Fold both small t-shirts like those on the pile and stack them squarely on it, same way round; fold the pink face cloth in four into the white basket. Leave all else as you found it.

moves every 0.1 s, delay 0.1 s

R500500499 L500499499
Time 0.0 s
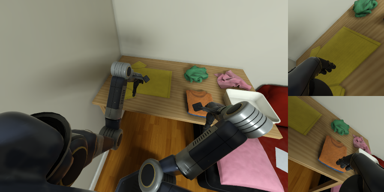C550 R568614311500600500537500593096t515488623i521606624m504606625r487607622l472604602e510611258 L490625371500600500463500407096t515512623i521394624m504394625r487393622l472396602e462627296 E522549

E490509
E467529
E442551
E429562
E439553
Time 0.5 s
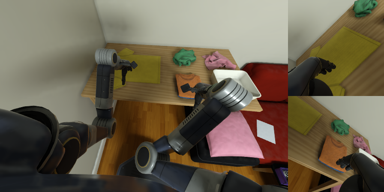C560 R551611326500600500518500598096t515488623i521606624m504606625r487607622l472604602e504608262 L462621369500600500482500402096t515512623i521394624m504394625r487393622l472396602e450624290 E510559

hold
R501499499
hold
hold
hold
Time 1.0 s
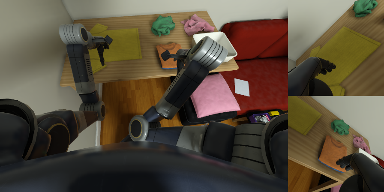C566 R538609333500600500505500600096t515488623i521606624m504606625r487607622l472604602e500606264 L445620365500600500495500400096t515512623i521394624m504394625r487393622l472396602e443622285 E503566

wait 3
R504498500501501499500
R510496502503502498500e508507504
R515493505505503497500e516513507
R520491506507503495500e522516508
R524490507508504494500e528519507
R527490506509504493500e534522506
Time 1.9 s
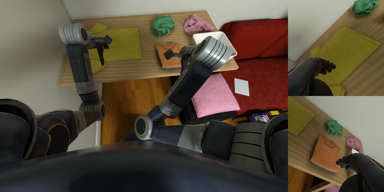C566 R546606336507599508509491599096t515488623i521606624m504606625r487607622l472604602e510613267 L445620365500600500495500400096t515512623i521394624m504394625r487393622l472396602e443622284 E503566

R527492503509503492500e539524502
R525495500508502492500e543524497
R522499497506501493500e546523491
R518505493504500494500e546521484
R513512488501499495500e544518476
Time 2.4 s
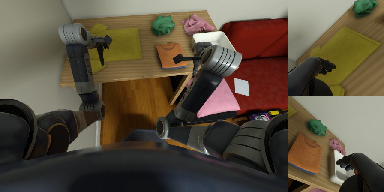C566 R561604337523595522511475596096t515488623i521606624m504606625r487607622l472604602e534626264 L445619365500600500495500400096t515512623i521394624m504394625r487393622l472396602e443622285 E503566

R508519484498498497500e540514470
R503524480496497500500e534510465
R498527477495496503500e527507461
R494529474493497505500e520504460
R490529472492498507500e514500461
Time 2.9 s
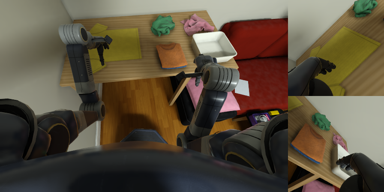C566 R562616328522596516506482598096t515488623i521606624m504606625r487607622l472604602e551631244 L445620365500600500495500400096t515512623i521394624m504394625r487393622l472396602e443622285 E503566

R486526472492498508500e507498464
R484522473493498509500e502497468
R485518476493499509500e499496473
R486514480494500508500e498496480
R490509485496500507500e497497486
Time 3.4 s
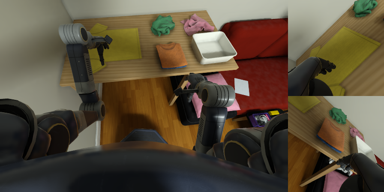C566 R553629313506600503505497600096t515488623i521606624m504606625r487607622l472604602e553629226 L445620365500600500495500400096t515512623i521394624m504394625r487393622l472396602e443623285 E503566

R493505491498500505500e497498492
R497502496499500502500
hold
hold
hold
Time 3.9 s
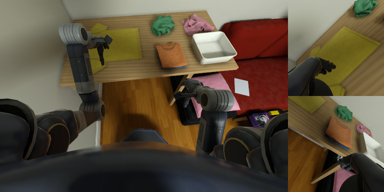C566 R551631310500600500505500600096t515488623i521606624m504606625r487607622l472604602e552629224 L445620365500600500495500400096t515512623i521394624m504394625r487393622l472396602e443622285 E503566

hold
hold
R500499498
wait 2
L501500497
L502502487
L504505477
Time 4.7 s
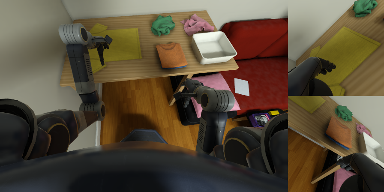C566 R551631309500600500505500600096t515488623i521606624m504606625r487607622l472604602e552629224 L445620362500600500495500400096t515512623i521394624m504394625r487393622l472396602e443623283 E503566

L505507470
L505508466
L505509463
L506510462
L506510461
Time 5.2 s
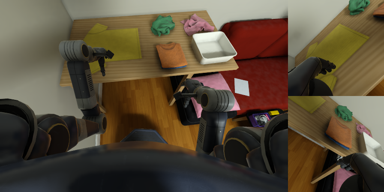C566 R551631310500600500505500600096t515488623i521606624m504606625r487607622l472604602e552629224 L448624346500600500495500400096t515512623i521394624m504394625r487393622l472396602e445630265 E503566

L506510460
L506510460
L506509461
L506509464500500500500
L506509466
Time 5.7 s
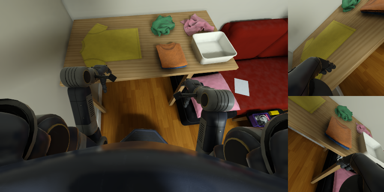C566 R551631310500600500505500600096t515488623i521606624m504606625r487607622l472604602e552629224 L452631323500600501495501400096t515512623i521394624m504394625r487393622l472396602e448631240 E503566

L505508469
L504507473
L502504484
hold
hold
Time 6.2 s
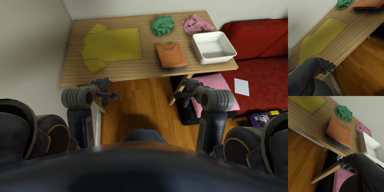C566 R551631310500600500505500600096t515488623i521606624m504606625r487607622l472604602e552629225 L453633312500600501495501400096t515512623i521394624m504394625r487393622l472396602e449626223 E503566

hold
hold
B506502502
B515504505
B526507509
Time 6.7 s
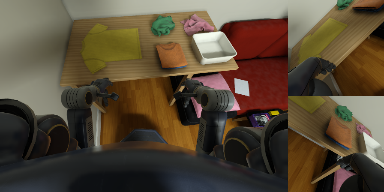C566 R551631310500600500505500600096t515488623i521606624m504606625r487607622l472604602e551629227 L453633313500600501495501400096t515512623i521394624m504394625r487393622l472396602e449627226 E503566

B536511512
B545514514
B551515517
B556517519
B559518520
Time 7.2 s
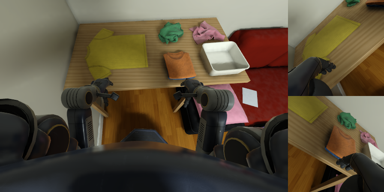C566 R551631310500600500505500600096t515488623i521606624m504606625r487607622l472604602e551629228 L453633312500600500495500400096t515512623i521394624m504394625r487393622l472396602e449626226 E503566

B561518520
B560518520
B557518519
B552516517
B546514515
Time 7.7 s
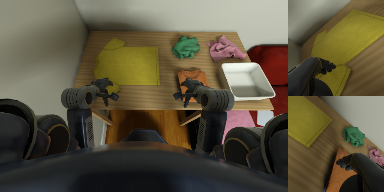C566 R551631309500600500505500600096t515488623i521606624m504606625r487607622l472604602e552629223 L453634312500600500495500400096t515512623i521394624m504394625r487393622l472396602e450626222 E503566

B539511513
B530508510
B519505507
B508503503
hold
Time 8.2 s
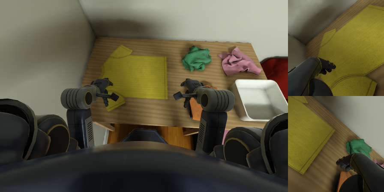C566 R551631309500600500505500600096t515488623i521606624m504606625r487607622l472604602e552628222 L453634311500600500495500400096t515512623i521394624m504394625r487393622l472396602e450626221 E503566

R501499497
hold
hold
hold
hold
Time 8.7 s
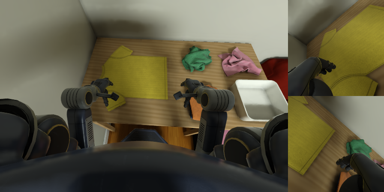C566 R551631310500600500505500600096t515488623i521606624m504606625r487607622l472604602e552629224 L453634312500600500495500400096t515512623i521394624m504394625r487393622l472396602e449626223 E503566

hold
hold
E496492
E490481
E487475
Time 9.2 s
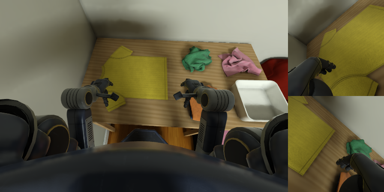C564 R550631310500600500503500600096t515488623i521606624m504606625r487607622l472604602e552629225 L452634311500600500497500400096t515512623i521394624m504394625r487393622l472396602e450627222 E502564

E490480
hold
hold
hold
hold
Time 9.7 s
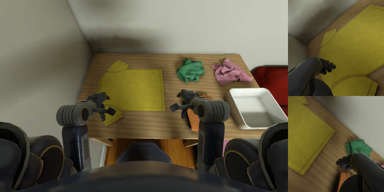C560 R547633311500600500500500600096t515488623i521606624m504606625r487607622l472604602e552630225 L449635308500600500500500400096t515512623i521394624m504394625r487393622l472396602e450628219 E500560

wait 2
R495503501r500497500l500498501 L500502498t500499500r500503500l500502501
R490506503t500508502i500496501m500498500r500494500l500496502 L499505496t500492502i500504501m500502500r500506500l500504502
R488507504t500503501i500497501m500497500r500497500l500498501 L499507495t500498501i500503501m500503500r500503500l500502501
R487508504t500507501i500493501m500491500r500495500l500496502 L499507495t500494501i500506501m500505500r500505500l500501501
R486509505t500505500i500494500m500495500r500495500l500495502 L499507495t500496500i500506500m500505500r500505500
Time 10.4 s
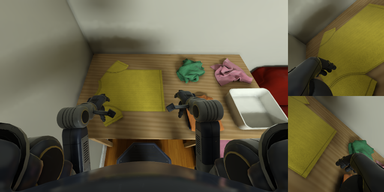C560 R543635312500600500500500600096t515492624i521602625m504604625r488602622l472601604e554630225 L449637307500600500500500400096t515508624i521397625m504396625r488398622l472399604e451626214 E500560

R485510505t500508500i500491500m500493500r500492500l500495503 L499508494t500495500m500508500r500505500l500504502
R485510505t500503500i500496500m500495500r500495500l500495503 L499509494t500496500i500504500m500505500r500505500l501507503
R484510505t500507500i500495500m500491500r500495500l501492503 L499508494t500496500i500505500m500505500r500505500l500505502
R484510506t500504500i500496500m500495500r500495500 L499508494t500495500i500505500m500505500r500505500l500506503
R484510506t500507500i500492500m500492500r500492500l500494501 L499509494t500496500i500504500m500509500r500505500l500508503
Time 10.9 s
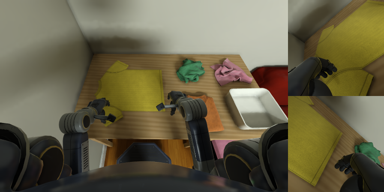C560 R533642316500600500500500600073t515503625i521591626m504591625r488592622l473587610e555630227 L449643304500600500500500400077t515499625i521408625m504406625r488407622l472405607e452622207 E500560

R484510506i500496500m500495500r500495500l499499500 L499509494t500496500i500505500m500505500r500505500
R485509505t500507500i500493500m500492500r500492500l499497499 L499508495t500492500i500505500m500505500r500505500l501507501
R486509505t500509500i500496500m500495500r500495500l499497498 L499507495t500496500i500505500m500505500r500505500l500504500
R487508505t500510500i500492500m500495500r500495500l500495498 L499507495t500493500i500505500m500505500r500505500l500504500
R488507504t500503500i500495500m500495500r500495500l500499499 L499507495t500496500i500505500m500505500r500505500l500503500
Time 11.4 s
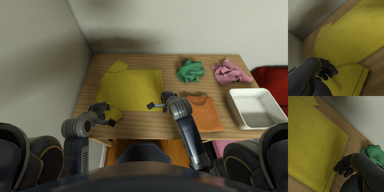C560 R526647319500600500500500600055t515512625i521583626m504583625r488582622l473580609e556631231 L448647301500600500500500400063t515492625i521414625m504415625r488414622l473416609e453618201 E500560

R490506503t500503500i500495500m500495500r500495500l500498500 L500506496t500496500i500505500m500505500r500505500
R494504501t500503500i500496500m500495500r500495500 Lt500496500i500504500
R498501500t500510498i500494499m500498499 L500500499t500490499i500505499
Rt500502500i500499500m500498500r500499500 Lt500498500i500501500
hold
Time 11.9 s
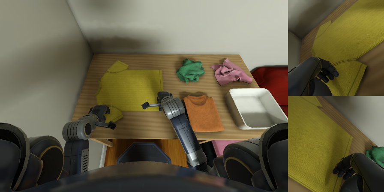C560 R522649321500600500500500600038t515522624i521574625m504576625r488576622l473578609e556632232 L448649300500600500500500400046t515482624i521422625m504420625r488420622l473418609e454617199 E500560

hold
R500501499 L500501499
R500503499 L500503499
R500504499 L500504499
R501504499 L500503500
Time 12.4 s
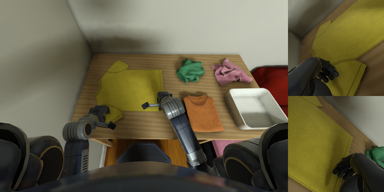C560 R522650320500600500500500600042t515519625i521576626m504575625r488576622l473578609e556631231 L448650300500600500500500400050t515485624i521421625m504420625r488420622l473418609e454616199 E500560

R501504499 L500504500
R500504500 L500504499
R500504500 L500505499
R500504499 L500505499
R500505499 L500505499
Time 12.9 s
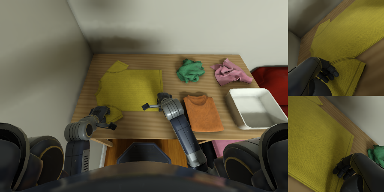C560 R522652320500600500500500600042t515519625i521576626m504575625r488576622l473578609e556631230 L448653300500600500500500400050t515485624i521421625m504420625r488420622l473418609e454616198 E500560

R500505499 L500505499
R501505499 L500505499
R501505499 L500504500
R500505499 L500505499499500500500
R500499499 L500500499500500500500
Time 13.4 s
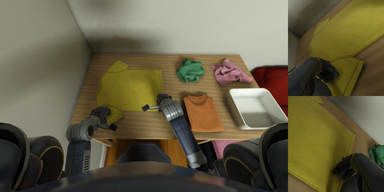C560 R522655321500600501500499600042t515519625i521575625m504575625r488576622l473578609e557631229 L448654301500600501500501400050t515486624i521421625m504421625r488420622l473418609e454616198 E500560

hold
Ri500499500 L500500500
R500500500
hold
hold
L500501500499500500500
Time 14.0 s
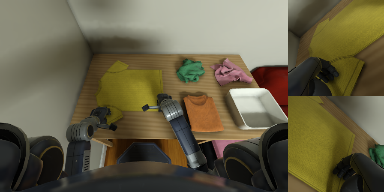C560 R522654320500600500500500600042t515519625i521575626m504575625r488576622l473578609e557631229 L448654300500600501500501400050t515486624i521421625m504421625r488420622l473418609e454615198 E500560

R500502499m500501500
R500504499 L500502499t499501500m499500500
R500504499
R500504499m499501501
hold
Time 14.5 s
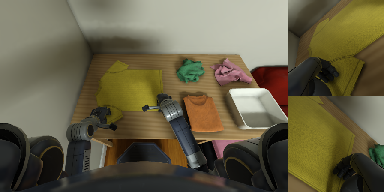C560 R522654321500600501500499600041t515518625i521575625m504575625r488576622l473578609e557631229 L448654300500600500500500400050t515486624i521421625m504421625r488420622l473418609e454616198 E500560

Ri501500500 L500503500
Ri501501500m500502501 Lm500500501
Li501499500
hold
Rt500500499m500502501
Lt500500499m500499500
hold
Lt500499500m501499500
R500504500t500501500i500499500m500501500r500495500l500496500 Lt500497500i500501500m501500500r500505500l500505500
R500504501t501512498i500494499m500497499r500494500l500494500 L500503501t501487499i499507500m500503500r500506500l500506500
R500503502t502524495i499488498m500494499 L500503502t502474495i499513498m500507499
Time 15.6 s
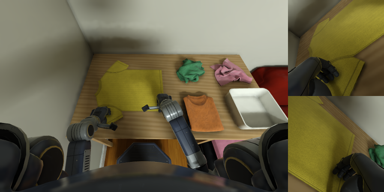C560 R522655321500600501500499600033t516525623i521573625m504573624r488571622l472573609e557631229 L448654301500600501500501400040t515479623i521424625m504423625r488425622l473423609e454616199 E500560

R500503502t503535488i499481495m500490498r500497500l500497500 L500502502t504463489i499521496m500511498r500504500l500503500
R501503501t503531488i499481495m500489498r500496500l500497500 L500502502t503468488i500521495m500513498r500505500l500505500
R501503501t502517493i500487496m500491498r500494500l500494500 L500502502t502483494m500510499r500508500l500508500
R500502501t501506498i500491498m500495500r500494500l500493500 L500501502t500498501i500507499m500506500r500509500l500509500
R500503501t500502500i500492499m500497501r500494500l500494500 L501502502t499504503i500505500m500502501r500508500l500507500
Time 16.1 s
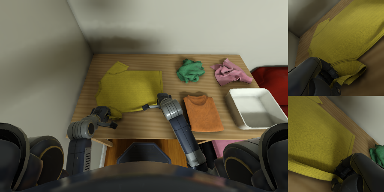C560 R522655322500600501500499600000t517547617i521561623m504561623r488564622l472565609e556631230 L448655302500600500500500400000t517453618i521438623m504437623r488435622l472433610e453617201 E500560

R500504502t499499502i500493500l500495500 L501503502t499505503i500504500
R500504503t499497503i500495500m500499501r500496500l500496500 L500503502t499509503i500500501m500499501r499500500l500500499
R500504502t499498502r500496500l500496500 L500503503t499515505i500495502m500497502r500497500l500498500
R500504502t499498501i500498500m500500501 L500503503t498516505i500494502l500498500
R500504502t500503499i500497499m500499500r500497500l500498500 L500503503t499507503i500495502r500503500l500503500
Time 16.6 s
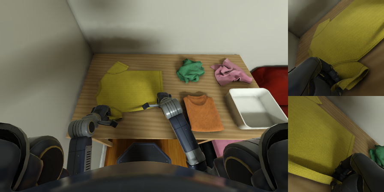C560 R522655323500600501500499600001t516542621i520557624m504559623r488558622l472560609e556631232 L448655304500600500500500400013t515467623i521439624m504437624r488435622l472434609e453619203 E500560

R500504502t500504499i500497499 L500504502t501491498i500503500m500501500r500506500l500506500
R500504503t501511496i500494498m500498500 L500504502t502477491i499511496m500506498
R500504503t503521491i500488496m500495499 L500503503t504465483i499518493m500510497r500503500
R500504502t504527486i499484494m500493498l500499500 L500502503t504471484i499516493m500509497r500502500l500502500
R500504502t504528484i499483493m500493497r500499500l500498500 L500502502
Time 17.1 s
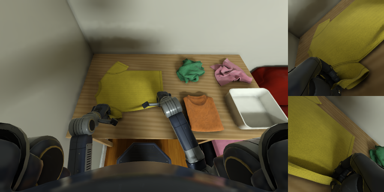C560 R522655325500600501500499600000t516543621i521557624m504556623r488556622l472558609e556632233 L448655305500600500500500400000t516457621i520442623m504443623r487442622l472440609e453620204 E500560

Rt504529483i499481492m501492497r500498500l500497500 L501503502t504472484i500518493m500506498r500502500l500502500
R501504501m501492497r500497500 Lt504471484i500519493r500502500l500502500
Rt504529483i498480492l501498500 Lm501507497r500502500
Rt504529483m500492497r500498500l501498500 Lt504470483i500520492m501507497r500503500l501502500
Rt504529483m500491496r500498500 Li502521491m501508497l501502500
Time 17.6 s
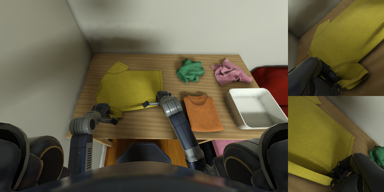C560 R522655325500600501500499600000t516545621i528552623m504555624r488553622l473554609e555632233 L448655306500600501500501400000t517456621i524442625m505445623r487445622l472443609e453620205 E500560

Rt504529483i491485493m500490496l500498500 Lt504470482i499522491r500502500l500502500
Lt503470482i495521491l500502500
Rt504530483r500499500 L499503499r500501500
Rl500499500 Li499522490
Rr500499500 Lt505470482m500507497
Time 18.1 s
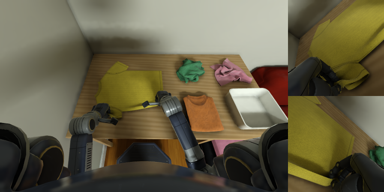C560 R522655325500600501500499600000t516546621i528552624m504554624r488551622l472553609e555632234 L448654306500600500500500400000t516455621i519441625m504446623r487447622l472445609e453620205 E500560

R500504499t505530482i491484493m501489496r500499500l500499500
Rm501489495r500499500 Lt503470482r500501500l500501500
Rt505531481r500499500l500499500
Ri492483491r500499500l500499500 Lt503470482
Rm501489495
Ri493482491r500499500 Li495523490
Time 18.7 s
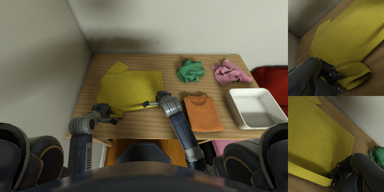C560 R522654325500600501500499600000t514547621i523553625m504555625r488549622l472551609e556632234 L448654306500600501500501400000t518454621i525442625m504447623r487448622l472446609e453620205 E500560

Ri496480490 Lm501507497
hold
Lt504470482
Lr500501500
Li499524490l500501500
hold
R501503500 L500500501i499525489m500508496
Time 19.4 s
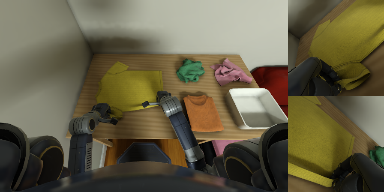C560 R522654325500600501500499600000t513547621i522553625m504555625r488549622l472551609e556632234 L448654306500600500500500400000t515454621i519441626m504446624r487449622l472447609e453620205 E500560

R501499500498500500500 L500494502498500500500t505469481
R500496500497500500500 L500487505497500500500
R500493500497500500500 L500484506
R500491499497500500500 L500484507498500500500
R500491499497500500500 L500484507497500500500
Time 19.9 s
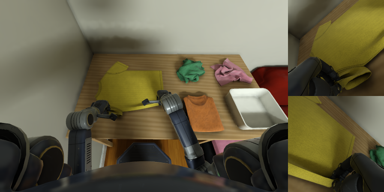C560 R522651325500600495500505600000t513547621i521553625m504555625r488549622l472551609e555632237 L448647309500600496500496400000t516454621i521441626m503446624r487449622l472447609e451625213 E500560

R500492500497500499500 L500484509497500500500
R500492501497500500500 L500486512497500500500
R500493502497500500500 L500487514496500500500r500501500
R501493504497500500500 L501486516496500500500
R500493506496500500500 L501486518496500500500
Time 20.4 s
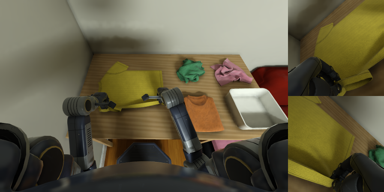C560 R522648326500600490500510600000t513547621i521553625m504555625r488549622l472551609e553633244 L448640315500599490500490401000t516454621i521441626m503446624r487450622l472447609e448632233 E500560

R500493507496500500500 L500487520497500500500
R500495508496500500500t507530482 L500488521497500500500
R500496508496500500500 L500490521496500500500
R501497508497500500500 L500493521496500500500
R501498508496500500500 L500497521496500500500
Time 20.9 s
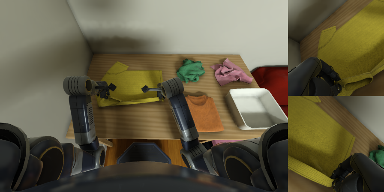C560 R522645330500598482500518598000t513547621i521554625m504555625r488549622l472551609e552632255 L448634328500598482500482402000t516454621i521441626m503446624r487450622l472447609e445632255 E500560

R500499509496500500500 L500500522496500500500
R500500510496500500500 L500503522496500500500
R500501511495500500500 L500505522496500500500
R500502511495500500500 L500507522496500500500
R500502510495500500500 L500508521496500500500
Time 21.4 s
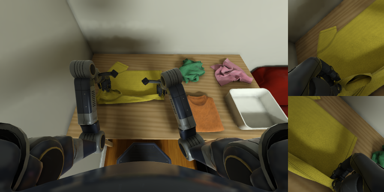C560 R522646336500596473500527596000t513548621i521554625m504555625r488549622l472551609e550630264 L448637340500596473500473404000t516454621i521442626m503446624r487450622l472447609e444629269 E500560

R501502510496500500500 L501509520496500500500
R501502509496500500500 L501509518496500500500
R500503508496500500500 L500510516496500500500
R500504507496500500500 L500511514496500500500
R500505507496500500500 L500512513497500500500
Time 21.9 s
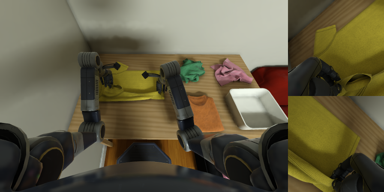C560 R522648341500593464500536593000t513548621i521554625m504556625r488549622l472551609e549628272 L448643350501593464500464407000t516454621i521442626m503446624r487450622l472447609e444626277 E500560

R500506506497500500500 L500512511497500500500
R500506505497500500500 L500512510497500500500
R501506505497500500500 L500513509497500501500
R501506505497500500500 L500513508498500501500
R500504503 L500509505498500500500
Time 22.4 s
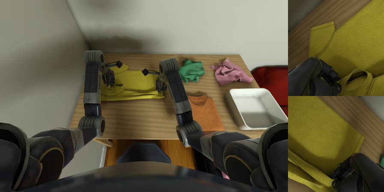C560 R522651344500591459500541591000t513548621i521554625m504556625r488549622l472551609e548626276 L448650355500591459500459409000t516454621i521442626m503446624r487450622l472447609e444623282 E500560

R500501501 L500503502
hold
hold
hold
hold
hold
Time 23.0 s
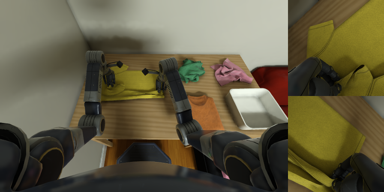C560 R522651344500591459501541591000t513548621i521554625m504556625r488549622l472551609e548626276 L448651355500591458500458409000t516454621i521442626m503446624r487450622l472447609e444623282 E500560

L500499498
hold
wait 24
R501497497
R501495494500499500500
R500494492
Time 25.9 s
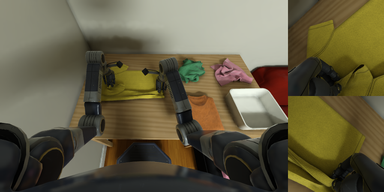C560 R523650343501591459500541591000t513548621i521554625m504556625r488549622l472551609e549626275 L448651355500591458500458409000t516454621i521442626m503446624r487450622l472447609e444623282 E500560

R500495491
R500497490500500501500
R500499490
R501501490
R501502490
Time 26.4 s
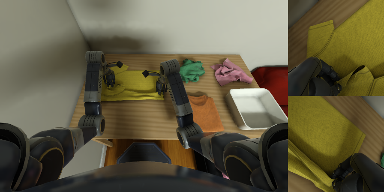C560 R522649338500591459499541591000t513548621i521554625m504556625r488549622l472551609e549628272 L448651355500591458500458409000t516454621i521442626m503446624r487450622l472447609e443623282 E500560

R500503491
R500503493
R500502495
hold
hold
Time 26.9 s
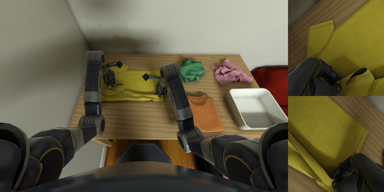C560 R522651336500591459499541591000t513548621i521554625m504556625r488549622l472551609e549629269 L448651355500591458500458409000t516454621i521442626m503446624r487450622l472447609e444623282 E500560

hold
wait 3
R501499500502500500500 L501499500502500500500
R501499500505500500500t506523487i498483492m501490495r500502500l500501500 L500498500505500500500t503475486i498521491m501506497r500498500l500499500
R500499500506500500500t503507497i499493497m500496498r500506500l500505500 L500498500506500500500t501492497i499511496m501501500r500495500l500496500
R500499500506500499500t502490503i501503500m500502500r500508500l500509500 L500498500506500500500t500508502i501501499m501495501r500492500l499492500
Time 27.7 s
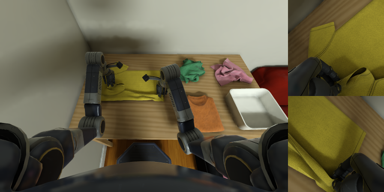C560 R522650336500594465500535594000t513547621i520555626m504557626r488552622l472554609e550630267 L448650356500594465500465406000t515455622i520441626m504445624r488447622l472445609e444624280 E500560

R500498501506500499500t503485503i502506500m500505500r500508499l500508500 L500499501507500500500t500513503i502498500m501493502r500491500l500492500
R500499501507500500500t503486503m500503499r500506500l500506500 L500499501507500500500t499513503m500494501r500494500
R500499501507500500500t501488502i500507500m500506500r500507500l500507500 L500499501507500500500t500512502i500495500m500494501r500494500l501494500
R500499501507500500500t500495500i500504500m500504500 L500499501507500500500t500505500m500497500
R500499501507500500500t500496500i500504500m500505500r500506500l500506500 L500499502507500500500t500504500i500496500m500496500r500495500l500495500
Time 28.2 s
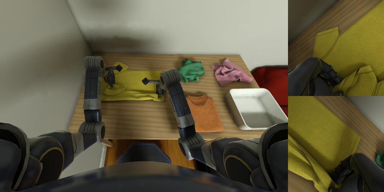C560 R522650338501598478500522598019t515530624i521563625m504563625r488563621l472565609e551631262 L448650358500598478500478402019t515471625i521437625m504437626r487437622l473435609e444627275 E500560

R500500502506500500500i500503500m500503500 L500499502506500500500t500501500r500497500
R500500502506500500500t500496500i500504500m500504500r500505500l500504500 L501499502506500500500t500503500i500496500m500496500r500496500l500496500
R501499503506500500500i500504500m500503500r500504500l500504500 L501500502506500500500
R501500502505500500500t500496500i500504500m500504500r500504500l500504500 L501500502506500500500t500504500i500496500m500496500r500496500l500496500
R500500502505500500500t500497500i500503500m500503500r500503500l500504500 L500500502505500500500
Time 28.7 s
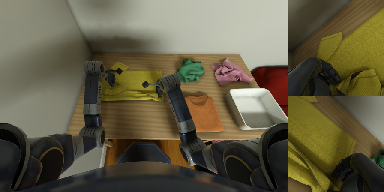C560 R523650340501599487500513599028t515526624i521569625m504568625r488569621l472571609e551632257 L448650360500599488500488401027t515474625i521432625m504432625r487432622l472430609e444629270 E500560

R500500502505500500500t500497500i500503500m500503500r500503500 L500500502504500500500t500504500i500496500m500497500r500497500l500496500
R500500502504500500500 L500499502504500500500m500498500r500498500
hold
hold
hold
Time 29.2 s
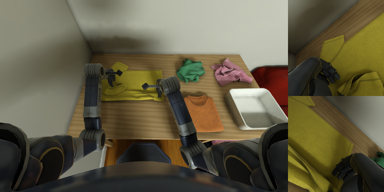C560 R522650341501600493500507600034t515523624i522571625m504571625r488572621l472574609e552632255 L448650361500600493500493400034t515478625i521428625m504429626r487428622l472426609e444629268 E500560

hold
R500501501502500500500 L500502502502500500500
R500502503503500500500 L500503504503500500500
R500503503504500501500 L500503505504500500500
R500502504504500501500 L500503506504500500500
R501501505503500500500 L500502506503500500500
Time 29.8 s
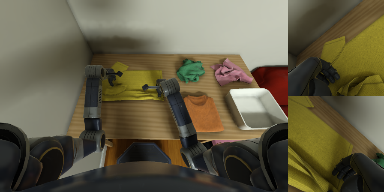C560 R522652343500600498500502600034t515523624i522571625m504571625r488572621l472574609e552633253 L448652364500600498500498400034t515478625i521428625m504429626r487428622l472426609e444630267 E500560

R501501507502500500500 L500501507502500500500
R500500508 L501500509
R500500509501500500500 L501500509
R500500510 L500500509
R500499510 L500499509
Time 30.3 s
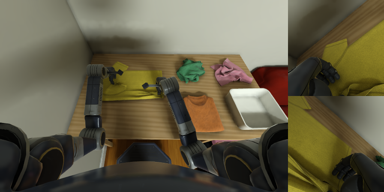C560 R522652349500600500500500600034t515522624i522571625m504571625r488572621l472574609e552632256 L448652370500600500500500400034t515478625i521428625m504429626r487428622l472426609e444629270 E500560

R500499510 L500499509
R501500510 L500500509
R501499510 L500499510
R500499510 L500499509
R500499510 L500498509
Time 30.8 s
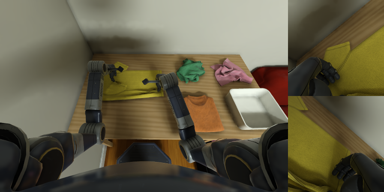C560 R522652355500600500500500600034t515522624i522571625m504571625r488572621l472574609e551631262 L448652375500600500500500400034t515478625i521428625m504429626r487428622l472426609e444627275 E500560

R500499509 L500498509
R500497508 L501497508
R500496508 L501496507
R501496507 L500495507
R501496506 L500495507
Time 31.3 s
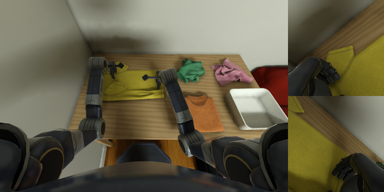C560 R522651360500600500500500600034t515522624i522571625m504571625r488572621l472574609e550630266 L448651380500600500500500400034t515478625i521428625m504429626r487428622l472426609e444624280 E500560

R500496506 L501496506
R500496506 L501496505
L500497503
R500499500
hold
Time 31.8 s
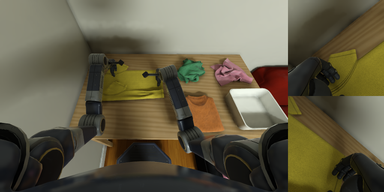C560 R522650362500600500500500600034t515522624i522571625m504571625r488572621l472574609e550629269 L448650382500600500500500400034t515478625i521428625m504429626r487428622l472426609e444623282 E500560

hold
R500496507 L501496507i500499500m500499500r500499500l500499500
R500493516t500499500m500501500l500501500 L502493515t500502500i500498500m500498500r500498500l500498500
R500492521 L502493520r500498500
R500493523i499501500r500501500 L501494523t500502500i500498500m500498500r500498500l500498500
R500495524 L501495524
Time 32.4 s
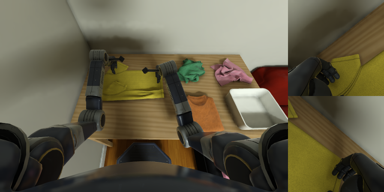C560 R522647370500600500500500600035t515522624i521571625m504572625r488572621l472574609e549626277 L449647389500600500500500400038t515480625i521427625m504427626r487426622l472424609e444618290 E500560

R500498523 L501497524r500499500
R500500522 L501500523
R500503521 L501502522
R500505519 L501504521
R501505515 L501504517
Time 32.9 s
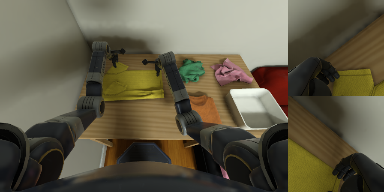C560 R522648383500600500500500600036t515522624i521572625m504572625r488573621l472574609e547620287 L449648403500600499500499400039t515480625i521426625m504426626r487425622l472423609e444607301 E500560

R501502508 L501502509
hold
hold
hold
R500501500i500499500r500499500 L500501499
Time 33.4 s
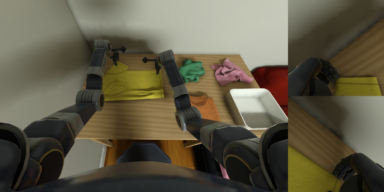C560 R522649386500600500500500600036t515522624i521572625m504572625r488573621l472574609e547619288 L449649407500600500500500400039t515480625i521426625m504426626r487425622l472423609e444605303 E500560

R500503502t500501500i501500500l500499500 L500503499i500501500
R501504503t500505499i500498500m500499500 L501504499
R501504503t500501500m500498500r500499500 L501504499
R501504503t500504500i500498500m500499500r500499500 L500504499
R501505503t500499500m500499500r500498500l501499500 L500504499r500501500l500501500
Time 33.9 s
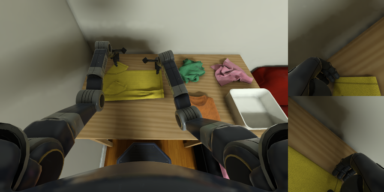C560 R522651388500600500500500600032t515524624i521570625m504571625r488572621l472574609e547618289 L449651407500600500500500400039t515480625i521426625m504426626r487425622l472423609e445605303 E500560

R501505504t500504500i500498500m500499500 L500504499
R501504503t500499500i501500500m501500500l500499500 L500504498
R500503503t500504500i500498500m500499500l500499500 L500503498
R500503502t500498500i500501500 L500503499
Ri499500500
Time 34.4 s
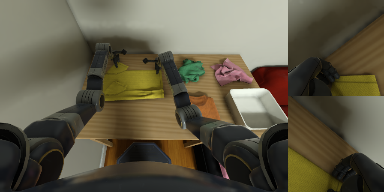C560 R523654390500600500500500600027t515527624i521569625m504570625r488570621l472572609e547617290 L449654407500600500500500400039t515480625i521426625m504426626r487426622l472424609e445605303 E500560

Ri500501500
hold
hold
R500500499 L500500498
R500502499 L500501498
R501503499
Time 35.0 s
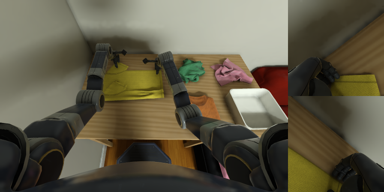C560 R523654390500600500500500600030t515524624i521570625m504569625r488570621l472572609e547617290 L449654407500600500500500400039t515480625i521427625m504426626r487426622l472424609e445606303 E500560

R501504499 L500502499
R500505499 Lm500501500
R500505499t500500501
L500503499
Lt501499500
hold
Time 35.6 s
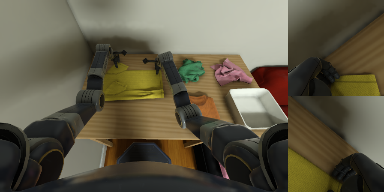C560 R523654391500600500500500600030t515524625i521570625m504569625r488570621l472572609e547617291 L449654408500600501500501400038t515480625i521427625m504427625r487426622l472424609e445605304 E500560

hold
R501505498t500503499i500499500r500494500l500494500 L500503498t501495499i500502500m500501500r500506500l500506500
R501504497t501509498i500496499m500498500 L500503497t501486497i500507499m500504499
R501504497t500502500i500499500m501500500l500496500 L500503496t502475493i500513497m500507498r500505500
R501503497t501512497i500495499m500497499 L500503495t503465487i499519495m500511497r500503500l500503500
R501503496t503525492i499488497m500493498l500499500 L500502495t503470486i499518494m500511497r500503500l500504500
R501503496t505537482i499480493m500489496r500499500 L500501496t502483492i499512496m500509498r500505500l500505500
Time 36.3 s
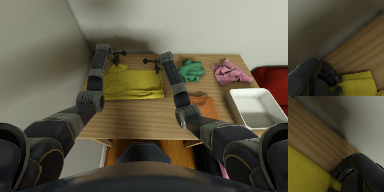C560 R523655390500600500500500600018t515533623i521565625m504567624r488564621l472567609e547618290 L449655406500600500500500400000t517453617i521440622m504436623r487433622l472431609e445607302 E500560

R500502497t504529485i499483494m500490497r500498500l500498500 L500501496t502487494i500513496r500505500l501505500
R500501497t503520489m500493498r500497500l500497500 L500502495t502490496i500512497m500503500r500505500l501505500
R500502496t503520489i500484494m500494498r500497500l500497500 L500503495t502488495i500514496m500503500r500504500l500504500
R500504496t503521489i500482494m501493498r500497500l500497500 L500503495t502490495i499514496r500504500l500504500
R500505496t503522488i500481493m501492498r500497500l500497500 L500503495t502486493i499516495m500504500r500504500l500503500
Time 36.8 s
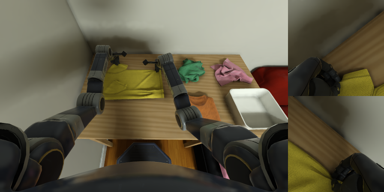C560 R523655389500600501500499600000t517547619i521561624m504560623r488560621l472562609e547619289 L449654405500600501500501400000t516451618i521439624m504444622r487441622l472439609e444608301 E500560

R500506496r500497500l500497500 L500504495l500503500
R500506496t503523487i499479492m500491497r500497500l500497500 L500504495t503480490i500520493m500505499r500502500
R500506496t503524486m500490496 L500504495t503479488i500521492m500505498r500502500l500502500
Rr500498500 Lt504478487i499522491m501505498r500502500l500502500
Rt502525485i497479491l501498500 Lt504481489i496520492m501505499r500503500l500503500
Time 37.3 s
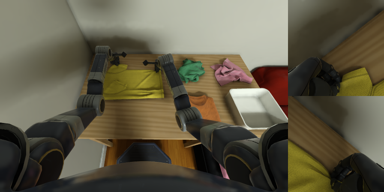C560 R523655389500600502500498600000t518547620i523560625m504559624r488557621l472559609e547619288 L449654404500600501500501400000t515446616i525444624m504447622r487445622l472442609e444610300 E500560

Rm500490496r500498500 Lt503489494i495511496m501505499r500503500l500503500
R500506496i497478491 Li496505498m500504499r500503500l500503500
R500500499500500500500 L500500499t499522513i498492505m499497504r500504500l500504500
R501500500t503525485 L500500500t500520512i499495504m500499503r500505500l500505500
Rt504526485i502477491m501491496l500499500 Lt501518511m500500502
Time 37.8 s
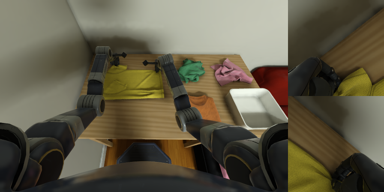C560 R522654388499600502500498600000t515548619i517561625m503557624r488555621l473557609e547619288 L449655404500600500500500400000t514438615i522451623m504450624r487449622l472448610e444609300 E500560

Rt505526485r500499500 Lt501516509i499501501m500503501
L500503498t501515508i499502500m500504500
Ri504476490m502490496l500499500 Li499504499m501504500
Rt505526484 Lt502513507
Ri501475490r500499500 Lt502512506i499504499
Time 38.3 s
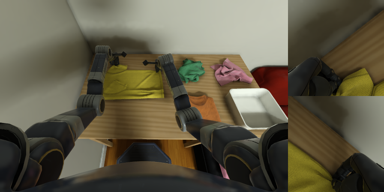C560 R523655388499600502500498600000t518553618i525554624m505557625r488554621l473555609e547619288 L449654404500600501500501400000t514440619i522448626m503451626r487453622l472451609e444609300 E500560

Rt503522486i495483492m500489495r500498500l500499500 Lt503500499i498512496m501507497
Rt503521487 Lt505483490i496523490m502511494
Ri498482492l500499500 Lt506476484i495527486m502513492
Rl500499500 Lt507477486m503512493
Rt504521487m501488495r500499500l500499500 Li496523488
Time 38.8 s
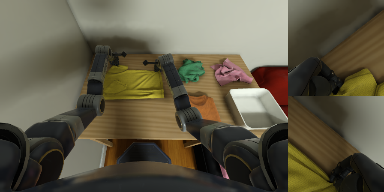C560 R523655388499600502500498600000t516554618i523553624m503557625r488552621l473554609e547619288 L449654404500600500500500400000t513437617i522453625m503454624r487453622l472451609e444609300 E500560

Rt505522486i496482491l500499500
hold
Rl500499500
hold
hold
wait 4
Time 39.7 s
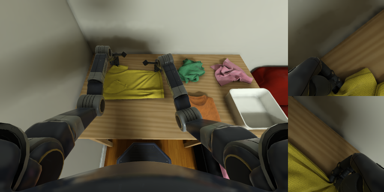C560 R523655388499600502500498600000t515555618i524552624m503557625r488551621l472553609e547619288 L449654404500600500500500400000t513437618i522452625m504456624r487453622l472451609e444609300 E500560

hold
hold
Lm501506497
hold
hold
Lm501506496
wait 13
L500502499
L500501499t506483489i496520490m501505498
L500499499t505492495i497514493m500501499r500498500l500498500
L500498500t503508503i499504498m500495501r500496500l500496500
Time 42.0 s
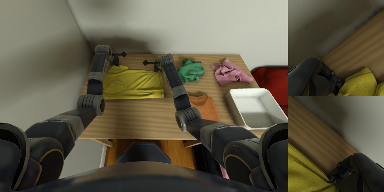C560 R523655388499600502500498600000t515555618i524552624m503557625r488551621l472553609e547619288 L449654404500600500500500400000t513437617i523452625m504458622r487452622l472450609e444609300 E500560

Rm502488494 L500497500t503523507i499492501m499488503r500492500l500492500
L500495500t502522507i498494501m499490503r500495500l500495500
L500494500t501526508i499491501m500486504r500493500l501494500
L501494500t501524508i499494501m499488504r500498500l501498500
L501495499t501526509i500490502m499484506r500496500l500496500
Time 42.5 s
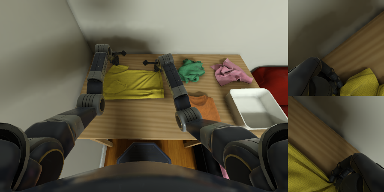C560 R523655388499600502500498600000t516555618i524552624m503557625r488551621l472553609e547619288 L449652404500600500500500400000t514439615i522452623m505458618r487443622l473442609e444609300 E500560

L500495499t501525509i500491503r500499500l500498500
L500495499t501529509i501486503m499485506r500495500l500494500
L500494499t501526509i500489503m499485507r500499500l500499500
L501495499t501533509i500482503m499480507r500491500l500492500
L501496499t501527510i500487504m499487507r500499500l500500499
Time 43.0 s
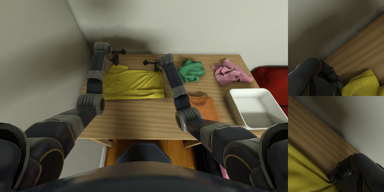C560 R523655388500600502500498600000t516555618i524552624m503557625r488551621l472553609e547619288 L449650404500600500500500400000t514440614i521454620m505458616r487436622l472435609e444608300 E500560

L501496499t501534510i500479504m498476508r500492500l500492500
L501496498t501528510i501485505m499483508r500502500l500501500
L501496498t501535510i500477505m499472509r500494500l500493500
L501497498t500544511i501470506m498469510r500489500l500488500
Lr500489500
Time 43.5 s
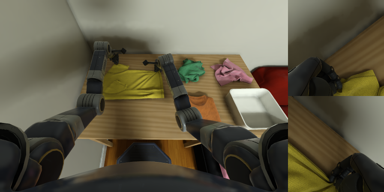C560 R523655388500600502500498600000t516555618i524552624m503557625r488551621l472553609e547619288 L450648404500600500500500400000t514440613i521453618m505456614r487427622l472424610e444609300 E500560

Lt499544511i502470507m498471510r500492500
Lt498544511
Li503470508m498473509
Lt497543510i503470509m497472511
Li504469509
Lt497540509i504469509
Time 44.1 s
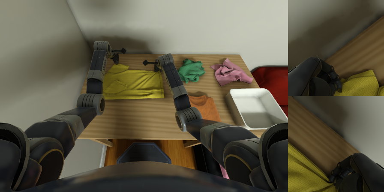C560 R523655388500600502500498600000t516555618i524552624m503557625r488551621l472553609e547619288 L450648403500600500500500400000t515442612i522451620m504453612r487422622l472420609e445609300 E500560

Lt496539508i503477505
Lt499514501i499494501m499489503
Lt501506502i498498500
Li498500499m500496501
Lt502500501
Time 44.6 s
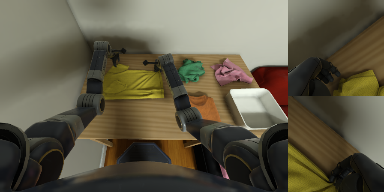C560 R523655388500600502500498600000t516555618i524552624m503557625r488551621l472553609e547619288 L450648403500600500500500400048t512485623i523422627m501422625r487422622l472420609e445609300 E500560

Ri495484492 Li499500499m502500500
Rt503515491i496487494m502490495 L500500499i499500499
Rt503511494i495490495m502491496 L500503499
Rt502508496i495492497m501492497 L500506499t501499501i499500500
Rt502506497i496492497 L500506499
Rt502504498m501493497 L500506499t501499501i499501500m501501500
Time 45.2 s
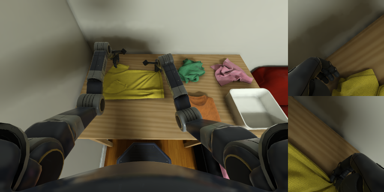C560 R523654388499600502500498600000t515554618i522555625m503557626r488551621l472553609e547619288 L450650404500600500500500400047t514484624i522422626m503422625r487422622l472420609e445609300 E500560

Ri498491496r500499500 L500507499
Rt502503499 L500506499t501500500
L500505499
Ri499491497 L500503499
Rt502502500
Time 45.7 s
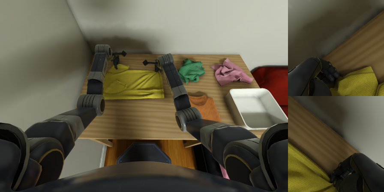C560 R523654388499600502500498600000t515554619i522555625m503557626r488550622l472553609e547619288 L449654404500600500500500400046t515484624i521423626m504423625r487422622l472420609e445609300 E500560

hold
Ri498492497
Rm502494497
L500500499
L500501499
L500502499
L500502499
L500502499
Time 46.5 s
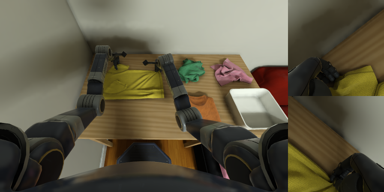C560 R523654388499600502500498600000t515554619i522556625m503558626r488550621l472553609e547619288 L449654404500600500500500400046t515484624i521423626m504423625r487422622l472420609e444609300 E500560

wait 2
L500502498t500499500i500502500r500504500l500504500
Lt500492499i500505499m500502499r500507500l500507500
L500503497t501486498i500508498m500504499
Lt501482497i500509498m500505499r500504500
L500502497t501485497i500507499m500505499r500503500l500503500
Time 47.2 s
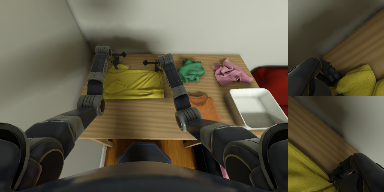C560 R523654388499600502500498600000t515554619i522556625m503558626r488550621l472553609e547619288 L449655403500600500500500400025t516470622i521432624m504427624r487429622l472427609e444610300 E500560

L500502497t501490498i500506500m500505500r500504500l500504500
Lt501494499i500505500m500505500r500505500l500505500
L500502497t500495499i499505499m500504500r500504500l501504500
Lt500495499i499505499m500504500r500504500l501504500
L500502497i500505500m500504500r500504500l500504500
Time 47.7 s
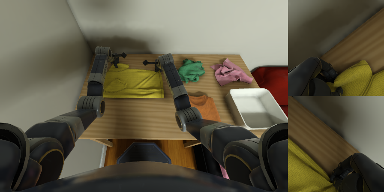C560 R523654388500600502500498600000t515554619i522556625m503558626r488550621l472553609e547619288 L449655402500600500500500400009t516461620i520439623m504434624r487436622l473434609e444611299 E500560

L500502497t500496500i500504500
L500503496i500504500m500503500r500503500l500503500
Lt500495499i500504499m500504500r500503500l500503500
L500504496i500505499r500503500l500503500
L500504496t500495499i500506499m500503500r500503500l500503500
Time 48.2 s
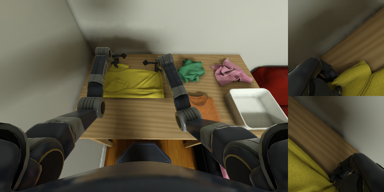C560 R523654388499600502500498600000t515554619i522556625m503558626r488550621l472553609e547619288 L449655402500600501500501400003t516458621i521441624m504439624r487441622l472439609e444611298 E500560

L500504495m500503500r500503500l500503500
Lt500494498i500507498
Lt501493498m500503499r500503500l500502500
L500505496i499508498m500503499l500502500
hold
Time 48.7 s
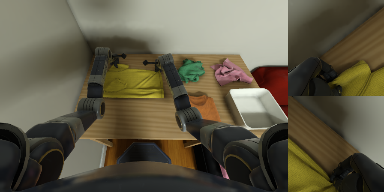C560 R523654388499600502500498600000t515554619i522556625m503558626r488550621l472553609e547619288 L449655401500600501500501400002t516458622i521441625m504441624r487445622l472442609e444612297 E500560

Lt500493497
L500505497t500492497i500509497m500503499r500501500l501501500
hold
hold
L500504496l500501500
Lr500501500
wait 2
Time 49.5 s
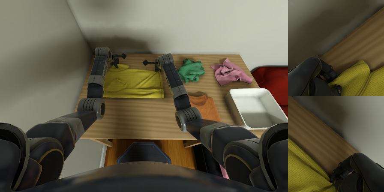C560 R523654388499600502500498600000t515554619i522556625m503558626r488550621l472553609e547619288 L449655401500600501500501400001t516458622i521442625m504442624r487446622l472444609e444612297 E500560

R500498499 L500498496500500500500
R500494498501500500500 L500491493501500500500
R500491497502500500500m501493497 L500485493502500501500t501491497m500503499
R500490496502500500500 L500482492502500501500
R500491496503500500500 L501483490502500500500i499509497
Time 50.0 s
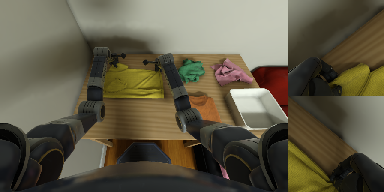C560 R523651387500600504500496600000t515554619i522556625m503557626r488550621l472553609e548620287 L449649398500600503500503400001t516458622i521442625m504442624r487446622l472444609e444615294 E500560

R500492495503500500500i498491496l500499500 L500485488503500500500m500503499
R500493494503500500500 L500486486504500500500l500501500
R500492492504500500500 L500486483504500500500i500510497r500501500
R500493490504500500500 L500487480504500500500m500503499
R500493489505500500500 L500488478504500500500t501490496
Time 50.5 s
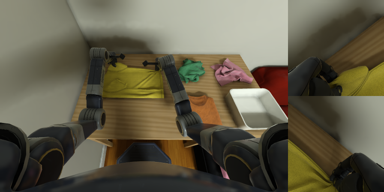C560 R523647384500599511500489599000t515554619i522556625m503557626r488550621l472552609e548623282 L449641389500599511500511401001t516458622i521442625m504443624r487447622l472445609e444621286 E500560

R500495489505500500500 L501491477504500500500m500504499
R500497488505500500500 L501493476504500500500
R500498488505500500500 L500497476505500500500l500501500
R500500488505500500500 L500501477505500500500r500501500
R500501489505500500500 L500504477505500500500
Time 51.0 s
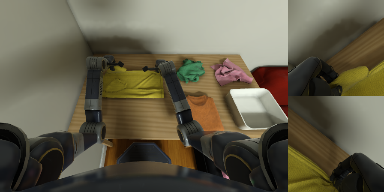C560 R523646379500598520500480598000t515554619i522556625m503557626r488550621l472552609e549627273 L449639378500598520500520402000t516458622i521442625m504443625r487448622l472446609e445628272 E500560

R500502488505500500500 L500506477506500500500
R500503488506500500500 L500507477506500500500
R500503489506500500500 L501508478505500500500
R501503490506500500500 L501509481505501500500i499510496
R501504491505500500500 L500510484505501500500
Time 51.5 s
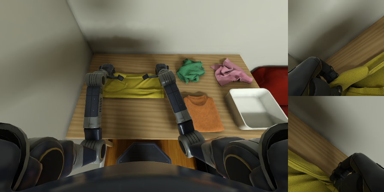C560 R523648373500595532500468595000t515554619i522556625m503557626r488550621l472552609e551631263 L449644366500595531500531405000t516458622i521442625m504443625r487448622l472446609e446632255 E500560

R500506491505500500500 L500511486505500500500
R500506491506500500500 L500512487505500500500
R500506492505500500500 L500513488505500500500
R500505494504500500500 L500512490505500500500
R500503496 L500507494
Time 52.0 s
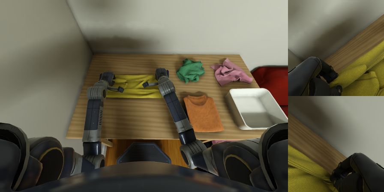C560 R522651370500592540500460592000t515554619i522556625m503557626r488550621l472552609e552632255 L449650360500592540500540408000t516458622i521442625m504443625r487448622l472446609e447633241 E500560

R501501498501500500500
hold
hold
hold
R500499498499500500500 L500499499499500500500
R500499497497500500500i498491497 L500499499497500500500i499510497
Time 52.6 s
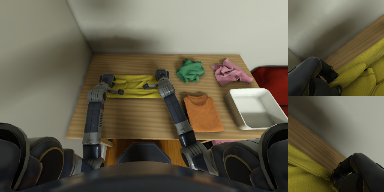C560 R523651369500592540500460592000t515554619i522556625m503557626r488550621l472552609e552632254 L449650360500592539500539408000t516458622i521442625m504443625r487448622l472446609e447633241 E500560

R500499497496500500500t501498501i498493498m501494498r500501500l500502500 L501498499496499500500t500494498i499508498m501502499r500498500l500498500
R500499497496500500500t500489504i499498499m501497499r500505500l500505500 L501498499495499500500t499503501i500502499m500498500r500493500l500494500
R500499497496500500500t500483505i499501500m501499499r500507500l499507500 L500498499495500500500t499508502i500497499m500496500r500492499l500493500
R500498496496500499500t500481506i499502500m501501499r500507500l500506500 L500498498495500499500t499509502i500496500m500495501r500492500l500492500
R500498496495500500500t501479505m501501498l500505500 L500497498494500499500t499511501i500493500m500494500r500493500l500493500
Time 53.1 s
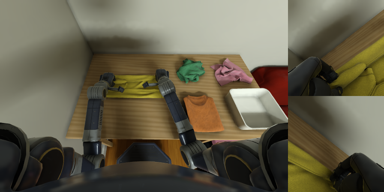C560 R523651368500594533500467594001t515541623i521557626m504557626r488557621l472558609e552632256 L449650360500595531501531405010t515465624i521440625m504440625r487440621l472439609e447633245 E500560

R500499496495500500500t500489502i500503500m500503499r500504500l501504500 L500498499494500500500t500506500i500496500m500496500l500495500
R501499497495500500500t500497500m500503500l500503500 L500499499494500500500t500504500i500496500m500496500r500495500l500495500
R500499497495500500500t500499500i500504500m500504501r500504500l500504500 L500499498494500500500t500503500i500496500m500496500r500496500l500495500
R501498497495500500500i500504500r500504500l500504500 L500499497494500500500t500503500r500496500
R500498497494500500500t500498500m500503500 L500500497494500500500t500504500i500496500m500497500r500496500l500496500
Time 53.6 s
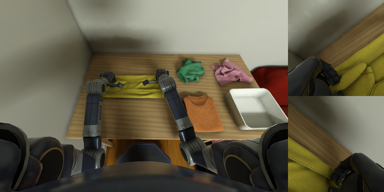C560 R523651366500597524500476597014t515532625i521561626m504561625r488562621l472564609e551632259 L449650359500598520501520402024t515472624i521434625m504434625r487433622l472431609e446633251 E500560

R500498497494500500500t500496500i500504500m500504500r500504500l500504500 L501500497495500500500m500497500
R500498497495500500500t500497500i500502500m500503500r500502500l500502500 L501500498495500500500t500504500i500497500m500497500r500497500l500497500
R501499497496500500500t500496500i500504500m500504500r500504500l500504500 L500500498495500500500
R500499498496500500500 L500500497495500500500t500503500i500497500m500497500r500498500l500497500
R500498498496500500500t500496500i500504500m500503500r500504500l500504500 L500500497495500500500r500498500
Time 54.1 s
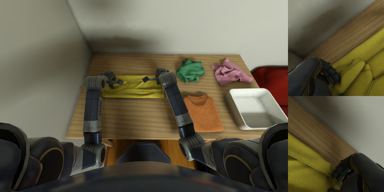C560 R523650364500599514500486599025t515527625i521567626m504567625r488568621l472569609e551631263 L449650357500600509501509400033t515478624i521429625m504429625r487428622l472427609e446632255 E500560

R500498498497500500500m500502500 L500500498496500500500
R500499499498500500500
hold
hold
R500497497498500500500 L500500495499500500500
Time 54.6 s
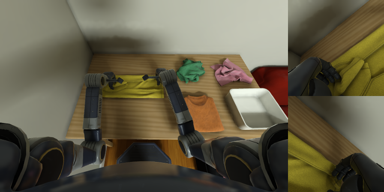C560 R523650364500599510500490599030t515524625i521569626m504569625r488570621l472572609e550630265 L449650357501600505501505400036t515478624i521427625m504427625r487427622l472425609e446632257 E500560

R500495496496500500500 L500500493498501501500
R500494496495500500500 L500500492497501501500
R501495495495500500500 L500500491497500500500
R501495494496500500500 L500500490498500500500
R501494494497500500500 L500500490499500500500
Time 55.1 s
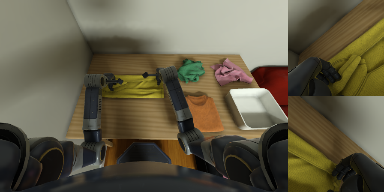C560 R523647361500600502500498600030t515524625i521569626m504569625r488570621l472572609e550629268 L449651352500600501500501400036t515478624i521427625m504427625r487427622l472425609e446632255 E500560

R500494493498500500500 L500500489499500500500
R500495492 L500500489
R501495492 L500500488
R501495492 L500499488
R502495491 L500499488
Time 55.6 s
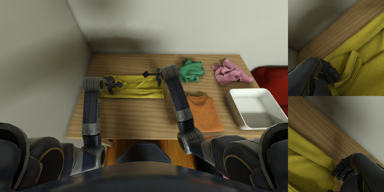C560 R523645358500600500500500600030t515524625i521569626m504569625r488570621l472572609e550630267 L449651347500600500500500400036t515478624i521427625m504427625r487427622l472425609e446633250 E500560

R501496491 L501500488
R501495491 L501500488
R501495490 L500499489
R501496490 L500499489
R500497490 L500499490
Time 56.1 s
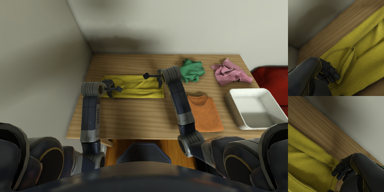C560 R524643353500600500500500600030t515524625i521569626m504569625r488570621l472572609e550630264 L449651341500600500500500400036t515478624i521427625m504427625r487427622l472425609e447633244 E500560

R500497490 L500498491
R500497489 L500496491
R500497489 L500496491
R500497490 L500495492
R500497490 L501495493
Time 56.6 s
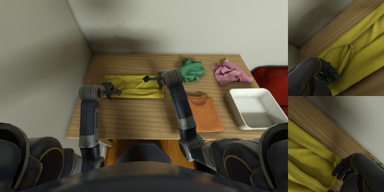C560 R524641348500600500500500600030t515524625i521569626m504569625r488570621l472572609e551631261 L449649336500600500500500400036t515478624i521427625m504427625r487427622l472425609e447633241 E500560

R500497490 L501495494
R500498491 L500495494
R500499492 L500496495
R500499495 L500497497
hold
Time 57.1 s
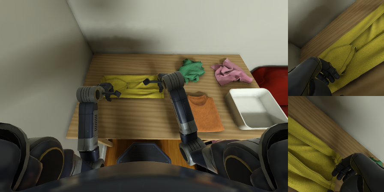C560 R523640344500600500500500600030t515524625i521569626m504569625r488570621l472572609e551632258 L449647333500600500500500400036t515478624i521427625m504427625r487427622l472425609e447633239 E500560

hold
hold
R499498492t500499500i500501500m500501500r500501500l500501500 L499497493
R498495483t500498500i500502500m500503500r500502500l500502500 L497495486t500502500i500499500m500499500r500499500l500499500
R497494478 L496493481
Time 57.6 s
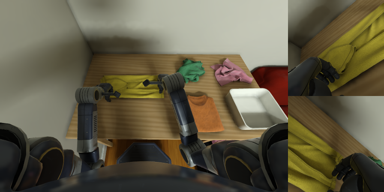C560 R523639339500600500500500600033t515523625i521571626m504571625r488571621l472573609e551632256 L448646330500600500500500400037t514479624i521427625m504427625r487426622l472425609e447632237 E500560

R496494476t500497500i500502500m500503500r500502500l500503500 L496492480i500498500m500498500r500498500l500498500
R496494475i500502500r500502500 L495492479
R496494474t500497500i500503500m500502500r500503500l500503500 L495492479t501502500m500498500r500498500l501498500
R496493474m500502500 L495491478i500499500
R496493474t500497500i500503500m500502500r500502500l500503500 L495491478t500502500i500499500l500498500
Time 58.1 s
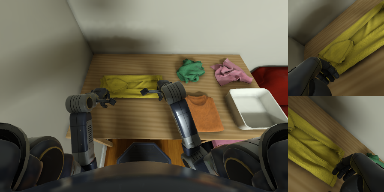C560 R520635325500600501500499600040t515520625i521574626m504574626r488575621l472577609e553633248 L446641318500600500500500400042t515482624i521425625m504424625r487424622l473422609e449631228 E500560

R496494475m500502500r500502500 L496492479i500499500m500499500r500499500
R496494476t500497500i500502500m500502500r500502500 L496493480t500501500i500498500m500499500r500499500
R497495478l501501500 L496494482i500499500
R497495482 L497494485
R498497489 L498496491
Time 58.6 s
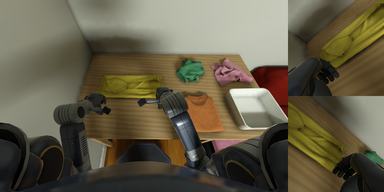C560 R518632314500600500500500600045t514517625i521576626m504577626r488577621l473579609e555633242 L444638309500600500500500400044t515483624i521423625m504423625r487423622l472421610e451628220 E500560

hold
hold
hold
hold
R500500511501500500500 L497499507499501501500
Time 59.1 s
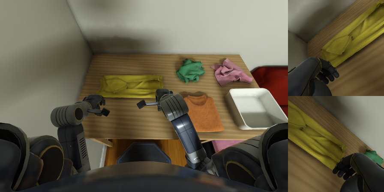C560 R518633315500600500500500600045t514517625i521576626m504577626r488577621l473579609e555633242 L443638309500600500500500400044t515483624i521423625m504423625r487423622l472421609e451628219 E500560

R499500524502499500500 L493499514499502501500
R499500531503499500500 L491500518498502501500
R499500531503499500500 L490500519498502502500
R499500531503499500500 L490500519498503502500
R499500531504500500500 L491500519498503502500
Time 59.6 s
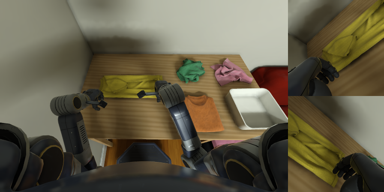C560 R518633332500600505498495600045t514517625i521577626m504577626r488577621l473579609e552633252 L438638320497600496495496400044t515483624i521423625m504423625r487423622l472421609e449632235 E500560

R499500531504499501500 L491499519498503502500
R500501531504499501500 L490499520498503502500
R500501531504499500500 L490500519498503502500
R499501530505499500500 L491500518498503502500
R499502528505499500500 L491500518498503502500
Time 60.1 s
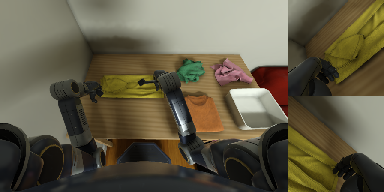C560 R517634350500599512496488599045t514517625i521577626m504577626r488577621l473579609e550631261 L433638330493599491489491401044t515483624i521423625m504423625r487423622l472421609e446633251 E500560

R500503527504499501500 L492501517497503502500
R500503525504499501500 L493501515497504502500
R500503523505499500500 L494500514498504502500
R499503520505499500500 L494500513498503502500
R499504518505499500500 L494501511498503503500
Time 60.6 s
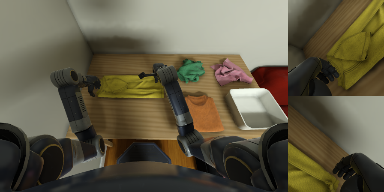C560 R517636363499598519494481598045t514517625i521577626m504577626r488577621l473579609e549630267 L429639338489598487484485402044t515483624i521423625m504423625r487423622l472421609e444631262 E500560

R500504516504499501500 L495502510497504503500
R500504513504499501500 L496502508497504502500
R500505510505499500500 L497501507498503502500
R500506508504499500500 L498502505498503502500
R500505505504499500500 L499502504498503502500
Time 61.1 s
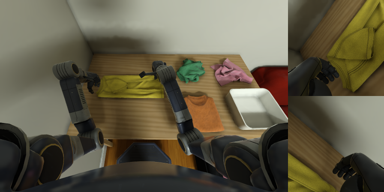C560 R517639370498597526492474596045t514517625i521577626m504577626r488577621l473579609e550630267 L426640343483597482478479405044t515483624i521423625m504423625r487423622l472421609e442629268 E500560

R500505503504499500500 L500502502498503502500
R500507501503500501500 L500503501499502501500
R501510500502500501500 L500507500499501501500
R501514499 L501513499499501501500
R501517499 L501517499
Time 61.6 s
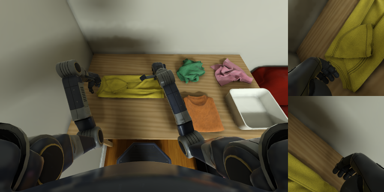C560 R517645372497595530492469595045t514517625i521577626m504577626r488577621l473579609e550631264 L426645344480596480475475406044t515483624i521423625m504423625r487423622l472421609e442629268 E500560

R500519499 L500519499
R500518499 L500518499
R500510499 L500511499
hold
hold
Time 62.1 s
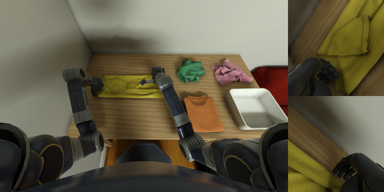C560 R516651372497595530492469595045t514517625i521577626m504577626r488577621l473579609e551631262 L426651344480596480475475406044t515483624i521423625m504423625r487423622l472421609e443630264 E500560

hold
R501500499
R501502500 L500500499
R500503500
R500503500
R500504500 L501501499
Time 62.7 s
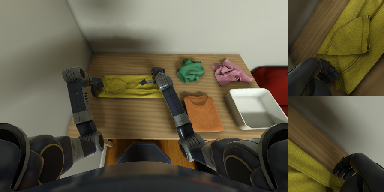C560 R516652372497595531492469595045t514517625i521577626m504577626r488577621l473579609e551631262 L426652344480596480475476406044t515483624i521423625m504423625r487423622l472421609e443630265 E500560

Rt501500500 L501501499
R501504500
L500500499
Rt501499500
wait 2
R500503501t501498500 L501500497
R500503504501499499500 L503501492500499500500
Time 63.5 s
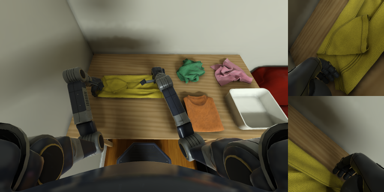C560 R516652373497595530492470595044t515517624i521577626m504577626r488577621l473579609e551631263 L426652343480596480475476406044t515483624i521423625m504423625r487423622l472421609e443631264 E500560

R499503507 L504501487
R499503508501499500500 L505501485500499500500
R499502508500498500500 L507501484500498500500
R499502508500498500500 L508500483500498500500
R498502509 L508500482
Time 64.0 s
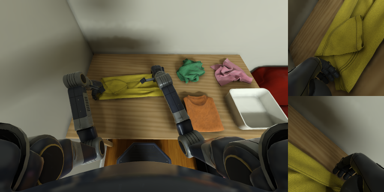C560 R516652377497595530489470595045t515517624i521577626m504577626r488577621l473579609e550630267 L429652336481596480478476405044t515483624i521424625m504423625r487423622l472421609e445632256 E500560

R498501510501499500500 L508500482500499500500
R497501510501498500500t500499501 L509499483500498500500
R496501510 L510500483499498500500
R495501509500498500500 L510500483i501499500
R495501508 L510501483500499500500
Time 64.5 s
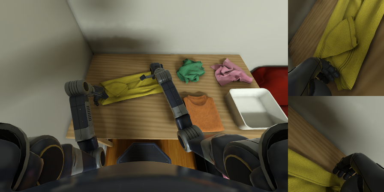C560 R514652382496595531487469594046t515516625i521577626m504577626r488577621l473579609e549628272 L433652327481596480480476405044t515483624i521423625m504423625r487423622l472421609e447633246 E500560

R495501508501499500500 L510501484500498500500
R495502508501498500500t501500500 L510500486
R495503507 L509500487499499500500i500500501
R495504506500499500500 L509501488
R496504504t501500500 L507501492500499500500
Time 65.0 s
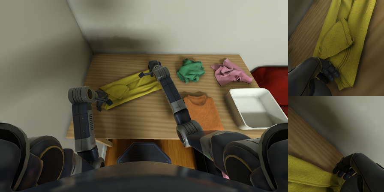C560 R511652387495595531484469594045t515517625i521577626m504577626r488577621l473579609e548626277 L439652319482596479483476404044t515483624i521423626m504423625r487423622l472421609e448633238 E500560

L503501496
hold
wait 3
Li500500499
R498503501 L502501497
R496503503500499500500 L506501492499499500500
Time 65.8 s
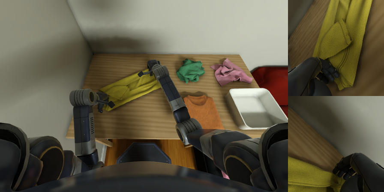C560 R510652388495595531484469594044t515517624i521577626m504577626r488577621l473579609e548626278 L440652317482596479484476404044t515483624i521424625m504423625r487423622l472421609e448632236 E500560

R494503505500498500500 L510501489
R493503505t501498500 L511500488499499500500
R492502505501498501500 L512500488
R491502505 L513501487499499500500i500499501
R491502505500499500500 L514501487500498500500
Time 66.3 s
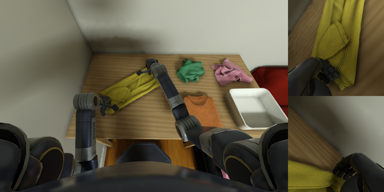C560 R507652391494595531481469593045t515517624i521577626m504577626r488577621l473579609e547624281 L446652312483596478485475404044t515483624i521424625m504423625r487423622l472421609e448631229 E500560

R491502505500498500500 L516501486
R490501505 L517501486499499500500
R488501505500498500500 L517501487499498500500i501499500
R488501505500498500500 L518501487499498499500
R488501504501498500500 L519501487499498499500
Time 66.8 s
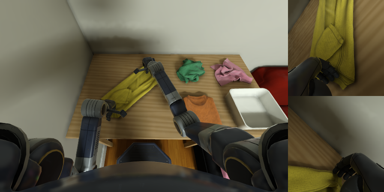C560 R501652394493595530478469593045t515516624i521577626m504577626r488577621l473579609e545621286 L454652305483596478489476404044t515483624i521424625m504423625r487423622l472421609e446629222 E500560

R487502503501498500500 L520501487500498500500
R486502503500498500500 L521501488
R486501502500498500500 L521502489499498500500
R486501501 L521502490499498500500
R485502500501498501500 L522502491499498500500
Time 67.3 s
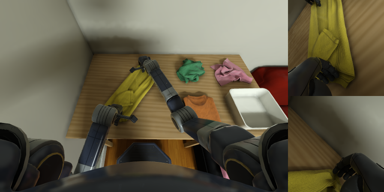C560 R493652397492595530474469592045t515517624i521577626m504577626r488577621l473579609e542618289 L467652298485596477493476403044t515483624i521424625m504423625r487423622l472421609e443628220 E500560

R485502500500498501500 L522502491
R486503500500498500500t502499501 L522502492499499500500i501498501
R486503499500498500500 L522502493500498500500
R486503498500498500500 L522502494500498500500i501497501
R486503497500498500500 L521503495499498500500
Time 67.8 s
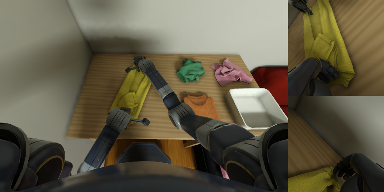C560 R485652397490595529471469591044t515518625i521577626m504577626r488577621l473579609e539616292 L478653294485596477496476403044t515483624i521425626m504423625r487423622l472421609e441630226 E500560

R486503496500498500500 L521503496i501496500
R486503496 L520503496499499500500
R487503495500499500500t502497500 L519503497499499500500
R488503495500498500500t502496500 L518503498499499500500
R489503495 L517503498498499500500i501495501
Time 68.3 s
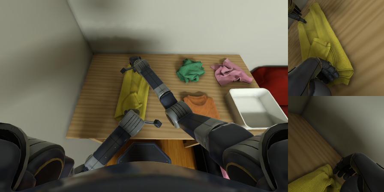C560 R478652395490595529468469590043t515519624i521577626m504577626r488577621l473579609e536615292 L488653293486596477499477403044t515483624i521424625m504423625r487423622l472421609e441632236 E500560

R490503495501499500500 L517503499498499500500
R493504495500499500500 L513503499
L506503499499500500500
Rt503496501 Li502494500
hold
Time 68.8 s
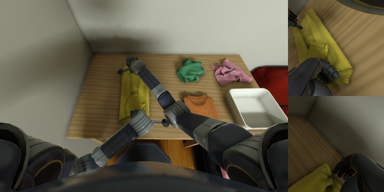C560 R475652394489595529467469589044t515518625i521577626m504577626r488577621l473579609e535614292 L494653293487596476501476403044t515483624i521424625m504423625r487423622l472421609e442633242 E500560

Li502494501
Rt503495500
R501497497 L500496500
R502485496 L499485500
R504477494 L498480501500501500500i500498500
R506479491500499500500t498502500 L497484501501502499500i499503499
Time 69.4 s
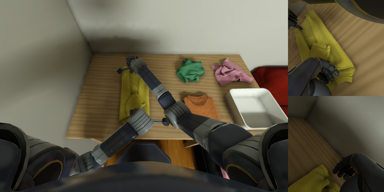C560 R476647392489595529467469589048t518513624i521577626m504577626r488577621l473579609e536615291 L493647293487596476500476403047t515483624i523419626m504423625r487423622l472421609e444633245 E500560

R510485487498498499500 L495490501501504498500i499504499
R514488483497498499500t498503500 L492493500502506498500
R518490479497499499500 L489495500503507498500i499502500
R522492474496499499500 L486495500504506498500
R526492469496498498500 L485496500504507498500
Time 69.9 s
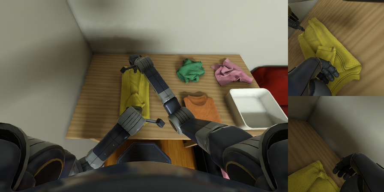C560 R486640380490597523463475590045t515516625i521577626m504577626r488577621l473579609e541621285 L487643294488598483487481403044t515483624i521423625m504423625r487423622l472421609e442632236 E500560

R528493465496498498500 L484497500503507498500
R527494462495498498500 L483497500503507497500
R526495460495498498500 L483498500504508497500
R522497459496498498500 L484499499504508497500
R516498459495498498500 L486499500504507497500
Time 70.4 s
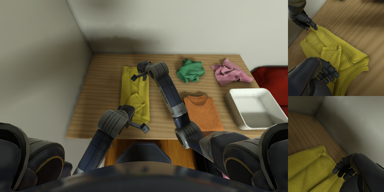C560 R498637361493598517460482590045t515516625i521577626m504577626r488577621l473579609e548629271 L479642294491599489473487404044t515483624i521423625m504423625r487423622l472421609e440628219 E500560

R511499460495498498500 L487499501503506498500
R506501460496497498500 L488500501503506498500
R504502459496497498500t500501500 L488501501502505498500
R503502458496497498500 L488500500502504498500
R502502458496498498500i500499500m500499500r500499500l500499500 L490500500502505498500i500501500m500501500l500501500
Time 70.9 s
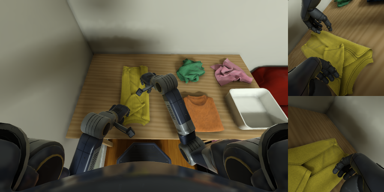C560 R502638338495599509455490589045t515517625i521577626m504577626r488577621l473579609e551632256 L472642296495600495463493407044t515483624i521423625m504423625r487423622l472421609e442623209 E500560

R502503459496498498500 L491501501502505498500
R502504460496497498500t500501500 L492501502502504498500t500497500i500501500r500501500
R501505462496497498500 L493502502501504498500t500493500i500503500m500502500
R500505464497498498500 L495502501501504498500t500500501i500501500m501500500
R501505466497499498500 L497501502502504498500t500502500
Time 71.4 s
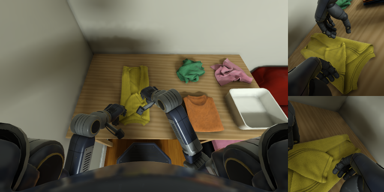C560 R503640317499600503451497587043t516518625i521576626m504576626r488576621l473578609e555633241 L468643297498600498455497411038t515479624i521426625m504425625r487424622l472422609e444622207 E500560

R499507469497499499500 L499503502501503499500i500499500m500499500
R496511472 L500506502500502499500
R495514475 L500509503500502500500
R495515476 L500510503501502500500
R496512483 L500508502
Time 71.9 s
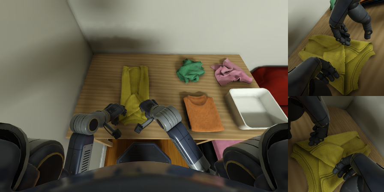C560 R502646301500600500450500587043t516518625i521576626m504576626r488576621l473578609e560630226 L468647299500600499450499413042t515482624i521425625m504424625r487424622l472422609e444622207 E500560

R498505492 L500503501500501500500
hold
R500500500
L500500499
hold
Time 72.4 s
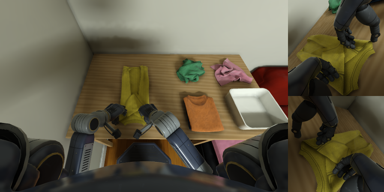C560 R501648299499600500450500587043t516518625i521576626m504576626r488576621l473578609e561629224 L468648299500600499449499414042t515482624i521425625m504424625r487424622l472422609e444622207 E500560

hold
R500502500 L501502500
R500504501 L501504500
R501505500 L500505500
R501506500 L500505501
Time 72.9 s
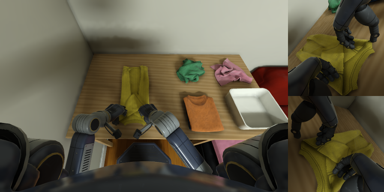C560 R501649300500600500450500587043t516518625i521576626m504576626r488576621l473578609e561629223 L468649299500600499449499414042t515482624i521425625m504424625r487424622l472422609e444622206 E500560

R501506501 L501505501
R501505501 L501506501
R500505500 L501506500
R500506500 L500505500
R501505500 L500505500
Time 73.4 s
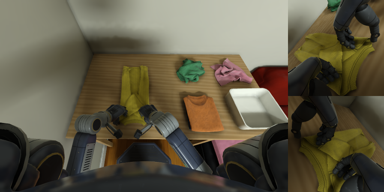C560 R501653300500600500450500587043t516518625i521576626m504576626r488576621l473578609e562628222 L468653300500600499449499414042t515482624i521425625m504424625r487424622l472422609e444621206 E500560

R501504501 L501504500
L501502500
L500501500
Li500499500
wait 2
R500502499m500501500 L500501500i501499500
R500503499i499500500 L500502500
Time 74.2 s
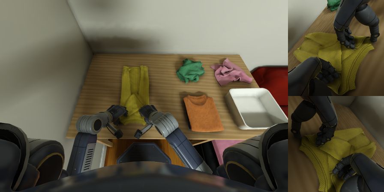C560 R501654301499600500450500587042t516518625i521575626m504575625r488576621l473578609e562628222 L468654300500600499449499414042t515482624i521425625m504425625r487424622l472422609e444621206 E500560

R500504500
L500502499m500499501
L500503499i500498501
Ri500501500
hold
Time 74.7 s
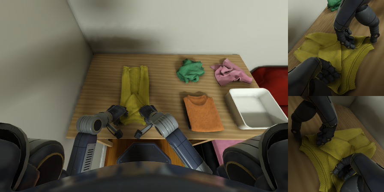C560 R501654301499600501450499587042t516518625i521575625m504575625r488576621l473578609e562628222 L468654301500600500449500414042t515482624i521425625m504425625r487424622l472422609e444621206 E500560

L500503500
Rm500502501 Li500498500
hold
Rt499503500i500498500m500499501r500497500l500497500 Lt500498500i500501500m500501500r500502500l500503500
Rt500505499m500499500r500494500l500494500 L500503500t500496500i500503500r500507500l500507500
R500502501t500503500i500497500m500498500r500497500l500498500 L501503501t500497500i500503500m500503500r500503500l500502500
R500503501t500503500i500498500m500499500r500496500l500496500 L501503501t500498500m500501500r500505500l500504500
R500503501t500509498i500495499m500498500r500497500l500497500 L501503501t501492499i500504499m500502500r500504500l500504500
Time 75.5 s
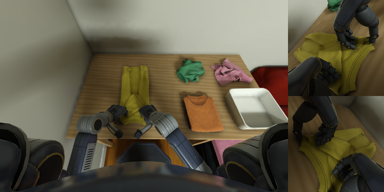C560 R501654301499600501450499587036t515522624i521573625m504573625r488571621l473574609e562628222 L468654301500600500449500414036t515479624i521428625m504428625r487429622l472426610e444622206 E500560

R500503501t501516497i500492499m500496500r500497500l500496500 Lt501486497i500507498m500503499
R499503501t501515496i500491498m500496499r500497500l500497500 L501502501t501484496i500508498m500504499r500503500l501503500
R499503501t501510498i500492499m500496500r500497500l500497500 L501502501t501488497i500508499m500504500r500503500l501502500
Rt500506499i500494499m500496500r500496500l500496500 L501502501m500503500r500503500l500503500
R500502500i500495499 L501502500t500496500i500505500m500503501r500503500l500503500
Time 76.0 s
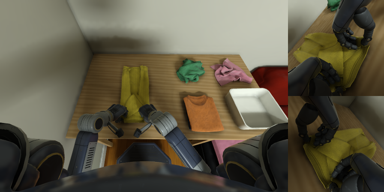C560 R500654302499600501450499587010t516540621i521564624m504566624r488565621l472567609e561629223 L469654302500600500449500414010t517461620i521437624m504434624r487435622l472433610e444622207 E500560

R500502501t500504499i500495499m500496500r500497500l500497500 L501503500t500497500i500505500m500503500r500504500l500504500
R499503501t500504499i500495499r500497500l500497500 Lt500497499m500503500
Rm500497500r500497500l500497500 L501502500t500496499i499505499m500504500r500504500l500504500
R500503500i499497500m500498500l500497500 L501502500r500503500
R500503500t500502499i499497500m500498500r500498500 L500502500t499497500i500504499r500503500l500503500
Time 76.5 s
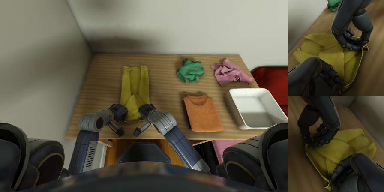C560 R500654303499600501450499587002t516543620i521559623m504562623r488561621l472563609e561629224 L470654303500600500449500414002t517458620i520442624m504439624r487440622l472438610e444623208 E500560

R500503500t500503500i500497500r500498500l500498500 L500502501t500496499i500504499m500502500
R500504500t500503499m500498500l500498500 Li500505499m500502500r500502500l500502500
R500504500t500504499i500497499r500498500 L500502500t500496499m500502500r500502500
Ri500496500m500498501l500498500 Lt500495499i500505499m500502500r500502500l500502500
Lm500502500r500502500
Rt500505498i500496499m500498500r500499500 Lt500494498i500506499m500503500r500502500l500502500
Rt500507498i500496499m500497500r500498500l500498500 Lt500493498r500502500
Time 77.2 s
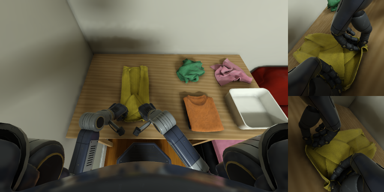C560 R500654304499600501450499587000t516543621i521557624m504559624r488557621l472559609e561629225 L470654303500600500449500414000t517458622i521443625m504442624r487444622l472443610e444623209 E500560

hold
Lt500492497i499507498m500503499r500502500l500502500
Rt500508497i499495498r500498500 Lt500491497
Rm500497499 Lm500503499
Rl500499500 Li500508497r500501500
R501503499 L500501500m500503499r500501500l500501500
R501496501 L500495502
R501489503 L499487504t500490496
R500482506 L499482506500499500500r500501500
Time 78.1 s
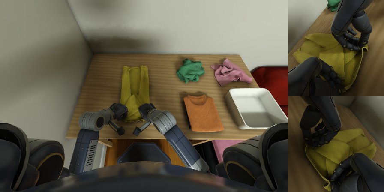C560 R500653304500600500450500587000t516543621i520558624m504558624r488555621l472557609e560630227 L470652304500600499449499414000t517458622i521443625m504444624r487447622l472445610e444625211 E500560

R500480506 L500481507
R500480507500500499500 L500480507
R500479508499499499500 L500480508
R500479510 L500480511
R500480512499500499500 L499479513500500501500
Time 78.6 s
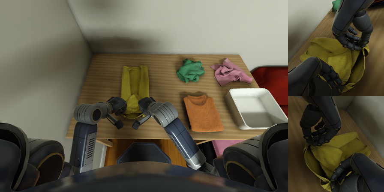C560 R500641309500600499449501586000t516543621i520558624m504558624r488555621l472557609e556633239 L469640309500600499450499413000t517458622i521443625m504444624r487447622l472445610e445630224 E500560

R500479514 L499479514499500501500
R500478516499500500500 L500479515
R500479518499500499500 L500479518499500500500
R500480519499500499500 L500479519499500501500
R500481520 L500482520499500501500
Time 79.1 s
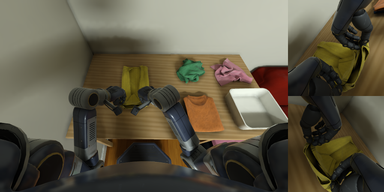C560 R500629318502600497450503586000t516543621i520558624m504558624r488555621l472557609e550632258 L469629318498600498450497413000t517458622i521443625m504444624r487447622l472445610e447633247 E500560

R500483521499500500500 L500484521499500501500
R500485523499500499500 L499485523
R500487524499500499500 L499486524499500501500
R500487526499500499500 L499487526498500501500
R500487527499500499500 L500487527
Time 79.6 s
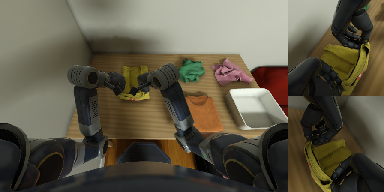C560 R500622330503600495450506586000t516543621i520558624m504558624r488555621l472557609e546626275 L469621330497600495450494413000t517458622i521443625m504444624r487447622l472445610e448629269 E500560

R500489529499500500500 L500489528499500501500
R500491529499500500500 L500490529
R500493529499500499500 L500493529499500501500
R500496529499501499500 L499496529
R500500528 L499500529499500501500
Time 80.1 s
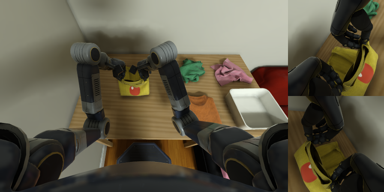C560 R500617346505600492450509586000t516543621i520558624m504558624r488555621l472557609e543619288 L468617346495600492450491414000t516457622i521443625m504445624r487447622l472445610e449622284 E500560

R500503528499500500500 L499503528
R500505529499500499500 L500505528499500501500
R500507529499500499500 L500508528
R500510527 L499510528500499501500
R500511526500500500500 L499511527499499501500
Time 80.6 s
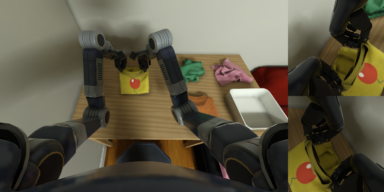C560 R500620363506599489450513586000t516543621i520558624m504558624r488555621l472557609e542612296 L468620363494599489451487414000t516457622i521443625m504445624r487447622l472445610e449616292 E500560

R500512525499500499500 L499511525
R500512524 L499512523500500501500
R499513522500500499500 L499513522500500501500
R499514521 L500514521
R499515520500500500500 L500516519499500500500
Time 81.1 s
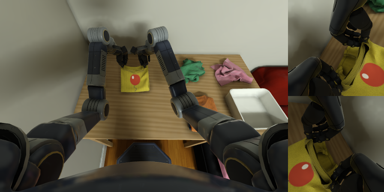C560 R499628377508599486450516585000t516543621i520558624m504558624r488555621l472557609e541606301 L467627377492599487451485414000t516457622i521443625m504445623r487447622l472445610e449611298 E500560

R499517518499500500500 L499517518499500501500
R500518517 L499517517
R500517516500500499500 L500517516500500500500
R500517514 L500517514500500500500
R500516512500500500500 L500516513
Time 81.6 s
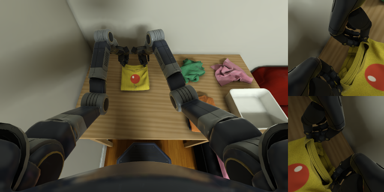C560 R499639388509598484450518585000t516543621i520558624m504558624r488555621l472557609e539600305 L467638388491598484451482415000t516457622i521443625m504445623r487447622l472445610e449607302 E500560

R500516511 L501516512
R500516511 L501516510
R501516509 L500516509
R501513507 L500513508
R500508503 L500508503
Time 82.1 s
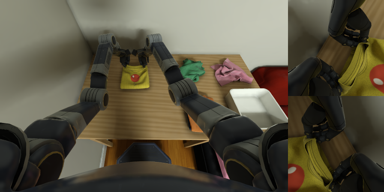C560 R499647394509598484450519585000t516543621i520558624m504558624r488555621l472557609e537595308 L467647394491598485451482415000t516457622i521443625m504445623r487447622l472445610e449603305 E500560

R500501500
L500499499
hold
hold
hold
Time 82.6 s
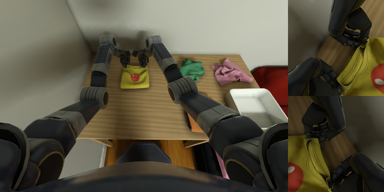C560 R499648394509598484450518585000t516543621i520558624m504558624r488555621l472557609e537594308 L467648395491598485451483415000t516457622i521443625m504445623r487447622l472445610e449603305 E500560

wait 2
R501500496501500500500 L500500498
R501500495502500501500 L500500497501500500500
R501500494502500501500 L500500497502500499500t500491497
R501500494502500501500t500506498i500495499 L500501497502500499500m500501500
R501500495502500501500t500503499i500496499m500499500 L500501498502500499500t500495498i499506498r500499500l500499500
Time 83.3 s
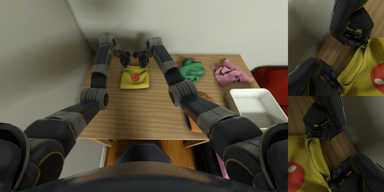C560 R499649393508599487450515585000t516543621i520558624m504558624r488555621l472557609e538600306 L467648394492599487451485414000t516457622i521443625m504445623r487447622l472445610e449605303 E500560

R501500496502500501500t500502500i500497499 L500500499502500498500t499504501i500500499m500496501r500494500l500494500
R501500497503500502500t500499500i500499499m501500500r500502500l500502500 L500500498503500498500t499510502i500496500m500494501r501492499l500493500
R501499498504501502500t499492502i501503501m500503501r500506500l500506500 L500499499504500498500t499512502i500495500m500493501r500492500l500493500
R501499499504501502500t499486503i501508501m500507501r500510500l499510500 L501499500504500498500t499512502i500493501m500494501r500492500l500493500
R500499501504500503500i501506501m500505500l500508500 L502499501504500498500t500506501
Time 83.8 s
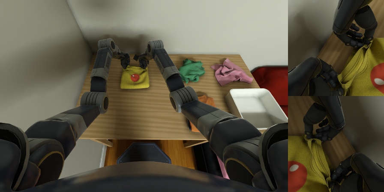C560 R499649392504600493451508587010t515536623i521561625m504562625r488561621l472563609e540605302 L467649395496600493451492413016t515469624i521438625m504437625r487438622l472436610e449608301 E500560

R499500502504500503500t500485501i500508500m500507500r500509500l501509500 L502500502503500498500t500506500i500494500m500495500r500494500l501493500
R499499503504500502500t500491500i500503500m500502500r500503500l501503500 L502499503503500498500t500503500i500497500m500497500r500497500l501496500
R499500503503500501500t500488499i500506500m500506500r500506500l501506500 L502499503504500498500t500505500i500495500m500495500r500495500l500494500
R499500503502500501500t500491499l500504500 L502499502503500498500m500496500
R500499501502499501500t500493500m500504500 L501499501
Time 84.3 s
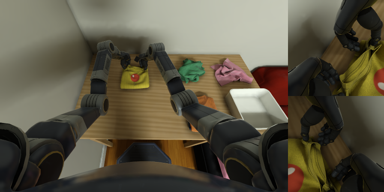C560 R498649394501600499450501587033t515520624i521569625m504569625r488570621l473572609e541606301 L468649397499600499450499413028t515475624i521431625m504432625r487431622l472429610e449609299 E500560

hold
Rt500504500i500498500m500499500r500494500l500494500
R500499499t501513499i499495499m500497500
Rt500502500i499500500m500500501r500499500l500500499
Rt500506500i500497500m500498500r500497500l500498500
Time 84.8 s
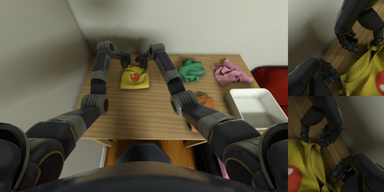C560 R498649395500600500450500586030t516524624i521568625m504569625r488567621l472568609e541606301 L468649397500600499450499413031t515476624i521430625m504429625r487429622l472427610e449609300 E500560

Rt499498501i500504501m500502500r500505500l500505500
hold
R501499501501501501500i500503500 L500500501502500500500
R501500505503501502500t500499500 L500500504503500499500
R501500508504500503500 L499500507504500498500
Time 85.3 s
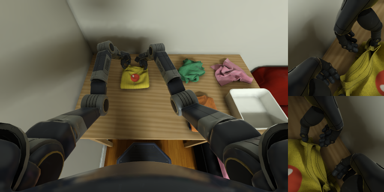C560 R498649396499600502450497587034t515522624i521571625m504571625r488572621l472573609e541606301 L468649398501600501450502413031t515476624i521430625m504429625r487429622l472427610e449609300 E500560

R502500509505500503500 L499499509504500498500
R502499509506500503500 L499499509505500497500
R502500509506500504500 L498499509505500497500
R503496509506500504500 L498497508505500497500
R503492509506500503500 L498492509506500497500
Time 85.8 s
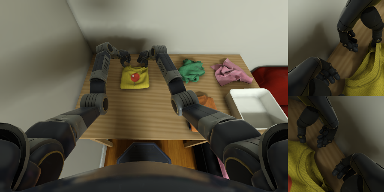C560 R499649402492599512451486586034t515522624i521571625m504571625r488572621l472574609e542607301 L467649404506599510451512414032t515476624i521430625m504429625r487429622l472427610e448608301 E500560

R502490507505500503500 L499490507505500498500
R501489503503500502500 L499489503503500499500
R501488499 L500488499502500499500
R500488497501500500500 L500488497
R500488496 L500488495
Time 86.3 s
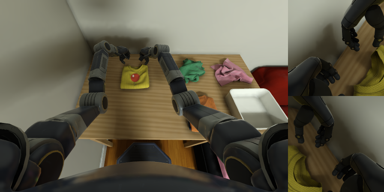C560 R499644405490598517451480585034t515522624i521571625m504571625r488572621l472574609e543607301 L467644406508598516451518415032t515476624i521430625m504429625r487429622l472427610e448608301 E500560

R500489495 L500488494
R501489494 L500489493
R501490492 L500490491
R500492493 L501493492
R500496496 L501496496
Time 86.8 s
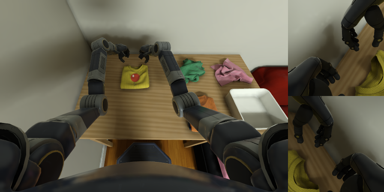C560 R499638402490598518451479585034t515522624i521571625m504571625r488572621l472574609e543609299 L467638403508598516451518415032t515476624i521430625m504429625r487429622l472427610e448610299 E500560

hold
hold
R500499498 L500499498
R502496489499500500500 L499496489499500500500
R503493480498500499500 L498494479498500501500
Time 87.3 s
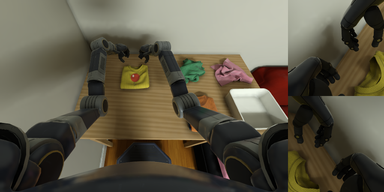C560 R500637400490598517451480585034t515522624i521571625m504571625r488572621l472574609e544610298 L467637401508599515451517415032t515476624i521430625m504429625r487429622l472427610e447611297 E500560

R503493474497500498500 L498493472498500501500
R503494471497500498500 L498493469498500501500
R504495469497500498500 L498495468497500501500
R504496468496500498500 L498497467497500501500
R503497467496500498500 L498498465497500502500
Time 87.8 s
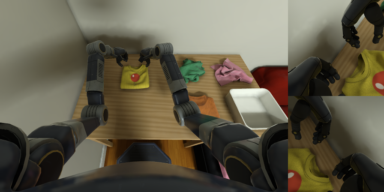C560 R501634384493599512451486586034t515522624i521571625m504571625r488572621l472574609e545617290 L465634384506599511451513414032t515476624i521430625m504429625r487429622l472427610e447619288 E500560

R502498466496500498500t500498500i500502500m500502500r500502500l500502500 L499498464497501502500t500503500i500498500m500498500r500498500l500498500
R501499465496500498500 L499499464496501502500
R501501465496500498500t500496500i500504500m500504500r500504500l500504500 L500501464496500502500t500504500i500497500m500497500r500497500l501497500
R501504465496500498500 L500504465497500501500t500503500i500497500m500497500r500497500l501497500
R500506466497499498500t500496500i500504500m500503500r500503500l500504500 L500506467497500501500t500503500i500496500m500497500r500496500l500497500
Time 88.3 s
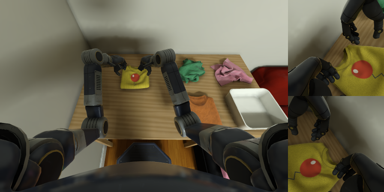C560 R502634367496600506451493587040t515519624i521574625m504575625r488575621l472577609e547624280 L464634367503600506450507413038t515480624i521427625m504427625r487427622l472424610e447626276 E500560

R500508468497499498500m500503500r500503500 L500508469496500502500t500504500i500496500m500496500r500496500l500496500
R500509470497500498500t500497500i500503500m500503500r500503500l500503500 L500509471496500502500i500497500r500497500
R500509473497500499500t500497500m500503500r500503500l500503500 L500509473497500501500t500504500i500497500m500496500r500497500l500496500
R500508477497500499500i500502500 L501508477498501501500
R500505487 L501505486
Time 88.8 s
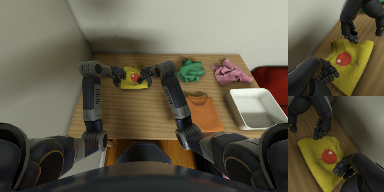C560 R503639351499600501450499587049t515515624i521578625m504579625r488579621l472582609e548629270 L464639351501600501451501413048t514485624i521422625m504421625r487421622l472419610e447631264 E500560

R500502495
hold
hold
R500501502501500500500t500501500i500499500m500499500r500499500l500499500 L501501501501500500500t501499500m500501500l500501499
R500504504502500501500l500498500 L501504502502499499500t501498500r500501500l500502499
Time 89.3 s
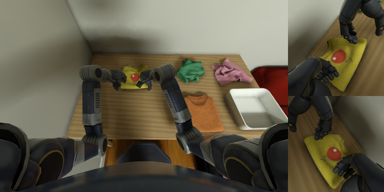C560 R502640349500600500450500587050t515514624i521579625m504580625r488580621l472582609e548629269 L464640349500600501450501413050t515486624i521421625m504420625r487421622l472418609e447631263 E500560

R499506505503500502500t501506500i500497500 L502506503503500498500t500499500i500501500m500502500l500501500
R499507506504500502500t500502500i500498500m500498500r500498500 L502506504503500498500i500501500m501500500r500502500l500501500
R499507506504499502500t501505500i500497500 L502507503503500499500t500495500i500503500m500501500
R499508505503499502500t500499500i501500500m500499500r500498500l501499500 L502508503503500499500t500498500i500502500m500502500l500502500
R498509503503500501500t500499500i501500500m500499500 L502508503503500498500t500495500i500503500
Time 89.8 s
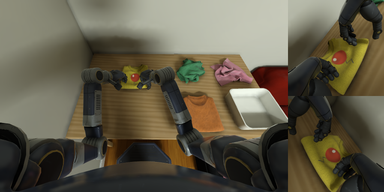C560 R502644352496600506450493586043t515519624i521576625m504577625r488578621l472580609e549630266 L465644351503600505450506414045t515482624i521423625m504422625r487422622l472420609e447632260 E500560

R498509503503500501500i500501500l500499500 L502509502503499498500t500501500i500501500
R498509502502500501500i499500500 L502510502
R498509502 L502509502501500500500i500499500
R498509502 L502509502
R498509501 L502509501
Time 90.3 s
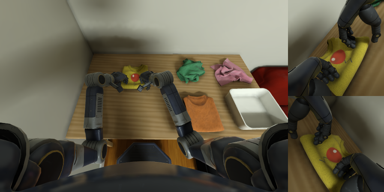C560 R500649355495599509450490586044t515517624i521576625m504577625r488577621l472579609e550630264 L466649353505600509451510413043t515482624i521424625m504424625r487423622l472421609e447632257 E500560

R499509500 L501508500
R499507500 L501507500
L501504500
R500501499
Lr500501500
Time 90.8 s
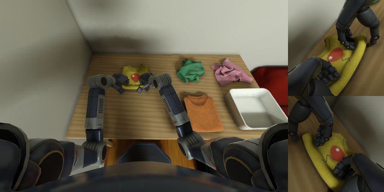C560 R500653355495599509450490586044t515517624i521576625m504576625r488577621l472579609e550631264 L467653354505599509451510413044t515483624i521424625m504424625r487423622l472421609e447632256 E500560

hold
Ri501500500
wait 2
Lr501500500
R500501499 L500501499
R500502500
R500502500 L500501499
R500502499 L500502499
R500503499
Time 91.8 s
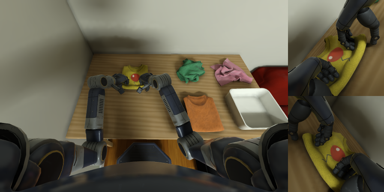C560 R500654355495599509450489586044t515517624i521576625m504576625r488577621l472579609e550631264 L467653354505599509451510413044t515483624i521424625m504424625r488423622l472421609e447632256 E500560

Ri499500500 Lr499501499
Lm500499500
L500502500
hold
Ri500501500 Lr500500501
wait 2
Ri501501501
Rr500497500l500497500 Lt500499500r500504500l500503500
R499502500t500506499i500498500m500499500r500494500l500494500 L500502500t500494499i500503500m500501500r500506500l500506500
R499503501t501512499i500494499m500497500 L501502501t500496500i500504500m500504500r500504500l500504500
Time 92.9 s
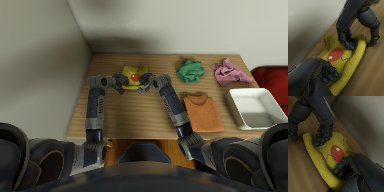C560 R500654356495599510450489586042t515518624i521575626m504575625r488574621l472576609e550631264 L467653354505599509451511414041t515481624i521425625m504424625r487426622l472424609e447632256 E500560

R499502501t501518497i500491498m500495499r500496500l500496500 L501502501t500501500i500501500m500501500r500503500l500503500
R499502501t501513498i500493499r500497500l500497500 L501502501t500496500i500502500m500500501r500504500l500502500
R499502501t499495501i500500501m500500501 L501502501t500497500i500504500m500503501r500503500
R499502500t500499501i500498500m500499501r500497500l500497500 L501502501t500496500m500504500r500505500l500504500
R499503500t500508498i500494499m500497500r500497500l501497500 L501502501t500496500i500504500m500504500
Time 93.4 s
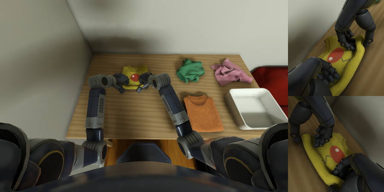C560 R499654357495599510450489586027t515528623i521569625m504571625r488569621l472571609e549630265 L467653355505599509451511414031t515476624i521430625m504430625r487430622l472429609e447632258 E500560

R499503501t502517495i500491498m500496499r500497500 L501502501t500496500i500504500m500505500r500505500l500505500
R499503501i500492498m500496499r500497500l500498500 L501502501t500496500i500504500
R499504501t501509498i500493499m500496500r500497500l500497500 L501502501t500496500i500504500m500504500r500505500l501504500
L501502500t500496500i500504500m500504500
R499503500i499494499m500497500r500498500l500497500 L501502500t500496500i500504500m500504500r500505500l500504500
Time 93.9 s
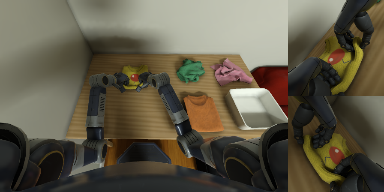C560 R498654358495599510450489586008t517542621i521564624m504565624r488564621l472566609e549630266 L468653357505599509451511414021t515471624i521435625m504435625r487437622l473435609e447632259 E500560

R499504501t500507498i499493499m500497500r500497500l500497500 L501503501t500496500i500504500m500504500
R499504501t500508497i500492498m500497499l500497500 L501503501t500495500i500505500m500505500r500505500l500505500
Rm500497500r500497500 L501503501t500495500i500505500
R500504501t500509497l500498500 Lt500495500i500505500m500505500r500506500l500505500
Rl500499500 Lt500494500i500506500m500505500r500506500l500505500
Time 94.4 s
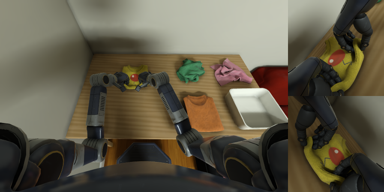C560 R498654359495599510450489586006t517541621i521561624m504562624r488561621l472563609e549630267 L469653358505599510451511414010t516466625i521441626m504441625r487443622l472441609e447632260 E500560

Rm500498500 L500503499t499494500i500506500m500505500r500506500l500505500
R500504499t500510496i499493498r500499500l500499500 Lt499493499i500508499m500506499r500506499l500505500
Rm500497499 L500503498t499496499m500507499r500507499l500505500
Li499503498l500505500
Lt500488497i499507498m500502499r500502500l501503500
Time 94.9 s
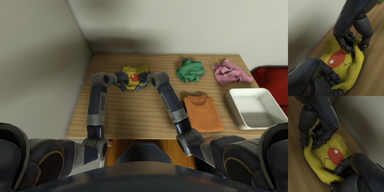C560 R498654359495599510450489586005t517541621i520562624m504562624r488560621l472561609e549630267 L469653358505599510451511414006t515466626i521445626m504445626r487452622l472449609e447632260 E500560

Ri500492498r500499500 Lt501480494i499510497m501503498
Lt502473490i499514495m501505496
Lt502474490i499515494m501507497
Rr500498500 L500503499m500507497
Rt500511496 L500502499
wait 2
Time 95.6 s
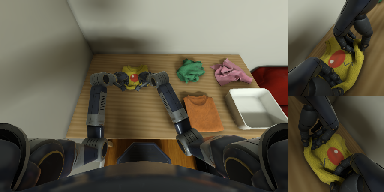C560 R498654359495599510450489586005t516541622i521561624m504561624r487560622l472561609e549630267 L469653358505599509451511413003t516463626i522445626m504444626r487451622l473451609e447632260 E500560

Rl500499500 L500503498
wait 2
R501497499 L500496500
R501490499500500500500 L500490500500501499500
R501484500 L500485501501501499500
R502479500501500501500i500491498 L500481501
R502478499501500501500 L500480501502500499500
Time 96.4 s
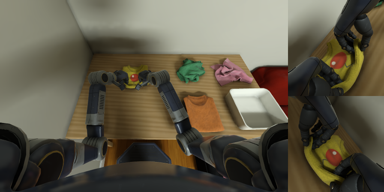C560 R498649359495599510450489586005t516542622i521562625m504562624r487559622l472560609e549629268 L469648358506599510450511414003t516463625i522445626m504444626r487451622l473451609e447631262 E500560

R501478499501500501500m501497499 L500480502
R500477501502500501500t501511496r500499500 L500478503502500499500
R500477502502500501500m500496500 L499477503502500499500
R501477502502500501500i499491497r500498500l500499500 L499477504502500499500
R501475504503500502500t500512495i499490497m500496499 L500476505502500498500
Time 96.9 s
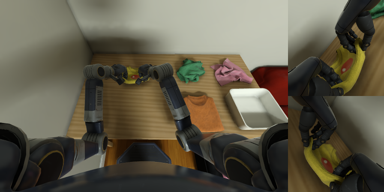C560 R498636359493599513450485586005t517541622i521561625m504561625r487559622l472560609e548628272 L468636360508599513451515414003t516463625i522445626m504444626r487451622l473451609e447630267 E500560

R501475506502500502500 L500475505502500498500
R501474506502500501500 L500474505503500499500
R501474506503500501500 L500474505503500499500
R500475505503500502500t501513495l500499500 L499474505503500498500
R501474504503500502500r500499499 L499474504503500498500
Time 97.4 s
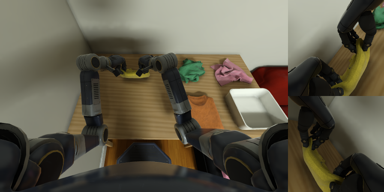C560 R499622363490598518451479585004t517541622i520561625m504560625r487558622l472559609e547625279 L468622363511598518451521415003t516463625i522445626m504444626r487451622l473451609e447627275 E500560

R501474503503500501500 L500474502503500499500
R502474502503500501500m500496498r500499500 L502473501503500499500
R503474501502500502500i500489496 L503474501502500498500
R504474501502500502500 L504475501502500498500
R504474500503500501500 L504475501503500499500
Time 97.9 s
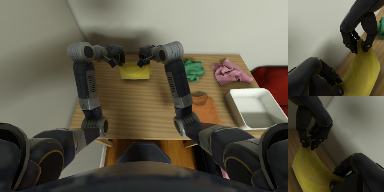C560 R499608365486596523452474584004t517542622i521561625m504560624r487557622l472558609e546620286 L469608365514596523452527416003t516463625i522445626m504444626r487451622l473451609e447623283 E500560

R505476500503500501500 L505475500503501499500
R505478499502500501500 L505477499502500499500
R506479497502500501500 L505479497502500499500
R507480495502500501500 L506481494502500499500
R508482492501500501500 L507482492
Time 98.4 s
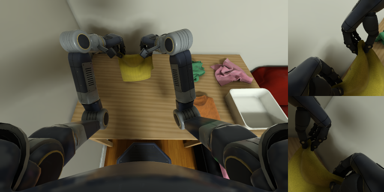C560 R502595365484595527452469582004t517542622i521561625m504560624r487557622l472558609e545617291 L472594365516595527452532418003t516463625i522445626m504444626r487451622l473451609e448618289 E500560

R508483490501500501500 L508483491501500499500
R508485490 L508485490
R507487491501500501500 L507487490501500499500
R504492494 L505492494
hold
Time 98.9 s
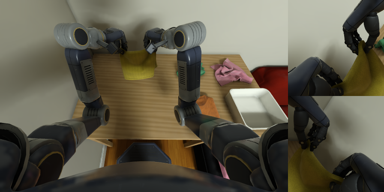C560 R506587361483594529453466582004t517542622i521561625m504560624r487557622l472558609e546615293 L476587361517594529453534418003t516463625i522445626m504444626r487451622l473451609e449616292 E500560

hold
hold
hold
hold
hold
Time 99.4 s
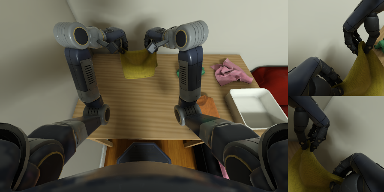C560 R506588361483594529453467582004t517542622i521561625m504560624r487557622l472558609e546615293 L476587361518594529453534418003t516463625i522445626m504444626r487451622l473451609e449616292 E500560

hold
hold
hold
hold
hold
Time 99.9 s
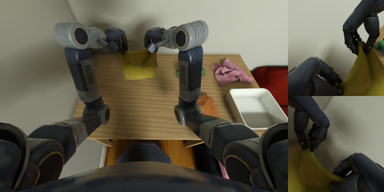C560 R506588361483594529453467582004t517542622i521561625m504560624r487557622l472558609e546615293 L476587361518594529453534418003t516463625i522445626m504444626r487451622l473451609e449616292 E500560

hold
hold
B499499495
B497495482
L501499498 B494491467
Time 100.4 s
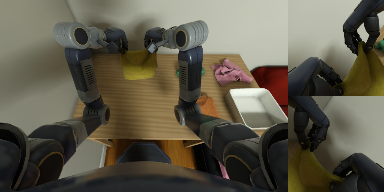C560 R506588361483594529453467582004t517542622i521561625m504560624r487557622l472558609e548615292 L476587361518594529453534418003t516463625i522445626m504444626r487451622l473451609e451616292 E500560

B492487453
B490484442
B488483435
B487482432
B488482432
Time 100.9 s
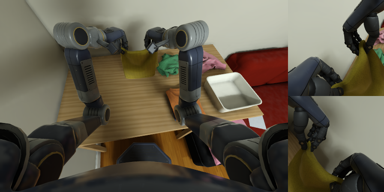C560 R506588360483594529453467582004t516542622i521561625m504561624r487557622l472558609e548615291 L476587360517594529453534418003t516462625i522445626m504444626r487451622l473451609e452616292 E500560

B489484437
B490486446
B492489457
B495493471
B498497487
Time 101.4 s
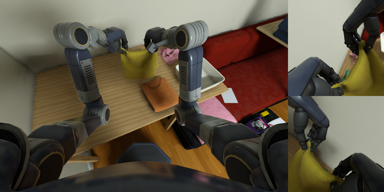C560 R506587361482594529453466582004t516542622i521561625m504561624r487557622l472558609e546615293 L476587361517594529453534418003t516462625i522445626m504444626r487451622l473451609e449616293 E500560

hold
R498500500500500499500
hold
hold
hold
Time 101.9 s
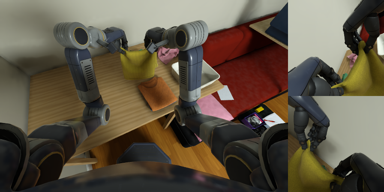C560 R506588361483594529453467582004t516542622i521561625m504561624r487557622l472558609e546615293 L476587361518594529453534418003t516462625i522445626m504444626r487451622l473451609e449616292 E500560

hold
hold
hold
hold
hold
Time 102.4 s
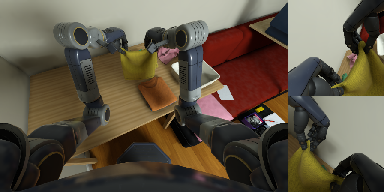C560 R506588361483594529453467582004t516542622i521561625m504561624r487557622l472558609e546615293 L476587361518594529453534418003t516462625i522445626m504444626r487451622l473451609e449616292 E500560

hold
hold
hold
hold
R502499506500497500500 L503499502500497500500
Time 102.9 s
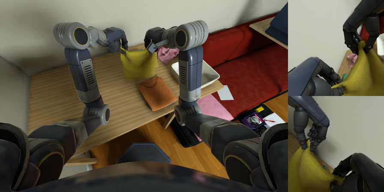C560 R506588361483594529453467582004t516542622i521561625m504561624r487557622l472558609e546615293 L476587361518594529453534418003t516462625i522445626m504444626r487451622l473451609e449616292 E500560

R504499513500494500500 L506499505500494500500
R505500517500493500500 L507500506500493500500
R505500518501493501500 L507500506500493500500
R505499518501492501500 L508500506501492501500
R504499517501491500500 L508500506501491501500
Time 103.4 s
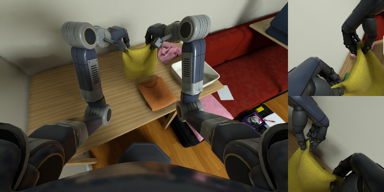C560 R508588369480594527444467576004t516542622i521561625m504561625r487557622l472558609e548611297 L479587364514594530463534413003t516462625i522445626m504444626r487451622l473451609e452616292 E500560

R505499517501491500500 L507500505501491500500
R505500517500491500500 L508499505501491500500
R504500515500491500500 L507500505500490500500
R504500513501490501500 L507501504500490500500
R504501512501490501500 L507501503500490500500
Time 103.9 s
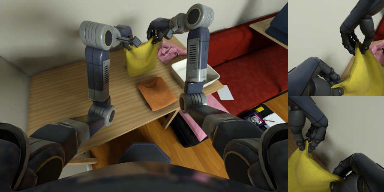C560 R510588379475594522429466562004t517542622i521561625m504561624r487557622l472558609e551605303 L483588368507594533481534408003t516462625i522445626m504444626r487451622l473451609e456615292 E500560

R504501510500491500500 L506500503501490500500
R504500507500491500500 L505501502501490501500
R503501505501491500500 L504503501500491501500
R502505504501493500500 L504506500500494500500
R502510503 L503510500500496500500
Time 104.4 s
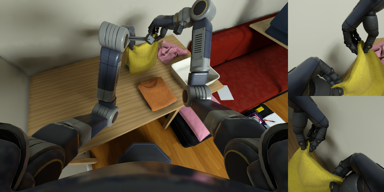C560 R512590384471594518420466549004t517542622i521561625m504560624r487557622l472558609e553600307 L485590370501594534497534406003t516462625i522445626m504444626r487451622l473451609e459615292 E500560

R502515501500498500500 L503515499500497500500
R501518500500498500500 L503518499500498500500
R501518500500498500500 L502518499500498500500
R501517500500498500500 L501517498500498500500
R500509500 L500510498
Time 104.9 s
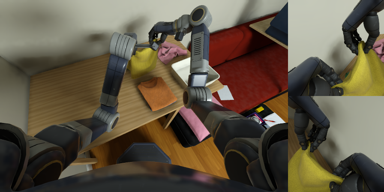C560 R513599385470594517418466546004t517542622i521561625m504560624r487557622l472558609e553604304 L487599370499594534501534406003t515462625i522445626m504444626r487451622l473451609e458620286 E500560

R500502499 L500502498
hold
hold
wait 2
R499499498
R498499498
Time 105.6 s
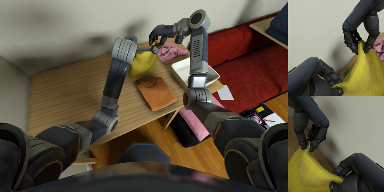C560 R513600385470594517418466546004t517542622i521561625m504560624r487557622l472558609e553604304 L487600369499594534501534406003t515462625i522445626m504444626r487451622l473451609e458620286 E500560

hold
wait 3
R500499499
R501499496 L501500496
R504500492 L503501492
R506502488 L505501488
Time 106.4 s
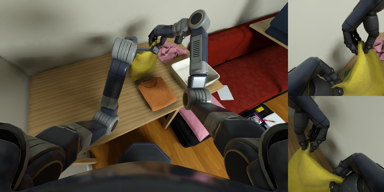C560 R513600384470594517418466546004t517542622i521561625m504560624r487557622l472558609e554605303 L487600368499594534501534406003t515462625i522445626m504444626r487451622l473451609e458620285 E500560

R507502487 L507501486
R507502486 L507503486499500500500
R506503485500499499500 L506504486
R506504485 L506504486
R507504485 L507504485
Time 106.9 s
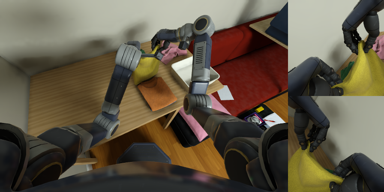C560 R517602377471594517417466545004t517542622i521561625m504560624r487557622l472558609e555610299 L491602362499594533501533406003t515462625i522445626m504444626r487451622l473451609e459623281 E500560

R508505485499500500500 L507505484499500500500
R507506484499500499500 L507505484
R507506484 L507506484499500500500
R507507483499500499500 L507507483498500499500
R507508483499500498500 L507508483
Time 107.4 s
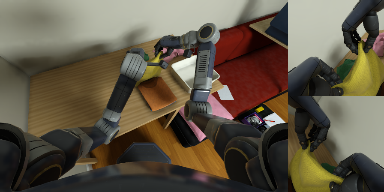C560 R521606369472595516417468546004t517542622i521561625m504560624r487557622l472558609e557616293 L495605353500595532501532405003t515462625i522445626m504444626r487451622l473451609e459625276 E500560

R507509484499500498500 L508509484498500500500
R507510484 L507510484
R507511484499500499500 L507511484498500500500
R506511484499500498500 L507512484498500500500
R506511484499500498500 L507512484498500500500
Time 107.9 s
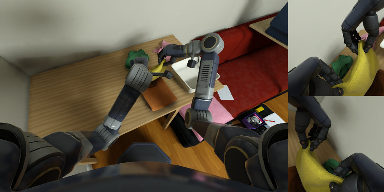C560 R526612359475596514417471547004t517542622i521561625m504560624r487557622l472558609e557621286 L500612344500596528502528404003t515462625i522445626m504444626r487451622l473451609e458628271 E500560

R506512484499499498500 L507512485
R506513485499499498500 L506513486498500500500
R506514486499500499500 L506514486
R505514486499500499500 L506514486498500500500
R505514487499500498500 L505514486
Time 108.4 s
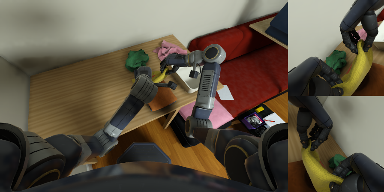C560 R529620351477597513416474547004t517542622i521561625m504560624r487557622l472558609e557625277 L504620336500597525501525403003t515463625i522445626m504444626r487451622l473451609e456630265 E500560

R505515487499500498500 L505515487499500500500
R505515487499500499500 L506515487498500500500
R505514487499500499500 L505514487
R505513487499500498500 L505513488499500500500
R505513488 L505514488498500500500
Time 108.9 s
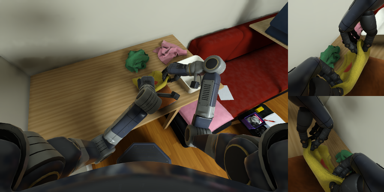C560 R532628345480597511415477548004t517542622i521561625m504560624r487557622l472558609e557629269 L506627330500597523502523403003t515463625i522445626m504444626r487451622l473451609e453631259 E500560

R505513488499500499500 L505513488
R505512488499500499500 L505512488499500500500
R504512489 L505512489499500500500
R504512490499500498500 L504512489498500500500
R504511490 L504511490
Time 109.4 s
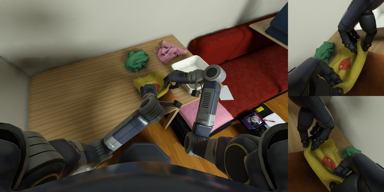C560 R536636339483598510415480548004t517542622i521561625m504560624r487557622l472558609e556631262 L510636323499598520502520402003t515463625i522445626m504444626r487451622l473451609e451632255 E500560

R504510490 L504510490499500499500
R504509490500500499500 L504510490498500499500
R503508491499500498500 L503509491
R502506493 L502506494
L501503497
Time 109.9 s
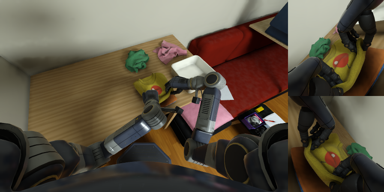C560 R538640335485598509414482548004t517542622i521561625m504560624r487557622l472558609e555632256 L512641319500598518502518402003t515463625i522445626m504444626r487451622l473451609e450632253 E500560

R500501499
hold
hold
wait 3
R500500497 L500500497499501500500
R501501496 L501501496
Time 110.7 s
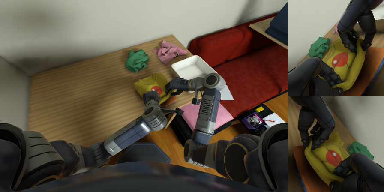C560 R538641334485598508414483548004t517541622i521561625m504560624r487557622l472558609e554632256 L512641319500598518502518402003t515463625i522445626m504444626r487451622l473451609e450633253 E500560

R502501495 L501502495500501501500
R502501494 L501502494
R502501494500501500500 L501502494
R502502494 L502502494
R502502495 L502502495499501500500
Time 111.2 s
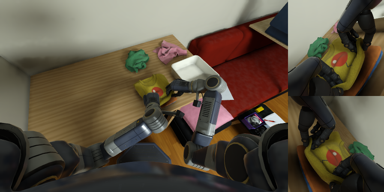C560 R539642331485598509415482549004t517541622i521561625m504560624r487557622l472558609e554633253 L513642316500598518500518402003t515463625i522445626m504444626r487451622l473451609e449633252 E500560

R502501496 L501502496
R501501497 L500502497
hold
hold
R500500498500501499500t500511495i500491497m500497499 L500502498499500500500
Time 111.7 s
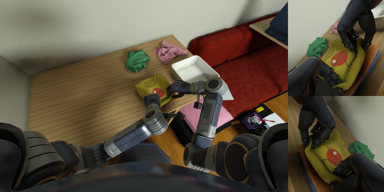C560 R540642331485598509415482549004t517541622i521561625m504560624r487557622l472558609e554633252 L513642316500599517499517401003t516463625i522445626m504444626r487451622l473451609e449633252 E500560

R501500498499501498500t500510497 L500502497498500500500t501481493i498511496m501505497r500499500l499498500
R502500498498500497500t499505498i500494498m500499500r500501500l500502500 L500502497497500500500t500495497i498501498m500499499r500492500l499492500
R502499498498500497500t498495501i500499500m500502501r500505500l500506500 L500502497497500500500t500499499i499499499
R502499498499500497500t498487501i500506500m500507501r500509499l500508500 L500502497497500500500t499508499i499490499m500492500r500486499l501489500
R502499498499500497500t498489501i500503500m500504500r500506499 L499501496497500500500t500504500i500497499m500497500r501492500l500494500
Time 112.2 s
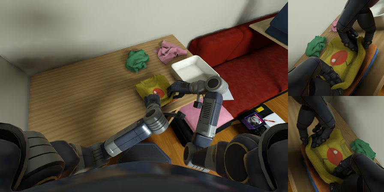C560 R541642330490599506414488550017t516532624i521565625m504565625r487564622l472565609e554633253 L514643314500599513499513401013t515467625i521438626m504439625r487440621l472440609e450633253 E500560

R502499499499500498500t499486501i499508500m501508500r500509500l501509500 L499501496496500500500t500511499i499490499m500490500r501486499l500491500
R502499499499500498500t500494500i499505500m501505500r500504500l501505500 L499500497t500504500i500496499m500495500r501492500l500494500
R502499498498500497500t500494500i499509499m501509500r500507500l500507500 L499500497497499500500t500508499i500490498m500489499r501490500l500491500
R502498498m500505500r500504500 L499499497497499500500t500503500i500493499r500496500
R501498498499500498500t500495501i500508500m499505501r500505500l500506500 L500498498497500500500t500506500i500490499m501489499r500493500l500492500
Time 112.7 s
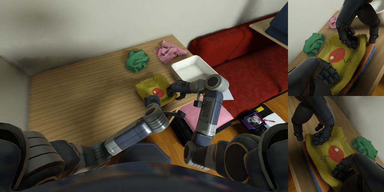C560 R543642329494600504414493550038t515522624i520575625m505574625r487572622l472574609e554632255 L513642312500600507500507400034t515476624i521427624m504427624r488428621l472429609e451632254 E500560

R501499498499500497500t500495500i500503500m499503500r500505500l500505500 L500498498497500499500t500506500i499491500m501490500r499493500l500493500
R501499499499500498500i501501501m500502500 L499498497498500499500r499496501
R500498499499500499500i501499501m500501500 L499498497498500500500t500503500i500500501m500496501r500500501
Li501504501m500501501
Ri500499500 Li501505501m499505501r500501500
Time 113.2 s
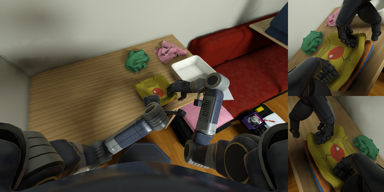C560 R543641329497600502414496551044t515518624i521577626m504576625r487577622l472578609e555632256 L513642311500600503500503400045t515481624i521422625m505420625r488424622l472423609e452632255 E500560

Li500503501
Li500502501m499504500
Lm500503500
R500498499 L500498499
R502490497 L500489496i500501500
R504480496 L499479493
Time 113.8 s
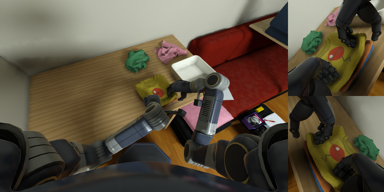C560 R544640328497600502414496551044t515518624i521577626m504576625r487577622l472578609e555632257 L513640311500600503500503400042t515482624i521425626m504425625r488424622l472423609e453632256 E500560

R503476498500502500500 L496476494
R501476501500504500500 L493477496501500500500m500499500
R499476506501506501500 L484478498502500500500
R497475512501508501500 L476478500502499500500
R494475517501509501500 L469479502502499500500
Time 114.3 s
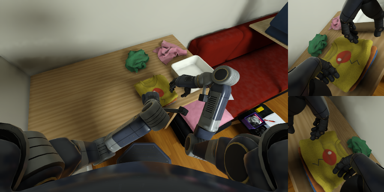C560 R544626331496600503419495558044t515518624i521577626m504576625r487577622l472578609e557630265 L507627309500600506500506400042t515482624i521425626m504425625r488424622l472423609e454631259 E500560

R491477520501509501500 L464481504
R490482523502510502500 L462486505502499500500
R490486524502510501500t500498500i500501500m500502500r500502500l500502500 L464490506t500502500i500498500m500498500r500498500l500497500
R490489524501508500500 L467493508
R489491526500506500500t500497500i500503500m500503500r500503500l500503500 L469495511t500503500i500496500m500497500r500497500l501497500
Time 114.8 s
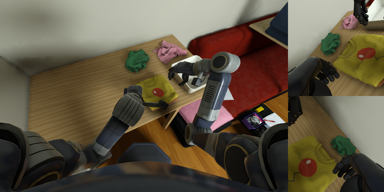C560 R540617343495600506430492571045t515517624i521577626m504577625r487578621l472580610e557626277 L489620313501600508501508400043t515482624i521424626m504423625r487423622l472421609e450632254 E500560

R488493528500506501500 L469497512
R487494529501507500500t500497500i500503500m500502500r500502500l500503500 L470497513t500504500i500497500m500497500r500497500l500497500
R487494530501506500500 L471497515501500500500t500503500
R487495531501506500500t500497500i500503500m500502500r500503500l500502500 L471497516t500503500i500497500m500497500r500497500l500497500
R486496532501506500500i500502500m500502500 L472498516
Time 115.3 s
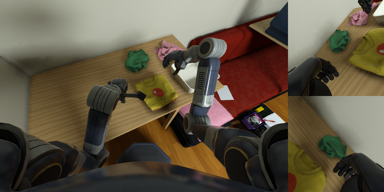C560 R533614360495600506438492578052t515513624i521581626m504580625r487581621l472584610e555620287 L472618321501600509501509400052t515487624i521420626m504420625r487419622l472417610e448633253 E500560

R486496532501506500500t500497500i500502500m500503500r500503500l501502500 L474498517t500503500i500497500m500497500r500497500l500498500
R486497531501505500500 L476498517m500498500
R486498530501505500500i500502500m500502500r500502500l500502500 L477499517t500503500i500498500m500498500r500498500l500498500
R487498528501505500500 L479499516
R489499524501504500500 L483499514
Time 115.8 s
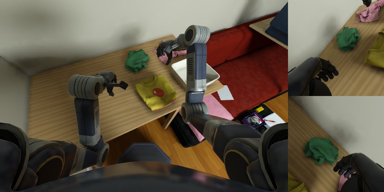C560 R525613378496600507447492584059t514510624i521583626m504584625r487585621l472586609e552613297 L459618330501600509501509400059t514490624i521416626m504416625r487416622l472414609e448632258 E500560

R493499514 L490499508
hold
hold
hold
hold
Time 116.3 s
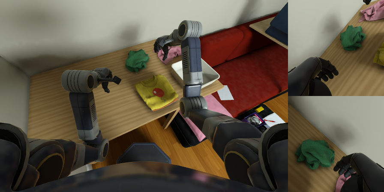C560 R523612383496600508449492586059t514510624i521584626m504584625r487585621l472587609e551611299 L455617334500600509501509400060t514491624i521416626m504416625r487416622l472413609e448632259 E500560

hold
hold
R501500499
R501500499
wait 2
B501501504
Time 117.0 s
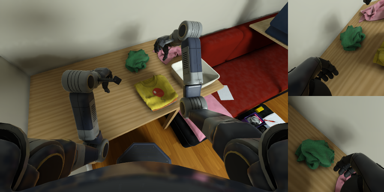C560 R523613383496600508449492586059t514510624i521584626m504584625r487585621l472587609e551611298 L455618334500600509501509400060t514491624i521416626m504416625r487416622l472413609e448632259 E500560

B504506517
B508512534
B512517549
B514520558
B514521562
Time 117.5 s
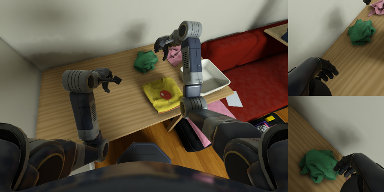C560 R523613383496600508449491586059t514510624i521584626m504584625r487585621l472587610e547611301 L455618334500600509501509400060t514491624i521416626m504416625r487416622l472413609e446632259 E500560

B513520559
R501498497 B512517551
B509513538
B505507521
hold
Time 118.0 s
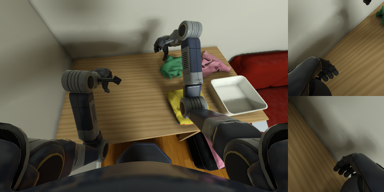C560 R523613383497600507449492586059t514510624i521584626m504584625r487585621l472587610e552611298 L455618333501600509501509400060t514491624i521416626m504416625r487416622l472413609e449632259 E500560

hold
hold
hold
hold
hold
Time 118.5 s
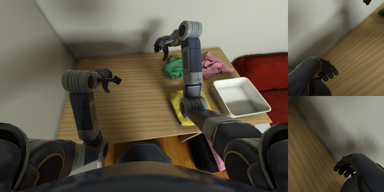C560 R523613383496600508449492586059t514510624i521584626m504584625r487585621l472587610e551611298 L455618334500600509501509400060t514491624i521416626m504416625r487416622l472413609e448632259 E500560

hold
hold
R511500503500502500500t501502500r500498500l500499500 L498499497
R521500507500504500500i500497500m500497500r500497500l500497500 L495500496500501500500
R526500510500506500500t501506500m500499500 L494500495500502500500
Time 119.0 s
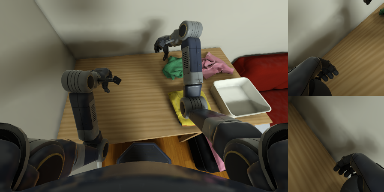C560 R528613385496600507452492587057t515511624i521584626m504584625r487583621l472585610e552610299 L454618333501600509501509400060t514491624i521416626m504416625r487416622l472413609e448632259 E500560

R528501511499506500500t500503500m500497500r500497500 L493500494500502500500
R529503511499506500500t500504500i500498500m500499500r500497500l500498500 L492500492500502500500
R529505510500507499500t500509500i500495500m500496500r500496500l500496500 L491500490
R530506510500507499500t500500501i500499500m500499500 L490500488500502500500
R530506511500507500500t500505500i500496500m500497500r500495500l500495500 L489501487500502500500
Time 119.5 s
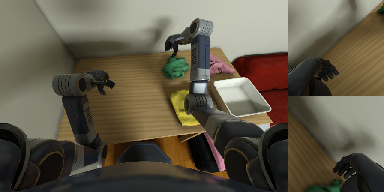C560 R544616391498600506463493593045t515519624i521578626m504580625r487579622l472580610e557608301 L449618329501600509497509400060t514491624i521416626m504416625r487416622l472413609e447632255 E500560

R529507511500508500500t499500500i500496500m500497500r500497500l500498500 L488501486500502501500
R527509511499508500500t500503500i500497500m500499500r500496500l500496500 L488501486500502501500
R526510510499508500500t500510498i500495499m500497499 L487501485500502500500
R525510510500507499500t500503500i500496500m500495500r500497500l500496500 L487501485500502500500
R523513509499506499500 L487501484500502500500
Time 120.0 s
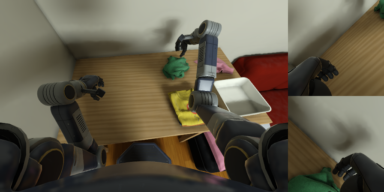C560 R557620397498600505476495597035t515525624i521573625m504576625r487574622l472576610e561606302 L443619322500600509493509401060t514491624i521416626m504416625r487416622l472413609e447633249 E500560

R521515508498505499500t500498501i500498501m500496501r500497500l500498500 L486501483500503500500
R519518507498504499500t500502500i500498500m500499500 L486502482500503500500
R517520506499504500500t501509498i500495499m500498499r500498500l501498500 L487502481500502500500
R514521505499504500500t500502499i500497499 L487502481499502500500
R511518504498503499500t500498500i499500500m500498500 L489501484
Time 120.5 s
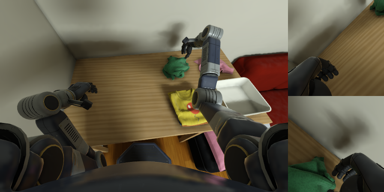C560 R568631402499600501484499599026t515528623i521568625m504571625r487570622l472572610e564604303 L436620312501600509489509401060t514491624i521416626m504416625r487416622l472413609e449633242 E500560

R506510502i500502500 L493500491500501500500
hold
R500499499
L500500499
hold
hold
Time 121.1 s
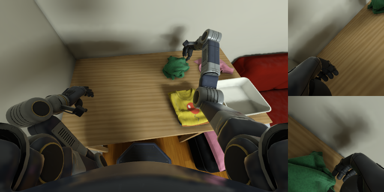C560 R571635403500600500486500599030t515525624i521569625m504570625r487570621l473572610e564603304 L433620309501600509487509401060t514491624i521416626m504416625r487416622l472413609e449633242 E500560

hold
R499498499
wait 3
R500502499
R500506500
R500508499
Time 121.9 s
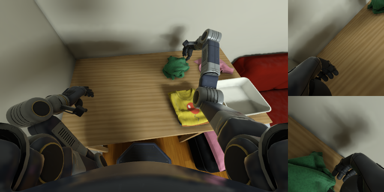C560 R571635403500600500486500599030t515525624i521569625m504570625r487570621l473572610e564603304 L433620309501600509487509401060t514491624i521416626m504416625r487416622l472413609e450633242 E500560

R500508499
R500509499
R500510499
R499510499
R499509499
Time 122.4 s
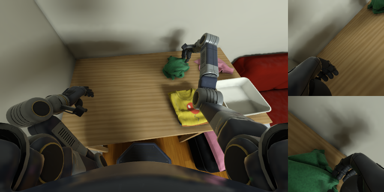C560 R571641403500600500486500599030t515525624i521569625m504570625r487570621l473572610e564604303 L433620309501600509487509401060t514491624i521416626m504416625r487416622l472413609e449633242 E500560

R500509499
R500509499
R500507500
R500506500t500502500r500495500l500495500
Rt500506499i500497500m500498500
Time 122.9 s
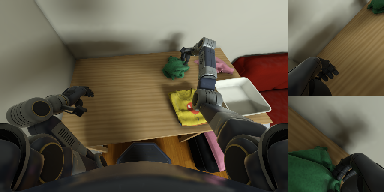C560 R571646404500600500486500599030t515525624i521569625m504570625r487569622l473571610e564605303 L433620309501600509487509401060t514491624i521416626m504416625r487416622l472413609e449633242 E500560

Rt501511498i500495499m500497499
Rt501508498r500498500
Rt500503500i500498500m500498500r500498500l500498500
Rt500498501i500500501
Rt499497502i500501501r500498500l500498500
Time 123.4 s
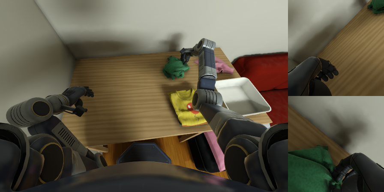C560 R571646404500600500486500599020t515531624i521566625m504566625r487563621l473564610e564605302 L433620309501600509487509401060t514491624i521416626m504416625r487416622l472413609e449633242 E500560

Rm500499500r500498500l500498500
Rr500497500l500498500
Rt500499500r500499500
Rt500498500r500503500l500503500
Ri500499500m500499500
Rt500500501i500500501m500500501r500501500l500501500
Rt500501500i499500500r500497500l500497500
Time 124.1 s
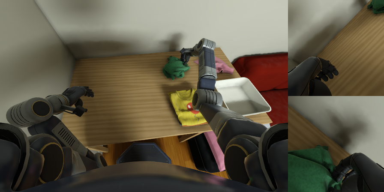C560 R571646404500600500486500599021t515530624i521565625m504565625r487564622l473566610e564605302 L433620309501600509487509401060t514491624i521416626m504416625r487416622l472413609e450633242 E500560

Rt501508498i500497499m500499500
Rt501514496i500492498m500496499r500496500l500496500
Rt501514496i500492498m500495498
Rm500497499
Rm500498499r500499500
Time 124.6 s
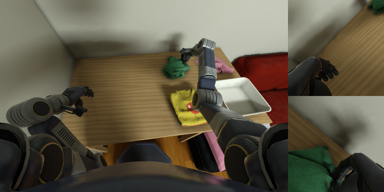C560 R571646404500600500486500599000t516544621i521558624m504560624r487558622l472560610e564605302 L433620309501600509487509401060t514491624i521416626m504416625r487416622l472413609e449633242 E500560

Rt500503499i500498499r500499500l500499500
Ri500497499m500499500
Rm500499500r500499500
hold
Rt500503499l500499500
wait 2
Rm500499500
hold
Rr500499500
Rt500504499
hold
Ri500496499
R498494498501500500500l500499500
R496485497502501500500m500499500r500499500
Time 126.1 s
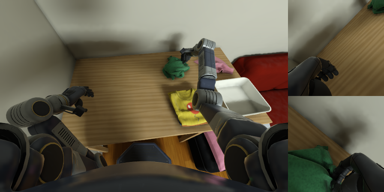C560 R571646403500600500486500599000t516545621i521559624m504559624r487557621l472559610e563605302 L433620309501600509487509401060t514491624i521416626m504416625r487416622l472413609e449633242 E500560

R494478496503501501500i500495499
R493476495504500501500t500504499
R492475495504499501500l500499500
R491475495504499500500t501505498m500499500
R490474494504500500500i499495498r500499500
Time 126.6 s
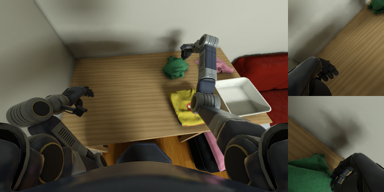C560 R567634402499600507487493599000t516545621i521558625m504558624r487556621l472558610e562608300 L433620309501600509487509401060t514491624i521416626m504416625r487416622l472413609e449633242 E500560

R488473494504499501500
R486472494504499501500
R485472493504499501500
R483472492505498501500
R481471492505498501500
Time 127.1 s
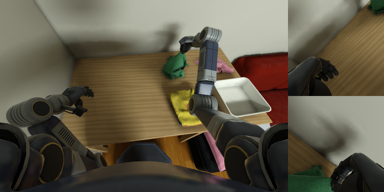C560 R560619399498599516485484598000t515545621i521558624m504557624r487555621l472557610e560610299 L433620309501600509487509401060t514491624i521416626m504416625r487416622l472413609e450633242 E500560

R480471492505499501500
R480472492505499501500
R479473492505498501500
R478474491505498501500
R477474491505498502500
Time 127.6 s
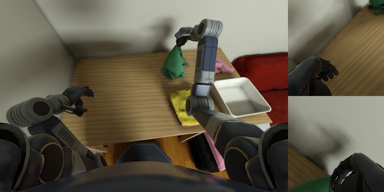C560 R547602395495596526482473595000t515545621i521558624m504557624r487555621l472557610e556610299 L433620309501600509487509401060t514491624i521416626m504416625r487416622l472413609e450633242 E500560

R476475491505497502500
R474475491506497501500
R473476491506498501500
R473477490505498501500
R473479490505498501500
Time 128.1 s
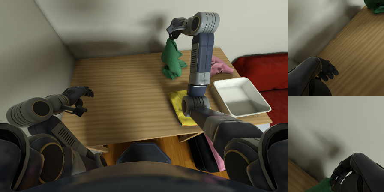C560 R534590391492593535479464591000t515545621i521558624m504557624r487555621l472557610e551609300 L433620309501600509487509401060t514491624i521416626m504416625r487416622l472413609e450633242 E500560

R473481490505497502500
R472482489505497502500
R473484488505498501500
R474487488505498501500
R475489488505498502500
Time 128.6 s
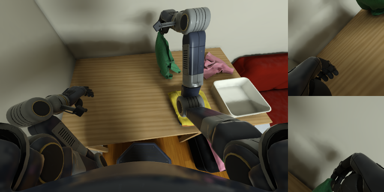C560 R517579385487589545476454585000t515545621i521558624m504557624r487555621l472557610e546610299 L433620309501600509487509401060t514491624i521416626m504416625r487416622l472413609e450633242 E500560

R475490486504499502500
R476490485504499501500
R477491485504499501500
R478492485504499501500
R479493485504499501500
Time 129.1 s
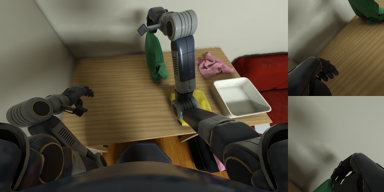C560 R505575379485585550476447581000t515545621i521558624m504557624r487555621l472557610e541611297 L433620309501600509487509401060t514491624i521416626m504416625r487416622l472413609e450633242 E500560

R480495485503499501500
R481496486503499501500
R487497490
R495498495501500501500
hold
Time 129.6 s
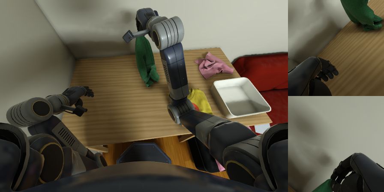C560 R495573373483582554475443578000t515545621i521558624m504557624r487555621l472557610e538612295 L433620309501600509487509401060t514491624i521416626m504416625r487416622l472413609e450633242 E500560

hold
hold
hold
R501500499
R502500499
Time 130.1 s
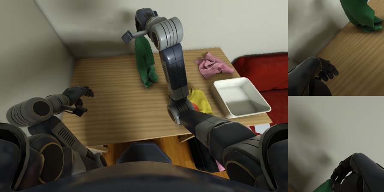C560 R495573373482582555476443578000t515545621i521558624m504557624r487555621l472557610e538612295 L433620309501600509487509401060t514491624i521416626m504416625r487416622l472413609e450633242 E500560

hold
hold
hold
hold
hold
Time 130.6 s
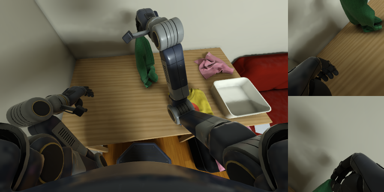C560 R495573373482582555476443578000t515545621i521558624m504557624r487555621l472557610e538613295 L433620309501600509487509401060t514491624i521416626m504416625r487416622l472413609e450633242 E500560

hold
hold
R500496499e501496500 L501496499e500496500
R500491499e501491500 L501491499e500492500
R501486498e500487500 L500486499e500487500
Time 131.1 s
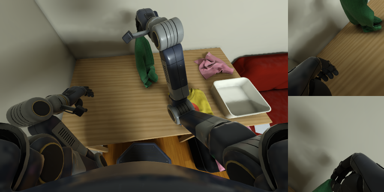C560 R495573373482582555476443578000t515545621i521558624m504557624r487555621l472557610e538612295 L433620309501600509487509401060t514491624i521416626m504416625r487416622l472413609e450633242 E500560

R501482498e500483500 L500483499e500483500
R501478499e500480501 L501479499e499481502
R501475499e499477503 L501475499e498480507
R501475499e499477503 L500474499e498480508
R500476499e499478502 L500477499e499480505
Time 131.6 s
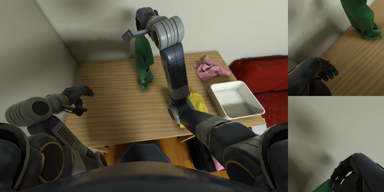C560 R495571373482582555476443578000t515545621i521558624m504557624r487555621l472557610e538611296 L433618309501600509487509401060t514491624i521416626m504416625r487416622l472413609e449633244 E500560

R500478498e500479501 L500479499e500480502
R500479498e500480500 L501479499e500480501
R501480499e501481499 L501480499e500480498
R501480499e501480499 L500480498e500480498
R501479499e500480500 L500479499e500480501
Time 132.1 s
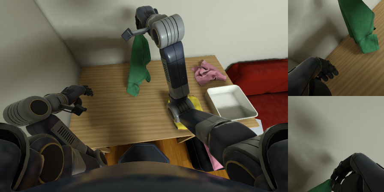C560 R495571373482582555476443578000t515545621i521558624m504557624r487555621l472557610e538610296 L433618309501600509487509401060t514491624i521416626m504416625r487416622l472413609e449632244 E500560

R501479498e500480500 L501480499e500480500
R501479498e500480500 L501480499e500480501
R501480499e500480500 L500480499e500480500
R500479499e500479500 L501479499e500480501
R500480499e500480500 L501480498e500480499
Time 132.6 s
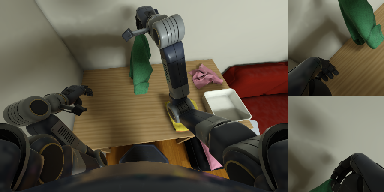C560 R495571373482582555476443578000t515545621i521558624m504557624r487555621l472557610e538610296 L433618309501600509487509401060t514491624i521416626m504416625r487416622l472413609e449632245 E500560

R501479498e500480500 L501479499e500480500
R501479498e500480500 L500479499e500480500
R501479499e501480500 L501480499e500480500
R501480499e501481500 L501481499e500480499
R501479499e500480500 L501480499e500480500
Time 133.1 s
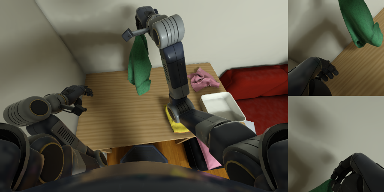C560 R495571373482582555476443578000t515545621i521558624m504557624r487555621l472557610e538610296 L433618309501600509487509401060t514491624i521416626m504416625r487416622l472413609e449632244 E500560

R501479498e500480500 L500479498e500480500
R500479498e500479500 L500478498e499480502
R500479498e500480500 L500479499e500480501
R501480499e500480499 L501481499e501480498
R501483499e501483497 L501484499e502480493
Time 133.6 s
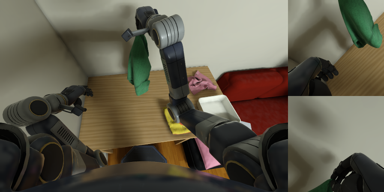C560 R495571373482582555476443578000t515545621i521558624m504557624r487555621l472557610e538610296 L433618309501600509487509401060t514491624i521416626m504416625r487416622l472413609e449632244 E500560

R501488498e502487497 L501488499e502483491
R501492498e502492498 L501493498e501490495
hold
hold
hold
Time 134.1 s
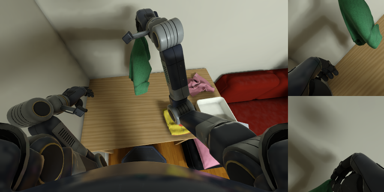C560 R495573373482582555476442578000t515545621i521558624m504557624r487555621l472557610e539613295 L433620309501600509487509401060t514491624i521416626m504416625r487416622l472413609e450633241 E500560

hold
hold
hold
hold
hold
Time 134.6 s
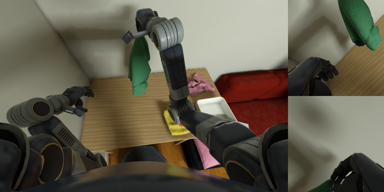C560 R495573373482582555476443578000t515545621i521558624m504557624r487555621l472557610e539612295 L433620309501600509487509401060t514491624i521416626m504416625r487416622l472413609e450633241 E500560

L500499499
hold
hold
hold
hold
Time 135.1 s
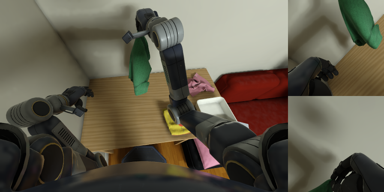C560 R495573373482582555476443578000t515545621i521558624m504557624r487555621l472557610e539612295 L433620309501600509487509401060t514491624i521416626m504416625r487416622l472413609e450633242 E500560

hold
hold
hold
hold
hold
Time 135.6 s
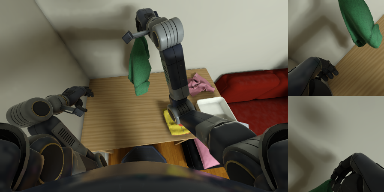C560 R495573373482582555476443578000t515545621i521558624m504557624r487555621l472557610e539612295 L433620309501600509487509401060t514491624i521416626m504416625r487416622l472413609e450633242 E500560

hold
hold
L503504501501498496500
L505508504502497491500i500499500m500499500r500499500l500499500
L506511505502496489500
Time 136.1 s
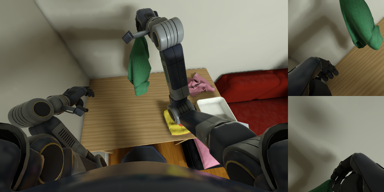C560 R495573373482582555476443578000t515545621i521558624m504557624r487555621l472557610e539612295 L435622311510599510491511401060t514491624i521416626m504415625r487415622l472412609e451633238 E500560

L506512506502496489500
L507512506503496488500
L507513506503495488500t501501500i500499500m500499500r500499500
L507515507503495487500
L508515507503495486500l500499500
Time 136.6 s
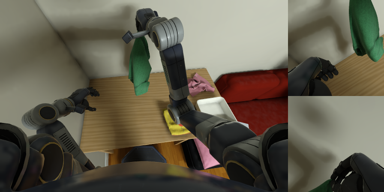C560 R495573373482582555476443578000t515545621i521558624m504557624r487555621l472557610e539612295 L439629315529594516502516401062t515492624i521415626m504415625r487414622l472412609e454631228 E500560

L508515507503494486500t500501500
L508516508503494486500i500499500m500499500r500499500
L508517508503495485500
L509517508504495484500t500501500r500499500
L509517508504494484500
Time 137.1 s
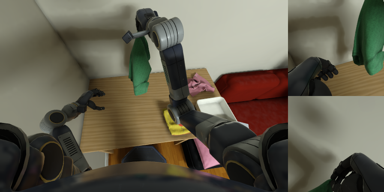C560 R495573373482582555476443578000t515545621i521558624m504557624r487555621l472557610e539612295 L445639321555579526519519404064t515493624i521414626m504414625r487413622l472411609e457628220 E500560

L509517508503494485500t500501500i500499500m500499500r500499500l500499500
L509518508503494485500
L509518508503494484500t500501500r500499500
L510518508503494485500
L510517508503494485500t500501500m500499500r500499500l500498499
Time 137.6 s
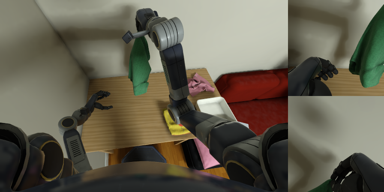C560 R495573373482582555476443578000t515545621i521558624m504557624r487555621l472557610e539612295 L450648326571560536533516407065t515493624i521413626m504413625r487412622l472411609e459626216 E500560

L509517507503494485500
L509517507503495485500t500501500i500499499
L509517507503495486500
L509516507503495486500t500501500i500499500m500499500r500499500
L509516507503495487500
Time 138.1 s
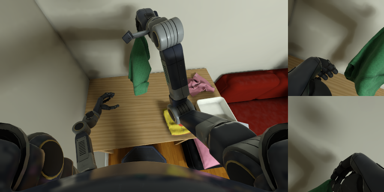C560 R495573373482582555476443578000t515545621i521558624m504557624r487555621l472557610e539612295 L455657331581536546546510412067t515494624i521412625m504412625r487411622l473413610e460626217 E500560

L509515507503495488500t500501500i500499500
L509514506502495488500
L508513506502495488500t500501500l499496499
L507512505502496490500
L506511504502497491500l500496499
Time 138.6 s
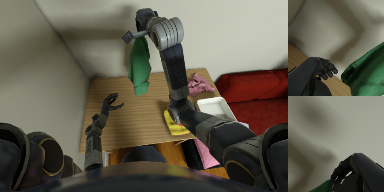C560 R495573373482582555476443578000t515545621i521558624m504557624r487555621l472557610e538612295 L459664336582515555555502417069t515495624i521411625m504411625r487411622l472410609e459628221 E500560

L504506502501498494500
L501501500
hold
hold
hold
R503499499 L497496494499502505500
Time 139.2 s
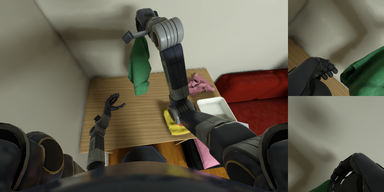C560 R495573373482582555476443578000t515545621i521558624m504557624r487555621l472557610e538612295 L460665336582511556556500417069t515495624i521411625m504411625r487411622l473409609e459628222 E500560

R505499499 L493493490499504509500t500499500i500501500r500501500l499500500
R507499498 L492492488499504510500m500501500
R507499497500501500500 L492491486499504511500t500498500i500502500l500501500
R508499497 L491490485498505512500t500499500i500501500l500499500
R508499498 L490490485498506513500t500498500i500502500r500501500l500499500
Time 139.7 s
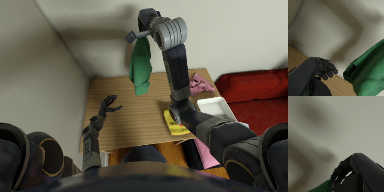C560 R499573373483582555476443578000t515545621i521558624m504557624r487555621l472557610e540613295 L455661329582530548548509413067t515494624i521413625m504412625r487412622l473412610e460626218 E500560

R508499499500501500500 L490490485498506514500t500499500i500501500m500501500l499497499
R508499498 L489489485498506514500m501500500r500502500l499500500
R509498498500501500500 L489489484498506514500t500499500i500501500m500502500l500501500
R509498498 L489489483498506515500m501500500r500502500
R509498498501501500500 L489489482498506515500t500494500i500504500m500501500
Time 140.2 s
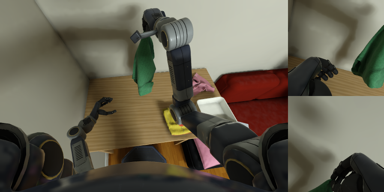C560 R503572372484582555477443579000t515545621i521558624m504557624r487555621l472557610e541613295 L449657321576552539536516408064t515493624i521414625m504413625r487414622l472412609e461625214 E500560

R510499498 L489489482498507515500t500498500i500502500m500502500l500501500
R510499498500501500500 L489488482498507516500t500495500i500503500r500501500
R509499498 L489488482498507516500t500501500i500500501m500503500r500502500l500502500
R509499498500501499500 L489489482498507516500t500501500l500501500
R509499498 L489489482498506516500t499500500i500501500m499500500r500502500l500501500
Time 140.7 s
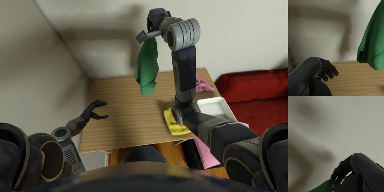C560 R509572372485582556479443579000t515545621i521558624m504557624r487555621l472557610e543614294 L441651310558577526516520403058t515490624i521416626m504416625r487416622l472414609e461623211 E500560

R509498497500501500500 L489489482498506515500m500501500
R510498497 L490489482498507515500t500499500m500502500l500501500
R510499498500501500500 L490489482498507515500t501495500i500501500r500501500
R509499498500501500500 L491490483497506515500t500499500m500502500r500501500l500502500
R508499498500501500500 L491490484497506515500t500496500i500503500r500501500l500501500
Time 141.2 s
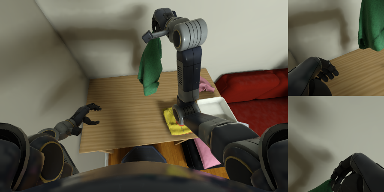C560 R513572372486582556480443579000t515545621i521558624m504557624r487555621l472557610e544614294 L435647301538591517500519402053t515487624i521418625m504418625r487417622l472416609e461622209 E500560

R508499498 L491490484498506514500t500499500i500501500r500502500l500501500
R508499498500501500500 L491491484498506513500t500501500m500501500
R508498498 L492492484498506513500t500501500i500501500l500501500
R508498498 L492492485499505513500i500501500m500501500
R507499498500501500500 L492493486499505512500t500499500r500501500l500501500
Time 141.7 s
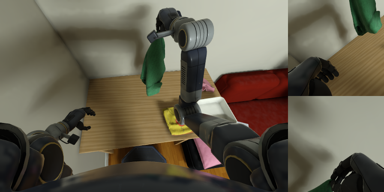C560 R517571371487582556481443580000t515545621i521558624m504557624r487555621l472557610e546615294 L429642293514598511485513402052t515486624i521420625m504419625r487419622l472417609e461620206 E500560

R506499498 L493494487498504510500m500501500
R506499498 L494494489498504509500
L497496493499503506500
hold
R500499499
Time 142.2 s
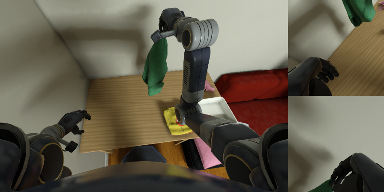C560 R519572371487582556482443580000t515545621i521558624m504557624r487555621l472557610e546615294 L426640288501600508478509403050t515486624i521421625m504420625r487420622l472418609e461619204 E500560

hold
hold
hold
hold
R500499498
hold
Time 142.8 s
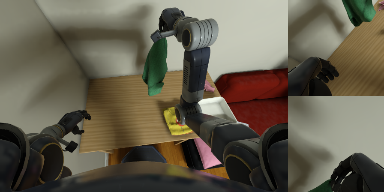C560 R519571371487582556482443580000t515545621i521558624m504557624r487555621l472557610e546615294 L426640288502600508478509403050t515486624i521421625m504420625r487420622l472418609e461619204 E500560

hold
hold
hold
hold
hold
Le502502503
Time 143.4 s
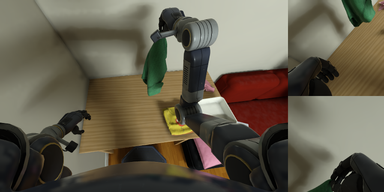C560 R519571371487582556482443580000t515545621i521558624m504557624r487555621l472557610e546615294 L426640288502600508478509403050t515486624i521421625m504420625r487420622l472418609e461619204 E500560

R500503498e500504500 L500503499e502505503
R500508499e500509500 L500509499e501510501
R501514499e500515500 L501515499e500516500
R501519499e500520499 L500519499e500519500
R500524498e501523496 L500524499e501518498
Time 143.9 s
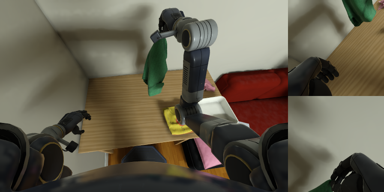C560 R519572371487582556482443580000t515545621i521558624m504557624r487555621l472557610e546615294 L426641288502600508478509403050t515486624i521421625m504420625r487420622l472418609e462619205 E500560

R500523498e501523496 L500524499e501518497
R501519498e500520499 L501520498e500519499
R501518499e500519500 L501518498e500520500
R500519499e500520500 L500519499e500520500
R500518499e500519501 L500518499e499520501
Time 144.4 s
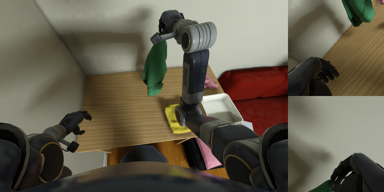C560 R519573371487582556482443580000t515545621i521558624m504557624r487555621l472557610e547616293 L426642288502600508478509403050t515486624i521421625m504420625r487420622l472418609e462619204 E500560

R500518499e500519500 L500519499e499520501
R500519499e500520500 L500520499e500520500
R500519498e500520500 L501520499e500520500
R500519498e500520500 L501518499e500520500
R501518499e500519501 L500517499e499520501
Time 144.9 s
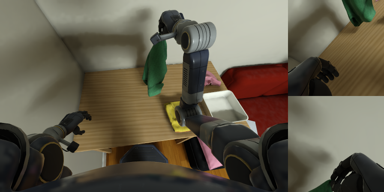C560 R519573371487582556482443580000t515545621i521558624m504557624r487555621l472557610e547616293 L426642288502600508478509403050t515486624i521421625m504420625r487420622l472418609e462619204 E500560

R501518499e500519501 L500518499e499520501
R500518499e500520500 L500520499e500520500
R500518498e500520500 L500520499e500520500
R500517498e500519501 L500517499e499521501
R501513499e499516504 L500513499e498522503
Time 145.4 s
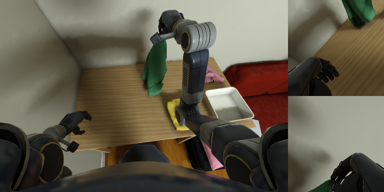C560 R519573371487582556482443580000t515545621i521558624m504557624r487555621l472557610e546616293 L426642288502600508478509403050t515486624i521421625m504420625r487420622l472418609e462619204 E500560

R501507499e499510505 L501508499e499517504
R500502499 Le500507502
hold
hold
hold
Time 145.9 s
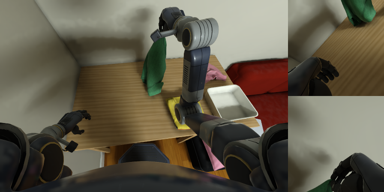C560 R519571371487582556482443580000t515545621i521558624m504557624r487555621l472557610e546615294 L426640288502600508478509403050t515486624i521421625m504420625r487420622l472418609e462619205 E500560

L500500499
hold
hold
hold
hold
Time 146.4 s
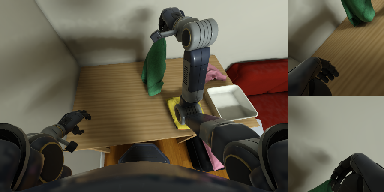C560 R519571371487582556482443580000t515545621i521558624m504557624r487555621l472557610e546615294 L426640288502600508478509403050t515486624i521421625m504420625r487420622l472418609e462620205 E500560

hold
hold
hold
hold
hold
hold
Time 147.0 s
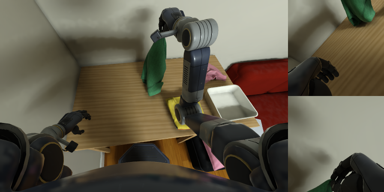C560 R519571371487582556482443580000t515545621i521558624m504557624r487555621l472557610e546615294 L426640288502600508478509403050t515486624i521421625m504420625r487420622l472418609e462620205 E500560

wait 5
R492503496500499500500
R484506494500498500500
R481508494501498500500
R480509494501497500500
R480511494500497500500
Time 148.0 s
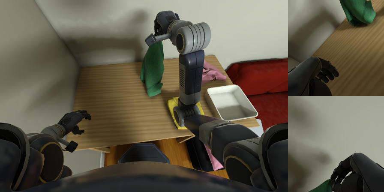C560 R511575369486582556479442579000t515545621i521558624m504557624r487555621l472557610e544617291 L426640288502600508478509403050t515486624i521421625m504420625r487420622l472418609e462619205 E500560

R480512494500497501500
R480514494
R479515494499498500500
R479516495499497500500
R479518495500497500500
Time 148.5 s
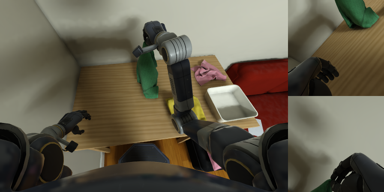C560 R501582367483582554476443578000t515545621i521558624m504557624r487555621l472557610e542621285 L426640288502600508478509403050t515486624i521421625m504420625r487420622l472418609e462620205 E500560

R479520494500497500500
R478520494500497500500
R478520494500497500500
R478521494499497500500
R478522494499497500500
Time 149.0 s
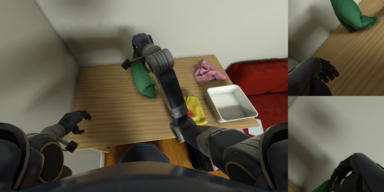C560 R487595364480583552471444577000t515545621i521558624m504557624r487555621l472557610e542625278 L426640289502600508478509403050t515486624i521421625m504420625r487420622l472418609e462620205 E500560

R477522495500497500500
R477522495500496500500
R477522494499496500500
R477523494499496500500
R477523494500496499500
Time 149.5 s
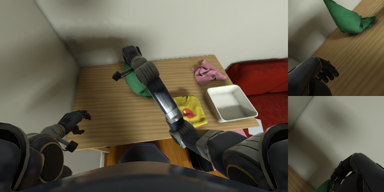C560 R473608362476584550465445576000t515545621i521558624m504557624r487555621l472557610e541627274 L426640289502600508478509403050t515486624i521421625m504420625r487420622l472418609e462620205 E500560

R477523494500496500500
R477523494499496500500
R476523494499496500500
R476523495500496500500
R477523494500496500500
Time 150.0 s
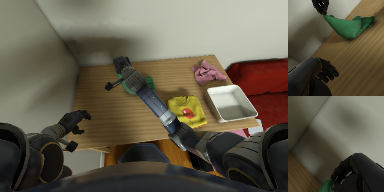C560 R461620359474584547459446574000t515545621i521558624m504557624r487555621l472557610e540627272 L426640289502600508478509403050t515486624i521421625m504420625r487420622l472418609e462620205 E500560

R478523494499497500500
R478523495499497500500
R478523495500496500500i500494499
R478523494500496499500
R478522494499496499500
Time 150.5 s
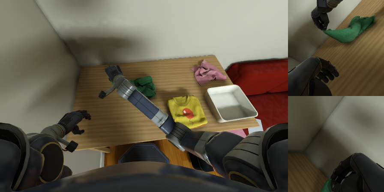C560 R446635356471585544453448571000t515545621i521558625m504557624r487555621l472557610e537626272 L426640289502600508478509403050t515486624i521421625m504420625r487420622l472418609e462620205 E500560

R479521495499496500500m500499500l500499500
R479522495500496500500t501506498
R480522495500496500500r500499500
R480521494499496500500
R481520495499496500500i500494498
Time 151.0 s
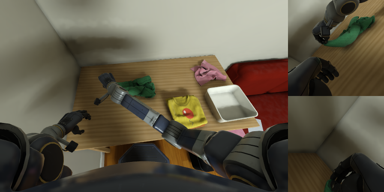C560 R436647354469586541448449568000t515545621i521557625m504556624r487554621l472556610e531624274 L426640289502600508478509403050t515486624i521421625m504420625r487420622l472418609e462620205 E500560

R481519495500496500500m500499500l500499500
R482519495500497500500
R482518496500497500500t501506498i499494498
R483518496500496500500
R484517496500496500500
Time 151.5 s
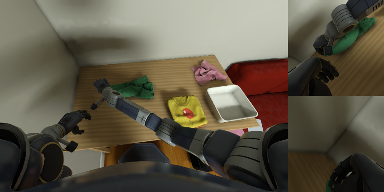C560 R424658352467586538443450565000t515545622i521557625m504556624r487554621l472555610e523620276 L426640289502600508478509403050t515486624i521421625m504420625r487420622l472418609e462620205 E500560

R485516496500497500500t501507498r500499500
R485515496500497501500
R486514496500497501500i500493498m500499500
R488512496500497500500l500499500e485486508
R493507497i499492497r500499500e492490509
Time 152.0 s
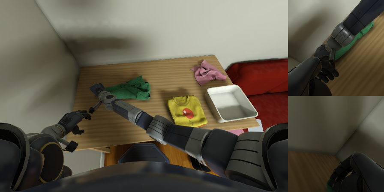C560 R416667350464586535439450561000t515545622i521558625m504556624r487553621l472555610e514614278 L426640289502600508478509403050t515486624i521421625m504420625r487420622l472418609e462619205 E500560

Rt501507497m500498499
hold
R501499499
hold
hold
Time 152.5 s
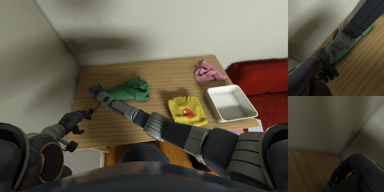C560 R414669350464586535438450561000t515545622i521558625m504556624r487552621l472554610e513613279 L426640289502600508478509403050t515486624i521421625m504420625r487420622l472418609e462619205 E500560

hold
hold
hold
R502498500
hold
hold
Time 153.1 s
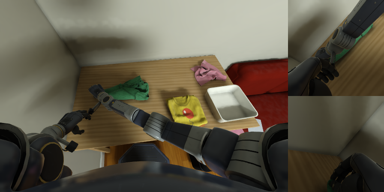C560 R414668350464586535438450560000t515545622i521558625m504556624r487552621l472554610e513613279 L426640289502600508478509403050t515486624i521421625m504420625r487420622l472418609e462620205 E500560

R500499500499500498500
R499499500497500497500t501504499i500494498m500499500r500502500l500501500
R498498500497500497500t501493501i500501499m500505501r500508500l500506500
R499498500497500497500t500489502i500502500r500508500l499508500
R500497499497500497500t500481502i500510500m500511501r501509500l500512500
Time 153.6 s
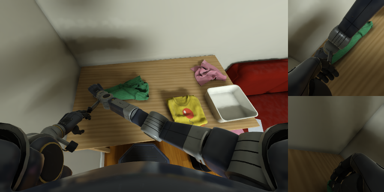C560 R414668350468590531436456563004t515540623i521558625m504559625r487558621l472560610e511611279 L426640289502600508478509403050t515486624i521421625m504420625r487420622l472418609e462620205 E500560

R501496499498500498500t500490502i500505501m500504501r500505500l501506500
R501494500498500498500t500489500i500509500m500509500r500510500l501509500
R501494499498500497500t500497500i500503500m500503500r500505500l501504500
R501493498498500498500t500493500i500507500m500507500r500508500l500508500
R502495498498500498500
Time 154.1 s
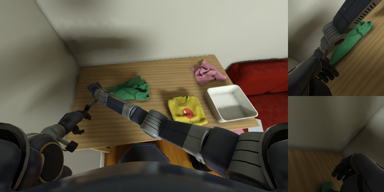C560 R414666350473592527434462565031t515524624i521570625m504570625r488571621l472573610e511610280 L426640289502600508478509403050t515486624i521421625m504420625r487420622l472418609e462619205 E500560

R502497499
hold
hold
R506488496498501499500
R510478492497503497500
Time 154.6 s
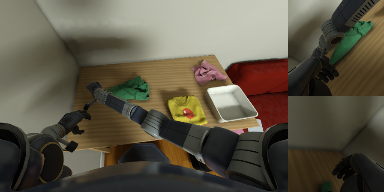C560 R416662349475594525434465567036t515521624i521572625m504572626r487573621l472575610e513611280 L426640288502600508478509403050t515486624i521421625m504420625r487420622l472418609e463619205 E500560

R513475489496503496500
R515475488495503496500
R517478489495504496500
R520483491495505496500
R524487491496506496500 L501499500500501500500
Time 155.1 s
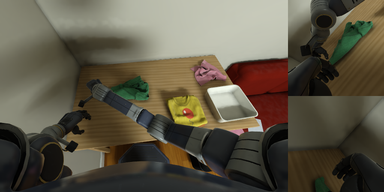C560 R424651344483597519437475573036t515521624i521572625m504572626r487573621l472575610e518617277 L426640289502600508478509403050t515486624i521421625m504420625r487420622l472418609e462620205 E500560

R528489491497506497500 L501498502
R532491491497507498500 L501497505500502500500
R536491491497507498500 L501497507
R540492492497507498500 L501497510500502500500
R542493493497508498500 L501497512500502500500
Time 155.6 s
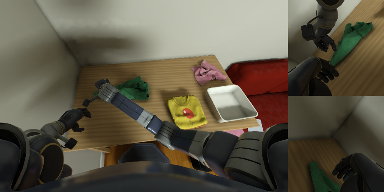C560 R442646339489598515446481582036t515521624i521572625m504572626r487573621l472575610e527624271 L426639292502600508475509404050t515486624i521421625m504420625r487420622l472418609e459623210 E500560

R543494494497508498500 L501497513500502500500
R544495494497508498500 L502496514501502500500
R543496494497508497500 L502496516501502500500
R542497495497508497500 L502497517500502500500t500499500i500501500
R539498495497508498500 L502499518500503500500t500499500
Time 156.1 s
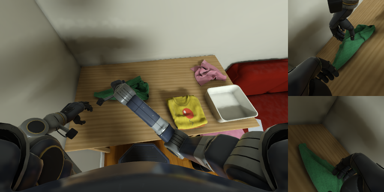C560 R465644335494599511458488590036t515521624i521572625m504572626r487573621l472575610e537629264 L426638301503600508471509405050t515486624i521421625m504420625r487420622l472418609e454629221 E500560

R536500496498507499500t500499500i500501500m500501500r500501500l500501500 L503499520500503501500r500501500l500501500
R533500496498506499500 L505499522500504501500m500501500
R533500496498506498500t500498500i500501500m500502500r500502500 L508499524500505500500
R531500496498505499500i500501500r500501500 L510500527500505500500m500501500
R530500496498505499500i500501500r500501500l500501500 L512500529501505500500r500501500
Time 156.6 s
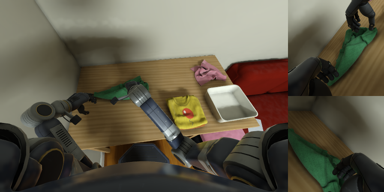C560 R486644333497600507469492595039t515520624i521574626m504574626r487575621l472576610e544632257 L430638316503600508463508408049t515485624i521421625m504421625r487421622l472419609e450632236 E500560

R529500496498505499500t500499500i500501500 L514500531501505500500m500501500
R528500496498505499500t500499500i500501500m500501500r500501500l500502500 L516501533501505500500l500501500
R526501496498505499500i500501500 L517501534500505500500t500499500i500501500
R524502497498505500500t500498500i500501500m500501500r500501500 L517501534500504500500
R522502497498504500500i500501500r500501500 L517501534501504500500t500495500i500503500m500501500
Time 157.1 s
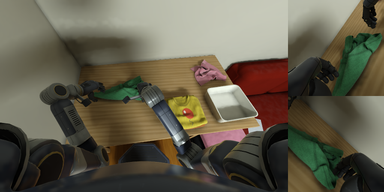C560 R500644331498600503478496598042t515518624i521575626m504575626r487576621l472578610e549633251 L439639335504600507454508411047t515484624i521422625m504422625r487422622l472420609e450633252 E500560

R521502497498504499500i500501500m500501500r500501500l500501500 L518501534501504500500t500499500i500501500r500501500l500501500
R520502498499504499500r500501500 L517501534501504500500
R518502498499504499500i500501500r500501500 L517501533501504500500
R516502498498503499500 L516501531501503500500
R514502499499503500500 L514501527501503500500
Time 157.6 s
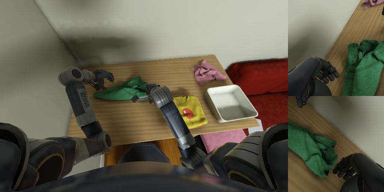C560 R510646330500600500485500599044t515517624i521576626m504576626r487577621l472579610e551633247 L448640354505600507448509415045t515483624i521423625m504423625r488422622l472421609e451630267 E500560

R508501499 L509500516
hold
hold
hold
hold
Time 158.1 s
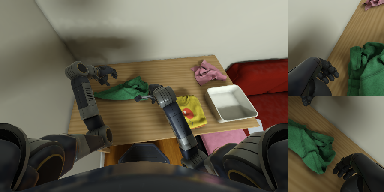C560 R511646330499600501486499599044t515517624i521577626m504576626r487577621l472579610e552633246 L450640357505600508447509416045t515483624i521423625m504423625r488422622l472421609e452629270 E500560

R501500499
R499500502500501500500t500499500i500501500m500501500r500501500l500502500
R495502507500504500500
R492503511500506500500t500498500i500502500m500502500r500502500
R491505513499506500500
R491506514500506499500t501497500i500502500m500502500r500502500l500502499
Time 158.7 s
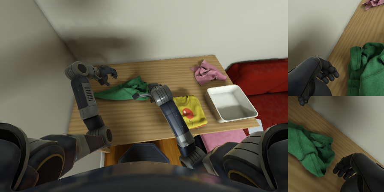C560 R509647334499600500493500600047t514516624i521578626m504578626r487578621l472580610e549633251 L450640357505600508447509416045t515483624i521423625m504423625r488422622l472421609e452629270 E500560

R491507514500507500500
R491509513500508500500t500497500i500502500m500502500r500502500l500503500
R491510512500508500500r500502500
R491511511500508500500t500498500i500502500m500502500r500502500
R492512510501508500500
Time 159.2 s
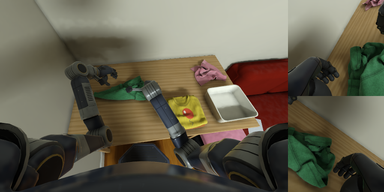C560 R503653342500600499509501600053t515512624i521581626m504581626r487581621l472584609e544631258 L450640357505600508447509416045t515483624i521423625m504423625r488422622l472421609e452629270 E500560

R492514509501508500500r500501500
R492516508500508500500e489497506
R493517506500508500500
R495517503501507500500
R499517500500504500500
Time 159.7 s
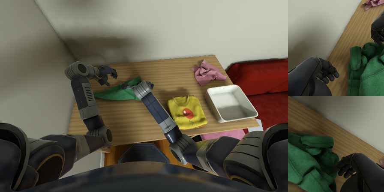C560 R499662347500600499522501597055t515512624i521581626m504581626r487582621l472584609e540630260 L450640357505600508447509416045t515483624i521423625m504423625r488422622l472421609e452629270 E500560

R500516499
R501515499
R501514499
R501511499
hold
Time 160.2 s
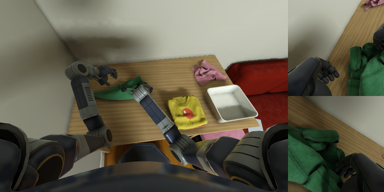C560 R499671347500600499524501597055t515512624i521581626m504581626r487582621l472584609e541631259 L450640357505600508447509416045t515483624i521423625m504423625r488422622l472421609e452629270 E500560

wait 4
Rt500501500r500499500
hold
Rt500503500i500498500m500499500r500494500l501494500
Rt500508499i500496499m500497499r500494500
Rt500502500i500499500m500499500
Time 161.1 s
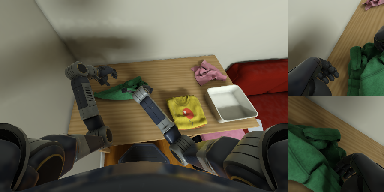C560 R499671347500600499524501597047t515517624i521579625m504580625r487577621l473578609e541631259 L450640357505600508447509416045t515483624i521423625m504423625r488422622l472421609e452629270 E500560

Rt500506500i500497500m500497500r500497500l500497500
R501498500t501510499i500494500m500496500r500497500l500497500
Rt501512498i500492499m500495499
Rt500510498i500493499m500494499r500496500l500496500
Rt500504500r500495500l500495500
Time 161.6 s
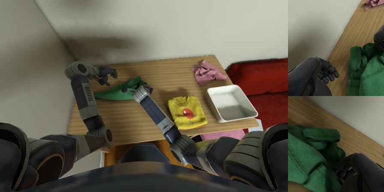C560 R499671347500600499524501597028t516529622i521571624m504573625r487572621l473574609e541631259 L450640357505600508447509416045t515483624i521423625m504423625r488422622l472421609e452629270 E500560

R500499499t500500501i500499500r500497500l500497500
Rt500495501i500502500m501500500r500501500l500501500
Rt499491501i500504501m500502501r500505500l500505500
Rt499491501i500504501m500503501r500505500l500505500
hold
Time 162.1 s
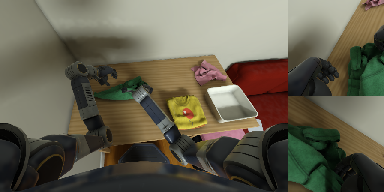C560 R499671347500600499524501597037t515522624i521573625m504574625r487574621l473576610e541631259 L450640357505600508447509416045t515483624i521423625m504423625r488422622l472421609e452629270 E500560

hold
Rt501500500i500499500m500499500r500499500l500499500
R501499499t500501500
Rt500504500r500494500l500494500
Rt500509498i500496499m500498499
Rt501514497i500493499m500496499
Rr500498500l500498500
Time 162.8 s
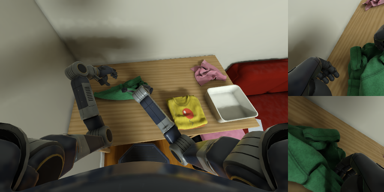C560 R499670347500600499524501597028t515528623i521570625m504572625r487569621l473571609e541631259 L450640357505600508447509416045t515483624i521423625m504423625r488422622l472421609e452629270 E500560

R500499499t501509498i500495499m500497499r500498500l500498500
Rt500503500m500497500r500497500l500497500
Rt500502500i500498500r500497500
Rt500499501l500498500
R501498499t500504500i500497500m500497500r500498500l500498500
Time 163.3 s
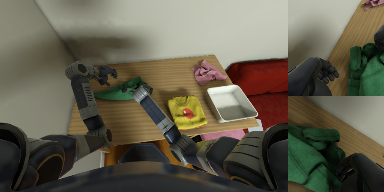C560 R499670347500600499524501597016t516536622i521565624m504568625r487566621l472568610e541631259 L450640357505600508447509416045t515483624i521423625m504423625r488422622l472421609e452629270 E500560

Rr500498500l500497500
Rt500505499i500496500m500497500r500497500
Rt500505499i500496500m500497500r500497500l500497500
Rm500497500r500497500l500497500
Rt500504499i500497499m500497499r500497500l500497500
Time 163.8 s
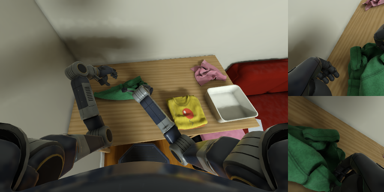C560 R499670347500600499524501597005t516542621i521559624m504563625r487561621l472563610e541631259 L450640357505600508447509416045t515483624i521423625m504423625r488422622l472421609e452629270 E500560

R500499499t500503499i500497499m500497499r500497500l500497500
Rt500503499
Rm500498500
Rr500499500l500499500
Rt500503499i500497499
Rm500499500r500499500l500499500
hold
Rt500504499r500499500
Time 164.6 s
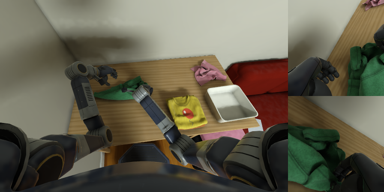C560 R499670347500600499524501597001t516543621i521559624m504560624r487557621l472559610e541631259 L450640357505600508447509416045t515483624i521423625m504423625r488422622l472421609e452629270 E500560

Rm500499500
Ri499496500l500499500
Rm500498500
R500500500t500504499i500495499r500499500
Rt501505498i500495498m500498499r500498500l500499500
Rt501506498m500498499l500498500
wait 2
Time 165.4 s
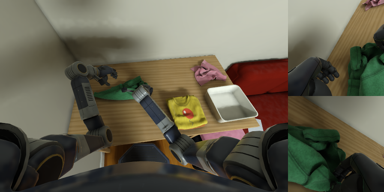C560 R499670347500600499524501597000t516543622i521558624m504558624r487555621l472557610e541631260 L450640357505600508447509416045t515483624i521423625m504423625r488422622l472421609e452629270 E500560

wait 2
R501498498
R501493497501499500500
R501487495501498500500
R502484494500498500500
R502484493500497500500
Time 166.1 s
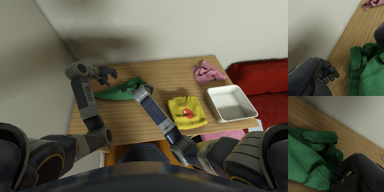C560 R499664345500600500522500598000t516543622i521558624m504558624r487555621l472557609e542631259 L450640357505600508447509416045t515483624i521423625m504423625r488422622l472421609e452629270 E500560

R501485491501497500500
R502486489501497500500
R502488487501496500500
R502489485501495500500
R502490482502495500500
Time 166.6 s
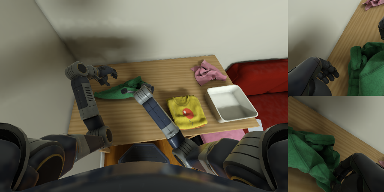C560 R500658339500600502515498599000t516543622i521558624m504558624r487555621l472557609e545632255 L450640357505600508447509416045t515483624i521423625m504423625r488422622l472421609e452629270 E500560

R501491479502495500500
R501492477502494500500
R501493476502494500500
R501495476502495500500
R502497476502495500500
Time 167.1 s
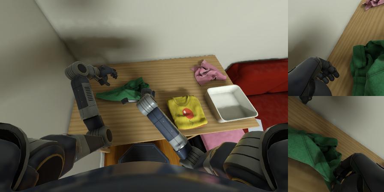C560 R500654327500600506504494600000t516543622i521558625m504558624r487555621l472557609e552633246 L450640357505600508447509416045t515483624i521423625m504423625r488422622l472421609e452629270 E500560

R502499477502494500500
R501500479501493500500
R502502480500493500500
R502504480500493500500
R501505480500493500500
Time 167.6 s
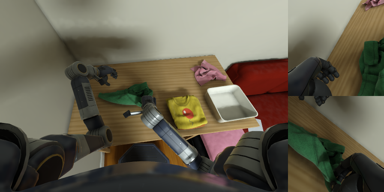C560 R501655315499600508490492599000t516543622i521559625m504558624r487555621l472557609e561632237 L450640357505600508447509416045t515483624i521423625m504423625r488422622l472421609e452629270 E500560

R501506481500494500500
R502507482501494500500
R502507483501495500500
R501507485500495500500
R501507487500495500500
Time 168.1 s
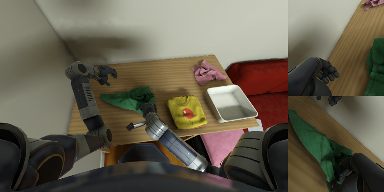C560 R502659306498600509480491598000t517543622i521559625m504558624r487555621l472557609e569629229 L449640357505600508447509416045t515483624i521423625m504423625r488422622l472421609e452629270 E500560

R501504492
hold
R500500499
R500500499
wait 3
R500500499501498501500 L510500498500498501500t500502500i500499500m500499500r500499500l500499500
R500500499502495501500 L520501497499496501500t500503500i500497500m500497500r500497500l500497500
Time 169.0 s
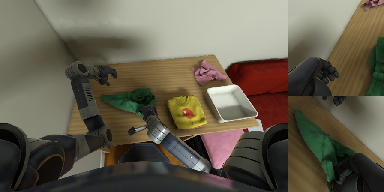C560 R502660305497600509477491597000t517543622i521559625m504558624r487555621l472557609e571628227 L451640357505600508448509415046t515484624i521423625m504423625r488422622l472420609e452629269 E500560

R501500498503494501500 L525501496499495500500t500503500
R501500499504494501500 L527503495499495500500t500504500i500496500m500496500r500496500l500496500
R501500499503493501500 L529504495499495501500
R500500499503492501500 L530505496499495501500t500504500i500497500m500497500r500497500l500497500
R500501498503492502500 L531505496500494500500t500503500i500497500m500497500r500497500l500497500
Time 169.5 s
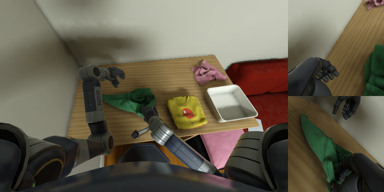C560 R502660305494599514465485592000t517543622i521559625m504558624r487555621l472557609e574626224 L466642355503600506456506410055t515488624i521418625m504418625r487417622l472415609e454630263 E500560

R501501498504492502500 L532505496500493500500t500503500i500497500m500497500r500497500l500497500
R501501499504492501500 L532506496499493501500t500503500i500497500m500497500r500497500l501498500
R500500499503492502500 L532507497499494501500
R501501499503493502500 L532509497499494500500
R501501499504493502500 L531510497498493500500i500499500
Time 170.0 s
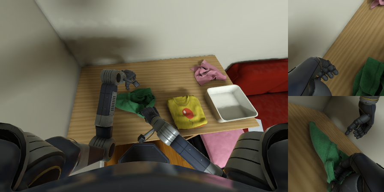C560 R502661305488597519452478585000t517544621i521559625m504558624r487555621l472557609e579623221 L484647354501600504468504405063t515492624i521414625m504414625r487414622l473412609e456631260 E500560

R500501498503493502500 L530510498498493501500
R500500498503493502500 L529510498499493501500e511498502
R501501499503494502500 L526511498499493500500
R501501499503494502500 L524511498499494500500
R500500499502494502500 L522511498499495500500
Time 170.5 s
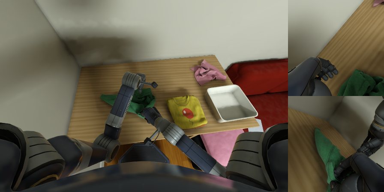C560 R502661305482596523442471576000t517544621i521559625m504558624r487555621l472557609e584621221 L499653353500600501481501402064t515493624i521414625m504414625r487413622l473412609e461630262 E500560

R499500499502495501500 L519510499499495500500
L510505499
L503501499
hold
hold
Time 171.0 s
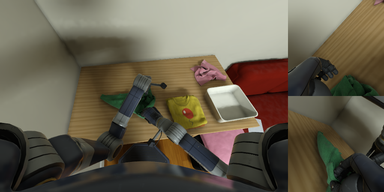C560 R502662305480595524439469573000t517544621i521559625m504558624r487555621l472557609e586620222 L505656353500600500486500401064t515493624i521414625m504414625r487413622l473412609e463629263 E500560

hold
hold
L498500499
hold
hold
hold
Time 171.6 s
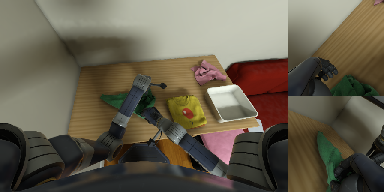C560 R502662305480595524439469573000t517544621i521559625m504558624r487555621l472557609e586620222 L505656353500600500485500401064t515493624i521414625m504414625r487413622l473412609e463629263 E500560

L500503498
L500508498
L500511498
L500512498
L500512498
L501512498
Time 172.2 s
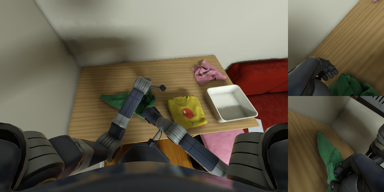C560 R502662305480595524439469573000t517544621i521559625m504558624r487555621l472557609e586620222 L505661352500600500485500401064t515493624i521414625m504414625r487413622l473412609e461630261 E500560

L501510498
L500509498
hold
L500501499
hold
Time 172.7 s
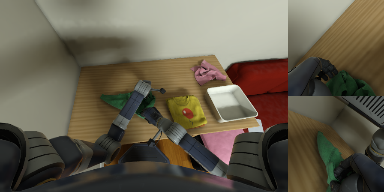C560 R502662305480595524439469573000t517544621i521559625m504558624r487555621l472557609e586620222 L505666352500600500485500401064t515493624i521414625m504414625r487413622l473412609e461630260 E500560

hold
Lt500498500i500502500m500502500r500502500l500502500
Lt501495500m500501500r500506500l500505500
L499499500t500498500i500502500m500502500r500502500l499501500
Lt500494500i500503500m500502500r500505500l499504499
Lt500490500i500505500m500504500
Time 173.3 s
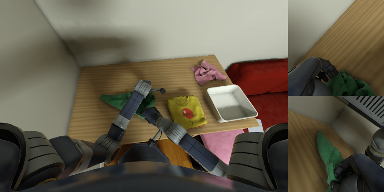C560 R502662305480595524439469573000t517544621i521559625m504558624r487555621l472557609e586620222 L505666352500600500485500401058t515489624i521416625m504416625r487418622l472416610e461630260 E500560

Lt501488499i500506499r500504500l500504500
Lt501489498i500507499m500505499r500504500l500503500
Lt500493499i500506500m500505500r500506500l500505500
L500500500t500498500m500505500r500506500l500506500
Lm500504500r500505500l500505500
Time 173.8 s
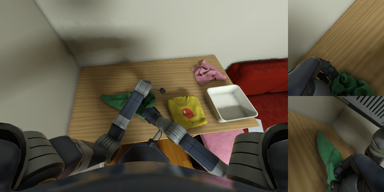C560 R502662305480595524439469573000t517544621i521559625m504558624r487555621l472557609e586620222 L505666352500600500485500401035t516475623i521426625m504424625r487427622l472425609e461630261 E500560

L500499500i500501500m500503500r500504500l500504500
L499499500t500499500i500502500m500503500r500503500l500503500
Lr500503500l500503500
L500500500t500500501
Lt500499500i500502500m500502500r500502500l500502500
L500499500t500494499i500504499m500503499
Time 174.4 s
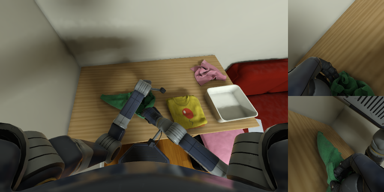C560 R502662305480595524439469573000t517544621i521559625m504558624r487555621l472557609e586620222 L505666353500600500485500401031t516475624i521429625m504428625r488432622l472430609e461630261 E500560

Lt500489498i500507499m500504499r500502500l500502500
L499499500t500489498i500506499m500504500
Lt501492498i500505499m500503500r500502500l501502500
Lt501494499i500504500m500504500r500503500l501503500
L500500500t500496499i500504500r500504500l500504500
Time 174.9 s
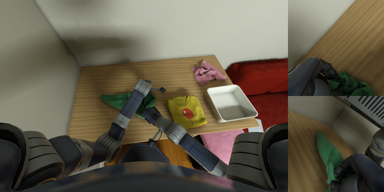C560 R502662305480595524439469573000t517544621i521559625m504558624r487555621l472557609e586620222 L505666353500600500485500401011t516462621i521437624m504434624r488435622l473433609e461630261 E500560

Lt500497500m500503500
L499499500t500497499i500503499m500503499r500503500l500503500
Lt500497499i500503499m500503499r500503500l500503500
L500499500m500503500
Lt500498500
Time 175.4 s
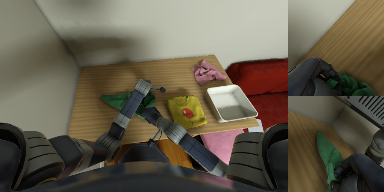C560 R502662305480595524439469573000t517544621i521559625m504558624r487555621l472557609e586620222 L505666353500600500485500401004t516458620i521441623m504438624r488440622l472437609e461630262 E500560

L500499500l500501500
Lt500498500i500502500m500501500r500501500l500501500
L499499500t500498500m500502500r500502500l500502500
Lt500497500i500503500
Lm500502500r500502500l500502500
Lt500496499i499504500m500502500r500502500l500502500
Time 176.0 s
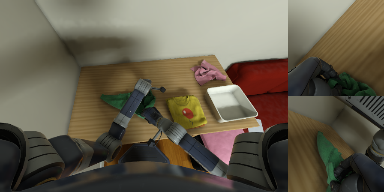C560 R502662305480595524439469573000t517544621i521559625m504558624r487555621l472557609e586620222 L505666354500600500485500401000t516457622i521442624m504441624r488443622l472441609e462630262 E500560

Li499504499m500503499r500502500l500502500
Lt500495498i500505498r500502500l501502500
Lr500502500l501502500
Li500505499m500502500
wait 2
Lt501494498r500501500l500501500
Li500505498m500502499
L500499500
R499499499 L499492500501500500500
R499499498499501499500 L498485500503500499500
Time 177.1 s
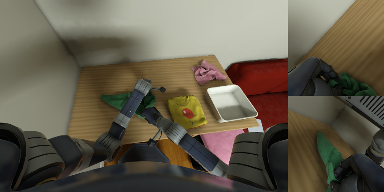C560 R502662305480595524439469573000t517544621i521559625m504558624r487555621l472557609e586620222 L505664354500600500485500401000t516457622i521443624m504443624r488446622l473444609e462630262 E500560

R499499497498501498500 L498482501503500499500
R499499498498501498500 L498481503503500499500
R499499498498502498500 L497482505504500499500
R500499498497502498500 L497485506504500500500
R500500497497501498500 L496487507504500500500
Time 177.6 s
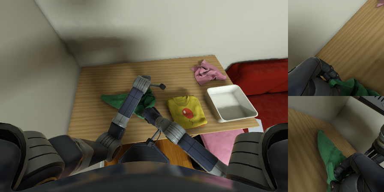C560 R502661304484597520441475576000t517544621i521559625m504558624r487555621l472557609e584621222 L504655357501600507486507401000t516457622i521443624m504443624r488446622l473444609e462629263 E500560

R500500497498502498500 L495489509505500499500
R500500497498502498500 L494492513506500499500
R500500498497502498500 L493493517506500499500
R500500498497502498500 L493493521505500499500
R500500497498502498500 L493494523505500499500
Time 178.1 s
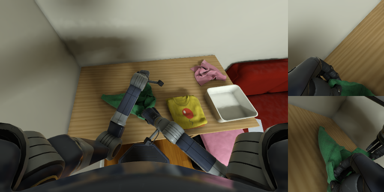C560 R502662303489598515443481580000t517544621i521559625m504558624r487555621l472557609e582623223 L501650366503599517486517403000t516457622i521443624m504443624r488446622l473444609e462629265 E500560

R500500497498502498500 L492495523506500499500
R501501498497502498500 L492497522506500499500
R501501498497502498500 L493498521506500499500
R500501497497502498500 L493500520506500499500
R500500497498502498500 L494502519506499499500
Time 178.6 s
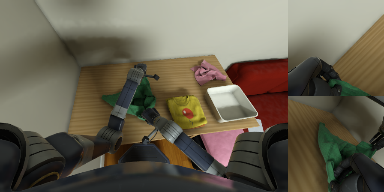C560 R503662302492599511445486583000t517544622i521559625m504558624r487555621l472557609e580624223 L498649378504596526486527405000t516457622i521443624m504443624r488446622l473444609e463627270 E500560

R500500498498502498500 L494503518505499499500
R501501498498502498500 L494506517505500499500
R501502498498502499500 L495507517505500499500
R500501498498502499500 L495508516505500499500
R500501498498501499500 L495509515505500500500
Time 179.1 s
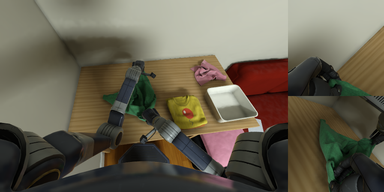C560 R504663301496600507449492585000t517543622i521559625m504558624r487555621l472557609e578625224 L495653390506593536487536408000t516457622i521443624m504443624r488446622l473444609e463625274 E500560

R500501498498501499500 L495510514505500500500
R501501498498501498500 L496509514505500499500
R500501499498501498500 L497509513504500499500
R500501499 L497509510503500499500
R500500498499501500500 L498505505502500500500
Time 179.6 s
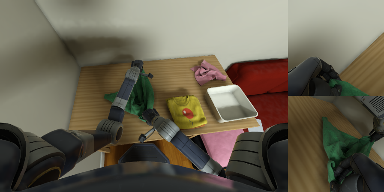C560 R504664300498600503450496586000t517543622i521559625m504558624r487555621l472557609e577626225 L493659398507590543487543411000t516457622i521443624m504443624r488446622l473444609e463624278 E500560

L499501501
hold
hold
hold
hold
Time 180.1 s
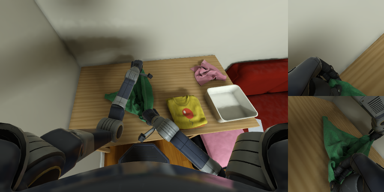C560 R504664300498600503451497587000t517543622i521559625m504558624r487555621l472557609e577626225 L493659398506590543487544411000t516457622i521443624m504443624r488446622l473444609e463623278 E500560

hold
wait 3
R502491499502500501500 L498491499
R504481500503500501500 L496483498501500500500
R505477500504500502500 L495480498
R505477500504500502500e506497499 L494480498501500500500
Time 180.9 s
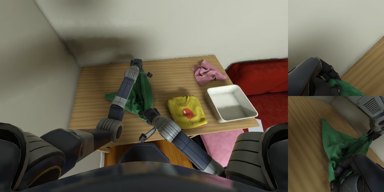C560 R506657300496600507451492587000t517543622i521559625m504558624r487555621l472557609e578625224 L491653398506590544487544411000t516457622i521443624m504443624r488446622l473444609e462624277 E500560

R505477501504500502500 L493478498502500499500
R506476501504500502500 L492478498
R507475501504500502500 L491477498501500500500
R508475502504500502500 L490477497502500500500
R509476503505500502500 L488477497
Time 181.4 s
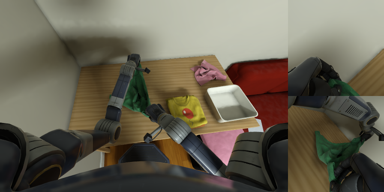C560 R509644302492599514451484586000t517543622i521559625m504558624r487555621l472557609e581623222 L487641397507588547487547413000t516457622i521443625m504443624r488446622l473444609e460625277 E500560

R511476504505500502500 L486476497501500500500
R513476507504501503500 L485476497502500500500
R515476510504501503500 L482476496
R516476513505501502500 L480476496501500500500
R516476515505501502500 L478475496
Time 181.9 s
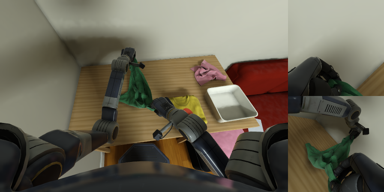C560 R516632307488597522453475585000t517544622i521559625m504558624r487555621l472557609e579623220 L479629396507587549488549414000t516457622i521443625m504443624r488446622l473444609e457625277 E500560

R517477516505501503500 L477475495502500499500
R517477518505501503500 L476475495e497499503
R515476519506500502500 L474476494501500500500
R512476519506501502500 L474475494502500500500
R509477519505501503500 L474476494
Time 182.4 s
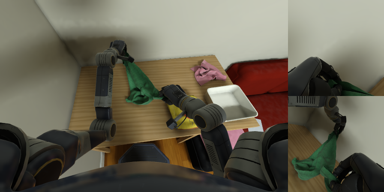C560 R525618317483593532455464582000t517544621i521559625m504558624r487555621l472557609e568628225 L466616394507586551488552415000t516457622i522443625m504443624r488446622l473444609e454625279 E500560

R505477519505501503500 L475476494501500500500
R502476518505501502500 L475476494502500500500
R499476517505501502500 L475476493502500499500
R498475518505501502500 L475477491502500499500t500494498
R498475519504501502500 L475477489503500500500
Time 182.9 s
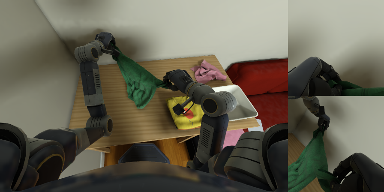C560 R526604330479588542459453578000t517544621i521559625m504558624r487555621l472557609e548633244 L451602390508584554488555417000t516457622i522443625m504443624r488446622l473444609e451623282 E500560

R497475520504501502500e458493541 L476477488503500500500
R497475521505501502500e464490537 L476478487502500500500
R497476521505501502500e472488534 L476478486502500500500
R498477521505501502500e478487531 L477478486502500499500
R498478521505501502500 L478479486502500499500
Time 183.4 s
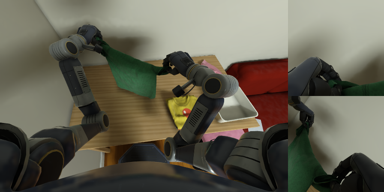C560 R525590342476584549462445575000t517544621i521559625m504558624r487555621l472557609e530627264 L437589383508581558489559420000t516456622i522442625m504443624r488446622l473444609e446621286 E500560

R498479521505501503500 L479481485502501500500
R497480521504500502500 L479481485502500500500
R497481521504501502500 L480482485502500500500
R497483521504501502500 L481484485502500500500
R496484520503501502500 L482484485502500500500
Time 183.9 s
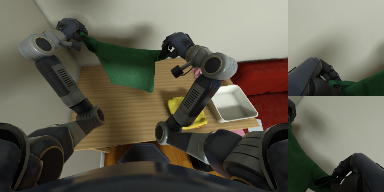C560 R523580354474579555466439571000t517544621i521559625m504558624r487555621l472557609e524620277 L427580376509579561489562422000t516456622i522442625m504443624r488446622l473444609e441619289 E500560

R493484519503501501500 L483485485502500499500
R491486519503501501500 L484486485502500499500
R490487519502501501500e490488510 L485487485502500500500
R489488518502502501500e489488509 L486488484502500500500
R488489517 L487488485502500500500
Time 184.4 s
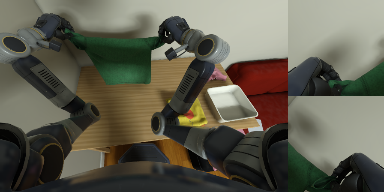C560 R517572367473576559468435569000t517544621i521559625m504558624r487555621l472557609e519613283 L416572368509576565489565425000t516456622i522442625m504443624r488446622l473444609e436616291 E500560

R488490516502501501500 L488489485
R489490516502501501500 L490490485501500500500
R490492514502501501500 L491491487502500500500
R495495507 L495494492
hold
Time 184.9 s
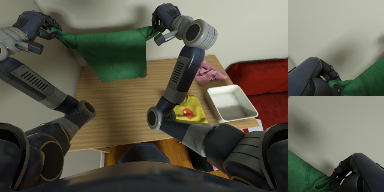C560 R511568375473575561470433568000t517544621i521559625m504558624r487555621l472557609e516609286 L411568361509574567489567427000t516456622i522442625m504443624r488446622l473444609e432614292 E500560

hold
hold
hold
hold
R502499499 L502499499
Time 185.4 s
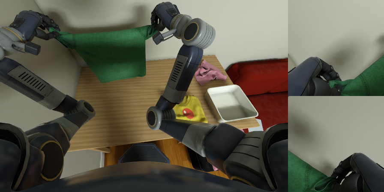C560 R511568375473574562470433568000t517544621i521559625m504558624r487555621l472557609e516609286 L411568361510574567489567427000t516456622i522442625m504443624r488446622l473444609e432614292 E500560

R503499499 L503498498
hold
hold
R501499498 L501499499
hold
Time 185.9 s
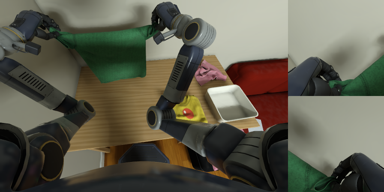C560 R512567375473574562470433568000t517544621i521559625m504558624r487555621l472557609e516609286 L411567361510574567489567427000t516456622i522442625m504443624r488446622l473444609e432614292 E500560

hold
hold
hold
hold
hold
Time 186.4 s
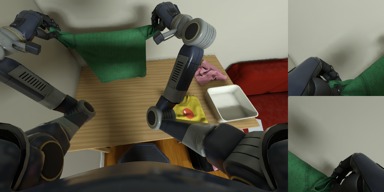C560 R512567375473574562470433568000t517544621i521559625m504558624r487555621l472557609e516609286 L411567361510574567489567427000t516456622i522442625m504443624r488446622l473444609e432614292 E500560

hold
hold
hold
hold
hold
R497502509 L498502510499500500500
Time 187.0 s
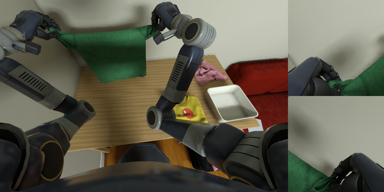C560 R512567375473574562470433568000t517544621i521559625m504558624r487555621l472557609e516609286 L411567361510574567489567427000t516456622i522442625m504443624r488446622l473444609e432614292 E500560

R493504520499500499500 L494504520498500500500
R492506524498500499500 L493507524
R492508523 L493508524499500500500
R493510521499500500500 L495509521498500501500
R494511518499500499500e498494504 L495510518
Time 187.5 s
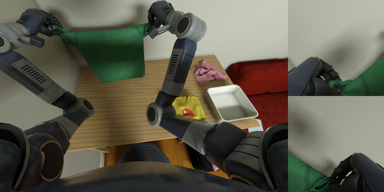C560 R507571386474576559469435570000t517544621i521559625m504558624r487555621l472557609e517606290 L408571373510576564489565425000t516456622i522442625m504443624r488446622l473444609e431612295 E500560

R495512515499500499500 L496512516499499500500
R495514512498500500500 L497514513498500500500
R498516508498500500500 L498516508497500501500
R500518503498500499500 L499518503
R501522500497500499500 L501522500497500501500
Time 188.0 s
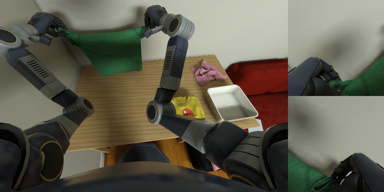C560 R505581394475579556468439572000t517544621i521559625m504558624r487555621l472557609e517607290 L405581380509579561489561422000t516456622i522442625m504443624r488446622l473444609e432613293 E500560

R501526497497500499500 L502526497496500501500e507508493
R501528496497500498500 L502527496496500500500
R501527495496500498500 L502526495496500500500
R502525491496500499500 L502524491496500501500
R503523487497500499500 L503522487497500501500
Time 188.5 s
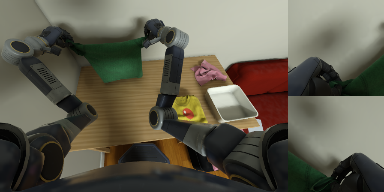C560 R505595392478583551466445576000t517544621i521559625m504558624r487555621l472557609e519613284 L405595379508583555488555417000t516456622i522442625m504443624r488446622l473444609e435618288 E500560

R503520481497500498500 L504521482497500501500
R504519477496500498500 L504520477496500501500
R504520474496500499500e504513480 L504519473496500500500
R505520472497500499500e506514477 L505518472496500500500
R505519472497500498500 L505519472496500501500
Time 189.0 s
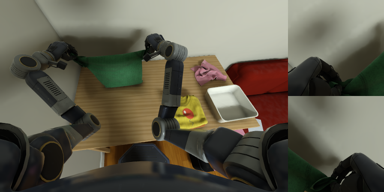C560 R506608379480587545465451580000t517544621i521559625m504558624r487555621l472557609e523621273 L407608366507587548488549414000t516456622i522442625m504443624r488446622l473444609e439625277 E500560

R505520473496500498500 L504520473496500501500
R504521474495500498500 L504520475496500500500
R504521476496500499500 L505520476495500500500
R503520476496500499500 L504521476495500501500
R504520476496500498500 L504521476496500501500
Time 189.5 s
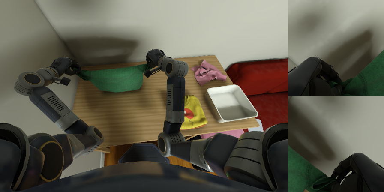C560 R508620365483591538464458583000t517544621i521559625m504558624r487555621l472557609e530628261 L409620352506591541488541410000t516457622i522442625m504443624r488446622l473444609e443630264 E500560

R504520476496500498500 L504520476496501501500
R504521476496499498500 L504520476495501501500
R504521477495499498500 L504520477495500500500
R503521477495500499500 L504520477496500500500
R503520477496500499500 L503520477496500501500
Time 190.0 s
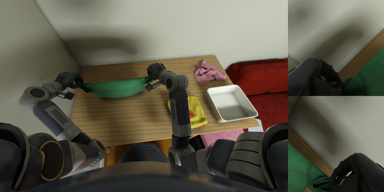C560 R510632352486594531462466586000t517544621i521559625m504558624r487555621l472557609e542632249 L411632339505594533487534407000t516457622i522442625m504443624r488446622l473444609e447633251 E500560

R503520477496500498500 L504520477495500501500
R503519477496500498500 L504520477495500500500
R503520478496500498500 L504519478496500501500
R503520478496500498500 L503519479496500501500
R503519479496500499500 L504519479496500500500
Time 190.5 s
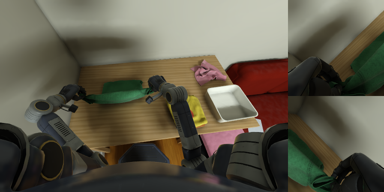C560 R512643341490596524461473588000t517544622i521559625m504558624r487555621l472557609e556633240 L412642328504596526486526405000t516457622i522442625m504443624r488446622l473444609e452633239 E500560

R503519479496500499500 L503519479496500500500
R503519479496500498500 L503519479496500501500
R503518480496500498500 L503518480496500501500
R503518481496500499500 L503517481496500501500
R503517482496500499500e521494493 L503517481496500501500
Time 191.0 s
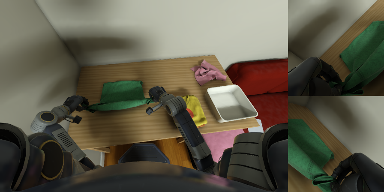C560 R513653330492598517461481590000t517543622i521559624m504558624r487555621l472557609e567630233 L414653317503598519486519403000t516457622i522442625m504443624r488446622l473444609e456630228 E500560

R502517482497499498500e520494494 L503517482496500500500
R502516482497499498500 L503516483496500500500
R503516483496500499500 L502516483496500501500
R502515484496500499500 L502515484497500501500
R502515485497500498500 L502514485497500500500
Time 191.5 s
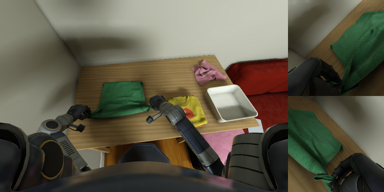C560 R514664319495599510460489591000t517543622i521559624m504558624r487555621l472557609e576627230 L415664306501599511486511402000t516457622i522442624m504443624r488446622l473444609e459628221 E500560

R502514485497500498500 L502514486497500500500
R501512487 L502512487497500501500
R501507492499500500500 L502507491
hold
hold
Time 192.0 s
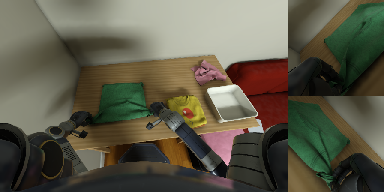C560 R515669314497600507459493591000t517543622i521559624m504558624r487555621l472557609e579626228 L416669301501600507486507401000t516457622i522442624m504443624r488446622l473444609e461626217 E500560

L500500500
hold
hold
R499499500 L499500500
hold
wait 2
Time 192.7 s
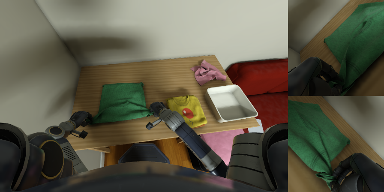C560 R515669314497600507459493591000t517543622i521559624m504558624r487555621l472557609e579626228 L416669301501600507486507401000t516457622i522442624m504443624r488446622l473444609e461626217 E500560

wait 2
R500501499t500503499i500495499m500499500 L500500499t500495499i499505499m500501500
R500502499t499502499i500496499 L500501499t500502501i499501500m500498501r500496500l499496500
R500502499t499498501i500498500m500501501r500502500l500503500 L500502499t499512502i500494501m500493501r500492500l499490500
Rt499492502i500502500m500504501r500506500l500506500 Li500496501m500495501r500492500l500493500
R500500500t499485503i500508501m500509501r500509500l500510500 Lt499514501i500491500m500492500r500491500l500492500
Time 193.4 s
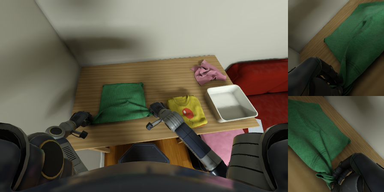C560 R515670314497600506459493591007t516538623i521559625m504560625r487559621l472561610e579626228 L416670301501600507486507401014t515467624i521438626m504438625r488438622l472436609e461626217 E500560

Rt499486502i500509501r500510500l500510500 Lt500508501m500495500r500493500l501494500
Li500496500
Rt500497500 Ll500498500
hold
R500500499
hold
Rt500498500i500501500m500502500r500502500l501502500 Lt500501500i500498500m500498500r500499500l500498500
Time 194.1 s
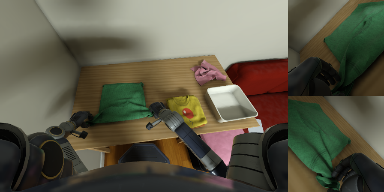C560 R515670314497600507459493591026t515526625i521567626m504568625r487568621l472570610e579626228 L416670301501600507486507401027t515474625i521432626m504432625r488432622l472430609e461626217 E500560

R500499499
Rt500497500i500503500m500503500r500503500l500503500 L500498499t500503500i500497500m500497500r500497500l500497500
R500498499
R500497500t500497500i500503500m500503500r500503500l500503500 L500498500t500503500i500498500m500497500r500497500l500497500
R501497500 L500497500t500502500i500498500
R501497499t500497500i500503500m500503500r500503500l500503500 L499496499t500503500i500497500m500497500r500497500l500497500
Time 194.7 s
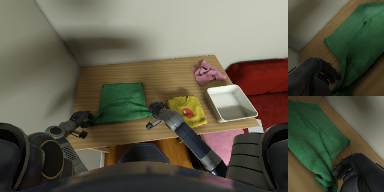C560 R515669315497600507459493591033t515523624i521571626m504571625r487572621l472574610e579626228 L416669301501600507486507401033t515477625i521429626m504429625r488428622l472426609e461626217 E500560

R501497499 L499496499
R501496499t500497500i500503500m500502500r500502500l500502500 L500496499t500503500i500498500m500498500r500497500l500497500
R501495500 L500496499
R500495500r500501500 L499496499i500499500m500499500
hold
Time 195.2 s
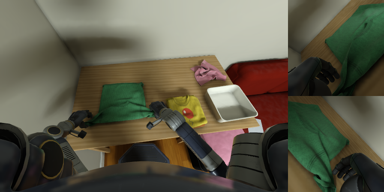C560 R515667315497600507459493591040t515520624i521574626m504574625r487574621l472576610e578626228 L415667301501600507486507401039t515480625i521426626m504426625r487425622l472423609e461626218 E500560

hold
hold
R499490501499504499500 L502490502499497500500
R496481502498507499500 L504480504498494500500
R492479504498509499500 L505479505498492500500
R490483505498509499500 L506483507498491500500
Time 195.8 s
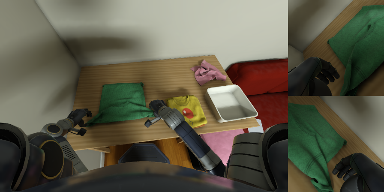C560 R513660316498600504468495595040t515520624i521575626m504574625r487575621l472576610e573628231 L417660303500600505494505400040t515481625i521426626m504426625r487425622l472423609e460626218 E500560

R488490507498508499500 L507490509498492500500
R486497508498506499500 L509497510499494500500
R482500508499505500500 L510500511499495500500
R479500509499505500500 L511500511499495500500
R478501510499505499500 L513500512499495500500
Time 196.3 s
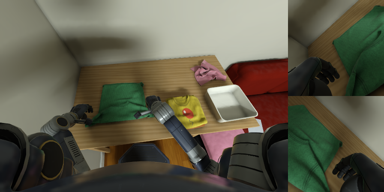C560 R505658320500600501480499598040t515520624i521575626m504574625r487575621l472576610e560632239 L422658309500600502507502400040t515481625i521426626m504426625r487425622l472423609e459627218 E500560

R477501511499504500500 L513501512499496500500
R477502510499504500500 L512502511499496500500
R480502509500504500500 L511502509499497500500
R488501505500502500500 L507501505500498500500
L503500501
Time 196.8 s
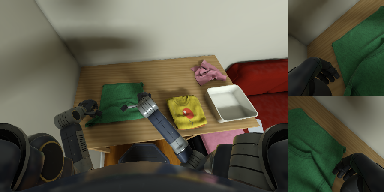C560 R494659325500600500487500599040t515520624i521575626m504574625r487575621l472576610e549633246 L427659314500600500513500401040t515481625i521426626m504426625r487425622l472423609e456627219 E500560

hold
hold
R500503499501503500500i500499500 L502504499500498500500r500501500l500501500
R499508500501507500500r500499500 L503509499500496500500t500499500i500501500m500501500
R499511499500509500500 L503511498500495500500
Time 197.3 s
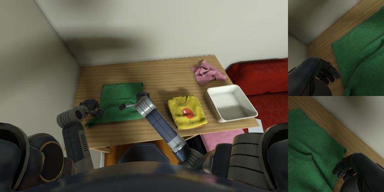C560 R493661326500600500492500600039t515520624i521574626m504574625r487575621l472576610e549633246 L428661314500600500517500401039t515480625i521426626m504426625r488425622l472424609e457627218 E500560

R499511499500509501500t500501500 L502512498500495500500
R500512499500507501500 L502513498501496500500
R501513499500505500500 L502513499501497500500
R501513499 L501513499
R500512499 L500512499
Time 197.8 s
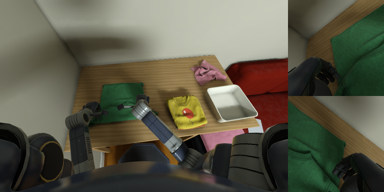C560 R493668326500600500504500600039t515520624i521574626m504574625r487574621l472576610e549633246 L429668314500600500523500403038t515480625i521427626m504427625r488426622l472424609e457626215 E500560

R500511499 L500511499
R501509499 L501509499
R501505499 L501505499
L500501499
hold
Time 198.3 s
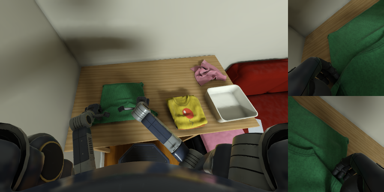C560 R493672326500600500503500600038t515520624i521574626m504574625r487574621l472576610e550633245 L429672314500600500523500403038t515480625i521427626m504427625r488426622l472424609e458625215 E500560

hold
Ri500498500r500497500l500497500 Lt500499500i500501500r500504500l500504500
Rt500505499i500496499m500498499r500494500l500493500 Lt501493499i500504500m500502500r500507500l500507500
Rt500502500i500498500m500497500r500498500l500498500 L501499498t501488498i500507499m500503500
Rt501505499i500497499r500496500l500496500 Lt501485497i500508498m500504499r500504500l501504500
Rt501509498i500495499m500498499 Lt500491498i500505499m500504499r500503500l501503500
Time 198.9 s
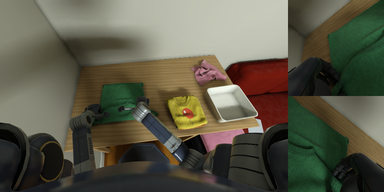C560 R493672326500600500503500600032t515524624i521570625m504572625r487570622l472572610e550633245 L429672314500600500523500403022t516469623i521434625m504430625r488432622l472431609e458625214 E500560

Rt501512498i500493499m500497499r500496500l500496500 Lt500498500r500504500l500504500
Lt500503501
R500499498t500507499i500495500m500497500r500498500l500497500 Lt500504501i500499500r500501500l500501500
Rt500505499i500496499m500496500r500497500l500497500 Lt499506502i500498501m500502501r500497500l500497500
R500500498t500505499i500495499m500496500r500496500l500496500 L501500498t500500501i500499501m500499501r500501500l500501500
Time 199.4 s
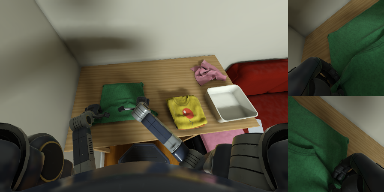C560 R493672325500600500503500600014t516536622i521563624m504568624r487565621l472567610e550633245 L429672314500600500523500403020t516468623i521435624m504432624r488436622l472434609e458625214 E500560

R500500498m500497500r500496500 Lt500493499i500503500m500501500
Rt500499500i500499500r500497500l500497500 Lt501488497i500506499m500502499r500504500l500504500
Rt500500501i500499500m500498500r500497500l500497500 Li500506498m500503499
R501499498t500501500i500499500 L500499498t501493498i500505499m500503500r500502500
Rt500503499i500497500m500498500 Ll500501500
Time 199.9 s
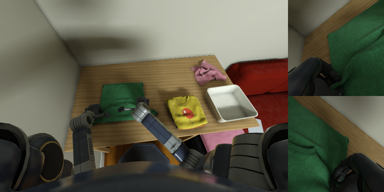C560 R493672325500600500503500600007t516539622i521559624m504563624r487559622l472561610e550633245 L429672313500600500523500403006t516459621i521441624m504435624r488438622l472437609e458625214 E500560

R500500498t500505499i500496500m500497500r500498500l500498500 Lt500496499i500502500m500502500r500502500l500502500
R500500498t500505499 L501500498t500496499i500503499m500502499
R500499498i500497499m500498499r500498500 L501500497m500503499r500502500l500502500
R500499498t500504499i499496499m500497500r500498500l501498500
Rt500504499r500498500 Lt500496499i499503499r500502500
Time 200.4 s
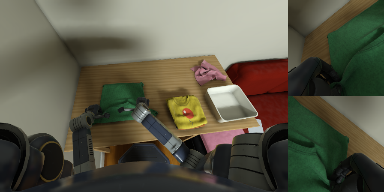C560 R493672324500600500503500600001t516542621i521557624m504560624r487557622l472560610e550633245 L429672313500600500523500403001t516457621i521442624m504438624r488441622l472439609e458625213 E500560

Rl500498500 Ll501501500
Rt501505498i500495498m500498499r500498500l500498500
Rt501506498i500494498 Li500504499m500501500
Ll500501500
L500499498i500505499
Rl500499500 Lt500496498m500501500r500501500
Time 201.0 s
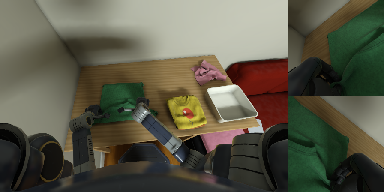C560 R493672324500600500503500600000t516543622i521556624m504557623r487554622l473556610e550633245 L429672312500600500523500403001t516456621i521442624m504440624r488442622l473441609e458625213 E500560

Rr500499500 Ll500501500
Lt500495498
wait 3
R501491497501499500500 L501491499
R501482497502498500500 L501482500501501501500m500501500
R501478498502498500500 L500478500
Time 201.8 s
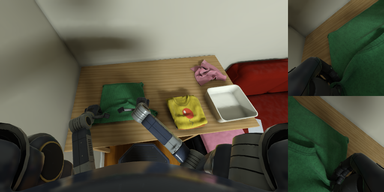C560 R493669324500600501502499600000t516543622i521556624m504557623r487553622l472556610e551633245 L429670312500600501523500403000t516457621i521442624m504440624r488443622l473442609e458625213 E500560

R501478498501498500500 L500477499501501501500
R501476498501497500500 L500476500502501500500i500505499
R501475499502497500500 L500475501502502500500
R500474500504497500500 L500473501503502501500r500501500
R500473500505497500500 L500472502505502501500t500494498i500505498l500501500
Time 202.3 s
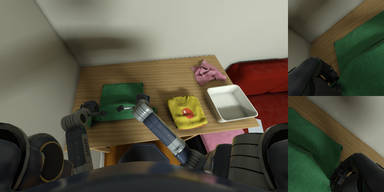C560 R493656324500600505497495600000t516543622i521556624m504557623r487553622l472556610e550633245 L429656313499600504520504402000t516457621i521442625m504441624r488443622l473442609e457625214 E500560

R500472501505497501500 L500472503506501501500m500501500
R500471503506497501500 L500472504506501501500
R500471505506498500500 L499471506505502501500
R499471506506498500500 L499470507506502501500
R499470507506497501500 L499469508506502501500
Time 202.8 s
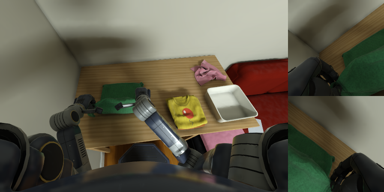C560 R493641326498599515492485599000t516543622i521556624m504557623r487553622l472556610e547633247 L428640317497599515517515403000t516456622i521442625m504441624r488444622l472443609e456627218 E500560

R500469507506497501500e486499503 L499469508506502501500
R499469508506497500500 L499469509506502501500
R498469507506497500500 L499470509506502501500
R500469509506498501500 L499470510506502501500
R500470510506499501500 L499470511506501500500
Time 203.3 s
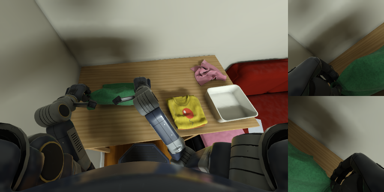C560 R492622332496596527487472595000t516543622i521556624m504557623r487553622l472556610e538632251 L428622323496596527512528405000t516456621i521442625m504441624r488444622l472443609e453631231 E500560

R499471511506499501500 L499470512506501500500
R498471512506499501500 L498470513505501501500
R498471513506499501500 L498470514505501501500
R499471514506499501500 L499471514506501500500
R499471514506499501500 L499472514506502500500
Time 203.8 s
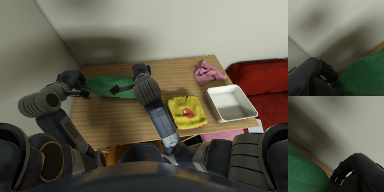C560 R491607339494593537486463592000t516543622i521556624m504557623r487553622l472556610e529628257 L427607330496593537510537408000t516456621i521442625m504441624r488444622l472443609e446633251 E500560

R499472513506499501500 L498472513505502501500
R499472511505498501500 L498471512505501501500
R500472510505498501500 L499471511506501501500
R500472509506499501500 L500472509506501501500
R500472508506500501500 L500473508505500500500
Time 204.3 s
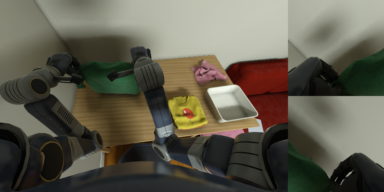C560 R490591346491589546484454587000t516543622i521556624m504557623r487553622l472556610e520623265 L426591338496589546507546412000t516456621i521442625m504441624r488444622l472443609e440629269 E500560

R500473507506500502500 L500473507505500500500
R500474507505499502500 L500473507506501501500
R500475506505499501500 L500474506506501501500
R500476505505500501500e488489508 L500475505505500500500
R500476505505500501500 L500476505505500500500
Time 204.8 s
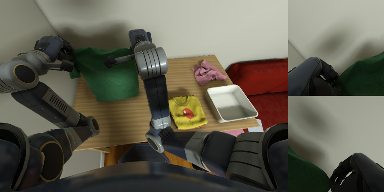C560 R490577351489583554484445582000t516543622i521556624m504557623r487553622l472556610e514617271 L425577343496583555506555417000t516456621i521442625m504441624r488444622l472443609e436622282 E500560

R501477504505499501500 L500477504505501501500
R501479503505499501500 L501479503504501501500
R501481503504500501500 L501481503504500500500
R501489502 L501488501
R501496499
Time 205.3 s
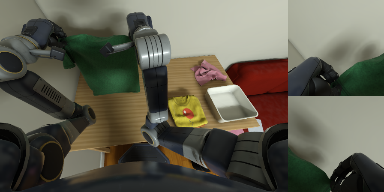C560 R489565354487579560485438577000t516543622i521556624m504557623r487553622l472556610e510612276 L425565346496579561506561421000t516456621i521442625m504441624r488444622l472443609e433616290 E500560

hold
hold
hold
hold
R502500499 L502499499
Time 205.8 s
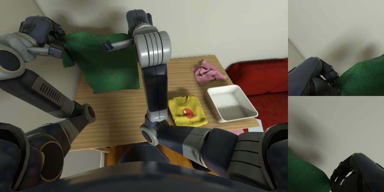C560 R489565354487579560485438577000t516543622i521556624m504557623r487553622l472556610e510612276 L425565346496579561506561421000t516456621i521442625m504441624r488444622l472443609e433616290 E500560

hold
R502499498 L502499498
R502499498
hold
hold
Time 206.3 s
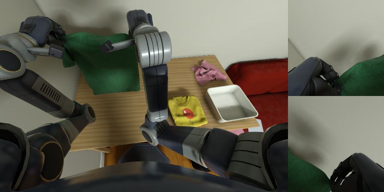C560 R489565354487579560485438577000t516543622i521556624m504557623r487553622l472556610e510612276 L425565346496579561506561421000t516456621i521442625m504441624r488444622l472443609e433616290 E500560

hold
hold
hold
hold
hold
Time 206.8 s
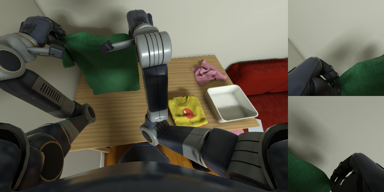C560 R489565354487579560485438577000t516543622i521556624m504557623r487553622l472556610e510612275 L425565346496579561506561421000t516456621i521442625m504441624r488444622l472443609e433616290 E500560

hold
hold
hold
hold
hold
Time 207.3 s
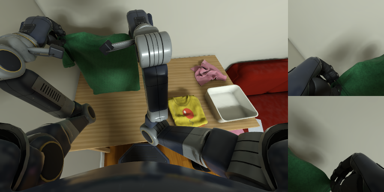C560 R489565354487579560485438577000t516543622i521556624m504557623r487553622l472556610e510612275 L425565346496579561506561421000t516456621i521442625m504441624r488444622l472443609e433616290 E500560

hold
hold
R503499499 L502499499
R506499499 L506499500500501500500 B500501503
R510499498500501500500 L510499501500502500500 B501503507
R514500498500502500500 L514499503500502500500 B501505510
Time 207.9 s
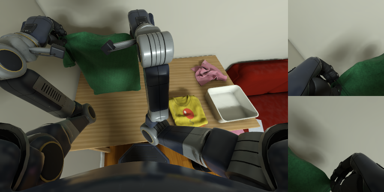C560 R492565354488579561486438577000t516543622i521556624m504557623r487553622l472556610e511612276 L428565346497579561504561421000t516456621i521442625m504441624r488444622l472443609e434616290 E500560

R517500498500503500500 L517499504500503500500 B502506513
R521500497500503500500 L520499504500503500500 B502507515
R525499496500504500500 L523499505500504500500 B502508518
R528499496500504500500 L527499505500504500500 B502509520
R528499495500504500500 L528499504501504500500 B503509521
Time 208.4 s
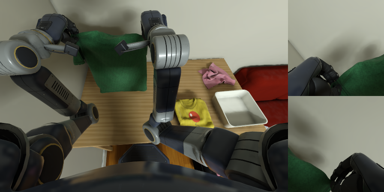C560 R505565353492579561491438578000t516543622i521556624m504557623r487553622l472556610e514614277 L440565350501579561499561421000t516456621i521442625m504441624r488444622l472443609e439616292 E500560

R528499495500505500500 L528499504501504500500 B503509521
R528500494500505499500 L528500504500504500500 B503509521
R527500494500504499500 L527499503500505500500 B502509520
R525499494500503500500 L524499502500504500500 B502509518
R522499494500503500500e501499502 L522499501500503500500 B502508516
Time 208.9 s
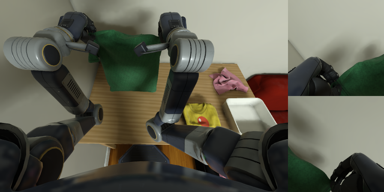C560 R520565350497579562496438579000t516543622i521556624m504557623r487553622l472556610e517615279 L455565352506579561493561421000t516456621i521442625m504441624r488444622l472443609e444616292 E500560

R518499495500503500500 L518499501501503500500 B502506514
R514499496500502500500 L515499501 B501504511
R510500497500502500500 L510499500500501500500 B501503507
R506499497 L506499499
R503499498 L503499499
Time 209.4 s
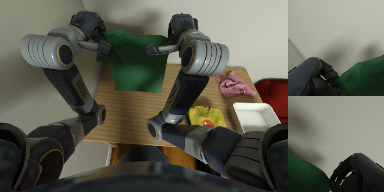C560 R525565349499579562499438579000t516543622i521556624m504557623r487553622l472556610e517614279 L460565353507579561491562422000t516456621i521442625m504441624r488444622l472443609e445616292 E500560

hold
hold
hold
hold
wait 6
Re492497496
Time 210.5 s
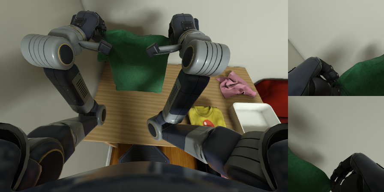C560 R525565349499579562499438579000t516543622i521556624m504557623r487553622l472556610e517614280 L460565353507579561491562422000t516456621i521442625m504441624r488444622l472443609e445616292 E500560

Re481493489
Re475490485
Re473488484
Re473486484
Re473483483
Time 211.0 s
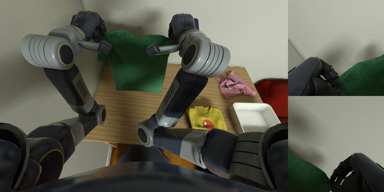C560 R525565349499579562499438579000t516543622i521556624m504557623r487553622l472556610e504609272 L460565353507579561491562422000t516456621i521442625m504441624r488444622l472443609e445616292 E500560

R501499499e474481482
Re482486487
R501500498
hold
hold
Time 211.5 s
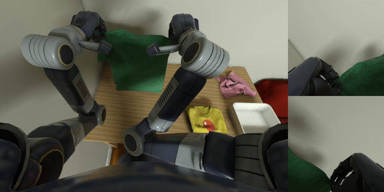C560 R525565349499579562499438579000t516543622i521556624m504557623r487553622l472556610e496603267 L460565353507579561491562422000t516456621i521442625m504441624r488444622l472443609e445617292 E500560

hold
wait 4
R501499499e509508508
Re522517516
Re528519519
Re529517519
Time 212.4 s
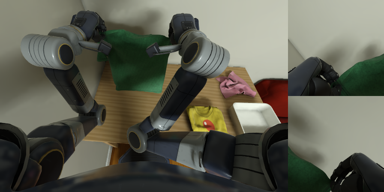C560 R526565349500579562499438579000t516543622i521556624m504557623r487553622l472556610e504609272 L460565353507579561491562422000t516456621i521442625m504441624r488444622l472443609e445616292 E500560

Re530515519
Re530513518
Re529510517
Re529508516
Re529506515
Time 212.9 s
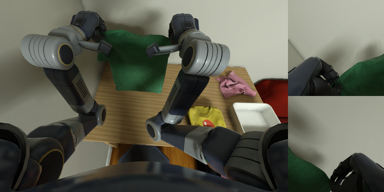C560 R526565349500579562499438579000t516543622i521556624m504557623r487553622l472556610e520615281 L460565353507579561491562422000t516456621i521442625m504441624r488444622l472443609e445616292 E500560

Re529505515
Re524503511
hold
hold
hold
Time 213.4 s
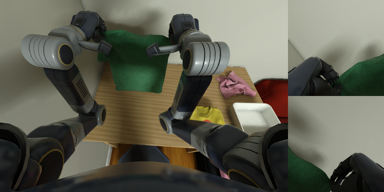C560 R525565349499579562499438579000t516543622i521556624m504557623r487553622l472556610e529617286 L460565353507579561491562422000t516456621i521442625m504441624r488444622l472443609e445617292 E500560

hold
hold
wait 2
R500498499
R498494499e503496508
R497489499500499500500e505491515
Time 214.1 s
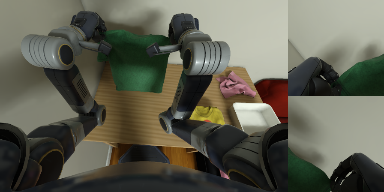C560 R525564349499579562499438579000t516543622i521556624m504557623r487553622l472556610e530616287 L460565353507579561491562422000t516456621i521442625m504441624r488444622l472443609e445617292 E500560

R496485499500498500500e507487521
R495481498500498500500e510482526
R494477498500497500500e515476530
R492474497500496500500e521471533
R490474496500496501500e530467533
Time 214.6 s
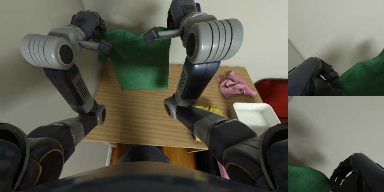C560 R521553349497579562495438579000t516543622i521556624m504557623r487553622l472556610e537604302 L460565353507579561491562422000t516456621i521442625m504441624r488444622l472443609e445616292 E500560

R490477495500496501500e539466530
R492485494500496500500e546468523
R494496495500497500500e551475514
R498507498e553483505
R502515500500500501500e552490497
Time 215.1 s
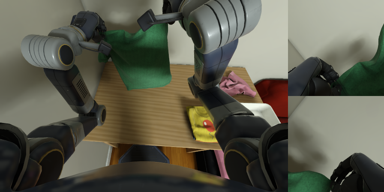C560 R518549348494579562491438578000t515543622i521556624m504557623r487553622l472556610e562588313 L460565353507579561491562422000t516456621i521442625m504441624r488444622l472443609e445616292 E500560

R506521501500502501500e549495490
R510523501500503500500e544498487
R512523501500503500500e538499485
R512521501500504501500e532499485
R511517500500504501500e525498487
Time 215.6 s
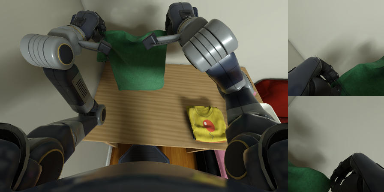C560 R523562349498578562497438578000t515543622i521556624m504557623r487553622l472556610e585586306 L460565353507579561491562422000t516456621i521442625m504441624r488444622l472443609e445616292 E500560

R509513500500503500500e518498490
R506508499e512499492
R503504499499501500500e506499496
hold
hold
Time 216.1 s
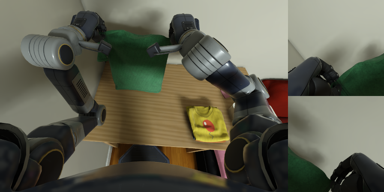C560 R526566349499579561499439579000t515543622i521556624m504557623r487553622l472556610e591586303 L460565353507579561491562422000t516456621i521442625m504441624r488444622l472443609e445617292 E500560

hold
hold
hold
R499499498
hold
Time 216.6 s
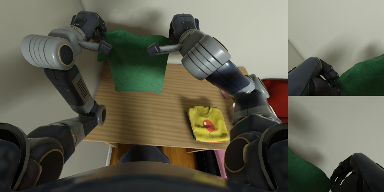C560 R526565349499579561499439579000t515543622i521556624m504557623r487553622l472556610e590585303 L460565353507579561491562422000t516456621i521442625m504441624r488444622l472443609e445617292 E500560

R499499499
hold
hold
hold
hold
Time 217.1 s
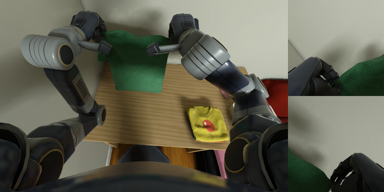C560 R526565349499579561499439579000t515543622i521556624m504557623r487553622l472556610e590585303 L460565353507579561491562422000t516456621i521442625m504441624r488444622l472443609e445617292 E500560

hold
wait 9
R502499502501499500500 L504499493500501500500
R505498506501498500500 L508498488
R507498507500497500500 L510498485499502500500
R508498508500497500500 L510498485499502500500
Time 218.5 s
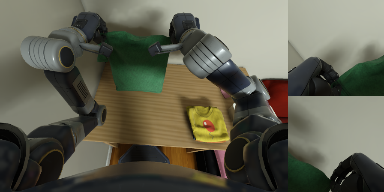C560 R527565352498579562497438579000t515543622i521556624m504557623r487553622l472556610e593587301 L463565349509579561489561422000t516456621i521442625m504441624r488444622l472443609e446616292 E500560

R507498508500497500500 L511498485499502501500
R507498508500497500500 L511499485499502501500
R507498508501497500500 L511499485499502500500
R507499509501497500500 L512498484499503500500
R507499509500497500500 L512498484499503500500
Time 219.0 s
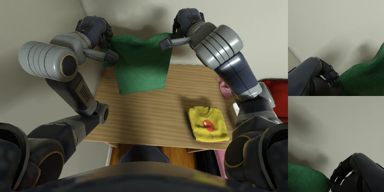C560 R531564357495579562493438578000t515543622i521556624m504557623r487553622l472556610e597590296 L469565342510580559486560421000t516456621i521442625m504441624r488444622l472443609e449614295 E500560

R507499508500497500500 L513499484499502500500
R507498508500497500500 L513499485499502500500
R507498508501496500500e509501491 L514499485499503500500
R507499508501496500500e508501491 L514499485499503500500
R506499508500496500500 L515498486499503500500e516495503
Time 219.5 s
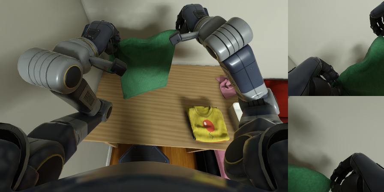C560 R535564363490579561487438577000t515543622i521556624m504557623r487553622l472556610e601591291 L477564333513581557482558421000t516456621i521442625m504441624r488444622l472443609e453612297 E500560

R505499506500497500500 L513497488e541499492
R504499505500498500500 L511499490499502500500e555502481
R504499504501498501500 L512501490499502501500e547501478
R504499505501497500500 L513500490499502501500e534499482
R504499506500496500500 L515500490499502501500e525498485
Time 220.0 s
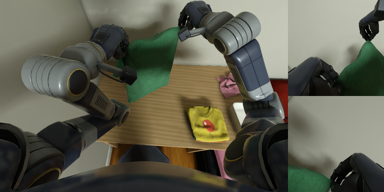C560 R538564367487578561483438577000t515543622i521556624m504557623r487553622l472556610e602592289 L485564328515582555478557421000t516456621i521442625m504441624r488444622l472443609e476611290 E500560

R504499506500496500500 L517500490499503501500e518499488
R503499506500496500500 L518499491499503500500e513499491
R503499505501497500500 L520499491499503500500e510499493
R503499505501498500500 L522500491499504500500
R503500505500497500500 L524500491499505501500
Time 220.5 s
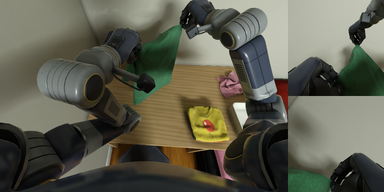C560 R540564370483578560478438575000t515543622i521556624m504557623r487553622l472556610e604592287 L495564323517583552473555421000t516456621i521442625m504441624r488444622l472443609e483610284 E500560

R503500505500497500500 L526500492499504501500
R503500505500498500500 L528500492499504500500
R503501505500497500500 L529501492499505500500
R502501505501497500500 L529501492499505500500
R502501504501497500500 L530501492499504500500
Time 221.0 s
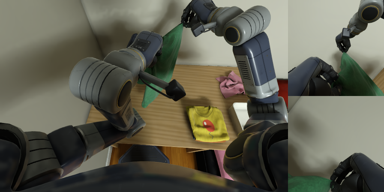C560 R542565374479578559474438574000t515543622i521556624m504557623r487553622l472556610e605592286 L513565319521585548465553423000t516456621i521442625m504441624r488444622l472443609e487610280 E500560

R502501504500497500500 L530502492499504500500
R502502504500498500500 L530502492499505500500
R502502504500497500500 L528502493498505500500
R502503503500497500500 L526502494499504500500
R501503503500497500500 L524503494499504501500
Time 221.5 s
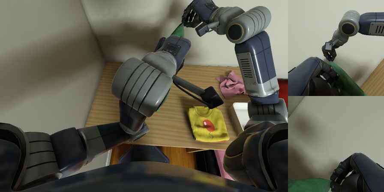C560 R544566377476578557470438572000t515543622i521556624m504557623r487553622l472556610e605592285 L530566316524587544459550424000t516456621i521442625m504441624r488444622l472443609e491610277 E500560

R500504503500497500500 L522504494499505501500
R500504502500497500500 L518504495499505500500
R500504501500497500500 L514504496499504500500
L507502497
L501500498500501499500
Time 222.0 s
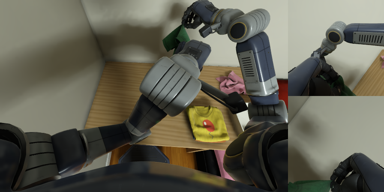C560 R544569378473578556466438571000t515543622i521556624m504557623r487553622l472556610e605593284 L539569314525588541453548426000t516456621i521442625m504441624r488444622l472443609e492610275 E500560

hold
hold
R499499499
hold
L497499499
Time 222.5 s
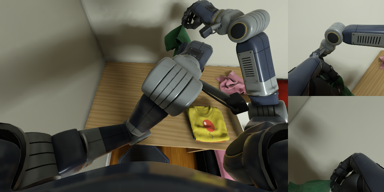C560 R545569378473578556466438571000t515543622i521556624m504557623r487553622l472556610e605593284 L539569314526588540453548426000t516456621i521442625m504441624r488444622l472443609e491610275 E500560

L496499499
hold
hold
hold
hold
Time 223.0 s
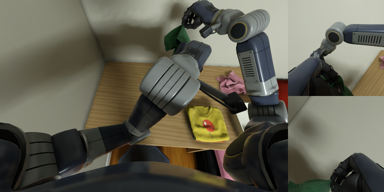C560 R545569378473578556466438571000t515543622i521556624m504557623r487553622l472556610e605593284 L539568314526588540453548426000t516456621i521442625m504441624r488444622l472443609e491610275 E500560

hold
hold
R499502499500499500500 L502502498499502501500
R499505499500498500500 L504506498499503501500
R497511500500498499500 L500511498499501500500
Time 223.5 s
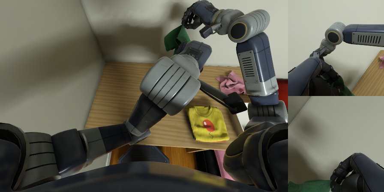C560 R545570378472579555465438570000t515543622i521556624m504557623r487553622l472556610e605594283 L540570314526588539450547427000t516456621i521442625m504441624r488444622l472443609e491611275 E500560

R494516500 L495516499499498500500
R490521499499500500500e495510496 L490520499499496501500
R487523499 L487524499499495501500
R485521500500500499500 L485522499499495500500
R482519500500499499500 L483518499499495500500
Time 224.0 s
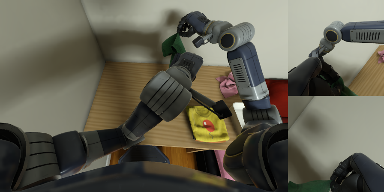C560 R539581379473579554464439571000t515543622i521556624m504557623r487553622l472556610e602600281 L535581314523589539455545423000t516456621i521442625m504441624r488444622l472443609e482619270 E500560

R480517500 L481517500499495501500
R480516500500499500500 L480517500500495501500
R480515499 L480516500500495500500
R480515499500499500500 L481515500500494500500
R480515500 L481515499500494500500
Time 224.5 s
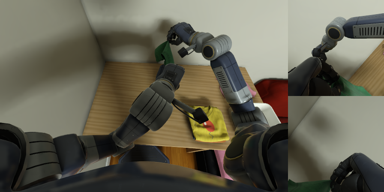C560 R530590379472580554463439570000t515543622i521556624m504557623r487553622l472556610e596606282 L526590315519590540462544419000t516456621i521442625m504441624r488444622l472443609e472626264 E500560

R481515500500499500500 L481515499500494500500
R481515500e492504503 L481516500500493501500
R481515500500499499500e493503503 L482515500500493501500
R481515500500498500500e490505503 L482515499500493500500
R481515500499498500500 L482515499500493500500
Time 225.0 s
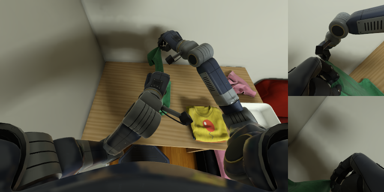C560 R519600380471580552461440569000t515543622i521556624m504557623r487553622l472556610e591610283 L515600315513590542474544414000t516456621i521442625m504441624r488444622l472443609e461631257 E500560

R482514500 L482515500500493500500
R483514499500499500500 L482514500500493500500
R483514499500499500500 L483514499500494500500
R483514500500499500500 L484514499500494500500
R483514500500499500500 L484514500500493500500
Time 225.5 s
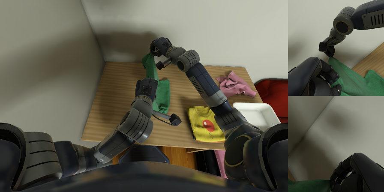C560 R510607380470580551459441569000t515543622i521556624m504557623r487553622l472556610e585613283 L506607315508590543484544412000t516456621i521442625m504441624r488444622l472443609e450633249 E500560

R483513500500499499500 L484514500500494500500
R484513500500499499500 L484514500500494500500
R485513500500499500500 L484514500500494500500
R485513500 L485514499500494500500
R486513500500499500500 L486513499500494500500
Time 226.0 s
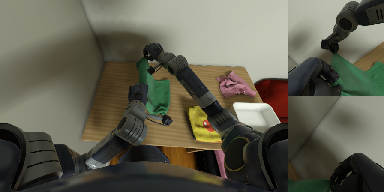C560 R501616381469581550457441569000t515543622i521556624m504557623r487553622l472556610e579616284 L496616316502590544496544410000t516456621i521442625m504441624r488444622l472443609e441633242 E500560

R486512499 L486513500500494500500
R486512499500499500500 L487512500500494500500
R486512500 L487512499500495500500
R487512500500499500500 L487512499500495501500
R487512499 L487512500500495501500
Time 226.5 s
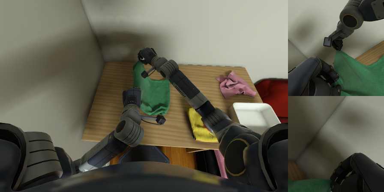C560 R494623381468581549456442568000t515543622i521556624m504557623r487553622l472556610e574618285 L489623316498590544504544410000t515456621i521442625m504441624r488444622l472443609e434631236 E500560

R488511499 L488511500500495500500
R488510500500499500500 L489511499500495500500
R488510500 L489511499500495500500
R489510500 L489511500500495500500
R490509499500499499500 L491509500500496500500
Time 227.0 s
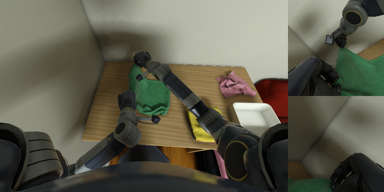C560 R486630382468581549455442568000t515543622i521556624m504557623r487553622l472556610e569619285 L482630317493590543514543411000t515456621i521442625m504441624r488444622l472443609e430630232 E500560

R494505499 L495505499
R499501499500500500500
hold
hold
hold
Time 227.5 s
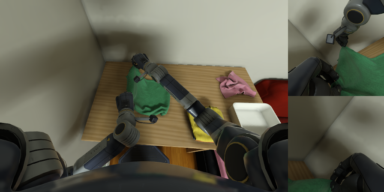C560 R485631382468582548454442568000t515543622i521556624m504557623r487553622l472556610e569619286 L481631317493590543515543411000t515456621i521442625m504441624r488444622l472443609e429629231 E500560

hold
hold
L501500499
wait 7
R498500499 L496504499500499500500
R496501498 L492508500500498500500
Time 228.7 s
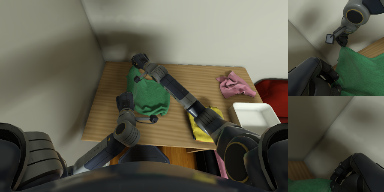C560 R485631382468582548454442568000t515543622i521556624m504557623r487553622l472556610e568619286 L481632317493590543515543411000t515456621i521442625m504441624r488444622l472443609e428629230 E500560

R495502498 L490510500500498500500
R495503498 L489511500500498500500
R495503498500499500500 L488513499499498500500
R495503498 L488513499499497499500e491495494
R494502499 L487514500e491495494
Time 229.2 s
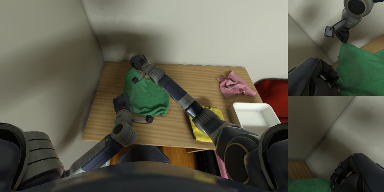C560 R482633381468582548453442567000t515543622i521556624m504557623r487553622l472556610e567619286 L474639317491591541520542412000t515456621i521442625m504441624r488444622l472443609e424627226 E500560

R494503499 L487515500499498500500
R494503498 L486515500499497500500
R493503498499499500500 L487515500500497500500
R493503499 L487515501500497500500
R493503499 L485515502499497500500
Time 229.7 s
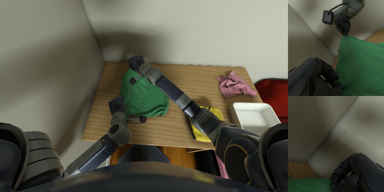C560 R478635381467582547453443567000t515543622i521556624m504557623r487553622l472556610e564619287 L467648318489591540525541412000t515456621i521442625m504441624r488444622l472443609e421624221 E500560

R493503499 L485516502499497500500
R493502499500499500500 L486516503499497500500
R493502499 L487515504499497500500
R493502499 L487515504499497500500
R493503499 L488515505499497499500
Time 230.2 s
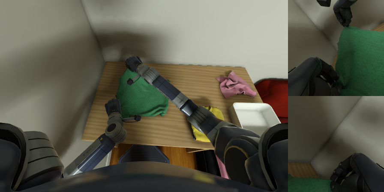C560 R474637381467582546452443567000t515543622i521556624m504557623r487553622l472556610e561619288 L459656320487592537529539413000t515456621i521442625m504441624r488444622l472443609e421623218 E500560

R493504498499500499500 L489515505499497499500
R494504499499499499500 L490514504499497500500
R493504499 L491514504499497500500
R493505498 L492514504499498500500
R494506498499499500500 L494514504499498499500
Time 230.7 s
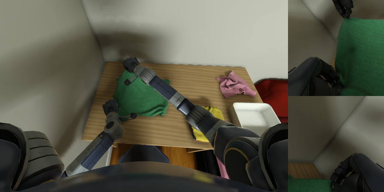C560 R470640381467583545451444567000t515543622i521556624m504557623r487553622l472556610e558619289 L453665323486593534534537414000t515456621i521442624m504441624r488444622l472443609e423624218 E500560

R494505498499499499500 L495513504499498499500
R495505498 L496511504499499500500
L498506502499499500500
R500500499
hold
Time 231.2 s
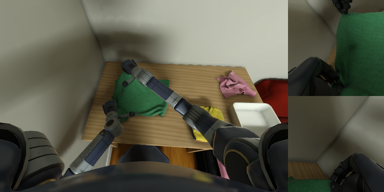C560 R468642380468584544450446567000t515543622i521556624m504557623r487553622l472556610e557619289 L451670325486594532537535414000t515456621i521442624m504441624r488444622l472443609e425625219 E500560

hold
hold
L500500499
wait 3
R500503497
R498507495499501500500
R496509494
R495509493500501500500
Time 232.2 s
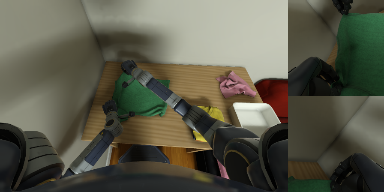C560 R467645379468584543450446568000t515543622i521556624m504557623r487553622l472556610e555620288 L451670325486594532537535414000t515456621i521442624m504441624r488444622l472443609e425625219 E500560

R496510493500502499500
R496511492499502499500
R496510491499502500500
R495510490499502500500e494504493
R495510490499503499500
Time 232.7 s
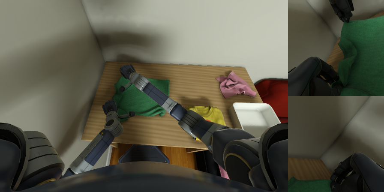C560 R464651375470585543452448570000t515543622i521556624m504557623r487553622l472556610e551623283 L451670325486594532537535414000t515456621i521442624m504441624r488444622l472443609e425625219 E500560

R495510489499503499500
R495511489499502499500
R495511490499503499500
R495511490499503499500
R494510490499502500500
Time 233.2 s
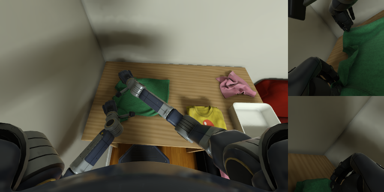C560 R461658370474587543455450574000t515543622i521556624m504557623r487553622l472556610e547625278 L451670325486594532537535414000t515456621i521442624m504441624r488444622l472443609e425625219 E500560

R494509491499503500500
R495510491499503499500
R496509492499502499500
R496508493499502500500
R496508494499503500500
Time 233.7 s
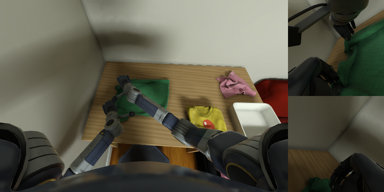C560 R458663366477588542458452577000t515543622i521556624m504557623r487553622l472556610e543626275 L451670325486594532537535414000t515456621i521442624m504441624r488444622l472443609e425625219 E500560

R496507494
R498503496
hold
hold
hold
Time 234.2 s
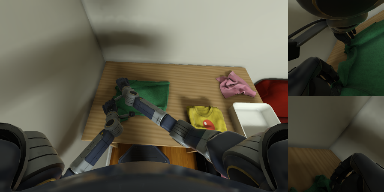C560 R457666364478588542460453578000t515543622i521556624m504557623r487553622l472556610e542626275 L451670325486594532537535414000t515456621i521442624m504441624r488444622l472443609e425625219 E500560

hold
hold
hold
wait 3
R500501500499501499500
R499502501498501498500
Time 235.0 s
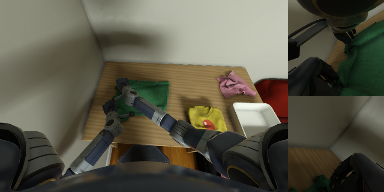C560 R457666364479589541460454579000t515543622i521556624m504557623r487553622l472556610e541626275 L451670325486594532537535414000t515456621i521442624m504441624r488444622l472443609e425625219 E500560

R499502502497500498500t501502500i500496499m500500501r500502500l500502500
R499502501497500498500t500493502i500503501m500504502r500507500l500506500
R500501501497500498500t500488503i500506501m500506502r500509500l500506499
R499499501497500499500t500488502i500506501m500505501l500506500
R500499501497500499500t500490501i500507500m500506500r500507500l500508500
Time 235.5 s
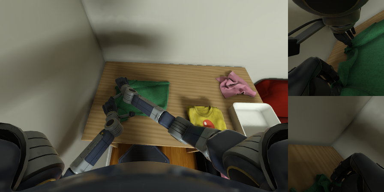C560 R456667365482592535459460582015t515532624i521562626m504562625r487562622l472563609e540624279 L451670325486594532537535414000t515456621i521442624m504441624r488444622l472443609e425625219 E500560

R499498501498500499500t500496500i500503500m500502500r500503500l500505500
R500496501498500499500t500495500i500506500m500505500r500506500l500507500
R500496500498500499500i500503500r500503500l500504500
R500495500498500499500t500495500i500505500m500505500r500505500l500505500
R500495500
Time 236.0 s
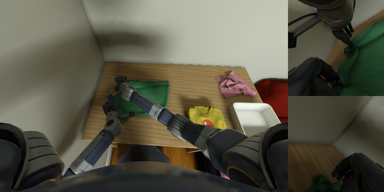C560 R456666366484593532458464583027t515526624i521568625m504568625r487569622l472571609e539623281 L451670325486594532537535414000t515456621i521442624m504441624r488444622l472443609e425625219 E500560

R501494501499500499500t500496500i500504500m500504500r500504500l500504500
R501494500499500499500t500497500
R500496500499500500500
hold
hold
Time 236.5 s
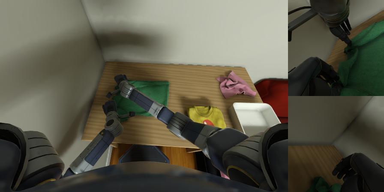C560 R456664366485594530457466584035t515522624i521572625m504572625r487573622l472575609e539622282 L451670325486594532537535414000t515456621i521442624m504441624r488444622l472443609e425625219 E500560

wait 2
R504490501499501500500
R507481503497502499500
R510477504496502498500
R512478504496502498500t500499500i500501500m500501500r500501500l500501500
R514482504497503499500
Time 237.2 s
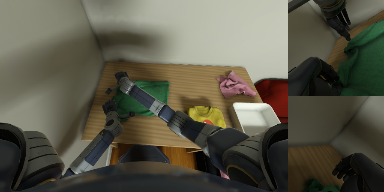C560 R459656368487596526459471586035t515522624i521572625m504572625r487573622l472575609e540621284 L451670325486594532537535414000t515456621i521442624m504441624r488444622l472443609e425625219 E500560

R517487503497504499500t500498500i500502500m500501500r500502500l500501500
R520489503496505499500i500501500l500501500
R523489503496506499500t500498500i500502500m500502500l500502500
R525490503497506498500i500501500r500501500
R527492503497506498500t500498500i500502500r500501500l500502500
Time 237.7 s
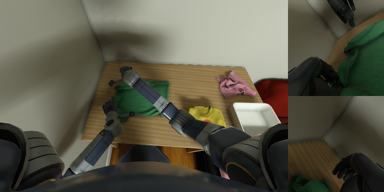C560 R471649370492598521468478592040t515519624i521575625m504575625r487575622l472577609e542621285 L451670325486594532537535414000t515456621i521442624m504441624r488444622l472443609e425625219 E500560

R529493502497505499500i500501500r500501500
R530494502497505499500i500501500m500501500r500502500
R530495502497505499500
R530497501497505499500t500499500i500501500m500502500l500501500e511502498
R529498500497504499500
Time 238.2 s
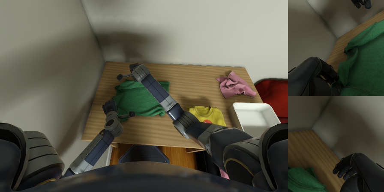C560 R488646371496599515477484596043t515518624i521576626m504576626r487577622l472578609e548623283 L451670325486594532537535414000t515456621i521442624m504441624r488444622l472443609e425625219 E500560

R525498500498503499500
R515499500
R505500499
R501499499500501500500
L500499499
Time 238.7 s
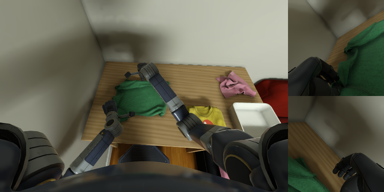C560 R495646371497599514480486597044t514517624i521576625m504577626r487577622l472579609e550624281 L451670325486594532537535414000t515456621i521442624m504441624r488444622l472443609e425625219 E500560

hold
R499499500m500499500
R492499504499501499500
R485498507498502499500t501501500i500499500r500499500l500499500
R480498509498502500500t501505500i500497500m500499500
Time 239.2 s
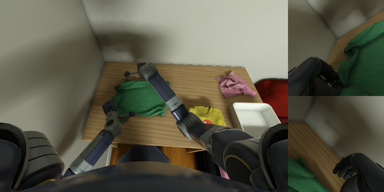C560 R491646373498599512481488597044t515517624i521576625m504576626r487577622l472579609e547621285 L451670325486594532537535414000t515456621i521442624m504441624r488444622l472443609e425625219 E500560

R478498511497502500500t500502500i500498500m500498500r500498500l500498500
R477497512497503500500t500504500i500498500
R476497512497503499500t500501500m500498500r500498500l500498500
R475498512497503499500t500504500i500497500
R475498512497503500500t500500501i500498500m500498500r500498500l500498500
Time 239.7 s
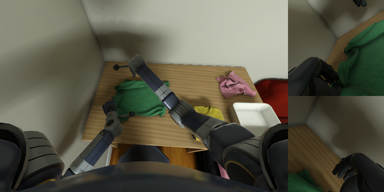C560 R478645380500600506486494599037t515522624i521573625m504574625r487574622l472576609e536611296 L451670325486594532537535414000t515456621i521442624m504441624r488444622l472443609e425625219 E500560

R476498511497502500500t500503500i500497500
R478497511498502500500t500500499i500499500r500498500l501498500
R481497510498503500500t500500499m500499500
R484497508498502500500t500499500
R491498503
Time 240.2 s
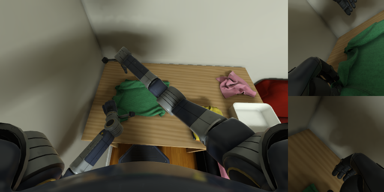C560 R466645386501600500491500600034t515523624i521571625m504572625r487572622l473574609e523597302 L451670325486594532537535414000t515456621i521442624m504441624r488444622l472443609e425625219 E500560

R498499500
hold
hold
R501499499
hold
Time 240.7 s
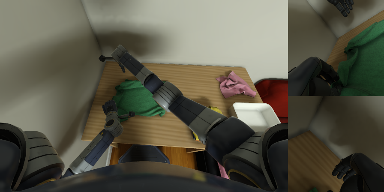C560 R465644386500600500491500600034t515523624i521571625m504572625r487572622l473574609e523596303 L451670325486594532537535414000t515456621i521442624m504441624r488444622l472443609e425625219 E500560

R501500499
R501503499e500502501 L501499499e497503502
R501507499e500506501 Le497508502
R501510499e500510501 Le499512500
R501513499e500513501 L501498499e500515500
R501515499e499516500 Le500517500
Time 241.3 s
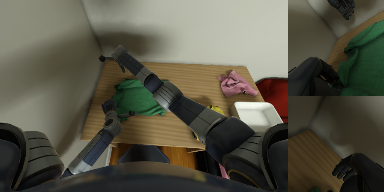C560 R465645386500600500491500600034t515523624i521571625m504572625r487572622l473574609e523596303 L451665325486594532537535414000t515456621i521442624m504441624r488444622l472443609e424624219 E500560

R501517499e499518500 Le501519500
R501518498e500518500 Le501520501
R501518499e500518501 Le502520501
R501516499e499517501 L501499500e502520502
R501514499e499515500 Le502518502
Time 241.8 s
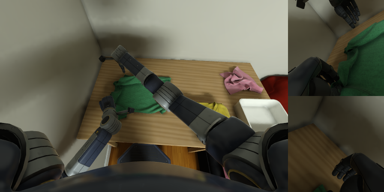C560 R465644386500600500491500600034t515523624i521571625m504572625r487572622l473574609e523595303 L451654325486594532537535414000t515456621i521442624m504441624r488444622l472443609e424624219 E500560

R501512499e499512500 L501500499e502515502
R501509498e500509501 Le502511501
R501505498e500506501
R502502499
hold
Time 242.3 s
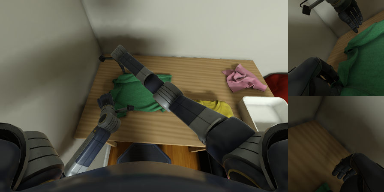C560 R465644386500600500491500600034t515523624i521571625m504572625r487572622l473574609e523596303 L451650325486594532537535414000t515456621i521442624m504441624r488444622l472443609e425625220 E500560

hold
hold
R500502499
R500506499
R501507499
R502508498500501500500
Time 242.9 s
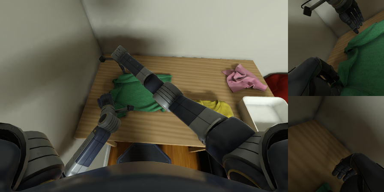C560 R465647386500600500491500600034t515523624i521571625m504572625r487572622l473574609e523596303 L451650325486594532537535414000t515456621i521442624m504441624r488444622l472443609e425625220 E500560

R501509498
R501509498
R501509499
R501508499
R501507499
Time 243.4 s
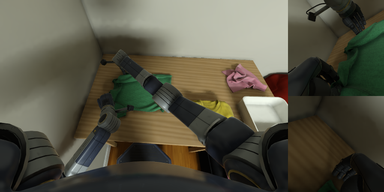C560 R465652386500600500492500600034t515523624i521571625m504572625r487572622l473574609e522597302 L451650325486594532537535414000t515456621i521442624m504441624r488444622l472443609e425625220 E500560

R501506498
R501503498
hold
hold
hold
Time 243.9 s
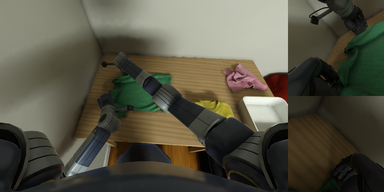C560 R465654386500600500492500600034t515522624i521571625m504572625r487572622l473574609e522597302 L451651325486594532537535414000t515456621i521442624m504441624r488444622l472443609e425625220 E500560

Rt500499500
hold
R501500499
R501502499
R500502499
R501503499
Rt500500501
hold
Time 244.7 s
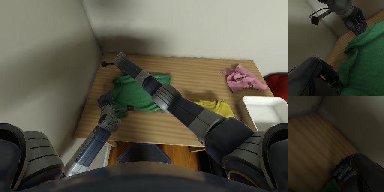C560 R465654386500600500491500600035t514522624i521571625m504572625r487572622l473574609e521596302 L451651325486594532537535414000t515456621i521442624m504441624r488444622l472443609e425625220 E500560

hold
R502504498t501501500
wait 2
Rt501502500i500499500r500497500l500497500
R502504498t501506499i500497499m500498499r500494500l500494500
R502504497t501504500i500496500m500496500r500497500l500498500
Ri500499500m500499500r500496500l500496500
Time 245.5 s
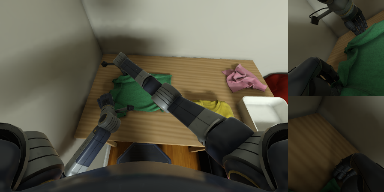C560 R465654386500600500491500600029t514524624i521568625m504569625r487567622l473570609e521597302 L451651325486594532537535414000t515456621i521442624m504441624r488444622l472443609e425625220 E500560

R502503498t501507499i500497500m500499500
R502504497t501505500i500496500m500495500
Rt501505499i500498500m500498500r500497500l500497500
R502503497t501509498i500495499m500497499r500497500l500496500
Rt502514496i500493498m500496499r500496500l500496500
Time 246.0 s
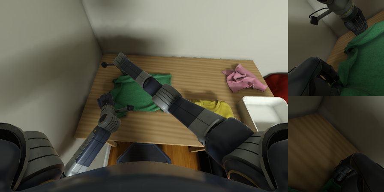C560 R465654385500600500492500600020t515530623i521564625m504566625r487563622l473565609e522598302 L451651325486594532537535414000t515456621i521442624m504441624r488444622l472443609e425625220 E500560

R502503498
Rr500498500
R502502497t500503500i500498500m500498500r500498500l500498500
Rt500502500i500498500
R502503497t500502500r500498500l500498500
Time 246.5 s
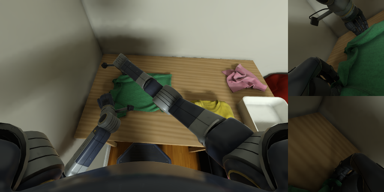C560 R465655385500600501492499600003t516542621i521559624m504561624r487559622l472561609e523599301 L451650325486594532537535414000t515456621i521442624m504441624r488444622l472443609e425625220 E500560

Rt500503499i500496499m500498499r500498500l500498500
R501504498m500498500r500498500
R501505498
Rl500499500
Rt500503499i500496499m500499500r500499500
hold
R502505497t500504499l500499500
Rr500499500
Rm500499500
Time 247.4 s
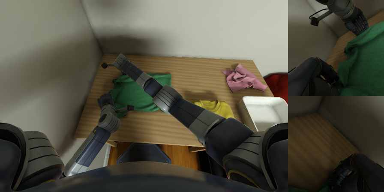C560 R465655385500600501492499600001t516542621i521558624m504558624r487556622l472558609e523599301 L451651325486594532537535414000t515456621i521442624m504441624r488444622l472443609e425625220 E500560

Rt500504499i499495499
hold
Rr500499500l500499500
Rt500505499m500499500
hold
Ri500495499
Ri500494499m500499500r500499500l500499500
R502501498502500500500t501506498 L500500499499501500500
R502497498504499500500i500493498m500498500r500499500l500498500 L500500498499502499500
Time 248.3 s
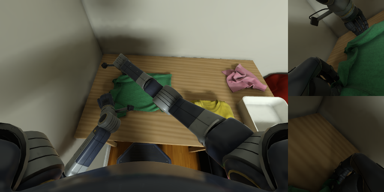C560 R465655385500600502491498600000t516542622i521557625m504557624r487554622l472556609e523600301 L451651325487594531537534413000t515456621i521442624m504441624r488444622l472443609e425625220 E500560

R503493500506498500500r500499500 L500499497498502499500
R503489501508498501500t500507498r500498500 L499499495498503499500
R502491502509497501500i500493498 L499499494498503499500
R502494505509497501500m500499500l500499500 L499500494498502499500
R502496508509497502500t501507497i499492497 L498500494497501499500
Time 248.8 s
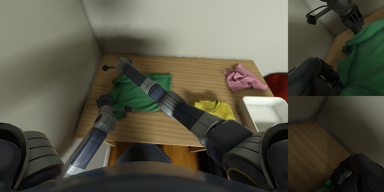C560 R466651387498598518486481597000t515543622i522557625m504555624r487552622l472554609e529606298 L450651322490596528533529410000t515456621i521442624m504441624r488444622l472443609e423623218 E500560

R502497511509497502500t501508497m500498499r500499500 L498500493497501499500
R502497513510497502500 L498500492497502499500
R502498512510497501500l500499500 L498499492497502499500
R502500511510497502500 L498499492497502500500
R503501510509497502500 L498500493497501499500
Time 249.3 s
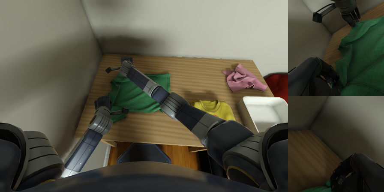C560 R467650395493593536482464591000t514543622i521557625m504554624r487551622l472553609e532608298 L449651318493597522530523408000t515456621i521442624m504441624r488444622l472443609e422622215 E500560

R504503509509497502500 L499501495497501499500
R502502508509496502500 L499501495497502499500
R502504507507497502500 L499500495497502499500
R502503505506498502500 L499500496497501500500
R501502502
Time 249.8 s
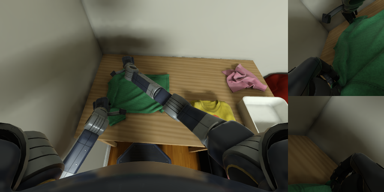C560 R467652400488588547478452585000t514543622i521557625m504554624r487551622l472553609e534609297 L448651316495598517529518406000t515456621i521442624m504441624r488444622l472443609e421621214 E500560

hold
L501499499
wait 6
R501498500500499500500t502505498i500493498
R501497501t502504499m500500501
R501496501t501501500i500496499m500501501r500502500l500502500
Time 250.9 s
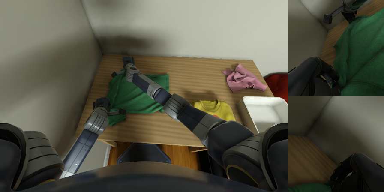C560 R467652400488587547477451584000t515543622i521557625m504554624r487551622l472553609e534609298 L448651316495598517529518406000t515456621i521442624m504441624r488444622l472443609e421621214 E500560

R501497501t501495501i500501500m500505501r500507500l500506500
R501496501t500490502i500506500m500508501r500508499l500510500
R500495501500499500500i500505500m500505501r500508500
R500495500t500491501i500507500m500506500r500508500l500507500
R501495500t500495500i500504500m500503500l501504500
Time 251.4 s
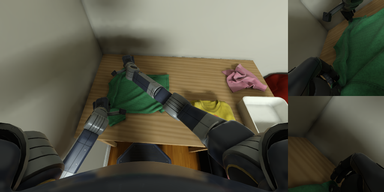C560 R467650401487587547477451584013t515533624i521561625m504561625r487560621l472563609e534608298 L448651316495598517529518406000t515456621i521442624m504441624r488444622l472443609e421621214 E500560

R501496500t500495500i500505500m500505500r500506500l501506500
R500495500499500500500r500503500
R500495499t500496500i500504500m500504500r500504500l500505500
R500495499t500496500i500503500m500503500r500503500
R501496499t500496500i500503500m500503500r500503500l500503500
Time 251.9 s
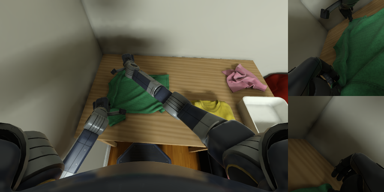C560 R467648401487588546477452585028t515526624i521568625m504568625r487569621l473571609e534607299 L448651316495598517529518406000t515456621i521442624m504441624r488444622l472443609e421621214 E500560

R501496499
Rr500501500
hold
hold
R504488496498501499500
R508477492496502499500
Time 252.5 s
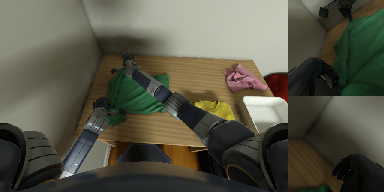C560 R467647401488588546477453585032t514523624i521570625m504570625r487571621l473573609e535608299 L448651316495598517529517406000t515456621i521442624m504441624r488444622l472443609e421621214 E500560

R510475489495502499500
R511478488495501499500
R512483486495501499500
R515488484496501499500
R518490481496501499500
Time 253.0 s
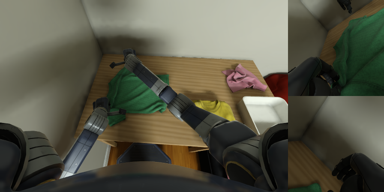C560 R474635394491592537479461590032t515523624i521570625m504570625r487571621l473573609e541611297 L448651316495598517528517406000t515456621i521442624m504441624r488444622l472443609e421621214 E500560

R521491479495501499500
R523491477495501499500
R525491474496501499500e517511489
R527492472496501499500
R528493471495501499500
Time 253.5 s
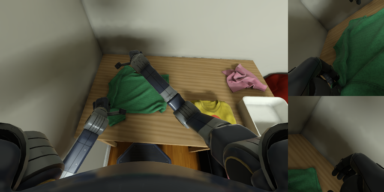C560 R487630380493595530480469593032t515523624i521570625m504570625r487571621l473573609e549618290 L448651316495598517528517406000t515456621i521442624m504441624r488444622l472443609e421621214 E500560

R529494471494501498500
R530495470494501498500
R530496468495501499500
R529496468495501499500
R528497469495501498500
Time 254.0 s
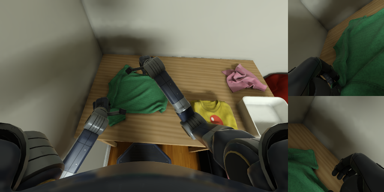C560 R501628364495598522480478596032t515523624i521570625m504570625r487571621l473573609e556625278 L448651316495598517528517406000t515456621i521442624m504441624r488444622l472443609e421621214 E500560

R527499469495501498500i500501500m500501500r500501500l500501500
R526500469495501499500
R525500470496501499500t500499500i500502500m500502500r500502500l500502500
R525501470496501499500r500501500l500501500
R524502470496501499500t501498500r500501500l500501500
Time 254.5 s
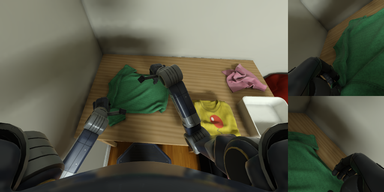C560 R517628346498599513482487597034t514523624i521572625m504572625r487572621l473574609e558630264 L448651316495598517528517406000t515456621i521442624m504441624r488444622l472443609e421621214 E500560

R523503470496501499500
R522504471496501499500i500501500m500501500r500501500l500501500
R521504472496501499500t500499500
R520504472496501499500t500499500r500501500l500501500
R519505473496501499500l500501500
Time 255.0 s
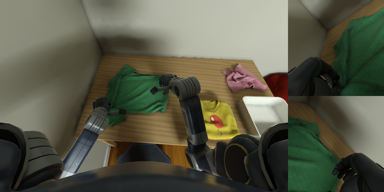C560 R528630331499600507483493598037t515521624i521573625m504573625r487573621l473575609e555633248 L448651316495598517528518406000t515456621i521442624m504441624r488444622l472443609e421621214 E500560

R518505474497500499500t500499500i500501500m500501500r500501500l500501500
R518505475497500499500t500499500
R516505476497501500500t500499500r500501500l500501500
R515505478497501500500t500499500
R513505480498500499500
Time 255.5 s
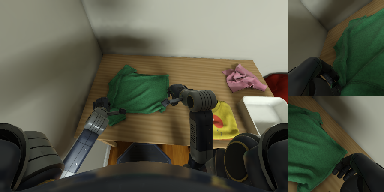C560 R538633317499600501484499599039t515520624i521574625m504574625r487574621l473576609e549632232 L448651317495598517528518406000t515456621i521442624m504441624r488444622l472443609e421621215 E500560

R507503488499500499500
R502501496
hold
hold
hold
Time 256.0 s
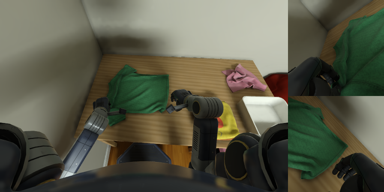C560 R540634313500600500485500599039t515520624i521574625m504574625r487575621l473576609e548631228 L448651316495598517528518406000t515456621i521442624m504441624r488444622l472443609e421621215 E500560

hold
R496501498500501500500r500499500
R491503498500502500500t500501500m500499500r500498500l500499500
R489505498500502500500t500505500i499498500m501498500
R489506497500503500500t500503500r500498500l500498500
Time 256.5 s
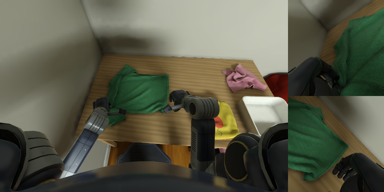C560 R537635313500600500487501599037t515521624i521573625m504573625r487573621l472576609e548630227 L448651316495598517528518406000t515456621i521442624m504441624r488444622l472443609e421621215 E500560

R489507497500503500500t500504500i500498500l500498500
R488508498500503500500t500501500i500498500m500498500r500498500l500498500
R489509498500503500500t500503500l500498500
R489510498501503500500t500501500i500497500m500497500r500498500l500497500
R490511497501503501500t500503500i500498500m500499500e496496488
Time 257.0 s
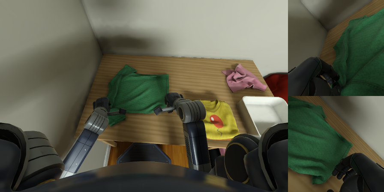C560 R531640312501600500493500600030t515525624i521570625m504570625r487571621l472573609e549629222 L448651316495598517528518406000t515456621i521442624m504441624r488444622l472443609e421621215 E500560

R491511497500503501500t499500500i500498500m500498500r500498500e496497490
R492511498500503500500t500504500e498497492
R492512498500503500500t500499500
R494513497500503500500
R495513498
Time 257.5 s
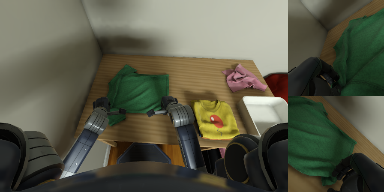C560 R526647311500600500499500600027t515526624i521568625m504568625r487569621l472571609e547627217 L448651317495598517528518406000t515456621i521442624m504441624r488444622l472443609e421621215 E500560

R497512499500501500500
R499512499500501500500
R500511499
R500510499
hold
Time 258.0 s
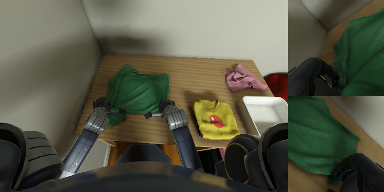C560 R525653311500600500500500600028t515525624i521568625m504568625r487569621l472571609e547625213 L448651317495598517528518406000t515456621i521442624m504441624r488444622l472443609e421621215 E500560

hold
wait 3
R500501499
R500503499
R501503500
R501504499
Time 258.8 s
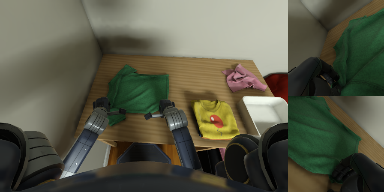C560 R525654311500600500500500600027t515525624i521567625m504568625r487569621l472571609e547625213 L448651317495598517528518406000t515456621i521442624m504441624r488444622l472443609e421621215 E500560

hold
Ri501502501m499501500
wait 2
Rm500501500
R500503499t500502500i500499500m501500500r500494500l500493500
R500504500t501507499i499497500m500498500
Rt500501500i499500500m500501500
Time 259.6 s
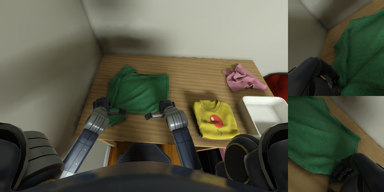C560 R525654311500600501500499600024t515527624i521566625m504567625r487564621l472566610e547625213 L448651317495598517528518406000t515456621i521442624m504441624r488444622l472443609e421621215 E500560

R500503500t500504499i500498500m500499500r500498500
R500503500t499501500i500498500m500497500
R500503500t500503501i500497501
R500503500t500502501i500497501m500496501r500497500l500497500
R500503500t500504500i500496500m500496500
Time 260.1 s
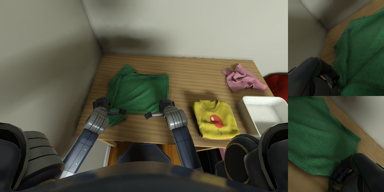C560 R525654312500600501500499600017t515531625i521562626m504564625r487562621l472564609e547626214 L448651317495598517528518406000t515456621i521442624m504441624r488444622l472443609e421621215 E500560

R501504500t500505500i500494500m500495500r500496500l500496500
R501503500t500505500m500495500
Rt500504500i500495500m500495500r500495500l500494500
Rt500505500i500494500m500495500r500495500l500494500
R500503498t500505500i500494500m500495500r500495500l501494500
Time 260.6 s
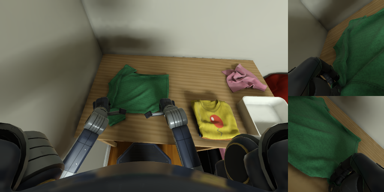C560 R525654313500600501500499600003t515538625i521556626m504556625r487555622l472556610e547626215 L448651317495598517528518406000t515456621i521442624m504441624r488444622l472443609e421621215 E500560

Rt500505500i500493499m500495500r500495500l501494500
Rt500506500m500495500r500495500l500494500
R500503498t500508499i500498499m500494500r500495500
Rt500504499i500497499m500496500
Rt501509497i500493498m500498499
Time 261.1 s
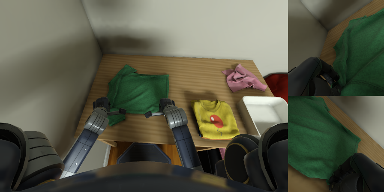C560 R525654313500600500500500600000t515542625i521552626m504550626r487548622l472549610e547626215 L448651317495598517528518406000t515456621i521442624m504441624r488444622l472443609e421621215 E500560

Rt501512495i499491497m501498498
Rt502516493i499490496m501497497
Rt502516494i499490496
Rt503514495
hold
hold
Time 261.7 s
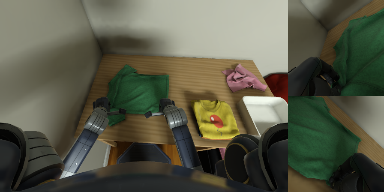C560 R525654313500600500500500600000t514545624i522551626m504550625r487547622l472549610e547626215 L448651317495598517528518406000t515456621i521442624m504441624r488444622l472443609e421621215 E500560

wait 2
R501498498
R502494497
R504493497
R506493496
R508495495
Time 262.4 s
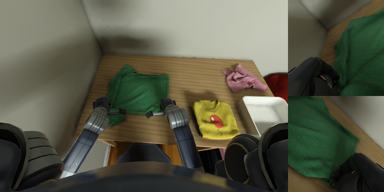C560 R527651311500600500500500600000t514545624i522551626m504550625r487547622l472549610e547626214 L448651316495598517528518406000t515456621i521442624m504441624r488444622l472443609e421621215 E500560

R509498495
R511499494
R512499493
R512499493t502506498i499495498m500498499r500504500l500504500
R512500494
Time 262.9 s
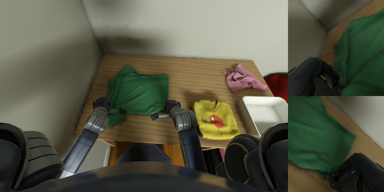C560 R533651308500600500500500600000t514545624i522551626m504550625r487548622l472549610e545623209 L448651317495598517528518406000t515456621i521442624m504441624r488444622l472443609e421621215 E500560

R511501495t501505498i499496498m500499499
R509502495t501501499i499498499m499500500
R508503495
R507503496t501503499i500497499m500499500
R505502497
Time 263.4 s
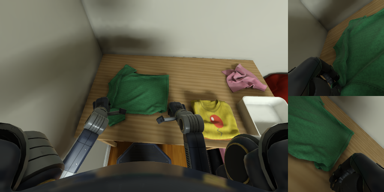C560 R538652306500600500500500600000t514543624i522552626m503551625r487551622l472552610e543620205 L448651317495598517528518406000t515456621i521442624m504441624r488444622l472443609e421621215 E500560

hold
Rt501503499
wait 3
R500500500
R500501500
hold
R500500500
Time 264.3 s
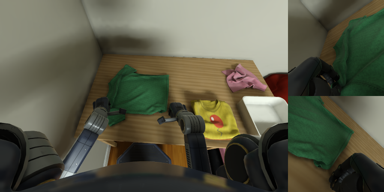C560 R538652306500600500500500600000t514544624i522552626m504551625r487551622l472552610e543620205 L448651317495598517528518406000t515456621i521442624m504441624r488444622l472443609e421621215 E500560

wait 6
Ri499498499
Rt500502498
hold
hold
R500497499501500500500t501502499
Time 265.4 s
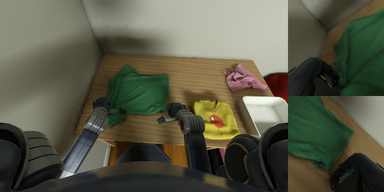C560 R538652306500600500500500600000t514543623i521552625m504550625r487551622l472552610e543620205 L448651317495598517528518406000t515456621i521442624m504441624r488444622l472443609e421621215 E500560

R500495500502499500500t500499500i500501500m500502500r500502500l500503500
R499494500502498500500t500494501i501505501m500506500r500505500l500505500
R499493500502498500500t500492501i501507500m500507500r500506500l500505500
R500493500503499500500t501492501i500507500m500507500r500506500l500506500
R500493501503499500500r500505500l501505500
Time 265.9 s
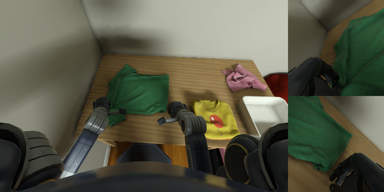C560 R537649306500600504497496600009t514535624i522559626m504558625r487558622l472559610e544619204 L448651317495598517528518406000t515456621i521442624m504441624r488444622l472443609e421621215 E500560

R499493501503498500500t501496500i499504500m500504500r500504500l501505500
R498493501503497501500t500496500i499504500m500504500r500505500l500505500
R498494501502498501500
R498495501503498500500t500497500i500503500m500504500r500504500l500504500
R498496502503498500500
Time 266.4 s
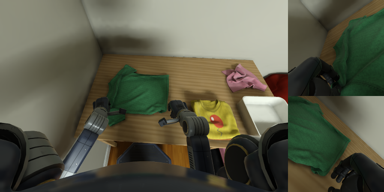C560 R536646307499600509493491599018t515530624i521564626m504563625r487564622l472566610e545619203 L448651317495598517528518406000t515456621i521442624m504441624r488444622l472443609e421621215 E500560

R498497502503498500500t500497500i500503500m500504500r500503500l500504500
R497498502503498500500
R496498502503499501500t500496500i500503500m500504500r500504500l500504500
R495498503503499501500
R494498504504498500500t501496500i500504500m500503500r500504500l500503500
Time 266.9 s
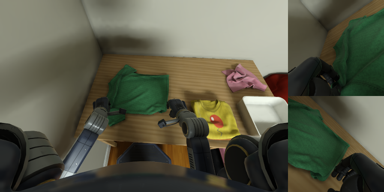C560 R534644310498599516490484598028t514525624i521568626m504569625r487569622l472571610e545618202 L448651317495598517528518406000t515456621i521442624m504441624r488444622l472443609e421621215 E500560

R493498505504498500500i500503500
R493498505503499501500t500496500i500504500m500503500r500503500l500503500
R493498505503499501500
R492499506504499501500t500496500i500503500m500504500r500503500l500504500
R491499505504498500500
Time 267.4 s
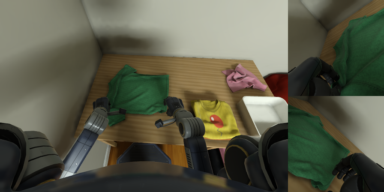C560 R530643313497598521488478597037t515521624i521573626m504572625r487573622l472575610e546619202 L448651317495598517528518406000t515456621i521442624m504441624r488444622l472443609e421621215 E500560

R492498505503498500500t500496500i500503500m500504500r500504500l500504500
R492498505503499501500
R492499505504499501500t500496500i500504500m500503500r501504500l500503500
R493500505504498501500
R494499504503498500500t500497500i500504500m500503500r500503500l500503500
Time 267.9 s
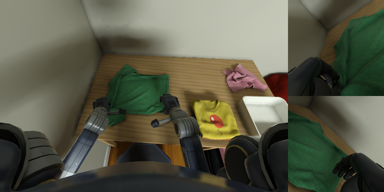C560 R525643316495596528485472595046t515516624i521577626m504577625r488578622l472580610e547619203 L448651317495598517528518406000t515456621i521442624m504441624r488444622l472443609e421621215 E500560

R495499503503499500500
R495500503504499501500t500497500i500503500m500504500r500503500l500504500
R496500502504499501500
R498500501503499500500r500502500
R499500500502499500500
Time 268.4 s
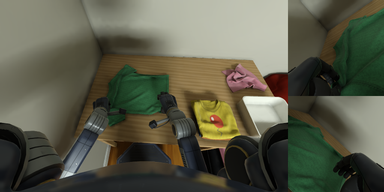C560 R523643318494594533483466593054t515513624i521581626m504582625r488582622l472584610e547619202 L448651317495598517528518406000t515456621i521442624m504441624r488444622l472443609e421621215 E500560

R499501500
R499504500
R500505501
R500506500
R500506500
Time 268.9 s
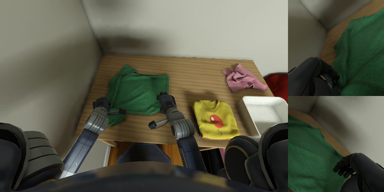C560 R522645318494594534483465592054t515513624i521581626m504582625r487582622l472584610e547619202 L448651317495598517528518406000t515456621i521442624m504441624r488444622l472443609e421621215 E500560

R500507500
R500508500
R500508499
R500507499
R500507500
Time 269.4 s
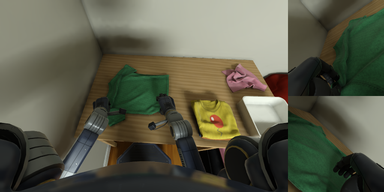C560 R522649318494594534483465592054t515513624i521581626m504582625r487582622l472584610e547618201 L448651317495598517528518406000t515456621i521442624m504441624r488444622l472443609e421621215 E500560

R500506500
R500503500
hold
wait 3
R500502500
R500503500
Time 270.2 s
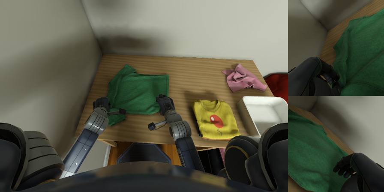C560 R522651318494594534483465592054t515513624i521581626m504582625r487582622l472584610e547618202 L448651317495598517528518406000t515456621i521442624m504441624r488444622l472443609e421621215 E500560

R500502500
R500503501
R500504501t501499501
hold
R500504500t501498501
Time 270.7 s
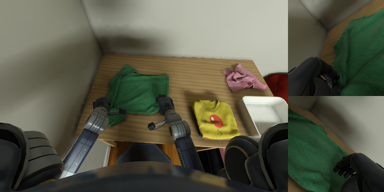C560 R522651319494594534483465592053t515514624i521581626m504582625r487582622l472584610e547619202 L448651317495598517528518406000t515456621i521442624m504441624r488444622l472443609e421621215 E500560

hold
Rt501497500
hold
Rt501496500
hold
R501504499
R503504497
R504505496t501495501
R505505495
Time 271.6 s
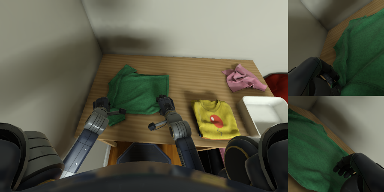C560 R523652318494594534483465592051t517516624i521581626m504582625r487582622l472584610e548618201 L448651317495598517528518406000t515456621i521442624m504441624r488444622l472443609e421621215 E500560

R506505494
R507506494500499500500t497490500
R507506494t497489500
R508506494t496488500
R508506494t495486500
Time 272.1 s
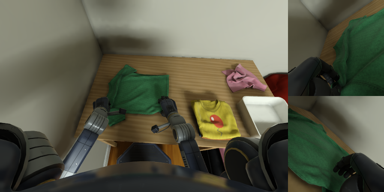C560 R526652316493594534483465592049t518517625i521581626m504582625r487582622l472584610e551616199 L448651317495598517528518406000t515456621i521442624m504441624r488444622l472443609e421621215 E500560

R508507494
R509507495t495485499
R509507495t494484499
R510507495t494484499
R510507495t495484499
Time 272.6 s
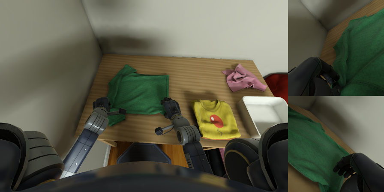C560 R530652314493594534483465592053t516514624i521581626m504582625r487582622l472584610e554614196 L448651317495598517529518406000t515456621i521442624m504441624r488444622l472443609e421621215 E500560

R509508496t495485499
R509508496t495485500
R510507496t495485500
R510507496
R509507497t495487499
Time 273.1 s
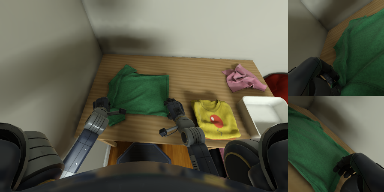C560 R534651313493594534483465592056t515511624i521581626m504582625r487582622l472584610e557613195 L448651317495598517529518406000t515456621i521442624m504441624r488444622l472443609e421621215 E500560

R508507497
R506507497t496489499
R504507498t496490499
Rt496491499
Rt496492499
Rt496493499
R502507499t496494500 L501500500499501499500t501496499
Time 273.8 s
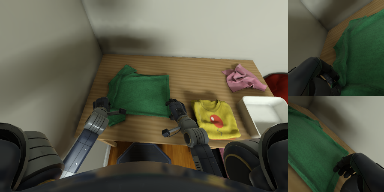C560 R536651312493594534483465592057t515510624i521581626m504582625r487582622l472584610e558612195 L448651317495598517528518406000t515456621i521442624m504441624r488444622l472443609e421621215 E500560

Rt496495500 L501499500498502499500t501502501i500502500m500500501r500498500l500497500
Rt497495500 L501499501498502499500t500512503i500495501m500494501r500491500l500493500
Rt497496500 L501499501498503499500t500515503i500493501m500494501l499490500
L500499501498503500500t499515502i500491501m500493501r500491500l500492500
Rt497496500 L501498501498502500500t500508500m500496500l500494500
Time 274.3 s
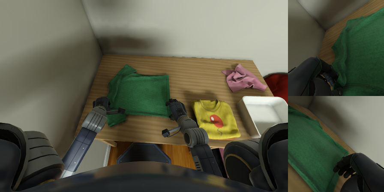C560 R536651312493594534483466592056t515511624i521581626m504582625r487582622l472584610e558612195 L448651317497599513524514404020t515470625i521436626m504435625r488435622l472433609e422622216 E500560

Rt497496500 L501497501498501500500t500506500i500495500m500496500r500495500l501495500
Rt497497500 L501497500498502499500
L500497500498502499500t500504500i500496500m500496500r500496500l500496500
L500497501498502500500
Rt497497500 L501497501498502500500t500504500i500497500m500496500r500497500l500497500
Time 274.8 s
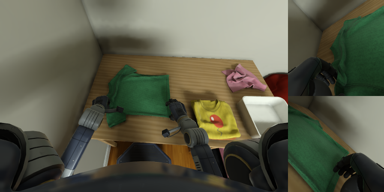C560 R536651312493594534483466592055t515511624i521581626m504582625r487582622l472584610e558612195 L448649317498599510522510403032t515476624i521430626m504430625r488429622l473427609e423623217 E500560

L500497501
Rt497498501 L500496500499501500500t500503500i500497500m500497500r500497500l500497500
L500496500498501500500
hold
L500499501
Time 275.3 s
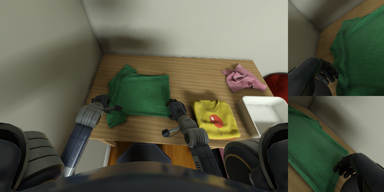C560 R536651312493594534482466592054t515513624i521581626m504582625r487582622l472584610e558612195 L448648317499600507519507402040t515480624i521426626m504426625r487425622l472423609e425624219 E500560

L501500501500501500500
L501500500
hold
hold
Rt498496500
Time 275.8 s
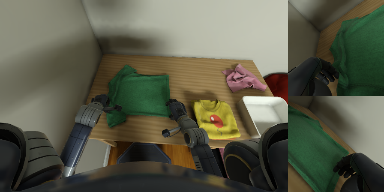C560 R536651312493594534482466592054t515513624i521581626m504582625r487582622l472584610e558612195 L448648317499600507518507402040t515480624i521426626m504426625r487425622l472423609e425624219 E500560

hold
L501501502
hold
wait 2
L500494503498502501500t500501500l500499500
L499488507496504501500t500502500i500499500m500499500r500499500l500498500
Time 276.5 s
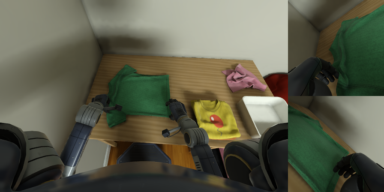C560 R536651312493594534482466592054t515513624i521581626m504582625r487582622l472584610e558612195 L448646318498600505516505401040t515481624i521426626m504425625r487425622l472423609e426625221 E500560

L499486509495505502500
L499486509494505502500t500502500i500498500m500498500r500498500l500498500
L498489510493506502500
L498492511494507502500
Rt499496500 L498496514495506502500
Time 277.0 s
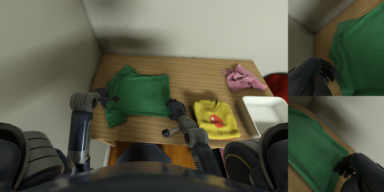C560 R536651312493594534482466592054t515512624i521581626m504582625r487582622l472584610e558612195 L446640322495600495506496400044t515483624i521424626m504423626r487423622l472421609e442632236 E500560

L497499517495505502500
L496501520495505503500
L495501522495505503500
L495501523495505503500
L495502523495505503500e524492533
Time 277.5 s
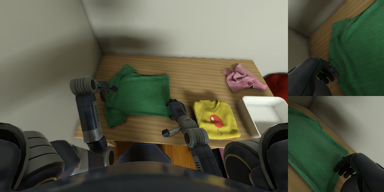C560 R536651312493594534482466592054t515512624i521581626m504582625r487582622l472584610e558612194 L444640333490598486497485401044t515483624i521424626m504423626r487423622l472421609e459632255 E500560

L495502522496505503500
L496502519496505503500
L497503515496505503500
L498504511496505502500
L500505507498503501500
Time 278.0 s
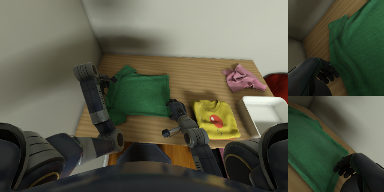C560 R536651312493594534482466592055t515512624i521581626m504582625r487582622l472584610e558612194 L441642342484596478488476404044t515483624i521424626m504423626r487423622l472421609e465627269 E500560

L500508503499501501500
L500513501
Rt498497501 L500515501
L501515501
L501514501
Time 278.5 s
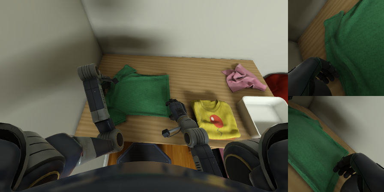C560 R536651312493594534482466592054t515512625i521581626m504582625r487582622l472584610e558612194 L441650344483596477487475404044t515483624i521424626m504423626r487423622l472421609e464628266 E500560

L501509500
hold
L500500500
Rt498496500
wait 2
Rt498496499
L500501500
L500502499
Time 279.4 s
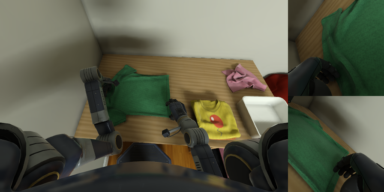C560 R536652312493594533482466592054t515512624i521581626m504582625r487582622l472584610e558612194 L441652344483596478487475404044t515483624i521424626m504423626r487423622l472421609e463629265 E500560

hold
L500501499
hold
L500502500
Rt498497501 L500502500
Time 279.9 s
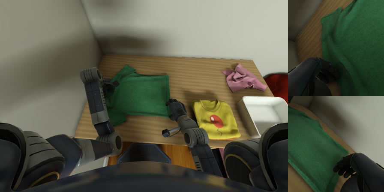C560 R536652312493594534482466592055t515512624i521581626m504582625r487582622l472584610e558612195 L441652344483596478487476404044t515483624i521424626m504423626r487423622l472421609e463629264 E500560

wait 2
L499502499i500499500
L498502499
Rt497497500 L496501500i499498500
L495501500
L496501500500501500500
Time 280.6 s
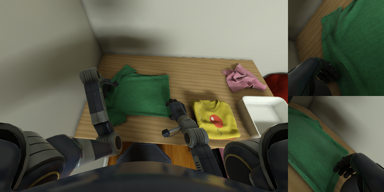C560 R536651312493594534482466592054t515512624i521581626m504582625r487582622l472584610e558612195 L440652344483596478487476404044t515483624i521424625m504423626r487423622l472421609e462629265 E500560

L496501500i500498500
L495501501
L495501501
L495501500
L496501500
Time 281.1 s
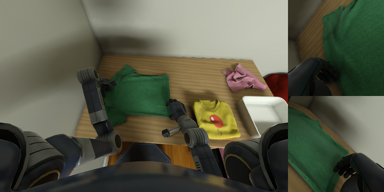C560 R536651312493594534482466592054t515512624i521581626m504582625r487582622l472584610e558612195 L437653344483596479486476404045t515483624i521423625m504423626r487423622l472421609e462629265 E500560

L497501500i501498500
hold
hold
hold
hold
R500499500497501499500t500502500i500498500m500499500r500494500l500494500 L501491499501499499500
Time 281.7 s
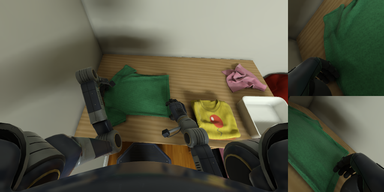C560 R536651312493594534482466592054t515512624i521581626m504582625r487582622l472584610e558612195 L437653344483596479486476404045t515483624i521423625m504423626r487423622l472421609e462629266 E500560

R499492499495502498500t500507500i500496500m500498500 L502481497502498498500
R498489499495502499500t501502500i500499500m501500500 L503480495503498497500i499501501
R498491498494503499500t501506500i500497500m500498500r500497500l500497499 L505484492504498497500t500499500i499500500m500501500r500501500l500502500
R498494497495503499500t501500500i500499500m500499500r500499500l500499499 L507488487504498497500i500502500l500501500
R498495497495503499500t500505500i500496500m500498500r500498500l500498500 L509492482503498497500
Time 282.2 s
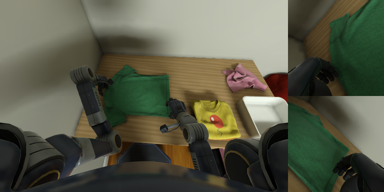C560 R535648310497597523486477596046t515518624i521577626m504580625r487575622l472577609e553616198 L439644340488598484489483402044t515483624i521422625m504424625r487424622l472422609e462629263 E500560

R497497497495504500500t499500500i500498500m500497500r500501500l500501500 L511494477503498497500i500502500
R497498498495504500500t500503500i500498500m500499500r500499500l500499500 L513494472504498498500i500501500l500501500
R496499497495504500500t500507499i500496499m500498500 L514495468504498498500t500499500i500501500
R497499497495504499500t500502500i500497500m500495500r500497500l500498500 L514496465504498497500m500501500r500501500
R497499497494504499500r500498500 L513497464504498497500t501495500i500503500m500502500
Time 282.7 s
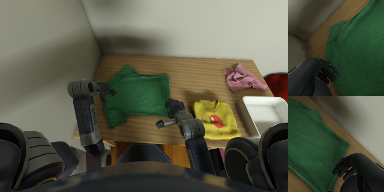C560 R533647309500599512495488599036t515523624i521573625m504575625r488573622l472576609e550619202 L447641323494600492492492401042t515482624i521424625m504425625r487424622l472422609e448633242 E500560

R497499498494504500500t500499500i500498500m500495500r500498500l500498500 L512498464503498497500t500499500i500501500m500501500l500501500
R497499498495504500500t500503500m500501500 L511499466503498497500i500501500
R497500498496504500500t500501500m500498500r500499500 L509501469503498497500t500501500r500501500
R498501498497503500500t500503500i500498500m500499500 L507504472e462478465
R498502498497502500500t500499500i500499500m500497500r500499500l501499500 L506507474501500499500t500499500i500501500m500501500
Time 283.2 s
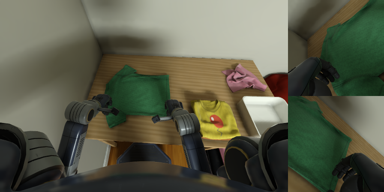C560 R532647308500600504502496600031t515524624i521570625m504572625r488572622l472574609e549623208 L452642306498600498495498400039t515480624i521426625m504426625r488425622l472423609e424624219 E500560

R498504498497502500500m500499500 L505510476501500499500
R498504498498502500500i500501500 L504512477501500499500l500501500
R498504498 L504512478501500499500
R499503499499501500500 L503511481501500499500
R499502499499501500500 L501507489
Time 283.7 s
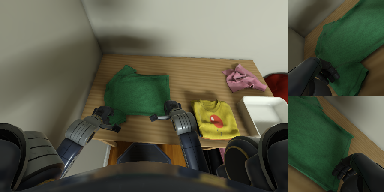C560 R531649307500600500505500600033t515523624i521571625m504571625r488571622l473573609e549623209 L454648295500600500495500400038t515480624i521427625m504427625r488426622l472424609e413610204 E500560

hold
hold
R501500500
hold
Le506502497
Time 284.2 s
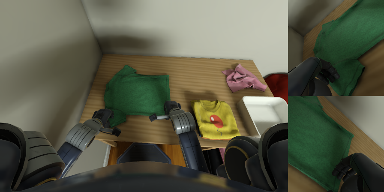C560 R531649307500600500505500600033t515523624i521571625m504571625r488571622l473573609e549623209 L454648295500600500495500400038t515480624i521427625m504427625r488426622l472424609e412608202 E500560

Le514504493
Le517504492
hold
hold
hold
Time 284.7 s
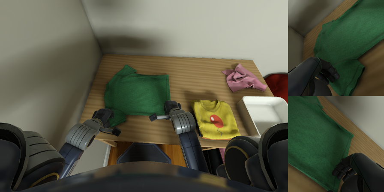C560 R531649307500600500505500600033t515523624i521571625m504571625r488571622l473573609e549624210 L454648295500600500495500400038t515480624i521427625m504427625r488426622l472424609e418610200 E500560

hold
L501500499e504500498
L501500498e509501496
L500501498499500500500e514501493
L500501497e520501491
L500501497499500500500e526502490
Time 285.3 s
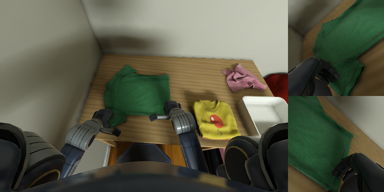C560 R531649307500600500505500600033t515523624i521571625m504571625r488571622l473573609e549623209 L454648294500600499495499400038t515480624i521427625m504427625r488426622l472424609e424610197 E500560

Le531503491
L501500500e532503493
L501500502501500500500e531502495
L501499503e528502497
L500498502e523502499
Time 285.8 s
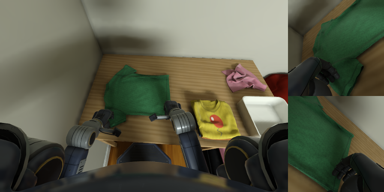C560 R531649307500600500505500600033t515523624i521571625m504571625r488571622l473573609e549624210 L454648295499600499495499400038t515480624i521427625m504427625r488426622l472424609e440611194 E500560

L500498502501500500500e515501500
Le507501500
hold
hold
hold
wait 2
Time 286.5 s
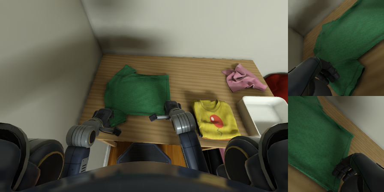C560 R531649307500600500505500600033t515523624i521571625m504571625r488571622l473573609e549624210 L454648295499600500495500400038t515480624i521427625m504427625r488426622l472424609e445612194 E500560

L499500499
hold
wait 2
R500501500 L500502500
R500503500 L500504499
R500504500 L500505499
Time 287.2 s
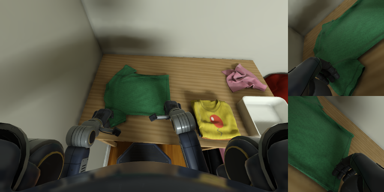C560 R531650307500600500505500600033t515523624i521571625m504571625r488571622l473573609e549623209 L454649295499600500495500400038t515480624i521427625m504427625r488426622l472424609e445611193 E500560

R500504500t500499500r500501500 L500505499
R500505501 L500506499
R500505501i500501500m500501500l500501500 L500506500
R500504501 L500506500
R500504500 L500506499
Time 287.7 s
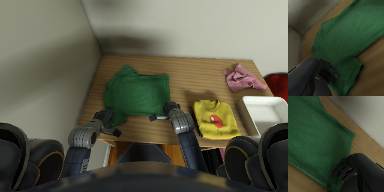C560 R531653308500600500505500600034t515522624i521572625m504572625r488572622l473574609e549623209 L454652295499600500495500400038t515480624i521427625m504427625r488426622l472424609e445610192 E500560

R500504500 L500505499
R500504500 L500504500
L500502500
hold
hold
hold
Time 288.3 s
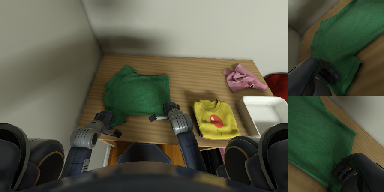C560 R531654308500600500505500600035t515522624i521572625m504572625r488572622l473574609e549623208 L454654295499600500495500400038t515480624i521427625m504427625r488426622l472424609e444610192 E500560

R500500500 L500501500
R500502500 L500502500
R500503500 L500502500
R500503499 L500502499
R500503499
L500503499
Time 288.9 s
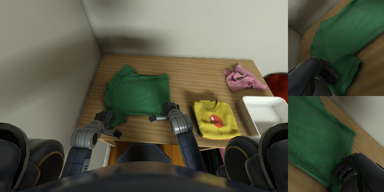C560 R531654308500600501505499600034t515522624i521571625m504571625r488572622l473574609e549623208 L454654295499600501495501400037t515480624i521427625m504427625r488426622l472424609e444610192 E500560

Li500499500
Rm500501501
hold
Ri500501501
Rm500502501
R500503500t500502500i500499500m500500501r500494500l500494500 L500502500t500497500i500501500r500506500l500506500
R500503501t501508499i500497499m500498500 L500503501t500491499i500504500m500502500
R500503502t500501500i500499500m500499500 L500503502t501485497i500507499m500504499
R500503502t500504500i500496500m500499500r500497500l500497500 L500502502t501485496i500508498m500505499r500503500l501503500
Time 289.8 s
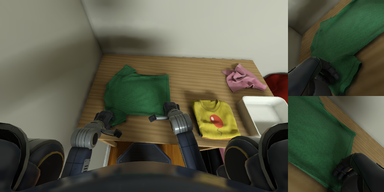C560 R531654309500600501505499600027t515527624i521569625m504569625r488566622l473569609e549623209 L454654295499600501495501400027t515471623i521430625m504429625r488431622l472430609e444610192 E500560

R500503501t500500501i500498501m500498501r500499500l500499500 L500503502t501489497i500507499m500505499r500504500l501503500
R500503501t500502500m500500501r500498500l500498500 L500502502i500505500l500503500
R500503501t500508498i500496499m500498500r500497500l500497500 L500502501t500497500m500503500r500503500l500503500
R500503502t501515496i500493498m500496499r500496500l500496500 L500503501t500497500i500504500m500503501r500503500l500503500
R500503502t501515496i500493498m500496499 L500503502m500503500r500503500l500503500
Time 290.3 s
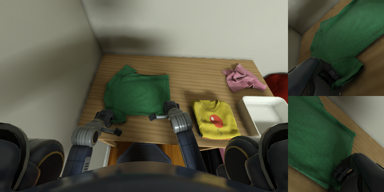C560 R531654310500600501505499600011t516537622i521562624m504564624r488562622l473564609e549624210 L454654297499600501495501400007t516460621i521439624m504436624r488437622l472435609e445612194 E500560

R500503501 L500503502t500496499i500504499m500503500r500503500l500503500
R500503501i500496499m500498500r500498500l500498500 L500503501t500496499i500503499m500502500r500503500l500503500
R500503501m500498500 L500503501m500502500r500503500
R500503501t500502500r500498500l500498500 L500503501i500502500l500502500
R500503501t500503500i500497500m500498501 L500503501t500496499i500502500
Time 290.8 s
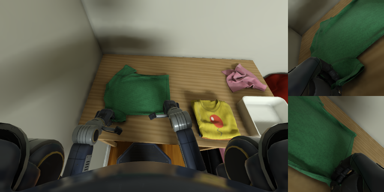C560 R531655311500600501505499600002t516542621i521558623m504560623r488559621l472561609e549625212 L454655298499600500495500400002t516458621i521442623m504440623r488441622l472439609e445613195 E500560

Rm500499500r500499500l500499500 L500503501m500501501r500501500
Rt500504499i500497500m500498501r500498500l500498500 Li500502500l500501500
R500504500t500506498i499496499m500498500r500498500l500497500 Lt500495499r500501500l500502500
Rr500498500 Li499503499m500501500r500502500
Ri500496499m500498500 Lt500494498
Rr500499500 Li500504500m500501500l500501500
hold
Rt500507498i500495499r500499500l500499500 Lm500501500
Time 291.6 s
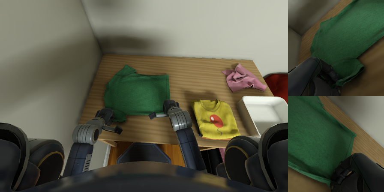C560 R531655311500600501505499600000t516542622i521557624m504557624r488555621l472557609e549625212 L454655299500600501495501400000t516459622i521444624m504443624r488444622l472442609e445614196 E500560

Rm500499500 Lt501493498m500502500r500501500l500501500
Rr500499500 Lt501492498i499504499r500502500
Rt500508497m500498499r500499500l500499500 Ll500502500
Ri499495498r500499500 Lt501491497i500505499m500502500
Rm500498500 Lr500501500
Ll500501500
Lt501490496i499506498m500503499r500501500
Rt501508497
Lr500501500l501501500
Li500506498
Rr500499500
Rl500499500
hold
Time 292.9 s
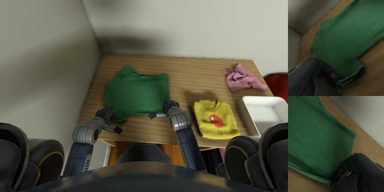C560 R531655311500600501505499600000t516542622i521557624m504556624r488553621l472555609e549625212 L454654299500600501495501400000t516459622i521444624m504444624r488447622l473445609e445614196 E500560

hold
hold
hold
hold
Ri500494498
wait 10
R501501500 L500498501
R501498501498501500500 L500492502
R501495503 L500486504499500500500
R500493503499500500500 L500484505
R500493503499500500500 L500484507499500499500
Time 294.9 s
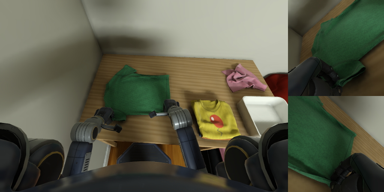C560 R531653312500600499506501600000t516542622i521557624m504556624r488553621l472555609e549626215 L454650299500600499495499400000t516458622i521444625m504445624r488447622l473445609e445617199 E500560

R500493504498500500500 L501485509498500499500
R500493505498500500500 L501485512497500500500
R501493506498500500500 L501485514497500501500
R501494507498500500500 L501486517497500501500
R500495507498500500500 L501488519497500500500
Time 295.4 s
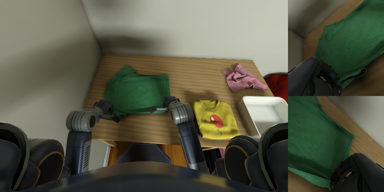C560 R531649315500600496506504600000t516542622i521557624m504556624r488553621l472555609e551630223 L454641307500600494495494400000t516458622i521444625m504445624r488447622l473445609e446627218 E500560

R500496508497500500500 L501490519497500500500
R501496509497500500500 L501491519496500500500
R501496509497500501500 L501492521495500500500
R500496509497500501500 L501493523495500500500
R500496510497500500500 L501495523496500500500
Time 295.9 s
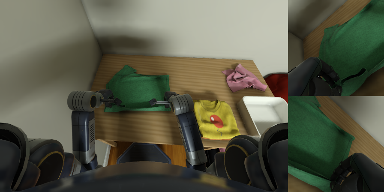C560 R531647319499600490506510599000t516542622i521557624m504556624r488553621l472555609e552632235 L455637317500599487495487401000t516458622i521444625m504445624r488447622l473445609e447633243 E500560

R501497510497500500500 L502495523496500501500
R501498509497500500500 L502496523496500501500
R501499509497500500500t501508497 L501498523496500500500
R501500509496500500500 L501501522495500500500
R500501509496500501500 L501504522495500500500
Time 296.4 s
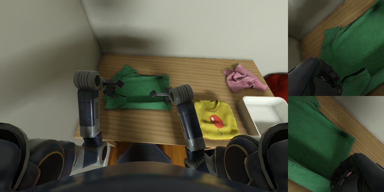C560 R532646325500599483506517598000t516542622i521557624m504556624r488553621l472555609e555633247 L456635331499597477495477403000t516458622i521444625m504445624r488447622l473445609e447631262 E500560

R500501508497500501500 L502506522496500500500
R501502508497500500500 L501507522496500500500
R501502507496500500500 L501508521496500500500
R501502507497500500500 L501509519496500501500
R500502506497500500500 L501509517496500501500
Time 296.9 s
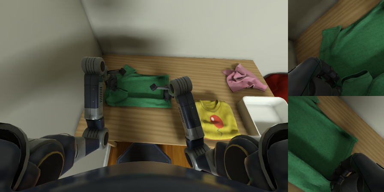C560 R532647329499597476506524597000t516542622i521557624m504556624r488553621l472555609e556632255 L456640343498595468495468405000t516458622i521444625m504445624r488447622l473445609e448628273 E500560

R500503505497500500500 L501509516497500500500
R500503505498500500500 L501511514497500500500
R500503504498500500500 L501512513497500500500
R501503504497500500500 L501512512497500500500
R501504504 L500512511498500500500
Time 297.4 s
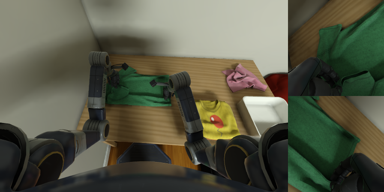C560 R532649332499596471506529595000t516542622i521557624m504556624r488553621l472555609e557631260 L457646351498592461495461408000t516458622i521444625m504445624r488447622l473445609e448625280 E500560

R500504503498500501500 L500513509498500500500
R500503502498500501500 L500511507498500500500
L500506504
hold
hold
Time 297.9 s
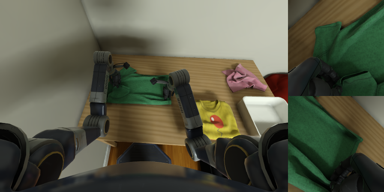C560 R532651333498595468505532595000t516542622i521557624m504556624r488553621l472555609e557631261 L457651354498591458495458409000t516458622i521444625m504445624r488447622l473445609e448623282 E500560

hold
hold
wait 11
R500499500501500500500 L500499500501500500500
R500499501502500499500t501507498i500494499 L501499501503500500500t501490497
R500499501503500499500t500505499i500495499 L501499501504500500500t500494498i500504499m500501500r500499500l500499500
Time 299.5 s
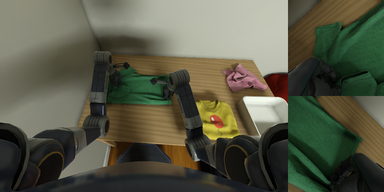C560 R532650334499595470506530595000t516543622i521557625m504556624r488553621l472555609e557631261 L457651355498592460495460408000t516458622i521444625m504445624r488447622l473445609e448624281 E500560

R500499502504500500500t500504499i500496499 L500499500504500500500t499502501i500499500m500497501r500495500l499495500
R500499502504500500500t500501499i500498499m500501500r500502500l500502500 L500499501504500500500t499508501i500497500m500495501r500493500l500494500
R500498502504499500500t499495501i500502500m500504501r500506500l500506500 L500499502504500500500t499510502i500495501m500494501r500493500l500494500
R500498502504499500500t499489502i500506501m500507501r500509500l500507500 L500499502505500500500t500510501i500495500m500495500r500494500l500494500
R500499502504500500500i500506501l500507500 L500499501505500500500i500496500m500496500r500495500l500495500
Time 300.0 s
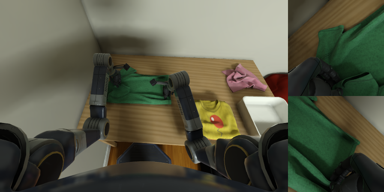C560 R532650336499597477505523597007t515538623i521559625m504560625r488559621l472560609e557631259 L457650357498595468495468405014t515468624i521439625m504439625r488439622l472438609e448625278 E500560

R500499502504500500500t500490501i500506500m500506500r500507500l500507500 L500499501505500500500t500504500i500496500m500496500r500496500l500495500
R500498502504500500500t500495500i500503500m500503500r500504500 L500499502505500500500t500503500i500496500m500496500r500496500l500496500
R500498502504500499500t500495500i500505500m500505500r500505500l500506500 L500499502505500500500t500504500i500496500m500496500r500496500l500495500
R500499502504500499500m500503500 L501499501504500500500t500504500i500497500m500497500r500496500
R500499502504500500500t500495500i500505500m500504500r500504500l500504500 L501499501504500499500t500504500i500497500m500497500r500497500l500496500
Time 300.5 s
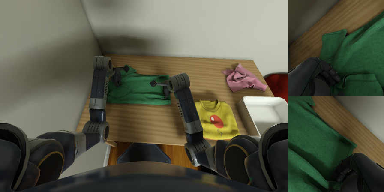C560 R532650338500599484505516599025t515527624i521567625m504567625r488567621l472570609e556632256 L457650358498597477495476403026t515474624i521433625m504433625r488432622l472430609e448627275 E500560

R501499502504500500500m500503500r500503500l500503500 L500499501504500499500t500504500i500496500m500496500r500496500l500496500
R501499502503500500500t500496500i500503500m500504500r500504500l500503500 L500499501504500500500
R500499501503500500500m500502500 L500499501503500500500
R500499500 L500500500502500500500
hold
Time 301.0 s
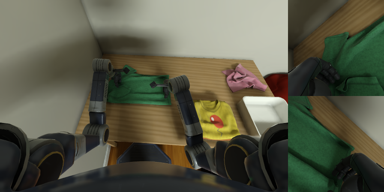C560 R532649339500599489505511599033t515523624i521571625m504571625r488572621l472573609e556632254 L457650359499598482495482402034t515477624i521429625m504429625r488428622l472426609e448628273 E500560

hold
L500499499
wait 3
L500499499
hold
hold
R500497503502500500500i500501500m500501500l501501500 L501501504503500500500t500501500
R500495506504501500500t500499500r500501500 L502503508506500500500i500499500m500499500r500499500l500499500
R501493507505501500500i500501500m500501500l500501500 L502503511507500499500t500501500
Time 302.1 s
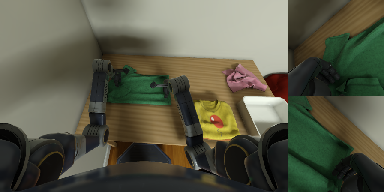C560 R532648341500600492505508600034t515522624i521572625m504572625r488572621l473574609e556632255 L458651362499599487495487401034t515478624i521429625m504428625r488428622l472426609e448628272 E500560

R501492508505500500500t500498500i500502500m500501500r500501500l500502500 L502501513507500499500t500502500i500498500m500498500r500498500l500498500
R501491509504500500500m500501500r500501500 L502500515506500500500
R501489510t500498500m500502500r500502500l500502500 L503499516505500500500t500502500i500498500m500498500l500498500
R501488511502500500500i500501500r500501500 L503499517504500500500i500499500
R500489512502500500500t500498500i500501500m500502500r500501500l500501500 L503498517504500500500t500502500i500499500r500499500
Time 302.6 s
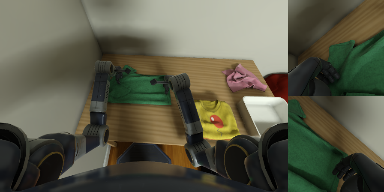C560 R533644346500600498506502600038t514520624i521574625m504574625r488574622l473576609e557631259 L459651370500600496495496400039t515480624i521426625m504426625r488426622l472424609e448627274 E500560

R500491513502500500500i500501500r500501500l500501500 L503497517504500500500l500499500
R501493514502500500500i500501500m500501500r500502500l500502500 L503496515504500500500i500499500m500499500r500498500l500498500
R501495515502500500500i500501500 L503493515504500500500
R501496516502500500500t501498500i500502500m500501500 L503491514503500500500t500501500i500498500m500498500
R501496516502500500500 L504489513503500500500
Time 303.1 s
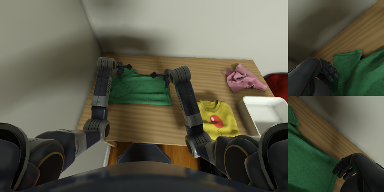C560 R533640356500600502506498600042t515518624i521575625m504575625r487576622l472578609e558629267 L461649380500600503495503400042t515482624i521425625m504424625r487424622l472422610e449624280 E500560

R501497516502500500500m500501500r500501500l500501500 L504487512503500499500t500502500r500499500l500499500
R501497516502500500500t500499500m500501500 L503486511502500499500
R501497516i500501500m500501500r500501500l500501500 L502486510502500500500i500499500m500499500r500498500l500499500
R501499514502500500500r500501500l500501500 L502487508502500500500
R501499512 L502488507502500500500
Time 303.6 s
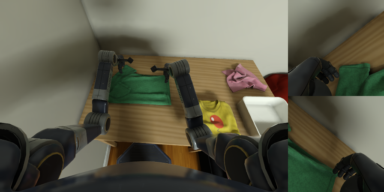C560 R534639364500600504506496600045t515517624i521577625m504577625r487577622l472579609e559627273 L462642386500600507495507400045t514483624i521423625m504423625r487422622l472421610e449621285 E500560

R500499507 L501492503
L501496500501500500500
hold
hold
hold
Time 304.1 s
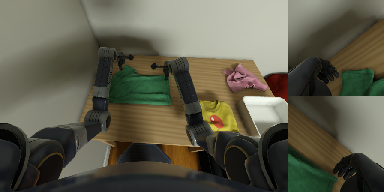C560 R534639367500600505506495600045t515517624i521577625m504577625r487578621l472580609e559627275 L463640388500600509495509401046t514483624i521423625m504423625r487422622l472421610e450621286 E500560

hold
R500500502 L500500503
R501500505i500499500r500499500l500499500 L501501506499500500500
R501501507e504495509 L502501508
R501502508499500500500t500501500 L503502509499500500500
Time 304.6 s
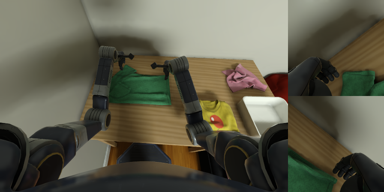C560 R534639370500600505505495600045t515517624i521577625m504577625r487577622l472579609e560626276 L463641391500600507495507400046t514483624i521423625m504423625r487422622l472421610e450619289 E500560

R501502508m500499500 L503502509499500500500
R500502508i500499500r500499500l500499500 L502503508499500500500
R500503508500500500500t500505500i500497500m500498500 L502503508499500500500
R501504507499500500500t500501500i500499500m501500500r500499500l500499500 L502504508499500500500
R501505507t500505500i500497500m500498500 L502504508499500500500
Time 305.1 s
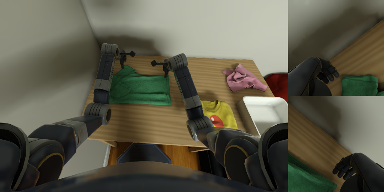C560 R534642374500600503506497600040t515520624i521575625m504576625r487576622l472578609e560624280 L465643396500600505495505400046t514483624i521423625m504423625r487422622l472421610e451615293 E500560

R500505506t500499500i500499500m500499500r500499500l500499500 L502505507498500500500
R500505505499500499500i499500500 L502505506
R500505504t500498500i500501500r500499500 L501505504499500500500
R500506503500500500500 L500505503
R501507503t500501500i500499500r500499500l500499500 L500506502499500500500
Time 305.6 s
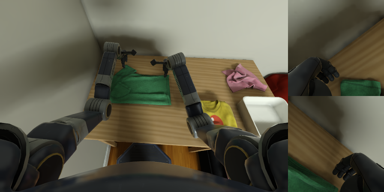C560 R534645377501600502505498600040t515519624i521574625m504575625r488575622l472577609e560623282 L465646399500600502495502400046t514483624i521423625m504423625r487422622l472421610e451612297 E500560

R501507503500500500500i500499500m500499500 L501506502
R500508502499500500500 L501507502
R500508502 L500507501
R500508501 L500507501500500500500
R500508500 L500508500499500500500
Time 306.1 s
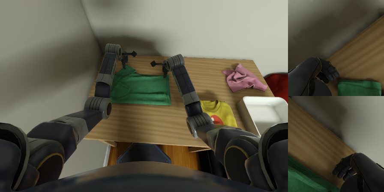C560 R534650379501600501505499600038t515520624i521573625m504574625r488574622l472576609e560623282 L466650401500600501494501400046t514483624i521423625m504423625r487422622l472421610e451611298 E500560

R500509500500500500500 L500507500
R500508500 L500506500
R500507500 L500506499
R500504499500500500500
hold
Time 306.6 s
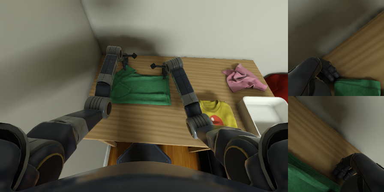C560 R534654379501600500505500600038t515520624i521573625m504574625r488574622l472576609e559623281 L466654401500600500494500400046t514483624i521423625m504423625r487422622l472421610e451611298 E500560

R500499499 L500499499
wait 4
R500498499
hold
R500499499
hold
hold
R500500499 L500500499
R500502499 L500501499
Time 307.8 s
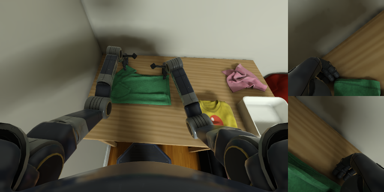C560 R534654379501600500505500600038t515520624i521573625m504574625r488574622l472576609e559623281 L466654401500600500494500400046t514483624i521423625m504423625r487422622l472421610e451611298 E500560

R500503499 L500501499
R500503499 Lt501500500
R500504499 L500501499
L500502499
hold
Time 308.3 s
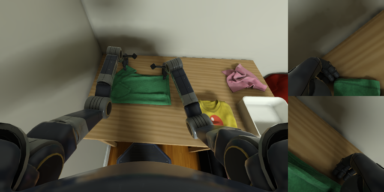C560 R534654380500600500505500600038t515520624i521573625m504574625r488574622l472576609e559623282 L466654402500600500494500400046t514483624i521423625m504423625r487422622l472421610e452611298 E500560

Lt501501501
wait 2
R500503498t500501500i500499500r500494500l500493500 Lt501497500i500501500m500501500r500506500l500505500
R500503497t500507499i500496499m500498499 L500502497t501492499i500504500m501502500l500506500
R500503497t500499500i500499500m499500500l500496500 Lt501499500i500501500m501500500
R500503497t500504500i500498500m500499500r500498500l501498500 L500502497t501494499i500503500m500502500r500503500
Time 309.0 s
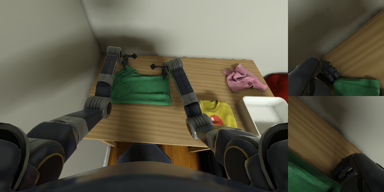C560 R534654379500600500505500600034t515522624i521571625m504573625r488569622l472570609e559623282 L466654401500600500494500400041t515480624i521425625m504424625r487427622l472426610e452611298 E500560

R500503497t500501501i500498501m500498501l501500500 L500502497t501489498i499506499m500504499l500502500
Rt500503501i500496500m500496500 L500502497t502484497i499508499m500505499
R500503497t500503500i500496500m500495500r500498500l500499500 L500502497t501486497i500507499m500505499r500502500l500502500
R500503496t500501500i500499500m500498500r500497500l500498500 L500501497t501490498i500505499m500504500r500504500l501503500
R501503496t501505499i500497499r500495500l500495500 L499501497t500494499i500505499m500504500r500505500l501504500
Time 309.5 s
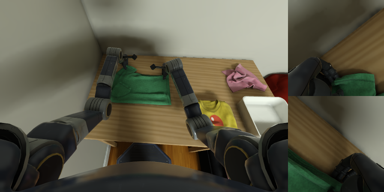C560 R534654378500600500505500600027t515526624i521567625m504568625r488566622l473568609e559624281 L466655400500600500494500400016t516463621i521434624m504431624r487432622l472430610e451612297 E500560

R501503496t500502500i500497500m500497500r500498500l500497500 L499501497t500496500i500505500m500504500l500504500
R500503496t500503500i500495500m500495500r500498500l500497500 L500502497t500496500i500504500m500504500r500503500l500504500
R500503497m500495500 L500502497t500496499i500504500m500504500r500503500l500504500
R500504497t500502501i500496500m500495500r500497500l500497500 L500502497t500496499i500505499m500504500r500504500l500504500
R500504497t500502501m500496500 L500503497t500496499r500504500
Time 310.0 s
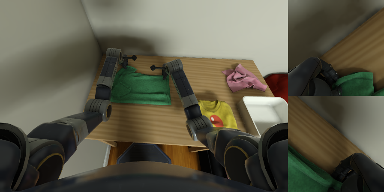C560 R534654377500600501505499600017t515530624i521562625m504563625r488563622l473564609e559624280 L466655399501600501495501400006t516459621i521439624m504436624r488437622l472435610e451613296 E500560

R500504496t500503501i500496500m500495500r500496500l500496500 L500503496i500504499m500503499l500502500
Rt500504500 Lt501497499r500502500l500502500
R500505497t500504500i500496500m500496500r500496500l500497500 L500503497t501497499i500504499m500503500r500502500l500502500
R500505497t500501500i500499500m500499500r500495500l500495500 L500503497
R500504498t501507498i500496499m500498499r500494500l500494500 L500503497t500497499
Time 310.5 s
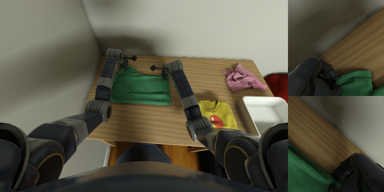C560 R534654376500600501505499600008t515534624i521557626m504557625r488557622l472559609e559625279 L466655398501600501495501400002t516457620i521440624m504439624r488441622l472439610e451614295 E500560

Rt501513496i500493497m500496498r500495500l500494500 Ll500501500
Rt501515495i500492497 Lt500496499i500504499r500501500
Rr500498500
Ri499494498 Lm500502500l500501500
Rm501497499 Li499505499r500501500
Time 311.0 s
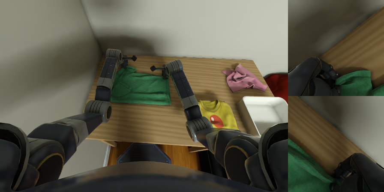C560 R534655376501600500505500600000t515540623i521555625m504555624r488551622l472553609e559625279 L466655398501600501495501400001t516457621i521441624m504440624r488442622l472440610e451614295 E500560

R500503499i499493498 Lt501496499
L500504497l500501500
Rt501511496r500499500 Lt501495499i500505499m500502500r500501500
Rl500499500 Li500506499
Lr500501500l500501500
Lt501494498i500507498m500502499r500502500l500502500
Lm500502499
Li500507498
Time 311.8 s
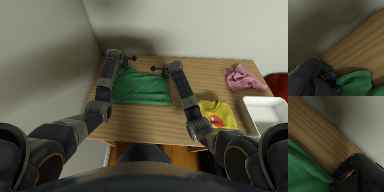C560 R534655376501600501505499600000t515540623i521554625m505555624r488550622l472552609e559625279 L466655398501600501495501400000t516456622i521441625m504443624r488445622l472443610e451614295 E500560

Ri500493497
hold
Lm500502500
R500504498 Lt501493498
R500503498 L500504498l501501500
R500501498500500500500 L500498496499500501500i499508498m500502499r500501500
R500498498501500500500 L500492495t501493497l500501500
R500495496 L501486495501500500500t501492497i499509497m500503499r500502500l500501500
R500493495502500500500 L501483494502500500500
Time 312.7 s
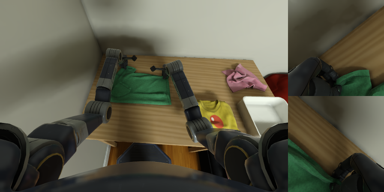C560 R534654375500600501505499600000t515540623i521555625m505555624r488550622l472552609e559625277 L465652396500600501495501400000t516456622i521442625m504444624r488446622l472444610e451615293 E500560

R500491495503500500500 L500483492502500500500
R500492495503500500500 L499483490502500500500l500501500
R500493495503500500500 L499484488503500500500
R499493495503500500500 L499484486503500500500
R499494493503500500500 L499486483503500500500
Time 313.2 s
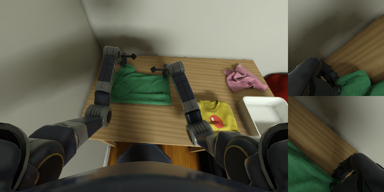C560 R534650373500600507506493600000t515540623i521555625m505555624r488550622l472552609e559627274 L465643391500600506495506400000t516456622i521442625m504444624r488447622l472445610e451619289 E500560

R500494492504500500500 L499486481504500500500
R500494492504500500500 L499488480504500500500
R499495492504500500500 L499490480503500500500
R499496491504500500500 L499492479503500500500
R500497490504500500500 L499493478504500500500
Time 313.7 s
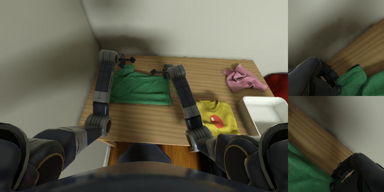C560 R534647369500599514506486599000t515540623i521555625m505555624r488550622l472552609e558629267 L465637380500599514495514401000t516456622i521442625m504444624r488447622l472445610e450625279 E500560

R500497490504500499500 L499494476504500499500
R499497490504500499500 L499494475504501499500
R499498490504500500500 L498496476504500500500
R499499490504500500500 L499498476503500500500
R500500490504500500500 L499501476503500500500
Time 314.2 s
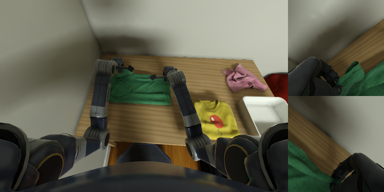C560 R534646365501598521505479598000t515540623i521555625m505555624r488550622l472552609e557631259 L464634369500598521495521402000t516456622i521442625m504444624r488447622l472445610e449630266 E500560

R500501490504500500500 L499503476504500500500
R500502490504500499500 L499505477505500500500
R499502490504500500500 L499506477504500500500
R499502491505500500500 L499508478504500500500
R500503492505500500500 L499509479504500500500
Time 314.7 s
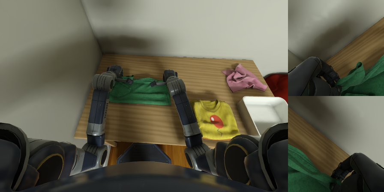C560 R533647360501596529505471595000t516540623i521555625m505555624r488550622l472552609e555633249 L464637357501596529495529404000t516456622i521442625m504444624r488447622l472445610e447633248 E500560

R500503492504500500500 L499509481504500499500
R500502492503500500500 L499509482504500499500
R499503493503500499500 L499510484503500500500
R499503494503500499500 L500511485502501500500
R499503495503500500500 L499512486502500500500
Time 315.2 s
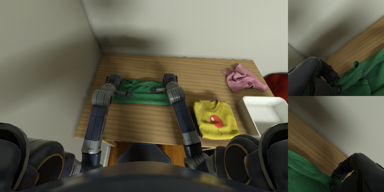C560 R533649357502593536505464593000t516540623i521555625m505555624r488550622l472552609e553633242 L463643347501593536495536407000t516456622i521442625m504444624r488447622l472445610e445632233 E500560

R500503495503500500500 L499512488503500500500
R500504495502500500500 L500512489503500500500
R501503496502500500500 L499512490502500500500
L500507494
R500500499
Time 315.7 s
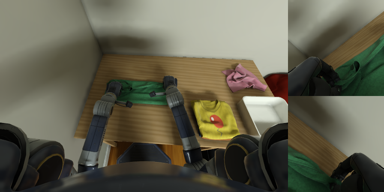C560 R533650355502592540505460592000t516540623i521555625m505555624r488550622l472552609e552632237 L463649342501592539495539408000t516456622i521442625m504444624r488447622l472445610e444630223 E500560

hold
hold
hold
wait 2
R500500498499500500500 L499499498499500500500
R500499497498500500500 L499499498498500500500t501492497i500509497
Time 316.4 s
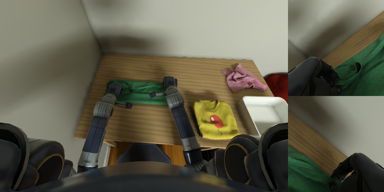C560 R533650355502592539505461592000t516540623i521555625m505555624r488550622l472552609e552632237 L463649342501592539495539408000t516456622i521442625m504444624r488447622l472445610e444630223 E500560

R499498497497500500500t501507498i499495498m500498499r500502500l500502500 L500500498498500500500t500496499i500507498m500501500r500499500l500499500
R499499497496500500500t500499500i499501499m500502500r500507500l500506500 L500500497497500500500t500504501i500502499m500498500r500495500l500495500
R500499497496500501500t500494502i500504501m499505501r500508500l500509500 L500499497497500500500t499509502i500499500m500497501r500493500l500494500
R500499496496500501500t499492502i500506501m499507501r500509500l500508500 L500499497497500500500t499512502i500497500m500495501r500492500l500492500
R500499496495500500500t500492502i500506501r500506500l500507500 L500499496496500500500t500510502i500496501m500496501
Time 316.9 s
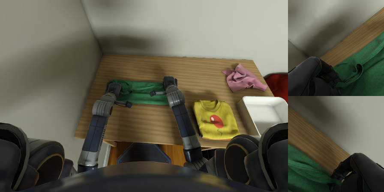C560 R533650353501595532505468595011t515534624i521560626m504560625r488560622l472561609e553633240 L463649340501595533495533406011t515466624i521440625m504440625r488439622l472438610e444630225 E500560

R499498496495500500500t500495500m500503500r500504500 L500499496496500500500i500496500m500496500r500496500l500495500
R500498496495500500500t500496500i500503500m500503500r500504500l500504500 L500499497496500500500t500503500i500497500m500497500r500497500l500497500
R500499496495500500500 L500499497497500500500i500497500m500497500r500497500l500497500
R500499497496500500500t500497500i500503500m500504500r500504500l500504500 L500499497497500500500t500503500i500497500m500497500r500497500l500497500
R500499496496500500500t500497500i500503500r500503500 L500500497496500500500t500503500i500497500m500497500r500497500l500497500
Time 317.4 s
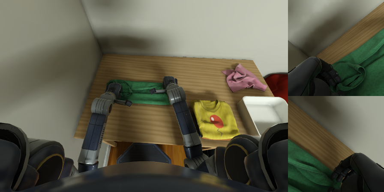C560 R533650351501597524505476597020t515529625i521564626m504564625r488565622l472567609e554633243 L462649339502596527495527404020t515471625i521436625m504436625r488435622l472433610e445631227 E500560

R500499496495500501500t500496500i500504500m500504500r500504500l500504500 L500499497496500500500t500504500i500496500m500496500r500496500l500496500
R500498497495500501500 L500499497497500500500
R500498497496500500500t500497500i500504500m500503500r500503500l500504500 L500499497497500500500t500503500i500497500m500497500r500497500l500497500
R500499497496500500500t500497500m500503500r500503500 L500499497497500500500t500503500i500497500m500497500r500497500l500497500
R500499497497500500500t500497500i500503500m500503500r500503500l500503500 L500499497497500501500t500503500i500497500m500497500
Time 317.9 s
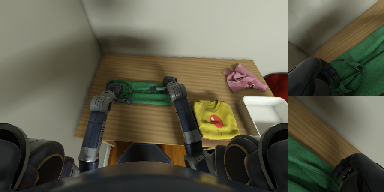C560 R533649349501599515505485599030t515524625i521570626m504569625r487570622l472572609e555633247 L462649337502598520495520402030t515475625i521431625m504431625r487430622l472428610e445631230 E500560

R500499497497500500500 L500500498497500501500
hold
L500499499
hold
hold
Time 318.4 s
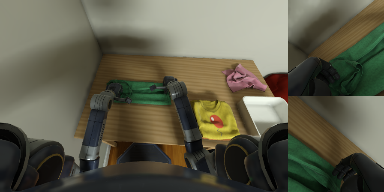C560 R533649349501599513505487599034t515523625i521571626m504571625r487572622l472574609e555633248 L462649337501598518495518402034t515477625i521429625m504429625r487429622l472427610e445632231 E500560

R500499497499500500500t500499500 L499502495498500500500t500501500r500499500l500499500
R500499495497500500500i500501500m500501500r500501500l500501500 L499504491496500500500i500499500m500499500
R500498493496500500500 L498504489495500500500
R500497493496500500500t500499500r500501500l500501500 L498503488494500500500t500501500r500499500l500499500
R500497493497500500500 L498502487495500500500
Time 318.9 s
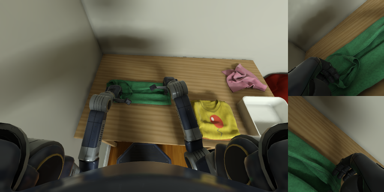C560 R533649346501600507505493600036t515522624i521572626m504572625r487573622l472574609e555633249 L462651331501600509495509401035t514478624i521428625m504428626r487427622l472426610e445631230 E500560

R499496493498500500500t500498500i500501500m500501500r500501500l500502500 L498501485495500500500t500502500i500499500m500499500r500498500l500498500
R499494491 L498500483496500500500
R500492491i500502500m500502500r500502500 L498499482496500500500t501502500i500498500m500498500l500498500
R500491492r500501500 L498498483496500500500
R500491495t501498500r500501500l501501500 L497498486497500501500r500499500
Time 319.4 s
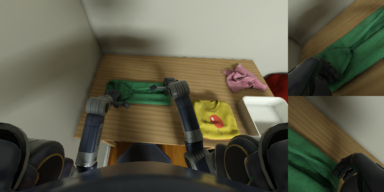C560 R532645342501600506505494600039t514520624i521574626m503574625r487575622l472576609e555633249 L460650322501600502495502400040t515480624i521426625m504426626r487426622l472423610e445630226 E500560

R500491497501500500500 L497497490497502502500t500501500
R500491498503499500500i500501500m501501500r500501500l500502500 L497495492497503502500i500499500m500499500r500499500l500499500
R500492499505498500500t500499500l500501500 L496491494498504502500t500501500
R500492499505498500500i500501500m500501500r500501500l500501500 L495489495498504502500t500502500i500499500r500499500l500498500
R501492498505499500500r500501500 L494487496497504502500
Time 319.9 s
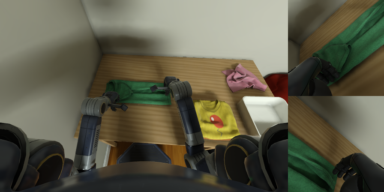C560 R532641342500599512503488599042t515518624i521575626m504575625r487576622l473578609e554633247 L458647319497600497489497401042t515481624i521425625m504425626r487424622l472422610e445630227 E500560

R501492499504499500500t500499500i500501500m500501500r500501500l500501500 L494485496497504502500i500499500m500499500r500499500
R501493500504499500500r500501500 L494483497498504502500
R501493500504499500500t500499500i500501500m500501500r500501500l500501500 L494484498498504502500t500501500i500499500r500499500
R501494499504499500500t500499500 L495484499498503502500
R501494500503499500500 L495486499499502502500
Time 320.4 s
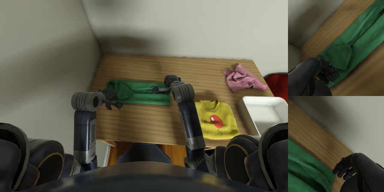C560 R533637342500598519501481598044t515517624i521576626m504577626r487577622l473579609e554633243 L455638318493600493482492402044t515483624i521424625m503424626r487423622l472421610e446632236 E500560

L497491499
L499497499
L500499500500501500500
L500500499
L500500499
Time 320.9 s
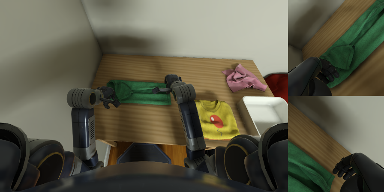C560 R533636342500598520501480598045t515517624i521576626m504577626r487577622l473579609e554633243 L454636318492599493481492402045t515483624i521423625m503424626r487423622l472421610e447633238 E500560

hold
hold
R497500507501499500500 L494499507499501501500
R495500515502499500500 L487499514498502502500
R494500518503499500500 L485500518497502502500
R494501518 L484500519497502502500
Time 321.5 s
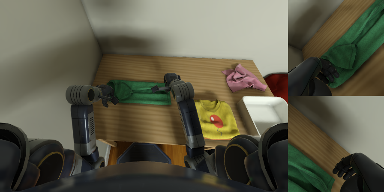C560 R532637347500598522500478598045t515517624i521576626m504577626r487577622l473579609e555633248 L450636322490599491479489403045t515483624i521423625m503424626r487423622l472421610e447633246 E500560

R494501518502499500500 L484500517497503502500
R495501518503499500500 L485500516497503502500
R495502517503499500500 L486500516498503503500
R495503516503499500500 L487500515498503503500
R496504515504499500500 L490500512497503503500
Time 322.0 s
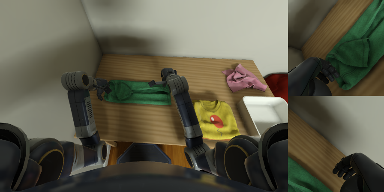C560 R528638358500596527498473596045t515517624i521576626m504577626r487577622l473579609e556632255 L441637332485598485474482405045t515483624i521423625m503424626r487423622l472421610e447632259 E500560

R497505512503499500500 L492500509497503503500
R497505510503499501500 L495500506497503503500
R498507508503499501500 L498502503497503502500
R499514506 L500509500
R499519505 L500515499500500501500
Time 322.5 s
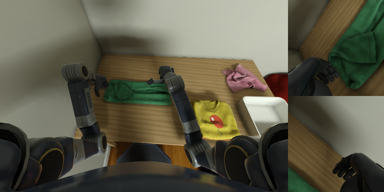C560 R527642364499595531496469595045t515517624i521576626m504577626r487577622l473579609e556632256 L438638336480596481470475408045t515483624i521423625m503424626r487423622l472421610e446631264 E500560

R499518502 L500517499
R501514499 L500517499
R502510493 L500516499
R503507487 L500514499
R503504483 L500512499
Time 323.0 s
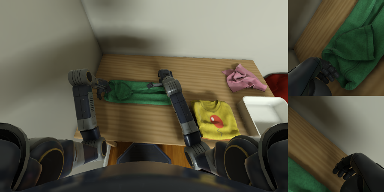C560 R527650362499595531496469595045t515517624i521576626m504577626r487577622l473579609e555633251 L438648335479596481471475408045t515483624i521423625m503424626r487423622l472421610e447632258 E500560

R504502483 L500511499
R503500489
R501500496 L501501499
R500500499
hold
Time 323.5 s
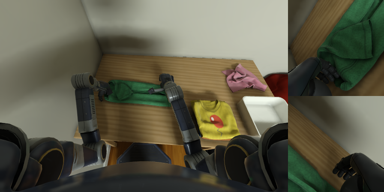C560 R528651358499595531496469595044t515517624i521576626m504577626r487577622l473579609e554633246 L438651336479596481471475408045t515483624i521423625m503424626r487423622l472421610e447632256 E500560

hold
Rt500499500
R500501500 L499500499
R500502500 L499501499
R500502500 L500502499
R500503500 L500502499
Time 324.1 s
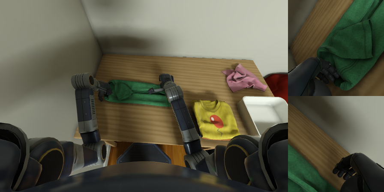C560 R528651358499595531496469595044t515517624i521576626m504577626r487577622l473579609e554633246 L438652336479596481471475408045t515483624i521423625m503424626r487423622l472421610e447632256 E500560

R500504500t500499500 L500501499
L500501499
L500502499
R501502500
hold
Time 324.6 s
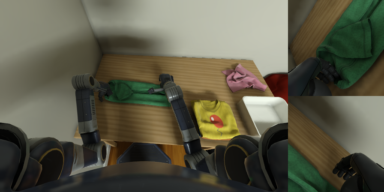C560 R528651359498595531496469595045t515517624i521576626m504577626r487577622l473579609e554633247 L438652336479596481470476408044t515483624i521424625m503424626r487423622l472421610e447632255 E500560

Rt500498501
R500502499
Li499499500
R500503500t500498500 L500501498
R500503504 L501501493
R500503508 L503501488500499500500i500499500
R500502510500499499500 L505501485
R500501511 L507500484499499500500
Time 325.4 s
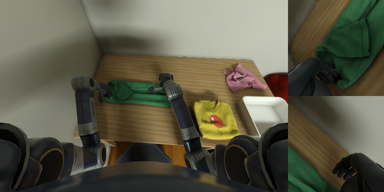C560 R528651361499595531496469595046t515516624i521576626m504577626r487577622l473579609e555633250 L439652332480596482471476407045t515483624i520423625m503424626r487423622l472421610e447633251 E500560

R499501512501498500500 L508500483499498500500
R498500513 L508500482i501499501
R497500514500499500500 L509500481500499500500
R496500514500498500500t500501500 L509501481500498500500i501500500
R496501513 L510501482499498500500
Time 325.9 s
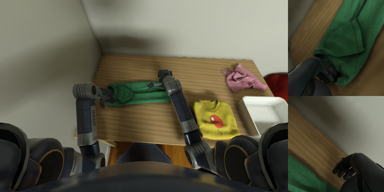C560 R527651368498595531493469595046t515515624i521576626m504577626r487577622l473579609e556632258 L443652323480596481474476406045t515483624i521422626m503424626r487423622l472421610e447633241 E500560

R495502513501498501500 L510501482499498500500
R495503513 L510500484
R495503511500498500500 L511500486500499500500
R494502509 L510501487500498500500
R495501507501499500500 L508501489
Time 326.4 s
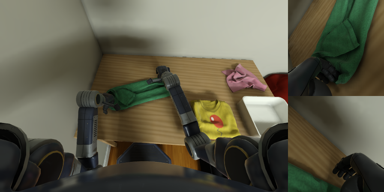C560 R524651376497595530489469595045t514517624i521576626m504577626r487577622l473579609e557630266 L449652315481596481477476406045t515483624i521423625m503424626r487423622l472421610e446632232 E500560

R497501504 L505501493
Rt502500501 L502501497499500500500i500501500
R500501499
R500501499500500500500t502500500
hold
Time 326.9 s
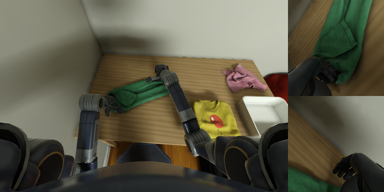C560 R523651377497595531489469594044t515517625i521576626m504577626r487577622l473579609e557630267 L451652312481596480478476405044t515483624i521424625m503424626r487423622l472421610e446631231 E500560

hold
Li501499501
L500500499
R498502502 L502501496
R496504506500499500500 L506502492500499500500i500499500
R495505507500498500500t501499500 L508502490
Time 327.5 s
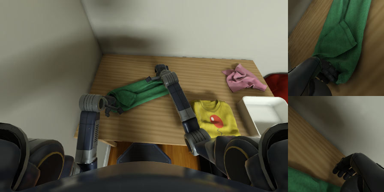C560 R522652379497595531488469594044t515518624i521576626m504577626r487577622l473579609e557629268 L452652310481596480479477405044t515483624i521424626m503424626r487423622l472421610e446631229 E500560

R494505507 L509502490499499500500
R493504508500499501500 L510502490
R493503508500498501500 L511502489499499500500
R493503507501498500500t502498501 L512502489499499500500i501498500
R492502506 L513503489499499500500
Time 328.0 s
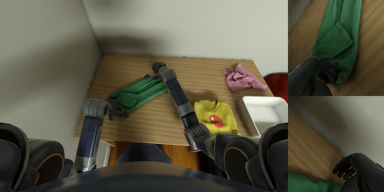C560 R518652384495595531485469594044t515517624i521576626m504577626r487577622l473579609e557627274 L458653305482596480481476405044t515483624i521424625m503424626r487423622l472421610e444630224 E500560

R491502506500499500500t502498501 L513503489499498500500
R491503506500498500500 L514502489
R491503506 L515502489499499500500
R490502506501499500500 L515503489499499500500
R490502505501498501500 L514503490499499500500
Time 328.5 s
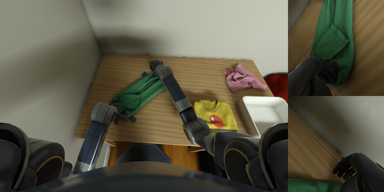C560 R513651387495595530482469593045t515517625i521576626m504577626r487577622l473579609e556625279 L466653300483596479484477404044t515483624i521424625m503424626r487423622l472421610e441629222 E500560

R491503505 L515503491499499500500
R490502504500499500500 L515503491499499500500i501497501
R490502504500499500500 L514503492499499500500
R491503503501499500500 L513503492498499500500
R492503503501499500500 L513504493498499500500
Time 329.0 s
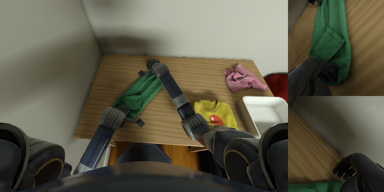C560 R509651390494595530480469593045t515517625i521576626m504577626r487577622l473579609e554623282 L472652297483596479486477404044t515483624i521424625m503424626r487423622l472421610e439629222 E500560

R492504502500499501500 L512504494i501497500
R493504502500499501500t502499500 L511504495
R496504501 L507503496499500501500i501496500
hold
L501503498498500500500
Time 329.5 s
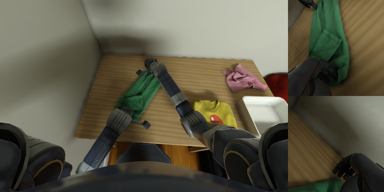C560 R506651391493595530479469593045t515517624i521576626m504577626r487577622l473579609e553622284 L476653295483596479488477403044t515483624i521424625m503424626r487423622l472421610e439629224 E500560

L501503499i501496501
hold
R499504499 L502503498i502496501
R497504499 L505503497499500500500i502495501
R494504500500499500500 L510503496
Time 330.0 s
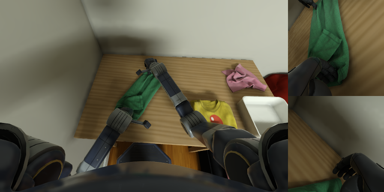C560 R505651391493595530479469593044t515517624i521576626m504577626r487577622l473579609e553622284 L477653295483596479489476403045t515483624i521424625m503424626r487423622l472421610e439630225 E500560

R492504500t503498500 L513503496
R491503500501499500500 L514503496498500500500
R490503500501499500500 L515503495498499500500
R489503500500499500500 L516503495499499500500
R489503500500498500500t502497501 L517503496499499500500
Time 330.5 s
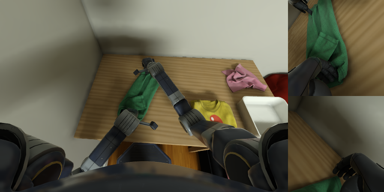C560 R500652392493595530476469592044t515518624i521576626m504577626r487577622l473579609e551621286 L486652293484596478490476403045t515483624i521423625m503424626r487423622l472421610e439631231 E500560

R488503499 L518503496499499500500
R488503499500499501500t502496501 L518503496498499500500
R488504499500499501500 L518504497498499500500
R488504499500498500500 L518504498499499500500
R488504498t502497500 L518504498499499500500
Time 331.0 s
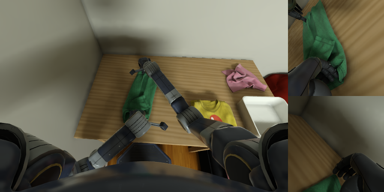C560 R494651393492595530474469591045t515517625i521576626m504577626r487577622l473579609e549619289 L494653292485596478493476403045t515483624i521424625m503424626r487423622l472421610e442633241 E500560

R488504497500499500500 L517504499
R489504497500499500500 L516504499498499501500
R490503497501499501500 L516504499
R490504496501498501500 L516504499499499500500i501494501
R491504496 L514504500499499500500
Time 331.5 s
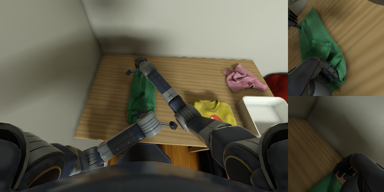C560 R488651391491595530471469591045t515517624i521576626m504577626r487577622l473579609e547619289 L503653292485596477496477403044t515483624i521425625m503424626r487423622l472421610e446633250 E500560

R492504497500499500500 L511503500i501493501
R495504497 L507503500498500500500
Rt503497501
hold
Rt503496501 Li502492500
R500503498 L501502499
R500493498 L500491499
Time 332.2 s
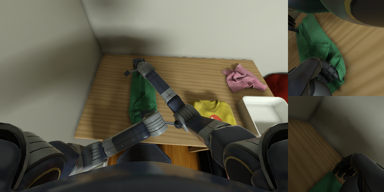C560 R486651391490595530470469590044t515517625i521576626m504577626r487577622l473579609e546618290 L506652292485596477497476403044t515483624i521424625m503424626r487423622l472421610e448633254 E500560

R501484498 L500481499
R502482498500500500500t501498500 L500480499500501499500i500502500e512499500
R502486498t498502500 L499486498i499505500e513500486
R502488498 L498491497i499506500e512500483
R504489496499500500500 L497493499501502500500e508500486
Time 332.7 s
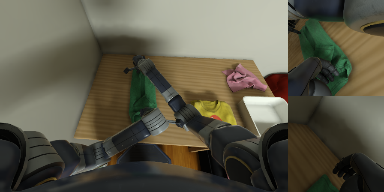C560 R486645390490595529470469590047t516515625i521576626m504577626r487577622l473579609e547618290 L506645291486596476495475403046t515483624i522421626m503424626r487423622l472421610e453632251 E500560

R507490493498499499500 L495495499502504499500
R511491488497499499500 L493495499502505498500
R515491483497499499500 L490495499502506498500
R520491478497499499500t499501500 L489495498503506498500
R523491472496498498500 L487496498503506498500
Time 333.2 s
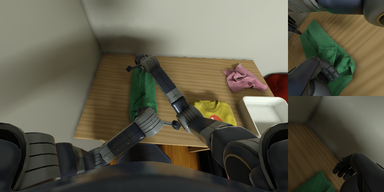C560 R493639384491596525469473591046t516516625i521576626m504577626r487577622l473579609e551621286 L502642291487597481486479403045t515483624i521423626m503424626r487423622l472421610e449633247 E500560

R525492468496498498500 L485497499503507498500
R526494465496499499500 L484497499503507498500
R525495463496499499500 L484497499503506498500
R524495461496498498500 L484498499503507497500
R521496461496498498500 L484499499503507497500
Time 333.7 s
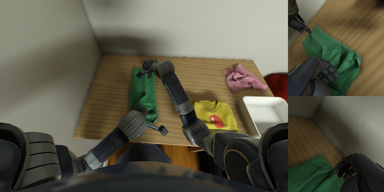C560 R508635363493598518465481592045t515517625i521576626m504577626r487577622l473579609e556628272 L493640292489599489471486405045t515483624i521423626m503424626r487423622l472421610e438632239 E500560

R516498462495498498500 L485499499503507498500
R512499463495498498500 L487500500503507498500
R508500464496498498500 L488500500502505497500
R505501464496498498500 L489500500502504497500t500499500
R504502463496498499500 L489500501502504498500
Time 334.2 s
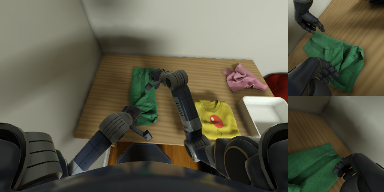C560 R514635342496599510461489592045t515517625i521576626m504577626r487577622l473579609e556632257 L485640292493600494460492409045t515483624i521423626m503424626r487423622l472421610e428629230 E500560

R504502463496498499500i500499500m500499500r500499500l500499500 L489501501502504498500i500501500
R503503463497498498500 L489501501501504498500
R502503463497498498500t500501500 L490501501501504498500r500501500l500501500
R501504464496498498500 L492501501502504498500
R501504465496498498500 L493501501502504498500
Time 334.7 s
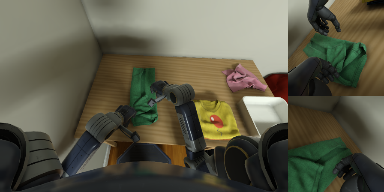C560 R516637322498600504458496591043t515517625i521576626m504576626r487576622l472578609e554633240 L480640294497600497453496412044t515483624i521424626m503424626r487424622l472422610e422625222 E500560

R500504466497498499500 L494501502501504498500
R499504467497498499500 L496501502501504499500t500499500m501501500
R499505469 L497502501501503499500
R498506471499499499500e496488461 L498502501501502499500e494496497
R497507473 L499503501501502500500
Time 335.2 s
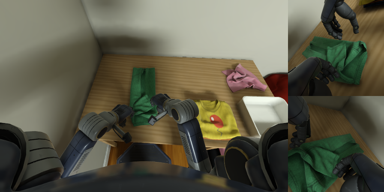C560 R516639306500600500455500589043t515518625i521576626m504576626r487576622l472578609e552628220 L478641295499600499447499415043t515482624i521424626m504425626r487424622l472422610e420623219 E500560

R497508475 L500504501500502500500
R497508476 L500504501
R498506482 L500502501500501500500
R499503491 L500501500
hold
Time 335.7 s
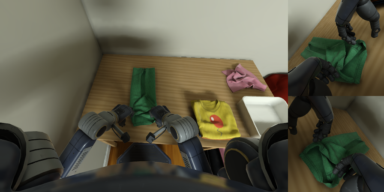C560 R514643294500600500455500589043t515518625i521576626m504576626r487576622l472578609e553621205 L478643296499600499445499416042t515482624i521424626m504425626r487424622l472422610e419622219 E500560

hold
hold
R500500500
hold
R500501500
hold
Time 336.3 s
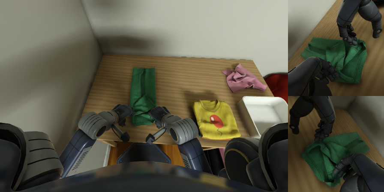C560 R514643294500600500455500589043t515518625i521576626m504576626r487576622l472578609e553621205 L478643296499600499445499416042t515482624i521424626m504425626r487424622l472422610e419622219 E500560

hold
R500500500
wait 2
R498500501 L498500500 B499499499
R494500502 L494500501 B498496497
R491499503500499500500 L491499502500499500500 B497493495
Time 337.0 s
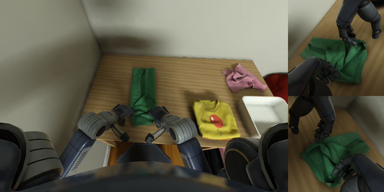C560 R513644295500600500455500589043t515518625i521576626m504576626r487576622l472578609e553622206 L476643296500600499445499416042t515482624i521424626m504425626r487424622l472422610e420622218 E500560

R489499504500498501500 L489499502500498500500 B496491493
R486500505500498501500 L486500503 B495489491
R484500505500498500500 L484500503500498500500 B494488491
R484500505500498500500 L483500503 B494488491
R484500505 L484499503501498501500 B495488491
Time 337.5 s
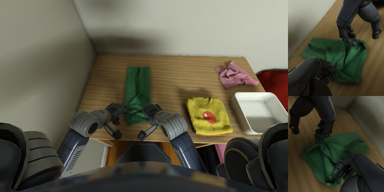C560 R504644298500600500452500587043t515518625i521576626m504576626r487576622l472578609e553627217 L468643298500600499448499415042t515482624i521424626m504425626r487424622l472422610e419620214 E500560

R486500504500499500500 L486500502500498501500 B495489491
R489500504500498500500 L488500502500499500500 B496491493
R491499502 L492500501500499500500 B497494495
R494499501 L495500501 B499497497
hold
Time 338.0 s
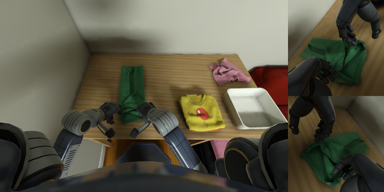C560 R498644300500600500450500586043t515518625i521576626m504576626r487576622l472578609e554630225 L462643299499600499450499413042t515482624i521424626m504425626r487424622l472422610e419619212 E500560

hold
hold
hold
hold
R501501500 L502501500
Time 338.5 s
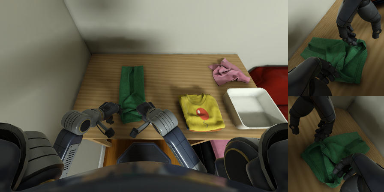C560 R498644300500600500450500587043t515518625i521576626m504576626r487576622l472578609e554630225 L462643299499600499450499413042t515482624i521424626m504425626r487424622l472422610e420619212 E500560

R501503501 L504504502
R501505502 L505505503
R501505502 L505505502t500501500m500499500r500499500l501499500
R501506502 L505506502501499500500
R501506502 L504507502
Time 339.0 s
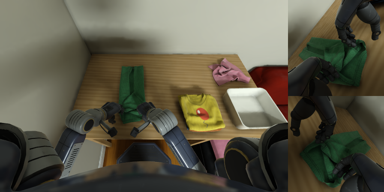C560 R499647301500600500450501586043t515518625i521576626m504576626r487576622l472578609e554630224 L465646301499600500451499413043t515482624i521424626m504424626r487423622l473421610e420620213 E500560

R501507501 L503507501
R501507501 L503507501500500499500
R500507501501499500500 L503507502
R500507501 L502508501
R500508500 L501507501
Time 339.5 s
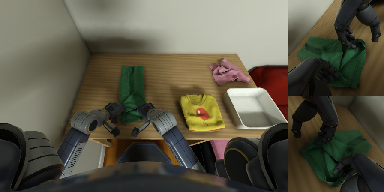C560 R499650302500600500449500586043t515518625i521576626m504576626r487576622l472578609e554629221 L466650302500600500451500413044t515483624i521424626m504424626r487423622l473421610e420620213 E500560

R501508500 L501507501
R501507500 L501507500
R500505500 L501505500
R500503500 L500503500
Ri500501500
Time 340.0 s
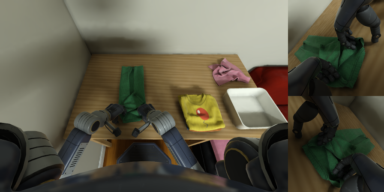C560 R499654302500600500449500586043t515518625i521575626m504576625r487576622l472578609e554628219 L466654302500600500451500413044t515483624i521424626m504424626r487423622l473421610e419619213 E500560

Rm500501500
Lm499500500
Rt500500499i500501499 Li499500500
R500501500 L500501499
R500502500 L500502499
R501503499m500501500 L500503500
R501504499 L500504500i500499500
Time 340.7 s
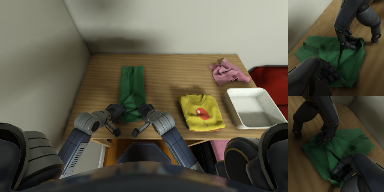C560 R499654302500600501449499586044t515518624i521576625m504576625r487576622l472578609e554628219 L466654303500600500451501413043t515483624i521425625m504425625r487423622l473421610e419619213 E500560

R500504500r500501500 Lm500499500
Ri500500501
hold
Ri500501501
Rm500502501 Lm501499500
R501504499 Li501498500
Ri500501500r500497500l500497500 Lt500499500i501499500r500503500l500502500
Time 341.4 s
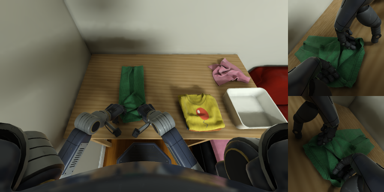C560 R499654303500600501449499586043t515518624i521575625m504576625r487577622l472578609e554628219 L466654303500600501451501413043t515483624i521424625m504424625r487423622l473421610e419619212 E500560

R500504500t500505500i500498500m500500501r500494500l500494500 L500503500t500494499i500502500m500501500r500506500l500506500
R500504501t500503500i500497500m500497500r500497500l500497500 L501503501t500496500i500503500m500502501r500504500l500501500
R500503501t500503500i500499500m500500501r500496500l500497500 L501503501t500497500i500504500m500504501l500502500
R500503501t501507499i500496500m500498500r500496500l500497500 L501503501i500500501m500499501r500502500l500503500
R500504501t500504500i500496500m500496500r500497500l500498500 L501503501t500493499i500503500m500501500r500503500l500505500
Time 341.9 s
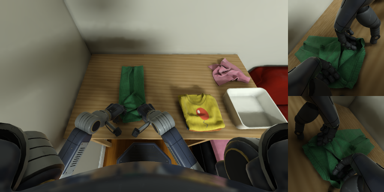C560 R499654303500600501449499586033t515524624i521572625m504572625r487570622l472572609e554628220 L467654304501600501451501413035t515478624i521428625m504428625r487429622l473427610e420620213 E500560

R499504501t500503500i500496500r500496500l500497500 L501503501t500496500i500504500m500504500r500505500
R500503501t499502501i500496501m500496501 L501503501t500497500i500504500l500503500
R500503501t500503501i500496501m500496501r500496500l500495500 L501503501t500498501i500504501m500504501r500505500l500505500
Rt500504500i500495500m500496500 Lt500497500i500504500m500504500
R500504500i500497499m500499500r500495500l500495500 L500503500t500496500i500505500m500504500r500504500l500505500
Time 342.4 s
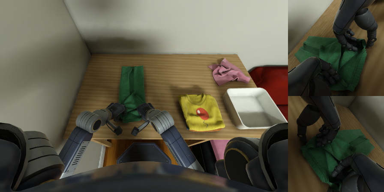C560 R498654304500600501449499586023t515528625i521566626m504566625r487565622l472567609e554629221 L467654304501600501451501413024t515472624i521433625m504434625r487435622l473433610e421621214 E500560

R500504500t500508498i500494499m500498500r500495500l500495500 L501503500t500495500i500506500m500504500
R500504500t500504500i500495500m500496500r500495500 L501503501m500504500r500504500l500504499
R499504501 Lt500496500i500505500m500504500
Rt500501501i500496500m500496501r500496500l500497500 L500503500t500496500i500506500m500504501r500505500l500505500
R500503500t500503500i500495500m500496500 L500503500t499495500m500504501
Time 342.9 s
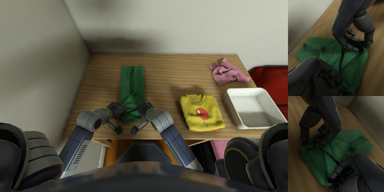C560 R497654305500600501449499586013t515533624i521561625m504561625r487559622l472561609e554629223 L468654305501600501451501413011t516466625i521440626m504440625r487441622l472439609e421621215 E500560

Rt500504500m500496500r500494500l500494500 L500503500t499495500i500507500m500505500r500506499l500505500
R500504499t500505500i500495500m500495500r500494500l501494500 Lt500495500i500507500m500506500r500506499l500506500
Rt500505500i500495500r500494500l501494500 Lt500495500i500508499m500506500r500506500l500505500
Rt500505500i500494500m500496500r500494499l500494500 Lt500494500i500509498m500506500r500505500l500505500
Rt500506500i500494500m500495500r500494499l500495500 Lt500492499i500508498m500506499r500505500l500506500
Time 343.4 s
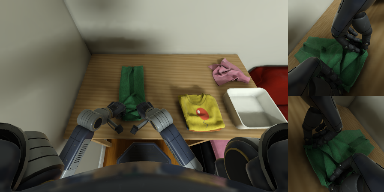C560 R497654306500600501449499586002t515538625i521555626m504555625r487550622l472552610e554630224 L468654306501600501451501413001t515463626i522447626m504446626r487450622l472447609e422622216 E500560

Rt500507499i500497499m500495500l500496500 L499503499t500494499i499503499m500507499r500504500
Rt500508499i500499499m500495500 Li499504499m500502499
Rt500504499i500498499m500499500 Lt501487496i499508497m500503498
Rt500512496i499492497m500497498 Lt502480493i499511496m500505497
R501504498t501519493i499488495m500495497 L499502499t502476491i499514495m500506497
Rt502523491i499487495m501494497
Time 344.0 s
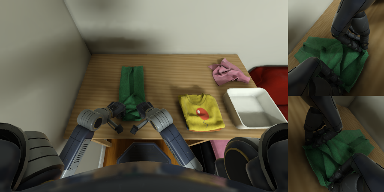C560 R497654306500600501449499586000t515538626i521551626m504553625r487547621l472549610e554630224 L468654306500600500451500413000t515462626i522447627m504448626r487453622l472451609e422622216 E500560

Rm501494498 L500502499
hold
L500503499
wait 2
R500500499 L500498500
R500495500498500500500 L499494500
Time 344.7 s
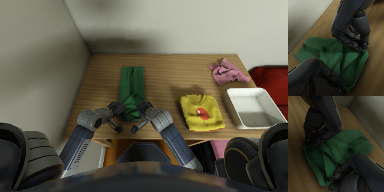C560 R497654305500600501449500586000t516539626i523550626m504553626r487547621l472549610e554630224 L468653305500600500451500413000t515462626i523448626m503448626r487453622l472451609e422622216 E500560

R500491502 L500490501m501506497
R500488503 L500488502
R500487503 L500487503
R500486503 L500487504
R501486505 L500487504
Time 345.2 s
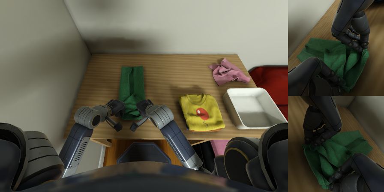C560 R497648307500600499449501586000t516539626i523550626m504553626r487547621l472549610e554632232 L467648307500600500451500413000t516462626i523449626m504448626r487453622l472451609e426625219 E500560

R501487505 L500487505
R500488505 L500488505
R500489505499500500500 L500489505
R500490505 L500490505
R500492504 L500491504
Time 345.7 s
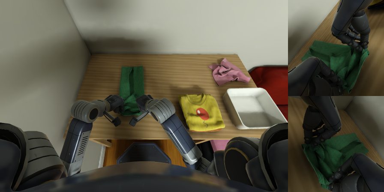C560 R497642310500600499449501586000t516539626i523550626m504553626r487547621l472549610e555633242 L467641310500600500451500413000t516462626i523449626m504448626r487453622l472451609e432629226 E500560

R501495501 L500494502
hold
R500500499
hold
hold
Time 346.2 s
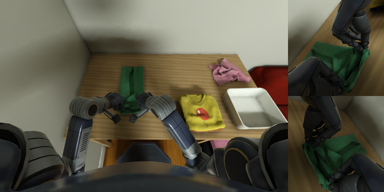C560 R497640311500600498449501586000t516539626i523550626m504553626r487547621l472549610e556633244 L467639311500600500451500413000t514460625i524449626m504450625r487453622l472451609e434630227 E500560

L501500499
hold
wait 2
R500493503 L500494504
R500487508500501500500 L500488508500500501500
R500484511 L500485511499500501500
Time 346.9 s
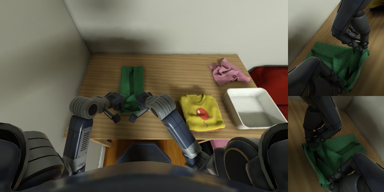C560 R497638312500600499449501586000t516539626i523550626m504553626r487547621l472549610e556633250 L467638312500600500451500413000t514460625i524449626m504450625r487453622l472451609e438631232 E500560

R500484512 L500485512
R500484512 L500485513499501501500
R500484513 L499485513
R499485514500501499500 L499484514
R499486515499501499500 L499485516
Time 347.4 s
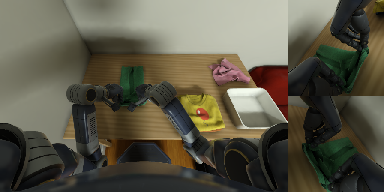C560 R497629319500600498450502587000t516539626i523550626m504553626r487547621l472549610e556630266 L467630319499600498450498413000t514460625i524449626m504450625r487453622l472451609e454633248 E500560

R499486517 L500487517499501501500
R499487518 L500488518
R499489519500501500500 L499488520499500501500
R499489520499501499500 L499489521
R499489522499500499500 L499490522499500501500e516488528
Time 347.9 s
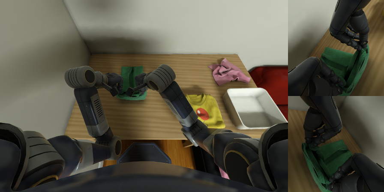C560 R496622331502600496451504587000t516539626i523550626m504553626r487547621l472549610e554624280 L466622331497600496449495414000t514460625i524449626m504450625r487453622l472451609e465628266 E500560

R499490524 L498490523
R499491525499500500500 L498490524499500501500
R499491525499500499500 L499491525499500501500
R498493525499500499500 L499493526499500501500
R498495526e500485518 L498495526
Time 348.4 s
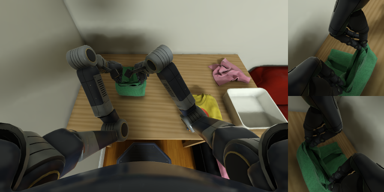C560 R495617345504600494451507587000t516539626i523550626m504553626r487547621l472549610e553617292 L465618345496600493449492414000t514460625i524449626m504450625r487453622l472451609e470620280 E500560

R499497526499500500500 L498497525500500501500
R500499526499500499500 L499499525499500501500
R499502525499500499500 L499502526
R498504525 L498504526499500501500
R498507526499500500500 L498507525
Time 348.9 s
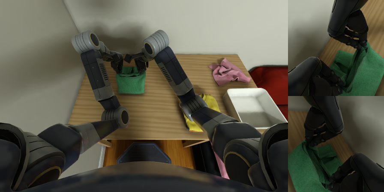C560 R495618360505599491451510587000t516539626i523550626m504553626r487547621l472549610e552610299 L464618360494599490449489415000t514460625i524449626m504450625r487453622l472451609e469614290 E500560

R499508526499500499500 L498508525500500501500
R499509524 L499509525499500501500
R499510523499500500500 L499510524e500489512
R499511522499500499500 L499511522500499501500
R499511521 L499511520500499501500
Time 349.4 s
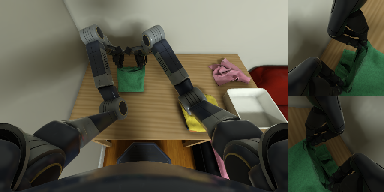C560 R494623373506599488451513586000t516539626i523550626m504553626r487547621l472549610e549604304 L464623373493599488450486415000t514460625i524449626m504450625r487453622l472451609e469608296 E500560

R499512520500500500500 L498512519
R499513519499500500500 L498513518500500501500
R499515517 L499515517499500501500
R499516516500500499500 L499515516499499500500
R500516516500499499500 L499516515
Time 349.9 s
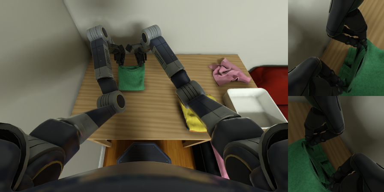C560 R493632385508599486451516586000t516539626i523550626m504553626r487547621l472549610e545598308 L463632385492599485451483415000t514460625i524449626m504450625r487453622l472451609e466604301 E500560

R499515515500499500500 L499515514500499501500
R499515512500500500500 L500515512
R500515511 L500515511
R500515510 L500515510
R500515508 L499515508
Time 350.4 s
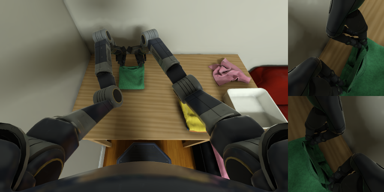C560 R493640392508599485450517585000t516539626i523550626m504552626r487547621l472549610e540593310 L462640391491598485452482414000t514460625i524449626m504450625r487453622l472451609e463601304 E500560

R500514507 L499514507
R500512506 L500512506
R500507503 L500507503
hold
hold
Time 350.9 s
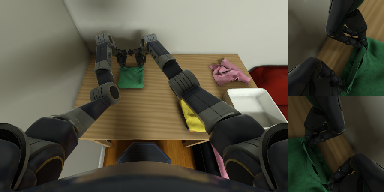C560 R493647395508599486450517585000t516539625i523550626m504552626r487547621l472549610e537589311 L462647395491598485452482414000t514460625i524449626m504450625r487453622l472451609e461599306 E500560

hold
hold
hold
R501499497
R502498497
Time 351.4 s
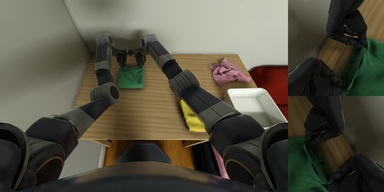C560 R493647395508599486450516585000t516539625i523550626m504552626r487547621l472549610e537590311 L462647395491598485452483414000t514460625i524449626m504450625r487453622l472451609e461600306 E500560

hold
hold
hold
R500501498 L500500500501500499500
R500502498501500501500 L500502501t503479492
R501502498502500501500t500517494i498492497m500497498r500502501l500502500 L500503501502500499500t502484494i497509497m500502499r500498500l500498500
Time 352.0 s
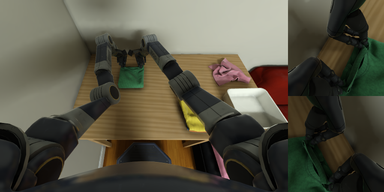C560 R493647395508599486450516585000t516539625i523550626m504552626r487547621l472549610e538591311 L462647396492599486451484414000t514460625i524449626m504450625r487453622l472451609e461600306 E500560

R501502498502500501500t500508497i498499499m500500499r500505501l500504500 L500502501503500498500t502493497i498503498m500499500r500495500l500495500
R501502498502499501500t499500499i499506500m500504500r500508500l500507500 L500501501503500498500t501502499i499493501m500494501r500492500l500493500
R501502499503500501500t500501499i499504500m500502500 L500500501503500499500t502500499i498497499m500497500r500495500
R501501500503500502500t500495499i499510498m500507500r500508500l500509500 L500500501503500498500t502506499i498491498m500492500r500492500l500492500
R501500499503500502500t500496499i500507498m500503500r500504500l500505500 L500500502503500498500t502503500i499493498m500497500r500497500l500496500
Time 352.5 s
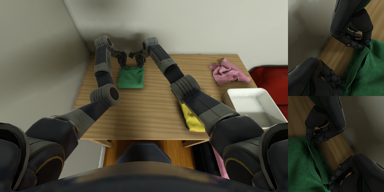C560 R493649396505599491449510586006t515537624i521558625m504558625r487557622l472559609e540595309 L462649397496600492451491413005t515464624i520444624m504443625r487443622l472441609e461601304 E500560

R500498500504500502500t500491500i500509500m500508500r500509500l500507500 L500499502503500498500t501509500i500488499m500491501r500491500l500493500
R499499501504500502500t500495500i500503501m500504500r500505500l500505500 L502499501504500498500t500505500i500495501m500495500r500495500l500494500
R499500502503500502500t500492500i500506501m500508500r500509500l500508500 L502499502504500498500t499508500i500494501m500492500r500491500l500492500
R499499503503500502500t500496500i500503500m500504500r500504500 L502499502503500498500t499504500i500498501m500496500r500495500
R499499502503500502500t500493500i500506500m500507500r500507500l500507500 L502499502503500499500t500507500i500494500m500493500r500493500l500493500
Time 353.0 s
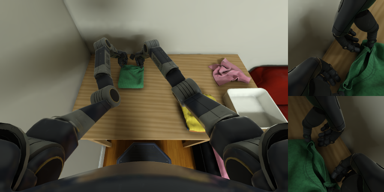C560 R492649398501600498449503586024t515528624i521566625m504566625r487567621l472569609e542597308 L463649399499600498451498413024t515472624i521434625m504434625r487433622l472432609e461603303 E500560

R499499501 L502499501503500499500
R500499500502500501500m500503500 L501499500
hold
R501500499500500500500
hold
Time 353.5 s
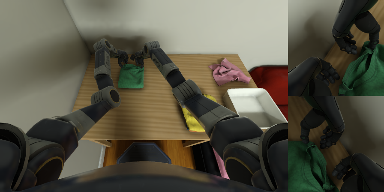C560 R492649398500600500449500586032t514523624i521570625m504570625r487571622l472572609e542598307 L463649400500600500451500413032t515477624i521429625m504429625r487429622l472428609e461603303 E500560

hold
R501499502502500501500 L500500502502500499500
R501499506505500502500 L500500506504500498500
R501500508506500503500 L499500508505500497500
R501500508506500504500 L499500508506500497500
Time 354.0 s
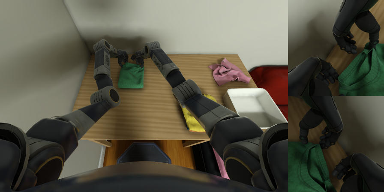C560 R492649402497600506449493586032t515523624i521570625m504570625r487571622l472572609e542599307 L463649403504600506451507413032t515477624i521429625m504429625r487429622l472428609e460603303 E500560

R502500509507500505500 L499500508506500497500
R503499509507500504500 L499499508506500497500
R503495508507500504500 L498495508506500497500
R502491508506500503500 L498491508506500497500
R502489505504501502500 L499489505504500498500
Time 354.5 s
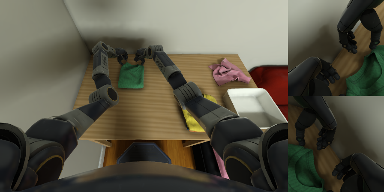C560 R493647408490598518450479584032t515523624i521570625m504570625r487571622l472572609e544600306 L462647409509598516451519415032t515477624i521429625m504429625r487429622l472428609e459602304 E500560

R501488501 L500488500502500499500
R501489497501500501500 L500487498502500499500
R500488496 L501488496
R500488495 L501489494500500500500
R500488494 L500489493
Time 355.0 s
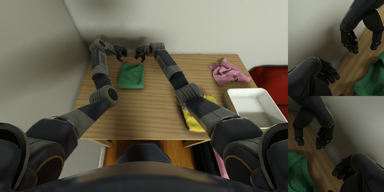C560 R493640407489597520451477584032t515523624i521570625m504570625r487571622l472572609e545602305 L462641408510598518452521415032t515477624i521429625m504429625r487429622l472428609e460603303 E500560

R501489492 L500490492
R501491491 L500491492e506500498
R500494494 L501494494
hold
L500499499
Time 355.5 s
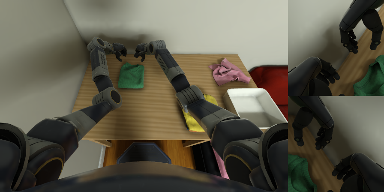C560 R493637405489597519451477584032t515523624i521570625m504570625r487571622l472572609e547604304 L462638405510598518452521415032t515477624i521429625m504429625r487429622l472428609e462604302 E500560

hold
hold
hold
R502496489499500499500e506503498 L499496488499500501500
R503493478498500498500 L497493478498500501500
R503493472497500498500 L496493472497500501500
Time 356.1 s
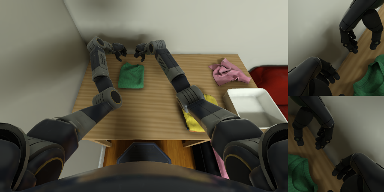C560 R493636400490598518451480584032t515523624i521570625m504570625r487571622l472572609e549606302 L462636401509598517451519415032t515477624i521429625m504429625r487429622l472428609e463607299 E500560

R503493471496499498500 L495493469497500502500
R503495469496499498500 L496495468497500502500
R503496467495500498500 L496496466496500502500
R502497465495500497500 L496497465495500502500
R501498465496500497500t500498500i500502500m500502500r500502500l500502500 L497498464496500502500t500502500i500499500m500498500r500498500l501498500
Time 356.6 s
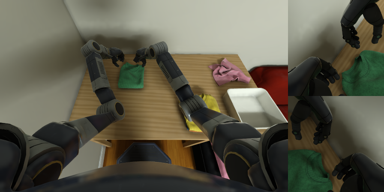C560 R495634385493599511450487585032t515523624i521570625m504570625r487571622l472572609e552614295 L459634385506599511451513414032t515477624i521429625m504429625r487429622l472428609e465615290 E500560

R500500464496500498500 L498500463496500502500
R500501464496500498500t500497500i500504500m500503500r500503500l500504500 L498502463t500503500i500497500m500497500r500497500l500496500
R501504465 L498504464497500501500e501513478
R500506466498500499500t501496500i500504500m500504500r500503500l500504500 L498506465t500504500i500496500m500497500r500497500l500496500e500512478
R500508467498499499500i500502500m500503500 L499508467498500501500t500503500
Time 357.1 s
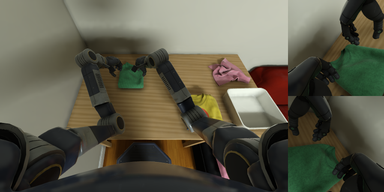C560 R495635365497600506450493586039t514520624i521574625m504574625r487574622l472576610e554622285 L458635365503600506451507413038t515480624i521426625m504426625r487426622l472424609e465623277 E500560

R500509469498499499500t500497500i500503500m500503500r500503500l500503500 L499509470498500501500t500503500i500497500m500497500r500497500l500497500
R501509472498500499500t500498500 L500509473
R500508477 L500508476498501500500
R500505486499500499500 L500505486
R500501495
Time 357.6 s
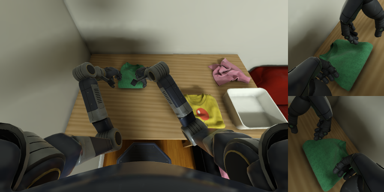C560 R495640351498600504449496586046t515517624i521577625m504577625r487577622l472580610e555627275 L457640350502600503451504413045t515483624i521423625m504423625r487423622l472420609e462629266 E500560

L500500500
hold
hold
hold
R500502501501500501500 L502502501501500500500
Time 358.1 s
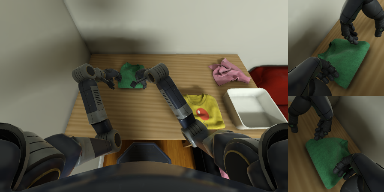C560 R495640351498600503449496586046t515517624i521577625m504577625r487577622l472580610e555627275 L457640350502600503451504413045t515483624i521423625m504423625r487423622l472420609e462629266 E500560

R499506503502500501500i500499500l500499500 L503506503502499499500
R499508503502500502500 L504508503502499499500
R499508503503500502500t500501500r500499500 L504509504503500499500i500501500m500501500l500501500
R499509503503500502500m500499500 L504509504504500498500
R498510503503500502500 L503510503
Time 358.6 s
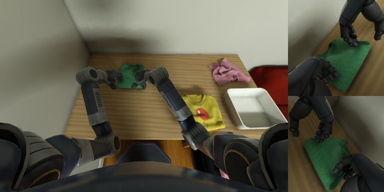C560 R494645353495600508449491586044t515517624i521577625m504577625r487577622l472579610e555628272 L459645353504600508451509413045t515483624i521424625m504424625r487423622l472421609e460630262 E500560

R498511503 L503511503502500499500t500499500
R499511502 L503511503
R499511502 L502511502
R499510502 L502510501
R498510501 L501509501
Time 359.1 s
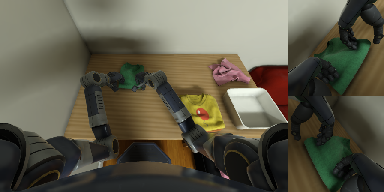C560 R493651355494599509449490586044t515517624i521577625m504576625r487577622l472579610e555629270 L461651355505599509451510413044t515483624i521424625m504424625r487423622l472421609e459630260 E500560

R499508500 L501508500
R500505500
L500502499
R500500499 Li501500500
hold
hold
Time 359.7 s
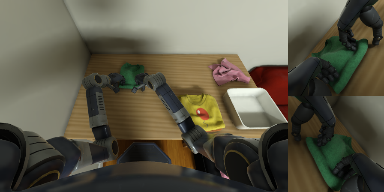C560 R493653355494599509449489586044t515517624i521576625m504576625r487577622l472579610e555629270 L461653355505599510451511413044t515483624i521424625m504424625r487423622l472421609e459631259 E500560

R500501499m500501500
R500502499 L500501499
R500503500 L500502499m500499500
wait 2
R500503499
hold
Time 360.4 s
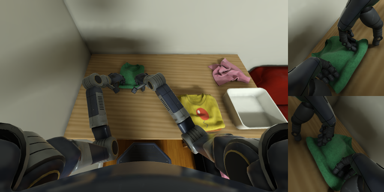C560 R493654355494599509449489586044t515517624i521576625m504576625r487577622l472579610e555629270 L461653355505599510451511413044t515483624i521424625m504424625r487423622l472421609e459631259 E500560

L501502499i500499500
Li499499501
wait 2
Rm500502501
R500503500t500502500i500499500m500500501r500494500l500494500 L500502500t500498500i501502499r500507500l500506500
R499503501t500508499i500496500m500498500 L500502501t500491499i500506499m500502500
R499503501t500501500i500500501m500501500 L501502501t500496500i500504500m500505500r500504500l500503500
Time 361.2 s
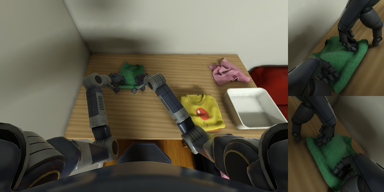C560 R493654356494599510449489586040t515520624i521575625m504574625r487572622l472574610e555629270 L461653356505599510451511413040t515480624i521425625m504425625r487428622l472426609e459631259 E500560

R499503501t500506500i500497500m500499500r500498500l501497500 L501501501t500499500i500501500m500500501r500502500l500502500
R499503501t500501501i500497500m500498501r500498500 L501501501t500495499i500504499m500501500r500503500l500503500
R499503501t500503501i500496500m500496501 L501502501t500501500i500501500l500504500
R499503501t500503500i500496500m500496501r500497500l500497500 L501502501t500496500i500503500m500501500
R500504501i500496500m500496500 L501501501t500500501i500501501m500502501r500502500
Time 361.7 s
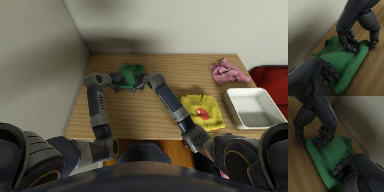C560 R492654357494599510449489585030t515524625i521569625m504570625r487569622l473571610e554628271 L461653357505599510451511413032t515476624i521429625m504428624r487432622l472430609e459630260 E500560

R500504501t500505500i500496500m500496500r500496500l500496500 L501501502t500497501i500503501m500504501r500504500l501503500
R500504501i500496500m500496500 Lt500497500i501504500m500504500
R499504501t500504500i500496500m500496500r500496500l500496500 L501502501t500496500i500505500m500505500r500505500l500505500
Rt500504500i500496501m500496501 L501502502t500495500i500505500m500505500
R500505500t499505500i500496501m500496501r500495500l500495500 L501502501r500504500l500505500
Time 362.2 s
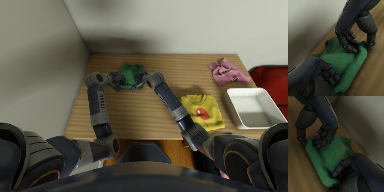C560 R491653358494599510449488585019t516530625i521563626m504564625r487563622l472565610e554628272 L462653358505599510451511413020t515471625i521436625m504436625r487438622l472435610e460630261 E500560

R500505501t499505500i500495500m500496500 L501502501t500496500i500505500m500504500
R500505501t500506500i500494500m500495500r500495500l500495500 Lt500495500i500505500m500505500r500504500l500505500
R500505500m500495500 L501502501t500495500i500506500
Rt500509497i500494498m500498499r500495500l500495500 Lt500494500i500506500m500505500r500506500l500506500
R501505499t501518494i499490496m500495498r500494500l500494500 Lt500493499i500507499m500505500r500506500l500506500
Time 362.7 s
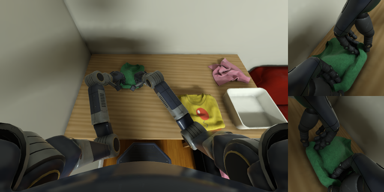C560 R491653359494599510449488585008t516536624i521558626m504560625r487556622l472558610e554628273 L463653359505599510452511413010t515467625i521440626m504442625r487444622l472443610e460630262 E500560

Rt501523491i499487495m500493497 Lt500492499i500504499m500505500r500506500l500506500
R501504498t501520493 Lt500492499i500502499m500505500r500506500l500506500
Lt500497499m500506500r500506500l501505500
L500502499m500506499
Lm500507499
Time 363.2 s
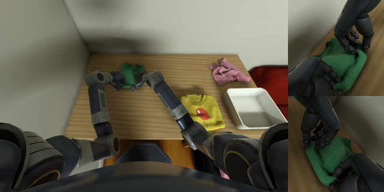C560 R491653359494599510449489585004t516539624i521558626m504558625r487553622l472554610e554628273 L463653359505599510452511413007t515466625i521441626m503448626r487453622l473451610e460630262 E500560

R501505499 Lt500492498i500503499m500503498r500499500l500499499
Lt501484496i500507498m501504498
Lt502477492i499511496m501505496
Lt502476491i499512496m501507497
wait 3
L500503499
hold
hold
R501499499 L499497499
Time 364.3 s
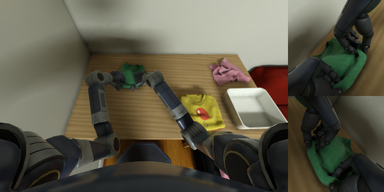C560 R491653359494599510449488585004t516539624i521558626m504558625r487553622l472554610e554628274 L463653359505599510452511413003t516462625i521442626m504447626r487451622l472450609e460630262 E500560

R501493500500501500500 L499491500
R501487501 L500487501501500500500
R501483501501500500500 L500484501
R501481501 L500482501
R500481502501500500500 L500481501501500499500
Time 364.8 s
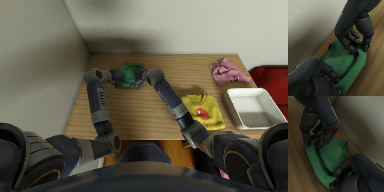C560 R491646359494599510450488586003t516539624i521558626m504558624r487553622l472554610e554627275 L462646359505599511451512413002t516462625i520442626m504447626r487451622l472450609e462629265 E500560

R500481502501500501500 L500481501
R500480503501500501500 L500480502501500499500
R501479503502500501500 L500479503502500499500
R501479503502500501500 L500479503502500499500
R501478504502500501500 L499479503502500499500
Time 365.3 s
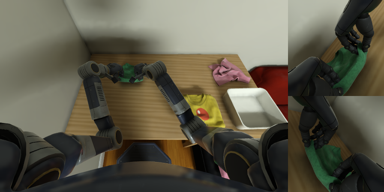C560 R491637361493599513450485585003t516539624i521558626m504558624r487553622l472554610e554624280 L462636361507599513452515414002t516462625i520442626m504447626r487451622l472450609e463627270 E500560

R500478504502500501500 L499478504503501499500
R500477504503500502500 L500477504503501499500
R500477503503500502500 L500477504502500498500
R501477503503500501500 L499477503502499498500e507491515
R501476503502500501500 L500476503502500499500m501508496
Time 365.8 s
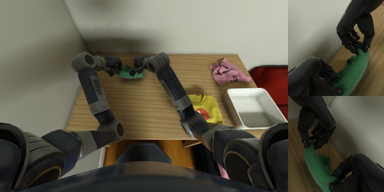C560 R491624364490598518451480585003t516539624i521558626m504558625r487553622l472554610e553622285 L462624364510598517452520415002t516462625i520442626m504447627r487451622l472450609e466623278 E500560

R501476502502500501500 L501476502502500499500
R501476501502500502500 L500476501503500499500
R502476501502500502500 L501476501503500499500
R502476501503500501500 L501476501502500499500
R503476501 L502476501502500499500
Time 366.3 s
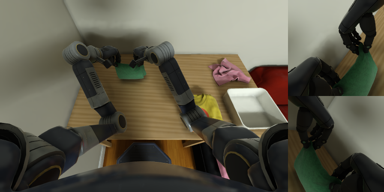C560 R492611366487597522451475584003t516539624i521558626m504558625r487553622l472554610e552618290 L462610365512597522452525416002t516462625i520442626m505446627r487451622l472450609e467618285 E500560

R504476500502500501500 L504476500502500498500i500512496
R504477500502500501500 L504477500502500498500
R505478500502500501500 L504478499502500499500
R505479499502500501500 L505479499
R505480498502500501500 L505480498501500499500
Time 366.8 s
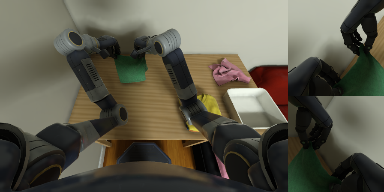C560 R494597366485596526452471583003t516540624i521558626m504558625r487553622l472554610e552613296 L465597366514596526453529417002t516462625i521442626m505446627r487451622l472450609e469613291 E500560

R506481496r501499500 L505481497502500499500
R507482494501500501500 L506482495e507491506
R507483493 L508483493
R508484492e505493507 L509484491501500499500
R508485492501500500500 L508484491
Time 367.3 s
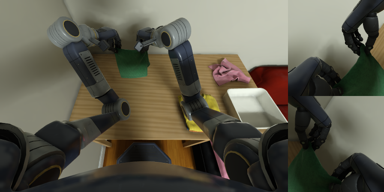C560 R498588364484595527452469582003t516540624i521558626m504558625r488552622l472554610e554610299 L468587363516595528454532417002t516462625i522442626m505446627r487451622l472450609e472609294 E500560

R509486492 L508486491
R508487491501500501500 L508487492501500500500
R507488491 L508489492
R504493494 L504493494
Rm501495498
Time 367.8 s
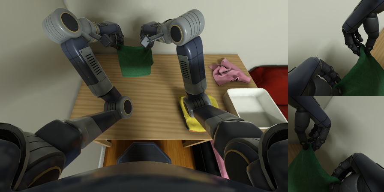C560 R502582360483594529453467582003t516540624i521558626m504558625r488552622l472554610e555608301 L472581360516594529454533418002t516462625i522442626m505446627r487451622l472450609e474606296 E500560

hold
hold
R500499499
hold
hold
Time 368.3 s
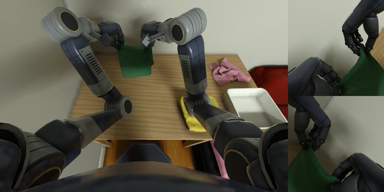C560 R502581360483594529453467582003t516540624i521558626m504558625r488552622l472554610e555608301 L472581360516594529454533418002t516462625i522442626m505446627r487451622l472450609e474606296 E500560

hold
hold
hold
hold
hold
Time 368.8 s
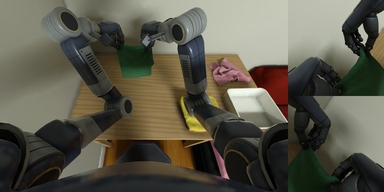C560 R502581360483594529453467582003t516540624i521558626m504558625r488552622l472554610e555608301 L472581360516594529454533418002t516462625i522442626m505446627r487451622l472450609e474606296 E500560

hold
hold
hold
hold
hold
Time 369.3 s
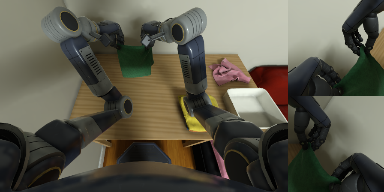C560 R502581360483594529453467582003t516540624i521558626m504558625r488552622l472554610e555608301 L472581360516594529454533418002t516462625i522442626m505446627r487451622l472450609e474606296 E500560

hold
hold
hold
hold
hold
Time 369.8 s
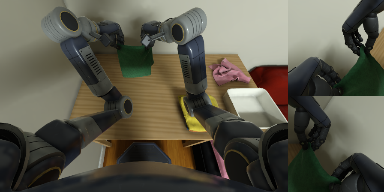C560 R502581360483594529453467582003t516540624i521558626m504558625r488552622l472554610e555608301 L472581360516594529454533418002t516462625i522442626m505446627r487451622l472450609e474606296 E500560

B500500498
B498498489
L501499499 B495494474
B491491459
B489488447
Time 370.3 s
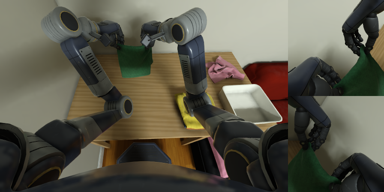C560 R502582360484594528453467582003t516540624i521558626m504558625r488552622l472554610e553608302 L473581360516594529454533418002t516462625i522442626m505446627r487451622l472450609e473606295 E500560

B487486438
B486486433
B486486433
B487486437
B489488444
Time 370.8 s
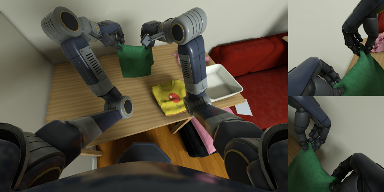C560 R502581360483594529453467582003t515540624i521558626m504558625r488552622l472554610e552608303 L472581360516594529454533418002t517462625i522442626m505447627r487451622l472450609e472606296 E500560

B491491455
B494494469
B497497485
hold
Ri500487496
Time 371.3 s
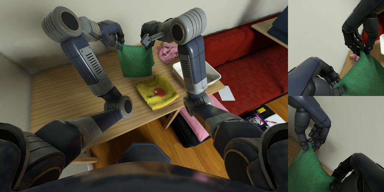C560 R502582360483594528453467582003t515540624i521558626m504558625r488552622l472554610e555608301 L472581360516594529454533418002t517462625i522442626m505447626r487451622l472450609e474606296 E500560

hold
Rl500499500
Rt502519492m500494498r500498499
Ri498487495
hold
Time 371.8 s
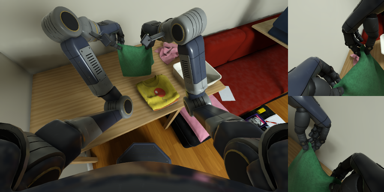C560 R502581360483594529453467582003t516539624i522557626m504558625r488552622l472553610e555608301 L472581360516594529454533418002t517462625i522442626m505447626r487451622l472450609e474606296 E500560

hold
hold
hold
hold
hold
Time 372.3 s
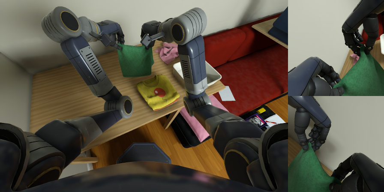C560 R502581360483594529453467582003t515539624i521557626m504558625r488552622l472553610e555608301 L472581360516594529454533418002t517462625i522442626m505447626r487451622l472450609e474606296 E500560

hold
hold
hold
R504499507500497500500 L505499502500497500500
R508499515500494500500 L510499505500494500500
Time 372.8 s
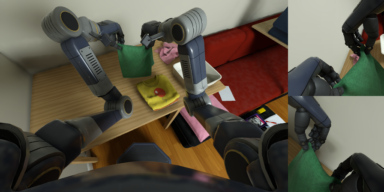C560 R503581363482594528450467580003t515539624i521557626m504558625r488552622l472553610e556608301 L474581361515594529456533416002t517462625i522442626m505447626r487451622l472450609e475606295 E500560

R511499520500493500500 L513500507501493500500
R511500520501492500500 L514500507501492500500
R511499520501491501500 L514500507500491500500
R510500519500490501500 L513500506500490500500
R510500518501490500500 L513500505501490500500
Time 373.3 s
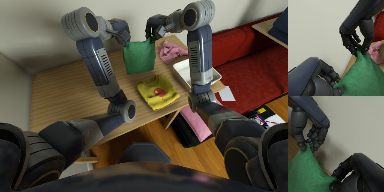C560 R509582374477594524437467570003t516539624i521557626m504557625r488552622l472553610e559604304 L481581365510594532471533410002t517462625i522442626m505447626r487451622l472450609e478607292 E500560

R510500516501490500500 L512501505501490500500
R510500514500490501500 L511501505501490500500
R508500512500490501500 L511501504501490500500
R507500510501490500500 L509501503501490500500
R506501507501490500500 L507502502500490500500
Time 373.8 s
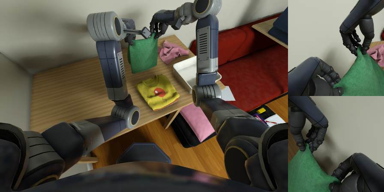C560 R513582381472594520425466556003t516539624i520557626m504557625r488551622l472553610e562599307 L487582368503594534489534407002t516462625i522442626m505446627r487451622l472450609e482609288 E500560

R505503504501492500500 L506504501500492500500
R504506502500495500500 L504506500501495500500
R503511500 L504512499500497500500
R503517498500499500500 L503517497
R502519497 L502518497
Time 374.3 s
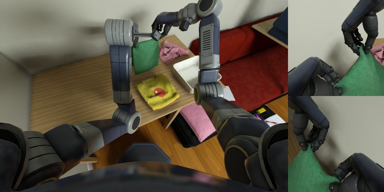C560 R516589382471594518421466550003t516539624i520557626m504557625r488551622l472553610e563600306 L489589368501594534496534406002t516462625i522442626m505446627r487451622l472450609e482612283 E500560

R501517497500499500500 L502517497501499499500
R500510498 L501510497
L500503498500500500500
hold
L499499499
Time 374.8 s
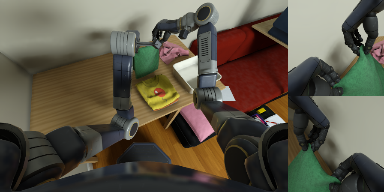C560 R516593382471594518420466550003t516539624i520557626m504557625r488551622l472553610e563602304 L490593368501594534497534406002t516462625i522442626m505446627r487451622l472450609e480615280 E500560

hold
hold
hold
R499499499 L499499499
hold
hold
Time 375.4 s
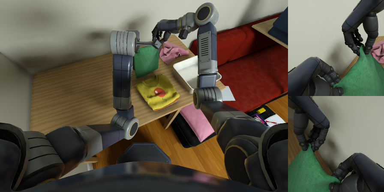C560 R516593382471594518420466550003t516539624i520557626m504557625r488551622l472553610e563602304 L490593368501594534497534406002t516462625i522442626m505446627r487451622l472450609e480615280 E500560

hold
hold
hold
R501500494 L501501494
R503502488500500499500 L503502489
R505503486 L505503486499501500500
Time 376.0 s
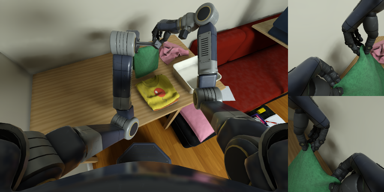C560 R516593381471594518420466550003t516539624i520557626m504557625r488551622l472553610e564604303 L490593367501594534497534406002t516462625i522442626m505446627r487451622l472450609e480616279 E500560

R506503485500501499500 L505503486
R506504485 L505504486
R505505485 L505505486499500500500
R506506485 L506506486
R506506485499501499500 L506507485499501500500
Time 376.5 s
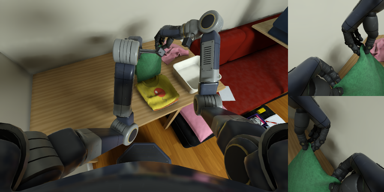C560 R520596373472594518420467551003t516539624i520557626m504557625r488551622l472553610e565610298 L493596359501594533496533406002t516462625i522442626m505446627r487451622l472450609e479619274 E500560

R506507484 L506507484499501500500e500505488
R506508483499500498500 L506508484499500500500
R506509484 L506509484498500500500
R506510484499500499500 L506510484498500500500
R506511484499500498500 L507511484498500500500
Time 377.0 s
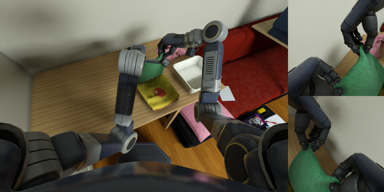C560 R524601365474595517420469552003t516539624i520557626m504557625r488551622l472553610e566615291 L497601351501595531495531405002t516462625i522442626m505446627r487451622l472450609e477623267 E500560

R506511484499499498500 L507512484498500500500
R506512484499499498500 L506512484498500500500
R506513484 L506512484498500500500
R506513485499500499500 L506513485498500500500
R506513485498500498500 L506514486498500500500
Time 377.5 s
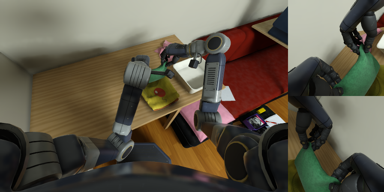C560 R528609356477596515419472552003t516539624i520557626m504557625r488551622l472553610e566621283 L501609342501596527495527404002t516462625i522442626m505446627r487451622l472450609e473626261 E500560

R505514486 L506514486498500500500
R505515486499500498500 L505515486
R505515486499500498500 L505515486498500500500
R505515486 L505515486
R505514487499500499500 L506515487498500500500
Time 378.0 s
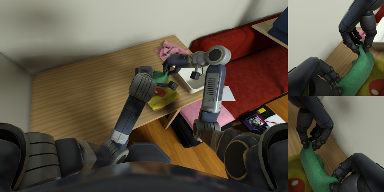C560 R531616349480597514419476553003t516539624i520557626m504557625r488551622l472553610e565626274 L505616335501597524495524403002t516462625i522442626m505446627r487451622l472450609e467629255 E500560

R505514487499500498500 L505514487
R505514487499500498500 L505514487498500500500
R504514488 L505514488
R504513488499500499500 L505514488499500500500
R504513488499500498500 L504513488498500500500
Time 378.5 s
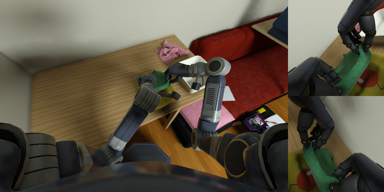C560 R534625342482598512418478553003t516539624i520557626m504557625r488551622l472553610e563629266 L508625329501598521495521402002t516462625i522442626m505446626r487451622l472450609e461631251 E500560

R504512489 L504512489
R504512489499500499500 L504512489499501500500
R504511490499500499500 L504511490499500500500
R504510490499500498500 L504510490498500500500
R504509490 L504509490
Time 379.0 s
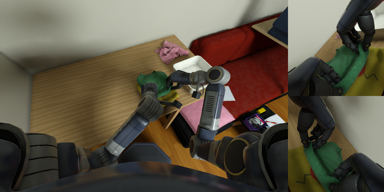C560 R537632336485598510418482554003t516539624i520557626m504557625r488551622l472553610e560631259 L511632323501598518495518402002t516462625i522442626m505447626r487451622l472450609e457632249 E500560

R502508491499499499500 L503508491499500500500
R501504495 L502505495499500500500
R500501498
hold
L499499499
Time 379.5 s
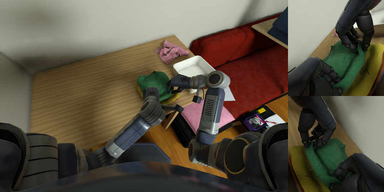C560 R538635334485598509417483553003t516539624i520557626m504557625r488551621l472553610e559632256 L512635320501599517495517402002t516462625i522442626m505447626r487451622l472450609e456632248 E500560

hold
hold
R501500498 L500500497
R502501496 L501501496
R502501495 L502501495
R501501495500501500500 L502501495
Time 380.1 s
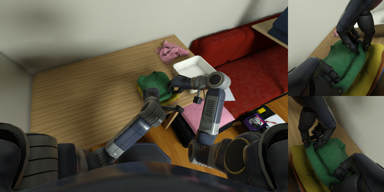C560 R539635333486598510417483553003t516539624i520557626m504557625r488551621l472553610e559632255 L512635319501599517495517402002t516462625i522442626m505447626r487451622l472450609e456632248 E500560

R502501495 L501502495
R502501495 L501502494
R502501495 L502501494
R502501494 L502501494
R502501494 L502501495
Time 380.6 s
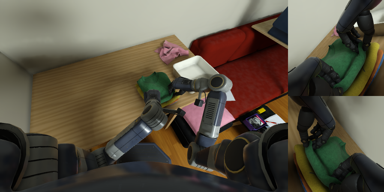C560 R540636330485598510418483554003t516539624i520557626m504557625r488551622l472553610e557632253 L513636317501599517495517402002t516462625i522442626m505447626r487451622l472450609e455632248 E500560

R502501495 L502501495
R502501496 L502501495
R502501496 L501501496
L500500497
hold
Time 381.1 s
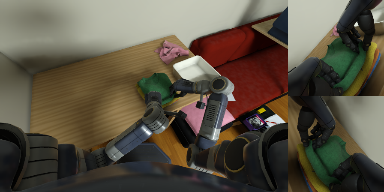C560 R541637329485598510418483554003t516539624i520557626m504557625r488551622l472553610e557633251 L514636315501599517495517402002t516462625i522442626m505447626r487451622l472450609e454633247 E500560

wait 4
L500500499
hold
hold
L500500499
Lm500508496
R500499499500500499500t500514495i500490497m500496499r500501500l500501500 Lt501484494i499509497m500505497r500498500l500498501
R500499498499500498500t499503498i500497498m500500499r500506500l500505500 L499499499499500500500t500495497i499504498m500499498r500493500l500494501
R500499498498500498500t499495500i500503499m500504500r500508500l500509500 L499499498497500500500t499504499i500498499m500494499r500490500l500492500
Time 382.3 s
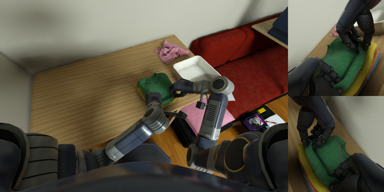C560 R541636329487599508417485554005t516537624i521557626m504557625r488555621l472556610e557633252 L514637315501599516495516401004t516463624i521442626m504445625r487447622l472446610e455632247 E500560

R501499498498500498500m500503500r500507500l500505499 Lt499503500i500500499
R501499498499500498500t499492500i500507500m500507501r500508500l500506499 L500499498498500500500t499507500i500495500m500492500r500491500l501493500
R501499498499500498500t499493500m500504501l500506500 L500499498497500500500t499507500i500495500l500492500
R501499498499500497500t500493500i500507500m500506500r500507500l500509500 L499499497t500506500i500492500m500494500r500493500l500492500
R501498498499500497500t500497500i500503500m500503500 L499499497498500500500i500496500l500494500
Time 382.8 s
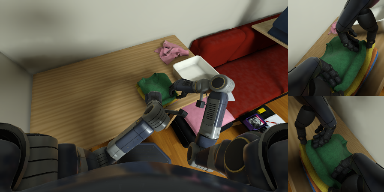C560 R542636328492599506417490554023t515528624i521567625m504565625r488566621l472567609e557632253 L514636314501599511495511401022t515471624i521434625m504435625r487435622l473434609e456632248 E500560

R501498498499500498500t500496500i500504500m500505500r500505500l500506500 L500499497497500500500t500504500i500496500m500495500r500495500l500494500
R502499498499500498500m500504500r500504500 L500499497497499500500t500504500i500497500m500496500r500496500l500495500
R502499498499500498500t500495500i500505500m500505500r500505500l500505500 L499499496498500500500t500505500i500496500m500495500r500495500l500495500
R502498497499500498500i500503500 L499499496498500500500t500504500i500497500l500496500
R501498497499500498500t500495500i500504500m500505500r500504500l500505500 L499499496498500500500t500505500i500496500m500496500r500496500l500496500
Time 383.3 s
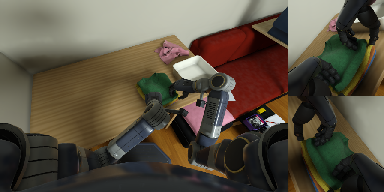C560 R544636327495600504417494555034t515522624i521572625m504572625r488572621l472574609e558632254 L514636312501600506495506400033t515477624i521429625m504429625r487428622l473426609e458632249 E500560

R501499498499500499500i500503500r500503500 L499499496498500500500i500496500m500496500r501496500l500496500
R501499498499500499500t500496500i500504500m500504500r500504500l500504500 L499499496498500500500t500504500i500496500m500496500r501496500l500496500
R502499498499500498500 L500499497l500498500
L500499498
hold
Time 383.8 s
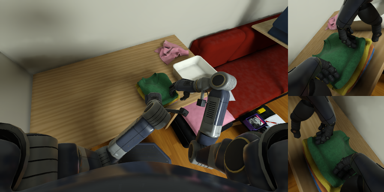C560 R545635326498600502416497555043t515518624i521576625m504576625r488577621l472579609e559632255 L514636311501600504495504400042t514482624i521424625m504425625r488424622l473422609e459632249 E500560

L499499499
hold
R499498499 L499498499
R500490497 L500490497
R501481496 L500481495
R502478497 L500477496
R501478499500502501500t500499500 L500478498500501500500m500499500l500499500
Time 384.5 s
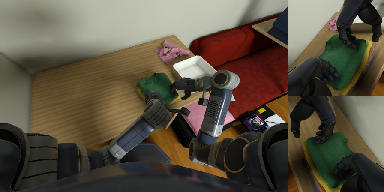C560 R545629325498600503416497555043t515518624i521576625m504576625r488577621l472579609e561631259 L514629310501600504495504400042t514482624i521424625m504425625r488424622l473422609e463631251 E500560

R502477504500506501500 L499478504500502500500
R504476510500509501500i500501500m500501500r500501500 L499478510501503500500t501501500i500499500r500499500e520494507
R506476517501511501500 L499479516501504500500l500499500
R508477523501512501500t500499500l500501500 L500480521501505500500t500502500i500498500m500499500r500498500
R509481526501513501500 L500484524501505500500i500499500l500499500
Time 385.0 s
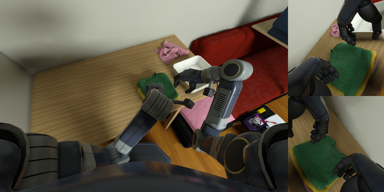C560 R548616333496600504427495568045t514517624i521577625m504577625r488577621l472579609e566627271 L515617317501600505489505401044t515483624i521423625m504424625r488423622l472421609e474627256 E500560

R510487527501513501500e510490517 L500488525502504500500
R510493526501511501500 L501492524502503500500
R510496526502510501500 L502495523501503500500
R509497526502509501500 L503496524501503500500
R510498527502509500500 L503497525501503499500
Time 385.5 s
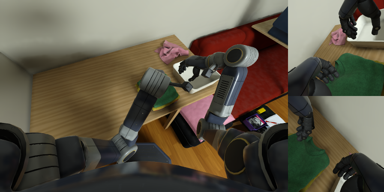C560 R554612347495600506442492581046t514517624i521577625m504577625r488578621l472580609e570623279 L516613329501600507482507402046t515484624i521423625m504423625r488422622l472421609e479623263 E500560

R510498528502510500500 L503498525501502499500
R511498528502510500500 L504497525501502500500
R511498527502509500500 L506497524501503500500
R511498528502509500500 L506498525501502499500
R511499528501509500500 L506498525501502499500
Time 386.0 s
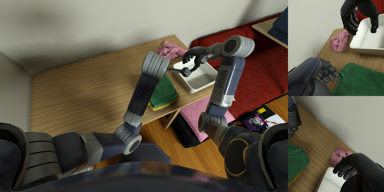C560 R560612363496599509458490590046t514516624i521577625m504577625r488578621l472580609e571618285 L519612344501600507477508403046t515484624i521423625m504423625r488422622l472421609e483618271 E500560

R510499527501509500500 L506498524501502499500
R510498527502509501500 L506498524502502499500
R510498526502508500500 L506498523502502500500
R510499525502507500500 L506499522501502500500
R510499524502507500500 L507499521501502499500
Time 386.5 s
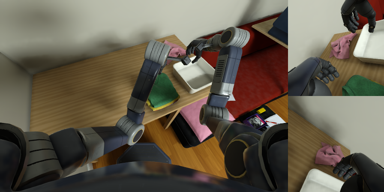C560 R567611380496599512474488596046t514516624i521577625m504577625r488578621l472580609e572613292 L523611359502600509473509404046t515484624i521423625m504423625r488422622l472421609e486613278 E500560

R509499523502507500500 L507499520501502499500
R507499520501506500500 L506499517
R504499511 L502499510501501500500
R501498502501501500500 Le503497500
hold
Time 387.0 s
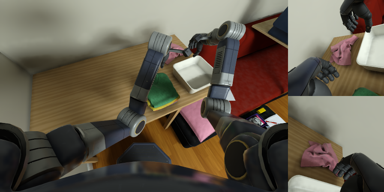C560 R571612389497599513482487597046t514516624i521577625m504577625r488578621l472580609e572609295 L526612367503600509471510405046t515484624i521423625m504423625r488422622l472421609e487609282 E500560

hold
hold
hold
R498500500
hold
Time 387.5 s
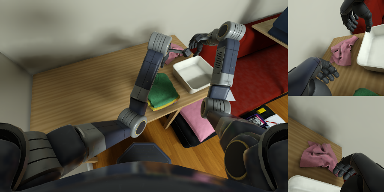C560 R571612389497599514482486597046t514516624i521577625m504577625r488578621l472580609e572610295 L526612367503599510471510405046t515484624i521423625m504423625r488422622l472421609e487609281 E500560

hold
hold
B503498501
B513493502
L500500500 B525487504
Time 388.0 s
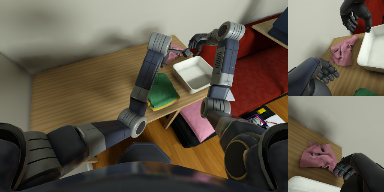C560 R571611390497599514482486597046t514516624i521577625m504577625r488578621l472580609e572610296 L526611368503599510471511405046t515484624i521423625m504423625r488422622l472421609e488609282 E500560

B536482506
B541479507
B541478507
B535481506
B525487504
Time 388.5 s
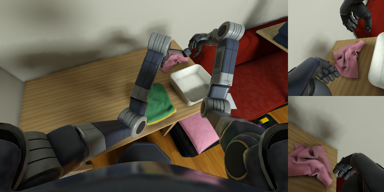C561 R570612389497599513482487597046t514516624i521577625m504577625r488578621l472580609e571609294 L526612366503600509471510405046t515484624i521423625m504423625r488422622l472421609e487609280 E500560

B512494502
hold
hold
hold
hold
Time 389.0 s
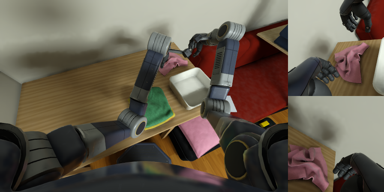C560 R571611389497599514482486597046t514516624i521577625m504577625r488578621l472580609e573610296 L526611367503599510471511405046t515484624i521423625m504423625r488422622l472421609e488609282 E500560

hold
hold
hold
hold
hold
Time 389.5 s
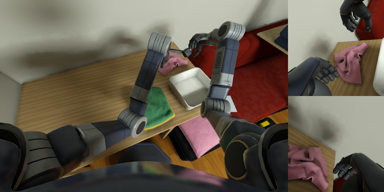C560 R571611389497599514482486597046t514516624i521577625m504577625r488578621l472580609e572610295 L526611367503599510471510405046t515484624i521423625m504423625r488422622l472421609e488609282 E500560

R500502503 L501503503
R501506507r500501500 L502507507m500499500l500499500
R501507508 L502508508
R501507508t501499500i500501500m500501500l501501500 L503509508500501500500t500501500i500499500
R502507508499500499500 L503509508
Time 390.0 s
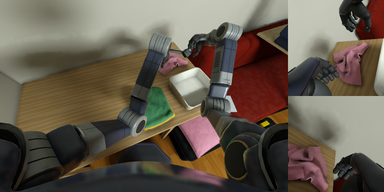C560 R572615393497599513482487597047t515516624i521578625m504578625r488578621l472580609e572609296 L528616371502600509470510405047t515484624i521422625m504422625r488422622l472420609e487608283 E500560

R502508509l500501500 L503510508r500499500
R502510509 L503510509
R501511509500500500500t500499500i500501500r500501500 L503511509i500499500m500499500l500499500
R501511509 L503512508500501500500
R501511508m500501500l500501500 L503513507t500501500r500499500
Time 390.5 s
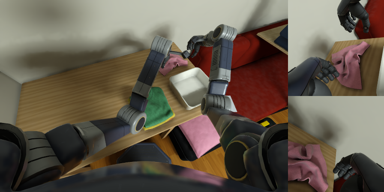C560 R573622399497599512482488598048t515515624i521579625m504578625r488579621l472581609e572607298 L530623376502600509469509405048t515484624i521421625m504421625r488421622l472419609e487607284 E500560

R501512507499500499500 L502513507
R501512507t500499500r500501500 L502514507499500499500l500499500
R501513507 L502514507499501499500
R502514506 L502514506
R501514505 L502514505
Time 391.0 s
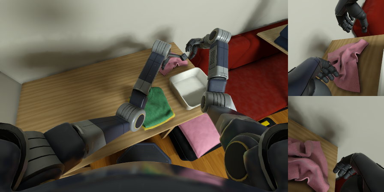C560 R574629403498599510482489598050t515514624i521579625m504579625r488580621l472582609e571605300 L532630380503600508468508406049t515485624i521421625m504421625r488420622l472418609e486606286 E500560

R501514505500500500500 L501515505
R501515504 L500515505
R500516504 L500515504
R500516503 L501515503
R500515503500499500500 L501515503
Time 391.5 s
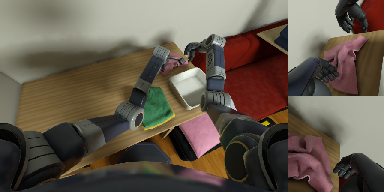C560 R575638406498599510482490598050t515514624i521579625m504579625r488580621l472582609e571604300 L533639383503600508468508406049t515485624i521421625m504421625r488420622l472418609e485606287 E500560

R500516502 L500514502
R500515501 L500514501
R500514500 L499514500
R499513500 L499514500
R499513499 L499513500
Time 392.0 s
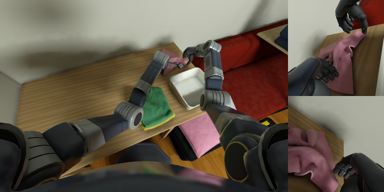C560 R576647407497600510481490598050t515514624i521579625m504579625r488580621l472582609e570604301 L533648384503600508468509406049t515485624i521421625m504421625r488420622l472418609e484607288 E500560

R499512499501500499500 L499512499
R499511499 L499511499
R500509499 L499510499
R500505499 L499506499
hold
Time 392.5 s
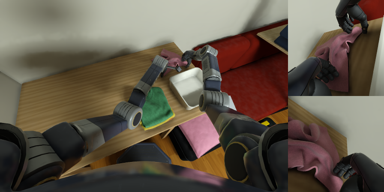C560 R576653407498599510481489598050t515514624i521579625m504579625r488580621l472582609e570605301 L533654385503600508468509406049t515485624i521421625m504421625r488420622l472418609e483607288 E500560

hold
hold
R499499498
hold
L499498499
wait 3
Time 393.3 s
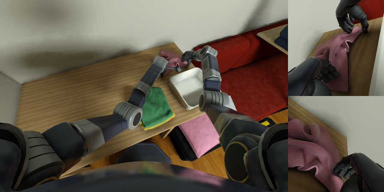C560 R576653407498599510481489598050t515514624i521579625m504579625r488580621l472582609e570605301 L533653385503600508468509406049t515485624i521421625m504421625r488420622l472418609e483607288 E500560

L499500499
R499500499
R499502499 L499501499
R499502499 L499502499
R499502499 L499502499
R499503499 L499503499
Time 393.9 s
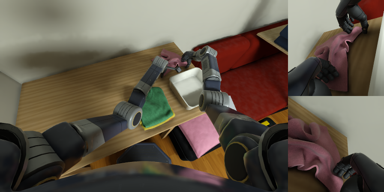C560 R576654408498599511481489598050t515514624i521579625m504579625r488580621l472582609e570604301 L533654385503600508468509406049t515485624i521421625m504421625r488420622l472418609e483607289 E500560

R499504499
hold
Rt500501501 Lt501501500
hold
Lt501501501
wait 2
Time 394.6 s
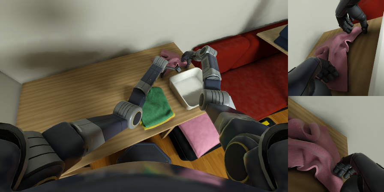C560 R576654408498599510481490598050t515514625i521579625m504579625r488580621l472582609e570604302 L533654385503600508468509406049t515485625i521421625m504421625r488420622l472418609e483607289 E500560

Rt500503500i500499500m500499500r500493500l500494500 L499504499t501498500i500501500r500506500l500506500
R499504499t500508499i500496500m500498500 L499504500t501492499i500504500m500502500r500503500l500502500
R498504500t501513498i500493499m500496499 L499504501t501487498i499507499m500503499r500503500l500504500
R498503501t501518497i500491499m500495499r500498500l500498500 L500503501t501482497i499508499m500505499
Rm500495499r500497500l500497500 L500503502t501487498i500506499r500505500l500505500
R499501501t501512498i500493499m500494499r500496500l500495500 Lt501489498i500506499m500505500r500506500l500506500
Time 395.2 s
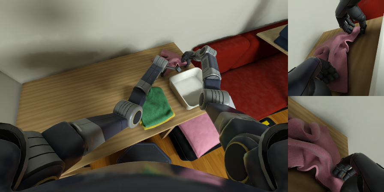C560 R576655408498599510481490598027t516529622i521570625m504574624r488572621l472575609e569603302 L534655386503600508468508406028t516471622i521430624m504426624r488426622l472424609e483606290 E500560

R499501500t500509498i500493499m500494499r500495500l500494500 L499500500t501492498i500506499m500505500r500506500l500506500
R498501500t500507499i500494499m500494500r500495500l500495500 L499501500t500493499i500506500m500505500r500505500l500505500
R498502500t500505499i500495499m500495500r500495500l500496500 L499501501t500495499i500505500m500505500r500504500l500504500
R499503500t500504499i500495499m500496500r500496500l501496500 L499502501t500496500i500505500m500504500r500504500l500504500
R499504500t500505499i500495500m500496500r500496500l501496500 L500502501t500496499i500505499m500504500r500504500l500504500
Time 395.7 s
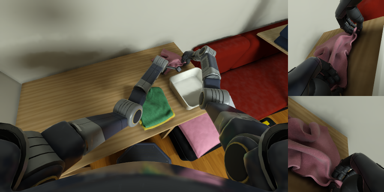C560 R575655410498599511481489598013t516537621i521563624m504567624r488565621l472568609e569602303 L534655387503600508468509406012t516462621i521436624m504432624r488433622l472432609e483605291 E500560

R498504500m500496500 L500502501t500496499i500505499m500504500r500504500l500504500
R498504500t500506498i500496499r500497500l500498500 L499503501t500496499m500504500r500504500
Rt500507498i500495499m500496500r500497500l500497500 L499503500i500504500l501502500
R499504500 L500503500t500496500i500504500m500503500r500503500l501502500
Rt500508498 L500503501t500496499i500504499l500502500
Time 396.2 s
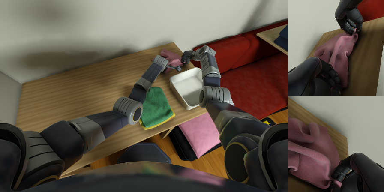C560 R575655411498599511481489597009t516537622i521560624m504563624r488560621l473563609e569601305 L534655389503600509468509406004t516458620i521441624m504437624r488439622l472437610e484603292 E500560

R498505500i500495499m500497500r500499500l500499500 Lt501495499i500504499m500503500r500503500l500503500
Rr500499500l500499500 L499503500t501494498i500504499m500503500l500503500
Rt501509497i499495499m500497500r500498500l500498500
R499504498t501510497i499494498 L499503500t501494498i499504499r500502499l500502500
Li499505499m500502500
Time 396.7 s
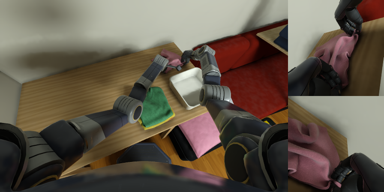C560 R575655412498599511481489597007t515537622i521559624m504560624r488558621l473560609e569600306 L535655389503600509468509406001t516458621i521443624m504441624r488442622l472441609e484602293 E500560

Rr500499500l500499500 L499502499t501493498m500502500
Rt501511497m500497500r500499500 Lm500502500r500502500l500501500
Lt501492497i500505498m500503499
Ri500493498r500499500l500499500 Li500506498l500502500
R499505498t502511496m501497499r500499500 Lt501492497
Rm501496499r500498500l500499500
Rt502512496l500499500
Lr500501500
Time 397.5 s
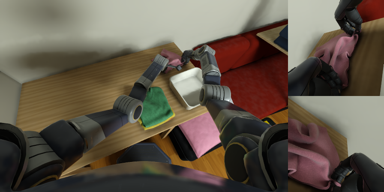C560 R575655412498599511481489597006t515538623i521559624m505559624r488555622l472558609e569600306 L535655389503600509468509406000t516458621i521443624m504442624r488445621l472444609e484602293 E500560

R499503498 L499501499t501492497
R499501497i500492498 L498499498
R499498497 L498496498
R499495497l500499500 L498493498
R499492497m500497499r500499500 L498491498501500500500
R499490498t501511496i499492497m500496499l500499500 L498490498t501494498m501502500
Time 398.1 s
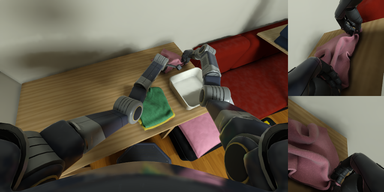C560 R575653411498599510481489598004t515539623i521559625m505559624r488555621l472557609e569601304 L534652388503600509468509406000t516454620i521445624m504444623r488446621l472444609e484603291 E500560

R499490498 L498490498i500505499
R499489498501499501500 L498491498m500501500r500501500l500501500
R499490498i499491497l500499500 L498491498t501495498m500502500
R499491499500500500500t502512496 L498491498t501494498i499506498r500502500l500501500
R499492498 L498492499l500501500
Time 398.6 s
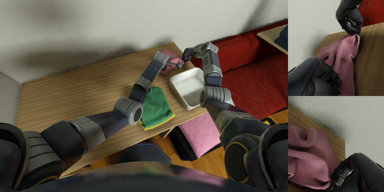C560 R575648410497599511480489597004t515539623i521559625m505558625r488554621l472556609e570601304 L533648388503600509468509406000t515454620i521445625m504445624r488447621l472445609e484604291 E500560

R498493498r500499500 L498494499t500506504i500502501m500502502r500505500l500506500
R499496499m500496499 L498496499501500500500t500505504r500502500l500503500
Lt500503503i500504500m500504501l501501500
Lt501499500m500501499
Ri500490497l500499500 Lt501492497i499506498m500503498
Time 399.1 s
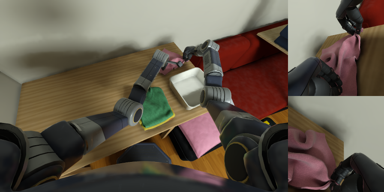C560 R575647410497599511480489597003t515540623i521559625m504557625r488553621l472555609e570601304 L533646388503599510468510406000t515458624i521447626m504448625r488449621l473447610e484604290 E500560

L499499498t501495498i500504499m500501499r500498500l500498500
Rt502513495 L499499497499500500500t500498499i500502499m500499500
Rm500496498r500499500 L499499496498501500500t500510501i500489501m500491501r500489500l500492500
L500499497498501500500t500512501i500489500m500494500r499489501l499492500
L500499497i500492500m500491501r500491500l500492500
L499499497498501501500t500506500i500496499m500494500
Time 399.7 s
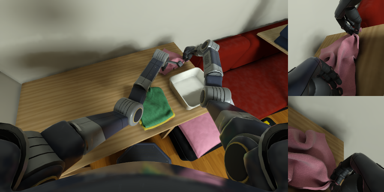C560 R575647410497599511480489597003t515539623i521558625m504557625r488552621l472554609e570601304 L533646387503600507467508406013t515468625i521438626m504441625r487438622l472438610e484604291 E500560

L499499497t500506500i500495500m500492500r500494500l500492500
L499499498499500500500i500494500m500494500r500495500l500495500
L500500498499500500500t500507500i500494500m500493500r500493500l500492499
L500501498t500504500i500495500m500495500l500496500
L499502498t501507500i500494500m500493500r500493500l500492500
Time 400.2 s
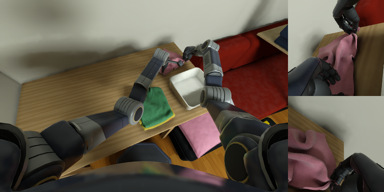C560 R575647410497599511480489597003t515540623i521558625m504557625r488552621l472554609e570601304 L534647386502600504466505406029t514475625i521431625m504431625r488431622l472430609e485603291 E500560

L499503498t501504500l500496500
L499503499499500500500t500508500i500493500m500493500r500493500l500492500
L499503499t500502500i500497500m500496500r500497500l500493500
L499502499t500508500i500493500m500494500r500494500l500493500
L499503498t500509500i500492500m500492500r500492500l500493500
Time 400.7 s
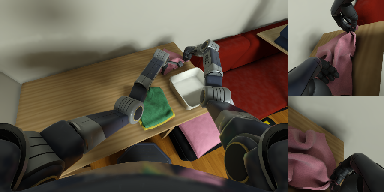C560 R575647410497599511480489597003t515540623i521558625m504557625r488552621l472554609e570601304 L534649386502600503466504406046t515483625i521422626m504421625r488422622l472418610e484603292 E500560

L499503498
L499502499i500496500
L499502499l501499500
L499502499500500500500r500499500
L499502499
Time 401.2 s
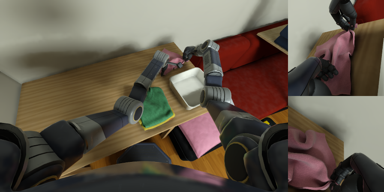C560 R575647410497599511480489597003t515540623i521558625m504557625r488552621l472554609e570601304 L534651386501600503466504406061t515491625i521415626m504415625r488415622l472412610e484603292 E500560

L499501499l500499500
L499502498l500500499
L499503498
L499502499
L498501499l500500499
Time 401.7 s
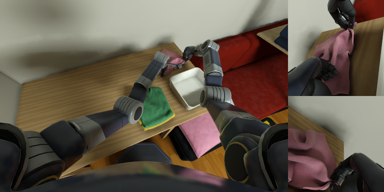C560 R575647410497599511480489597003t515540623i521558625m504557625r488552621l472554609e570601304 L534652386501600503466503406062t515492625i521415626m504415625r488414622l473415610e484603292 E500560

L499501499499500500500l500500499
L499502499l500500499
L499501499l498495498
L499502498
hold
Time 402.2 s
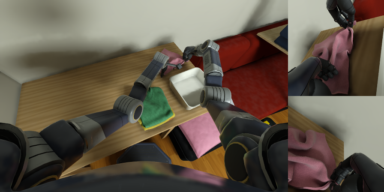C560 R575647410497599511480489597003t515540623i521558625m504557625r488552621l472554609e570601304 L534653386501600502466503406062t515492625i521415626m504415625r488414622l474418611e484602292 E500560

hold
hold
L499500499l500500499
L499502499
L498503499l499495498
L498503498
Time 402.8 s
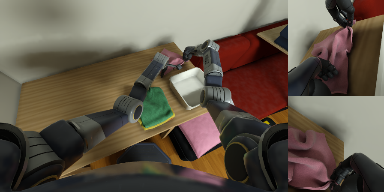C560 R575647411497599511480489597003t515540623i521558625m504557625r488552621l472554609e570601304 L534654386501600503466503406061t515492625i521415626m504415625r488414622l474419611e484602293 E500560

L499504498
hold
L498505498l500500499
Lm499499500
Ll500500499
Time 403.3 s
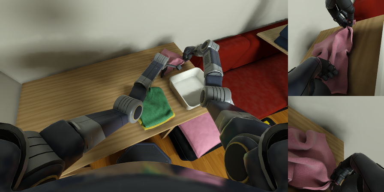C560 R575647411497599511480489597003t515540623i521558625m504557625r488552621l472554609e570601304 L534654387501600503466503406062t515492625i521415626m504415625r488414622l474419611e484602293 E500560

Ll499494498
hold
hold
Lm500499501
L498505498499500501500
Lt501499500i500499500
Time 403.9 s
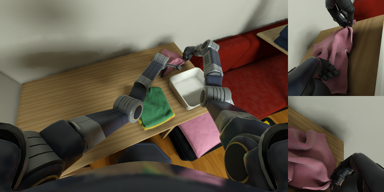C560 R575647411497599511480489597003t515540623i521558625m504557625r488552621l472554609e570601304 L534654387501600503466503406062t515492625i521415626m504415625r488414622l474416611e484602293 E500560

L498505498498500501500l500500499
Lt501499499l499496499
L498505498498500501500m500498501
L498506498497500501500t500501500
Lm501498501l500499499
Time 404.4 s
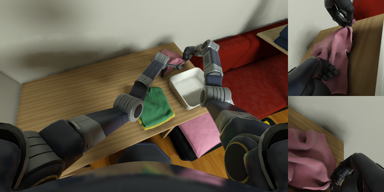C560 R575647411497599511480489597003t515540623i521558625m504557625r488552621l472554609e570601304 L534654387500600502466501406061t515492624i521415625m504416625r488414622l473414610e484600294 E500560

L498506498497500501500r500499500l500499499
L498505498i500498499m501497501l500500499
L498505497497500501500l500500499
Ll499495498
Lm500496501l498494498
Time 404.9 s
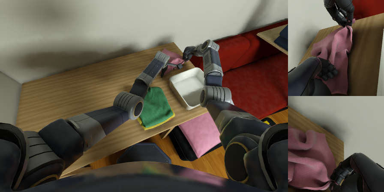C560 R575647411497599511480489597003t515540623i521558625m504557625r488552621l472554609e570601304 L534654387499600500466500406062t515492624i521414625m504416625r488414622l474417611e485599295 E500560

Li499499501
hold
Lt500498500i500502501m500499501r500505500l499499499
L498505498t500493500i500505500m500501500r500507500l499503499
Lt500499500i501500500m500500501r500503500l499498498
Lt500493500i500504500m500502500r500504500l500502498
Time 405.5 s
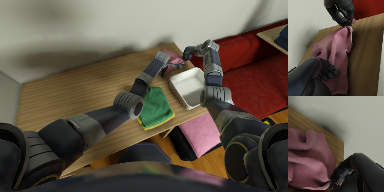C560 R575647411497599511480489597003t515540623i521558625m504557625r488552621l472554609e570601304 L534654387499600500466500406057t515488624i521416625m504417625r488418622l473418610e485599295 E500560

Lt500499500m500502500r500501500l500499499
L498505497t500495500i500503500m500501500r500504500l500503500
Lt499500500i500501500r500501500l500501500
L498505497t500499500r500504500l500503500
Lt500493499i500504500m500502500
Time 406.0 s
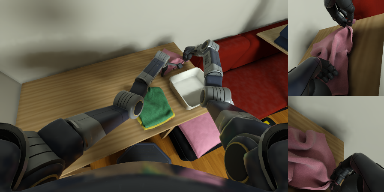C560 R575647411497599511480489597003t515540623i521558625m504557625r488552621l472554609e570601304 L534654387499600500466500406052t515485624i521418625m504419625r488420622l473420609e485598296 E500560

Lt500499500m500503501r500502500l500499500
Lt500495500m500501501r500503500l500501500
Lt500503500m500502500r500501500l500499500
L497505496t500501500i500505500m500504500r500502500l500502500
Lt500496500i500503500m500501500r500504500l500503500
L498505497t501488499i500506500m500502500
L498506497t501482497i500509499m500504500
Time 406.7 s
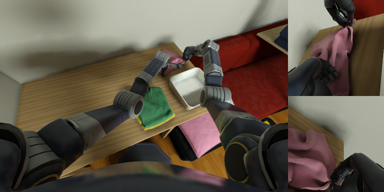C560 R575647411497599511480489597003t515540623i521558625m504557625r488552621l472554609e570601304 L534654388499600500466500406040t516478624i521422625m504422625r488424622l472423609e485598296 E500560

Lt501485497i500510499m500505500r500504500l500502500
Lt500490498i500509499m500505500r500505500l500504500
L497505496t500494499i500507499m500505500r500506500l500505500
Lt500498500m500504500r500506500l500505500
L498505497t500497499i500505499m500504500r500505500l500505500
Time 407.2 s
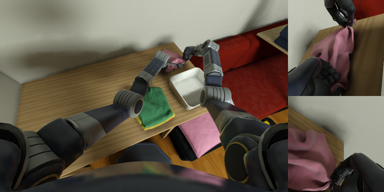C560 R575647411497599511480489597003t515540623i521558625m504557625r488552621l472554609e570601304 L534654388499600500466500406016t516462621i520431624m504429624r488429622l472428609e485597296 E500560

Lt500499500r500504500
L498505497t500497499i500505500m500503500r500504500l500503500
Lt500495499i500505500
L498505497t500494498i500505499m500502500r500503500l500502500
L498506497t500495499i500505499m500503500r500503500l500502500
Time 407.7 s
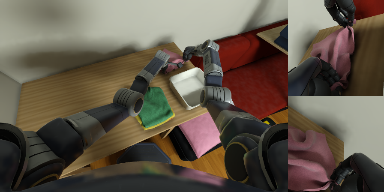C560 R575647411497599511480489597003t515540623i521558625m504557625r488552621l472554609e570601304 L535654389499600500466500406008t516458621i520436624m504435624r487434622l472433609e485596297 E500560

Lt501495499i500505499r500503500l500502500
Lr500503500l500502500
L498505497498500500500t501495498i500505499m500502500r500503500l500502500
Lt501494498i500506499m500502500l500502500
Lr500503500
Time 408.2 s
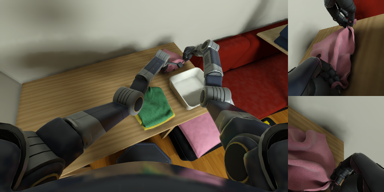C560 R575647411497599511480489597003t515540623i521558625m504557625r488552621l472554609e570601304 L535654389499600500466499406005t516457621i521437624m504438624r487437622l472436609e485595298 E500560

Lm500501500l500501500
L498505497t501493498i500506498m500502500l500501500
Lr500503499l500501500
Ll500501500
Ll501501500
Lt501492497
L498504496i500506498l500501500
Lm500501500
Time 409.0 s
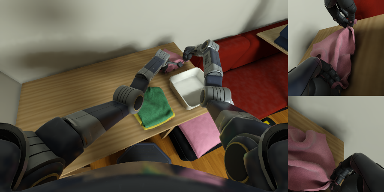C560 R575647411497599511480489597003t515540623i521558625m504557625r488552621l472554609e570601304 L535654389499600499466499406002t516457621i521438624m504440623r487440621l472439609e485594299 E500560

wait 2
R499498498 L497499496500500500500
R499496498500499500500 L495493495502500499500
R499495498 L495488495503500498500
R499493498500499499500 L495484496504500498500i500507498r500501500
R499493497500499499500 L495483496504500498500
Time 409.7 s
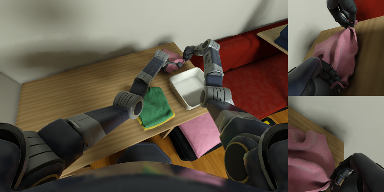C560 R575645410498599510479489597003t515540623i521558625m504557625r488552621l472554609e570601304 L533650388501600504466504406002t516456621i521438624m504440624r487441621l472439609e484601293 E500560

R500492498500499500500 L495484496504500498500
R499492497500498500500 L495483497504500499500
R499490497501498500500 L495483497503500499500
R498488496502499500500 L494482496503501499500
R498485496502499501500 L493482496502501499500
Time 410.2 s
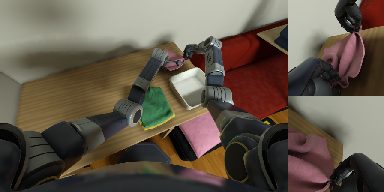C560 R575641409497599511476488596003t515540623i521558625m504557625r488552621l472554609e571601303 L531642387504599510466511406002t516456621i521438624m504440624r487441621l472439609e483607289 E500560

R497483496502498501500 L492481496502501499500
R496481495502498501500 L492481496502501499500
R495480494502499500500 L491481496502501499500
R495479494503499500500 L491481496502501499500
R494477494503498501500 L490481496502500499500
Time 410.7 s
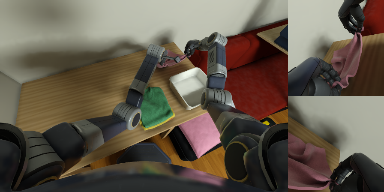C560 R573631408496599515474484595003t516540623i521558626m504557625r488552621l472554609e571604301 L527631385506599514465515408001t516456621i521438624m504440624r487442621l472439609e482609287 E500560

R494476493502498501500 L490480496503500499500i499507498l500501500
R494477493502498501500 L490480496503501499500
R494479493502498501500 L490480496502502499500
R494479493502498501500 L490480496502502499500m500501500
R494479493502498500500 L489480496
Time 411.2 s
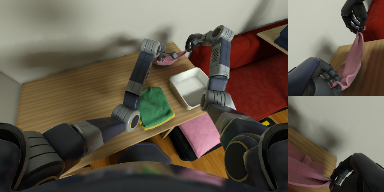C560 R570619405494598520471479593003t516540623i521558626m504557625r488552621l472554609e571604301 L523621384508598519463520409001t516456621i521438625m504440624r487442621l472440609e480610287 E500560

R493479493502498500500 L489479496501502499500
R492479492502499501500 L489479497502502499500i500508498
R492479492502499501500 L488479497502502500500r500501500
R492480492502498501500 L488479496502502499500t501493498
R492480492 L488480497502502499500
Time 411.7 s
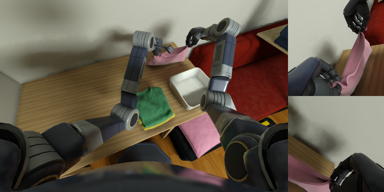C560 R566607401492597524468475591003t516540623i521559626m504557625r488552621l472554609e571604300 L516608382510597522460525412001t516456621i521438625m504441624r487442621l472440609e479610288 E500560

R491480491501498500500 L488481497501502499500m500502500e502495504
R490480491502498500500 L487481496501502499500t501493497r500501500l500501500
R490481491502498501500 L487482496502502500500t501492497i499509497
R490482490502499501500 L487482496502502500500m500502499
R490483490502499501500 L487483496501502499500
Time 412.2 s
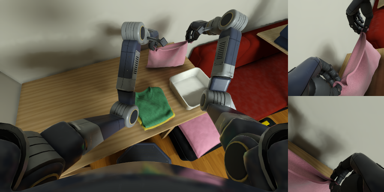C560 R562597396490596527466471590003t516540623i521559626m504557625r488552621l472554609e571604301 L510598381512596525457528414000t516455621i521438625m504441624r487443621l472441609e479608291 E500560

R490485490 L486484496501502499500l501501500
R490485490501499500500 L486485496501503499500
R489485490501499500500 L486486496501503499500
R489485490501499501500 L486486496501503499500
R489486490 L487486495501503500500
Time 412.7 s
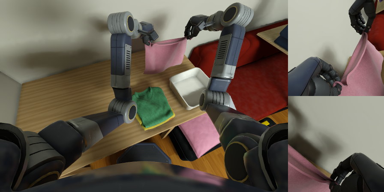C560 R556589391488595529465469588003t516540623i521559626m504557625r488552621l472554609e570604302 L503590379515595526453530417000t516455621i521438625m504442624r487443621l473442609e477606294 E500560

R489487490501499500500 L486487495501502500500
R488488489 L487488495501502499500
R488488489501499500500 L487488496501503499500
R489489490 L487489496
R489490490 L487490496500502500500
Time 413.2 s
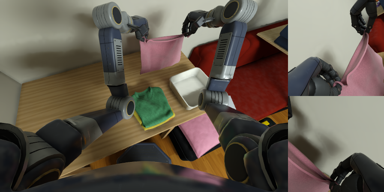C560 R551583387488595530464467587003t516540623i521559626m504557625r488552621l472554609e568603302 L497584378517595527450532420000t516455621i521438625m504442624r487443621l473442609e476604297 E500560

R489490490501499501500 L487491495500503500500
R490490490 L488491495501502499500
R490491490 L489491496501502499500
R491493491 L490493496
R494496495 L493496497500501500500
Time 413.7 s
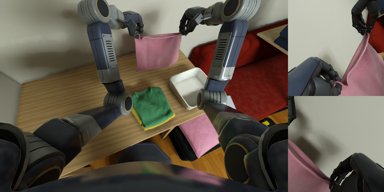C560 R545578382487594531463466587003t516540623i521559626m504557625r488552621l472554609e567603303 L491580376519594527447533422000t516455621i521438625m504442624r487443621l473442609e473602300 E500560

R498498498
hold
L500499499
hold
R499499499501500500500
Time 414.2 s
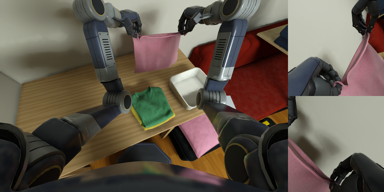C560 R544578381487594531463466587003t516540623i521559626m504557625r488552621l472554609e567603303 L490579375519594527446533422000t516455621i521438625m504442624r487443621l473442609e473601300 E500560

hold
hold
R500499498
hold
hold
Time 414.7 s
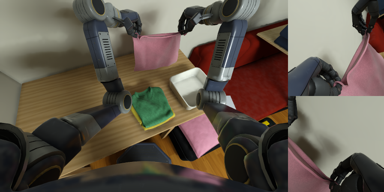C560 R544578381487594532463466586003t516540623i521559626m504557625r488552621l472554609e567603303 L490579375519594527446533422000t516455621i521438625m504442624r487443621l473442609e473601300 E500560

hold
hold
hold
hold
hold
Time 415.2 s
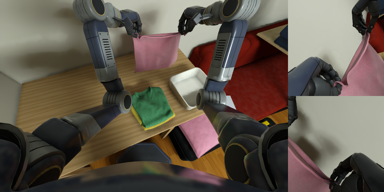C560 R544578381487594532463466586003t516540623i521559626m504557625r488552621l472554609e567603303 L490579375519594527446533422000t516455621i521438625m504442624r487443621l473442609e473601300 E500560

hold
hold
hold
hold
hold
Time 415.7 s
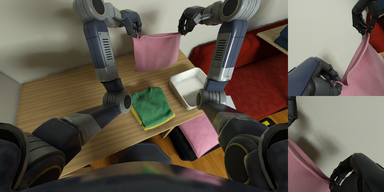C560 R544578381487594532463466586003t516540623i521559626m504557625r488552621l472554609e567603303 L490579375519594527446533422000t516455621i521438625m504442624r487443621l473442609e473601300 E500560

hold
hold
hold
hold
hold
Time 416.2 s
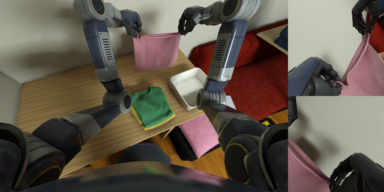C560 R544578381487594532463466586003t516540623i521559626m504557625r488552621l472554609e567603303 L490579375519594527446533422000t516455621i521438625m504442624r487443621l473442609e473601300 E500560

hold
hold
hold
hold
B500501502
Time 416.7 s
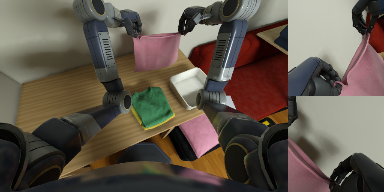C560 R544578381487594532463466586003t516540623i521559626m504557625r488552621l472554609e567603303 L490579375519594527446533422000t516455621i521438625m504442624r487443621l473442609e473601300 E500560

B498506511
B495514527
B491522542
B488528554
B486532563
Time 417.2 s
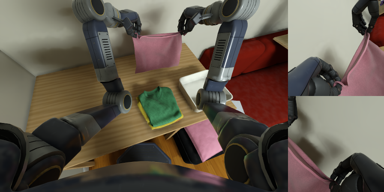C560 R543578381486594531463466586003t517540623i521559626m504557625r488552621l472554609e566603302 L489579375519594527446533422000t516455621i521438625m504442624r487443621l473442609e472601299 E500560

B486533566
B486532565
Lr500501500 B487530559
B490525550
B493518537
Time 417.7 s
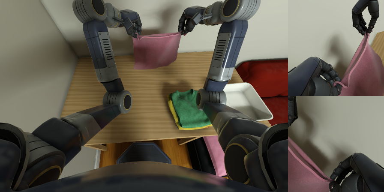C560 R545577381487594532463466586002t517540623i521559626m504556624r488552621l472554609e568603303 L490579375519594527446533422000t515455621i521438625m504441624r487444621l473442609e474601300 E500560

B496510521
hold
hold
hold
hold
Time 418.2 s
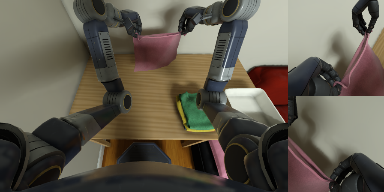C560 R544578381487594531463466587002t517541623i521559626m504556624r488552621l472554609e566603303 L490579375519594527446533422000t515455621i521438625m504441624r487444621l473442609e473601300 E500560

hold
hold
hold
hold
hold
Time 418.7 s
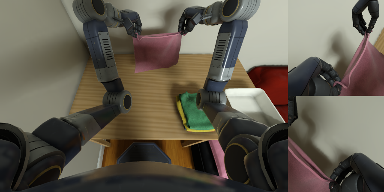C560 R544578381487594532463466586002t517541623i521559626m504556624r488552621l472554609e567603303 L490579375519594527446533422000t515455621i521438625m504441624r487444621l473442609e473601300 E500560

hold
hold
hold
R500499499
L500499499
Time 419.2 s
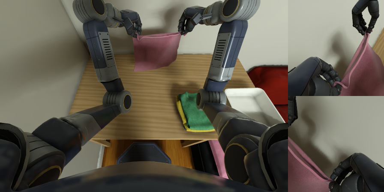C560 R544578381487594532463466586002t517541623i521559626m504556624r488552621l472554609e567603303 L490579375519594527446533422000t515455621i521438625m504441624r487444621l473442609e473601300 E500560

hold
hold
hold
hold
hold
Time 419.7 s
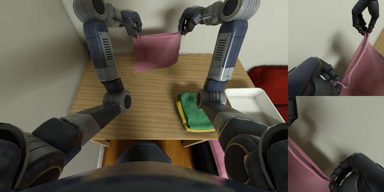C560 R544578381487594532463466586002t517541623i521559626m504556624r488552621l472554609e567603303 L490579376519594527446533422000t515455621i521438625m504441624r487444621l473442609e473601300 E500560

hold
hold
hold
hold
hold
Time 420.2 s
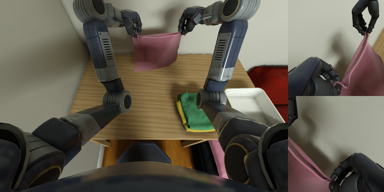C560 R544578381487594532463466586002t517541623i521559626m504556624r488552621l472554609e567603303 L490579376519594527446533422000t515455621i521438625m504441624r487444621l473442609e473601300 E500560

hold
hold
hold
hold
hold
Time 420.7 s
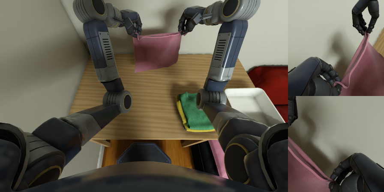C560 R544578381487594532463466586002t517541623i521559626m504556624r488552621l472554609e567603303 L490579376519594527446533422000t515455621i521438625m504441624r487444621l473442609e473601300 E500560

hold
hold
hold
hold
hold
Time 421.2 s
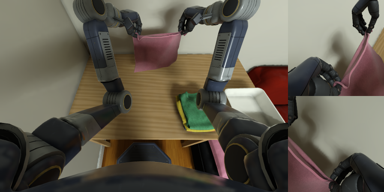C560 R544578381487594532463466586002t517541623i521559626m504556624r488552621l472554609e567603303 L490579376519594527446533422000t515455621i521438625m504441624r487444621l473442609e473601300 E500560

R497499496500499500500 L497499493500498500500
R495499493500497500500 L496498486500496500500
R494499492499497499500 L496498483499496500500
R495499492499497499500 L495498482499496501500
R494499492499496499500 L495498482499495501500
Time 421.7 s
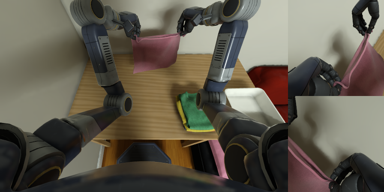C560 R542578378486594530459467585002t518541623i521559626m504556624r488552621l472554609e567604303 L488578369517595527451532419000t515455621i521438625m504441624r487444621l473442609e474604298 E500560

R494499491499496500500 L495498482499495500500
R493499490499496500500 L496498480499495500500
R493499490499496499500 L496498479499494501500
R494499490499495499500 L496499478499494501500
R494499489499495499500 L496499478499494500500
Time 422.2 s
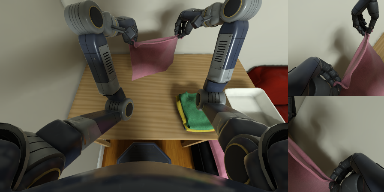C560 R539578373485595527451469582002t518541623i521559626m504556624r488552621l472554609e566604303 L486578357513595528461531413000t515455622i521438625m504441624r487444621l473442609e475607294 E500560

R494499489499496499500 L497499478499494500500
R493499489499496500500 L497499478499493501500
R494499488499495500500 L498499477498493501500
R495499488499495499500 L499499477498494501500
R495499488499495499500 L499499477499494501500i500509498e507502493
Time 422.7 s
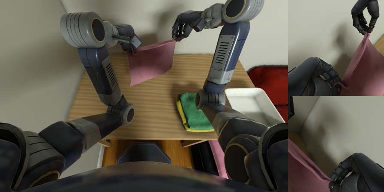C560 R536578368484596524445471578002t518541623i521559626m504556624r488552621l472554609e566604303 L485578347509596527471529409000t515455622i521439625m504441624r487444621l473442609e476609291 E500560

R494500488499495499500i499489496 L499499477499493501500e517500488
R495500488499495499500 L500499477499493500500e531496480
R495500488498495499500 L501500476498494500500t502491496m500503499l500501500e535494476
R496500488499495499500 L501502476498494501500e529495476
R496501488499495499500 L501502478498494501500i499509497e522496477
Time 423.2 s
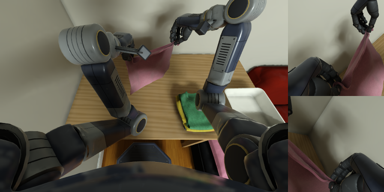C560 R533578361484597520436474572002t518541623i521559626m504555624r488552621l472554609e566604303 L485578333505597526484526405000t515455622i522440625m504442624r487444621l473443609e491608280 E500560

R496502488499495499500 L501502478498494501500e517498478
R496503488499496499500e506502497 L501502479498494500500e513500479
R496503488499496499500e509502497 L502503479498494500500e511501479
R496503489499496499500e508501497 L503503479499495501500e508502479
R496503489499496499500e507501497 L503503480499495501500e506503480
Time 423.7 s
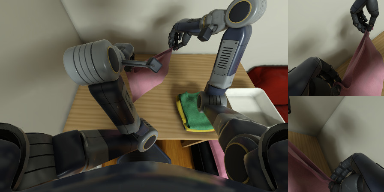C560 R531580355484597517430477568001t518541623i521559626m504555624r488552621l472554609e569605301 L487580323502597524493524403000t514455622i521440625m504442624r487444621l473443609e498608268 E500560

R497503489499496499500e507502497 L503503482498495501500e505503481
R497503490499496500500e507502496 L503504483498495500500e505502479
R497503490499496500500e507502496 L503504483499495500500e505502477
R498503490499497499500e507501497 L503503484499496500500e505501477
R498503492499497499500e507501497 L503502486499496500500e505500479
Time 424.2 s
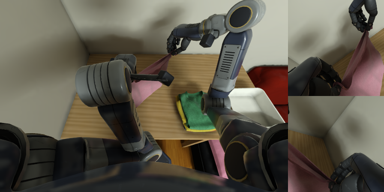C560 R530582349484598514425479563001t518541623i521559626m504555624r488552621l472554609e572606299 L489582313500598521503521402000t514455622i521440625m504442624r487444621l473443609e501609255 E500560

R498501495 L501501491e503500487
hold
hold
hold
hold
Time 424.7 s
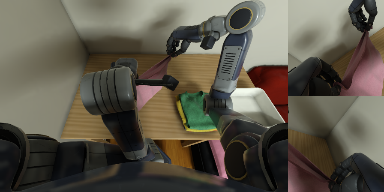C560 R530583349484598513424479562001t518541623i521559626m504555624r488552621l472554609e573606298 L489583312499598521504521402000t514455622i521440625m504442624r487444621l473443609e501609252 E500560

hold
hold
hold
L499500499
hold
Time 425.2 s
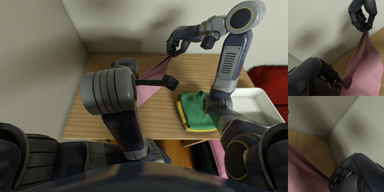C560 R530583349484598513424479562001t518541623i521559626m504555624r488552621l472554609e573606298 L489583312499598521504521402000t514455622i521440625m504442624r487444621l473443609e501609252 E500560

hold
hold
hold
hold
hold
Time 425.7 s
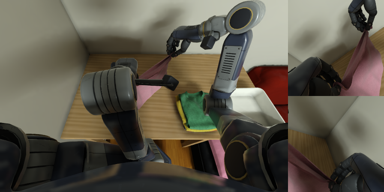C560 R530583349484598513424479562001t518541623i521559626m504555624r488552621l472554609e573606298 L489583312499598521504521402000t514455622i521440625m504442624r487444621l473443609e501609252 E500560

hold
hold
hold
hold
hold
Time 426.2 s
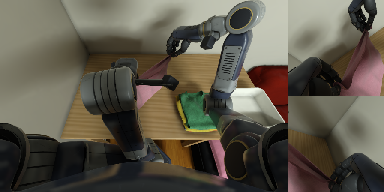C560 R530583349484598513424479562001t518541623i521559626m504555624r488552621l472554609e573606298 L489583312499598521504521402000t514455622i521440625m504442624r487444621l473443609e501609252 E500560

hold
R499505499 L499505499e497504494
R499511499e506506491 L499511499e493508488
R499513500e510506489 L498513499e491509485
R499513500e506507490 L499513499500500500500e492508483
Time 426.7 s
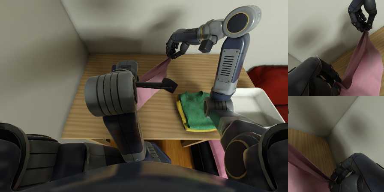C560 R530588349484598513424479562001t518541623i521559626m504555624r488552621l472554609e575609295 L489588312499598521504521402000t514455622i521440625m504442624r487444621l473443609e499612247 E500560

R499513500 L499513500e492508483
R499513501 L498514501e489510489
R499513501 L498514501e486512494
R498514502 L498514501
R497513502 L497513502500500500500
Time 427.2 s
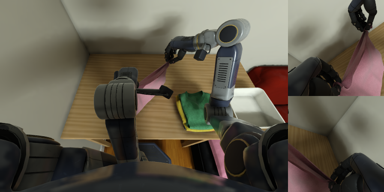C560 R529595350484598513424479562001t518541623i521559626m504555624r488552621l472554609e575613290 L489595313499598521504521402000t514455622i521440625m504442624r487444621l473443609e492618242 E500560

R497513503 L496513502
R495513505500500499500 L494513504499500500500
R492512507 L492512507
R490512509 L490512509
R488512510500500499500 L488512510499500500500
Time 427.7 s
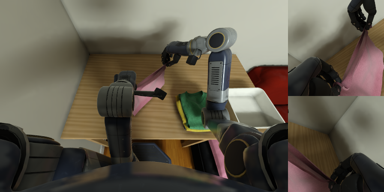C560 R526602354485598513424480562001t518541623i521559626m504555624r488552621l472554609e573616288 L486602317499598519504519402000t514455622i521440625m504442624r487444621l473443609e484623242 E500560

R488511510 L488511510
R489510510500500499500 L488511510
R490510510 L488511510499500500500
R489510511499500499500 L488510511
R489510511e491499504 L489510511499500500500
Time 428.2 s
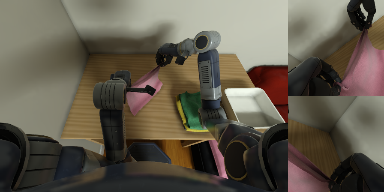C560 R520609361487599511424483562001t518541623i521559626m504555624r488552621l472554609e570616290 L479609324499598517504517402000t514455622i521440625m504442624r487444621l473443609e479626244 E500560

R488510511 L489510511
R488510511 L488510511499500500500
R489510511500500499500 L487510511
R489509511 L488510511
R489509511500500499500 L488510511499500500500
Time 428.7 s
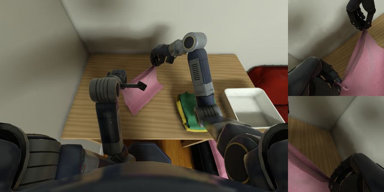C560 R514615368488599510424484562001t518541623i521559626m504555624r488552621l472554609e566615292 L473615330499599516504516401000t514455622i521440625m504442624r487444621l473443609e476627247 E500560

R488510511 L488510511
R489510511500500499500 L489510511
R489509511 L489510510499500500500
R489509511499501499500 L488510510
R490509511 L489510510
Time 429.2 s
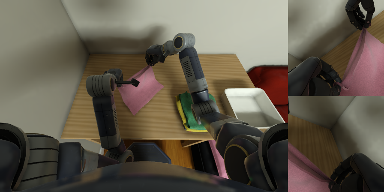C560 R507621374490599508424487563001t518541623i521559626m504555624r488552621l472554609e563613295 L467621337499599514504514401000t514455622i521440625m504442624r487444621l473443609e475627249 E500560

R490509510 L489510510499500500500
R490509510 L489509510
R490509510500500499500 L490509510
R490509509 L490509510499500500500
R490508509500500499500 L490509509
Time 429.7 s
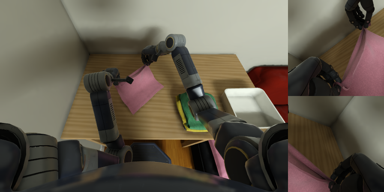C560 R502627380491599508423488563001t518541623i521559626m504555624r488552621l472554609e560610298 L461627343500599511504511401000t514455622i521440625m504442624r487444621l473443609e475627253 E500560

R491508509 L491508509
R491508509500500499500 L491508508499499500500
R492507509499500499500 L491507508
R492507508 L491507508499500500500
R492506507 L492507508
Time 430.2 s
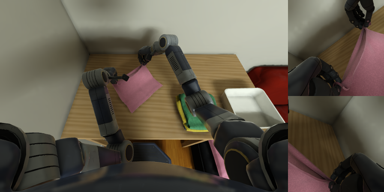C560 R498631385492600506423490563001t518541623i521559626m504555624r488552621l472554609e556607302 L457631348500600510504510401000t514455622i521440625m504442624r487444621l473443609e475626257 E500560

R492507506500500499500 L492507507
R493506507 L493506506499500501500
R494505506 L494505505
R497502503500500500500 L496503503500500500500
hold
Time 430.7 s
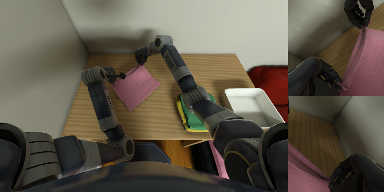C560 R494634388493600506423491563001t518541623i521559626m504555624r488552621l472554609e553604304 L454634351499600508504508400000t514455622i521440625m504442624r487444621l473443609e476626259 E500560

hold
hold
hold
R500504499 L500504499
R500509499499500499500 L500508498499500500500
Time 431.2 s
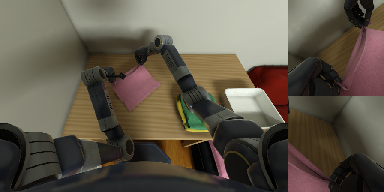C560 R494636388493600505423492563001t518541623i521559626m504555624r488552621l472554609e553605304 L454636351499600508504508400000t514455622i521440625m504442624r487444621l473443609e475626259 E500560

R500510498 L501509497
R500508498500499499500 L501508497
R500506496 L502505497499501500500
R501503495 L503503496
R505501494500499500500 L506501493500501499500
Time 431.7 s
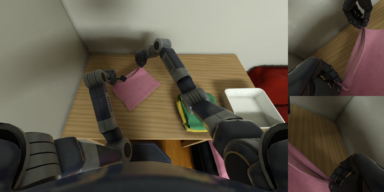C560 R495639387495600505422493563001t518541623i521559626m504555624r488552621l472554609e553606303 L455639350500600507503507400000t514456622i521440625m504442624r487444621l473443609e473627256 E500560

R507501491 L508500490501502500500
R508500490500499500500 L509501489
R510500489500498500500 L509501489500501500500
R509500490 L509501489e494503489
R508502491500499501500 L509501489501501499500e491504488
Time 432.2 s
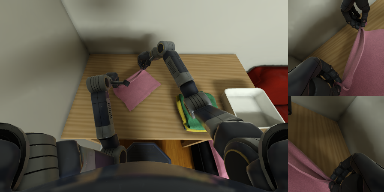C560 R499640382494600505421492561001t518541623i521559626m504555624r488552621l472554609e556610299 L460640344500600508501508400000t514456622i521440625m504442624r487444621l473443609e468630249 E500560

R508502491500498501500 L509502489
R508501490501498501500 L508502489501501500500
R508501491 L508502489
R508503491501499501500 L508503489501501500500
R508503491 L508504490502501500500
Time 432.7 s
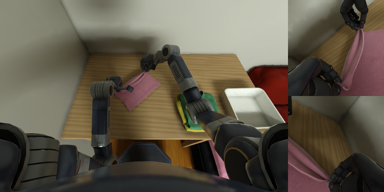C560 R504641377492599506419490558001t518541623i521559626m504555624r488552621l472554609e559614294 L465641339500599510499510401000t514455622i521440625m504442624r487444621l473443609e456632242 E500560

R507504491501499501500 L508504490
R507505492501499501500 L507505490501501500500
R507506492500499501500 L507506491501501500500
R507506492500499501500 L507506492502501499500
R507506492501500502500 L507506492e465495501
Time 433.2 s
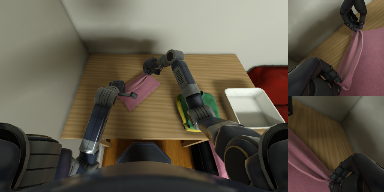C560 R507644374490599507419488557001t518541623i521559626m504555624r488552621l472554609e561618289 L469644335501599513498513401000t514455622i521440625m504442624r487444621l473443609e436632240 E500560

R505506493 L505507492501501500500e473495501
R505507494 L504507493500502500500
R505508495 L504508494
R504507496 L504508495500501500500
R503507496 L503507496
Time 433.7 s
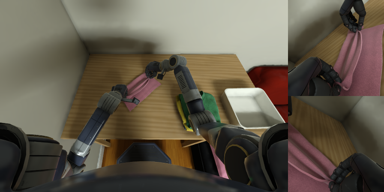C560 R510648371489599508419486557001t518541623i521559626m504555624r488552621l472554609e562621284 L471648332501599514496514401000t514455622i521440625m504442624r487444621l473443609e426630240 E500560

R503506496 L502506496500501500500
L501504496
hold
R500500499 L500500499
hold
hold
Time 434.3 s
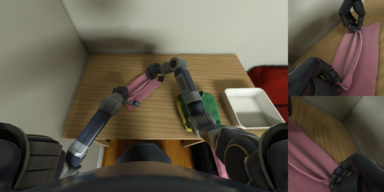C560 R510650370489599508419486557001t518541623i521559626m504555624r488552621l472554609e562622283 L472650331501599514495514401000t514455622i521440625m504442624r487444621l473443609e424629240 E500560

hold
R501499499 L501499499
R502499499
L501500499
hold
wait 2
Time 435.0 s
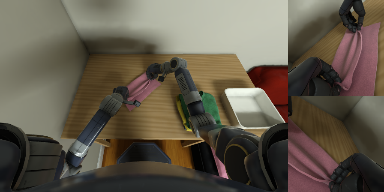C560 R511650370489599508419486557001t518541623i521559626m504555624r488552621l472554609e562622283 L472650331501599514495514401000t514455622i521440625m504442624r487444621l473443609e424629240 E500560

R501499498 L501500498
R502500497 L502500497
R503500496 L502500496
R503500496 L502500496
R503500496 L502500496501500500500
R503500495 L503500496
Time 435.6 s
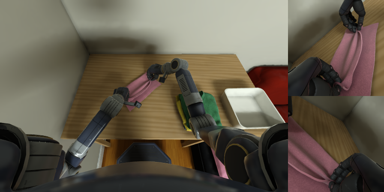C560 R512651368489599508419486557001t518541623i521559626m504555624r488552621l472554609e563623281 L474651330501599514495514401000t514455622i521440625m504442624r487444621l473443609e422629240 E500560

R503500495 L503501496
R503501496 L503501496
R503501496 L502500496
R502500497 L502500496500500501500
R501499498
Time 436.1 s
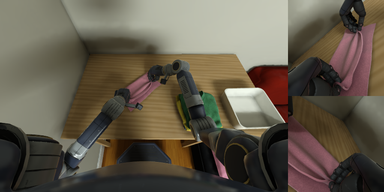C560 R514651367489599508419486557001t518541623i521559626m504555624r488552621l472554609e563624279 L475651328501599514495514401000t514455622i521440625m504442624r487444621l473443609e421628240 E500560

hold
hold
R501499499 L500499498
R501499498t498511496m500498500 L500499497
R502499498t498507497i500492497m500499500r500502500l500501500 L499499497t502495499i499506498m500502500l500499500
R502499498t497498500i500499499m500504501r500507500l500507500 L499499497t501506501i500501499m500498500r500496500l500495500
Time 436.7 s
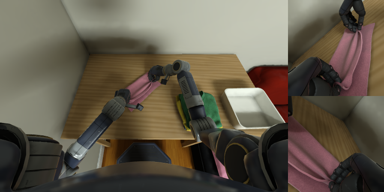C560 R514651366489599508419486557001t518541623i521559626m504555624r488553621l472555609e563624278 L475651328500599514495514401000t514456622i521440625m504442624r487444621l473443609e421628240 E500560

R502499498t497492502i500502500m500507501r500509500l500508500 L500499496t501512502i500498500m500496501r500494500l500493500
R503499497t497491502i500503500m500507501r500508500l500508500 L500499496t500513502i500497500m500495501r500494500l500494500
R503499497t498489501i500507500m500507500r500507500l500508500 L500499496t500512502i500494501m500495501r500493500l500494500
R502498497t499495500i500503500m500503500r500504500l500504500 L500499496m500496501l500495500
R502498497t500494500i500506500m500506500r500506500l500506500 L500499496t500506500i500495500m500495500r500494500l500494500
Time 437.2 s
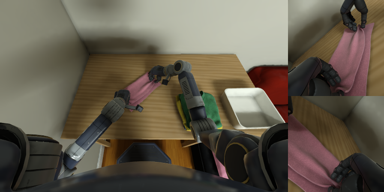C560 R515651365489599508419486557020t515529624i521564625m504564625r488564621l472567609e563625278 L475651326500599514495514401021t515471625i521435625m504436626r487435621l473433609e419627240 E500560

R503499497t500497500i500503500m500503500r500504500 L500498496t500503500i500497500r500497500l500497500
R503499498t500494500i500506500m500507500r500507500l500507500 L500498496t500506500i500494500m500494500r500494500l500494500
R503498498t500497500i500503500m500503500r500503500l500503500 L500499496t500503500i500497500m500497500r500497500l500497500
R503498497t500493500i500507500m500506500r500506500l500506500 L500499496t500506500i500494500m500494500r500494500l500494500
R502499497t500496500i500503500m500503500r500503500l500503500 L500499496t500503500i500497500m500497500r500497500l500497500
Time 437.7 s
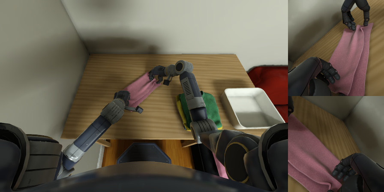C560 R517650364489599508419486557033t515523624i521571626m504571625r488572621l472574609e564625277 L475650324500599514495514401033t515477624i521429625m504429625r487428621l473426609e417627239 E500560

R502499498t500493500i500506500m500506500r500507500l500507500 L500499496t500507500i500493500m500493500r500494500l500494500
R502499498t500497500i500503500m500503500r500503500l500503500 L500499497t500503500i500497500m500497500r500497500l500497500
R502498497t500494500i500506500m500506500r500506500l500506500 L500499497t500506500i500494500m500494500r500494500l500494500
R502498497t500497500i500503500m500503500r500503500l500503500 L500499496t500503500i500497500m500497500r500497500l500497500
R502499498t500494500i500505500m500505500r500505500l501505500 Lt500506500i500495500m500495500r500495500l500495500
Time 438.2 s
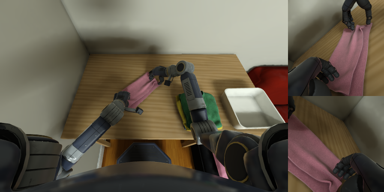C560 R518650363489599508419486557049t515515624i521579626m504579625r488580621l472582609e564625276 L475650323500599514495514401049t515485624i521421625m504421626r487421621l472419609e416626239 E500560

R502500498 L500499497
hold
hold
R500499499
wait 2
R499499500499500499500 L499499501498500500500e502501503
R499499501498500497500 L499499502497500500500e507503503
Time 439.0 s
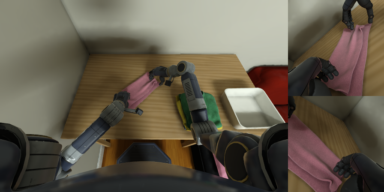C560 R518650363489599507419487557056t514511624i521582626m504582625r487583621l473585609e564625276 L474650323500599513495513401056t515489624i521418625m503418626r487418621l472415609e416626240 E500560

R498499501498500496500 L499499502496501500500
R498498501498500496500 L498499501495500500500
R498498501497500496500 L500499501495500500500
R498499501497500496500 L500500502495500501500
R498499500497500495500 L499500502494500501500
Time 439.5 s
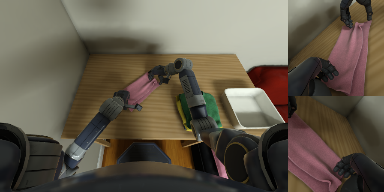C560 R518649364496600503418496558056t514511624i521582626m504582625r487583621l473585609e564623281 L474650324500600505494505400056t515489624i521418625m503418626r487418621l472415609e425629240 E500560

R499499500497500495500 L499499501494500500500
R499499501497500495500 L499499501494500500500
R499499500497501495500 L500500501494500500500
R499499500497500496500 L500500500495501500500
R499500499497500497500 L500500500496500501500
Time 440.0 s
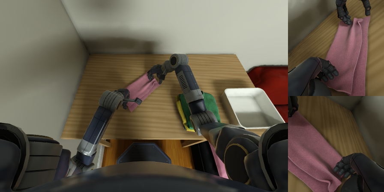C560 R517649364506600496419508558056t514511624i521582626m504582625r487583621l473585609e563620286 L473650324500600492494492401056t515489624i521418625m503418626r487418621l472415609e440632240 E500560

R499501499498500498500 L500502499497500501500
R500503499500500499500 L500504499499500500500
R500504498 L500505498
R501504498 L501505498
R501502498 L501503498
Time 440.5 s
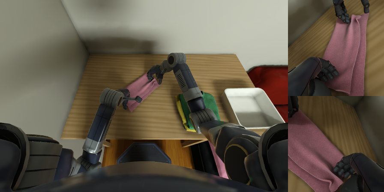C560 R517651364508599494419510558056t514511624i521582626m504582625r487583621l473585609e563620286 L474652324500599490494490401056t515489624i521418625m503418626r487418621l472415609e441633240 E500560

R502501498 L501501498
R502500498 L502500497m501500500
R502499497 L502500497
R503499496 L502500497
R503500496 L502500496
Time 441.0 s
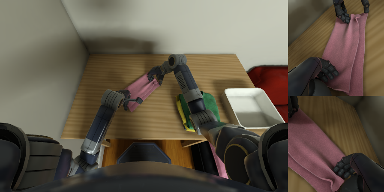C560 R518651363508599495419510558056t514511624i521582626m504582625r487583621l473585609e563621285 L474652323500599490494490401056t515489624i521418625m504418625r487418621l472415609e439632240 E500560

R503500496 L502500496
R503500496 L502500496
R503499496 L502500496
R503499496 L503500496m500500499
R504500496 L503500496
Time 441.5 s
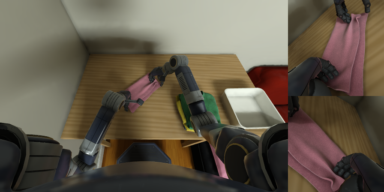C560 R520652361508599495419510558056t514511624i521582626m504582625r487583621l473585609e564622283 L476652322500599490494490401056t515489624i521418625m504418625r487418621l472415609e437632241 E500560

R503500496 L502500497
R502499497 L501500498
hold
Lm499499501
hold
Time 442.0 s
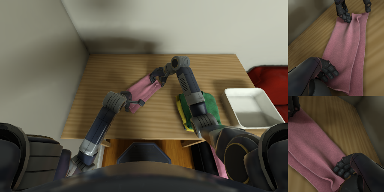C560 R521652360508599494419510558056t514511624i521582626m504582625r487583621l473585609e564622282 L476652321500599490494490401057t515489624i521418625m504417625r487418621l472415609e436632241 E500560

hold
L500501498501500500500
L500501498502499500500
L500501498502499500500i499500500
L500501498502499500500m501500500
L500502498503498500500
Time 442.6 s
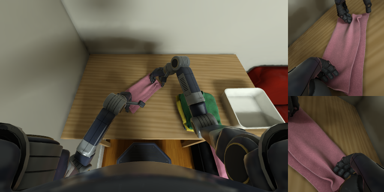C560 R521652360508599494419510558056t514511624i521582626m504582625r487583621l473585609e564622282 L477653321500600494496494400057t515489624i520418625m504417625r487418621l472415609e431631241 E500560

L501502498503498500500m501501500
L501501498502499500500
L500501498502499500500i501500500
hold
hold
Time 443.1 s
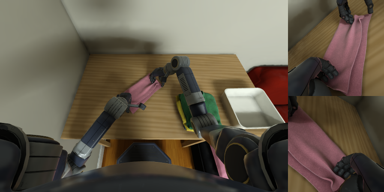C560 R521652360508599494419510558056t514511624i521582626m504582625r487583621l473585609e564622282 L477653320500600498498498400057t515489624i521417625m504417625r487418621l472415609e426630241 E500560

Lm499501500
hold
Lt500497500i500503500m499503500r500502500l500502500
L500501500t501495500m500501500r500505500l500505500
L500501501t500497500i500503500m500503500r500503500l500502500
L500500501t500498500m500501500r500505500l500504500
L500500502t500493499i500504500m500502500l500504500
L500501502t500501500i500501500
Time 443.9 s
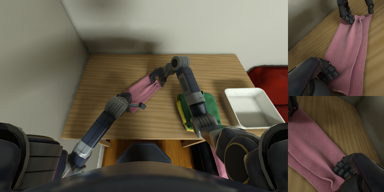C560 R521652360508599494419510558056t514511624i521582626m504582625r487583621l473585609e564622282 L477653321500600498498498400050t515485624i521421625m504420625r487423621l472420609e428630241 E500560

L500501502t500496500i500502500m500501500r500503500l500503500
L500500502i500503500m500502500
L500500502t500496500i500505500m500504501r500504500l500504500
Lt500496500i500505500m500504501l500503500
L500500501t500496500i500504500m500504501r500504500l500504500
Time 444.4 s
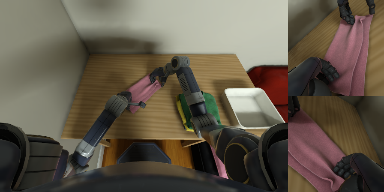C560 R521652360508599494419510558056t514511624i521582626m504582625r487583621l473585609e564622282 L477653323500600498498498400039t515480624i521426625m504425625r487428621l472426609e430631241 E500560

L500500502t500496500i500505500m500505500
L500501502t500496500i500505500m500505500r500504500l500504500
L500501501t500496500i500505500m500505500
L500500501t500498500i500501500m500501500r500504500l500504500
L500500501t500494498i500503499m500502499r500504500l500504500
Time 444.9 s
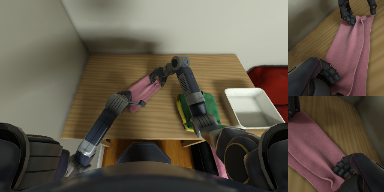C560 R521652360508599494419510558056t514511624i521582626m504582625r487583621l473585609e564622282 L477653324500600498497498400026t515474624i521433625m504432625r487434621l472431609e433631241 E500560

L500500501t501489497i500506498m500503499r500504500l500504500
L500500502
L500500502
L500500501t500497500i500502500m500501500r500501500l500501500
L500500501r500501500l500501500
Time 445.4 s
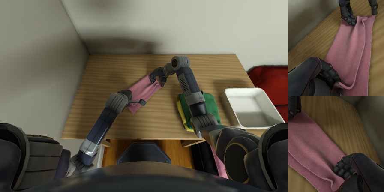C560 R521652360508599494419510558056t514511624i521582626m504582625r487583621l473585609e564622282 L477653325500600497498497400012t516463622i521438623m504436624r487438621l472435609e435632241 E500560

L500500502t500498500i500502500m500501500r500502500l500502500
Lt500498499i500502500m500502500l500502500
Lr500502500
Lt500498500l501502500
Li500501500
hold
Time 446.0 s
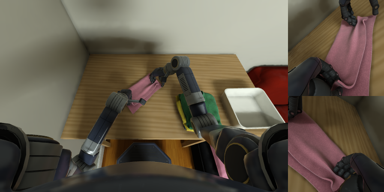C560 R521652360508599494419510558056t514511624i521582626m504582625r487583621l473585609e564622282 L477653326500600497498497400006t516460622i521441624m504438624r487441621l473439609e437632241 E500560

Lt500498500i500502500m500501501r500502500l500501500
hold
Lt500498499i500503500m500502500l500501500
Lt500497499m500502499r500502500l500502500
Li500503499
Lm500502500
Ll500501500
hold
Lt500497499i500503499
R500497500 L500498499r500501500
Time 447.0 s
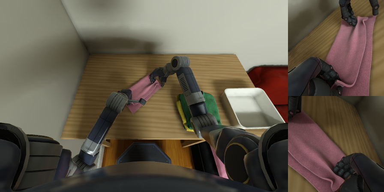C560 R521652360508599494419510558056t514511624i521582626m504582625r487583621l473585609e564622282 L477653326500600497498497400003t516459622i521442624m504441624r487444621l473442609e437632241 E500560

R500495500 L500495499
R500493500e504496505 L500494499
R500493500 L500494499
R500493500500500500500 L500493499i499504499
R500494499 L501493498
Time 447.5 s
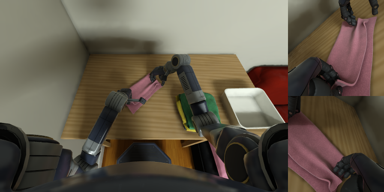C560 R521649361508599494419510558056t514511624i521582626m504582625r488583621l473585609e565621284 L477650326500600497498497400003t516459622i521442624m504442624r487445621l473442609e440632241 E500560

R500495499 L501494498
R501496499 L501495498t500496499m500501500l500501500
R501497499 L502495497
R502498499 L502494497
R503499497 L503495496
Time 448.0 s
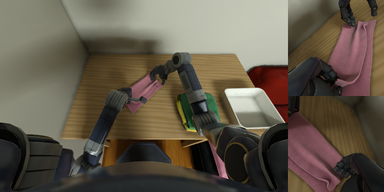C560 R522647361508599494419510558056t514511624i521582626m504582625r487583621l473585609e566621284 L478647325500600497498497400002t516459622i520442624m504442624r487445621l472443609e442633241 E500560

R504500496 L503495494r500501500
R504500495 L504496493
R504499495 L504497493
R504499496 L504498493
R503500497 L503499494
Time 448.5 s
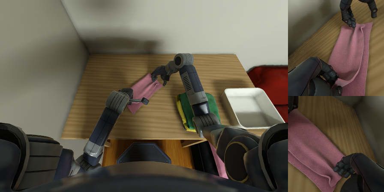C560 R524647359508599494419510558056t514511624i521582626m504582625r488583621l473585609e566622282 L480646322500600497498497400002t516459622i520442624m504442624r487445621l472443609e441633241 E500560

R502501498 L503500495
R502502498 L503501495
R502503498 L502503496
R501504498 L502504496
R501505498 L502505496
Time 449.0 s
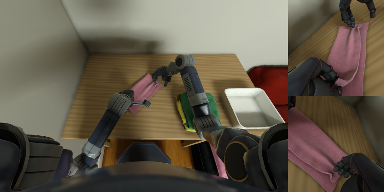C560 R525649358508599494419510558056t514511624i521582626m504582625r488583621l473585609e566622281 L482647320500600497498497400002t516459622i520442624m504442624r487445621l472443609e438632241 E500560

R501505498 L502506496
R500505499 L502506496
R500505499 L501506497e497500498
R500505499 L500506498
R500504499 L501506498
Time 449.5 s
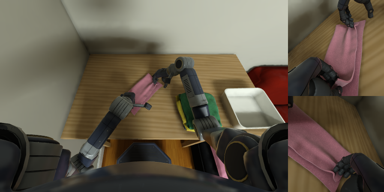C560 R526652358508599494419510558056t514511624i521582626m504582625r488583621l473585609e566623279 L482650319500600497498497400002t516459622i520442624m504442624r487445621l472443609e434632241 E500560

R500503499 L501504498
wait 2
Rm500501501
L500499499
L500498498
Rm500501500 L501497498
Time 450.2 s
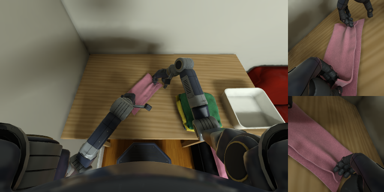C560 R526652358508600494419510558056t514511624i521582626m504582626r488583621l473585609e566623279 L483651319500600497498497400002t516459622i520442624m504442624r487445621l472443609e433632241 E500560

L502497498
R500500499 L502497497
L502497497
L501498497
L501499497
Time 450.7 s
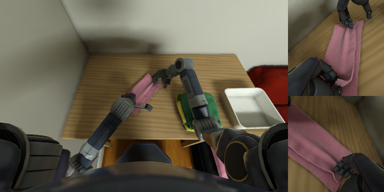C560 R526652358508600494419510558056t514511624i521582626m504582625r488583621l473585609e566623279 L484650318500600497498497400002t516459622i520442624m504442624r487445621l472443609e434632241 E500560

Rm500501500 L501499497
L501500497
Ri501500499 L501501497
L501502497
L501503497
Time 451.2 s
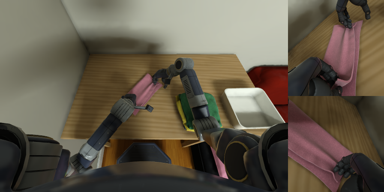C560 R526652358508600494419510558057t514511624i521582625m504582625r487583621l473585609e566623279 L484650316500600497498497400002t516459622i520442624m504442624r487445621l472443609e433631241 E500560

L501503498
L501503498
Ri500500501
hold
Ri499500501
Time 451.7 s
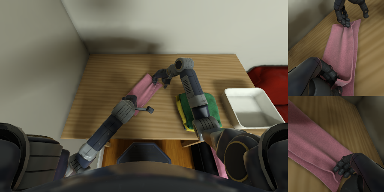C560 R526652358508599494419510558057t515511624i521582626m504582625r488583621l473585609e566623279 L485652316500600497498497400002t516459622i520442624m504442624r487445621l472443609e431631241 E500560

hold
Rt501501500m499501501
R500499499 L500499498
R500498499r500498500l500498500 L500499497
R500497499t500501500i500499500m501500500r500499500l500499500 L499499496t500499500i500503500r500498500l500499500
R500496499i500500499r500498500l500498500 L499499496t499506502i500497501m500496501r500493500l500493500
R500496500t500506500i500498500m500498500r500495500l500495500 L500498495t499511502i500494501m500493501r500490500l499491500
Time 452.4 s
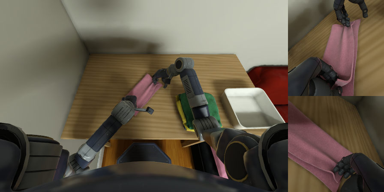C560 R526651358508599494419510558055t515512624i521582625m504582626r488581621l473583609e566623279 L485651315500600497498497400004t516461623i521442625m504441624r487443621l472441609e430631241 E500560

R500496500t500501500i501500500m500499500r500499500l500499500 L500498495m500495501r500493500l500493500
R500496499i500499500m500499499r500501500l500502500 L500498495t500511501i500492500m500492500r500491500l500491500
R500495499t500499500i500499500m500499500l500502500 L500498495t500504500i500497500m500497500r500497500l501497500
R500495499m500499500 L500498496t500509500i500492500m500492500r500492500l500491500
R500495499t500501500 L500498496t500503500i500497500m500498500r500498500l500497500
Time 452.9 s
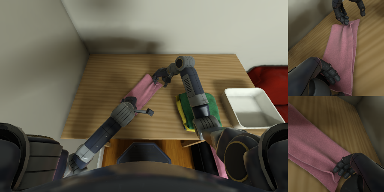C560 R526649358508599494419510558052t515513624i521580625m504580625r488581621l473582609e566623280 L485650312500600497498497400030t515476624i521430626m504430625r487430621l472428610e428631241 E500560

R500496499i500499500m500499500 L500498495t500509500i500491500m500492500r500491500l500491500
R500496499t500501500r500499500 L500499495t500503500i500497500m500497500r500497500l500498500
R500497499 L499499496t500508500i500492500m500492500r500492500l500493500
R500497499 L499499497
L500499498
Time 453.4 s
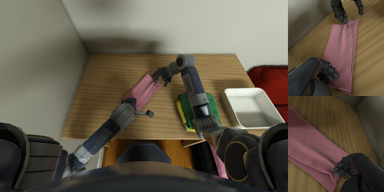C560 R526648358508599494419510558050t515514624i521580625m504580625r488580621l473582609e567622281 L484650311500600498498498400047t515484624i521422626m504422625r487421621l472420610e427630241 E500560

hold
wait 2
L500500499
R500500499e500495500 Le495494501
Re500492498 L500501499e492488501
Re499489497 Le491484501
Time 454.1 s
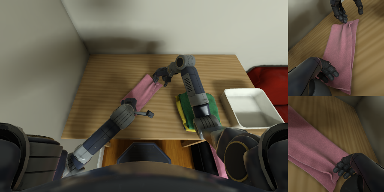C560 R526649358508599494419510558050t515514624i521580625m504580625r488580621l473582609e567623280 L485652310500600497498497400050t515485624i521421626m504421625r487420621l472419610e425630242 E500560

R500501499e498487496 Le490482500
Re498486495 Le490479500
Re498485496 Le491479500
R500499499e498485496 L500499499e493480500
R500499499500500500500e498487497 L500499499e495483500
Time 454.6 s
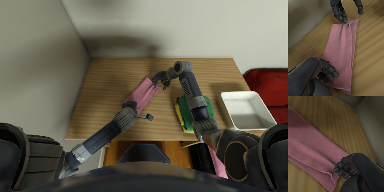C560 R526660358508599494419510558050t515514624i521580625m504580625r488580621l473582609e566625277 L485662310500600497497497400050t515485624i521421626m504421625r487420621l472419610e420629242 E500560

Re499489498 Le496487500
R500499499 L499499499
hold
hold
L501499499
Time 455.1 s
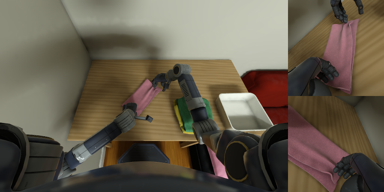C560 R526662358508599494419510558050t515514624i521580625m504580625r488580621l473582609e565625276 L484664310500600497498497400050t515485624i521421626m504421625r487420621l472419610e419628242 E500560

hold
hold
R498499500l500499500
R496499501501500501500r500499500l500498500
R494500501t500506500i500497500m500498500
R494500500501500501500t500502500m500497500r500498500l500498500
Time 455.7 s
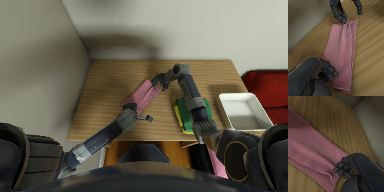C560 R524662358507600495419509558049t515516624i521579625m504579625r488579621l473581609e565625277 L485664310500600497498497400050t515485624i521421626m504421625r487420621l472419610e419628242 E500560

R494500500501500501500t500505500i500497500
R495500500501500502500t499500500m500498500r500498500l500498500
R495500501502500502500t500504500i500498500
R495500501502500502500t500499500i500499500r500498500l500498500
R496500500t500499500i500499500m500499500
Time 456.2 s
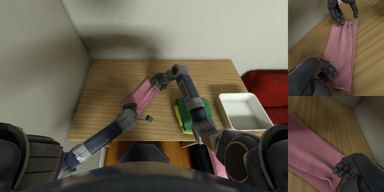C560 R521662359505600497419506558041t515520624i521575625m504576625r488577622l473578609e564625276 L485664310500600497498497400050t515485624i521421626m504421625r487420621l472419610e419628242 E500560

R497501500501500501500t500500499r500498500
R497501500501500502500t500501500i500499500m500498500
R498501499501500502500t500501500m500499500l500499500
R499502499t500504500i500497500m500499500
R499503500t500501500i500499500r500499500
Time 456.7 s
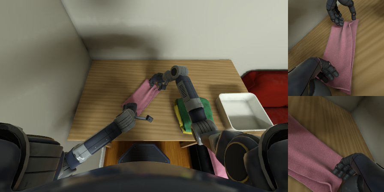C560 R520663360502600499419502558039t515520624i521574625m504574625r488575622l473577609e564625276 L485664310500600497498497400050t515485624i521421626m504421625r487420621l472419610e419628242 E500560

R499505500
R499505500t500498500
R499505499t500499500
R499505499m500499500l500499500
R499504499
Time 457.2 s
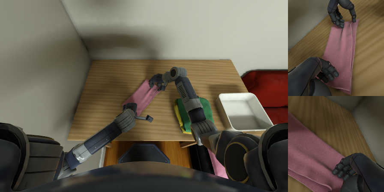C560 R519666360502600498419503558039t515520624i521573625m504574625r488574622l473576609e564626275 L485664310500600497498497400050t515485624i521421626m504421625r487420621l472419610e419628242 E500560

R500504499
hold
hold
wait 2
R499500500t500503500i500498500m500498500r500497500l500498500
R498500500t500504500m500499500r500494500l500494500
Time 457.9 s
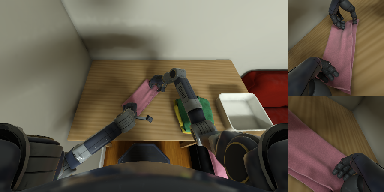C560 R519667360502600499418502558036t515521624i521572625m504572625r488572622l473574609e563626275 L485664311500600497498497400050t515485624i521421626m504421625r487420621l472419610e419628242 E500560

R498500500t500502500i500497500m500497500r500497500l500497500
R498500501t500501500m500499500r500495500l500495500
R498500501t500506499i500496499m500498499r500496500l500496500
R498500500t501510498i500495499m500498499r500496500
R498499500m500498500l500498500
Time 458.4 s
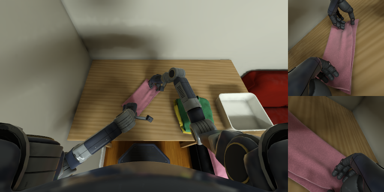C560 R518668361502600498419502558025t515528623i521567625m504569624r488566622l472568609e563625276 L485664310500600497498497400050t515485624i521421626m504421625r487420621l472419610e419628242 E500560

R498499501i500497500r500498500l500498500
R498500501t500503500i500497500m500498501r500498500l500498500
R498500501t500503500m500498500r500498500l500498500
R498499501t500503500i500497500m500498500r500498500l500498500
R498499501t500504500i500497500m500498500r500497500l500497500
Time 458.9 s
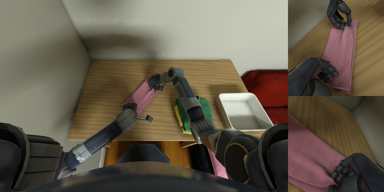C560 R517667362502600498418503558014t516535623i521562625m504565624r488563622l472565609e563625277 L485664311500600497498497400050t515485624i521421626m504421625r487420621l472419610e419628242 E500560

R498500500m500498500r500497500l500497500
R498500500t500503499i500497499m500498500r500497500l500497500
Rt500503499m500498500r500497500l500497500
Rt500503499m500498500
Ri500498500
hold
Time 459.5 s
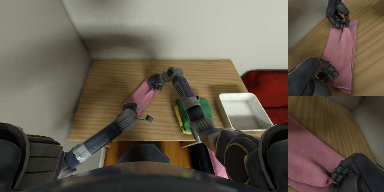C560 R516668362502600499419502558006t516538623i521559625m504560624r488557622l472559609e563625278 L485664310500600497498497400050t515485624i521421626m504421625r487420621l472419610e419628242 E500560

Rr500499500l500499500
Rt500503500i500498500m500499500
hold
Rr500499500l500499500
Rt500504499i500497499m500498500r500498500l500498500
Ri500496499
Rm500498500
Rr500499500
Rt500504499i500496499l500499500
R500499499m500499500
R500497499r500499500
R500495499t500505499m500498500
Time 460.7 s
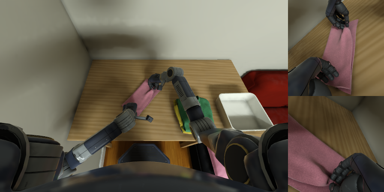C560 R516667362502600498418503558004t516539623i521558625m504558624r488555622l472556609e563625278 L485664310500600497498497400050t515485624i521421626m504421625r487420621l472419610e419628242 E500560

R501494499i500496499
R501494499r500499500l500499500
R501494499t500505498i499495499m500498499
R501494498t500506498r500499500l501498500
R501494497
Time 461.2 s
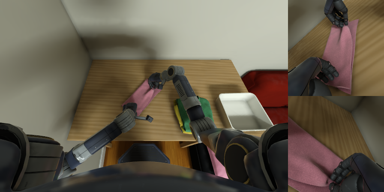C560 R516664362502600498419502558003t516539623i521558625m504557624r488553622l472555609e563625278 L485664310500600497498497400050t515485624i521421626m504421625r487420621l472419610e419628242 E500560

R501494497i500495499r500499500
R502494497m500498500
R503495497
R504496496i500495498
R505496495t500507498i500494498m500498499r500499500l500499500
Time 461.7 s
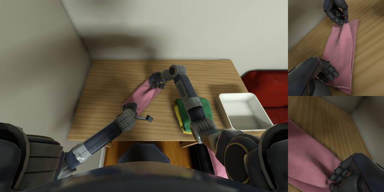C560 R518662360502600499419502558003t516539623i521557625m504557625r488552622l473554609e564625277 L485664310500600497498497400050t515485624i521421626m504421625r487420621l472419610e419628242 E500560

R505496495
R505497495
R504500496
R503501497
R503502497
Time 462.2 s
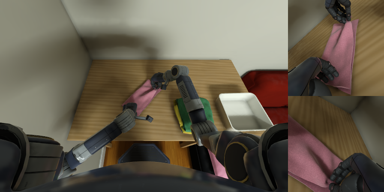C560 R520661358502600499418502558003t516539624i521557625m504556625r488551622l473553609e564626275 L485664310500600497498497400050t515485624i521421626m504421625r487420621l472419610e419628242 E500560

R503503496
R503504497
R503505497
R502506497
R501506498
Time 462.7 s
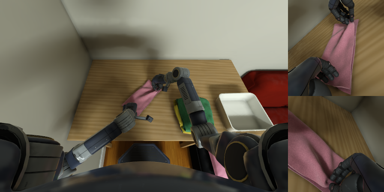C560 R522664357502600499419502558003t516539624i521557625m504556625r488551622l473553609e564627273 L485664310500600497498497400050t515485624i521421626m504421625r487420621l472419610e419628242 E500560

R501506498
R501505498
R501503499
hold
hold
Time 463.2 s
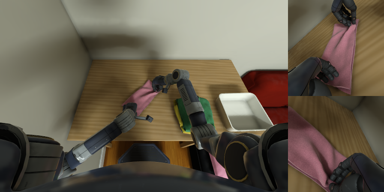C560 R522666357502600498419502558003t516539624i521557625m504556625r488551622l473553609e564627272 L485664310500600497498497400050t515485624i521421626m504421625r487420621l472419610e419628242 E500560

R500499499
hold
R502499498t500505499i499496499m500499500r500502500l500502500
R504498496t499498500i500501499m500503500r500507500l500506500
R505498496t499490501i500507500m500508501r500511500l500509500
R506498496t499494501i500503500m500504501r500508500l500508500
R505497496t500487500i500511500m500510500r500510500l499513500
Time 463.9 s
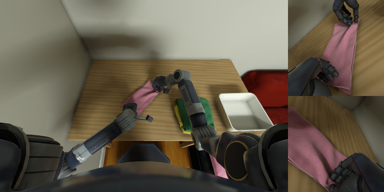C560 R524665355502600499419502558015t515532625i521562625m504562626r488562621l473563609e564628270 L485664310500600497498497400050t515485624i521421626m504421625r487420621l472419610e419628242 E500560

R504497496t500496500i500503500m500503500r500504500l500506500
R504497496t500490500i500510500m500510500r500511500l500510500
R503496497t500487500i500513500m500513500r500514500l500512500
R501495497i500512500r500512500
R500495497t500493500l500507500
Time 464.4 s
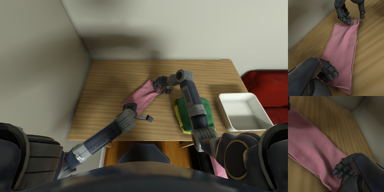C560 R526664354502600499419502558046t515517624i521578625m504578625r488578622l472579610e564628269 L485664311500600497498497400050t515485624i521421626m504421625r487420621l472419610e419628242 E500560

R500495497r500502500
R500494498
R500493498
R500493498
R500493498
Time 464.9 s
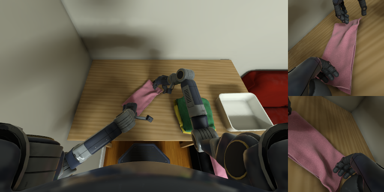C560 R526660353502600498419503558050t515514625i521579625m504579625r488580622l472582610e564628269 L485664311500600497498497400050t515485624i521421626m504421625r487420621l472419610e419628242 E500560

R500493498
R500494499
R500495499
R499496499
hold
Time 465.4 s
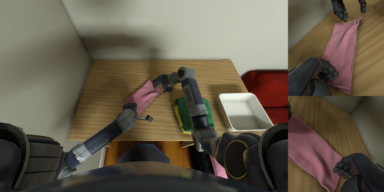C560 R526658353502600498419503558050t515514625i521579625m504579625r488580622l472582610e564628270 L485664311500600497498497400050t515485624i521421626m504421625r487420621l472419610e419628242 E500560

R500499499
hold
R500499498 L500499499
R499496495501503500500 L499493500
R498493491501506500500 L499487500
R497491488500508500500 L498484500e505499500
R497489486500509501500 L498482501
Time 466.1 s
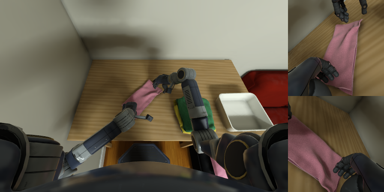C560 R525656350502600499423502564050t515514625i521579625m504579625r488580622l472582610e563629265 L484660311500600497498497400050t515485624i521421626m504421625r487420621l472419610e421628242 E500560

R497489486501509501500 L498481501
R497490486501508500500 L498481501
R497491487501507500500 L499483501
R498492489500507501500 L499486500
R499495494 L499492499
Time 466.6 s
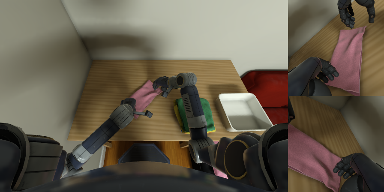C560 R523651343500600500434500575050t515514625i521579625m504579625r488580622l472582610e560632257 L483651312500600497497497400050t515485624i521421626m504421625r487420621l472419610e426630241 E500560

R499498498500501500500 L500497499
hold
hold
hold
L499500499499501500500
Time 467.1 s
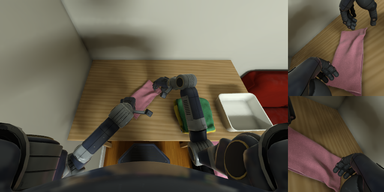C560 R523650343500600500435500576050t515514625i521579625m504579625r488580622l472582610e559632257 L483650312500600497498497400050t515485624i521421626m504421625r487420621l472419610e427630241 E500560

L498502498498502501500
L497505497496503502500
L495508497494504503500e509502496
L493510496492506504500e513503494
L492511496491509504500e514503495
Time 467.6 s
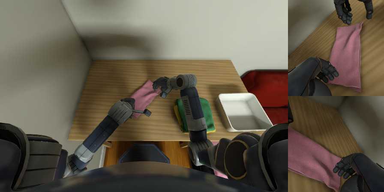C560 R523650343500600500435500576050t515514625i521579625m504579625r488580622l472582610e559632257 L480654310494599486489486402050t515485624i521421626m504421625r487420621l472419610e430631240 E500560

L493511496490511503500e516503495
L493509496489513501500e519503497
L493508498489515500500e520503499
L494507500490517498500e521502501
L494504502492519496500e521502504
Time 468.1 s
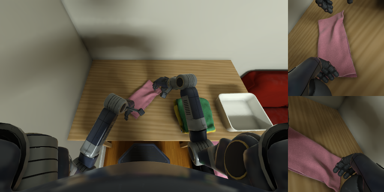C560 R523650343500600500435500576050t515514625i521579625m504579625r488580622l472582610e559632257 L477659309488595471465468412050t515485624i521421626m504421625r487420621l472419610e440632239 E500560

L494501505495520494500
L493499509497520492500
L492497512500520491500e519501513
L491494514504520490500e514500515
L488492516506520490500e511499516
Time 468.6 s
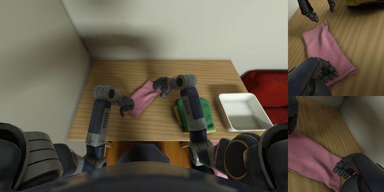C560 R523650343500600500435500576050t515514625i521579625m504579625r488580622l472582610e559632257 L473658315491596472430474433050t515485624i521421626m504421625r487420621l472419610e450633244 E500560

L488491517508519491500e509499517
L487490518510516491500e507499517
L486490517511514492500e505499516
L486491515511512494500e502499514
L488492512510510495500
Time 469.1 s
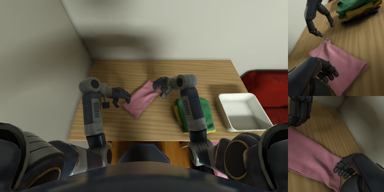C560 R523650343500600500435500576050t515514625i521579625m504579625r488580622l472582610e559632257 L466653325501600491411497455050t515485624i521421626m504421625r487420621l472419610e453632253 E500560

L490492510509508496500
L492494507507505498500
L495496504504503499500
L498498501
hold
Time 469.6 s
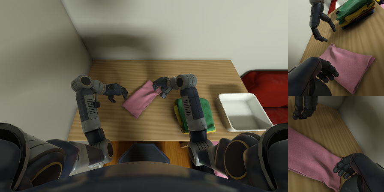C560 R523650343500600500435500576050t515514625i521579625m504579625r488580622l472582610e559632257 L462650329505600502407505464050t515485624i521421626m504421625r487420621l472419610e454632256 E500560

L500500499500500500500
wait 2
R497499493500503500500 L500500499
R492499486501507500500 L500501499
R487500481501510500500 L500502498
R486500478500512500500 L500502498
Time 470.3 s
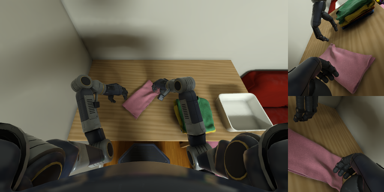C560 R520650338500600501443499582050t515514625i521579625m504579625r488580622l472582610e557633251 L462651329505600502407505464050t515485624i521421626m504421625r487420621l472419610e453632256 E500560

R484499477501513501500 L500502499
R484500478501514501500 L500503499
R482500478501514500500 L500503499
R481500477501515500500 L501503499
R480500478501515501500 L501503499
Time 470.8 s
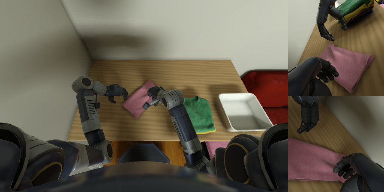C560 R509650325499600503470497595050t515514625i521579625m504579625r488580622l472582610e554633238 L463653329505600502407505464050t515485624i521421626m504421625r487420621l472419610e453632255 E500560

R479500479501515501500 L500503499
R479501480500516500500 L500503499
R479503481500516500500 L500503499
R479505483500515500500 L501503499
R479507484500514500500 L501503499
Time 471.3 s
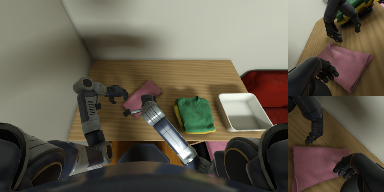C560 R499652315500600504496496600050t515514625i521579625m504579625r488580622l472582610e556633241 L463655329505600502407505464050t515485624i521421626m504421625r487420621l472419610e453632254 E500560

R480508485500514500500 L501503499
R481508486500513500500 L500503499
R482507488500512500500 L500503499
R483507490500510500500 L500502499
R489504493500507500500e493496523 L501501499
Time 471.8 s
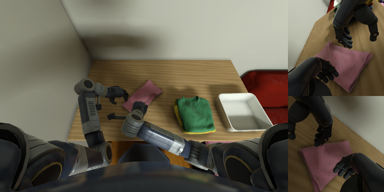C560 R488656308502600505521495598050t515514625i521579625m504579625r488580622l472582610e554632258 L463657329505600502407505464050t515485624i521421626m504421625r487420621l472419610e453632253 E500560

R496501497e498498511
R500500499e500500503
Re501500500
hold
hold
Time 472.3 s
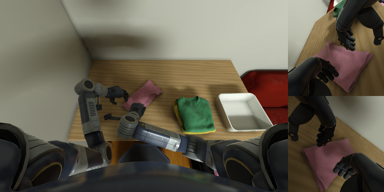C560 R487657308502600505522495597050t515514625i521579625m504579625r488580622l472582610e553631261 L463657329505600502407505464050t515485624i521421626m504421625r487420621l472419610e453632253 E500560

R500502500r500501500 L501502500l500499500
R499505501t500499500i500501500m500501500l500501500 L502504500t500501500m500499500r500499500
R499507502r500501500 L503506500
R499507502t500499500i500501500m500501500r500501500l500501500 L503507500i500499500l500499500
R500507502i500501500m500501500r500501500 L503507500
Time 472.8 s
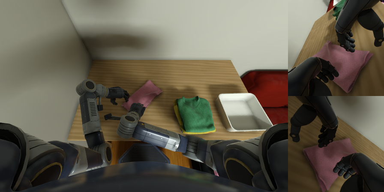C560 R487660309502600505522495597052t515513625i521580625m504580625r488581622l472583610e553631261 L464660330505600502407505464051t515486624i521420626m504420625r487419621l472417610e453632252 E500560

R499508502501500501500t500498500i500502500m500501500r500502500l500501500 L503507500t500501500m500499500
R500509502m500501500 L502508500
R500508502i500501500r500501500 L502509500
R500508501 L502509499
R500508501 L502508500
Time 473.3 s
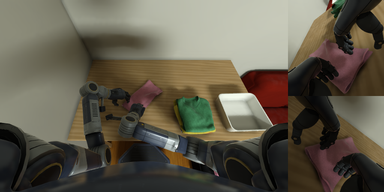C560 R486665311501600505522495597055t515512625i521582625m504581625r488582622l472584610e554632259 L465665330505600502407505464052t515487624i521420626m504419625r487419621l472417610e452633251 E500560

R501508501 L502507500
R501508501 L501507500
R500507500 L501507500
R500505500 L501506499
R500503500 L501503499
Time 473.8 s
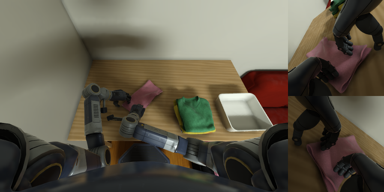C560 R486668311501600505522494597055t515512625i521582625m504581625r488582622l472584610e554632258 L466669330505600502407505464052t515487624i521420626m504419625r487419621l472417610e452633250 E500560

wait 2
Rm500501500 Li501499500
R501501499 L500501500
R501502499
R500503499 L500501499
R500503499 L500502499
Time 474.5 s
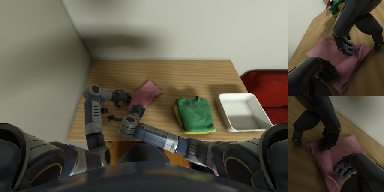C560 R486669312501600506522494597055t515512625i521582625m504581625r488582622l472584610e554632258 L466669331505600502407505464053t515487624i521420626m504419625r487419621l472417610e452633250 E500560

R501503499 Lm501500500
Rm500501501 L501502499
L501502499500500501500
Rt500501500
Rm500502501 L500502499i499499500
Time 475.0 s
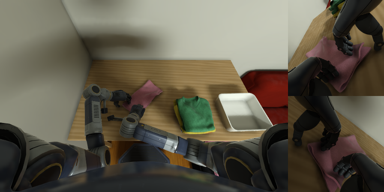C560 R486669312501600506522494597055t515512625i521582625m504581625r488582622l472584610e554632258 L466669331505600503407506464052t515487624i521420625m505419625r487419621l472417610e452633250 E500560

Ri499500500 Lm500500501
Lm499500501
hold
Rm500501501r500497500l500497500 Lt500499500r500502500l500503500
Rt500505500i500497500m500499500r500494500l500494500 L501503499t501495500i500502500m500501500r500506500l500506500
R501503500t501510499i500495500m500498500 Lt500498500m500502500r500501500l500501500
Rt501515498i500492499m500496499r500496500 Lt500495500i500503500r500504500l500503500
R500503499t501510499m500496500r500497500l501498500 Lt500498500i500503500m500503500r501500500l501500500
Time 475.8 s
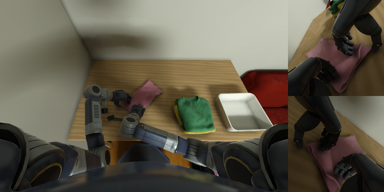C560 R486669312501600506522494597043t516521624i521579625m504579624r488577622l472578610e554632258 L466669331505600503407506464048t515484624i521421625m504421625r487423621l472421610e452633250 E500560

Rt500509499i500492499m500495500r500495500l501496500 L500502499t500497500i500502500m500501500r500503500l501504499
R500503498t499492501i500499500m500499501r500501500l500502500 Lt500493499i500505500m500502500r500503500
Ri500500501r500503500 L500503499t500499500i500501500m500500501l500502500
Ri500501501m500501502r500504500 Lt500494499i500504500m500502500r500502500l500501500
Rr500503500 Lt500504500i500501500r500497500l500497500
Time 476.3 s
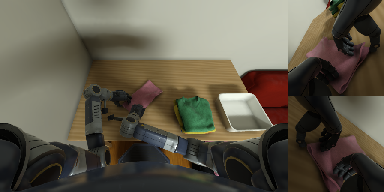C560 R486669312501600507522493597044t515518624i521576625m504576625r488577622l472579610e554632258 L466669331505600503407506464041t515478624i521423625m504422625r487427621l473425609e452633250 E500560

Rt500501500i500498500m500498501r500498500l500498500 Lt500502500i500504500m500504500r500499500l500499500
R500503499t501506500i500497500m500499500r500494500l500494500 Lt500498500i500502500m500501500r500502500l500502500
Rt500502500i500498500m500498500r500497500l500499500 Lt500500501i500503500m500502501r500501500l500501500
Rt500505500i500497500r500495500l500495500 Lt500497500m500501500r500503500l500503500
R500503498t500509499i500494499m500497500r500496500l500496500 L499504499t500493499i500506499m500503500r500503500l500503500
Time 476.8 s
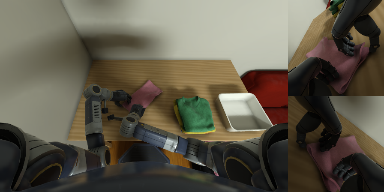C560 R486669313501600507522493597039t515521624i521575625m504575625r488573622l472576610e554632258 L466669331505600503407506464039t515478624i521424625m504424625r487427621l473425609e452633250 E500560

Rt501513497i500492498m500496499r500496500 L500504499t500501500i500502500m500502500r500502500l500502500
R500503499t501512497i500491498m500495499r500496500l501497500 Lt500497500i500503500r500501500l500501500
Rt500506499i500492499m500496500r500496500l501497500 L499503498t501493499i500505500m500503500r500501500l500501500
R500503498 Lt501487497i500508499m500504500
Rt500503500i500494500m500497501r500497500l500497500 Lt501489497r500502500l500502500
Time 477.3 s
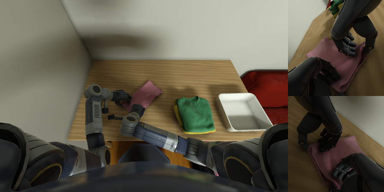C560 R486669313501600507522493597020t516534622i521569625m504570624r488567622l473570610e554632258 L467669331505600503407506464027t516469623i521427625m504427625r487430621l473428609e452633250 E500560

Rt500504499i499493499m500496500r500497500l500497500 L499503499t500492498i499508498m500505499r500503500l500503500
R500504497t500504499i499493499m500496500r500497500l500497500 L499503499i499507499l500503500
R500504498t500504499i499492499m500496500r500497500l500497499 L499503499r500502500
Ri500493499m500496500 L499503499t500498500i500506499m500503500r500502500l500502500
Rt500503500i500493499r500498500l500498500 L499504500m500503500l500502500
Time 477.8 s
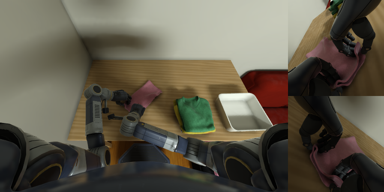C560 R486669314501600507522493597011t516539621i521565625m504565624r488563622l473565609e554632258 L467669331505600502407506464014t516461621i521432624m504431624r487434621l472432609e452633250 E500560

R501504497m500496500r500497500l500498500 L499503500t500498500i500506499m500503500r500502500
R501504498t500503500i500493499l500497500 L499503499m500503500r500502500l500502500
Rt500503499i500493498m500496499r500497500l500497500 Lt500498499i499506499
Rt500504499i499493498m500496499r500497500l500497500 L499504499m500503500r500502500l500502500
R500504497 Lt500498500
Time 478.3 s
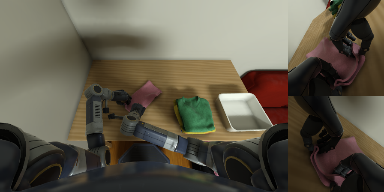C560 R487669314501600507522493597007t516541621i521562625m504563624r488560622l473561609e554632258 L468669331505600503407506464009t516458620i521435624m504434624r487436621l472434609e452633250 E500560

R501504498
Ri500493499m500497500 L498503500l500501500
Rm500497500r500499500 Lt500498499i500505499m500502500r500501500
R501505497t500504499r500498500l500499500 L498504499l500501500
Rt500505498i500493498m500496499l500498500 Lm500502500l500501500
R500504496t500506498 Lt500499500r500501500
Rr500498499
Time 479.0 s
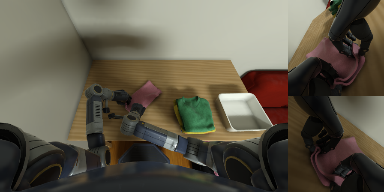C560 R487669315500600507522493597005t516541622i521560625m504561624r488557622l472559609e554632259 L468669331505600503407506464006t516457620i521436624m504435624r487438621l472436609e452633251 E500560

Ri499493498 Li499505499m500502500
hold
hold
R501501497 L498500500t500498499m500502500l500501500
R502498497498500499500m500496499 L498497500
R503495498 L498494500r500501500
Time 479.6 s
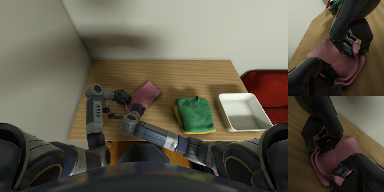C560 R487668314501600505522495597005t516541622i521560625m504561625r488556621l472558609e554632259 L468668331505600502407505464005t516457621i521437624m504437624r487439621l472437609e452633251 E500560

R503491499499500500500l500499500 L499490500
R503490500499500500500 L501488501m500501500
R503489500 L502489501i500504500
R504489501499500500500 L502489501499499501500
R504490502498500500500 L502489502t500497500i500504499m500501500l500501500
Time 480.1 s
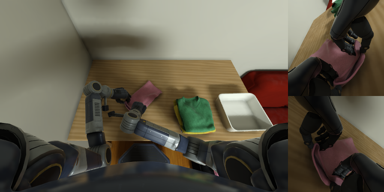C560 R489663314501600504522496597004t516541622i521559625m504560625r488556621l472557609e554632259 L468663332504600501407504463004t516457621i521438625m504438624r488440621l472437609e453632253 E500560

R504490503 L503490503500500501500i500505499r500501500
R504490503499500500500 L504490503500500502500t500496499m500501500l500501500
R504491503 L504491503t500496499m500502500r500502500l500502500
R504492504499500500500t501507498 L504491504499500501500t500495498i500506498
R504492504 L504492504
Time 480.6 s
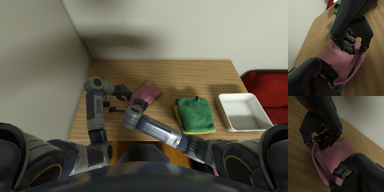C560 R491658317501600501522499598004t516541622i521559625m504560625r488556621l472557609e554631261 L470657334502600500407502463003t516457621i521439625m504439624r488442621l472440609e454632257 E500560

R503493503499500501500m500497499 L504494503500500501500m500502499r500501500
Ri500493498m500496499r500499500 L502496502
R501499500 L501498500
Rl500499500
Rr500499500
R500499499
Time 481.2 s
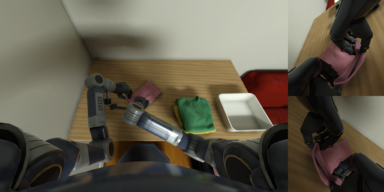C560 R491657318500600500522500598004t516541622i521559625m504560625r488554621l472556609e554631262 L471656335501600500407501463003t516457621i521439625m504440624r488442621l472440609e455631258 E500560

R502496501i499493498 L502497501
R504492504 L504493503
R505491506 L506491504499501501500
R505491506499500500500t501508498m500496499 L507490505
R506491507 L507491506
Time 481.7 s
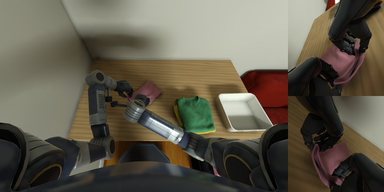C560 R493652321500600499522501598004t516540623i520558625m504559625r488554621l472556609e554631264 L473652338500600500407500464003t516457621i521439625m504440624r488442621l472440609e456631262 E500560

R506491507t501509497i500493498r500499500l500499500 L508491506500500501500
R506492507i500492498m501495499 L508492506
R507492508l500499500 L508493507500501501500
R508494509499501500500t500510496i500492497r500499500l500499500 L509494508500501501500
R509495510i500492497m500495498l500499500 L510495509500500501500
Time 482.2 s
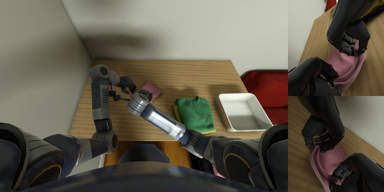C560 R497649326500600498523502597003t516540623i521558625m504558626r488553621l472555609e554630266 L478649342498600499407498464003t516457621i521439625m504440624r488442621l472440609e459629267 E500560

R510496510499500500500r500499500 L510496510
R511496511499500501500 L511496511500500501500
R511496511499500501500 L512496511500500502500
R511497511499500500500 L511497511
R511498512498500500500 L511498511499500501500
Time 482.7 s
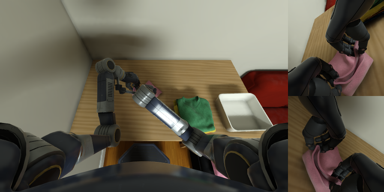C560 R503647332500600496523504597003t516540623i521558625m504558626r488552621l472554609e555629268 L484647349496600498407495464003t516457621i521439625m504440624r488442621l472440609e461626274 E500560

R511500512 L511499512499500502500
R511502511499500500500 L511502512
R511504511498500501500 L511504511500500502500
R511505511498500501500 L511505510500500502500
R511506511498500500500 L511506510500500502500
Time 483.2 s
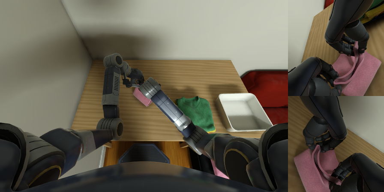C560 R509649339499600492522509597003t516540623i521557625m504558626r488552621l472554609e557629269 L490649355492600497407491465003t516457621i521439625m504440624r488442621l472440609e464622279 E500560

R510506511499500500500e506498505 L510506510
R509507509499500501500 L510506510500500501500
R509508509499500501500 L509508509499500502500
R509509508498500500500 L509508508
R509508508 L508509508500500501500
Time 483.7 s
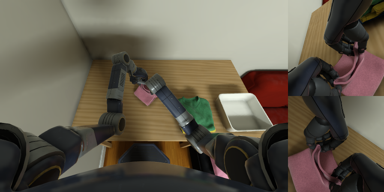C560 R514654344498599488522512597003t516540623i521557625m504558626r488552621l472554609e559628270 L495654361489599495407488465003t516457621i521439625m504440624r488442621l472440609e466619284 E500560

R508509508499500500500 L507509508
R507510507 L507509507500500501500
R506510507499500501500 L507510506
R506509506 L506509506500500501500
R506509505499500500500 L505509505500500502500
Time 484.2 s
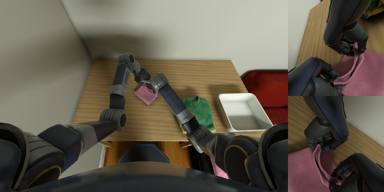C560 R518659348497599487522514597003t516540623i521557625m504558626r488552621l472554609e560628270 L499659365487599494407486465003t516457621i521439625m504440624r488442621l472440609e468616287 E500560

R505510504498500500500 L505509504
R504509505 L504509504500500501500
R504508504499500500500 L503508504500500502500
R503507503 L503507503
R501504501 L502504501
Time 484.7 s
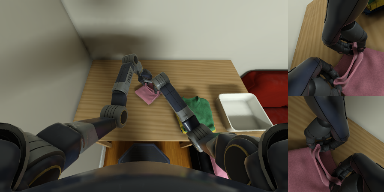C560 R520664351497599484522517596003t516540623i521557625m504558626r488552621l472554609e560628271 L501664368484598494408483465003t516457621i521439625m504440624r488442621l472440609e468614290 E500560

R500501500500500500500 L500501499500500500500
R500500499
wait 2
L500500500
R501500500 L501500501
R502500501499500501500 L501500501
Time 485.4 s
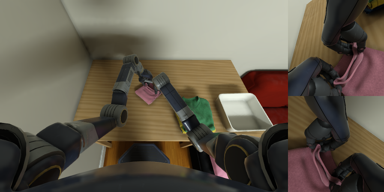C560 R521665351497599483522517596003t516540623i521557625m504558626r488552621l472554609e560628271 L501665368484598494408483465003t516457621i521439625m504440624r488442621l472440609e469614290 E500560

R502500501 L501500501500499500500
R502500501 L501499502
R501500501 L501499502
R501500501 L501500501
R501500500 L500500501
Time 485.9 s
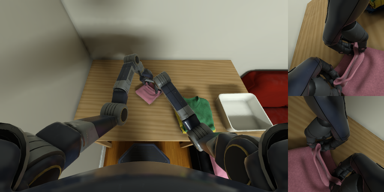C560 R522665352496598483522518596003t516540623i521557625m504558626r488552621l472554609e561628271 L502665369484598493408483464003t516457621i521439625m504440624r488442621l472440609e469613292 E500560

R501500500 L500500500
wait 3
L500499499
R501500500501500500500t500511496 L501499500501500499500
R501500501502500499500t500508498i499494498m500497499r500501500l500501500 L502499501501500498500
R501499501502500499500t499500500i499498499m500500499r500505500l500505500
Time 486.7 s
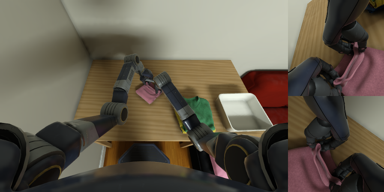C560 R522665353496599484522517596003t516540623i521557625m504558626r488552621l472554609e561628271 L503665370485599494408484464003t516457621i521439625m504440624r488442621l472440609e469612292 E500560

R501499501t499496501i500501500m500501500r500507500l500507500 L501499501501500498500
R501499502502500500500t499493501i500504500m500503500r500508500l500507500 L502499501t500496499i499505499m500501500
R501500502t499493501m500503500l500505500 L502499500501500498500t500498500i499504499
R501500501502499499500t499493500i500504500m500504500r500504500l500504500 L502499500501500498500m499500500
R502499501503500499500t499494500l500503500 L502499500501500498500t500501500i500502499r500499500l500499500
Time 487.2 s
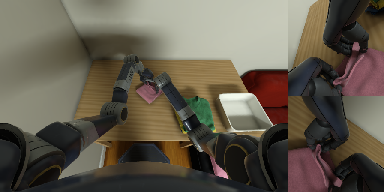C560 R523665354497599487522514597013t515533624i521561625m504561625r488561621l472563609e561628270 L504665371488599495408487464003t515458622i521439625m504440624r488442621l472440609e469612292 E500560

R501499501t499494500i500503500m500504500r500504500l500504500 L502499501501500498500t500508502i500499500m500497501r500495500l500495500
R501499502502500500500t500497500 L502499501501500498500t500512502i500496501m500496501r500493500l500493500
R501499502502499499500i500503500m500503500r500504500l500503500 L502499501501500498500t500512502i500495501r500493500l500494500
R501500501502500499500 L501499501t500509501i500495500m500496500r500495500l500495500
R501500501502500500500t500499500i500503500m500503500r500503500l500503500 L501499500501500498500
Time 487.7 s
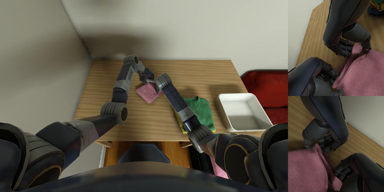C560 R524665356498600491522509597024t515527624i521565625m504566625r488566621l472568609e561628269 L505665372492600497407491464019t515470624i521435626m504436625r488435621l472433609e469612292 E500560

R501499501502500500500 L502499500t500504500i500497500m500497500r500497500l501497500
R501499501502500499500t500497500i500503500m500503500r500502500l500503500 L502499500500500498500t500503500i500497500m500497500r500497500l501497500
R501499501502500499500 L502499501
R500499501 L501499500501500499500
R500499501501500500500 Lt500501500
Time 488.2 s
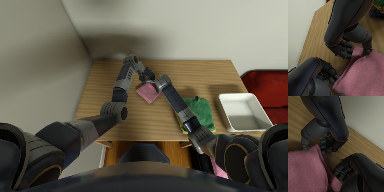C560 R524665357499600494522506597030t515524624i521569625m504569625r488569621l472572609e561628269 L507665373495600498407494464029t515475624i521431625m504431625r487431621l473429609e469612292 E500560

hold
Rt500501500
hold
Rr500501500 L499499500m500499500r500499500l500499500
R501498500501500500500 L500498501500500499500
R503496500502500500500t501499500i500501500m500501500l500501500 L501496502501500498500t500501500i500499500
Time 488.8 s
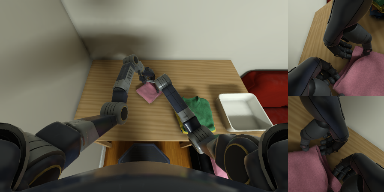C560 R525665358499600495522505597030t515524624i521569625m504569625r488570621l472572609e561629269 L507665373496600498407495464030t515476624i521431625m504430625r487430621l473428609e469612292 E500560

R503494501503500499500t500499500 L501494503501500498500
R503493501i500501500m500501500r500501500l500502500 L501493503501500498500t500501500i500499500m500499500r500499500l500499500
R503493500502500500500i500501500 L500492502t500501500i500499500
R502492500t500499500i500501500m500501500r500501500 L500492501500500499500t500501500i500499500m500499500r500499500l500498500e504496503
R501492499r500501500 L500492501500500499500t500501500r500499500
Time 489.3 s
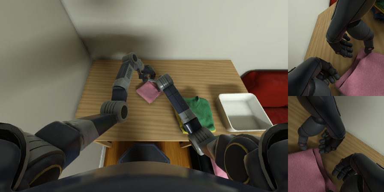C560 R526661359500600499522501598033t515523624i521571625m504571625r488571621l472574609e561629268 L507661375499600499407499464033t515477624i521429625m504429625r487429621l473426609e470610293 E500560

R502491499i500501500m500501500r500501500l501501500 L500492500t500502500i500499500m500499500r500499500
R502491499501500499500t500499500 L499491501501500499500t500501500
R501492499t500499500i500501500m500501500r500501500l500501500 L499491501t500501500i500499500r500499500
R500493499 L499492499
R500493499 L500493499
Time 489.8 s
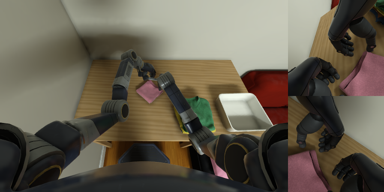C560 R527656358500600500522500598035t515522624i521572625m504572625r488573621l472575609e561629268 L507656376500600500407500464035t515478624i521428625m504428625r487427621l473426609e470610294 E500560

R499495499 L500496499
hold
hold
hold
R496498497501501500500t500499500i500501500m500501500r500501500l500501500 L492494495500499500500t500501500i500499500m500498500r500499500l500498500
R493496495501503500500t500498500i500502500l500502500 L485489492500498499500t500503500i500498500m500497500r500498500l500497500
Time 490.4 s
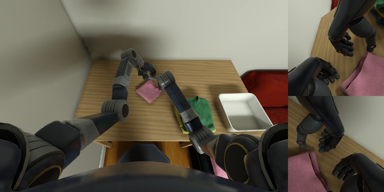C560 R527656358500600500522500598035t515522624i521572625m504572625r488573621l472575609e561628269 L507656375500600500407500464035t515478624i521428625m504428625r487427621l473426609e470611293 E500560

R490494493501504500500r500501500 L482487489500498499500
R489494493501504500500t500498500m500502500r500502500 L481486488500498500500t500503500i500497500m500498500r500498500l500498500
R489495493502504500500i500501500 L480487487499498500500i500498500r500498500
R490495493502504500500t500498500i500501500r500502500l500501500 L479487487499497500500t500502500i500497500m500498500r500497500l500498500
R489496493501504499500 L478488486500497500500
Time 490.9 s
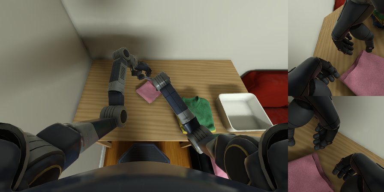C560 R521653355500600503530497595040t515519624i521575625m503575626r487575621l472577609e559629269 L495648369501600500409501459043t514482624i521424625m504424625r487424621l473422609e467616288 E500560

R489497493501505499500i500501500m501501500l500502500 L477489484500496500500t501503500i500498500m500497500r500498500l500497500
R489499493501505499500 L477490482499494500500
R488500493501505500500t500499500i500502500m500502500r500501500 L477490480499493501500t500503500i500498500m500497500r500497500l500497500
R488500494501505500500i500501500 L476491478500492501500t500502500i500498500
R489500494501505499500t500498500i500501500r500501500l500501500 L476491477500492500500t500503500i500497500m500498500r500497500l500497500
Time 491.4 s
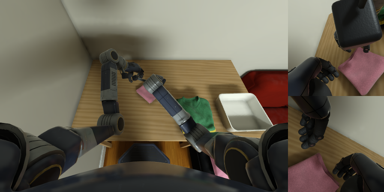C560 R515652352502600505538495592043t515518624i521576625m504576626r487576621l472578609e557628272 L484642360500600500414500450049t515485624i521421625m504421625r487421621l473418609e463623279 E500560

R489500494501506499500r500501500 L476492476499492500500l500498500
R488500494501506500500i500501500m500501500r500501500l500502500 L476492476499492500500t500503500i500497500m500497500r500497500l500498500
R489500495501505500500r500501500 L477493475499492500500r500498500
R489501495501505499500t501499500i500502500r500501500 L478494474500491500500t500503500i500497500m501497500r500497500l500498500
R490501495501506499500r500501500 L479494473500491500500l500498500
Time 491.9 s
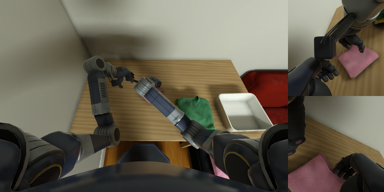C560 R509653350503600506548493588046t514516624i521577625m504578626r487578621l472580609e553627275 L471638347501600500423501436056t515489624i521418625m504417625r487417621l472415609e459628268 E500560

R490501495501506500500e495495509 L479494473499492500500t500503500i500497500m500498500r500498500l500498500
R491501496501505500500 L480494474499491500500m500498500l500498500
R491502497501504499500 L482495474499490501500t500502500i500498500m500498500r500498500
R492503497501504499500 L484495474500490501500m500498500l500499500
R493504497500504500500 L485495474500490500500t500502500i500498500m500498500r500497500l500498500
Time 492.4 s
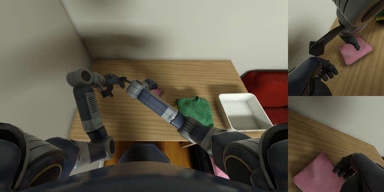C560 R504654348505600508556490582047t515516624i521578625m504578626r487578621l472580609e549625279 L459636333500600500436500423063t515492624i521414625m504414625r487414621l472412609e454632256 E500560

R493504497500504500500 L485496474500490500500l500499500
R493504498500504500500 L486496475499490500500t500502500i500498500m500498500r500498500l500498500
R493505498500504500500 L488496476499491500500
R494505498501504500500 L489497477500492500500t500502500i500498500m500498500r500498500
R495504498501503500500 L490498478500492500500l500498499
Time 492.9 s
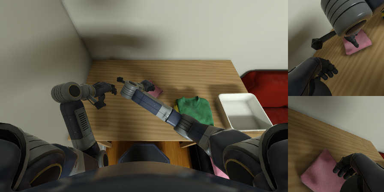C560 R500657347506599508562490577047t515516624i521578625m504578626r487578621l472580609e545623281 L452633319501600500451501413067t515494624i521412625m504412625r487411621l472411609e449633241 E500560

R496504498500502500500 L492498481500493500500
R498502499500502500500 L496498488
L499499496
hold
R501500499
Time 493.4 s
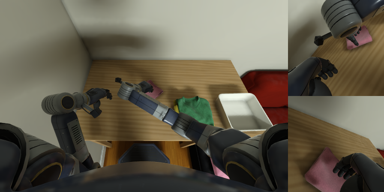C560 R498658347507599508565489575047t515516624i521578625m504578626r487578621l472580609e544623282 L449633313501600500458501409070t515495624i521411625m504411625r487410621l473412609e446632235 E500560

hold
hold
R501502499
R501505499
R501506500
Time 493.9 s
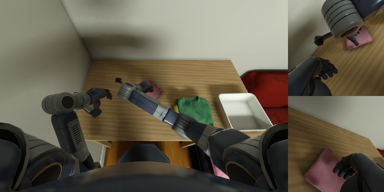C560 R499660347507599508565489575047t515516624i521578625m504578626r487578621l472580609e544623282 L449633313501600500458501409070t515495624i521411625m504411625r487410621l473412609e446632235 E500560

R501506500
R501507499
R501508499
R501507499500499500500
R501507499
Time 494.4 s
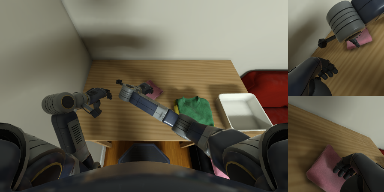C560 R499664347507599508565489575047t515516624i521578625m504578626r487578621l472580609e544624281 L449633313501600500458501409070t515495624i521411625m504411625r487410621l473412609e446632235 E500560

R501507500
R500507500
R501506499
R501505499
Rm500501500
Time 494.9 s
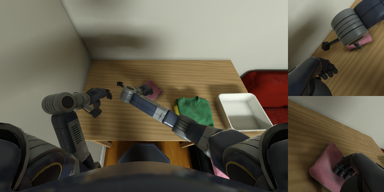C560 R499668347507599508564489576047t515516624i521578625m504578625r487578621l472580609e544624280 L449633313501600500458501409070t515495624i521411625m504411625r487410621l473412609e447632235 E500560

hold
Ri499500500
hold
hold
R501501499
R501502499i500499500m501501500
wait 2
R501502500
R501503500
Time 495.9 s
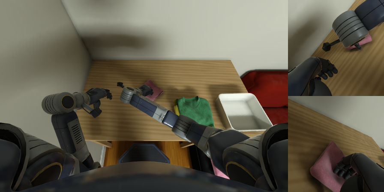C560 R499668347507599509564489576047t515516624i521578625m504578625r487578621l472580609e544624280 L449633313501600500458501409070t515495624i521411625m504411625r487410621l473412609e446632235 E500560

Rm500502500
R501502499
Rm500502501
hold
Rr500501501
Ri501500500
hold
Rm500501501r500497500l500497500
R502502500t500505500i500497500m500499500r500494500l500494500
R502502500499500501500t500503500m500497500r500496499l500496500
R502502500t500503500i500499500m500499500r500495499l501497500
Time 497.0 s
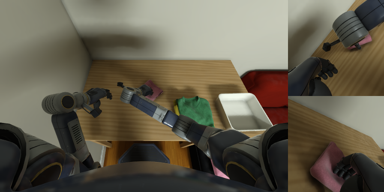C560 R499668348507599509565489576042t515519624i521576625m504576625r487575622l472576609e544624280 L449633313501600500458501409070t515495624i521411625m504411625r487410621l473412609e446632235 E500560

R502503500t500508499i500496500m500498500r500496500l501497500
R502503500t500504500i500496500m500496501r500497500l500498500
R502502500t500504500i500496500r500496500l500497500
R502502500i500496500m500496500
R502503500t500503500i500496500m500495500r500495500l500496500
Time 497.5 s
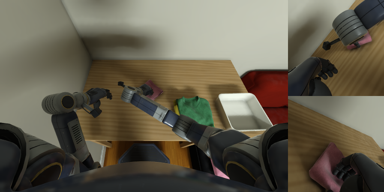C560 R500668349507599509565489576033t516524624i521572625m504571625r487571622l473572609e545624280 L449633313501600500458501409070t515495624i521411625m504411625r487410621l473412609e446632235 E500560

R502503500t499503500i500496500
R502503500t499504500i500496500m500496500r500495500l500495500
Rt500504500i500496500m500496500
R502503500t500504500i500496500m500496500r500495500l500495500
Rt500505500i500495500m500496500l500497500
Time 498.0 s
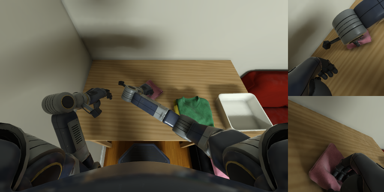C560 R501668350507599509564489576025t515527625i521567625m504567625r487565622l472566609e545624281 L449633313501600500458501409070t515495624i521411625m504411625r487410621l473412609e446632235 E500560

R502504500t500505500i500495500m500496500r500495500l500496500
Rt500505500i500495500m500496501
R502503499t500506500i500494500m500496501r500495500l500496500
R502503499t501507499i500494499m500495500
R501504499t501508499i500493499m500494499r500494499l500495500
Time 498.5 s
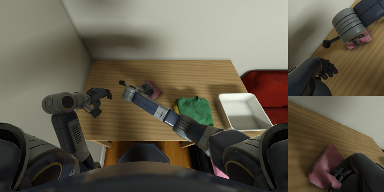C560 R501668350507599509564489576015t514532625i521562626m504561626r487559622l472560609e545624281 L449633313501600500458501409070t515495624i521411625m504411625r487410621l473412609e446632235 E500560

R501504499t501506499i500493499m500494499r500493499l500495500
Rt500503499i500499500l500495500
R500503498t501506499i500497499m500499500r500497500l500499500
Rt501513497i500494498m500498499
Rt502519494i500490497m500496498
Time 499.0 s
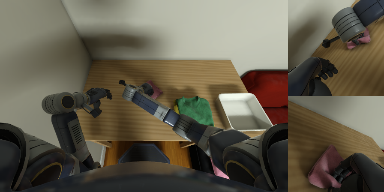C560 R501668351507599508564489576011t515534625i521560626m504559625r487555622l472556609e545624281 L449633313501600500458501409070t515495624i521411625m504411625r487410621l473412609e446632235 E500560

R501503498t502521493i499489497
Ri499490497m501495498l501499500
hold
R501502498t502519493i500490496
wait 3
R502496500500500500500
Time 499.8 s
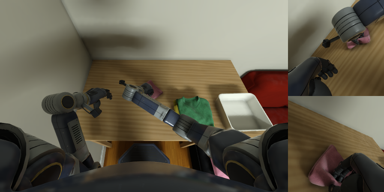C560 R501668350507599508564489576008t515536625i521559625m504559625r487555622l473555609e545624281 L449633313501600500458501409070t515495624i521411625m504411625r487410621l473412609e446632235 E500560

R503488502500501499500
R504483503501501499500
R504481503i499491497
R504481503501500499500
R505480504501500498500
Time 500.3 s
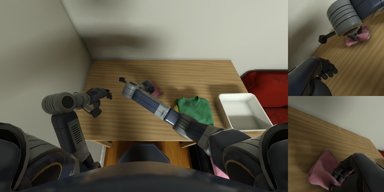C560 R503660352508599509565488575007t515536624i521558625m504559625r487554622l473555609e545623282 L449633313501600500458501409070t515495624i521411625m504411625r487410621l473412609e447632235 E500560

R506480504502499499500
R506479505502498499500
R507478505501498499500
R508477505501498499500
R509478505502497498500
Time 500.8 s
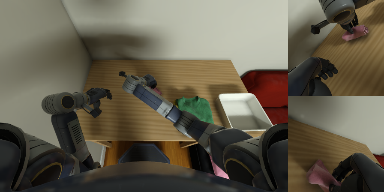C560 R506649355510599512562484577007t515537624i521559625m504559625r487554622l473555609e547622285 L449633313501600500458501409070t515495624i521411625m504411625r487410621l473412609e446632235 E500560

R509478505502497498500
R510478504502497499500
R511479503502497499500
R513480501502497499500
R515481500502496499500e512500502
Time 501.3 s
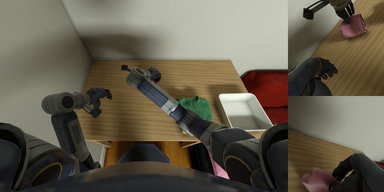C560 R512637358512598516557480579007t515537624i521559625m504559625r487554622l473555609e550621286 L449633313501600500458501409070t515495624i521411625m504411625r487410621l473412609e446632235 E500560

R518482500501496499500e513500500
R520481500501496499500e512501498
R521482500501496499500
R523483499501496499500
R525483499501495499500
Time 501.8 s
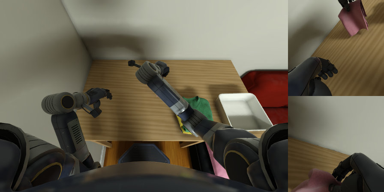C560 R522626358512597519551477583007t516537624i521559625m504559625r487554622l473555609e557622284 L449633313501600500458501409070t515495624i521411625m504411625r487410621l473412609e446632235 E500560

R526485499501495499500
R527487499501496500500
R527488500502496500500
R527490499501496499500
R527492499501496499500
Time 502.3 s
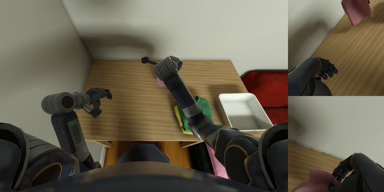C560 R537619359511597523543475587007t516537624i521559625m504559625r487554622l473555609e564624279 L448633313501600500458501409070t515495624i521411625m504411625r487410621l473412609e446632235 E500560

R527493499501495500500
R528493498500495500500
R529493498500496500500
R529494498500496500500e511501491
R530494498500496500500
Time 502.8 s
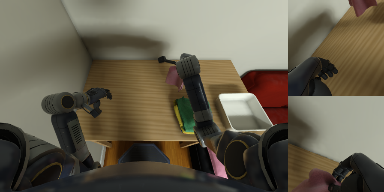C560 R554615358509597524534474590007t516537624i521559625m504559625r487554622l473555609e569626272 L448633313501600500458501409070t515495624i521411625m504411625r487410621l473412609e446632235 E500560

R530494498500496500500
R530495497500496500500
R530495497500496500500
R530495497501496500500
R530496497500496500500
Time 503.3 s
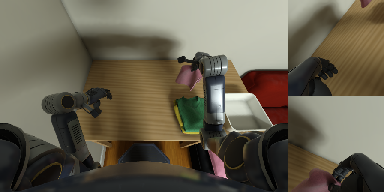C560 R571613358507597525527474593007t517537624i521559625m504559625r487554622l473555609e573626268 L448633313501600500458501409070t515495624i521411625m504411625r487410621l473412609e446632235 E500560

R530496496500496500500
R530496496500496500500
R529497496500496500500
R529498497500496500500e512497496
R528498496500496500500e513497496
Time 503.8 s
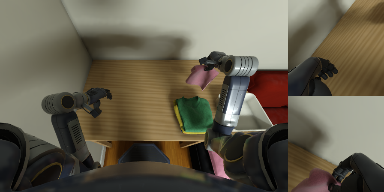C560 R587611356505597525519475595007t517537624i521559625m504559625r487554622l473555609e578625266 L448633313501600500458501409070t515495624i521411625m504411625r487410621l473412609e446632235 E500560

R528499496500496500500
R528499495500496500500
R527499494500496500500
R527499493499497500500
R526500493499497500500
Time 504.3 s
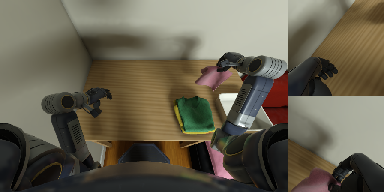C560 R603611354503597524512476596007t517537624i521559625m504558625r487554622l473555609e584623265 L448632313501600500458501409070t515495624i521411625m504411625r487410621l473412609e446632235 E500560

R526500492499497499500
R526500491499497500500
R526500490499497500500
R525501489
R524501489500498500500
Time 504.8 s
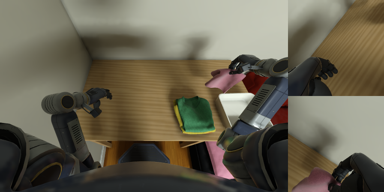C560 R616612350502597523507477597007t517537624i521559625m504558625r487554622l473555609e589620264 L448632313501600500458501409070t515495624i521411625m504411625r487410621l473412609e446632235 E500560

R523500490499497500500
R522501490499497500500
R521501489499497500500 L499500499
R520501489499497500500
R519501490e510493495
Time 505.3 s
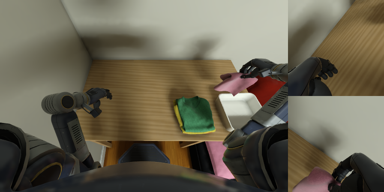C560 R630613344500598521502479598007t518537624i521559625m504558625r487554622l473555609e594617263 L448632313500600500458501409070t515495624i521411625m504411625r487410621l473412609e446632235 E500560

R518501490499498500500
R517501490
R515504489499499499500
R514506489
R514507489499500500500
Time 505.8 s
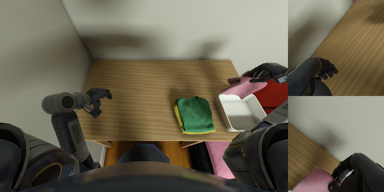C560 R640616338500598519499481598007t518537624i521559625m504558625r487554622l473555609e598615260 L448633313500600500458500409070t515495624i521411625m504411625r487410621l473412609e446632235 E500560

R513508489498500500500
R512508489
R510507490499500500500
R505504494
hold
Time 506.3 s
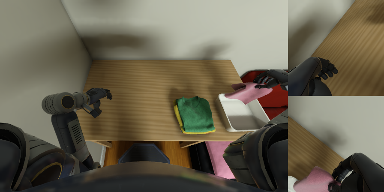C560 R646620334500598517499483598007t518537624i521559625m504558625r487554622l473555609e599615259 L448633313500600500458501409070t515495624i521411625m504411625r487410621l473412609e446632235 E500560

R499499499
hold
hold
hold
hold
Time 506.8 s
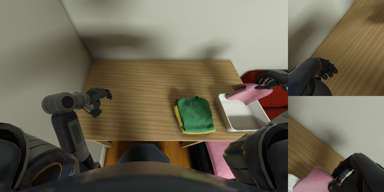C560 R646620334500598517499483598007t518537624i521559625m504558625r487554622l473555609e599615259 L448633313500600500458501409070t515495624i521411625m504411625r487410621l473412609e446632235 E500560

R498498499
hold
hold
hold
hold
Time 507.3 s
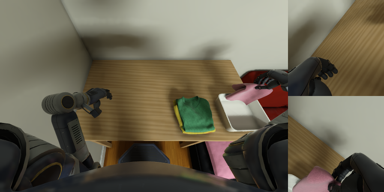C560 R646620334500599517499483598007t518537624i521559625m504558625r487554622l473555609e599615259 L448633313500600500458501409070t515495624i521411625m504411625r487410621l473412609e446632235 E500560

hold
hold
hold
hold
hold
hold
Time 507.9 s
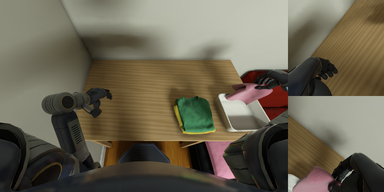C560 R646620334500599517499483599007t518537624i521559625m504558625r487554622l473555609e599615259 L448633313500600500458501409070t515495624i521411625m504411625r487410621l473412609e446632235 E500560

hold
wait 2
E496500
E477497
E446493
E413488
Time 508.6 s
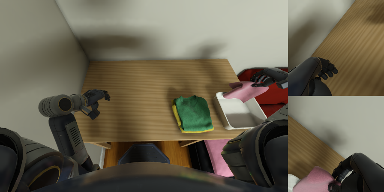C559 R631620352498599517486483597007t518537624i521559625m504558625r487554622l473555609e595615272 L438633305500600500471501404070t515495624i521411625m504411625r487410621l473412609e446632227 E492559

E389485
E381484
E391485
E417489
E451494
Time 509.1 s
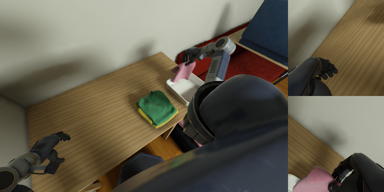C555 R547622403489599513436483575007t518537624i521559625m504558625r487554622l473555609e559616316 L409634260500600501527501404070t515495624i521411625m504411625r487410621l473412609e458634199 E460555

hold
hold
hold
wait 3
E505500
E524502
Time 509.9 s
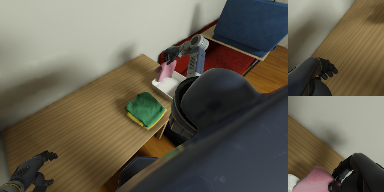C555 R539622405488599513433483572007t518537624i521559625m504558625r487554622l473555609e555616318 L408634256500600501531501405070t515495624i521411625m504411625r487410621l473412609e459634197 E457554

E554505
E583508
E599509
E595508
E570506
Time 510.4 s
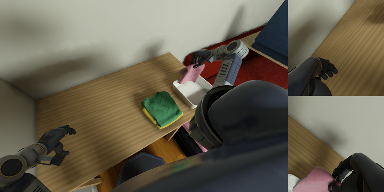C557 R605621376494599516467483593007t518537624i521559625m504558625r487554622l473555609e585616289 L425634291500600500491500400070t515495624i521411625m504411625r487410621l473412609e448633216 E481557

hold
hold
hold
hold
hold
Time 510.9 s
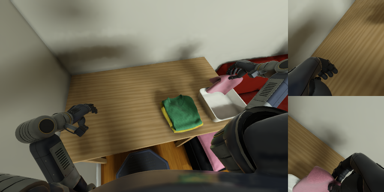C557 R623621360496599517480483596007t518537624i521559625m504558625r487554622l473555609e592615278 L433634301500600500477500403070t515495624i521411625m504411625r487410621l473412609e447633223 E488557

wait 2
R498499502500498500500
R497500505499496500500
R496501506499494499500
R496501506500494499500
R497501506500494500500
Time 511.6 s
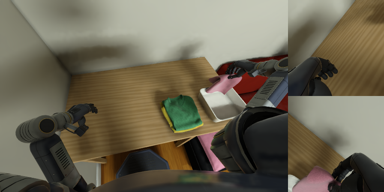C557 R622622363496599516473484595007t518537624i521559625m504558625r487554622l473555609e593613280 L433634301500600500477500403070t515495624i521411625m504411625r487410621l473412609e447633223 E488557

R497502505500494500500
R497503504500493499500
R497504504499493499500
R497505503499493500500
R498505502500493500500
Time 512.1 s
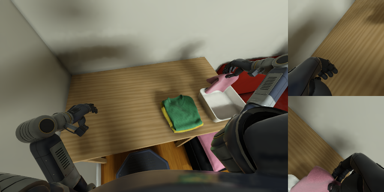C557 R621624366495599514461485591006t518537624i521559625m504558625r487554622l473555609e595610283 L433634301500600500477501403070t515495624i521411625m504411625r487410621l473412609e447633223 E488557

R499506501500493500500
R499507500499493499500
R499508499
R499510497499499500500
R499513496
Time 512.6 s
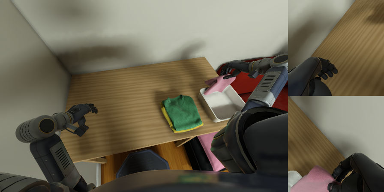C557 R620629367494599512452486587006t518537624i521559625m504558625r487554622l473555609e595609284 L433634301500600500477501403070t515495624i521411625m504411625r487410621l473412609e447633223 E488557

R500514495499500499500
R501512493
R501508492499501499500
R501506489499503499500
R501506487498503499500
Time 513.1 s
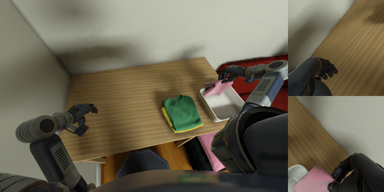C557 R621635363495599510453489587006t518537624i521559625m504558625r487554622l473555609e593613281 L433634301500600500477500403070t515495624i521411625m504411625r487410621l473412609e447633223 E488557

R502505486498503499500
R502504484498503499500
R503504483498503499500
R502505485
R502506486499502499500
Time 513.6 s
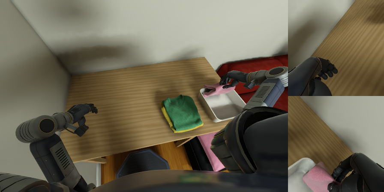C557 R623639356497600507458492590006t518537624i521559625m504558625r487554622l473555609e591617276 L433634301500600500477500403070t515495624i521411625m504411625r487410621l473412609e447633223 E488557

R502507486498503499500
R502507487498503499500
R502508488498503500500
R501508489498503499500e498505491
R501508489498502499500
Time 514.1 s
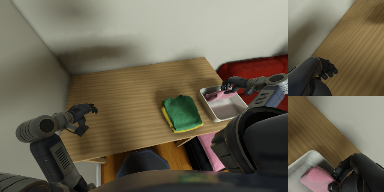C557 R624644348499600504463496593006t518537624i521559625m504558625r487554622l473555609e589620271 L433634301500600500477501403070t515495624i521411625m504411625r487410621l473412609e447633224 E488557

R501509488498502500500
R502508489498503499500
R502508489499503499500
R501509490499502499500
R501509490498502499500
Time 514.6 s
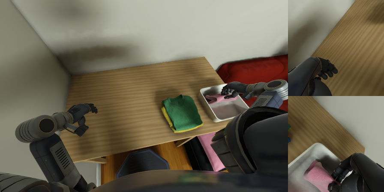C557 R625649343500600501468499595006t518537624i521559625m504558625r487554622l473555609e586622268 L433633301500600500477501403070t515495624i521411625m504411625r487410621l473412609e447633224 E488557

R501509490498502499500
R501508491498502499500
R501508492498502500500
R501508492498502500500
R501508491
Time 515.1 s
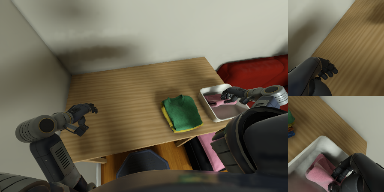C557 R626654338501600497471503596006t517537624i521559625m504558625r487554622l473555609e583624266 L433633301500600500477501403070t515495624i521411625m504411625r487410621l473412609e447633224 E488557

R501507492499501499500
R501507492498502499500
R500507493498502499500
R500507493
R500507494499501500500
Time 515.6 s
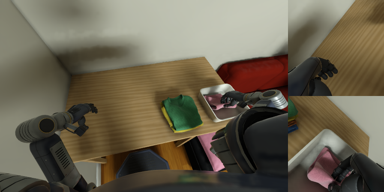C557 R627659334502600495474506596006t517537624i521559625m504558625r487554622l473555609e581626264 L433633301500600500477501403070t515495624i521411625m504411625r487410621l473412609e447633224 E488557

R501506494499502500500
R500503496
hold
R500499499
hold
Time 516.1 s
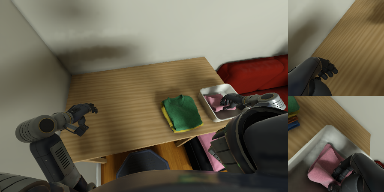C557 R628661333502600494476507597006t517537624i521559625m504558625r487554622l473555609e580626263 L433633301500600500477501403070t515495624i521411625m504411625r487410621l473412609e447633224 E488557

hold
R499499500
R499499502501500500500
R498499503502500500500
R498499502502501501500
R498499502502501501500
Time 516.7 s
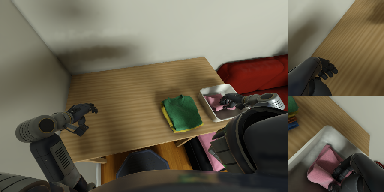C557 R627661334501600496477504597006t517537624i521559625m504558625r487554622l473555609e580626264 L433633301500600500477501403070t515495624i521411625m504411625r487410621l473412609e447633224 E488557

R498500502503500500500
R498500502503500500500
R499500502502501501500
R498501502502501501500
R498502502
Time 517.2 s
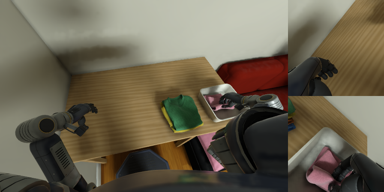C557 R627662336500600500478500597006t517537624i521559625m504558625r487554622l473555609e579627264 L433633301500600500477501403070t515495624i521411625m504411625r487410621l473412609e447633224 E488557

R498502502502500500500
R499502501
R499503500501501500500
R499503501501501500500
R499503501502500500500
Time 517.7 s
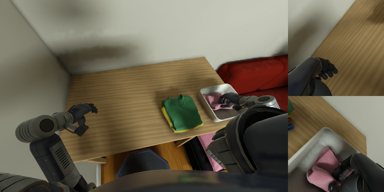C557 R626664338500600503478497598006t517537624i521559625m504558625r487554622l473555609e578627264 L433633301500600500477501403070t515495624i521411625m504411625r487410621l473412609e447633224 E488557

R499503500
R499504499501501500500
R499504499
hold
hold
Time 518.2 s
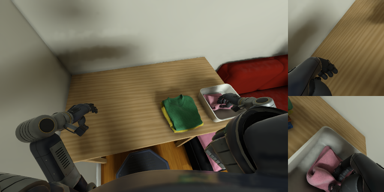C557 R626665338500600504479496598006t517538624i521559625m504558625r487554622l473555609e577628263 L433633301500600500477501403070t515495624i521411625m504411625r487410621l473412609e447633224 E488557

R499499499501500501500
R499496499502500501500
R500495499502500501500
R499494499502499501500
R499493499502499500500
R500492499503500500500
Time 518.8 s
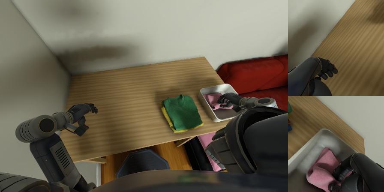C557 R626662338498600508478492597006t517537624i521559625m504558625r487554622l473555609e577628263 L433633301500600500477500403070t515495624i521411625m504411625r487410621l473412609e447633224 E488557

R499492499503500501500
R499492499502500501500
R500492499502500500500
R500491499503500500500
R499492499503500501500
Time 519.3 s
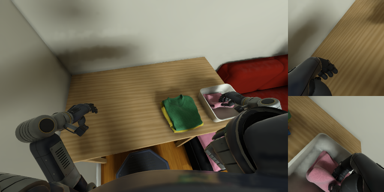C557 R626658338497599513479487597006t517538624i521559625m504558625r487554622l473555609e577628263 L433633301500600500477501403070t515495624i521411625m504411625r487410621l473412609e447633224 E488557

R499492500503500501500
R499491502503500501500
R499490504503500501500
R498490505503500500500
R498491505503500500500
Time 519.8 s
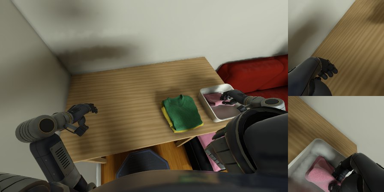C557 R626654340496598518479482596006t517538624i521559625m504559625r487554622l473555609e577628263 L433633301500600500477500403070t515495624i521411625m504411625r487410621l473412609e447633224 E488557

R498492505503500501500
R498493504503500501500
R498496503503500501500
R499498502
R499502501
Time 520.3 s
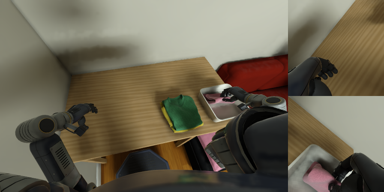C557 R625651343494597523479476595006t517538624i521560626m504559625r487554622l473555609e577627264 L433633301500600500477501403070t515495624i521411625m504411625r487410621l473412609e447633224 E488557

R499505500500500499500
R499508500499500499500
R499509500
R499509499498500500500
R500508499497500499500
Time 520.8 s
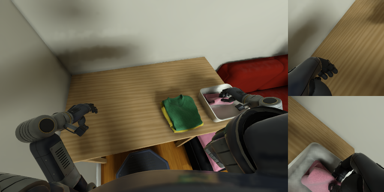C557 R625656343495598521479479595006t517538624i521560626m504559625r487554622l473555609e577628264 L433633301500600500477501403070t515495624i521411625m504411625r487410621l473412609e447633224 E488557

R500506499497500499500
R499505498498500499500
R500505497497500499500
R500505496497500499500
R500505495497500499500
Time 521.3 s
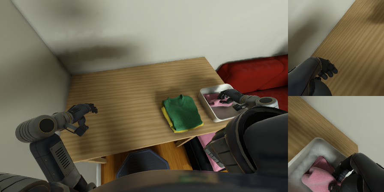C557 R625659343496599516479484596006t517538624i521559626m504559625r487554622l473555609e577628264 L433633301500600500477501403070t515495624i521411625m504411625r487410621l473412609e447633224 E488557

R500505495497500499500
R500504495497500500500
R500504495498500500500
R501503495498500499500
R501503495498500499500
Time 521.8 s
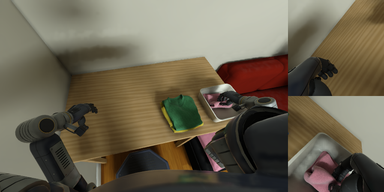C557 R625662340497599511479489597006t517538624i521559625m504559625r487554622l473555609e577628264 L433633301500600500477501403070t515495624i521411625m504411625r487410621l473412609e447633224 E488557

R500501496
R499500498499500500500
hold
hold
hold
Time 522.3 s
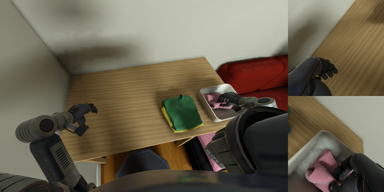C557 R626663339498600509479491597006t517538624i521559625m504558625r487554622l473555609e577628264 L433633301500600500477500403070t515495624i521411625m504411625r487410621l473412609e447633224 E488557

R500498498
R500498497499500500500
R500498496498500499500
R500498496498500499500
R500498496498500500500
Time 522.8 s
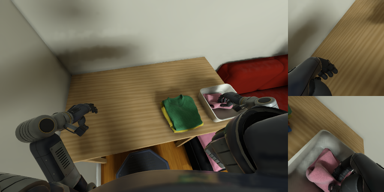C557 R626662338499600506479494598006t517537624i521559625m504558625r487554622l473555609e577628264 L433633301500600500477501403070t515495624i521411625m504411625r487410621l473412609e447633224 E488557

R500498496497500500500
R501498496497500499500e504498497
R501499497498500499500
R500500497498500499500
R500501496497500499500
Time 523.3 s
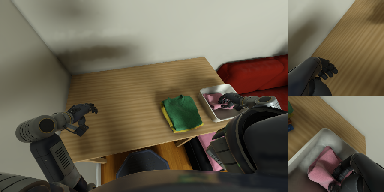C557 R626663336500600501479499598006t517537624i521559625m504558625r487554622l473555609e578627263 L433633301500600500477501403070t515495624i521411625m504411625r487410621l473412609e447633224 E488557

R500501496497500499500
R500501497498500500500
R500501497498500500500
R501501497498500499500
hold
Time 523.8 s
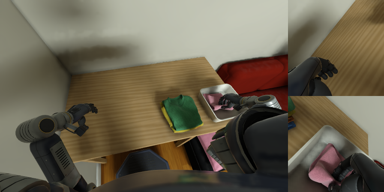C557 R627664335501600497479503598006t517537624i521559625m504558625r487554622l473555609e579627263 L433634301500600500477501403070t515495624i521411625m504411625r487410621l473412609e447633224 E488557

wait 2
R499499498t500517494
R499499497499500500500t500516494
R500499497t499512496i500493498m500497499r500501500l500502500
R500498497499500500500t499502498i500499499m500501500r500506500l499506500
R500498497t498496500i500502500m500503501r500508499l499509500
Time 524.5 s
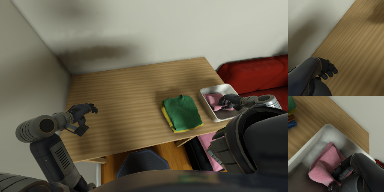C557 R627664334501600496479504598008t517536624i521559625m504559625r487556622l473557609e579627263 L433634301500600500477501403070t515495624i521411625m504411625r487410621l473412609e447633224 E488557

R500498497499500499500t498495500i500503500m500504500l500507500
R500498496498500499500t498493500i500506500m499506500r500507500l500507500
R500498496498500500500t499494500m500504500r500504500
R500498496t500493500i500506500m500505500r500506500l500506500
R500498496499500500500t500497500i500503500
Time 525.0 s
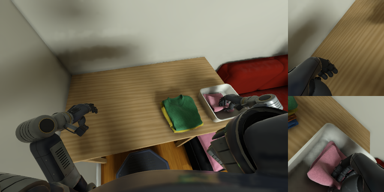C557 R627663332501600493479507598023t515528624i521566625m504565625r487565621l472567609e579627263 L433634301500600500477501403070t515495624i521411625m504411625r487410621l473412609e447633224 E488557

R500498497t500496500i500504500m500505500r500506500l500505500
R500498497499500500500l500504500
R500499497498500499500t500495500i500505500m500505500r500505500l500505500
R500499497
R499498497499500500500t500495500i500504500m500504500r500504500l500504500
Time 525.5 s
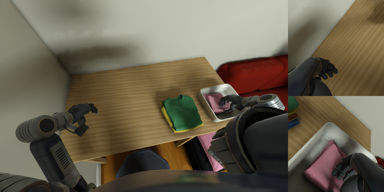C557 R628663331502600491479510597035t515522624i521572625m504572625r487573621l472575609e579627263 L433634301500600500477501403070t515495624i521411625m504411625r487410621l473412609e447633224 E488557

R499498497m500503500
hold
hold
hold
R499494499
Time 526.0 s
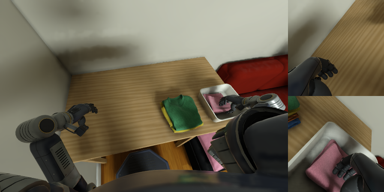C557 R628662330502599490479510597042t514518624i521575625m504575625r487576621l472578609e579627263 L433634301500600500477501403070t515495624i521411625m504411625r487410621l473412609e447633224 E488557

R499487500501500500500i500501500m500501500r500501500l500501500
R500483500
R500483499501500500500
R500482500502500500500
R500481499t501499500i500501500m500501500r500501500l500501500
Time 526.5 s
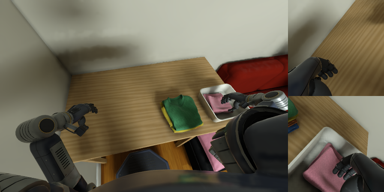C557 R628654331502600492479508597043t514518624i521576625m504576625r487577621l472578609e581626263 L433634301500600500477501403070t515495624i521411625m504411625r487410621l473412609e447633224 E488557

R501480499502500500500
R502481498503500501500t500498500i500502500m500502500r500502500l500502500
R504482498503500501500t500498500m500501500
R506482498t500498500i500502500m500501500l500502500
R508483497502500500500m500501500
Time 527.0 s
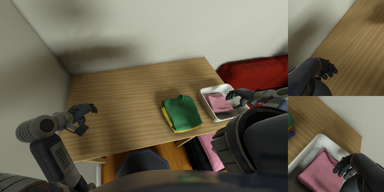C557 R630643331501600496479504598048t515516624i521578625m504578625r487579621l472581609e585624264 L433634301500600500477501403070t515495624i521411625m504411625r487410621l473412609e447633224 E488557

R509484497503500501500t500498500r500501500
R508486497t500499500m500501500
R508488497501500500500
R504493498501500500500
hold
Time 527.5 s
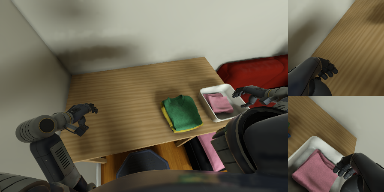C557 R634638330500600500479500598049t515515624i521579625m504579625r487579621l472581609e589621265 L433634301500600500477500403070t515495624i521411625m504411625r487410621l473412609e447633224 E488557

hold
R499499499
R499499501
R500499503501499500500
R500500504
R500500504501499500500
R500499504501499500500
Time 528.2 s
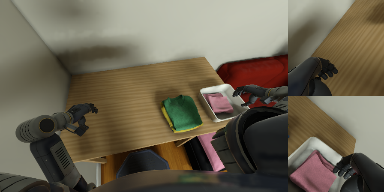C557 R634638332500600500478500598049t515515624i521579625m504579625r487579621l472581609e589620266 L433634301500600500477500403070t515495624i521411625m504411625r487410621l473412609e447633224 E488557

R500499504501499500500
R500500504501499500500
R500500505501499500500
R500500505501499500500t500502500i500499500r500499500l501500500
R499500504501499500500t500501500m500499500
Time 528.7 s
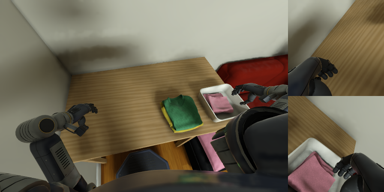C557 R635638335500600502476498597049t515515624i521579625m504579625r487579621l472581609e590620267 L433633301500600500477501403070t515495624i521411625m504411625r487410621l473412609e447633224 E488557

R499500504501499500500
R500500504501499500500
R500501504501499501500
R500501504501499501500l500499500
R500500504501499500500
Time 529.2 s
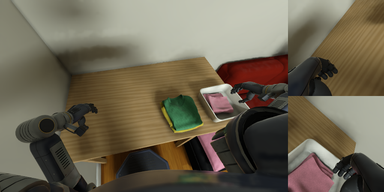C557 R635639338498600503474496597048t515515624i521578625m504578625r487579621l473581609e591619269 L433634301500600500477501403070t515495624i521411625m504411625r487410621l473412609e447633224 E488557

R500501504501499500500
R500501504501499500500
R500501503502499500500
R500501503t500501500
R500501504501499500500m500499500
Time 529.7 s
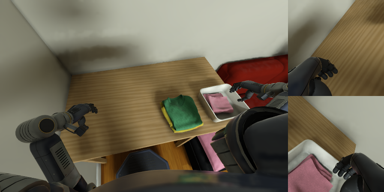C557 R635640341498600506472494596048t515516624i521578625m504578625r487579621l473580609e591618270 L433634301500600500477501403070t515495624i521411625m504411625r487410621l473412609e447633224 E488557

R500501504501498500500
R499502503
R500502503501499500500
R500502504501499500500r500499500l500499500
R500502504502499500500i500499500
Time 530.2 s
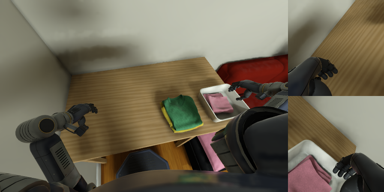C557 R635642343497600507470493595046t515516624i521578625m504577625r487579621l473580609e592617271 L433634301500600500477501403070t515495624i521411625m504411625r487410621l473412609e447633224 E488557

R500502503502498500500
R500502502
R500502503501499500500
R500503503502498501500t500503500i500499500m500499500r500499500l500499500
R500503502t500507500i500496500m500498500
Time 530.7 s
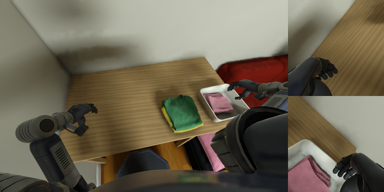C557 R636644346497600509467490594046t515516624i521577625m504577625r487578621l473580609e593617272 L433634301500600500477501403070t515495624i521411625m504411625r487410621l473412609e447633224 E488557

R500503502501499500500t500502500i500499500m500499500
R500504502501498500500t500498500
R500504502502498500500
R500503502
R499503501
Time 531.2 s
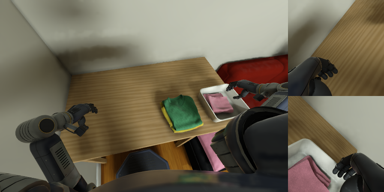C557 R636646348496599512464487593043t515517624i521576625m504576625r487577621l473579609e593616273 L433634301500600500477501403070t515495624i521411625m504411625r487410621l473412609e447633224 E488557

R500504501500499500500
R500505501
R500504501501499500500
R499504500e502499497
R499504500501499500500e502499498
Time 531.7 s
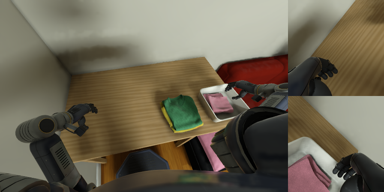C557 R636649349495599512463487592044t515517624i521576625m504576625r487577621l473579609e594616273 L433634301500600500477501403070t515495624i521411625m504411625r487410621l473412609e447633223 E488557

R500504500
R500504500
R500504500501499500500
R500504500
R499505500
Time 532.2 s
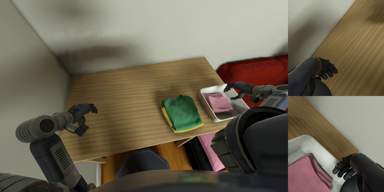C557 R637652349495599513461486591044t515517624i521576625m504576625r487577621l473579609e594615273 L433634301500600500477500403070t515495624i521411625m504411625r487410621l473412609e447633223 E488557

R499505500
R499504499501499501500
R500504499t500501500
R500504500
R500504500
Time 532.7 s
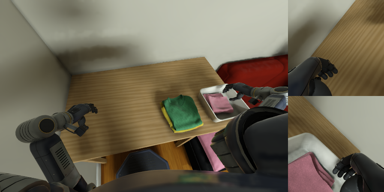C557 R637655350494599514461484591043t515518624i521576625m504576625r487577621l473579609e594615274 L433634301500600500477501403070t515495624i521411625m504411625r487410621l473412609e447633224 E488557

R499505499500499500500
R499505499
R500504499
R500504499
R499504499
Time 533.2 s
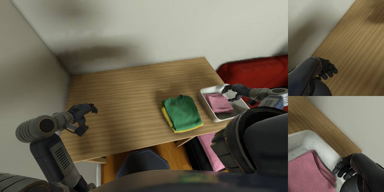C557 R637658350493599514460484590043t515518624i521576625m504576625r487577621l473579609e594615274 L433634301500600500477501403070t515495624i521411625m504411625r487410621l473412609e447633224 E488557

R499505499
R500505499
R500504499
R499504499
R499505499
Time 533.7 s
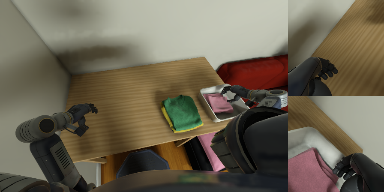C557 R637662350493599514460484590043t515518624i521576625m504576625r487577621l473579609e594615275 L433634301500600500477501403070t515495624i521411625m504411625r487410621l473412609e447633224 E488557

R500505499
R500504499
R499504499
R499503498
R499501498
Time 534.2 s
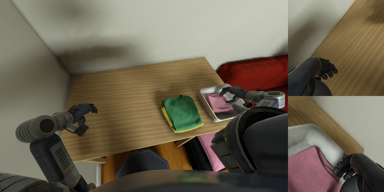C557 R637664350493599514460484590043t515518624i521576625m504576625r487577621l473579609e594615275 L433634301500600500477501403070t515495624i521411625m504411625r487410621l473412609e447633223 E488557

hold
hold
R500501499501500500500t500499500
R500502499
R499502499
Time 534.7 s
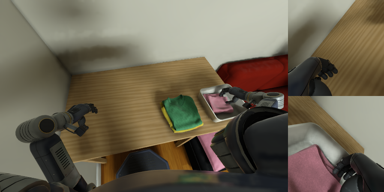C557 R637665350493599515460484590043t515518624i521576625m504576625r487577621l473579609e594615275 L433634301500600500477501403070t515495624i521411625m504411625r487410621l473412609e447633224 E488557

R499502499
R499502499501500500500
hold
hold
Rt500502500i500498500m500497500r500497500l500497500
R500500498t500504500m500499500r500494500l500494500
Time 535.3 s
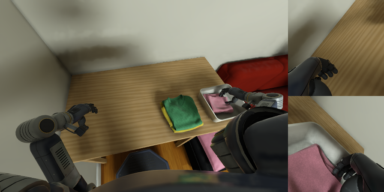C557 R637666350493599515460483590042t515518624i521575625m504576625r487576621l473578609e593615275 L433634301500600500477501403070t515495624i521411625m504411625r487410621l473412609e447633224 E488557

R500500497t500503500i500497500m500497500r500497500l500498500
R500500497m500499500r500495500l500495500
R500500497t500506499i500496499m500498499
R500501497t501509498i499495499m500497499r500496500l500496500
R500501496l500498500
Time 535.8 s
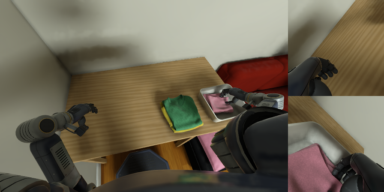C557 R638666349493599515460483590033t515524624i521571625m504573625r487570621l473571609e594615274 L433634301500600500477501403070t515495624i521411625m504411625r487410621l473412609e447633224 E488557

R500500496t500506499i500497500m500498500r500498500l500498500
R500499497i500498500m500498500r500498500l500498500
R500500498t500503500i500497500m500498500r500498500l500498500
R501500497m500498500r500498500l500498500
R501500497t501503500i500497500m500498500r500498500l500497500
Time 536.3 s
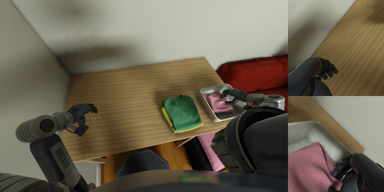C557 R638666348493599516460483590020t515532622i521566624m504569624r487566621l472568609e594615274 L433634301500600500477501403070t515495624i521411625m504411625r487410621l473412609e447633224 E488557

R500501497m500497500r500497500l500497500
R500501497t500502500i500498500
R500501497t500502500i500498500m500497500r500497500l500498500
R500501497i500497499l500498500
R500501497t500501500m500498500r500498500l500498500
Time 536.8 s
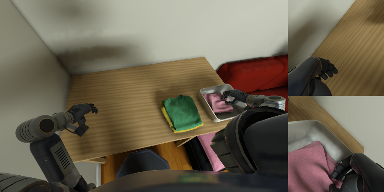C557 R639667347493599516460483590013t516536622i521564625m504565624r487562621l472565609e594616273 L433634301500600500477501403070t515495624i521411625m504411625r487410621l473412609e447633224 E488557

Rt500501500i500497499m500498500r500498500l500498500
Ri500498500
Ri500498500
R499501499t500501500i500498500m500499500r500499500l500499500
hold
Ri500498500m500498500l500499500
Ri500497500r500499500
Rl500499500
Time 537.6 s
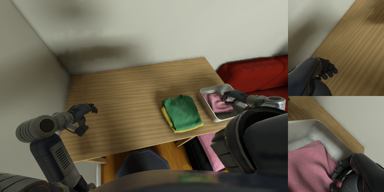C557 R639667346493599516460483590008t516538622i521561625m504562625r487559622l472561609e594616273 L433634301500600500477500403070t515495624i521411625m504411625r487410621l473412609e447633224 E488557

R500501499t500502500r500498500
Ri500497499m500498500l500499500
R499501499l500499500
Rt500502500i500496499r500499500l500498500
Rr500499500
Rt500503499m500498499r500498500
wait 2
Rt500503500
R499500499
R499498499
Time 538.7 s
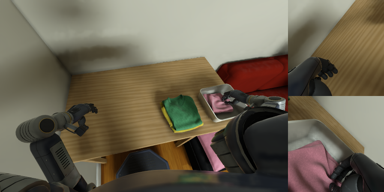C557 R639667346493599516460483590007t516539623i521560625m504560624r487557622l472559609e594616273 L433634301500600500477501403070t515495624i521411625m504411625r487410621l473412609e447633224 E488557

R499496499i500495499m500498500l500499500
R499494500t500504499r500499500
R499493500499499499500
R499493499i500495499m500497500r500498500l501499500
R499493499500500500500t500505498
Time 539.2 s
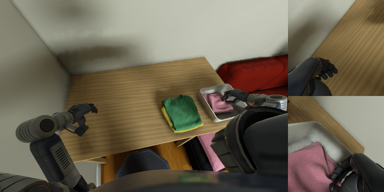C557 R638665346494599515459484590006t516538623i521559625m504559625r487556622l472557609e594616273 L433634301500600500477501403070t515495624i521411625m504411625r487410621l473412609e447633224 E488557

R499493500l500499500
R499493500500500500500t500506498i499495498m500498499r501498500l500499500
R499494500l500499500
R499495501
R498495502499500499500
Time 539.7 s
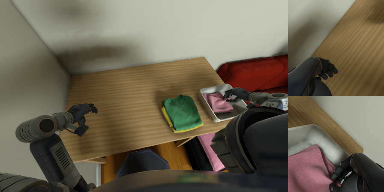C557 R638661347494599514459485590006t516538623i520559625m504558625r488554622l473556609e594615273 L433634301500600500477501403070t515495624i521411625m504411625r487410621l473412609e447633224 E488557

R497496503499501499500
R496496505499501500500
R496496506
R496496506499500499500
R495498505499501499500
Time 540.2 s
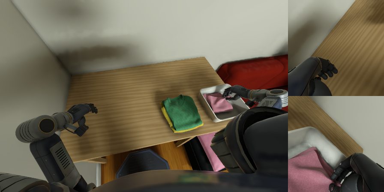C557 R636660350495599512460487591006t516538623i520559625m504558625r488554622l473556609e593615275 L433634301500600500477500403070t515495624i521411625m504411625r487410621l473412609e447633223 E488557

R495498504
R496499504499500500500
R497500504
R497501503499501499500
R497502502
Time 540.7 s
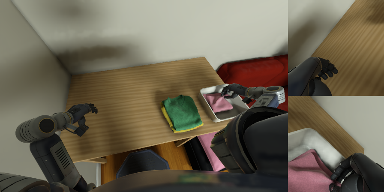C557 R635661353496599510461489592006t516538623i520559625m504558625r488554622l473556609e593615276 L433634301500600500477500403070t515495624i521411625m504411625r487410621l473412609e447633223 E488557

R497503502
R498504502499500500500
R498504502
R498504502499501499500
R497505501
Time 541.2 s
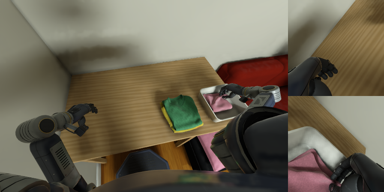C557 R634663354497600508462491592006t516538623i520559625m504558625r488554622l473556609e592615277 L433634301500600500477500403070t515495624i521411625m504411625r487410621l473412609e447633223 E488557

R497504501
R498503500
hold
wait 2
R500498500
hold
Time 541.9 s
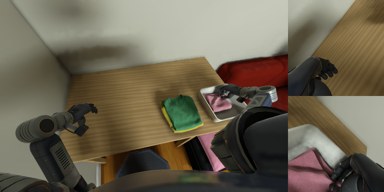C557 R634665355497600508462491592006t516538623i520559625m504558625r488554622l473556609e592616277 L433634301500600500477501403070t515495624i521411625m504411625r487410621l473412609e447633223 E488557

R499497500
R499497500
R499497500t500504499i500497499m500499499r500502499l500502500
R499496501t500497501i500502500m500503500r500507500l500507500
R499496501501501501500t499493501i501504500m500505500r500508500
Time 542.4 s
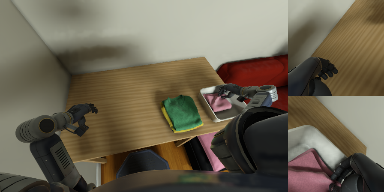C557 R633664355497600508462491592006t516537623i520559625m504558625r488555622l473557609e592615277 L433634301500600500477501403070t515495624i521411625m504411625r487410621l473412609e447633223 E488557

R499497500t499492501i501505501m500506501r500508500l500507500
R499497500t500492501i500505501m500505501r500506500l500507500
R499497500i500504500r500505500
R499497500t500497500i500503500m500503500r500504500l500504500
R499497500
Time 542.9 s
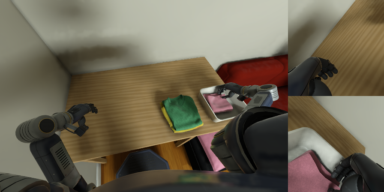C557 R633663356496600509463490592024t515527625i521566625m504566626r488567622l472568609e592615278 L433634301500600500477501403070t515495624i521411625m504411625r487410621l473412609e447633223 E488557

hold
Rl500501500
hold
hold
R499494499501500500500t500499500i500501500m500501500r500501500l500501500
R499489500t500498500i500502500m500502500r500502500l500502500
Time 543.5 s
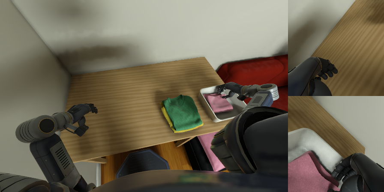C557 R633661356496599509463490592026t515526624i521567626m504567625r488568622l472570609e592615278 L433634301500600500477500403070t515495624i521411625m504411625r487410621l473412609e447633223 E488557

R499486500501500500500
R499484500t500497500i500503500m500502500r500502500l500502500
R500484499501500500500l500502500
R500484498t500497500i500503500m500503500r500503500l500503500
R500483497
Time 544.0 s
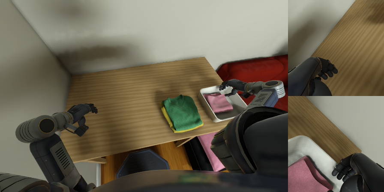C557 R633653357496599511463488592033t515523624i521571626m504570625r488571622l472573609e592615277 L433634301500600500477500403070t515495624i521411625m504411625r487410621l473412609e447633223 E488557

R500482496499502500500t500497500i500503500m500503500r500503500l500503500
R501482493499503500500m500502500
R501483490499502500500t500497500i500503500m500503500r500503500l500503500
R501483488498502499500
R502484487498502499500t500497500i500503500m500503500r500503500l500503500
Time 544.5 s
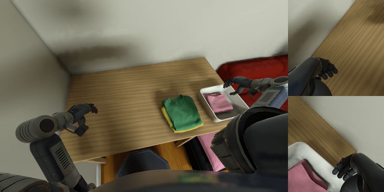C557 R634643352498600508467491594041t514519624i521575626m504575626r488576622l472578609e593615276 L433634301500600500477500403070t515495624i521411625m504411625r487410621l473412609e447633223 E488557

R502486487498502500500t501497500r500503500
R502488487498503500500t501497500i500503500m500503500r500503500l500503500
R502489487498503499500t500497500
R502490486498503499500t500497500i500503500m500503500r500503500l500503500e503501492
R502491485498503500500t500497500l500503500
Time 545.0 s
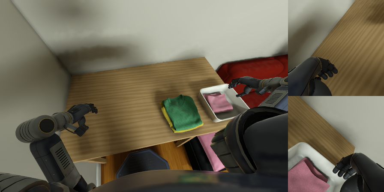C557 R636637345499600505472495596050t515514624i521579626m504579626r488580622l472582609e594616272 L433633301500600500477500403070t515495624i521411625m504411625r487410621l473412609e447633224 E488557

R503492484499503500500t500497500i500503500m500503500r500503500l500503500
R503493484499502500500
R503493484498502499500t500497500i500503500m500503500r500503500l500502500
R502494484498502499500
R502496484498502500500t500497500i500503500m500503500r500502500l500502500
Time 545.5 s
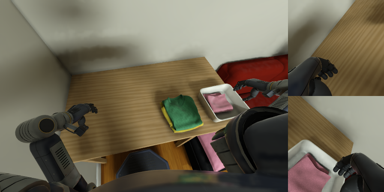C557 R638634337500600502476498597057t515511624i521583626m504583626r488583622l472585609e594617269 L433633301500600500477501403070t515495624i521411625m504411625r487410621l473412609e447633224 E488557

R502497485498502500500
R502498487499502500500t500499500r500501500
R501499492
R500499497
hold
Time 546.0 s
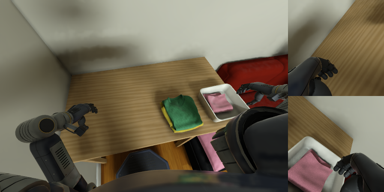C557 R639634332500600501479499598060t515509624i521585626m504585626r488585622l472587609e593617267 L433633301500600500477500403070t515495624i521411625m504411625r487410621l473412609e447633224 E488557

hold
R498495496500501499500t500498500i500502500m500502500r500503500l501502500 L500498498500499500500t500502500i500498500m500498500r500499500l499495498
R498490493t500496500i500504500m500504500r500505500l501504499 L500497498t500504500i500496500m500496500r500496500l499493498
R498488491500502500500t500495500i500505500m500505500r500505500l500504499 L500496498t500504500
R498489490l500503499 L500496498500499500500t500504500i500497500m500497500r500497500l500494498
R497489489500502500500t500495500i500505500m500505500r500505500l500505498 L501496498t500504500i500497500m500497500r500497500l500495498
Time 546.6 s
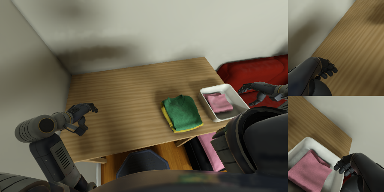C557 R638630329500600500481500598070t515505624i521589626m504589626r488590622l472591608e593617266 L434632300500600500479500402078t515500624i521407625m504407625r487406621l472406608e447633225 E488557

R496488489t500496500 L501495497t500504500i500496500m500496500r500496500l500496498
R496489489499502500500t500493500i500506500m500506500r500506500l500505498 L501495497500499500500t500504500i500496500m500496500r500496500l500497498
R495490488499502500500t500495500 L501496498t500504500i500496500m500496500r501496500l500497498
R494491487500502500500t500495500i499505500m500505500r500505500l500503499 L501496498500499500500m500497500
R494492487500503500500t500496500i499504500m500505500r500504500l500503499 L500496498t500503500i500497500m500496500r500497500l499494497
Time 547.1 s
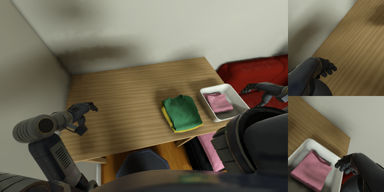C557 R636624323501600500485500599085t515497624i521597626m504597626r487597622l472598606e593618264 L435630300500600500480500402090t515506624i521400625m504401625r488400622l473404607e447633226 E488557

R493492487500503500500r500504500 L500496498
R492492487500503500500t500496500i500503500m500504500r500504500l500503498 L500496497500499500500t500502500i500498500m500497500r500497500l499494497
R492492486500503500500 L501496497
R491493486500503501500t501497499i500502499m500503499r500503500l500503499 L501497498500499500500t500502500i500498500m500498500r500497500l499496498
R490494487500503501500l500501500 L500497498
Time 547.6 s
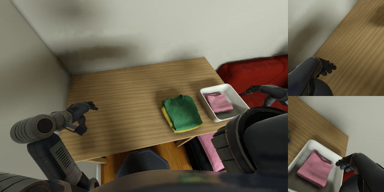C557 R632620316500600500491500600095t515491624i521601626m503603625r487603622l472602603e590621262 L435628299500600500482500402096t515509624i522397625m504397625r488396622l472399604e447634228 E488557

R490495487500502500500t500497500i500504499m501503500r500503499l500501500 L500497498t501502499i499498499m500498500r500498500l500497498
R490496488500502500500l500501499 L500497499500499500500m500498500l500498499
R490496488500502500500t500498499i500506498m500502500r500502500l500502499 L500498499t500502500i500496499m500498500r500498500l500498499
R490497489500502500500 L500498498m500498500
R491498491500502500500 L500498498t500501500
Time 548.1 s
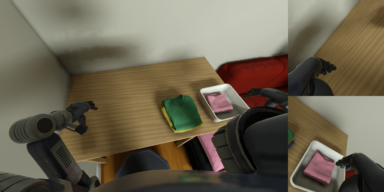C557 R627619311500600500495500600096t515488623i521604625m504606625r487607622l472602603e586623260 L436627299500600500483500401096t515511623i521396625m504395625r487394622l472396603e447634229 E488557

R495499494
hold
hold
hold
hold
hold
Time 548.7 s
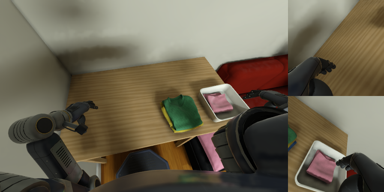C557 R626619309500600500496500600096t515488623i521604625m504606625r487607622l472604602e585624260 L436626299500600500483500401096t515512623i521394624m504394625r487393622l472396602e447634230 E488557

L499501498500499500500
hold
L499500499
hold
hold
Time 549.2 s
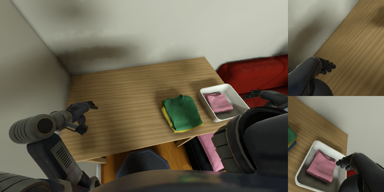C557 R626619309500600500496500600096t515487622i521604625m504606625r487607622l472604602e585624260 L436626299500600500484500401096t515512623i521394624m504394625r487393622l472396602e447634229 E488557

hold
hold
hold
hold
hold
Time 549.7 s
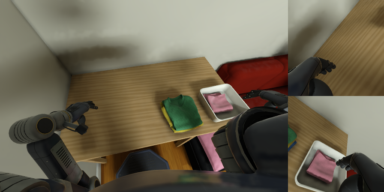C557 R626619309500600500496500600096t515487622i521604625m504606625r487607622l472604602e585624260 L436626299500600500484500401096t515512623i521394624m504394625r487393622l472396602e447634229 E488557

hold
hold
hold
hold
hold
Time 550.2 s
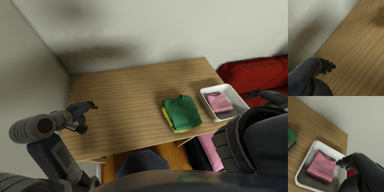C557 R626619309500600500496500600096t515487622i521604625m504606625r487607622l472604602e585624260 L436626299500600500484500401096t515512623i521394624m504394625r487393622l472396602e447634229 E488557

done
